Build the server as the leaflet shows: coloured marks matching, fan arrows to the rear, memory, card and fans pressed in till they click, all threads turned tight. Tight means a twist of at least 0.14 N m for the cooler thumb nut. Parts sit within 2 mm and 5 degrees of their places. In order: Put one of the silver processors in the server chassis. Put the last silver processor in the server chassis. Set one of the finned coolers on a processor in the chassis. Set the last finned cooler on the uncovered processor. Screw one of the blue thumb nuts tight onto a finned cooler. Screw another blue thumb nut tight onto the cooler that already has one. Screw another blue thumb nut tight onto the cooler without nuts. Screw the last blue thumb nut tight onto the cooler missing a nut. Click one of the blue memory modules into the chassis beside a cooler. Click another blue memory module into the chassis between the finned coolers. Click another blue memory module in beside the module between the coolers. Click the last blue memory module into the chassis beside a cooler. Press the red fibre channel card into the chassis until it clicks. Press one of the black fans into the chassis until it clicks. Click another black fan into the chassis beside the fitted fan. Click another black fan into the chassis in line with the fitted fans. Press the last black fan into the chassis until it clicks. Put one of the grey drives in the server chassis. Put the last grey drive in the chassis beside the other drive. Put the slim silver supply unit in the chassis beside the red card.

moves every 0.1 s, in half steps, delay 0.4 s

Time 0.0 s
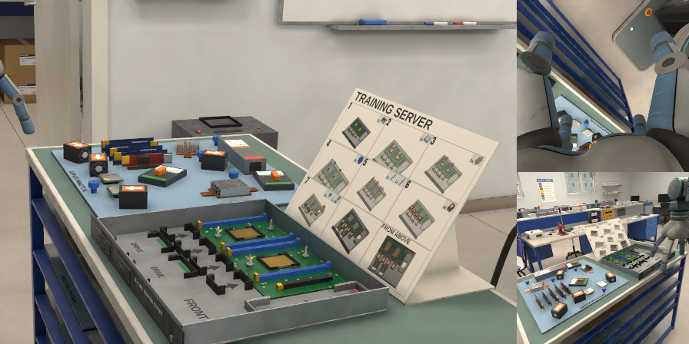C518 R381596588500600500452500588160t500407658i593500658m500593658r407500658e310540597

hold
R500494500
R500480500e500482500
R500464500e500464500
R500452500e500456500
R500450500e500458500
R500454500e500458500
R500464500e500458500
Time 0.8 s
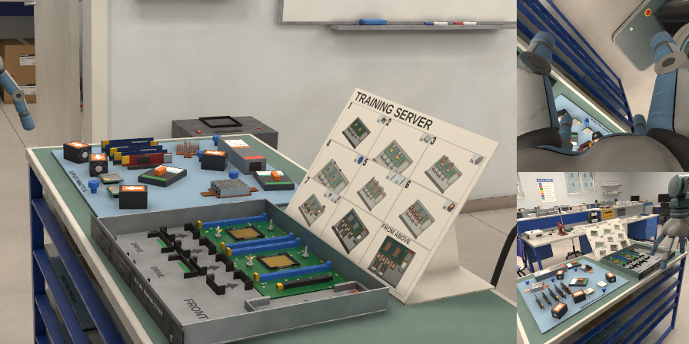C518 R381593588500600500453500588160t500407658i593500658m500593658r407500658e310539597

R500480500e498466501
hold
hold
hold
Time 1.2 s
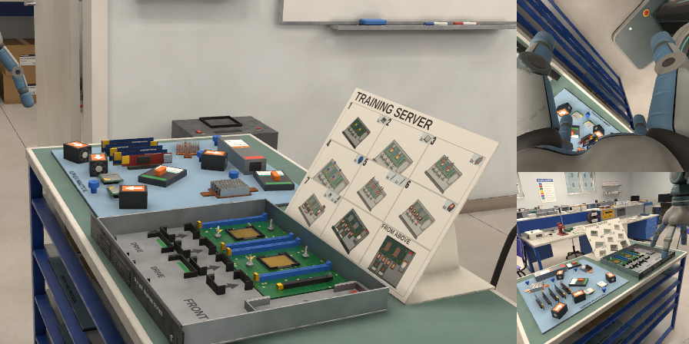C518 R381583588500600500453500588160t500407658i593500658m500593658r407500658e310529597

hold
R500500504t500501500i499500500m500499500r501500500
R510500527500504500500t500512500i488500500m500488500r512500500e506498487
R520500554500508500500e515498486
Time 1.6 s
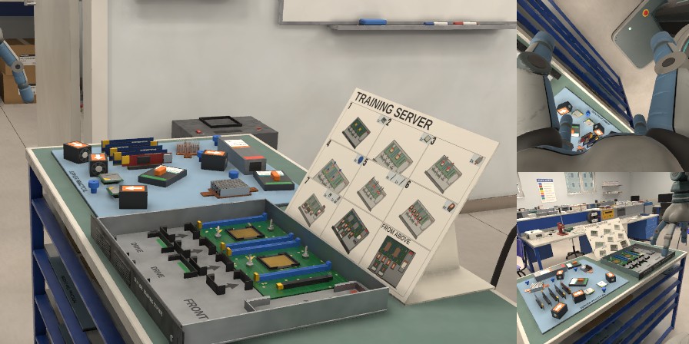C518 R381582588500600500453500588160t500407658i593500658m500593658r407500658e310525597

R529500583500510500500t500511500i489500500m500489500r511500500
R535500606500512500500t500510499i490500499m500490499r510500499
R532498620500514500500t500511500i489500500m500489500r511500500
R523498621500516500500t500511500i489500500m500489500r511500500
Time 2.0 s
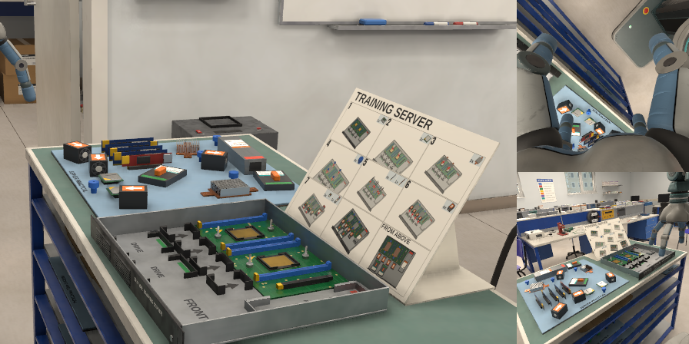C518 R382581592500600500454500589155t500413658i588500658m500588658r412500658e310525596

R512496623500516500500t500512500i489500500m500489500r511500500
R504496625500514500500t500511500i489500500m500489500r511500500
R494496625500514500500t500511500i489500500m500489500r511500500e536502541
R486494623500514500500t500512500i489500500m500489500r511500500e530504547
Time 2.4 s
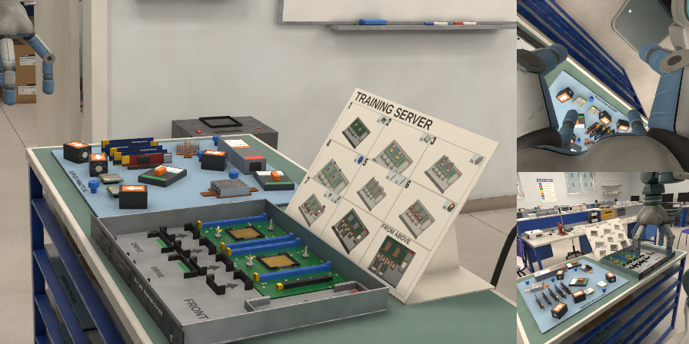C518 R389582615500600500463500593128t500427658i574500658m500574658r426500658e318525597

R476494622500516500500t500512500i489500500m500489500r511500500e527502547
R466494617500516500500t500512500i488500500m500489500r511500500e525502546
R456494613502514499500t500512500i488500500m500488500r512500500e520502546
R454494606502512499500t500512500i488500500m500488500r512500500e517502549
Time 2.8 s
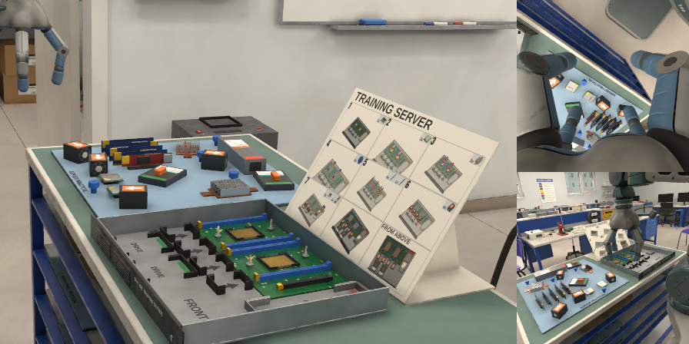C518 R389582638500600499473500596106t500439658i564500658m500563658r436500658e327525604

R458496584500510500500t500511500i487500500m500487500r513500500e513502542
R470496557501508502500t500506500i488500500m500488500r512500500e506500532
R484496527t500504500i494500500m500494500r506500500e499500517
Ri498500499m500498499r502500499
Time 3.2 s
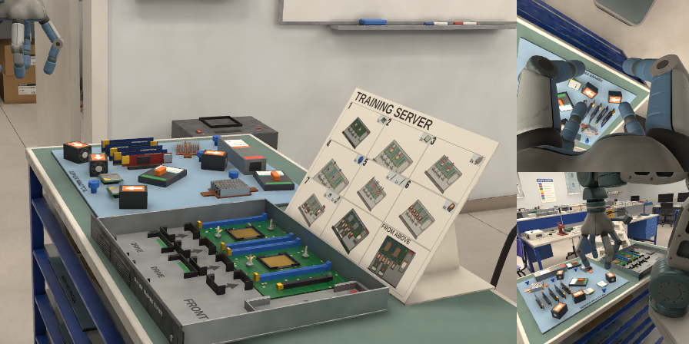C518 R381582667500600500486500599075t500455658i549500658m500549658r451500658e333525614

Rt500505499i494500498m500494498r506500498
Rt500501500i498500500m500498500r502500500
R500498500500500500500m500498500
hold
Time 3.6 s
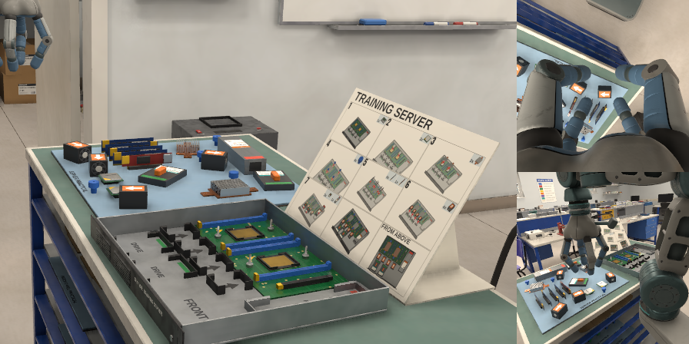C518 R375582678500600500491500600055t500464658i537500658m500538658r462500658e334525621

Rt500499500 B500500497
Rt500499500 B500500490
B501500478
B501500466
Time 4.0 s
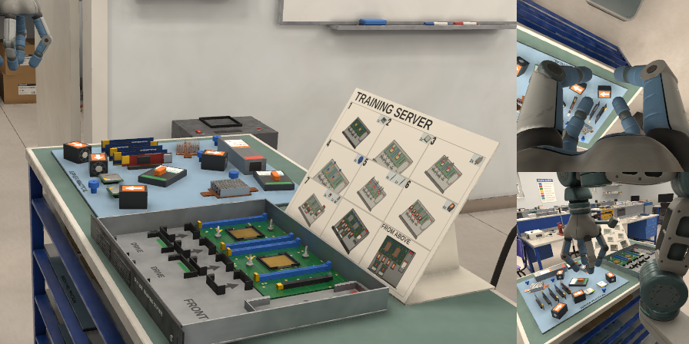C518 R375581677500600500491500600050t500466658i535500658m500535657r465500658e334525621

B501500455
R501498497 B501500446
B501500439
B501500433
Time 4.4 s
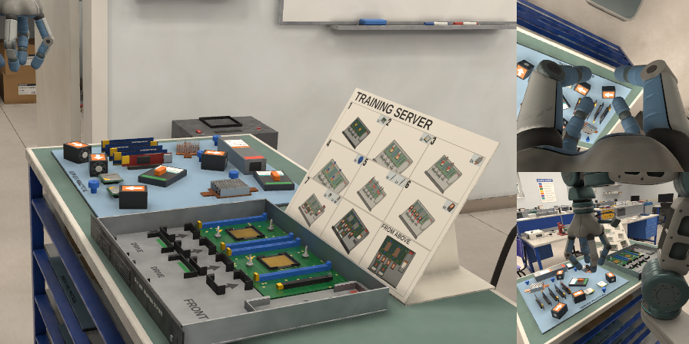C518 R378581673500600500496500600051t500465658i536500658m500535657r464500658e334525620

R500500500 B502500428
B502500425
B502500424
B502500424
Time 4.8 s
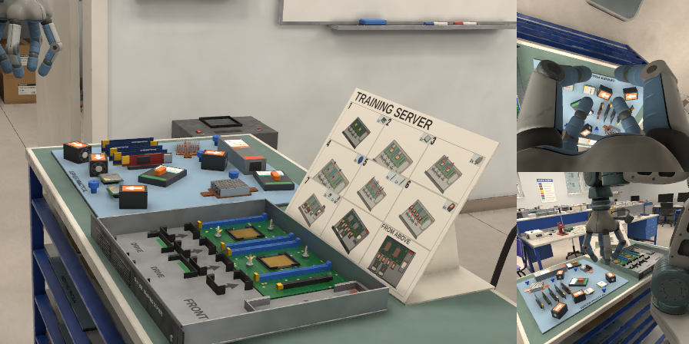C518 R386581657500600500513500599051t500465658i535500658m500535657r464500658e334525612

B501500426
B501500430
B502500436
B502500444
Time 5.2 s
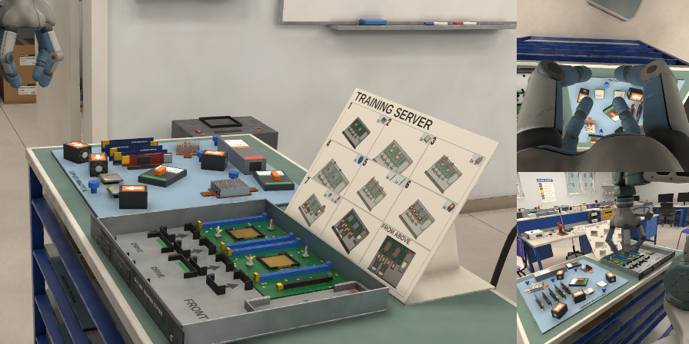C518 R392581633500600500535500594051t500465658i535500658m500535657r464500658e331525601

B501500453
B500500462
B500500473
R501500502 B501500484
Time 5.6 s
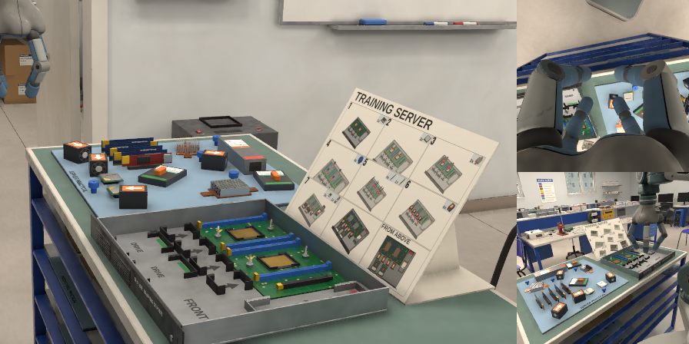C518 R393581611500600500554500584051t500465658i535500658m500535657r464500658e327525592

B501500496
B504500508
B509500521
R504502502 B514500534
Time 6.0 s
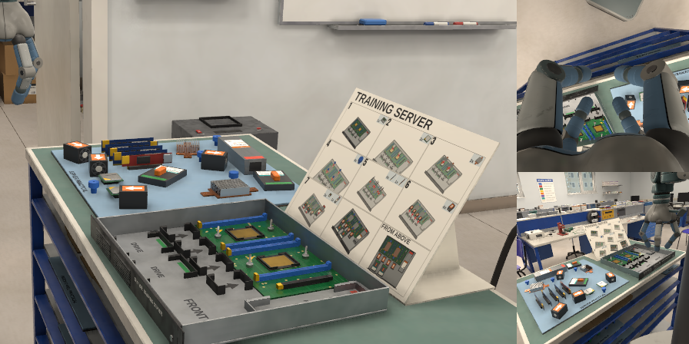C518 R391581600500600500563500578051t500465658i535500658m500535657r464500658e323525588

B519501545
B524501554
B528501561
B531502567
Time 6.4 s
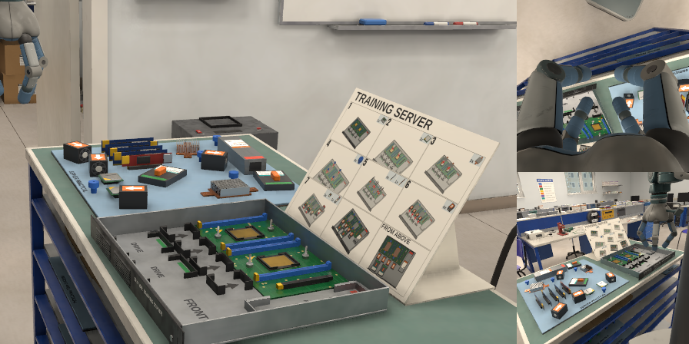C518 R395581603500600500560500580051t500465658i535500658m500535657r464500658e326525588

R499500503 B533502573
B533502574
B534502574
B533502573
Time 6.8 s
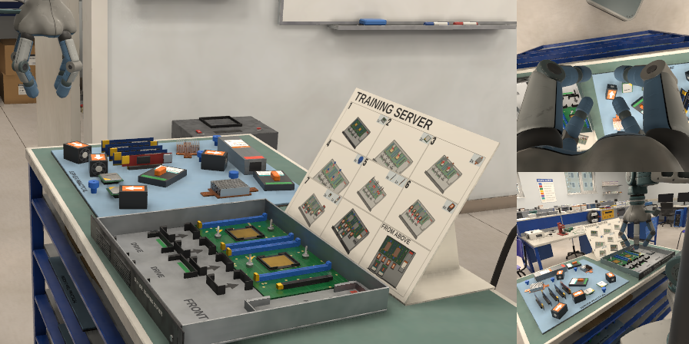C518 R407581620500600500545500589051t500465658i535500658m500535657r464500658e341525592

B532502570
B529502564
B526502556
R499500498 B522501546
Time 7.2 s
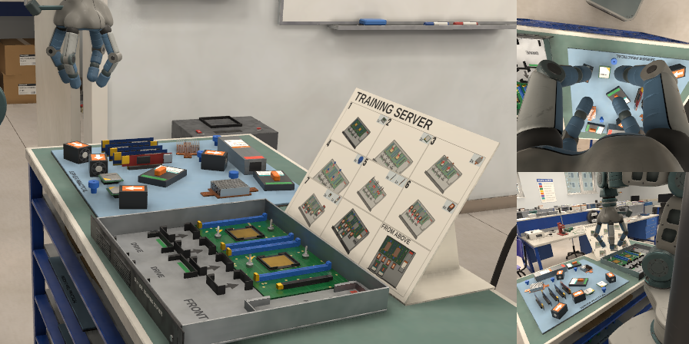C518 R419581645500600500523500597051t500465658i535500658m500535657r464500658e361525603

B517501536
B511501525
R499498498 B506501513
R500498496
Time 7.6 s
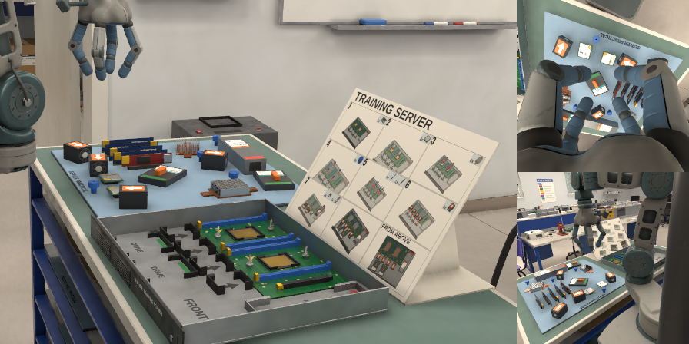C518 R425582667500600500504500600051t500465658i535500658m500535657r464500658e376525615

hold
hold
hold
R501500502
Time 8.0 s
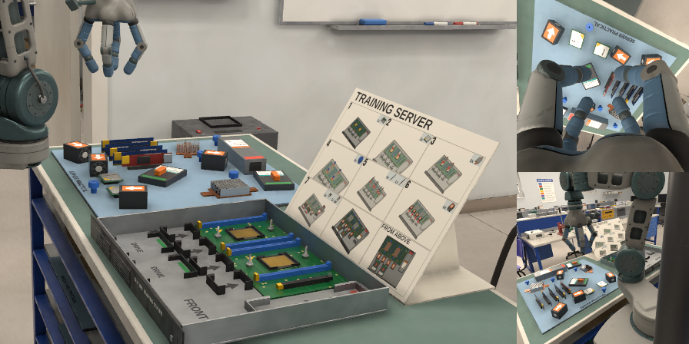C518 R426582675500600500498500600051t500465658i535500658m500535657r464500658e382525621

hold
hold
B501500500
B507500500
B514500499
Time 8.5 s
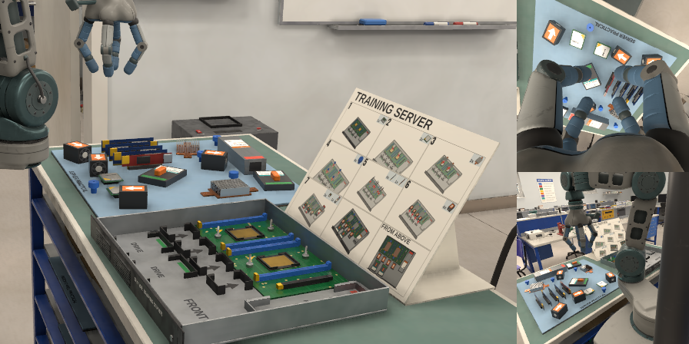C518 R426581674500600500498500600051t500465658i535500658m500535657r464500658e382525621

B516500498
hold
hold
hold
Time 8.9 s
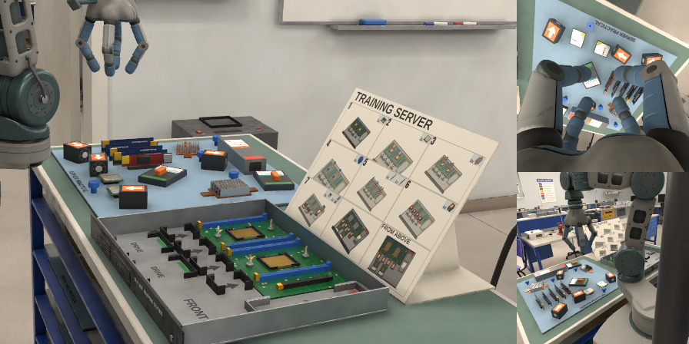C518 R427581675500600500498500600051t500465658i535500658m500535657r464500658e383525621

hold
hold
hold
hold
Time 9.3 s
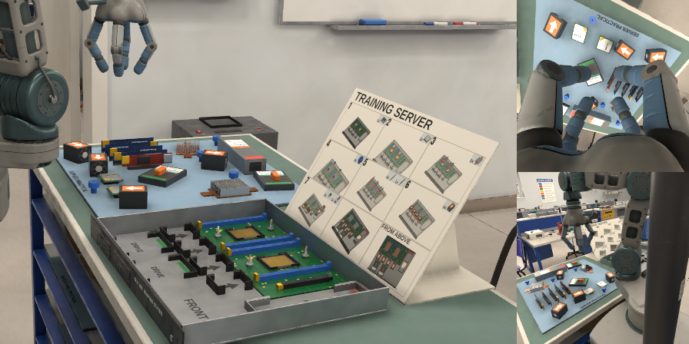C518 R431581676500600500498500600051t500465658i535500658m500535657r464500658e387525623

hold
R507506500e477504520
R506512498e449510542
R496516500e433514555
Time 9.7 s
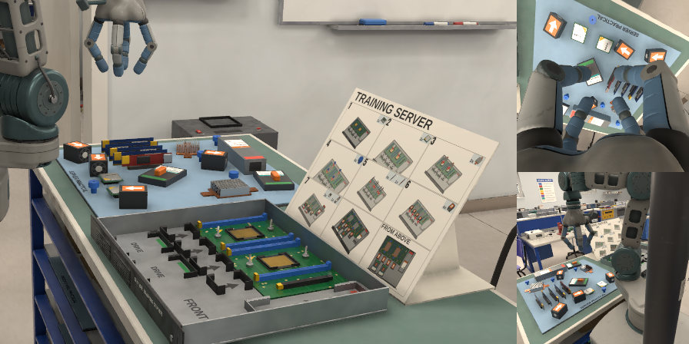C518 R431581676500600500498500600051t500465658i535500658m500535657r464500658e386525623

R491518501e441512552
R496520498e455508545
R501522497e465504539
R496532498e480502517
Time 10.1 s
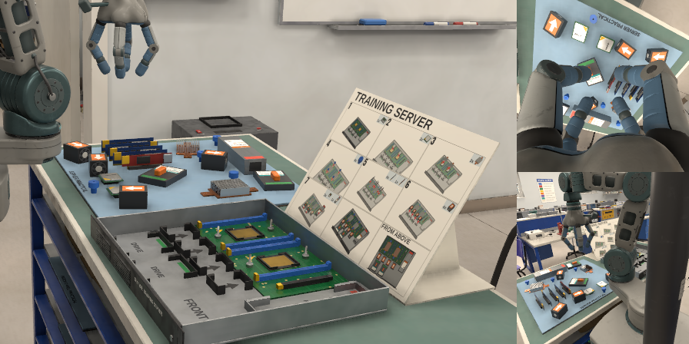C518 R431583676500600500498500600051t500465658i535500658m500535657r464500658e381526627

R493546497e492502498
R497552495e496504493
R498552497
R494554499
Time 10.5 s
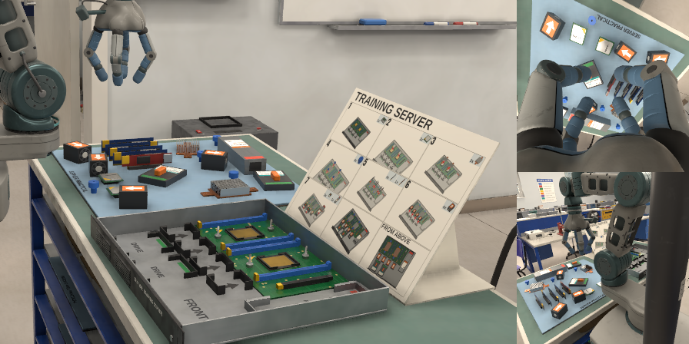C518 R430587676500600500498500600051t500465658i535500658m500535657r464500658e370528637

R495554496
R495552496
R495552496
R493552497
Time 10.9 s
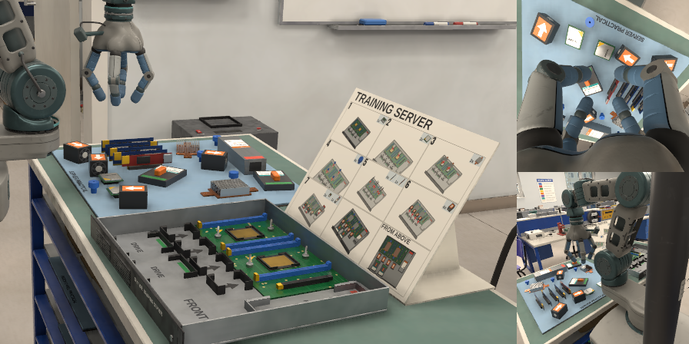C518 R429599676500600500498500600051t500465658i535500658m500535657r464500658e369529637

R495552496
R496544498
R498536497e515496493
R499532498e540492462
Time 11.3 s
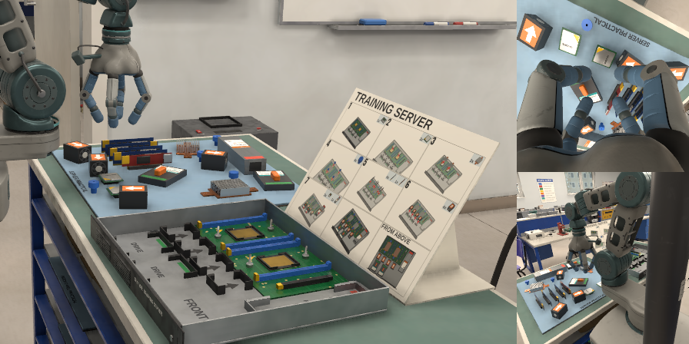C518 R428610675500600500498500600051t500465658i535500658m500535657r464500658e369529637

R498536497e563488443
R494544494e570484453
R493548497e561486473
R493546497e548490490
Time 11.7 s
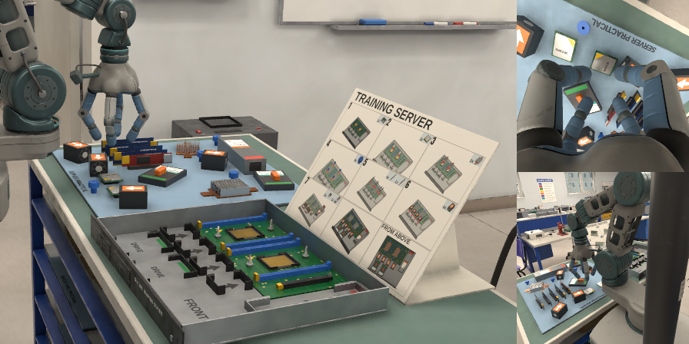C518 R427620674500600500498500600051t500465658i535500658m500535657r464500658e372528637

R496534498e531496499
R497516499
hold
hold
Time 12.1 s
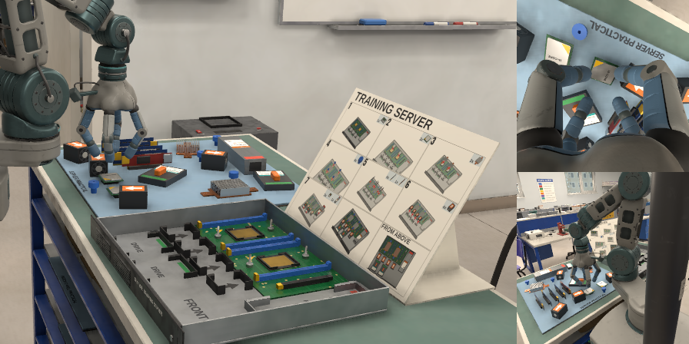C518 R427629674500600499498501600051t500465658i535500658m500535657r464500658e386525629

hold
hold
R502512499
R502526499e522498512
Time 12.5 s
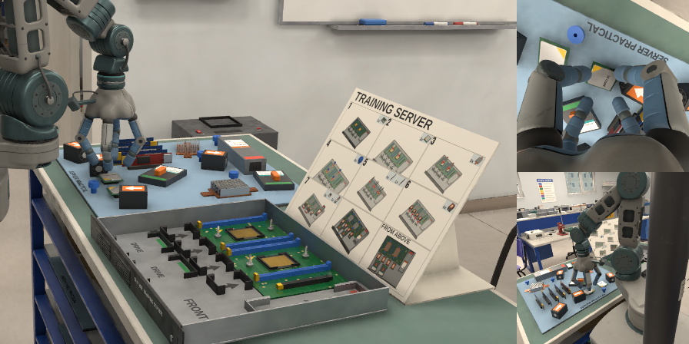C518 R426633674500600500498500600051t500465658i535500658m500535657r464500658e390524629

R502532499500502500500e527498513
R502528499e523500514
R500518500
hold
hold
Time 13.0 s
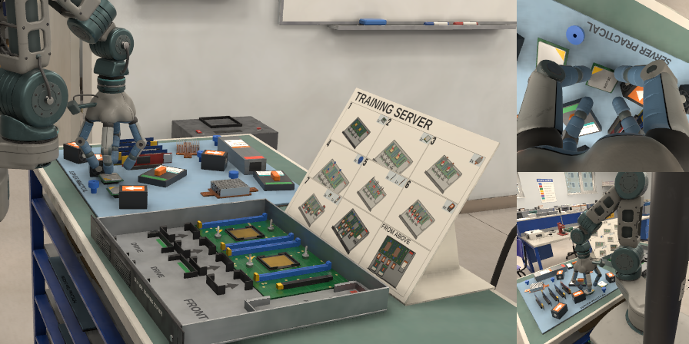C518 R426634673500600500498500600051t500465658i535500658m500535657r464500658e392524630

Rt500505500i494500500m500495500r506500500
hold
Rt500505500i494500500r506500500
Rt500506500i494500500m500495500r506500500
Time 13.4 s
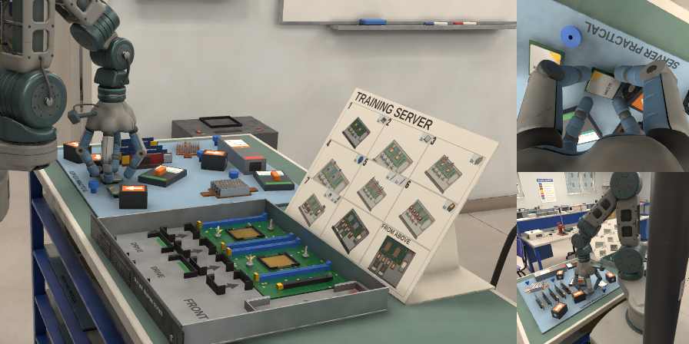C518 R426640673500600500499500600051t500465658i535500658m500535657r464500658e395524633

Rt500506500i494500500m500495500r506500500
Rt500506500i494500500m500495500r506500500
Rt500501499i494500499m500500499r506500499
Ri499500499m500500499r506500500
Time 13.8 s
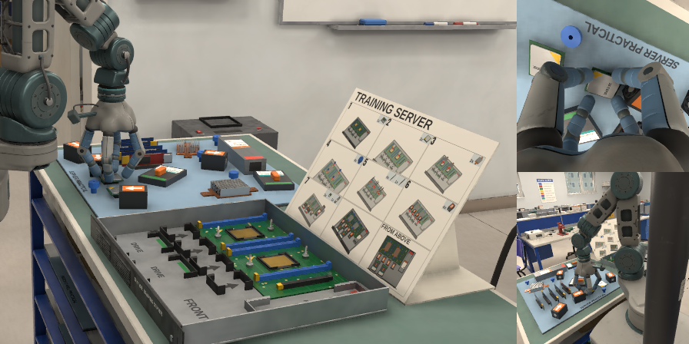C518 R426639673500600500499500600044t500469658i530500658m500532657r469500658e395524632

Rt500505498i495500498m500495498r503500498
Rt500508497i491500496m500491497r508500496
R500502500t500508498i489500496m500489497r509500496
hold
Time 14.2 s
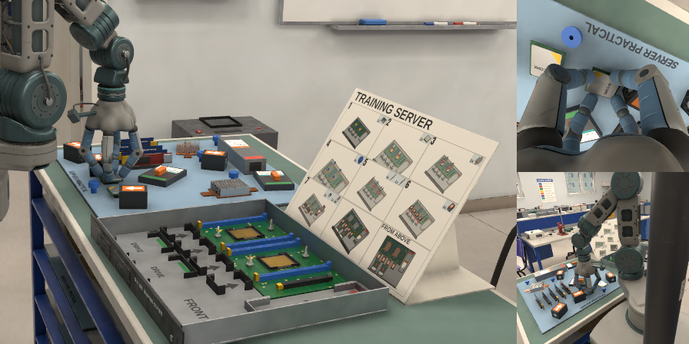C518 R426639673500600500499500600040t500472659i527500659m500531658r475500658e395524632

Rr506500498
hold
hold
R500496500
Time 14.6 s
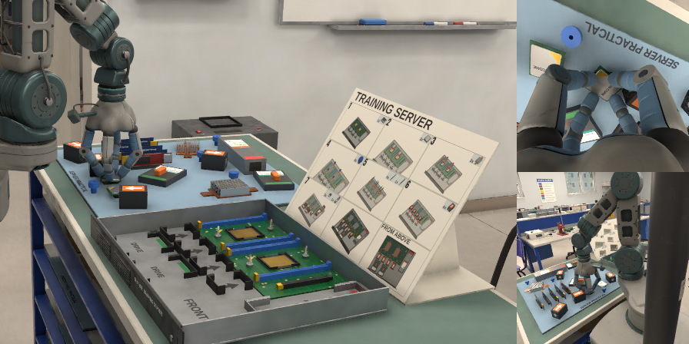C518 R426639673500600500499500600033t500476657i523500657m500527657r478500657e395524632

R500492500
R500486500
R500484500e498500482
R500488500
hold
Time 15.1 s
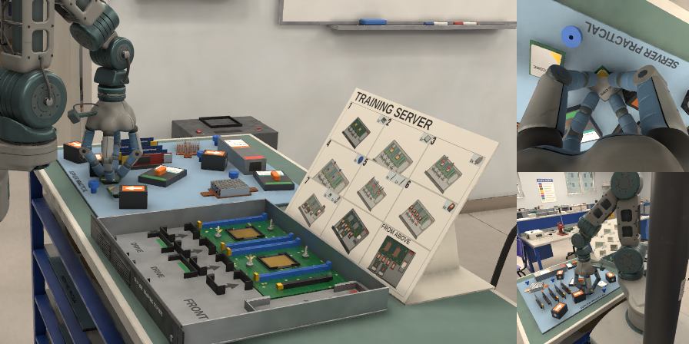C518 R426639673500600500499500600032t500476657i523500657m500527657r479500657e395524632

hold
hold
R511478491501502502500
R524456478501506502500e491500460
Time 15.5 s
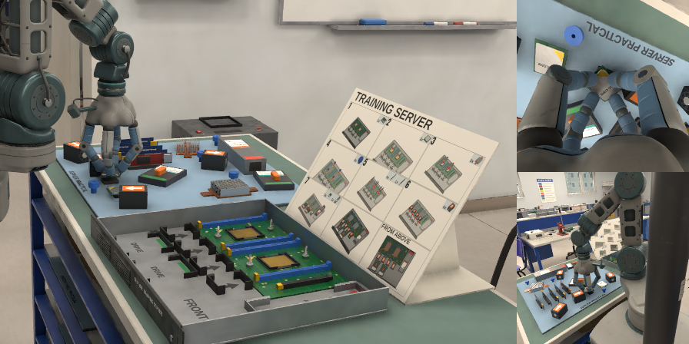C518 R426636673500600500499500600032t500476657i523500657m500527657r479500657e394524629

R547456455502516499500e496500457
R566470436500528500500e502500470
R580484428500536500500
R586494423500538500500
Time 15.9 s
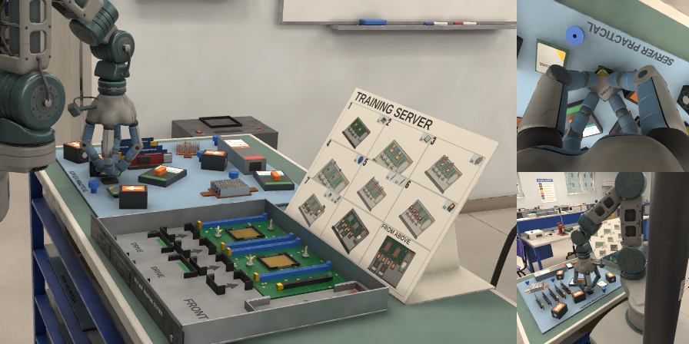C518 R427634673500600500500500600032t500476657i523500657m500527657r479500657e393524628

R586500419500540500500
R586502419499540498500
R587500421499540498500
R587500421499540498500
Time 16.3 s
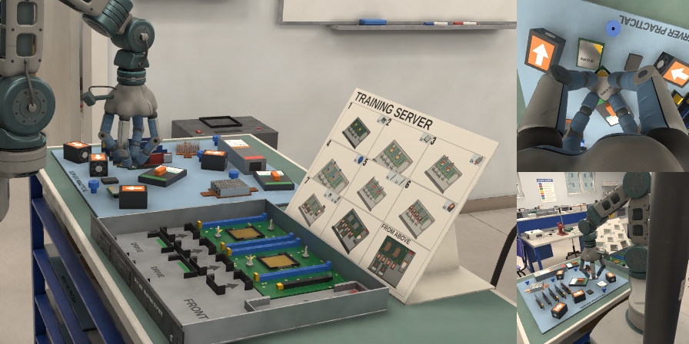C518 R440627661500600501518499598032t500476657i523500657m500527657r479500657e394524621

R587500421499540498500
R586500419499540498500
R586500419499540498500
R587500421499540498500
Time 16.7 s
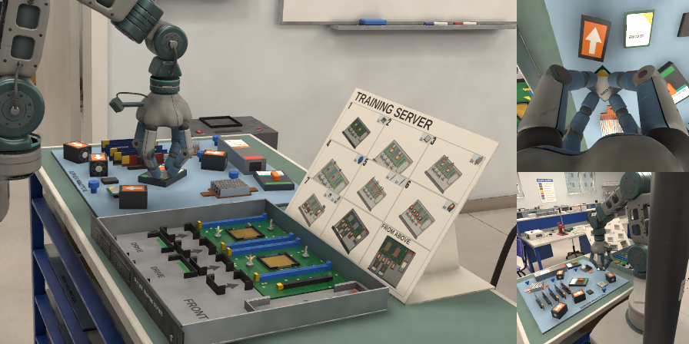C518 R459627644499600501546499589032t500476657i523500657m500527657r479500657e402525620

R586502423499540498500
R585506424499538498500
R572520435499532498500
R558538449499522498500
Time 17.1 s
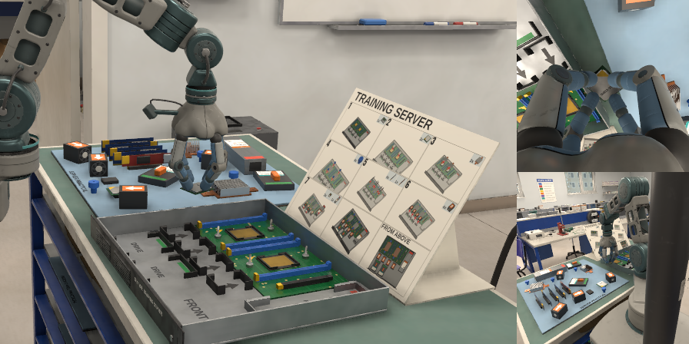C518 R478627626499600501570500571032t500476657i523500657m500527657r479500657e415530617

R532548472499512498500
R513546491
R502526503
R500508504
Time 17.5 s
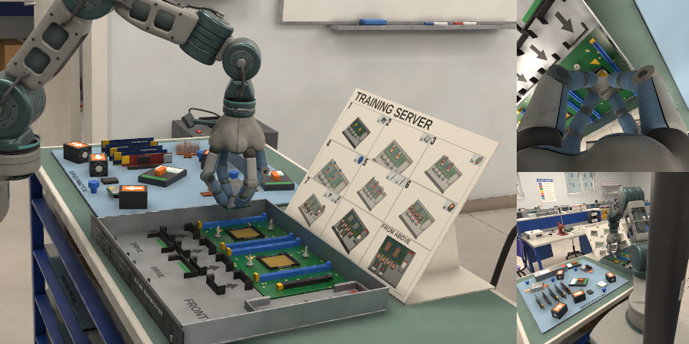C518 R496629610499600501587500549032t500476657i523500657m500527657r479500657e429538613

hold
hold
hold
R498506501
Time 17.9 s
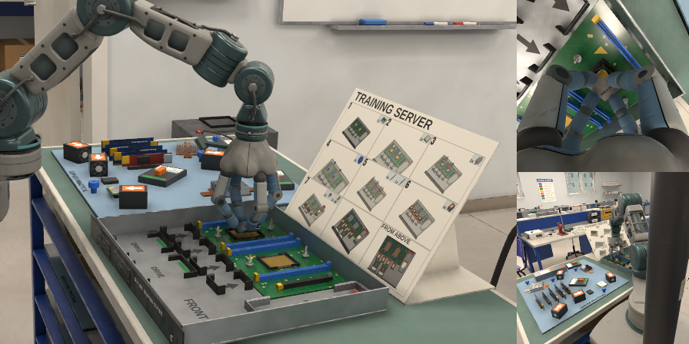C518 R501638606499600501590500544032t500476657i523500657m500527657r479500657e435543611

R497510499
R499512498499500498500
R500512500
hold
hold
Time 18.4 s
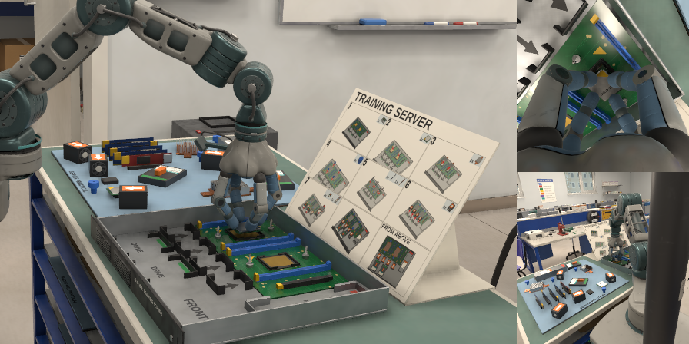C518 R500638607500600500590500544032t500476657i523500657m500527657r479500657e435543611

hold
Rt500503499i495500498m500495498r504500498
Rt500498499i502500499m500500499r497500499
Rt500492500i509500500m500506500r490500500
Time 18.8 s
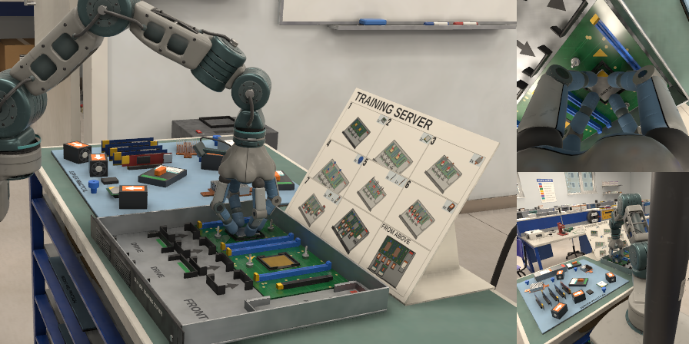C518 R500641606500600500590500544032t500476657i523500657m500527657r479500657e436543611

Rt500490501i512500501m500508501r487500501
Rt500491501
Rm500505501
Rm500502500
hold
R500498500
hold
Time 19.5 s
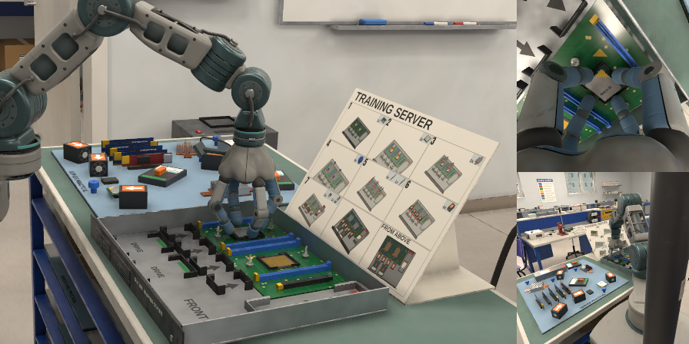C518 R500641607501600500590500544047t500467657i532500657m500533657r468500657e436543611

R500498500
R500498500
R500496500
hold
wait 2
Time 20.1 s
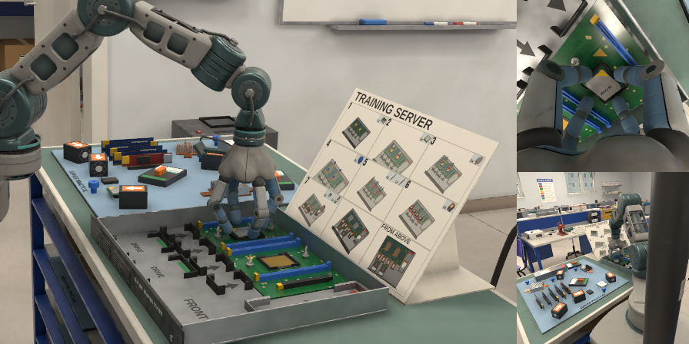C518 R500640607501600500590500544050t500465657i534500658m500535657r466500657e436543611

R497480502t500498500i502500500m500502500r498500500
R490458506500498500500
R471446521500496500500r498500500e463472502
R452448536501492502500
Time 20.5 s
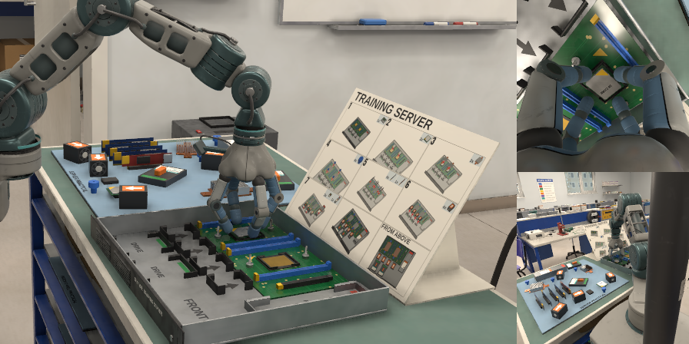C518 R500640607501600500590500544050t500465657i534500658m500535657r466500657e435543611

R430466550501488502500
R415486564500484500500
R407496569500480500500
R406498568501480502500
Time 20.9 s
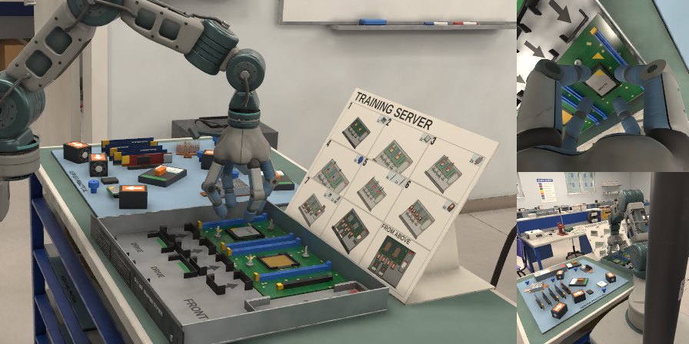C518 R496631610501600500589499546054t500463657i536500658m500536658r464500658e431539612

R406500568499480503500
R407500569499480503500
R407500569501480502500
R407500569501480502500
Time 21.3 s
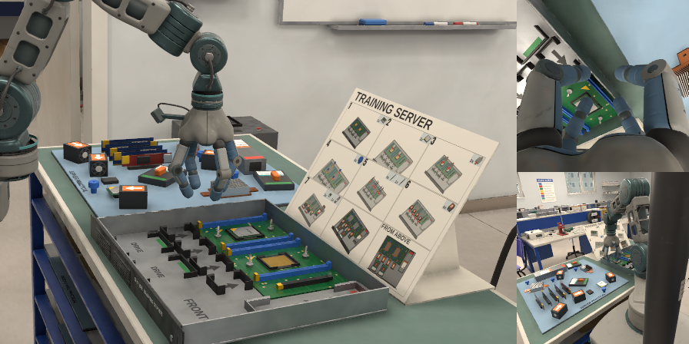C518 R478628623502600500582499557054t500463657i536500658m500536658r464500658e415530615

R407500569501480502500
R408502568502480503500
R417510563500482504500e474498486
R429522552499486503500e496500486
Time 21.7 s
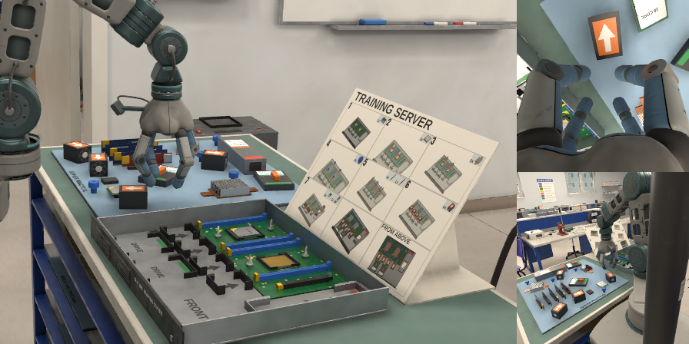C518 R457628637502600500573499569054t500463657i536500658m500536658r464500658e400525618

R456534531501492502500e513500499
R483540514e523502509
R496528505
hold
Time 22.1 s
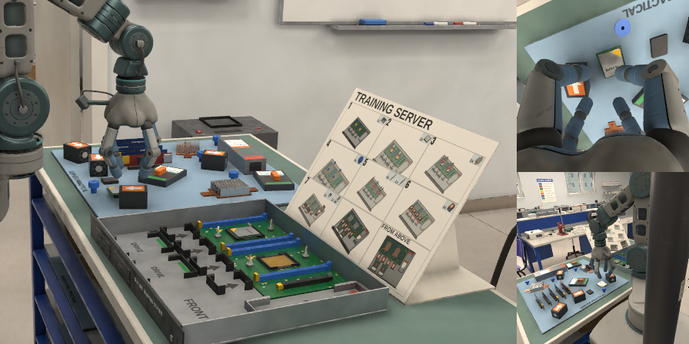C518 R439630651501600500563500578054t500463657i536500658m500537658r464500658e389524616

hold
hold
R502500499
hold
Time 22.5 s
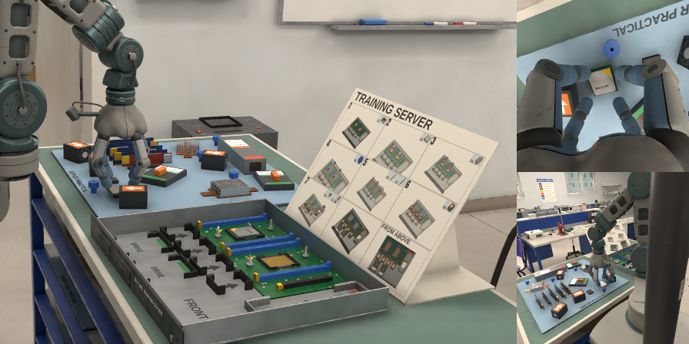C518 R434636653501600500561500579054t500463657i536500658m500537658r464500658e393524617

R500504500
R502510499
R502514499
R502516499498502501500
R500512500
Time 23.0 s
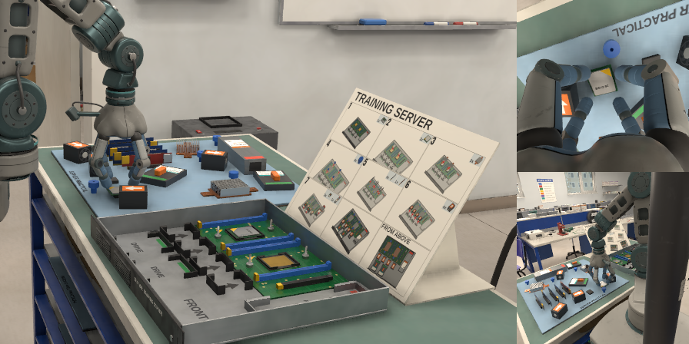C518 R434636653500600500561499579054t500463657i536500658m500537658r464500658e393524617

hold
hold
R500500500t500505500i495500500m500495500r505500500
hold
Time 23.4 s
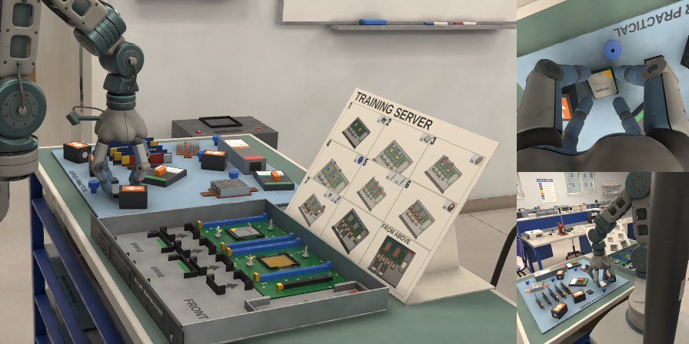C518 R435639653500600500561500579054t500463657i536500658m500537658r464500658e395524619

Rt500505500i495500500m500495500r505500500
Rt500505500i495500500m500495500r505500500
Rt500505500i495500500m500495500r505500500
Rt500505500i495500500m500495500r505500500
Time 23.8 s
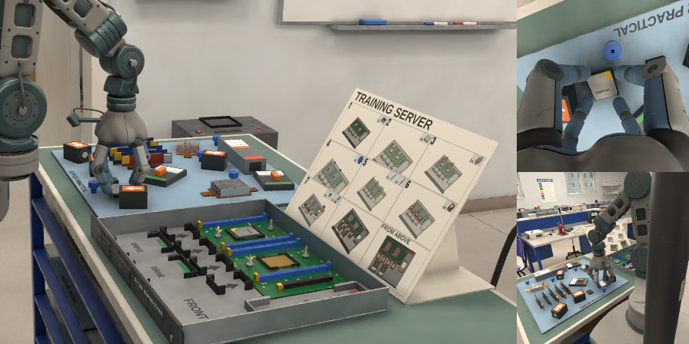C518 R435639653500600500562500579053t500464657i536500658m500536658r464500658e395524619

Rt500500499i495500500m500494500r505500500
Rt500500499i495500500m500499499r505500500
Ri495500500r501500500
Ri499500500m500497499r502500499
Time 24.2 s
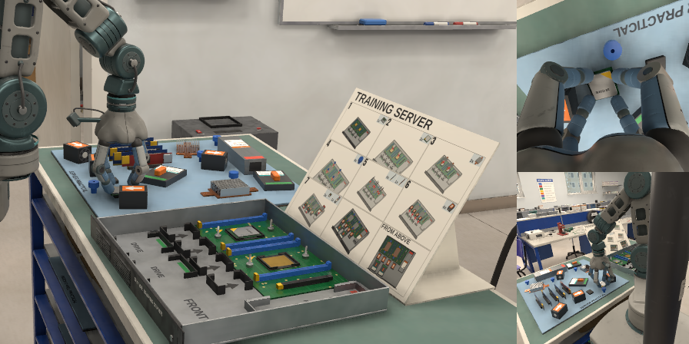C518 R435639653500600500562500579043t500469658i530500658m500531658r470500658e395524619

Rt500504499i494500497m500493498r507500497
Rt500506498i492500496m500489497r510500496
Rm500490497
Rt500503499i495500498m500494498r506500498
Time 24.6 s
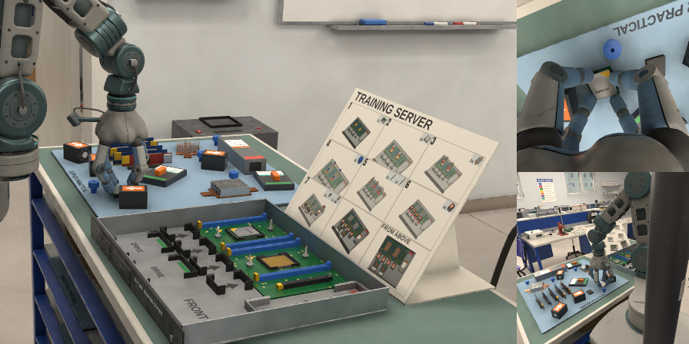C518 R435639653500600500562500579042t500469657i526500658m500529658r473500658e395524619

Rm500497499
Ri498500499m500498499r503500499
hold
hold
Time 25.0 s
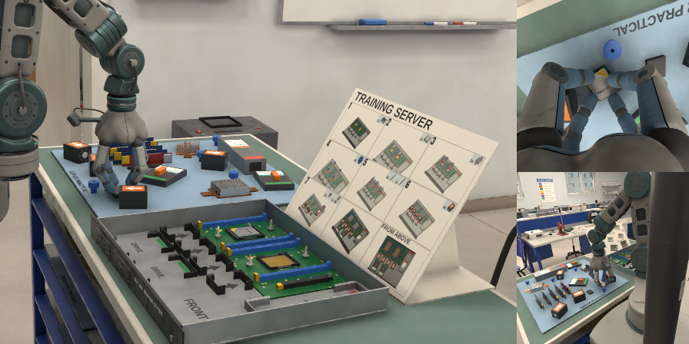C518 R435639653500600500562500579032t500472656i522500656m500523656r477500656e395525619

R500496500e501502490
R500492500e497502488
R499486498e492502488
R501484502
R500488500
hold
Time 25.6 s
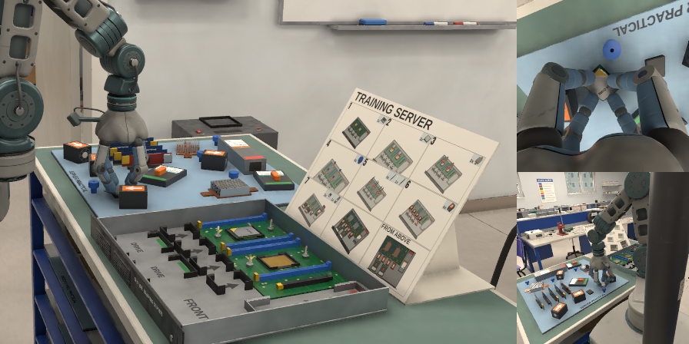C518 R435639653500600500562500579032t500472656i522500656m500523656r477500656e395525619

hold
hold
R500482500
R502464499
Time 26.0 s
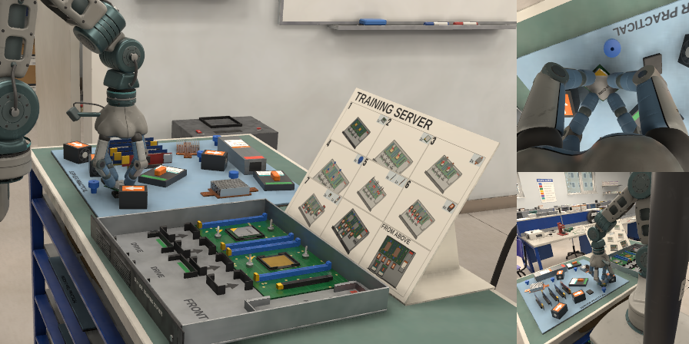C518 R435636653500600500562500579032t500472656i522500656m500523656r477500656e394525617

R506456494
R516460485500502500500i497500499
R543474460500506500500m500497499r504500499
R566488436500510500500i496500499
R581498422501514502500t500502499r505500498
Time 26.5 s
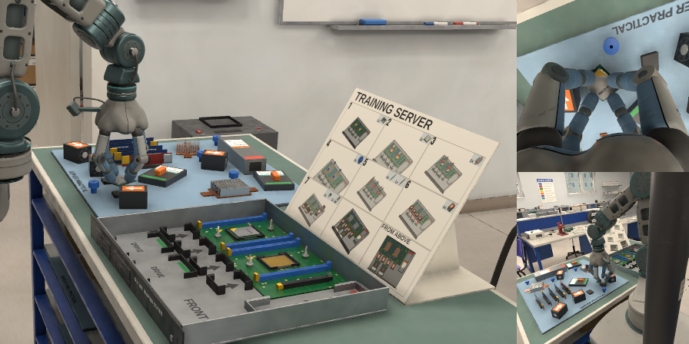C518 R435633653500600500562500579032t500472656i522500656m500523656r477500656e391524615

R585500417500514500500i495500498m500495498
R585500417500514500500
R585500417499514498500
R585500417499514498500
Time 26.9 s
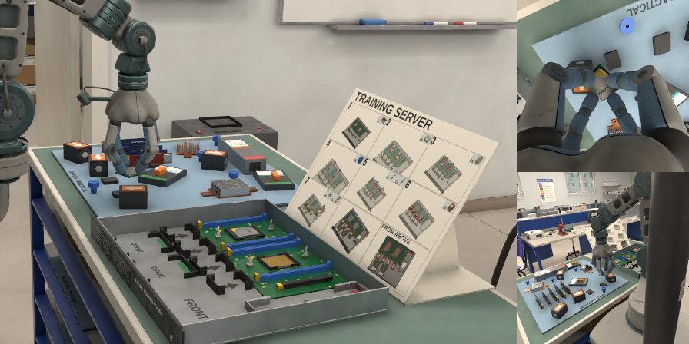C518 R443626645500600500565500576032t500472656i522500656m500523656r477500657e391524612

R586500419499514498500
R586500419499514498500e561530477
R586500419499516498500
R585500417499516498500
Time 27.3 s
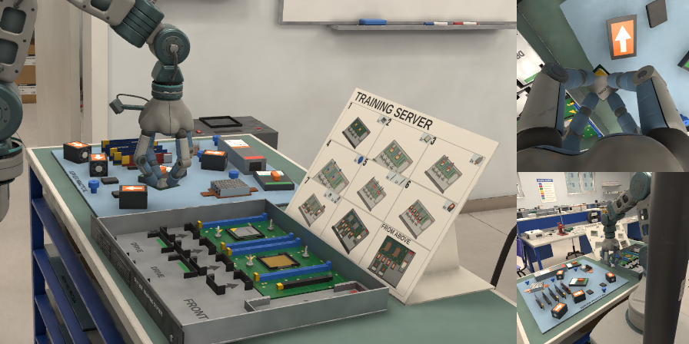C518 R462626628499600501572500569032t500472656i522500656m500523656r477500657e401527611

R586502419499514498500
R587502421499514498500
R587500421499514498500
R587502421499514498500
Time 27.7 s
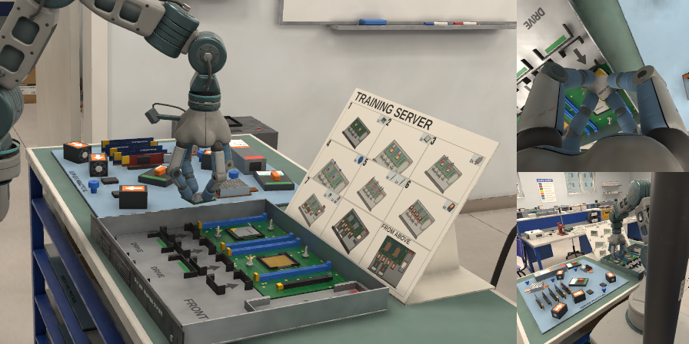C518 R480626610499600501580501561032t500472656i522500656m500523656r477500657e415533606

R585506424499514498500
R572526435499510498500
R556544450497506499500
R533550474497504499500
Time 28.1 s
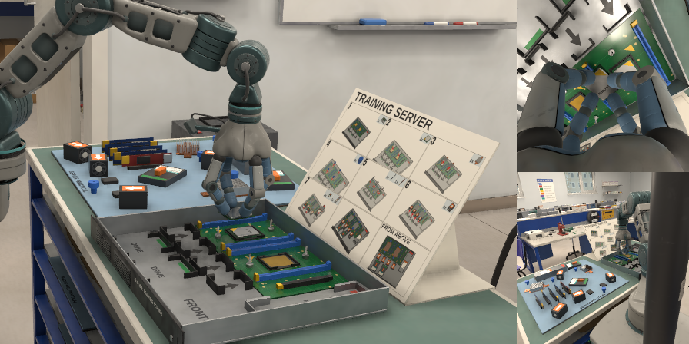C518 R499626592498600501586501552032t500472656i522500656m500523656r477500657e431544601

R516546495498502497500
R505528504
hold
R501500502t500502500i496500498m500497499r504500498
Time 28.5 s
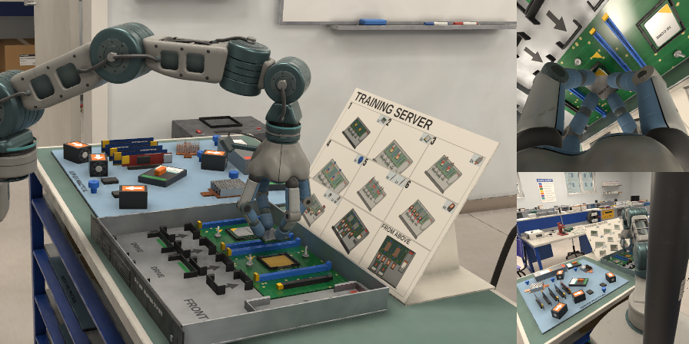C518 R514631577498600501589502545032t500472656i522500656m500523656r477500657e446563596

Rt500501500i497500499m500498499r503500499
hold
hold
R501506502
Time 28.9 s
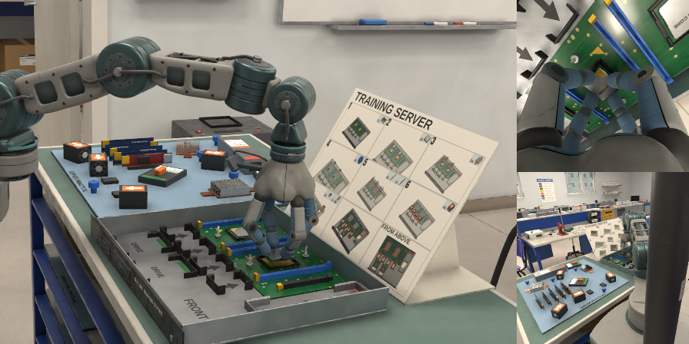C518 R516638577499600500590501544032t500472656i522500656m500523656r477500657e447567596

R503512501
R502514499
R500512500
hold
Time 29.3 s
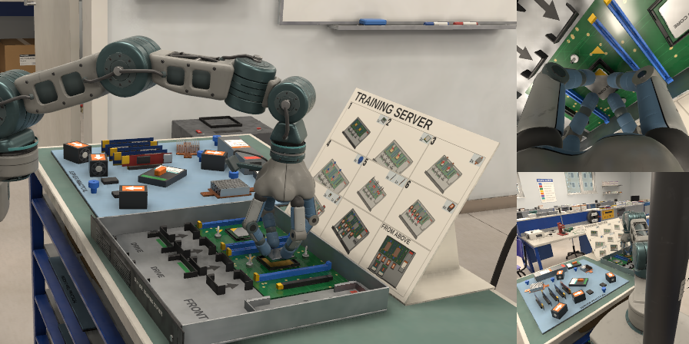C518 R516638577499600500590501544032t500472657i522500657m500523656r477500657e447566596

hold
R500500500
hold
Ri498500499
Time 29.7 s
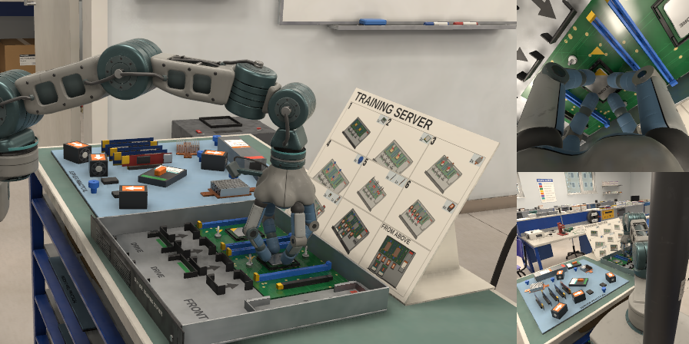C518 R516641577499600500590501544032t500472657i522500657m500523656r477500657e448567596

Rt500499500i501500499m500501500r499500499
Rt500495501i509500501m500508501r492500501
Rt500492501i513500501m500512501r487500501
Ri513500501m500512501
Rt500494501m500508501
Rt500498500
Rm500501500
hold
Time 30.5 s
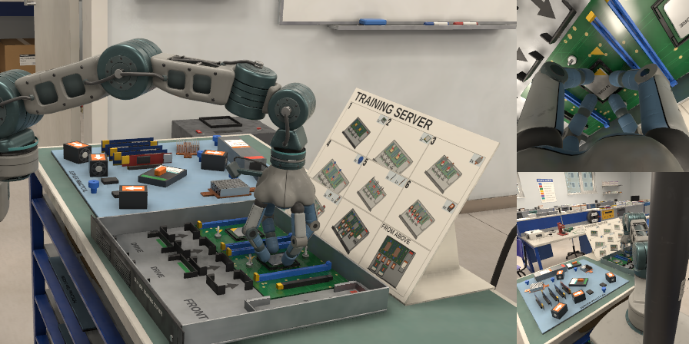C518 R516641577499600500590501544041t500469657i528500657m500529657r472500657e448567596

R500498500
hold
R500496500
hold
hold
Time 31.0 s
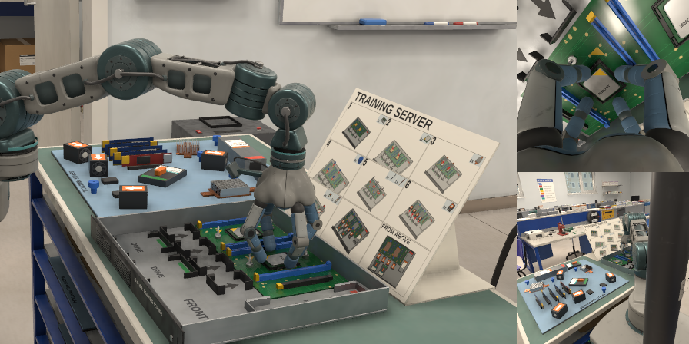C518 R516641577499600500590501544053t500464657i536500657m500535657r464500658e448567596

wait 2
R498478504t500489500i511500500m500512500r488500500
R496456512
R489444535500496500500i510500500m500510500
R482448561500492500500e472444523
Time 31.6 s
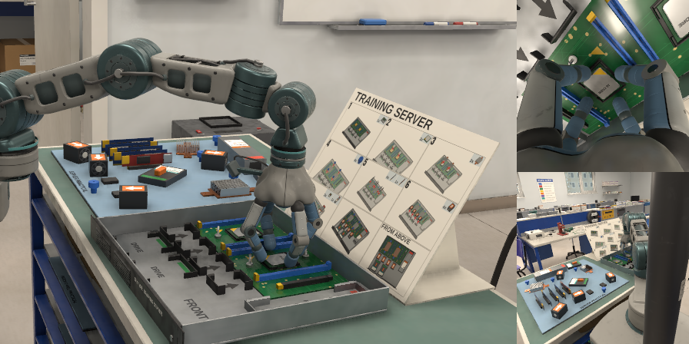C518 R516640577499600500590501544053t500464657i536500657m500536657r464500658e448567596

R475466587500488500500e464438533
R467486604500484500500e464442540
R466496614501482502500
R465498613501480502500
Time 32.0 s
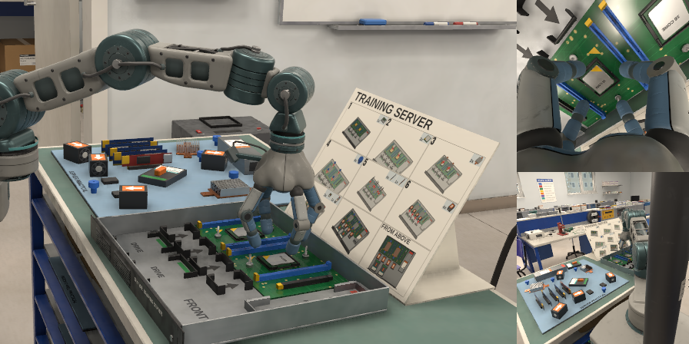C518 R515633580499600500589501545074t500454658i546500657m500546657r454500658e446562598

R465500613501480502500
R465500613502482499500
R466500614502482499500
R465498613501480502500
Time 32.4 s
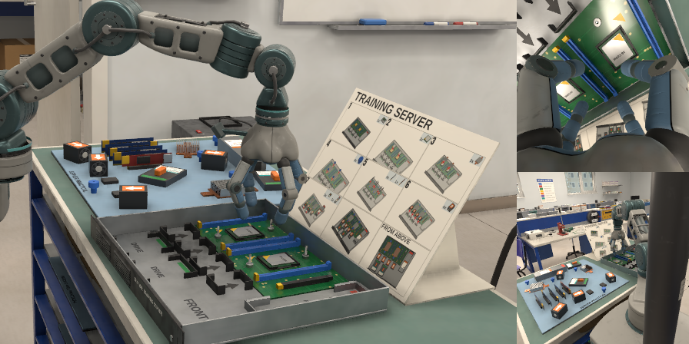C518 R508628601500600500584501555076t500453657i547500657m500547657r453500658e438549606

R467500611501480502500
R467500611501482502500
R465500613501482502500
R466500614500480500500e488500548
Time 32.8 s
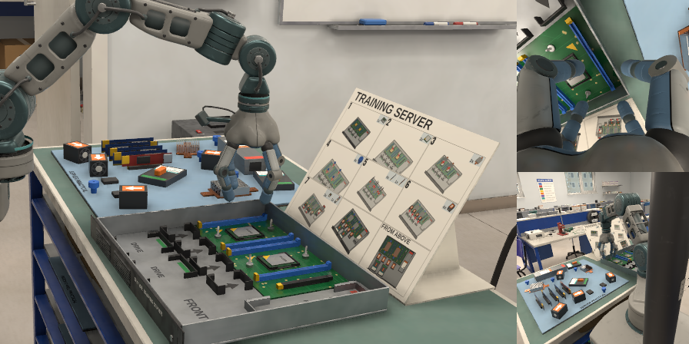C518 R501628625500600500575500566076t500453657i547500657m500547657r453500658e432542617

R466500614500480500500
R466498610500482500500
R467500611500482500500
R466500614501482502500
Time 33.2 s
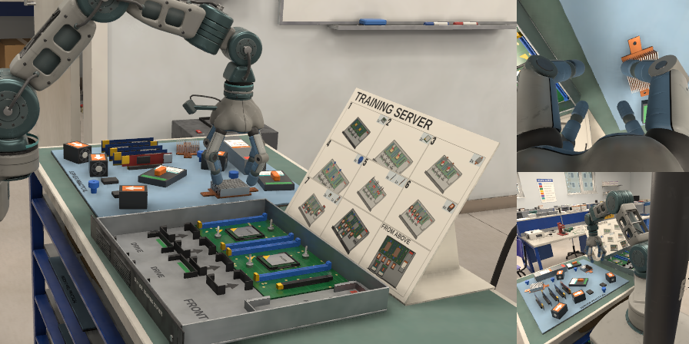C518 R493628650499600500565500576076t500453657i547500657m500547657r453500658e429539628

R466500614501482502500
R465500613502480499500
R465500613502480499500
R467498611500482500500
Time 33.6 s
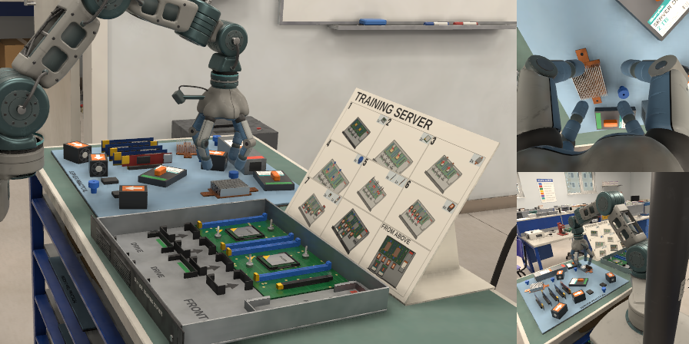C518 R485628674500600499553501585076t500453657i547500657m500547657r453500658e427540639

R467500611500482500500
R465502613500480500500e496526569
R465500613502480499500
R466502610502482499500
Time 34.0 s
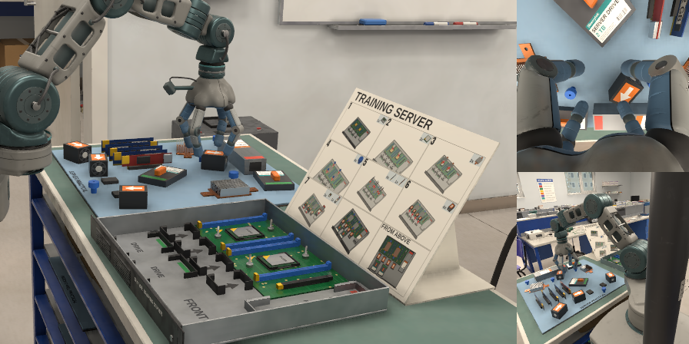C518 R477628699500600500541500591076t500453657i547500657m500547657r453500658e426541653

R468508606500484500500
R473518591500486500500
R485532555502492499500
R496538519
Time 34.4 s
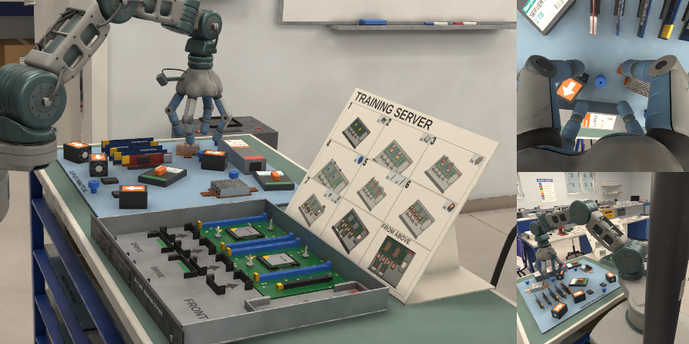C518 R470628723500600500527500596076t500453657i547500657m500547657r453500658e425546669

R500526500
hold
hold
hold
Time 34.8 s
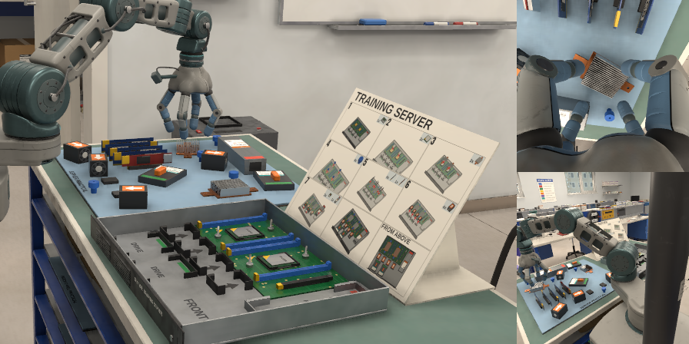C518 R464632742500600499518501598076t500453657i547500657m500547657r453500658e424552683

hold
R500500500
R500506500
R500514500500498500500
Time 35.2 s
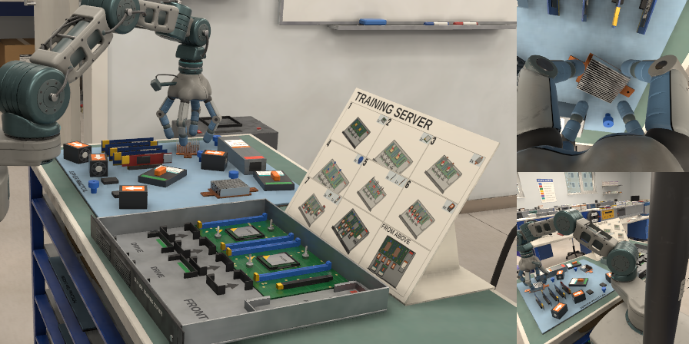C518 R464635742500600500518500598076t500453657i547500657m500547657r453500658e424553684

R499520498
R499520498
R499516498
hold
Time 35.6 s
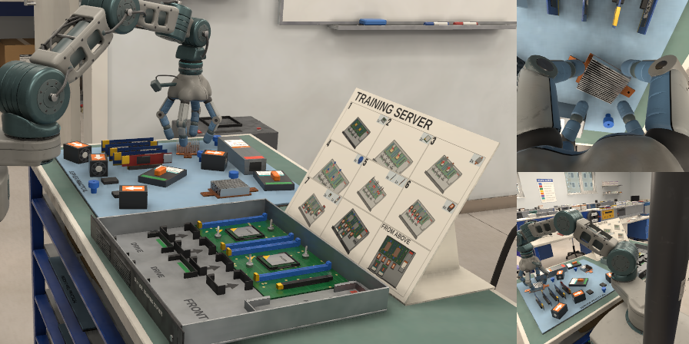C518 R464636742500600500518500598076t500453657i547500657m500547657r453500658e424553684

hold
hold
R500500500t500505500i495500500m500495500r505500500
hold
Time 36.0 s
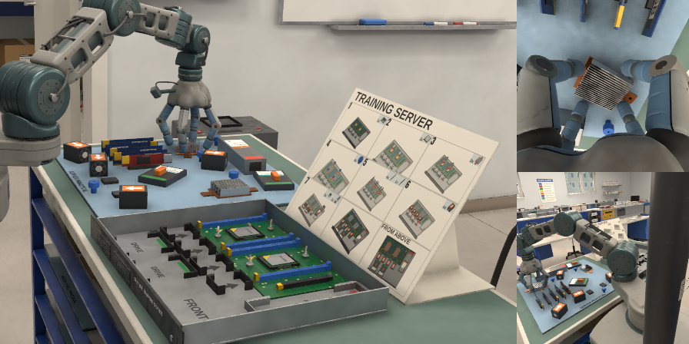C518 R463640741500600500517500599076t500453657i547500657m500547657r453500658e425555684

Rt500505500r505500500
Rt500505500i495500500m500500501r505500500
Rt500500499i495500500m500501500r505500500
Rt500499500i495500500r505500500
Rt500499500i495500500r505500500
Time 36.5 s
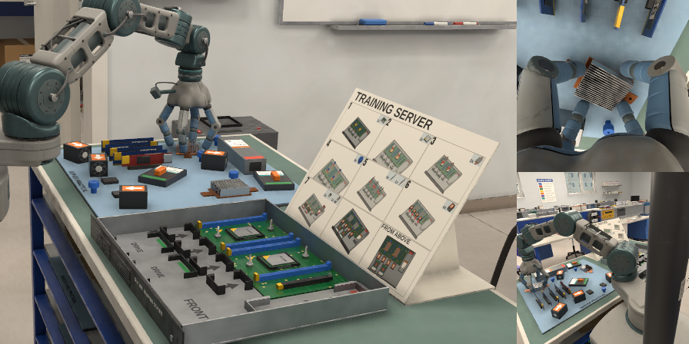C518 R463640741500600500517500599070t500456658i544500657m500545657r455500658e425555684

Ri495500500r505500500
Rt500504499i495500499m500494499r505500498
Rt500510497i487500495m500485496r514500495
Rt500515495i478500491m500477493r523500491
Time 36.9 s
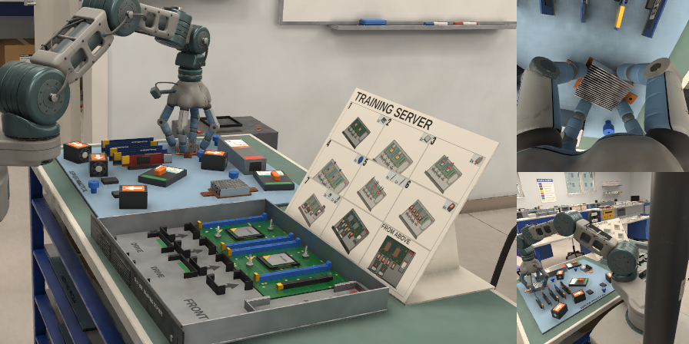C518 R463640741500600500517500599070t500456657i539500657m500545658r461500658e425555684

Rt500515496i477500491m500476493r524500491
R500496500t500514496m500477493
R500488500
R500484500
R500482500
R500486500
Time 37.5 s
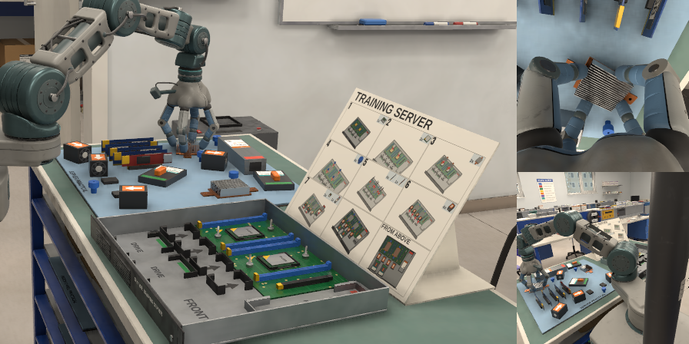C518 R463640741500600500517500599065t500459657i537500657m500542657r463500657e425555684

hold
R500496500
hold
hold
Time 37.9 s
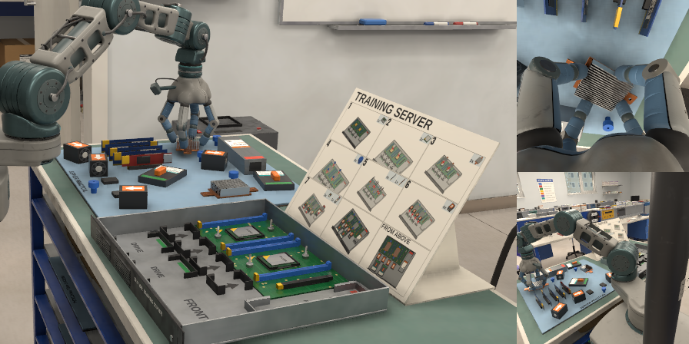C518 R463637742500600500517500599065t500459657i537500657m500542657r463500657e424554684

R503474486
R508452471500504500500
R516446443500512500500
R521458418500518500500e502470432
R527476397500524500500
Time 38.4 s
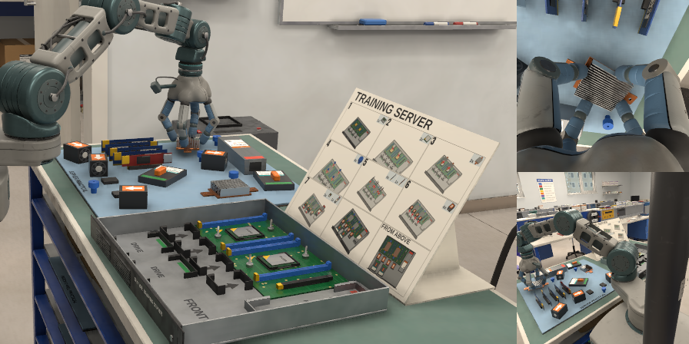C518 R464637742500600500517500599065t500459657i537500657m500542657r463500657e424553684

R528490387501528502500
R528496387499528503500
R529498386498528501500
R529498386500530500500
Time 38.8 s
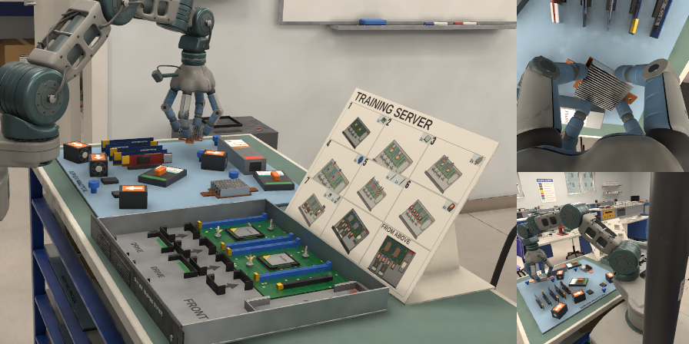C518 R467627730501600500525500597065t500459657i537500657m500542657r463500657e424547674

R528498387500530500500
R529496386500530500500
R529498386498530501500
R529498386498528501500
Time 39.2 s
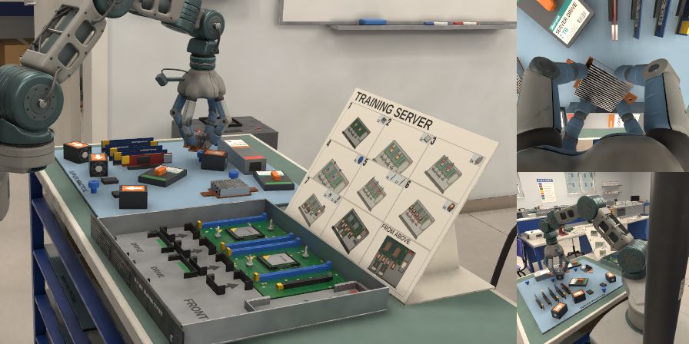C518 R473627706500600500544500590065t500459657i537500657m500542657r463500657e424541657

R529498386500528500500e501498438
R529498386500530500500e501502438
R530498384500530500500
R530498388500528500500
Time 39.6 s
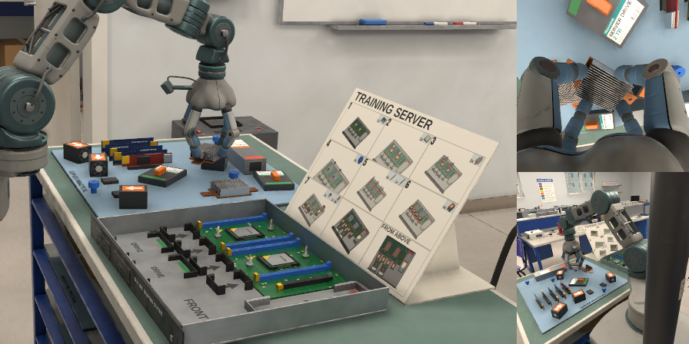C518 R480626681500600500563500577065t500459657i537500657m500542657r463500657e424537642

R529498389498528501500
R529498386497530499500
R529498386499530498500
R529498386500530500500
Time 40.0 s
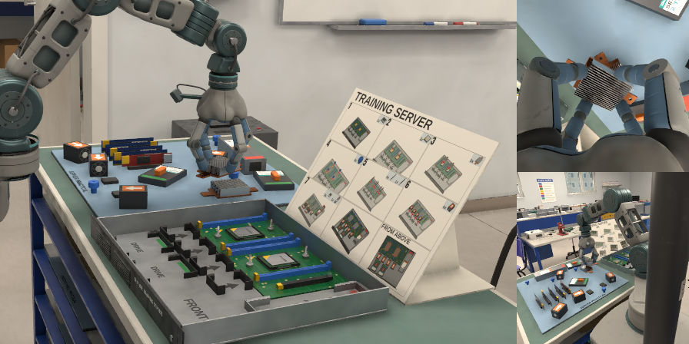C518 R487626657500600501579499562065t500459657i537500657m500542657r463500657e424537629

R529498386500530500500
R526504393499526498500
R523512407499524498500
R514526441
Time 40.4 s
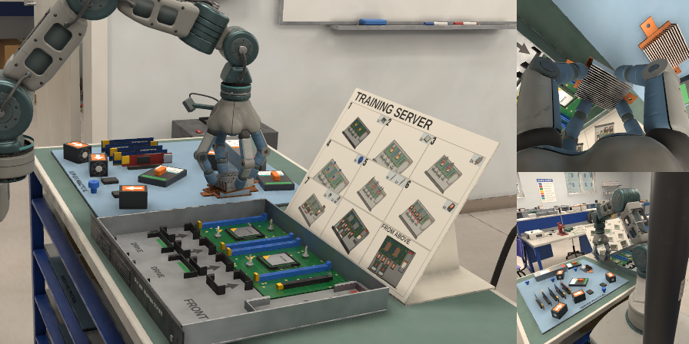C518 R494626632500600500590500543065t500459657i537500657m500542657r463500657e426538619

R508536479
R500524500499500498500
R498508504
hold
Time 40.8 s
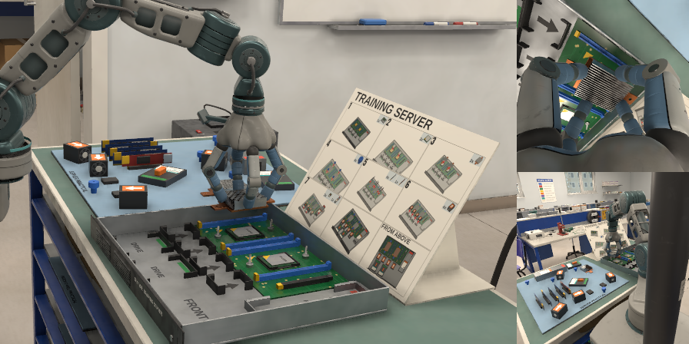C518 R500628609500600500597500524065t500459657i537500657m500542657r463500657e430541609

R500498500
Re498506494
R500502500
R500508500
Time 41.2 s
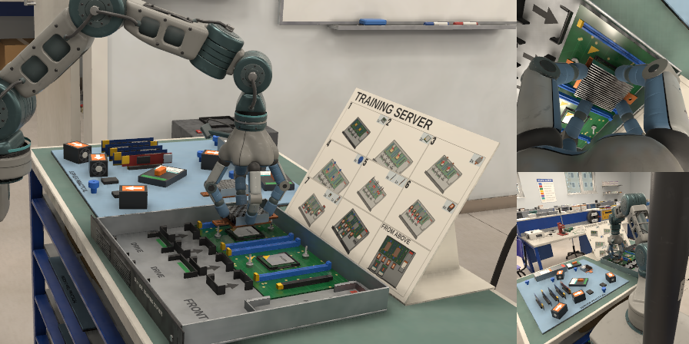C518 R500633607501600500598499522065t500459657i537500657m500542657r463500657e432543608

R501512502
R499512503
R500512500
R500512500
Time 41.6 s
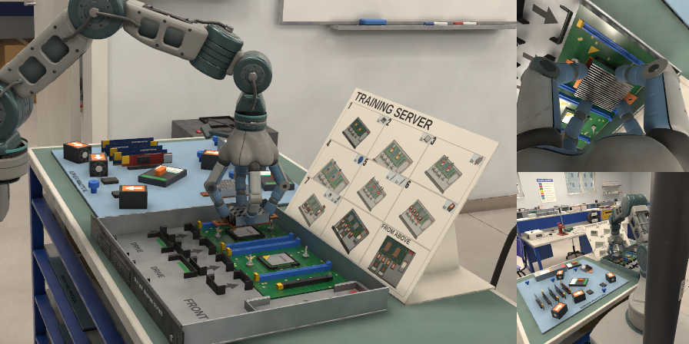C518 R501633607501600500598499522065t500459657i537500657m500542657r463500657e432544607

R500510500
R498508501
R498506501
hold
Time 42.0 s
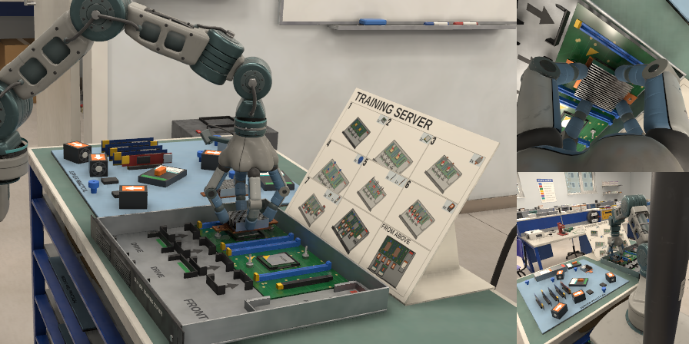C518 R501636607501600500598499522065t500459657i537500657m500542657r463500657e433545607

hold
Rt500507499i489500497m500488497r512500497
Rt500499500i499500500m500499500r499500500
Rt500498500i502500500m500502500r498500500
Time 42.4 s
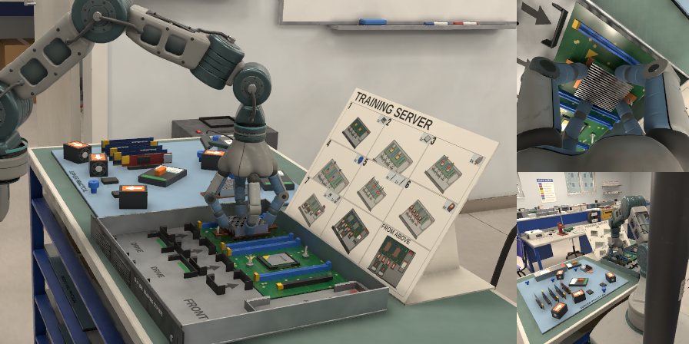C518 R501639607501600500598499522065t500459657i537500657m500542657r463500657e433546607

Rt500496500i504500500m500504500r496500500
Rt500496500i504500500m500504500r496500500
Rt500497500r497500500
Rt500499500i506500500m500501500r494500500
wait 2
R500498500t500500501i502500500r498500500
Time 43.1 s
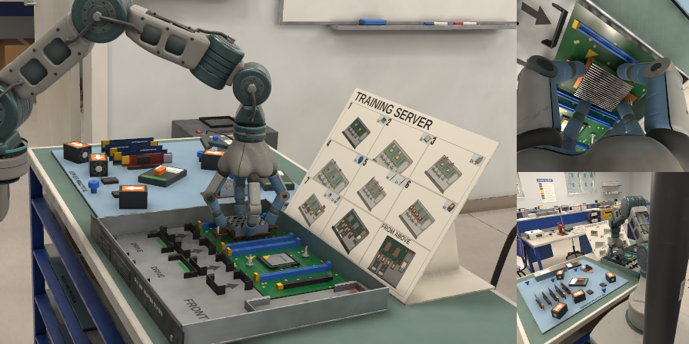C518 R501639607501600500598499522073t500454657i541500657m500547657r459500658e433546607

R500496500
hold
R500498500
hold
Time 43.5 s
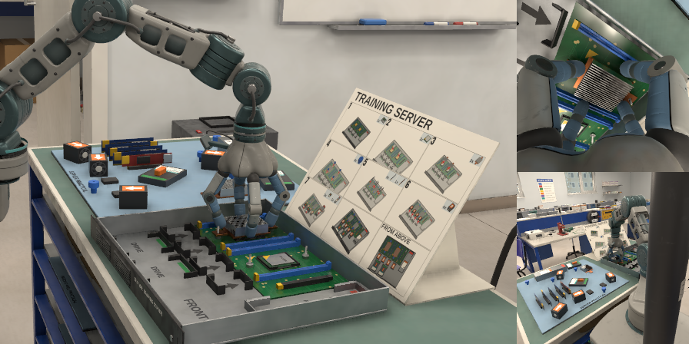C518 R501639607501600500598499522075t500454657i546500657m500547657r454500658e433546607

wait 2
R500482500
R501466502t500499500i501500500r499500500
R498458511
R497460528
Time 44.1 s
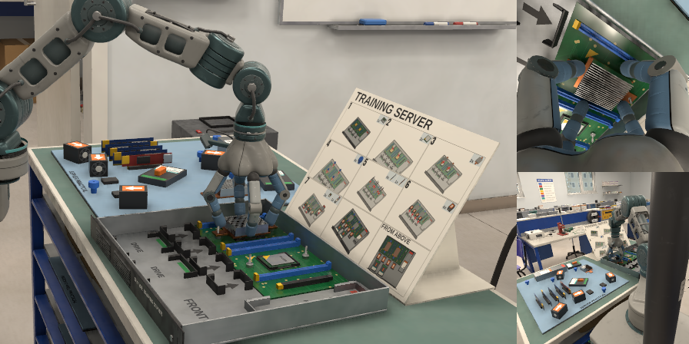C518 R501638607501600500598499522075t500454658i546500657m500547657r454500658e433545607

R492470562499502503500
R489486590
R487496606500502500500
R486498608500502500500
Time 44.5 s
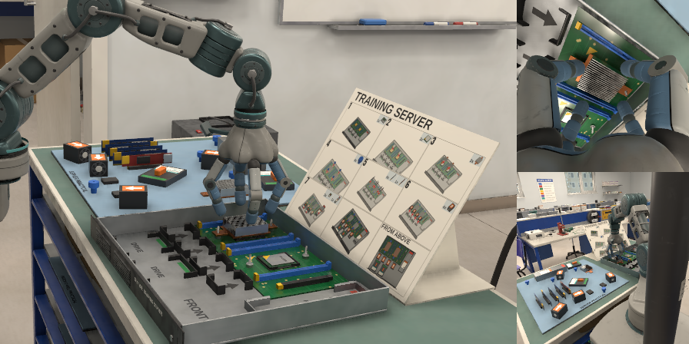C518 R500631608501600500598499522075t500453658i547500657m500547657r453500658e432543608

R485498607500502500500
R486500608501502502500
R486500608501504502500
R485502607e502506548
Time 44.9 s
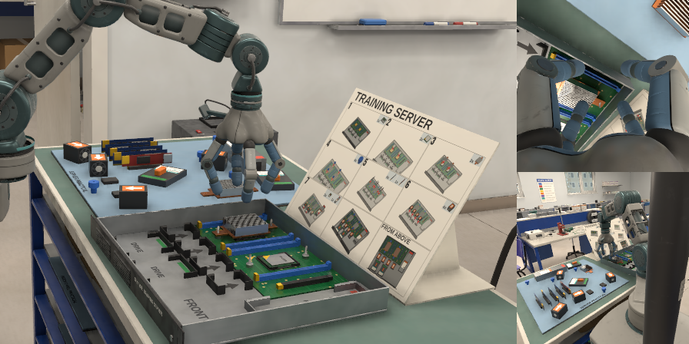C518 R498628628501600500598500520075t500453658i547500657m500547657r453500658e430540616

R486510597500502500500
R490520580
R494532549
R497536518
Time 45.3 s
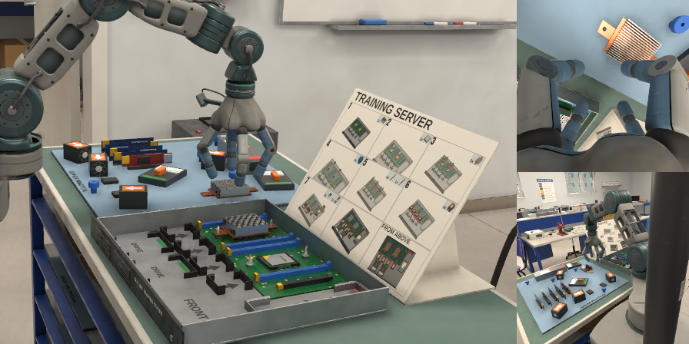C518 R494628651500600500598500518075t500453658i547500657m500547657r453500658e430539628

R499524498
hold
R500500500
hold
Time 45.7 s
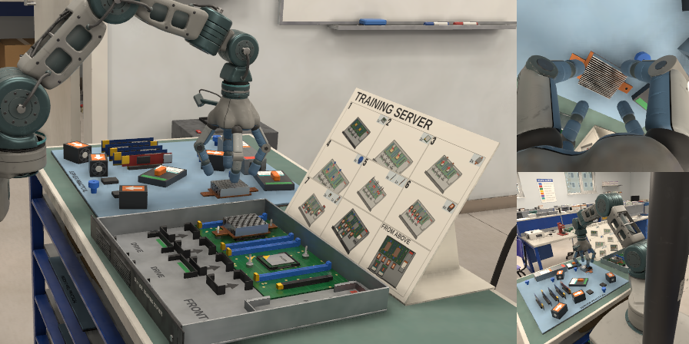C518 R492633666500600499599501517076t500453658i547500657m500547657r453500658e431541637

R502502499
R500510500
R500518500
R498522501
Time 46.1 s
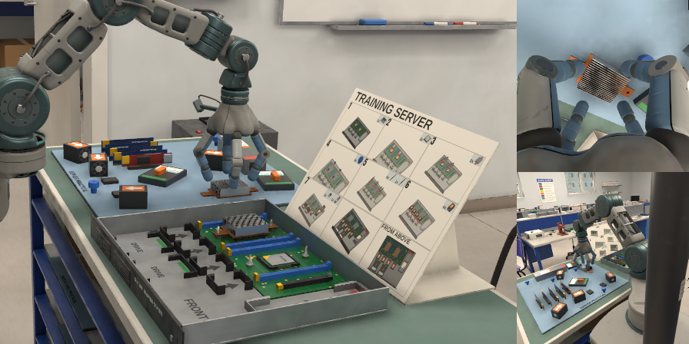C518 R492635665500600500599500517076t500453658i547500657m500547657r453500658e432542637

R499520498
R500512500
R500504500502502499500
hold
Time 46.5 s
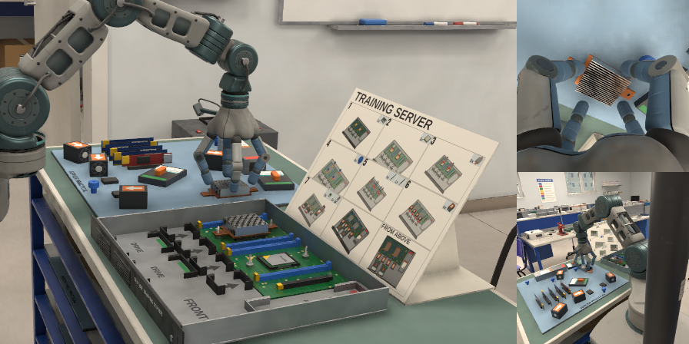C518 R492638665500600500598500517076t500453658i547500657m500547657r453500658e432543638

R499498498500500500500t500506500i495500500m500495500r505500500
hold
Ri495500500r505500500
Rt500501500i495500500m500501500r505500500
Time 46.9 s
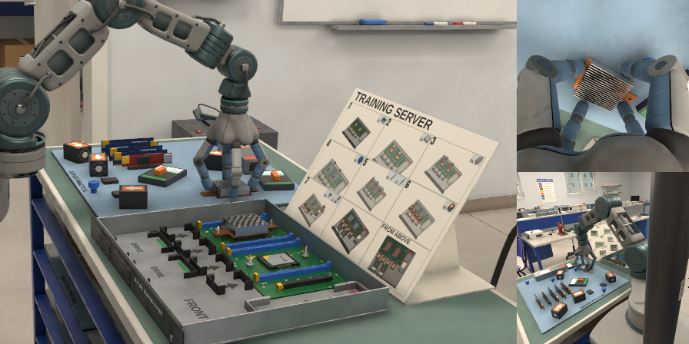C518 R492640665500600500599500516076t500453658i547500657m500547657r453500658e433544638

Ri495500500r505500500
Ri495500500r505500500
Ri495500500r505500500
Rt500502500i499500500r501500500
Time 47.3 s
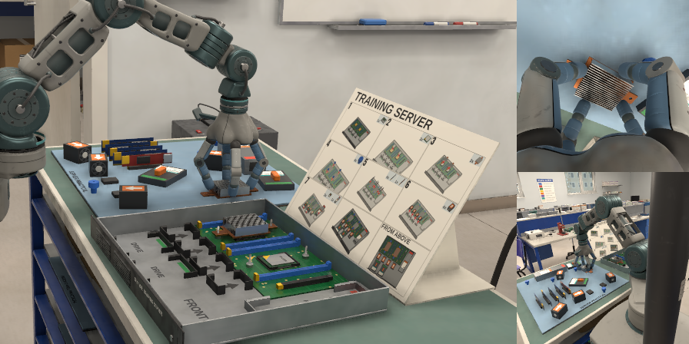C518 R492640665500600500599500517068t500457658i542500657m500544658r458500658e433544638

Rt500508498i491500497m500490498r509500497
Rt500513496i483500494m500481495r518500494
Rt500517494i476500490m500475492r524500490
R500494500i477500491m500477493r523500491
R500488500
R500482500i478500492
R500484500
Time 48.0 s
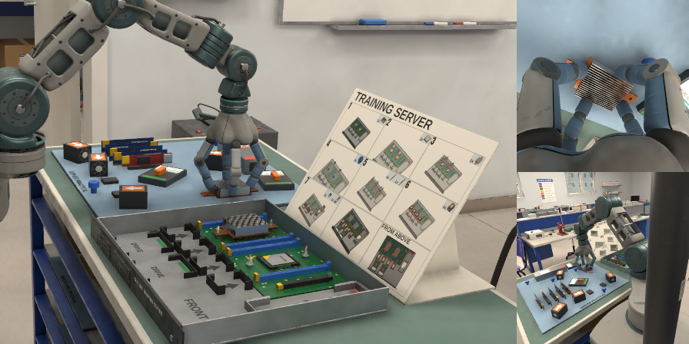C518 R492640665500600500599500517066t500459658i537500657m500543657r463500657e433544638

R500488500
hold
hold
hold
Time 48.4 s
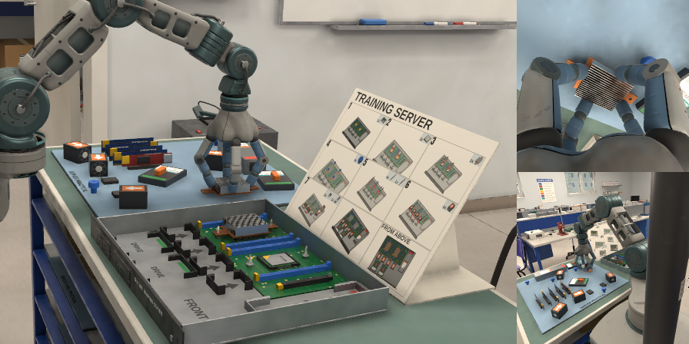C518 R492638665500600500599500517065t500459657i537500657m500543657r463500657e432543637

R504474488
R508450471
R514446441
R521458413500498500500
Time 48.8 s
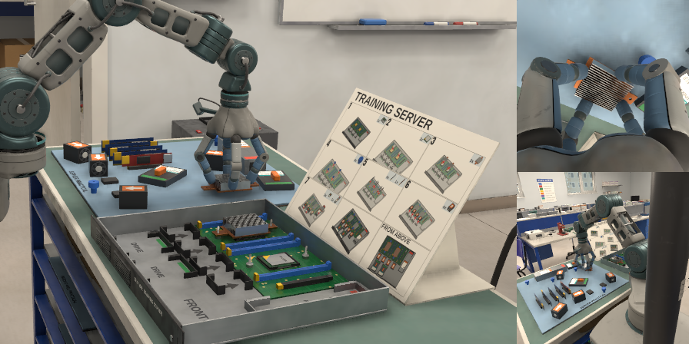C518 R492637665500600500599500517065t500459657i537500657m500543657r463500657e432542637

R526476393
R528492385
R530498384499498498500e510514441
R527500383
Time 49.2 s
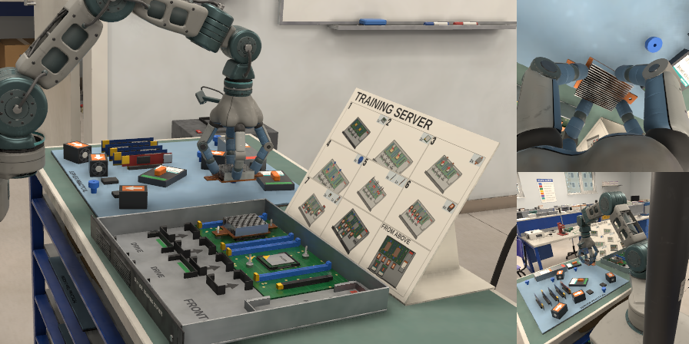C518 R494628656500600500599500517065t500459657i537500657m500543657r463500657e430540633

R526498381
R530498384500498500500
R530498384
R530498384499498498500
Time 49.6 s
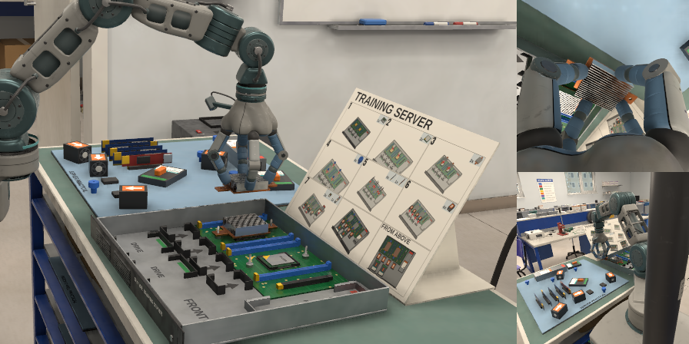C518 R501626632500600500598500519065t500459657i537500657m500543657r463500657e432541621

R527500383
R528500385
R528504387499498498500
R525510401
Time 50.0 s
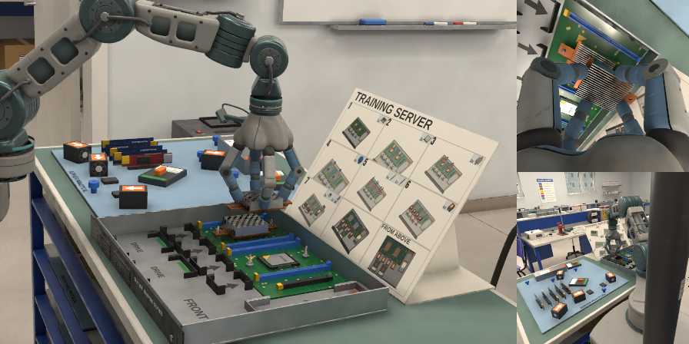C518 R508626606500600501598500520065t500459657i537500657m500543657r463500657e436546610

R515526438
R508538479
R503528501
R500508504
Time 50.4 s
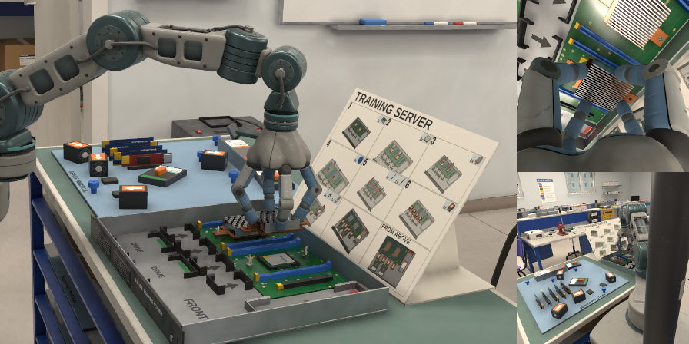C518 R514627581501600500598499521065t500459657i537500657m500543657r463500657e442556599

hold
R500496500
hold
R500498500
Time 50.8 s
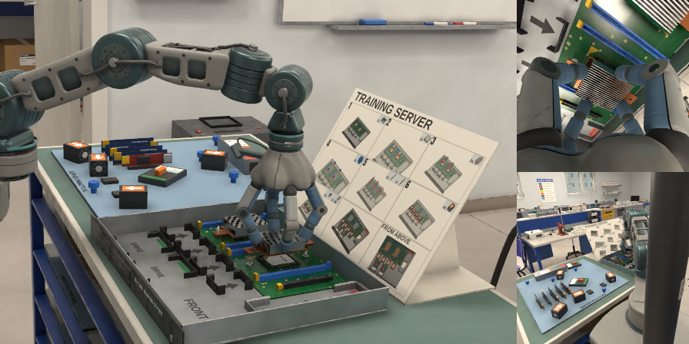C518 R515633576501600500598499521065t500459657i537500657m500543657r463500657e445563596

R500504500
R500508500
R500510500
R500510500
R498512501
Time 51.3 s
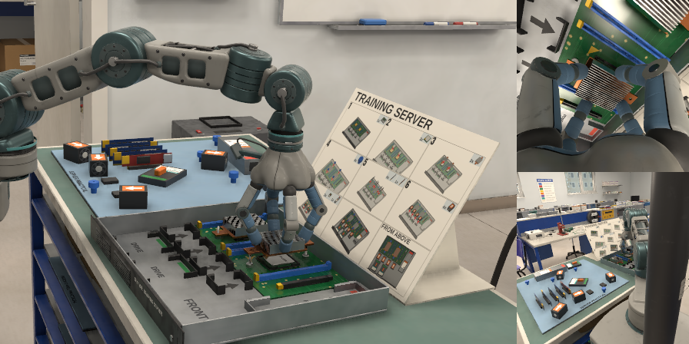C518 R515633576501600500598499521065t500459657i537500657m500543657r463500657e445562596

R498512501
R500510500e500512493
R500508500e500512493
R499504498e501504497
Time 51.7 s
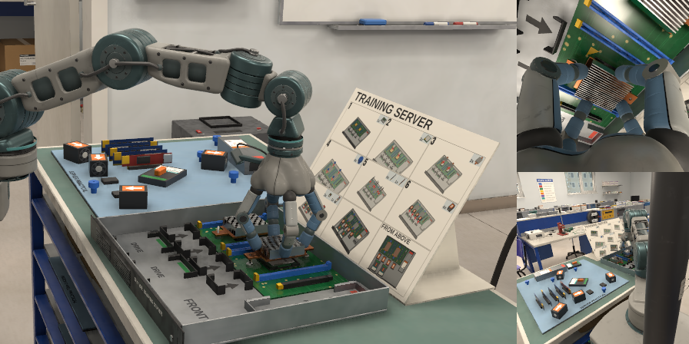C518 R515636576501600500598499521065t500459657i537500657m500543657r463500657e446563596

Re503502501
hold
hold
R500500500t500511497i483500494m500482495r517500494
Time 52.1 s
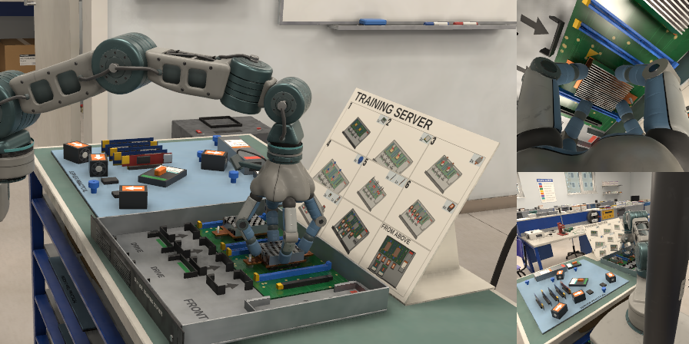C518 R515638576501600500598499521065t500459657i537500657m500543657r463500657e446565595

Rt500504499i494500498m500494498r506500498
R498498501501500502500t500499500i501500500m500501500r499500500
Rt500497500i503500500m500503500r497500500
Rt500495500i505500500m500505500r495500500
hold
Rt500498500i505500500m500502500r495500500
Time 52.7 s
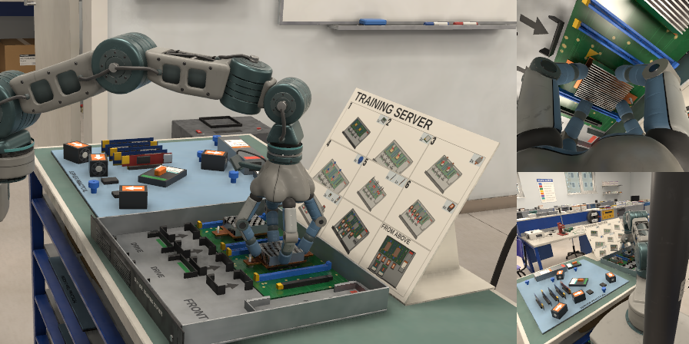C518 R516638576501600500598499521065t500459657i537500657m500543657r463500657e446565595

Ri505500500m500499500r495500500
hold
Rr497500500
R500498500t500499500
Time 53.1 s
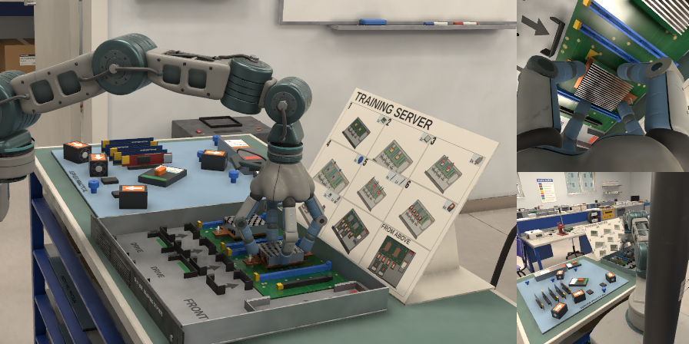C518 R515638576500600500598500521074t500454657i541500657m500548657r459500657e446565595

hold
R500496500
hold
hold
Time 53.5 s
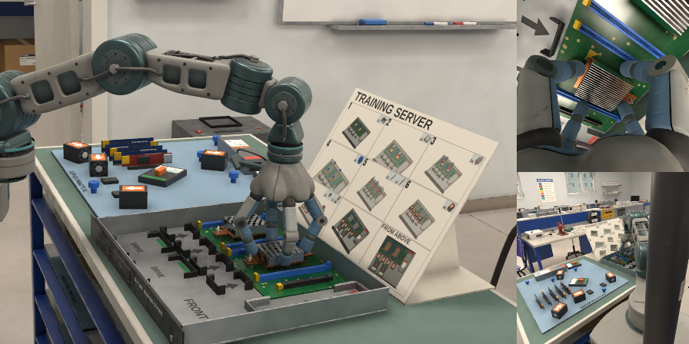C518 R515638576500600500598500521074t500454657i546500657m500547657r454500657e446565595

hold
R500482500
R499464503t500505500i495500500m500495500r506500500
R497452518500496500500t500511500i489500500m500489500r512500500
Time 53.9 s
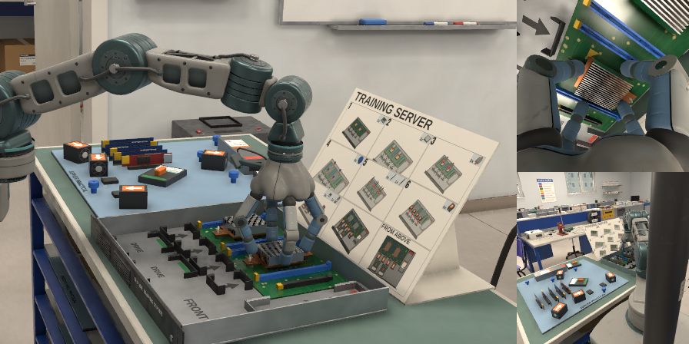C518 R515638576500600500598500521075t500453657i546500657m500547657r453500657e446565595

R493452538500490500500t500511500m500489500
R487468572500480500500t500511500i489500500m500489500r512500500
R481484600500468500500t500511500i489500500m500489500r512500500
R477494617500462500500t500511500i489500500m500489500r512500500
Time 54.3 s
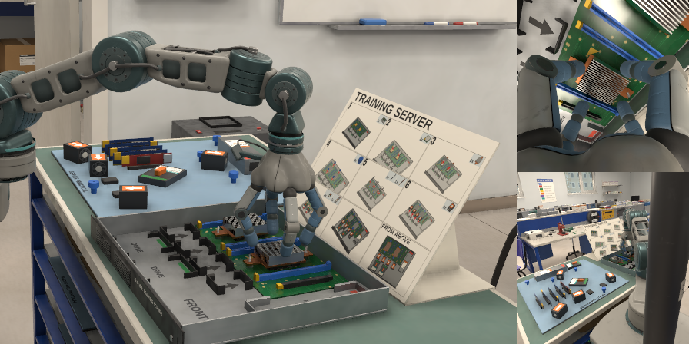C518 R515633577500600500598499522071t500455657i544500657m500545657r456500657e446564595

R478498618500460500500t500502500i499500500m500498500r501500500
R477500617500460500500t500504499i493500498m500493498r507500498
R477500617502462499500t500503500i496500500m500496500r503500500e482478542
R477500617502462499500i497500501m500496501e484484541
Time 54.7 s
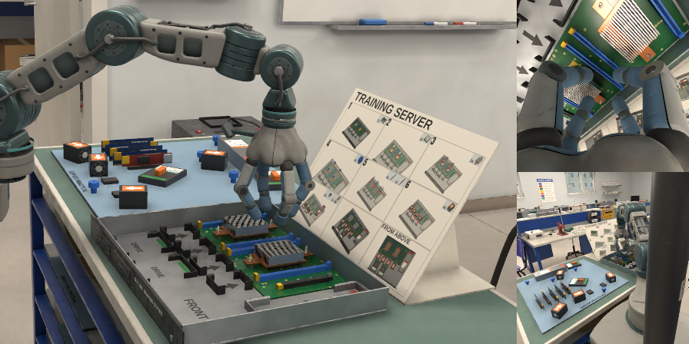C518 R512627594501600500592499539043t500470657i531500657m500532657r470500657e441554602

R478498614500460500500i498500501m500498501e487488546
R478500618500460500500t500503499i495500498m500495498r506500498
R478500618502460499500t500509496i485500493m500486493r515500493
R478498618502460499500t500502500i496500499m500496499r504500499
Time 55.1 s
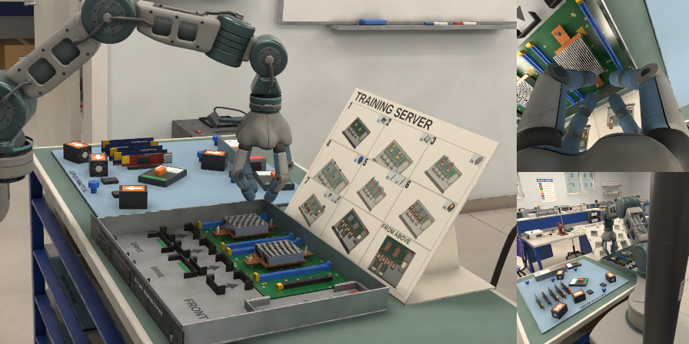C518 R507627619502600500577498564031t500475657i525500656m500525656r476500657e436547613

R477500617500462500500t500504498i493500497m500493497r506500497
R478500618500462500500t500495503i508500504m500508504r491500504
R480500617500460500500
R479500616500460500500
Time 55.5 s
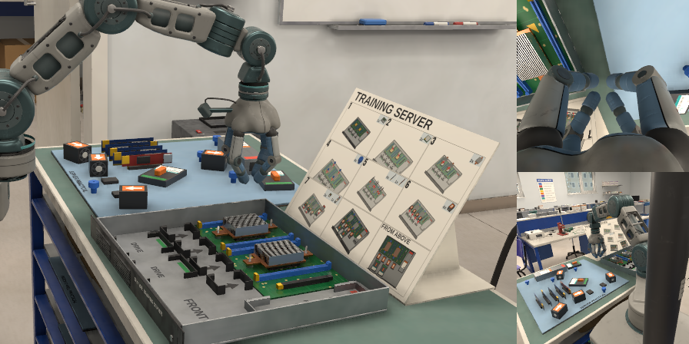C518 R502627644502600501554498584017t500481655i517500654m500517654r484500654e433544623

R477500617502462499500e502514558
R477500617502462499500e504518562
R477500617501460497500e503520567
R478500618499460498500
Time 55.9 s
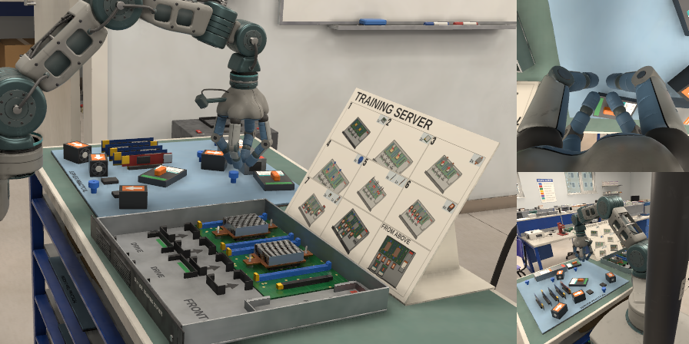C518 R497627670502600501527498596025t500478657i521500656m500522656r479500656e433544636

R478500618499460498500
R480500617502462499500
R479500616502462499500
R479500616501460497500
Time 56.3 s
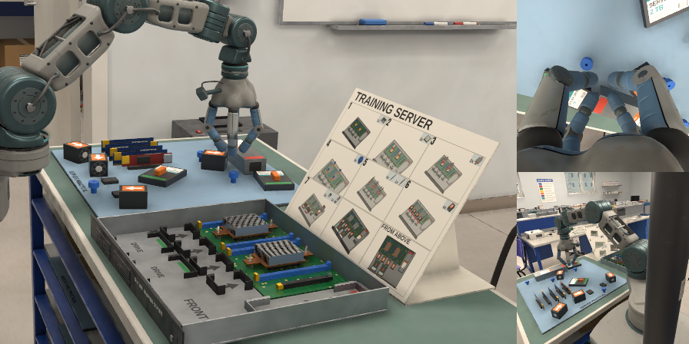C518 R491627695502600502498498600028t500477658i523500657m500523657r477500657e433547650

R478500618501460497500
R478502618501462497500
R479502616501462497500
R483506611499464498500
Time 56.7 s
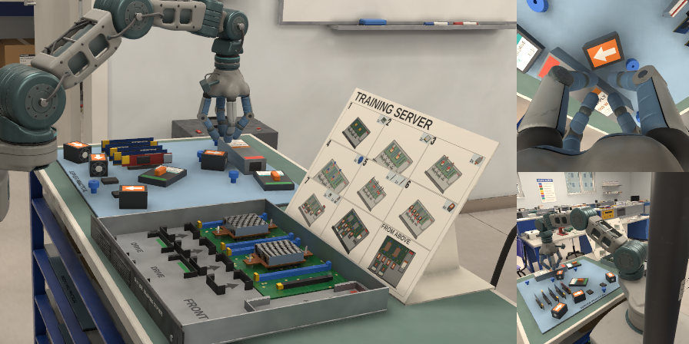C518 R487627720502600503469498595028t500477658i523500657m500523657r477500657e433553667

R490514599499470498500
R498530563501484497500
R503538527e492520529
R507526503e497502507
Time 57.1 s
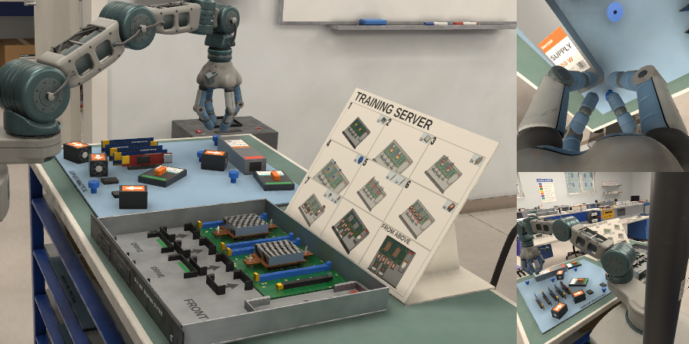C518 R482627746502600503442499582028t500477658i523500657m500523657r477500657e432562687

Re499498503
hold
hold
hold
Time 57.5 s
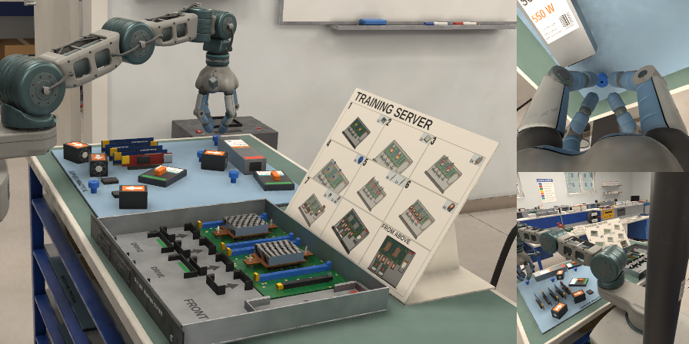C518 R481633757503600503434499575028t500477658i523500657m500524657r477500657e430572702

R500500500
R500506500
R501516502500498500500
R501524502
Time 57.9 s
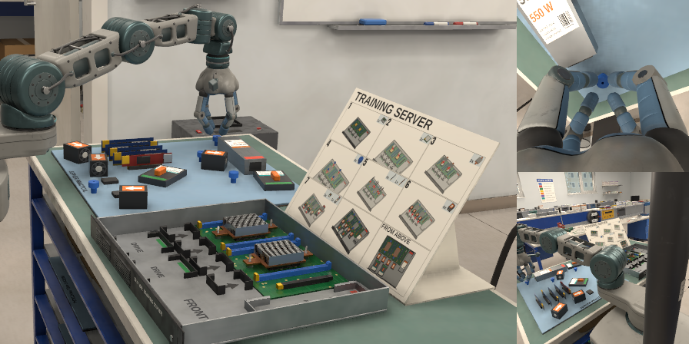C518 R481634757503600503434500575028t500477658i523500657m500524657r477500657e430572702

R503526501
R502518499
R502508499
hold
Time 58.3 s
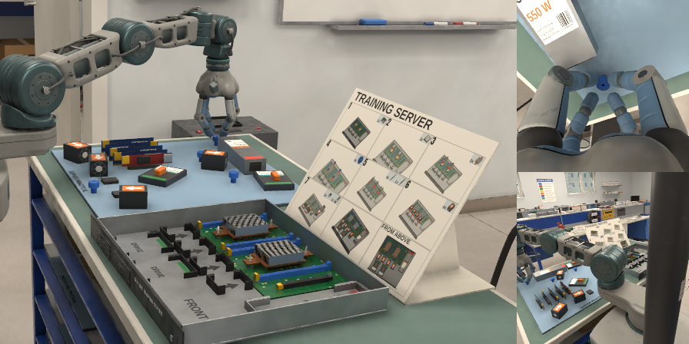C518 R481636757503600503434500575028t500477658i523500657m500524657r477500657e430573702

hold
Rt500505500i496500500m500495500r505500500
hold
Rt500506500i496500500
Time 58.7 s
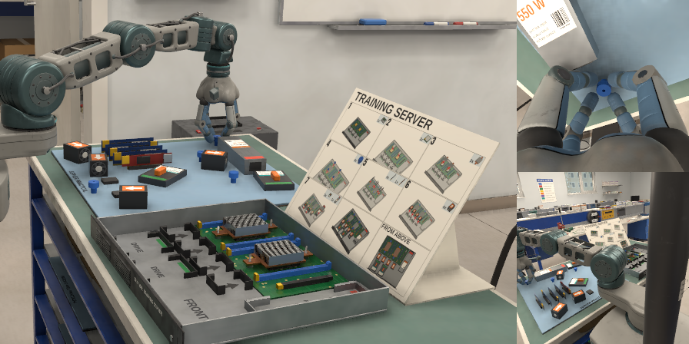C518 R482639757503600503434500575028t500477658i523500657m500524657r477500657e431574702

Rt500506500i495500500m500495500r505500500
Rt500501500i499500500m500499500r501500500
Rt500505497i493500496m500492496r507500496
Rt500509494i486500492m500485492r514500492
Rt500513493i482500490m500481489r518500490
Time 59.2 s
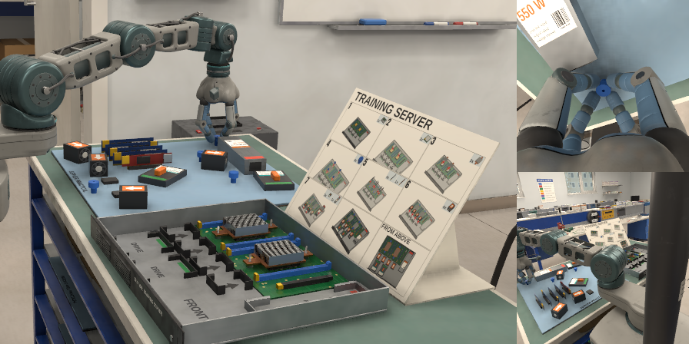C518 R482639757503600503434500575020t500481658i520500657m500520658r481500657e431574702

R499496498t500511494m500482490
R499490498
R500486500r516500492
R500484500
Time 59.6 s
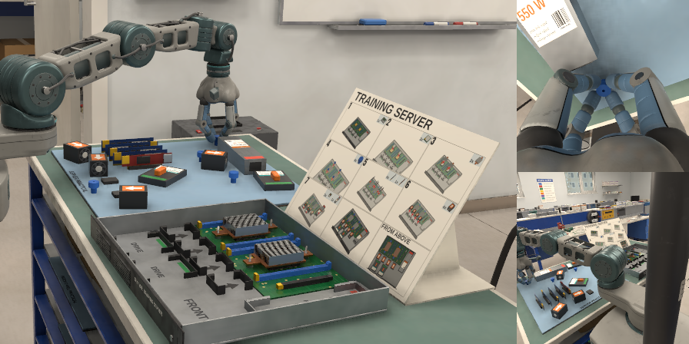C518 R482639757503600503434500575017t500483657i519500657m500519657r483500657e431574702

R500488500
R500494500
hold
hold
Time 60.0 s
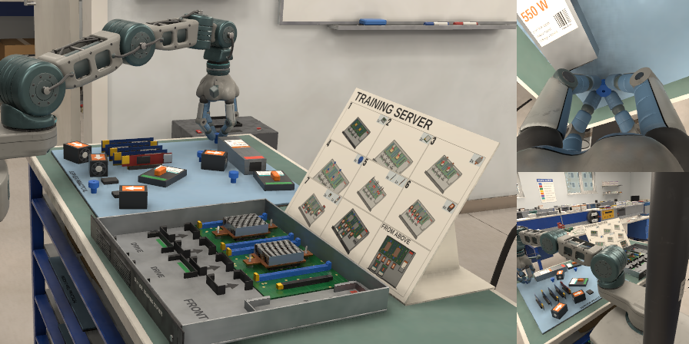C518 R482637757503600503434500575016t500484657i518500656m500518657r483500656e431573702

hold
R500476486
R502454466
R509450432500498500500
R515462405
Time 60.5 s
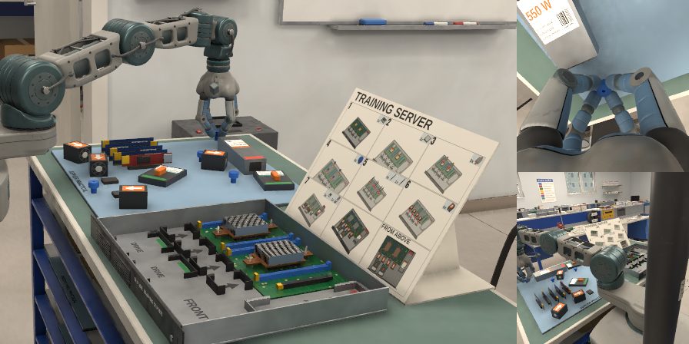C518 R481636757503600503434500575016t500484657i518500656m500518657r483500657e430573702

R520478387498496501500
R523490381499496503500
R524498382499496503500
R526500381498496501500e509472414
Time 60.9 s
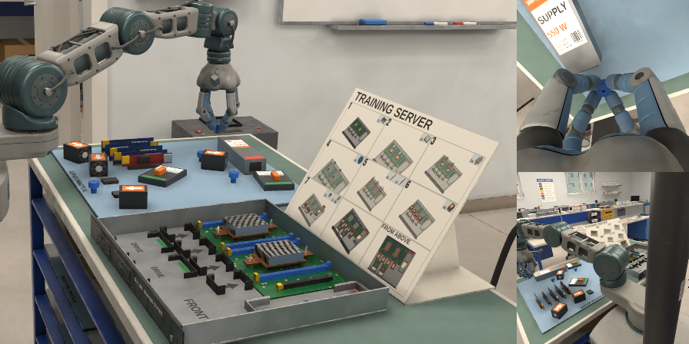C518 R482629750504600503433500574016t500484657i518500656m500518657r483500657e431564695

R526500381497494502500
R525500380
R526500381499496503500
R525498380498496501500
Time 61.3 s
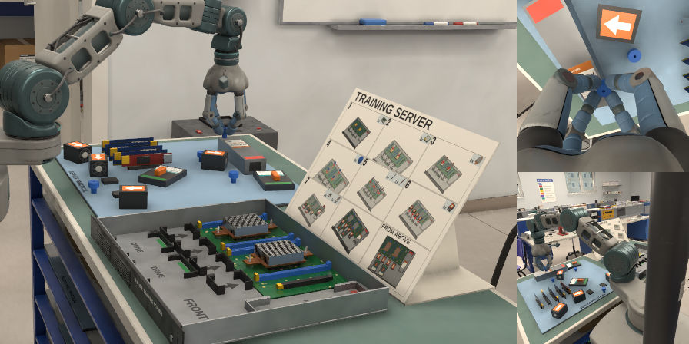C518 R488626725503600503431500573016t500484657i518500656m500518657r483500657e433552675

R526498377498496501500
R525500380498496501500
R528500380498496501500
R526500381498496501500
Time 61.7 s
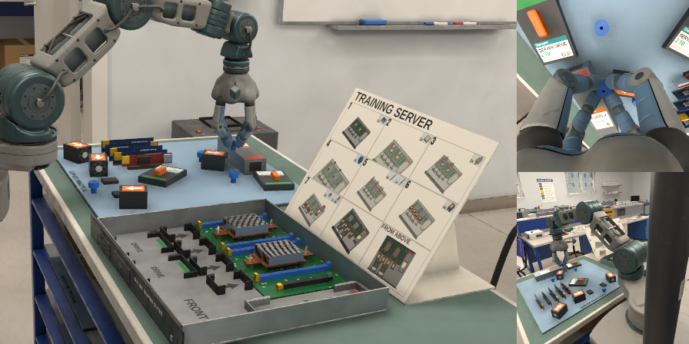C518 R494626699502600502429500570016t500484657i518500656m500518657r483500657e434547657

R526500381498496501500
R525500380498496501500
R527500378498496501500
R528500380498496501500
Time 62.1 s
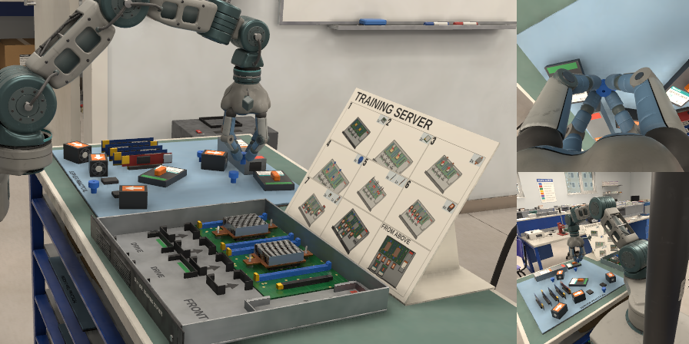C518 R500626673502600501427500568016t500484657i518500656m500518657r483500657e435544643

R526500381498496501500
R524500382498496501500e513522442
R525504384500496500500
R523510395500496500500
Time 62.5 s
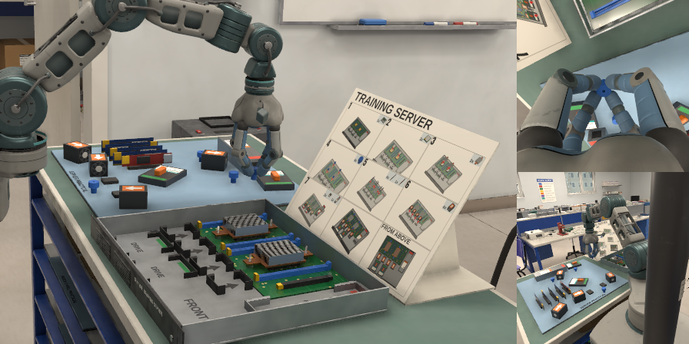C518 R506626647501600501424500565016t500484657i518500656m500518657r483500657e437544630

R514528436
R505540478
R502528499
R501510502
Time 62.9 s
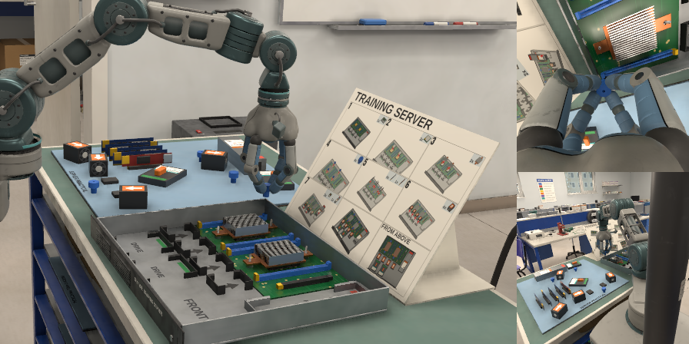C518 R511626622500600500422500563016t500484657i518500656m500518657r483500657e441549617

hold
hold
R500500500500496500500
R500500500500490500500
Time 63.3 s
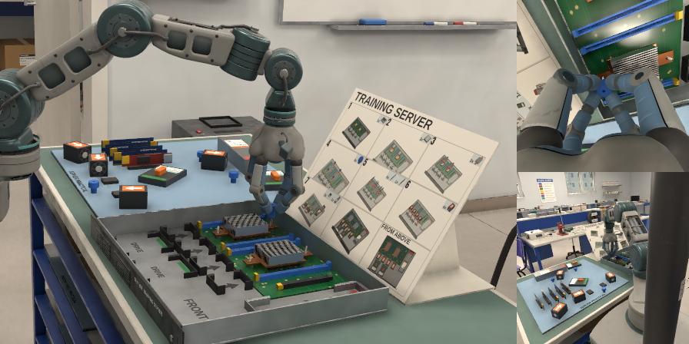C518 R514632613500600500422499562016t500484657i518500656m500518657r483500657e443553613

R500500500500488500500
R500500500500488500500
R500500500500488500500t500510495i484501491m501482490r516501491
R500500500500490500500i484501491m501482490r516501491
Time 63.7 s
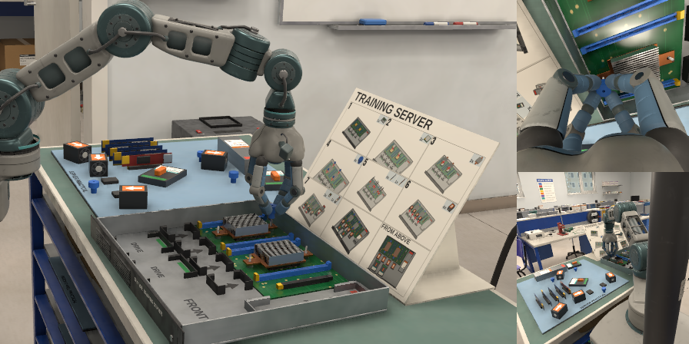C518 R514633613500600500421500561016t500484657i518500656m500518657r483500657e443553614

R498500501500490500500i484501492m501482490r516501491
R498500501500488500500i484501492m501482490r516501491
R500500500499488498500i484501492m501482490r516501491
R500500500500488500500i484501492m501482490r516501492
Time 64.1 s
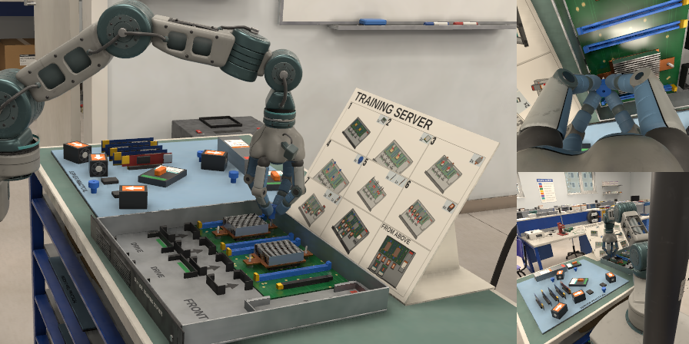C518 R514633613500600500416500555016t500484657i518500656m500518657r483500656e443553613

R500500500500490500500i484501492m501482490r516501492
R500502500500490500500i484501492m501482490r516501492
R500504500500492500500i484501492m501482490r516501491
R500506500500494500500i484501492m501482490r516501491
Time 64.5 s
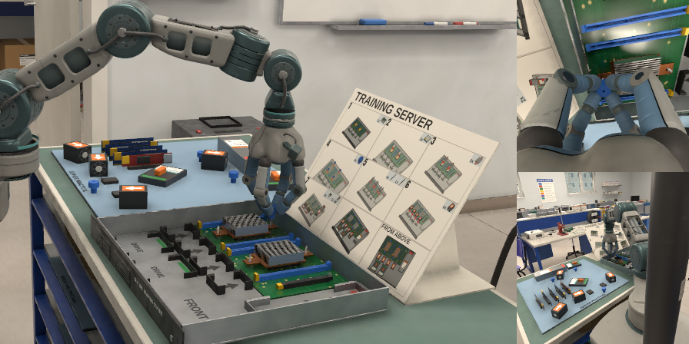C518 R513633613500600500411500546016t500484657i518500656m500518657r484500656e443553613

R500508500i484501492m501482490r516501491
R500510500i484501492m501482490r516501492
R500510500i484501492m501482490r516501492
R500508500500506500500i484501492m501482490r516501492
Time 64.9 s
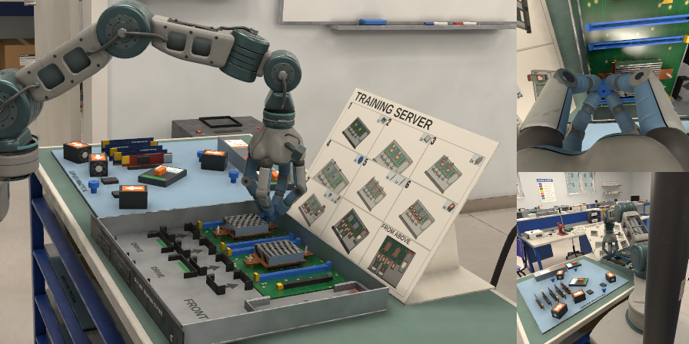C518 R513633613500600500408500540016t500484657i518500656m500518657r483500657e443553613

R499504498500546500500i484501491m501482490r516501491
R499500498500590500500i484502492m501482490r516502491
R499496498500610500500i484502492m501482490r516502491
R499496498500612500500i484502491m501482490r515502492
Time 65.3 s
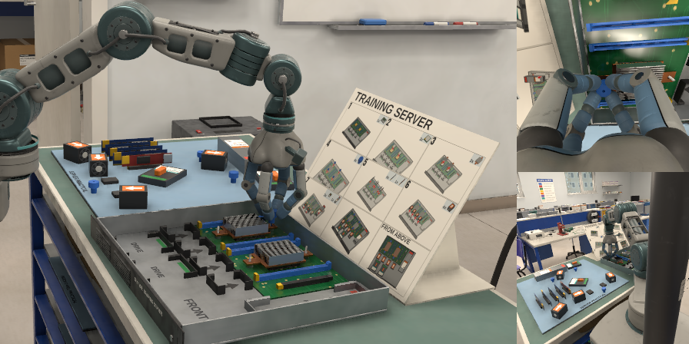C518 R514635613500600500408500538016t500484657i518500656m500518657r484500656e443553613

R499498498500612500500i484502491m501482490r515502492
R498500501498614501500i484502491m501482490r515502492e500498504
R498500501498614501500i484502492m501482490r515502492
R499500498500612500500i484502492m501482490r515502492
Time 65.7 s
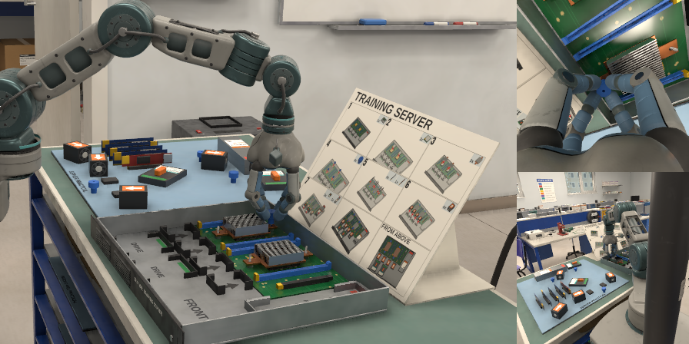C518 R513635613500600500441500581016t500483657i518500657m500518657r484500656e443552614

R500500500500612500500i484502492m501482490r516502492
R498500501500614500500i484502492m501482490r515502492
R498500501500612500500i484502492m501482490r515502492
R501500502500612500500i484502492m501482490r516502492
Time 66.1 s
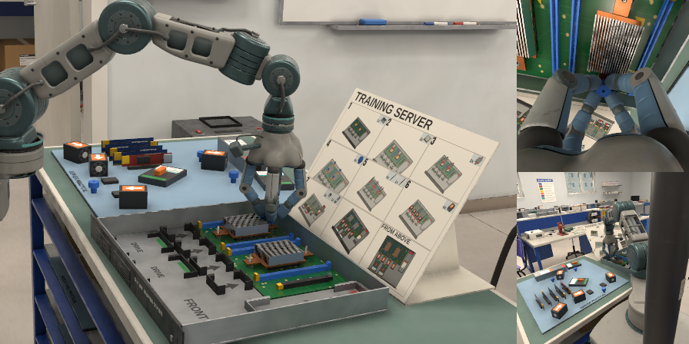C518 R513635613500600500511500599015t500483657i518500656m500518657r484500656e444551615

R501500502501612502500i484502492m501482491r516502492
R501500502500612500500i484502492m501482491r516502492
R500500500500612500500i484502492m501482491r516502492
R498498501500614500500i484502492m501482490r516502492
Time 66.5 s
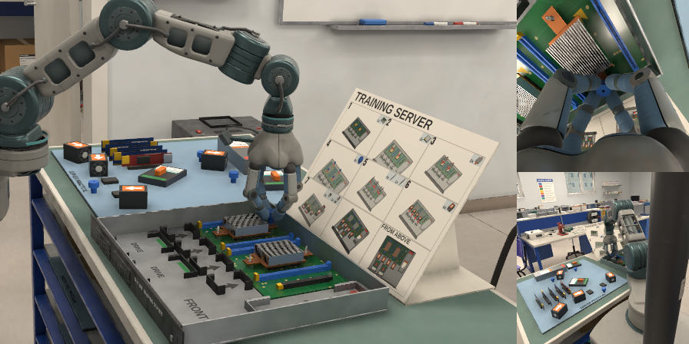C518 R513635613500600500587500549015t500483657i518500656m500518656r483500656e444550617

R501500502500614500500i484502492m501482490r516502492
R501500502500612500500i484502492m501482490r516502492
R500500500500612500500i484502492m501482490r516502492
R502500499499614498500i485502492m501482490r516502491
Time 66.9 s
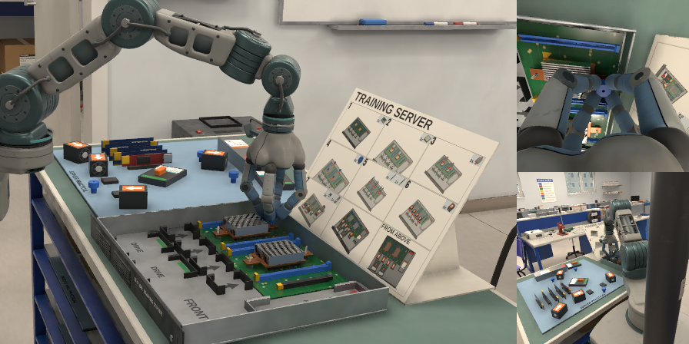C518 R513635613500600500594500467016t500483657i518500656m500518657r483500656e445549620

R502500499499614498500i485502492m501482490r516502491
R500500500500606500500i485502492m501482490r516502491
R501500497500566500500i484502492m501482490r516502492
Ri484502492m501482490r516502492
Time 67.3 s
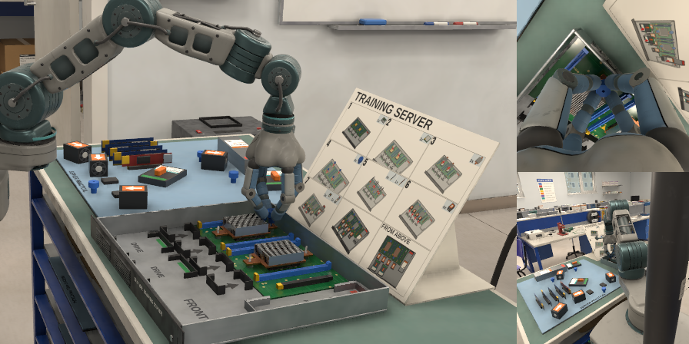C518 R513635613499600500538500408016t500483657i518500656m500518657r483500657e445549622

R500500500500504500500i484502492m501482490r516502492
Ri484502492m501482490r516502492
Ri484502492m501482490r516502492
R500498500i484502492m501482490r516502492
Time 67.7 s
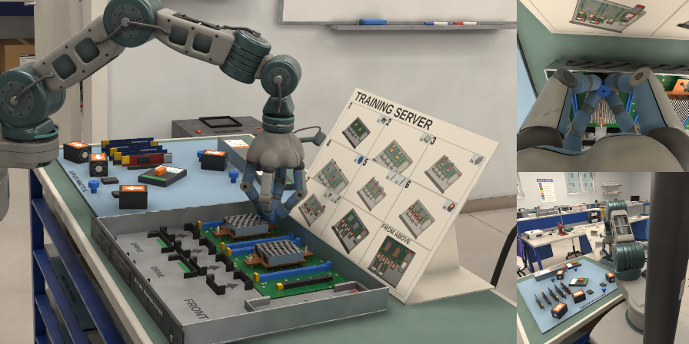C518 R513635613500600500469500405016t500483657i518500656m500518657r483500656e445550624

R500490500i484502492m501482490r516502492
R500482500i484502492m501482490r516502492
R500482500500494500500i484502492m501482490r516502492
R500488500500490500500i484502492m501482490r516502492
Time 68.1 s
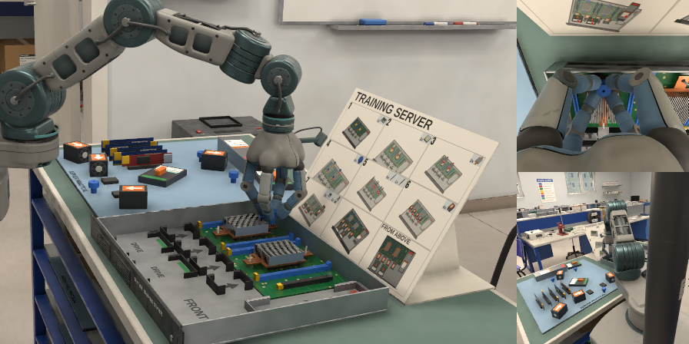C518 R513635613500600500467500406016t500483657i518500657m500518657r483500656e445550624

R500494500500484500500i484502492m501482490r516502492
R500498500500478500500i484502492m501482490r516502492
R500500500500476500500i484502492m501482490r516502492
R500500500500476500500i484502492m501482490r516502492
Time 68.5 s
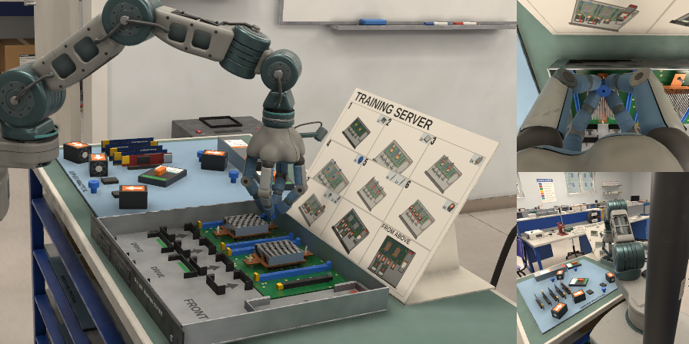C518 R513632613500600500469500405016t500483657i518500657m500518657r483500657e444549624

R500500500500478500500t500510496i484502492m501482490r516502492
R500500500500478500500i484502492m501482490r516502492
R500500500500476500500i484502491m501482490r516502491
R500500500500476500500t500510495i484502491m501482490r516502491
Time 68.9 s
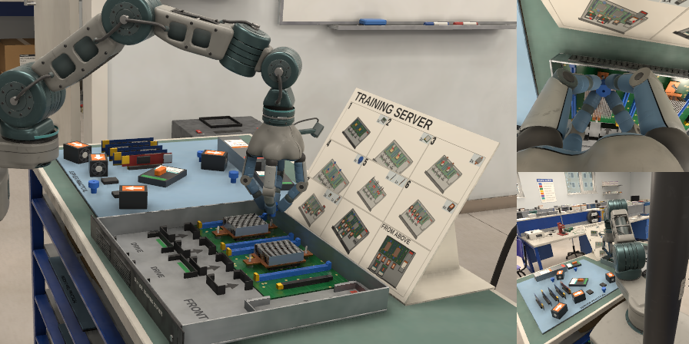C518 R513632613500600500483500401016t500483657i518500657m500518657r483500657e444549624

R500500500500476500500i484502491m501482490r516502491
R500500500502478499500i484502492m501482490r516502492
R500500500502478499500i484502492m501482490r516502492
R499500498500476500500i484502492m501482490r516502492
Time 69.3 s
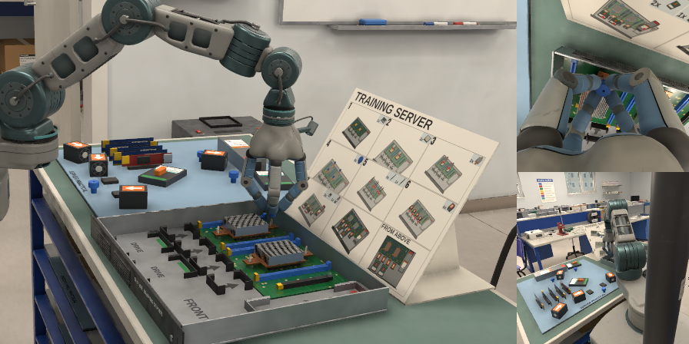C518 R513632613500600500500500400016t500483657i518500657m500518657r483500657e444548624

R500500500500476500500i484502492m501482490r516502491
R500500500500478500500i484502492m501482490r516502491
R500500500500478500500i484502492m501482490r516502491e498500489
R498500501500476500500i484502491m501482490r516502491
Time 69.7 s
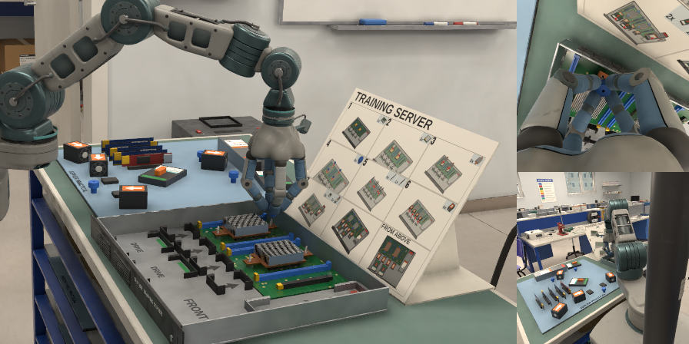C518 R513632613500600501518501402016t500483657i518500657m500518657r483500657e444548623

R499500498500476500500i484502491m501482490r516502491
R500500500500476500500i484502491m501482490r516502491
R501500502500478500500i484501492m501482490r516501492
R500500500500478500500i484501492m501482490r516501492
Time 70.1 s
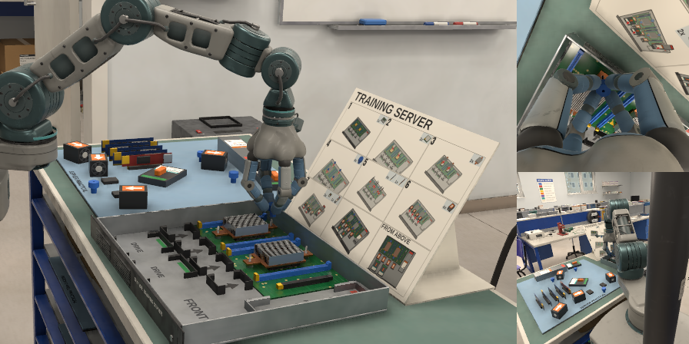C518 R513632613500600501535500406016t500483657i518500657m500518657r484500657e444548622

R500500500502476499500i484501492m501482490r516501492
R500500500502476499500i484501492m501482490r516501491
R499500498500478500500i484501492m501482490r516501491
R500500500500478500500i484501492m501482490r516501491
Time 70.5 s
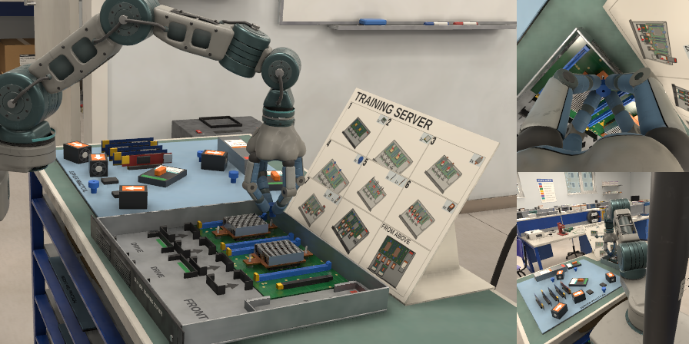C518 R513632613500600501551500414016t500483657i518500656m500518657r484500657e444548621

R500500500500476500500i484501491m501482490r516501491
R500500500500476500500i484501492m501482490r516501492
R500500500500478500500i484501492m501482490r516501492
R500500500500476500500i484501492m501482490r516501492
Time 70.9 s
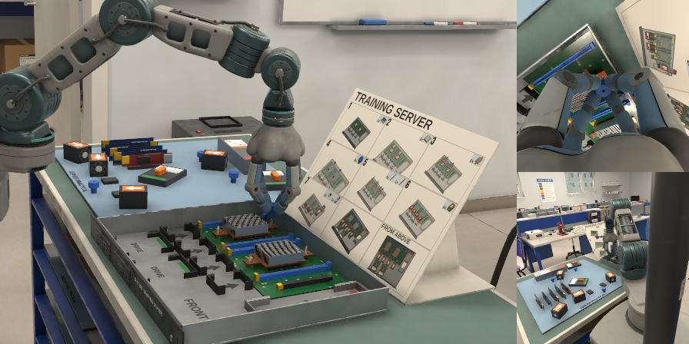C518 R513632613500600501565501424016t500483657i518500657m500518657r483500657e444548620

R500500500500476500500i484501491m501482490r516501491
R498500501500478500500i484501492m501482490r516501491
R498500501500478500500i484501492m501482490r516501491
R500500500500476500500i484501492m501482490r516501491
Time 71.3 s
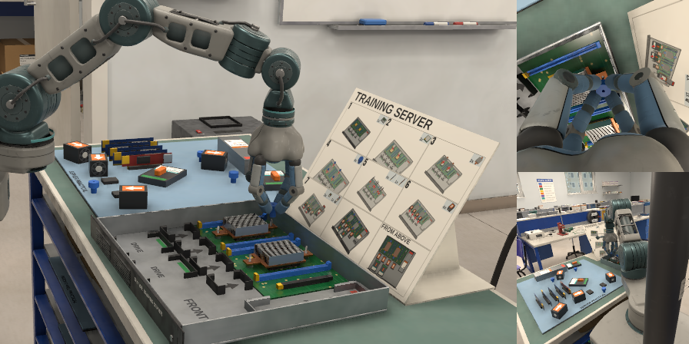C518 R513632613500600501577501437016t500483657i518500657m500518657r483500657e444548620

R500500500500476500500i484501492m501482490r516501492
R500500500500476500500i484501492m501482490r516501492
R500500500502478499500i484501492m501482490r516501492
R500500500502478499500i484501491m501482490r516501491
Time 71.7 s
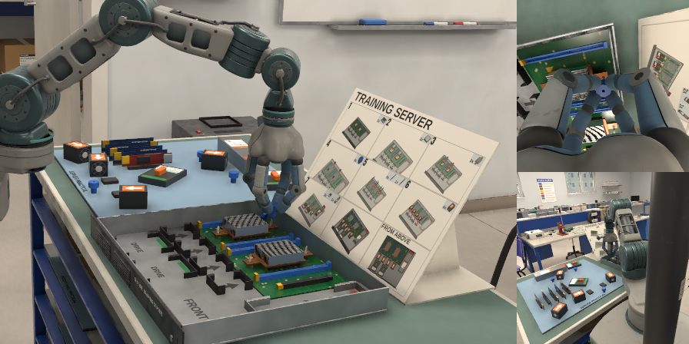C518 R513632613500600501587500451016t500483657i518500657m500518657r484500657e444548619

R500500500499476498500i484501492m501482490r516501491
R500500500499476498500i484501492m501482490r516501491
R500500500500478500500i484501492m501482490r516501491
R500500500500478500500i484501492m501482490r516501492
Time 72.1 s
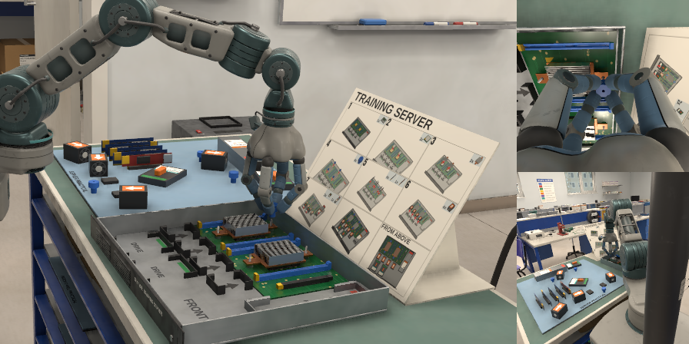C518 R513632613500600502595500468016t500483657i518500657m500518657r483500657e444549619

R500500500500476500500i484501492m501482490r516501492
R500500500500476500500i484501492m501482490r516501492
R500500500500476500500i484501492m501482490r516501491
R500500500500476500500i484501492m501482490r516501491
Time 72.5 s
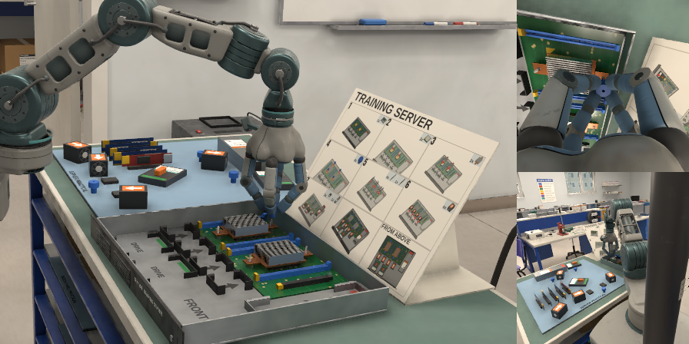C518 R513632613501600502599500485016t500483657i518500657m500518657r484500657e443548618

R500500500500478500500i484501492m501482490r516501491
R500500500500478500500i484501492m501482490r516501492
R500500500501476497500i484501492m501482490r516501492
R500500500501476497500i484501492m502482490r516501492
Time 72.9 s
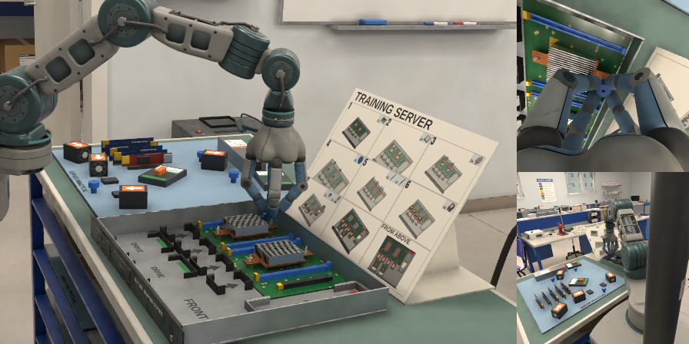C518 R513632613500600502600500503016t500483657i518500657m500518657r483500657e443549618

R498500501500476500500i484501492m502482490r516501491
R500500500500478500500i484501492m502482490r516501491
R500500500500478500500i484501492m502482490r516501491
R500500500500476500500i484501491m502482490r516501491
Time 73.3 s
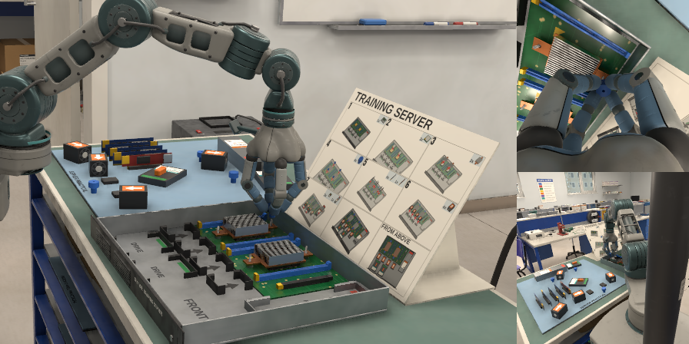C518 R513632613501600502598499520016t500483657i518500657m500518657r483500657e443549617

R500500500500476500500i484501492m502482490r516501492
R500500500499478498500i484501492m502482490r516501492
R499500498499478498500i484501492m502482491r516501492
R500500500500476500500i484501492m502482490r516501491
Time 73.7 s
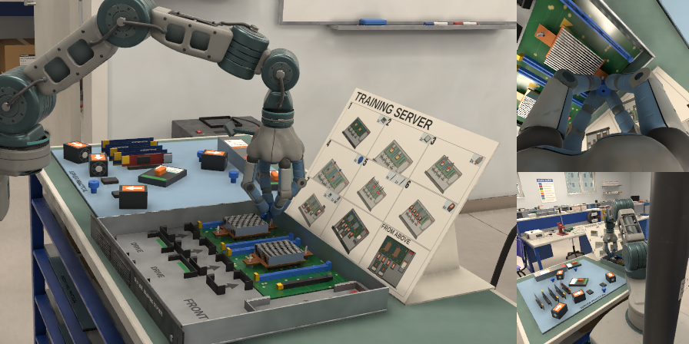C518 R513632613501600502593498537016t500483657i518500657m500518657r484500657e443549617

R501500502500476500500i484501492m502482490r516501491
R501500502500476500500i484501492m502482490r516501491
R498498501500478500500i484501491m502482490r516501491
R499500498500478500500i484501491m502482490r516501491
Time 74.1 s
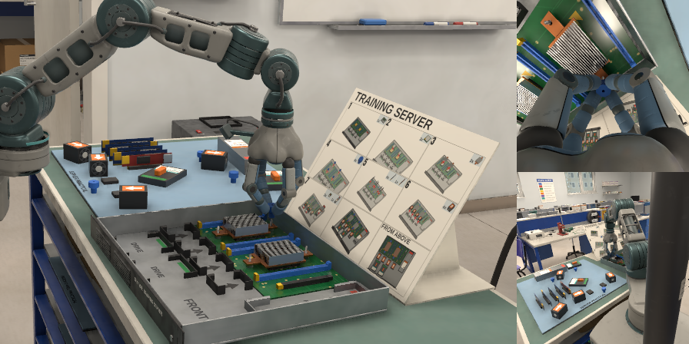C518 R513632613501600502585498553016t500483657i518500657m500518657r483500657e443549616

R499500498501476497500i484501492m502482490r516501492
R500500500501476497500i484501492m502482490r516501491
R500500500500476500500i484501492m502482490r516501491
R501500502500478500500i484501492m502482490r516501491
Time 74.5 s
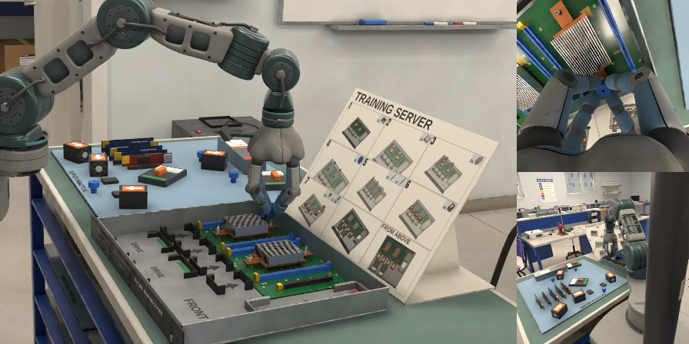C518 R513632613501600502574498567016t500483657i518500657m500518657r484500657e443549616

R500500500500478500500i484501492m502482491r516501492
R499500498499476498500i484501492m502482491r516501492
R500500500499476498500i484501491m502482490r516501491
R500500500500478500500i484501492m502482490r516501491
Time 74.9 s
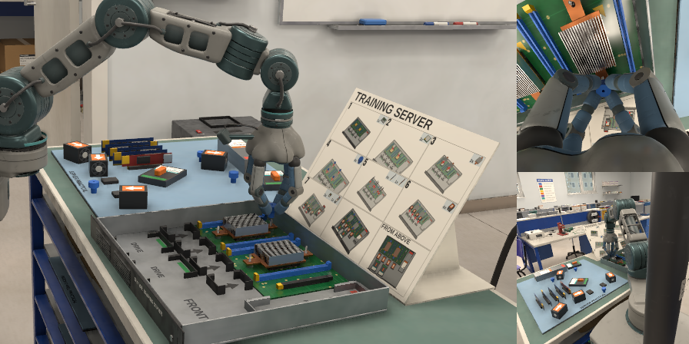C518 R513632613501600502561497579016t500483657i518500657m500518657r484500657e443549615

R500500500500478500500i484501492m502482490r516501491
R500500500500476500500i484501492m502482490r516501491
R500500500500476500500i484501492m502482490r516501492
R500500500501476497500i484501492m502482490r516501492
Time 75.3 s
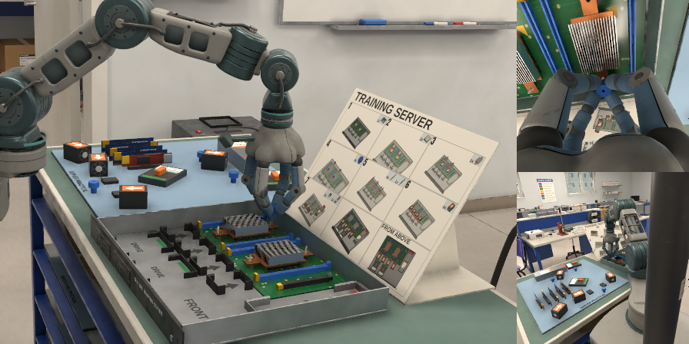C518 R513632613502600502546497589016t500483657i518500657m500518657r483500657e442549615

R500500500501478497500i484501492m502482490r516501492
R500498500500478500500i484501492m502482490r516501491
R501500502500476500500i484501492m502482490r516501491
R500500500500478500500i484501492m502482490r516501491
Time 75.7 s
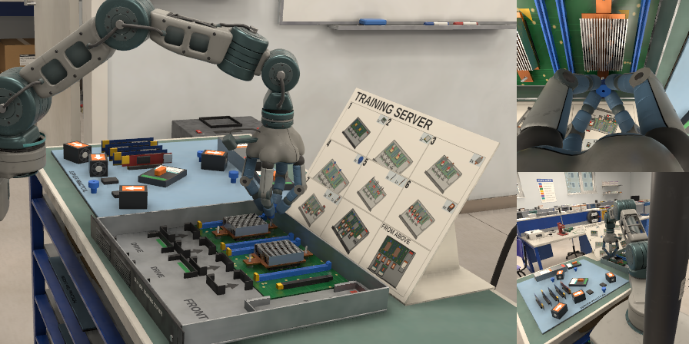C518 R513632613501600503530497595016t500483657i518500657m500518657r484500657e443550614

R497500499500486500500i484501491m502482490r516501491
Ri484501492m502482490r516501492
Ri484501492m502482490r516501492
Ri484501492m502482490r516501492
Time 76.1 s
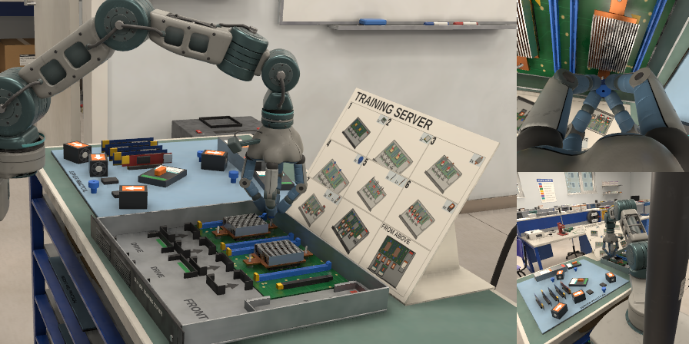C518 R513633613501600503512497599016t500483657i518500657m500518657r484500657e442550614

Ri484501492m502482490r516501491
R500500500499490498500i484501492m502482490r516501491
R500500500499480498500i484501492m502482490r516501491
R500500500500478500500i484501491m502482490r516501491
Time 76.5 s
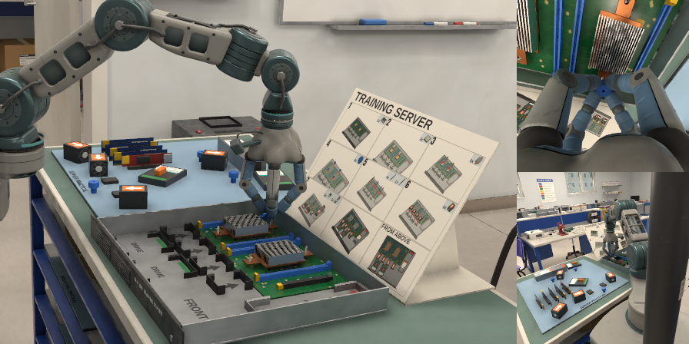C518 R513633613501600503506497600016t500483657i518500657m500518657r483500657e442550614

R500500500500478500500i484501491m502482490r516501491
R500500500500476500500i484501491m502482490r516501491e497506492
R500498500499476498500i484501492m502482490r516501492
R500500500501476497500i484501492m502482490r516501492
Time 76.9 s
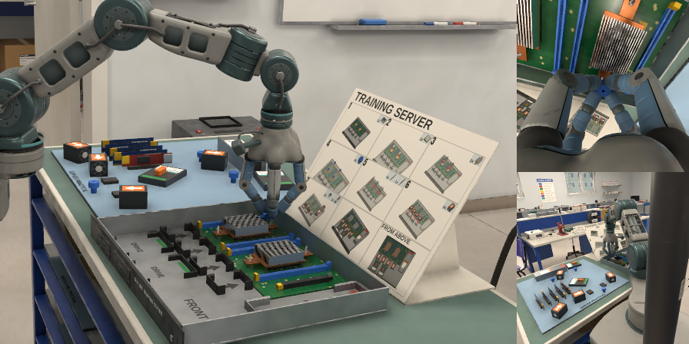C518 R513633613502600503499497600016t500483657i518500657m500518657r484500657e442549614

R501500502502476499500i484501492m502482490r516501492
R500500500500478500500i484501492m502482490r516501491
R499500498500478500500i484501492m502482490r516501491
R500500500499476498500i484501492m502482490r516501491
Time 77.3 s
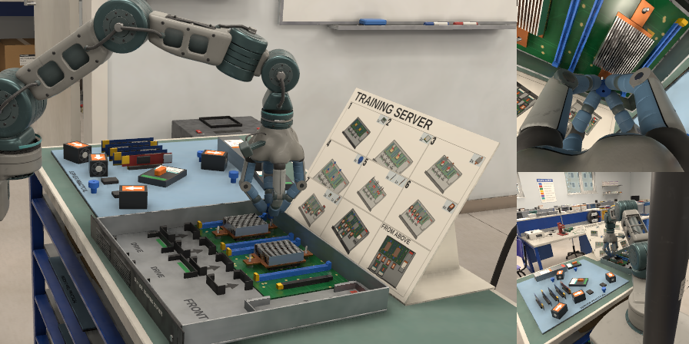C518 R513632613502600503482498598015t500483657i518500656m500518657r484500657e442550613

R500500500499476498500i484501491m502482490r516501491
R500500500500478500500i484501492m502482491r516501492
R500500500500478500500i484501492m502482491r516501492
R500500500499478498500i484501492m502482490r516501492
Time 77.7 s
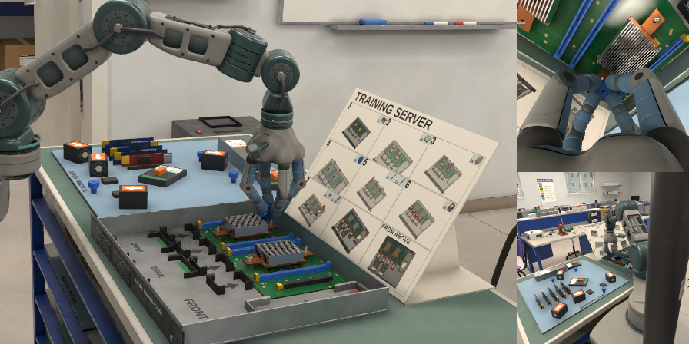C518 R513633613502600503467497594016t500483657i518500657m500518657r483500657e442551612

R500500500501476497500i484501492m502482490r516501491
R500500500502476499500i484501492m502482490r516501491
R500500500500478500500i484501492m502482490r516501491
R500500500499478498500i484501492m502482490r516501492
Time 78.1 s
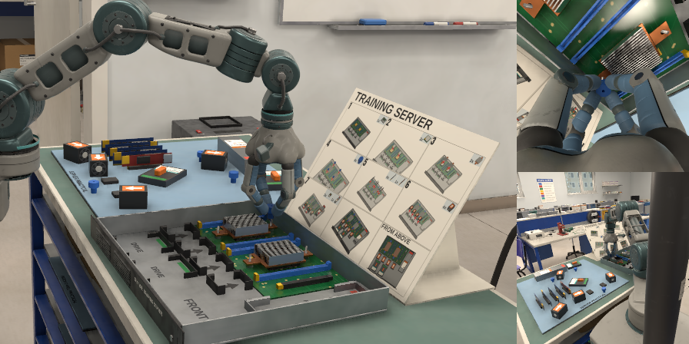C518 R513633613501600503449498586016t500483657i518500657m500518657r483500657e442551612

R500500500499476498500i484501492m502482490r516501492
R500500500500476500500i484501492m502482490r516501492
R500500500500480500500i484501492m502482490r516501491
R500500500500488500500i484501492m502482490r516501491
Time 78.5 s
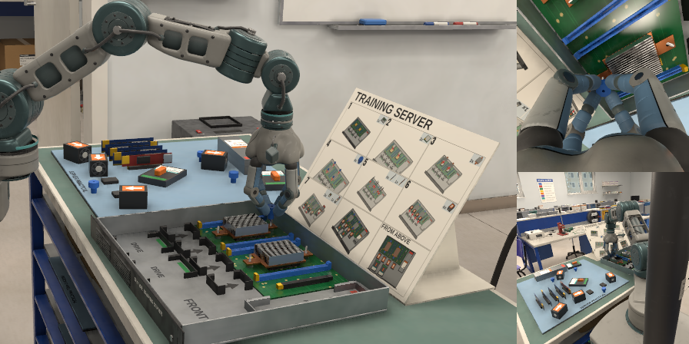C518 R513633613502600504435498576016t500483657i518500657m500518657r484500657e442551611

Ri484501492m502482490r516501491
Ri484501492m502482490r516501492
Ri484501492m502482490r516501492
Ri484501492m502482490r516501492
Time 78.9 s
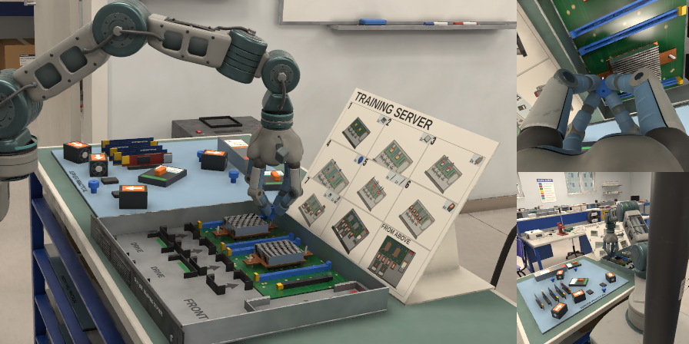C518 R513633613502600504423499563016t500483657i518500657m500518657r483500657e442552611

R500500500499494498500i484501492m502482490r516501491
R501500502499490498500i484501492m502482490r516501491
R501500502498490501500i484501492m502482490r516501491
R501500502498490501500i484501492m502482490r516501492
R500500500498490501500i484501492m502482490r516501492
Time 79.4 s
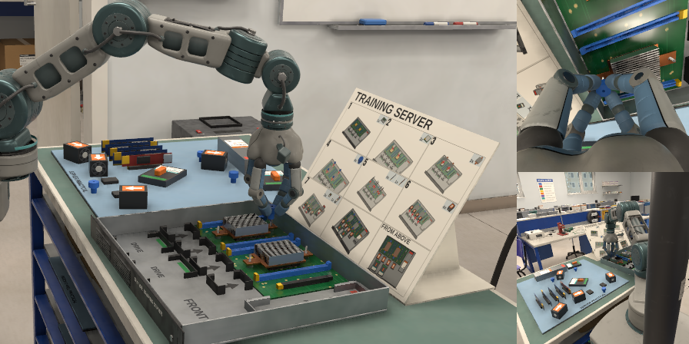C518 R513633613502600504422499562016t500483657i518500657m500518657r483500657e442552611

R500500500498488501500i484501492m502482490r516501492
R501500502498488501500i484501492m502482490r516501491
R499500503497490499500i484501492m502482490r516501491
R500500500497490499500i484501492m502482490r516501491
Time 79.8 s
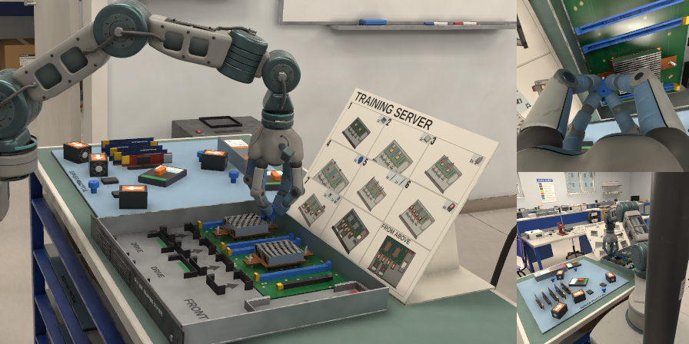C518 R513633613501600503417500556016t500483657i518500657m500518657r484500657e442552611

R500500500498488501500i484501492m502482490r516501492
R501500502498488501500i484501492m502482490r516501492
R501500502498490501500i484501492m502482490r516501492
R500500500500492500500i484501492m502482490r516501491
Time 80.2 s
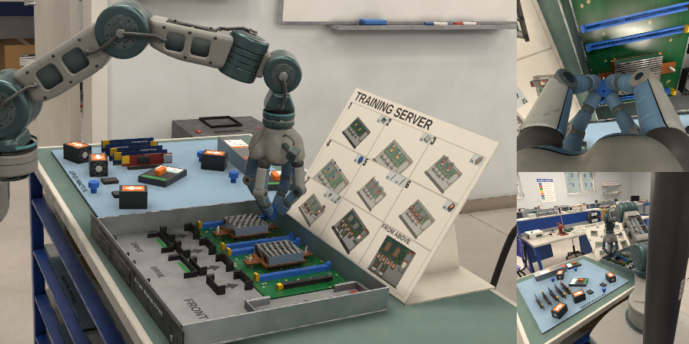C518 R514633613501600502413500549016t500483657i518500657m500518657r484500657e442553612

R500504500500494500500i484501492m502482490r516501491
R500508500i484501492m502482490r516501491
R501510502i484501492m502482490r516501492
R500512500i484501492m502482490r516501492
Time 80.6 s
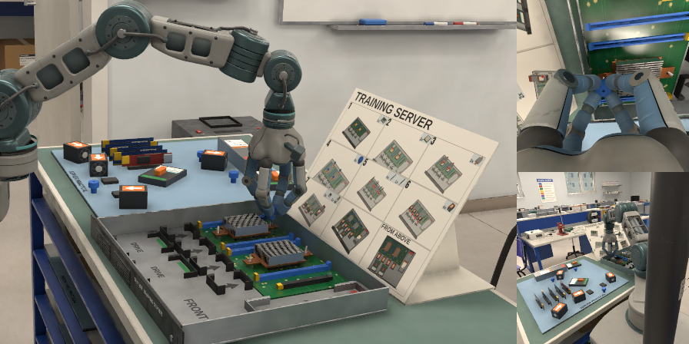C518 R513633613500600501409500541016t500483657i518500657m500518657r483500657e443553613

R500512500500506500500i484501492m502482490r516501492
R500506500500546500500i484501492m502482490r516501491
R499498498500590500500i484501492m502482490r516501491
R500496500500610500500i484501492m502482490r515501492e498494504
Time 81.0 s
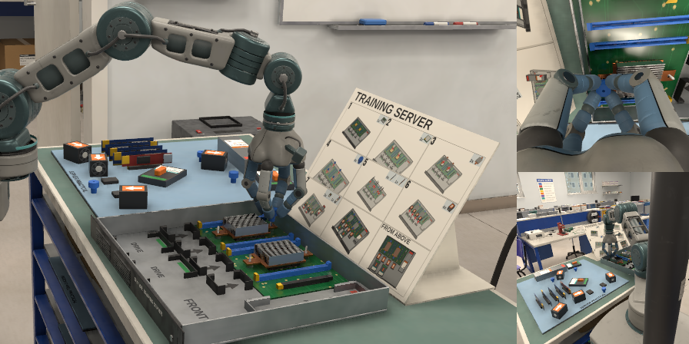C518 R514634613500600501408500539016t500483657i518500657m500518657r484500657e443554613

R500496500498614501500t501511494i484501491m502483490r514501492
R499496498498614501500i483501491m502484491r513501494
R499496498498614501500i483501491m503484491r512501494
R500496500500614500500i483501491m503483491r513501494
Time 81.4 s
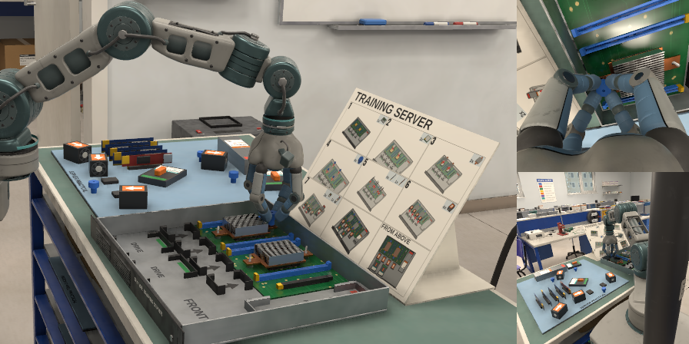C518 R513636613500600501426500567016t500483657i518500657m500518657r484500656e443553613

R500496500501614502500i483501491m503483490r514501492
R498496501501614502500i483501491m503483491r515501492
R498496501498614501500i483501491m503483491r515501492
R500496500498614501500i484501491m503484491r515501492e503500505
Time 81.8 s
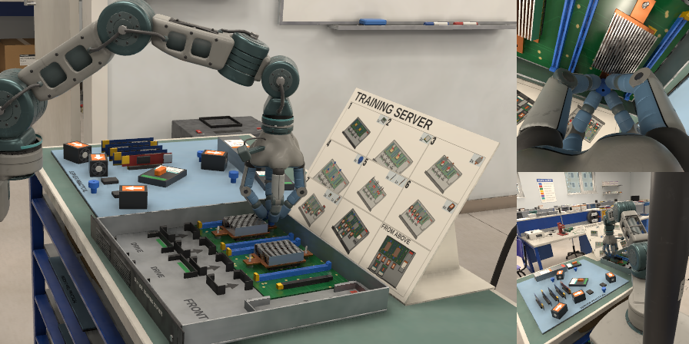C518 R513636613501600500500500600016t500483657i518500657m500517657r484500656e443551615

R501496502500614500500m502485492
R502498499500614500500m502486492
R500498500501614502500m502486492r517500491
R500496500501614502500m502485492
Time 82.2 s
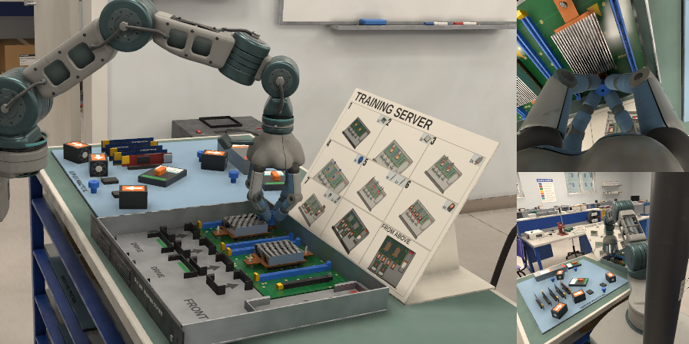C518 R513636613501600499575500566015t500483657i517500657m500516656r483500657e444550617

R500496500500614500500i485500492m502485492
R500496500500614500500m502485492
R500496500500612500500m502485492
R502496499500612500500m502484491
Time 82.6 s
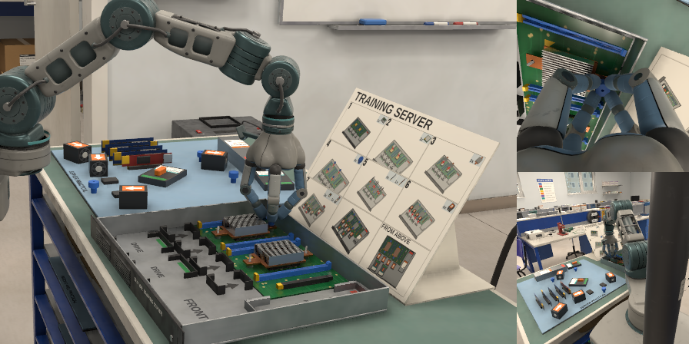C518 R513636613500600499599500487015t500483657i517500656m500517656r483500657e444550618

R502498499500614500500i487500493m502483491
R502498499500616500500m502483491
R500498500498608501500m502483491
R500496500498566501500m502483492
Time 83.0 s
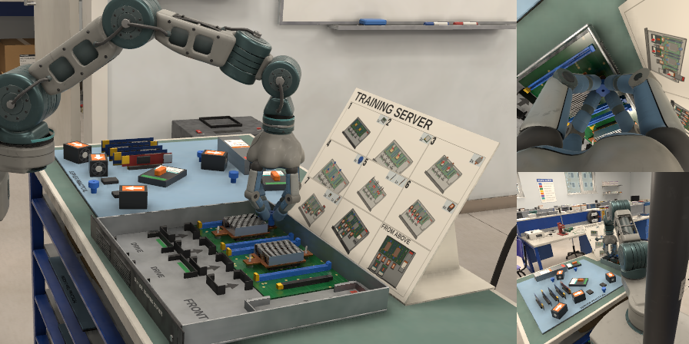C518 R513636613499600500564500423015t500483657i516500656m500518656r483500657e445550621

R500496500500524500500m502483492
Rm502483491
Rm502483491
Rt500508496i489500494m501487493r513500493
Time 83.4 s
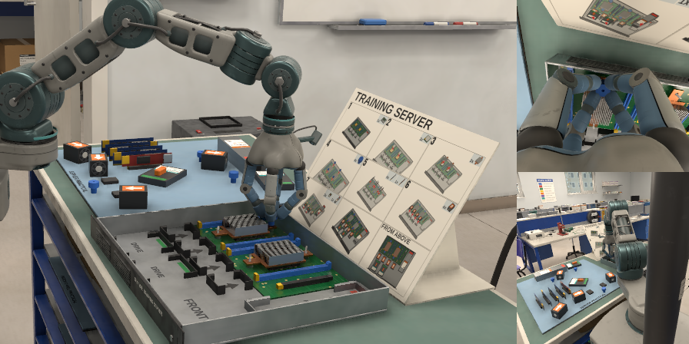C518 R513636613499600500476500403015t500483657i517500656m500518656r483500657e445550623

Rt500503499i496500498m500496498r505500498
R500494500t500499500i501500500m500501500r499500500
R500488500t500497500i503500500m500503500r497500500
R500484500500492500500
R500490500500452500500
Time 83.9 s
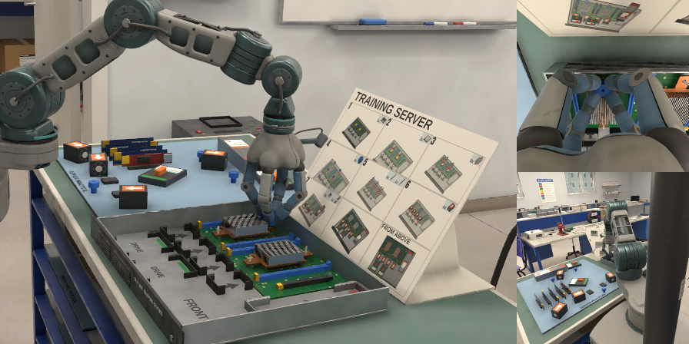C518 R513636613499600500466500406016t500483657i517500656m500518657r483500657e445550623

R500498500500410500500t500498500m500501500r499500500
R500500500500392500500i501500500m500501500r499500500
R498500501500388500500i501500501r499500500
R498500501500386500500r499500500e498502482
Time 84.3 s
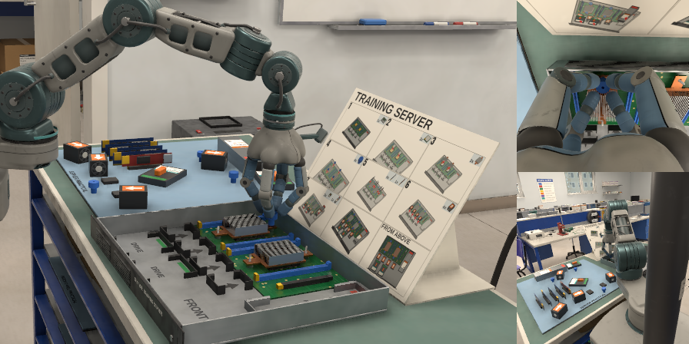C518 R513633613500600500473500404021t500480657i520500656m500520657r480500657e445549623

R499500498500386500500t500499500i501500501
R499500498500388500500
R501500502501386502500
R501502502501386502500
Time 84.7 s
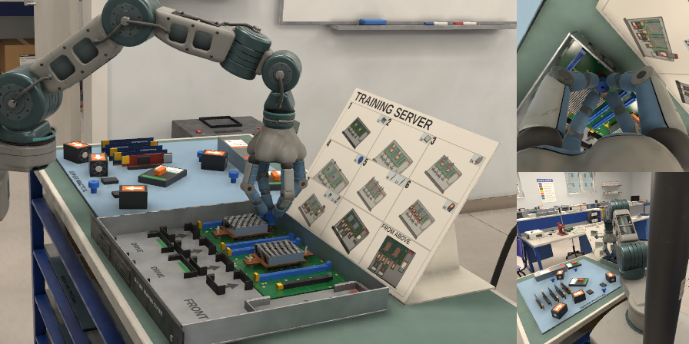C518 R513633613500600500550500414023t500479657i521500657m500521657r479500657e444549622

R499500498500388500500
R499498498500388500500
R498498501500386500500
R501502502500386500500
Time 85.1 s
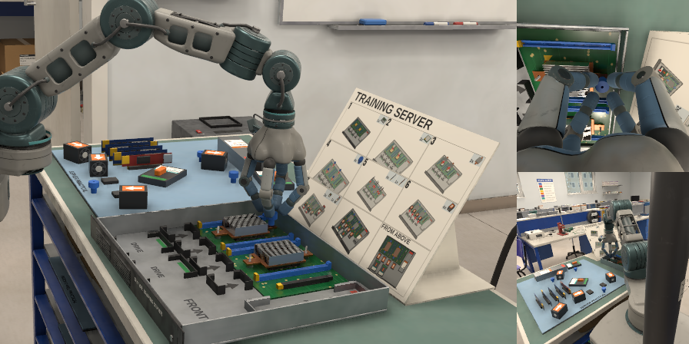C518 R513633613500600500598500481024t500478657i522500657m500521657r479500657e444550619

R500500500500388500500
R500500500500388500500
R500500500500386500500
R500500500500386500500
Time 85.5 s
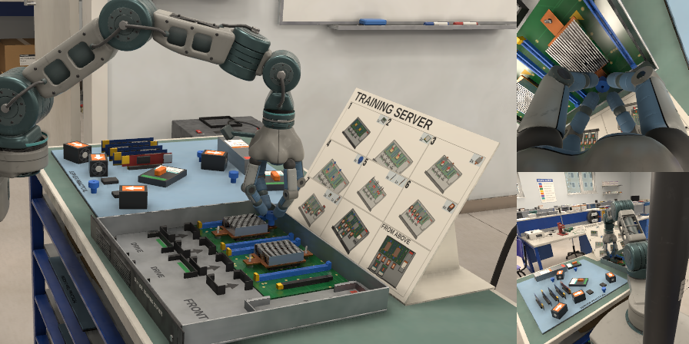C518 R513633613500600500579500561024t500478657i522500657m500521657r479500657e444550617

R500500500500388500500
R500500500500388500500e495508489
R500500500500386500500
R499500498500386500500
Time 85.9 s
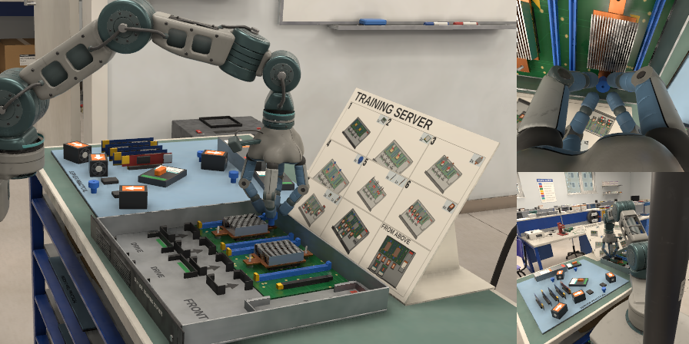C518 R513633613500600500506500600024t500478657i522500657m500521657r479500657e443551615

R500500500502394499500
R500506500502434499500
R500512500t500504500i495500500m500496500r504500500
R501512502
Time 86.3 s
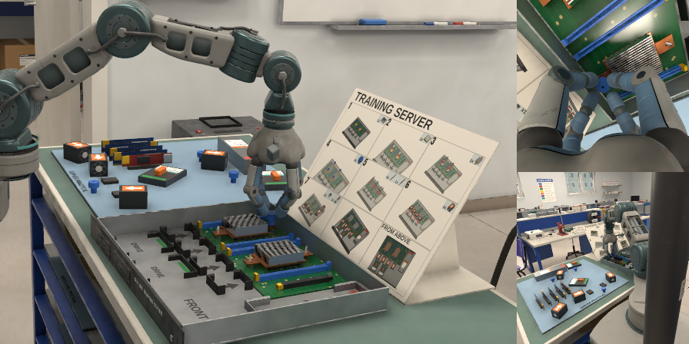C518 R513633613500600500429500571024t500478657i522500657m500521657r479500657e443553613

R501504502500500500500r504500500
R500500500t500504500i501500500m500501500r504500500
Rt500504500i501500499r499500500
Rt500501500i496500499m500497499r502500499
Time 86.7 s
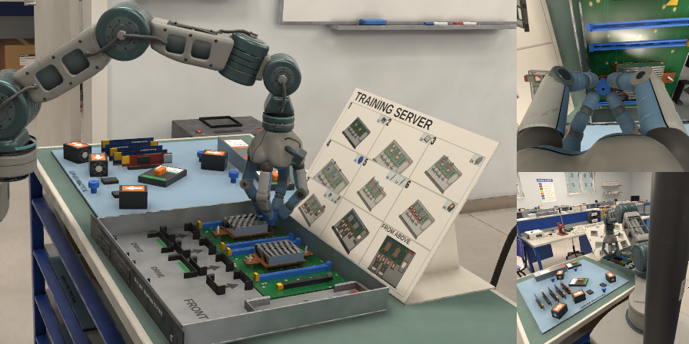C518 R513635613500600501407500538022t500480657i520500657m500520657r480500657e443554612

Rt500502498i490500496m500491497r506500497
Rt500503497m500490496r508500496
Rt500504497i491500496r509500496
Rt500505498i491500496m500491496r509500496
R500500500500508500500i490500496
R500500500500548500500
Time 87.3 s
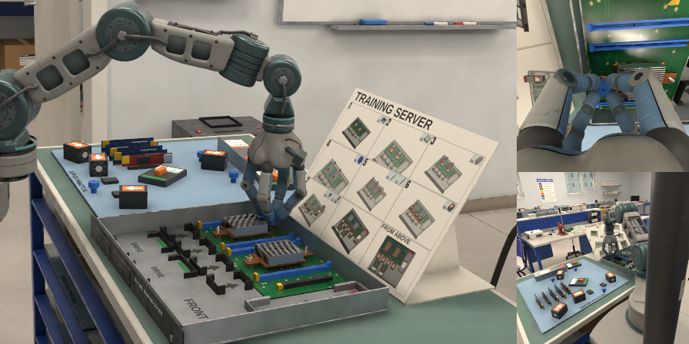C518 R513635613500600501407500538018t500482657i518500658m500519657r482500657e443554612

R500500500500590500500
R500500500500608500500r509500496e500494504
R500500500498612501500t500506497i489500494m500489495r510500495
R500500500498614501500i487500493m500488494r510500495
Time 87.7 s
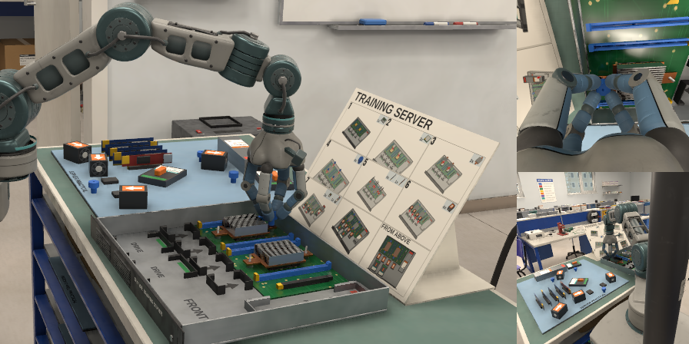C518 R513635613500600501408500540017t500483657i518500657m500518657r483500657e443554612

R500500500500614500500t500507496i486500493r511500495
R500500500500614500500
R501500502500614500500
R501500502500614500500r512500494e503500505
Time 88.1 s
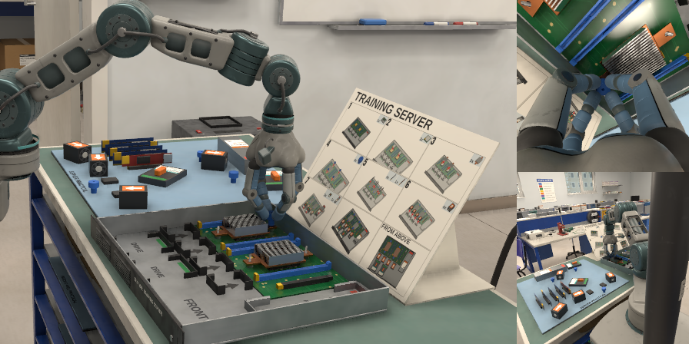C518 R513635613501600500459500591016t500483657i518500658m500518657r483500657e443552614

R501500502500612500500
R501500502500612500500
R501500502500614500500
R501500502500614500500t500507497m499490496
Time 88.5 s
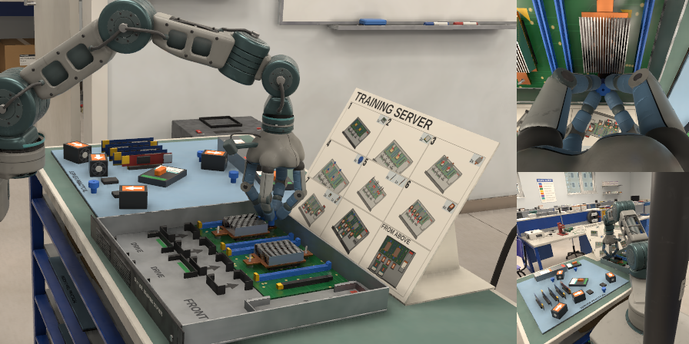C518 R513635613500600500541500591016t500483656i518500657m500518657r483500657e444551616

R501500502501612502500
R501500502501612502500
R501500502500614500500m499488494
R501500502500614500500m499489494
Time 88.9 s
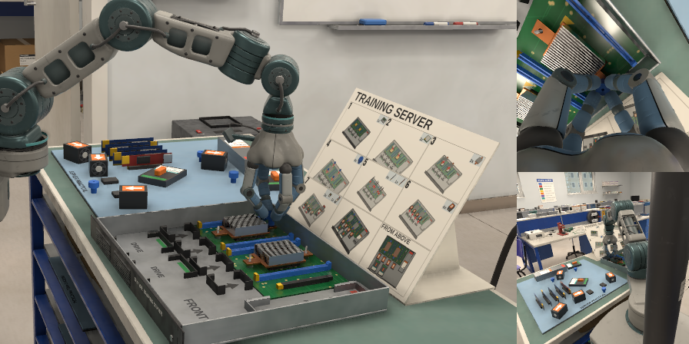C518 R513635613500600500596500529015t500483656i517500657m500517656r483500657e444550617

R501500502500612500500m499489494
R501500502500612500500m499488494
R503500501500614500500i488500494m499487494e500500504
R503500501498614501500m498487494
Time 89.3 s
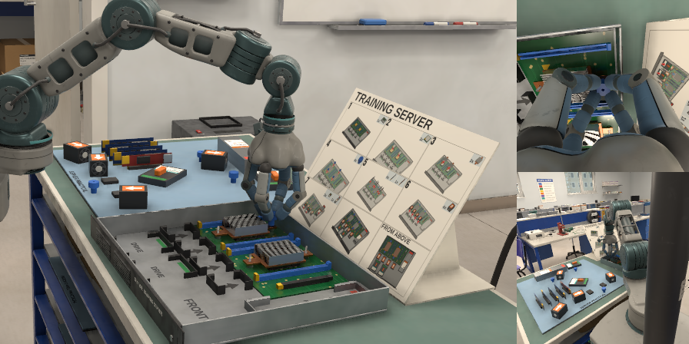C518 R513635613500600500585500448016t500483656i517500657m500518657r483500657e445550620

R502500499498606501500m498487494
R500500500500566500500m498488494
R500500500500524500500m498488494
Rm498488494
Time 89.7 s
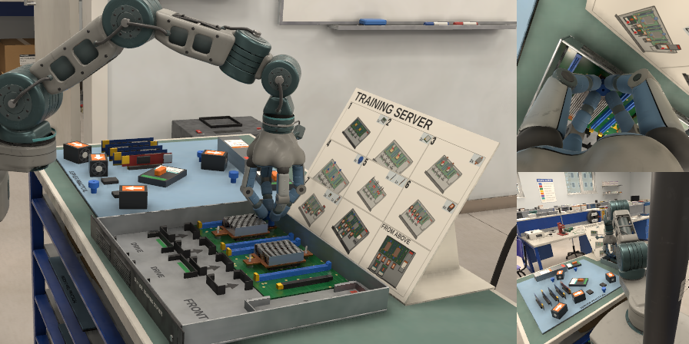C518 R513635613500600501518501402016t500483656i516500657m500518657r482500657e445550622

Rt500503499i491500496m498492497r509500496
Ri493500497m498494497r507500497
R500498500t500501500i498500499m499498499r502500499
R500496500t500499500i501500500m500501500r499500500
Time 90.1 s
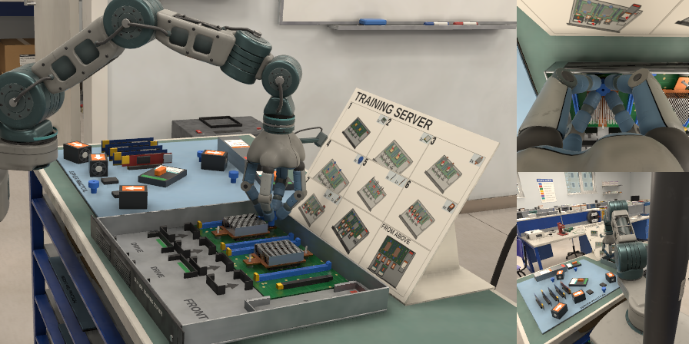C518 R513635613499600500467500406016t500483656i517500657m500518657r483500657e445550623

R500492500t500498500i502500500m500503500r497500500
R500488500500492500500t500498499
R500490500500454500500
R500496500500412500500t500498500i502500500
R499500498500392500500t500498501i502500500r499500500
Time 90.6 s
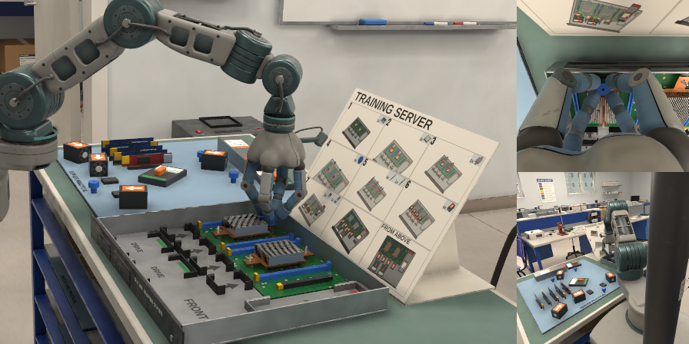C518 R513635613499600500467500405019t500482657i519500658m500520658r481500658e445550623

R499500498502386499500i502500500r499500500
R500500500500386500500
R500500500500386500500r499500500
R501500502500386500500
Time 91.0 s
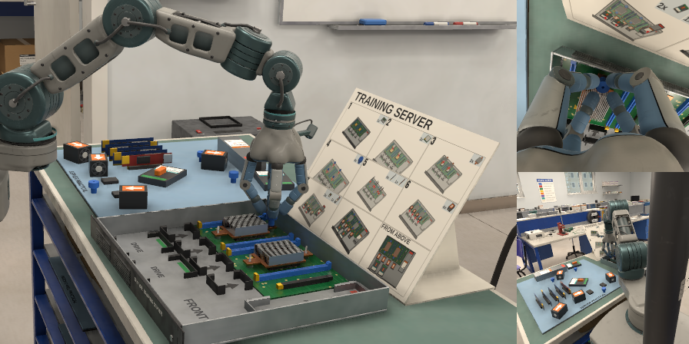C518 R513633613499600500511500401023t500480656i520500658m500521657r479500657e445549622

R500500500500388500500t500499500
R500500500501388502500e499506484
R500500500501386502500
R499500498500386500500
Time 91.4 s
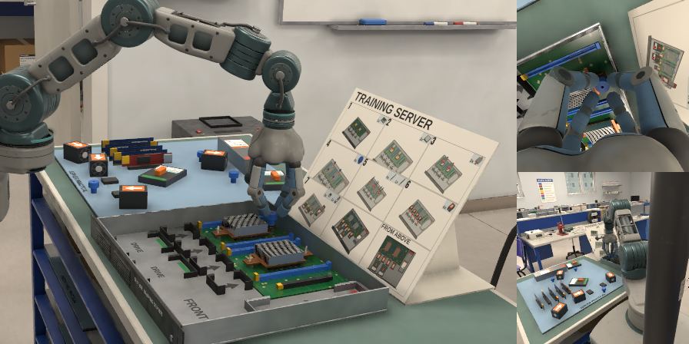C518 R513633613500600500582500443024t500479657i522500658m500521657r478500657e444549620

R498500501500388500500
R499500503500388500500
R500500500500388500500
R501500497500388500500
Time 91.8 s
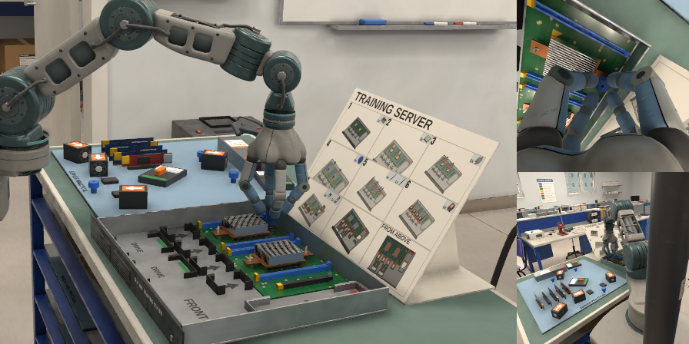C518 R513633613500600500597500524025t500478657i522500658m500521657r478500657e444550618

R500500500500386500500
R500500500500386500500
R500500500500386500500e494508490
R500500500500388500500
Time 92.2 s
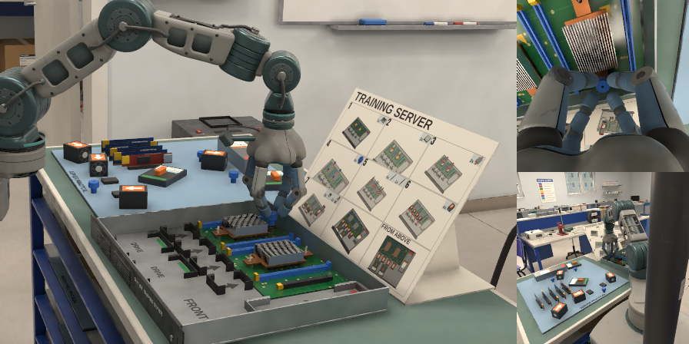C518 R513633613500600500547500588025t500478657i522500658m500521657r478500657e443550616

R500500500500388500500
R500500500502386499500
R500500500502394499500
R500508500500434500500
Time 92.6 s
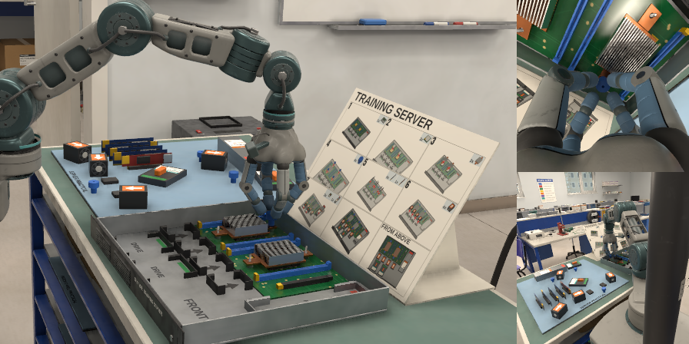C518 R513633613500600500464500593025t500478657i522500658m500521657r478500657e443552614

R501514502t500504500i495500500m500495500r504500500
hold
Rt500504500i495500500r504500500
R500500500t500504500i500500499m500501500r505500500
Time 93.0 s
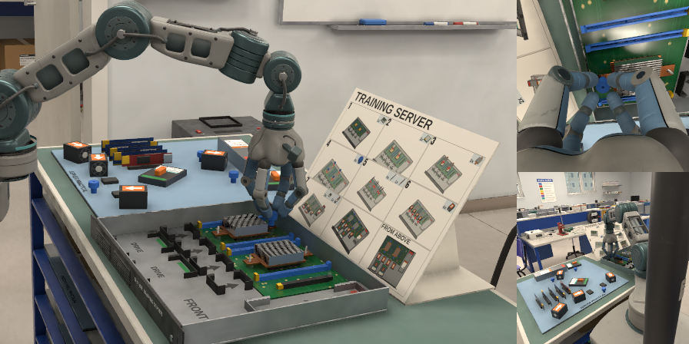C518 R513634613500600501409500541025t500478657i522500658m500521657r478500657e443553612

Rt500501500i498500499m500498499r501500500
Rt500503499i492500497m500493497r505500498
Rt500505497i487500495m500488495r509500495
Ri488500495
hold
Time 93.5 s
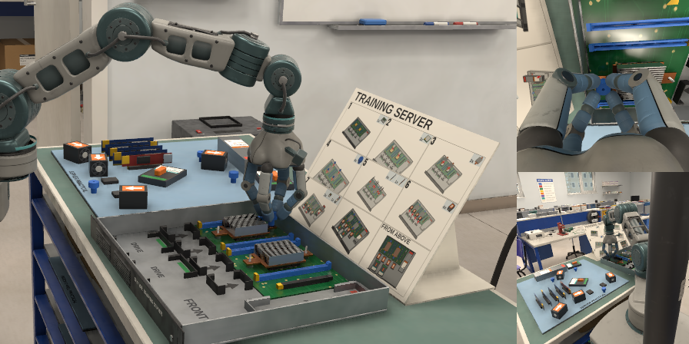C518 R513635613500600500407500538019t500482658i520500658m500520658r482500658e443554612

Ri490500495
R500500500500506500500
R500500500500546500500
R500500500499590498500
R500500500499610498500e499496503
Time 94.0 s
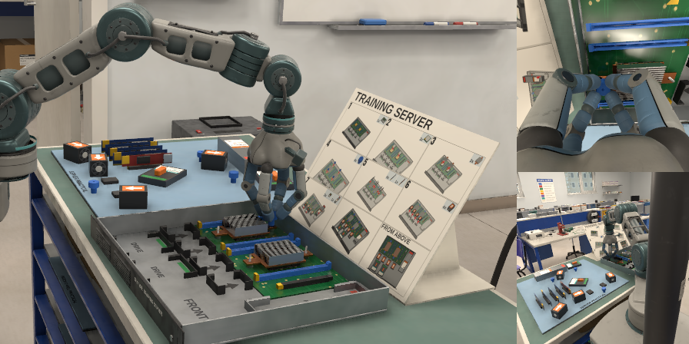C518 R513635613500600500407500538016t500483657i518500658m500518657r483500657e443554612

R500500500500614500500t500506497i488500494m500489495r509500495
R500500500500614500500t500507496i486500493m500488494r510500495
R500500500500614500500m500487494
R500500500500614500500
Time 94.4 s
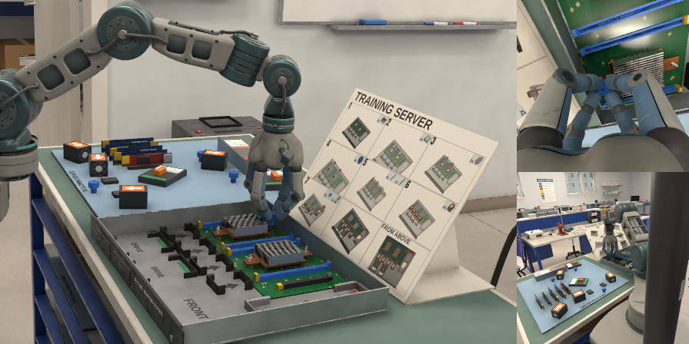C518 R513635613500600500425500566016t500482657i518500658m500518657r483500657e443553613

R500500500501614502500t500507497r511500495
R501500502501614502500
R501500502500614500500
R500500500500614500500
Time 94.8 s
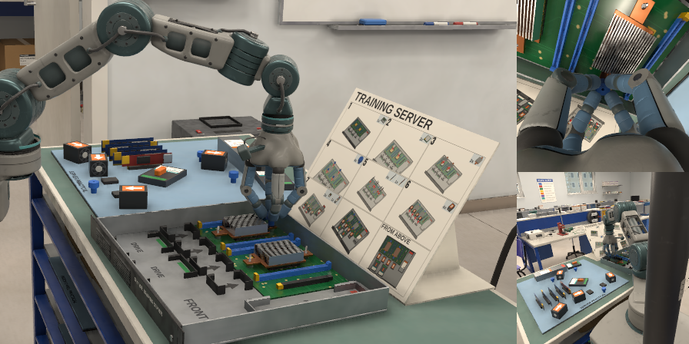C518 R513635613501600500500500600016t500483656i518500658m500517657r483500657e443552614

R500500500500614500500
R502500499498614501500
R500500500499614503500e504502507
R500500500501614502500
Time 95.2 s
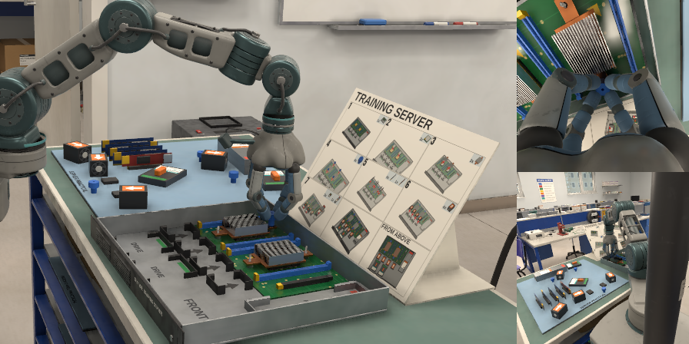C518 R513635613500600500575500566015t500482657i517500657m500516657r482500657e444551616

R500500500500614500500
R500500500500614500500
R500500500500614500500
R500500500500614500500r512500494
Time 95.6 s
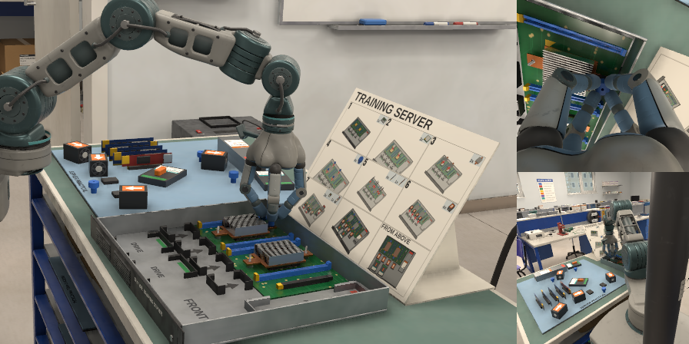C518 R513635613500600500599500487016t500482657i517500657m500517657r482500657e444550618

R502500499500614500500
R500500500498614501500
R500500500498606501500
R500500500500568500500
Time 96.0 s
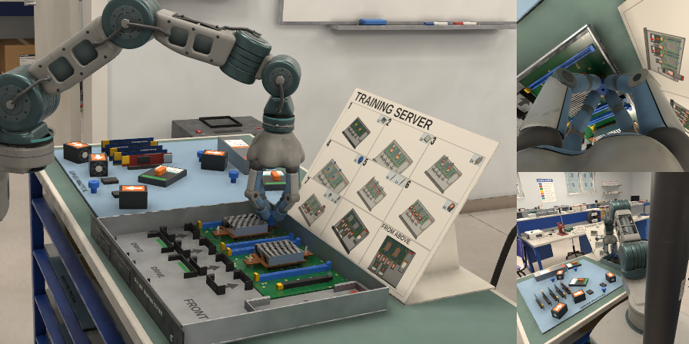C518 R513635613500600500555500417016t500483656i516500657m500518658r483500657e445550620

hold
hold
Rt500504498i491500496m500491495r509500496
Rt500503499i493500497m500493497r507500497
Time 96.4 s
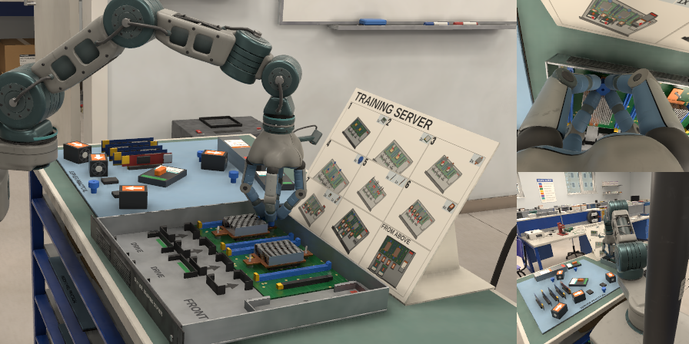C518 R513635613499600500476500403016t500483656i517500657m500517658r482500657e445550623

Rt500501500i498500499m500498499r502500499
R500496500t500499500i501500500m500501500r499500500
R500492500t500497500i503500500m500503500r497500500
R500488500500492500500
R500490500500454500500
R501496502500412500500i502500500m500502500r498500500
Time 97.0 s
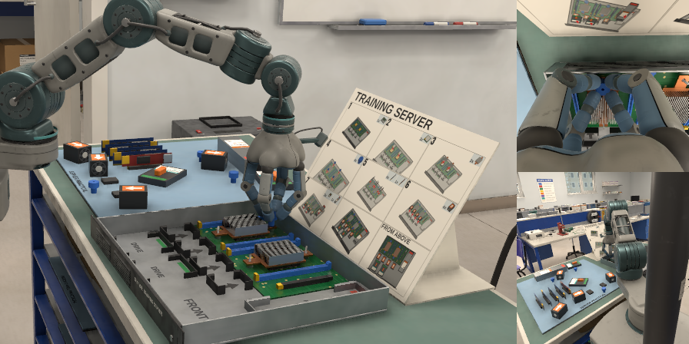C518 R513635613500600500466500406017t500482657i518500658m500518658r482500657e445550623

R501500502500390500500e499500484
R500500500500386500500t500499500
R499500498500386500500
R500500500500386500500
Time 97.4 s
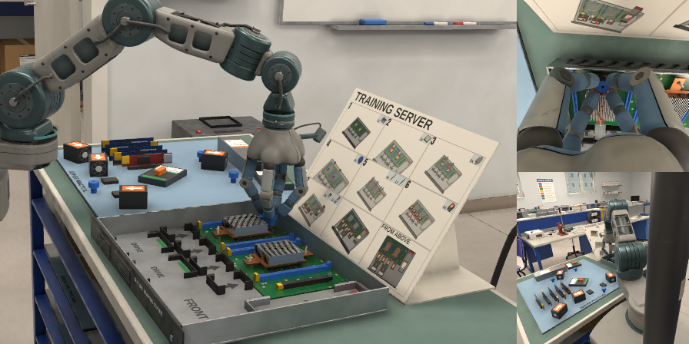C518 R513633613500600500480500402022t500479657i520500658m500520658r480500657e445549623

R500500500500386500500
R499500498500386500500
R500500500500386500500
R501500502500386500500
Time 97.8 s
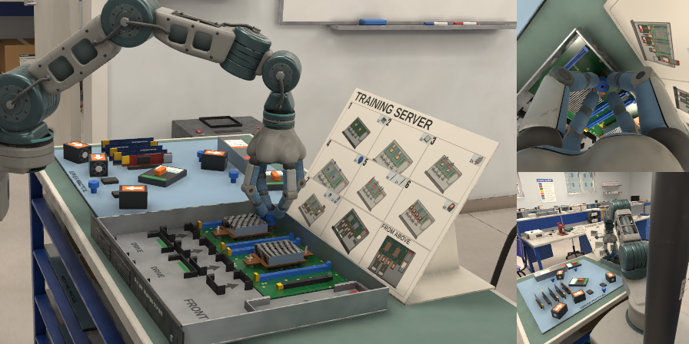C518 R513633613500600500559500419024t500479657i522500658m500522658r478500657e444549620

R500500500500386500500
R500500500500386500500
R500500500498386501500
R500500500498386501500e497510488
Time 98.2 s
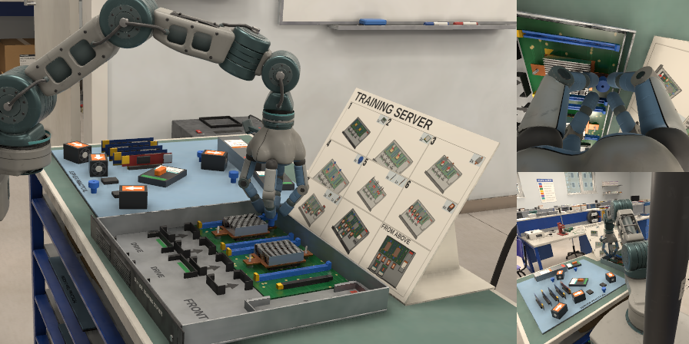C518 R513633613500600500600500491025t500478657i522500658m500522658r478500657e444549618

R498500501500386500500
R499500498500386500500
R501500502500386500500
R501500502500388500500
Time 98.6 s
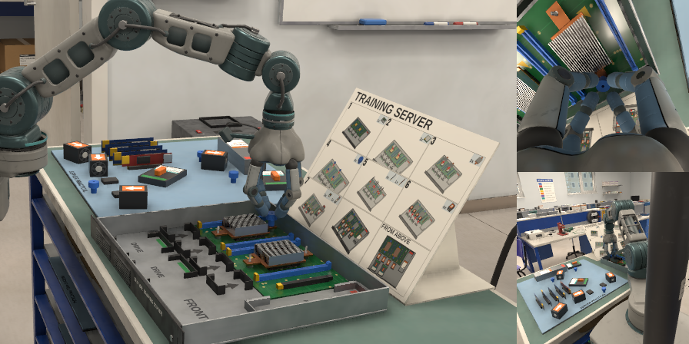C518 R513633613500600500572500570024t500478657i522500658m500522658r478500657e443550616

R500500500500388500500
R499500498500386500500
R500500500500386500500
R500500500500394500500
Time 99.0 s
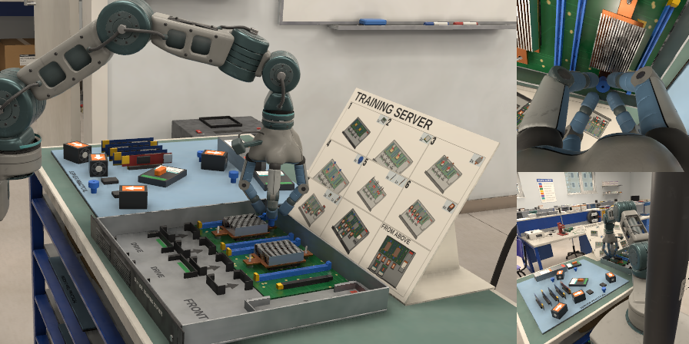C518 R513633613500600500495500600024t500478657i522500658m500522658r478500657e443552614

R500508500500434500500
R500514500500476500500t500504501i495500500m500495500r504500501
hold
R500504500t500504500i494500500m500494500r505500500
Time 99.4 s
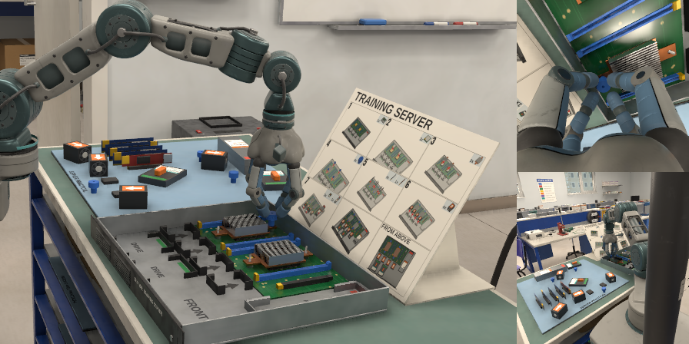C518 R513633613500600500421500562024t500478657i522500658m500522658r478500657e443553613

Rt500506500i499500500m500499500r506500500
Rt500503499i496500498m500496498r505500498
Rt500506497i491500495m500491495r509500495
Rt500508495i485500492m500485492r513500492
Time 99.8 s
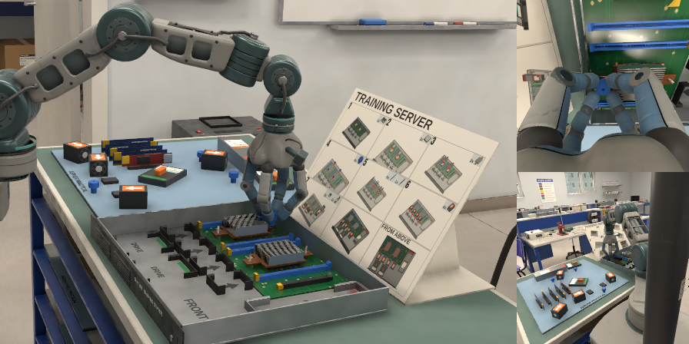C518 R513635613500600500407500536020t500481658i519500658m500519658r480500658e443554612

Rt500506497i489500495m500489495r510500495
hold
hold
R500500500500508500500
R500500500500548500500e499502498
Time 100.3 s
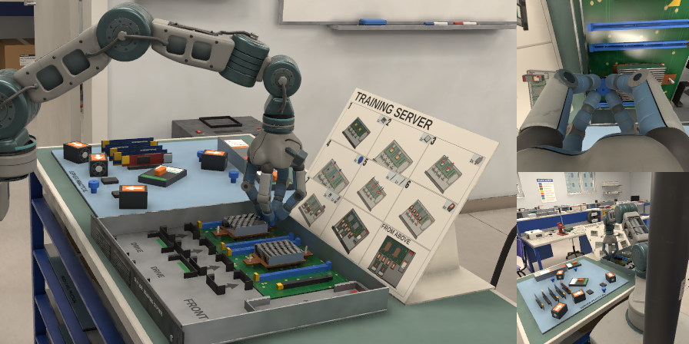C518 R513635613500600500407500536016t500483657i518500658m500518658r483500658e443554612

R500500500500590500500
R500500500500610500500
R500500500500614500500t500507496i488500494m500488494r511500494
R502500499500614500500t500509495i486500493m500488494
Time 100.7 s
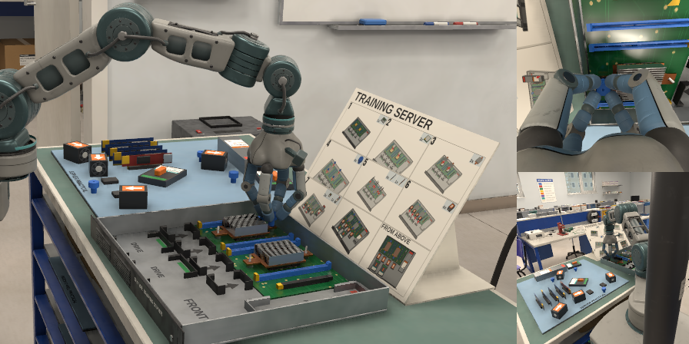C518 R513635613500600500408500538016t500483657i518500658m500518658r483500658e443554612

R500502500498616501500m500487494r511500495
R500500500498616501500
R500500500500614500500m501487493r512500494
R501500502500614500500m501487493e502500503
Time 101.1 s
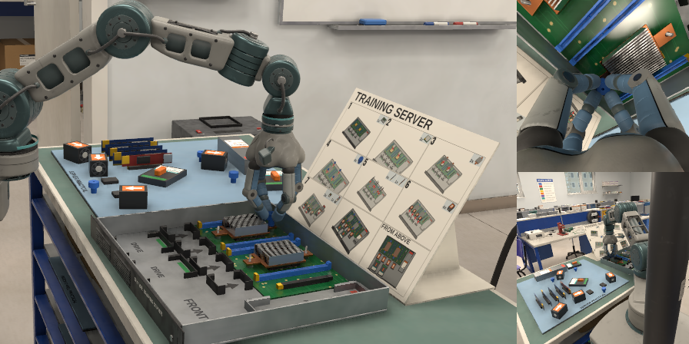C518 R513635613501600500458500591016t500482658i518500658m500517657r484500657e443553613

R501500502501614502500
R500500500501614502500
R502500499500614500500
R501500502498614501500m501489495r514500493
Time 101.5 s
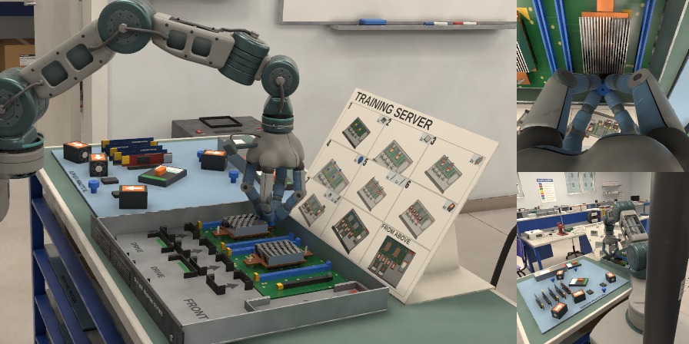C518 R513635613501600500541500591016t500483657i518500658m500517657r483500657e443551615

R500500500498616501500
R500500500500616500500
R500498500500614500500
R501498502500614500500
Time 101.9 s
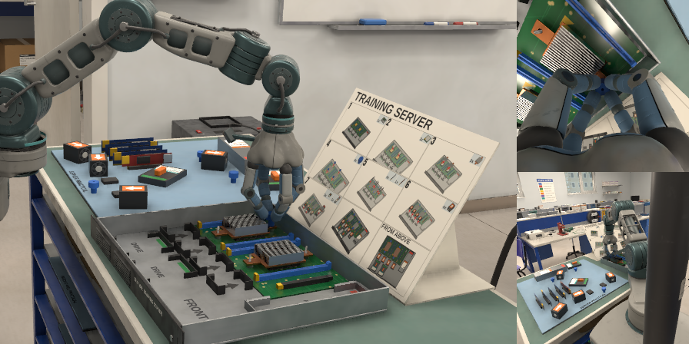C518 R513635613500600500596500530015t500482657i517500657m500516656r482500657e444550617

R501500502500614500500
R502500499500614500500
R502500499500614500500i488500494m501486493
R500502500500616500500
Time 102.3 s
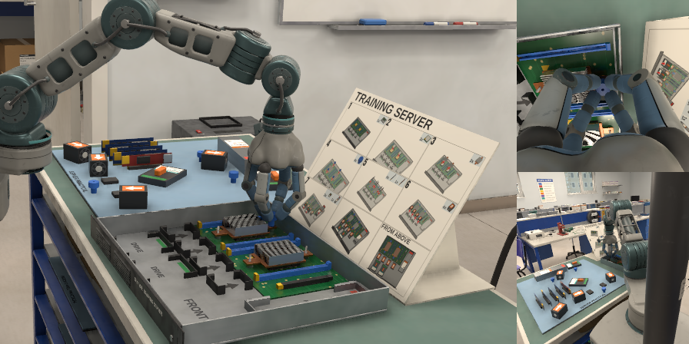C518 R513635613500600500585500447016t500483657i517500657m500517657r483500657e445550619

R500500500500608500500
R500500500500566500500
R500500500500524500500
Rt500506497i489500494m500488494r512500494
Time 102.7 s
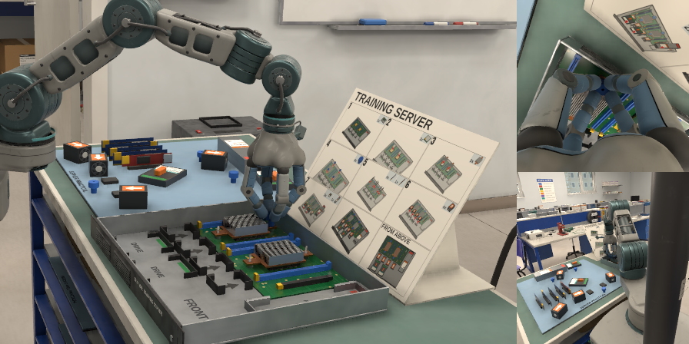C518 R513635613500600500516500401016t500483657i516500657m500518658r482500658e445549622

Rt500505498i491500496m500490496r510500496
Rt500504499i493500497m500493497r507500497
R500498500t500502499i497500499m500497499r503500499
Rt500499500i501500500m500501500r499500500
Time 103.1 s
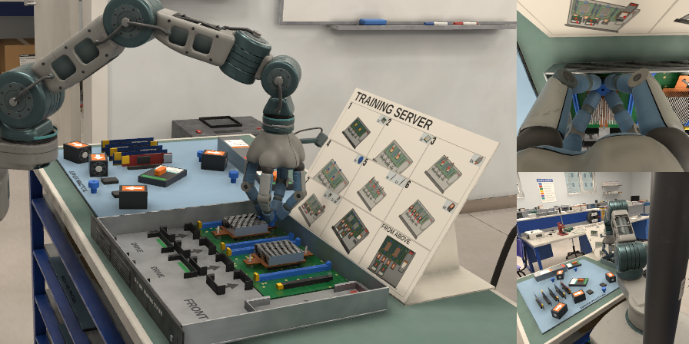C518 R513635613500600501465501406015t500483657i517500657m500518657r482500658e445550623

R500492500t500497500i503500500m500503500r497500500
R500486500500492500500m500503499r497500499
R500490500500452500500
R500498500500410500500t500499500i502500500m500502500r498500500e499502487
R500502500500390500500t500499500
R499500498500386500500t500499500
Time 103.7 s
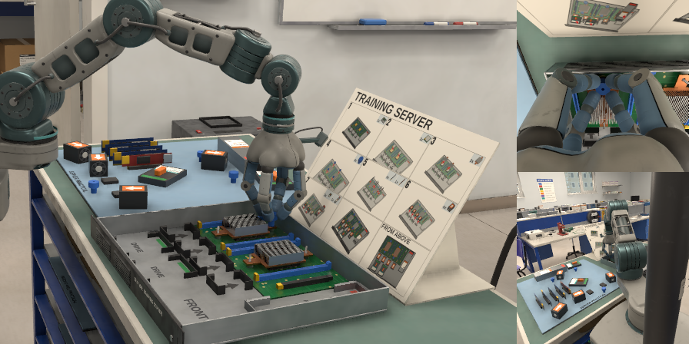C518 R513635613500600501465500406019t500481657i519500658m500519658r481500658e445549623

R500500500500386500500t500499500i501500500
R501500502500386500500
R500500500500386500500
R500500500500386500500
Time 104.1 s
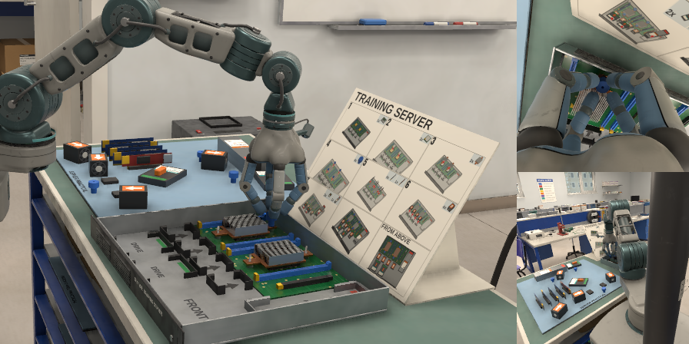C518 R513634613500600500520500402023t500479657i521500657m500522657r478500657e444549621

R500500500500386500500
R500500500500386500500
R500500500500386500500
R500500500500386500500e499506487
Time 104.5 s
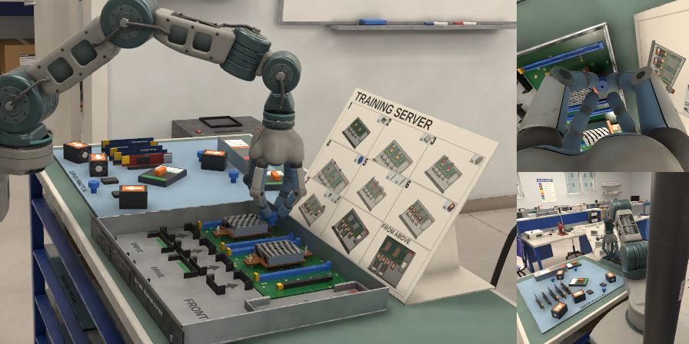C518 R513633613500600500587500451025t500478657i521500657m500522658r478500658e444549619

R500500500498386501500
R500500500500386500500
R499500503500386500500
R500500500500386500500
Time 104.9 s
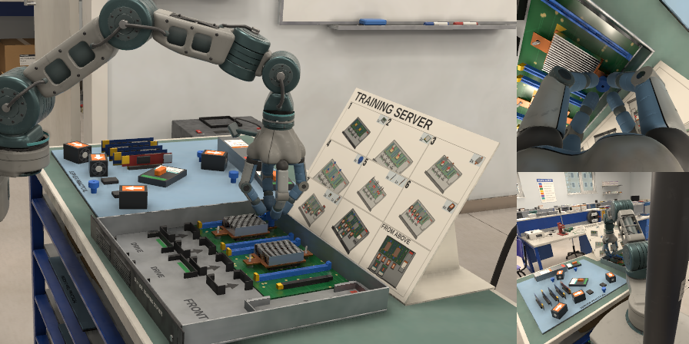C518 R513633613500600500594500533024t500478657i522500657m500521657r478500658e444550617

R500500500500386500500
R500500500500386500500
R500500500500384500500e495510489
R500500500500386500500r499500500
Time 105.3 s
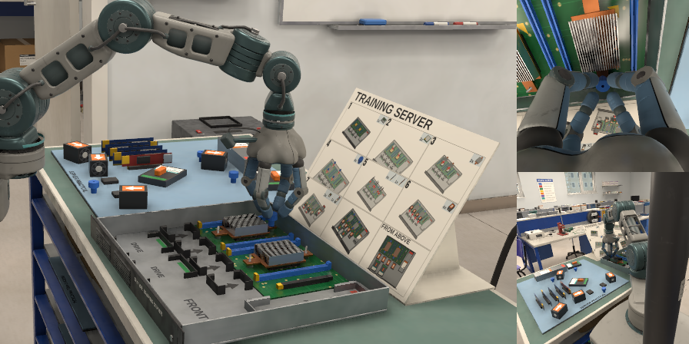C518 R513633613500600500537500593024t500478657i522500657m500522658r478500658e443551615

R500500500500386500500
R501502502500394500500
R500508500500434500500
R499514498502476499500t500505500i495500500m500495500r505500500
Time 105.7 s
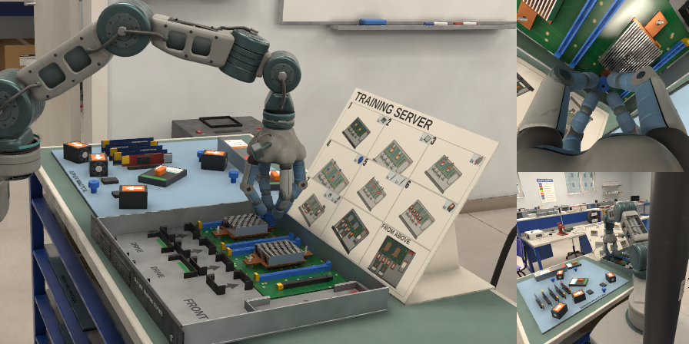C518 R513633613500600500453500588024t500478657i522500657m500522658r479500657e443553613

hold
Rt500505500i495500500m500495500r505500500
Rt500501500i499500500m500499500r505500500
Rt500503498i495500497m500495497r505500497
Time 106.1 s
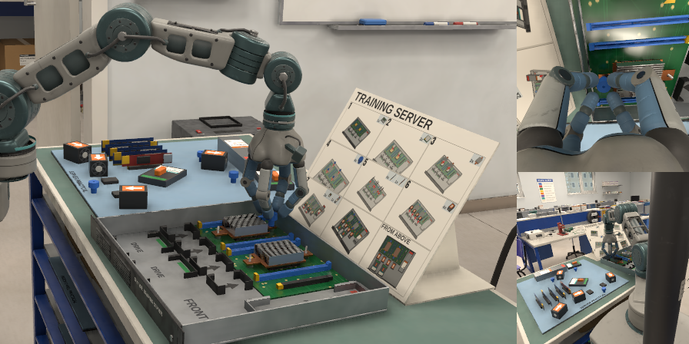C518 R513634613500600500407500537024t500478657i522500657m500522658r478500657e443554612

Rt500506497i490500495m500490495r509500495
Rt500508496i488500494m500487494r511500494
Rt500506498i490500496m500490496r508500496
R500500500500508500500
R500500500500548500500i491500496
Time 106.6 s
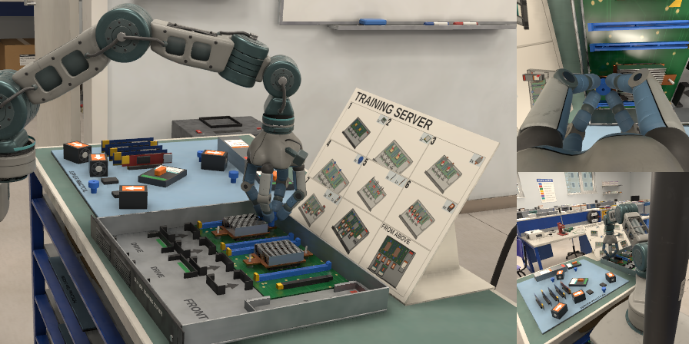C518 R513635613500600501406500535017t500482658i518500658m500519658r482500658e443554612

R500500500498590501500t500505497
R500500500498610501500
R501500502500614500500t500507496i489500494m500489494r509500495e500496504
R500500500500616500500t500509496i487500494m500488494r509500496
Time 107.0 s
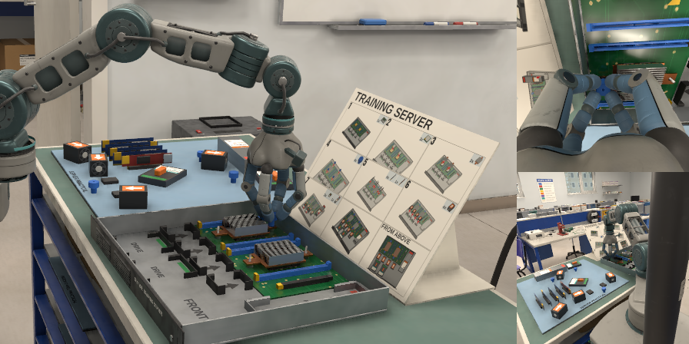C518 R513636613500600501409500542016t500483658i518500658m500518658r482500657e443554612

R500500500500616500500i486500493r509500496
R500500500498616501500
R501500502498616501500i487500493r511500495
R501500502500614500500
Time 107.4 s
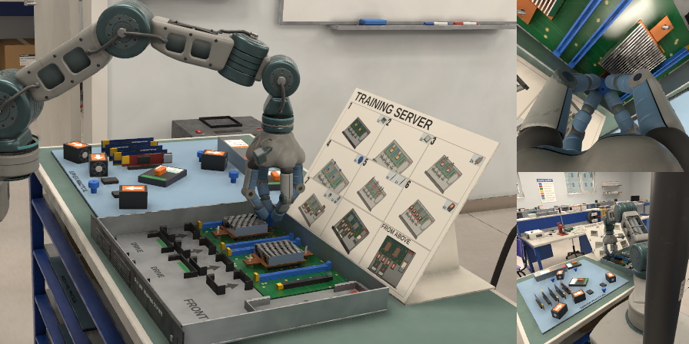C518 R513635613501600500467500594016t500483657i518500658m500517658r484500656e443553613

R501500502500614500500
R501500502500614500500
R501500502500614500500e504500502
R501502502501616502500
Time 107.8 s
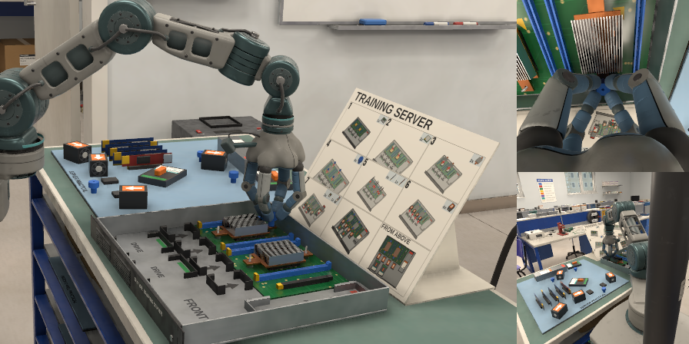C518 R513636613500600499551500586016t500483657i517500657m500517657r483500657e443551615

R501502502501616502500
R501500502500614500500
R501500502500614500500
R501500502500614500500
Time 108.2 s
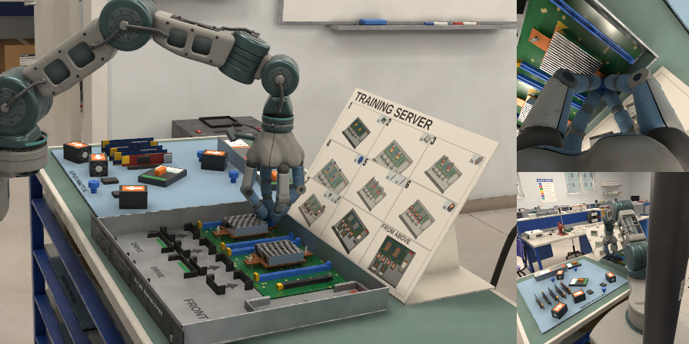C518 R513635613500600499598500519015t500483657i517500657m500516657r482500657e444550617

R501500502500614500500
R500500500500614500500i489499495r512499494
R500500500500616500500
R500502500500616500500
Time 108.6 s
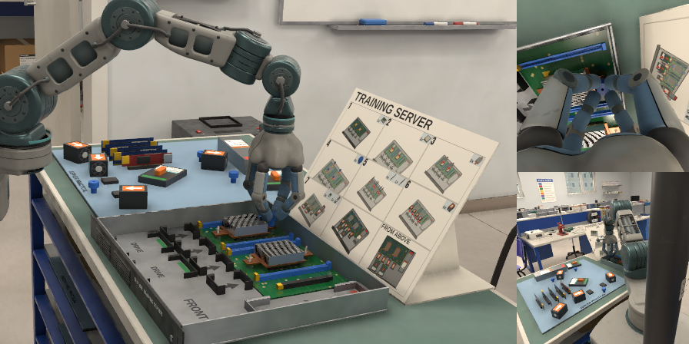C518 R513635613499600500578500438015t500483657i517500657m500517657r482500657e445550619

R501500502500608500500
R501500502500568500500
R500500500
hold
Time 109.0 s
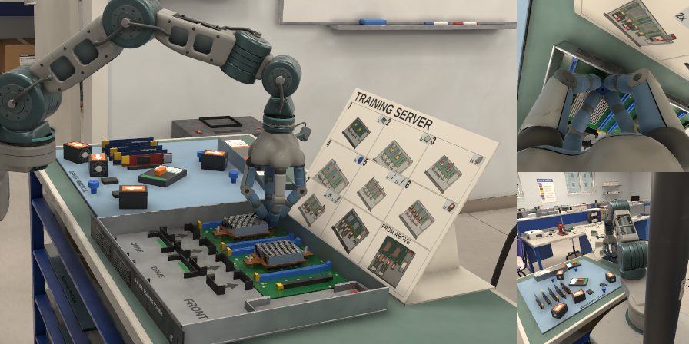C518 R513635613500600500515500401015t500483657i516500657m500517657r482500657e445550621

hold
R500500500500500500500t500504498i494499497m500494497r506499497
R500498500t500499500i500500499m500499500r499500500
R500492500t500498500i502500500m500502500r498500500
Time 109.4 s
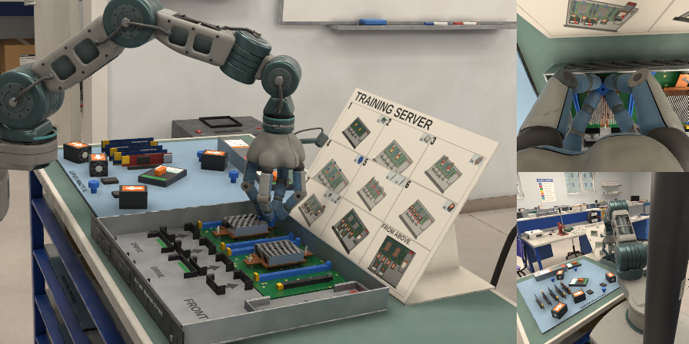C518 R513635613500600500464500407015t500483657i517500657m500517657r483500657e445550623

R500486500500492500500t500496500i504500500m500504500r496500500
R500488500500452500500
R500498500500410500500r498500500
R500502500500390500500
R500500500500386500500
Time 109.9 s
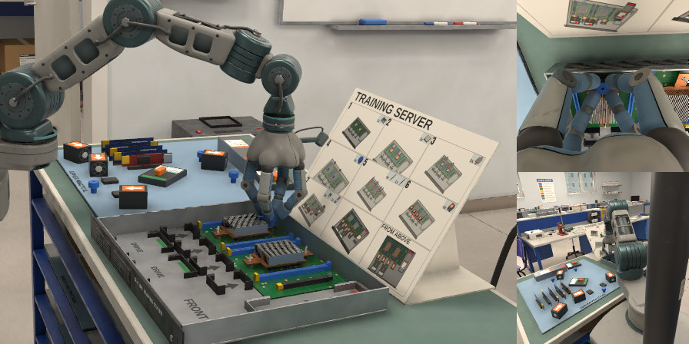C518 R513634613500600500465500407019t500481657i518500657m500519658r481500657e445549623

R500500500500386500500e498504482
R499500498500386500500
R499500498500384500500
R501500502500384500500
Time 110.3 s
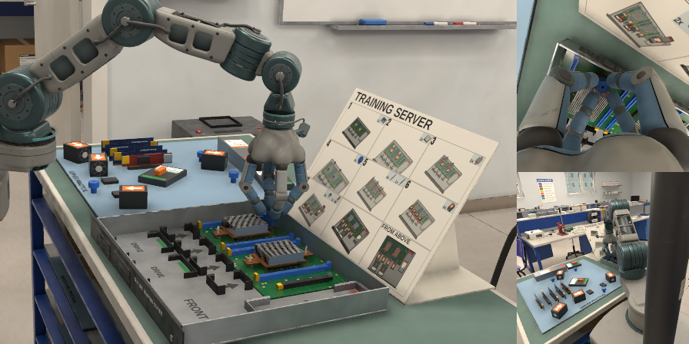C518 R513634613500600500529500404024t500478658i521500657m500522658r478500657e445549622

R501500502500386500500
R500500500500386500500
R500500500500386500500
R501500502498386501500
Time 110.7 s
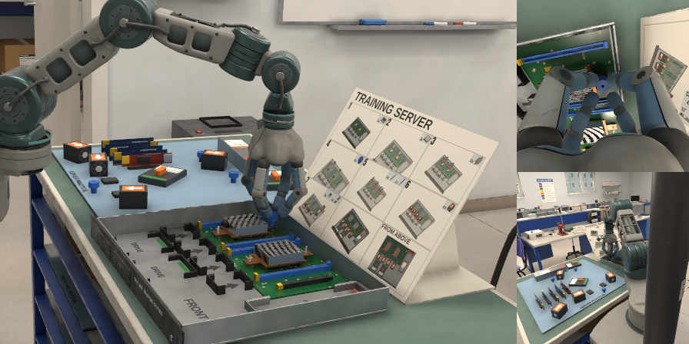C518 R513633613500600500592500460025t500478658i521500657m500522658r478500657e444549619

R500500500498386501500
R498500501500384500500
R498500501500384500500
R500500500500386500500e499510487
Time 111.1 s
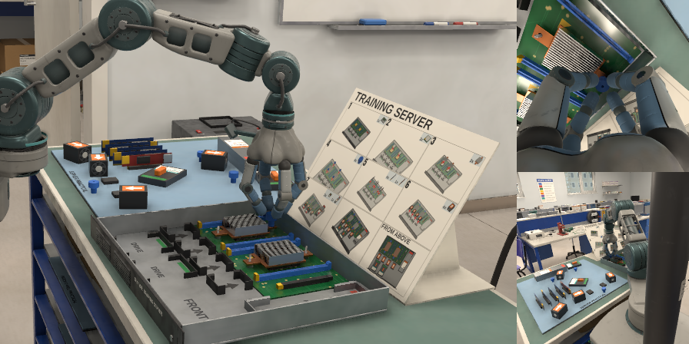C518 R513634613500600500590500543024t500478658i521500657m500521657r478500657e443550617

R500500500500386500500
R501500497500386500500
R500500500500386500500
R500500500500386500500
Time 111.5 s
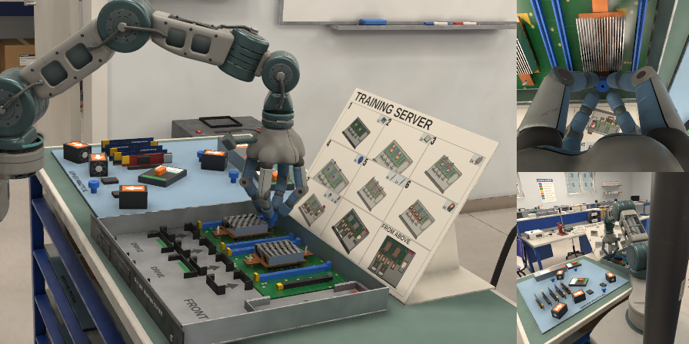C518 R513633613501600500526500597024t500478658i521500657m500522657r478500657e443551615

R500500500500386500500r499500500
R500502500500394500500
R500508500500434500500
R500512500500476500500t500505500i496500500m500495500r504500500
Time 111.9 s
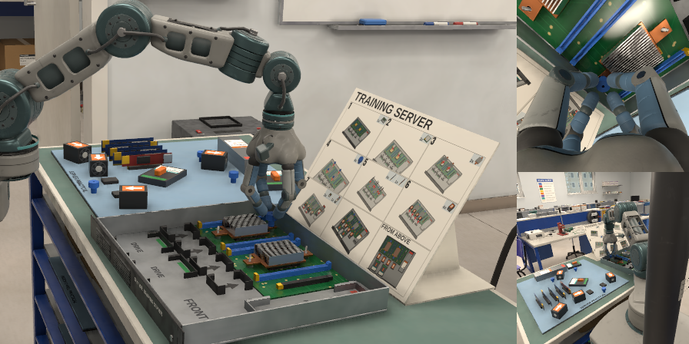C518 R513634613500600500444500583024t500478658i521500657m500522657r479500657e443553613

R500510500
Rt500505500m500495500r504500500
Rt500501500i501500500m500500499r505500500
Rm500500499r505500500
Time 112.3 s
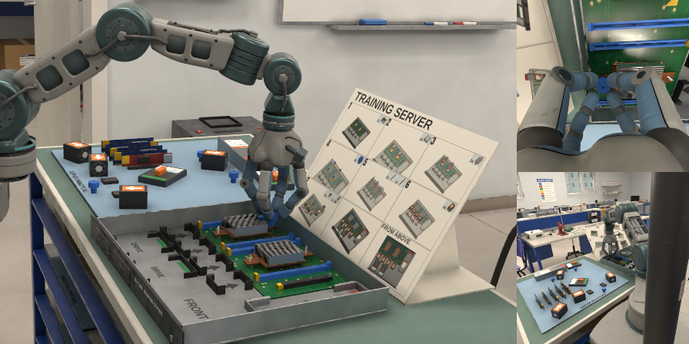C518 R513635613500600500407500536024t500478658i521500657m500522657r478500657e443554612

Rt500503499i497500499m500496498r502500499
Rt500507497i491500496m500490496r506500496
Rt500509496i488500495m500487495r509500494
Rt500508496i490500496
hold
Rr509500496
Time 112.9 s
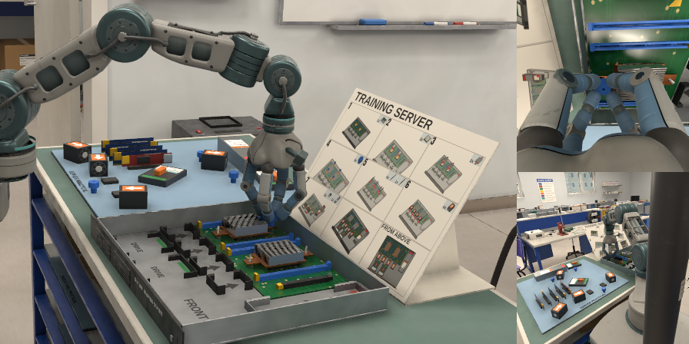C518 R513635613500600500406500535017t500483658i519500657m500518657r482500658e443554612

hold
R500500500500508500500
R500500500500548500500
R500500500500592500500e498496501
R500500500500612500500t500508496i490500495m500488494r510500495
R500500500500616500500t500509496i488500494m500486494r511500495
R500502500500618500500t500510495i487500493m500485493r511500494
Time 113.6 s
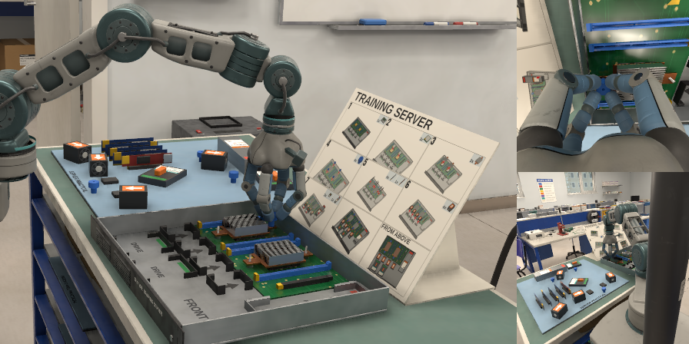C518 R513635613500600500409500542016t500483657i518500657m500518658r483500657e443554612

R500502500498618501500i486500493
R500500500498616501500
R501500502500616500500t500510495r512500494e502498506
R501500502500616500500
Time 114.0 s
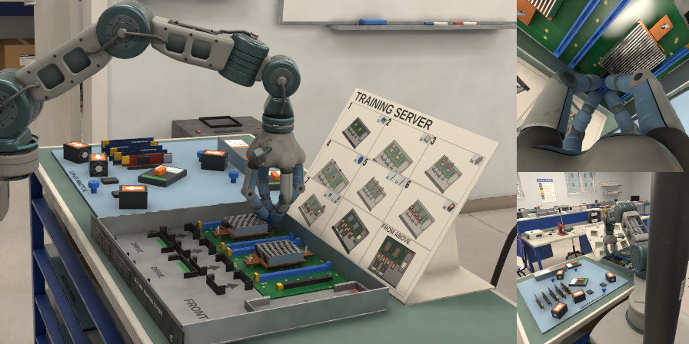C518 R513635613501600500469500595015t500483658i518500657m500517658r484500656e443553613

R501500502500616500500
R501500502500616500500
R501502502500618500500
R501502502501618502500
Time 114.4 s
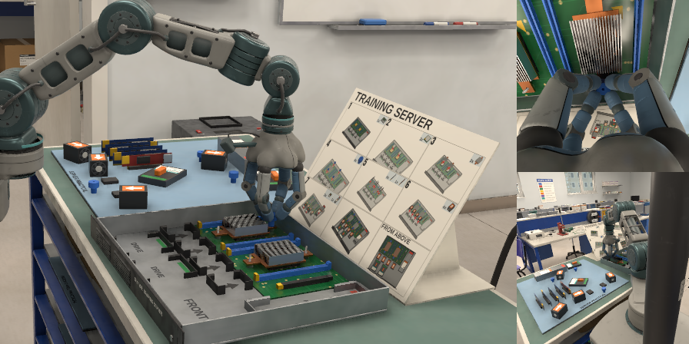C518 R513635613501600500553500585015t500483657i518500657m500517658r484500656e443551615

R501502502501616502500
R501500502500616500500
R501500502498618501500
R501500502500618500500e503500505
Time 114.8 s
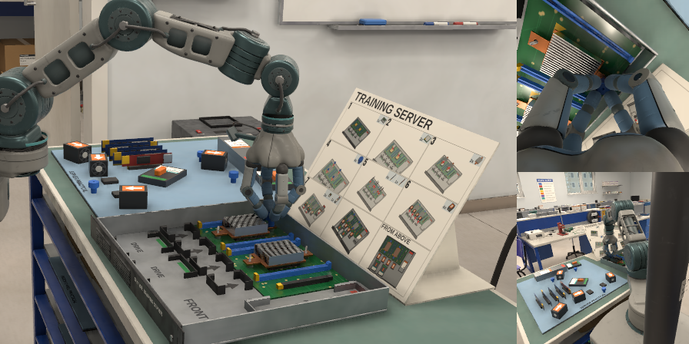C518 R513635613501600500597499525014t500483657i517500657m500516657r483500657e444550617

R501500502500618500500
R501502502500618500500
R501502502500618500500
R501504502500618500500i489500494
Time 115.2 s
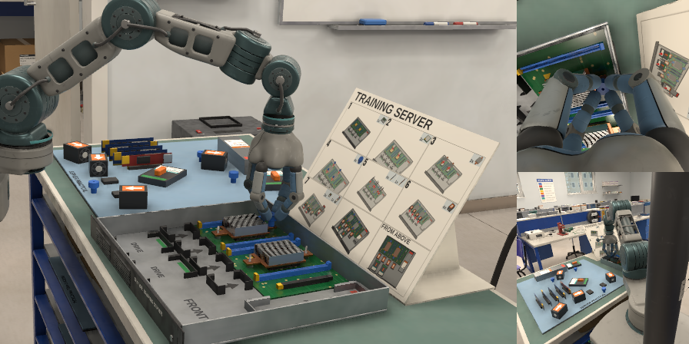C518 R513635613499600500575500433015t500483657i517500657m500517658r483500657e445550620

R499506498500610500500
R497508499500570500500t500505498i498500499m499487493r510500495
R500510500t500501500m500494497r503500499
R501512502501504502500
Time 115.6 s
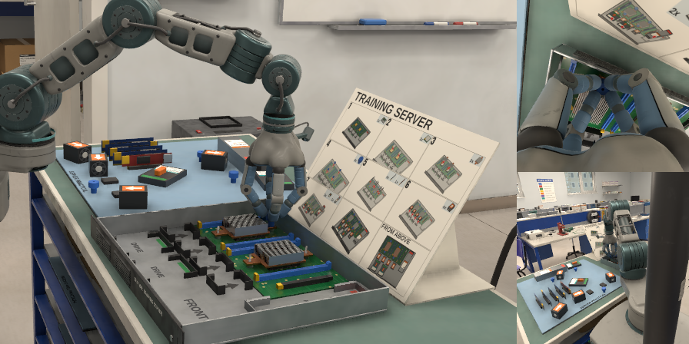C518 R514635613500600500497500400015t500484657i515500656m500518658r482500657e445550621

Rt500502500i498500500m500495498r503500499
Rt500502499i497500499m500494497r504500498
Rt500503499i496500499m500493497
Rt500499500i500500499m500497499r501500500
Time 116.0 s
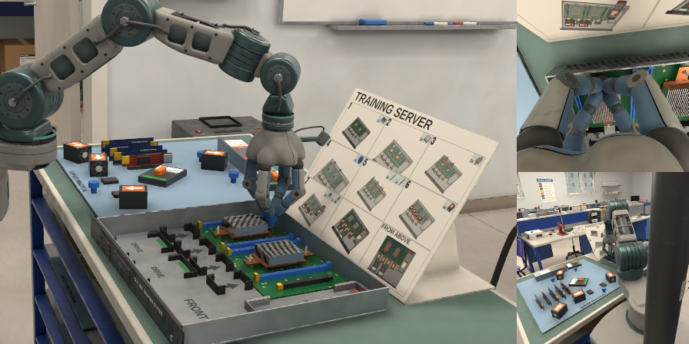C518 R513634613500600500457500410005t500488655i511500654m500512655r488500654e445549623

R500510500t500494502i506500502m500504501r495500502
R500508500t500490502i510500503m500509502r490500503
R501508502500492500500t500489503i510500504m500510503r489500504
R500506500500458500500t500491502m500511503r487500504
R498506501498430501500t500497501m500506502r486500505
R500508500498446501500m500502500r488500504
R501506502500478500500t500505500i496500500m500494500r503500501
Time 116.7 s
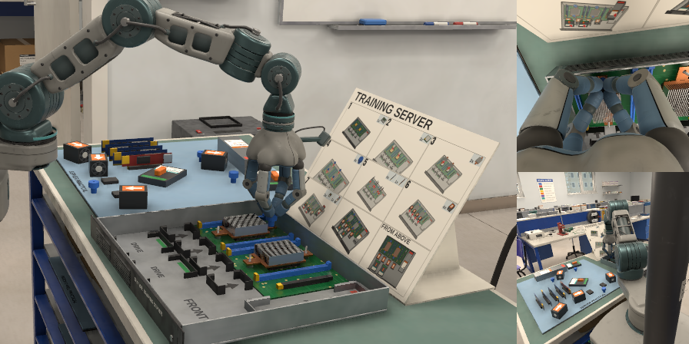C518 R513634613500600501456501410010t500485656i515500655m500514655r488500654e445550623

Rt500506500i497500501r504500501
Rt500506500i502500501r505500500
Rt500506500m500499500r501500500
Rt500503499i498500499m500495498r505500498
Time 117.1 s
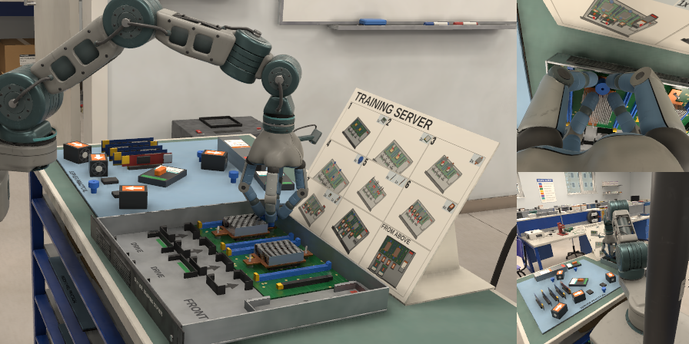C518 R513635613500600500489500401028t500477658i519500657m500523658r478500657e445550622

Rt500506496i491500496m500489494r511500495
Rt500509494i485500493m500483491r516500492
Rt500510494i484500492m500481490r518500491
Rm500482491r517500491
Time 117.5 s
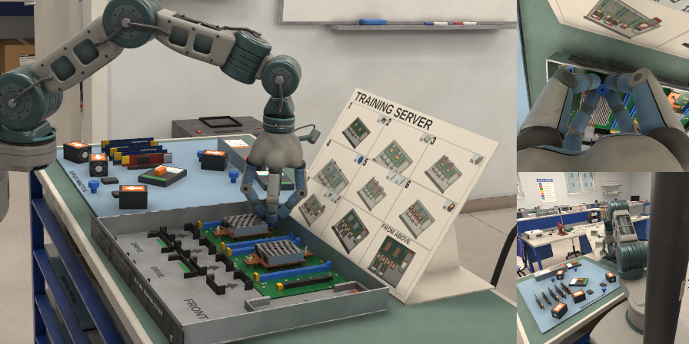C518 R513635613500600500491500400019t500482658i517500657m500519659r480500658e445550622

Ri485500493
Ri486500493
Rm500483491
R497502499501502502500
R497502499501516502500
R500502500500526500500
R498502501500520500500
Ri485500493m501483492
hold
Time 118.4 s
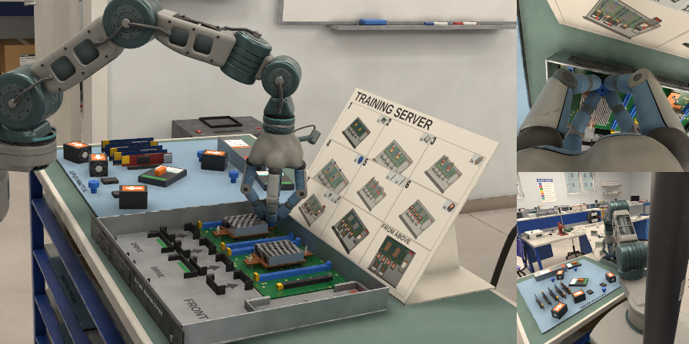C518 R513636613500600500490500400016t500483657i516500656m500518658r482500657e445550622

hold
R500502500500514500500
R500502500500524500500
R498502501500518500500
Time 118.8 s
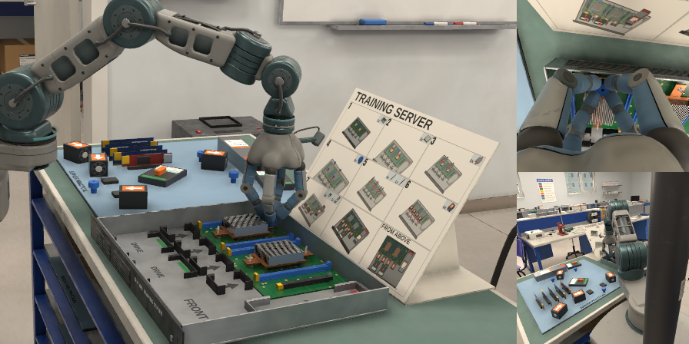C518 R513636613500600500477500403015t500484657i516500656m500518657r482500657e445550622

R498502501501508502500
Rm501483491r516501492
Ri485501492m501483491r516501492
R498502501500504500500i485501492m501483491r516501492
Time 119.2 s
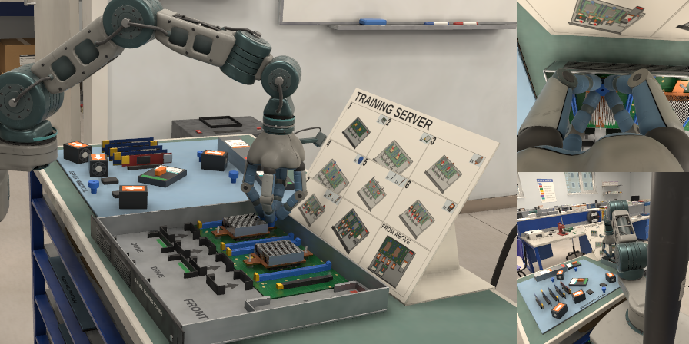C518 R514636613500600500469500405015t500484657i516500656m500518658r482500657e445550623

R498502501500514500500i485501492m501483491r516501492
R498502501500524500500t500506497i489501494m501487493r512501494
R498500501500520500500t500502499i496500498m500496498r504500498
R498498501t500499500i501500500m500501500r499500500
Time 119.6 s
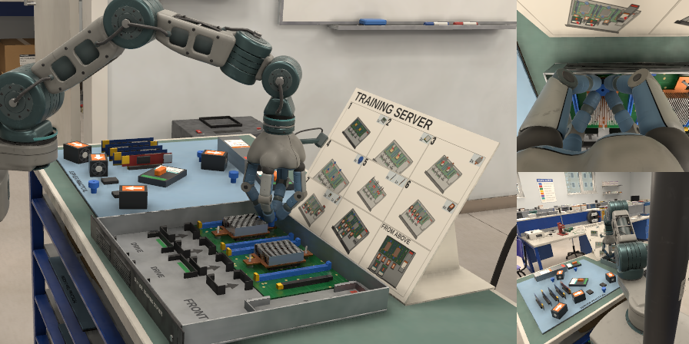C518 R513636613500600501466500406015t500484657i516500656m500518658r482500657e445550623

Rt500497500i503500500m500503500r497500500
Rt500497500i503500500m500503500r496500500
Rt500497500
Rr498500500
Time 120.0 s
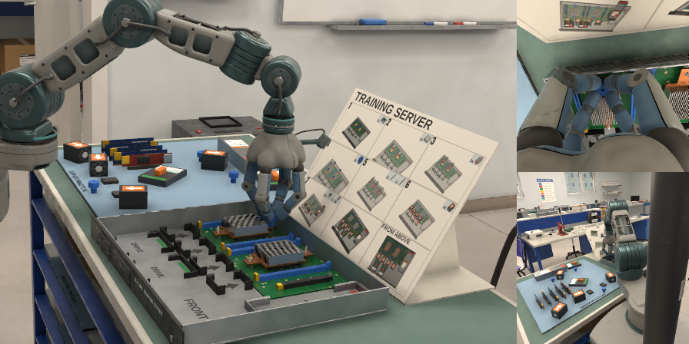C518 R513636613500600500456501410016t500483657i516500657m500518658r482500657e445550623

R502496499
R502482499m500502500
R499468503500498500500t500498500i501500500m500502500
R492466521500484500500m500502500
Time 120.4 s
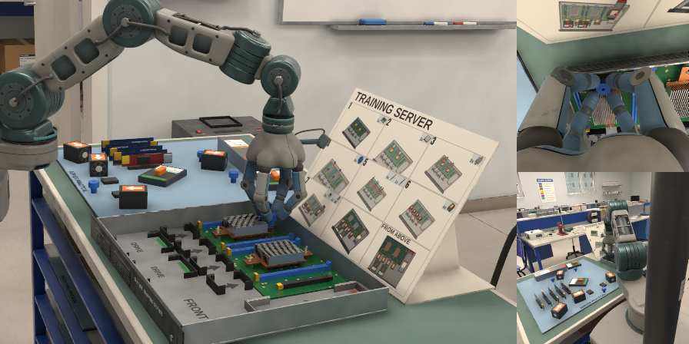C518 R513635613500600500455500411021t500480657i520500657m500521658r478500657e445550623

R483472544500466500500i502500500r499500500
R477484567498446501500t500499501e478472526
R471494580498430501500t500499501i502500501
R470498583501424502500
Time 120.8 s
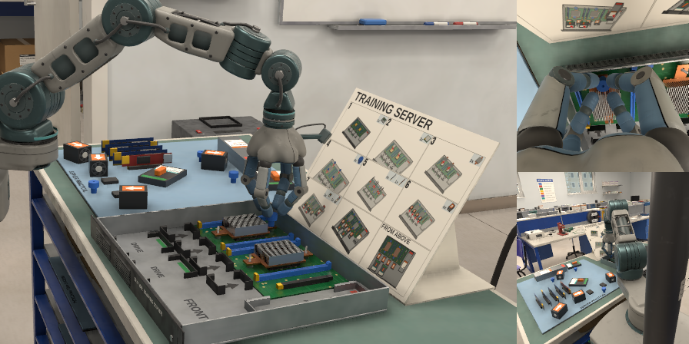C518 R513633613500600500455501411024t500479657i520500657m500522658r478500657e444549623

R470498586501424502500
R470500586500424500500
R470500586500424500500
R470500586501424502500
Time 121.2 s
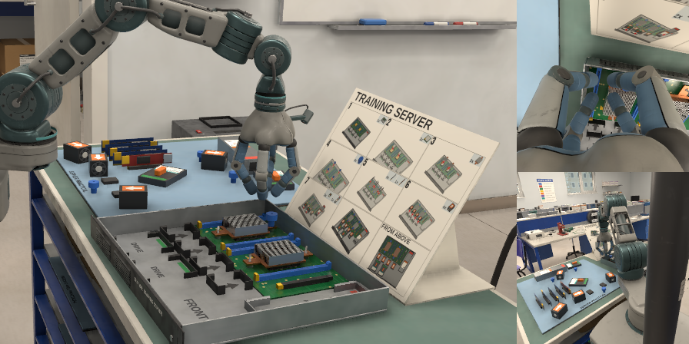C518 R508628626500600500492500400027t500477657i522500657m500523658r477500657e439543629

R470500586501424502500
R470500586501424502500
R470500586500424500500
R470500586500424500500
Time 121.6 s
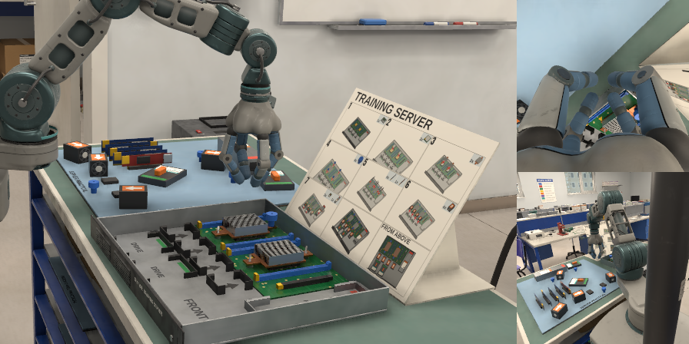C518 R502628645500600500547500412028t500477658i523500658m500524658r477500657e434538636

R468500584500424500500
R470500586501424502500
R470500586501424502500
R470500586500426500500
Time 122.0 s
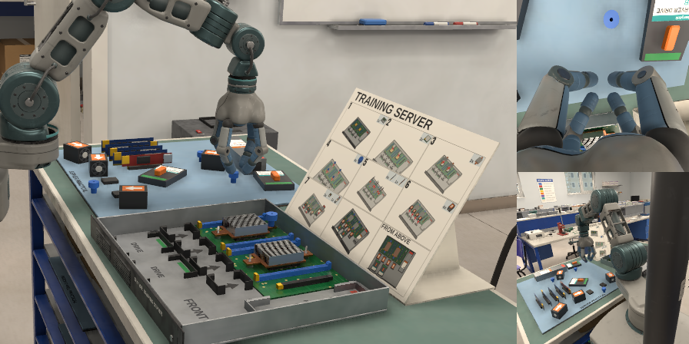C518 R495628663500600500588500452028t500477658i523500658m500524658r477500657e430536644

R470500586500426500500
R470500586500424500500
R470500586500424500500
R470500586500424500500
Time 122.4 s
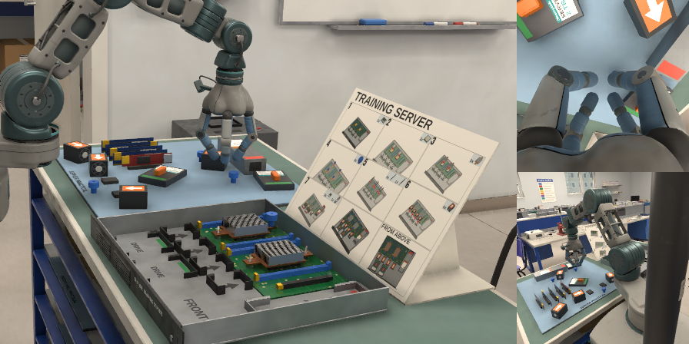C518 R488628682500600500600500508028t500477658i523500658m500524658r477500657e428536652

R470500583500424500500
R470504583500428500500
R474510574501436502500
R482526547501460502500
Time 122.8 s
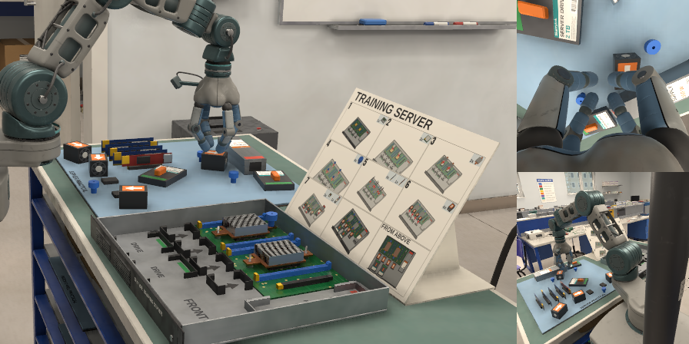C518 R481628700500600499580500560028t500477658i523500658m500524658r477500657e426538661

R495538518502486499500e508518509
R498528501
hold
hold
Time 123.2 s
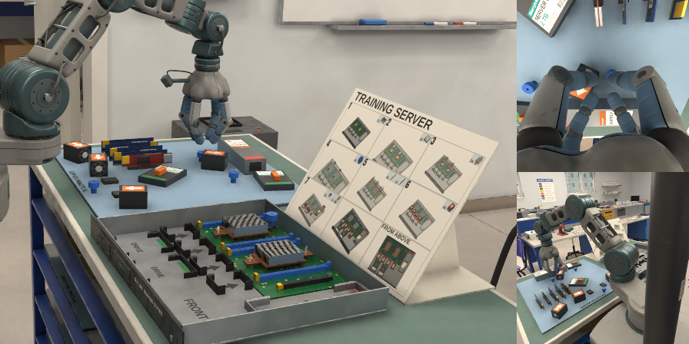C518 R474629718500600499538501592028t500477658i523500658m500524658r477500657e425541671

R500500500500500500500
hold
R502508499
R501518502
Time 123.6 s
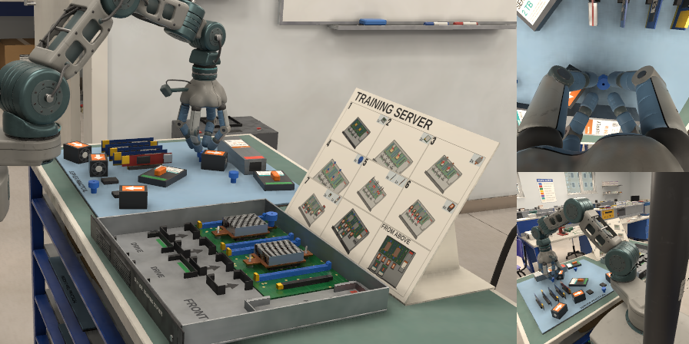C518 R473634720500600500532500595028t500477658i523500658m500524658r477500657e426543672

R501522502
R500520500501500502500
hold
hold
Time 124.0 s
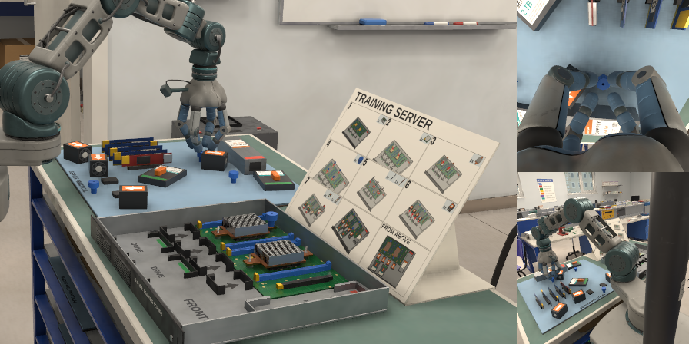C518 R473635720501600500532500595028t500477658i523500658m500524658r477500657e426544672

R500500500
Rt500505500i494500500m500494500r505500500
hold
Rt500505500i494500500r505500500
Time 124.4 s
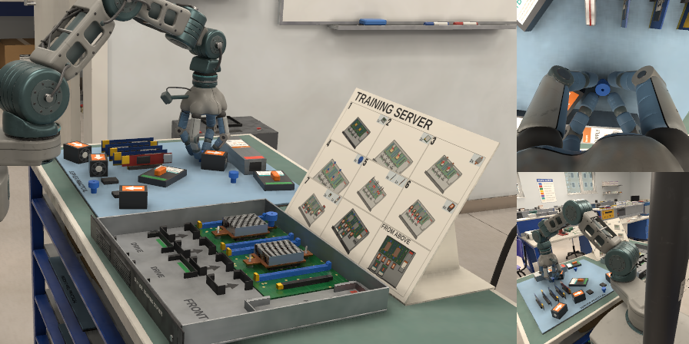C518 R474639720500600500532500595028t500477658i523500658m500524658r477500657e427545673

Rt500505500i494500500m500494500r505500500
Rt500501499i498500499m500498499r501500499
Rt500505497i491500495m500491495r508500496
Rt500509494i485500491m500485491r514500492
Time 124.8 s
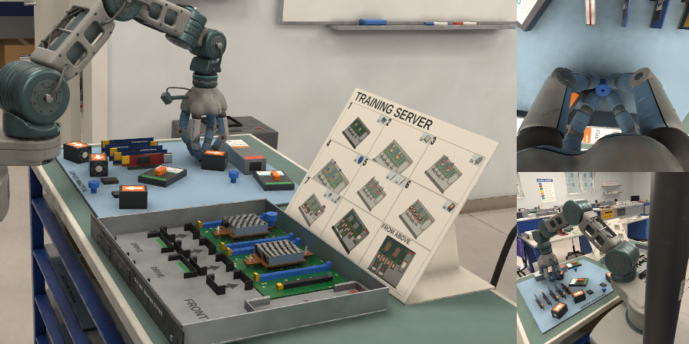C518 R474639720500600500532500595019t500481658i519500658m500519658r480500657e427545673

Rt500512493i481500489m500481489r518500490
R500496500t500511494m500482490
R500490500t500511495r517500491
R500486500
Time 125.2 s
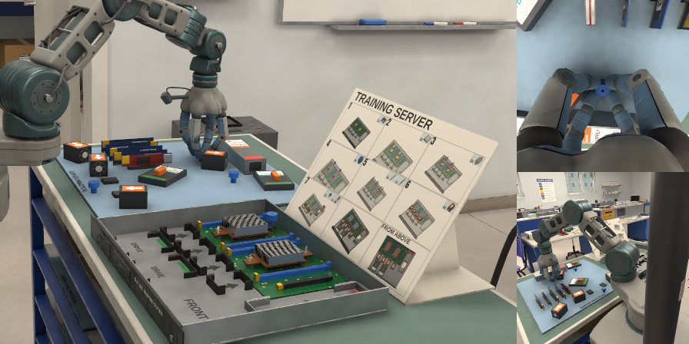C518 R474639720500600500532500595016t500482657i517500658m500518658r482500657e427545673

R500484500
R500488500
hold
hold
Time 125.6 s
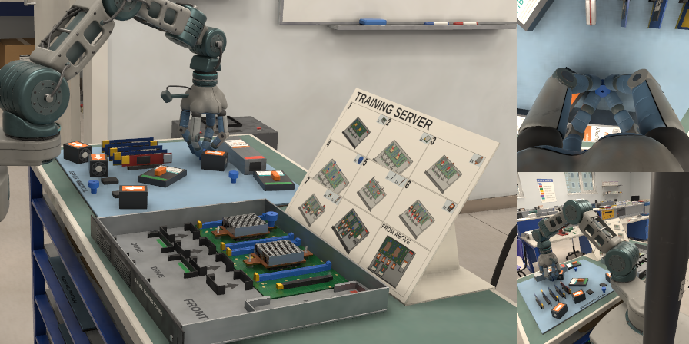C518 R474638720500600500532500595015t500483656i516500657m500517657r483500657e427545673

hold
R500482500
R501464497
R502454489500498500500
R502458473500494500500
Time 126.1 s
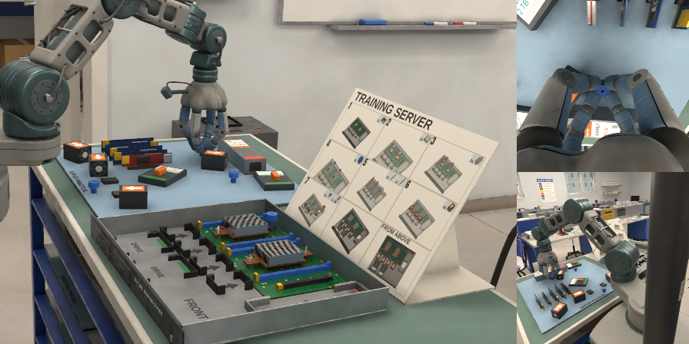C518 R474636720500600500532500595015t500483657i516500657m500517657r483500657e426544672

R507472436500486500500
R511488403500476500500
R514496382498472501500
R512500378498470501500
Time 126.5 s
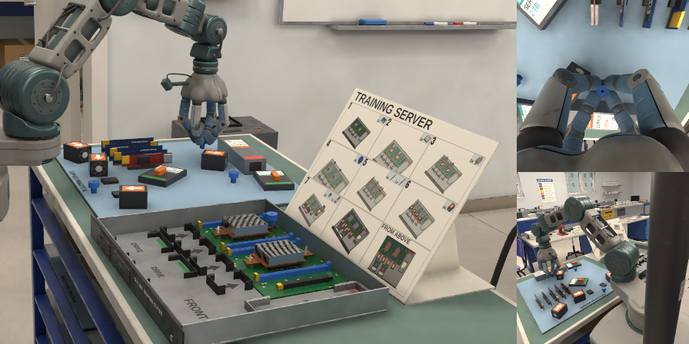C518 R474629719500600500532500595015t500483657i516500657m500517657r483500657e425542671

R512500381500470500500
R512500378500470500500
R513500380498470501500
R512500381498470501500
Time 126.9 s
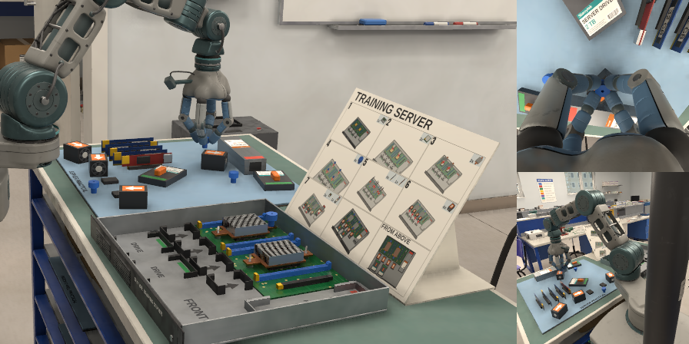C518 R476626701500600500517500599015t500483657i516500657m500517657r483500657e423536658

R513500380500470500500
R512498378500470500500
R512498378498472501500
R512500378498472501500
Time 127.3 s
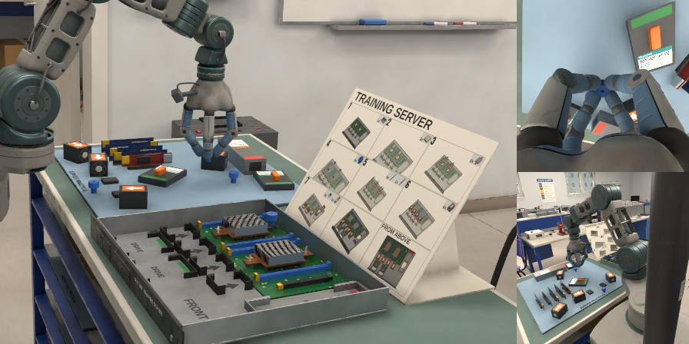C518 R479626675500600500494500600015t500483657i516500657m500517657r483500657e421533642

R512500378499470498500
R512500378499470498500
R513500380498470501500e501510438
R513502380498470501500e504512440
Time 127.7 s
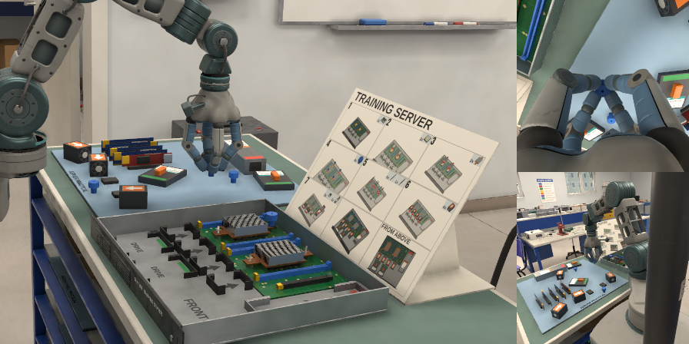C518 R482626648500600500472500596015t500483657i516500657m500517657r483500657e420532628

R513504383500472500500
R511510398499476498500
R507528436499486498500
R503540475
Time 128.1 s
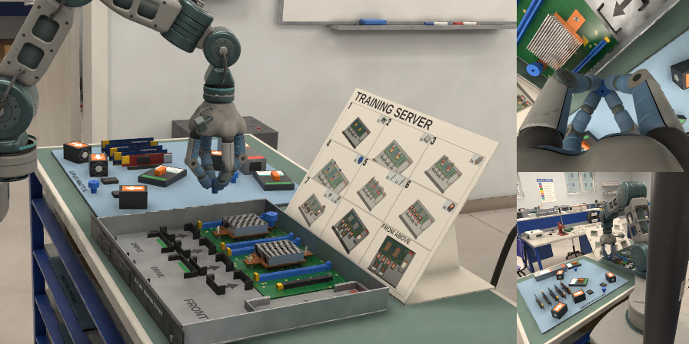C518 R485626622500600500451500587015t500483657i516500657m500517657r483500657e419533615

R501528497
R499510503
hold
R500498500500498500500
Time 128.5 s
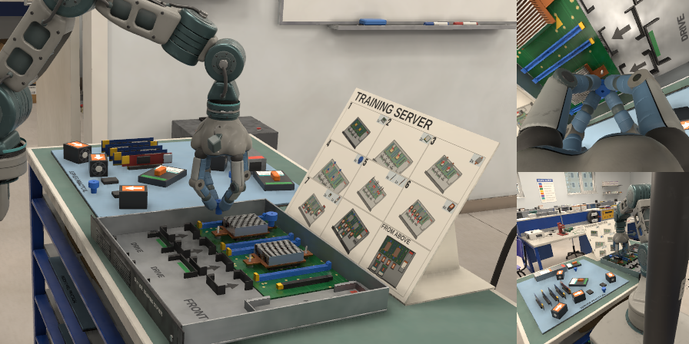C518 R488629601500600500437500578015t500483657i516500657m500517657r483500657e422535605

hold
R500500500500500500500
hold
R501500502500496500500
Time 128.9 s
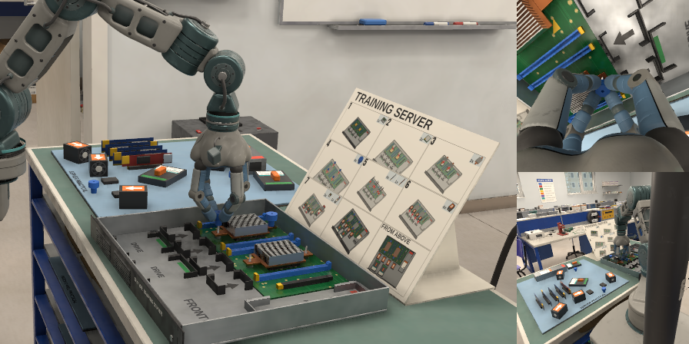C518 R488632601500600500437500578015t500483657i516500657m500517657r483500657e423536605

R500500500500490500500
R500500500500488500500
R500500500500488500500
R500500500500486500500
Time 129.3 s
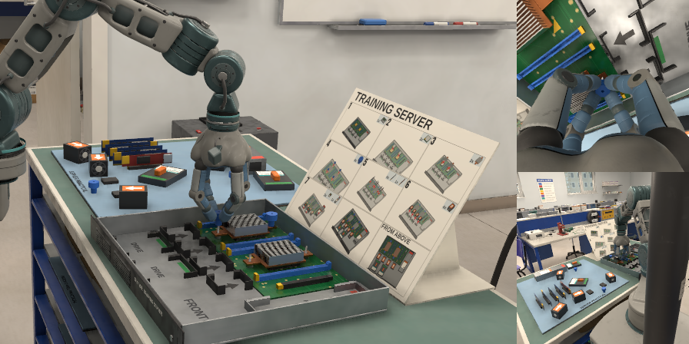C518 R488632601500600500436500577015t500483657i516500657m500517657r483500657e423536605

R498500501500486500500
R498500501500488500500
R500500500500488500500
R499500498500488500500
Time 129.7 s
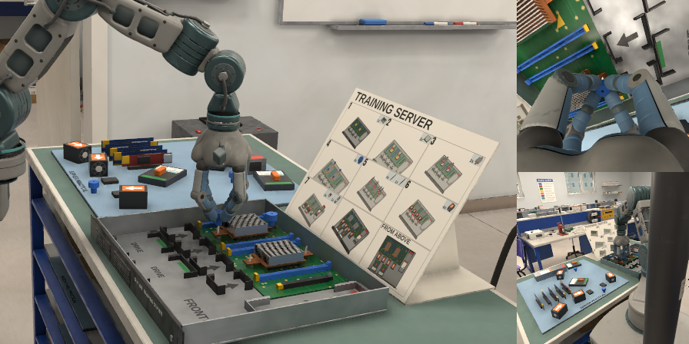C518 R488633601500600500429500571015t500483657i516500657m500517657r483500657e423537605

R499500498500488500500
R500500500500488500500
R500500500500488500500
R500500500500488500500
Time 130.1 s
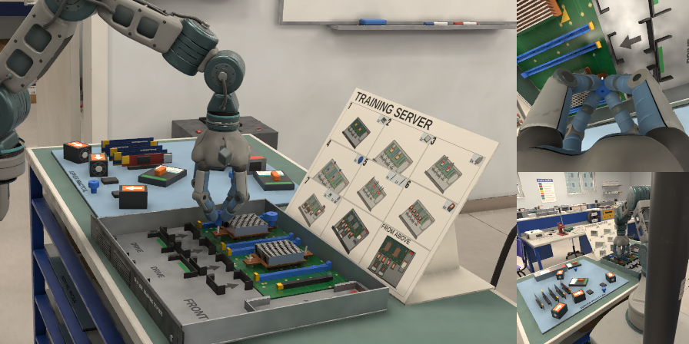C518 R488633601500600500423500564015t500483657i516500657m500517657r483500657e423537604

R500500500500488500500
R500500500500488500500
R500502500500488500500
R500500500500488500500
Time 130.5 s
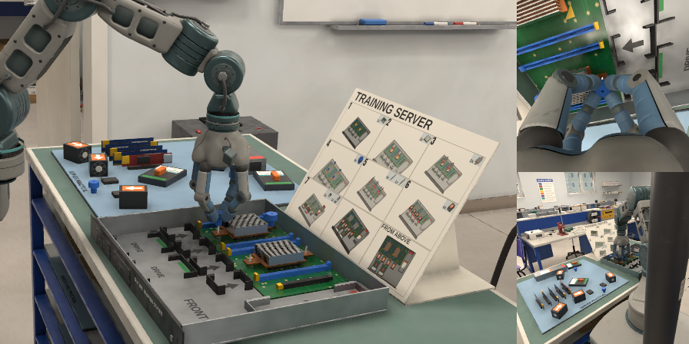C518 R488633601500600500417500556015t500483657i516500657m500517657r483500657e423537604

R501500502500488500500
R500500500500488500500
R500502500500488500500
R500502500500490500500
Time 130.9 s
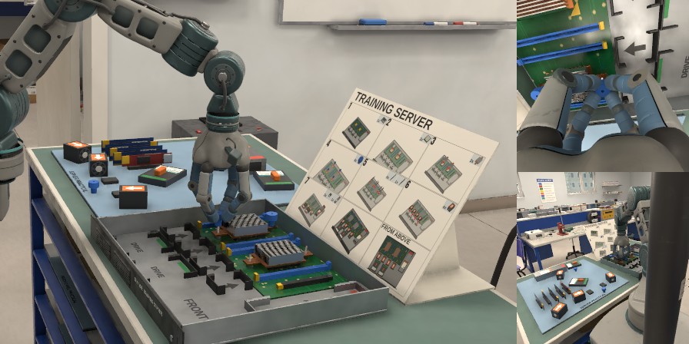C518 R488633601500600500413500548015t500483657i516500657m500517657r483500657e423537604

R500504500500492500500
R500508500
R500510500
R500512500
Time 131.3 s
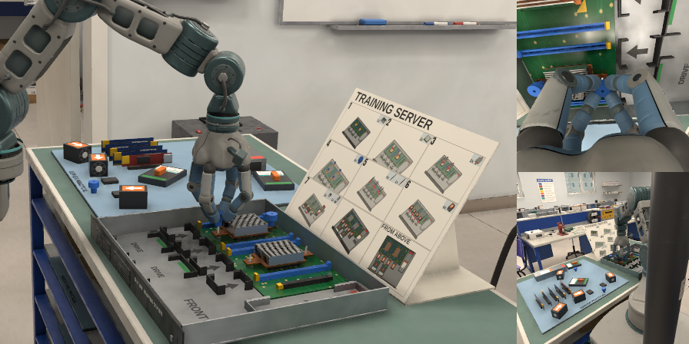C518 R488633601500600500408500540015t500483657i516500657m500517657r483500657e423537604

R500510500500508500500
R500504500500546500500
R500498500500588500500
R500496500500610500500
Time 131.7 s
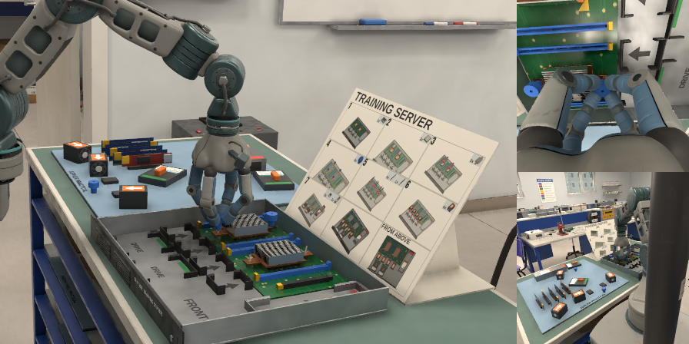C518 R488635601500600500407500538015t500483657i516500657m500517657r483500657e423538604

R500496500500614500500
R501496502500614500500
R501496502500612500500e500498504
R500496500500612500500
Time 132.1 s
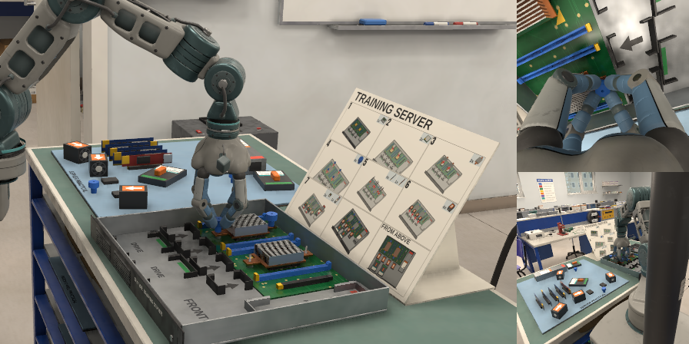C518 R488636601500600500433500574015t500483657i516500657m500517657r483500657e424537604

R500496500500614500500
R500496500500614500500
R500496500500612500500
R500496500498612501500
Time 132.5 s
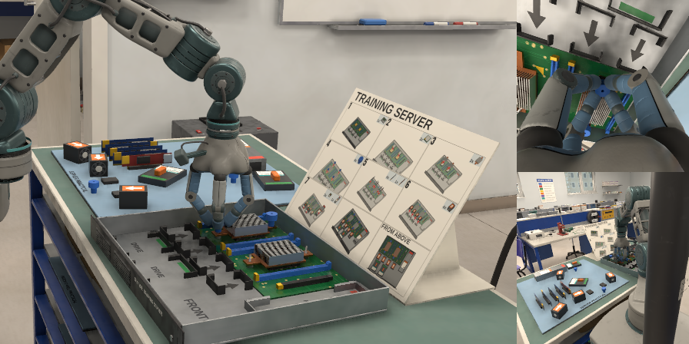C518 R488636601500600500511500599015t500483657i516500657m500517657r483500657e425537606

R500496500498614501500
R500496500500614500500
R500496500500614500500
R500496500500612500500
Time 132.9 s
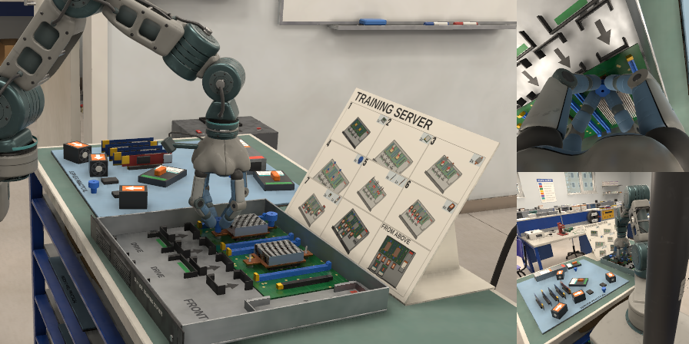C518 R488636601500600500582499558015t500483657i516500657m500517657r483500657e425536608

R500496500500612500500
R500496500500614500500e502498506
R500496500500614500500
R500496500500612500500
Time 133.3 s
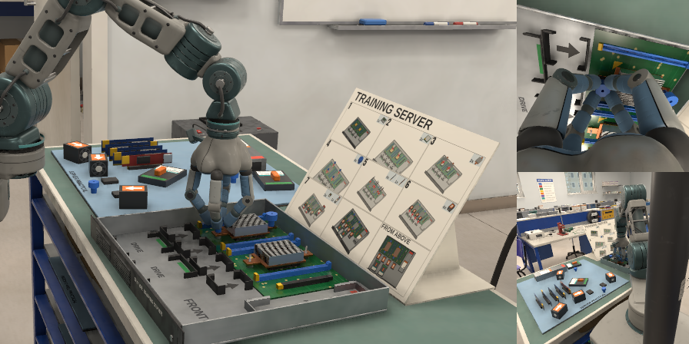C518 R488636601500600500597500477015t500483657i516500657m500517657r483500657e426535611

R500496500500612500500
R500496500500614500500
R500496500500606500500
R498496501500566500500
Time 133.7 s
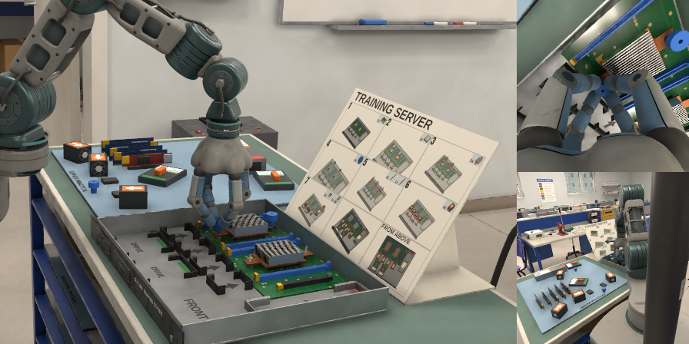C518 R488636601500600500547500412015t500483657i516500657m500517657r483500657e427535613

R498496501499524498500
hold
hold
R499494503t500508497i486499493m499487494r513499494
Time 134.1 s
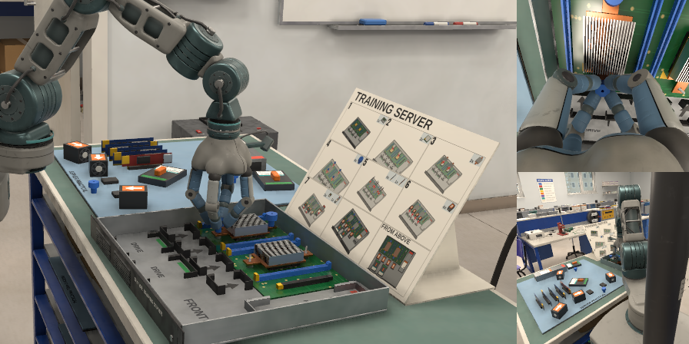C518 R488636601500600500471500404015t500483657i516500657m500517657r483500657e428535616

R499492503t500503499i495500498m500495498r504500498
R499486503t500499500i501500500m500501500r499500500
R500482500500492500500t500497500i503500500m500503500r497500500
R500486500500452500500m500502499
R498496501501410502500i503500500
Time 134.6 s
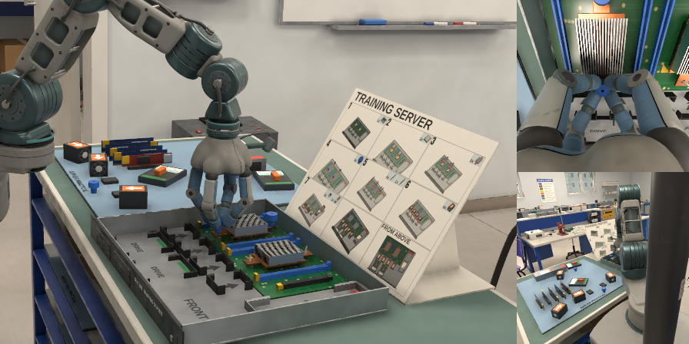C518 R488636601500600500467500406015t500483657i517500657m500517657r483500657e427534617

R499502498501392502500t500498500i503500500m500502500
R499502498500388500500r499500500
R499500498500386500500
R499500498500386500500t500499500e494502480
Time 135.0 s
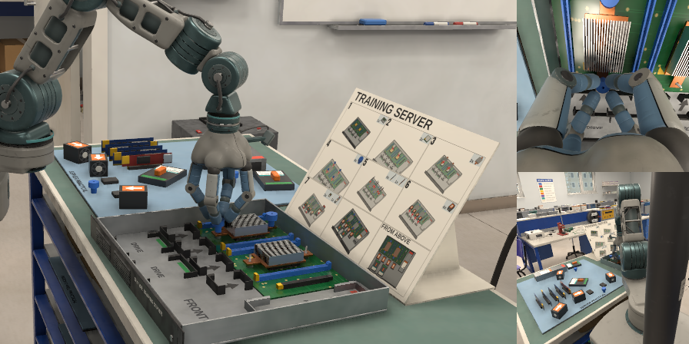C518 R488633601500600500481500402020t500481657i519500657m500520657r480500657e427534617

R500500500500388500500
R500500500500388500500
R501500502500386500500r499500500
R500500500500386500500
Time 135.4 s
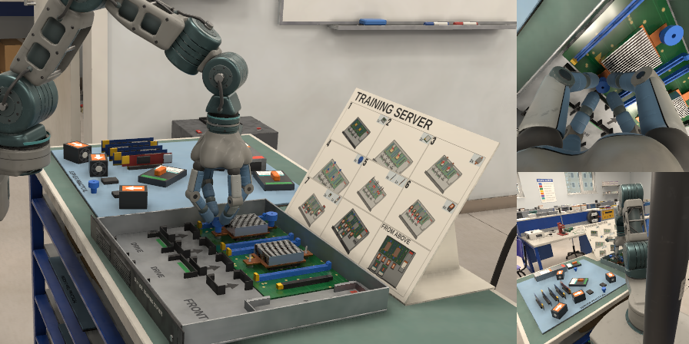C518 R488633601500600500560500420023t500479657i522500658m500521657r479500657e426534614

R499498498500388500500
R500498500500388500500
R501500502500386500500
R500502500500386500500
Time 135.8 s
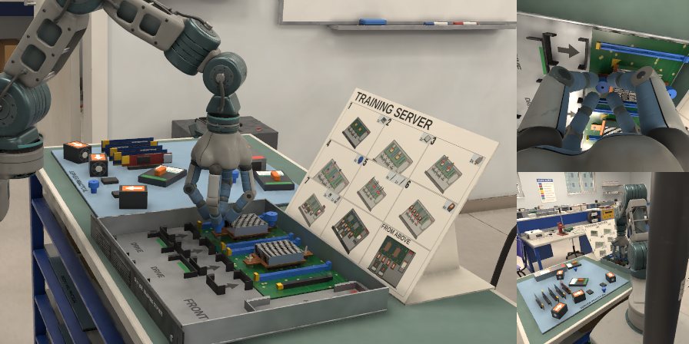C518 R488633601500600500600500492024t500478657i522500658m500521657r479500657e425534611

R500500500500388500500
R500500500500396500500
R498508501500434500500
R498514501500476500500t500505500i495500500m500496500r504500500
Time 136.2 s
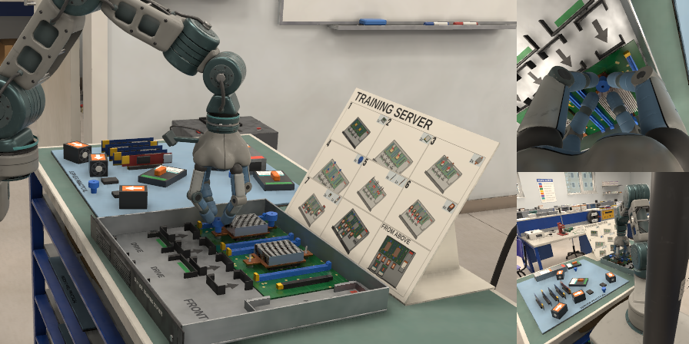C518 R488633601501600500572500570024t500478657i522500658m500521657r478500657e424535608

R500510500
Ri495500500m500495500
Rt500499500i499500500m500500501r504500501
Rt500503499i495500498m500496498r503500499
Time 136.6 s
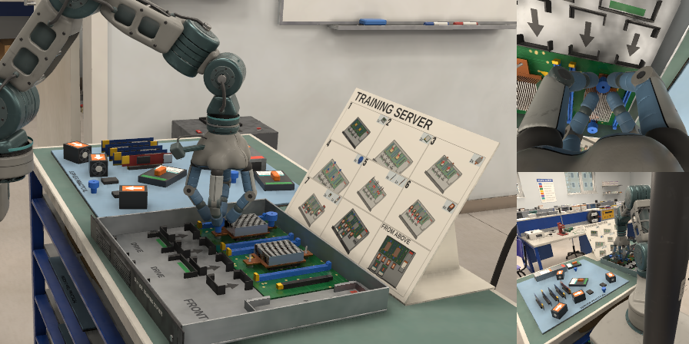C518 R488634601500600500510500600024t500478657i522500658m500521657r478500657e424536607

Rt500506497i491500495m500491495r508500496
Rt500510495i486500492m500486492r511500493
Rt500506497i490500495m500491496r507500496
Ri491500496
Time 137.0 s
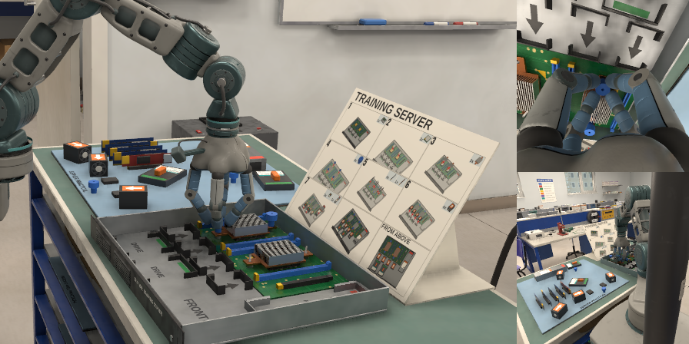C518 R488635601500600500508500600020t500481658i519500658m500519658r481500658e424536606

hold
R500500500500508500500
R500500500500546500500
R500500500500588500500e501500502
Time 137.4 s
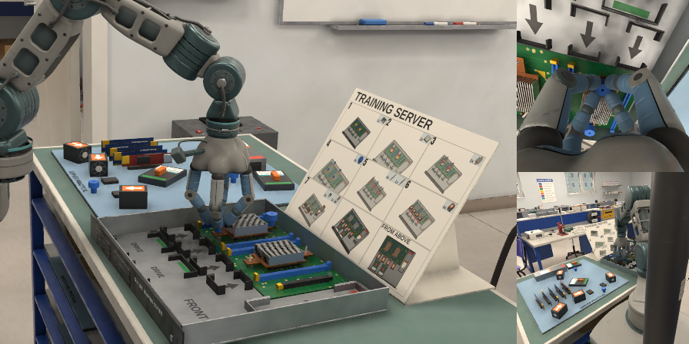C518 R488635601500600500509500600016t500482657i517500657m500518657r482500657e425536606

R500500500500608500500
R500500500500612500500t500506497i489500495m500490495r509500496
R500500500500614500500t500507497i488500494m500488494r510500495
R500500500500614500500r511500495
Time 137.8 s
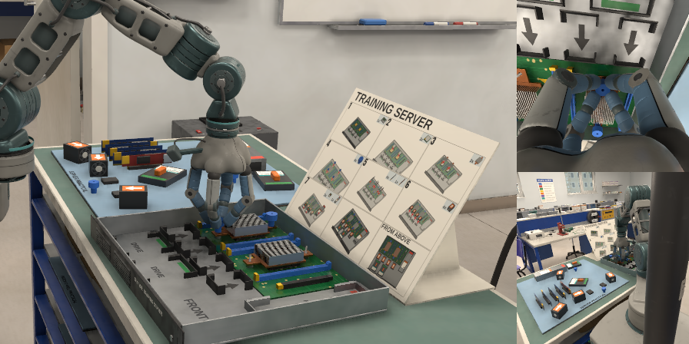C518 R488635601500600500532500595016t500482657i518500657m500518657r482500657e425536607

R500498500500612500500i488500494
R500498500500612500500m500488494
R500500500500612500500
R500500500500612500500
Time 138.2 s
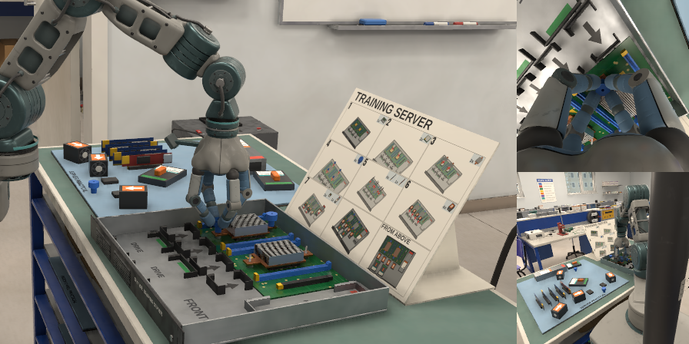C518 R488635601501600500587500549016t500482657i517500657m500518657r482500657e425535609

R500498500500614500500
R500498500500614500500
R500500500500612500500
R500498500500612500500e502500506
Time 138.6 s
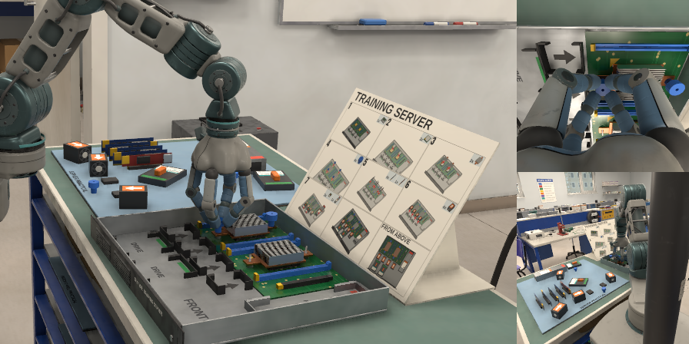C518 R488635601500600500591500458016t500483657i517500657m500517657r482500657e426535612

R500498500500612500500
R500500500500612500500
R500498500500614500500
R500498500500612500500
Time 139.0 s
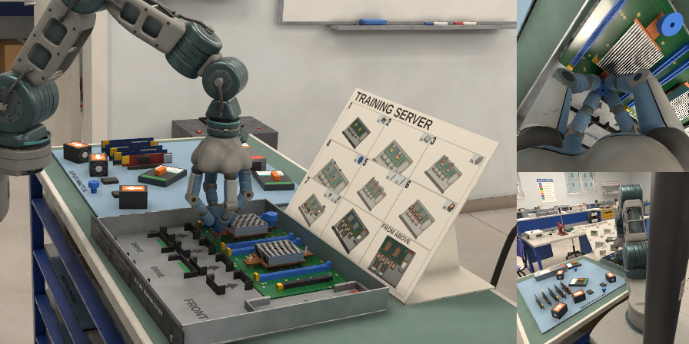C518 R488635601500600500529500404016t500483657i517500657m500518657r482500657e427535615

R500500500500612500500
R500498500498612501500
R500498500498612501500
R500498500500606500500
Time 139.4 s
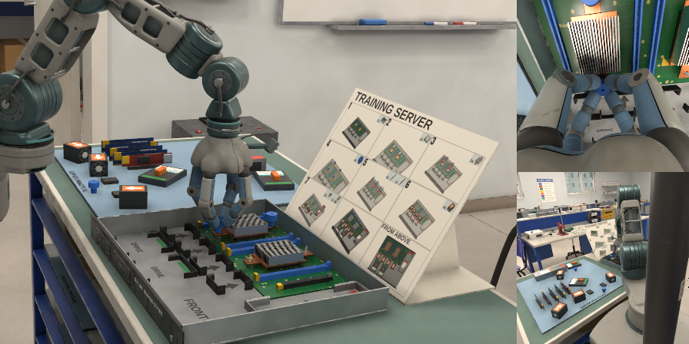C518 R488635601500600500447500415016t500483657i517500657m500517657r482500657e428535617

R500498500499566498500
R500498500499524498500
Rt500506497i490500495m500490495r509500495
Rt500505498i492500496m500492496r507500496
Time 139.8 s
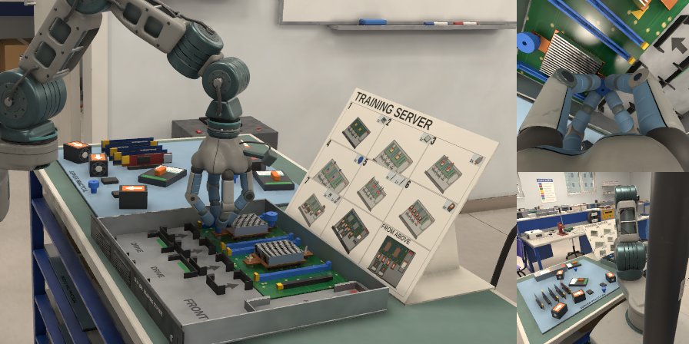C518 R488635601499600501402500482016t500483657i517500657m500517657r482500657e428535620

hold
hold
hold
hold
hold
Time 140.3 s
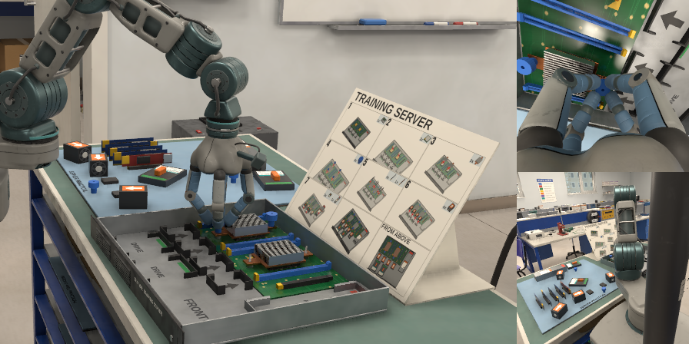C518 R488635601500600500400500501017t500482657i518500657m500518657r482500656e428535621

R500496500t500502499i496500498m500496498r504500498
R500494500t500500499i501500500m500499500r501500500
R500488500t500498500i502500500m500502500r498500500
R500484500500492500500t500497500i502500500m500502500r497500500
R500490500500454500500
R500498500499412503500i502500500m500502500r499500500e498498485
R498502501499392503500t500499500i502500500r499500500
R499500498500388500500r499500501
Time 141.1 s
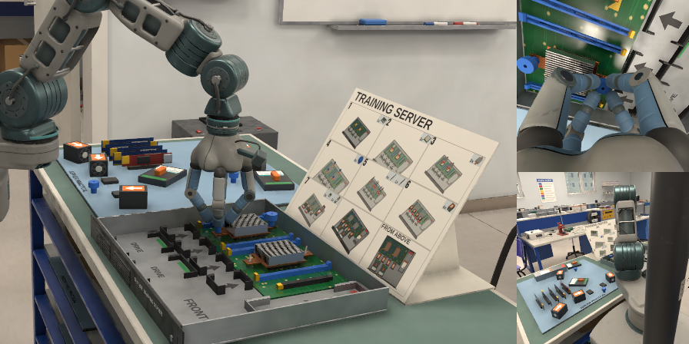C518 R488634601501600500400501501019t500481657i519500657m500519657r481500657e428535621

R501500502502388499500m500501500
R501500502502388499500
R500500500500388500500
R499500498500388500500
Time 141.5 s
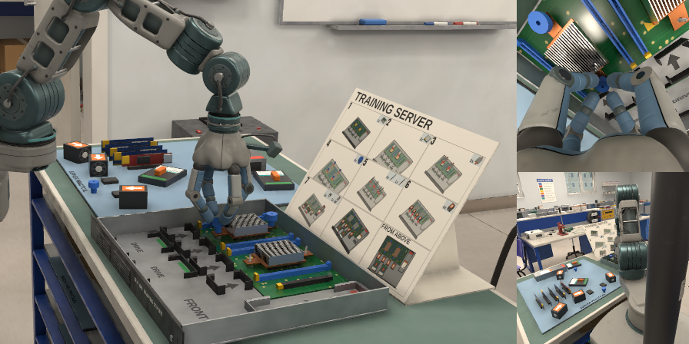C518 R488633601499600500420499441023t500479657i521500657m500521657r479500657e427534619

R498500501500388500500
R500500500500388500500
R500500500500388500500
R500500500501390502500
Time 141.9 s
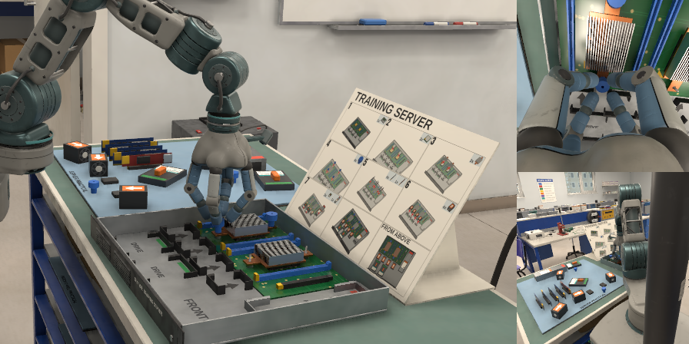C518 R488633601500600500491500400024t500479657i522500657m500522657r478500658e426534616

R500500500501390502500
R500500500500388500500
R500500500500388500500e493502481
R500500500500388500500
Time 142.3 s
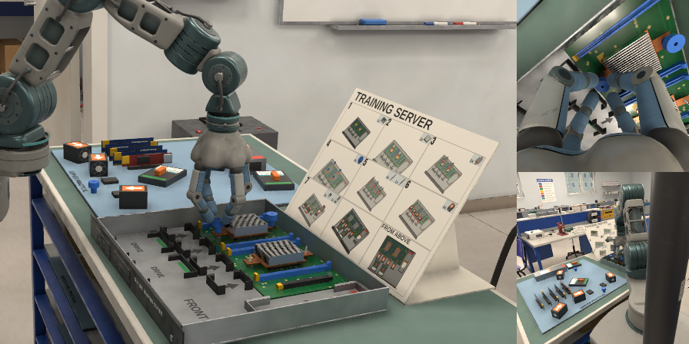C518 R488633601500600500568499427024t500479657i522500657m500522657r478500658e426534614

R499500498500388500500
R498500501500388500500
R500500500500388500500
R500500500500388500500
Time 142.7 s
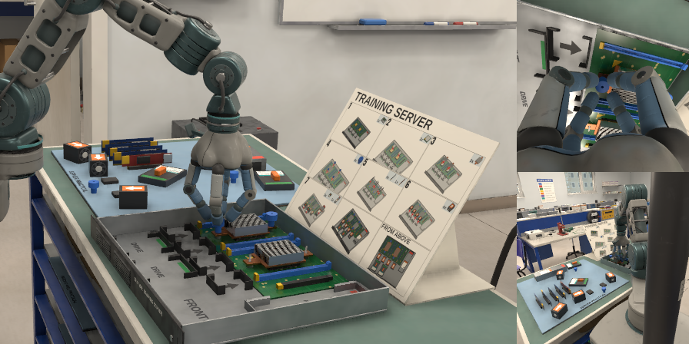C518 R488633601500600500600500501024t500479657i522500657m500522657r478500658e425535611

R500500500500390500500
R500500500500398500500
R500506500500434500500
R500512500t500504500i495500500m500495500r505500500
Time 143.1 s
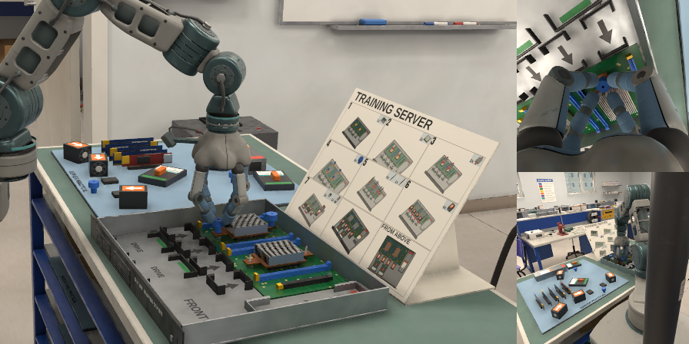C518 R488633601500600500566500575024t500479657i522500657m500522657r478500658e424535608

R500510500
R500504500t500504500r505500500
Rt500499500i499500500r505500500
R500502500500500500500t500502499i496500498m500496498r504500498
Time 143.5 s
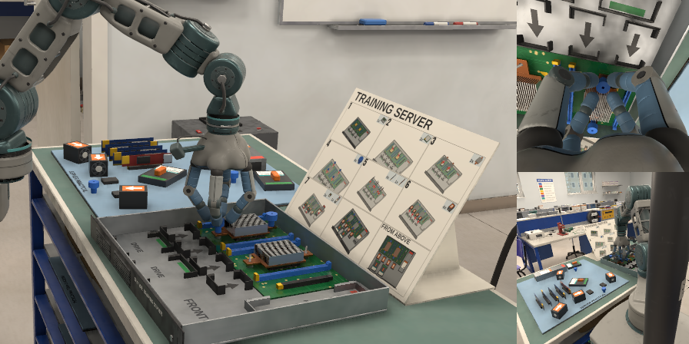C518 R488634601500600500511500599024t500479657i522500657m500522657r478500658e424536606

Rt500505497i491500495m500491495r509500495
Rt500509496i486500493m500487493r513500493
R500500500r513500493
Rt500507497i488500494
hold
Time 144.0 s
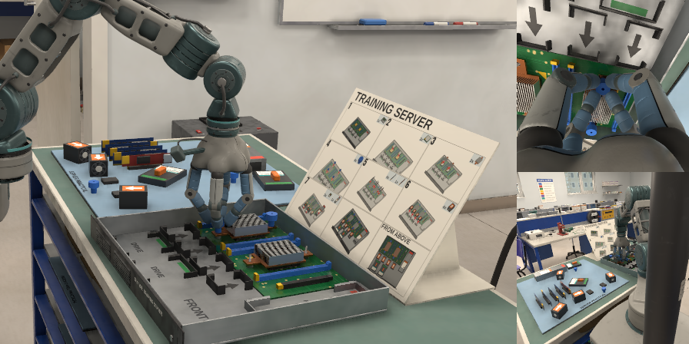C518 R488635601500600500511500599018t500481657i518500658m500518658r482500658e424536606

R500500500500508500500
R500500500500548500500
R500500500500590500500
R500500500500608500500
R500500500500612500500
R500500500500614500500
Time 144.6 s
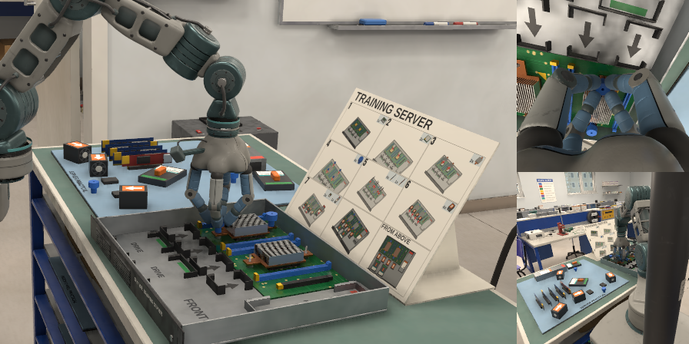C518 R488635601500600500514500599015t500483656i517500657m500517657r483500657e424536606

R500500500500614500500e502498506
R500500500500614500500
R500500500500614500500
R500500500500614500500
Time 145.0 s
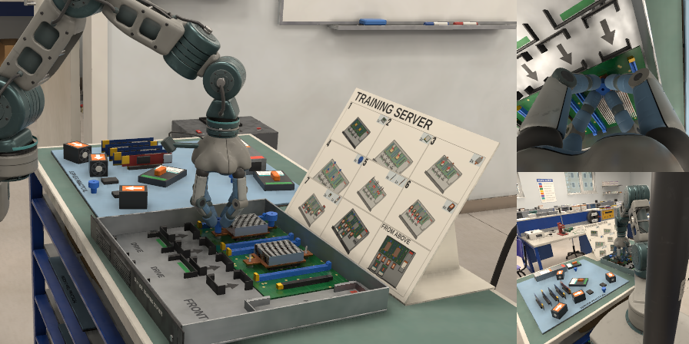C518 R488635601500600500570500572015t500483656i517500657m500517657r483500657e425535609

R500500500500614500500
R500500500500614500500
R500500500500614500500
R500498500500612500500
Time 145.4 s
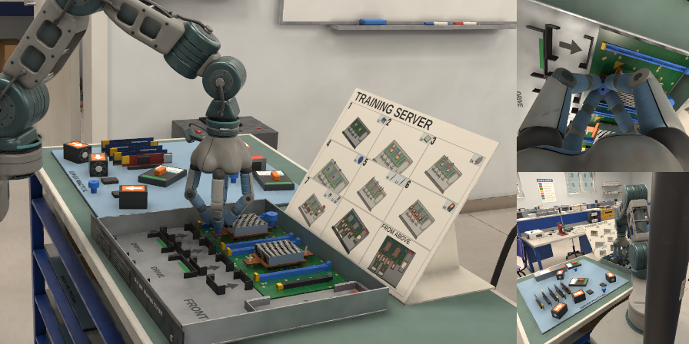C518 R488635601500600500599500484015t500483656i517500657m500517657r483500657e426535611

R500498500500612500500
R500500500500614500500
R500500500500614500500e503500508
R500498500500614500500
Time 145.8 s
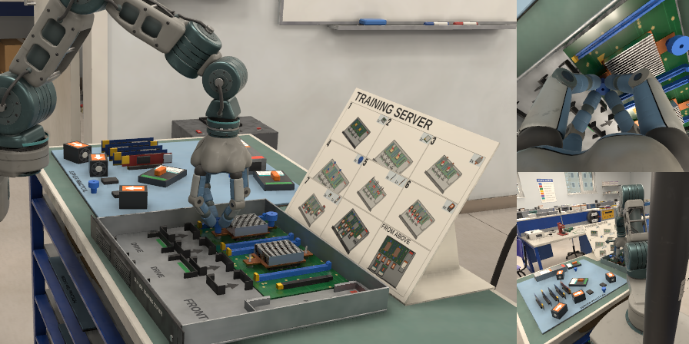C518 R488635601500600500553500415015t500483656i517500657m500517657r483500657e427535614

R500498500500614500500
R500500500498614501500
R500500500498614501500
R500498500500614500500
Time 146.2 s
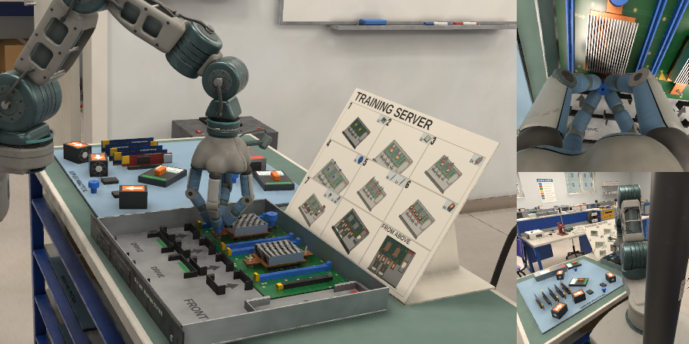C518 R488635601500600500471500404015t500483656i517500657m500517657r483500657e427535616

R500498500499606498500
R500500500498566501500
hold
R500498500500502500500
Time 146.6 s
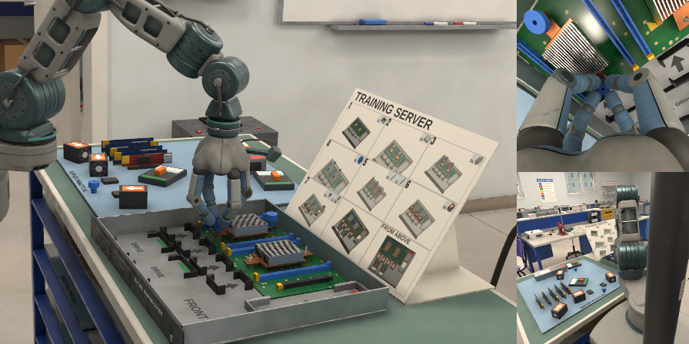C518 R488635601499600500409500459015t500483656i517500657m500517657r483500657e428535619

R500498500
Rt500505498i491500496m501491496r509500495
R500498500500500500500t500502500i497500499m500497499r503500499
R500496500t500499500i501500500m500501500r499500500
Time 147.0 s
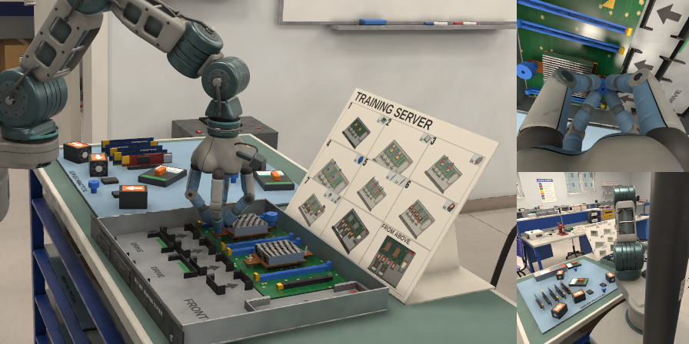C518 R488635601499600500400499508015t500483656i517500657m500517657r483500657e429535621

R500492500t500497500i503500500m500503500r497500500
R500486500500492500500
R500490500500452500500t500499500
R500498500500410500500t500499500m500502500r498500500e496496483
R500500500500390500500i501500500
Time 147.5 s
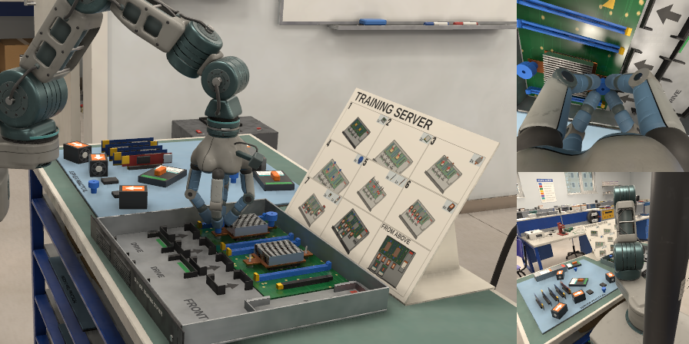C518 R488635601500600500400500508017t500482657i518500657m500518657r482500658e428535621

R499500498500388500500t500499500i501500500
R499500503500386500500r499500500
R501500502500386500500i501500500
R499500498500386500500t500499500
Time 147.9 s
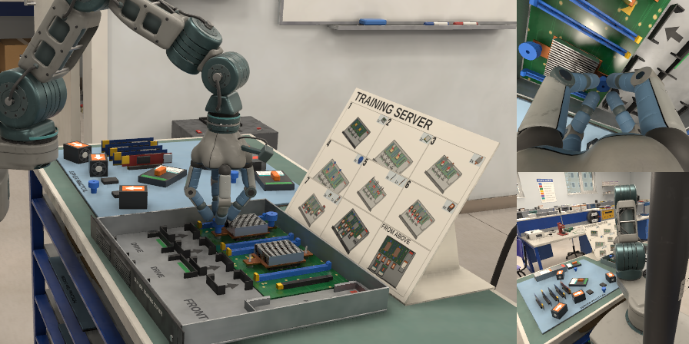C518 R488633601500600500403500474022t500480657i520500657m500520657r480500657e427534620

R499500498501386502500
R500500500501386502500
R501500502500386500500
R500500500502386499500
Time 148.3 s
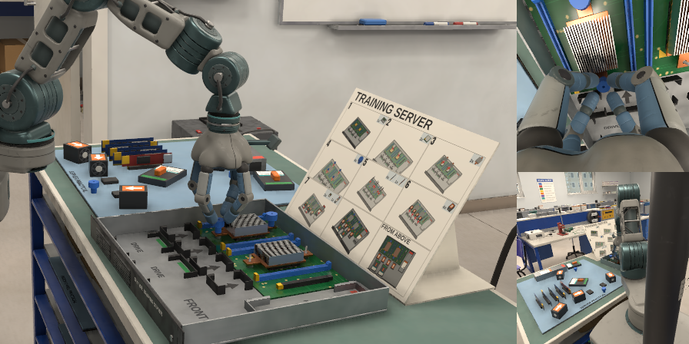C518 R488633601500600499456499410024t500479657i521500657m500521657r478500657e427534617

R500500500500386500500
R500500500500386500500
R500500500500386500500e494504480
R500500500500386500500
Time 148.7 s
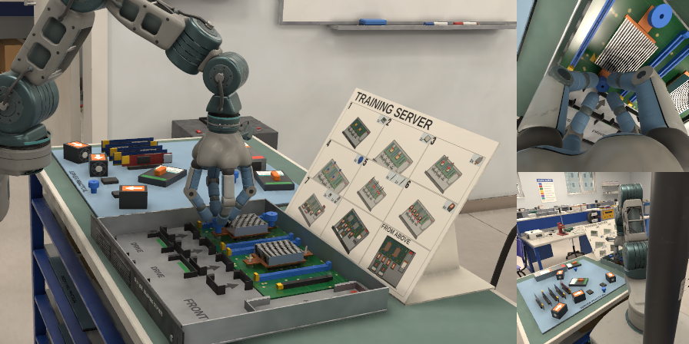C518 R488633601500600499539499408024t500478657i522500657m500521657r478500657e426534615

R499500498501388502500
R501498502500386500500
R500500500500386500500
R499500498500386500500
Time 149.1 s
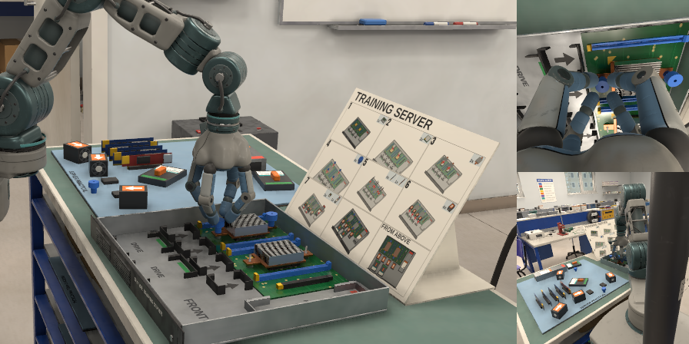C518 R488633601501600500595499469024t500478657i522500657m500521657r478500657e425534611

R500500500500386500500
R500500500500386500500
R500500500500396500500
R500508500500434500500
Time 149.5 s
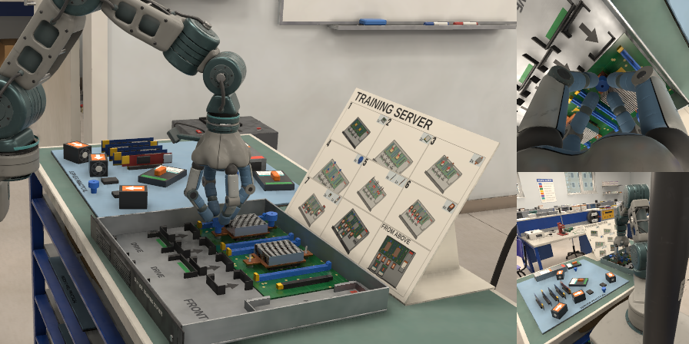C518 R488633601500600500586500551024t500478657i522500657m500521657r478500657e424535609

R500514500t500504500i496500500m500496500r505500500
R498510501
Ri496500500m500496500
R500500500500500500500t500504500i496500500m500496500
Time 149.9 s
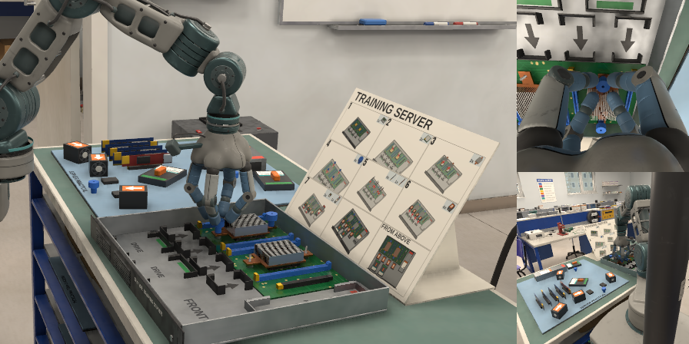C518 R488633601500600500520500598024t500478657i522500657m500521657r478500657e424536606

Rt500499500i498500500m500501500r500500499
Rt500502499i495500498m500495498r506500498
Rt500505497i491500495m500490495r511500495
hold
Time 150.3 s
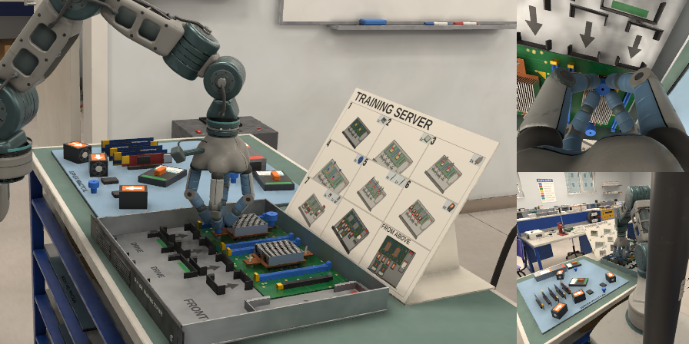C518 R488635601500600500510500599019t500481657i519500657m500519658r481500658e424536606

Rm500491496r509500496
Rm500492496
R500500500500508500500
R500500500500548500500
R500500500500590500500
R500500500500610500500
R500500500500614500500t500505498i490500495m500490495r511500495e502498506
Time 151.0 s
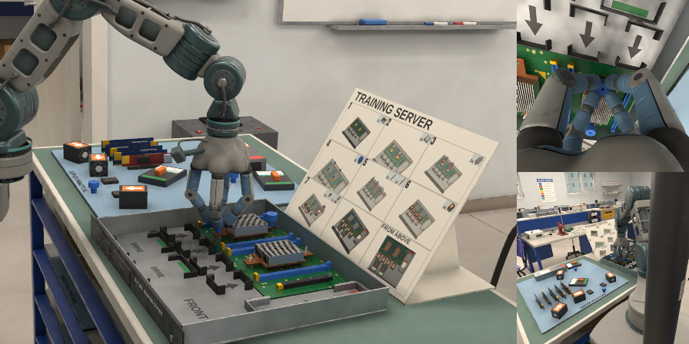C518 R488635601500600500510500600016t500482656i518500657m500517657r483500657e424536606

R500500500500614500500t500506497i489500494m500489494r512500494
R500500500500614500500t500507497i488500494m500488494r513500494
R500500500500614500500
R500498500500614500500
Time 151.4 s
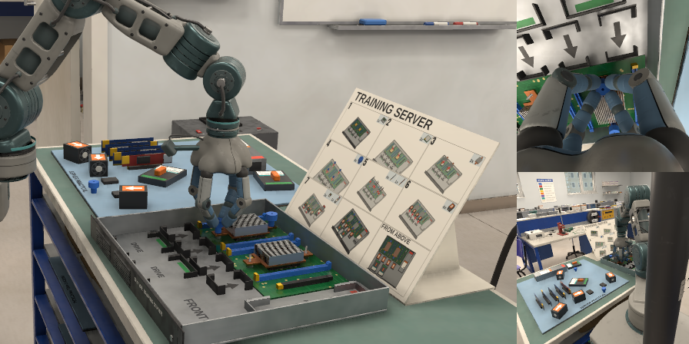C518 R488635601500600500561499579016t500482656i518500657m500517657r483500657e425536608

R500498500500614500500
R500500500500614500500
R500500500500614500500
R500498500500614500500
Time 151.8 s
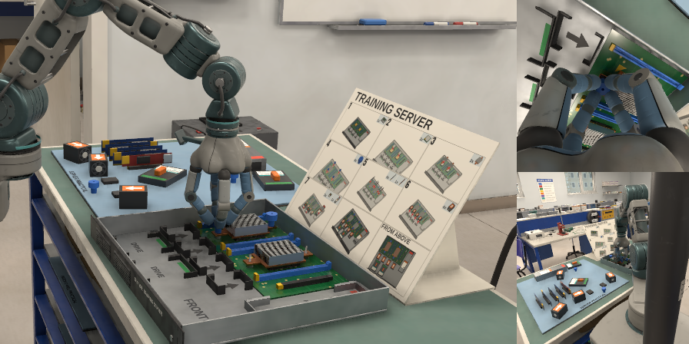C518 R488635601501600500600499506015t500483656i517500657m500517657r483500657e425535610

R500498500500614500500e503500505
R500500500500614500500
R500500500500614500500
R500498500500614500500
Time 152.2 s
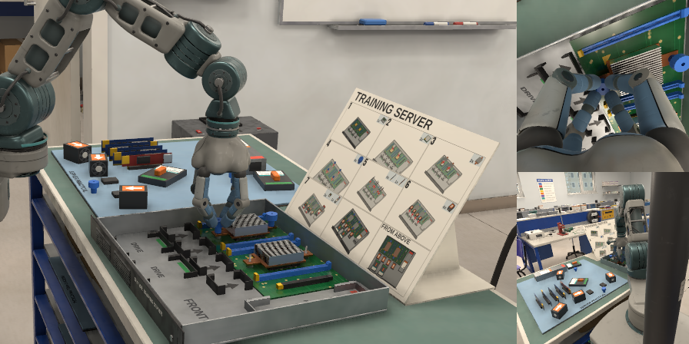C518 R488635601500600500570500429015t500483656i517500657m500517657r483500657e426535613

R500498500500614500500
R500500500499614498500
R500500500499614498500
R500498500500614500500
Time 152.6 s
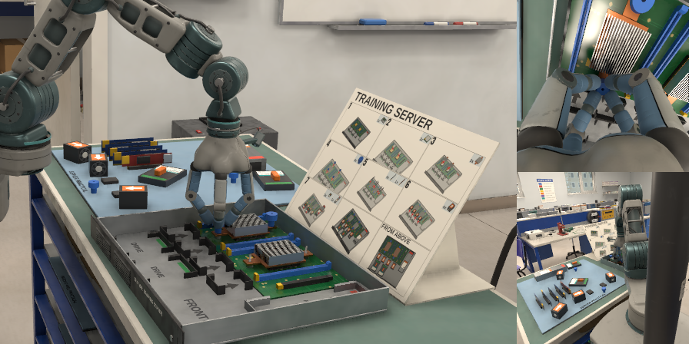C518 R488635601499600500492500400015t500483656i517500657m500517657r483500657e427535615

R500498500500614500500
R500500500498606501500
R500498500498566501500
R500498500500524500500
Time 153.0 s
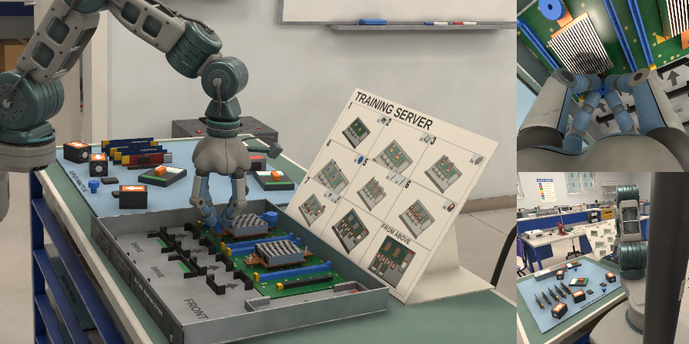C518 R488635601500600500420500440015t500483656i517500657m500517657r483500657e428535618

Rt500505498i490500496m500491496r511500495
R500498500500500500500t500504498i492500496m500493496r509500495
hold
Rt500503498i494500497m500494497r507500496
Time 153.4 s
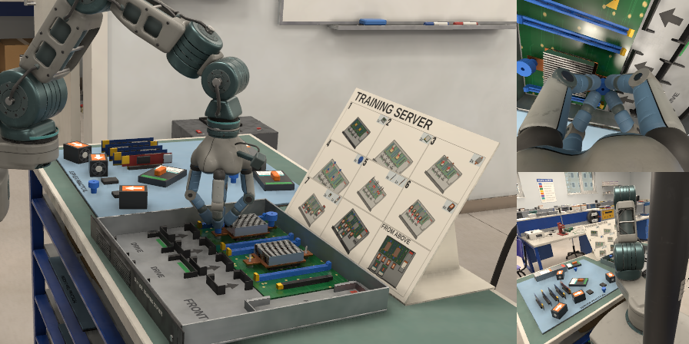C518 R488635601500600500400500507015t500483656i517500657m500517657r483500657e428535621

Rt500501499i498500499m500498499r502500499
R500496500t500499500i501500500m500501500r499500500
R500490500t500497500i503500500m500503500r497500500
R500486500500492500500
R500492500500452500500r497500500
R500498500500410500500i502500500m500502500
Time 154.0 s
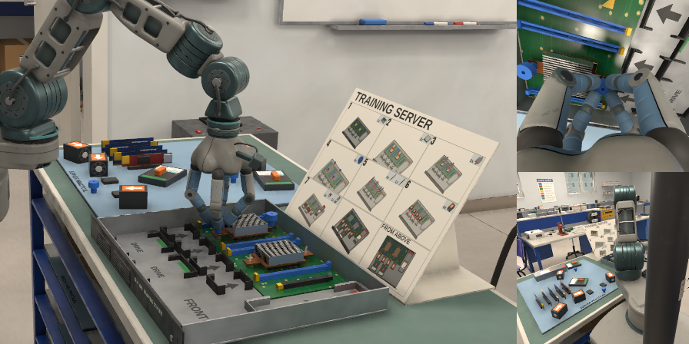C518 R488635601500600500400500509017t500482656i518500657m500518657r482500657e428535621

R498500501500390500500t500499501e495496482
R498500501500384500500
R499500498500384500500t500499501m500501501
R500500500500386500500
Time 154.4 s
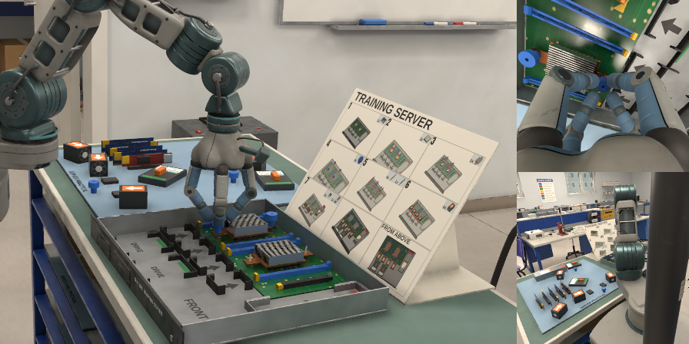C518 R488633601500600500401500484022t500479656i521500657m500520657r479500657e428535621

R501500502500386500500
R500500500501384502500
R500500500501384502500
R500500500502386499500
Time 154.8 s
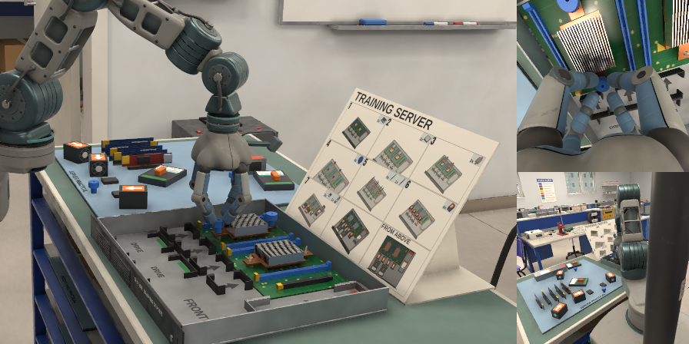C518 R488633601500600499447499415025t500478657i522500657m500522657r478500657e427534617

R500500500502386499500
R500500500500384500500
R500500500500384500500
R500500500500386500500
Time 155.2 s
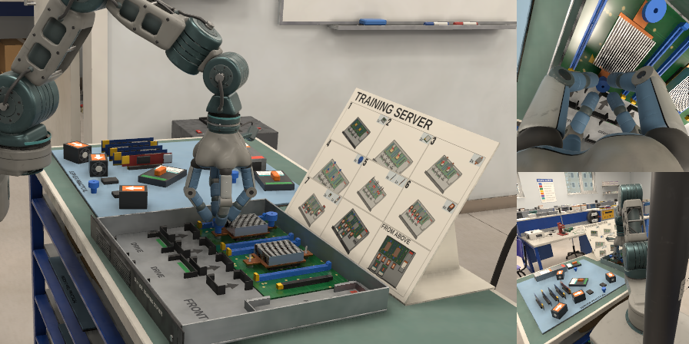C518 R488633601500600500530500405025t500478657i522500657m500522658r478500657e426534615

R499500498500386500500
R500500500500386500500e495504482
R500498500500384500500
R500498500500384500500
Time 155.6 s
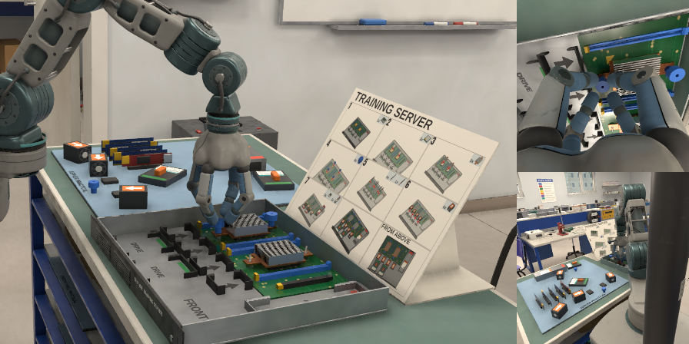C518 R488633601500600500592500461025t500478657i522500657m500522658r478500657e425534612

R501500502500386500500
R500500500500386500500
R499500498500386500500
R500502500500392500500
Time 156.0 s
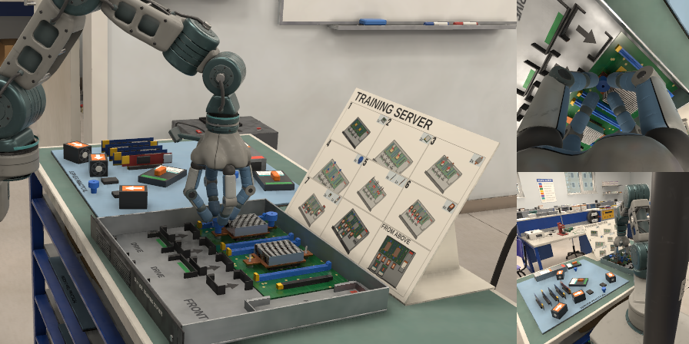C518 R488633601501600500590500545025t500478657i522500657m500522658r478500657e424535609

R501508502500432500500
R500512500500476500500t500505500i496500500m500494500r505500500
R500510500
Rt500505500i496500500m500494500r505500500
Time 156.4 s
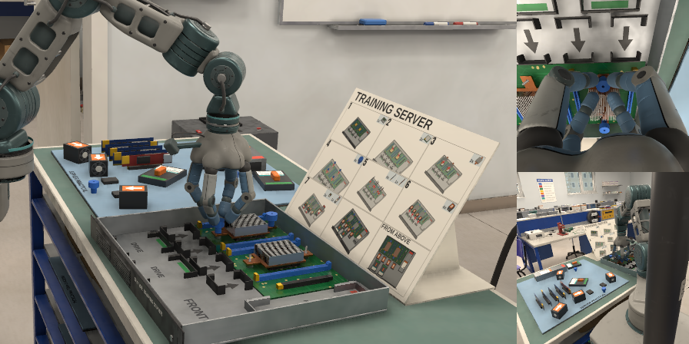C518 R488633601500600500526500597025t500478657i522500657m500522658r478500657e424536607

Rt500501500i496500500r502500500
Rt500503498i497500498m500495497r504500498
Rt500506497i492500496m500490495r509500496
Rt500509495i488500493m500486492r513500493
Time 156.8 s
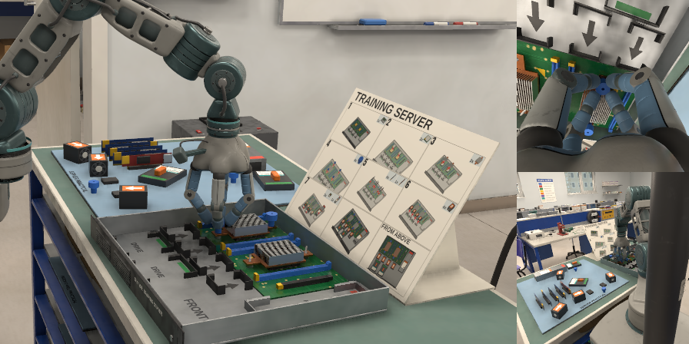C518 R488635601500600500505500600018t500482658i519500657m500518658r482500658e425536606

Ri488500494
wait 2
R500500500500508500500m500487494
R500500500500548500500
R500500500500590500500
R500500500500610500500
R500500500500614500500e502498506
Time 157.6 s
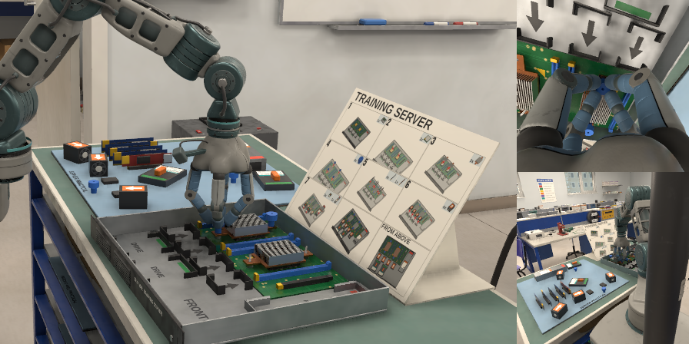C518 R488635601500600500507500600015t500483657i518500657m500517657r483500657e425537606

R500500500500616500500
R500500500500616500500
R500500500500616500500
R500500500500616500500
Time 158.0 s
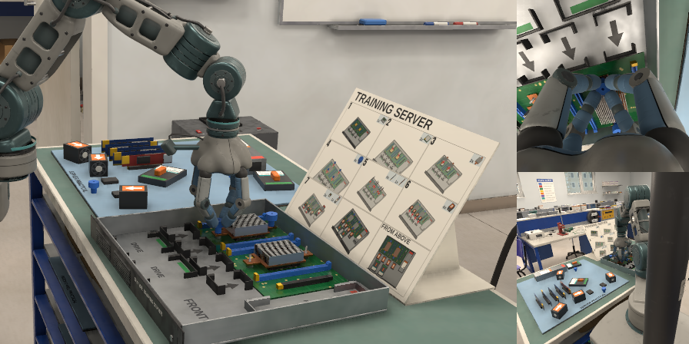C518 R488635601500600500566499575015t500483657i518500657m500517657r483500657e425536608

R500500500500614500500
R500500500500614500500
R500500500500616500500
R501500502500616500500
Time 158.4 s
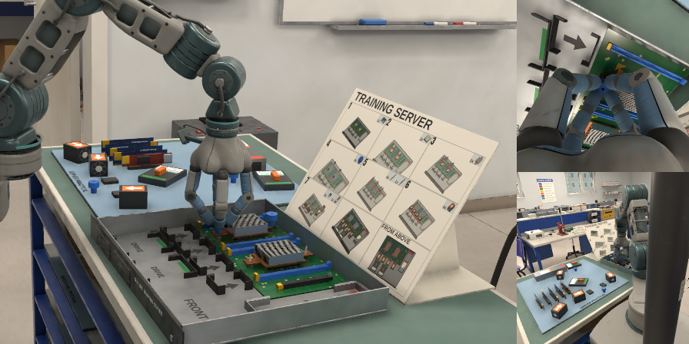C518 R488635601501600500600499498015t500483657i518500657m500517657r483500657e425535610

R501500502500614500500e504500507
R500500500500614500500
R500500500500614500500
R501500502500616500500
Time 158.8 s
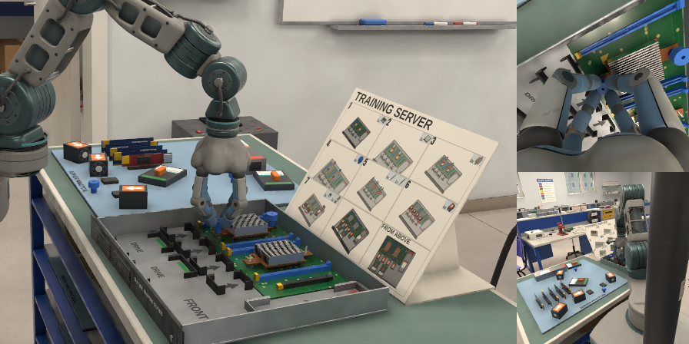C518 R488635601500600500564500423015t500483657i517500657m500517657r483500657e426535613

R500498500500616500500
R500498500500614500500
R500500500500614500500
R500500500500616500500
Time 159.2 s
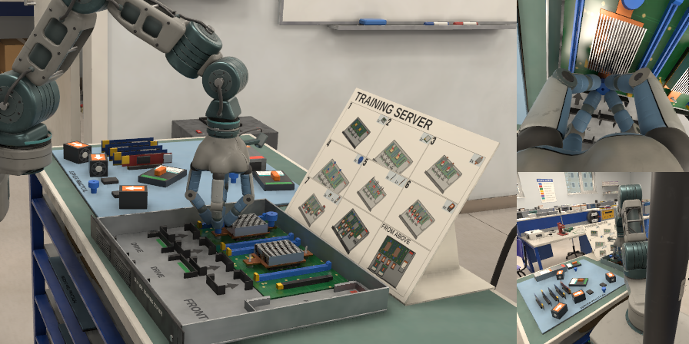C518 R488635601500600500483500401015t500483657i517500656m500517658r483500657e427535615

R500500500500616500500
R500498500498608501500
R500498500498566501500
R500500500499524498500
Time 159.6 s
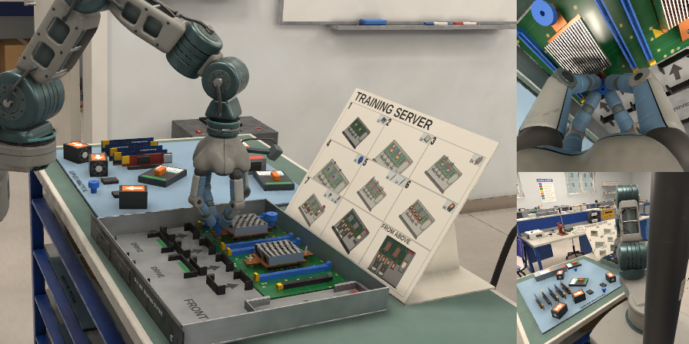C518 R488635601500600501414500448015t500483657i517500656m500517658r483500657e428535618

hold
hold
hold
hold
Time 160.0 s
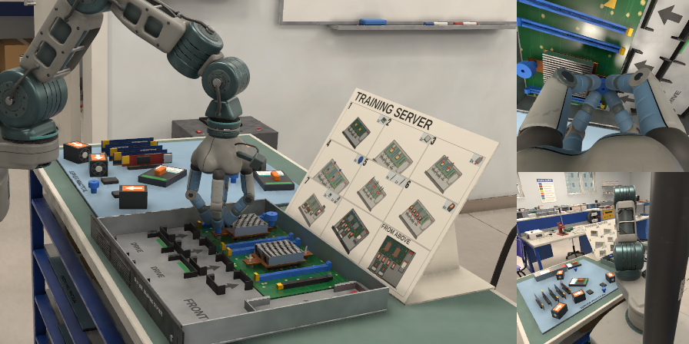C518 R488635601500600500400499508015t500483657i517500657m500517658r483500657e429535621

R500498500t500504499i495500498m500493497r506500497
R500496500t500501500i501500500m500501500r501500500
R500490500t500498500i502500500m500502500r498500500
R500486500500492500500t500497500i503500500m500503500r497500500
R500490500500452500500i502500500
R500498500500410500500t500498500m500503500r497500500e498498482
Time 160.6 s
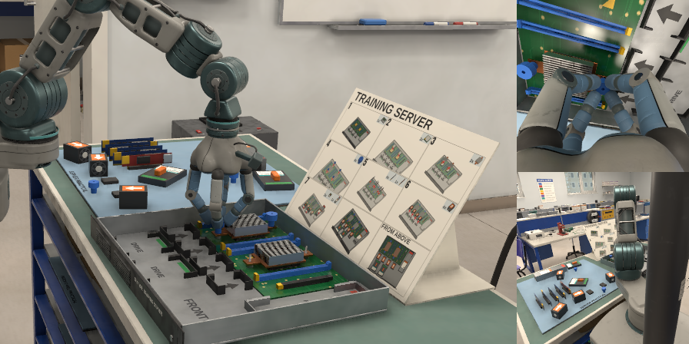C518 R488635601500600500400500509016t500482657i518500657m500517658r483500657e428535621

R500500500501388502500t500499500i501500500r498500500
R499500498500384500500t500499500
R500500500500384500500r499500500
R500500500500384500500
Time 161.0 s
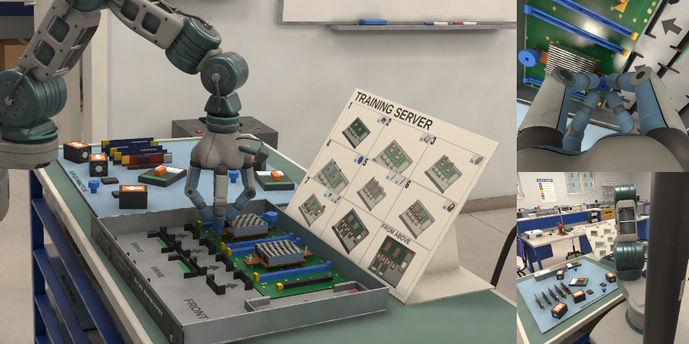C518 R488633601500600500401500484022t500480657i520500657m500520658r480500657e427534621

R500500500500384500500i501500500
R500500500500386500500
R500500500500386500500
R500500500500384500500
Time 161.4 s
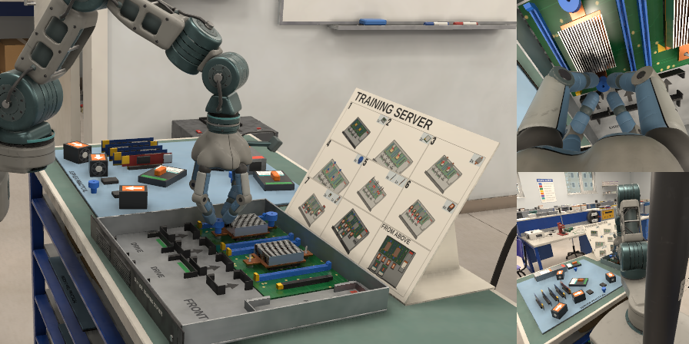C518 R488633601500600500448500415024t500479657i521500657m500522658r479500657e427534617

R500500500501384502500
R500500500501384502500
R500500500500384500500e494502480
R500500500500386500500
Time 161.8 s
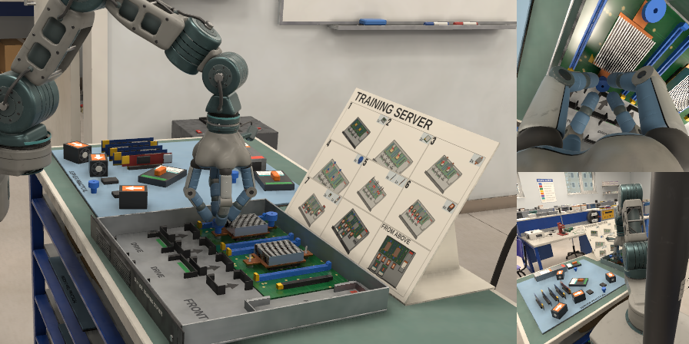C518 R488633601500600499531499405024t500478657i522500657m500522658r478500657e426534615

R500500500500386500500
R501500502500384500500
R500498500500384500500
R499498498501384502500
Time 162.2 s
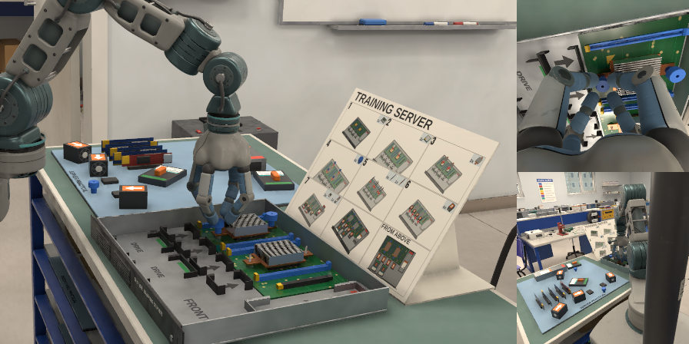C518 R488633601500600499593500462024t500478657i522500657m500522658r478500657e425534612

R500500500501384502500
R501502502500386500500
R498500501500386500500
R498500501500392500500
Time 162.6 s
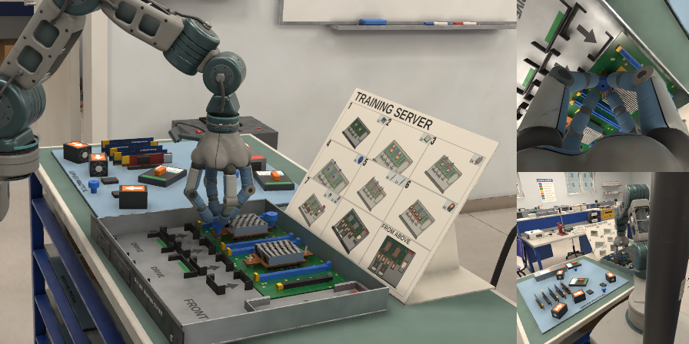C518 R488633601500600500589500546024t500478657i522500657m500522658r478500657e424535609

R500508500500432500500
R500514500500476500500t500505500i496500500m500494499r504500500
R500510500
Ri496500501m500495500r504500500
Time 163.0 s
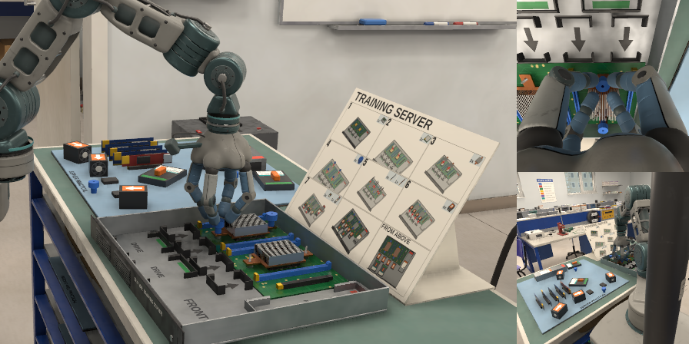C518 R488633601500600500523500597024t500478657i522500657m500522658r478500657e424536607

Rt500499500i496500500m500498500r504500500
Rt500501500i499500500r501500500
R500502500t500505498i495500497m500494497r505500497
Rt500509496i491500495m500489494r510500495
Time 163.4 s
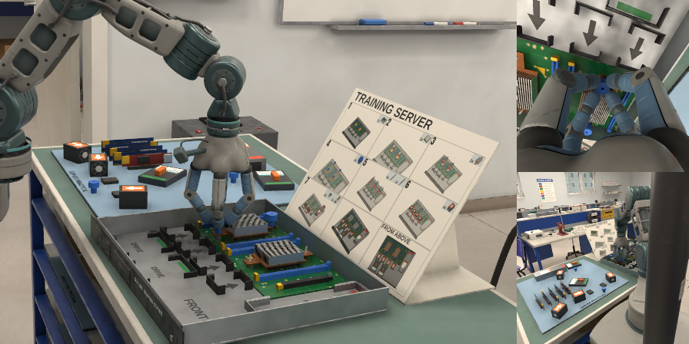C518 R488635601500600500503500600017t500482658i519500657m500518657r481500657e424536606

Rt500510495i488500493m500487493r513500493
Ri489500494r512500494
Rt500508496
Ri490500495
hold
R500500500500508500500
R500500500500548500500
R500500500500590500500
R500502500500610500500
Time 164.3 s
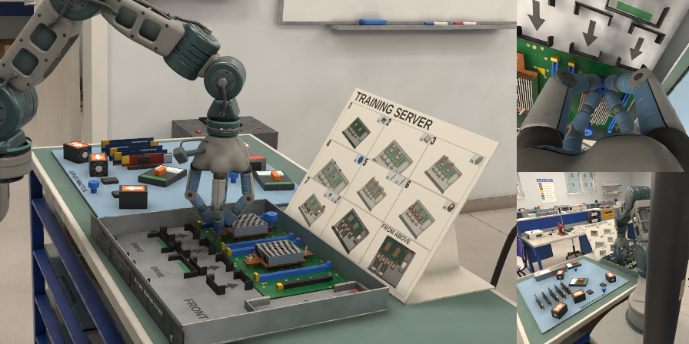C518 R488635601500600500504500600015t500483657i517500656m500517657r483500657e425536606

R500502500500616500500e500498504
R500500500500616500500
R500500500500616500500
R500500500500616500500
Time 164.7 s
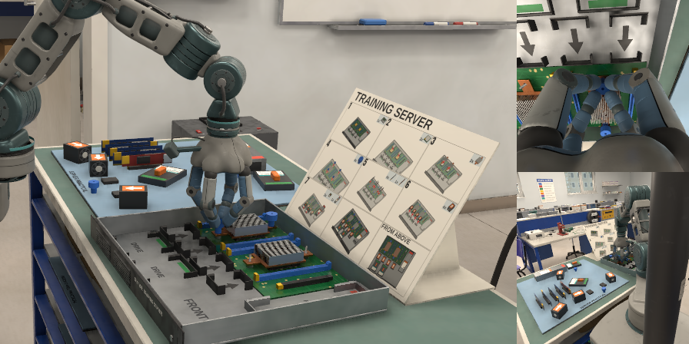C518 R488635601500600500547500588015t500483657i517500656m500517657r483500657e425536607

R500500500500616500500
R500500500500616500500
R500500500500616500500
R500500500500614500500
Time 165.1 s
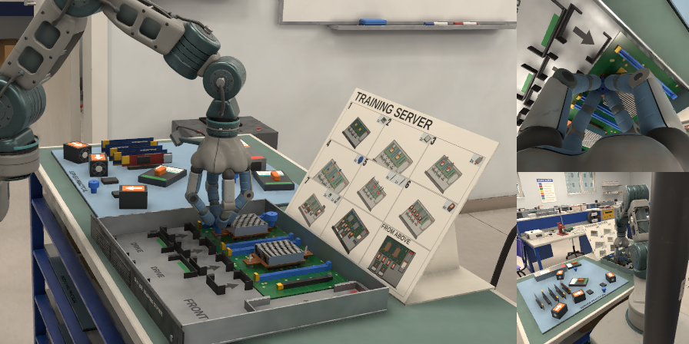C518 R488635601500600500598500521015t500483657i517500656m500517657r483500657e425535609

R500500500500614500500
R500500500500616500500
R500500500500616500500e503500508
R500500500500616500500
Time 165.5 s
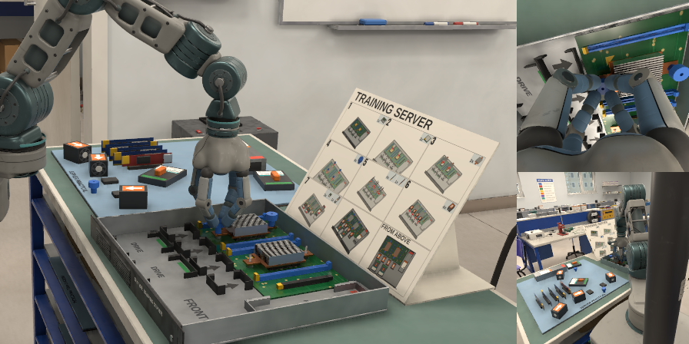C518 R488635601500600500579500439015t500483657i517500656m500517657r483500657e426535612

R500500500500616500500
R500500500500616500500
R500500500500616500500
R500500500500616500500
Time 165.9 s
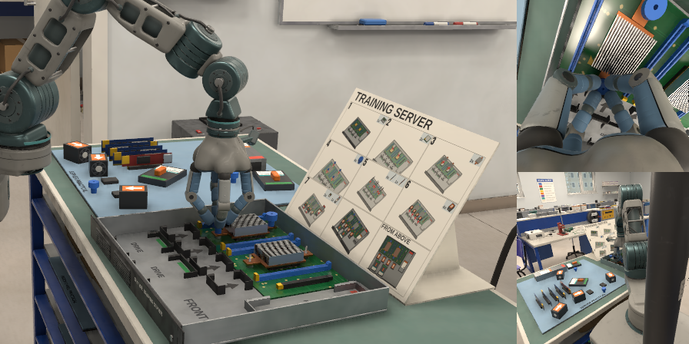C518 R488635601500600500506500400015t500483657i517500656m500517657r483500657e427535614

R500500500498616501500
R500502500498616501500
R500506500500608500500t500504499i496500499m500493497r505500498
R500510500500568500500t500502500i499500500
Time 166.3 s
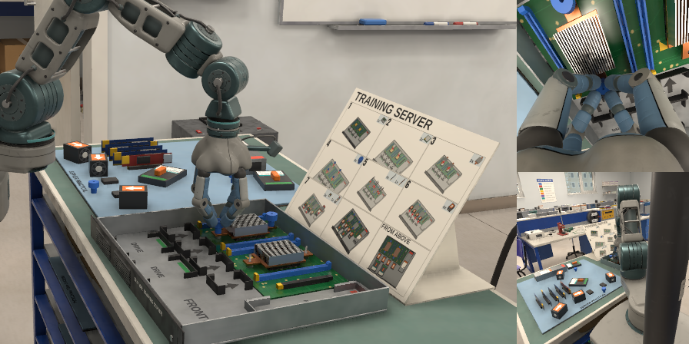C518 R488635601500600501428500431015t500483657i517500656m500517657r483500657e428535617

R500510500498526501500t500501500i499500500m500497499r501500500
Rt500502499i497500498m500496498r503500498
Rt500503499i495500498m500494498r505500498
hold
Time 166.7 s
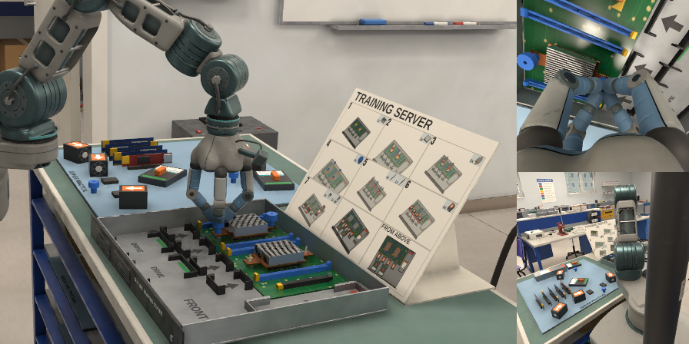C518 R488634601500600501400500503005t500488655i512500654m500511654r489500654e428535620

Rt500500499i499500499m500498499r501500499
R500508500t500494502i506500502m500505502r494500502
R500504500t500491502i510500503m500510503r490500503
R500498500501492502500t500490503m500512504r490500504
R498496501500456500500t500494501i507500502m500513504r491500503e496496486
R500496500500416500500m500507502r496500501
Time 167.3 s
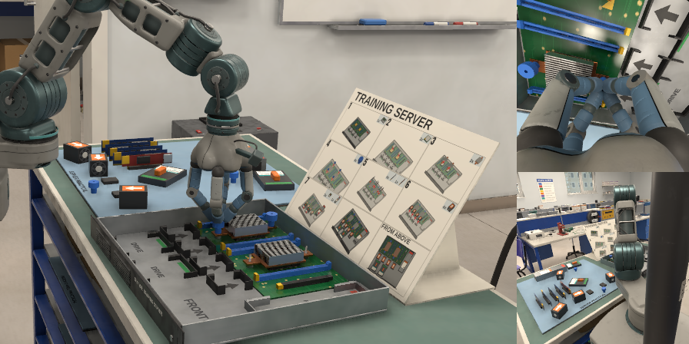C518 R488634601500600500400500509005t500488655i511500654m500511654r489500654e428535621

R499498498500398500500m500501500
R501500502502396499500
R501500502502396499500
R500500500500396500500t500501500
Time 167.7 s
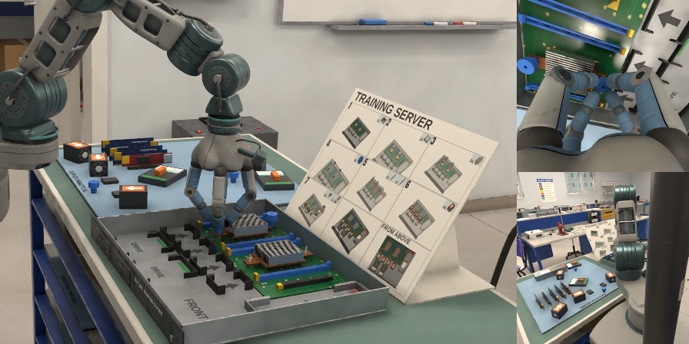C518 R488634601500600500400500496024t500478657i520500657m500521657r479500657e428535620

R500500500500396500500
R500502500500402500500
R499508498500440500500
R500514500500478500500t500504500i496500500m500495500r505500500
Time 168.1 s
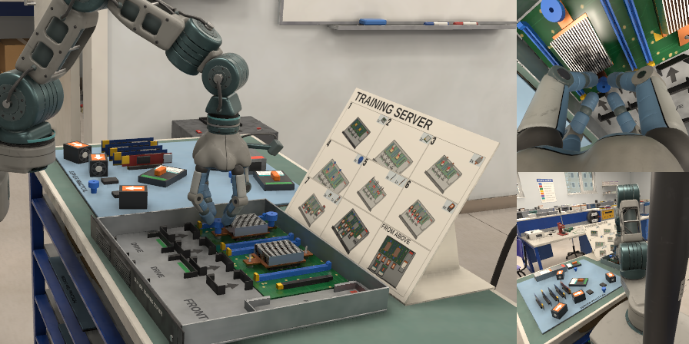C518 R488634601500600500431500427026t500477657i522500657m500523658r478500657e427534617

R500510500
Rt500504500m500495500r505500500
Rt500505500i496500500m500495500r505500500
Rt500502499i498500499m500497498r503500498
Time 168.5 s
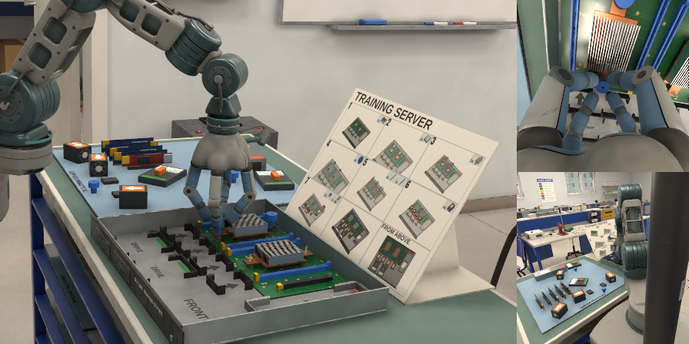C518 R488634601500600500489500401025t500478657i522500657m500522657r478500657e427534616

Rt500505497i492500496m500491495r509500495
Rt500509495i486500493m500485492r515500492
Rt500510495i485500492m500484492r516500492
Rr515500492
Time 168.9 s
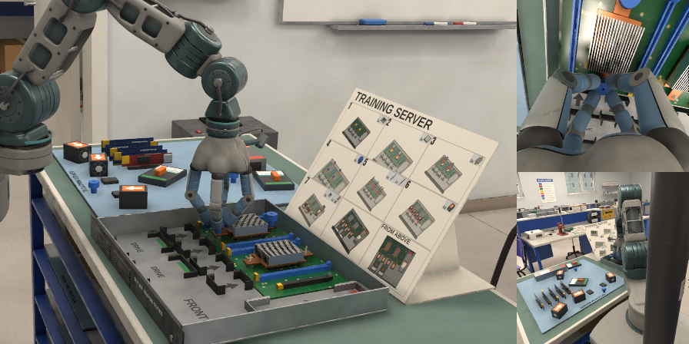C518 R488635601500600500491500400017t500482658i518500657m500518658r482500658e427535615

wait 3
R500500500500504500500
R500500500500516500500
R500500500500526500500
R500500500500520500500
hold
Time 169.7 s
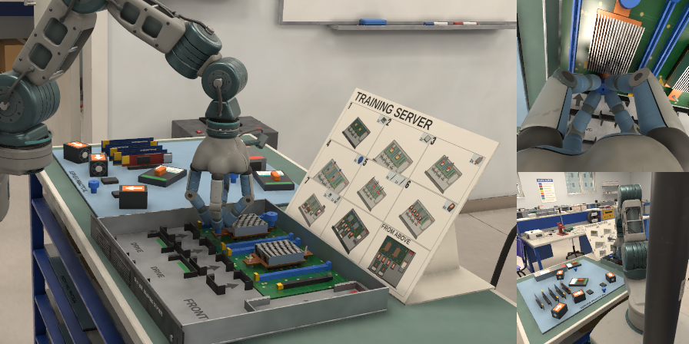C518 R488636601500600500491500400015t500483657i517500656m500517657r483500657e427535615

hold
R500500500500502500500
hold
R500500500500510500500
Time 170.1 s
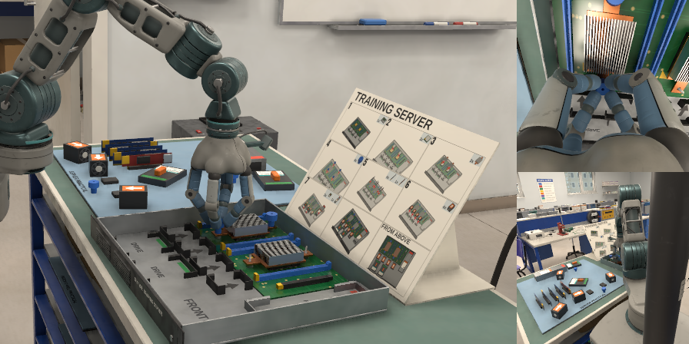C518 R488636601500600500478500403015t500483657i517500656m500517657r483500657e427535616

R500500500500522500500
R500500500500522500500
R500500500500514500500
hold
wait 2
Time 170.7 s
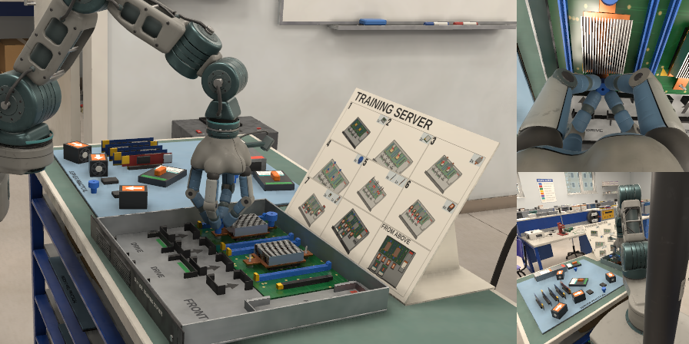C518 R488636601500600500471500404015t500483657i517500656m500517657r483500657e427535616

hold
R500502500
hold
hold
R500500500t500505498i493500497m500492497r507500497
R500498500t500499500i499500500m500499500r499500500
Rt500498500i502500500m500502500r498500500
Rt500497500i503500500m500503500r497500500
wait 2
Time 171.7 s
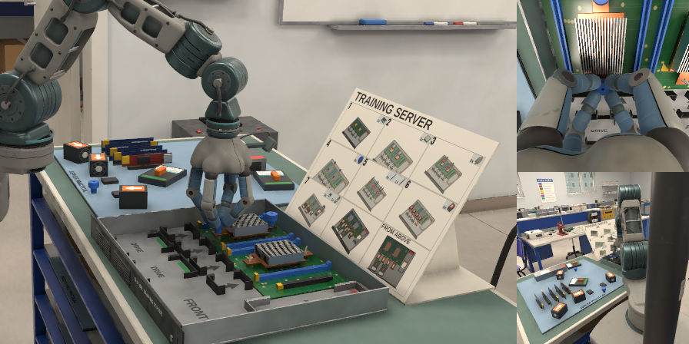C518 R488636601500600500466500406016t500483657i518500657m500518657r483500657e427535616

R500482500t500499500m500502500r498500500
R498464501500498500500t500499500i501500500
R494456506500496500500t500498500
R484460512501488502500t500498500i502500500m500502500r498500500
R461472532501464502500
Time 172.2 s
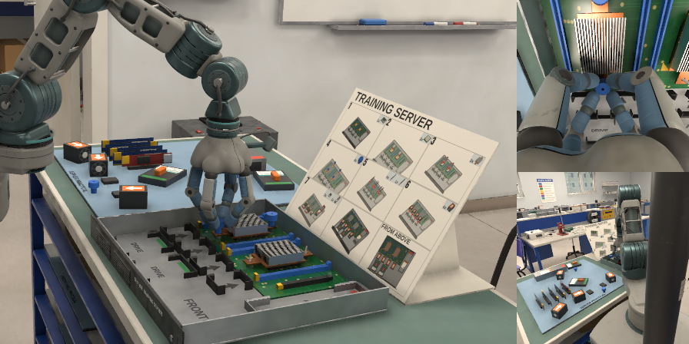C518 R488636601500600500465500406022t500479657i520500657m500521658r480500657e427535616

R438486552500442500500
R426494562500430500500e432472520
R424498563500424500500e429476515
R422500560501422502500e429482515
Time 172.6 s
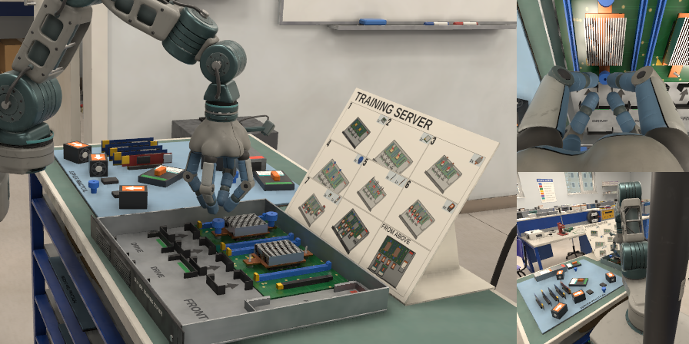C518 R487627602500600500469500405025t500478657i521500657m500522658r478500657e423532618

R421500562499422503500e430488514
R422500564499424503500
R422500564501424502500
R422500564501422502500
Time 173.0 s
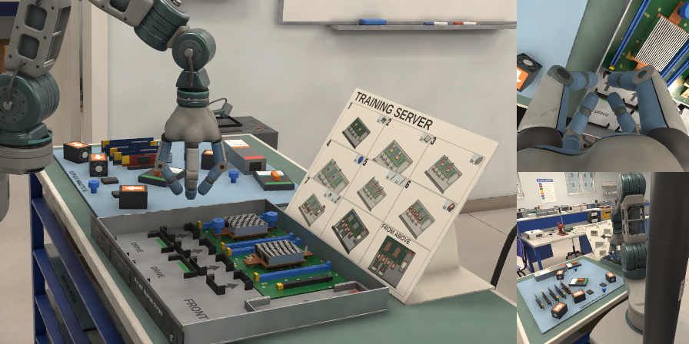C518 R472625614501600500518499402027t500477657i523500657m500523658r477500657e408526622

R424500563501424502500
R435500554501436502500
R445500544501446502500e462508477
R450500541499450503500e481504452
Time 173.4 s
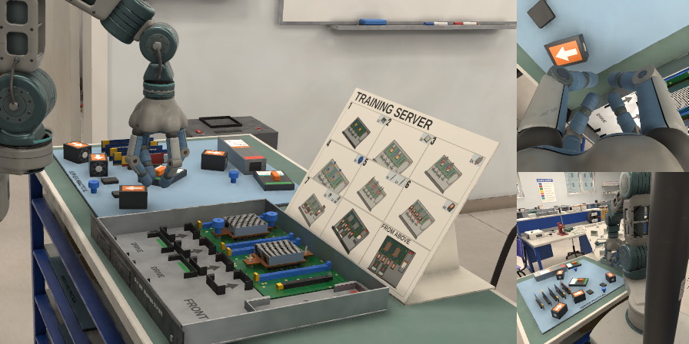C518 R455625627501600499569499428027t500477657i523500657m500523658r477500657e392524624

R447500543499448503500e496502434
R442500547501444502500e504500436
R438504552502442503500e513498449
R438516552502442503500e526494469
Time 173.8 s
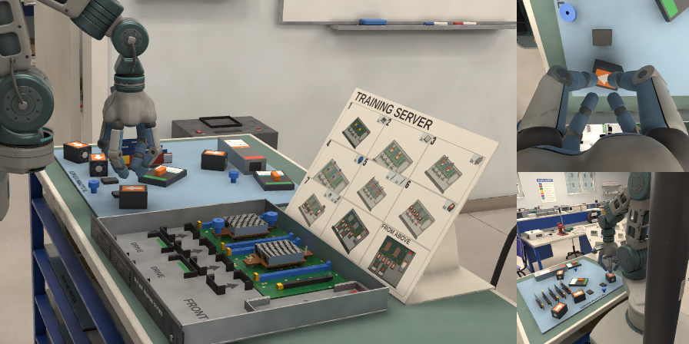C518 R441625637501600500593499465027t500477657i523500657m500523658r477500657e379525621

R447530543501452502500e531492492
R468542525501474502500e530490514
R488540510
R499522503
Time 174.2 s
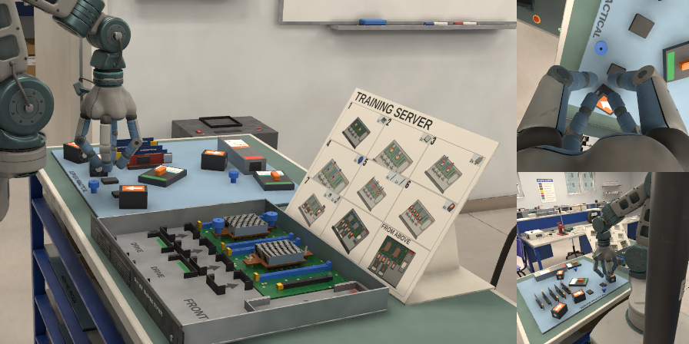C518 R428626648501600499599499510027t500477657i523500657m500523658r477500657e379526608

hold
hold
hold
hold
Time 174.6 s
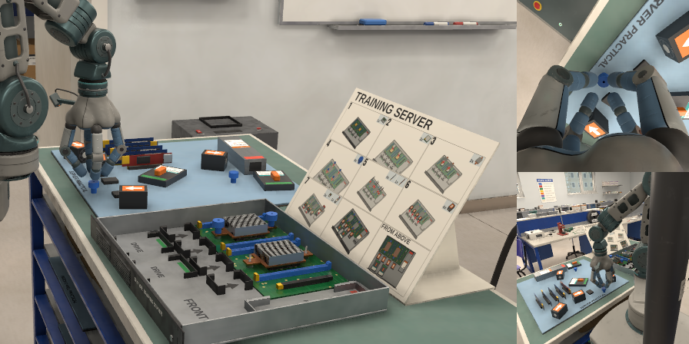C518 R420634654500600499595500532027t500477657i523500657m500523658r477500657e385524610

hold
hold
R503500501
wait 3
R498508501
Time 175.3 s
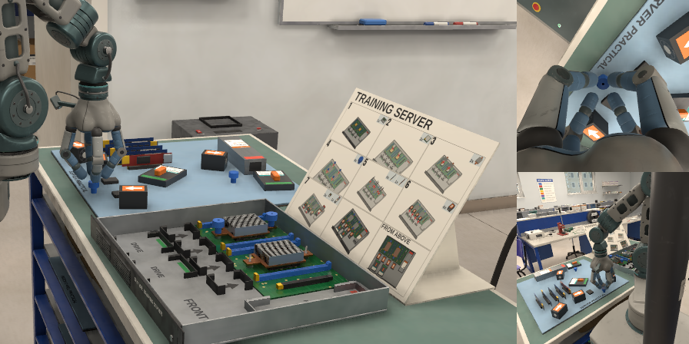C518 R420634654500600500595500532027t500477657i523500657m500523658r477500657e386524610

R497518499
R497522499
R499520498502500499500
hold
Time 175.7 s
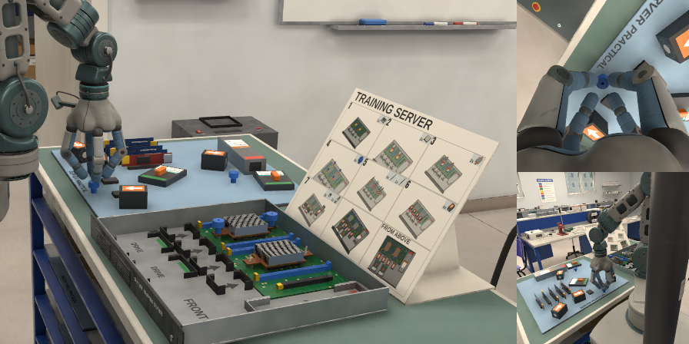C518 R420634654500600500595500532027t500477657i523500657m500523658r477500657e386524610

R500502500
hold
Rt500504500i496500500m500495500r505500500
hold
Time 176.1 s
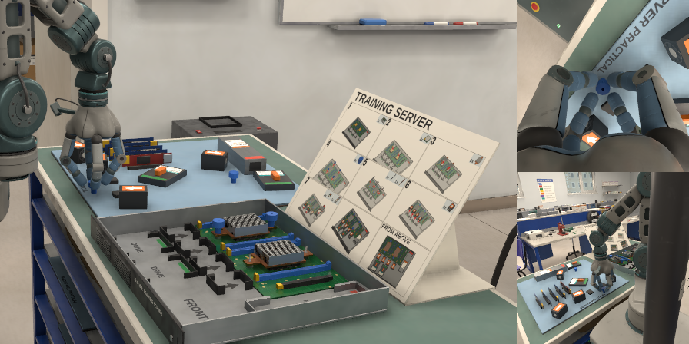C518 R420638655500600500595500532027t500477657i523500657m500523658r477500657e388524613

Rt500504500m500495500
Rt500504500i496500500m500494499r505500500
Rt500504500i496500500m500499499r505500500
Rt500501499i498500499m500496498r503500498
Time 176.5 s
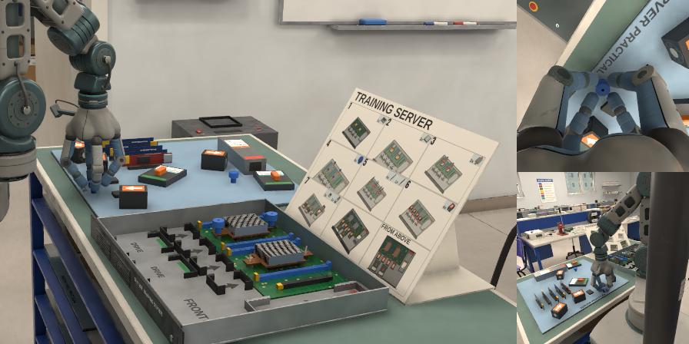C518 R420639654500600500595499532024t500479657i521500657m500522658r478500657e388524613

Rt500505497i491500496m500489495r509500495
Rt500509494i485500491m500482491r516500491
Rt500511494i483500490m500481490r518500490
R500494500i484500491m500483491r517500491
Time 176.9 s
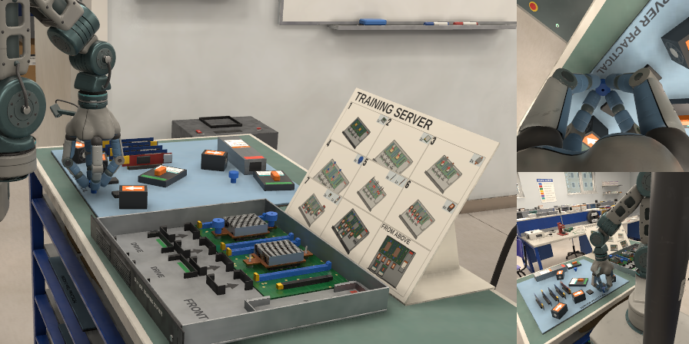C518 R420639654500600500595499532018t500482658i519500658m500519658r482500658e388524613

R500488500m500483491
R500484500
R500486500
R500492500
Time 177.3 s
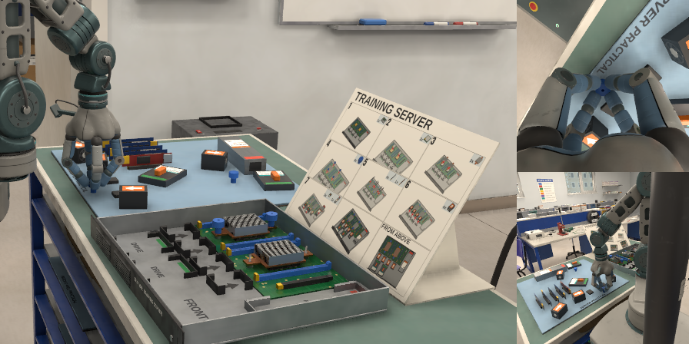C518 R420639654500600500595500532015t500483656i517500656m500517657r483500657e388524613

hold
hold
R509476492500498500500
R522452479500492500500
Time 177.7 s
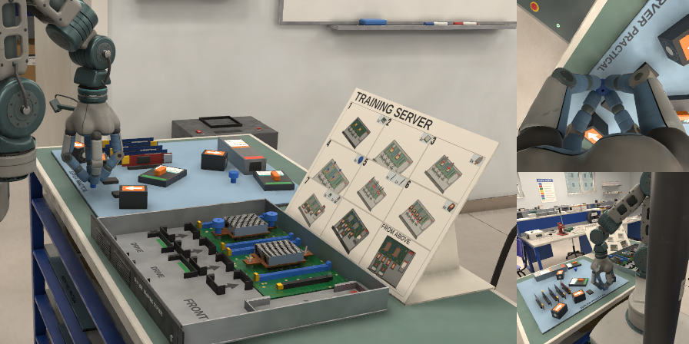C518 R420636654500600500595499532015t500483656i517500656m500517657r483500657e386524611

R542450454500478500500
R562462434498464501500e490500480
R575480421498452501500
R580496413499444498500
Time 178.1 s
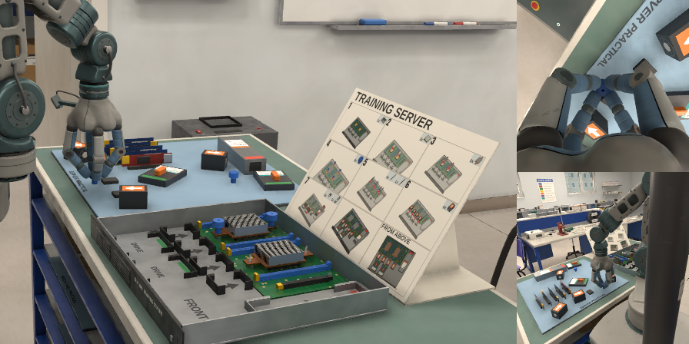C518 R422632653501600501594499533015t500483656i517500656m500517657r483500657e385524609

R586500416499442498500
R585500415499442498500
R583500411499444498500
R583502411499444498500
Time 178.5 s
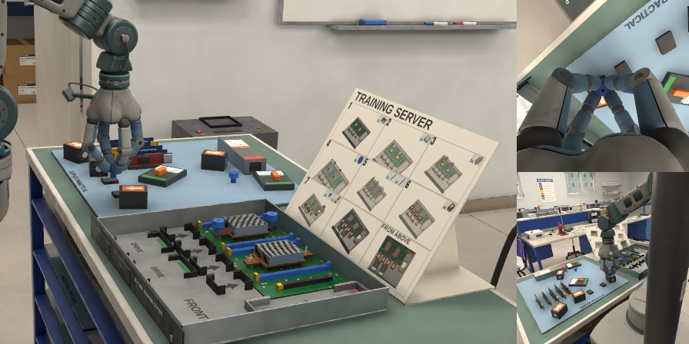C518 R435625639500600501581500559015t500483656i517500656m500517657r483500657e383524605

R584502413499442498500
R584500413499442498500
R584500413498442497500
R585502415498442497500
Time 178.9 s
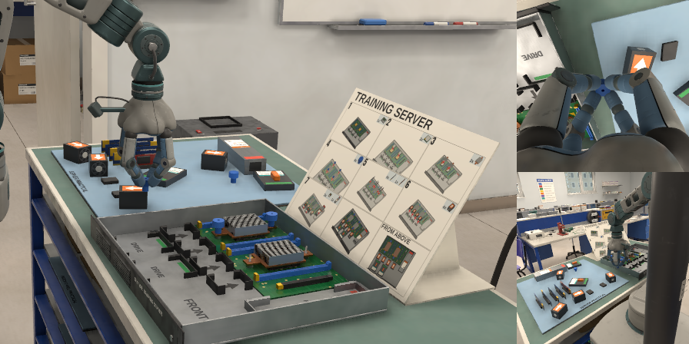C518 R454625620500600501549500587015t500483656i517500656m500517657r483500657e391526604

R585502415499444498500
R585500415499444498500e567548467
R585500415499442498500
R583502414499442498500
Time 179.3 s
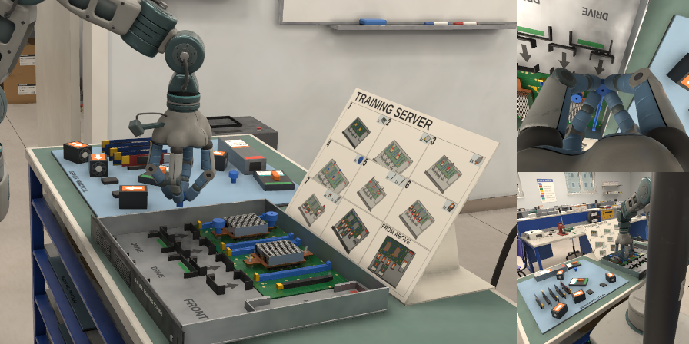C518 R472625602500600501508499600015t500483656i517500656m500517657r483500657e404531600

R582506421498446497500
R575512428498452497500
R547528455499470498500
R521540484
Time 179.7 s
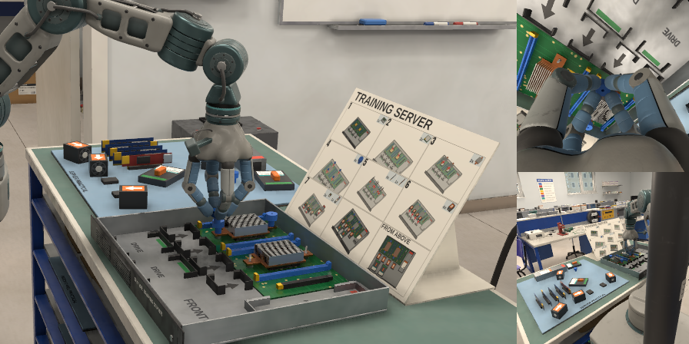C518 R490625583499600501466499594015t500483656i517500656m500517657r483500657e419541593

R506528501t500509496
R500508504
R502500503499500498500
hold
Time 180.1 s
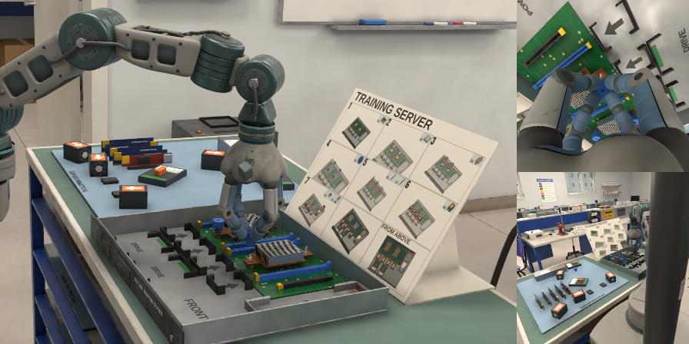C518 R503630570499600501441499581015t500483656i517500656m500517657r483500657e433554588

R500500500
R499500498500496500500
R500500500500490500500
R500500500500486500500
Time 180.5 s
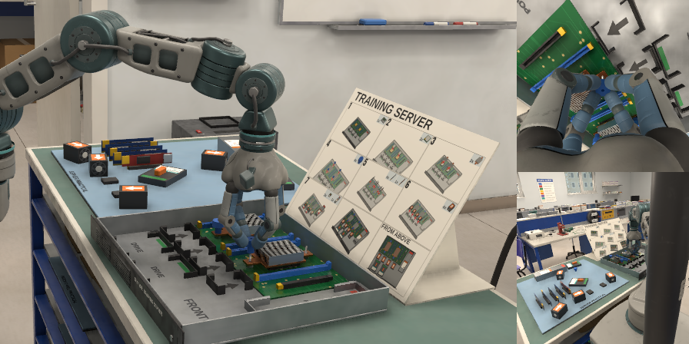C518 R503632570500600500441500580015t500483656i517500656m500517657r483500657e434555588

R498500501500486500500
R498500501500488500500
R500500500500488500500
R500500500500488500500
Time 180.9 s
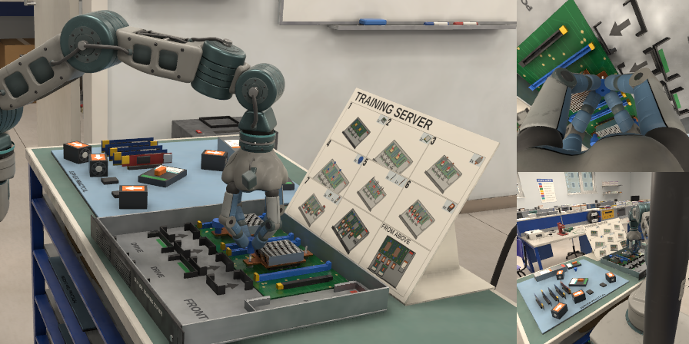C518 R503632570500600500437500577015t500483656i517500656m500517657r483500657e434555588

R500500500500488500500
R500502500500488500500
R500502500500488500500
R500500500500488500500
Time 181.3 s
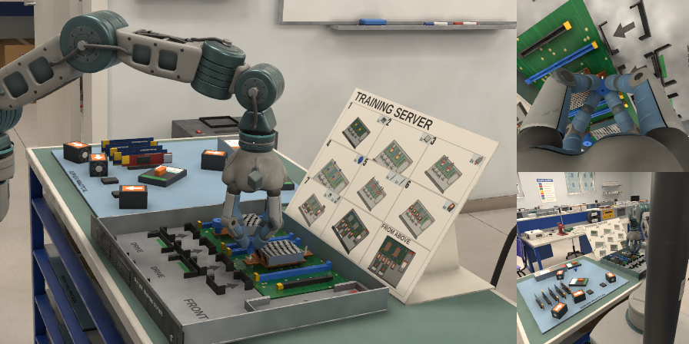C518 R503632570500600500430500571015t500483656i517500656m500517657r483500657e434555588

R500500500500488500500
R500502500500488500500
R500504500500490500500
R500508500
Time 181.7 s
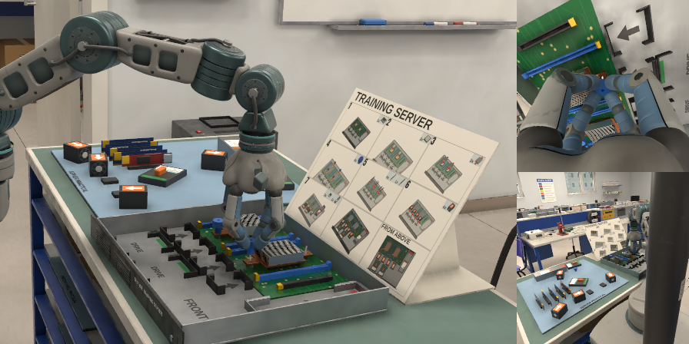C518 R503632570500600500423500564015t500483656i517500656m500517657r483500657e434555588

R498512501
R500512500
R500510500500508500500
R500506500499548498500
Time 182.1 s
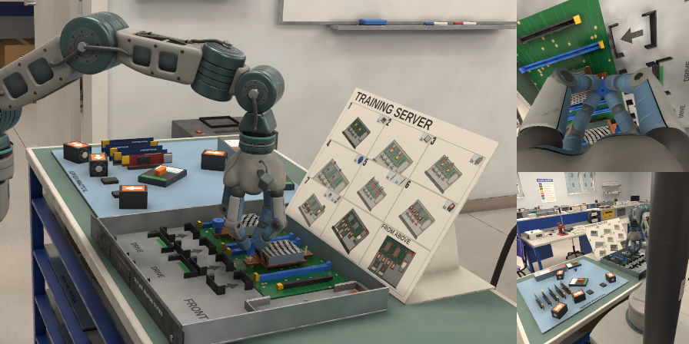C518 R503633570500600500419500558015t500483656i517500656m500517657r483500657e434556588

R500500500499590498500e498498501
R500498500500610500500
R502498499500616500500
R500498500500616500500
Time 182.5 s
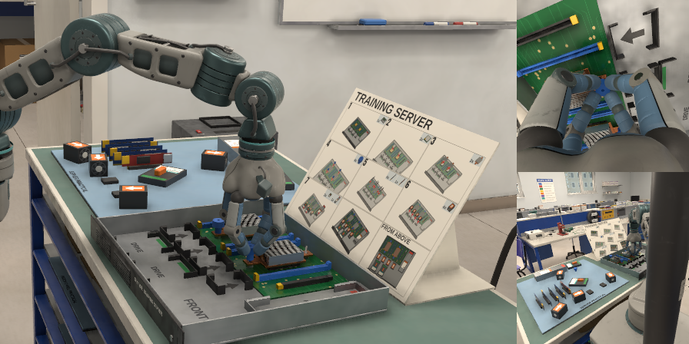C518 R503636570500600500423500563015t500483656i517500656m500517657r483500657e434556588

R500498500500616500500
R500498500500616500500
R500498500500616500500
R500498500500616500500e504498502
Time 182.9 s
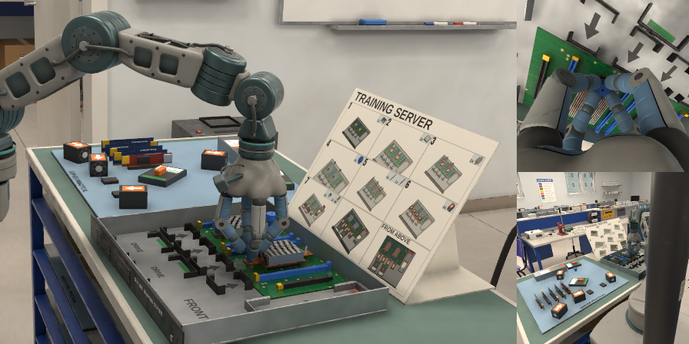C518 R503635570500600500493500600015t500483656i517500656m500517657r483500657e435555589

R500498500500614500500
R500498500500614500500
R500498500500616500500
R500498500500616500500
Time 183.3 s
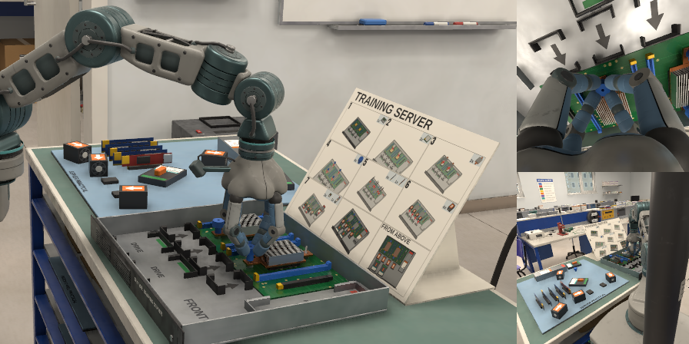C518 R503636570500600500572500570015t500483656i517500656m500517657r483500657e436553590

R500498500500616500500
R500498500500616500500
R500498500500614500500i484499492r517499490
R500498500500614500500e502498503
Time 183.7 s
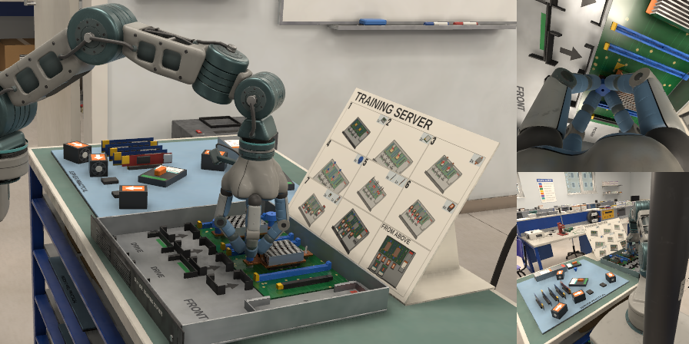C518 R503636570500600500600500491015t500483656i517500656m500517657r483500657e436552592

R500498500500616500500
R500498500500616500500
R501498502500616500500
R500498500500616500500
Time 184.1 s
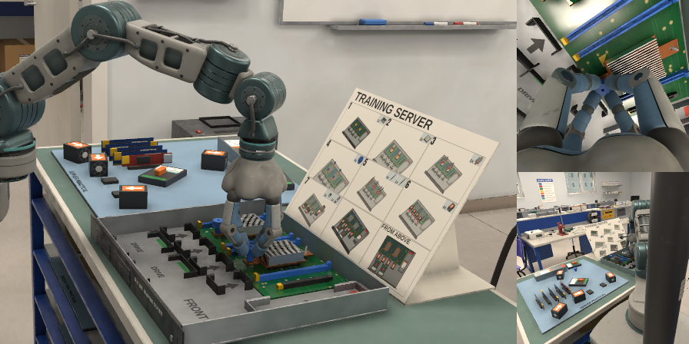C518 R503636570500600500558500419015t500483656i517500656m500517657r483500657e438551594

R500498500500616500500
R501498502500614500500
R501498502500614500500
R500498500498616501500e502500506
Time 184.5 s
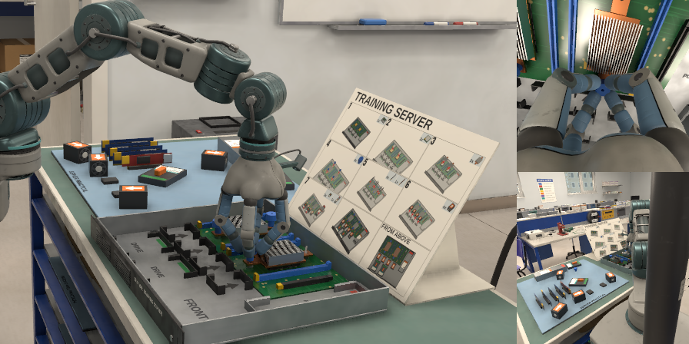C518 R503636570499600501475500403015t500483656i517500656m500517657r483500657e439551595

R501498502498608501500
R501496502499568498500
hold
Ri484499491r517499491
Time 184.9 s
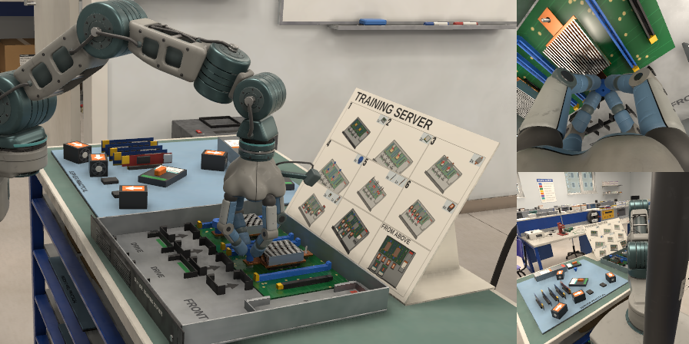C518 R503636570500600501410500456015t500483656i517500656m500517657r483500657e439551597

hold
Rt500507497i488499493m500487493r513499493
Rt500502499i496500498m500496498r504500498
R501494502t500499500i501500500m500501500r499500500
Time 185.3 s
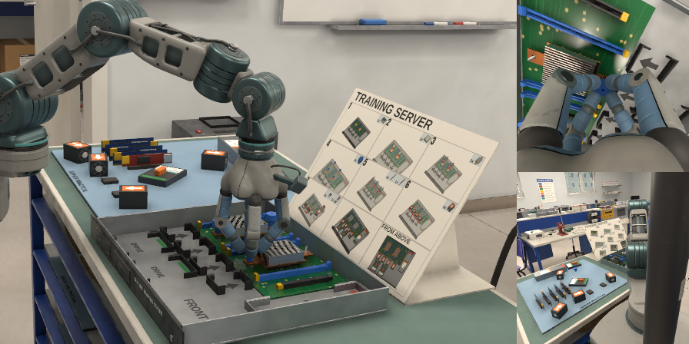C518 R503636570500600500400500496015t500483656i517500657m500517657r483500657e439550598

R500488500t500498500i502500500m500502500r498500500
R500484500500492500500t500498500
R500490500500454500500t500499500
R499498498501412502500t500499500i501500500m500502500r498500500
R499500498501390502500t500499500i502500500
R499500498500386500500t500498501i502500501m500502500r498500501
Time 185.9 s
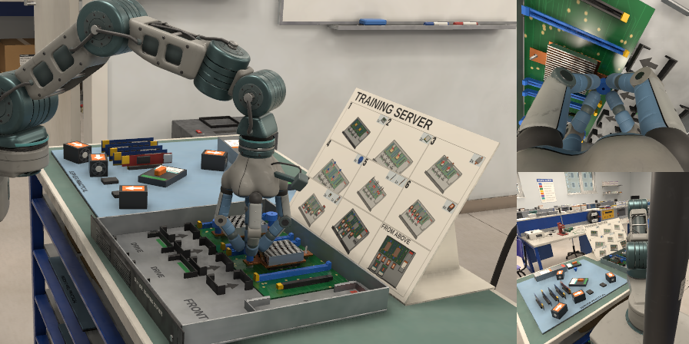C518 R503634570501600500400501494019t500481656i519500657m500519657r482500657e439550599

R500500500500386500500r498500501
R500500500500388500500m500501500
R500500500500388500500
R498500501500386500500
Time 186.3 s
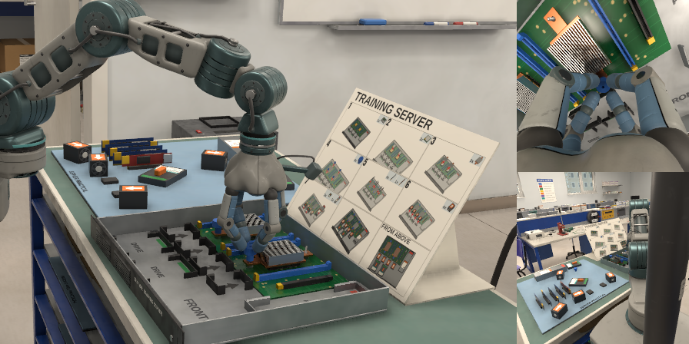C518 R503633570500600500424500435022t500480657i521500657m500521657r480500657e439550597

R498500501500386500500e492504484
R500500500501388502500
R499500498501388502500
R501500502500386500500
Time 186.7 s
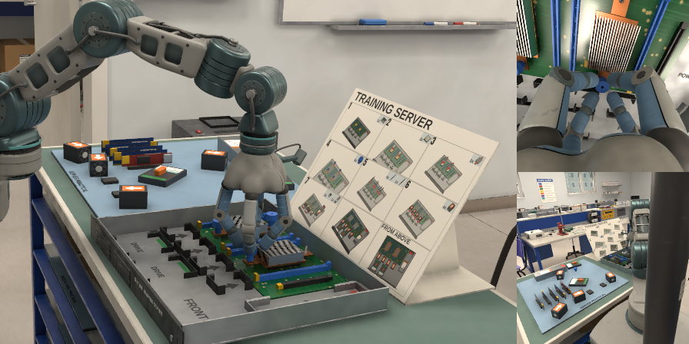C518 R503633570500600500498500400024t500478658i522500657m500522657r479500658e438550596

R501500502500386500500
R500500500500388500500
R500500500500388500500
R500500500500386500500
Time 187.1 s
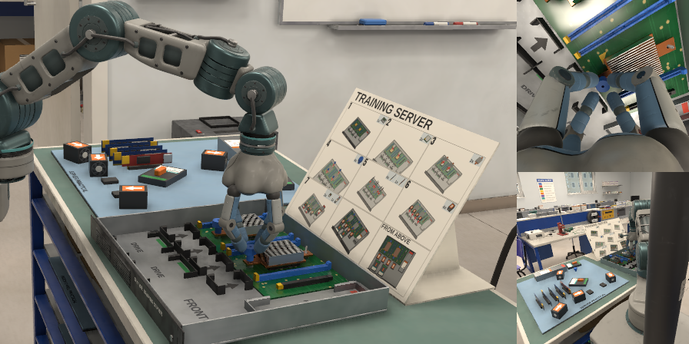C518 R503633570499600500574500432025t500478658i522500657m500522657r478500658e437551593

R500500500501386502500
R500500500501388502500e495510489
R500500500500388500500
R497500499500394500500
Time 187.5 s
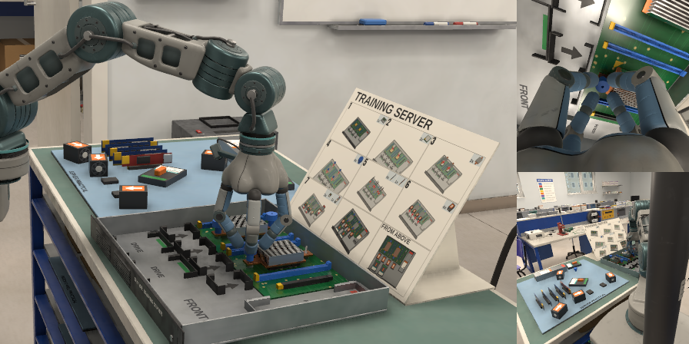C518 R503633570500600499599500511025t500478658i522500657m500522657r478500658e436552592

R501506502500434500500
R501514502500476500500t500505500i495500500m500495500r505500500
hold
Rt500505500i495500500r505500500
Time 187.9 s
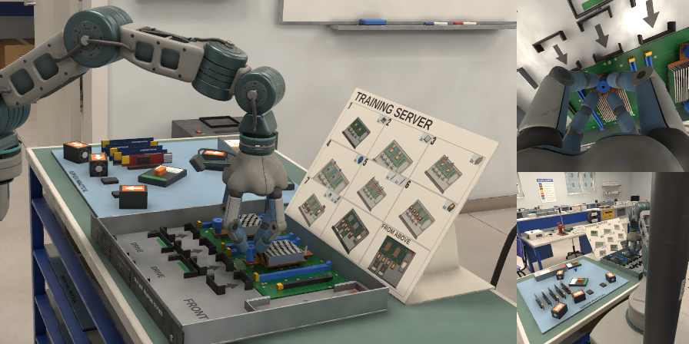C518 R503633570500600500558500581025t500478658i522500657m500522657r478500658e435553590

R500500500t500501499i498500499m500499499r502500499
Rt500505497i493500496m500494496r507500496
Rt500508496i488500494m500489494r512500494
Rt500509495i486500493m500487493r513500493
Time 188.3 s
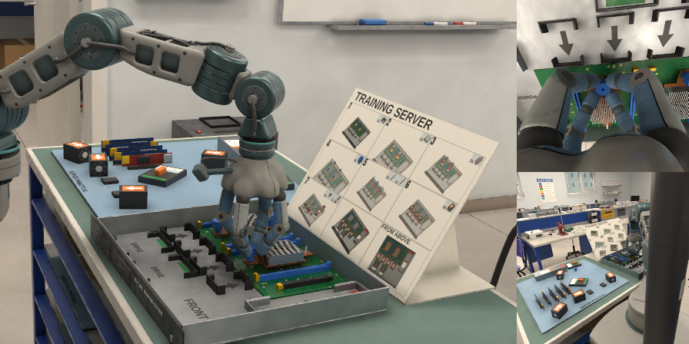C518 R503635570500600500541500591019t500481658i520500658m500519658r481500658e435554590

Rt500508496m500487494
R500500500500508500500
R500500500500546500500
R500498500500586500500
R500500500500604500500
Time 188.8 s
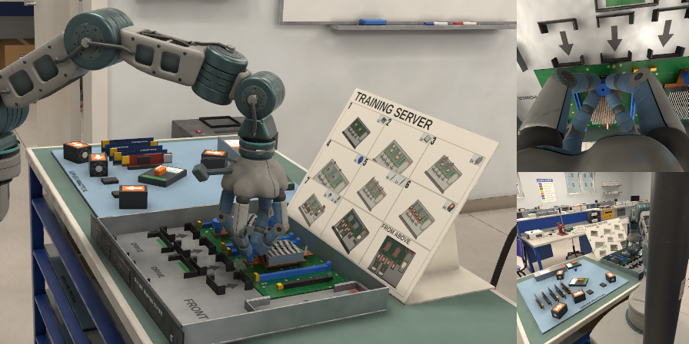C518 R503635570500600500541500591017t500482657i518500657m500518657r482500657e435554590

R500500500500608500500e500496504
R501498502500608500500
R500498500500608500500
R501500502500608500500
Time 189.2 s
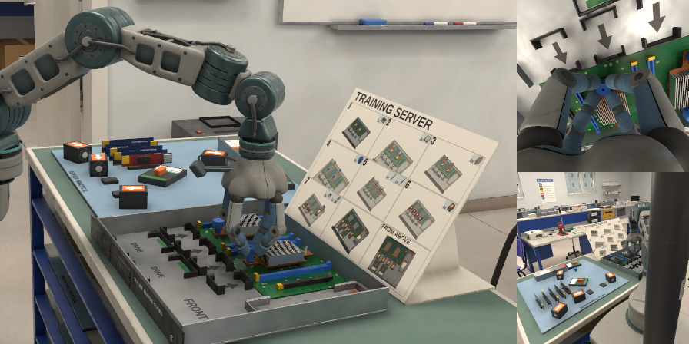C518 R503635570500600500568500573017t500482657i518500657m500518657r482500657e436553590

R501498502500608500500e503498505
R500498500498608501500
R501498502498608501500
R501498502500608500500
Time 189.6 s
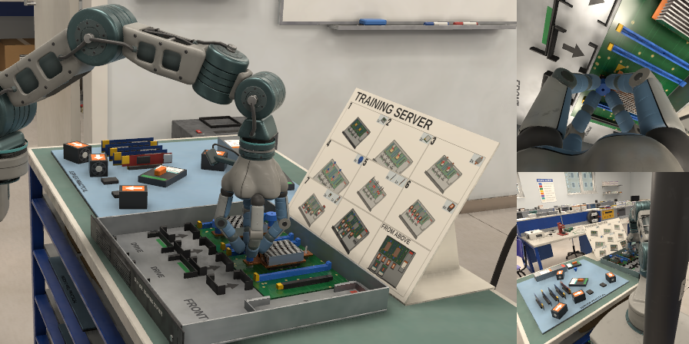C518 R503635570500600500600500501017t500482657i518500657m500518657r482500657e437552591

R501498502499608498500
R501498502499608498500
R501498502500608500500e501498502
R501498502500608500500
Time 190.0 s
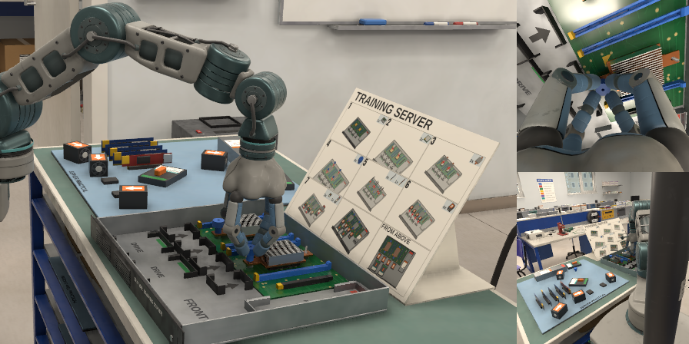C518 R503635570499600500570501428017t500482657i518500657m500518657r482500657e438552593

R500498500500608500500
R500498500500608500500
R500498500500608500500
R501498502500608500500
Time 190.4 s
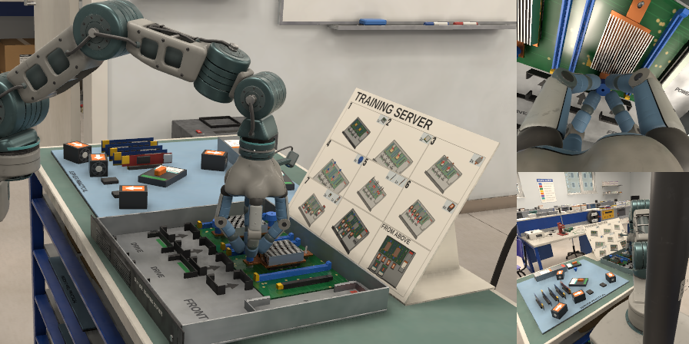C518 R503635570499600500496500400017t500482657i518500657m500518657r482500657e438551595

R501498502500608500500
R500498500500608500500
R500498500498602501500
R500498500498564501500
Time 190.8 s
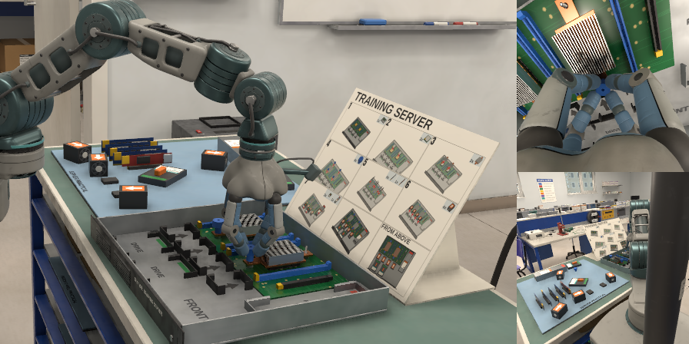C518 R503635570500600501425500434017t500482657i518500657m500518657r482500657e439551597

hold
hold
R500498500499500498500
hold
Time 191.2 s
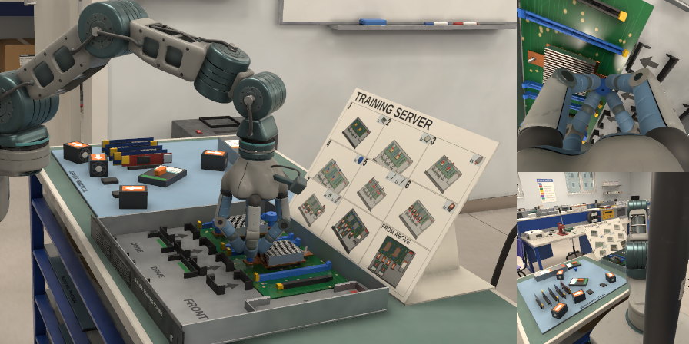C518 R503635570500600501400500507017t500482657i518500657m500518657r482500657e440551599

R500498500500500500500
hold
hold
Rt500506498i490500496m500491496r510500496
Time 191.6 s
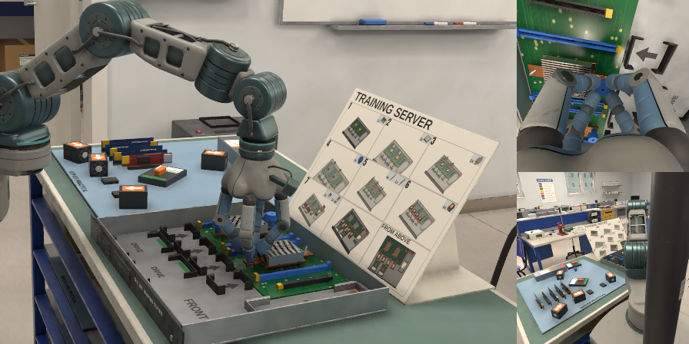C518 R503635570500600500401500517017t500482657i518500657m500518657r482500657e440551599

R500496500t500502500i497500499m500497499r503500499
R500490500t500499500i501500500m500501500r499500500
R500486500500492500500t500497500i502500500m500502500r497500500
R500488500500450500500t500498499
R498496501500406500500i502500500e495498484
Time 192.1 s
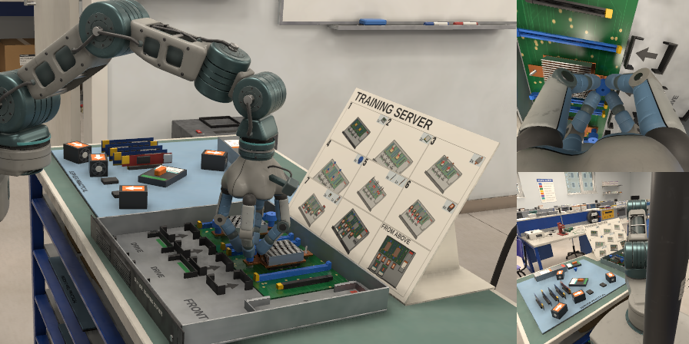C518 R503635570500600500401500517017t500482657i518500657m500518657r482500657e440551599

R500500500500386500500t500499500i502500500m500501500
R499500498500382500500m500501500r499500500
R498500501500380500500t500499501m500501500
R500500500501380502500m500501500
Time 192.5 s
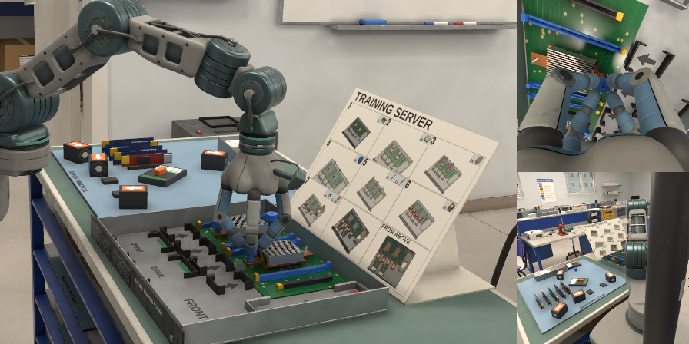C518 R503633570500600500400500492022t500480657i520500658m500520657r479500657e440550599

R499500498501382502500
R500500500500382500500
R501500502502380499500
R501500502502380499500
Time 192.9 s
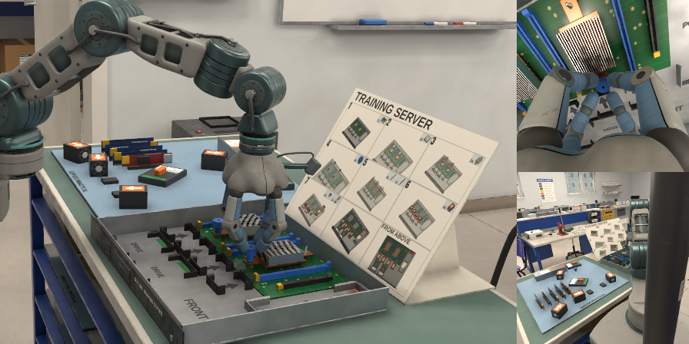C518 R503633570500600500443500418024t500479657i522500658m500521657r478500657e438550597

R500500500500382500500e493504485
R500500500500382500500
R499500498500382500500
R500500500500380500500
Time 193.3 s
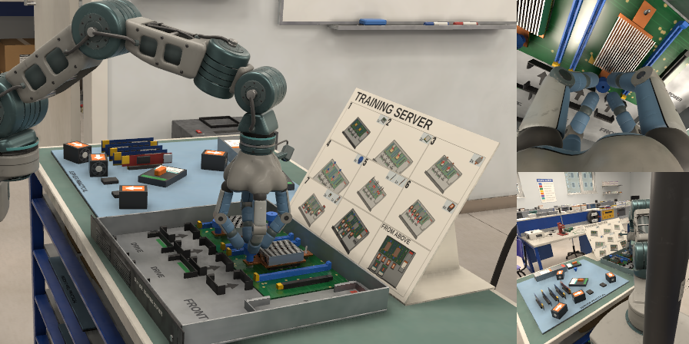C518 R503633570500600500529500404024t500478658i522500658m500522657r478500657e438551595

R501500502500380500500
R500500500500382500500
R498500501500382500500
R498500501500380500500
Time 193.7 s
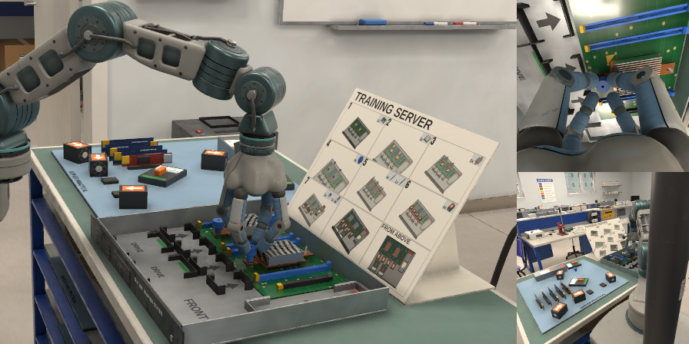C518 R503633570500600500592500462024t500478658i522500658m500522657r478500657e436551592

R500500500500380500500e494510490
R499502498498390501500
R500508500500432500500
R501512502500474500500t500506500i495500500m500495500r505500500
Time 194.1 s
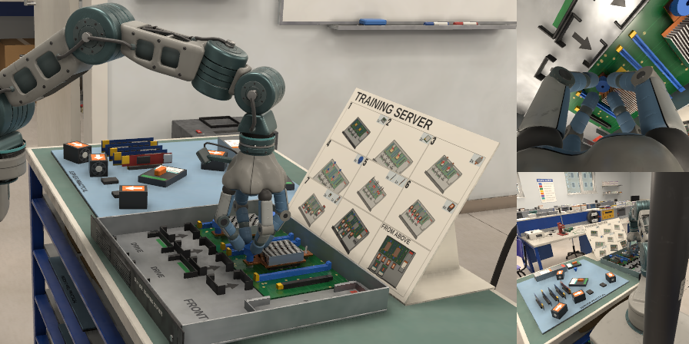C518 R503633570500600500588500548024t500478658i522500658m500522657r478500657e436552591

R500510500
Rt500506500i495500500r505500500
Rt500500499i500500499m500501500
Rt500505497i494500497m500495497r505500497
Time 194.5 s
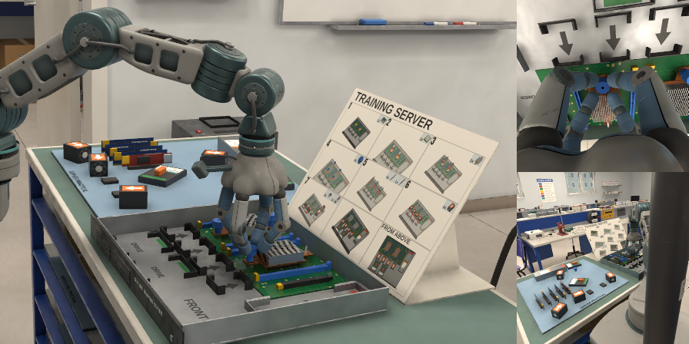C518 R503634570500600500541500591024t500478658i522500658m500522657r478500657e435554589

Rt500508496i489500495m500490495r510500495
Rt500509496i488500494m500488494r511500494
Rt500507497i491500496m500491496r509500496
R501500502500508500500
R501498502500546500500
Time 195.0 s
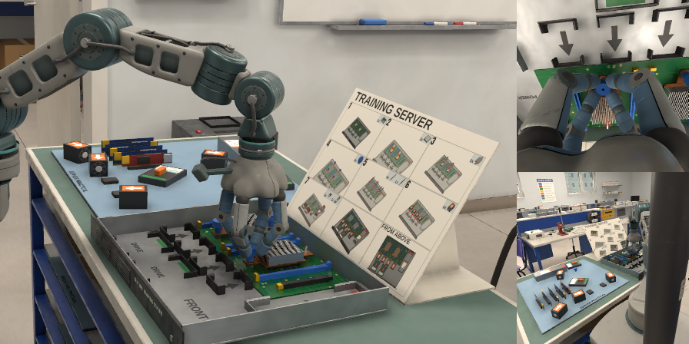C518 R503635570500600500541500591019t500482658i519500658m500519658r482500658e435554589

R501498502500586500500
R501500502500604500500t500508496i490500495m500490495r510500495
R501500502500608500500t500509496i489500494m500489495r511500494
R501498502500608500500i487500494m500488495r513500494e502498503
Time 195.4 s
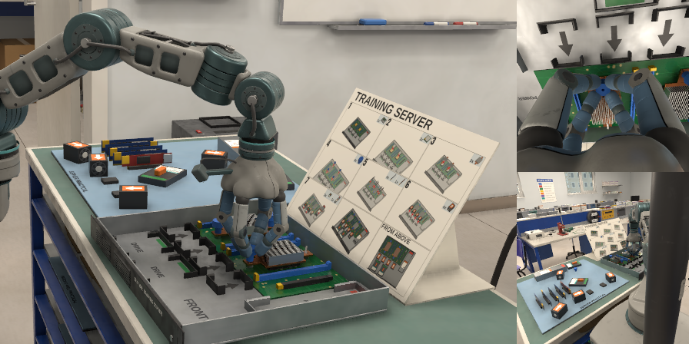C518 R503635570500600500543500590016t500483658i518500657m500518657r483500657e435554589

R501498502500608500500t500509496m500488494
R501498502500608500500i488500494
R501498502500610500500
R501498502499610498500
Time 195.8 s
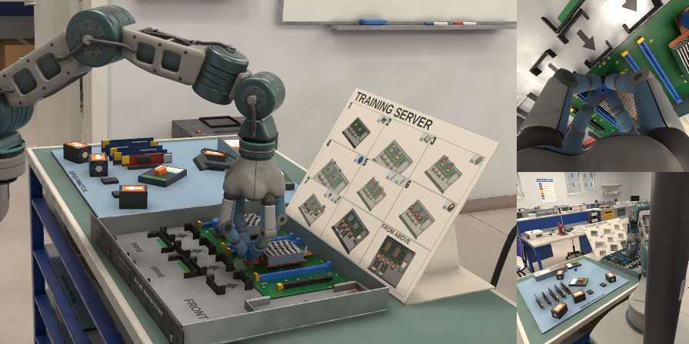C518 R503635570500600500592500540016t500483657i518500657m500518657r483500657e436553591

R501498502499608498500
R501498502500608500500e502498503
R501498502500608500500
R500498500500608500500
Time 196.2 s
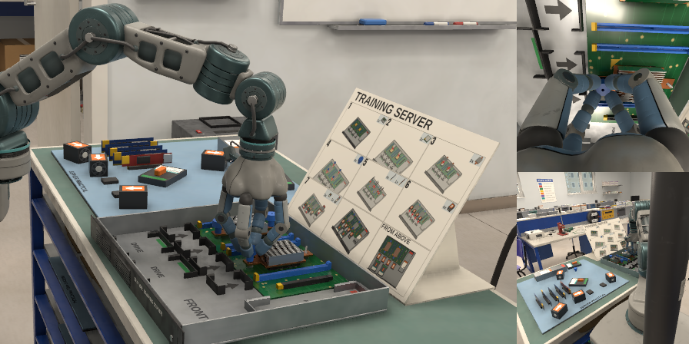C518 R503635570499600500592501461016t500483657i517500657m500518657r483500657e437552592

R501498502500610500500
R500498500500610500500
R500498500500608500500
R500498500500608500500
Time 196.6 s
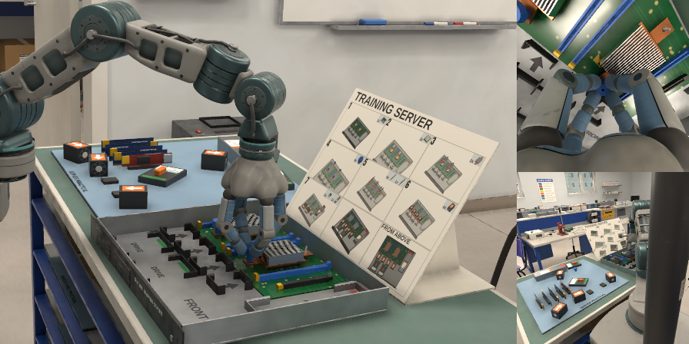C518 R503635570499600500535500406016t500483657i517500657m500518657r483500657e438551594

R500498500500610500500
R500498500498610501500e500498504
R500498500498608501500
R500498500499608498500
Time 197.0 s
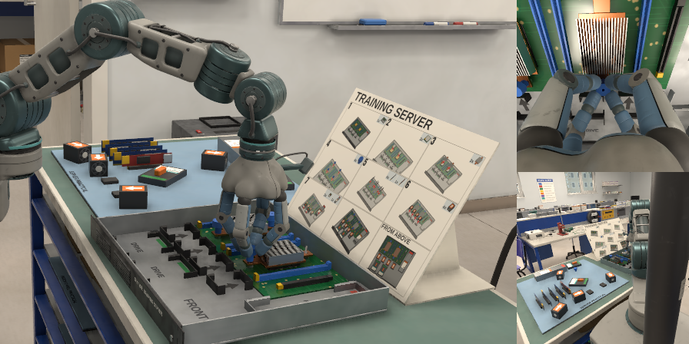C518 R503635570500600501456500410016t500483657i518500657m500518657r483500657e439551596

R500498500499602498500
R500498500500564500500
hold
Rt500507497i490500495m500490495r511500494
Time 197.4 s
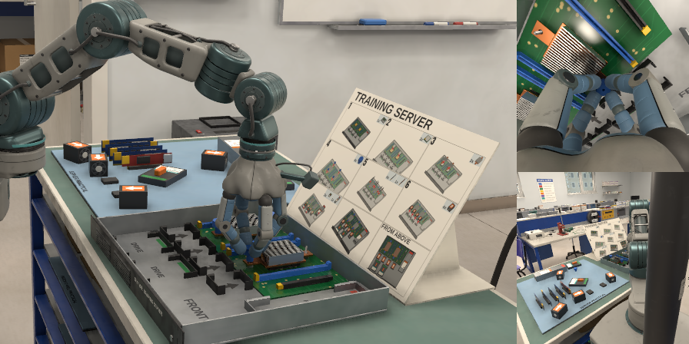C518 R503636570500600501404500471016t500483657i518500657m500518657r483500657e439551597

R500498500500500500500t500506497i492500496m500491496r509500495
hold
hold
hold
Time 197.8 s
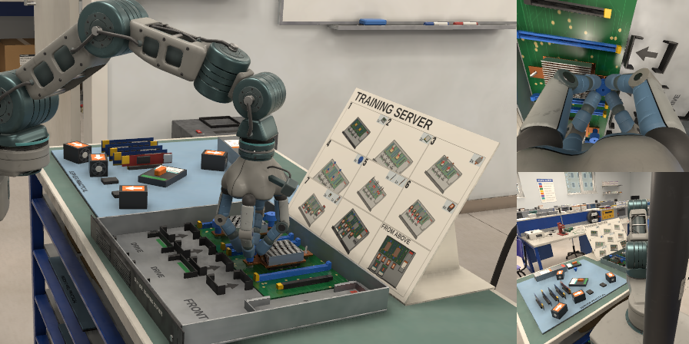C518 R503636570500600501402500519016t500483657i518500657m500518657r483500657e440551598

hold
hold
R497496499
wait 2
Rt500505498i493500497m500493497r507500496
R499494498t500502499i498500499m500498499r503500499
R499488498t500499500i501500500m500501500r499500500
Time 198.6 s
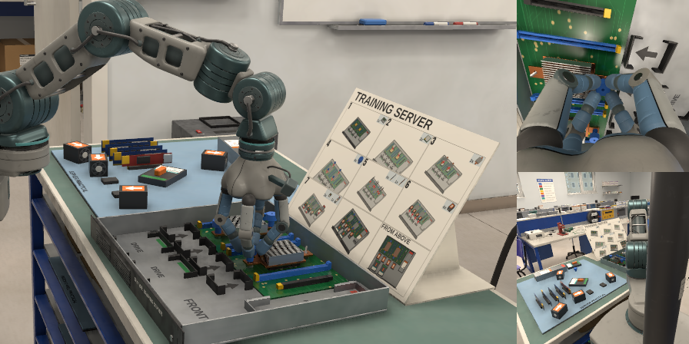C518 R503635570500600501402500519016t500483657i518500657m500518657r483500657e440550598

R500484500500492500500t500497500i503500500m500503500r497500500
R498488501500454500500t500497500i504500500m500503500r497500500
R498498501500414500500t500496500i503500500r497500500
R500502500500394500500
R500500500500390500500r499500500
R499500503500390500500
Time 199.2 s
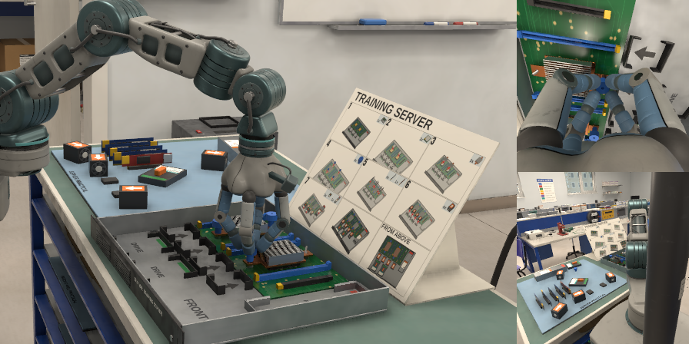C518 R503633570500600500401500517018t500482658i519500657m500519657r481500657e439550598

R499500503500390500500
R500500500500392500500
R500500500500392500500e495506484
R500500500500390500500
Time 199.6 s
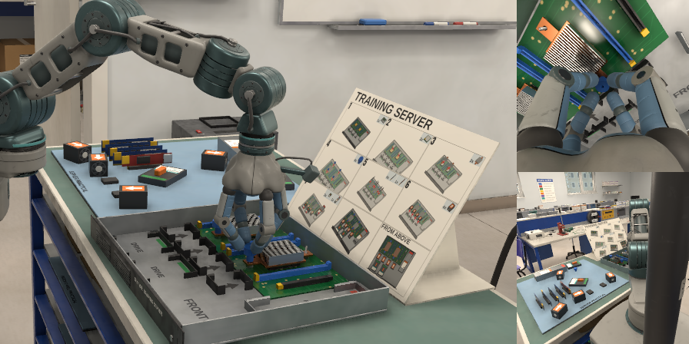C518 R503633570500600500415500448025t500478658i521500657m500522657r479500657e439550597

R499500498500390500500
R500498500500390500500
R500500500500390500500
R499500498501392502500
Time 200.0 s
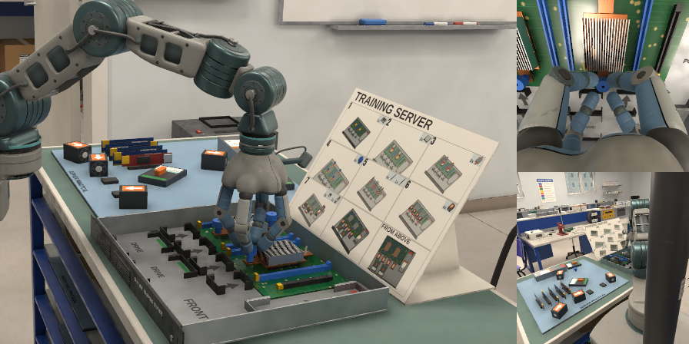C518 R503633570500600500480500402025t500478658i522500657m500522657r478500657e438550595

R500500500501392502500
R501500502500390500500
R500500500500390500500
R500500500500390500500e494508487
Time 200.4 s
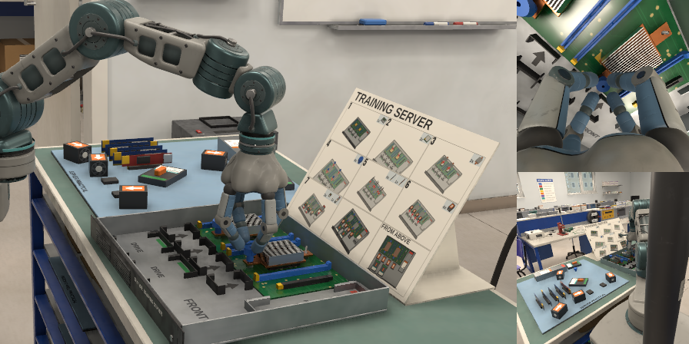C518 R503633570500600500558500419025t500478658i522500657m500522657r478500657e437551593

R500500500500390500500
R499500498500392500500
R501500502500392500500
R501500502500390500500
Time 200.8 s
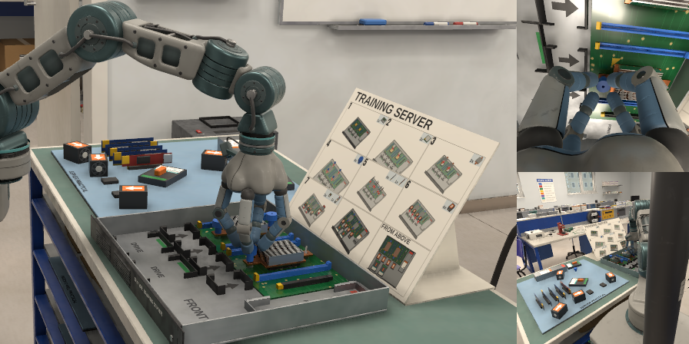C518 R503633570500600499599500487025t500478658i522500657m500522657r478500657e436552592

R499500498500398500500
R500506500500436500500
R501512502t500505500i496500500m500495500r505500500
R500510500
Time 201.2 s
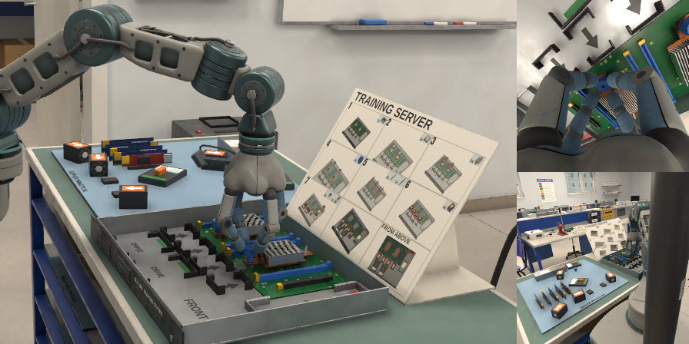C518 R503633570500600499577500563025t500478658i522500657m500522657r478500657e435553590

R497504499500500500500t500505500i496500500m500495500r505500500
Rt500503500i498500500r505500500
Rt500503498i496500498m500495497r505500497
Rt500506497i491500496m500490495r510500495
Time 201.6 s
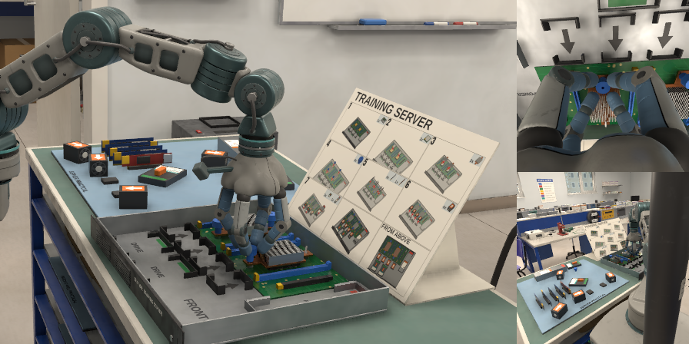C518 R503635570500600500538500593024t500479658i521500657m500521657r479500657e435554589

Rt500509495i487500493m500486492r513500492
Rt500508496i488500494m500487493
R500500500500508500500
R500500500500546500500m500488494
R500500500500586500500r512500494e501500502
R500500500500606500500
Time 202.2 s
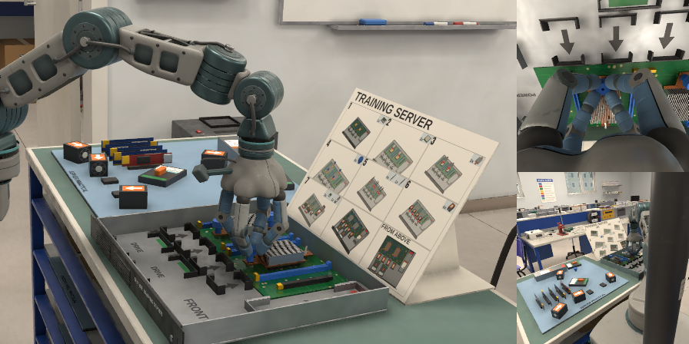C518 R503635570500600500538500593016t500483657i517500657m500518657r483500657e435554589

R500500500500610500500
R500500500500610500500
R500500500500608500500
R500500500500608500500
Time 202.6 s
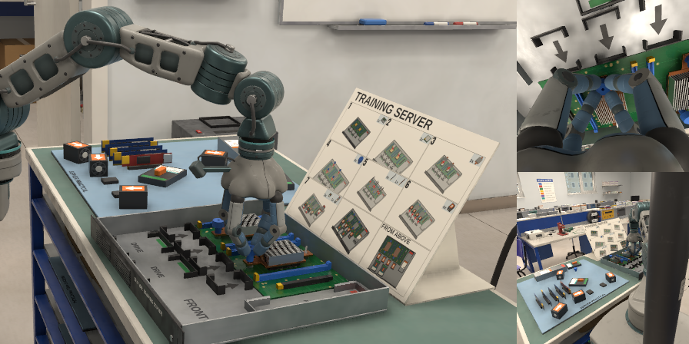C518 R503635570500600500566500575015t500483657i517500657m500517657r483500657e435554590

R500500500500610500500
R500500500500610500500e501500502
R500500500500610500500
R499500498500608500500
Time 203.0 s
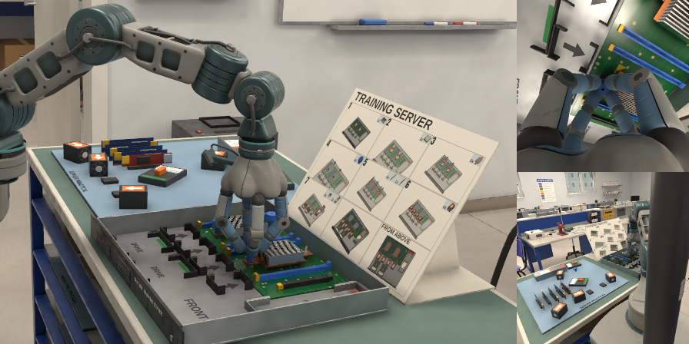C518 R503635570500600500600500504015t500483657i517500657m500517657r483500657e436552591

R500500500500608500500
R500500500500610500500
R500500500500610500500
R500500500500610500500
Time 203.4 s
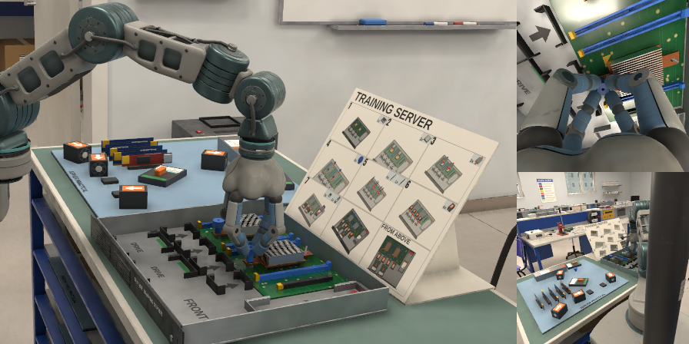C518 R503635570500600500571500429015t500483657i517500657m500517657r483500657e437552592

R499500498500610500500
R499500498500608500500
R500500500500608500500
R500500500498610501500e500498504
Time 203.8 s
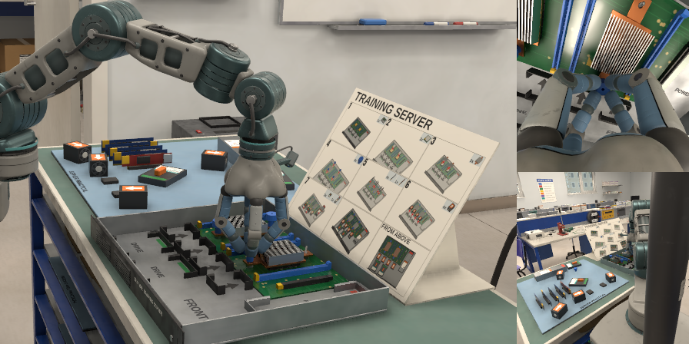C518 R503635570499600500497500400015t500483657i517500657m500517657r483500657e438551594

R500498500498610501500
R499500498500608500500
R500500500500602500500
R500498500500564500500
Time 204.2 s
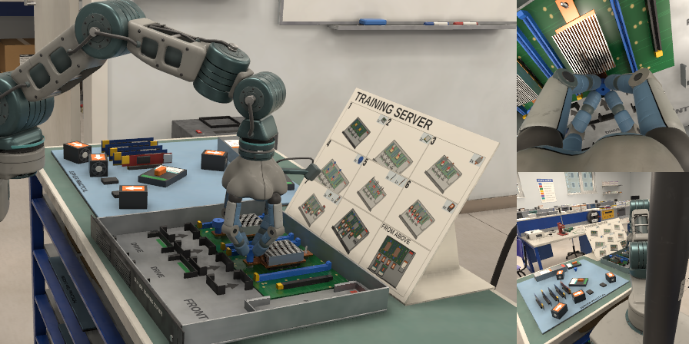C518 R503635570500600501425501434015t500483657i517500657m500517657r483500657e439551597

R500498500500524500500
hold
hold
Rt500506498i492500496m500491496r509500496
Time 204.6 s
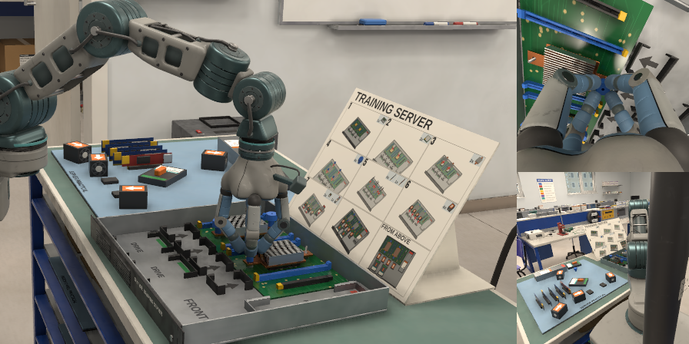C518 R503635570500600501400500508015t500483657i517500657m500517657r483500657e439551598

R500496500t500502499i497500499m500497499r503500499
R500490500t500499500i501500500m500501500r499500500
R500486500500492500500t500497500i503500500m500503500r497500500
R498488501500454500500
R498498501500412500500t500497500m500503500r497500500
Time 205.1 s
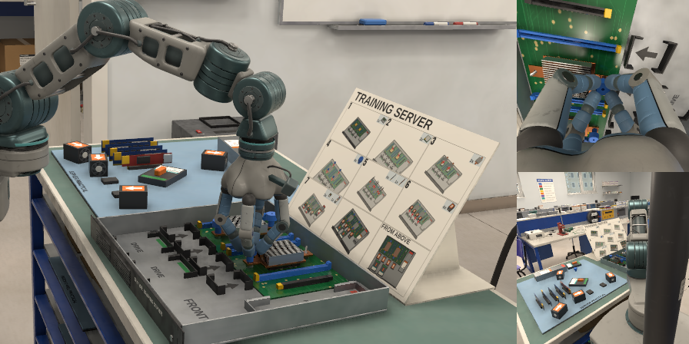C518 R503635570500600501402500518016t500483657i517500657m500517657r483500657e439551598

R500502500500392500500t500498500i502500500r498500500
R501500502500388500500
R501500502500390500500t500499500m500501500r499500500
R500500500500390500500
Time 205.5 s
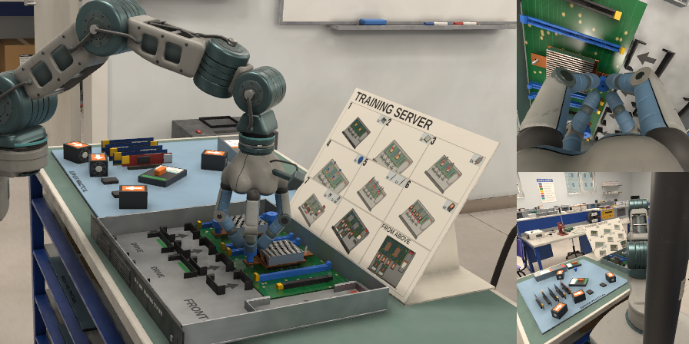C518 R503633570500600501400500495021t500480657i520500657m500520657r480500657e439550598

R500500500500390500500
R499500498500390500500
R500500500500390500500e492504484
R499500498500390500500
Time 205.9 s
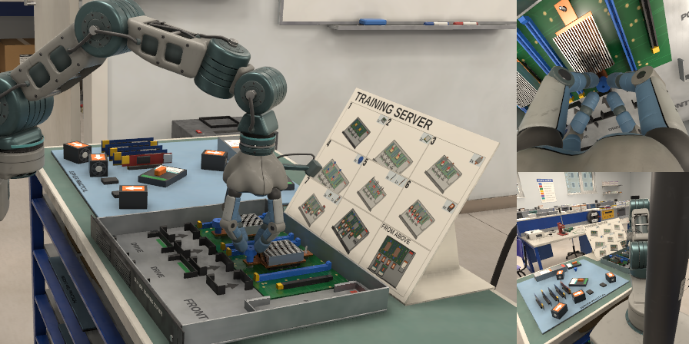C518 R503633570500600500436500423024t500479657i521500657m500521657r479500657e439550597

R499500498502390499500
R501500502503388501500
R500500500500390500500
R499500498500390500500
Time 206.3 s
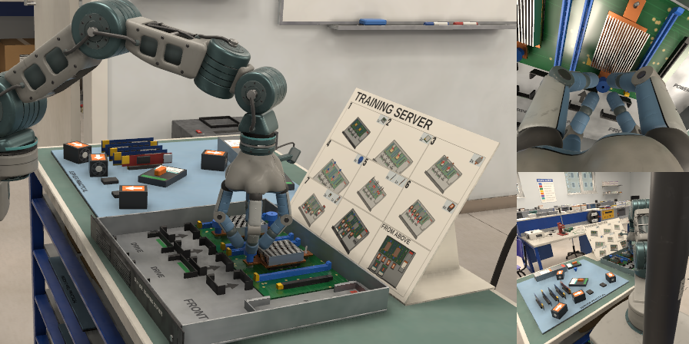C518 R503633570500600500513500401024t500478657i521500657m500522657r479500657e438550594

R497498499500390500500
R501498502500390500500
R501500502500390500500
R500500500500390500500
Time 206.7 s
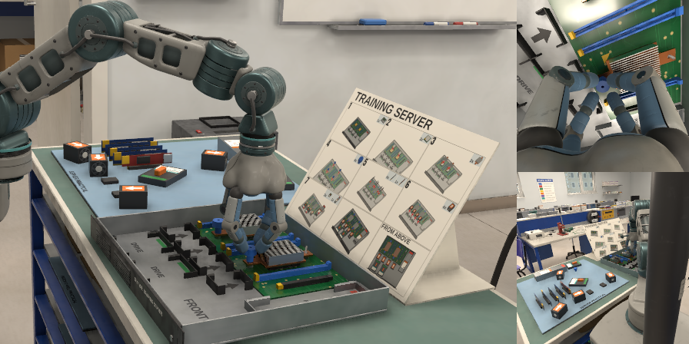C518 R503633570500600500582500443024t500478657i521500657m500522657r478500657e437551592

R499500498500390500500e494510490
R500500500500388500500
R500500500500390500500
R501500502500398500500
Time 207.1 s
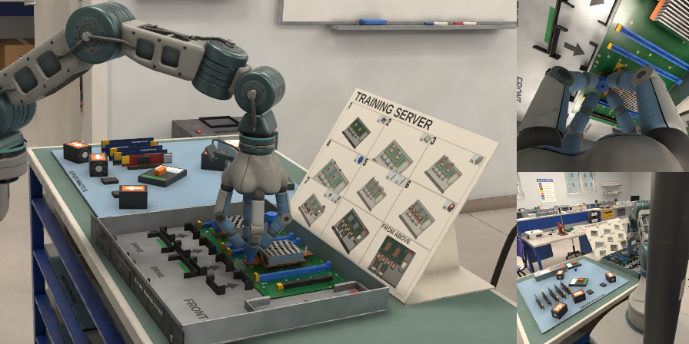C518 R503633570500600500598500522024t500478657i521500657m500522657r478500657e436552591

R498508501500436500500
R498514501500476500500t500504500i497500500m500496500r504500500
R500510500
Rt500504500m500496500r504500500
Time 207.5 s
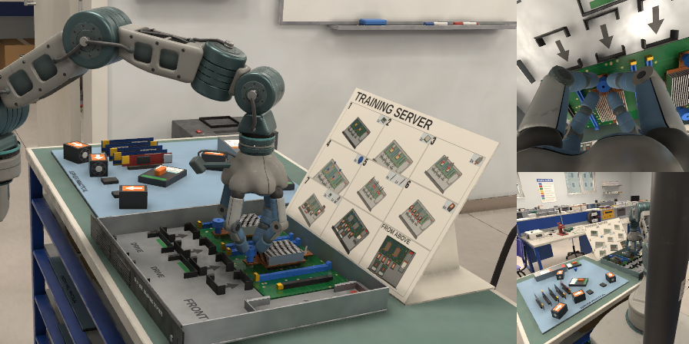C518 R503633570500600500550500586024t500478657i521500657m500522657r478500657e435554589

R500500500i496500500m500501500r499500500
Rt500499500m500501500
Rt500501499i501500500m500498499r502500499
Rt500504498i496500498m500493497r508500497
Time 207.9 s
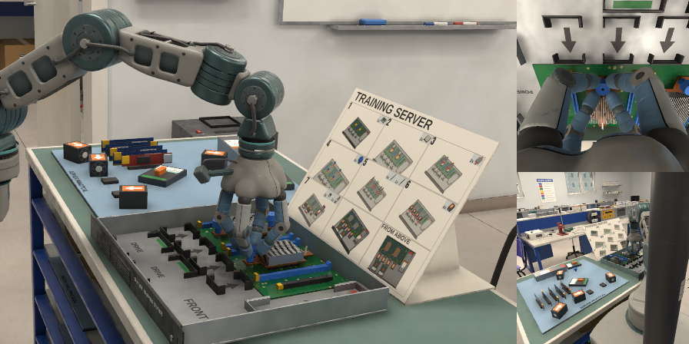C518 R503635570500600500532500595019t500481657i519500657m500519658r481500658e435554589

Rt500506498i494500497m500491497r509500497
Rt500505498m500493497r507500497
Ri493500497m500492497r507500497
R500500500500508500500t500505498i492500496m500491496r509500496
R500500500500546500500
R500500500500586500500
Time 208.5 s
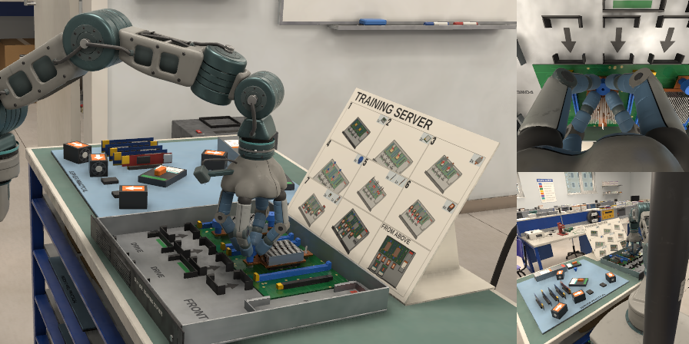C518 R503635570500600500533500594017t500483657i518500657m500518657r482500657e435554589

R500500500498606501500t500506497i491500495m500490495e500498504
R500500500498610501500t500507497i490500495m501489495r511500495
R500500500500612500500t500508496i489500494m501488494r512500494
R500500500500612500500m501487494
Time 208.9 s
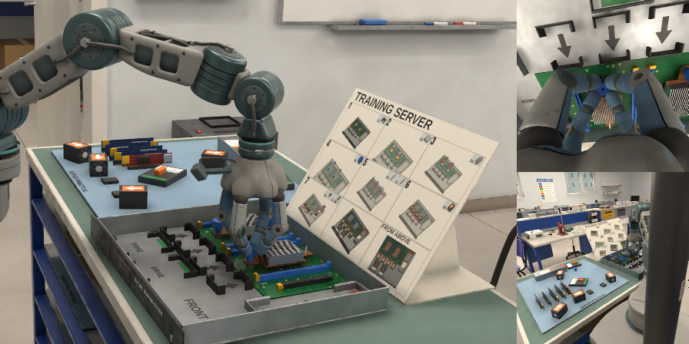C518 R503635570500600500554500584017t500483657i518500657m500518657r482500657e435554589

R500500500500610500500m501487494
R500500500500610500500i489500495m501487494
R500500500500610500500
R499500498500610500500
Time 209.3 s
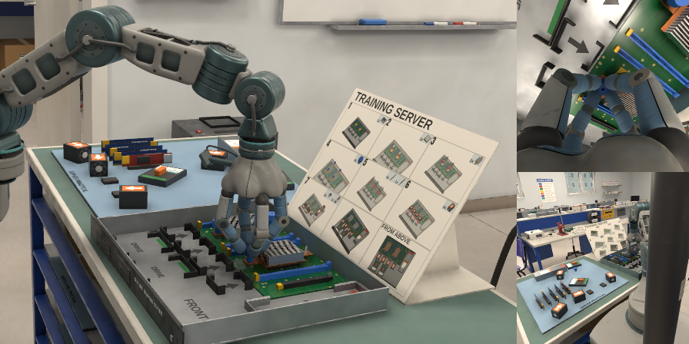C518 R503635570500600500598501518016t500483657i517500656m500518657r482500657e436553591

R499500498500610500500e501498502
R500500500500610500500
R499500498500610500500m501488494
R499500498500610500500m501488494
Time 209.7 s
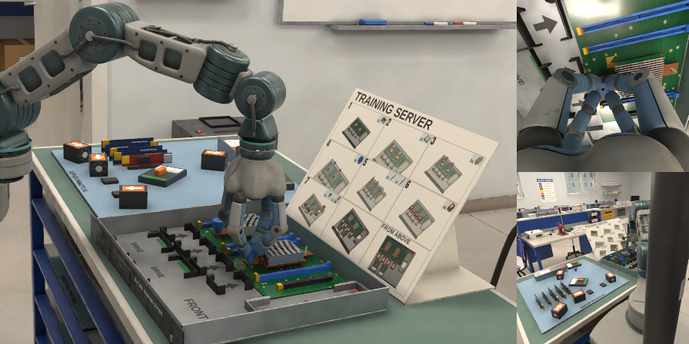C518 R503635570499600500580501440016t500483657i517500656m500518657r482500657e437552592

R499500498500610500500m501488494
R499500498498610501500m502488494
R499500498498612501500m502488494
R499500498500612500500m502488494e500498504
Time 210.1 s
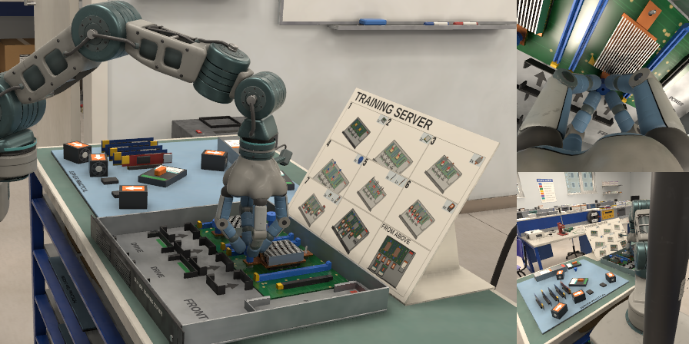C518 R503635570499600501510501401016t500483657i517500657m500518657r483500657e438551594

R499500498500610500500m502488494
R499500498500610500500m502488494
R498500501498610501500i490500495m502488494
R498500501498602501500m502488494
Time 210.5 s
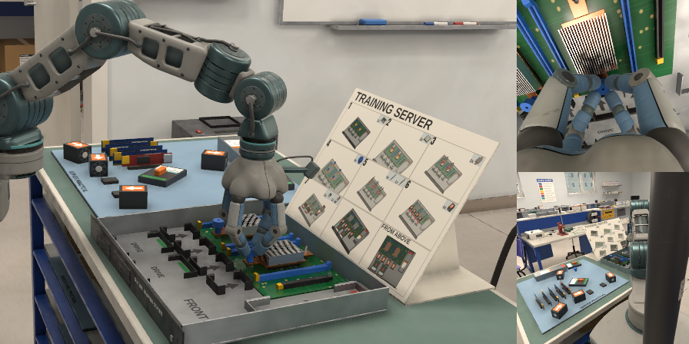C518 R503635570500600501434500425016t500483657i517500656m500518657r483500657e439551596

R500500500500564500500m502488494
R500500500500524500500m502488494
Rm502488494
Rm502488494
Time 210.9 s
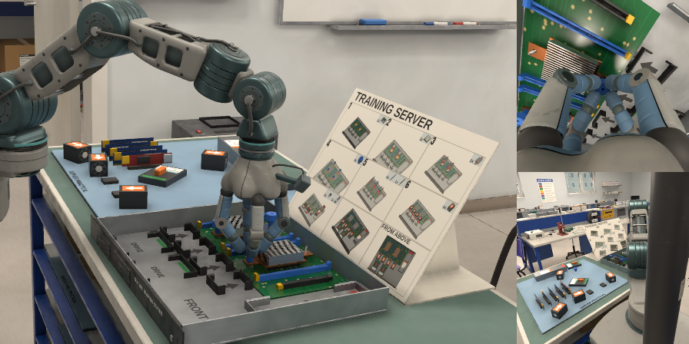C518 R503635570500600501400500497016t500483657i517500656m500517657r483500657e439551598

R498500501t500506498i492500497m502491496r509500496
R498498501t500502499i497500499m501497499r503500499
Rt500499500i501500500m500501500r499500500
R500492500t500497500i503500500m500503500r497500500
R500486500500492500500
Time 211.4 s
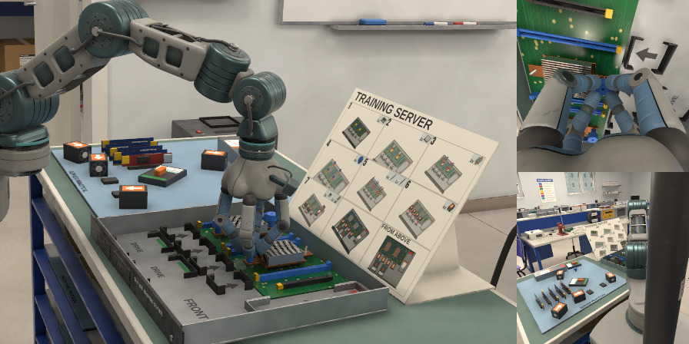C518 R503635570500600501401500517016t500483657i517500656m500518657r483500657e440551599

R500490500500452500500
R500496500500412500500t500499500e494496487
R501500502500392500500t500499500i501500500m500501500r499500500
R500500500500388500500t500499500m500501500r499500500
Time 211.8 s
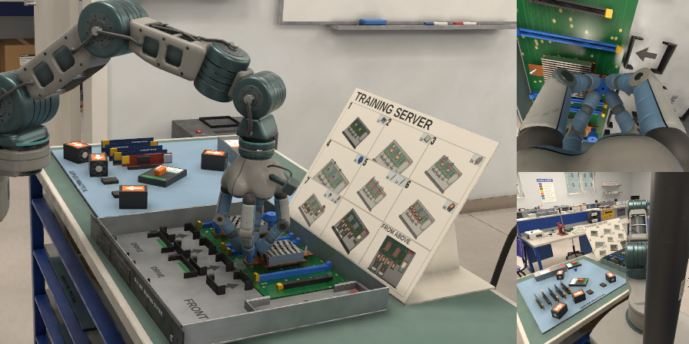C518 R503635570500600501401500517019t500481657i519500657m500519657r481500657e440551599

R499500503500388500500t500499500i501500500
R500500500500388500500
R499500498502388499500
R499500498502388499500
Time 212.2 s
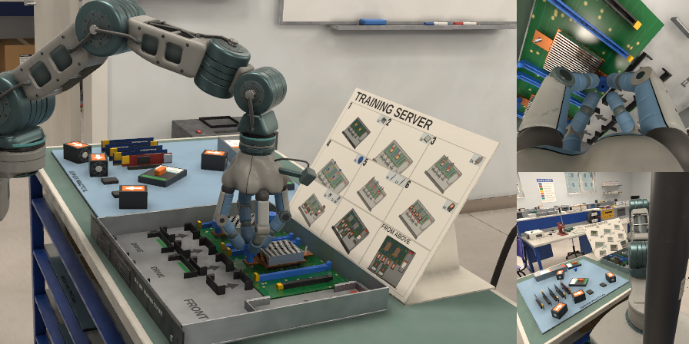C518 R503633570500600500407500463022t500479657i521500657m500521657r479500657e439550597

R499500498500388500500
R500500500500388500500e494508487
R501500502500388500500
R499498498500390500500
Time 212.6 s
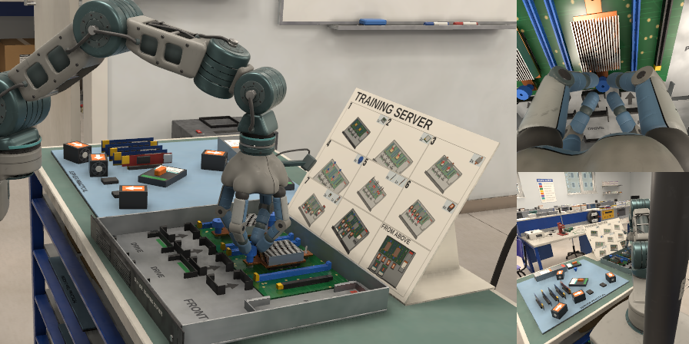C518 R503633570500600500466500406024t500478657i521500657m500521657r479500657e438550595

R500498500500390500500
R501500502500388500500
R500500500500388500500
R500500500500388500500
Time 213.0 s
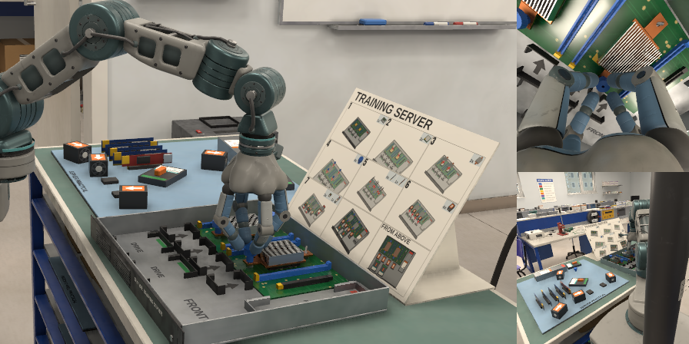C518 R503633570500600500547500412024t500478657i521500657m500521657r479500657e437551593

R500500500500388500500e495508489
R500500500500388500500
R498500501500388500500
R501500502500388500500
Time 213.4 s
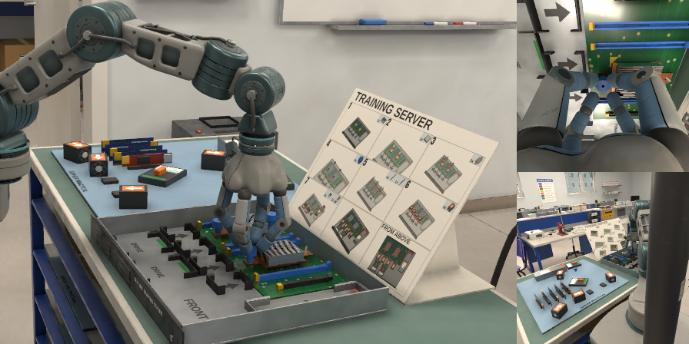C518 R503633570500600500597500476024t500478657i521500657m500521657r479500657e436552592

R500500500498390501500
R499502498500396500500
R500508500500434500500
R500512500t500504500i496500500m500496500r504500500
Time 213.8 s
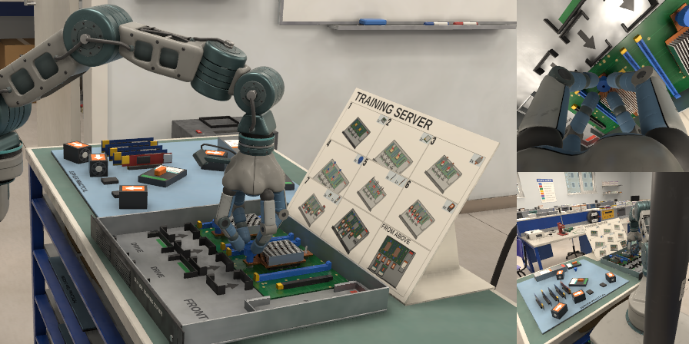C518 R503633570500600500583500556024t500478657i521500657m500521657r479500657e435553590

R501510502
R501504502500500500500t500504500m500496500r504500500e498506497
Ri501500500m500501500r499500500
Rt500503499i496500498m500496498r504500498
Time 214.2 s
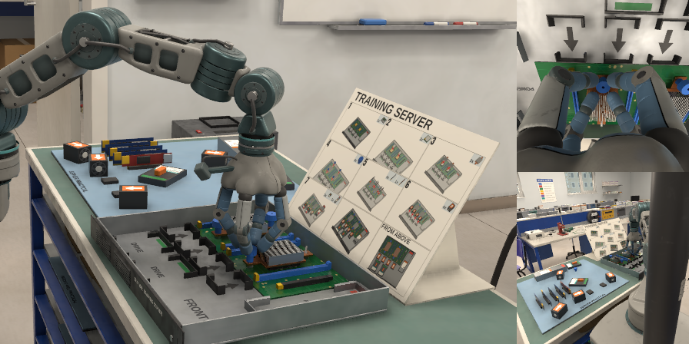C518 R503634570500600500528500596024t500478657i521500657m500521657r479500657e435554589

Rt500505497i491500495m500490495r510500495
Rt500508496i487500494m500486494r513500494
hold
Ri489500495m500488494
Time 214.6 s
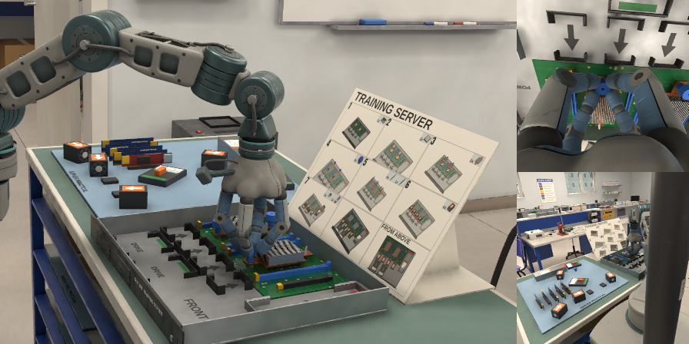C518 R503635570500600500526500597019t500482658i519500657m500519658r481500658e435555589

hold
R500500500500508500500
R500500500500546500500
R500500500500588500500
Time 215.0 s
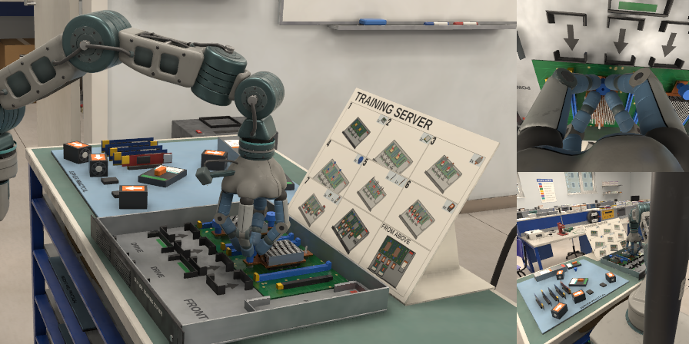C518 R503635570500600500526500597016t500483657i517500656m500518657r482500657e435555589

R500500500500610500500
R500500500500612500500
R500500500500612500500e502498503
R500500500500612500500
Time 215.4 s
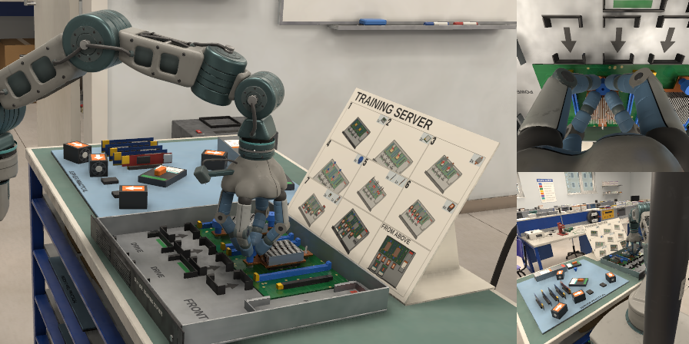C518 R503635570500600500540500592016t500483657i517500656m500518657r483500657e435555589

R500500500500612500500
R500500500500612500500
R500500500500612500500
R500500500500612500500
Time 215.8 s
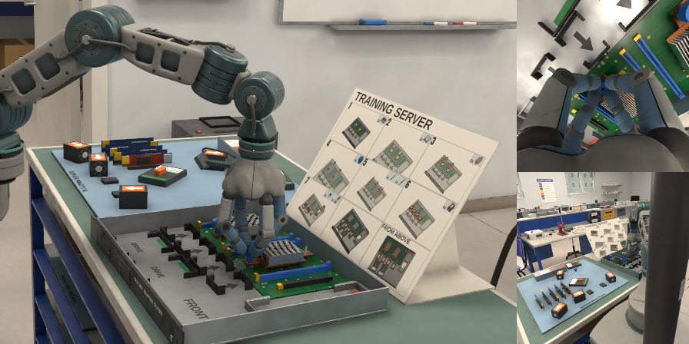C518 R503635570500600500594500533016t500483657i517500656m500518657r483500657e436553590

R500500500500612500500
R499500498500612500500e501498502
R499500498500614500500
R499500498500614500500
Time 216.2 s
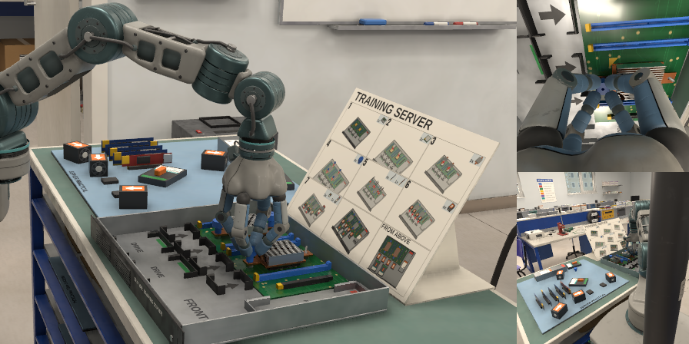C518 R503635570500600500588500452016t500483657i517500656m500518657r483500657e437552592

R500500500500612500500
R500500500500612500500
R499500498500612500500
R499500498500612500500
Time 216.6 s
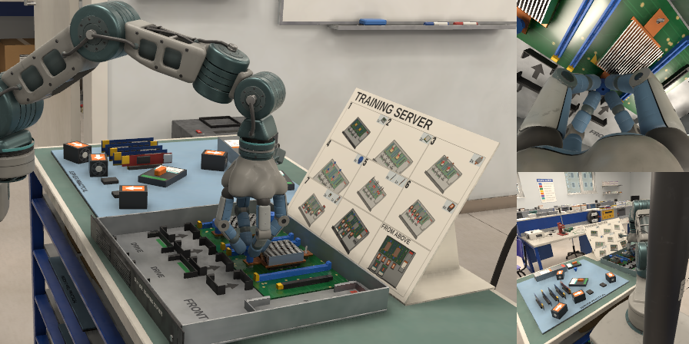C518 R503635570500600500523500403016t500483657i518500656m500518657r483500657e437551593

R499500498500614500500
R500502500500614500500e502500506
R500506500498612501500t500503499i498500500m500499500r503500499
R500510500501604502500i499500500m500499500r501500500
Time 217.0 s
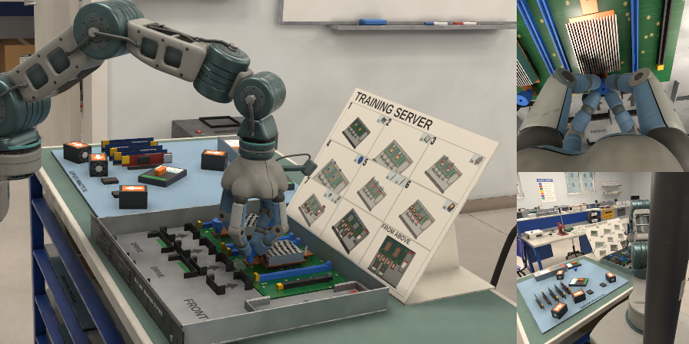C518 R503635570500600501443500418016t500483657i518500657m500518657r482500657e438551596

R500510500501566502500i498500499m500498499r502500499
R500512500501524502500t500501499i496500498m500496498r504500498
R500512500498504501500t500503499i495500498m500495498r505500498
Ri494500497m500494497r506500497
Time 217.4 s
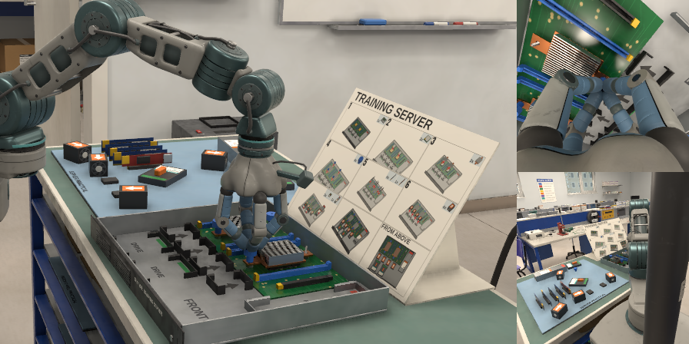C518 R503634570501600500401501488005t500487655i512500654m500512654r488500654e439550598

Rt500503499
Ri495500498m500494498
R500510500t500500499i499500499m500498499r502500499
R500508500t500495502i505500502m500505502r495500502
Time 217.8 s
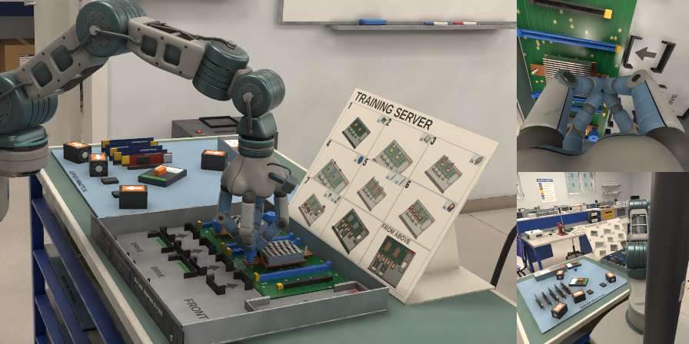C518 R503634570501600500402501518005t500487655i511500654m500512654r488500654e439550598

R500502500t500491502i510500503m500510503r490500503
R500496500501492502500t500491503i511500504m500511504r489500504
R500496500500452500500m500510503r488500504
R499498503500412500500m500504502r495500502
R498498501500392500500i501500500
R501500502500390500500r501500500
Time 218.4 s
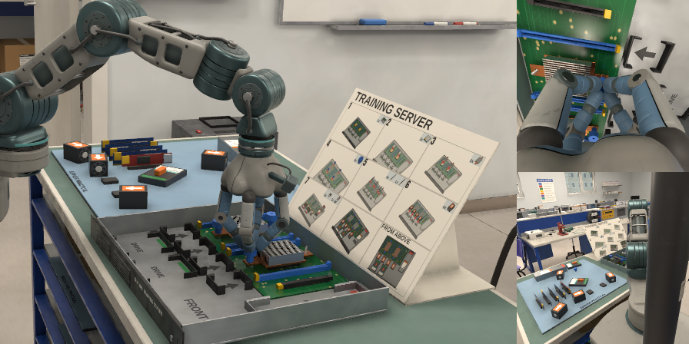C518 R503634570500600500402500518012t500484656i514500655m500514655r487500654e439550599

R500500500500390500500m500499500e495500484
R500500500500390500500
R499500498502390499500
R501502502500398500500
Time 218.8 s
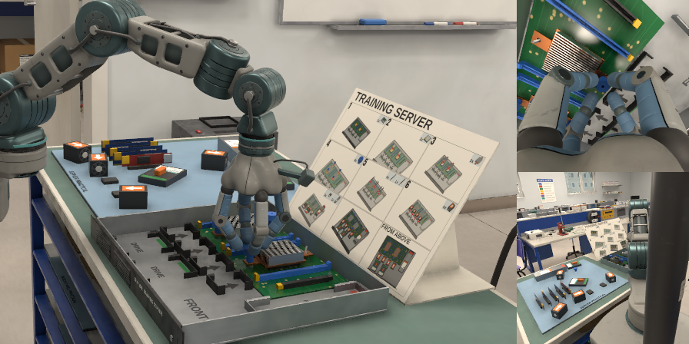C518 R503634570500600500407500464026t500478658i522500658m500523658r477500658e439550598

R500508500500436500500
R500512500501476502500t500505500i496500501m500494500r506500500
R499510498
Rt500505500i496500501m500494500
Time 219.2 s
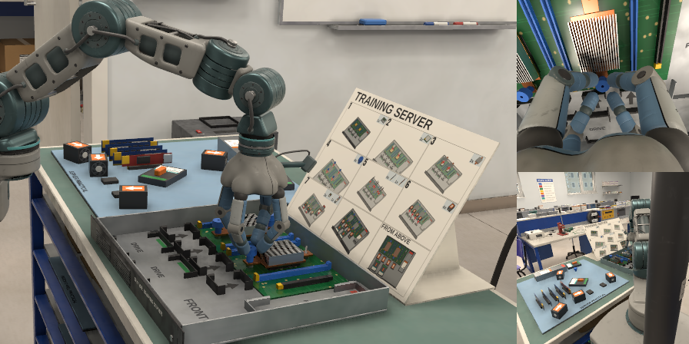C518 R503634570500600500463500407025t500478658i522500657m500522658r478500658e438550595

Rt500501499i500500499m500498499r501500499
Rt500505497i493500496m500492496r507500496
Rt500508495i487500493m500486492r513500493
Rt500511495i483500492m500483491r517500492
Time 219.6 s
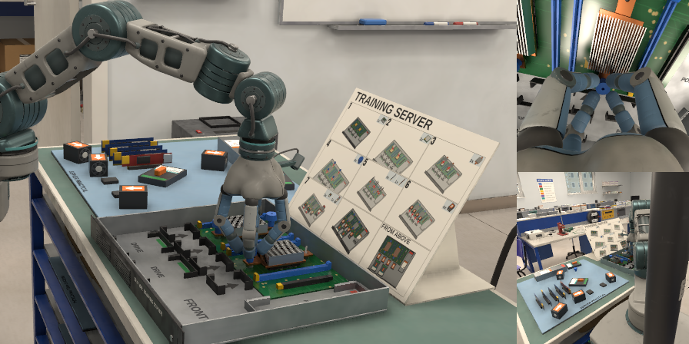C518 R503635570499600500491500400021t500480658i520500657m500520658r480500658e438551594

Ri484500492r516500492
hold
hold
R500500500500502500500
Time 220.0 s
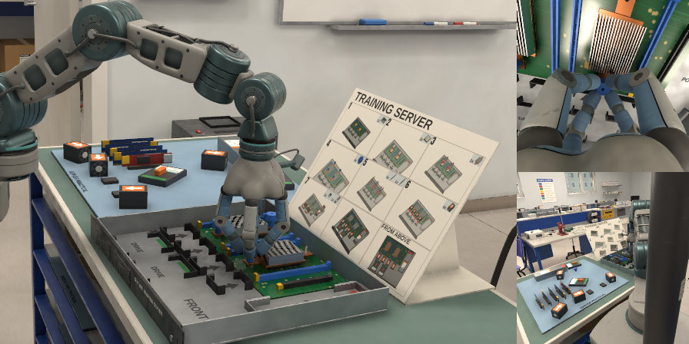C518 R503636570499600500491500400016t500482657i518500657m500517658r483500657e438551594

R500500500500516500500
R500500500500528500500
R500500500500520500500
hold
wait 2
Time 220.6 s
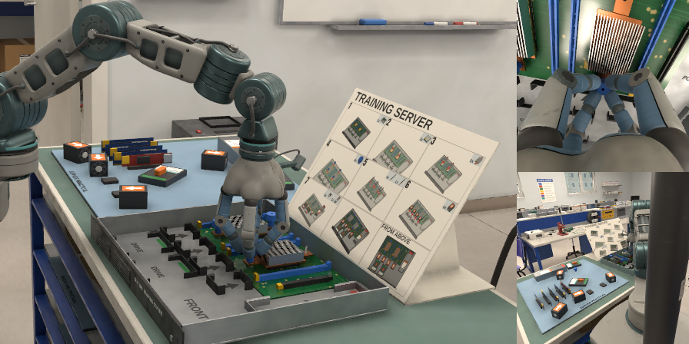C518 R503636570499600500486500401015t500483657i517500657m500517657r483500657e438551594

hold
hold
R500502500
hold
R500502500500502500500
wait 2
R500502500500514500500
R500502500500526500500
R500502500500520500500
hold
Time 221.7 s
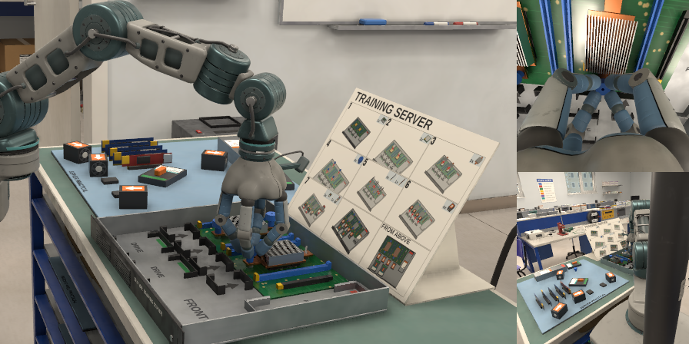C518 R503636570499600500477500403015t500483657i517500657m500517657r483500657e438551595

hold
R500502500500514500500
R500500500500526500500t500507497i488500495m501487494r511500495
R500500500500520500500t500502499i496500498m500496498r504500498
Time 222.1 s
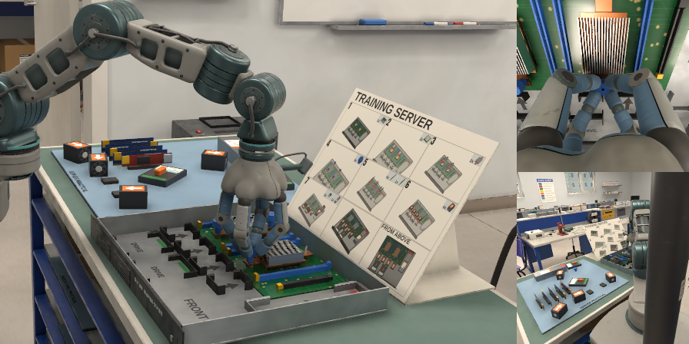C518 R503636570500600501466500406015t500483657i517500657m500517657r483500657e438551595

R500498500t500499500i501500500m500501500r499500500
Rt500497500i503500500m500503500r497500500
Rt500497500i503500500m500503500r497500500
hold
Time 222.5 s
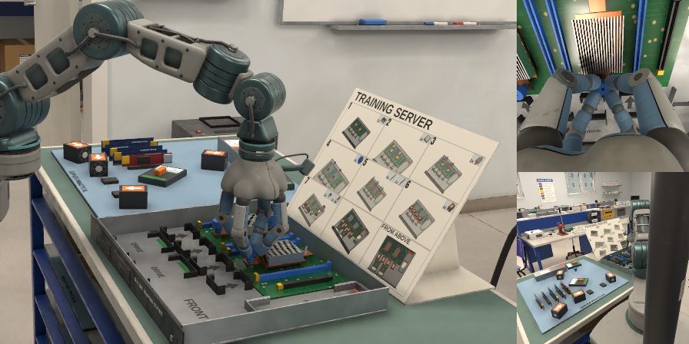C518 R503636570500600501458500409015t500483657i517500657m500517657r483500657e438551595

Rm500503500r498500500
R500496500t500499500r498500500
R500480500
R498462501i501500500
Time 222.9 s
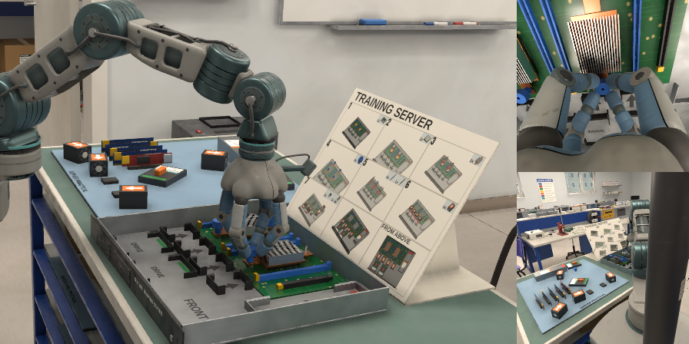C518 R503636570500600501455500411021t500480657i520500657m500520658r480500657e438551595

R497454507t500499500
R495454518500496500500
R485466543500490500500
R473478569500484500500e467456533
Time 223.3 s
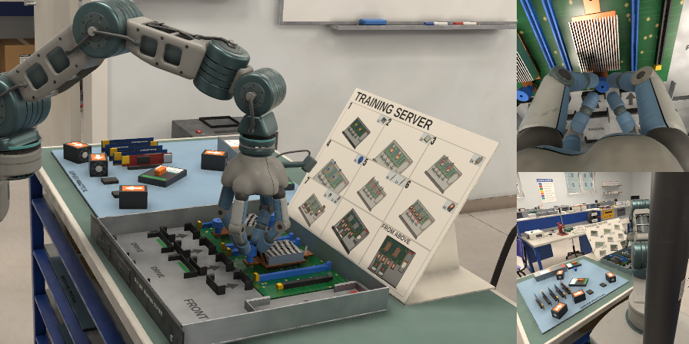C518 R503633570500600501455500411025t500479657i521500657m500522658r478500657e438550595

R466486591500478500500e459452540
R460488597501476502500
R459490600501476502500
R461490599501476502500
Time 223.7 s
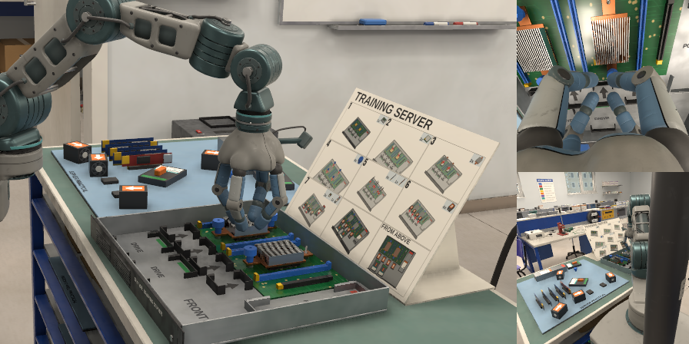C518 R500624577500600500459501409026t500478657i522500657m500522658r478500657e435545599

R461490599501476502500
R461490599501476502500
R460492601500476500500
R461492599500476500500
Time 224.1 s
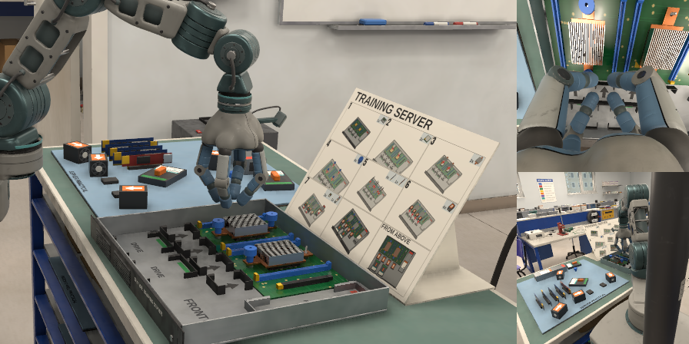C518 R492622597500600500476500403026t500478657i522500657m500522658r478500657e425535608

R461490599501476502500e469486529
R463490595499478503500
R469492574501482502500
R479496556501486502500
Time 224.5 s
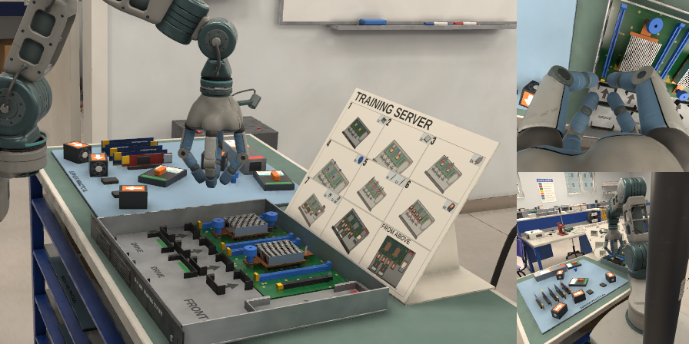C518 R483620619501600500494500400026t500478657i522500657m500522658r478500657e416529618

R489498528
hold
R500500500
hold
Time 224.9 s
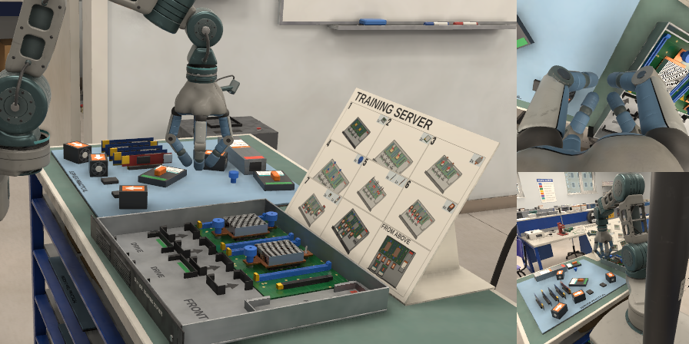C518 R475618637500600500509500400026t500478657i522500657m500522658r478500657e410526625

R498500501
B498500504
R500500500500498500500 B494500513
B489500524
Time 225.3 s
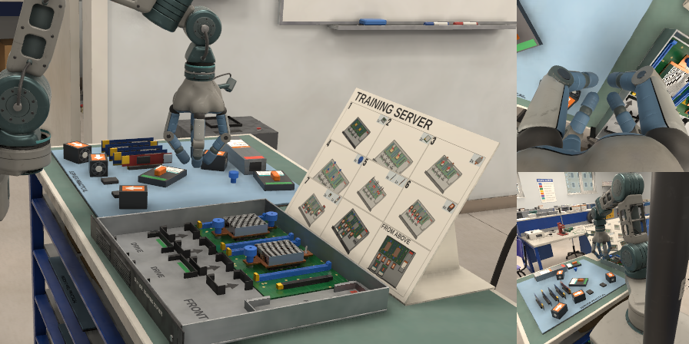C518 R475618639500600500511500401026t500478657i522500657m500522658r478500657e409526626

R499498503 B485500534
B481499543
B478499551
R498500501 B474499557
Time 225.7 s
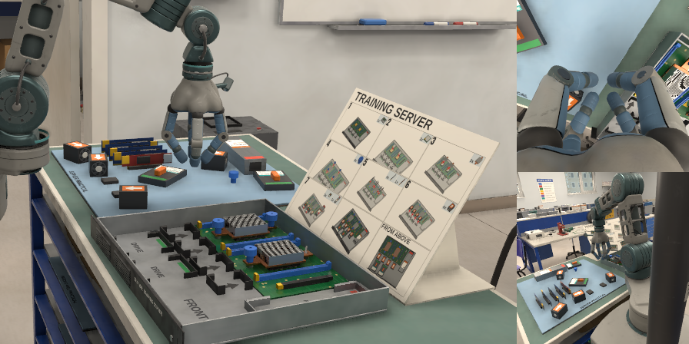C518 R473618642499600500514500401026t500478657i522500657m500522658r478500657e408526626

B471498563
B469498569
B467498572
R500500500 B466498575
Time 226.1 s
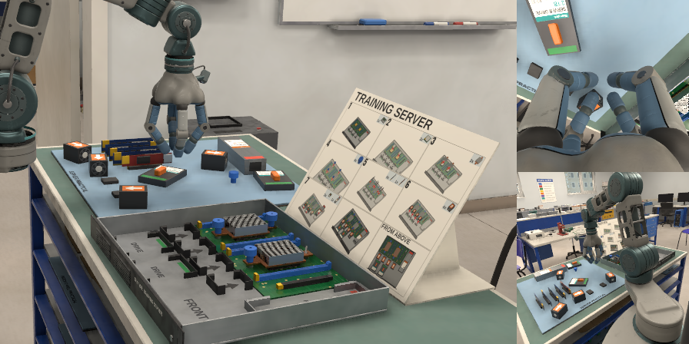C518 R461618657499600500528500404026t500478657i522500657m500522658r478500657e401526632

B465497578
B465497578
B465497576
B466497574
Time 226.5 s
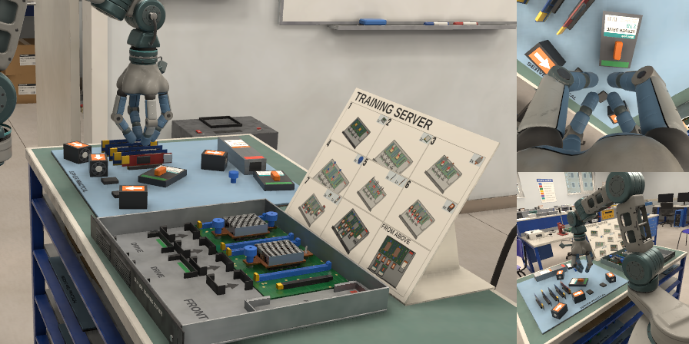C518 R440618676499600500548500412026t500478657i522500657m500522658r478500657e386526638

B467497571
B469498566
B472498561
R502500499 B475498556
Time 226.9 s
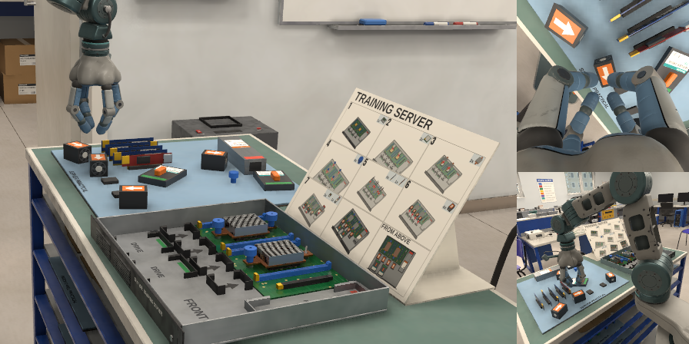C518 R411618691500600500568500427026t500478657i522500657m500522658r478500657e369526641

B478498549
B481499539
R502500499 B485499531
B490499523
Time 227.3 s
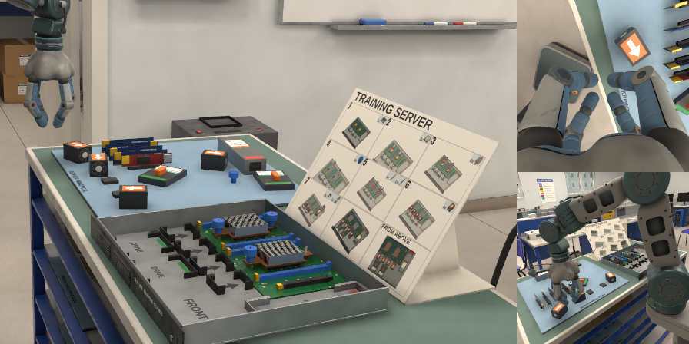C518 R385618698500600500582500442026t500478657i522500657m500522658r478500657e353526641

R503500501 B494499515
B497499505
B496499494
B491500482
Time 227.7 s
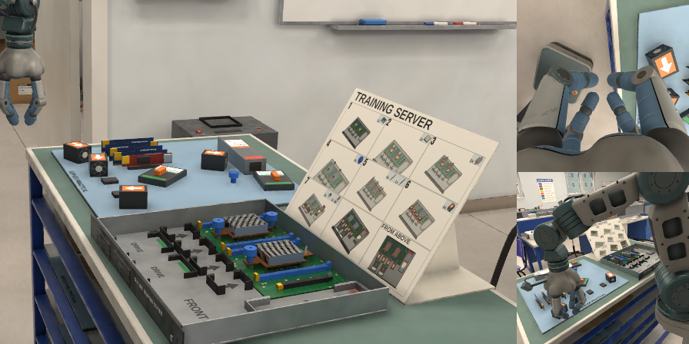C518 R370618699500600500588500452026t500478657i522500657m500522658r478500657e344526638

B485500469
R502498496 B480500457
R502500496 B475501446
B470501436
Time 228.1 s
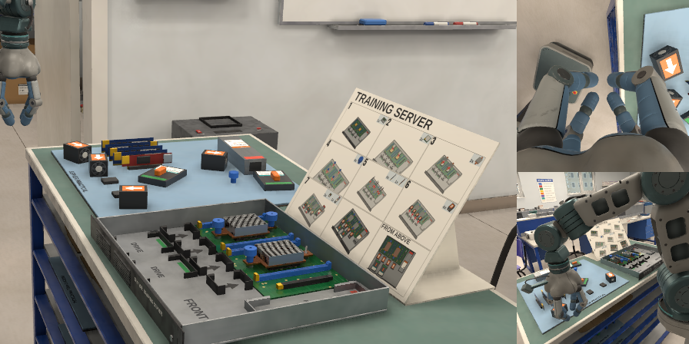C518 R369618697500600499588500452026t500478657i522500657m500522658r478500657e342526637

B467502428
B464503422
R502500499500502500500 B462503419
B461503420
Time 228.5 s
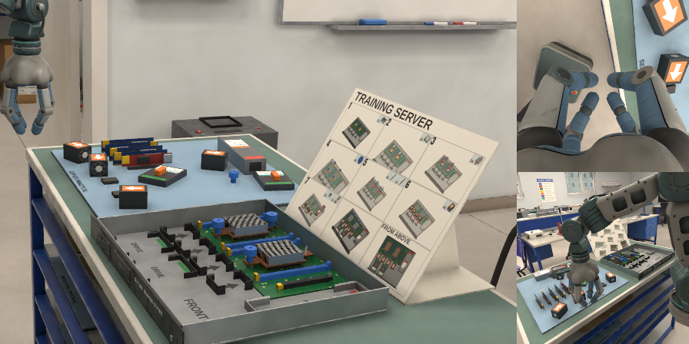C518 R382618677500600499581500441026t500478657i522500657m500522658r478500657e346526623

B461503420
B462503421
B464503425
B466503432
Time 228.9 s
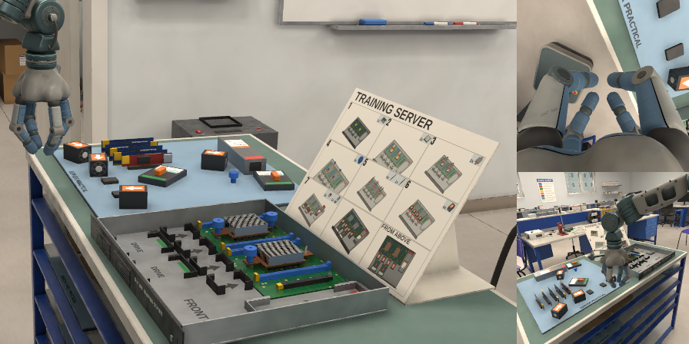C518 R397618641499600500565500424026t500478657i522500657m500522658r478500657e351526597

R499500503 B470503440
B474502449
B479502461
R499500503 B485502472
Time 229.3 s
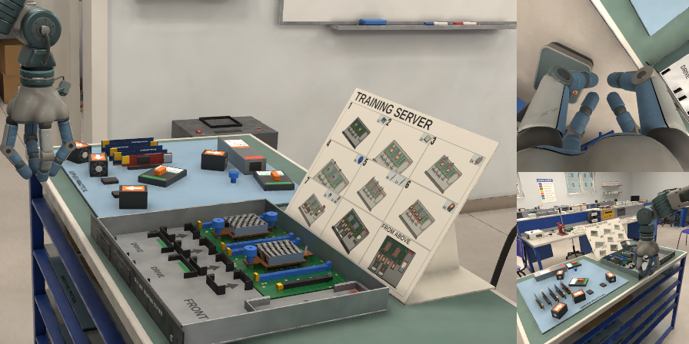C518 R404618601499600500546500411026t500478657i522500657m500522658r478500657e349526569

R499500503 B491501483
R500502504500498500500 B497501494
B504501498
B514501496
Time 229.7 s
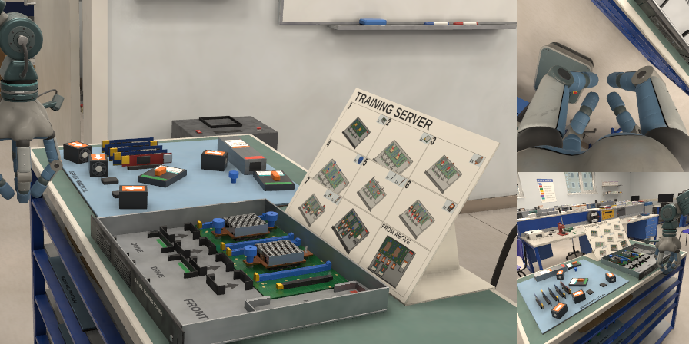C518 R404618575500600500532500405026t500478657i522500657m500522658r478500657e343526550

B525501491
B535501486
B543500482
B550500479
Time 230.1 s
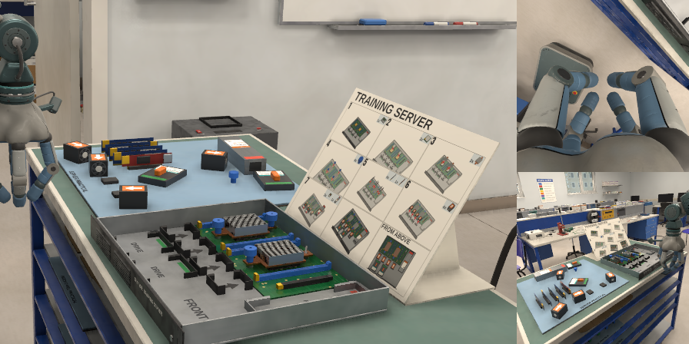C518 R404618573500600500531500405026t500478657i522500657m500522658r478500657e342526547

R502500499 B556500479
B561499478
B565499475
B567499475
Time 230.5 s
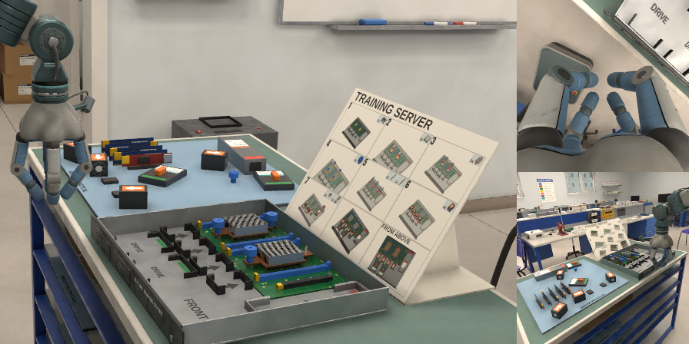C518 R419618578500600500528500404026t500478657i522500657m500522658r478500657e355526553

B566498476
B564498476
B561498479
B557499481
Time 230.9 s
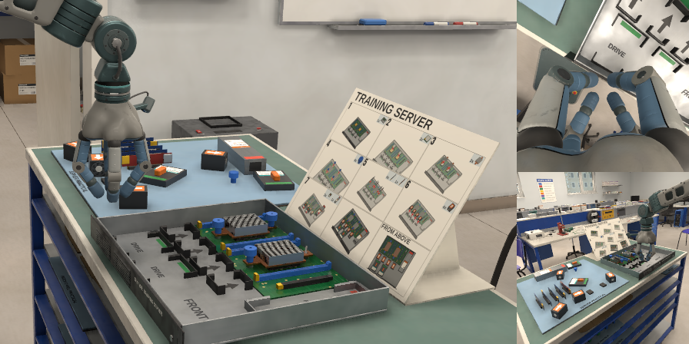C518 R445618585500600500522500403026t500478657i522500657m500522658r478500657e378526563

R498500501 B550499484
B543499486
R497498499 B534499488
B524499492
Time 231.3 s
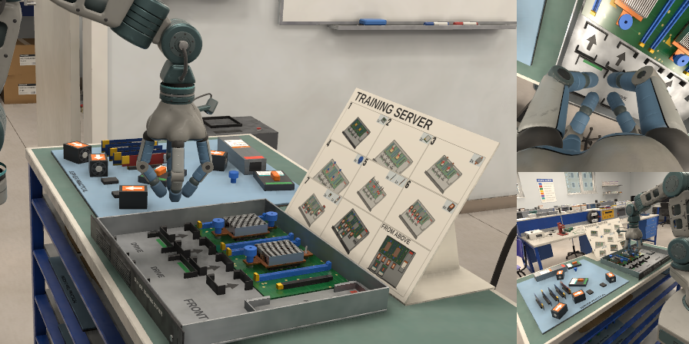C518 R471618589500600500516500401026t500478657i522500657m500522658r478500657e403526572

B514499496
hold
hold
hold
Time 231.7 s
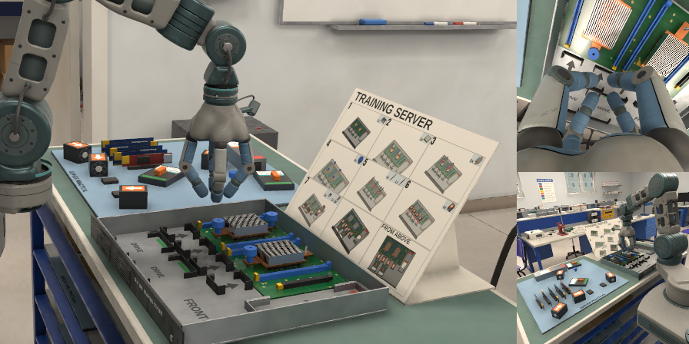C518 R486618591499600500512500401026t500478657i522500657m500522658r478500657e421526578

hold
hold
hold
B500500500
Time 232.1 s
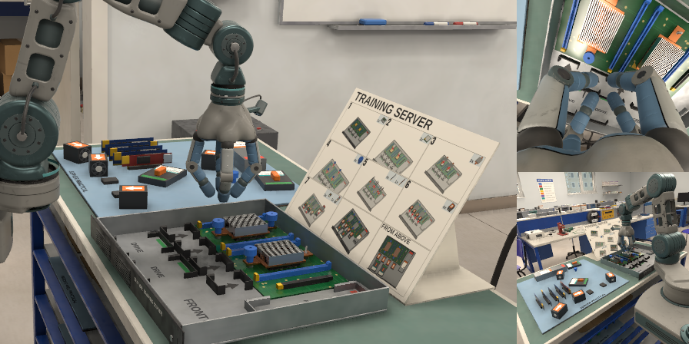C518 R489618591500600500511500401026t500478657i522500657m500522658r478500657e424526578

B505500500
B513500501
B518500501
B513500502
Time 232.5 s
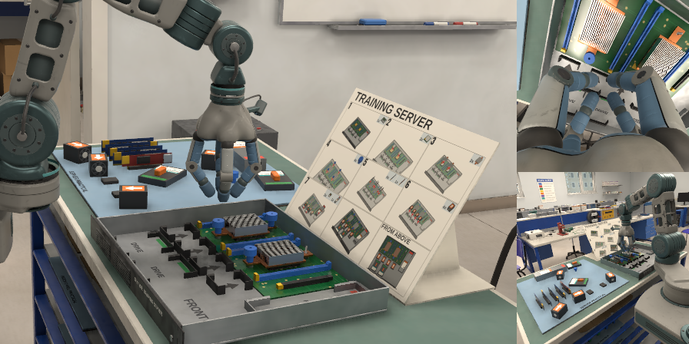C518 R489618592500600500511500401026t500478657i522500657m500522658r478500657e424526579

hold
hold
hold
hold
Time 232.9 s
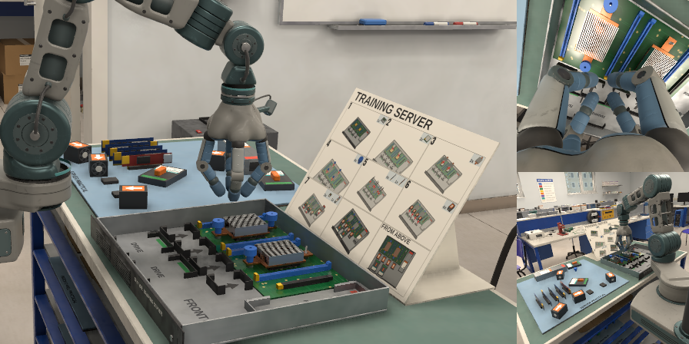C518 R495618594500600500511500401026t500478657i522500657m500522658r478500657e428526580

hold
R499500503500498500500
R500502519500482500500
R500504540500462500500
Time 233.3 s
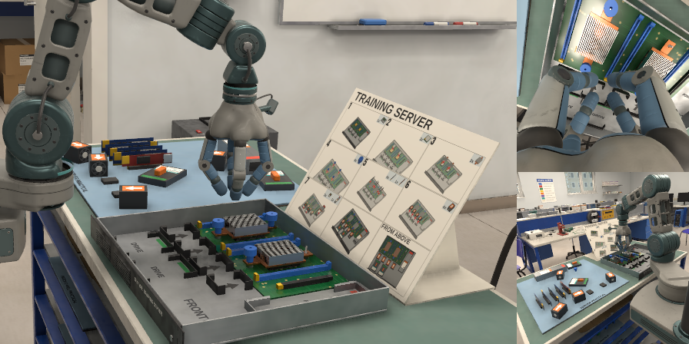C518 R495618594500600500512500401026t500478657i522500657m500522658r478500657e429526581

R500506564500442500500
R500508578500428500500
R500510585500422500500
R500510585502422499500
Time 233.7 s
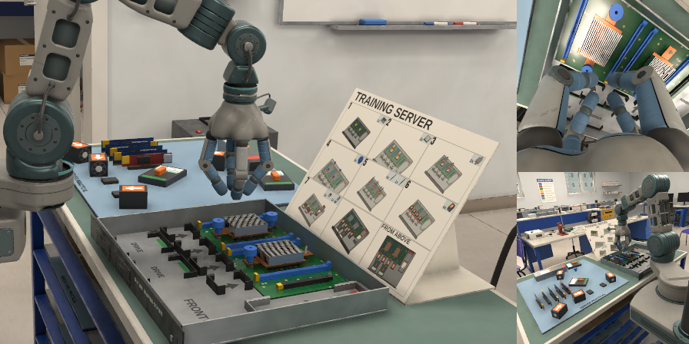C518 R495619597500600500521500402026t500478657i522500657m500522658r478500657e430526582

R499508588502422499500
R499510588500420500500
R499510588500420500500
R500510585502422499500
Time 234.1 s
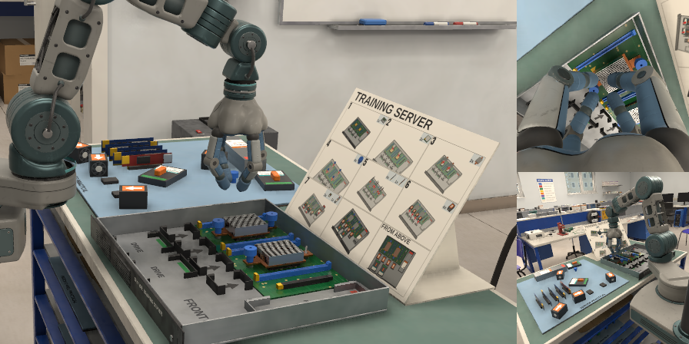C518 R494620614499600500568500426026t500478657i522500657m500522658r478500657e433527588

R501508583502422499500
R500508585500420500500
R501510587500420500500
R501510587502422499500
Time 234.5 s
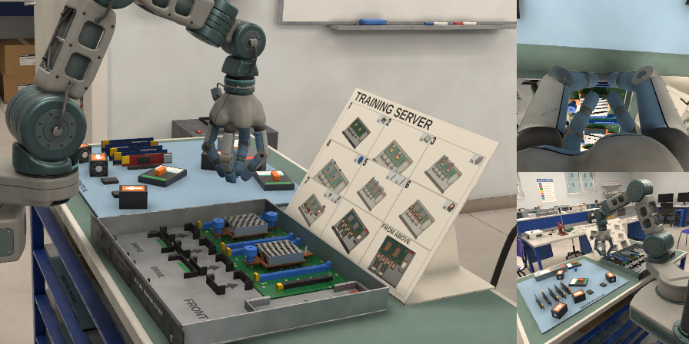C518 R494622633500600500597500477026t500478657i522500657m500522658r478500657e437530597

R500510585502422499500
R499510584500422500500
R500510585500420500500e516534551
R500510585502422499500
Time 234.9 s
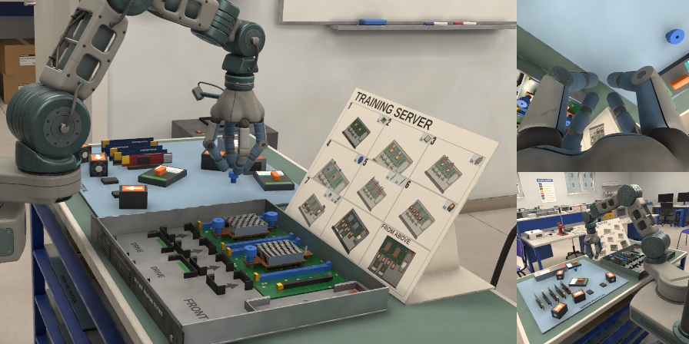C518 R494625651500600500593501536026t500478657i522500657m500522658r478500657e441534608

R500512581502424499500
R499516577502432499500t500499500i501500500m500501500r499500500
R501530549500458500500
R500540519502484499500
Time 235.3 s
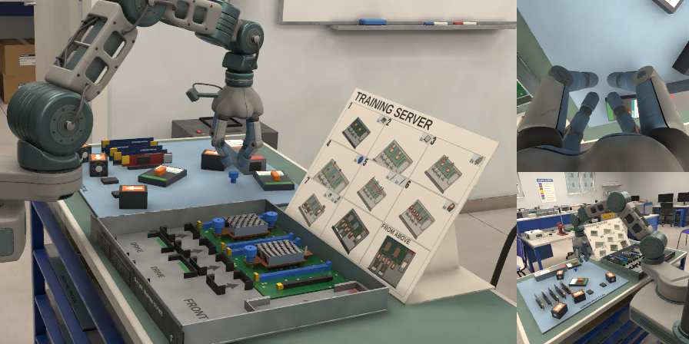C518 R494627670499600499557501582026t500478657i522500657m500522658r478500657e445540620

R501528502r499500500
hold
R500500500
hold
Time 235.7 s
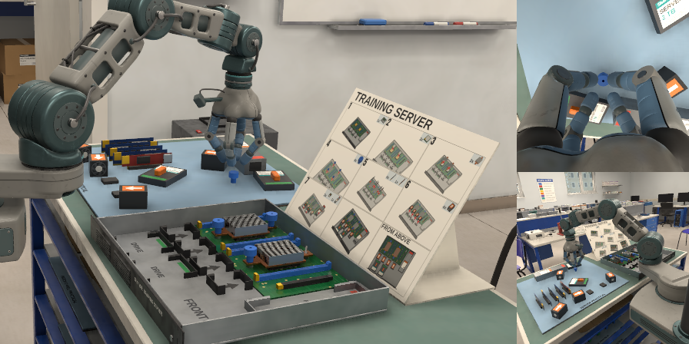C518 R493632683499600499520501598027t500477657i523500657m500523658r477500657e447547631

R500502500
R500508500
R501518502
R501522502
R500520500
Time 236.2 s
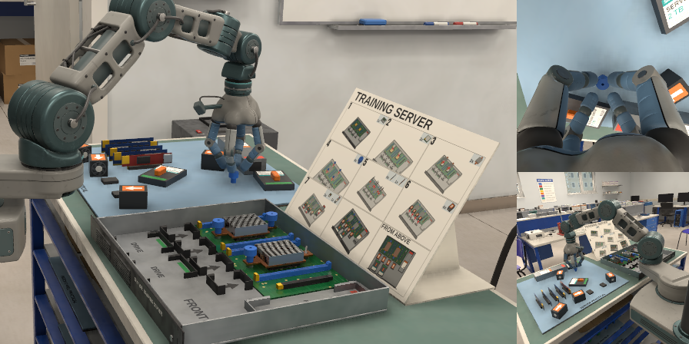C518 R493634683500600500520500598028t500477657i523500657m500523658r477500657e448548632

R500512500
hold
hold
Rt500504500i496500500m500494500r505500500
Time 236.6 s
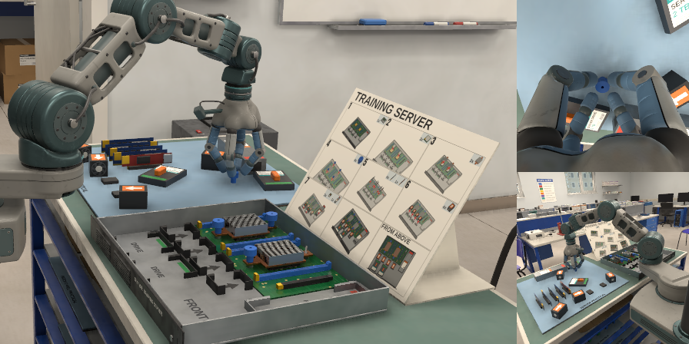C518 R494637683500600500520500598028t500477657i523500657m500523658r477500657e448549632

hold
Rt500504500i496500500r505500500
Rt500504500i495500500m500494499r505500500
Rt500504500i495500500m500494499r505500500
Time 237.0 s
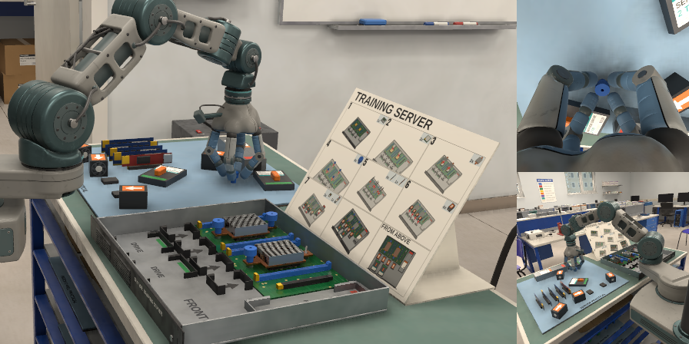C518 R494639683500600500520500598028t500477657i523500657m500523658r477500657e448550633

Rt500501500i499500500m500498499r501500499
Rt500504498i493500497m500492496r508500496
Rt500509495i487500492m500485492r514500492
R500498500t500512493i482500489m500481489r519500489
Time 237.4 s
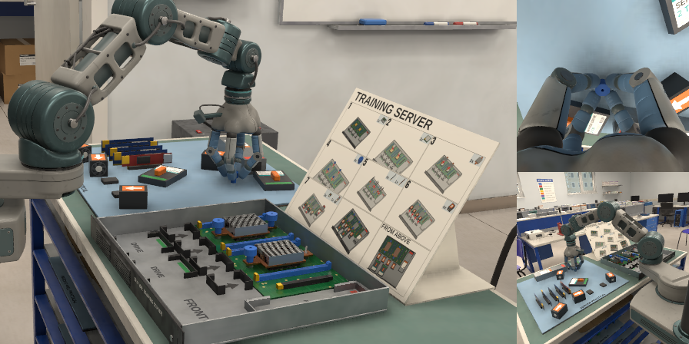C518 R494639683500600500520500598018t500481658i519500658m500518658r481500658e448550632

R500492500t500511494i483500490r518500490
R500488500
R500486500
R500486500
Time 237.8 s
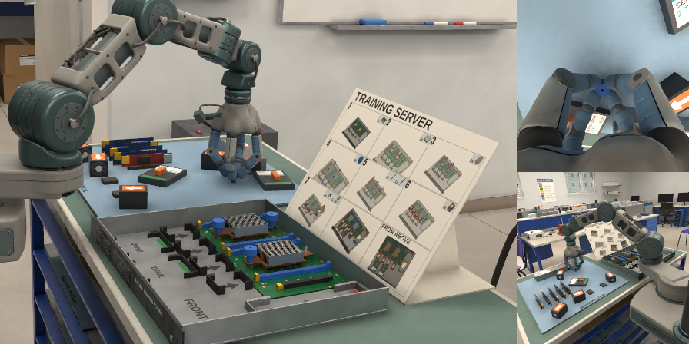C518 R494639683500600500520500598015t500482657i517500657m500517658r483500657e448550632

R500490500
hold
hold
hold
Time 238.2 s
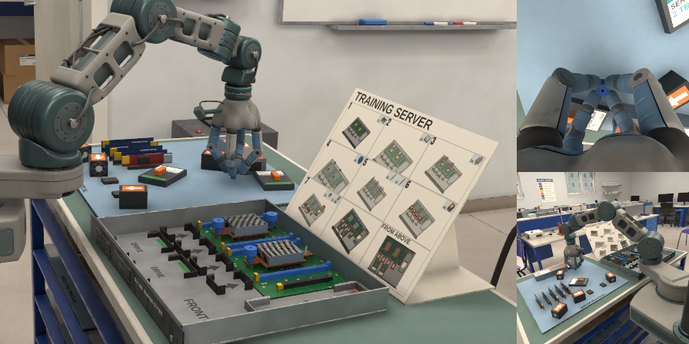C518 R494636683500600500520500598015t500482657i517500657m500516657r483500657e448549632

R505476485500498500500
R511454469500494500500
R519450438500484500500
R528464411498472501500
R534480393498466501500
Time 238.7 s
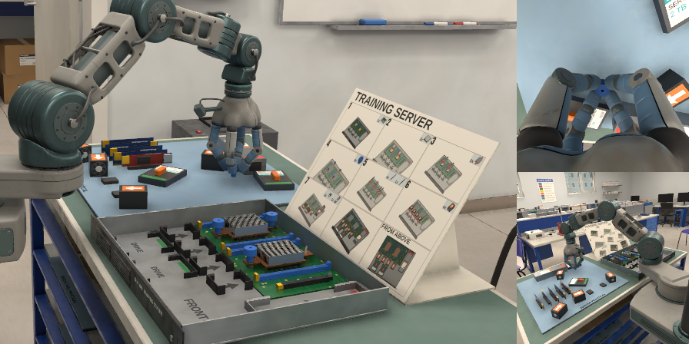C518 R494636683500600500520500598015t500482656i517500657m500516657r483500657e448549632

R537494386500462500500
R538500385500460500500
R537500384500460500500e510496427
R537500384498460501500
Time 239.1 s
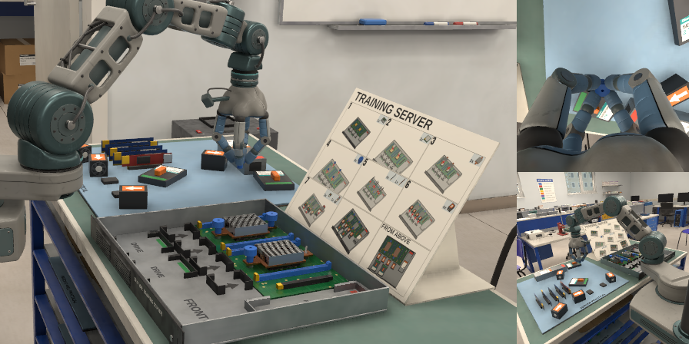C518 R498627671500600500508500600015t500482656i517500657m500516657r483500657e447543623

R537500384498460501500
R538500385500460500500
R538500385499460498500
R537498384499460498500
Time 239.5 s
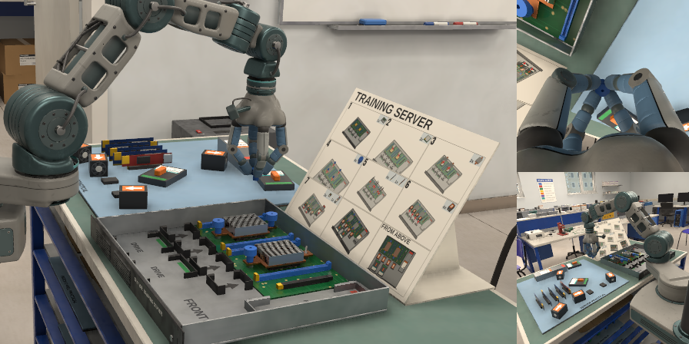C518 R506626647500600500479500598015t500482656i517500657m500516657r483500657e449541607

R535500385500460500500
R537500384500458500500
R538500385499460498500
R537504391499462498500
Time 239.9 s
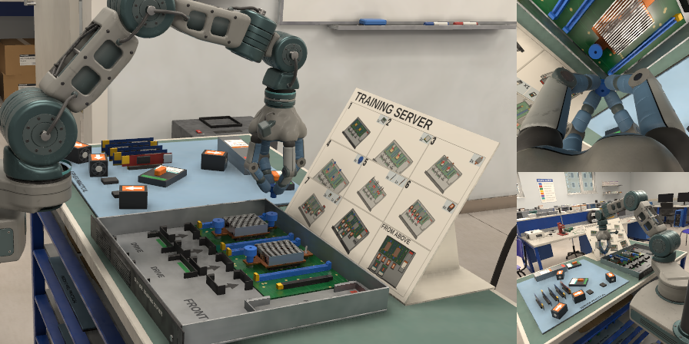C518 R515626621500600500450500587015t500482656i517500657m500516657r483500657e452541593

R532512401500466500500
R521528437500480500500
R507538477
R500528500
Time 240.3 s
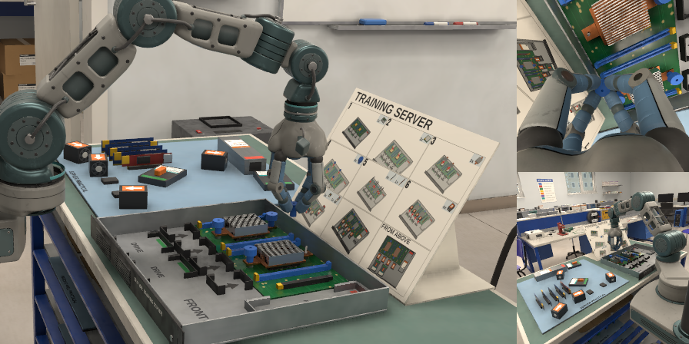C518 R523626596500600500427500568015t500482656i517500657m500516657r483500657e455543581

R499510503499500498500
hold
hold
R500500500
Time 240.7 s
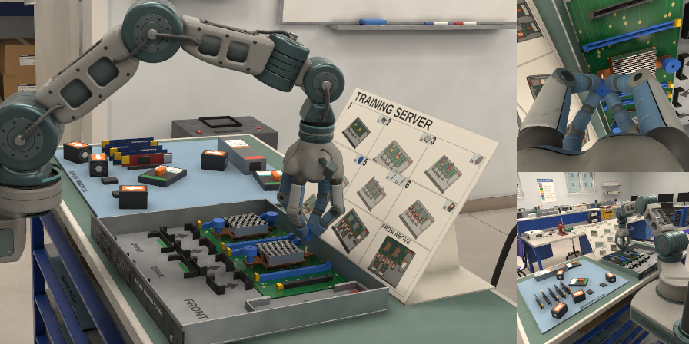C518 R528631582500600500417500555015t500482656i517500657m500516657r483500657e459547574

hold
R500500500500496500500
R500500500500492500500
R500500500500490500500
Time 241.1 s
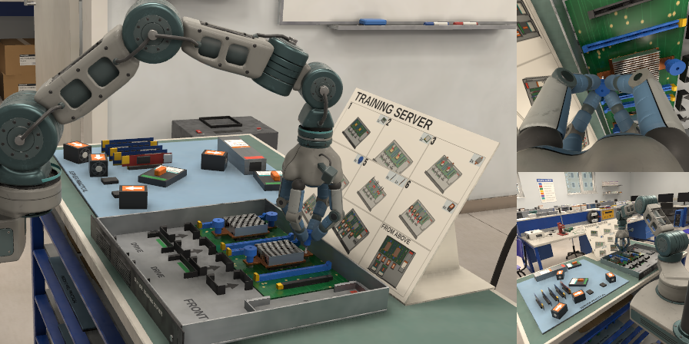C518 R528632583501600500417500555015t500482656i517500657m500516657r483500657e459547575

R500500500500490500500
R498500501500488500500
R498500501501488502500e500508493
R500500500501488502500
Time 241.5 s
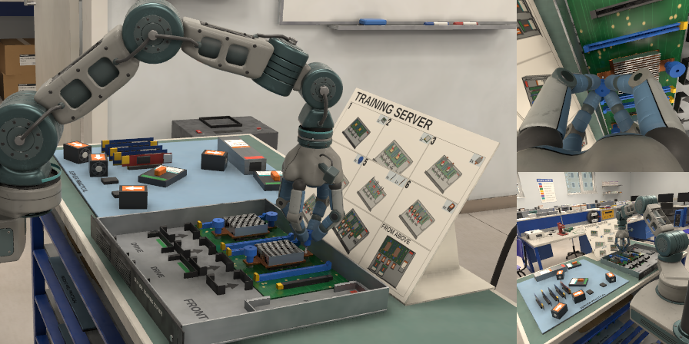C518 R528633582501600500415500552015t500482656i517500657m500516657r483500657e459547575

R501502497500490500500
R500502500500490500500
R498504501500492500500
R500508500
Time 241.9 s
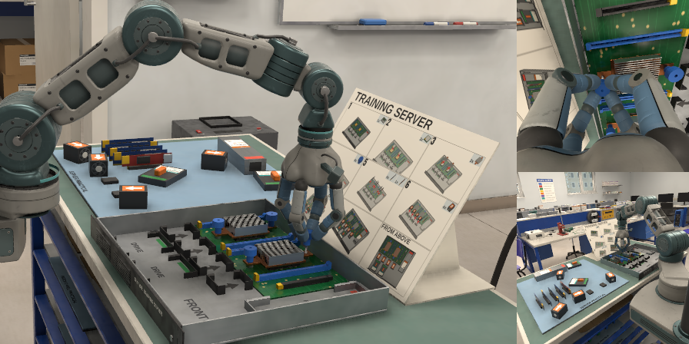C518 R528633583500600500410500544015t500482656i517500657m500516657r483500657e459548574

R500510500
R500510500
R500510500
R500508500500524500500
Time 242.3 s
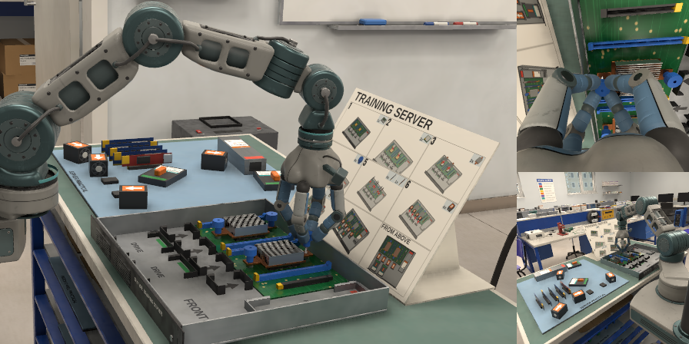C518 R528633582500600500408500538015t500482656i517500657m500516657r483500657e459549574

R500502500500570500500
R500496500500602500500
R502496499500612500500
R501496497498614501500
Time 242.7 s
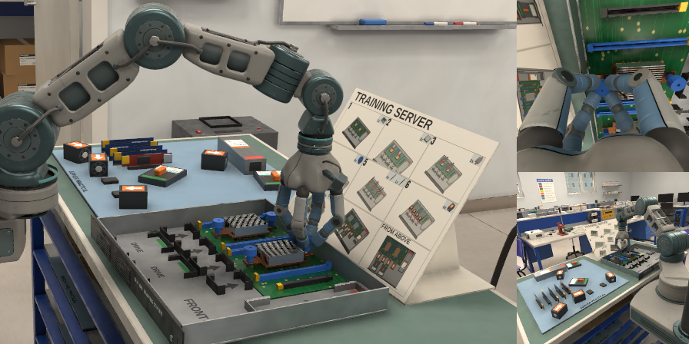C518 R528636582500600500408500540015t500482657i517500657m500516657r483500657e459549574

R501498497498614501500i483499491m500483491r515499492
R500498496499616503500
R500496496501616502500
R501496497500614500500e502498503
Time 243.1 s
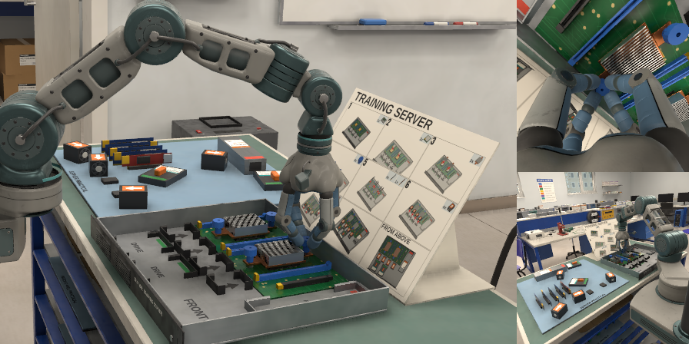C518 R528636583500600501459499591015t500482657i517500657m500516657r484500656e460548575

R499496498498614501500
R499496498501614502500
R501496497500614500500
R500498496498614501500i485499492r518499491
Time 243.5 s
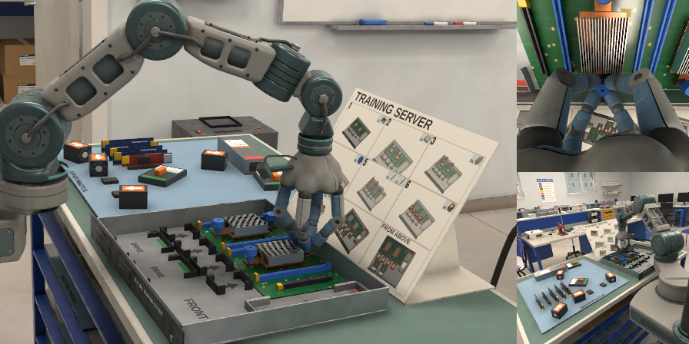C518 R528636582500600501542499591015t500482657i517500657m500516657r483500657e460546577

R500498496499614503500
R499498498501614502500i484499491r518499491
R499496498501614502500
R498496501498614501500
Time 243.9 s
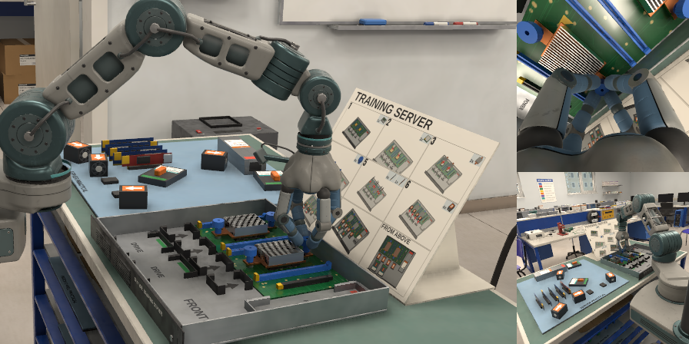C518 R528636583501600500595499530014t500482657i517500657m500515657r483500657e460545578

R498496501498614501500i483499491r517499491
R498496501500614500500
R500498500500614500500i485499492r517499491e500500504
R500498500500614500500i485499492m499481489r518499490
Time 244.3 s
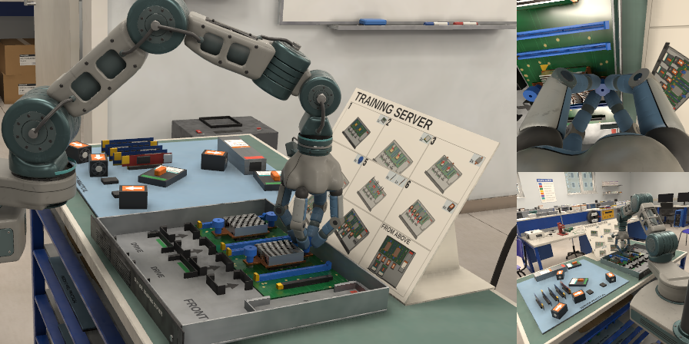C518 R528636582500600500585500448015t500482657i517500657m500516657r483500657e460544581

R500498500500614500500
R500496500500588500500
R500496500500542500500i484499491m499482490r518499490
R500496500500512500500
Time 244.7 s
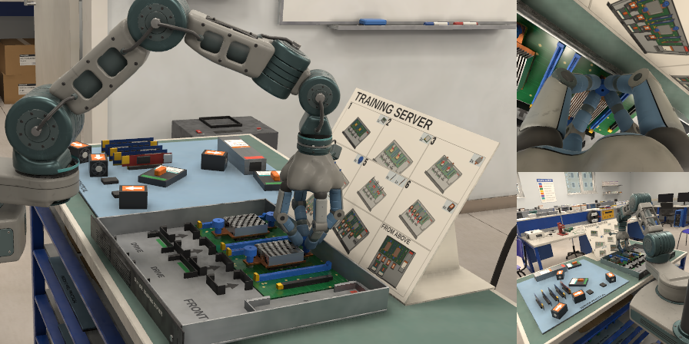C518 R528636582501600500517500402015t500482657i516500656m500516658r483500657e461544583

hold
hold
Rt500505497i492499496m500491495r509499495
R500494500t500499500i500500501m500499500r501500500
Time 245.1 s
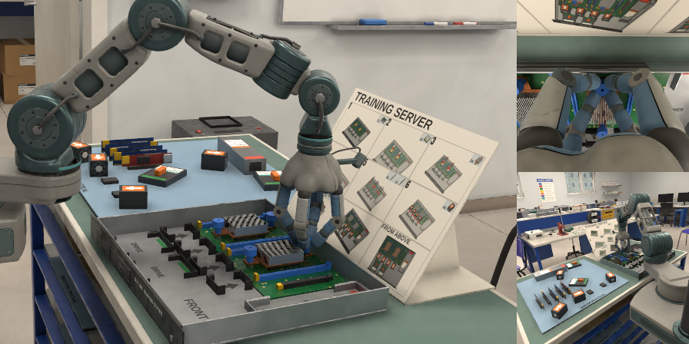C518 R528636582500600500467500406015t500482657i517500657m500516657r483500657e461544585

R500488500t500498500i502500500m500502500r498500500
R500484500500492500500t500497500i503500500m500503500r497500500
R500488500500452500500i502500499
R500496500500410500500t500499500m500504500r497500500
R500500500500392500500i502500500r498500500
R498500501500388500500t500500501
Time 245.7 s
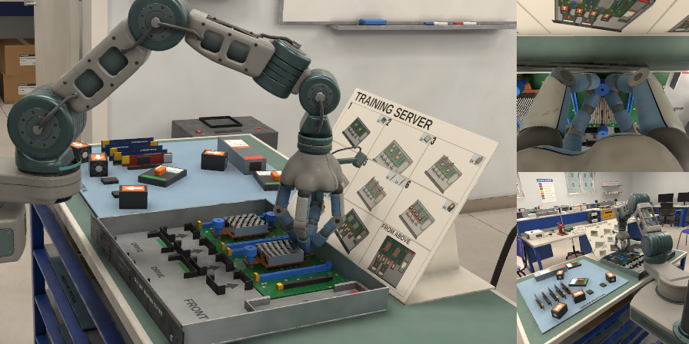C518 R528635582500600500467500406018t500481657i518500658m500518658r481500658e461544585

R498500501501386502500t500499501
R500500500501386502500
R501502497500388500500
R500500500500388500500
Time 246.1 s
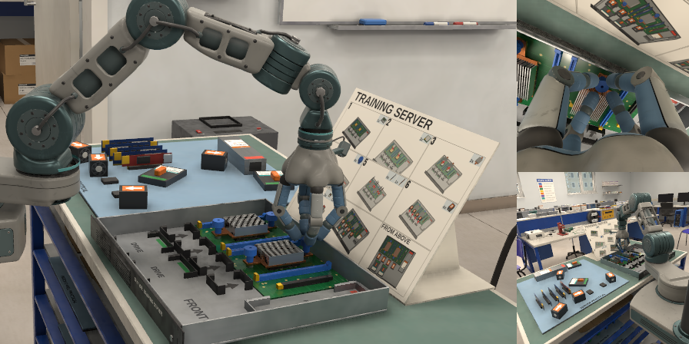C518 R528633582501600500521500402023t500479657i520500657m500521658r479500658e460543583

R498500501500388500500
R500500500500388500500
R500500500500386500500e499508484
R500500500500386500500
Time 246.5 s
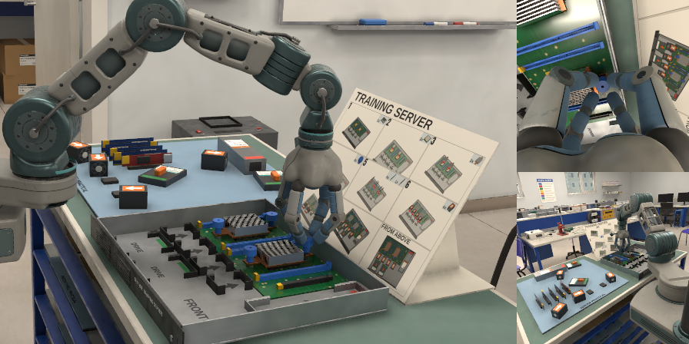C518 R528633582500600500582500442025t500478658i521500657m500522658r478500658e460544581

R499500498500388500500
R500500500500388500500
R499500503500388500500
R500500500500388500500
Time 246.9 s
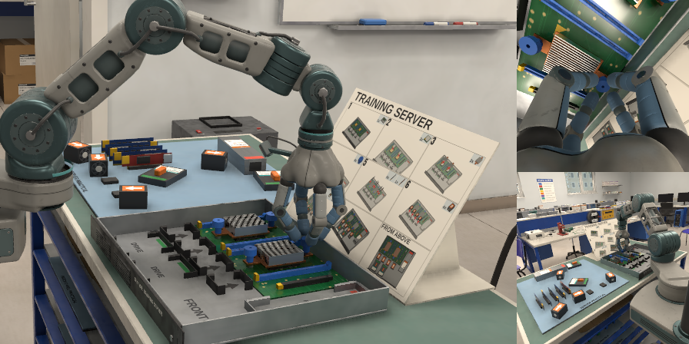C518 R528633582500600500594500533025t500478658i521500657m500522658r478500658e460545578

R500500500500386500500
R501500502500386500500
R500500500500388500500
R500500500500388500500
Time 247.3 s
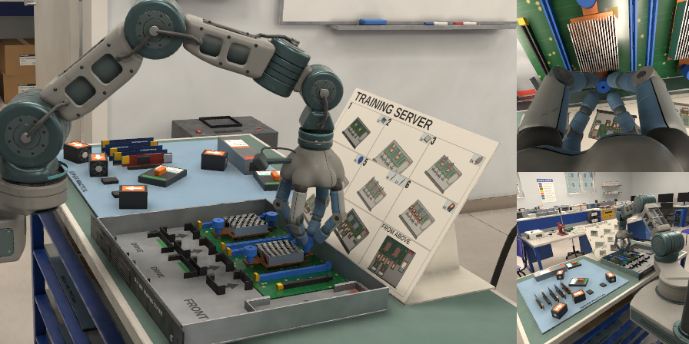C518 R528633582500600501538500592025t500478658i522500657m500522658r478500658e460546577

R500500500500388500500
R500500500500396500500e494510490
R500506500502434499500
R499512498502476499500t500505500i496500501m500494500r505500500
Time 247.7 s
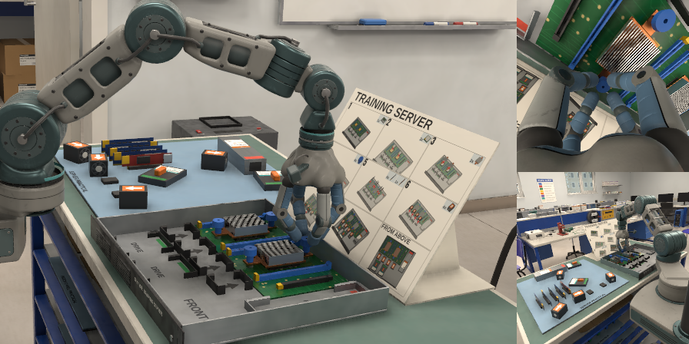C518 R528633582499600500456500590025t500478658i522500657m500522658r478500658e460547575

R500512500
Rt500505500r505500500
Rt500501500i495500500m500499500
Rt500503499i496500498m500495498r504500498
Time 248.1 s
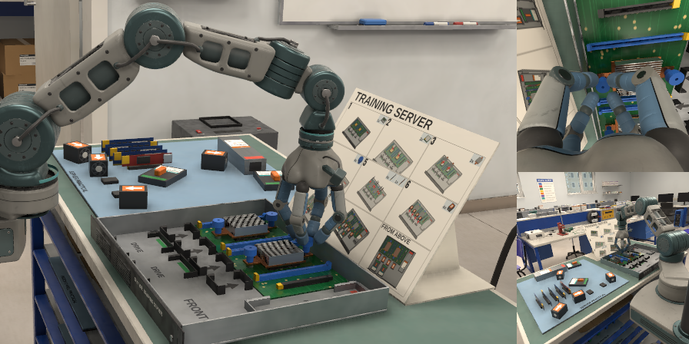C518 R528634582499600500408499540025t500478658i522500657m500522658r478500658e459549574

Rt500506497i491500495m500490495r509500495
Rt500509495i487500493m500485492r514500493
Rt500509495i487500493r514500493
hold
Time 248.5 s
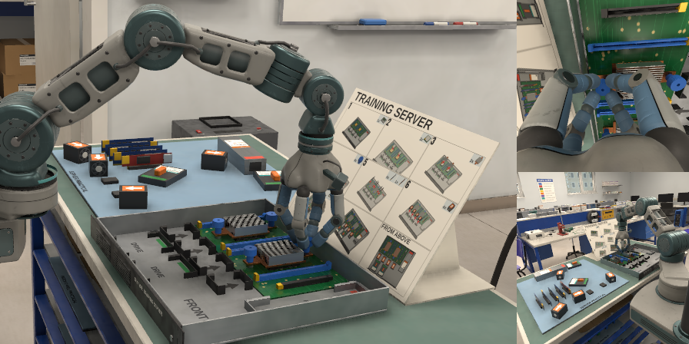C518 R528635582500600500408500539018t500482658i518500658m500519658r481500658e460550574

hold
R500498500500508500500i488500494
R500498500500546500500
R500498500500588500500
R500498500498610501500
R500498500498614501500
R500500500500614500500
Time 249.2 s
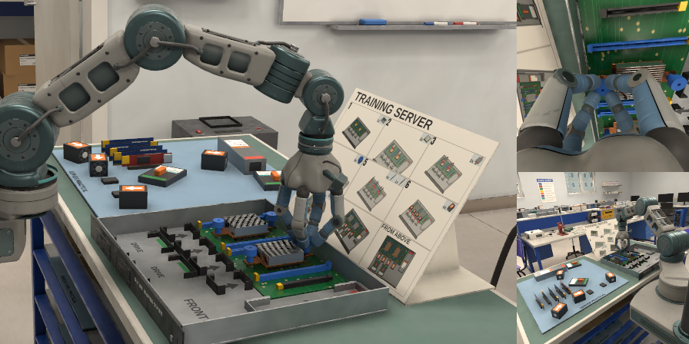C518 R528635582500600500409499541015t500483657i517500657m500517658r483500657e460550574

R499500498500614500500t500508497i490500495m500489495r509500496
R500500500498614501500t500508496i488500494m500487494r511500495
R500498500498614501500t500508496
R500498500500614500500m500486493r513500494
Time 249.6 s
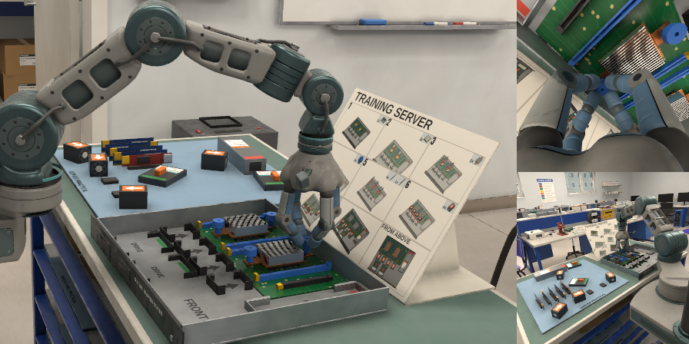C518 R528635582500600500460499592015t500482657i517500657m500517657r484500657e460548575

R500498500500612500500e501498502
R500498500501612502500
R501500497501614502500
R501500497500614500500t500508497i489500495m500489495r512500494
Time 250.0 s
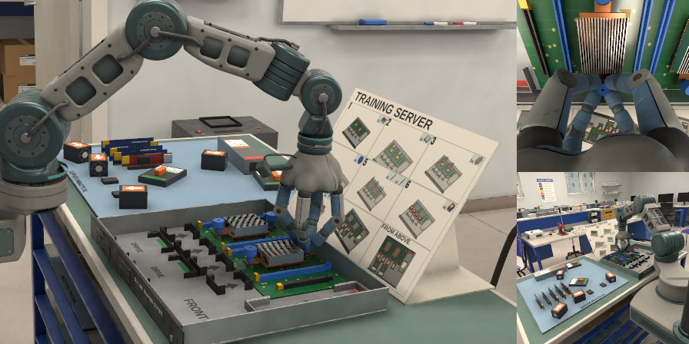C518 R528635582500600500542500591015t500483657i517500657m500517658r483500657e460546577

R499500498500614500500t500509496i488500494m500488494r513500493
R500498500500614500500
R500498500501614502500
R500498500501614502500
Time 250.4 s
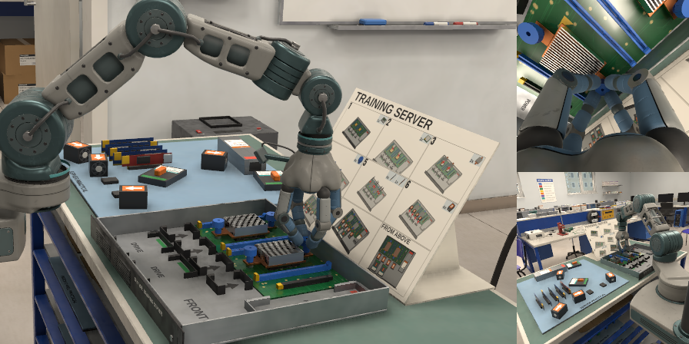C518 R528635582500600500596499529015t500483657i517500657m500516657r482500658e460545578

R500498500500614500500
R500500500498614501500
R499500498498614501500
R499500498500612500500
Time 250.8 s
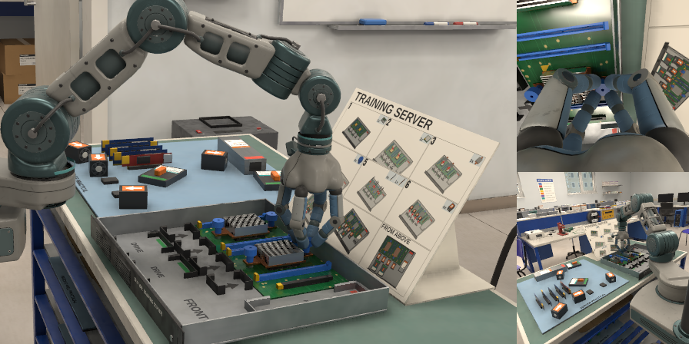C518 R528635582501600500585500447015t500483657i517500657m500517658r483500657e460544581

R499498498500606500500
R500498500500566500500
R500498500498524501500
hold
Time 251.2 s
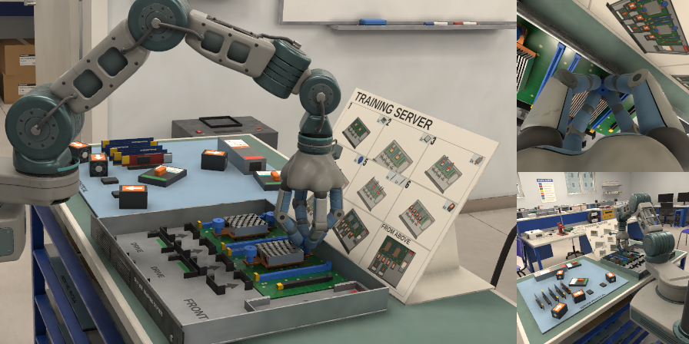C518 R528635582500600500516500401015t500483657i516500657m500517658r483500657e461544584

R500498500500500500500
hold
hold
hold
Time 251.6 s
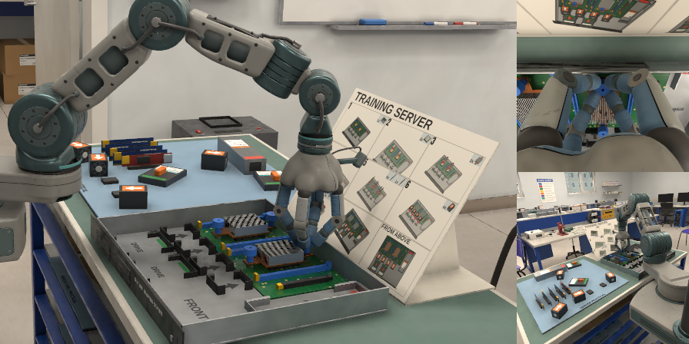C518 R528635582500600500466500406015t500483657i517500657m500517658r483500657e461544585

hold
hold
R499496498
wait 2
Rt500504498i494500497m499493497r507500497
R500494500t500501500i501500500m500501500r501500500
R500488500t500498500i502500500m500502500r498500500
R500484500500492500500t500496500i504500500m500504500r496500500
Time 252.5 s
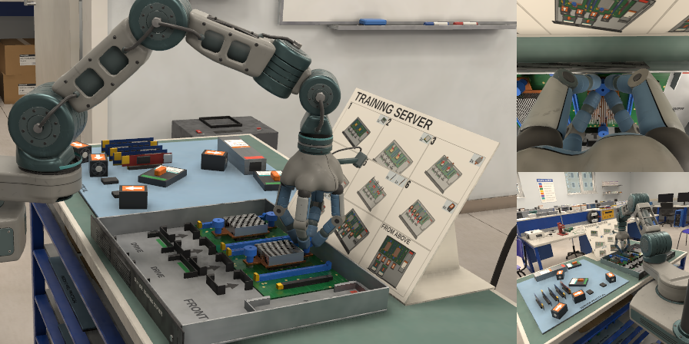C518 R528635582500600500466500406015t500483657i517500657m500517658r483500657e461544585

R499488498500452500500r497500499e494498487
R498498501500410500500m500503500
R499500498500390500500r499500500
R499500503500386500500
R499500503501386502500
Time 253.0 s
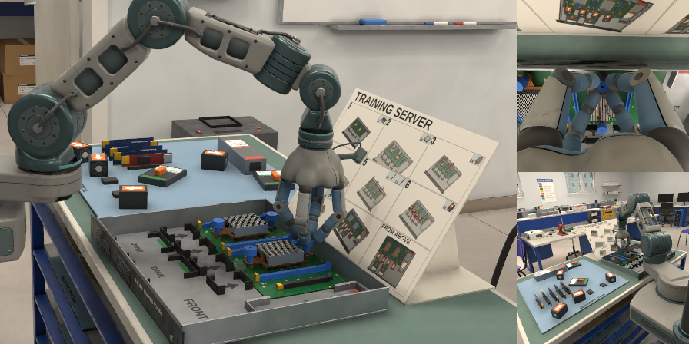C518 R528633582500600500468500405019t500481657i519500657m500519658r481500658e461543585

R500500500501386502500
R499500498500386500500
R500500500500388500500
R500500500500388500500
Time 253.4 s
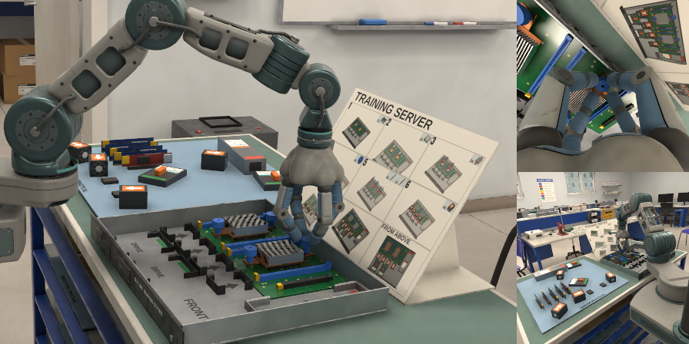C518 R528633582501600500551499414025t500478658i522500657m500522658r478500657e460543583

R500500500500386500500
R500500500500386500500
R500500500500386500500
R500502500500386500500e499510484
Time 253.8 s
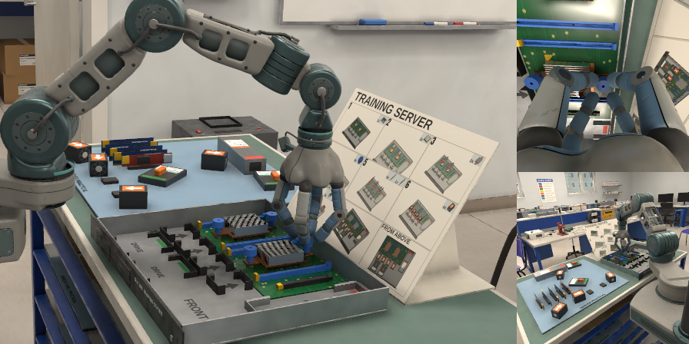C518 R528633582500600500596500471025t500478658i522500657m500522658r478500657e460544580

R500500500500386500500
R499498498500388500500
R501500502500388500500
R501500502500386500500
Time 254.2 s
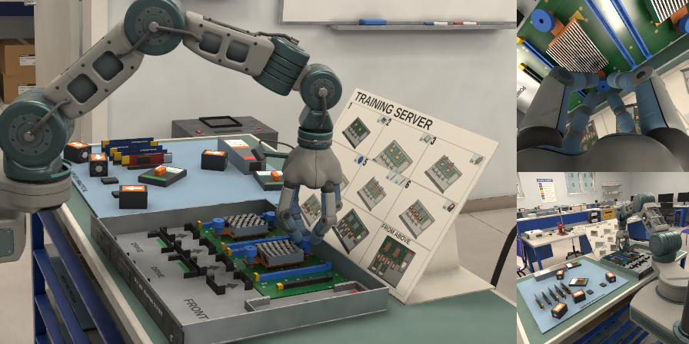C518 R528633582500600500579500562025t500478658i522500657m500522658r478500657e460545578

R500500500500386500500
R500500500500386500500
R500500500500386500500
R500500500500386500500
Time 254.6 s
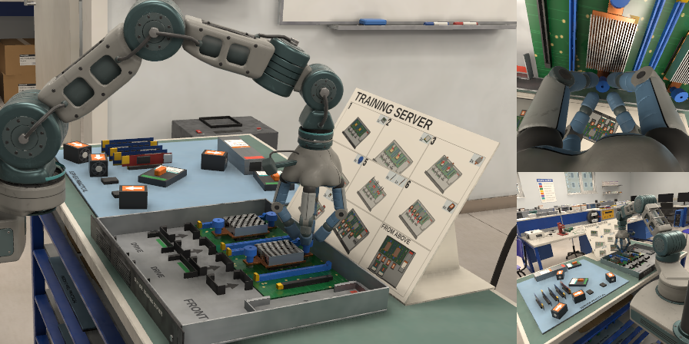C518 R528633582500600500506500600025t500478658i522500657m500522658r478500657e459546576

R500500500500394500500
R500508500500434500500
R500514500t500505500i495500500m500494500r505500500
hold
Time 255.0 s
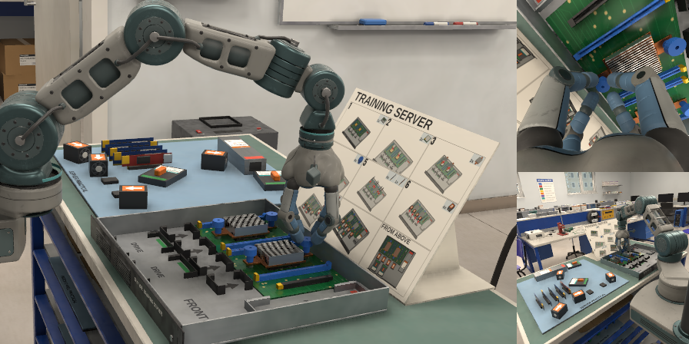C518 R528633582499600500428499570025t500478658i522500657m500522658r478500657e460548575

R500502500499500498500t500505500i495500500r505500500
Rt500501500i495500500m500499500r501500500
Rt500504498i495500498m500494497r505500498
Rt500507496i491500495m500489494r510500495
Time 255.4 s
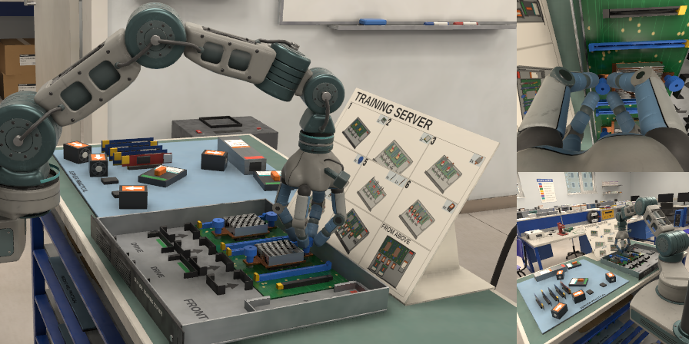C518 R528635582499600500407499536021t500480658i520500658m500520658r480500658e460549574

Rt500508495i489500493m500487493r513500493
Rt500506497i491500495m500490495r510500495
R500500500500508500500i492500496
R500500500500548500500
R500500500500590500500e499500498
R500500500500610500500i491500495m500489495r510500495
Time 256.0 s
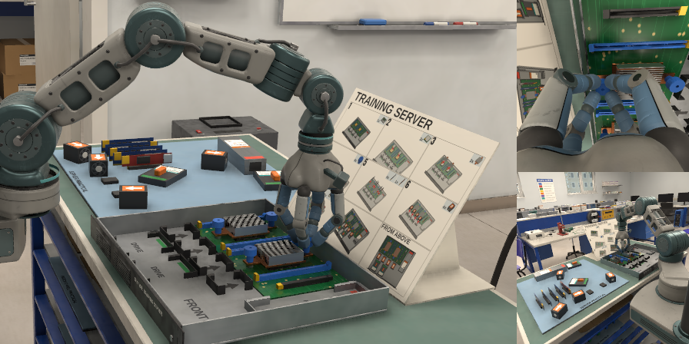C518 R528635582500600499407500536016t500483657i517500657m500517658r482500657e460549574

R500500500502614499500t500507497i489500495m500488494r511500495
R500500500500614500500t500508496i488500494m500487493r512500494
R500500500500614500500
R500500500501614502500
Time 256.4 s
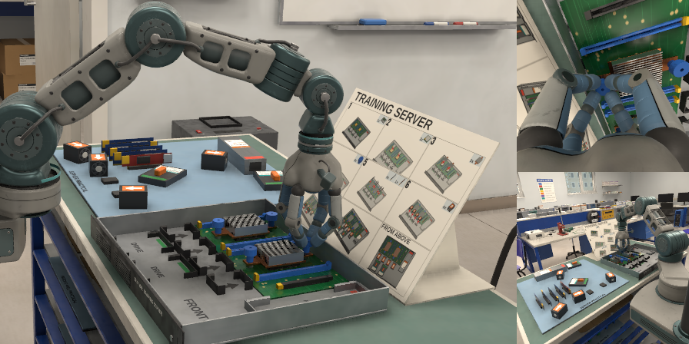C518 R528635582500600500424500565016t500483657i517500657m500517658r482500657e460549574

R500498500500614500500
R500498500500614500500
R500498500500614500500
R500500500501614502500
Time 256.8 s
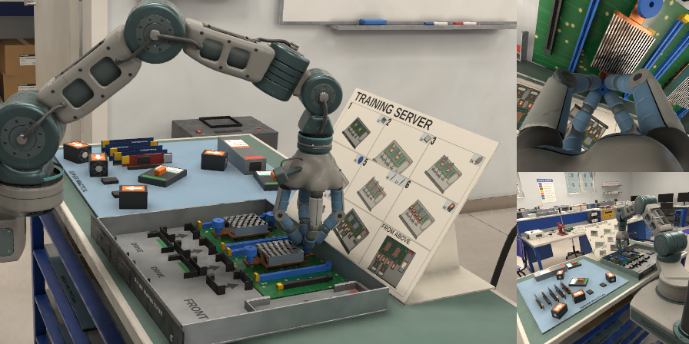C518 R528635582500600500499500600015t500483657i517500657m500517657r483500657e460547576

R500500500500614500500
R499500498500614500500e500498504
R499500498500614500500
R499498498501614502500
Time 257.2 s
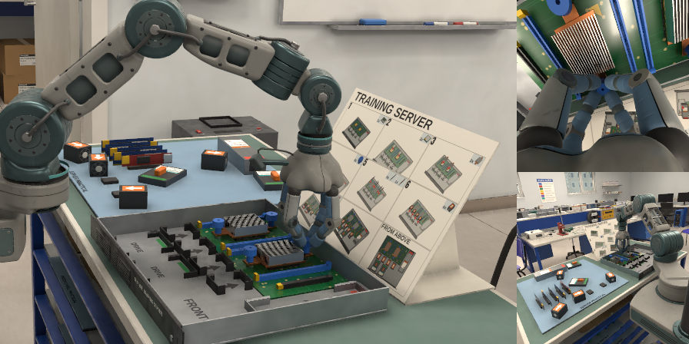C518 R528635582501600500575499566015t500483657i517500657m500517657r483500657e460545578

R500498500500614500500
R500498500500612500500
R499498498500614500500
R499498498500614500500
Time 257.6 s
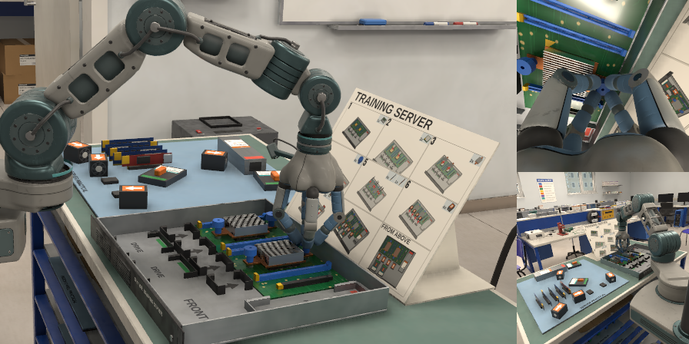C518 R528635582501600500599499488015t500483657i517500657m500517657r483500657e460545579

R499500498500614500500
R499500498500614500500
R499498498498606501500
R500498500498566501500
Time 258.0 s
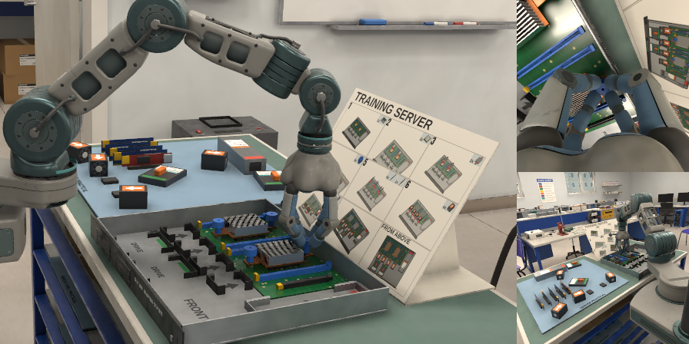C518 R528635582500600500556500417015t500483657i517500657m500517657r483500657e460544582

R500498500500524500500
hold
hold
Rt500506498i491500496m500490496r510500496
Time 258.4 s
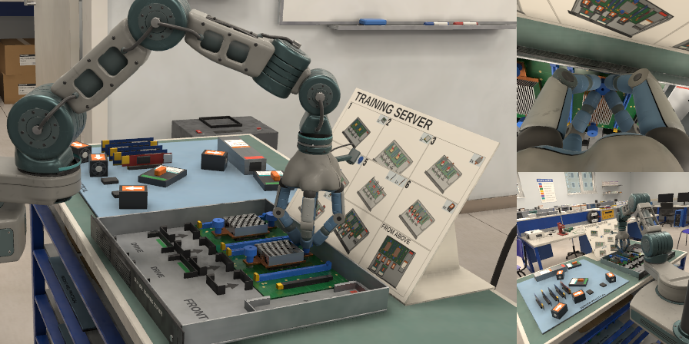C518 R528635582500600500477500403015t500483657i517500657m500517657r483500657e461544585

R499496498t500502500i497500499m500497499r503500499
R499490498t500499500i501500500m500501500r499500500
R500486500500492500500t500497500i503500500m500503500r497500500e496496490
R500488500500454500500t500497499
R499496498500410500500i503500500m500503500r497500500
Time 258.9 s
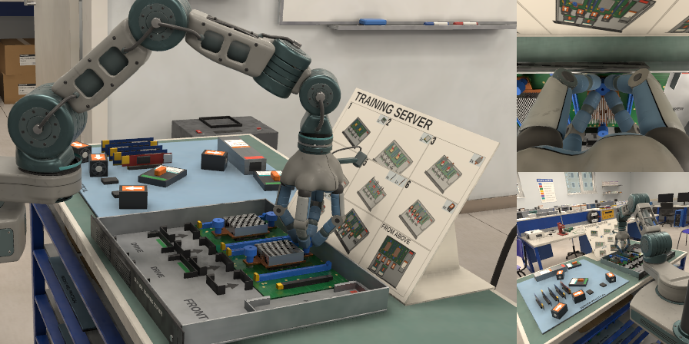C518 R528635582500600500467500406016t500483657i517500657m500517657r482500657e461544585

R499500503500390500500i502500500m500502500
R499500503500386500500i502500500m500502500
R500500500500386500500r499500500
R500500500501386502500
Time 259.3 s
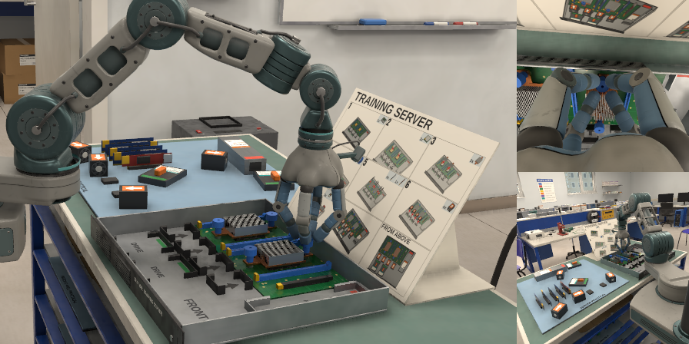C518 R528633582500600500481500402020t500480657i519500657m500519657r480500657e460543584

R500500500501386502500
R500500500500386500500
R500500500500386500500
R500500500500388500500
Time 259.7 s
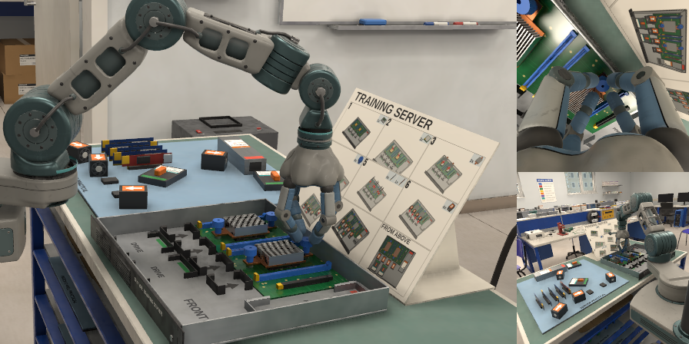C518 R528633582501600500560499420024t500479657i521500657m500522657r479500657e460543582

R500502500500388500500
R500500500500386500500
R500500500500386500500t500499501e498510485
R500500500500386500500
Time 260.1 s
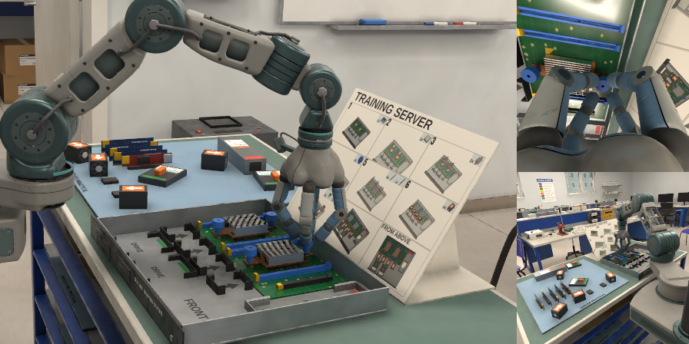C518 R528633582500600500600500493024t500479657i522500657m500522657r478500657e460544580

R499500498500386500500
R500500500500386500500
R500500500500386500500
R500500500500388500500
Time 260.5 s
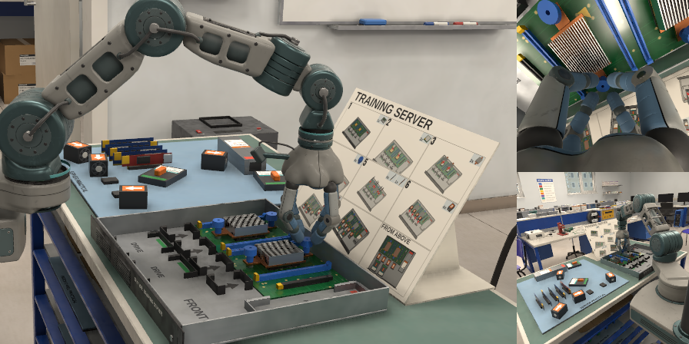C518 R528633582500600500571500570024t500479657i522500657m500522657r478500657e460545577

R500500500500388500500
R498500501500386500500
R500498500500386500500
R500500500500394500500
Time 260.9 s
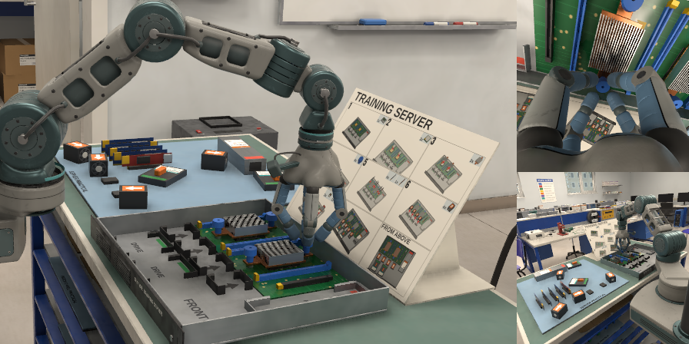C518 R528633582500600500494500600025t500478658i522500657m500522657r478500657e459547575

R501508502500434500500
R500514500500476500500t500506500i496500500m500495500r505500500
hold
R500504500t500506499i496500500m500495500r505500500
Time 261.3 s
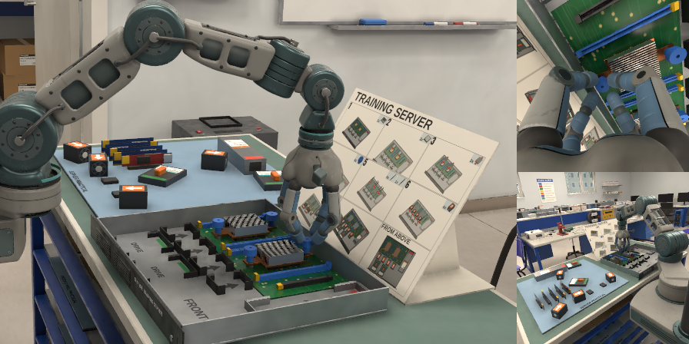C518 R528633582499600500421499561025t500478658i522500657m500522657r478500657e459548574

Rt500501499i495500500m500495500r500500499
Ri498500500m500500499r500500499
Rt500505498i496500498m500495497r506500497
Rt500509497i492500496m500490495r512500496
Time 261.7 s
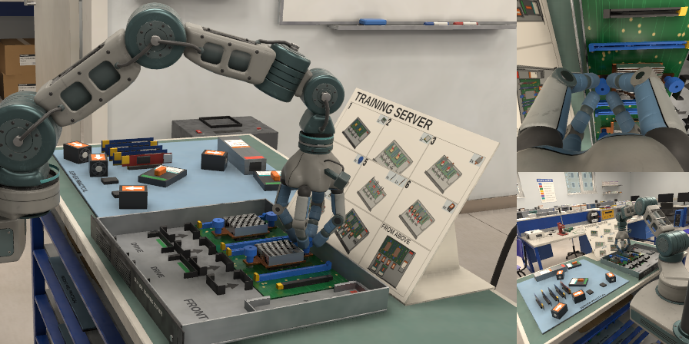C518 R528635582499600500406499535021t500480658i520500657m500520657r480500658e460549574

Rr511500496
Ri492500496
hold
R500500500500508500500
R500500500500548500500e498500497
R500500500500590500500
R500500500500610500500
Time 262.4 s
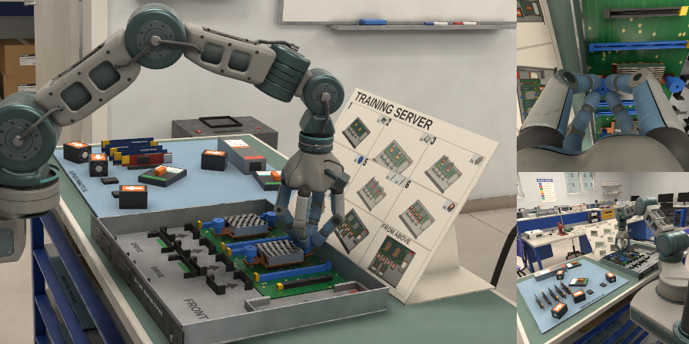C518 R528635582499600500407499536016t500483658i517500657m500518657r482500658e460549574

R500500500500614500500t500508496i490500495m500488495r511500495
R500500500500614500500t500509495i488500494m500487494r511500494
R500502500500614500500t500510495m500487493r512500494
R500500500498616501500
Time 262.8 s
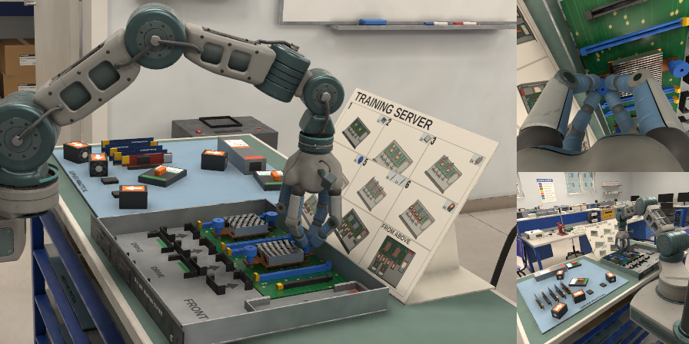C518 R528635582499600500424499565016t500483658i517500657m500518657r482500658e460549574

R500500500498616501500e502500506
R500500500500614500500
R500500500500614500500
R500500500500614500500
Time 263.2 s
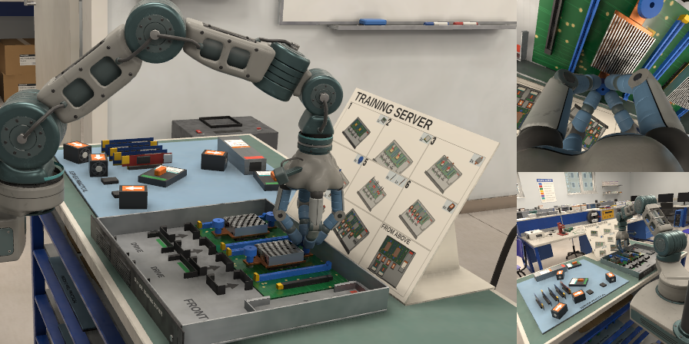C518 R528635582500600501499499600015t500483658i517500657m500517658r483500657e460547576

R500500500500614500500
R499500498500614500500
R500500500500614500500
R500500500500614500500
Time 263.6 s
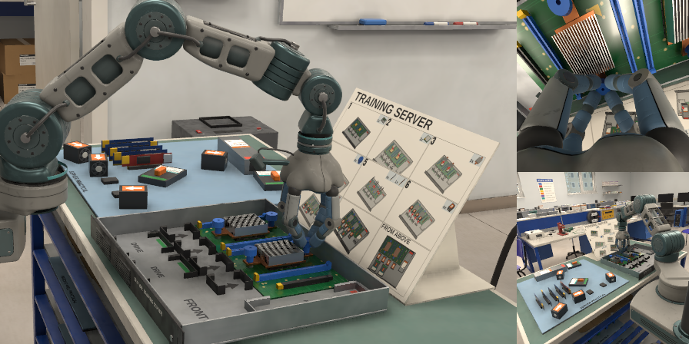C518 R528635582500600500575500566015t500483658i517500657m500517657r483500657e460546577

R500500500500614500500
R499500498500614500500
R499500498500614500500
R499500498500614500500e500500504
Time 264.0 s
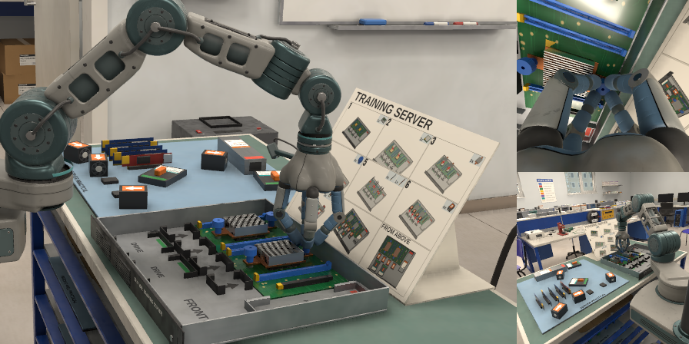C518 R528635582500600500599500487015t500483658i517500657m500517657r483500657e460545580

R499500498500614500500
R499500498500614500500
R499500498500608500500
R499500498500568500500
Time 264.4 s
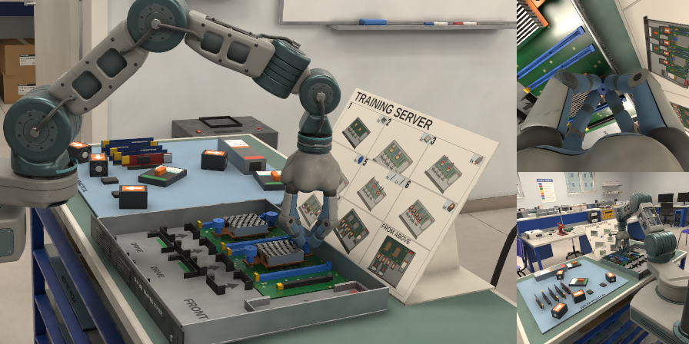C518 R528635582500600500556500417015t500483658i517500657m500517657r483500657e461544582

R499500498500524500500
hold
hold
R499498498t500507497i491500496m500490496r509500496
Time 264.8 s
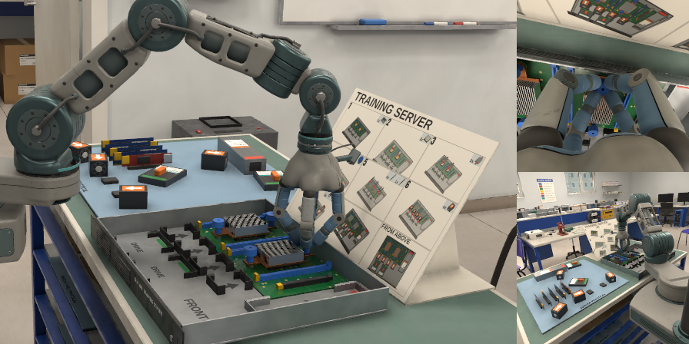C518 R528635582500600500476500403015t500483658i517500657m500517657r483500657e461544584

R499496498t500502499i497500499m500497499r503500499
R499492498t500499500i501500500m500501500r499500500
R499486498500492500500t500497500i503500500m500503500r497500500
R500488500500452500500t500497499i504500499m500504499r496500499
R500494500500408500500t500496500i503500500m500503500r497500500
R500500500500388500500m500502500r498500500
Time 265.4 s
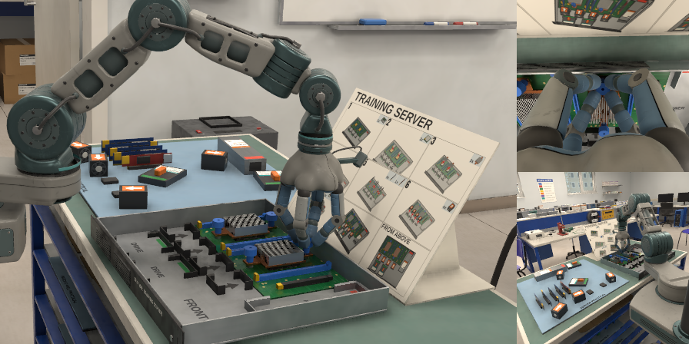C518 R528635582500600500465500406016t500483658i517500657m500518657r482500658e461544584

R501500502500386500500t500499500
R499500503500386500500i501500500
R500500500500386500500
R500500500500386500500
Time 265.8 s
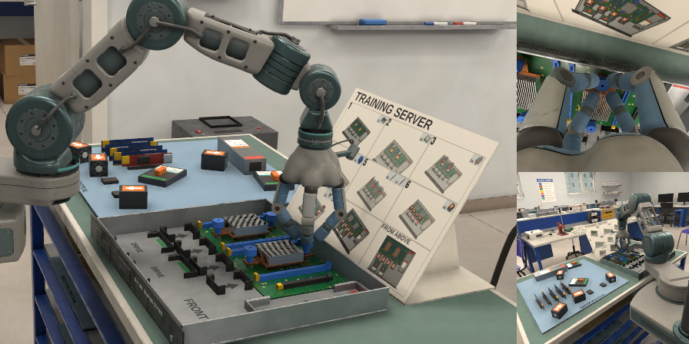C518 R528633582500600500499500400023t500479657i521500657m500521657r479500657e460543583

R500500500500386500500e498506482
R500500500500386500500
R499500498500386500500
R500500500500386500500
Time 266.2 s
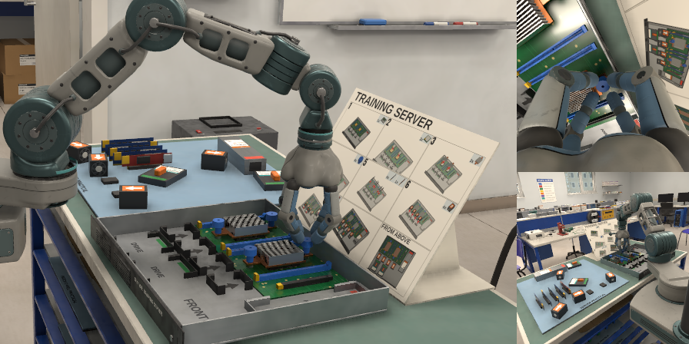C518 R528633582501600500575499434024t500478658i522500657m500521657r479500657e460544581

R501500502500384500500
R500500500500386500500
R500500500500386500500
R500500500500386500500
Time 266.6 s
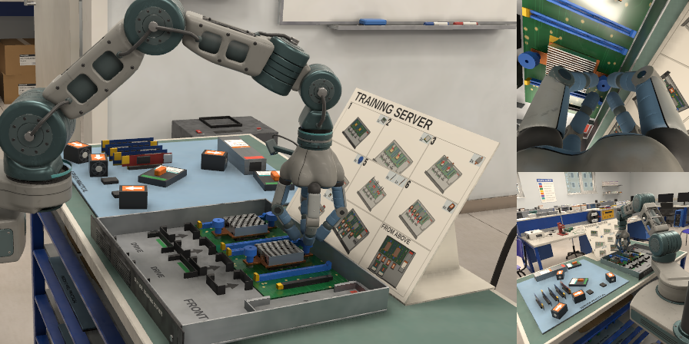C518 R528633582501600500599499513024t500478657i522500657m500521657r479500657e459545578

R500500500500386500500
R500500500500386500500
R500500500500386500500
R500500500500386500500
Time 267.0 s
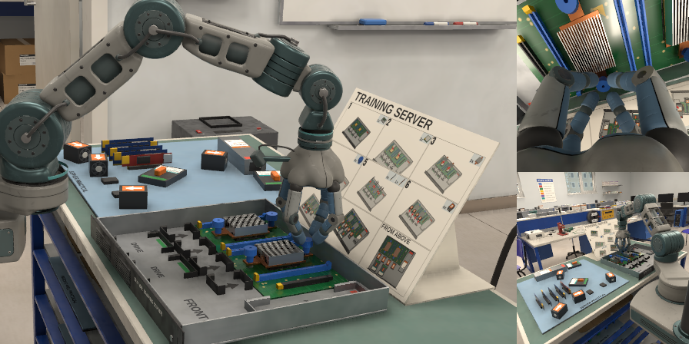C518 R528633582500600501555499584024t500478657i522500657m500521657r479500657e459546577

R498500501500386500500e496510490
R500500500499386498500
R500500500499394498500
R500508500500432500500
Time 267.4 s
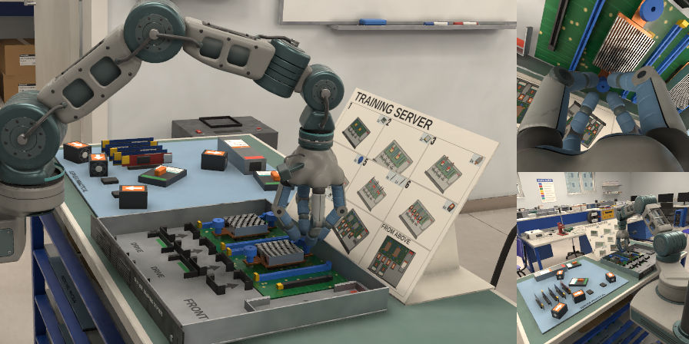C518 R528633582500600501473499596024t500478657i522500657m500521657r479500657e460547575

R500514500t500505500i496500500m500496500r505500500
R500510500
Rt500505500
R500500500500500500500t500501500i496500500r499500500
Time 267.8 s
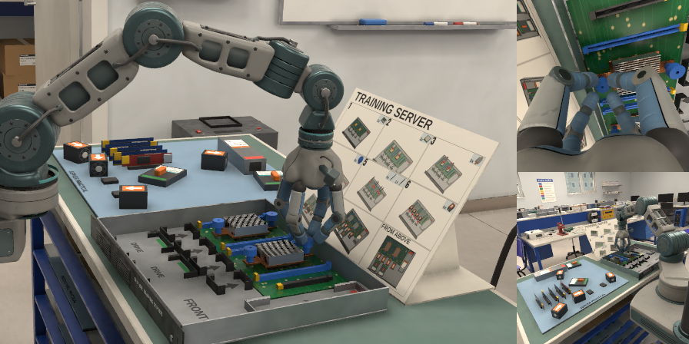C518 R528633582500600500410500544024t500478657i522500657m500521657r479500657e459549574

Ri496500500m500501500
Rt500502499i501500500m500499500r502500499
Rt500505498i496500498m500494498r508500497
Rt500508497i492500496m500489496r512500495
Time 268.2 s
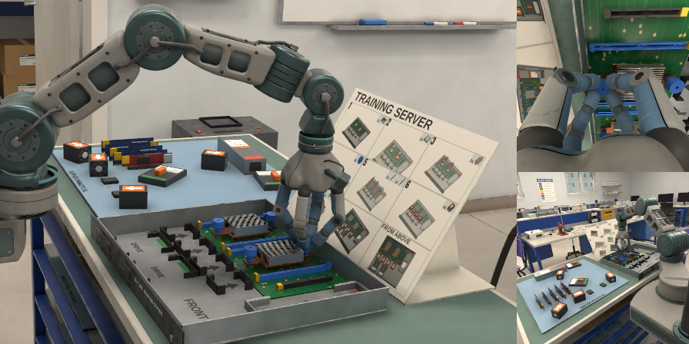C518 R528635582500600500406500534018t500482658i519500657m500519657r481500658e460550574

Ri491500496
hold
R500500500500508500500i492500496m500491495
R500500500500548500500m500490495
R500500500500590500500
R500500500500610500500t500507496i491500495r511500495
R500500500500614500500t500508496i490500495m500488494r512500495
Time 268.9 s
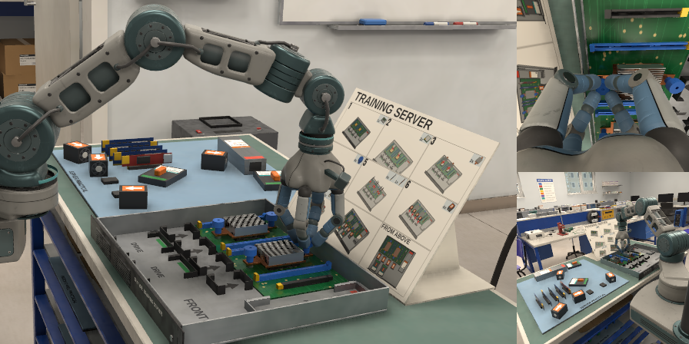C518 R528635582499600500406499534016t500483658i517500657m500518658r482500657e460550574

R500500500500616500500t500509495i489500494m500487493r512500494e499494503
R500500500498616501500
R500500500498616501500
R500500500500614500500t500508496
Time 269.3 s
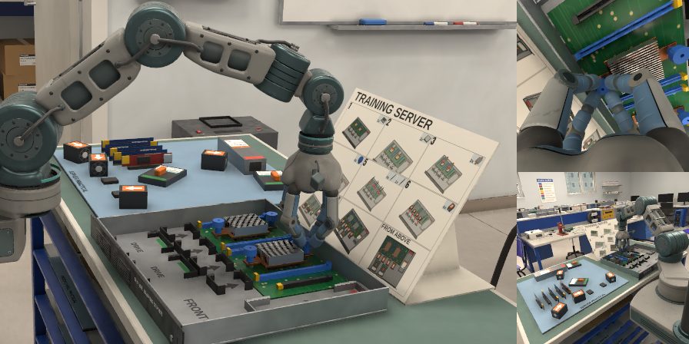C518 R528635582500600500438499579016t500483658i517500657m500518657r483500657e460548575

R500500500500614500500
R500500500500614500500
R500500500500616500500
R500500500500616500500e501500502
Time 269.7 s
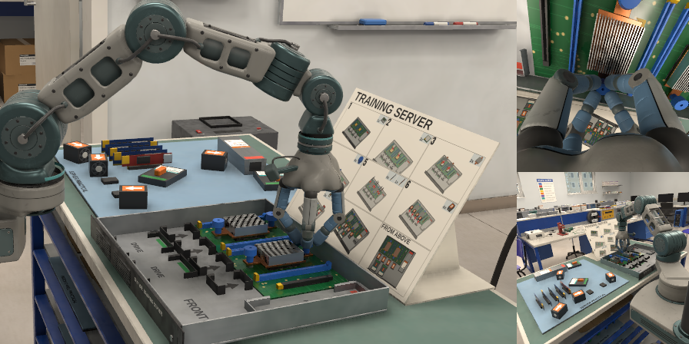C518 R528635582500600500520500598015t500483657i517500657m500517657r483500657e460547576

R500500500500614500500
R499500498500614500500
R500500500500616500500
R500500500500614500500
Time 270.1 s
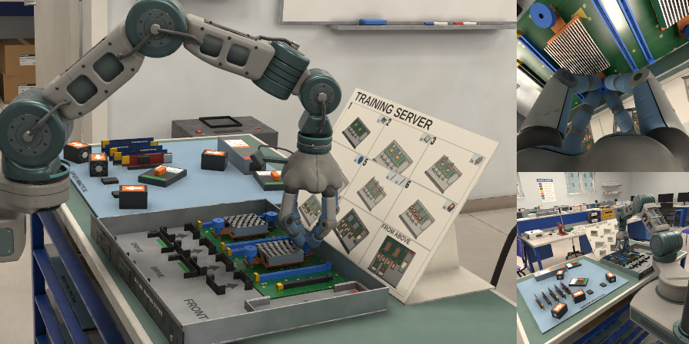C518 R528635582501600500587499549015t500483657i517500657m500517657r483500657e460545578

R499500498500614500500
R499500498500614500500
R499500498500616500500
R499500498500616500500
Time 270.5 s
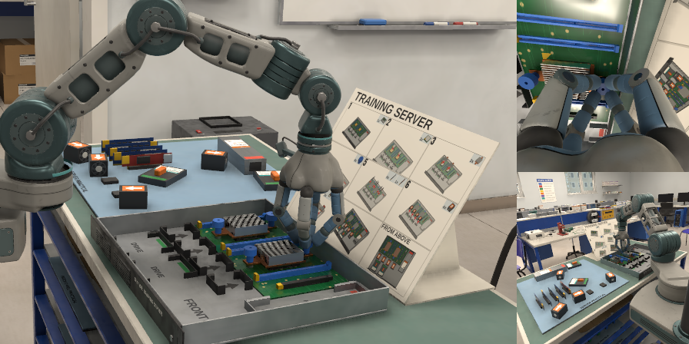C518 R528635582500600500594499466015t500483657i517500657m500517657r483500657e460545580

R499500498500614500500
R501500497500606500500
R499500498500568500500
hold
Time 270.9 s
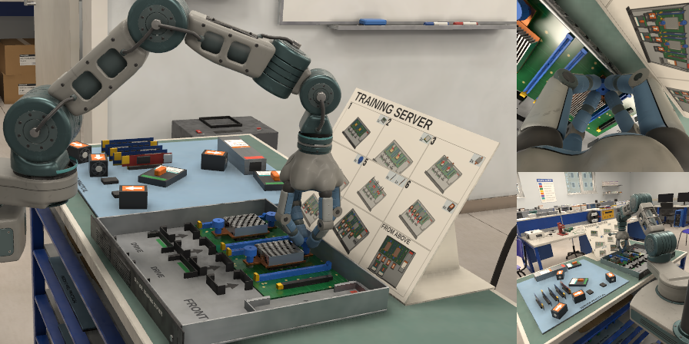C518 R528635582500600500536500407015t500483657i517500656m500517657r483500657e461544582

hold
hold
R499498498500500500500t500504498i494500497m500494497r506500497
R499496498t500499500i499500500m500499500r499500500
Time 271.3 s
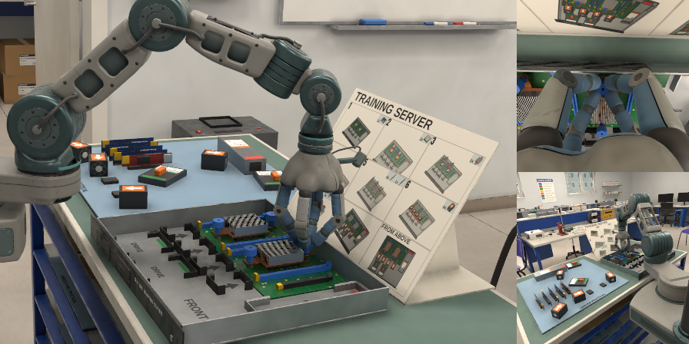C518 R528635582500600500466500406015t500483657i517500656m500517657r483500657e461544584

R499490498t500498500i502500500m500502500r498500500
R500486500500490500500t500497500i503500500m500503500r497500500
R500490500500450500500
R501498502500408500500t500497500
R500500500500388500500m500502500r498500500
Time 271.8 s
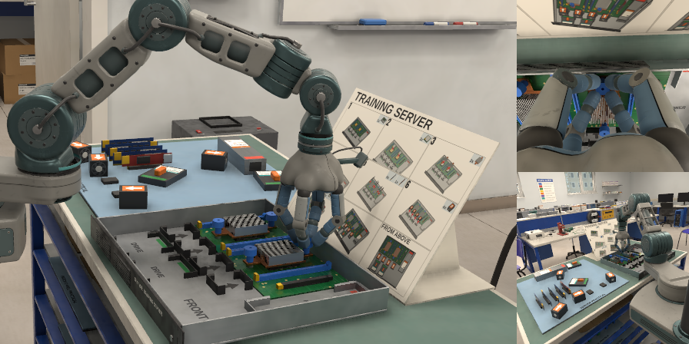C518 R528635582500600500464500407017t500482658i518500657m500518657r482500657e461544584

R498500501500384500500i502500501e496502483
R498500501500384500500
R500500500500386500500m500501501
R501500502500386500500
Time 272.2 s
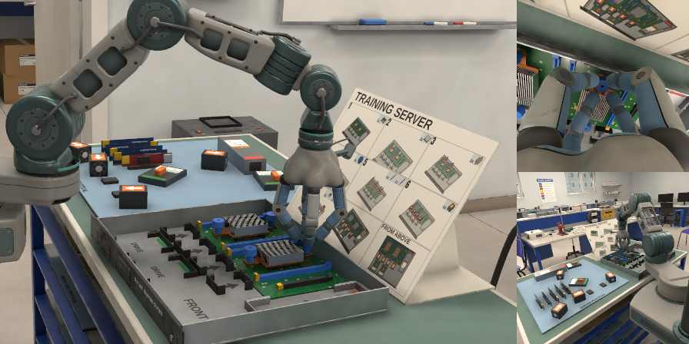C518 R528633582500600500510500400023t500479657i520500657m500520657r479500657e460543584

R500500500500384500500
R499500498500384500500
R500500500500384500500
R501500502500384500500
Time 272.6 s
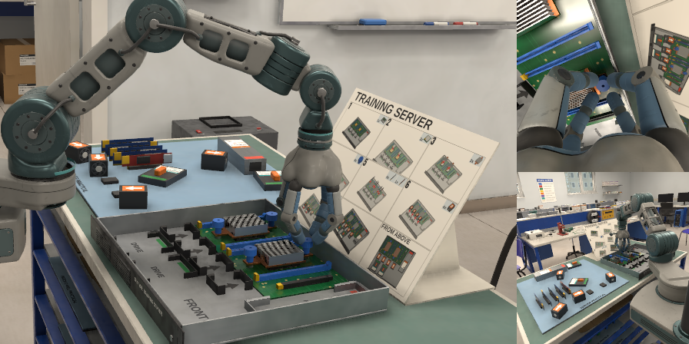C518 R528633582500600500582500443025t500478657i522500657m500522657r478500657e460544581

R500500500500386500500
R500498500500386500500
R500498500500384500500e500510486
R500500500500384500500
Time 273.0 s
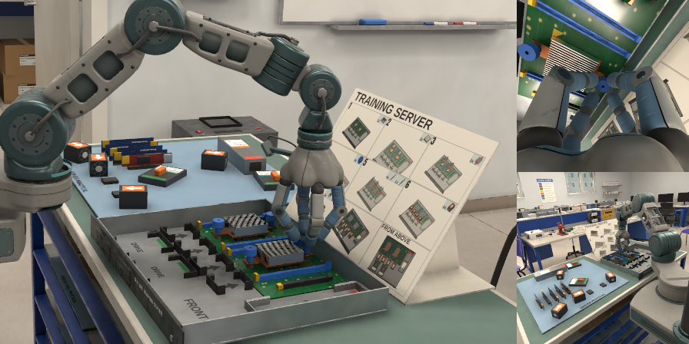C518 R528633582501600500597499526025t500478657i522500657m500522658r478500657e460544579

R499502498500386500500
R500500500500386500500
R501500502500384500500
R500500500500384500500
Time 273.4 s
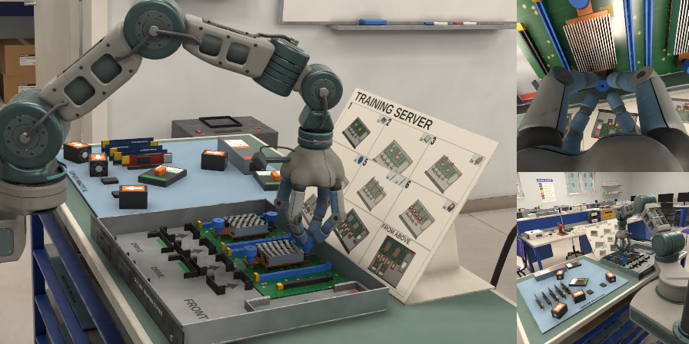C518 R528633582500600500543500590025t500478657i522500657m500522658r478500657e459546576

R500500500500384500500
R500498500500384500500
R500500500500392500500
R500508500499434498500
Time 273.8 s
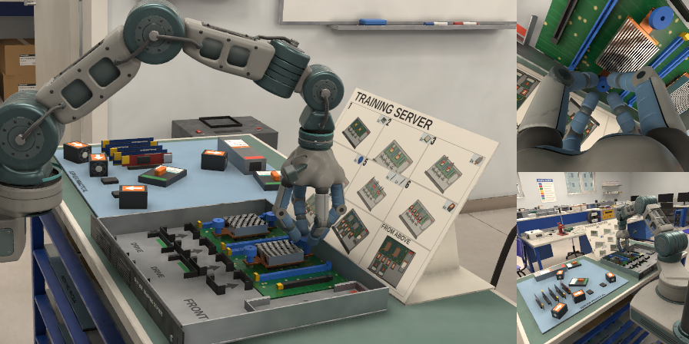C518 R528633582500600501460499592025t500478657i522500657m500522658r478500657e459547575

R498514501500476500500t500505500i495500500m500494500r505500500
R500510500
R502504499t500505500i495500500m500494500
Rt500499500i495500500r501500500
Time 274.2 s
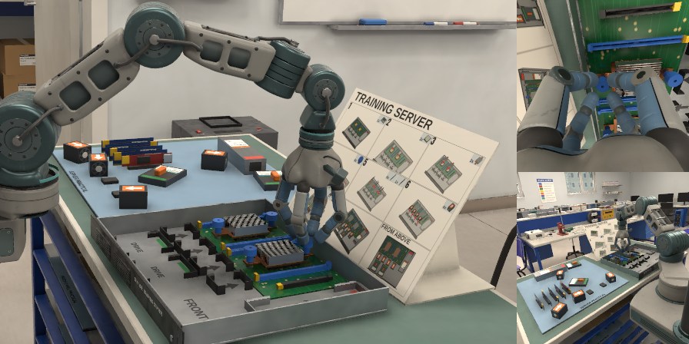C518 R528633582499600500406499535025t500478657i522500657m500522658r478500657e459549574

Rt500503499i496500498m500494497r504500498
Rt500507497i491500495m500489494r510500495
Rt500510495i486500492m500484491r515500492
Rt500507497i491500495m500489494r510500495
R500500500t500506497
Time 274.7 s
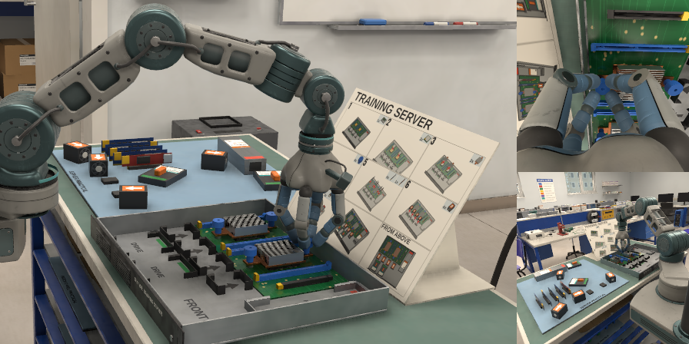C518 R528635582499600500405499531018t500481658i518500658m500518659r481500658e460550574

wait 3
R500500500500508500500
R500500500500548500500e498502497
R500500500500592500500
R500500500500612500500
R500500500500616500500t500507497i489500495m500487494r512500495
R500500500500618500500t500508496i487500494m500486493r512500494
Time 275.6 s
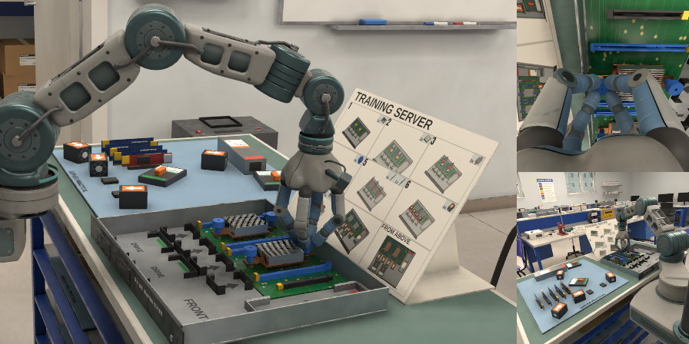C518 R528635582499600500406499533015t500483657i517500657m500517657r482500657e460549574

R500500500498618501500t500509495i487500493m500485492r512500494
R500500500498618501500
R500500500500616500500r513500494
R499500498500616500500t500508496e501498502
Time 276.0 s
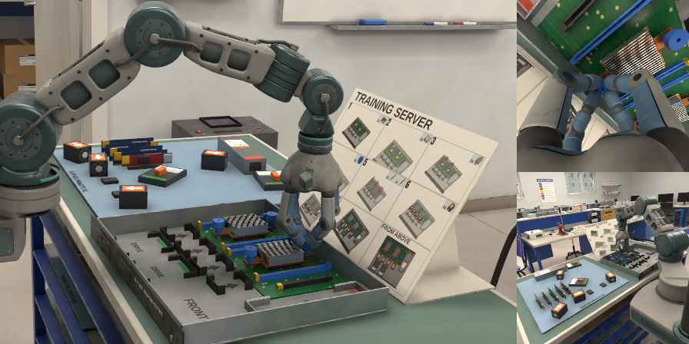C518 R528635582500600501454499589015t500483657i517500657m500517657r483500656e460548574

R501500497500616500500
R501500497500618500500
R499500498500618500500
R499500498501618502500
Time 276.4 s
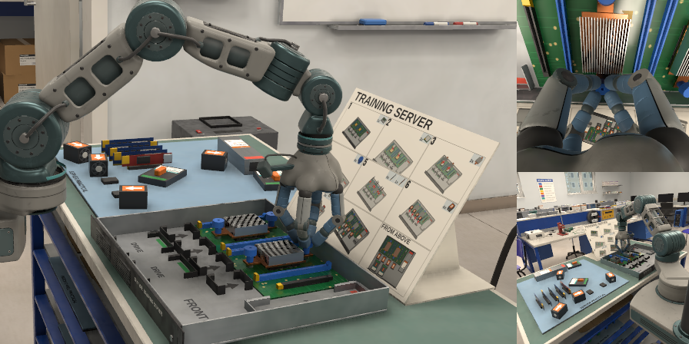C518 R528635582500600500539500592015t500483656i516500657m500517657r483500657e460546577

R501500497501618502500
R499500498500616500500
R499500498500616500500
R499500498500618500500
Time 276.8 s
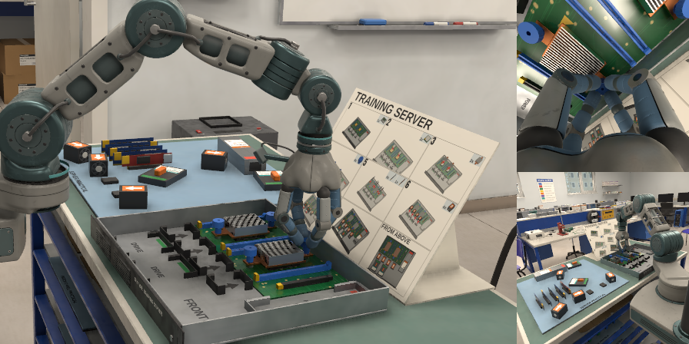C518 R528635583501600500596499529014t500483656i516500657m500516657r483500657e460545578

R499500498500618500500
R499500498500616500500
R499500498500618500500e502500506
R500502500498618501500
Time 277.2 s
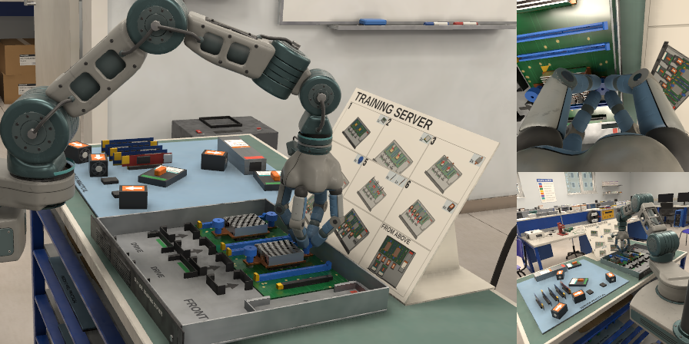C518 R528635582501600500584500446015t500483657i517500657m500517657r483500657e460544580

R500502500500610500500
R498504501500570500500m499487494r514500493
R501508502500526500500t500505498i496499498m499496498r508499496
R500510500t500500501i498500500m500498500r502500499
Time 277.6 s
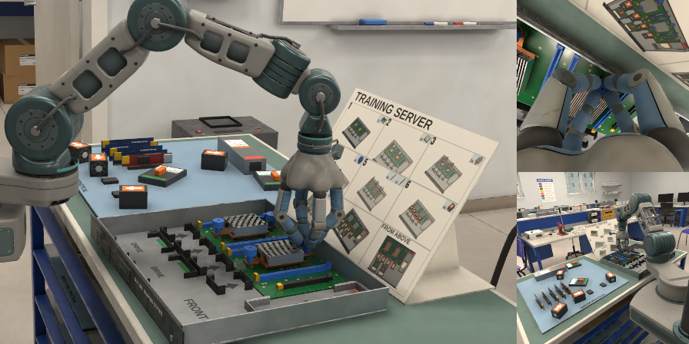C518 R528635582501600500513500401015t500483657i516500657m500516657r483500657e461544583

Rt500500501i497500499m500497499r503500499
hold
R500510500t500498501i500500499m500500499r500500499
R500508500t500494502i506500502m500506502r494500502
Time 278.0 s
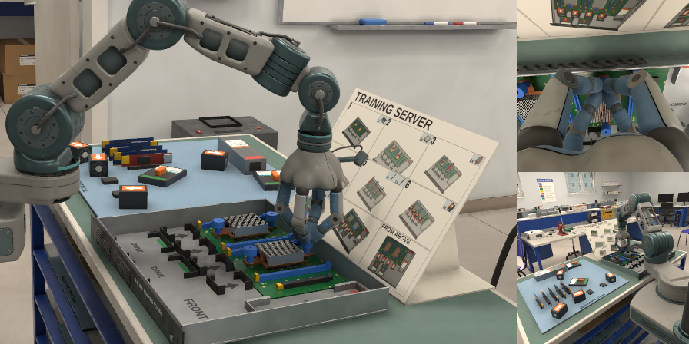C518 R528634582500600500461500408004t500488654i512500654m500511654r488500654e461544584

Rt500491503i510500503m500511503r490500503
R501506502501492502500t500490503m500511503r490500503
R501504502500464500500t500489504i508500503r491500503
R502506503500438500500t500488504i503500501r497500501
R501504502500452500500t500495501
R500504500t500505500i495500500m500496500r505500500
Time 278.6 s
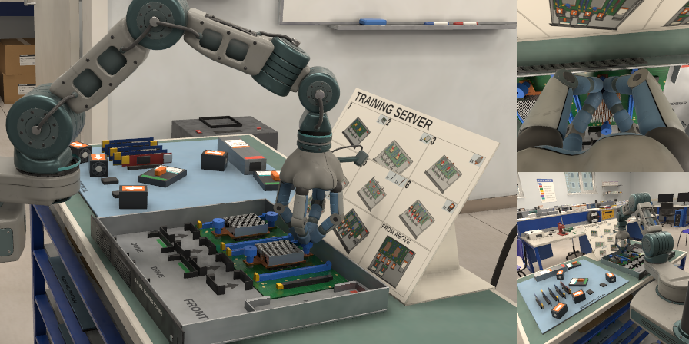C518 R528634582500600500460500408009t500487654i515500655m500515655r485500655e460543584

R500506500500496500500
Rm500495500
Rt500506499i502500500m500495500r499500500
Rt500501499m500498500
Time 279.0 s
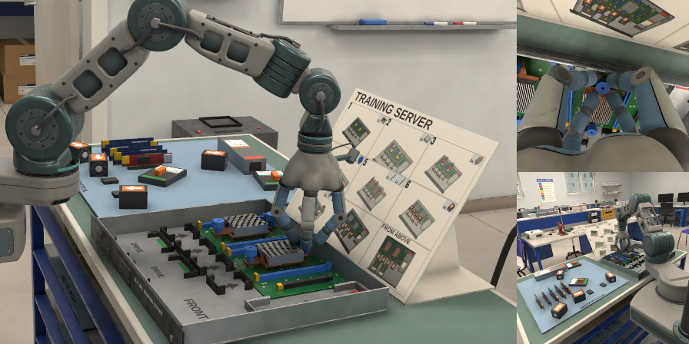C518 R528635582500600500490500401029t500475658i520500657m500522657r479500657e461544583

Rt500505497i493500497m500495497r507500497
Rt500509495i487500494m500489493r513500494
Rt500512494i482500492m500484491r517500492
hold
Rm500486493
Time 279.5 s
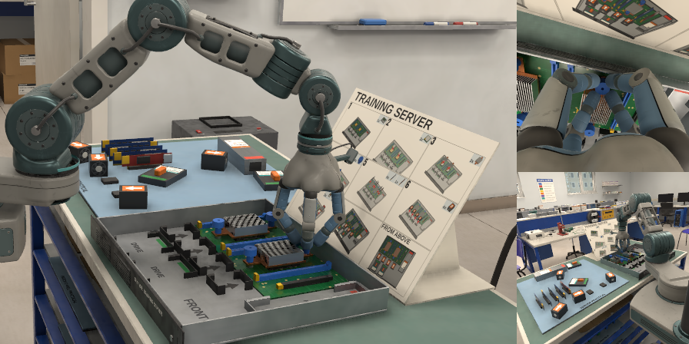C518 R528635582500600500492500400019t500480658i519500657m500518658r481500657e461544583

Ri484500492
hold
R500502500500504500500
R500502500500516500500
R500502500500528500500
R500502500500522500500
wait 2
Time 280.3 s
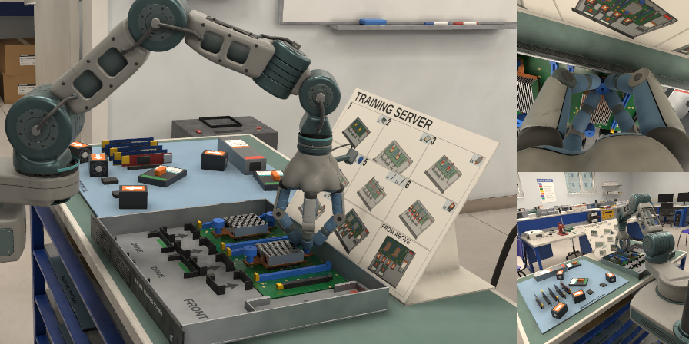C518 R528636582500600500491500400016t500482657i517500657m500517657r482500657e461544583

R500502500498514501500
R500502500498526501500
R500502500500520500500
hold
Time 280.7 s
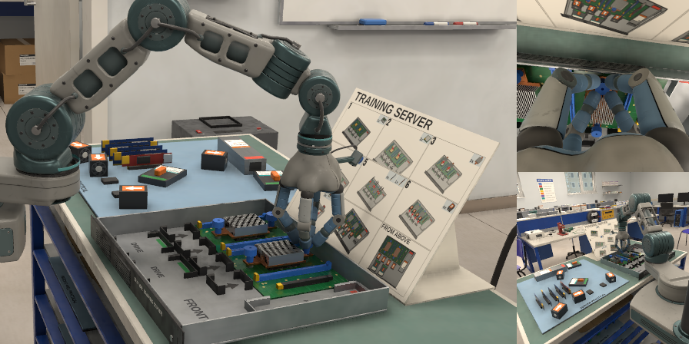C518 R528635582500600500478500402017t500482657i517500657m500517657r482500657e461544584

hold
R500502500500516500500
R500502500500526500500
R500502500500520500500
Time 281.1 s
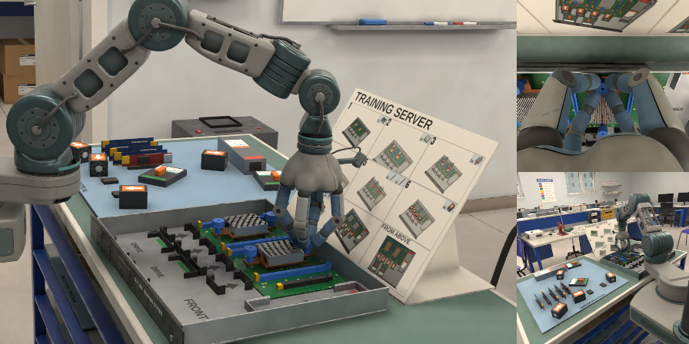C518 R528635582500600499467500406016t500482657i517500657m500517657r483500657e461544584

hold
hold
R500502500500514500500
R500502500500526500500
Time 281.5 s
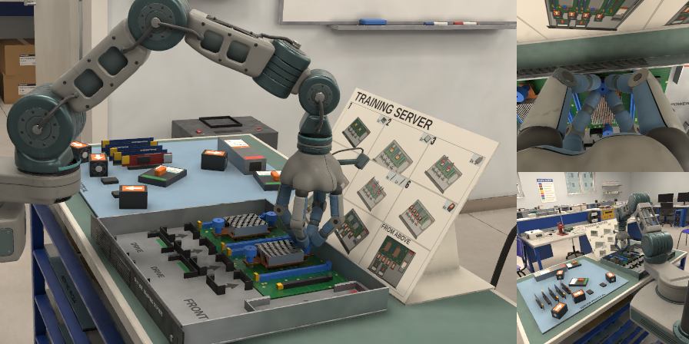C518 R528635582500600499457500410015t500483657i517500657m500517656r483500657e461544585

R500502500501520502500t500509497i484500492m500486493r516500492
hold
hold
hold
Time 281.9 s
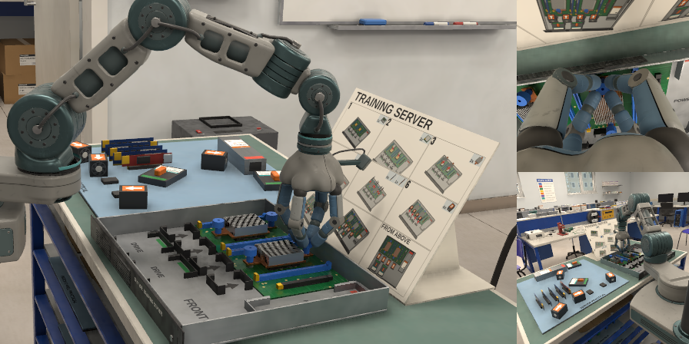C518 R528635582500600499450500413015t500483656i517500657m500517656r483500657e461544585

R499504498500516500500
R499504498500526500500t500506497i488500494m500489495r512500495
R499502498500520500500t500502499i496500498m500496498r504500498
R499500498500510500500t500499500i501500500m500501500r499500500
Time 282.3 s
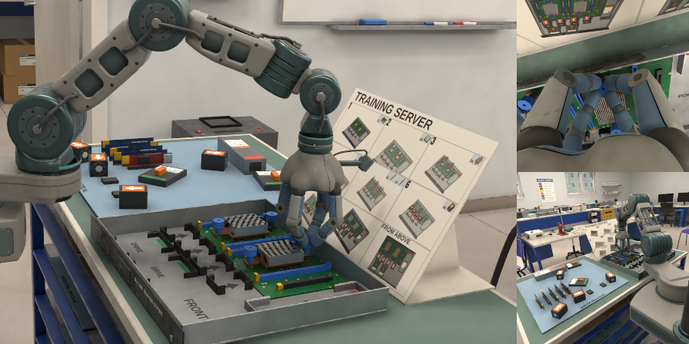C518 R528635582500600500446500416014t500484657i517500657m500517656r484500657e461544585

Rt500497500i503500500m500504500r497500500
Rt500496500i504500500m500505500r496500500
hold
Rm500501500
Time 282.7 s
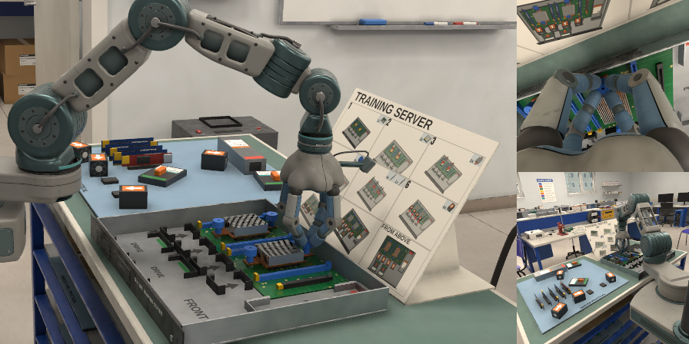C518 R528635582500600500436500423015t500483657i517500657m500517656r483500657e461544585

R503498501
R503482501
R501466502m500501501
R495456508500496500500t500503499i495500498m500497499r504500498
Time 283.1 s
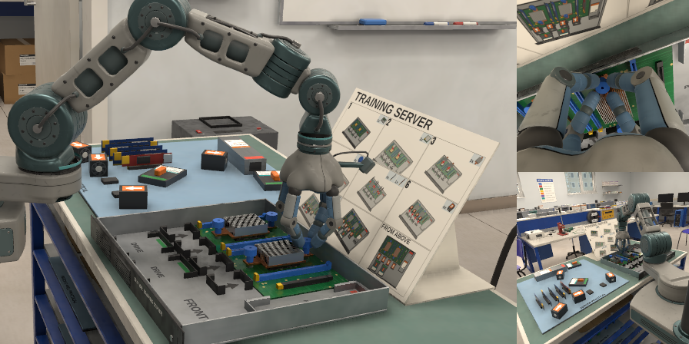C518 R528635582500600500435500424022t500480657i521500657m500521656r480500657e461544585

R487458520500490500500t500507497i490500496m500492497r510500496
R467472549498470501500t500502499i498500499m500499499r502500499e469472518
R449488580498450501500t500503499i495500498m500494498r505500498
R437496595500438500500t500498501i502500501m500502501r497500501
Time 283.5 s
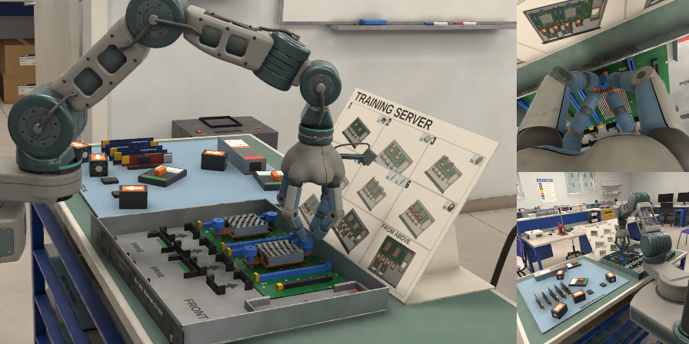C518 R528630582500600500435500424024t500479657i522500657m500521657r479500657e460543585

R434498601501434502500t500503499i496500498m500495498r504500498
R434500601501434502500t500506497i491500496m500491496r509500496
R436500600501434502500t500497502i504500503m500504503r496500503
R434500601500432500500
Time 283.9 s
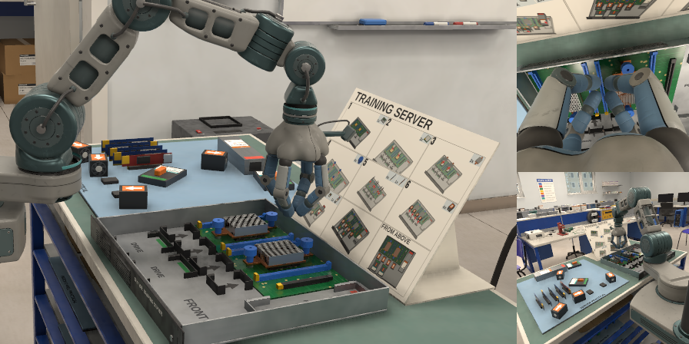C518 R520625595500600499458500409014t500483656i516500655m500516655r485500655e453537589

R433500600500434500500t500494503i508500504
R434500601501434502500
R434500601499434503500
R434500601499434503500
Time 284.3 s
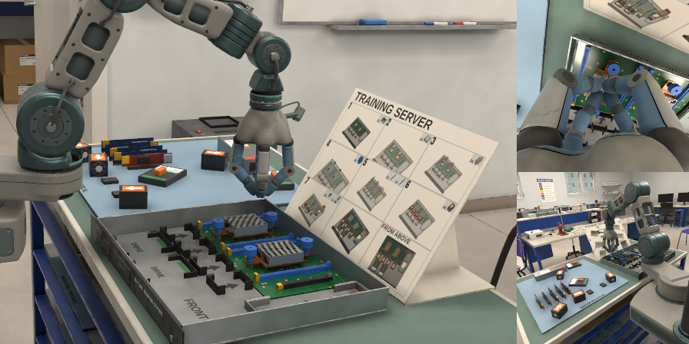C518 R505625617501600500507500400011t500484656i514500655m500514655r486500655e443531598

R434498601501434502500
R435500599500434500500e483500532
R436500600500434500500
R436500600501432502500
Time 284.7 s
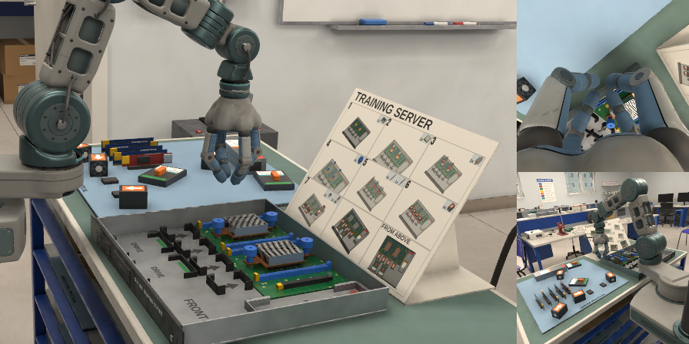C518 R491625638501600499554499416020t500480658i520500658m500520658r481500658e435528606

R434500601501432502500
R434500601501434502500
R434500601500434500500
R434500601500434500500
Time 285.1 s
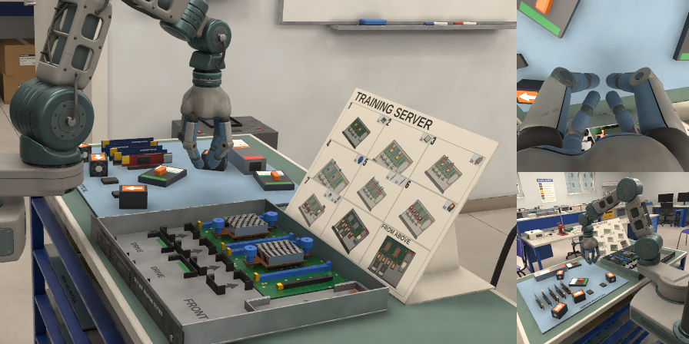C518 R476625660501600499588499453020t500480658i520500658m500520658r481500658e430528613

R434500601501434502500
R436500600503434501500
R436500600502434499500
R434500601500434500500
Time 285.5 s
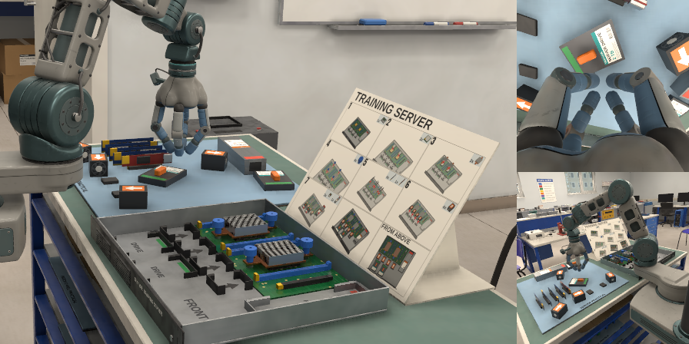C518 R461625682501600499600499502020t500480658i520500658m500520658r481500658e427530625

R434500601500434500500
R436500600503434501500
R435502599503434501500
R439508594500438500500
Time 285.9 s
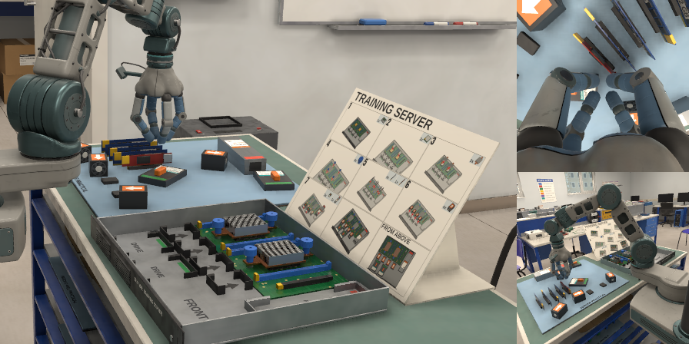C518 R447625703500600500587500550020t500480658i520500658m500520658r481500658e422533639

R446516582500448500500
R466530550502470499500
R487540518
R501528502
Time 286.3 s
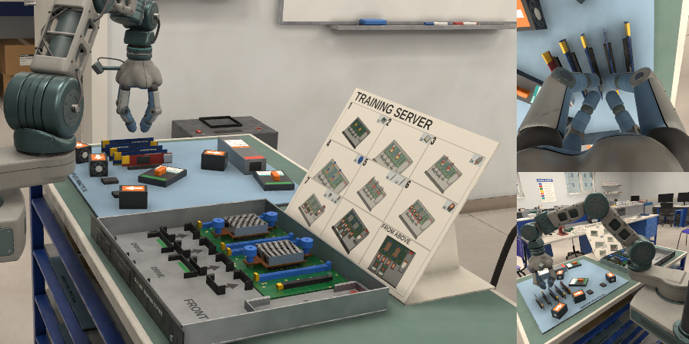C518 R434625722500600500557500582021t500480658i520500658m500520658r481500658e417540655

hold
hold
hold
R500510500
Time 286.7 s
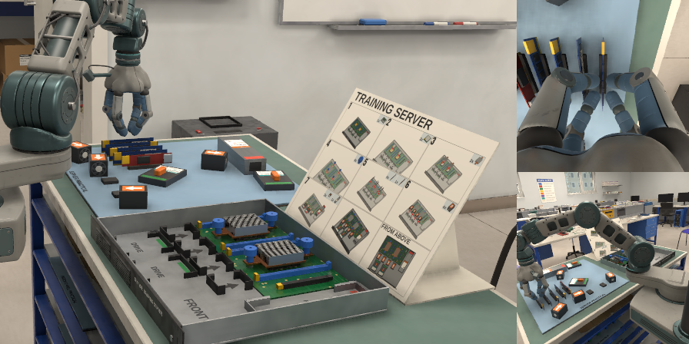C518 R426632734500600500535500594021t500480658i520500658m500520658r481500658e413547666

R500520500
R499524498
R499522498
R499514498
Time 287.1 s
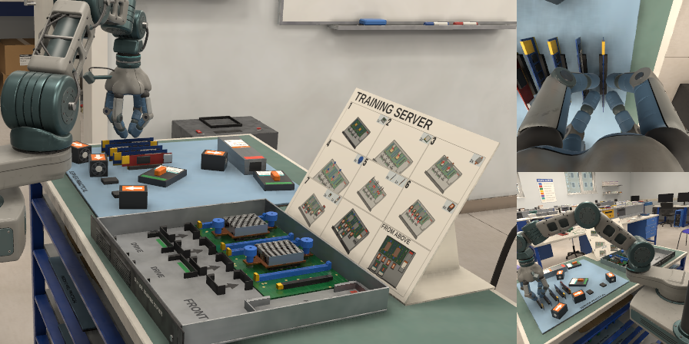C518 R427633734500600500535500593021t500480658i520500658m500520658r481500658e413547666

hold
hold
Rt500505500i495500500m500494500r505500500
hold
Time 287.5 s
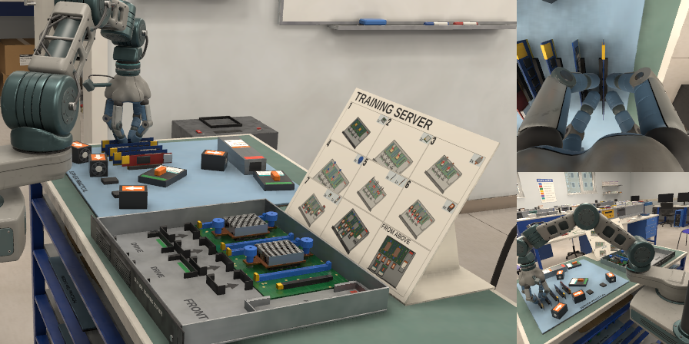C518 R426637734500600500536500593021t500480658i520500658m500520658r481500658e413548667

Rt500505500i495500500m500494500r506500500
Rt500505500i494500500m500494500r506500500
Rt500505500i494500500m500499500r506500500
Rt500501499i498500499m500497498r503500499
Rt500508495i488500492m500485491r513500492
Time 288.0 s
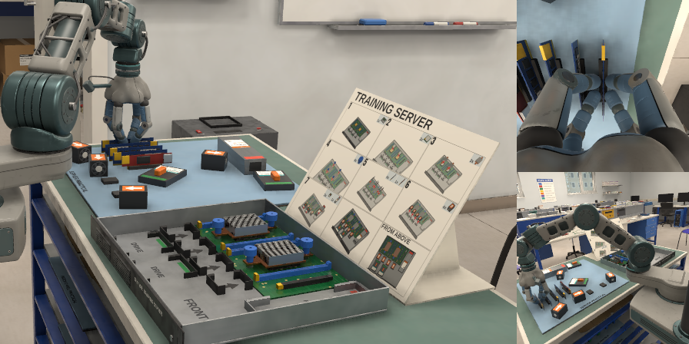C518 R426638734500600500536500593014t500484658i517500658m500516658r483500658e413549667

Rt500514490i477500484m500474484r523500484
R500498500t500519488i471500480m500469479r529500479
R500492500m500471480
R500484500t500517490i473500482r527500481
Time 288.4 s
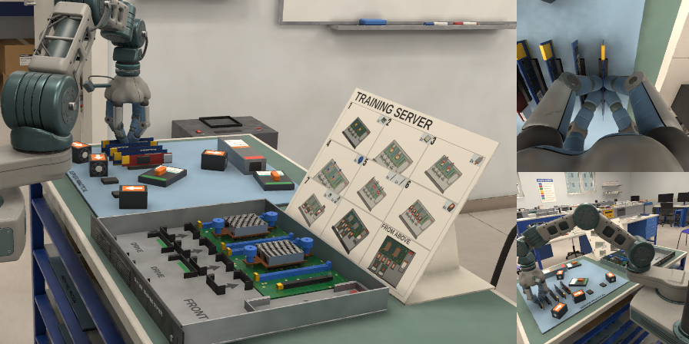C518 R426637734500600500536500593010t500486658i514500659m500515659r486500659e413549667

R500480500m500472481
R500482500
R500490500
hold
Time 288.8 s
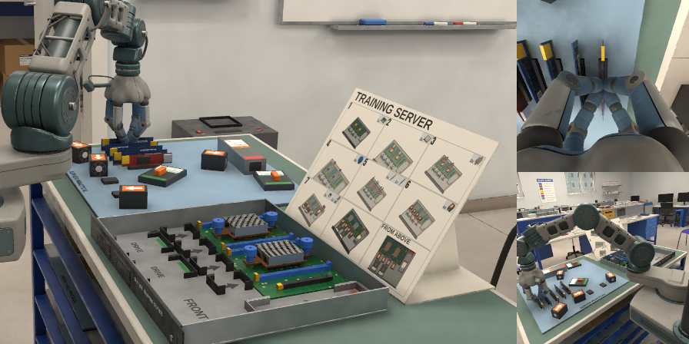C518 R426637734500600500536500593005t500488656i512500656m500512657r489500657e413548667

hold
hold
hold
hold
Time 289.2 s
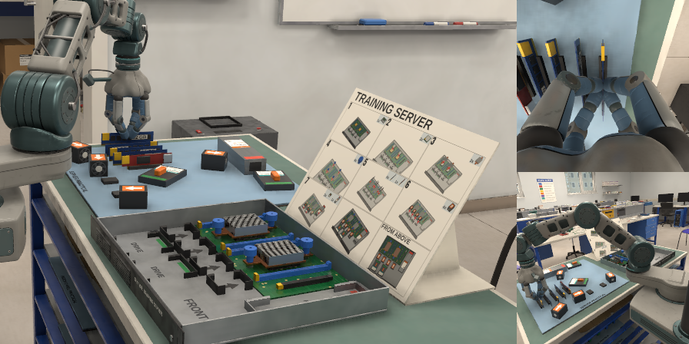C518 R426634734500600500536500593005t500488656i512500656m500512657r489500657e413547666

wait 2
R509476487
R517454470
R535452440500498500500e522468441
R549466417
R560482400
R560494393
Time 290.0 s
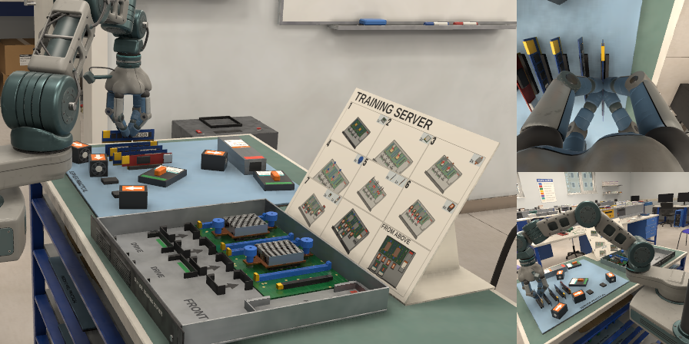C518 R427630733500600500535499593005t500488656i512500656m500512657r489500657e413546665

R561498392
R561498392
R561500392498498501500
R561500392
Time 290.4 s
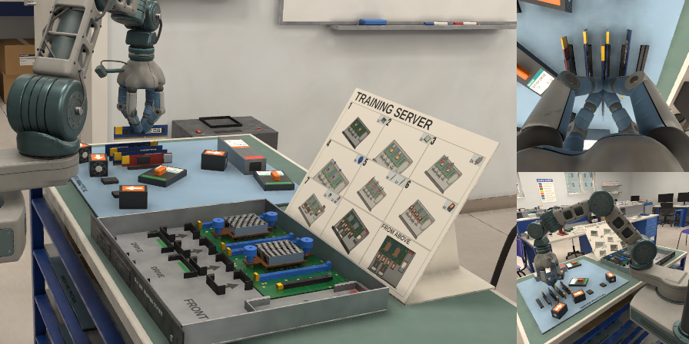C518 R438624714501600501535499594005t500488656i512500656m500512657r489500657e418538650

R561500392
R561500392
R561500392
R562498394
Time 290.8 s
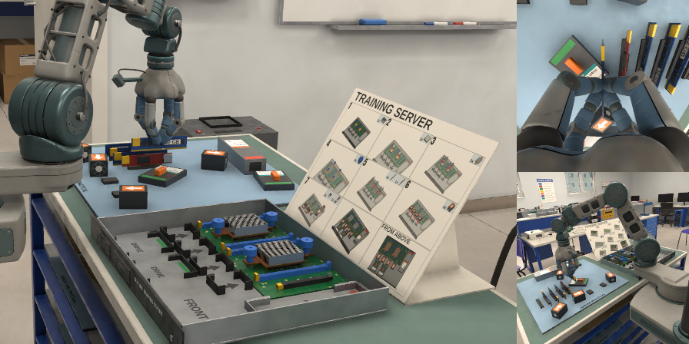C518 R452624691500600501534499594005t500488656i512500656m500512657r489500657e424532632

R562498394t500516491r528501481
R561500392500498500500
R561500392
R561500392
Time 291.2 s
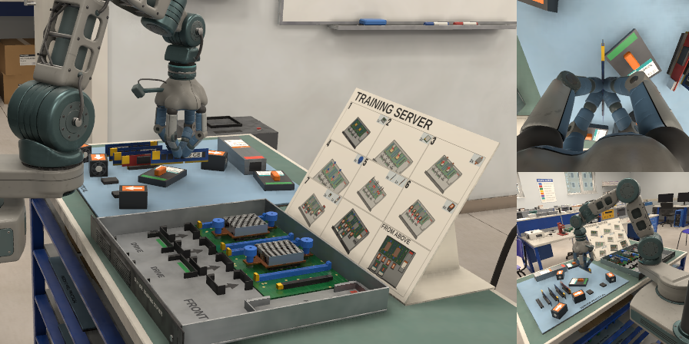C518 R466624668500600501534499594005t500488656i512500656m500512657r489500657e427529616

R561500395
R559502396
R556516405
R546532420
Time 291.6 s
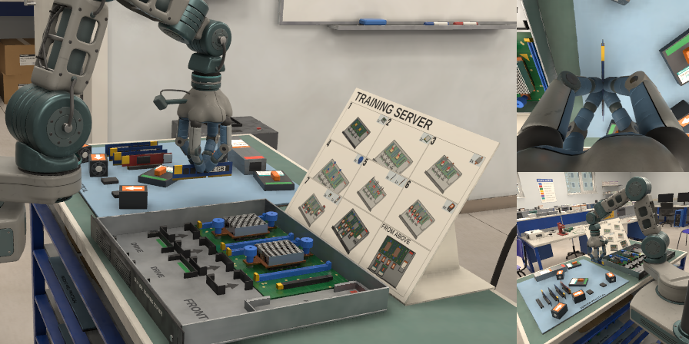C518 R479624644500600501533499595005t500488656i512500656m500512657r489500657e430528602

R528542454
R510544482e523514495
R501530497
hold
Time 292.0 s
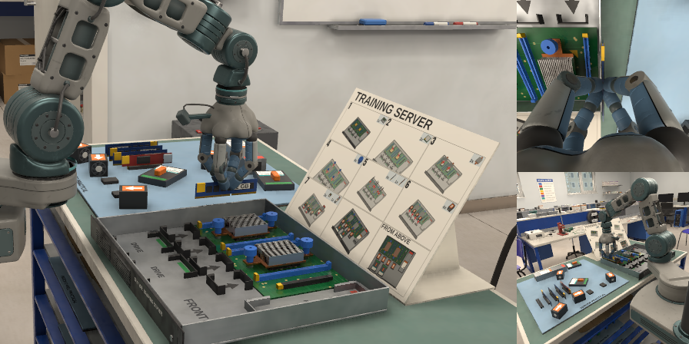C518 R492627623500600501533499595005t500488656i512500656m500512657r489500657e434529593

hold
hold
R498504501
R498510501
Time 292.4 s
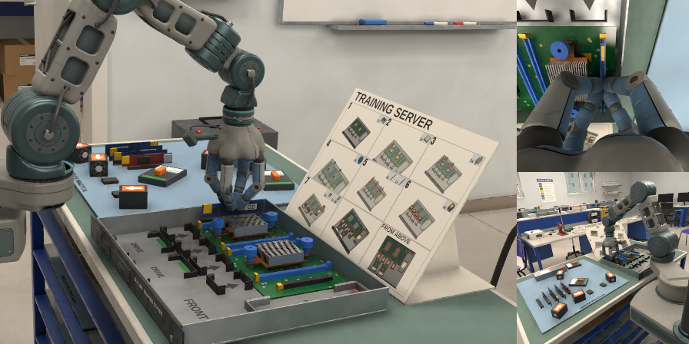C518 R494634619500600501533499595005t500488656i512500656m500512657r489500657e439531591

R498512501
R498512501
R500514500
R498514501
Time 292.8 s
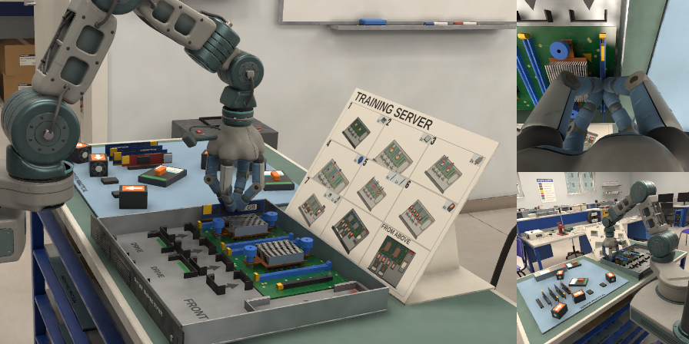C518 R494635619500600501533499594005t500488656i512500656m500512657r489500657e439531591

R497518499500500500500
R497522499t500515491i474501482r528501480
R498524501
R500524500
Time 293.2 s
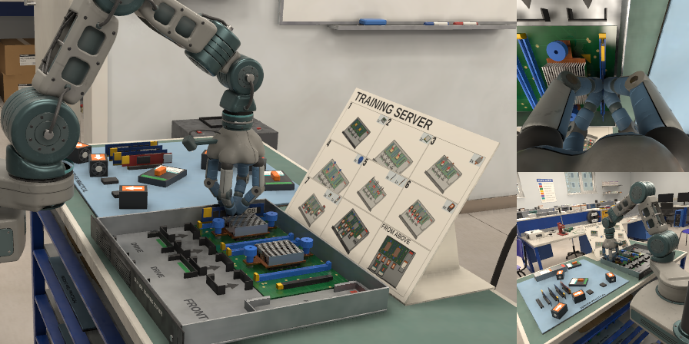C518 R494636619501600501533499594004t500488656i512500656m500512657r489500657e440532592

Rt500517490r527500481
hold
R500514500
R498508501
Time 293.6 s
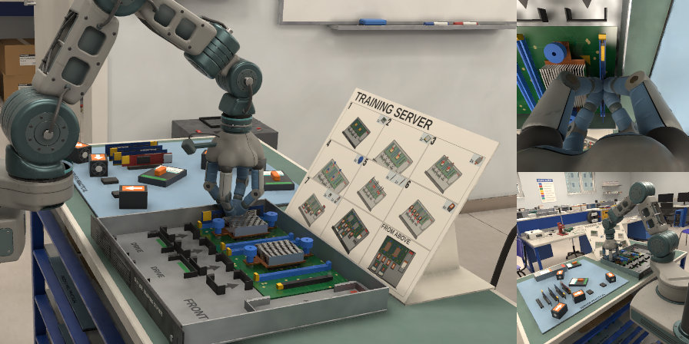C518 R494638619501600501533499594004t500489656i512500656m500512657r489500656e441532592

R498502501
R500496500
hold
R498496501
hold
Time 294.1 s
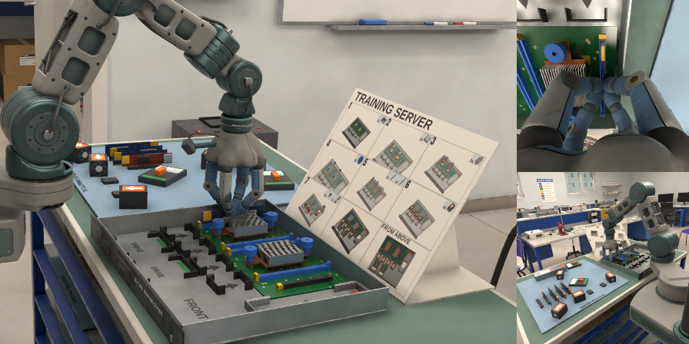C518 R494638619501600501533499594004t500489656i512500656m500512657r489500656e441532592

hold
Rt500509495i486500492m500485492r514500492
Rt500501500i501500500m500501500r501500500
R500496500t500498500i502500500m500502500r498500500
Rt500496500i504500500m500504500r496500500
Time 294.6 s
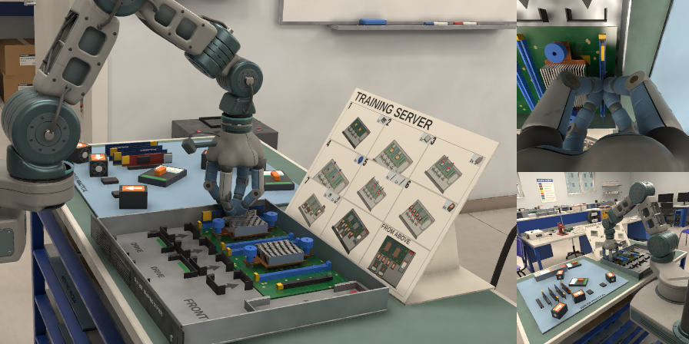C518 R494638619501600501533499594004t500488656i512500656m500512657r489500656e440532592

Rr497500499
hold
Ri502500500m500502500
Rt500501500
Ri502500500m500502500
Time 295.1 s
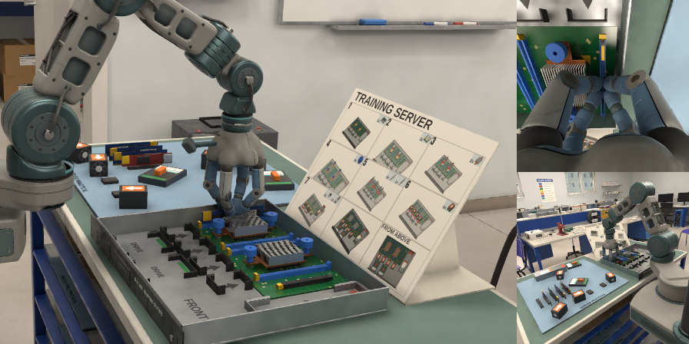C518 R494637619500600501533499594009t500486656i514500657m500514657r486500657e440532592

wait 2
R498482501i502500501
R498466501m500502501
R498456501t500499500m500502501r499500501
R497458507t500497501i502500501m500503501r497500501
R480468536t500496501
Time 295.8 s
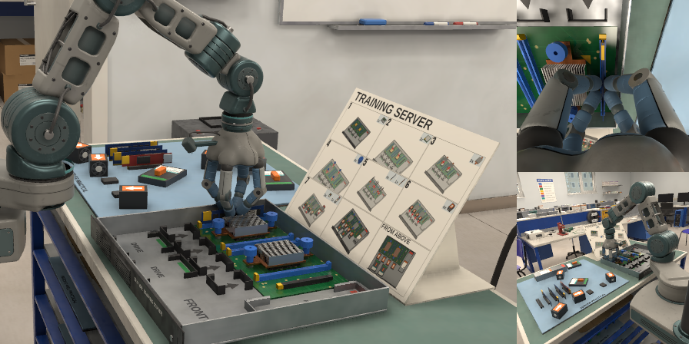C518 R494637619500600501533499594012t500485656i516500656m500516656r484500656e440532592

R462480567i502500501r497500500
R448490590
R442498599t500499500r499500500
R441500602
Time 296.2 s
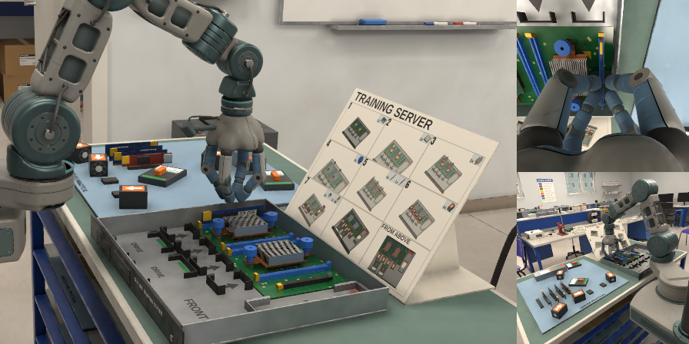C518 R494629620501600501533499594015t500484656i517500656m500518657r483500657e436530591

R440500603i501500500
R440500603500502500500
R441500602
R441500602
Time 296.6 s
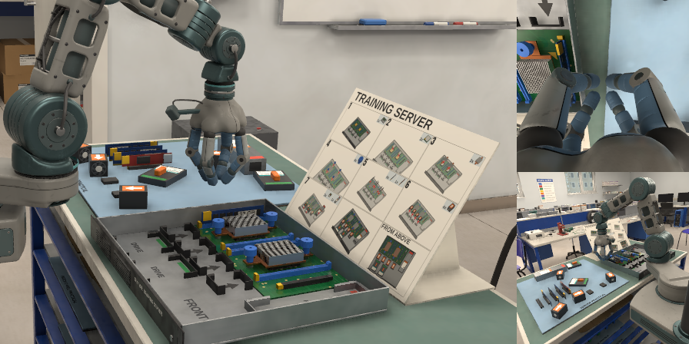C518 R483626637501600501533499594020t500481657i519500657m500520658r481500657e432528598

R440500603
R440500603
R441500602
R441500602500500500500
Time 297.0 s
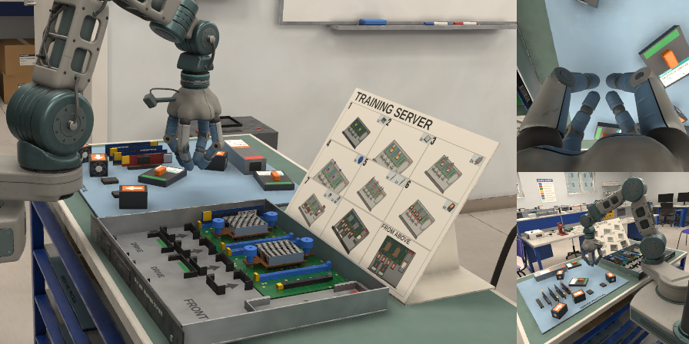C518 R470626659501600500534499594020t500480657i520500657m500520658r480500657e429528610

R440500603e489522569
R440500603501502502500e488524570
R442500599
R443500603
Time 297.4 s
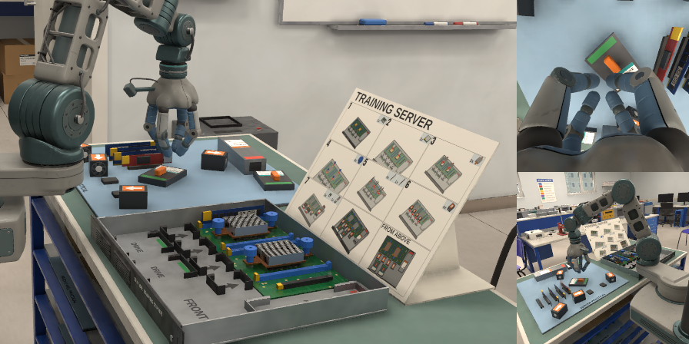C518 R457626681501600500534499594020t500480657i520500657m500520658r480500657e425530624

R441502602
R444506595
R450512584
R470528553
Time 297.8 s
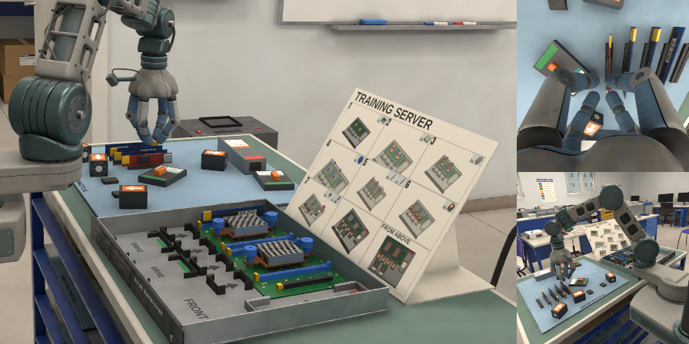C518 R444626703500600500535500594020t500480657i520500657m500520658r480500657e422535640

R489538519
R501526502
hold
R499502498500500500500
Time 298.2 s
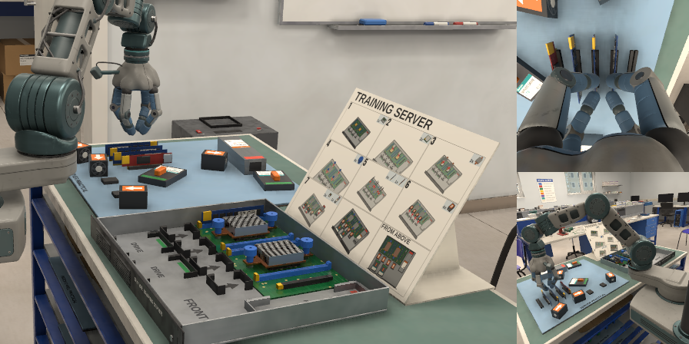C518 R432627724500600500535500594020t500480657i520500657m500520658r480500657e416541656

hold
hold
hold
R500508500
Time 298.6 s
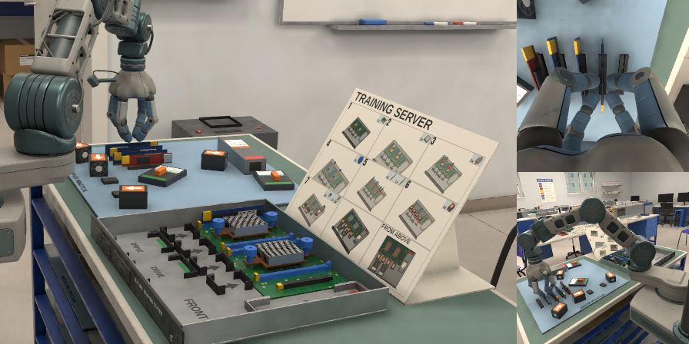C518 R430633726500600500535500594020t500480657i520500657m500520658r480500657e416544660

R500518500
R500522500
R500520500502502499500
R502512499
R502504499500500500500
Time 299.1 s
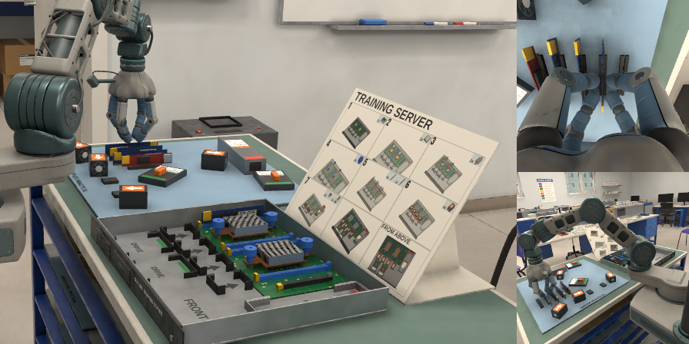C518 R430633726500600500535500594020t500480657i520500657m500520658r480500657e416544660

hold
Rt500504500i495500500m500494500r505500500
hold
Rt500504500
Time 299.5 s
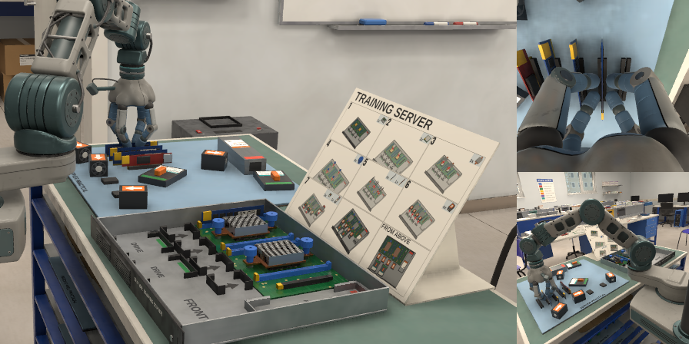C518 R430638726500600500536499593020t500480657i520500657m500520658r480500657e416545660

Rt500505500i495500500m500494500r505500500
Ri495500500m500497500r505500500
Rt500499500i495500500m500499499r500500499
Rt500504497i494500496m500492495r507500496
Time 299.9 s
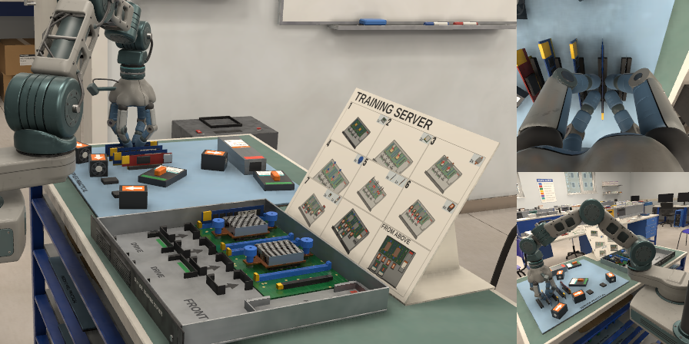C518 R430638726500600500535500594017t500482657i518500657m500518658r482500657e416545661

Rt500511493i483500489m500480488r518500489
Rt500519489i474500482m500472482r528500482
Rt500518489i473500481m500471481r528500481
Rt500517490i474500482r527500482
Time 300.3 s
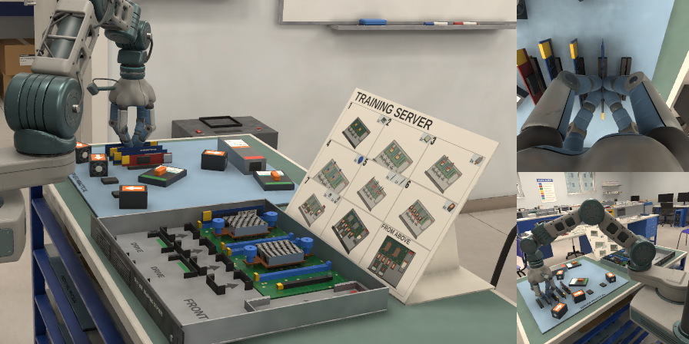C518 R430637726500600500535500594010t500485658i514500658m500514658r485500658e416545661

R500492500
R500484500
R500480500
R500482500
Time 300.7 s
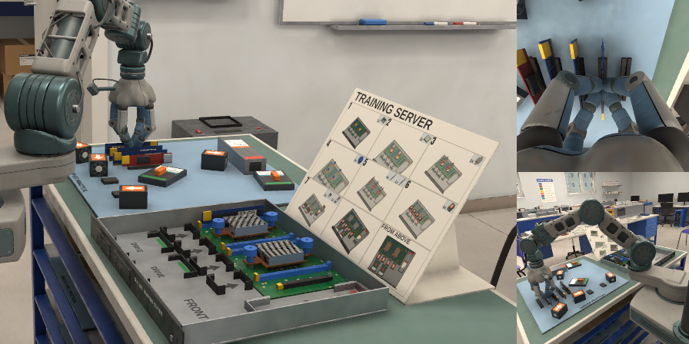C518 R430638726500600500535500594005t500488656i511500656m500511657r488500656e416545661

R500490500
hold
hold
R505476490500504500500
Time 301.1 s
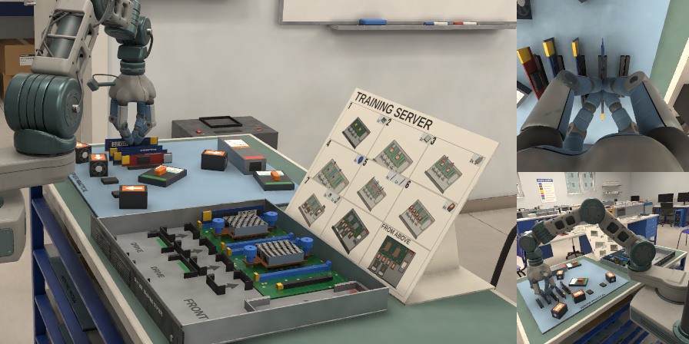C518 R430634726500600500535500593004t500488656i511500656m500511657r488500656e416544660

R513454473500510500500
R531450445500528500500
R545462422500546500500
R554480406500560500500
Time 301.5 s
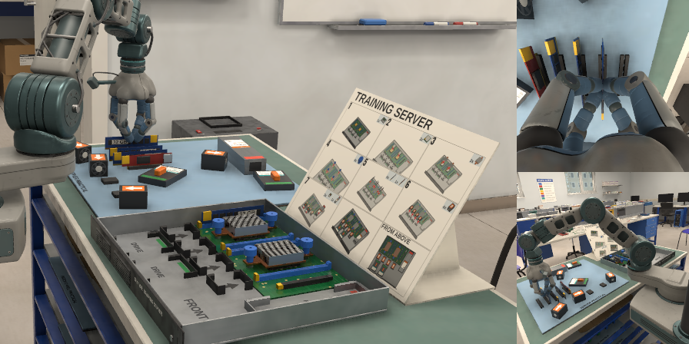C518 R430634726500600500535500593004t500488656i511500656m500511657r488500656e416544660

R556492398498568501500
R557498397499572503500
R557500397499572503500
R559500396498572501500
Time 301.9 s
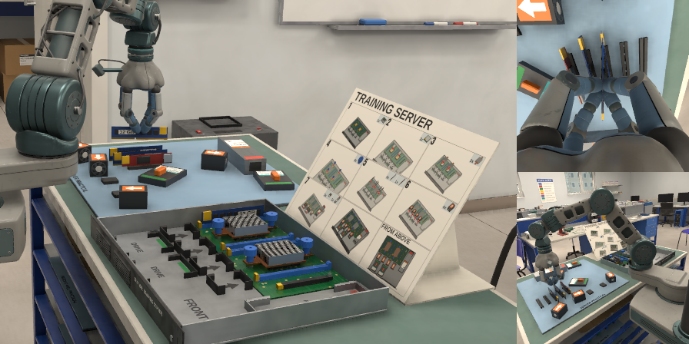C518 R438624713501600501558499581004t500488656i511500656m500511657r488500656e418537649

R557500397498572501500e517486430
R557500397498572501500e515488431
R559498396500572500500
R559498398500572500500
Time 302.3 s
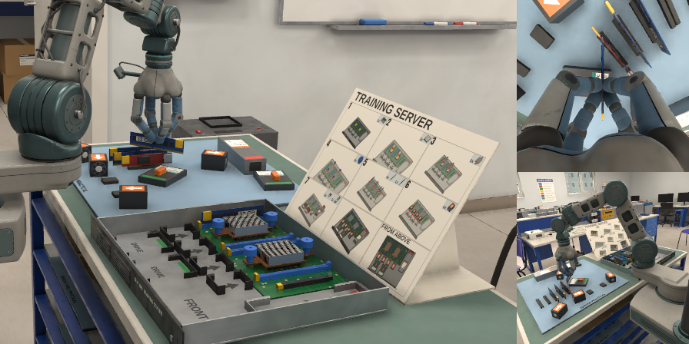C518 R451624691500600501592500540004t500488656i511500656m500511657r488500656e422531632

R557500397498572501500
R559500396498570501500
R559500396497570499500
R557500397497572499500
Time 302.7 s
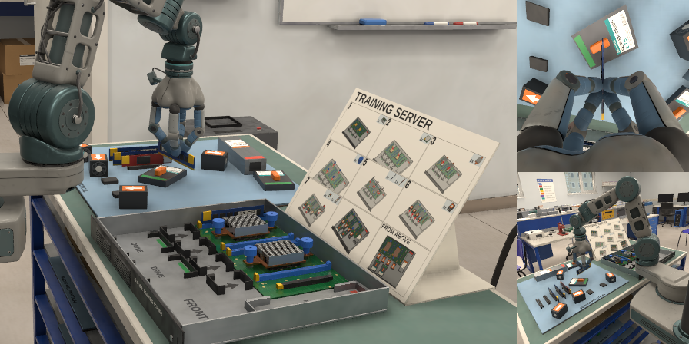C518 R464624669500600501599500486004t500488656i511500656m500511657r488500656e425528617

R557500397498572501500
R557500397500572500500
R557500397499572498500
R557500397497570499500e527504464
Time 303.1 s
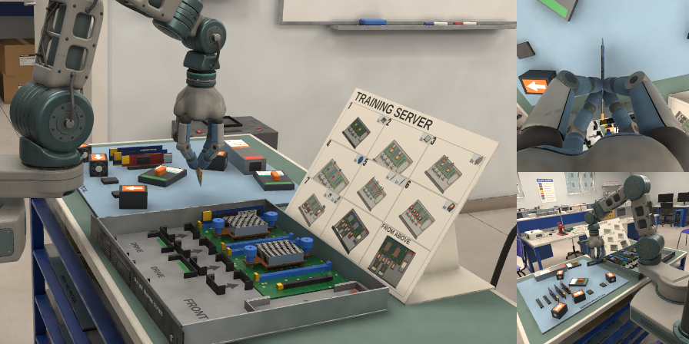C518 R476624646500600500578500438004t500488656i511500656m500511657r488500656e426526606

R559500398498570501500
R559500396500572500500
R557502400499570498500
R550516411497558499500
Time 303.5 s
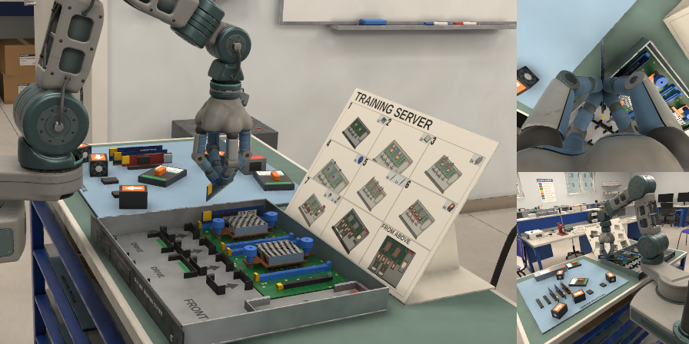C518 R489624624500600500534500406004t500488656i511500656m500511657r488500656e430526599

R541532426497544499500
R525544458499524498500
R507544486t500516491m499473481
R500528500499500498500
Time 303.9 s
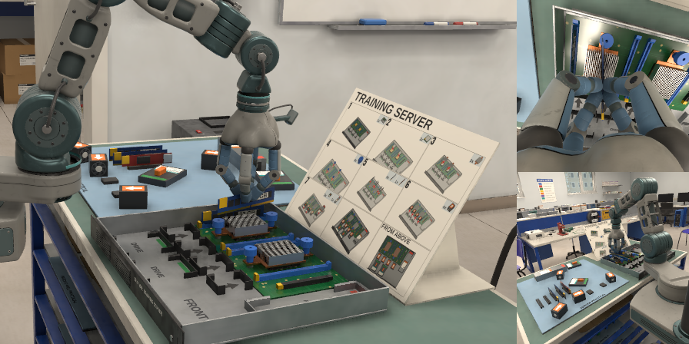C518 R502624602499600500483500402004t500488656i511500656m500511657r488500656e437528592

hold
hold
hold
hold
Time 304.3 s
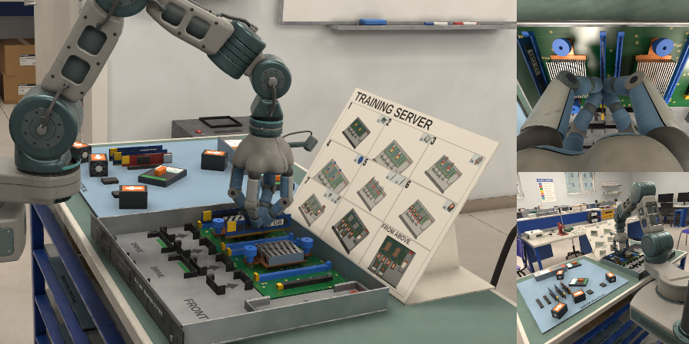C518 R506633594499600500467499405004t500488656i511500656m500511657r488500656e445532589

R500506500
R502512499503500501500m499473481
R502512499m499473482r527500482
R501512497
R500512500
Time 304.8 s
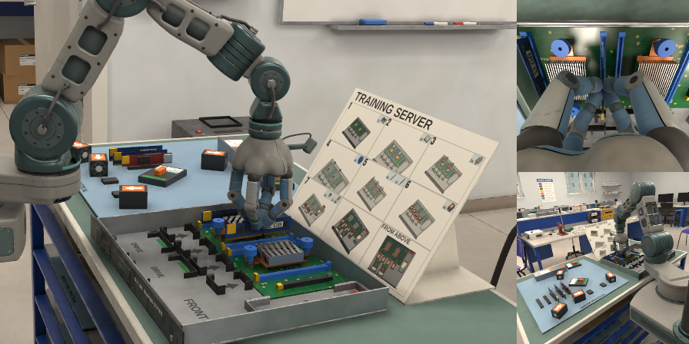C518 R506633595499600499468499405004t500488656i511500656m500511657r488500656e445532589

R501514502m499473481
R501516502m499473481
R501520502t500515492m499473482
R502522503m499473482
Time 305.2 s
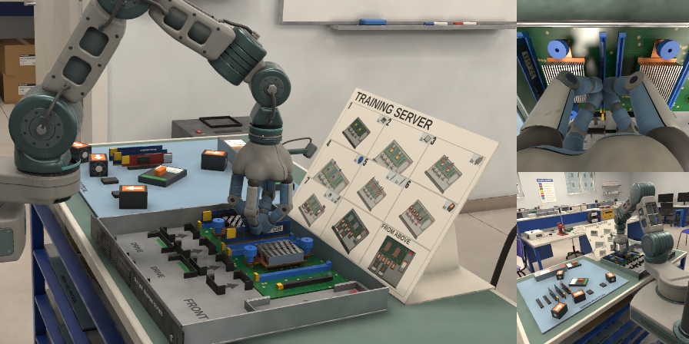C518 R506636594499600501467500405004t500488656i511500656m500511657r488500656e446532588

R502524503t500517490m500472481
R501520502
hold
R501512502
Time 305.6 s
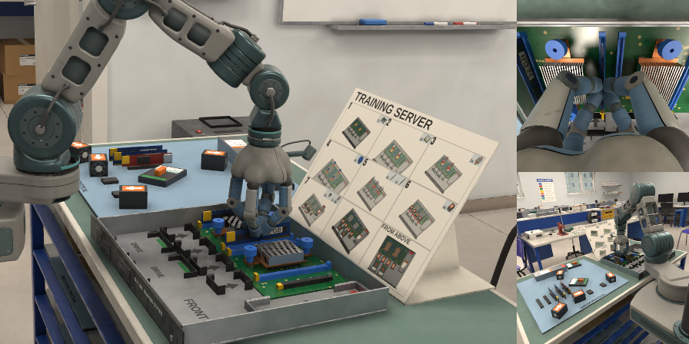C518 R506637594500600501467501405004t500488656i511500656m500511657r488500656e447533588

R501506502
R501500502
R501494502
hold
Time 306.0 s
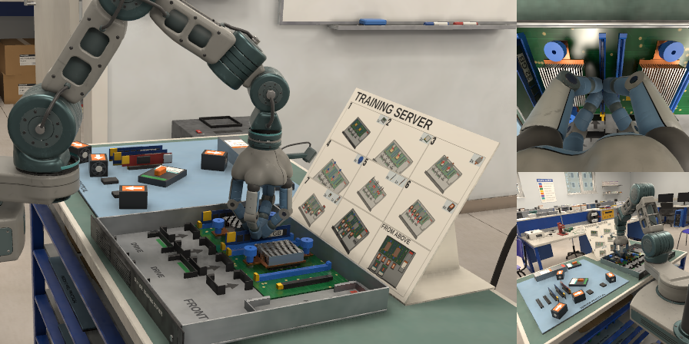C518 R507638594500600501467500405004t500488655i511500656m500511656r488500656e447533589

hold
Rt500513493i480500488m500478487r521500488
Rt500504498i493500496m500492496r507500496
Rt500499500i501500500m500501500r499500500
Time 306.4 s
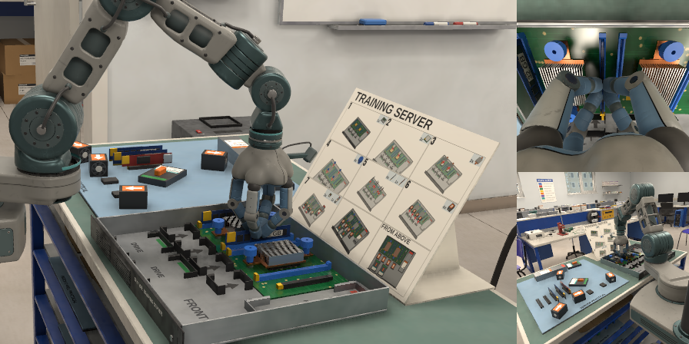C518 R507638594499600500468500405004t500488656i511500656m500511657r488500656e447533589

Rt500497500i503500500m500503500r497500500
R500496500m500503499
Ri502500499r498500499
Rt500499499
Rt500499500
hold
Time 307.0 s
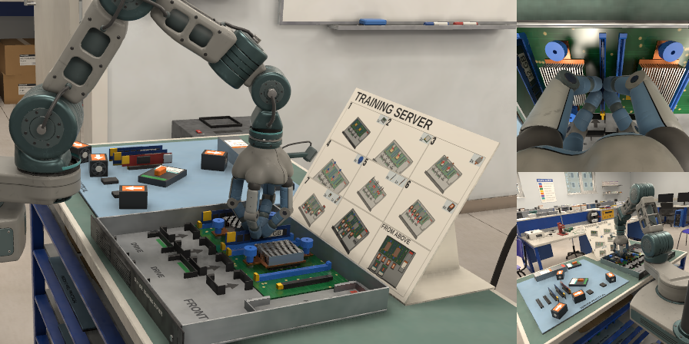C518 R507637594499600501468500405009t500486656i514500657m500514658r486500657e447533589

Rt500501500
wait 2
R500482500
R498464501
R498454504t500499501i501500501m500502501r499500501
R493456512498494501500t500497501i503500501m500504501r498500501
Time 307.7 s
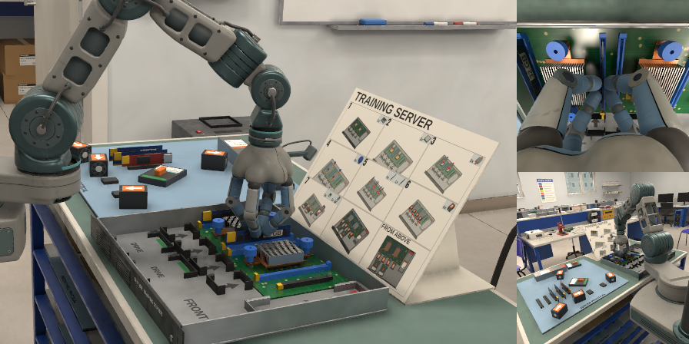C518 R507637594499600501468500405012t500485656i516500656m500515656r484500656e447533589

R476470544498472501500t500496501i504500501r497500501
R457484577500446500500t500497501i503500501
R444494598500432500500t500498501e463488524
R443498603501426502500m500501500
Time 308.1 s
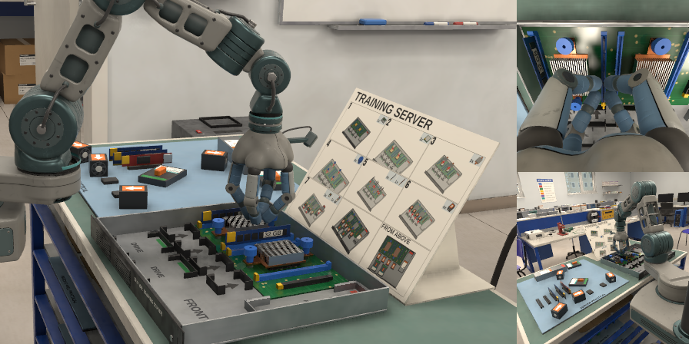C518 R506629595499600501468500405013t500484656i516500656m500516657r483500656e444531589

R441500604501424502500
R440500607501422502500
R439500605500424500500
R440500603501424502500
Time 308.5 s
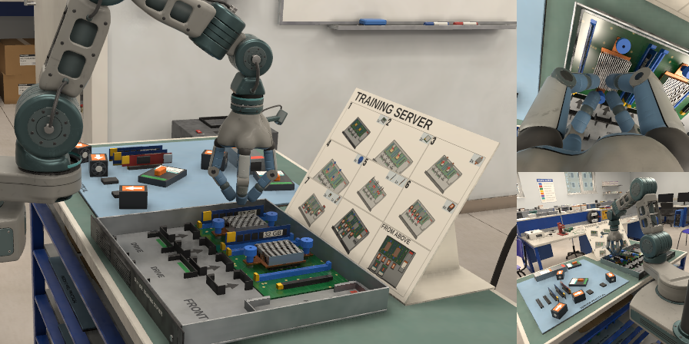C518 R496626612499600500508500400020t500481657i519500657m500519657r481500657e436528593

R439500605501424502500
R440500607503424501500
R440500607503424501500
R441500604500424500500
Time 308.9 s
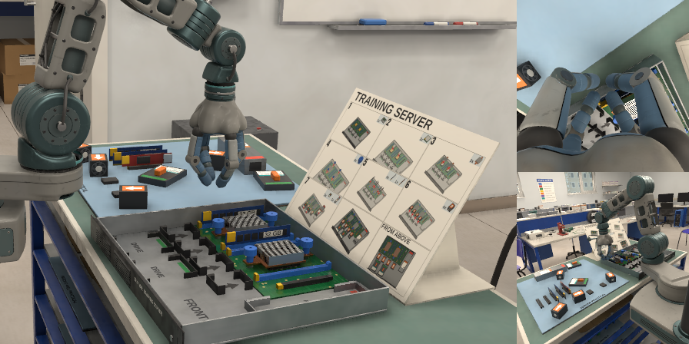C518 R483626634500600499562500421020t500480657i519500657m500520657r481500657e430527600

R441500604500424500500
R439500605501424502500
R439500605501424502500
R440500607502424499500
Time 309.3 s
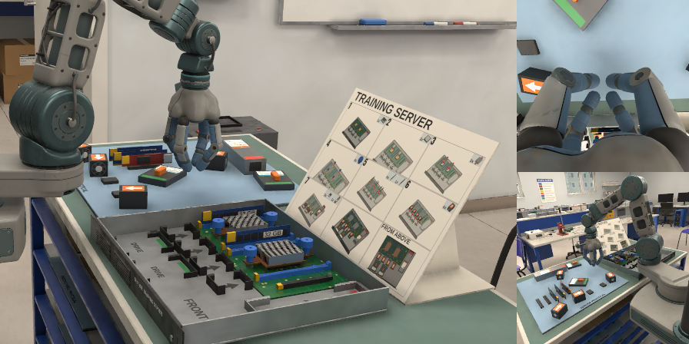C518 R470626657499600500595500468020t500480657i519500657m500520657r481500657e427527609

R439500605502424499500
R439500605500424500500
R441500604500424500500
R441502604503424501500
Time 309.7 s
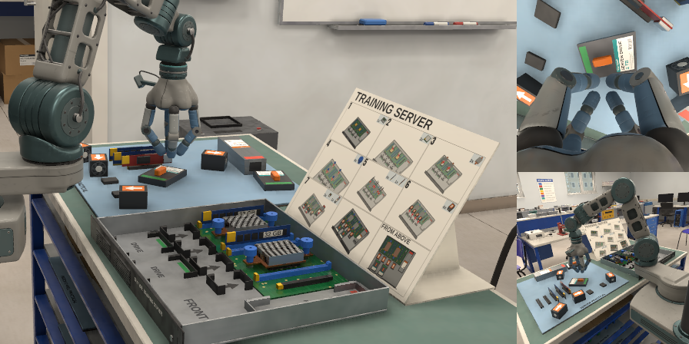C518 R456626680499600499597501525020t500480657i519500657m500520657r481500657e425529622

R443504600503428501500
R450510589502436499500
R467528557502460499500
R487540520
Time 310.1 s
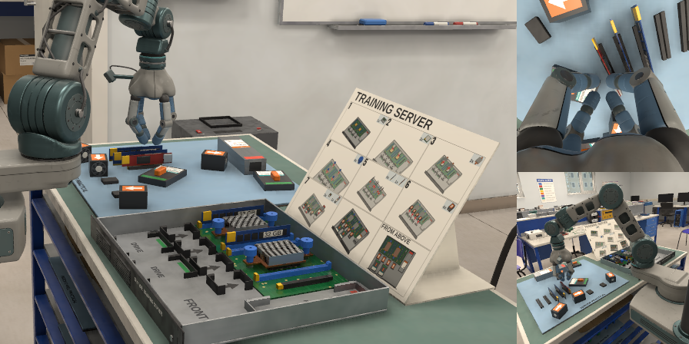C518 R443626702500600499568501574020t500480657i519500657m500520657r481500657e421533638

R500528500
hold
R500500500500500500500
hold
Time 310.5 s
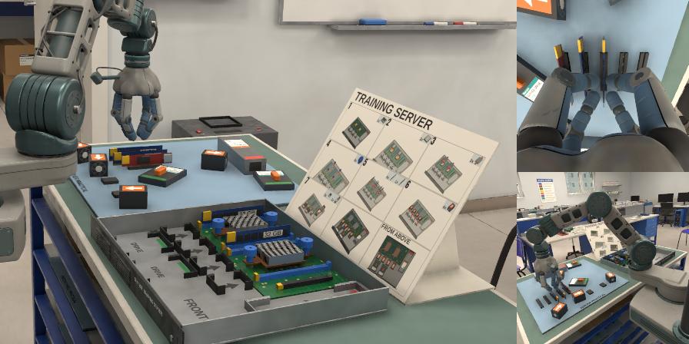C518 R434630718500600499535501594020t500481657i519500657m500520657r481500657e417539652

hold
R499510498
R499520498
R500524500
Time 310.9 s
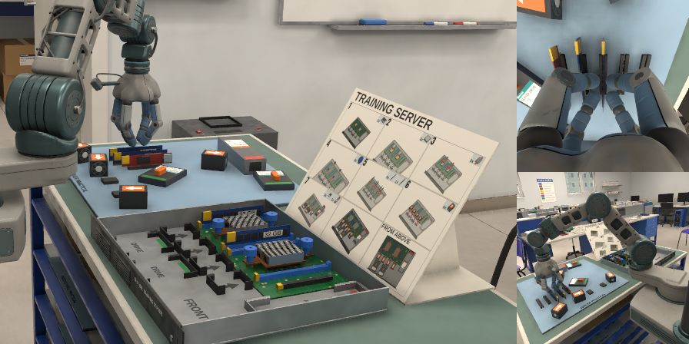C518 R434633718500600500535500594020t500480657i519500657m500520657r481500657e417540653

R500522500501500502500
R498514501
R500504500
Re504504495
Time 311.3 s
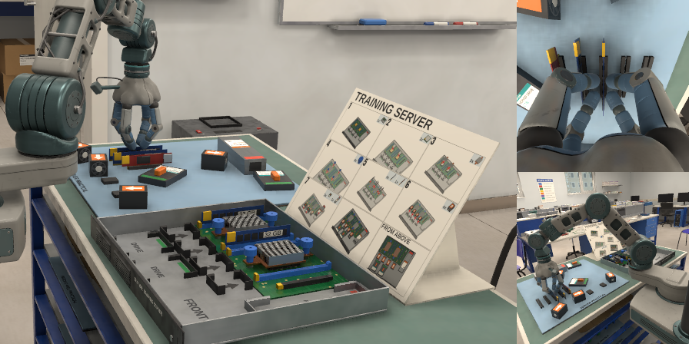C518 R434635718500600500535500594020t500480657i519500657m500520657r481500657e418541654

Rt500505500i495500500m500495500r504500500
hold
Rt500505500i495500500r504500500
Rt500505500i495500500m500495500r504500500
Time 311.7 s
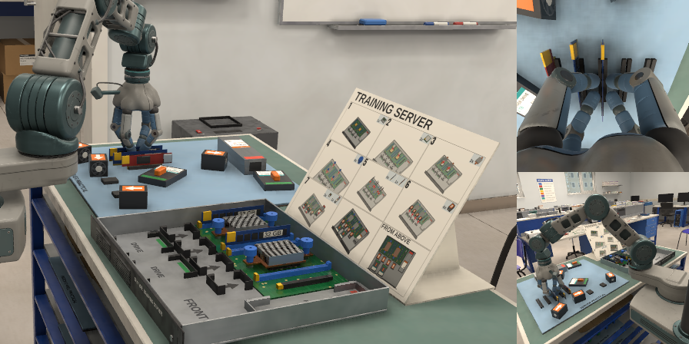C518 R434638718500600500535500594020t500480657i519500657m500520657r481500657e418541655

Rt500501500i495500500m500495500r504500500
Ri500500499m500497500r505500500
Rt500505497i493500496m500494496r506500497
Rt500513493i482500489m500484490r516500490
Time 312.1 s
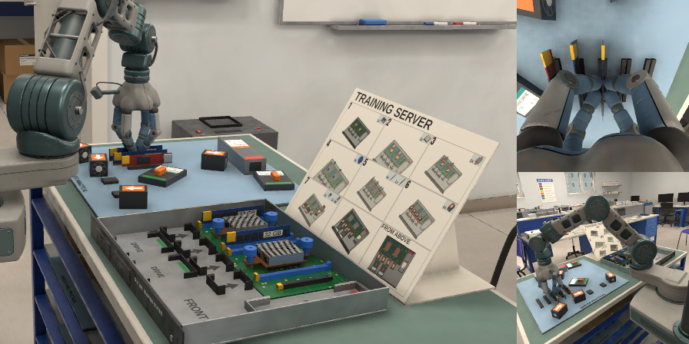C518 R434638718500600500535500594012t500485658i515500658m500516657r484500657e419542654

Rt500520488i472500482m500474482r525500482
Rt500520488i471500481m500472481r527500481
Rt500518489m500473482
R500492500i473500482r525500483
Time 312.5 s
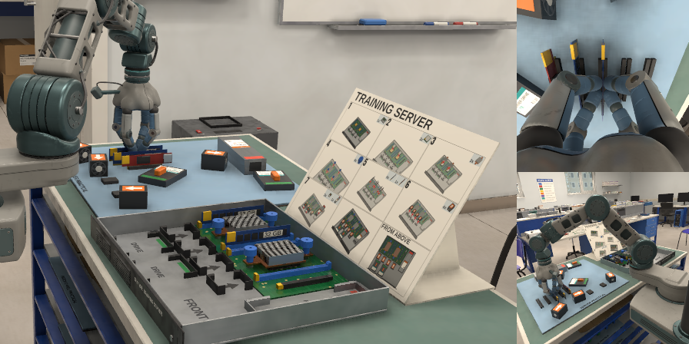C518 R434638718500600500535500594008t500486657i514500657m500514658r487500658e419542654

R500484500
R500480500
R500482500
R500490500
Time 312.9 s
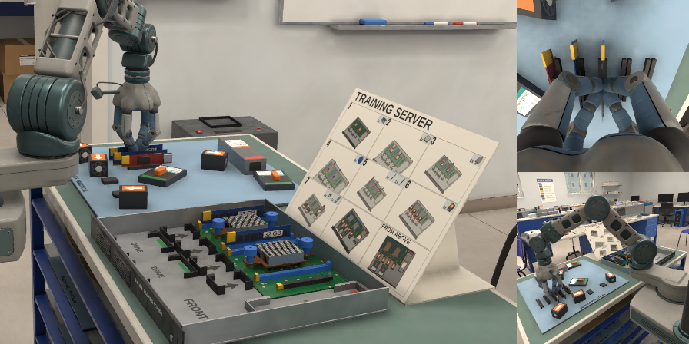C518 R434638718500600500535500594004t500488656i512500657m500512656r488500656e419542654

hold
hold
R507476488
R514456474
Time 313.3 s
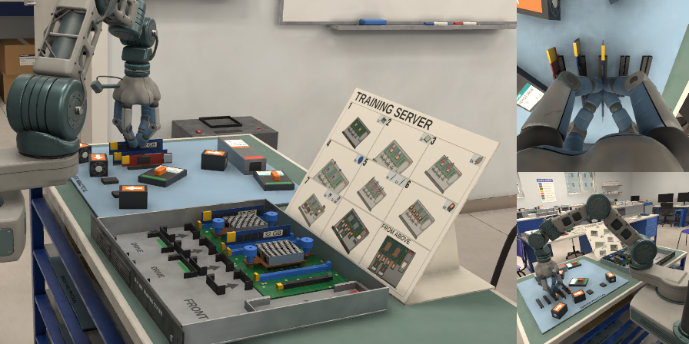C518 R434634718500600500535500594004t500488656i512500657m500512656r488500656e418541653

R529452446
R545464422
R554480406
R557494400
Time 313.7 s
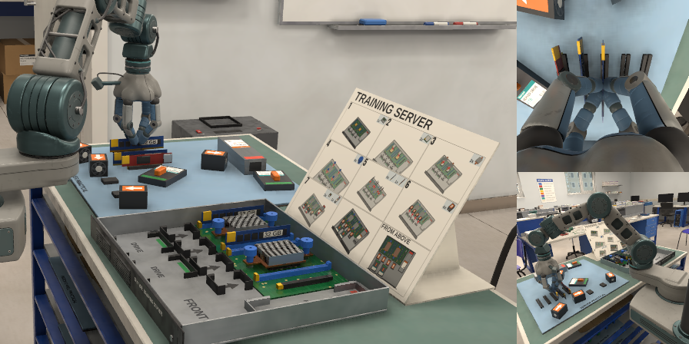C518 R435631716500600500535500594004t500488656i512500657m500512656r488500656e418540652

R557500400
R557500400
R557498400
R557500397
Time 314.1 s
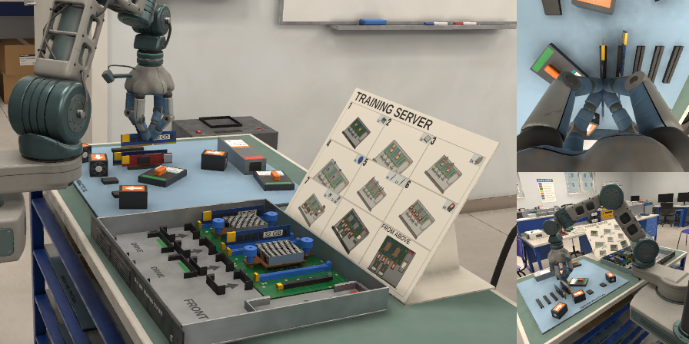C518 R445624699500600501535499594004t500488656i512500657m500512656r488500656e421533638

R557500397500498500500
R559500398
R557498400
R557500400497500499500
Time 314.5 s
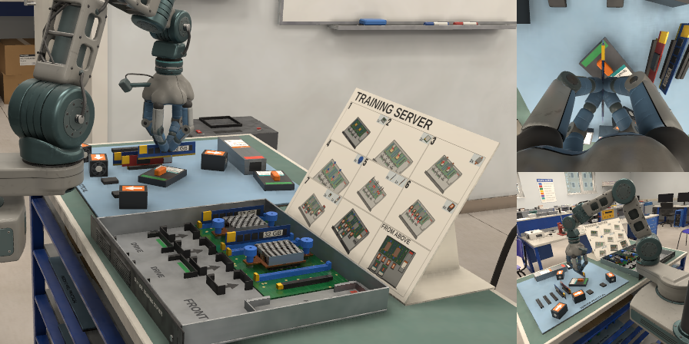C518 R457624678500600501535500594004t500488656i512500657m500512656r488500656e425529622

R559500398
R559500398
R559500398500500500500
R557500400500498500500e517506449
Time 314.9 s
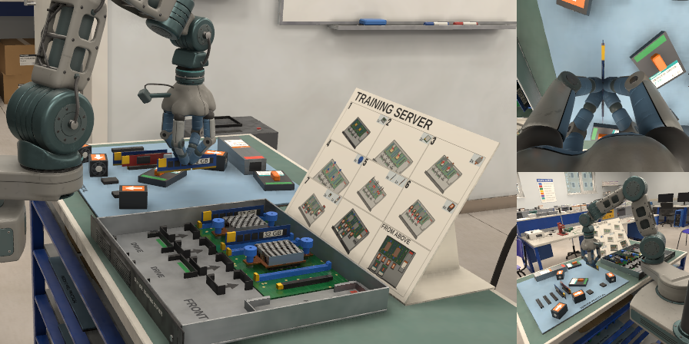C518 R470624656500600501534499594004t500488656i512500657m500512656r488500656e428527608

R557500400
R556500398
R556500398
R557500400
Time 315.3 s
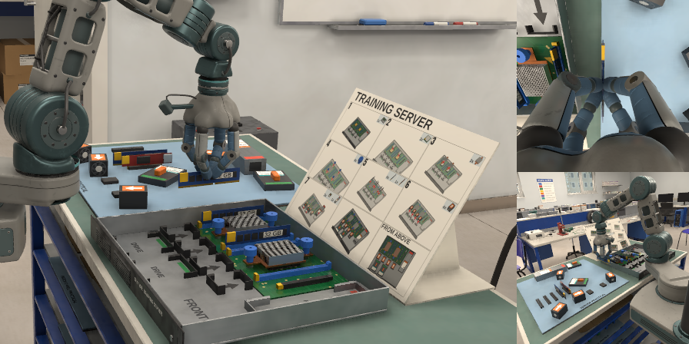C518 R483624634500600501534499594004t500488656i512500657m500512656r488500656e430527597

R559500398
R558504401
R548518412
R538532430499498498500
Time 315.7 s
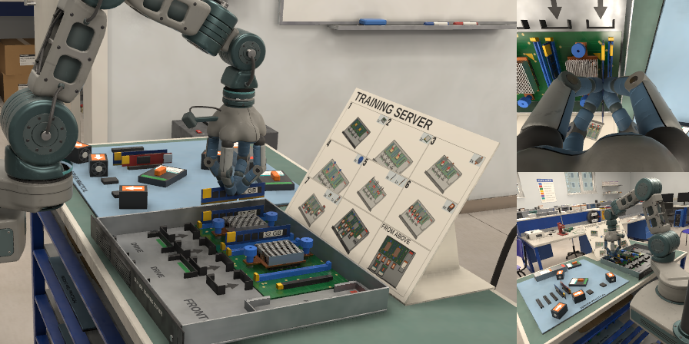C518 R496624612499600501533500594004t500488656i512500657m500512656r488500656e435529587

R524542459
R509542485
R502526499t500517490i473499481m501474482r526499482
R499508503
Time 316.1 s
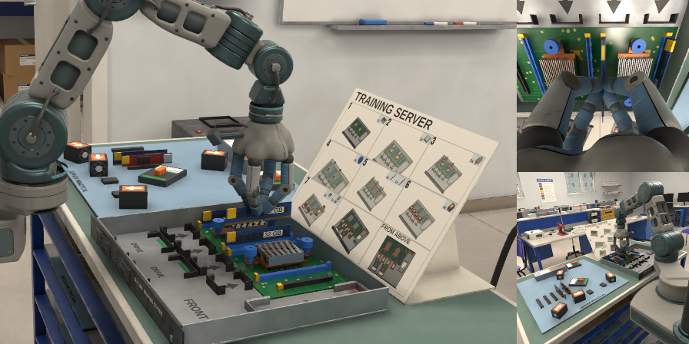C518 R507627592499600501533500594004t500488656i512500657m500512656r488500656e442532580

hold
Ri473499481m501474482r526499482
R500502500i473499481m501474482r526499482
R500506500i473499481m501474482r526499482
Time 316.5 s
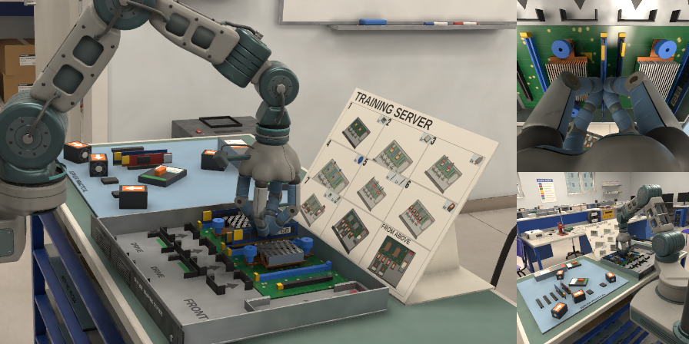C518 R510634588500600500532500595004t500488656i512500656m500512656r488500656e447535578

R500512500i473499481m501474482r526499482
R498512501i473499481m501474482r526499482
R501512502i473499481m501474482r526499482
R501514502i473499481m501474482r526499482
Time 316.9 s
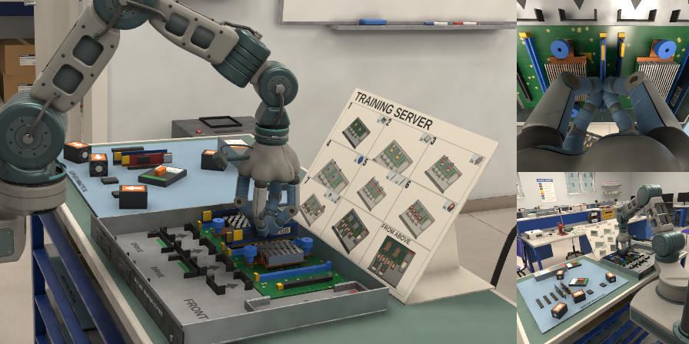C518 R509634589500600500532500595004t500488656i512500656m500512656r488500656e447535578

R501516502i473499482m501474483r526499483
R501518502i473499482m501474483r525499483
R503522501i473499482m501474483r525499483
R503526501i473499482m501474483r525499483
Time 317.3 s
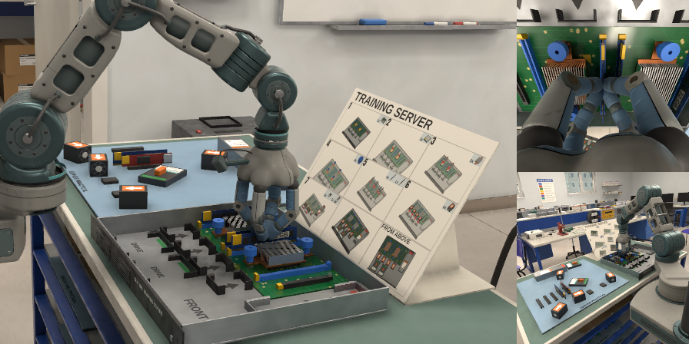C518 R509636589500600500532500595004t500488656i512500656m500512656r488500656e447536578

R501526502t500518490
hold
hold
R500516500
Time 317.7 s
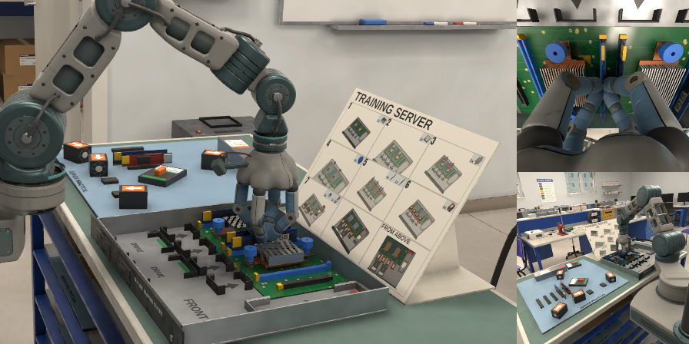C518 R509637589501600500532499595004t500489656i512500656m500512656r488500656e448536578

R500510500
R500504500
R500498500
hold
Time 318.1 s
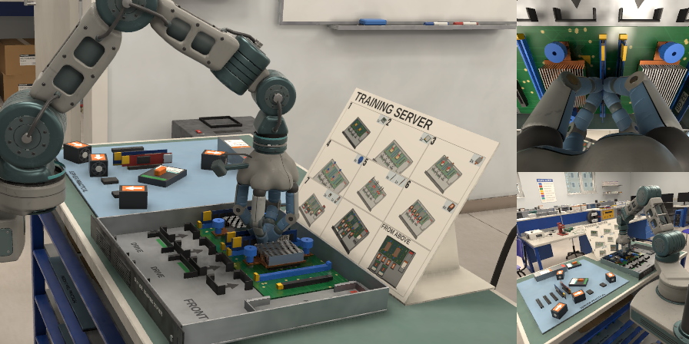C518 R509638589501600500532500595004t500489656i512500656m500512656r488500656e448536578

hold
Rt500514492i479500487m500479487r520500488
Rt500505497i493500496m500493496r507500496
Rt500499500i501500500m500501500r499500500
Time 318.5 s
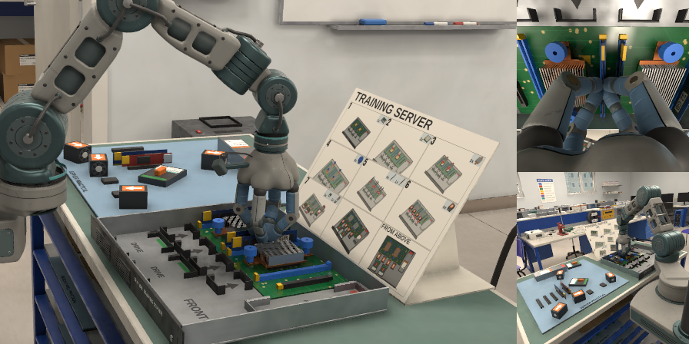C518 R509638589500600500532500595004t500489656i512500656m500512656r488500656e448536579

Rt500497500i503500500m500503500r497500500
R500500500501502502500t500496500i504500500m500504500r496500500
hold
R500500500500500500500
Rr500500499
Rt500499500i501500500m500501500r499500500
hold
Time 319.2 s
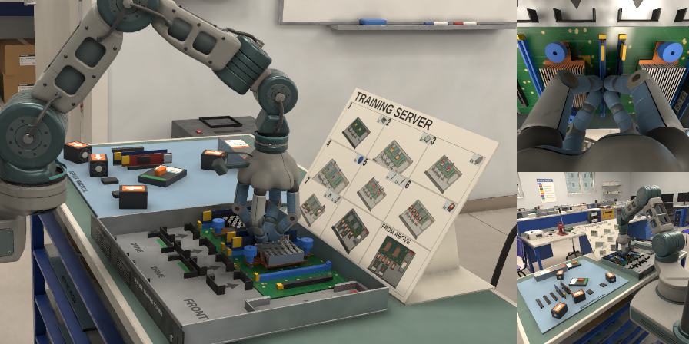C518 R509638589499600501533500594012t500485657i516500657m500516657r485500656e448536578

Rt500499500
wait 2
R501482502
R501464502
R498454501t500499501r499500501
R495456508t500498501i502500501m500502501r498500501
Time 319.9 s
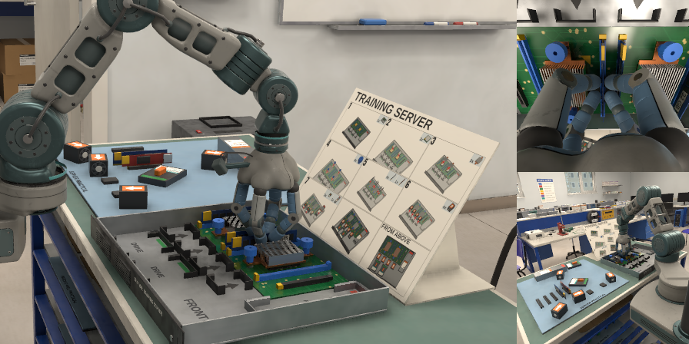C518 R509638589499600500533500594016t500483657i517500657m500517657r483500656e448536578

R479466537r498500501
R462480570
R447492591
R441498602i501500500m500501500r499500500
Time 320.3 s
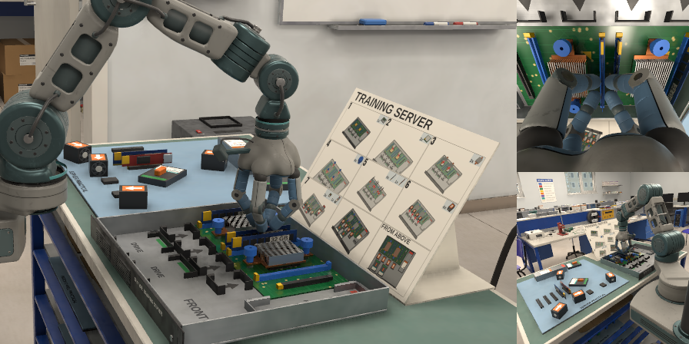C518 R509630589500600500533500594017t500482657i517500657m500517657r482500657e446534578

R441500604e472488534
R439500605500502500500e477492534
R440500603
R439500605
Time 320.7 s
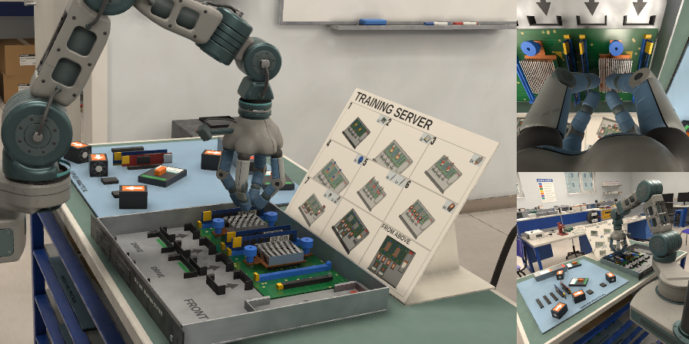C518 R500626604500600500533500594019t500481658i519500658m500519657r481500657e439530583

R439500605
R441500604
R441500604
R439500605
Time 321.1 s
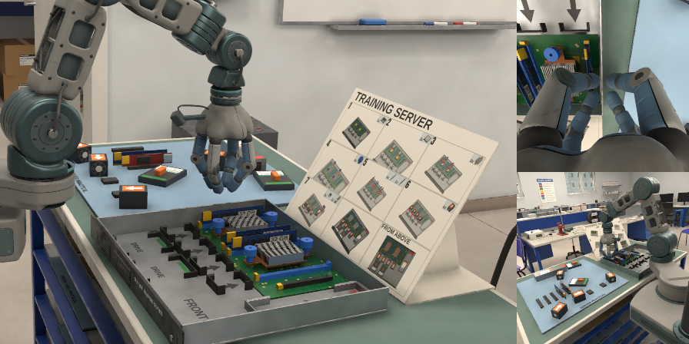C518 R487626627500600500534500594020t500481658i520500658m500520657r480500657e433528591

R441500604501502502500
R441500604
R441500604500500500500
R439500605
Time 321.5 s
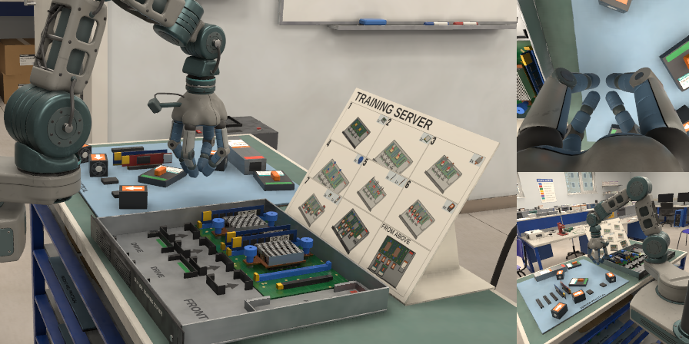C518 R473626649500600500534500594020t500481658i520500658m500520657r480500657e429528602

R438500604
R440500603
R441500604500502500500
R441500604
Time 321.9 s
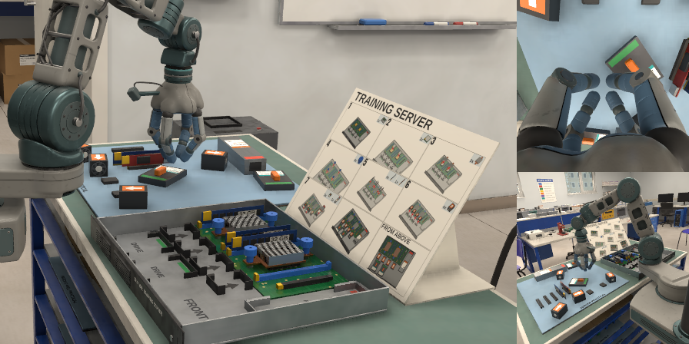C518 R460626672500600500535500594020t500481658i520500658m500520657r480500657e427529615

R442504599
R449512587
R469528555
R490538521
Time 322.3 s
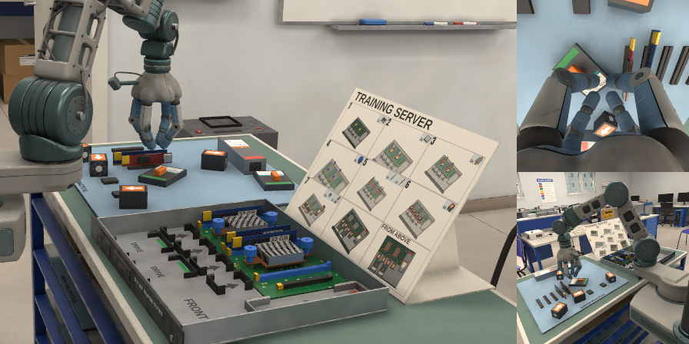C518 R447626694500600499535501593020t500481658i520500658m500520657r480500657e423531631

R500528500
hold
hold
hold
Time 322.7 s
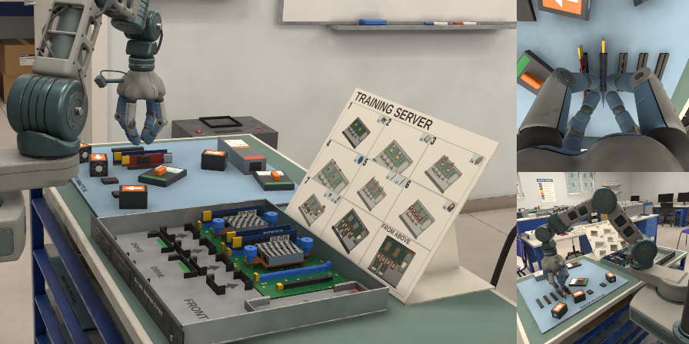C518 R437631710500600499535501593020t500481658i520500658m500520657r480500657e419536646

hold
hold
R500510500
R500520500502500499500
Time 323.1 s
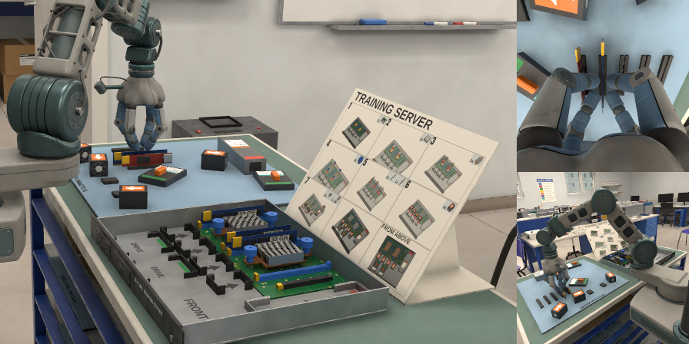C518 R437633710500600499535501594020t500481658i520500658m500520657r480500657e419537647

R500522500
R500518500
R500512500
hold
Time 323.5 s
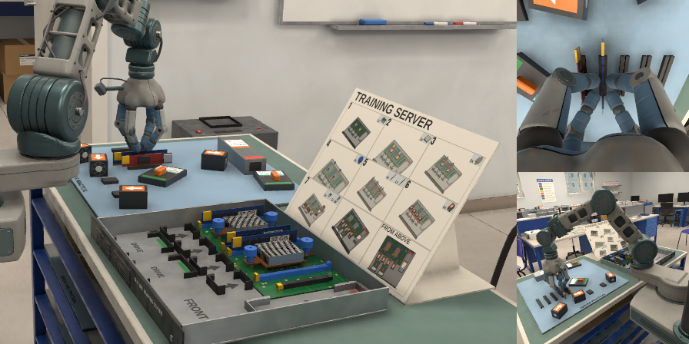C518 R437634710500600500535500594020t500481658i520500658m500520657r480500657e420537647

hold
Rt500506500i495500500m500495500r505500500
hold
Rt500506500i495500500m500495500
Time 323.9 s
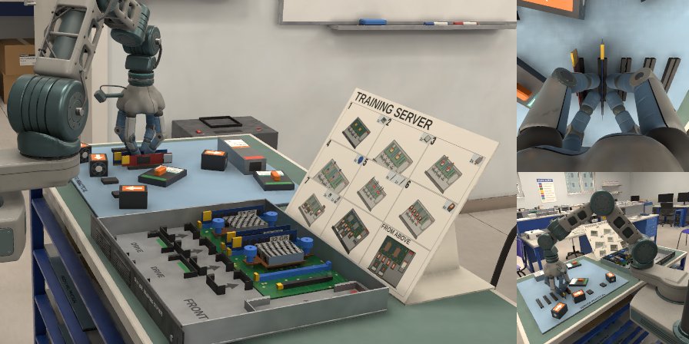C518 R437638710500600500535500594020t500481658i520500658m500520657r480500657e420538648

Rt500506500i495500500m500495500r505500500
Rt500501500i497500500m500495500r505500500
R502500499t500500499i500500499m500500499r505500500
Rt500506497i492500496m500493496r506500497
Rt500515492i481500489m500482489r516500490
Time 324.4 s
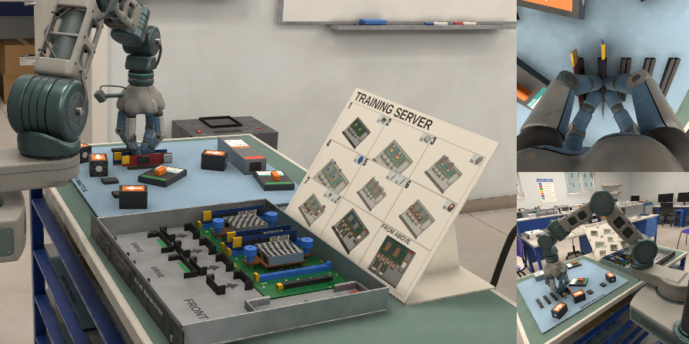C518 R437638710500600500535500594011t500486658i516500658m500516658r485500657e420538648

Rt500521488i471500482m500472482r525500482
Rt500520488i470500481m500471481r527500481
hold
R500492500i472500481
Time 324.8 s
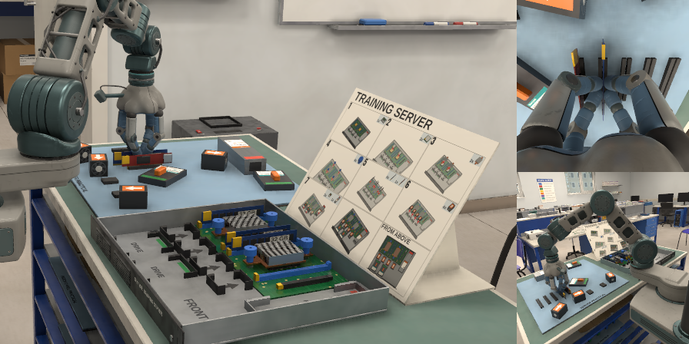C518 R438638710500600500535500594008t500487658i515500658m500515657r487500658e420538648

R500484500
R500480500
R500482500
R500490500
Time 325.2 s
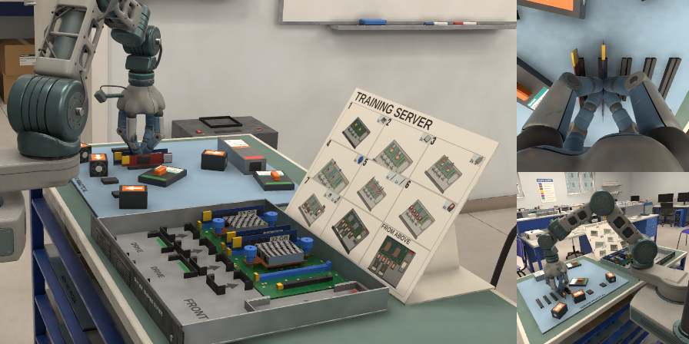C518 R438638710500600500535500594004t500489657i512500657m500512657r489500656e420538648

hold
hold
R507476488
R515454471e505484459
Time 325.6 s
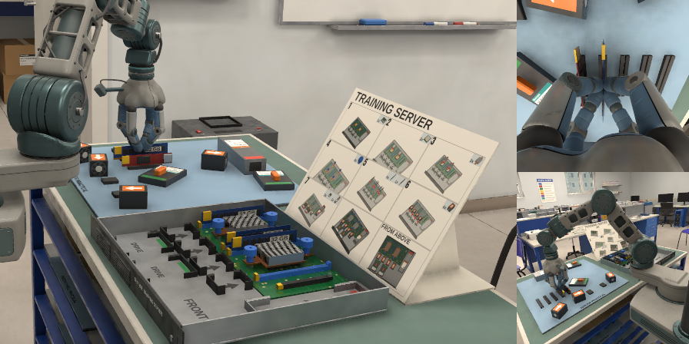C518 R438634710500600500535499594004t500489657i512500657m500512657r489500656e420537647

R530450443
R545462419
R555480403
R557494397501498502500
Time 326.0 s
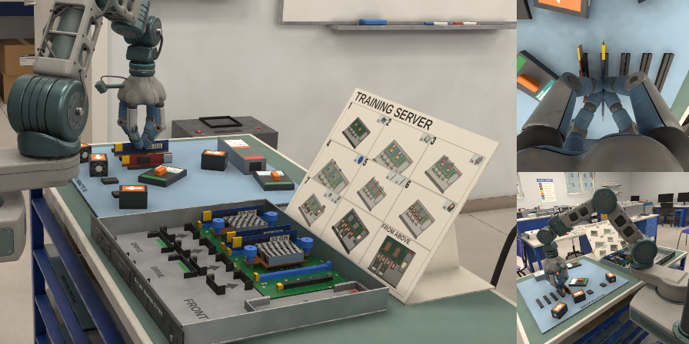C518 R439630708501600500535499593004t500489657i512500657m500512657r489500656e419536646

R558500394
R558500394
R558500394
R559500396
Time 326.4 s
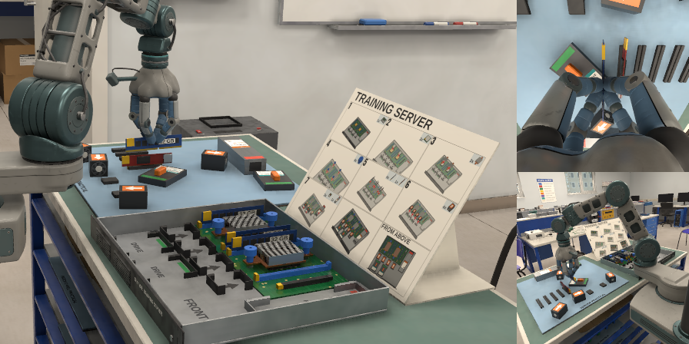C518 R449624690501600501535499594004t500489657i512500657m500512657r489500656e422531631

R559500396
R559498396
R558498394
R558500394
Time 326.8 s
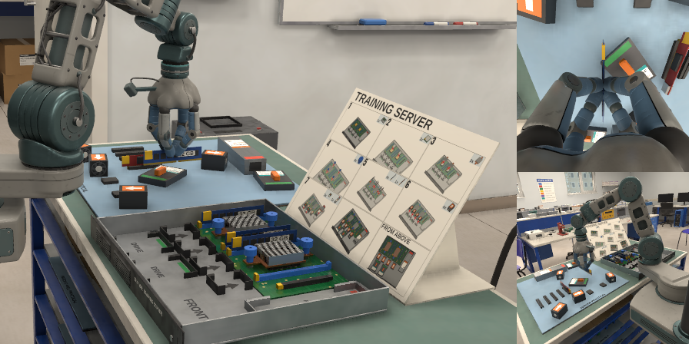C518 R462624668500600502535498594004t500489657i512500657m500512657r489500656e425528614

R558502394500498500500
R559500396
R559498396
R559500396
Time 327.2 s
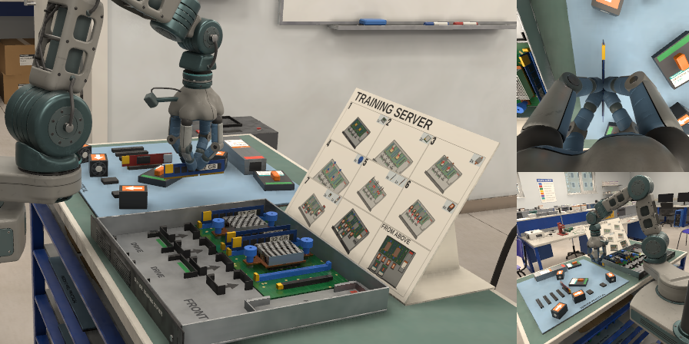C518 R475624645500600502534498594004t500489657i512500657m500512657r489500656e427527601

R559500396e525510453
R558500394
R558500394500498500500
R559500396
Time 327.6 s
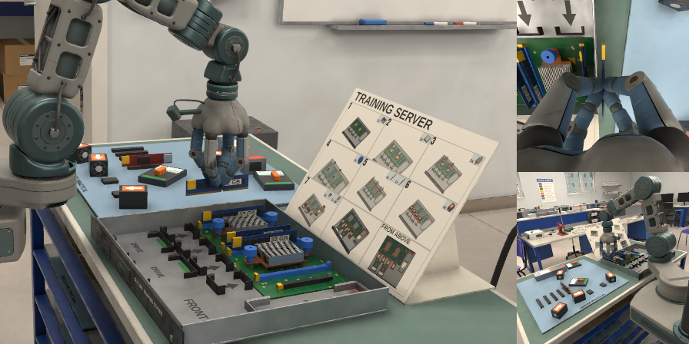C518 R488624622500600502533498594004t500489657i512500657m500512657r489500656e431527591

R559500396m501473482
R558500394
R558500394
R557504397
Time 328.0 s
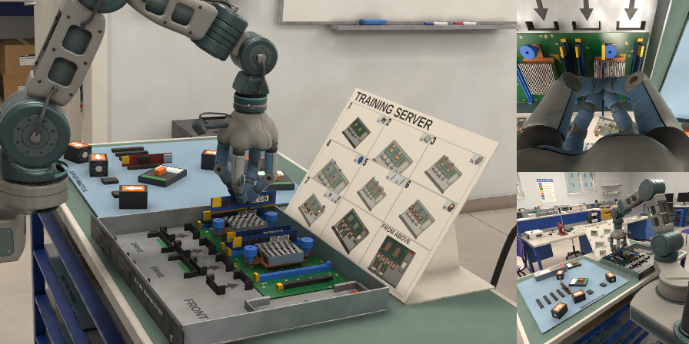C518 R501624600499600502533498594004t500489657i512500657m500512657r489500656e437530581

R551518408
R541534426499500498500
R525544458m501473482r526499481
R509544485m501473482r526499481
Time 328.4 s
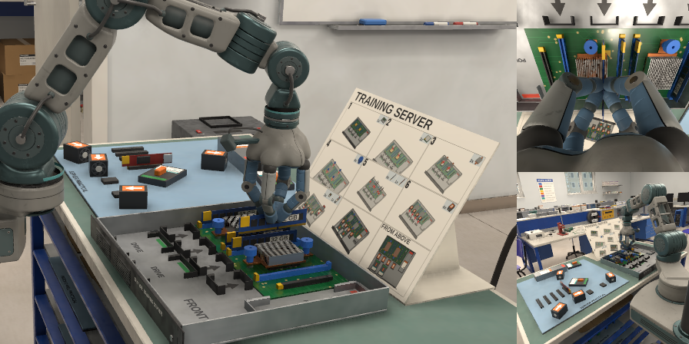C518 R514624577499600502533498595004t500489657i512500657m500512657r489500656e445534573

R500528500m501473482r526499481
R499510503m501473482r526499481
Rm501473482r526499481
Rm501473482r526499481
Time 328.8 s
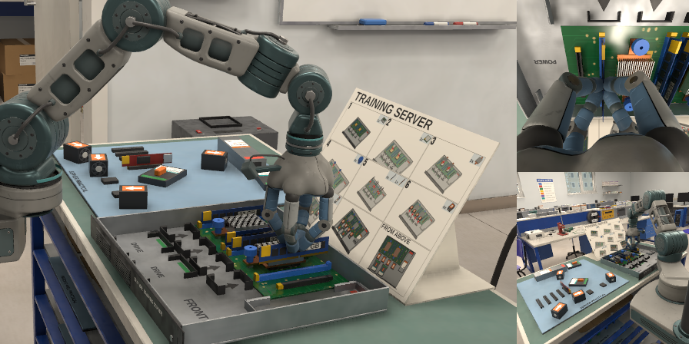C518 R521632564499600502532498595004t500489657i512500657m500512657r489500656e454541566

Ri472499480m501473482r526499481
R501504502i472499480m501473482r526499481
R501510502499498498500i472499480m502473482r526499481
R501514502m502473482r526499481
R504514502i472499481m502473483r526499482
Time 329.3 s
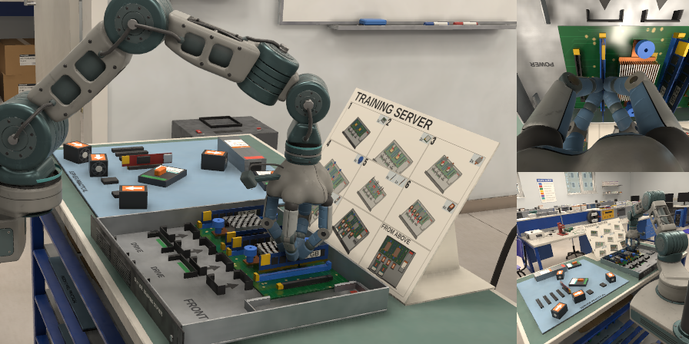C518 R521634564500600502532498595004t500489657i512500657m500512657r489500656e455542566

R504516502i472499481m502473483r526499482
R504516502i472499481m502473483r526499482
R504520502i472499481m502474483r526499482
R504522502t501518489i472499481m502474483r526499482
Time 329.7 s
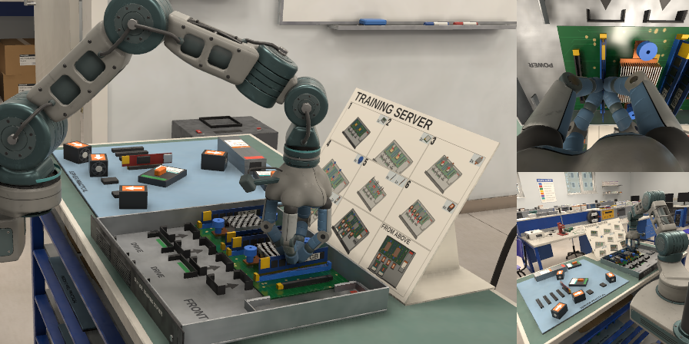C518 R521636564500600501532498595004t500489657i512500657m500512657r489500656e455542566

R504526502t500520488m500473481
R504526502
R501524502
hold
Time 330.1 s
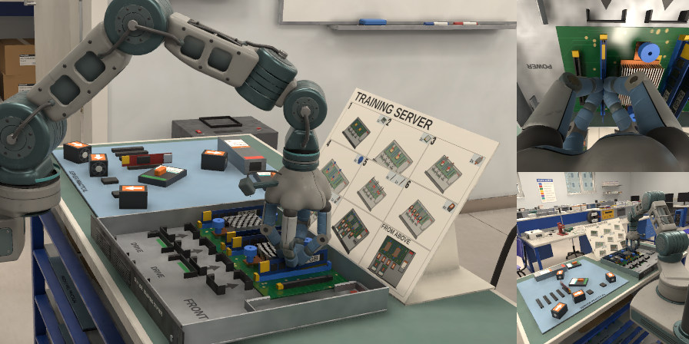C518 R521637564501600502532498595004t500489657i512500657m500512656r489500656e455543566

R501518502
R501510502
R503504501
R501500502
R501498502
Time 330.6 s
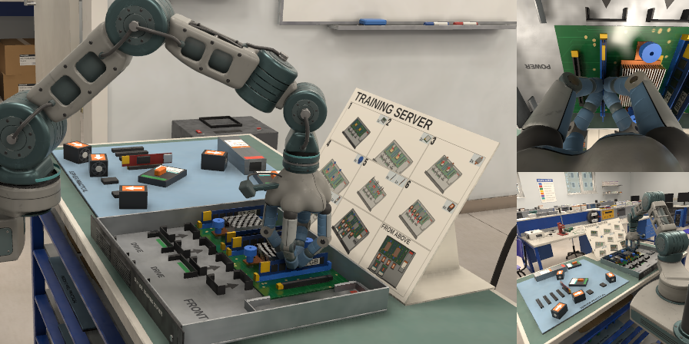C518 R521638564501600501532498595004t500489657i512500657m500512656r489500656e456543566

R501498502500500500500
hold
hold
Rt500510495i485500492m500485492r514500492
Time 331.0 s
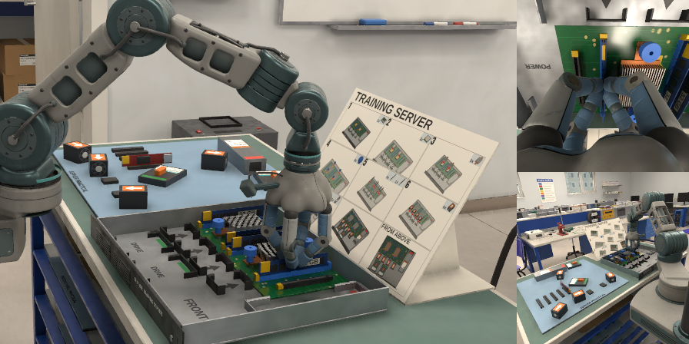C518 R521638564500600501532499595004t500489657i512500657m500512656r489500656e456543567

Rt500500499i499500500m500499500r499500500
Rt500498500i502500500m500502500r498500500
Rt500496500i504500500m500504500r496500500
Rt500496499i504500499m500504499r496500499
hold
R500500500t500498500
Rt500498500r499500500
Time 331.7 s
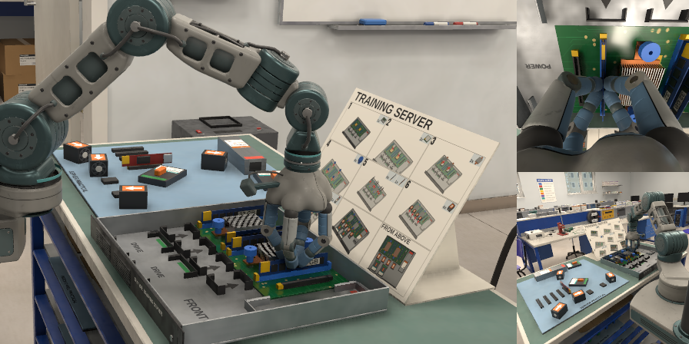C518 R521637564500600501532499595008t500487657i514500658m500514657r487500657e456543567

Rt500498501m500501501r499500501
Ri501500501r499500501
Rm500501501r499500501
Rr499500501
hold
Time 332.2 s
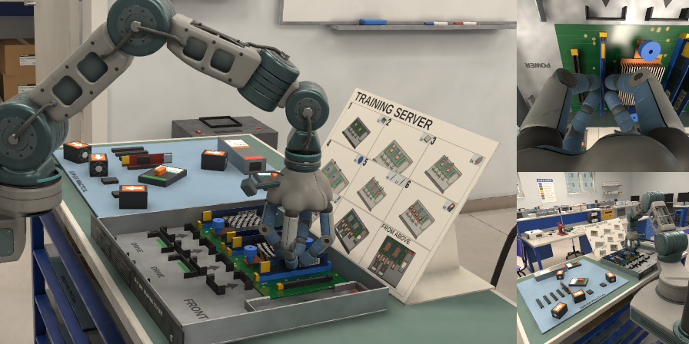C518 R522637564500600501532499595017t500482657i518500657m500518656r483500656e456543567

R500490500
R500474500
R497462507t500496500i504500500m500504500r496500500
R489460519
R476468544t500497500i503500500r497500500
R458482575
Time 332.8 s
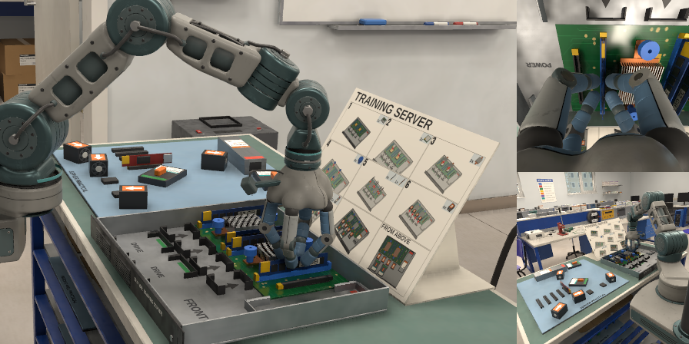C518 R522636564500600501532499595018t500481657i519500658m500519657r481500658e455543567

R445494597
R441498604498502501500e460474538
R441500604e462478536
R441500602
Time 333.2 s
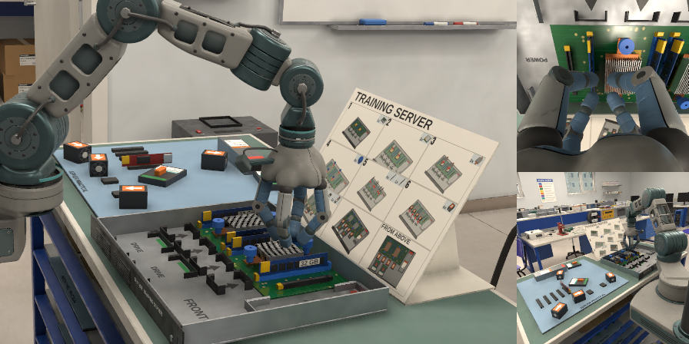C518 R518628571500600501532499595025t500478657i522500658m500522657r478500658e451539569

R441500604
R441500604
R441500602
R441500602501502502500
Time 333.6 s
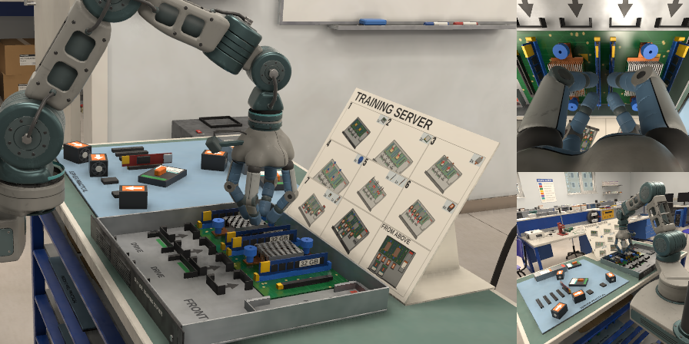C518 R505628592501600500533500594026t500478657i522500658m500522657r478500658e442532577

R441500604
R441500604
R441500604
R443500603
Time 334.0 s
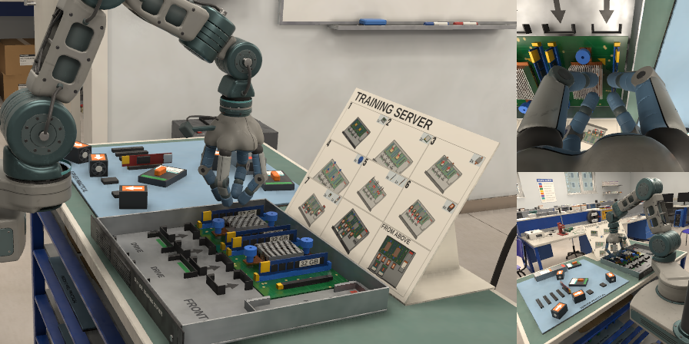C518 R492628615501600500533500594026t500478657i522500658m500522657r478500658e435529586

R441500602500500500500
R440500603
R441500604
R443500603
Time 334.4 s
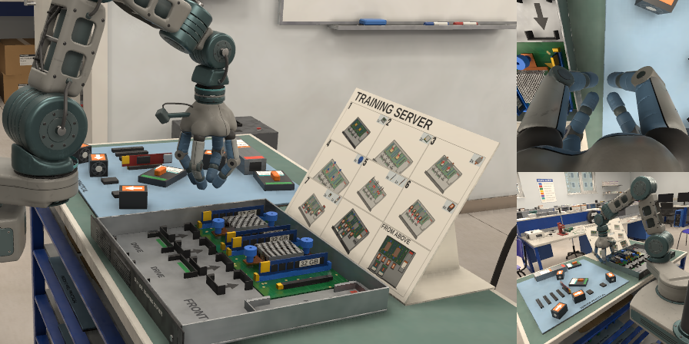C518 R479628637500600500534500594026t500478657i522500658m500522657r478500658e430527596

R443500603500502500500
R440500603
R440500603
R443500603
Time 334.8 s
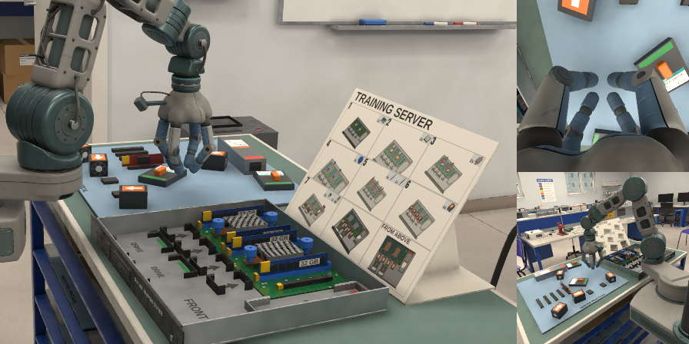C518 R466628659500600500534500594026t500478657i522500658m500522657r478500658e427527608

R443500600
R444500598e488522567
R455510578
R474524545
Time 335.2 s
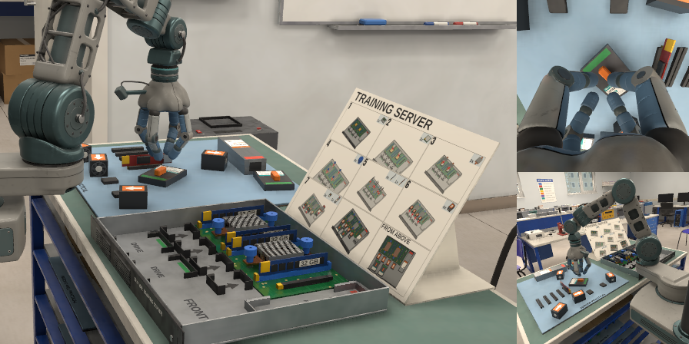C518 R452628682501600500535500594026t500478657i522500658m500522657r478500658e424529622

R490526521
hold
hold
hold
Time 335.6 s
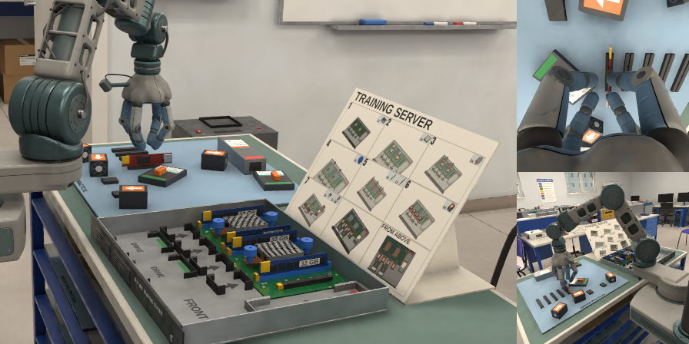C518 R442630700500600499535500594026t500478657i522500658m500522657r478500658e422534637

R500500500
R500502500
R499510498500502500500
R499520498
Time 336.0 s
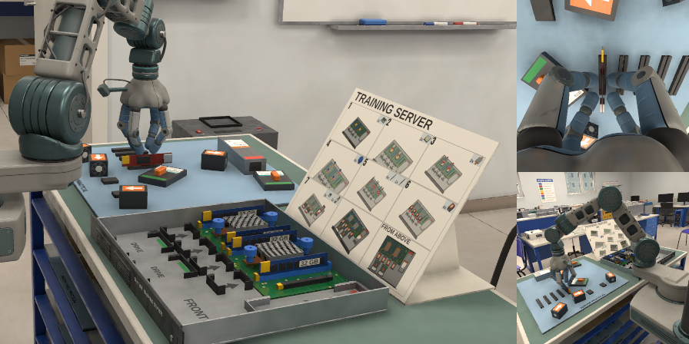C518 R441632701500600500535500594026t500478657i522500658m500522657r478500658e421535640

R499524498
R499522498501500502500
R501512497
R502504499
hold
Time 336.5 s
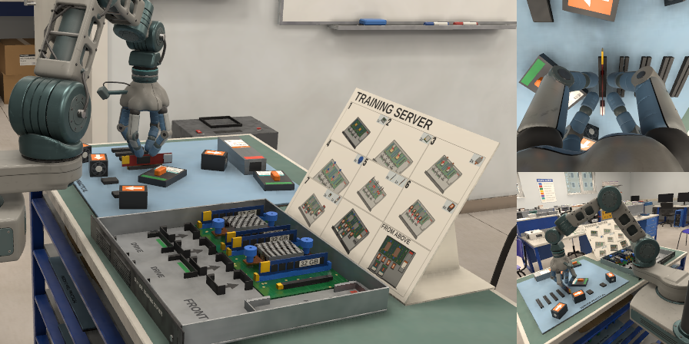C518 R441634701500600500536500593026t500478657i522500658m500522657r478500658e422535640

Rt500505500i494500500m500495500r505500500
hold
Rt500505500r505500500
Rt500505500i494500500m500495500r506500500
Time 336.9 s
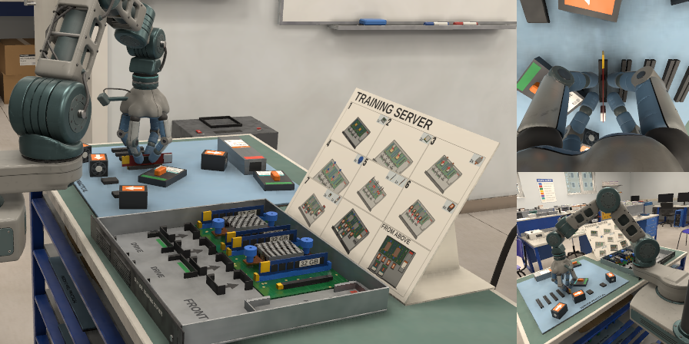C518 R441638701500600500536500593026t500478657i522500658m500522657r478500658e422536641

Rt500501500i499500500m500495500r506500500
Rt500501499i497500499m500498499r502500499
Rt500508495i486500492m500488493r512500493
Rt500516491i475500485m500478486r523500485
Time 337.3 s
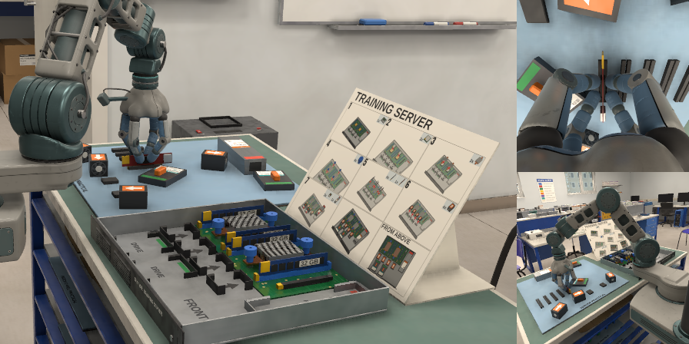C518 R441638701500600500536500593017t500482658i518500658m500518658r482500658e422536641

R500498500t500520489i470500480m500472481r529500480
R500492500t500518490m500473483
R500484500r527500482
R500482500
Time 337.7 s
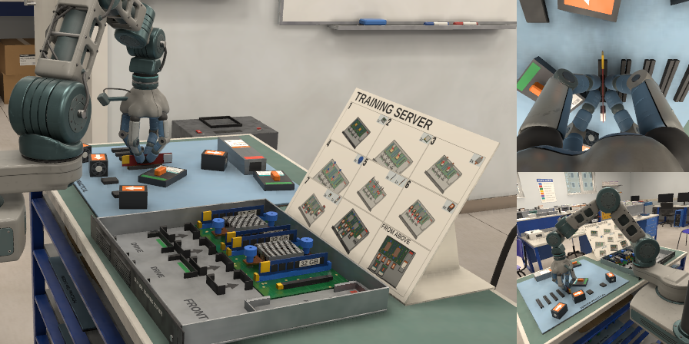C518 R441638701500600500536500593013t500484657i516500658m500516657r484500658e422536641

R500482500
R500488500
hold
hold
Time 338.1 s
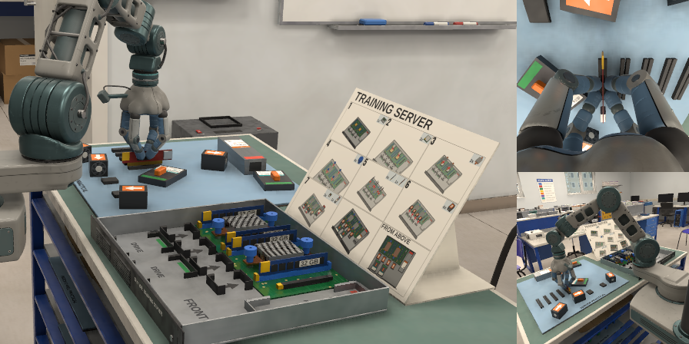C518 R441635701500600500536500593011t500485656i515500657m500515656r486500657e422536641

hold
R507476488
R515454471
R532452442
R546466416
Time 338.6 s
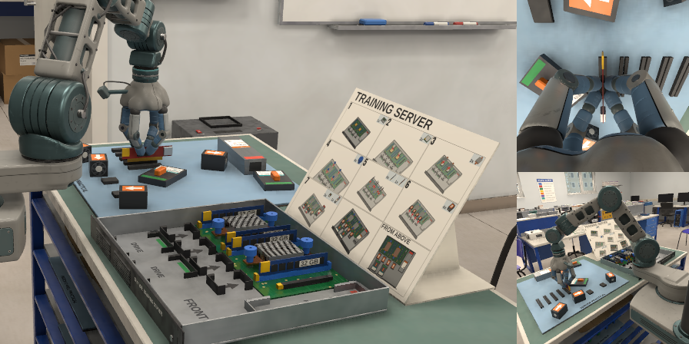C518 R441633701500600500535500593011t500485656i515500657m500515656r486500657e422535640

R556482402
R559494396
R558498394
R558500394
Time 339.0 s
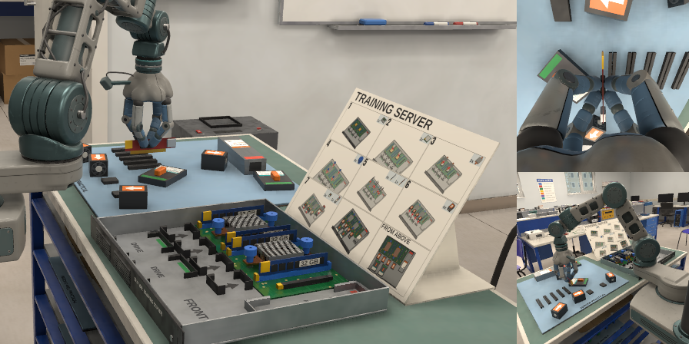C518 R444626695500600501535500594011t500485656i515500657m500515656r486500657e422532632

R560500393
R561500395
R559498396
R558498394
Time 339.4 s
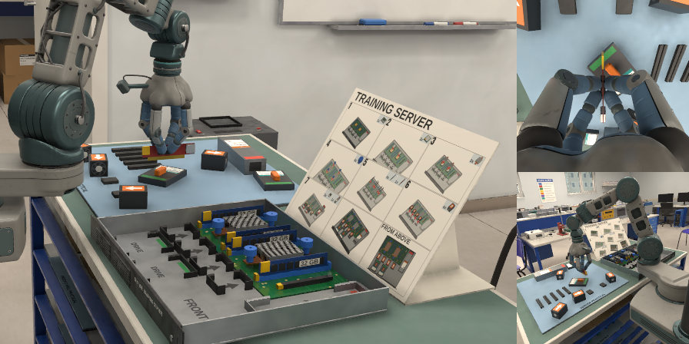C518 R457624673500600501535499594011t500485656i515500657m500515656r486500657e425528616

R558500394499498498500
R561500395
R561500395
R558500394
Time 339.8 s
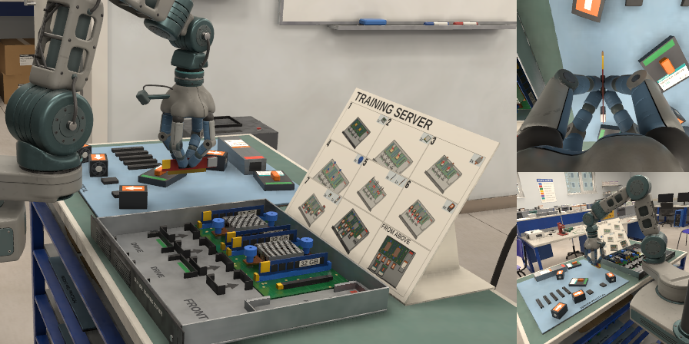C518 R470624650500600501535499594011t500485656i515500657m500515656r486500657e427526602

R558500394
R558500394
R561500395e529514456
R561498395
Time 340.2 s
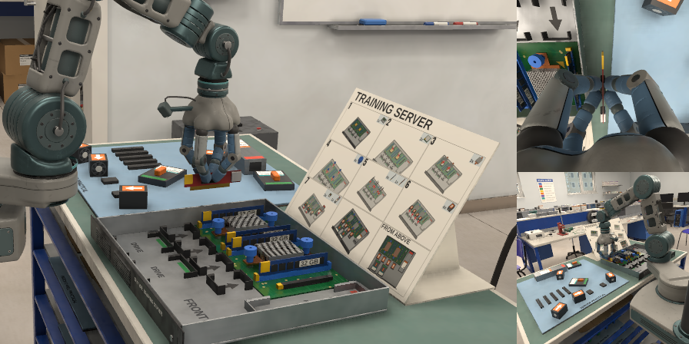C518 R483624628500600501534499594011t500485656i515500657m500515656r486500657e429527592

R558498394
R559500396500500500500
R559500396
R558500394
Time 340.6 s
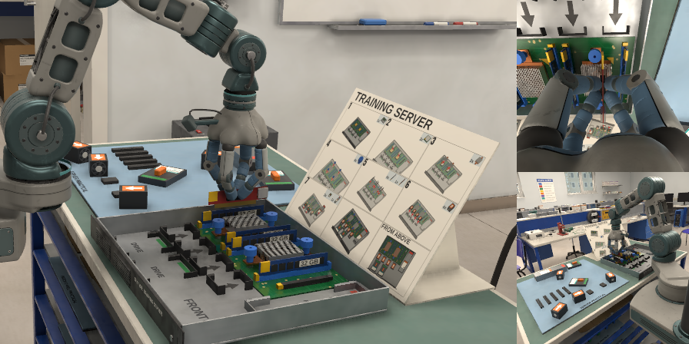C518 R496624605500600501534499594011t500485656i515500657m500515656r486500657e435529583

R558500394499498498500
R557504397
R552520410
R542538428
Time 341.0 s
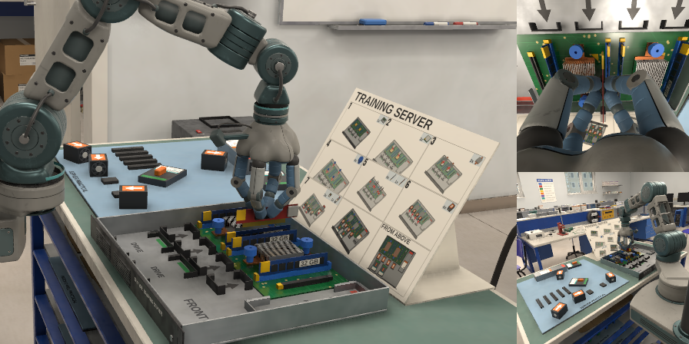C518 R510624582499600501534499594011t500485656i515500657m500515656r486500657e443533574

R524548459
R509546485
R502528499
hold
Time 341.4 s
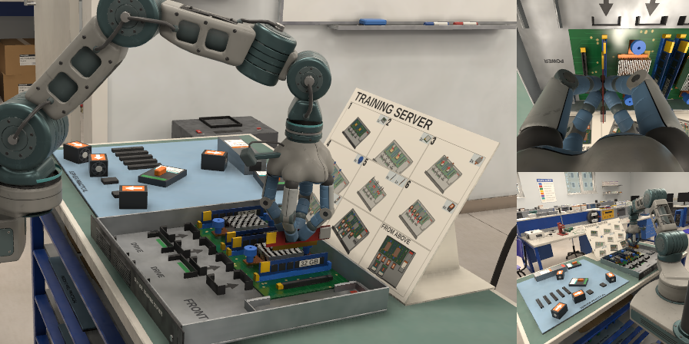C518 R522626560499600501533499594011t500485656i515500657m500515656r486500657e453541565

hold
hold
hold
hold
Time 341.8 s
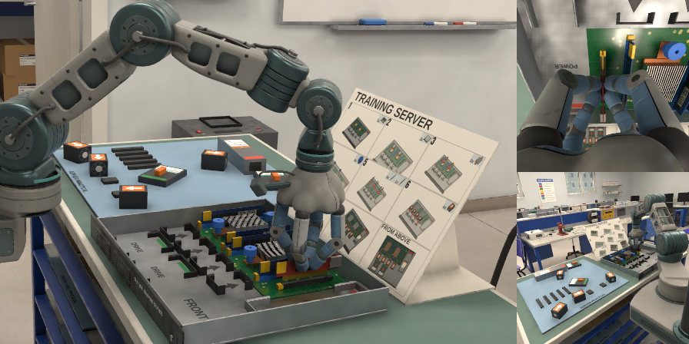C518 R525634554499600501533500594011t500485656i515500657m500515656r486500657e458546563

R500504500
R500510500
R500512500
R501510502
R501512502
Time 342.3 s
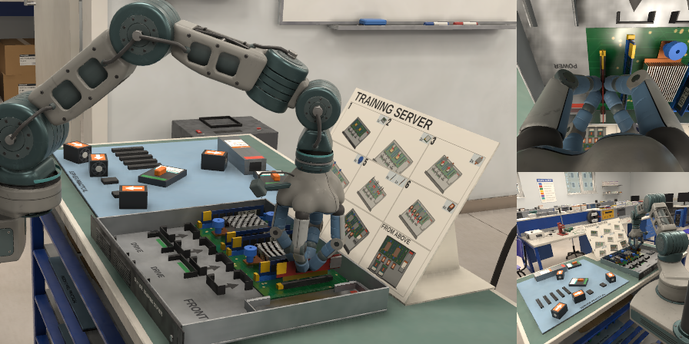C518 R525634555500600500533500594011t500485656i515500657m500515656r486500657e458546563

R501516502
R501518502
R501522502t500516491i472499481m501474483r527499482
R501524502i472499481m501475484r526499483
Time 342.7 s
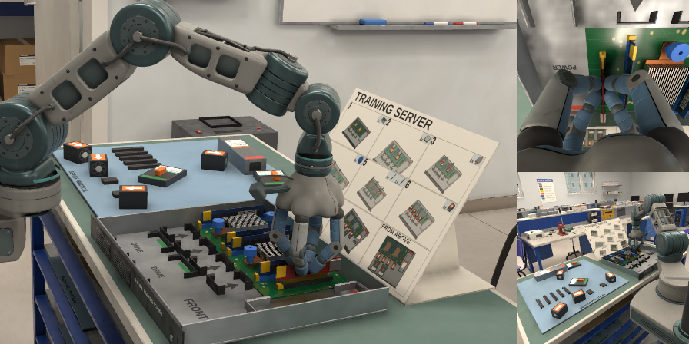C518 R525636555500600501533500594010t500485656i515500657m500515656r486500656e458546563

R502526503t500517490i472500482m500474484r527500483
R501524502
R501520502
R501516502
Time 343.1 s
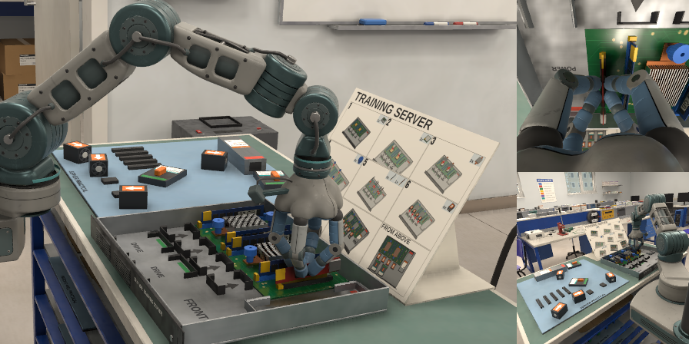C518 R525637554501600501534499594010t500485656i515500657m500515656r486500656e458547562

R500508500
R500502500
R500498500
R501496502
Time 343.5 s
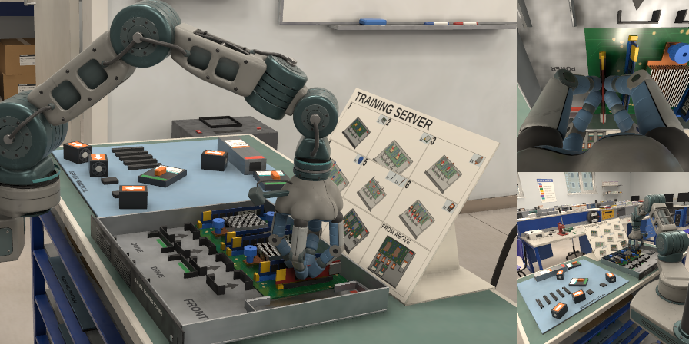C518 R525638555501600500533499594010t500486656i514500657m500515656r486500656e459547563

hold
hold
Rt500509495i485500492m500486492r514500492
Rt500500499i500500499m500500499r500500499
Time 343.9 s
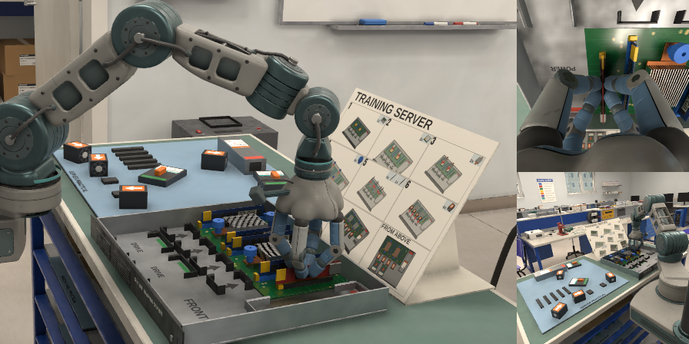C518 R525637555500600501533500594010t500485656i515500657m500515656r486500657e458547563

Rt500498500i502500500m500502500r498500500
Rt500497500i503500500m500503500r497500500
R500498500
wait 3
R500482500
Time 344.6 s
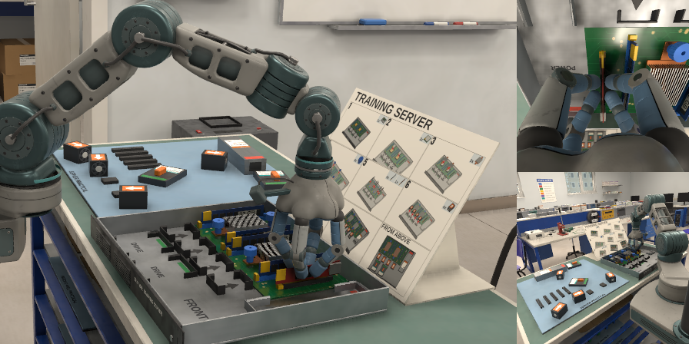C518 R525637555500600500533500594017t500482656i518500657m500518657r482500657e458547563

R498464501
R498454501t500501500i501500500r499500500
R493456507500498500500t500494501i508500500m500507501r493500500
R474466533500488500500t500481501i520500500m500519501r480500500
R449480566500476500500t500476501i523500500m500523501r477500500
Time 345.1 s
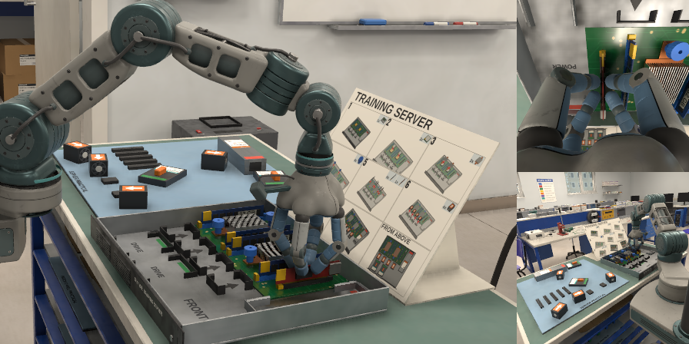C518 R525634555500600500533500594018t500481656i518500657m500519656r482500657e458546563

R432490586500470500500m500519500e442456525
R424496593501466502500i510500500r490500500
R423500595501464502500
R425500598501464502500
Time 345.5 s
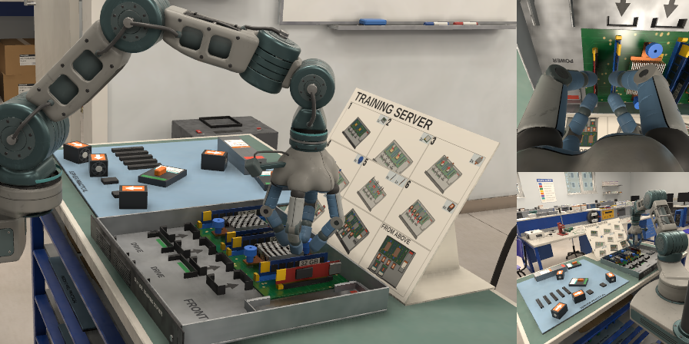C518 R521626560500600500528499596039t500471657i529500657m500528657r471500657e454541565

R423500599501464502500
R424500596501464502500
R424500596501464502500
R424500596501464502500
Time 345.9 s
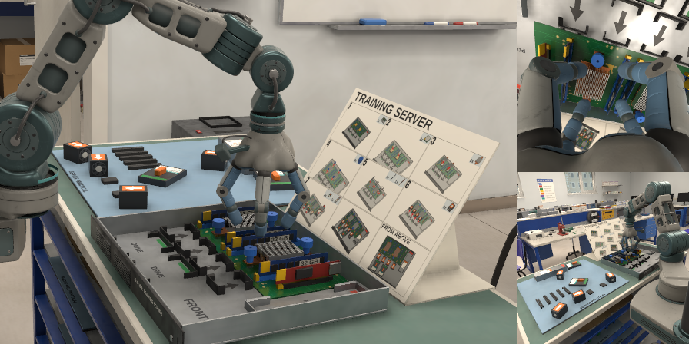C518 R505626580501600500502500600067t500457657i543500657m500543657r458500657e441532571

R424500596500464500500
R424498596500464500500
R422498597499464503500
R424500596499464503500
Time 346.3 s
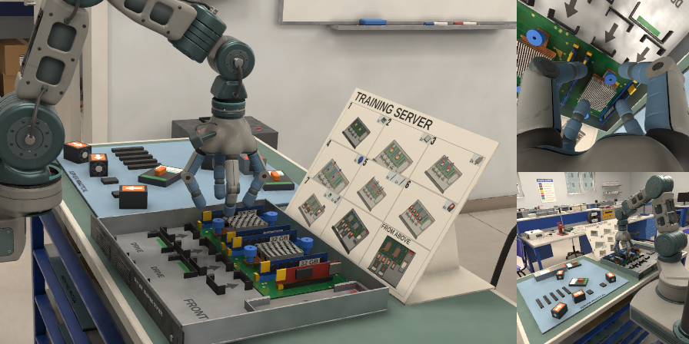C518 R488626600500600501475499597067t500457657i543500657m500543657r457500657e429527577

R424502596501462502500
R424500596501462502500
R424500596501464502500
R424500596500464500500
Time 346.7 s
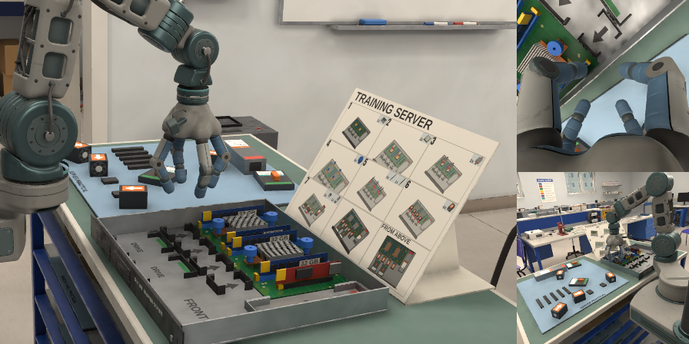C518 R471625621500600500450500587067t500457657i543500657m500543657r457500657e422525582

R424500596500464500500
R424500596501464502500
R424500596501464502500
R424500596501464502500
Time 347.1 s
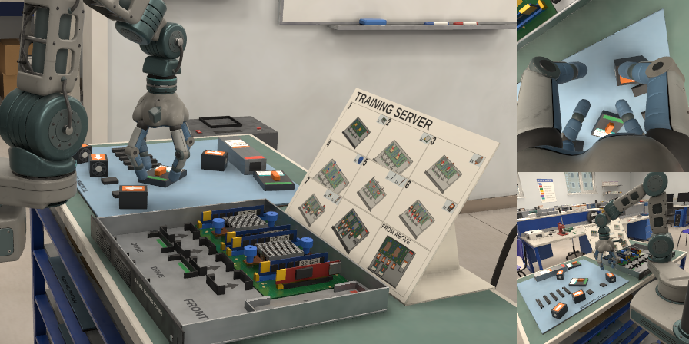C518 R454626642500600500428500570067t500457657i543500657m500543657r457500657e419524589

R424500596500464500500
R424500596500464500500
R424500593503466501500e488516570
R432506584503468501500
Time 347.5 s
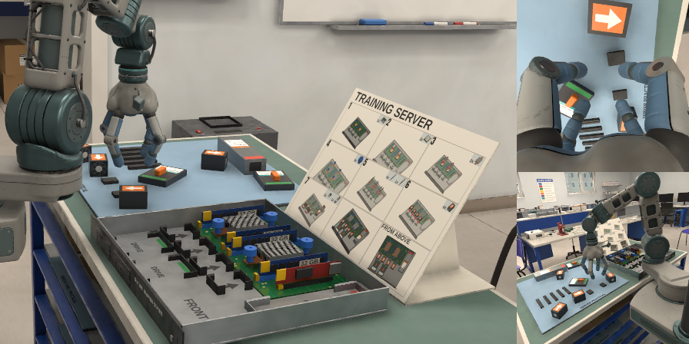C518 R437626662500600500412500548067t500457657i543500657m500543657r457500657e418525601

R458522553500480500500
R482534524500492500500
R496526505
R502508499503500501500
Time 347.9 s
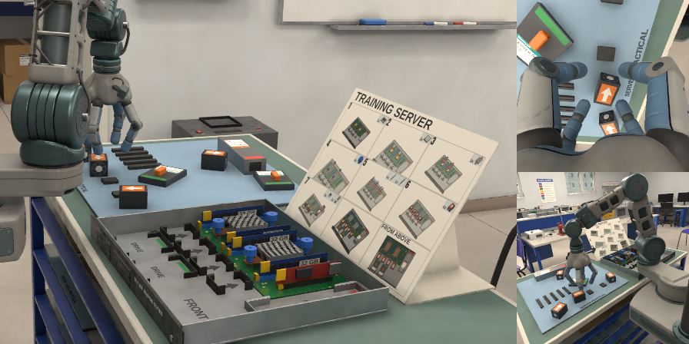C518 R423626680500600500403500526067t500457657i543500657m500543657r457500657e415527617

hold
hold
R499510498
R499520498
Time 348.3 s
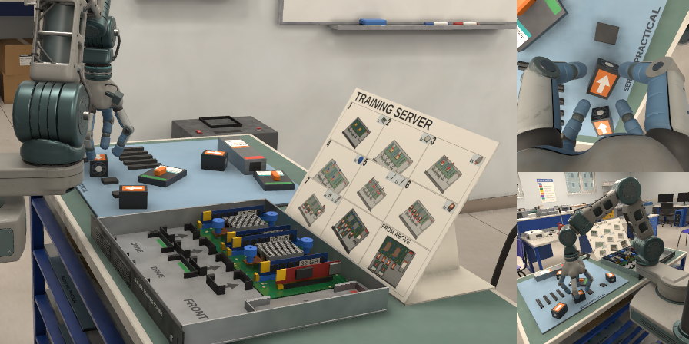C518 R416631687500600499401500517067t500457657i543500657m500543657r457500657e413530626

R499524498
R502522499
R502512499
R500504500
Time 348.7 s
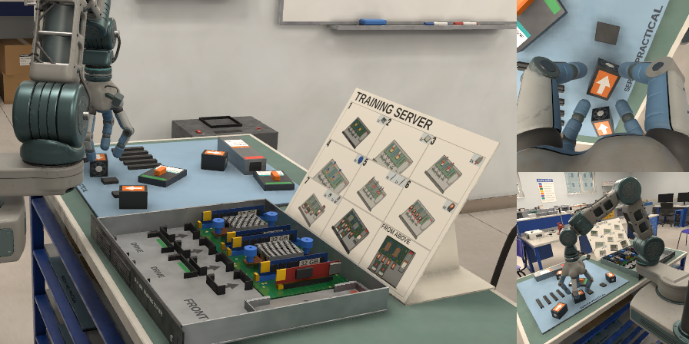C518 R416632687500600500401500517067t500457657i543500657m500543657r457500657e414530625

hold
Rt500505500i495500500m500495500r504500500
hold
Rr504500500
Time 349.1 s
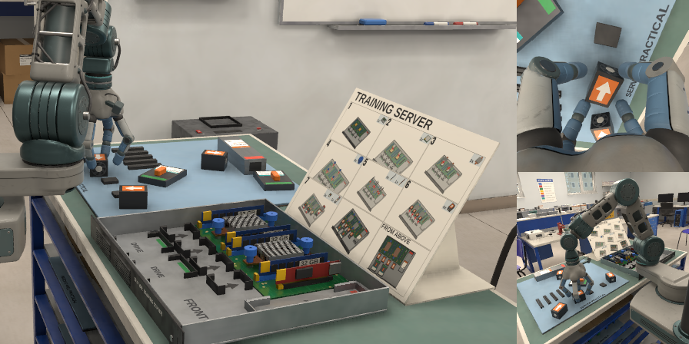C518 R417636687500600500401500517067t500457657i543500657m500543657r457500657e414531627

Rt500505500i495500500m500496500r504500500
Rt500505500i501500500m500496500r499500500
Ri501500500m500496500r499500500
Rt500505500m500496500
Rt500505500m500496500
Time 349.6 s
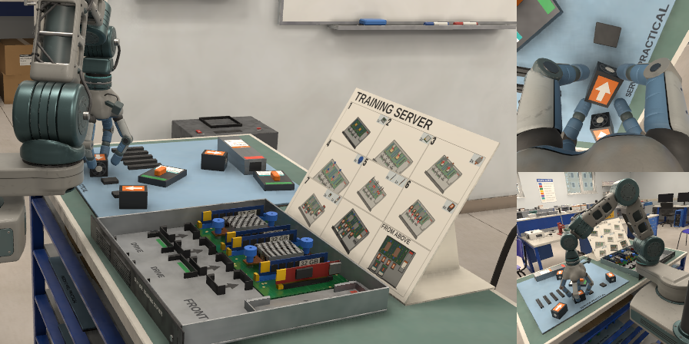C518 R417636687500600500401500517058t500462657i540500658m500539657r460500657e414531627

Ri499500500m500496500
Rt500505500m500496500
Rt500499500m500496500
Rt500503499i494500499m500496499r505500499
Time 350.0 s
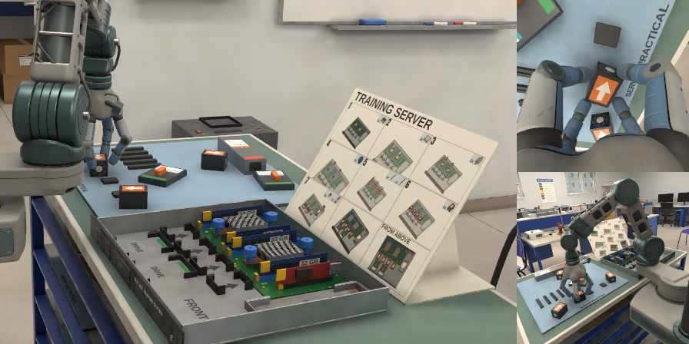C518 R417636687500600500401500517049t500467657i540500658m500535657r459500657e414531627

Rt500510496i483500495m500484494r517500495
Rt500518492i472500489m500474488r528500490
R500496500t500520491i470500487m500471486r530500488
R500490500m500472486
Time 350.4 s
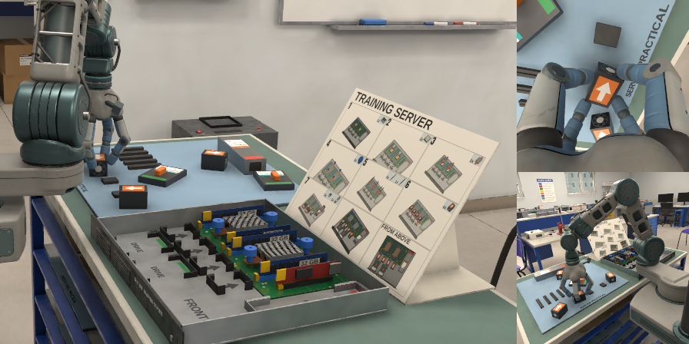C518 R417636687500600500401500517042t500471658i540500658m500532658r459500657e414531627

R500484500
R500484500
R500488500
R500494500
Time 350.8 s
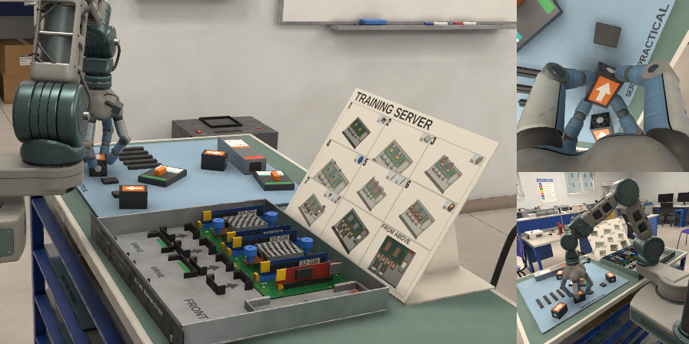C518 R417636687500600500401500517037t500473656i536500657m500529657r463500657e414530627

hold
hold
R507474488500508500500
R515452476500518500500
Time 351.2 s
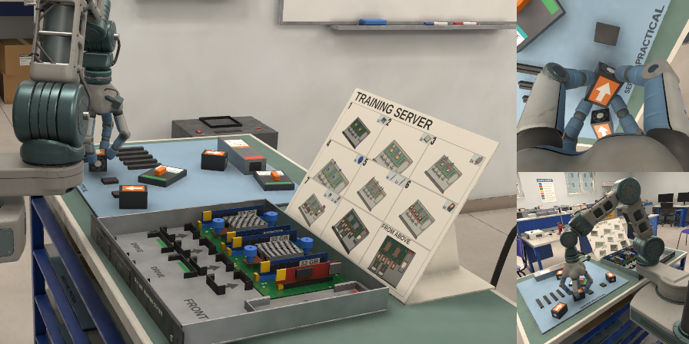C518 R416633687500600500401500517037t500473656i536500657m500529657r463500657e414530626

R525448458501540502500
R531462449500562500500
R532478446498574501500
R531490449498578501500
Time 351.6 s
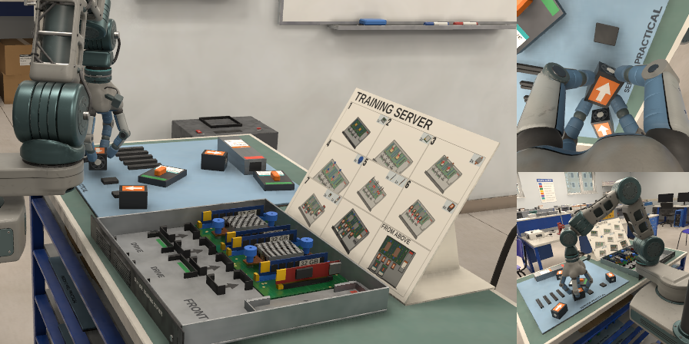C518 R417631687500600500402500519037t500473656i536500657m500529657r463500657e414529624

R531496449500580500500
R531498449500580500500
R531500449498578501500
R531500449498578501500
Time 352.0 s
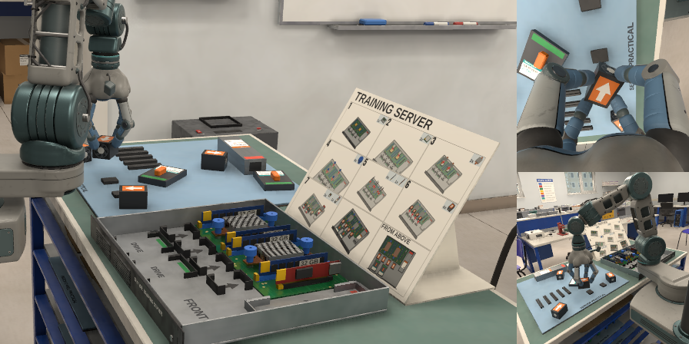C518 R423622677500600501418499557037t500473656i536500657m500529657r463500657e415526612

R531500449500578500500
R530500450499580498500
R530500450497580499500
R531500449498578501500
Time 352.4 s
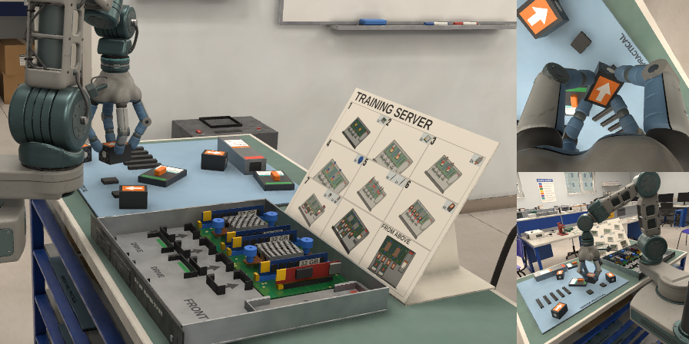C518 R430622666500600501464499593037t500473656i536500657m500529657r463500657e415524602

R531498449500578500500
R531498449500578500500
R531500452500578500500e498500468
R530500450499578498500
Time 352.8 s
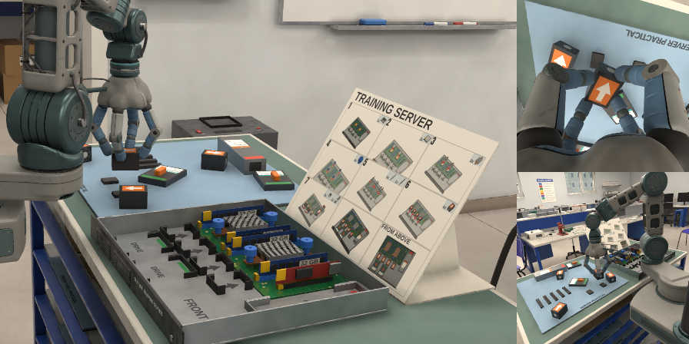C518 R437622655501600500523500597037t500473656i536500657m500529657r463500657e415524595

R530498447499578498500
R530500450500580500500
R531500452500580500500
R531500449500578500500
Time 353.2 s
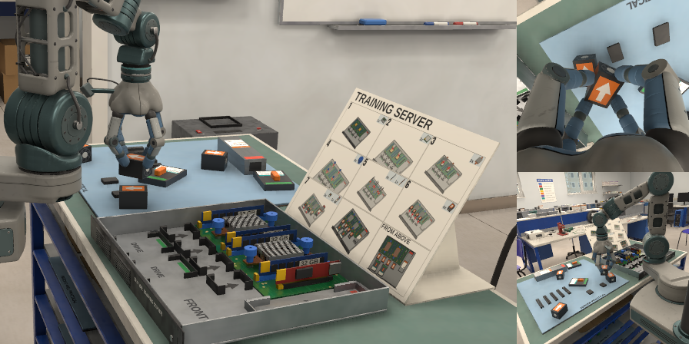C518 R444622644501600500573500568037t500473656i536500657m500529657r463500657e414524587

R531498449499578498500
R531500449499578498500
R531500449500578500500
R530500450500578500500
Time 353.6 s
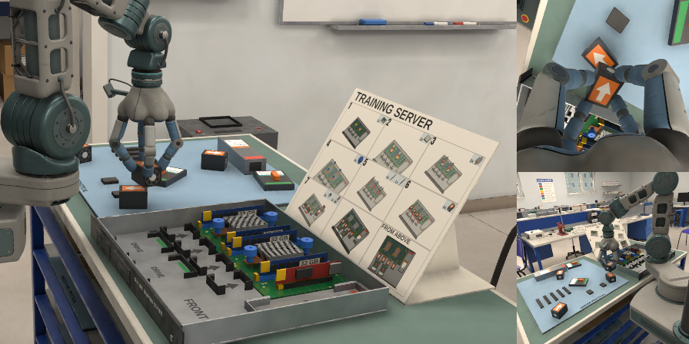C518 R451622633501600500599499515037t500473656i536500657m500529657r463500657e412524582

R530498450499580498500
R531500449499580498500
R531500449499578498500e506498494
R531504449499576498500
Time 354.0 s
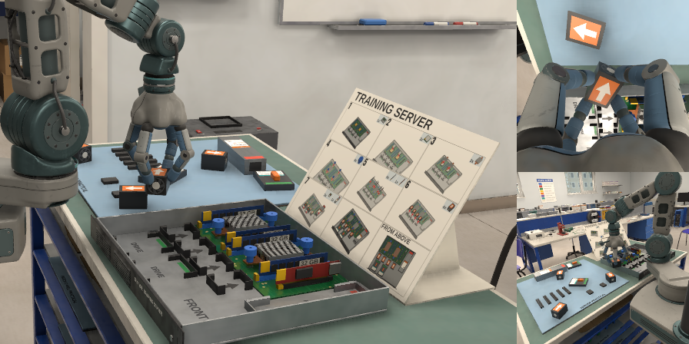C518 R458622622500600499590499457037t500473656i536500657m500529657r463500657e410524580

R528516451499568498500t500517492i472499488m500472485r528499488
R525528458500556500500
R516540473500532500500
R507544488499512498500
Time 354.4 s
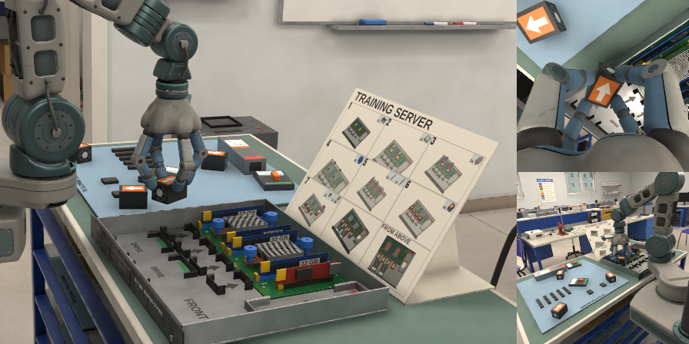C518 R465622611500600499550499414037t500473656i536500657m500529657r463500657e410524579

R502528499
hold
hold
R497504499502498499500
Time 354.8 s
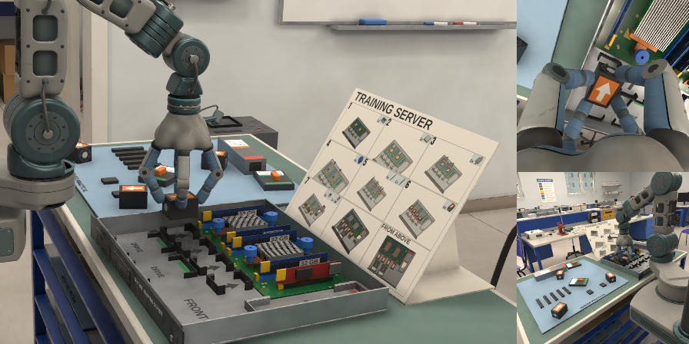C518 R470628602499600499512499401037t500473656i536500657m500529657r463500657e415524580

R498512501
R498514501503498501500
R501512502
R500510500
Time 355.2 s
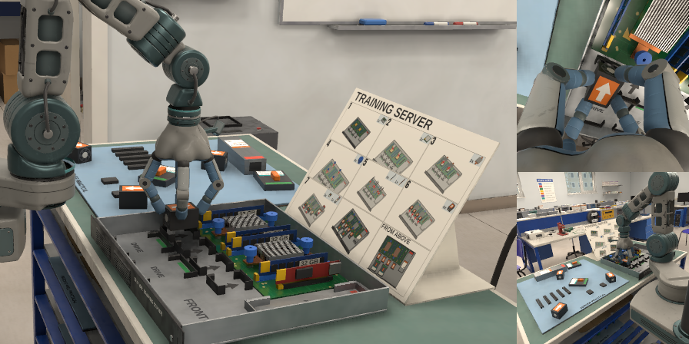C518 R470632602500600498511498401037t500473656i536500657m500529657r463500657e417524581

R500512500i472499488r528499488
R500512500i472499488r528499488
R500512500i472499488r528499488
R500512500i472499488r528499488
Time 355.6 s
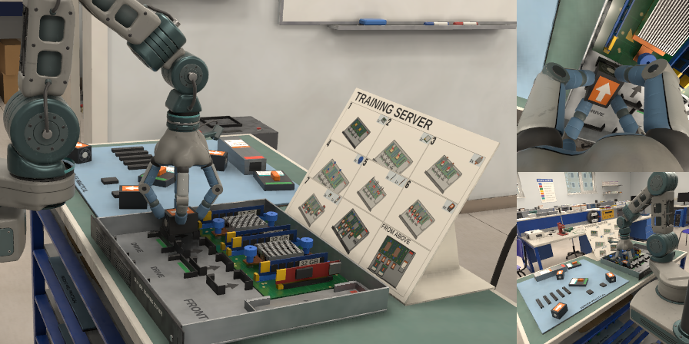C518 R470634602500600500512500401037t500473656i536500657m500529657r463500657e418524581

R500514500i472499488r528499488
R500518500i472499488r528499488
R500522500
hold
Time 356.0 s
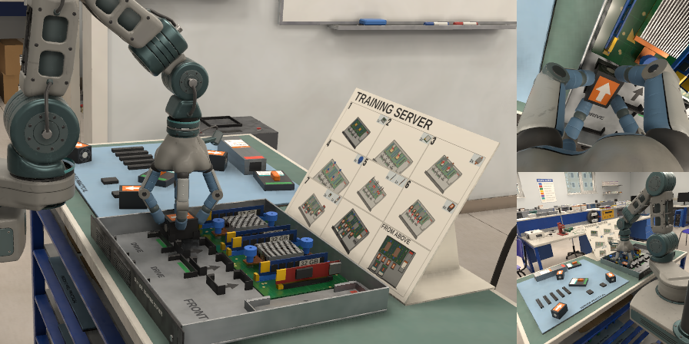C518 R470637602500600500512500401037t500473656i536500657m500529657r463500657e420524582

Rt500518492m500473487
R500514500
R500508500
R500502500
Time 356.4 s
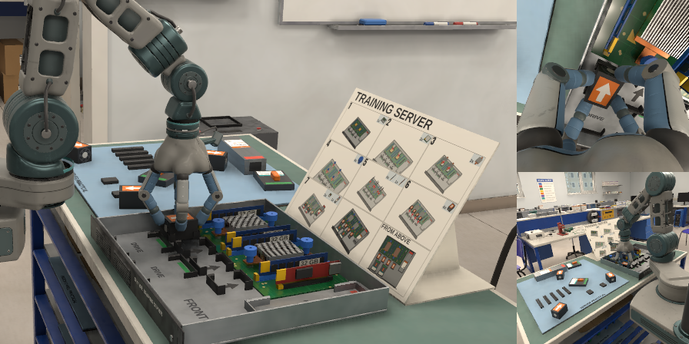C518 R470637602500600500512500401037t500473656i536500657m500529656r463500656e421524582

R500496500
R500496500
R500496500
hold
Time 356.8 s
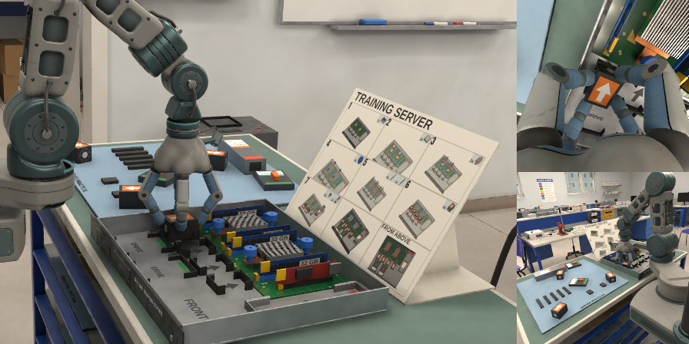C518 R470637602500600500512500401037t500473656i536500657m500529656r463500656e420524582

hold
Rt500509496i485500495m500486494r515500495
Rt500500499i501500500m500500499r501500500
Rt500498500i502500500m500502500r498500500
Rt500496500i504500500m500504500r496500500
Rt500488501i508500500m500511500r491500500
R499500498t500485501i509500500m500512500r490500500
Rt500484501i504500500m500509500r494500500
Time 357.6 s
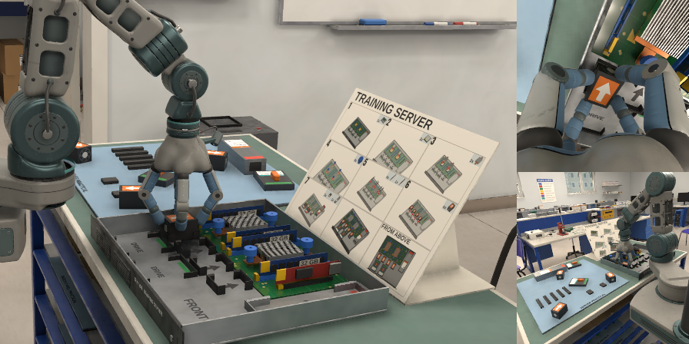C518 R470637602500600500512500401040t500471656i537500657m500530657r462500657e420524582

Rt500484501i499500500r501500500
R499502506t500485502m500501501r505500501
R499502506t500485502
R499502506t500485502
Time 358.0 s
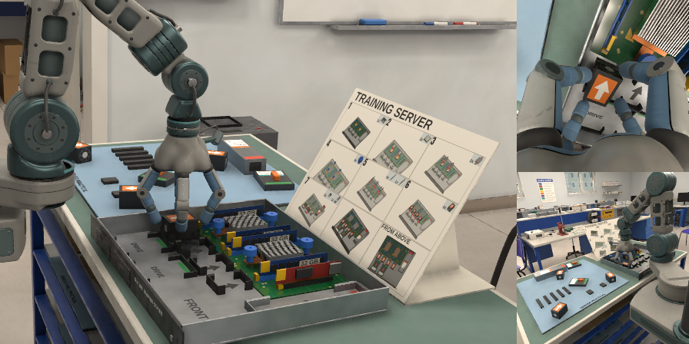C518 R470637602500600500512500401057t500465656i545500657m500540657r453500657e420524582

R500502504t500484503r501500500
hold
R500502504t500485503
hold
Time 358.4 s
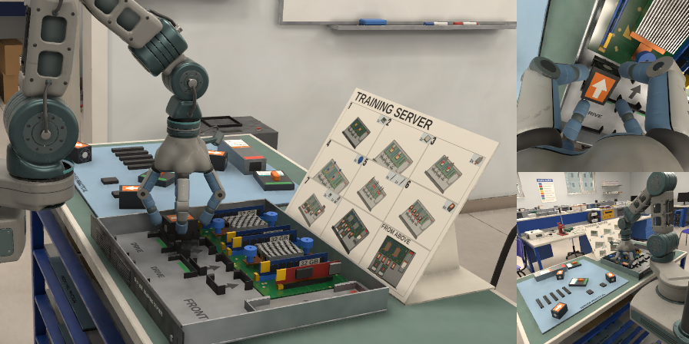C518 R470636601500600500511500401063t500460656i543500657m500543658r457500658e420524581

R500504507
hold
Rt500488502
hold
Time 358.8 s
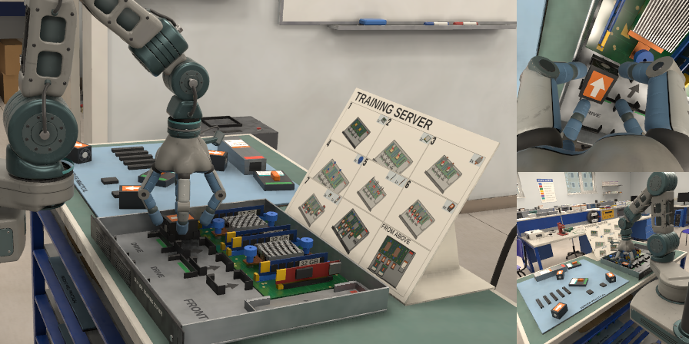C518 R471636600500600500512500401067t500457657i543500657m500543658r457500658e420524581

hold
R498486508
R498468508t500489502
R496456509
R493456514t500502500i497500500m500497500r503500500
R477468538498494501500t500511497i493500498m500492498r508500498
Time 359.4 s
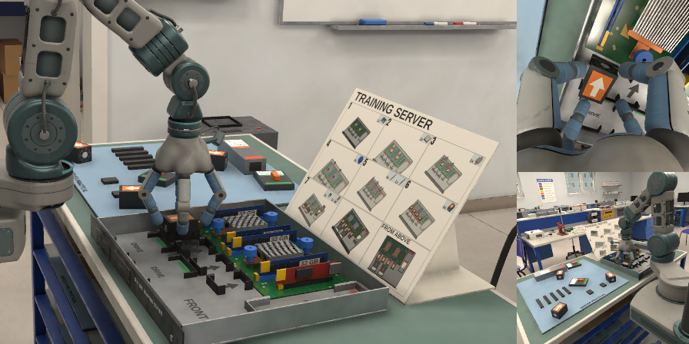C518 R471636600500600500512500401068t500456658i543500657m500543658r457500658e420524581

R456482569500486500500t500506498i497500500m500498500r503500500
R442494592500482500500t500507499e482502509
R436498600500482500500t500506499i493500499m500493498r507500498
R434500601501480502500t500514496i482500494m500480493r519500493
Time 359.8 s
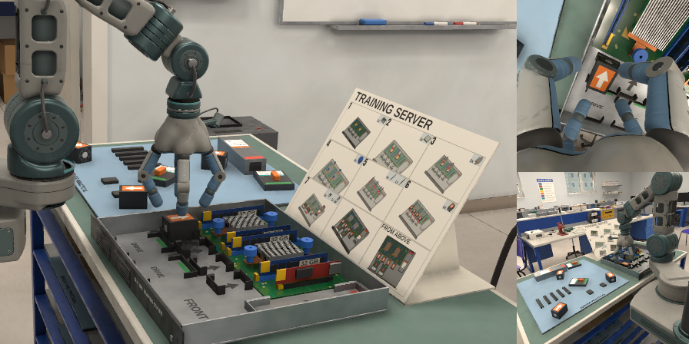C518 R470627603500600500513500401073t500449659i542500657m500541658r458500658e414524579

R435500603501480502500t500502499i497500499m500497499r503500499e512500526
R435500603501480502500t500498501i507500502m500507502r493500502e519498533
R437500602501480502500r487500504e515500545
R436500605501480502500e511500555
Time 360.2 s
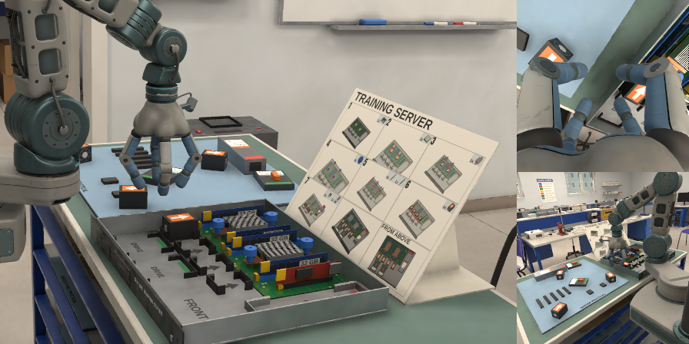C518 R457626622501600500525499403058t500459657i536500656m500536657r464500656e409524582

R434500604501480502500
R435500603501480502500
R435500603503478501500m500501500
R437500602502480499500
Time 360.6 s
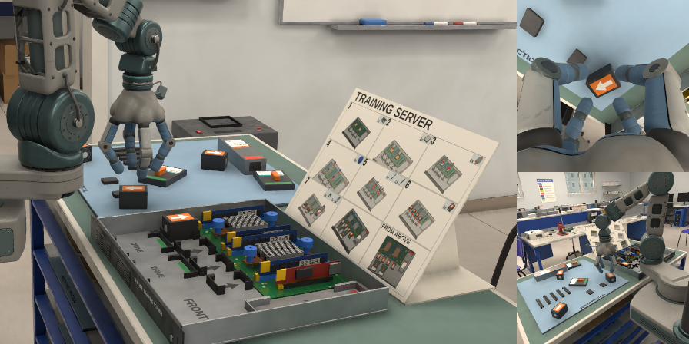C518 R443626644500600499540499408059t500460657i538500657m500538657r462500657e411524589

R436500600502480499500
R435500603501480502500
R435500603501480502500
R436500600503480501500
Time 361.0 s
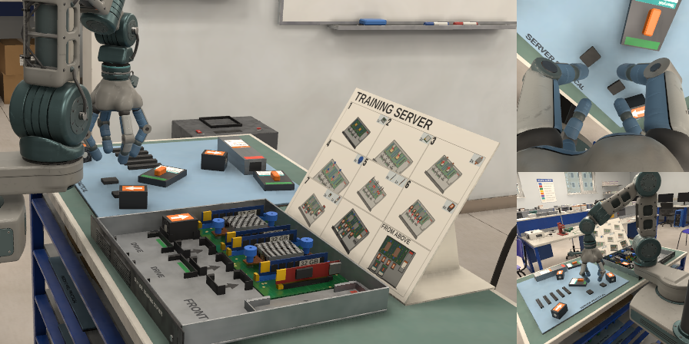C518 R428626667500600500554500416061t500460657i540500657m500539657r460500657e412524604

R436500600503480501500
R439502598502480499500
R444508590502482499500
R463522557503490501500
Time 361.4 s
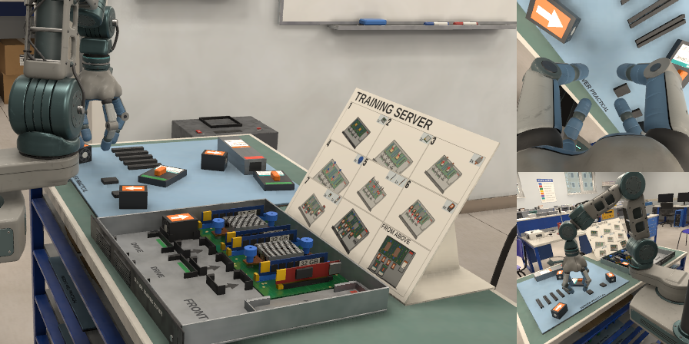C518 R414626689500600499565500424061t500460657i540500657m500540657r460500657e409525624

R486534523503496501500
R499524503
hold
R500500500500500500500
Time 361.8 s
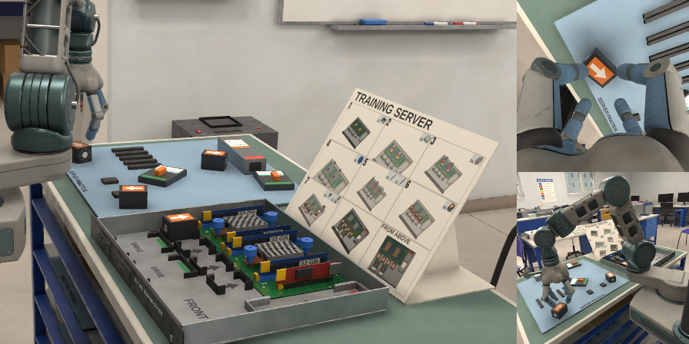C518 R401627708500600500575500434061t500460657i540500657m500540657r460500657e403529642

hold
hold
R500510500
R502520499
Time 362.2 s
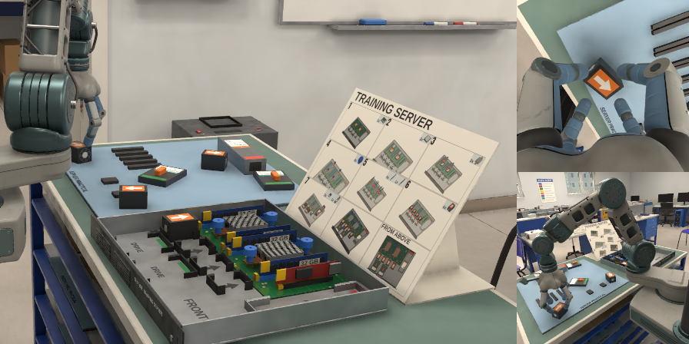C518 R400631710500600500576500435061t500460657i540500657m500540657r460500657e402531646

R502524499
R500522500
R500512500
hold
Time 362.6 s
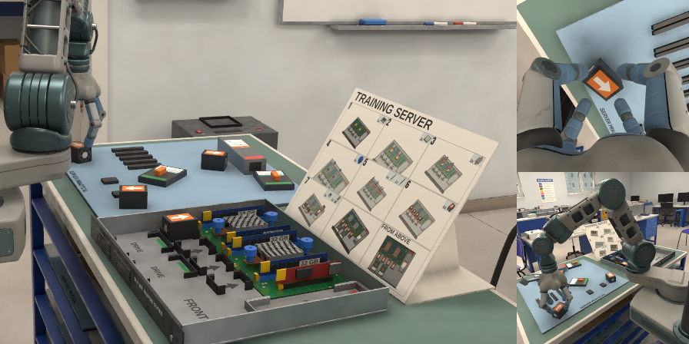C518 R400633710500600500576500435061t500460657i540500657m500540657r460500657e402531647

hold
Rt500504500i495500500m500495500r505500500
hold
Rt500504500i495500500m500495500
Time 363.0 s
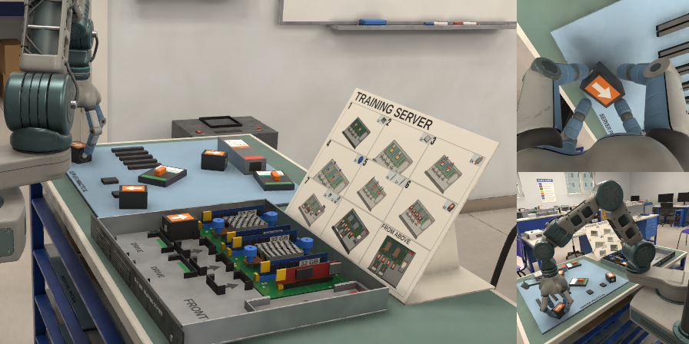C518 R400636710500600500576500435061t500460657i540500657m500540657r460500657e402532649

Rt500504500i495500500m500495500r505500500
Rt500499500i495500500m500500499r504500500
Rt500499500i495500500r504500500
Ri495500500r504500500
Ri495500500r504500500
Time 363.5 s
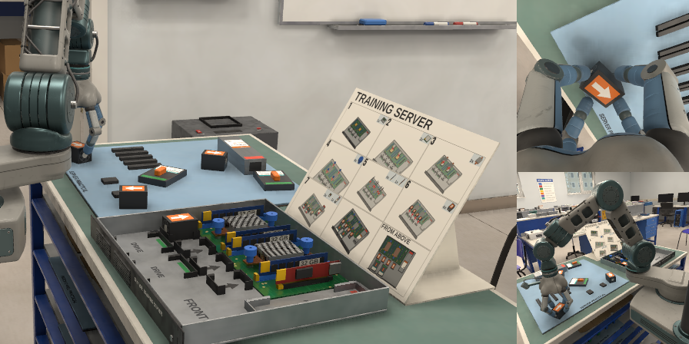C518 R400636710500600500576500435054t500463657i535500657m500536658r465500657e402532649

Ri495500500m500501500r504500500
Ri495500500r504500500
Ri499500500r501500500
Rt500508498i488500495m500489497r511500496
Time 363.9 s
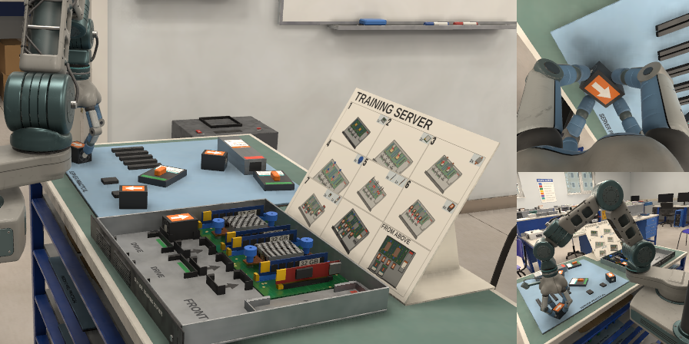C518 R400636710500600500576500435055t500462657i530500657m500537657r469500657e402532649

Rt500515495i477500489m500478492r522500490
Rt500520492i469500483m500470487r530500484
R500496500
R500490500i471500484
R500486500
R500484500
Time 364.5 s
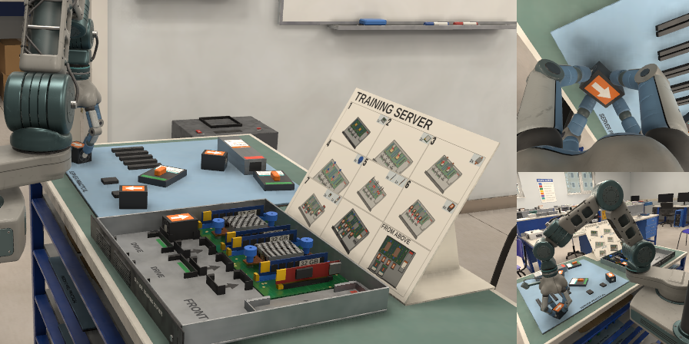C518 R400636710500600500576500435051t500465657i526500657m500535656r472500657e402532649

R500488500
R500494500
hold
hold
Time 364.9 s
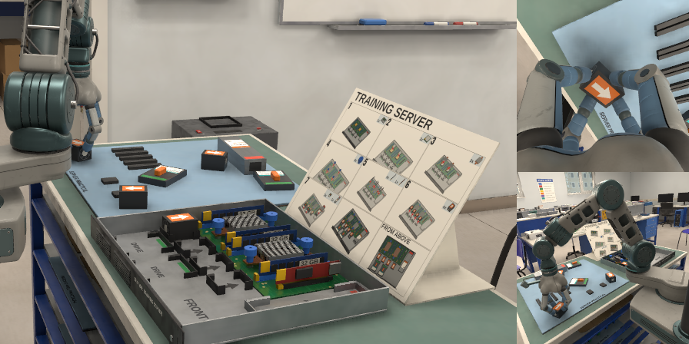C518 R400634710500600500576500435050t500466656i526500657m500534656r473500657e402532648

R507474488
R516450473500498500500
R533446443500490500500
R548458419500480500500
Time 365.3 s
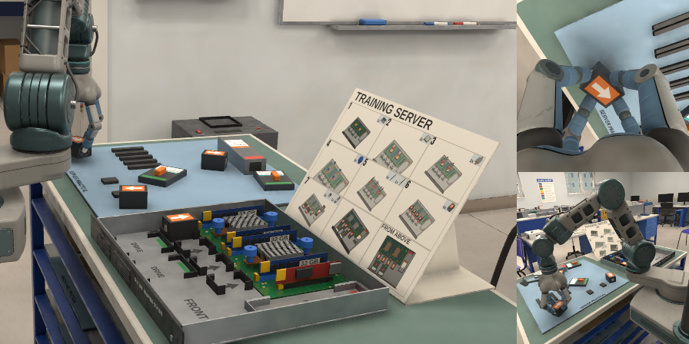C518 R400633710500600500576500435050t500466656i526500657m500534656r473500657e402531648

R560476405500474500500
R564492395497472499500
R564500392497472499500
R565500394498470501500
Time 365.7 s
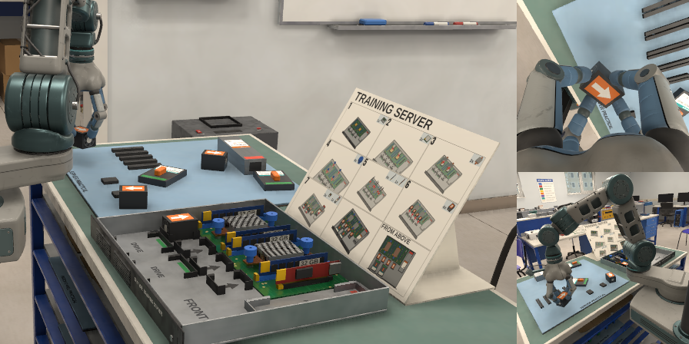C518 R405624702500600501579500439050t500466656i526500657m500534656r473500657e404528639

R564498392498470501500
R564498392499472498500
R564500392499472498500
R565500394497470499500
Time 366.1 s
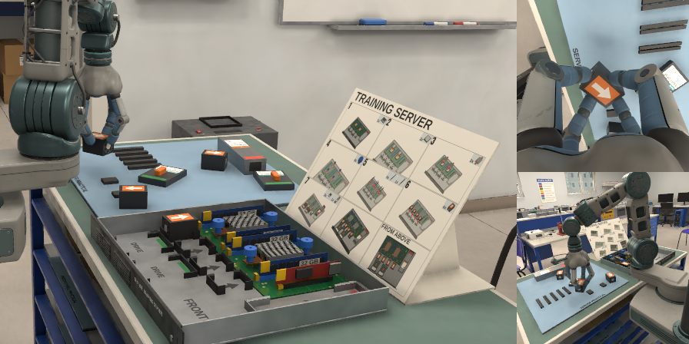C518 R419622680500600501590500457050t500466656i526500657m500534656r473500657e410524618

R565500394497470499500e502500425
R565500394497470499500
R564498392500472500500
R565498394500472500500
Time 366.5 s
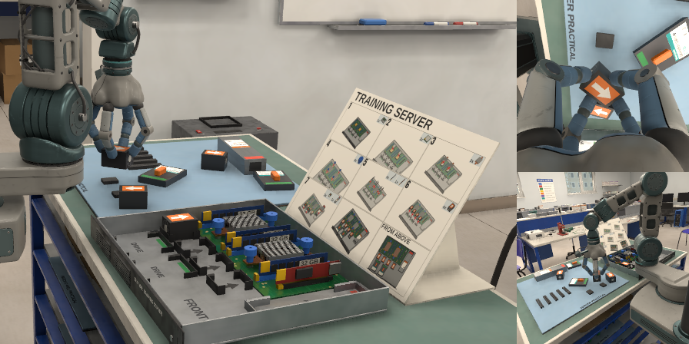C518 R434622657501600501597500478050t500466656i526500657m500534656r473500657e411524598

R565500394497470499500
R565500394497470499500
R564500395499470498500
R565500394499470498500
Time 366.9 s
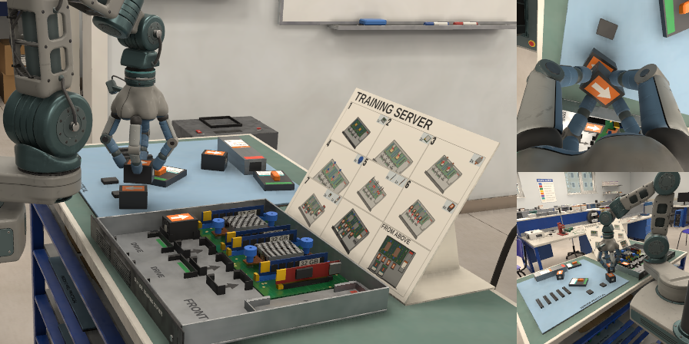C518 R448622634500600501600500500050t500466656i526500657m500534656r473500657e411524583

R564500392499472498500
R565502397499472498500
R558514406499474498500
R549530421497480499500
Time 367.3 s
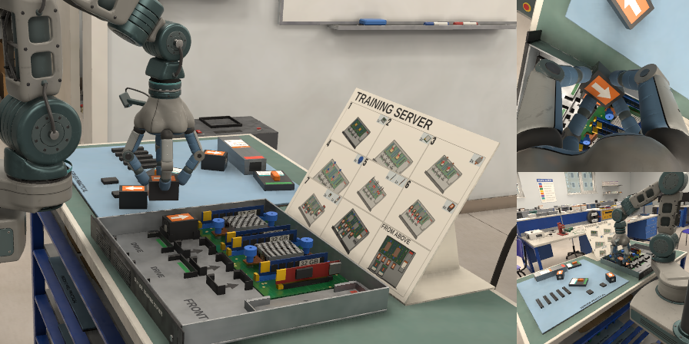C518 R462622611501600501598499522050t500466656i526500657m500534656r473500657e409524575

R529542453497488499500
R511544484499496498500
R502528499
R499510503
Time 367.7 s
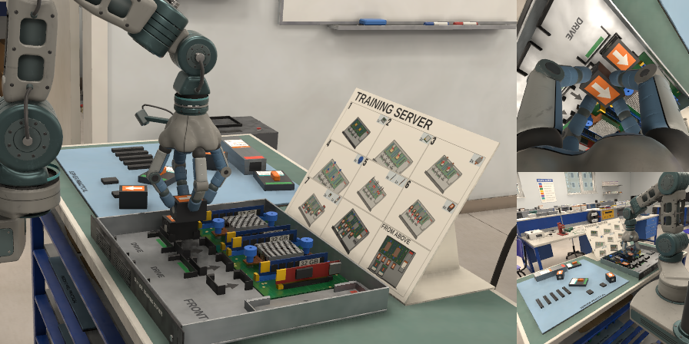C518 R476624589500600501591499541050t500466656i526500657m500534656r473500657e414524571

hold
hold
hold
hold
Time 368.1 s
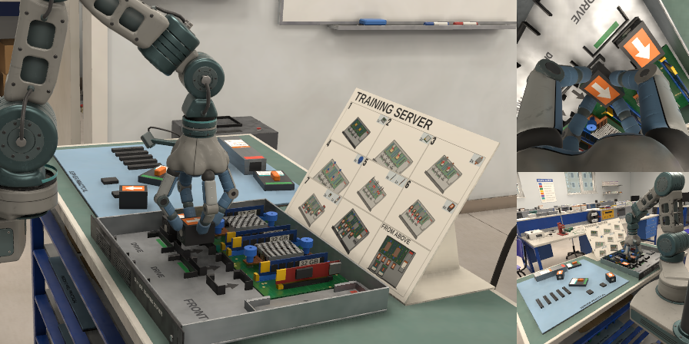C518 R478632585501600500590499544050t500466656i526500657m500534656r473500657e421525570

R501506502
R501510502
R500512500
R500512500
R500512500
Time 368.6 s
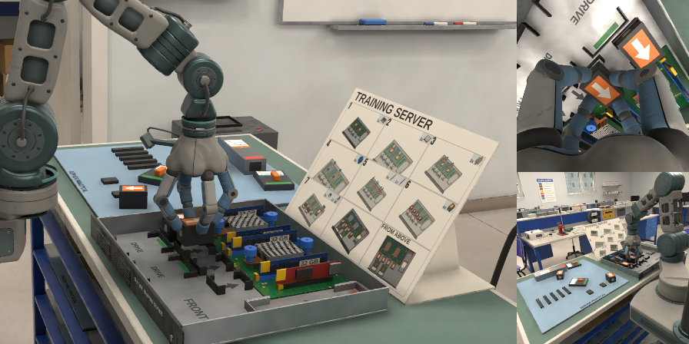C518 R478632585501600500590499544050t500466656i526500657m500534656r473500657e420525571

R500512500
R500512500
R500512500
R500510500
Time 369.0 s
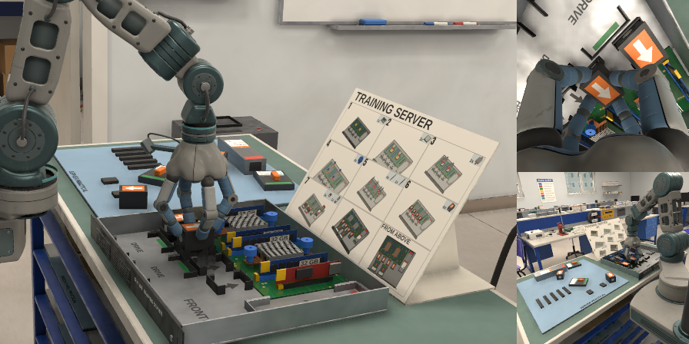C518 R478635586501600500590499544050t500466656i526500657m500534656r473500657e422525571

R500514500
R500518500
R500522500
hold
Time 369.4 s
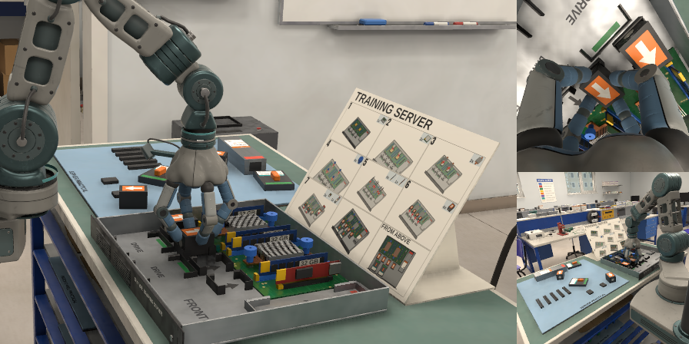C518 R478637586501600500590499544050t500466656i526500657m500534656r473500657e424526572

hold
R501514502
R501508502
R500502500
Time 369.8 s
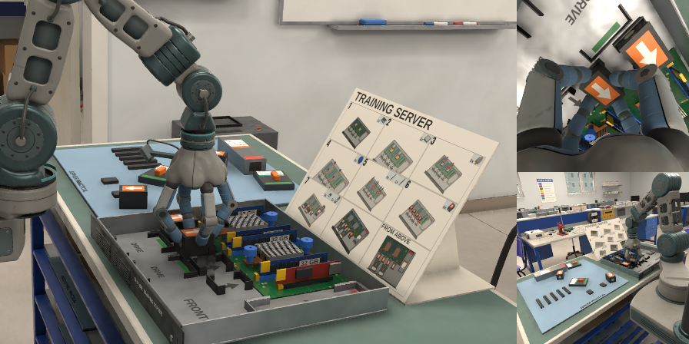C518 R478637586501600500590499544050t500466656i526500657m500534656r473500657e424526572

R500496500
hold
R501496502
hold
hold
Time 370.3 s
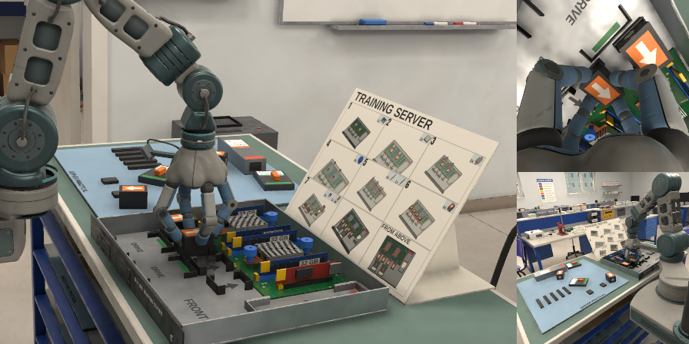C518 R478637586501600500590499544050t500465656i526500657m500534656r473500657e424526572

Rt500509497i485500493m500486495r515500494
Rt500501500i499500500m500501500r500500499
Rt500498500i502500500m500502500r498500500
Rt500496500i504500500m500504500r496500500
hold
Rm500502500
R499500498m500499500
Rt500501500i509500500m500499500r493500500
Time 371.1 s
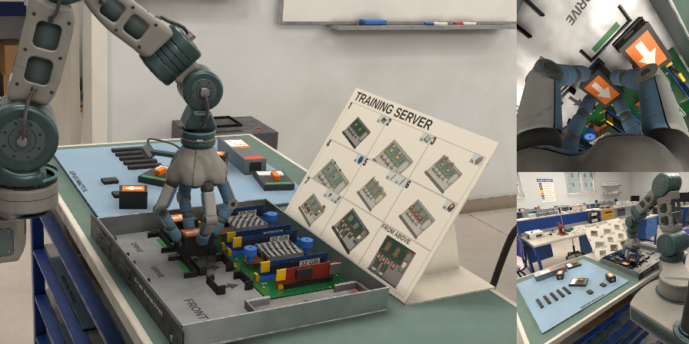C518 R478637586501600500590499544054t500463657i528500658m500536657r471500657e424526572

Rt500501501m500500501r492500500
Rt500500501m500501501
Ri504500500m500502501
hold
hold
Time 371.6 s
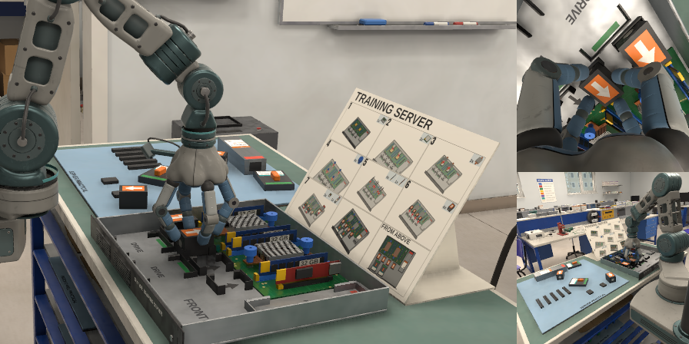C518 R478636586501600500590499544058t500461656i531500657m500538656r468500657e424526572

R500484500
R499468503500498500500t500499500m500501500r499500500
R493462512500494500500
R485466524500486500500
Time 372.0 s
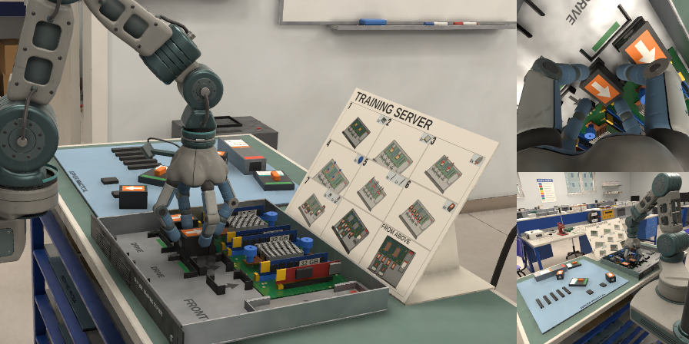C518 R478636586501600500590499544059t500461657i539500657m500539657r461500657e424526572

R469476551500468500500
R451488576498450501500
R443496589498438501500
R439498591500436500500e485498507
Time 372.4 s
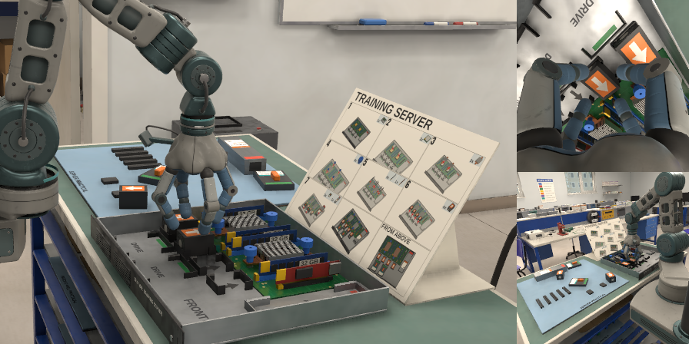C518 R477630587501600500588499547061t500460657i539500657m500540658r460500657e420525571

R439498591501436502500e493500507
R439498591501436502500
R441498593501436502500
R441498593501436502500
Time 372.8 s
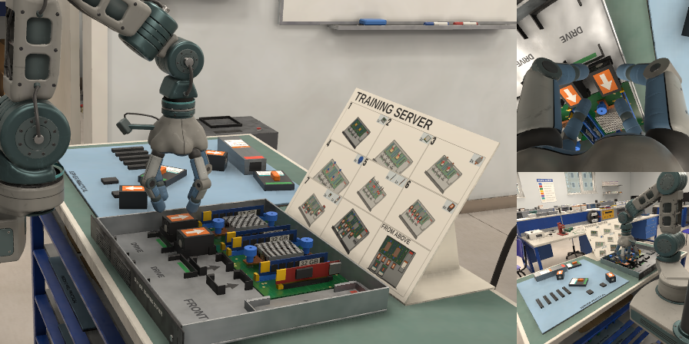C518 R467628603501600500564499577061t500460657i539500657m500540658r460500657e413524573

R442500587499438503500
R449502580501446502500
R466514555501464502500
R483526525500482500500
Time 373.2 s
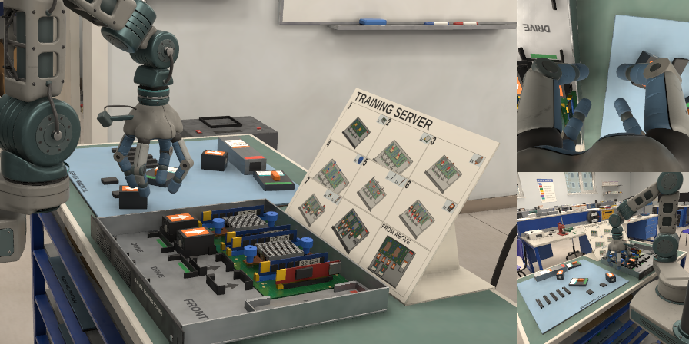C518 R453627623501600500521500598061t500460657i539500657m500540658r460500657e412524576

R494520506
hold
hold
R502500499
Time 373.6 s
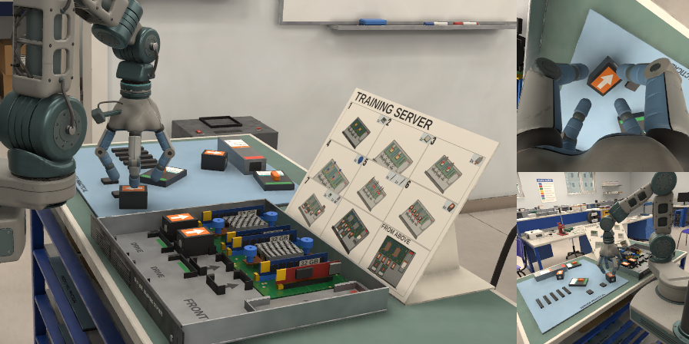C518 R444629637500600500487500599061t500460657i539500657m500540658r460500657e414524584

hold
hold
R500510500
R500522500501498502500
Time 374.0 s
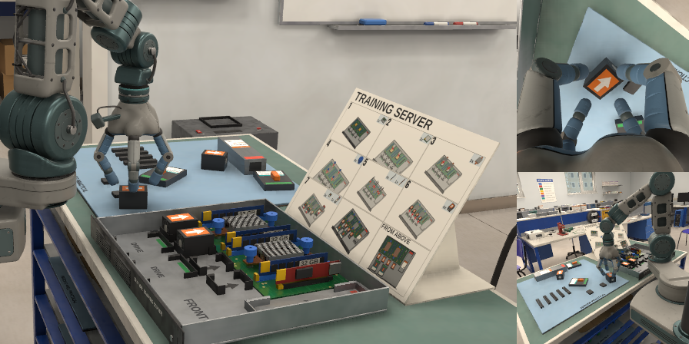C518 R443631637500600500486500599061t500460657i539500657m500540658r460500657e415524586

R498526501
R500522500
R500512500
hold
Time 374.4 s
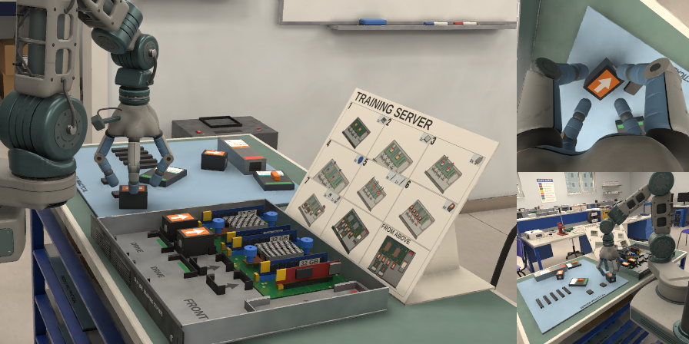C518 R443632637500600500486500599061t500460657i539500657m500540658r460500657e416524586

hold
Rt500505500i495500500m500495500r505500500
hold
Ri495500500m500495500
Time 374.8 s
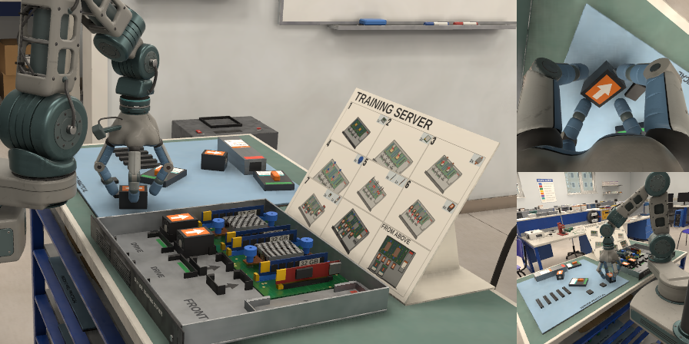C518 R443636638500600500486500599061t500460657i539500657m500540658r460500657e417524589

Rt500505500i501500500m500495500r505500500
Rt500505500i501500500m500495500r499500500
Rm500495500r499500500
Rt500505500m500495500r499500500
Rt500505500m500495500
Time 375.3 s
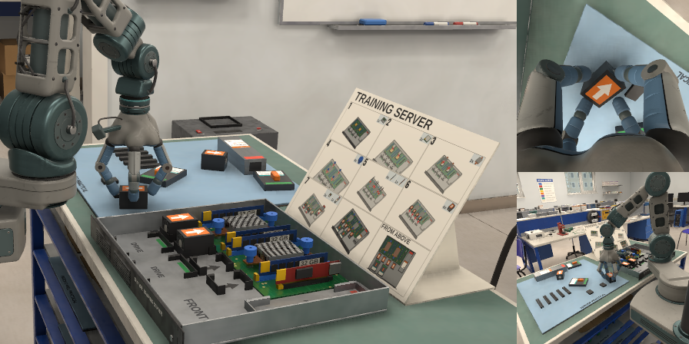C518 R443636638500600500486500599052t500465657i536500658m500535657r463500657e417524589

Rt500505500m500495500
Rt500499500m500495500
Rt500504498i492500498m500493497r507500498
Rt500512494i480500493m500482491r519500493
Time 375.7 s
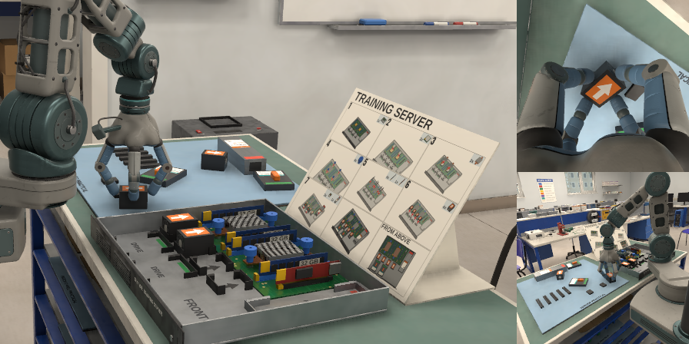C518 R443636638500600500486500599040t500471657i538500658m500530657r463500658e417524589

Rt500520490i471500487m500473485r529500487
Rt500520490i470500486m500472484r530500486
Rt500519491i471500487r529500487
R500494500
R500488500
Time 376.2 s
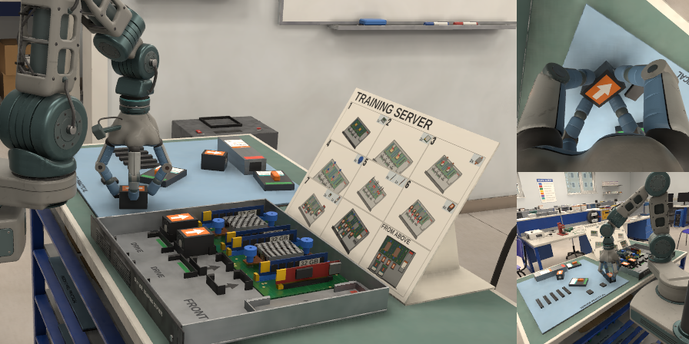C518 R443636638500600500486500599035t500472657i535500657m500527657r465500657e417524589

R500484500
R500484500
R500490500
hold
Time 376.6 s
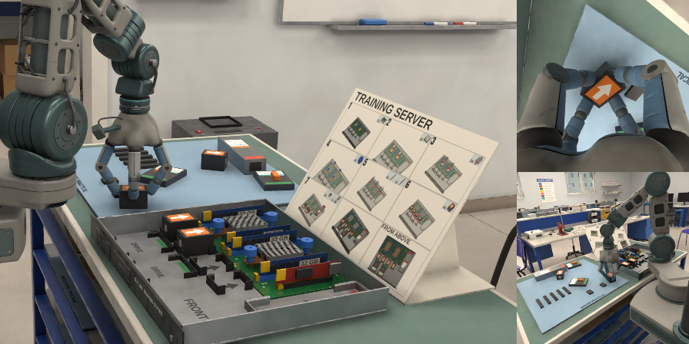C518 R443636638500600500486500599034t500473656i534500657m500526657r466500657e417524589

hold
R506476491500506500500
R514452477500514500500
R525448458500536500500
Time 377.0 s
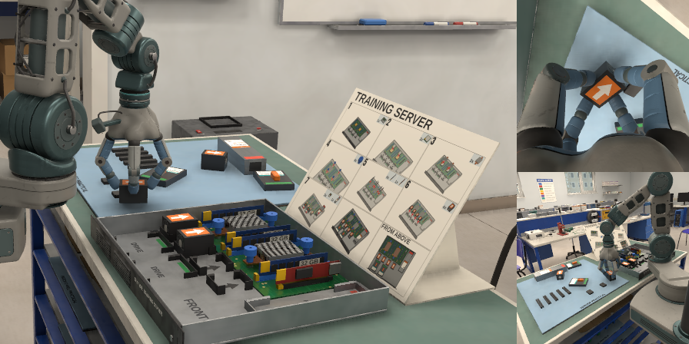C518 R443633637500600500486500599034t500473656i534500657m500526657r466500657e416524587

R534458442500558500500
R540476436500570500500
R540490436498574501500
R538498437497576499500
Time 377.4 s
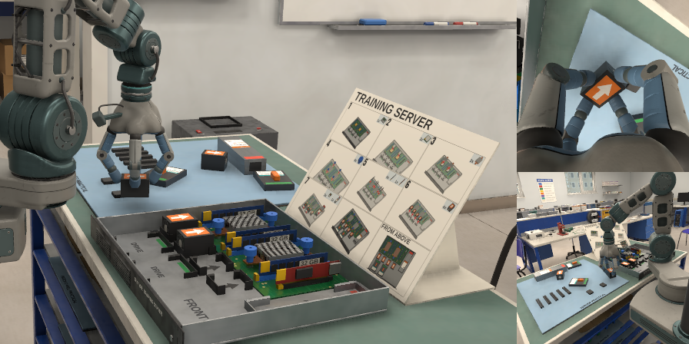C518 R445628635500600501491499600034t500473656i534500657m500526657r466500657e414524582

R537500439499578498500
R537500439499578498500
R537500439500576500500
R538500437500576500500
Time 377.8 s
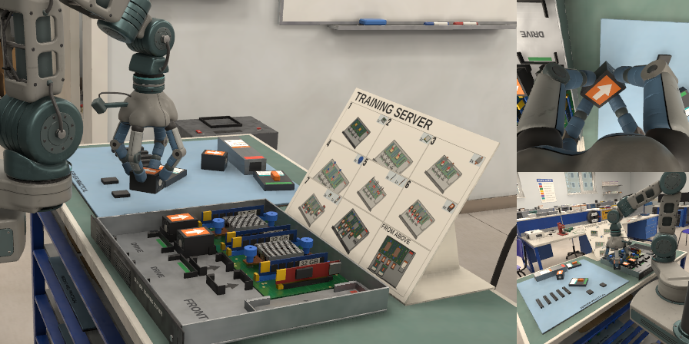C518 R453622622500600501538499592034t500473656i534500657m500526657r466500657e410524574

R538500437499576498500e506500491
R537500439499576498500e511500491
R537500439499576498500
R538498437499578498500
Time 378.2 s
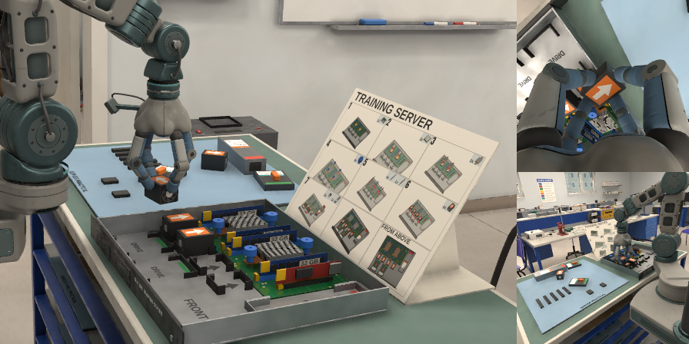C518 R461622609500600500583500556034t500473656i534500657m500526657r466500657e408524572

R537500439499578498500i471499487r529499488
R538500440499576498500i471499487r529499488
R537500439500576500500t500518492i471499487r529499488
R538500437501576497500i471499487r529499487
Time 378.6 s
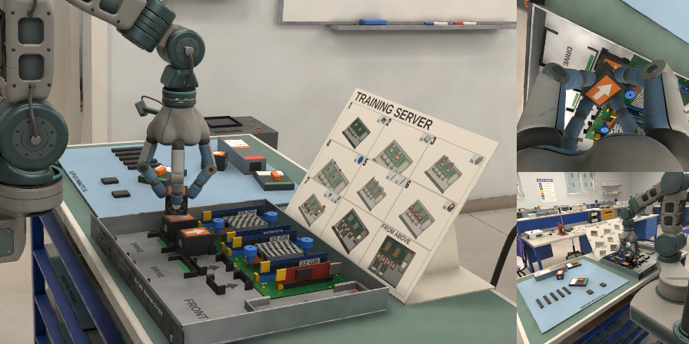C518 R470622596501600500600499501034t500473656i534500657m500526657r466500657e410524571

R537504439501574497500i471499487r529499487
R534516442499566498500i471498487r529498487
R531530452499554498500i471498487r529498487
R519540471499530498500i471498487r529498487
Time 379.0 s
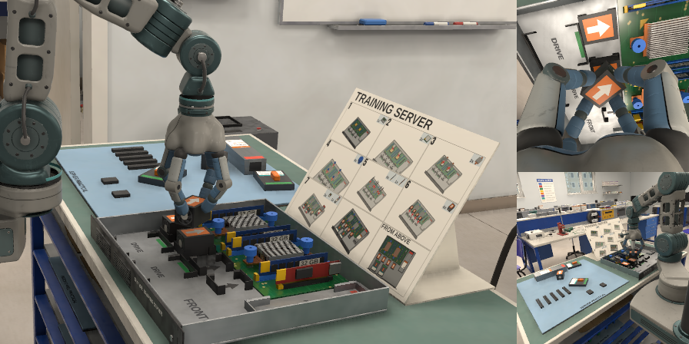C518 R478622582500600499584499446034t500473656i534500657m500526657r466500657e415524571

R506542487i471498487r529498487
R501528497i471498487r529498487
Ri471498487r529498487
Ri471498487r529498487
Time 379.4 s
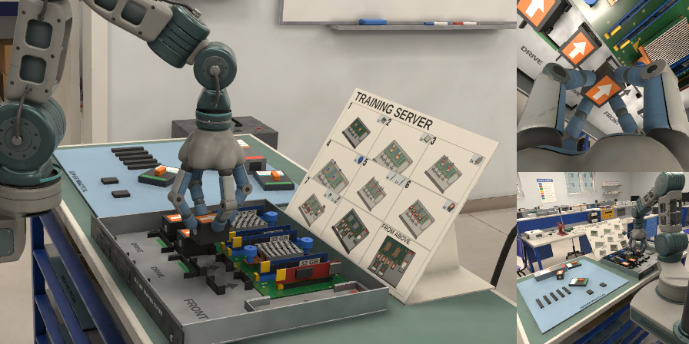C518 R486626570501600499548499412034t500473656i534500657m500526657r466500657e422525570

Ri471498487r529498487
R498500501i471498487r529498487
R498506501i471498487r529498487
R498510501503502501500i471498487r529498487
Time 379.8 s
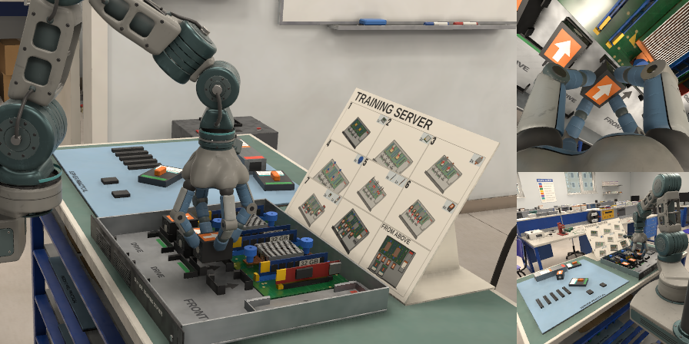C518 R487632568501600499544498410034t500473656i534500657m500526657r466500657e426526569

R500514500i471498487r529498487
R499512498500500500500i471498487r529498487
R499512498i471498487r529498487
R498512501i471498487r529498487
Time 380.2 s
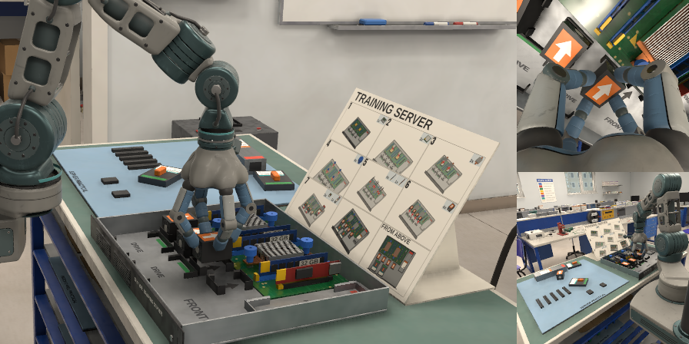C518 R486632569501600499545498410034t500473656i534500657m500526657r466500657e426526570

R501512502i471498487r529498487
R501512502i471498487r529498487
R500512500i471498487m499472484r529498487
R498514501i471498487m499472485r529498487
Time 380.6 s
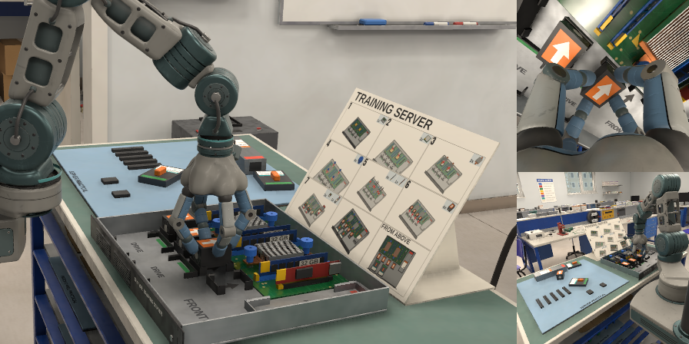C518 R486635568501600499544499410034t500473656i534500657m500526657r466500657e428527569

R500518500i471497487m499472485r529497487
R500522500
R499522503
R499520503
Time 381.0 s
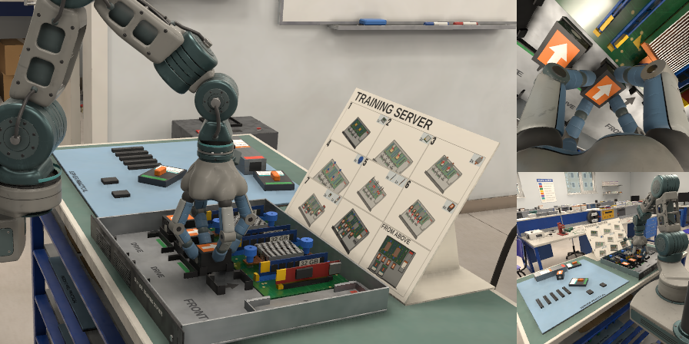C518 R486637569501600499544499410034t500473656i534500657m500526657r466500657e429527569

R499514503
R498508501
R498502501
R499496503
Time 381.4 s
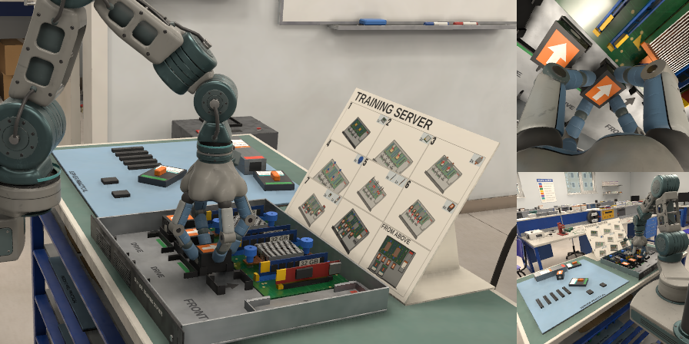C518 R486637568502600499544499410033t500473656i534500657m500526657r466500657e430527569

hold
hold
Rt500514494i477500491m500478489r522500491
Rt500505498i492500498m500492497r508500498
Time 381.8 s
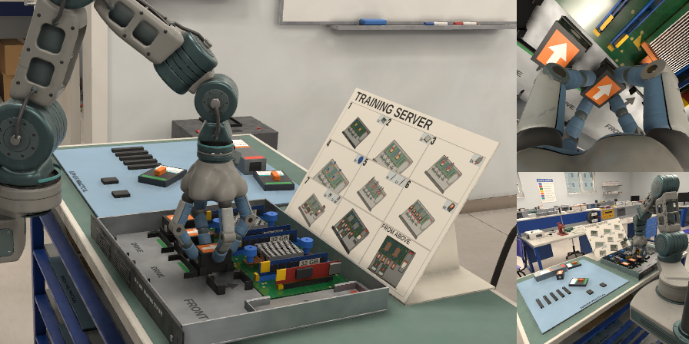C518 R486637568501600499544499410034t500473656i534500657m500526657r466500657e429527569

Rt500499500i501500500m500501500r499500500
Rt500497500i503500500m500503500r497500500
Rt500495500i505500500m500505500r495500500
Rt500489501i508500500m500512500r492500500
Ri506500500m500512500
Ri501500500m500508500r499500500
R501500497t500498500i497500500m500503500r503500500
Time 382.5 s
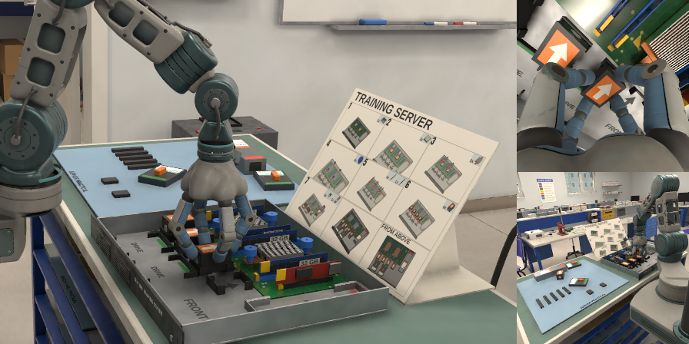C518 R486637569501600499544499410038t500471657i537500657m500529657r464500657e429527569

hold
Rm500499500
hold
hold
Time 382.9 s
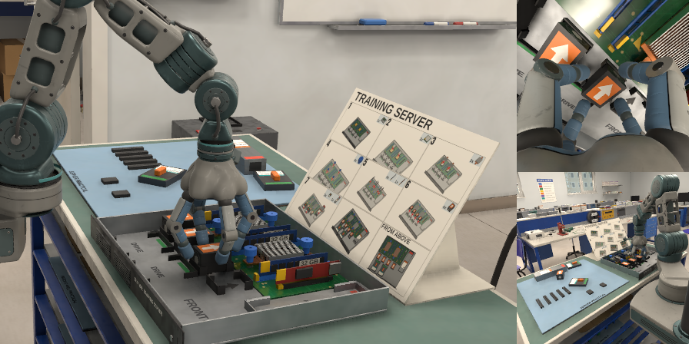C518 R486637569501600499544499410060t500461657i543500657m500540658r457500657e429527570

R500482500e488498493
R500464504t500499500i501500500m500501500r499500500
R499460520500496500500
R497466544500492500500
R498478579501484502500
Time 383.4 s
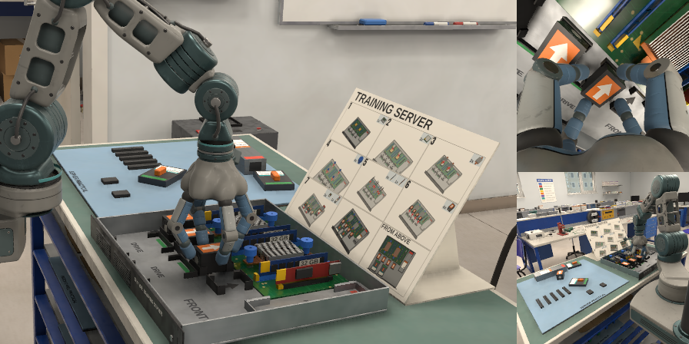C518 R486637569501600499544499410060t500461657i540500657m500539657r461500657e429527569

R497490606501478502500
R499498621498474501500
R499500624498474501500
R498500623500474500500
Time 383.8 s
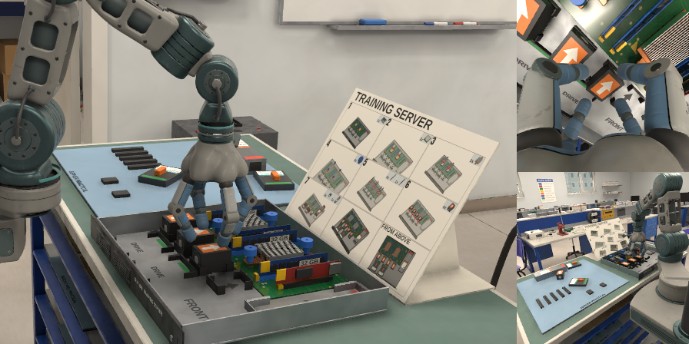C518 R486629573501600499547499412061t500460657i540500657m500540657r460500657e424525570

R498500623503474501500
R496500624501472502500
R498498623500472500500
R498498623500474500500
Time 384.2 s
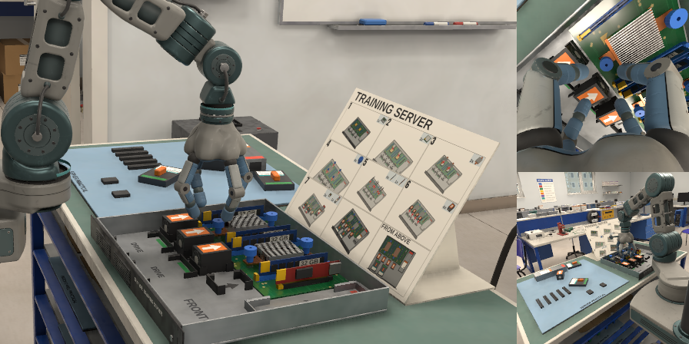C518 R485628598501600499562499421061t500460657i540500657m500540657r460500657e426525581

R498500623502474499500e524514560
R498500623502474499500
R497498621503474501500
R498500623501474502500
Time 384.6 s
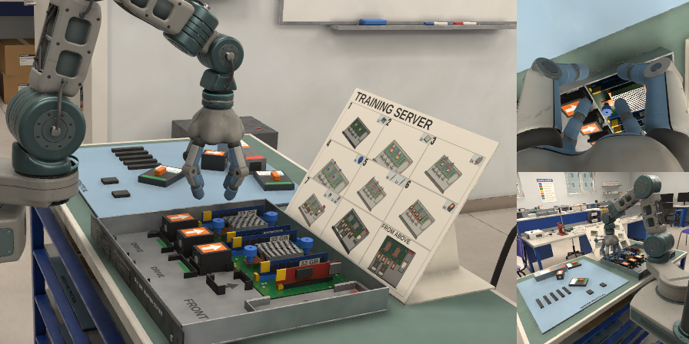C518 R484628624500600499576499436061t500460657i540500657m500540657r460500657e430527594

R498500623500474500500
R498500623502474499500
R498498623502474499500
R498500623502474499500
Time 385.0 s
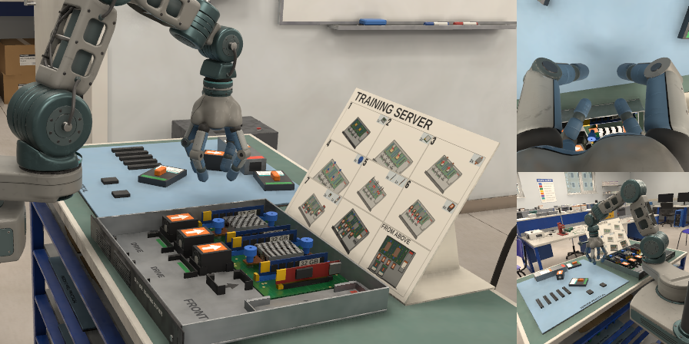C518 R483627651500600500587500452061t500460657i541500657m500540658r460500657e435530609

R498500620502474499500
R497500618502474499500
R498502608502476499500
R499516577502484499500
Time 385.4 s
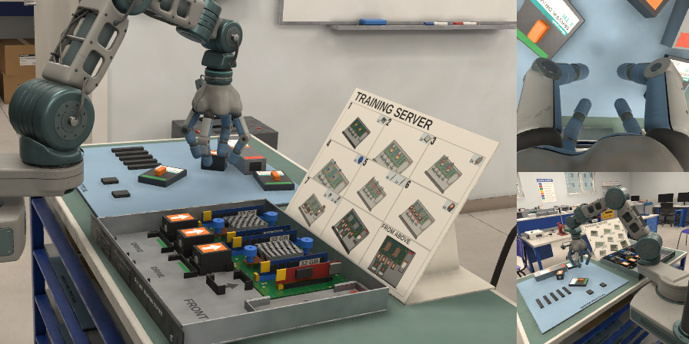C518 R483627678500600499595500470061t500460657i541500657m500540657r460500657e438537627

R500526540502492499500
R501520513502496499500
hold
R500500500
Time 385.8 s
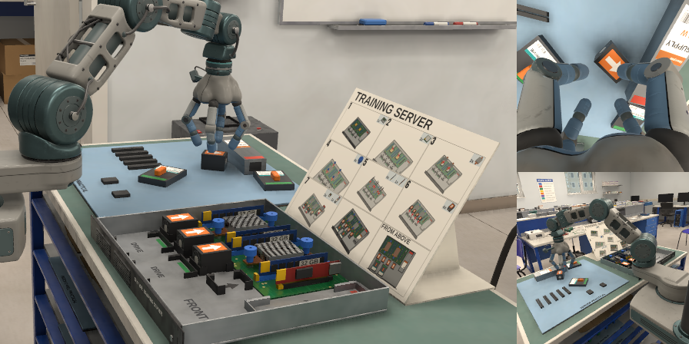C518 R482627703499600499599501488061t500460657i541500657m500540657r460500657e440547646

hold
hold
R500510500
R500518500
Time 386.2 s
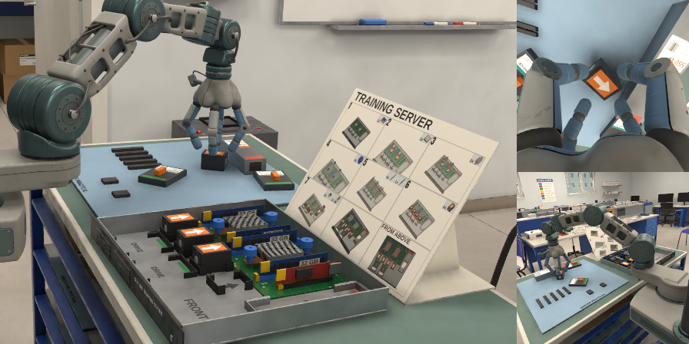C518 R482631708500600500600500493061t500460657i541500657m500540658r460500657e441551651

R502522499
R501520497
R499514498
hold
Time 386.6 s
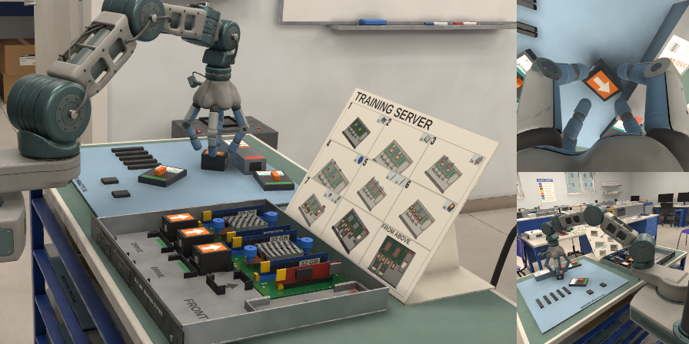C518 R481632708500600500600500493061t500460657i541500657m500540658r460500657e441551651

R500500500
Rt500505500i495500500m500495500r505500500
hold
Rt500505500m500495500
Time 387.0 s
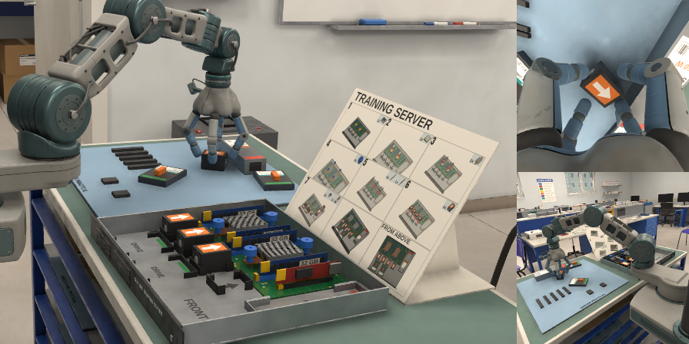C518 R481636708500600500600500493061t500460657i541500657m500540657r460500657e441552651

Rt500500501i495500500m500495500r505500500
Rt500499500i495500500m500500499r505500500
hold
Ri495500500m500500499r505500500
Ri495500500r505500500
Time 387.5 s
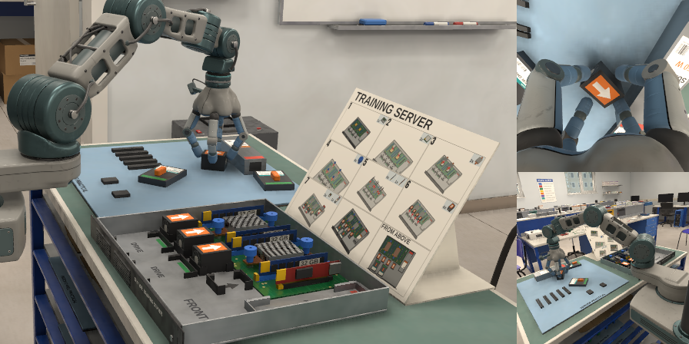C518 R482636708500600500600500493054t500464658i536500657m500537658r464500657e441552651

Ri495500500m500501500
Ri495500500r505500500
Rt500501500i499500500m500499500r501500500
Rt500509497i488500495m500488496r512500495
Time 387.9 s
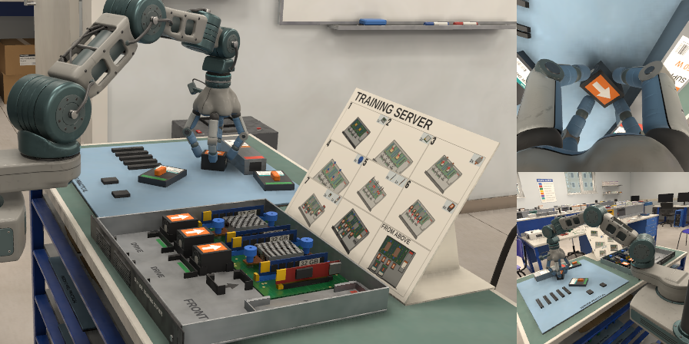C518 R482636708500600500600500493056t500463658i531500657m500537657r469500657e441552651

Rt500516494i477500489m500476491r523500489
Rt500520492i470500484m500470487r530500484
R500498500
R500492500
R500486500
R500484500
R502486499
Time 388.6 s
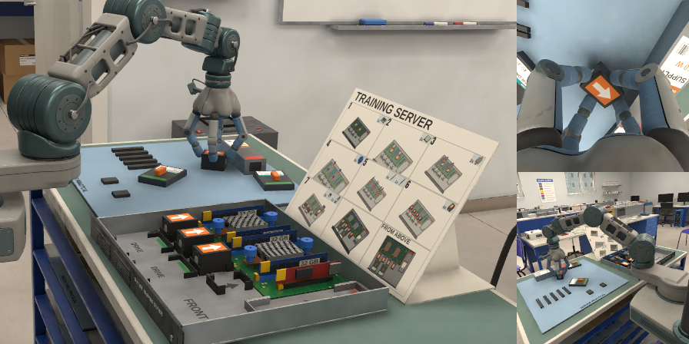C518 R482636708500600500600500493050t500466656i527500657m500535656r473500657e441552651

R502492499
R499496498
hold
hold
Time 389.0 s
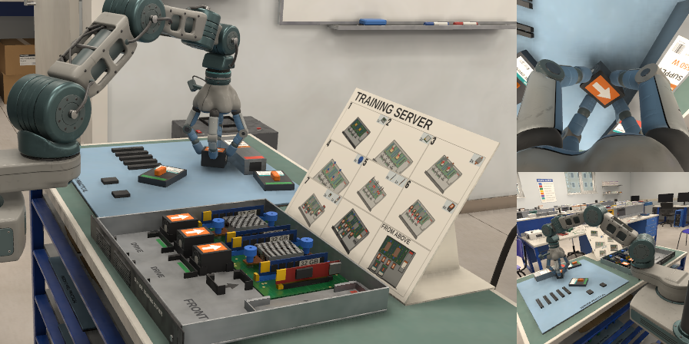C518 R482634708500600500600500493050t500466656i526500657m500535656r473500657e441552651

R501474487
R502452470500498500500
R505446437500496500500e496460441
R507458410500492500500e494452421
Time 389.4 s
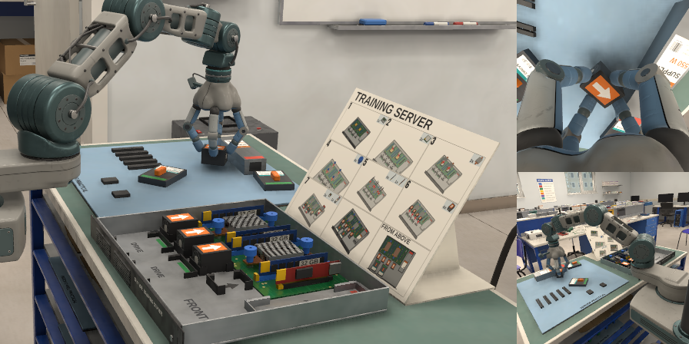C518 R482633708500600500600500493050t500466656i526500657m500535656r473500657e441551651

R509476388500488500500e494452409
R507492381500486500500
R508498379498486501500
R510498378498486501500
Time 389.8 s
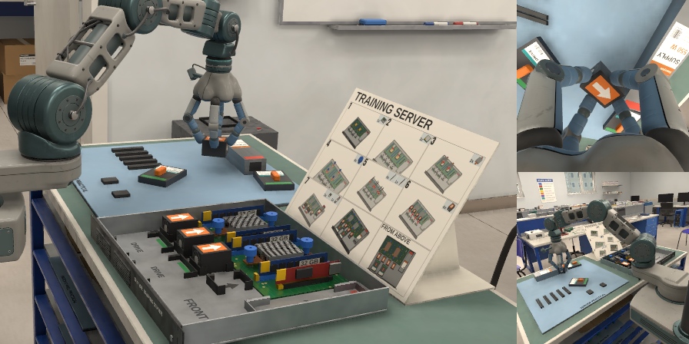C518 R482625701500600500600500494050t500466656i526500657m500535656r473500657e440546644

R510500378498486501500
R508500379498486501500
R508498379498488501500
R508498379500488500500
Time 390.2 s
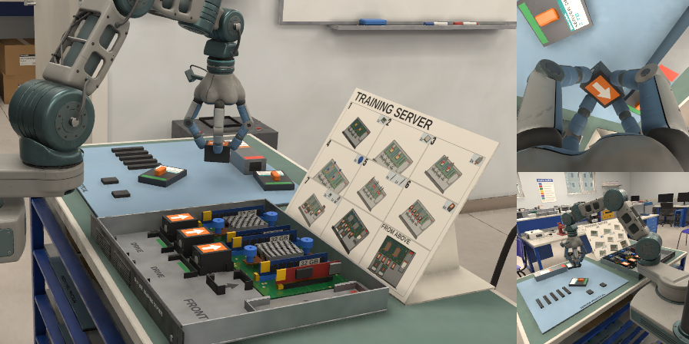C518 R484622676501600501600499504050t500466656i526500657m500535656r473500657e438536624

R507500377500486500500
R508500379498486501500
R508498379498486501500
R510498378498488501500
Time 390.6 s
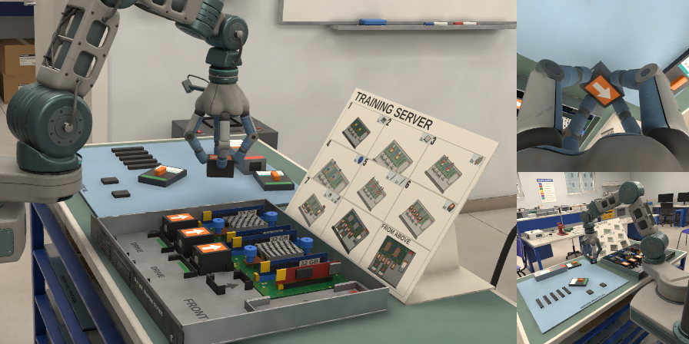C518 R487622650501600500599499514050t500466656i526500657m500535656r473500657e435530606

R510500378498488501500
R509500380500486500500e488498437
R509500380499486498500
R507498377497488499500
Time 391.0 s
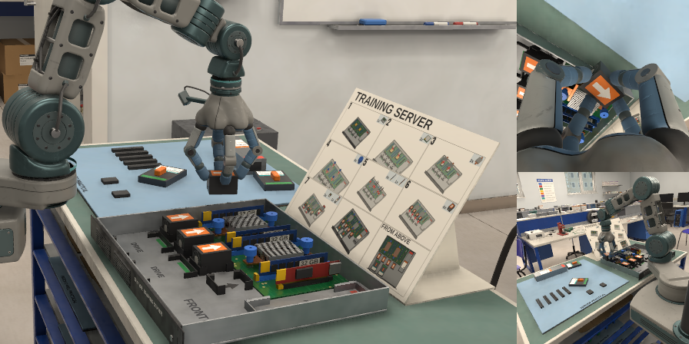C518 R489622624501600501597499525050t500466656i526500657m500535656r473500657e431527590

R508500379498488501500
R509500380500486500500
R510500378500486500500
R507502381497488499500
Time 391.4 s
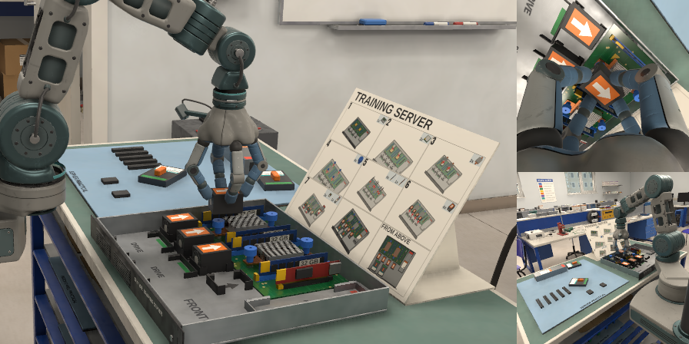C518 R491622597501600501594498534050t500466656i526500657m500535656r473500657e428527577

R508514393497488499500
R505530411500490500500
R503542446
R501544480
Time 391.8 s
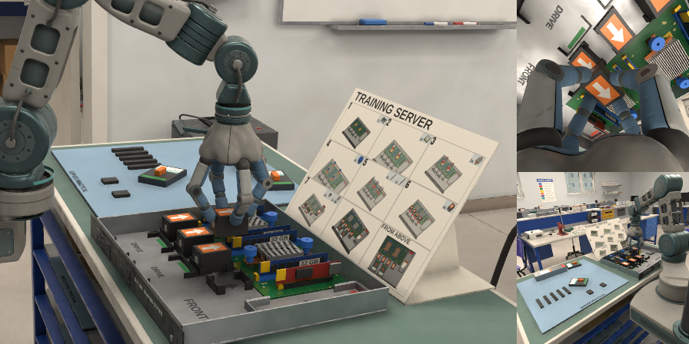C518 R493622571501600501590499544050t500466656i526500657m500535656r473500657e427527566

R500526500
R499508503
R501500502499500498500
hold
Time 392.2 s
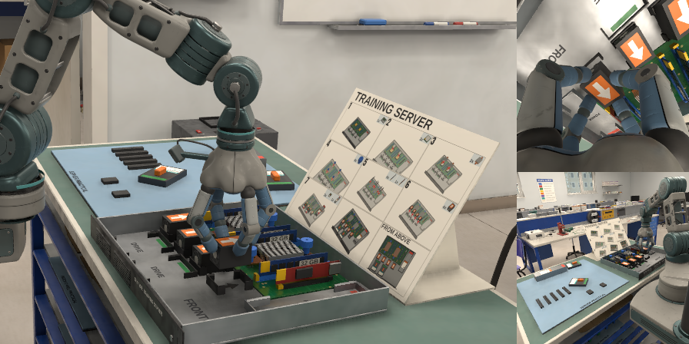C518 R494628552501600501587499550050t500466656i526500657m500535656r473500657e430530558

hold
R500504500
R500510500498500501500
R500514500
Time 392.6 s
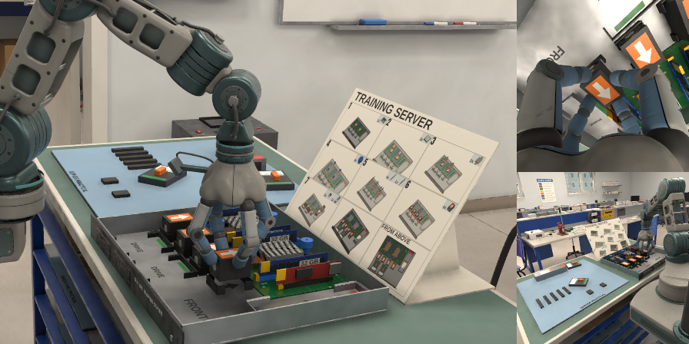C518 R495632552501600500587499550050t500466656i526500657m500535656r473500657e432530558

R500512500
R500512500
R500512500
R500512500
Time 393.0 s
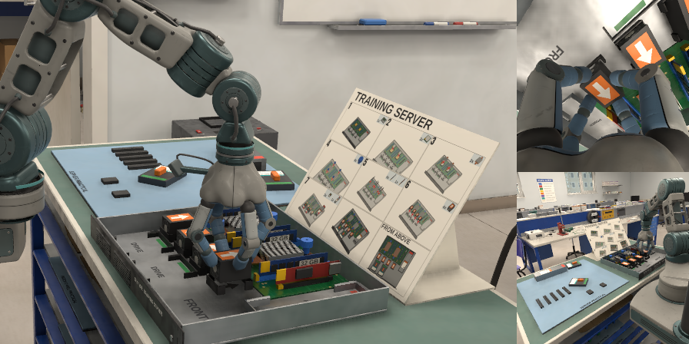C518 R495633552501600500587499550050t500466656i526500657m500535656r473500657e432531558

R500512500
R500512500
R500512500
R500518500
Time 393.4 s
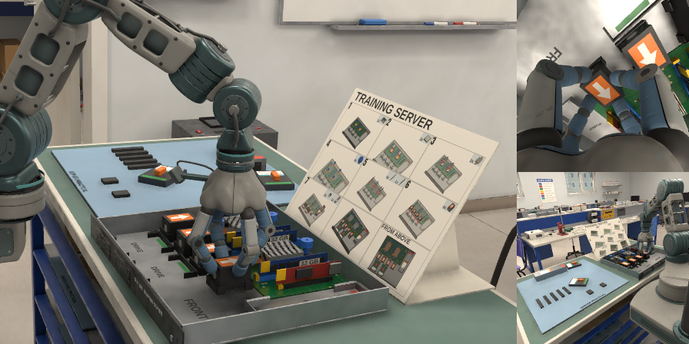C518 R495636552501600500587500550050t500466656i526500657m500535656r473500657e434531558

R500522500
hold
hold
R501514502
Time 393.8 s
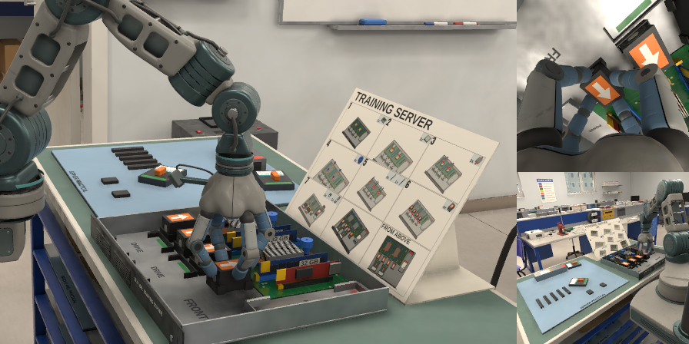C518 R495637552501600500587499550050t500466656i526500657m500534656r474500657e435532558

R501508502
R501500502
R501496502
R501496502
hold
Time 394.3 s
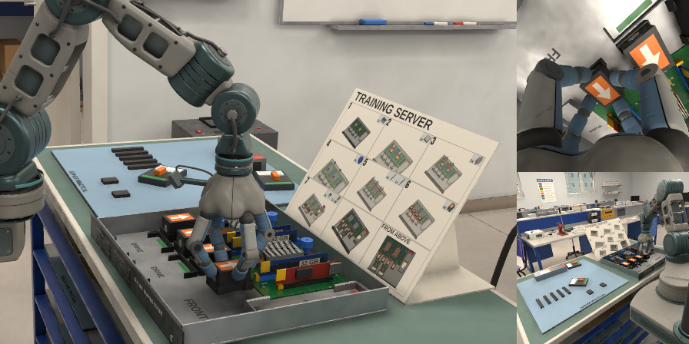C518 R495637552501600500587499550050t500466656i526500657m500534656r474500657e435532558

hold
Rt500510497i485500494m500485495r515500494
Rt500501500i500500499m500501500r500500499
Rt500498500i502500500m500502500r498500500
Rt500496500i504500500m500504500r496500500
Rt500496500i504500500m500504500r496500500
R500498500m500503500
Rm500499500
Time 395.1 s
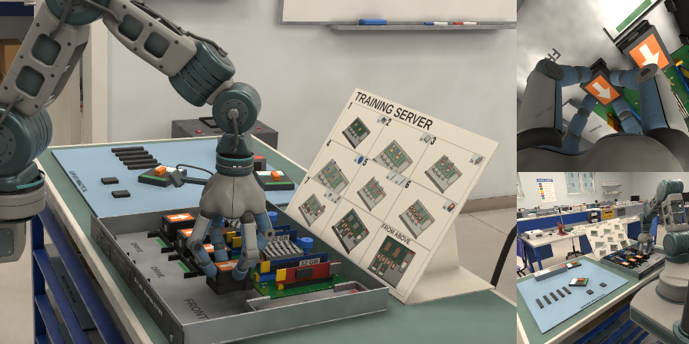C518 R495637552501600500587499550051t500465657i527500657m500535657r473500657e434532558

Rt500501500i508500500m500499500r493500500
Rr493500500
R499500498t500501500m500501500
hold
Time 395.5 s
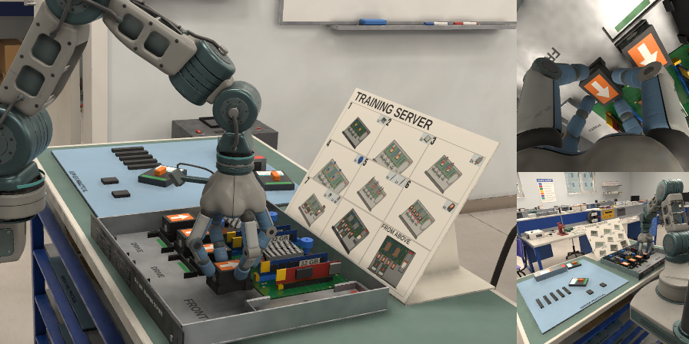C518 R495636552501600500587499550060t500460657i532500657m500540657r468500657e434531559

Rt500499500
Ri501500500r499500500
R500490500
R501474502m500500501
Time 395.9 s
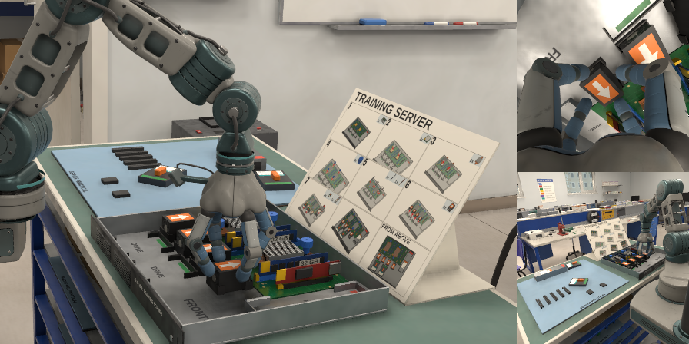C518 R495636552501600500587499550059t500461657i539500657m500539657r461500657e434531558

R498464511500496500500t500511501i490500500m500490501r510500500
R489464528500488500500t500504499i493500498m500494499r507500498e473490506
R482472557500474500500t500503500i497500500m500497500r504500500
R472484587500458500500t500504500i496500500m500495500r504500500
R469496610501446502500t500503501i498500501m500497501
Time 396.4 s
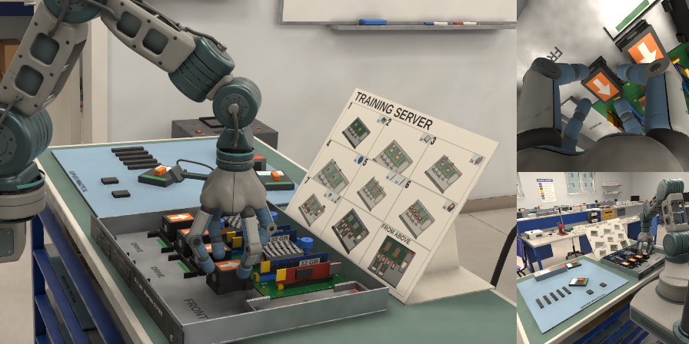C518 R495634552501600500587499550060t500460657i540500657m500539657r460500657e433531559

R466500617501444502500t500504500m500496500
R463500614500444500500t500503499i496500499m500495499r504500499
R463500614500442500500t500511496i485500494m500484494r515500494
R465500615499442503500t500503499i495500498m500495498r504500498
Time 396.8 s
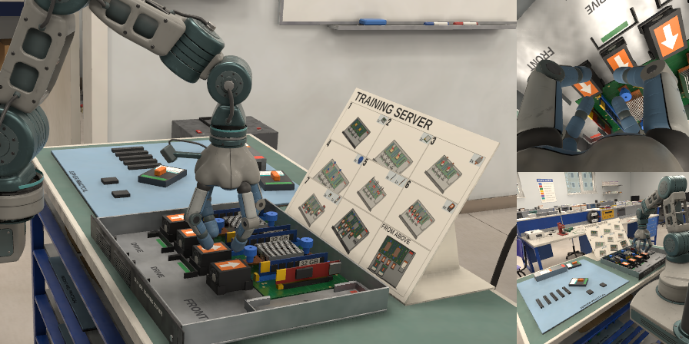C518 R491628563502600500576499565049t500466657i534500657m500534657r467500657e427528562

R465500615499444503500t500507498i488500496m500488496r512500496
R465500615501444502500t500495502i506500503m500508503r493500503
R465500615502442499500
R465500615500442500500
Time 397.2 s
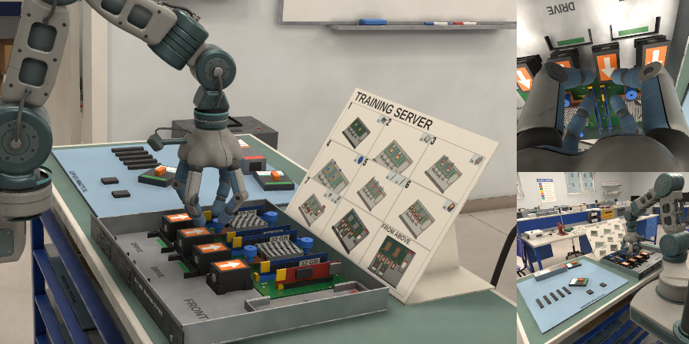C518 R483628588502600500541499591035t500472656i528500656m500526656r473500656e422526570

R463500614501444502500t500498501
R465500615501444502500i502500501r498500501
R465500615500444500500
R465500615500442500500
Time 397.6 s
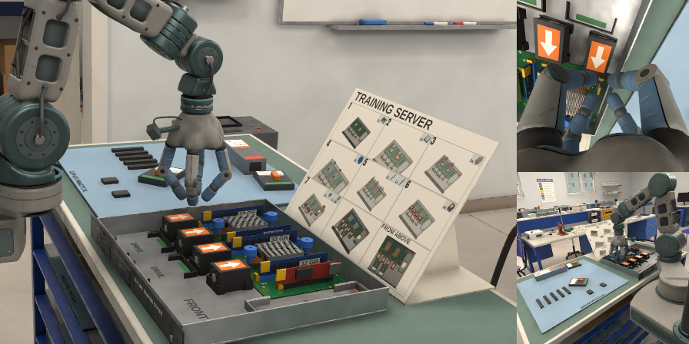C518 R475628613501600500499500600032t500473656i525500656m500524656r475500656e422526579

R463500614501442502500
R465500613503444501500
R465500613502444499500
R465500613502444499500e507522574
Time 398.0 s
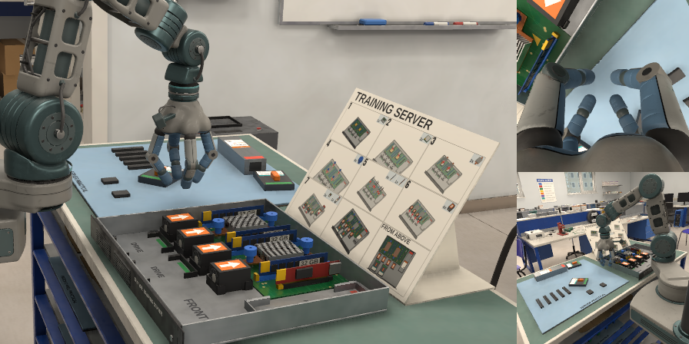C518 R467628638501600500458500591039t500471657i529500657m500529657r471500657e425527592

R466502610500446500500e506526572
R475514583500460500500e504522562
R486530545502480499500
R497532514503494501500
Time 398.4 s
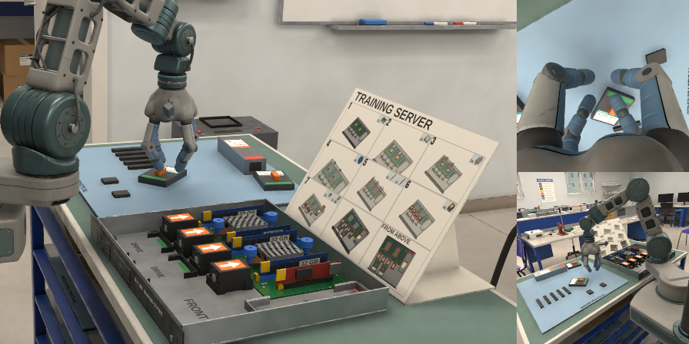C518 R459628662500600500424500565039t500471657i529500657m500529657r471500657e426529607

hold
hold
hold
hold
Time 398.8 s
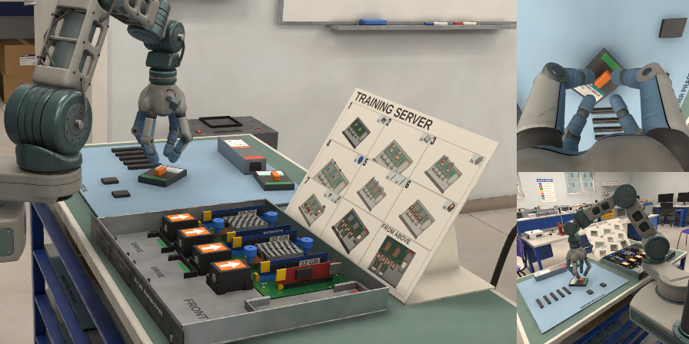C518 R453631680500600500408500539039t500471657i529500657m500529657r471500657e427534621

R499510498
R497518499
R498522501
R500520500499500498500
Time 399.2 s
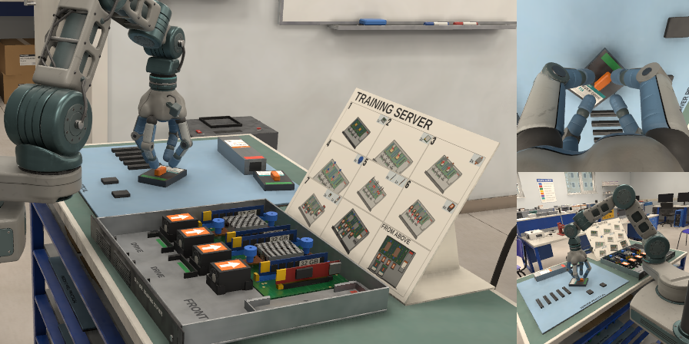C518 R453633680500600500408500539039t500471657i529500657m500529657r471500657e428534621

hold
R499502498
R499500498
Rt500505500i495500500m500496500r505500500
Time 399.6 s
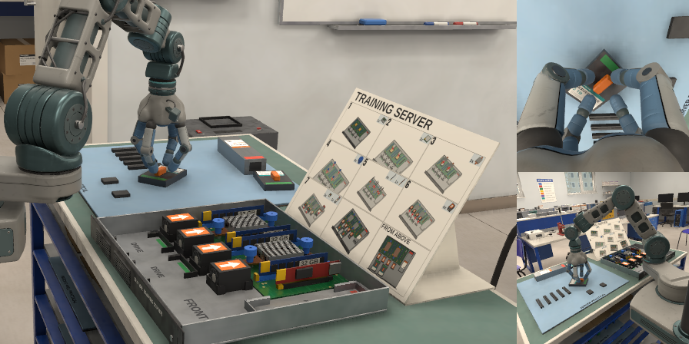C518 R452636680500600500408499539039t500471657i529500657m500529657r471500657e428535622

hold
Rt500505500i495500500m500496500r505500500
Rt500505500i495500500m500496500r505500500
Rt500505500i500500499m500496500r500500499
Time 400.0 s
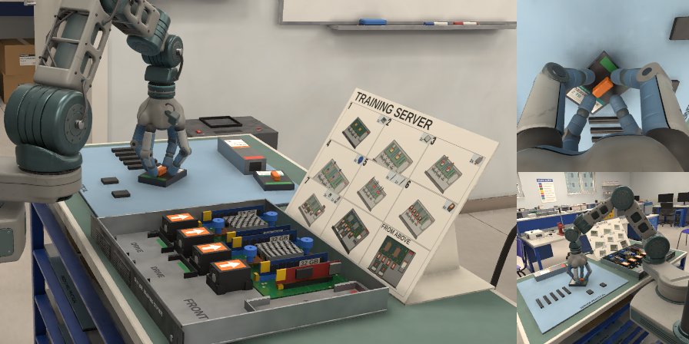C518 R452638680500600500408500539039t500471657i529500657m500529657r471500657e428536623

Rt500505500i500500499m500496500r500500499
Rt500505500i500500499m500496500r500500499
Rt500505500m500496500
Rt500505500m500496500
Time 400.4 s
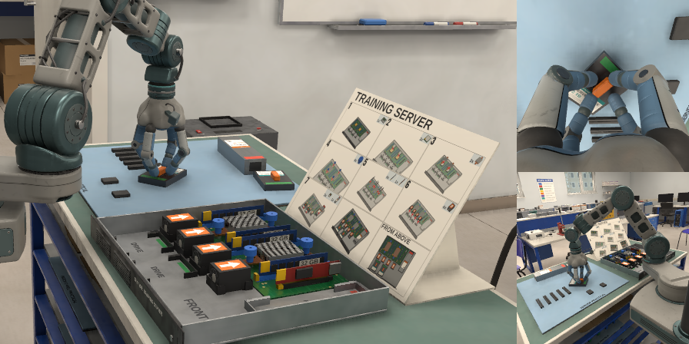C518 R452638680500600500408500539029t500477657i525500658m500525657r474500658e428536623

Rt500505500m500495500
Rt500500499m500495500
Rt500499499m500495500
Rt500501499m500500499
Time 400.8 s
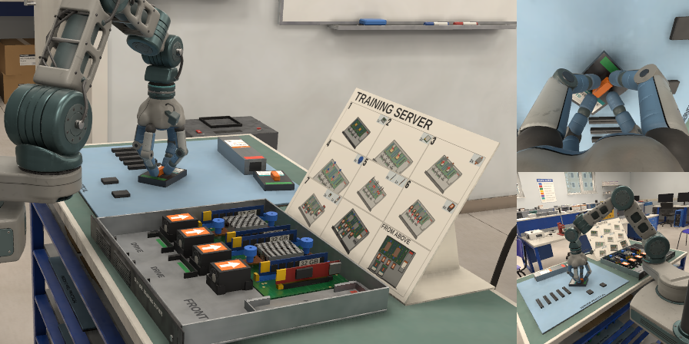C518 R452638680500600500408500539018t500483657i526500657m500520657r474500657e428536623

Rt500511495i487500494m500488493r514500494
Rt500520490i474500486m500476484r527500486
Rt500525485i465500478m500467476r535500478
R500496500i466500479r534500479
R500490500
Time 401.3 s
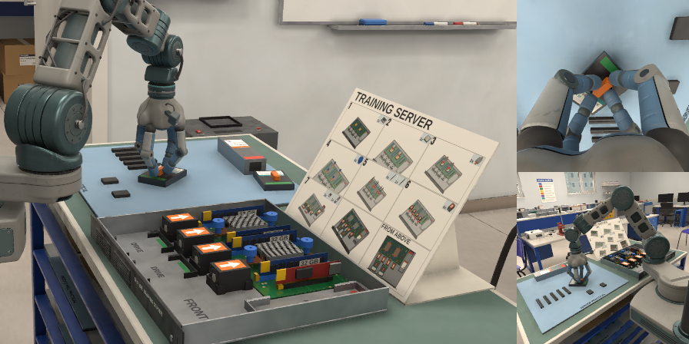C518 R452638680500600500408500539012t500484657i525500657m500516657r474500657e428536623

R500484500
R500482500
R500486500
hold
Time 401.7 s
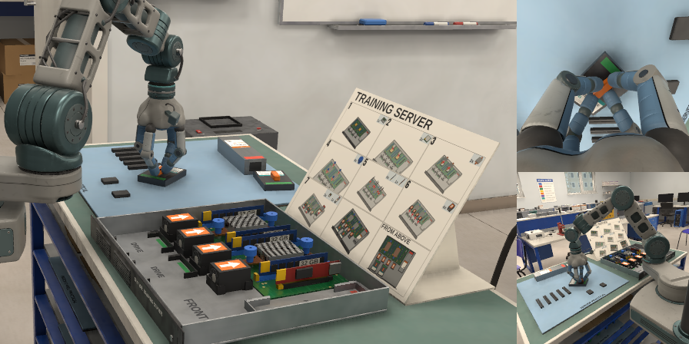C518 R452637680500600500408500539007t500488656i523500656m500514656r476500656e428536623

hold
hold
R501472487500508500500
R501448471500518500500
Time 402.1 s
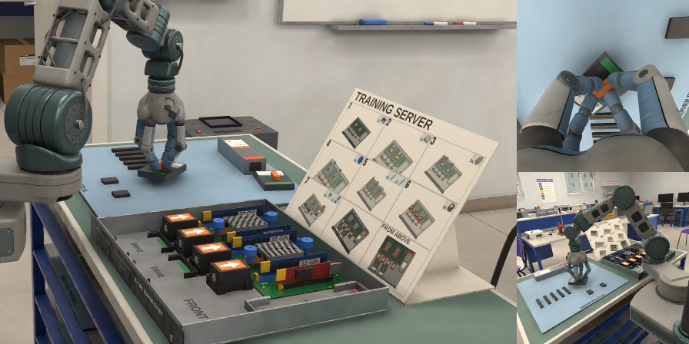C518 R452635680500600500408500539007t500488656i523500656m500514656r476500656e428535622

R502446451503540501500
R501462438501562502500
R500478433498576501500
R501490435498580501500
R502496437500580500500
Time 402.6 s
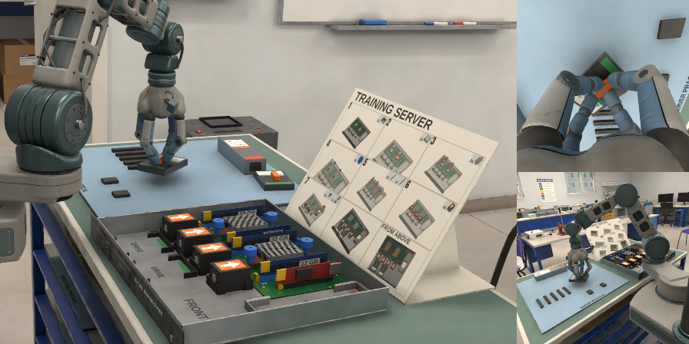C518 R453629677500600500411500545007t500488656i523500656m500514656r476500656e426532618

R502498437500580500500
R501498438500580500500
R501498438499580503500
R501498438499580503500
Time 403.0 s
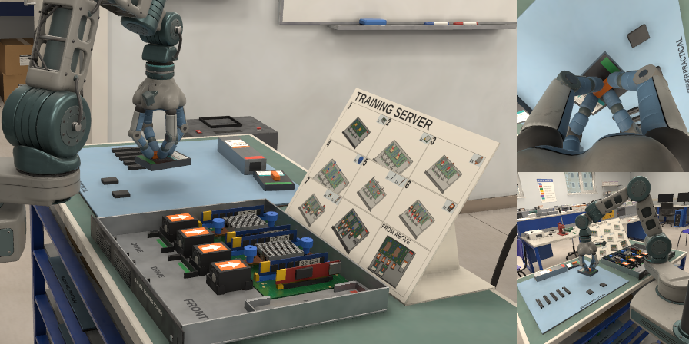C518 R453624664500600501445500584007t500488656i523500656m500514656r476500656e423528605

R501500438498580501500
R502500437500580500500
R503498438500580500500
R502498437498580501500
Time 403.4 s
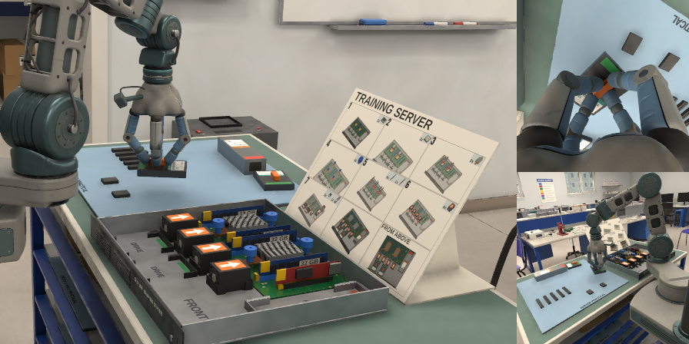C518 R453624650500600501503499600007t500488656i523500656m500514656r476500656e420525594

R501498438498580501500
R501498438498580501500e482498457
R501498438498580501500
R502500437498580501500
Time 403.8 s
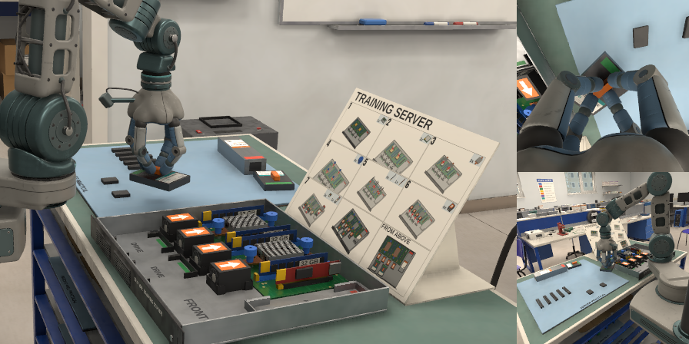C518 R454624636501600501559499581007t500488656i523500656m500514656r476500656e416524585

R502500440500580500500
R501498438500580500500
R500498436498580501500
R501498438498578501500e479500471
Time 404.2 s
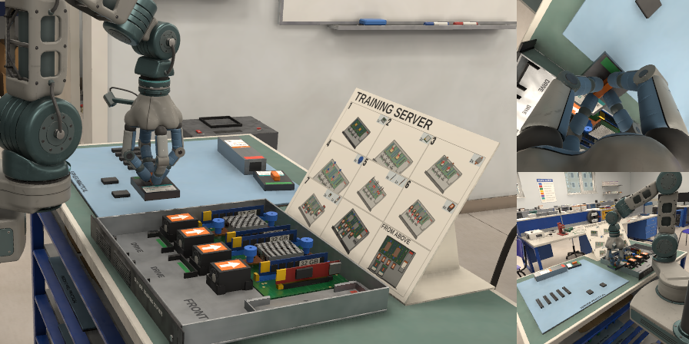C518 R454624623500600500594500533007t500488656i523500656m500514656r476500656e412524576

R502500440498578501500t500522486i467499479r534499478e482500469
R502500437498580501500e483500470
R502506437498578501500e486500474
R501522442498566501500e494498480
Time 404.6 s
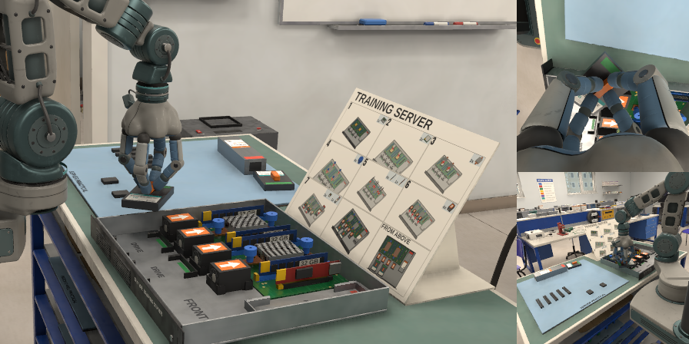C518 R455624609499600500596501473007t500488656i523500656m500514656r476500656e406524569

R501538450500552500500e507498486
R501546468499530498500e518500495
R500544486e524502504
R500528496
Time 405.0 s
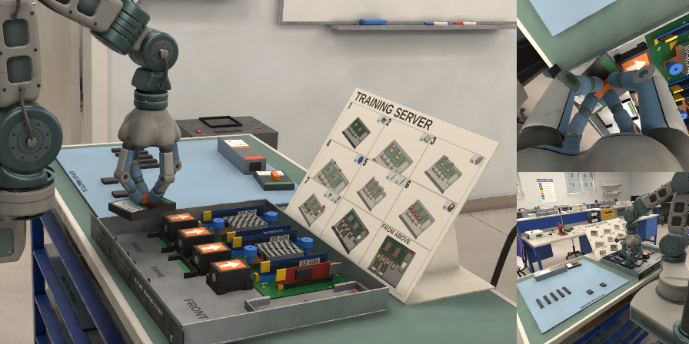C518 R455624596498600500565501424007t500487656i523500656m500514656r476500656e403524563

hold
hold
hold
R499504503501500502500
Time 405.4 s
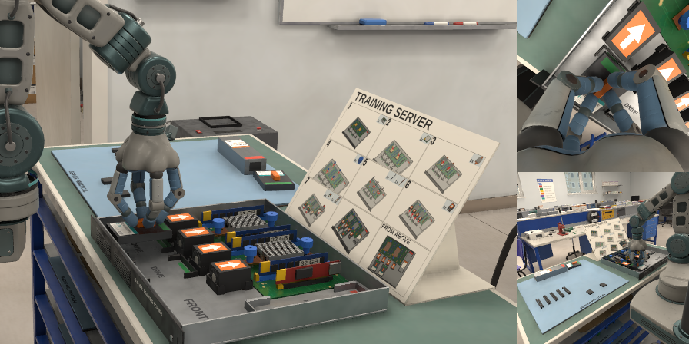C518 R456634588499600499544500410007t500487656i523500656m500514656r476500656e406524562

R499510503
R498512501t500522487i467499479m500469478r534499478
R498512501i467499479r534499478
R500510500502500499500i467499479r534499478
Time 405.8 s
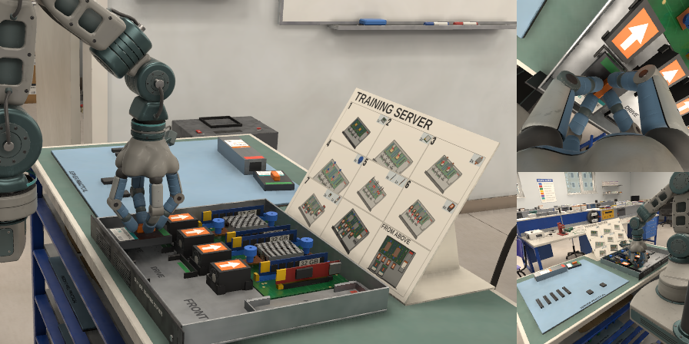C518 R456635588499600499544500410007t500487656i523500656m500514656r476500656e407524562

R500510500i467499479r534499478
Ri467499479r534499478
Ri467499479r534499478
Ri467499479r534499478
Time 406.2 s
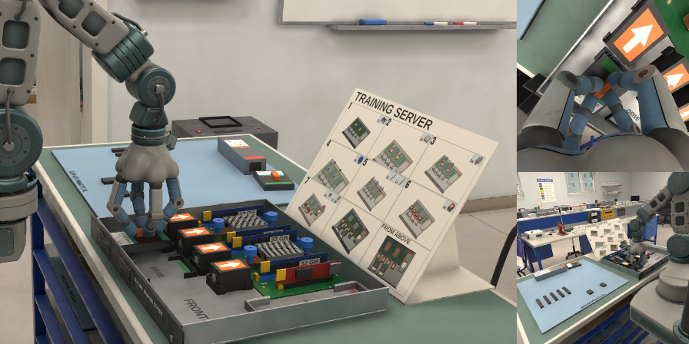C518 R455638588498600500544501410007t500487657i523500656m500514656r476500656e409524563

Ri467499479r534499478
R500502500t500517491i474499486m500475485r527499485
Rt500506497i491500496m500491496r510500496
R500500500t500499500i501500500m500501500r499500500
Rt500497500i503500500m500503500r497500500
R500500500t500495500i505500500m500505500r495500500
R500498500t500485500i511500500m500513500r490500500
Rt500486500
R500498500t500490501i504500501m500509501r497500501
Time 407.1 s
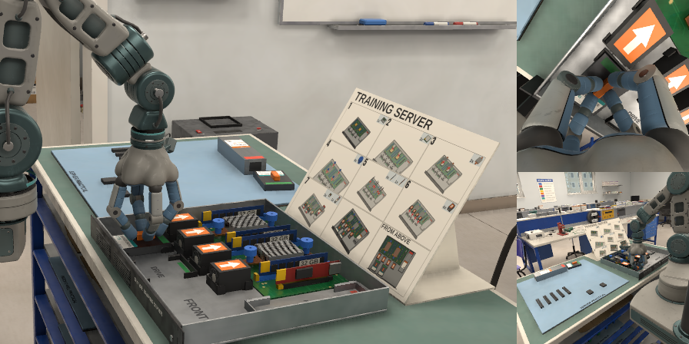C518 R455639588499600501544501410010t500486657i524500657m500515657r475500657e409524563

Rt500497501i497500501r504500501
Rr506500500
Rt500501500i496500501
Ri497500500
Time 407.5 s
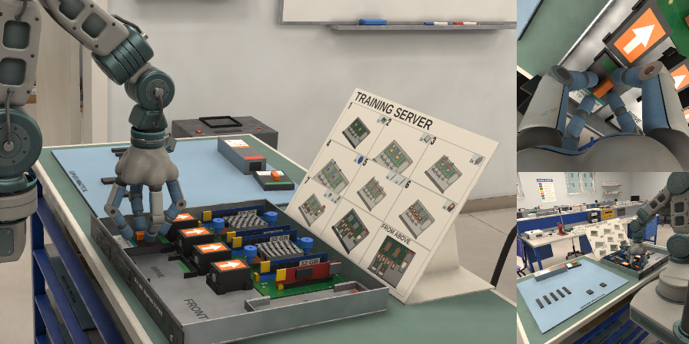C518 R455638588499600501544501410032t500474657i533500657m500525657r467500657e409524563

hold
R500496500
R500480500
R502464503i501500500r499500500
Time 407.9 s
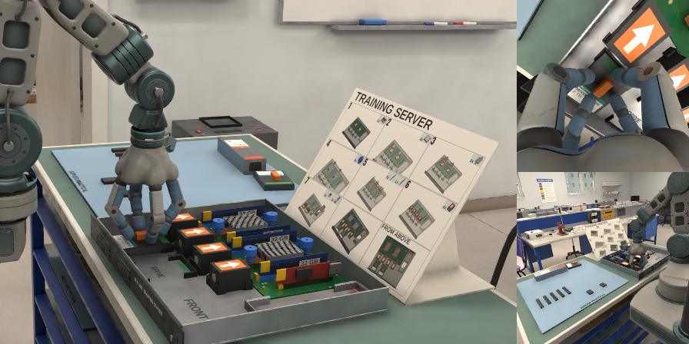C518 R455638588499600501544501410039t500471658i530500658m500528657r471500657e409524563

R512456519500502500500
R526458538t500499500
R545474566498504501500
R560490590498506501500e568512551
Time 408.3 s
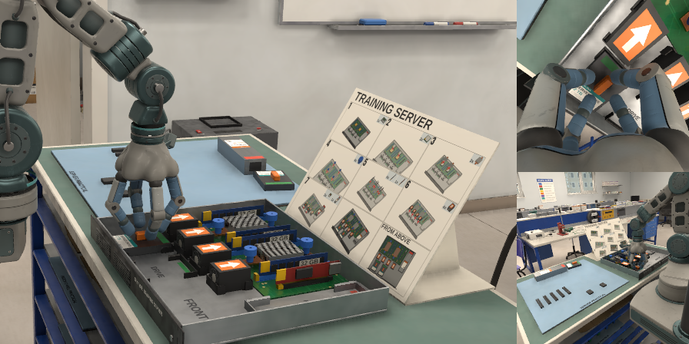C518 R455637588499600501544501410038t500471658i528500658m500529658r471500657e408524563

R569498601500506500500
R569500601500506500500
R569500603502508499500
R570502605501508497500
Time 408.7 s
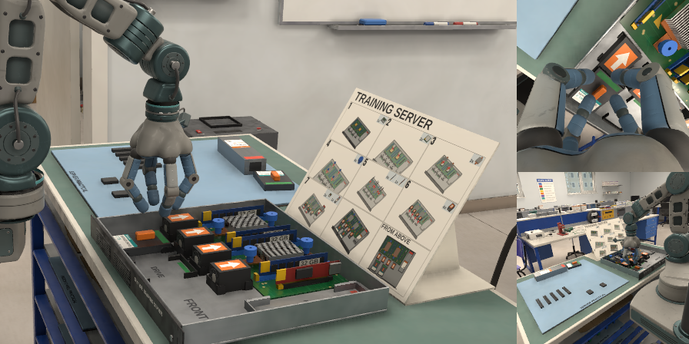C518 R462628599499600500542501409039t500471658i529500658m500529658r471500657e410524565

R569500601501506497500
R569500601501506497500
R569500603501506497500
R569500603501506497500
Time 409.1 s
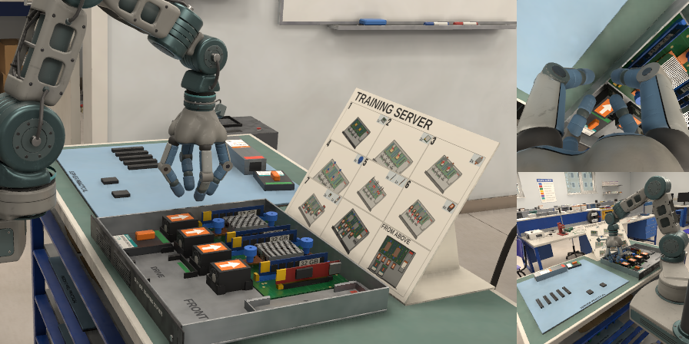C518 R477628622498600500537501407039t500471658i529500658m500529658r471500657e426528580

R570500602501508497500
R570502602501508497500
R569502603501506497500
R567500602501506497500e553574590
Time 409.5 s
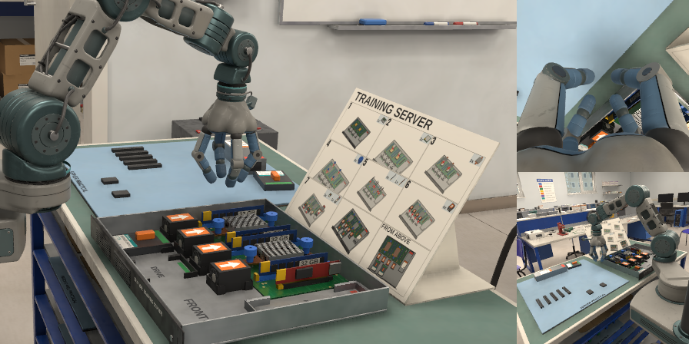C518 R492628644498600500533501405039t500471658i529500658m500529658r471500657e440535598

R568502599501506497500
R564506589502506499500
R540522560
R516536525501502497500
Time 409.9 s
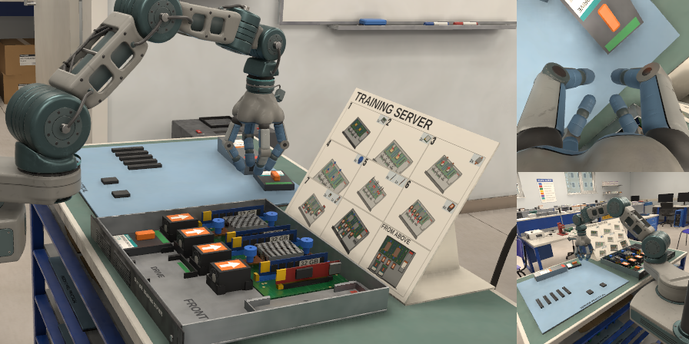C518 R506628666499600500528500404039t500471658i529500658m500529658r471500657e452546618

R507524503
hold
hold
hold
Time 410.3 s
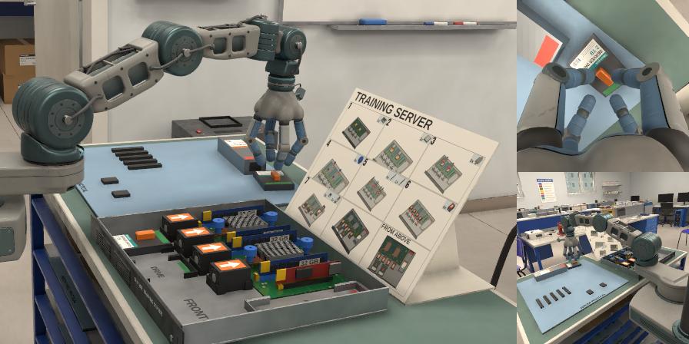C518 R516631682498600500524500403039t500471658i529500658m500529658r471500657e461564636

hold
hold
R500508500
R502516499
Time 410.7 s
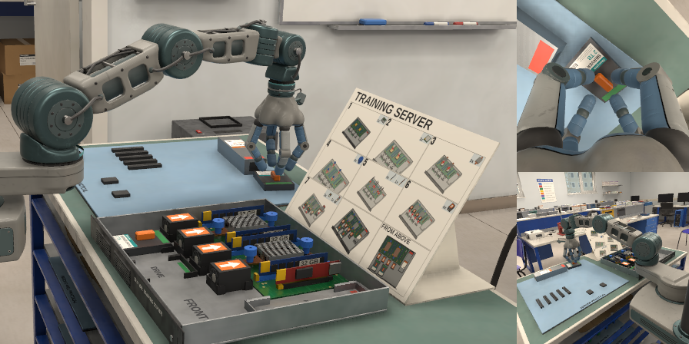C518 R517633682500600500524500403039t500471658i529500658m500529658r471500657e461566637

R502520499
R502518499
R500512500
R500504500
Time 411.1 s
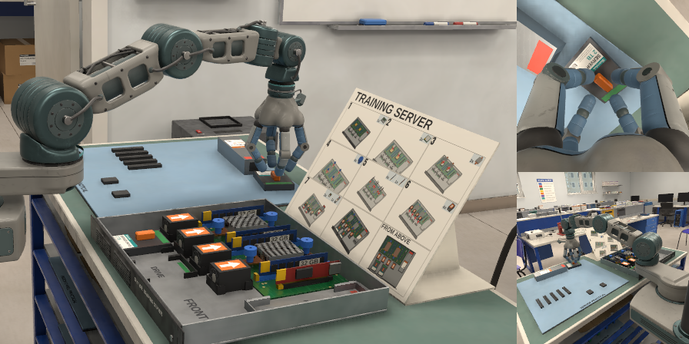C518 R517634682500600500524500403039t500471658i529500658m500529658r471500657e461566637

hold
Rt500506500i495500500m500495500r505500500
hold
Rt500506500i495500500m500495500
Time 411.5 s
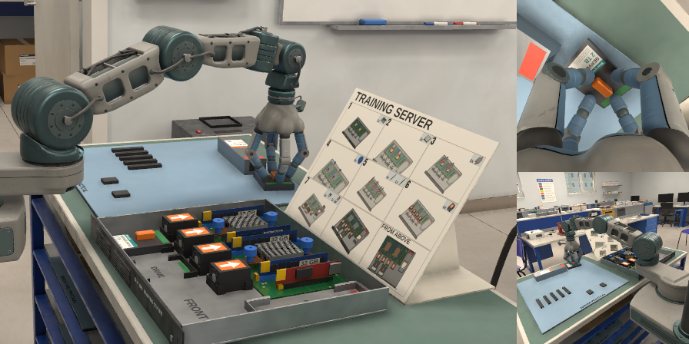C518 R517638682500600500524500403039t500471658i529500658m500529658r471500657e461567637

Rt500501499i494500500m500499500r505500500
Rt500501499i494500500r505500500
Ri494500500
Ri494500500r505500500
Ri494500500r505500500
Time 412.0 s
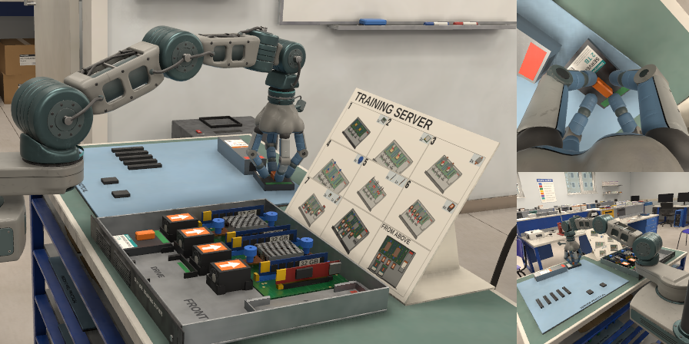C518 R517638682500600500524500403032t500475658i525500658m500526658r475500657e461567637

Ri494500499r505500500
Ri494500499r505500500
Ri494500500r505500500
Ri499500499m500497499r501500499
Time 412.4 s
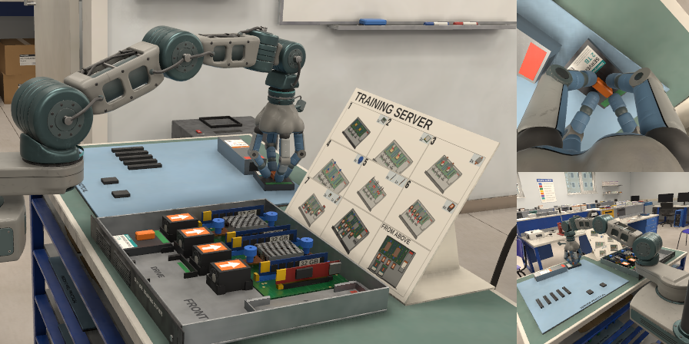C518 R517638682500600500524500403032t500475658i519500658m500526658r480500657e461567637

Rt500511495i486500492m500484493r514500492
Rt500519490i473500481m500471484r527500482
Rt500525486i465500474m500463477r534500475
R500492500r533500476
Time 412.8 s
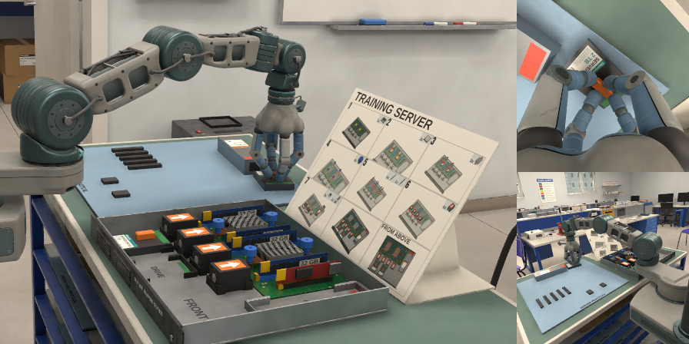C518 R517638682500600500524500403032t500475658i514500658m500526658r484500658e461567637

R500486500t500523488
R500482500t500520489i470500478m500468480r530500479
R500484500t500516492i476500484m500474486r523500485
R500488500t500517492i474500483m500473485r525500484
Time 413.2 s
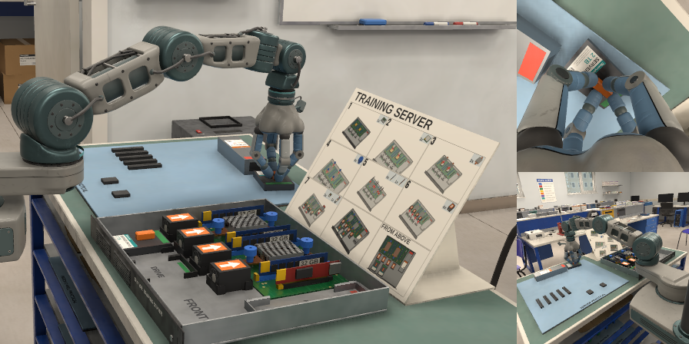C518 R517638682500600500524500403028t500477656i512500657m500524657r486500656e461567637

Rt500519490i471500480m500469482r528500481
Rt500522489i468500477m500466479r531500478
Rt500523488i467500475m500465478r533500477
R499494498
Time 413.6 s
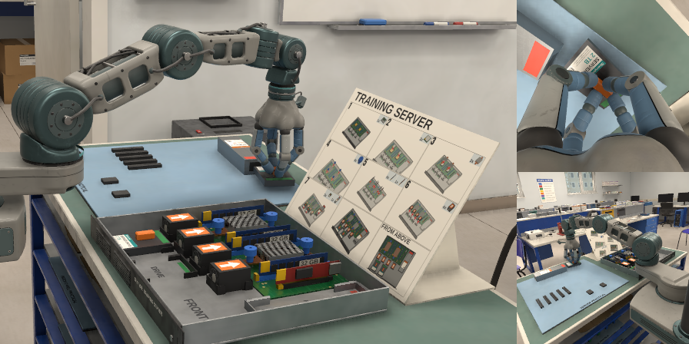C518 R517635682500600500524500403028t500477656i512500657m500524657r486500656e461566637

R495476489500498500500
R488456474500494500500
R477450449500482500500
R467456422500470500500e473432420
R459472403500462500500
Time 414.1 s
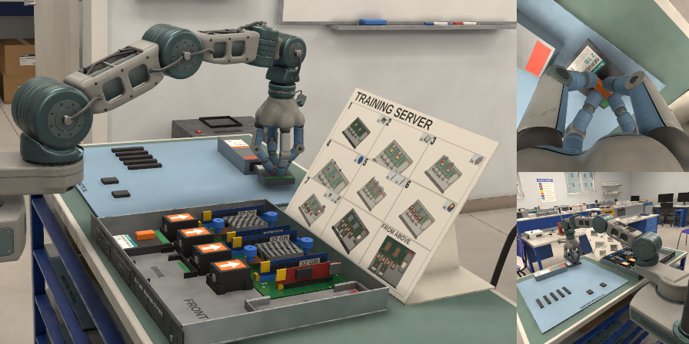C518 R517634682500600500524500403027t500477656i512500657m500523657r486500656e461566637

R454488394498456501500
R451498394498452501500
R451500394498452501500
R453498393499452503500
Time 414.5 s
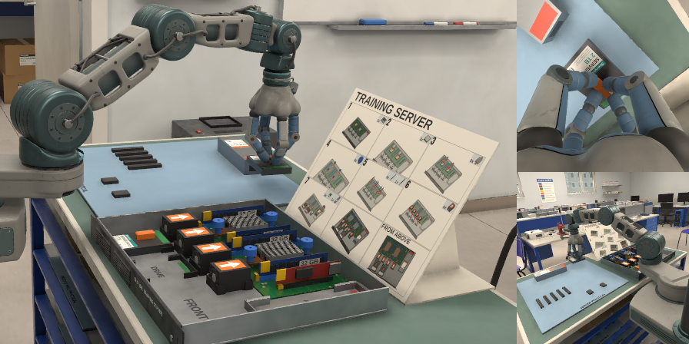C518 R513625672500600500536500407027t500477656i512500657m500523657r486500656e457554626

R453498393499452503500
R454498394499452503500
R454498394498452501500
R454498394500452500500
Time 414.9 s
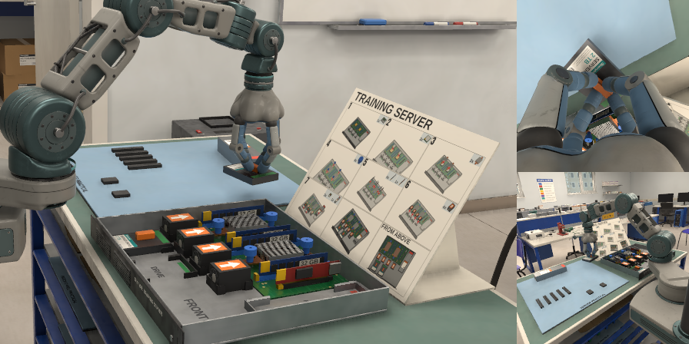C518 R503624649501600500565499424027t500477656i512500657m500523657r486500656e447541606

R453498393499454503500
R454498392499454503500
R454498394498452501500
R454498394498452501500
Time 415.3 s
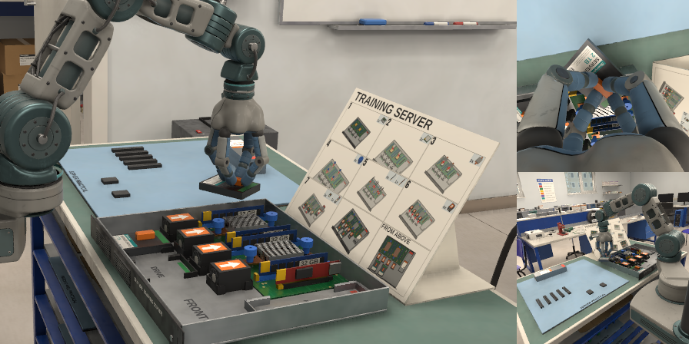C518 R493624626501600500588499453027t500477656i512500657m500523657r486500656e437533588

R454498394498452501500
R454498394498452501500
R454498394498454501500
R455500396498454501500
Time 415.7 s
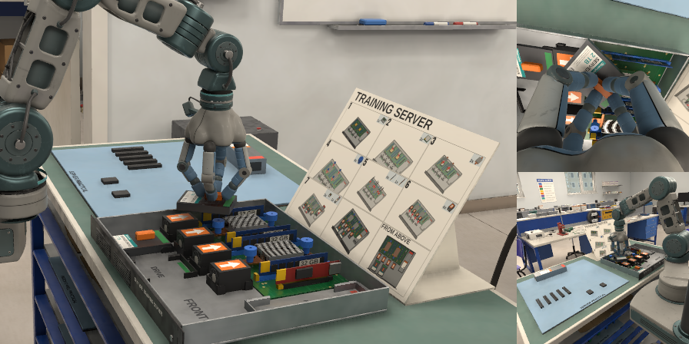C518 R484624602502600500599498487027t500477656i512500657m500523657r486500656e424528573

R457506404498458501500
R469522432499472503500
R485540465498486501500
R497548488498494501500e520510494
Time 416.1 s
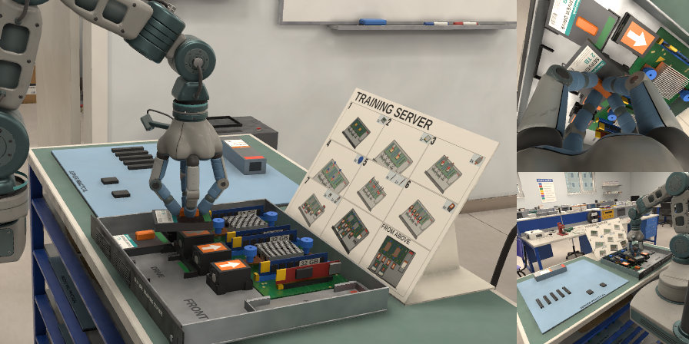C518 R474624579502600500597498522027t500477656i512500657m500523657r486500656e411526560

R498542497
R497524499
hold
hold
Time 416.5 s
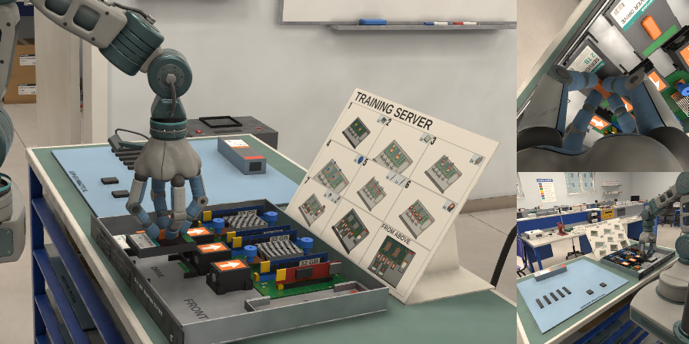C518 R468629564502600500590498543027t500477656i512500657m500523657r486500656e406525555

hold
R500504500
R500510500
R499512498
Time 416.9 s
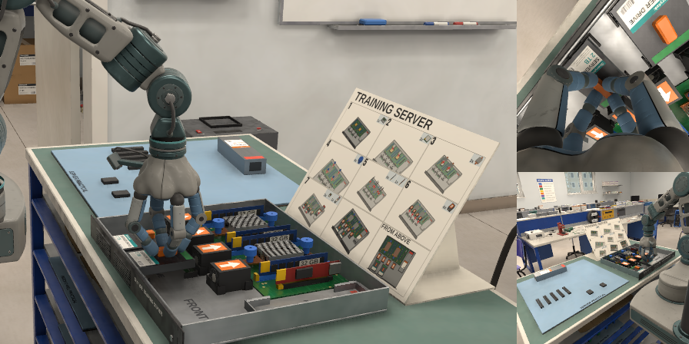C518 R467635564501600500590499544027t500477656i512500657m500523657r486500656e409527554

R499510498
R500510500
R500508500
R500504500
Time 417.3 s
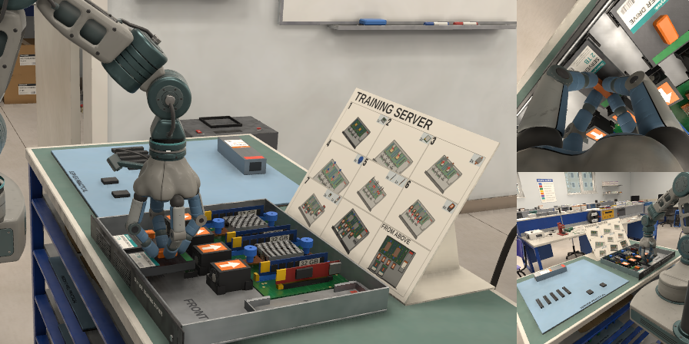C518 R467636564501600500590499544027t500477656i512500657m500523657r486500656e410527555

hold
R500500500
hold
Rt500517492i474500482m500472484r525500483
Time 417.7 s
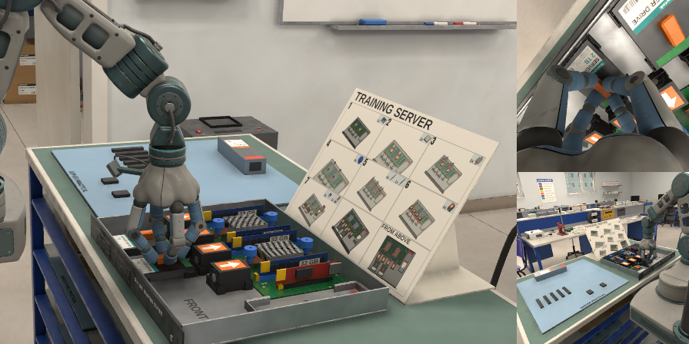C518 R467639563501600500590499544027t500477656i512500657m500523657r486500656e411527555

Rt500506498i490500495m500490496r509500496
Rt500499500i501500500m500501500r499500500
R500498500t500497500i503500500m500503500r497500500
Rt500495500i505500500m500505500r495500500
R500498500t500493500i515500500m500506500r487500500
R500496500m500504500
Rt500500501i510500500m500500499r491500500
Rm500498500r497500500
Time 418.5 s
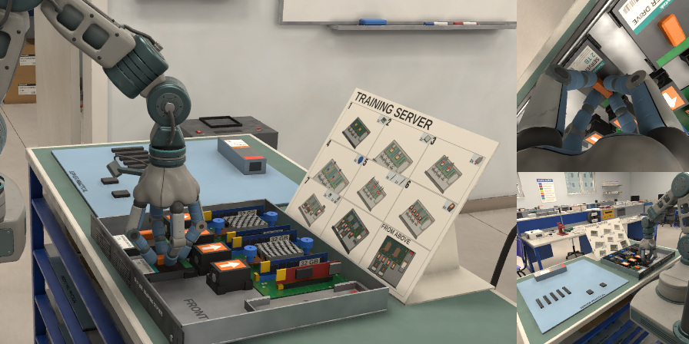C518 R467638563501600500590499544033t500474657i515500657m500526658r483500657e412527555

hold
Rt500501500
hold
hold
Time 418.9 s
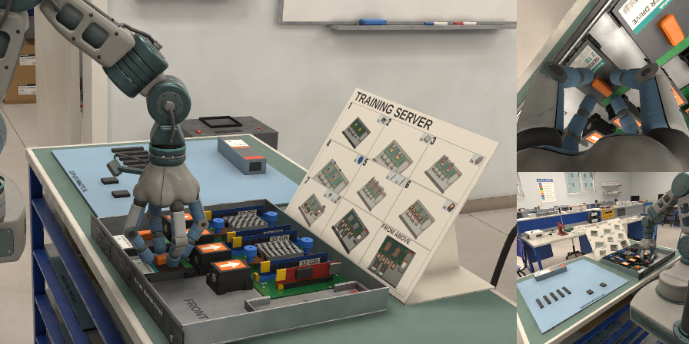C518 R467638563501600500590499544041t500470657i528500657m500530657r472500657e411527555

R500482500
R500464504t500494500i506500500m500506500r494500500
R504450517500502500500t500482500i518500500m500518500r482500500
R508448535501506502500t500475500i526500500m500526500r474500500
R515462569501510502500
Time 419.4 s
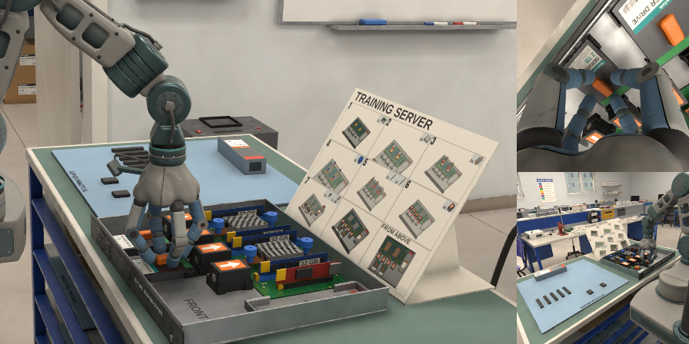C518 R467638563501600500590499544038t500471658i528500657m500528658r472500657e411527555

R520482599502514499500r487500500
R522494616502518499500
R522498619502518499500
R523500618502518499500t500499500
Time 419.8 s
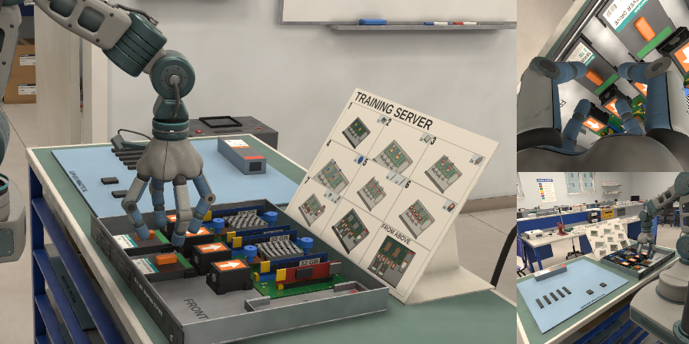C518 R468627569501600500591499541075t500452658i546500658m500546658r454500657e407526555

R524500620503518498500
R523500618503518498500
R523500618503520498500
R523500618504520500500e543520560
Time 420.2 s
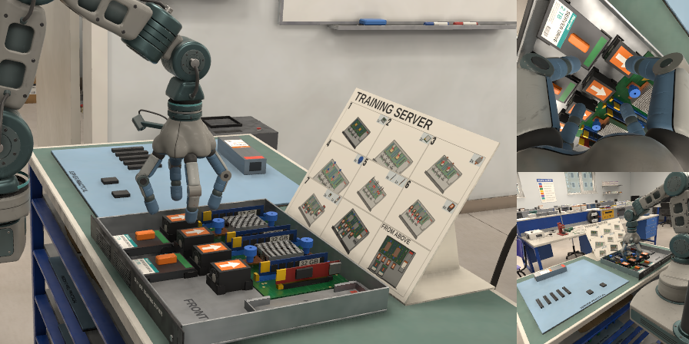C518 R473626594502600501596498529090t500446658i555500657m500554658r446500657e414526564

R523498618504518500500
R524498615503518498500
R523500618503518498500
R523500618503518498500
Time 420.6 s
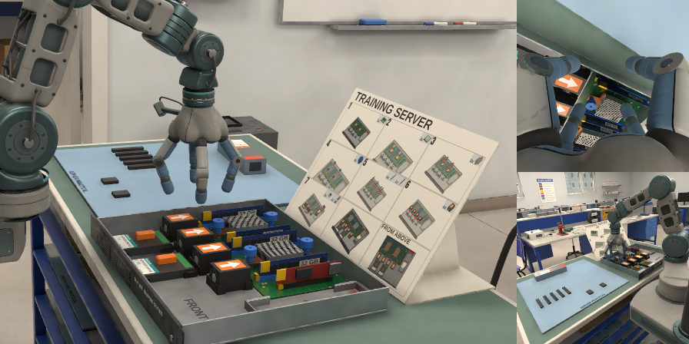C518 R478626620503600502599497514091t500445658i555500657m500555658r445500657e423528577

R522500616505518497500
R523500618505518497500
R523500618503518498500
R525500617503518498500
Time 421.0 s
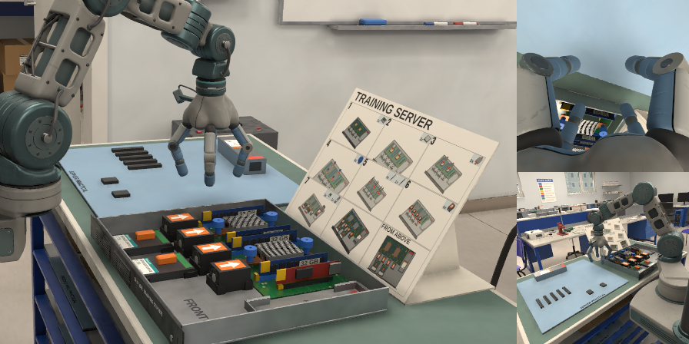C518 R482626645503600503600497500091t500445658i555500657m500555658r445500657e432533593

R523500618503518498500
R523498618503520498500
R523500618504520500500
R523500618506518498500e521560596
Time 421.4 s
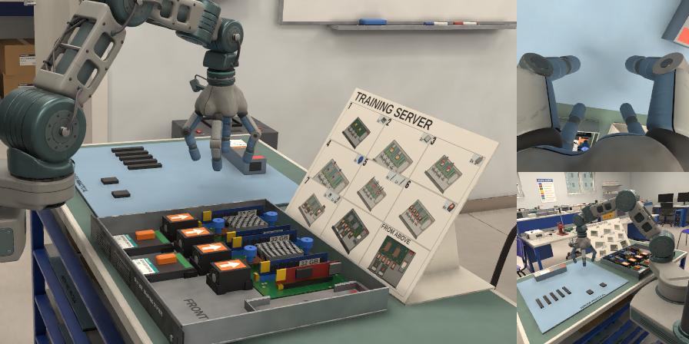C518 R487625671505600505599496486091t500445658i555500657m500555658r445500657e439539612

R524500615505518497500e514568600
R522500609503516498500
R521500600503514498500
R516512573503512498500
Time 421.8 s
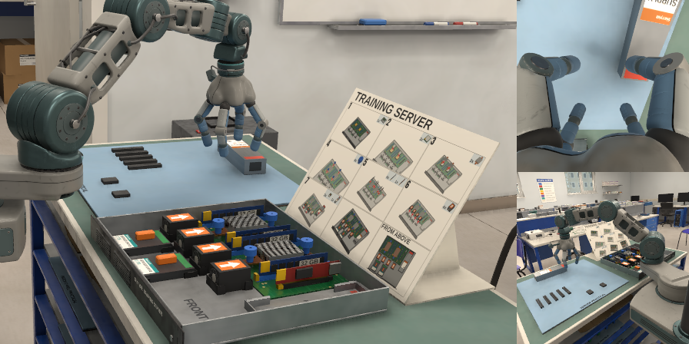C518 R492625697505600506596497471091t500445658i555500657m500555658r445500657e445549633

R511526543
R510522520
R507510507
hold
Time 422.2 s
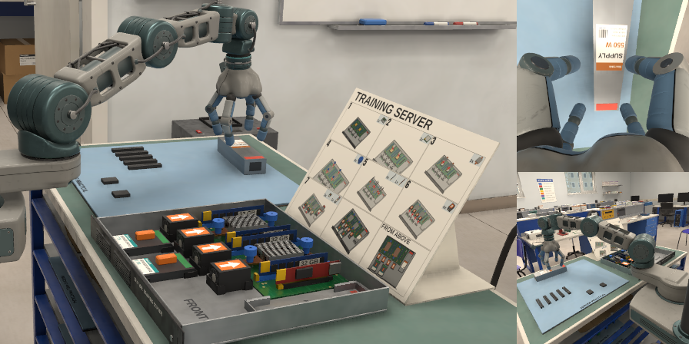C518 R496625719506600508592497460091t500445658i555500657m500555658r445500657e447565655

hold
hold
R500510500
R500518500500502500500
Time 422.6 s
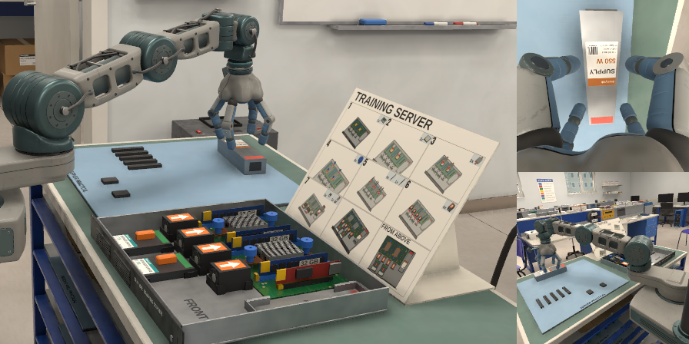C518 R497629723507599508591497459091t500445658i555500657m500555658r445500657e446574663

R500522500
R498522501
R501520502502500499500
R502520499
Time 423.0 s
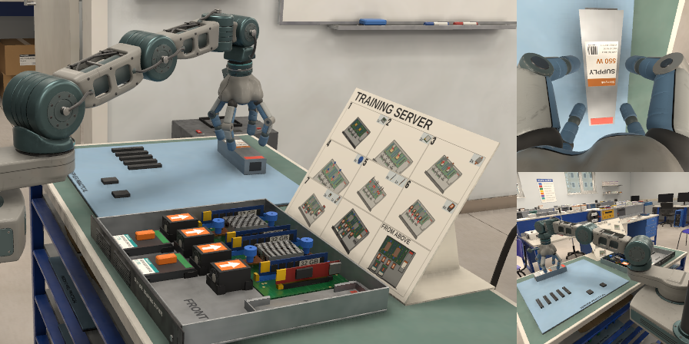C518 R497630723507599508591497459091t500445658i555500657m500555658r445500657e446573663

R500512500
hold
hold
Rt500505500i495500500m500495500r505500500
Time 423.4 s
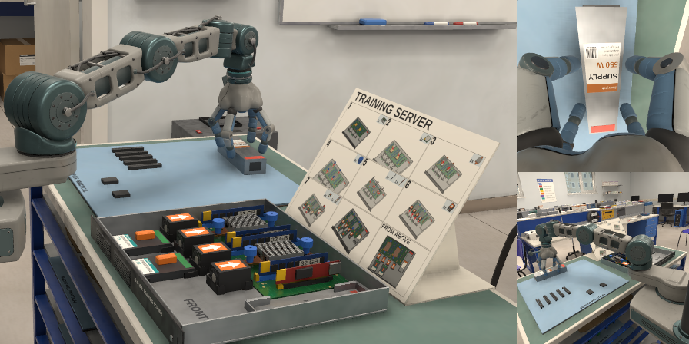C518 R497635723508599508591497458091t500445658i555500657m500555658r445500657e447574662

R500500500
Rt500505500m500495500r505500500
Rt500501500i495500500m500495500r505500500
Ri500500501m500499500r500500499
Rt500512498i484500497m500483497r517500497
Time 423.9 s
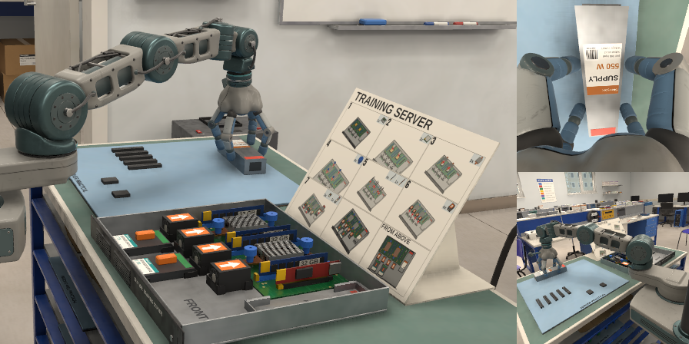C518 R497636723508599509591497458087t500447658i553500657m500553658r447500657e447574661

Rt500523494i467500490m500467490r533500490
Rt500532489i455500481m500455481r546500482
Rt500529490r544500482
R500492500r543500482
R500486500
R500480500
R500478500
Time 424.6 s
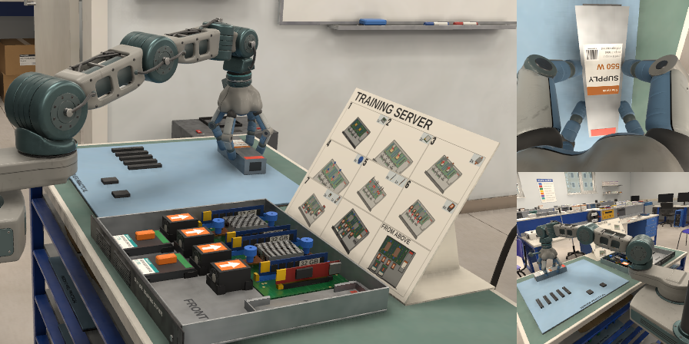C518 R497636723507599509591497458076t500453657i548500657m500548657r452500657e447574661

R500484500
R500488500
R499490498
hold
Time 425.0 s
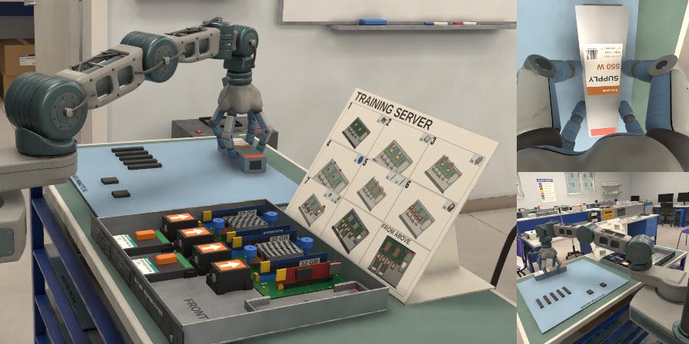C518 R497635723507599508591497458075t500453657i547500657m500547657r453500657e447573662

hold
Re501506502
Re504524502
Re505536504
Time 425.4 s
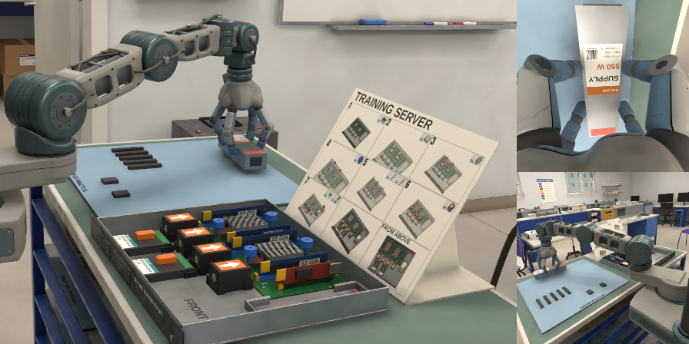C518 R497633723507599509591497458075t500453657i547500657m500547657r453500657e447573662

Re501538509
hold
hold
hold
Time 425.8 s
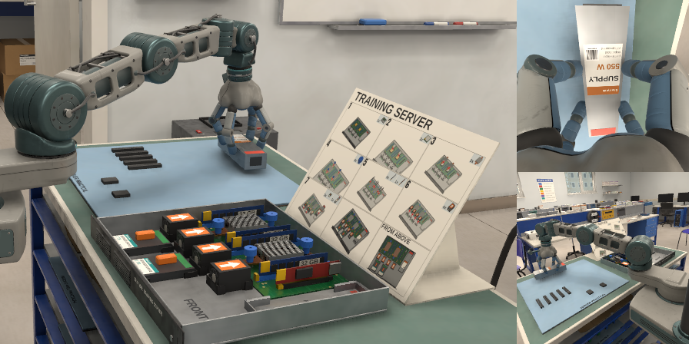C518 R497633723507599509591497458075t500453657i547500657m500547657r453500657e447575662

Re479524537
Re472528546
R492482498
R498456482
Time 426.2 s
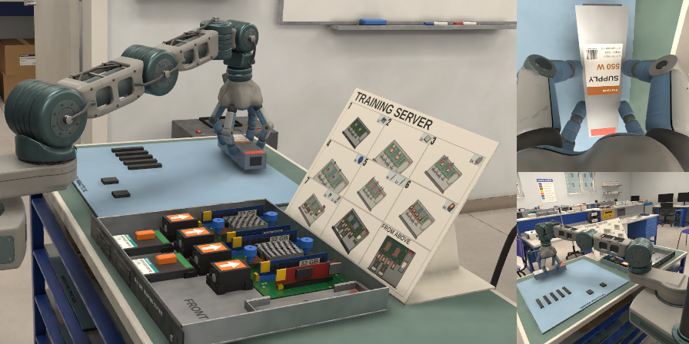C518 R497633723508599509591497458075t500453657i547500657m500547657r453500657e447580663

R499426469
R493412464
R494412449497494499500
R500422429497488499500
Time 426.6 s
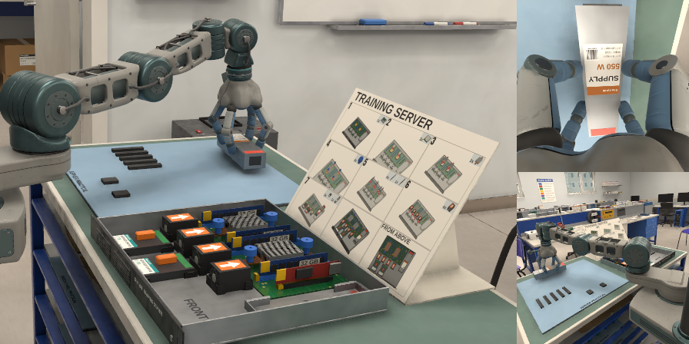C518 R497632723507599509591497458075t500453657i547500657m500547657r453500657e444584668

R509446406497480499500
R516472388498472501500
R518490377497468502500
R518496372497468502500
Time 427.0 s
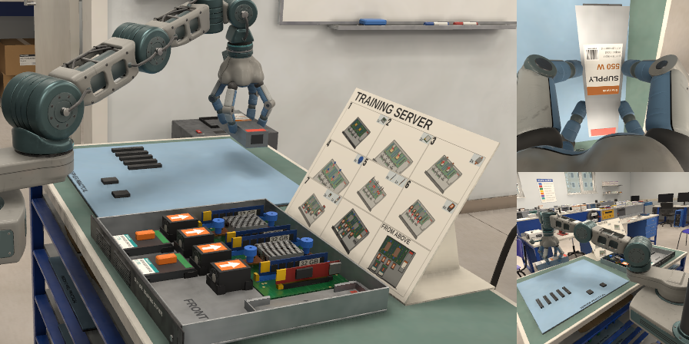C518 R497616715508599509591496460075t500453657i547500657m500547657r453500657e442567663

R516496376497466502500
R517496378497466502500
R518498377497466502500
R518498377497466502500
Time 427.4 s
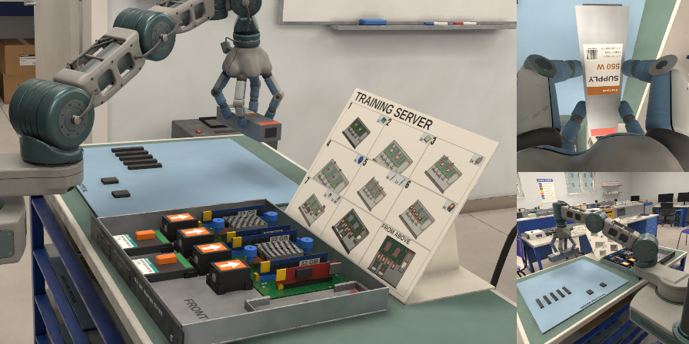C518 R500609693507599509597496477075t500453657i547500657m500547657r453500657e447560646

R520496376498466501500
R520496376499466503500
R518496377499466503500
R520496378498466501500
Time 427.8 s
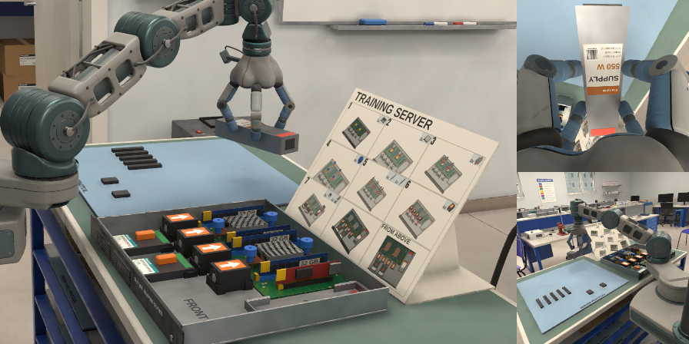C518 R505609667504600508600496503075t500453657i547500657m500547657r453500657e450559625

R520494378498468501500
R520494378498468501500
R520496378501468502500
R520496378501468502500
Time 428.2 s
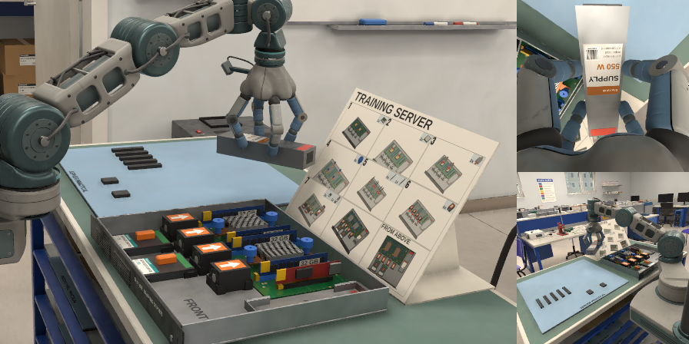C518 R509609640501600508596496529075t500453657i547500657m500547657r453500657e451559605

R518496377500468500500
R518496379500468500500
R520496378500468500500
R521496380501468502500
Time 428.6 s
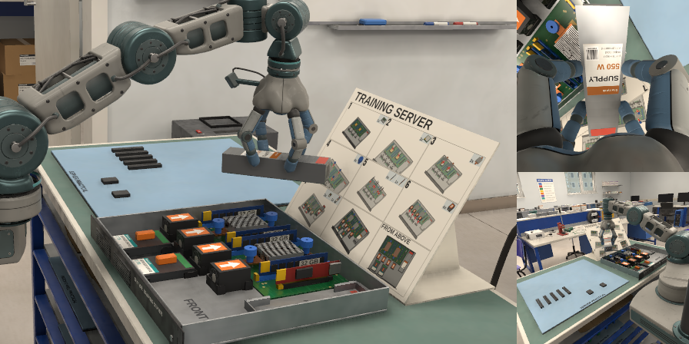C518 R514609614499600508585497552075t500453657i547500657m500547657r453500657e452560588

R520496378501468502500
R521494380500468500500
R520496378500468500500
R519498381503468501500
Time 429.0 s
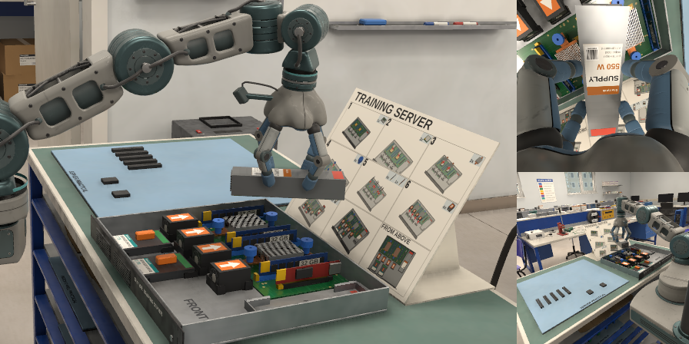C518 R519609588496600507570497572075t500453657i547500657m500547657r453500657e454560573

R518516391503472501500
R515540408500478500500e520526461
R511564431499488498500e508534469
R507578455499496498500e504550476
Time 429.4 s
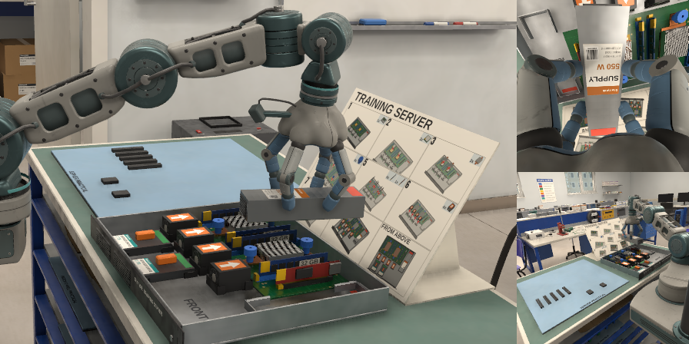C518 R524609561493600507549497587075t500453657i547500657m500547657r453500657e459562560

R504578476e504548488
R502562492e501536497
R499536498e501518502
hold
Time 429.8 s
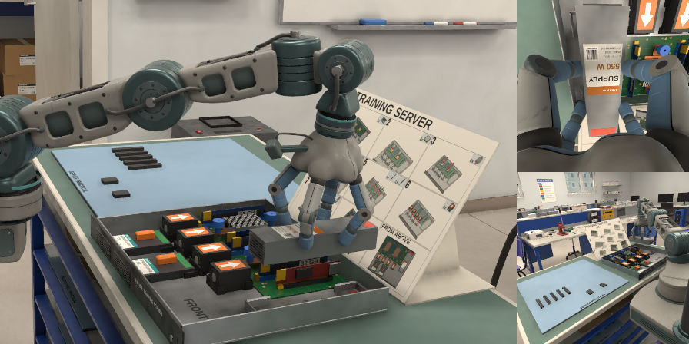C518 R527618541492599507534496594075t500453657i547500657m500547657r453500657e464570551

hold
hold
hold
hold
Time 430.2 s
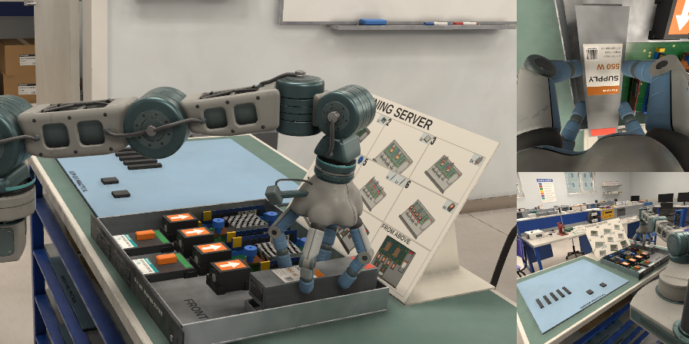C518 R528632538492599507533496594075t500453657i547500657m500547657r453500657e465579550

hold
R498494501500498500500
hold
hold
R498500501
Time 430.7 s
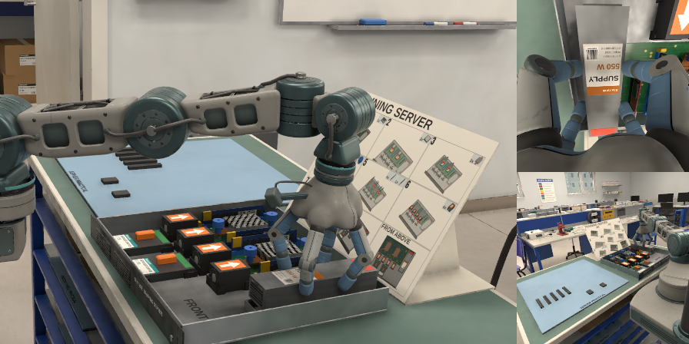C518 R528632537492599507534497594075t500453657i547500657m500547657r453500657e465578550

R498506501
R498508501
R497508499
R497506499
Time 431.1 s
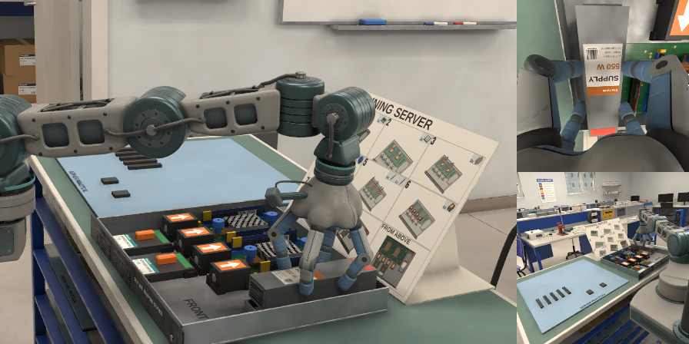C518 R528632538492599507533497594075t500453657i547500657m500547657r453500657e465578550

R500506500
R501508502
R499506503t500527492r543501482
R498502501
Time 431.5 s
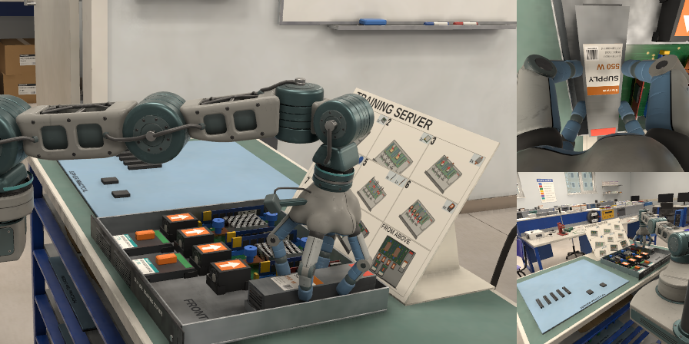C518 R527635538492599506533497594075t500453657i547500657m500547657r453500657e465580550

hold
hold
R497500499t500514497i477500494m500477494r523500494
Rt500500499i499500500m500499500r499500500
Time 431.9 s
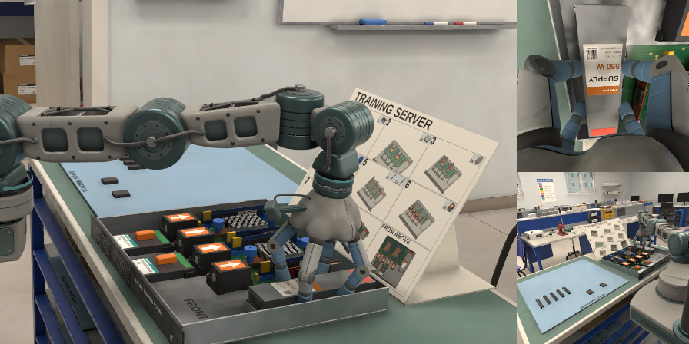C518 R528637538492599506533497594075t500453657i547500657m500547657r453500657e465583550

Rt500498500i502500500m500502500r498500500
R497500499500500500500t500496500i504500500m500504500r496500500
Rt500497500i504500500r497500500
R500502500m500502500
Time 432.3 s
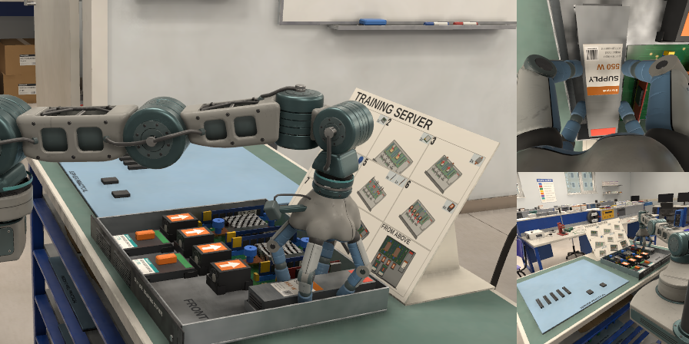C518 R528637538492599506533497594076t500453657i548500657m500548657r452500657e465582550

Rt500499500r498500500
Rm500501500
Rr497500500
R500500500
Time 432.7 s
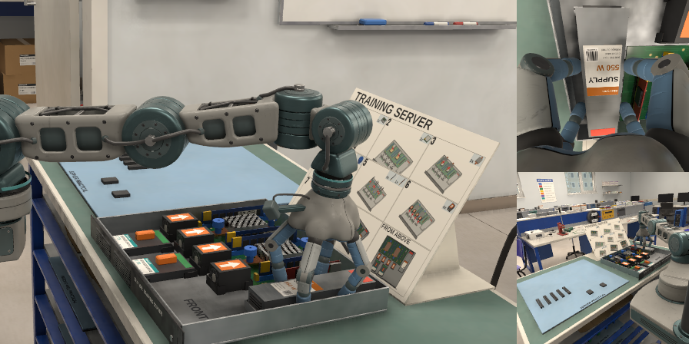C518 R527637538492599506533497594085t500448657i552500657m500552657r449500657e464582550

Rr496500500
hold
Rr496500500
R500490500r496500500
R500470500
R500456500r497500500
R498450504m500501500r500500501
R490454518500496500500t500488500i512500500m500512500r490500500
R478462536501490497500t500488501
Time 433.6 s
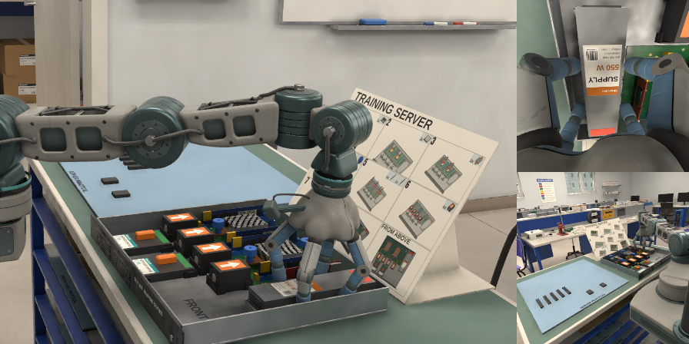C518 R527636538492599506533497594086t500448657i553500657m500552657r448500657e464582550

R465472556501482497500r491500500
R452482573501478497500
R448486586501474497500
R445488588502474499500
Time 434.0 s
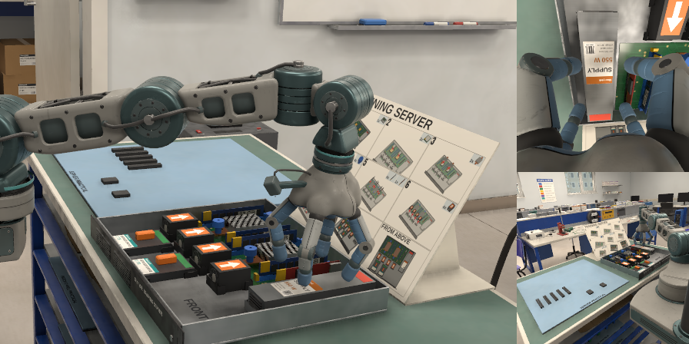C518 R527627539492599506532497595089t500446657i554500657m500554658r444500657e463573550

R446488589502474499500
R446488589502474499500
R445488588502472499500
R445488588501474497500
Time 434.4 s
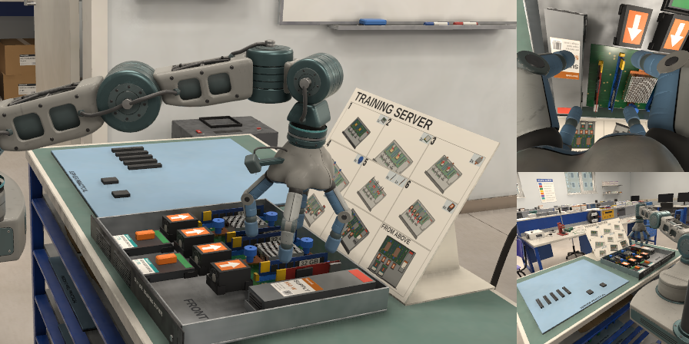C518 R517622554494600505517496599109t500436658i564500657m500564657r436500657e451569555

R445488588499474498500
R446488589500474500500
R447490588500474500500
R446488587501474497500
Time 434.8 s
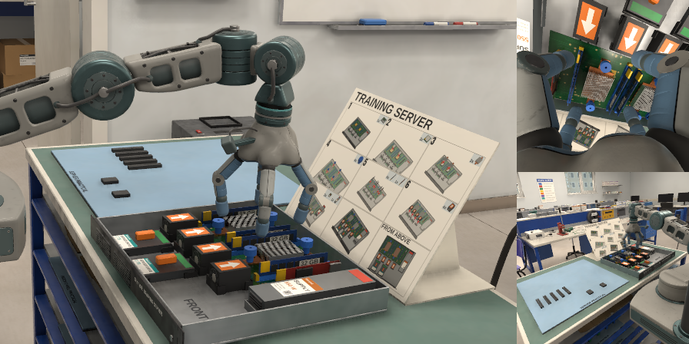C518 R505620572495600504497496600109t500436658i564500657m500564657r436500657e439568562

R443488586501474497500
R446488587500474500500
R449488587500474500500
R446488587499474498500
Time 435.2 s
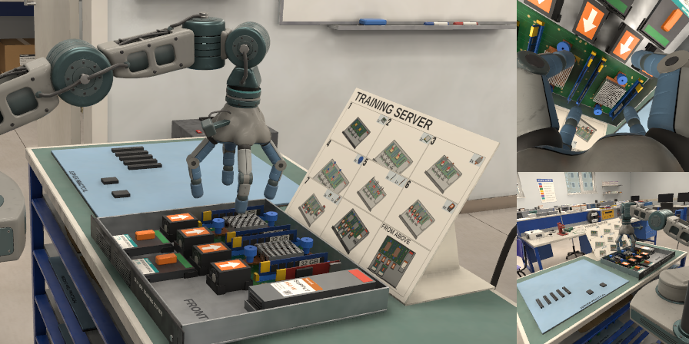C518 R493618591496600503477497597109t500436658i564500657m500564657r436500657e429565571

R443488586499474498500
R445488588499474498500
R449488587500474500500
R446488587500474500500
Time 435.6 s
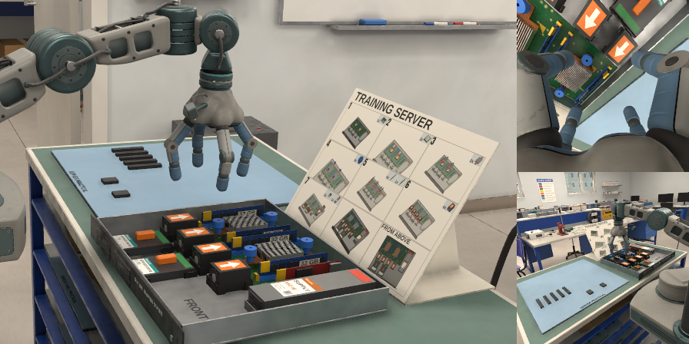C518 R481615610497600502459497591109t500436658i564500657m500564657r436500657e420562579

R451490576501476497500
R462492560499482498500
R477494538500488500500
R491498515
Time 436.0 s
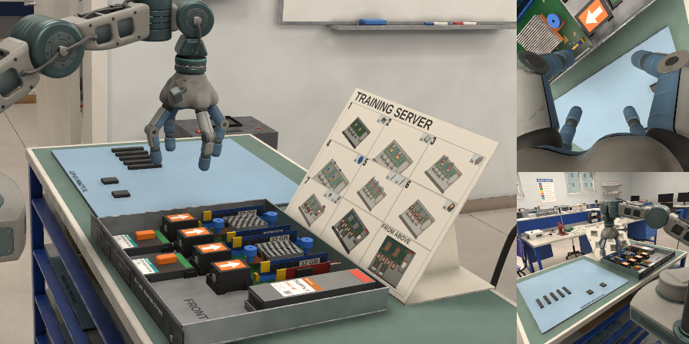C518 R469613629499600500442499581109t500436658i564500657m500564657r436500657e413558587

hold
hold
hold
hold
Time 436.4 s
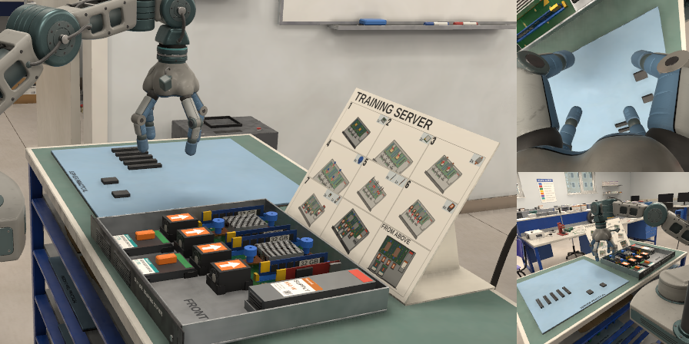C518 R461611642500600500431500572109t500436658i564500657m500564657r436500657e411554592

hold
R503500501
hold
hold
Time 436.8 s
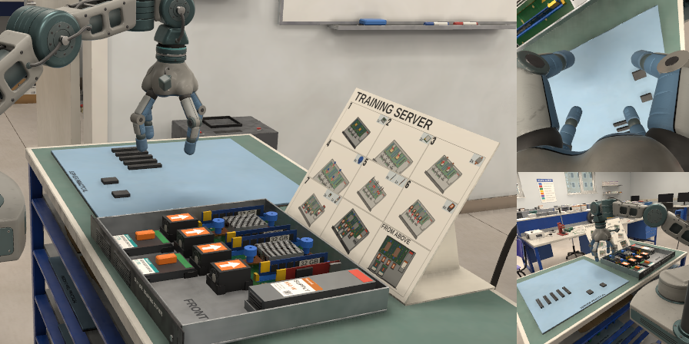C518 R460611642500600500430500572109t500436658i564500657m500564657r436500657e411555592

hold
hold
hold
hold
hold
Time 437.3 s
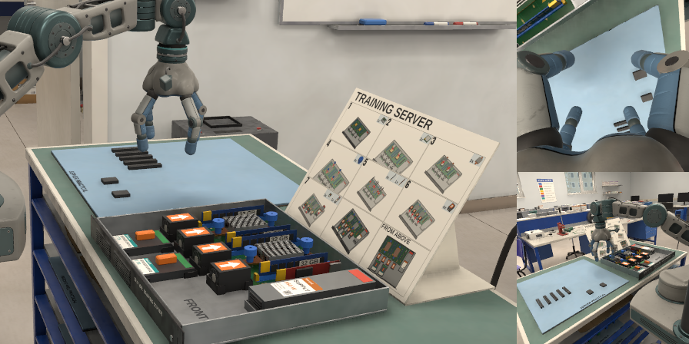C518 R460611642500600500430500572109t500436658i564500657m500564657r436500657e411555592

hold
hold
hold
hold
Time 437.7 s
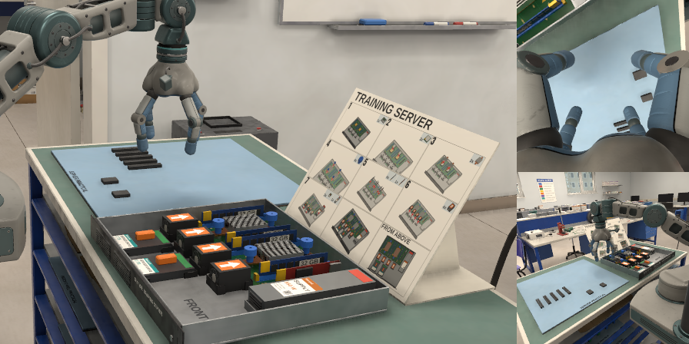C518 R460611642500600500430500572109t500436658i564500657m500564657r436500657e411555592

hold
hold
hold
hold
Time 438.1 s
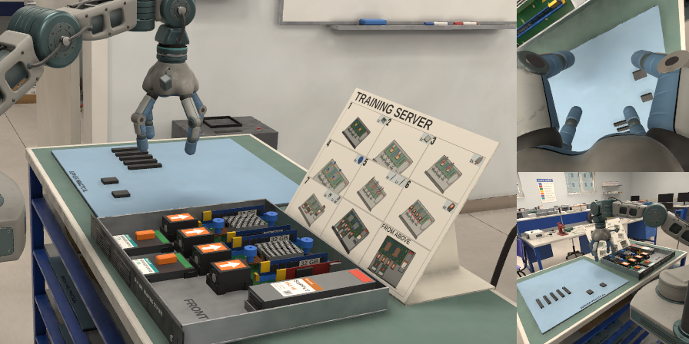C518 R460611642500600500430500572109t500436658i564500657m500564657r436500657e411555592

done
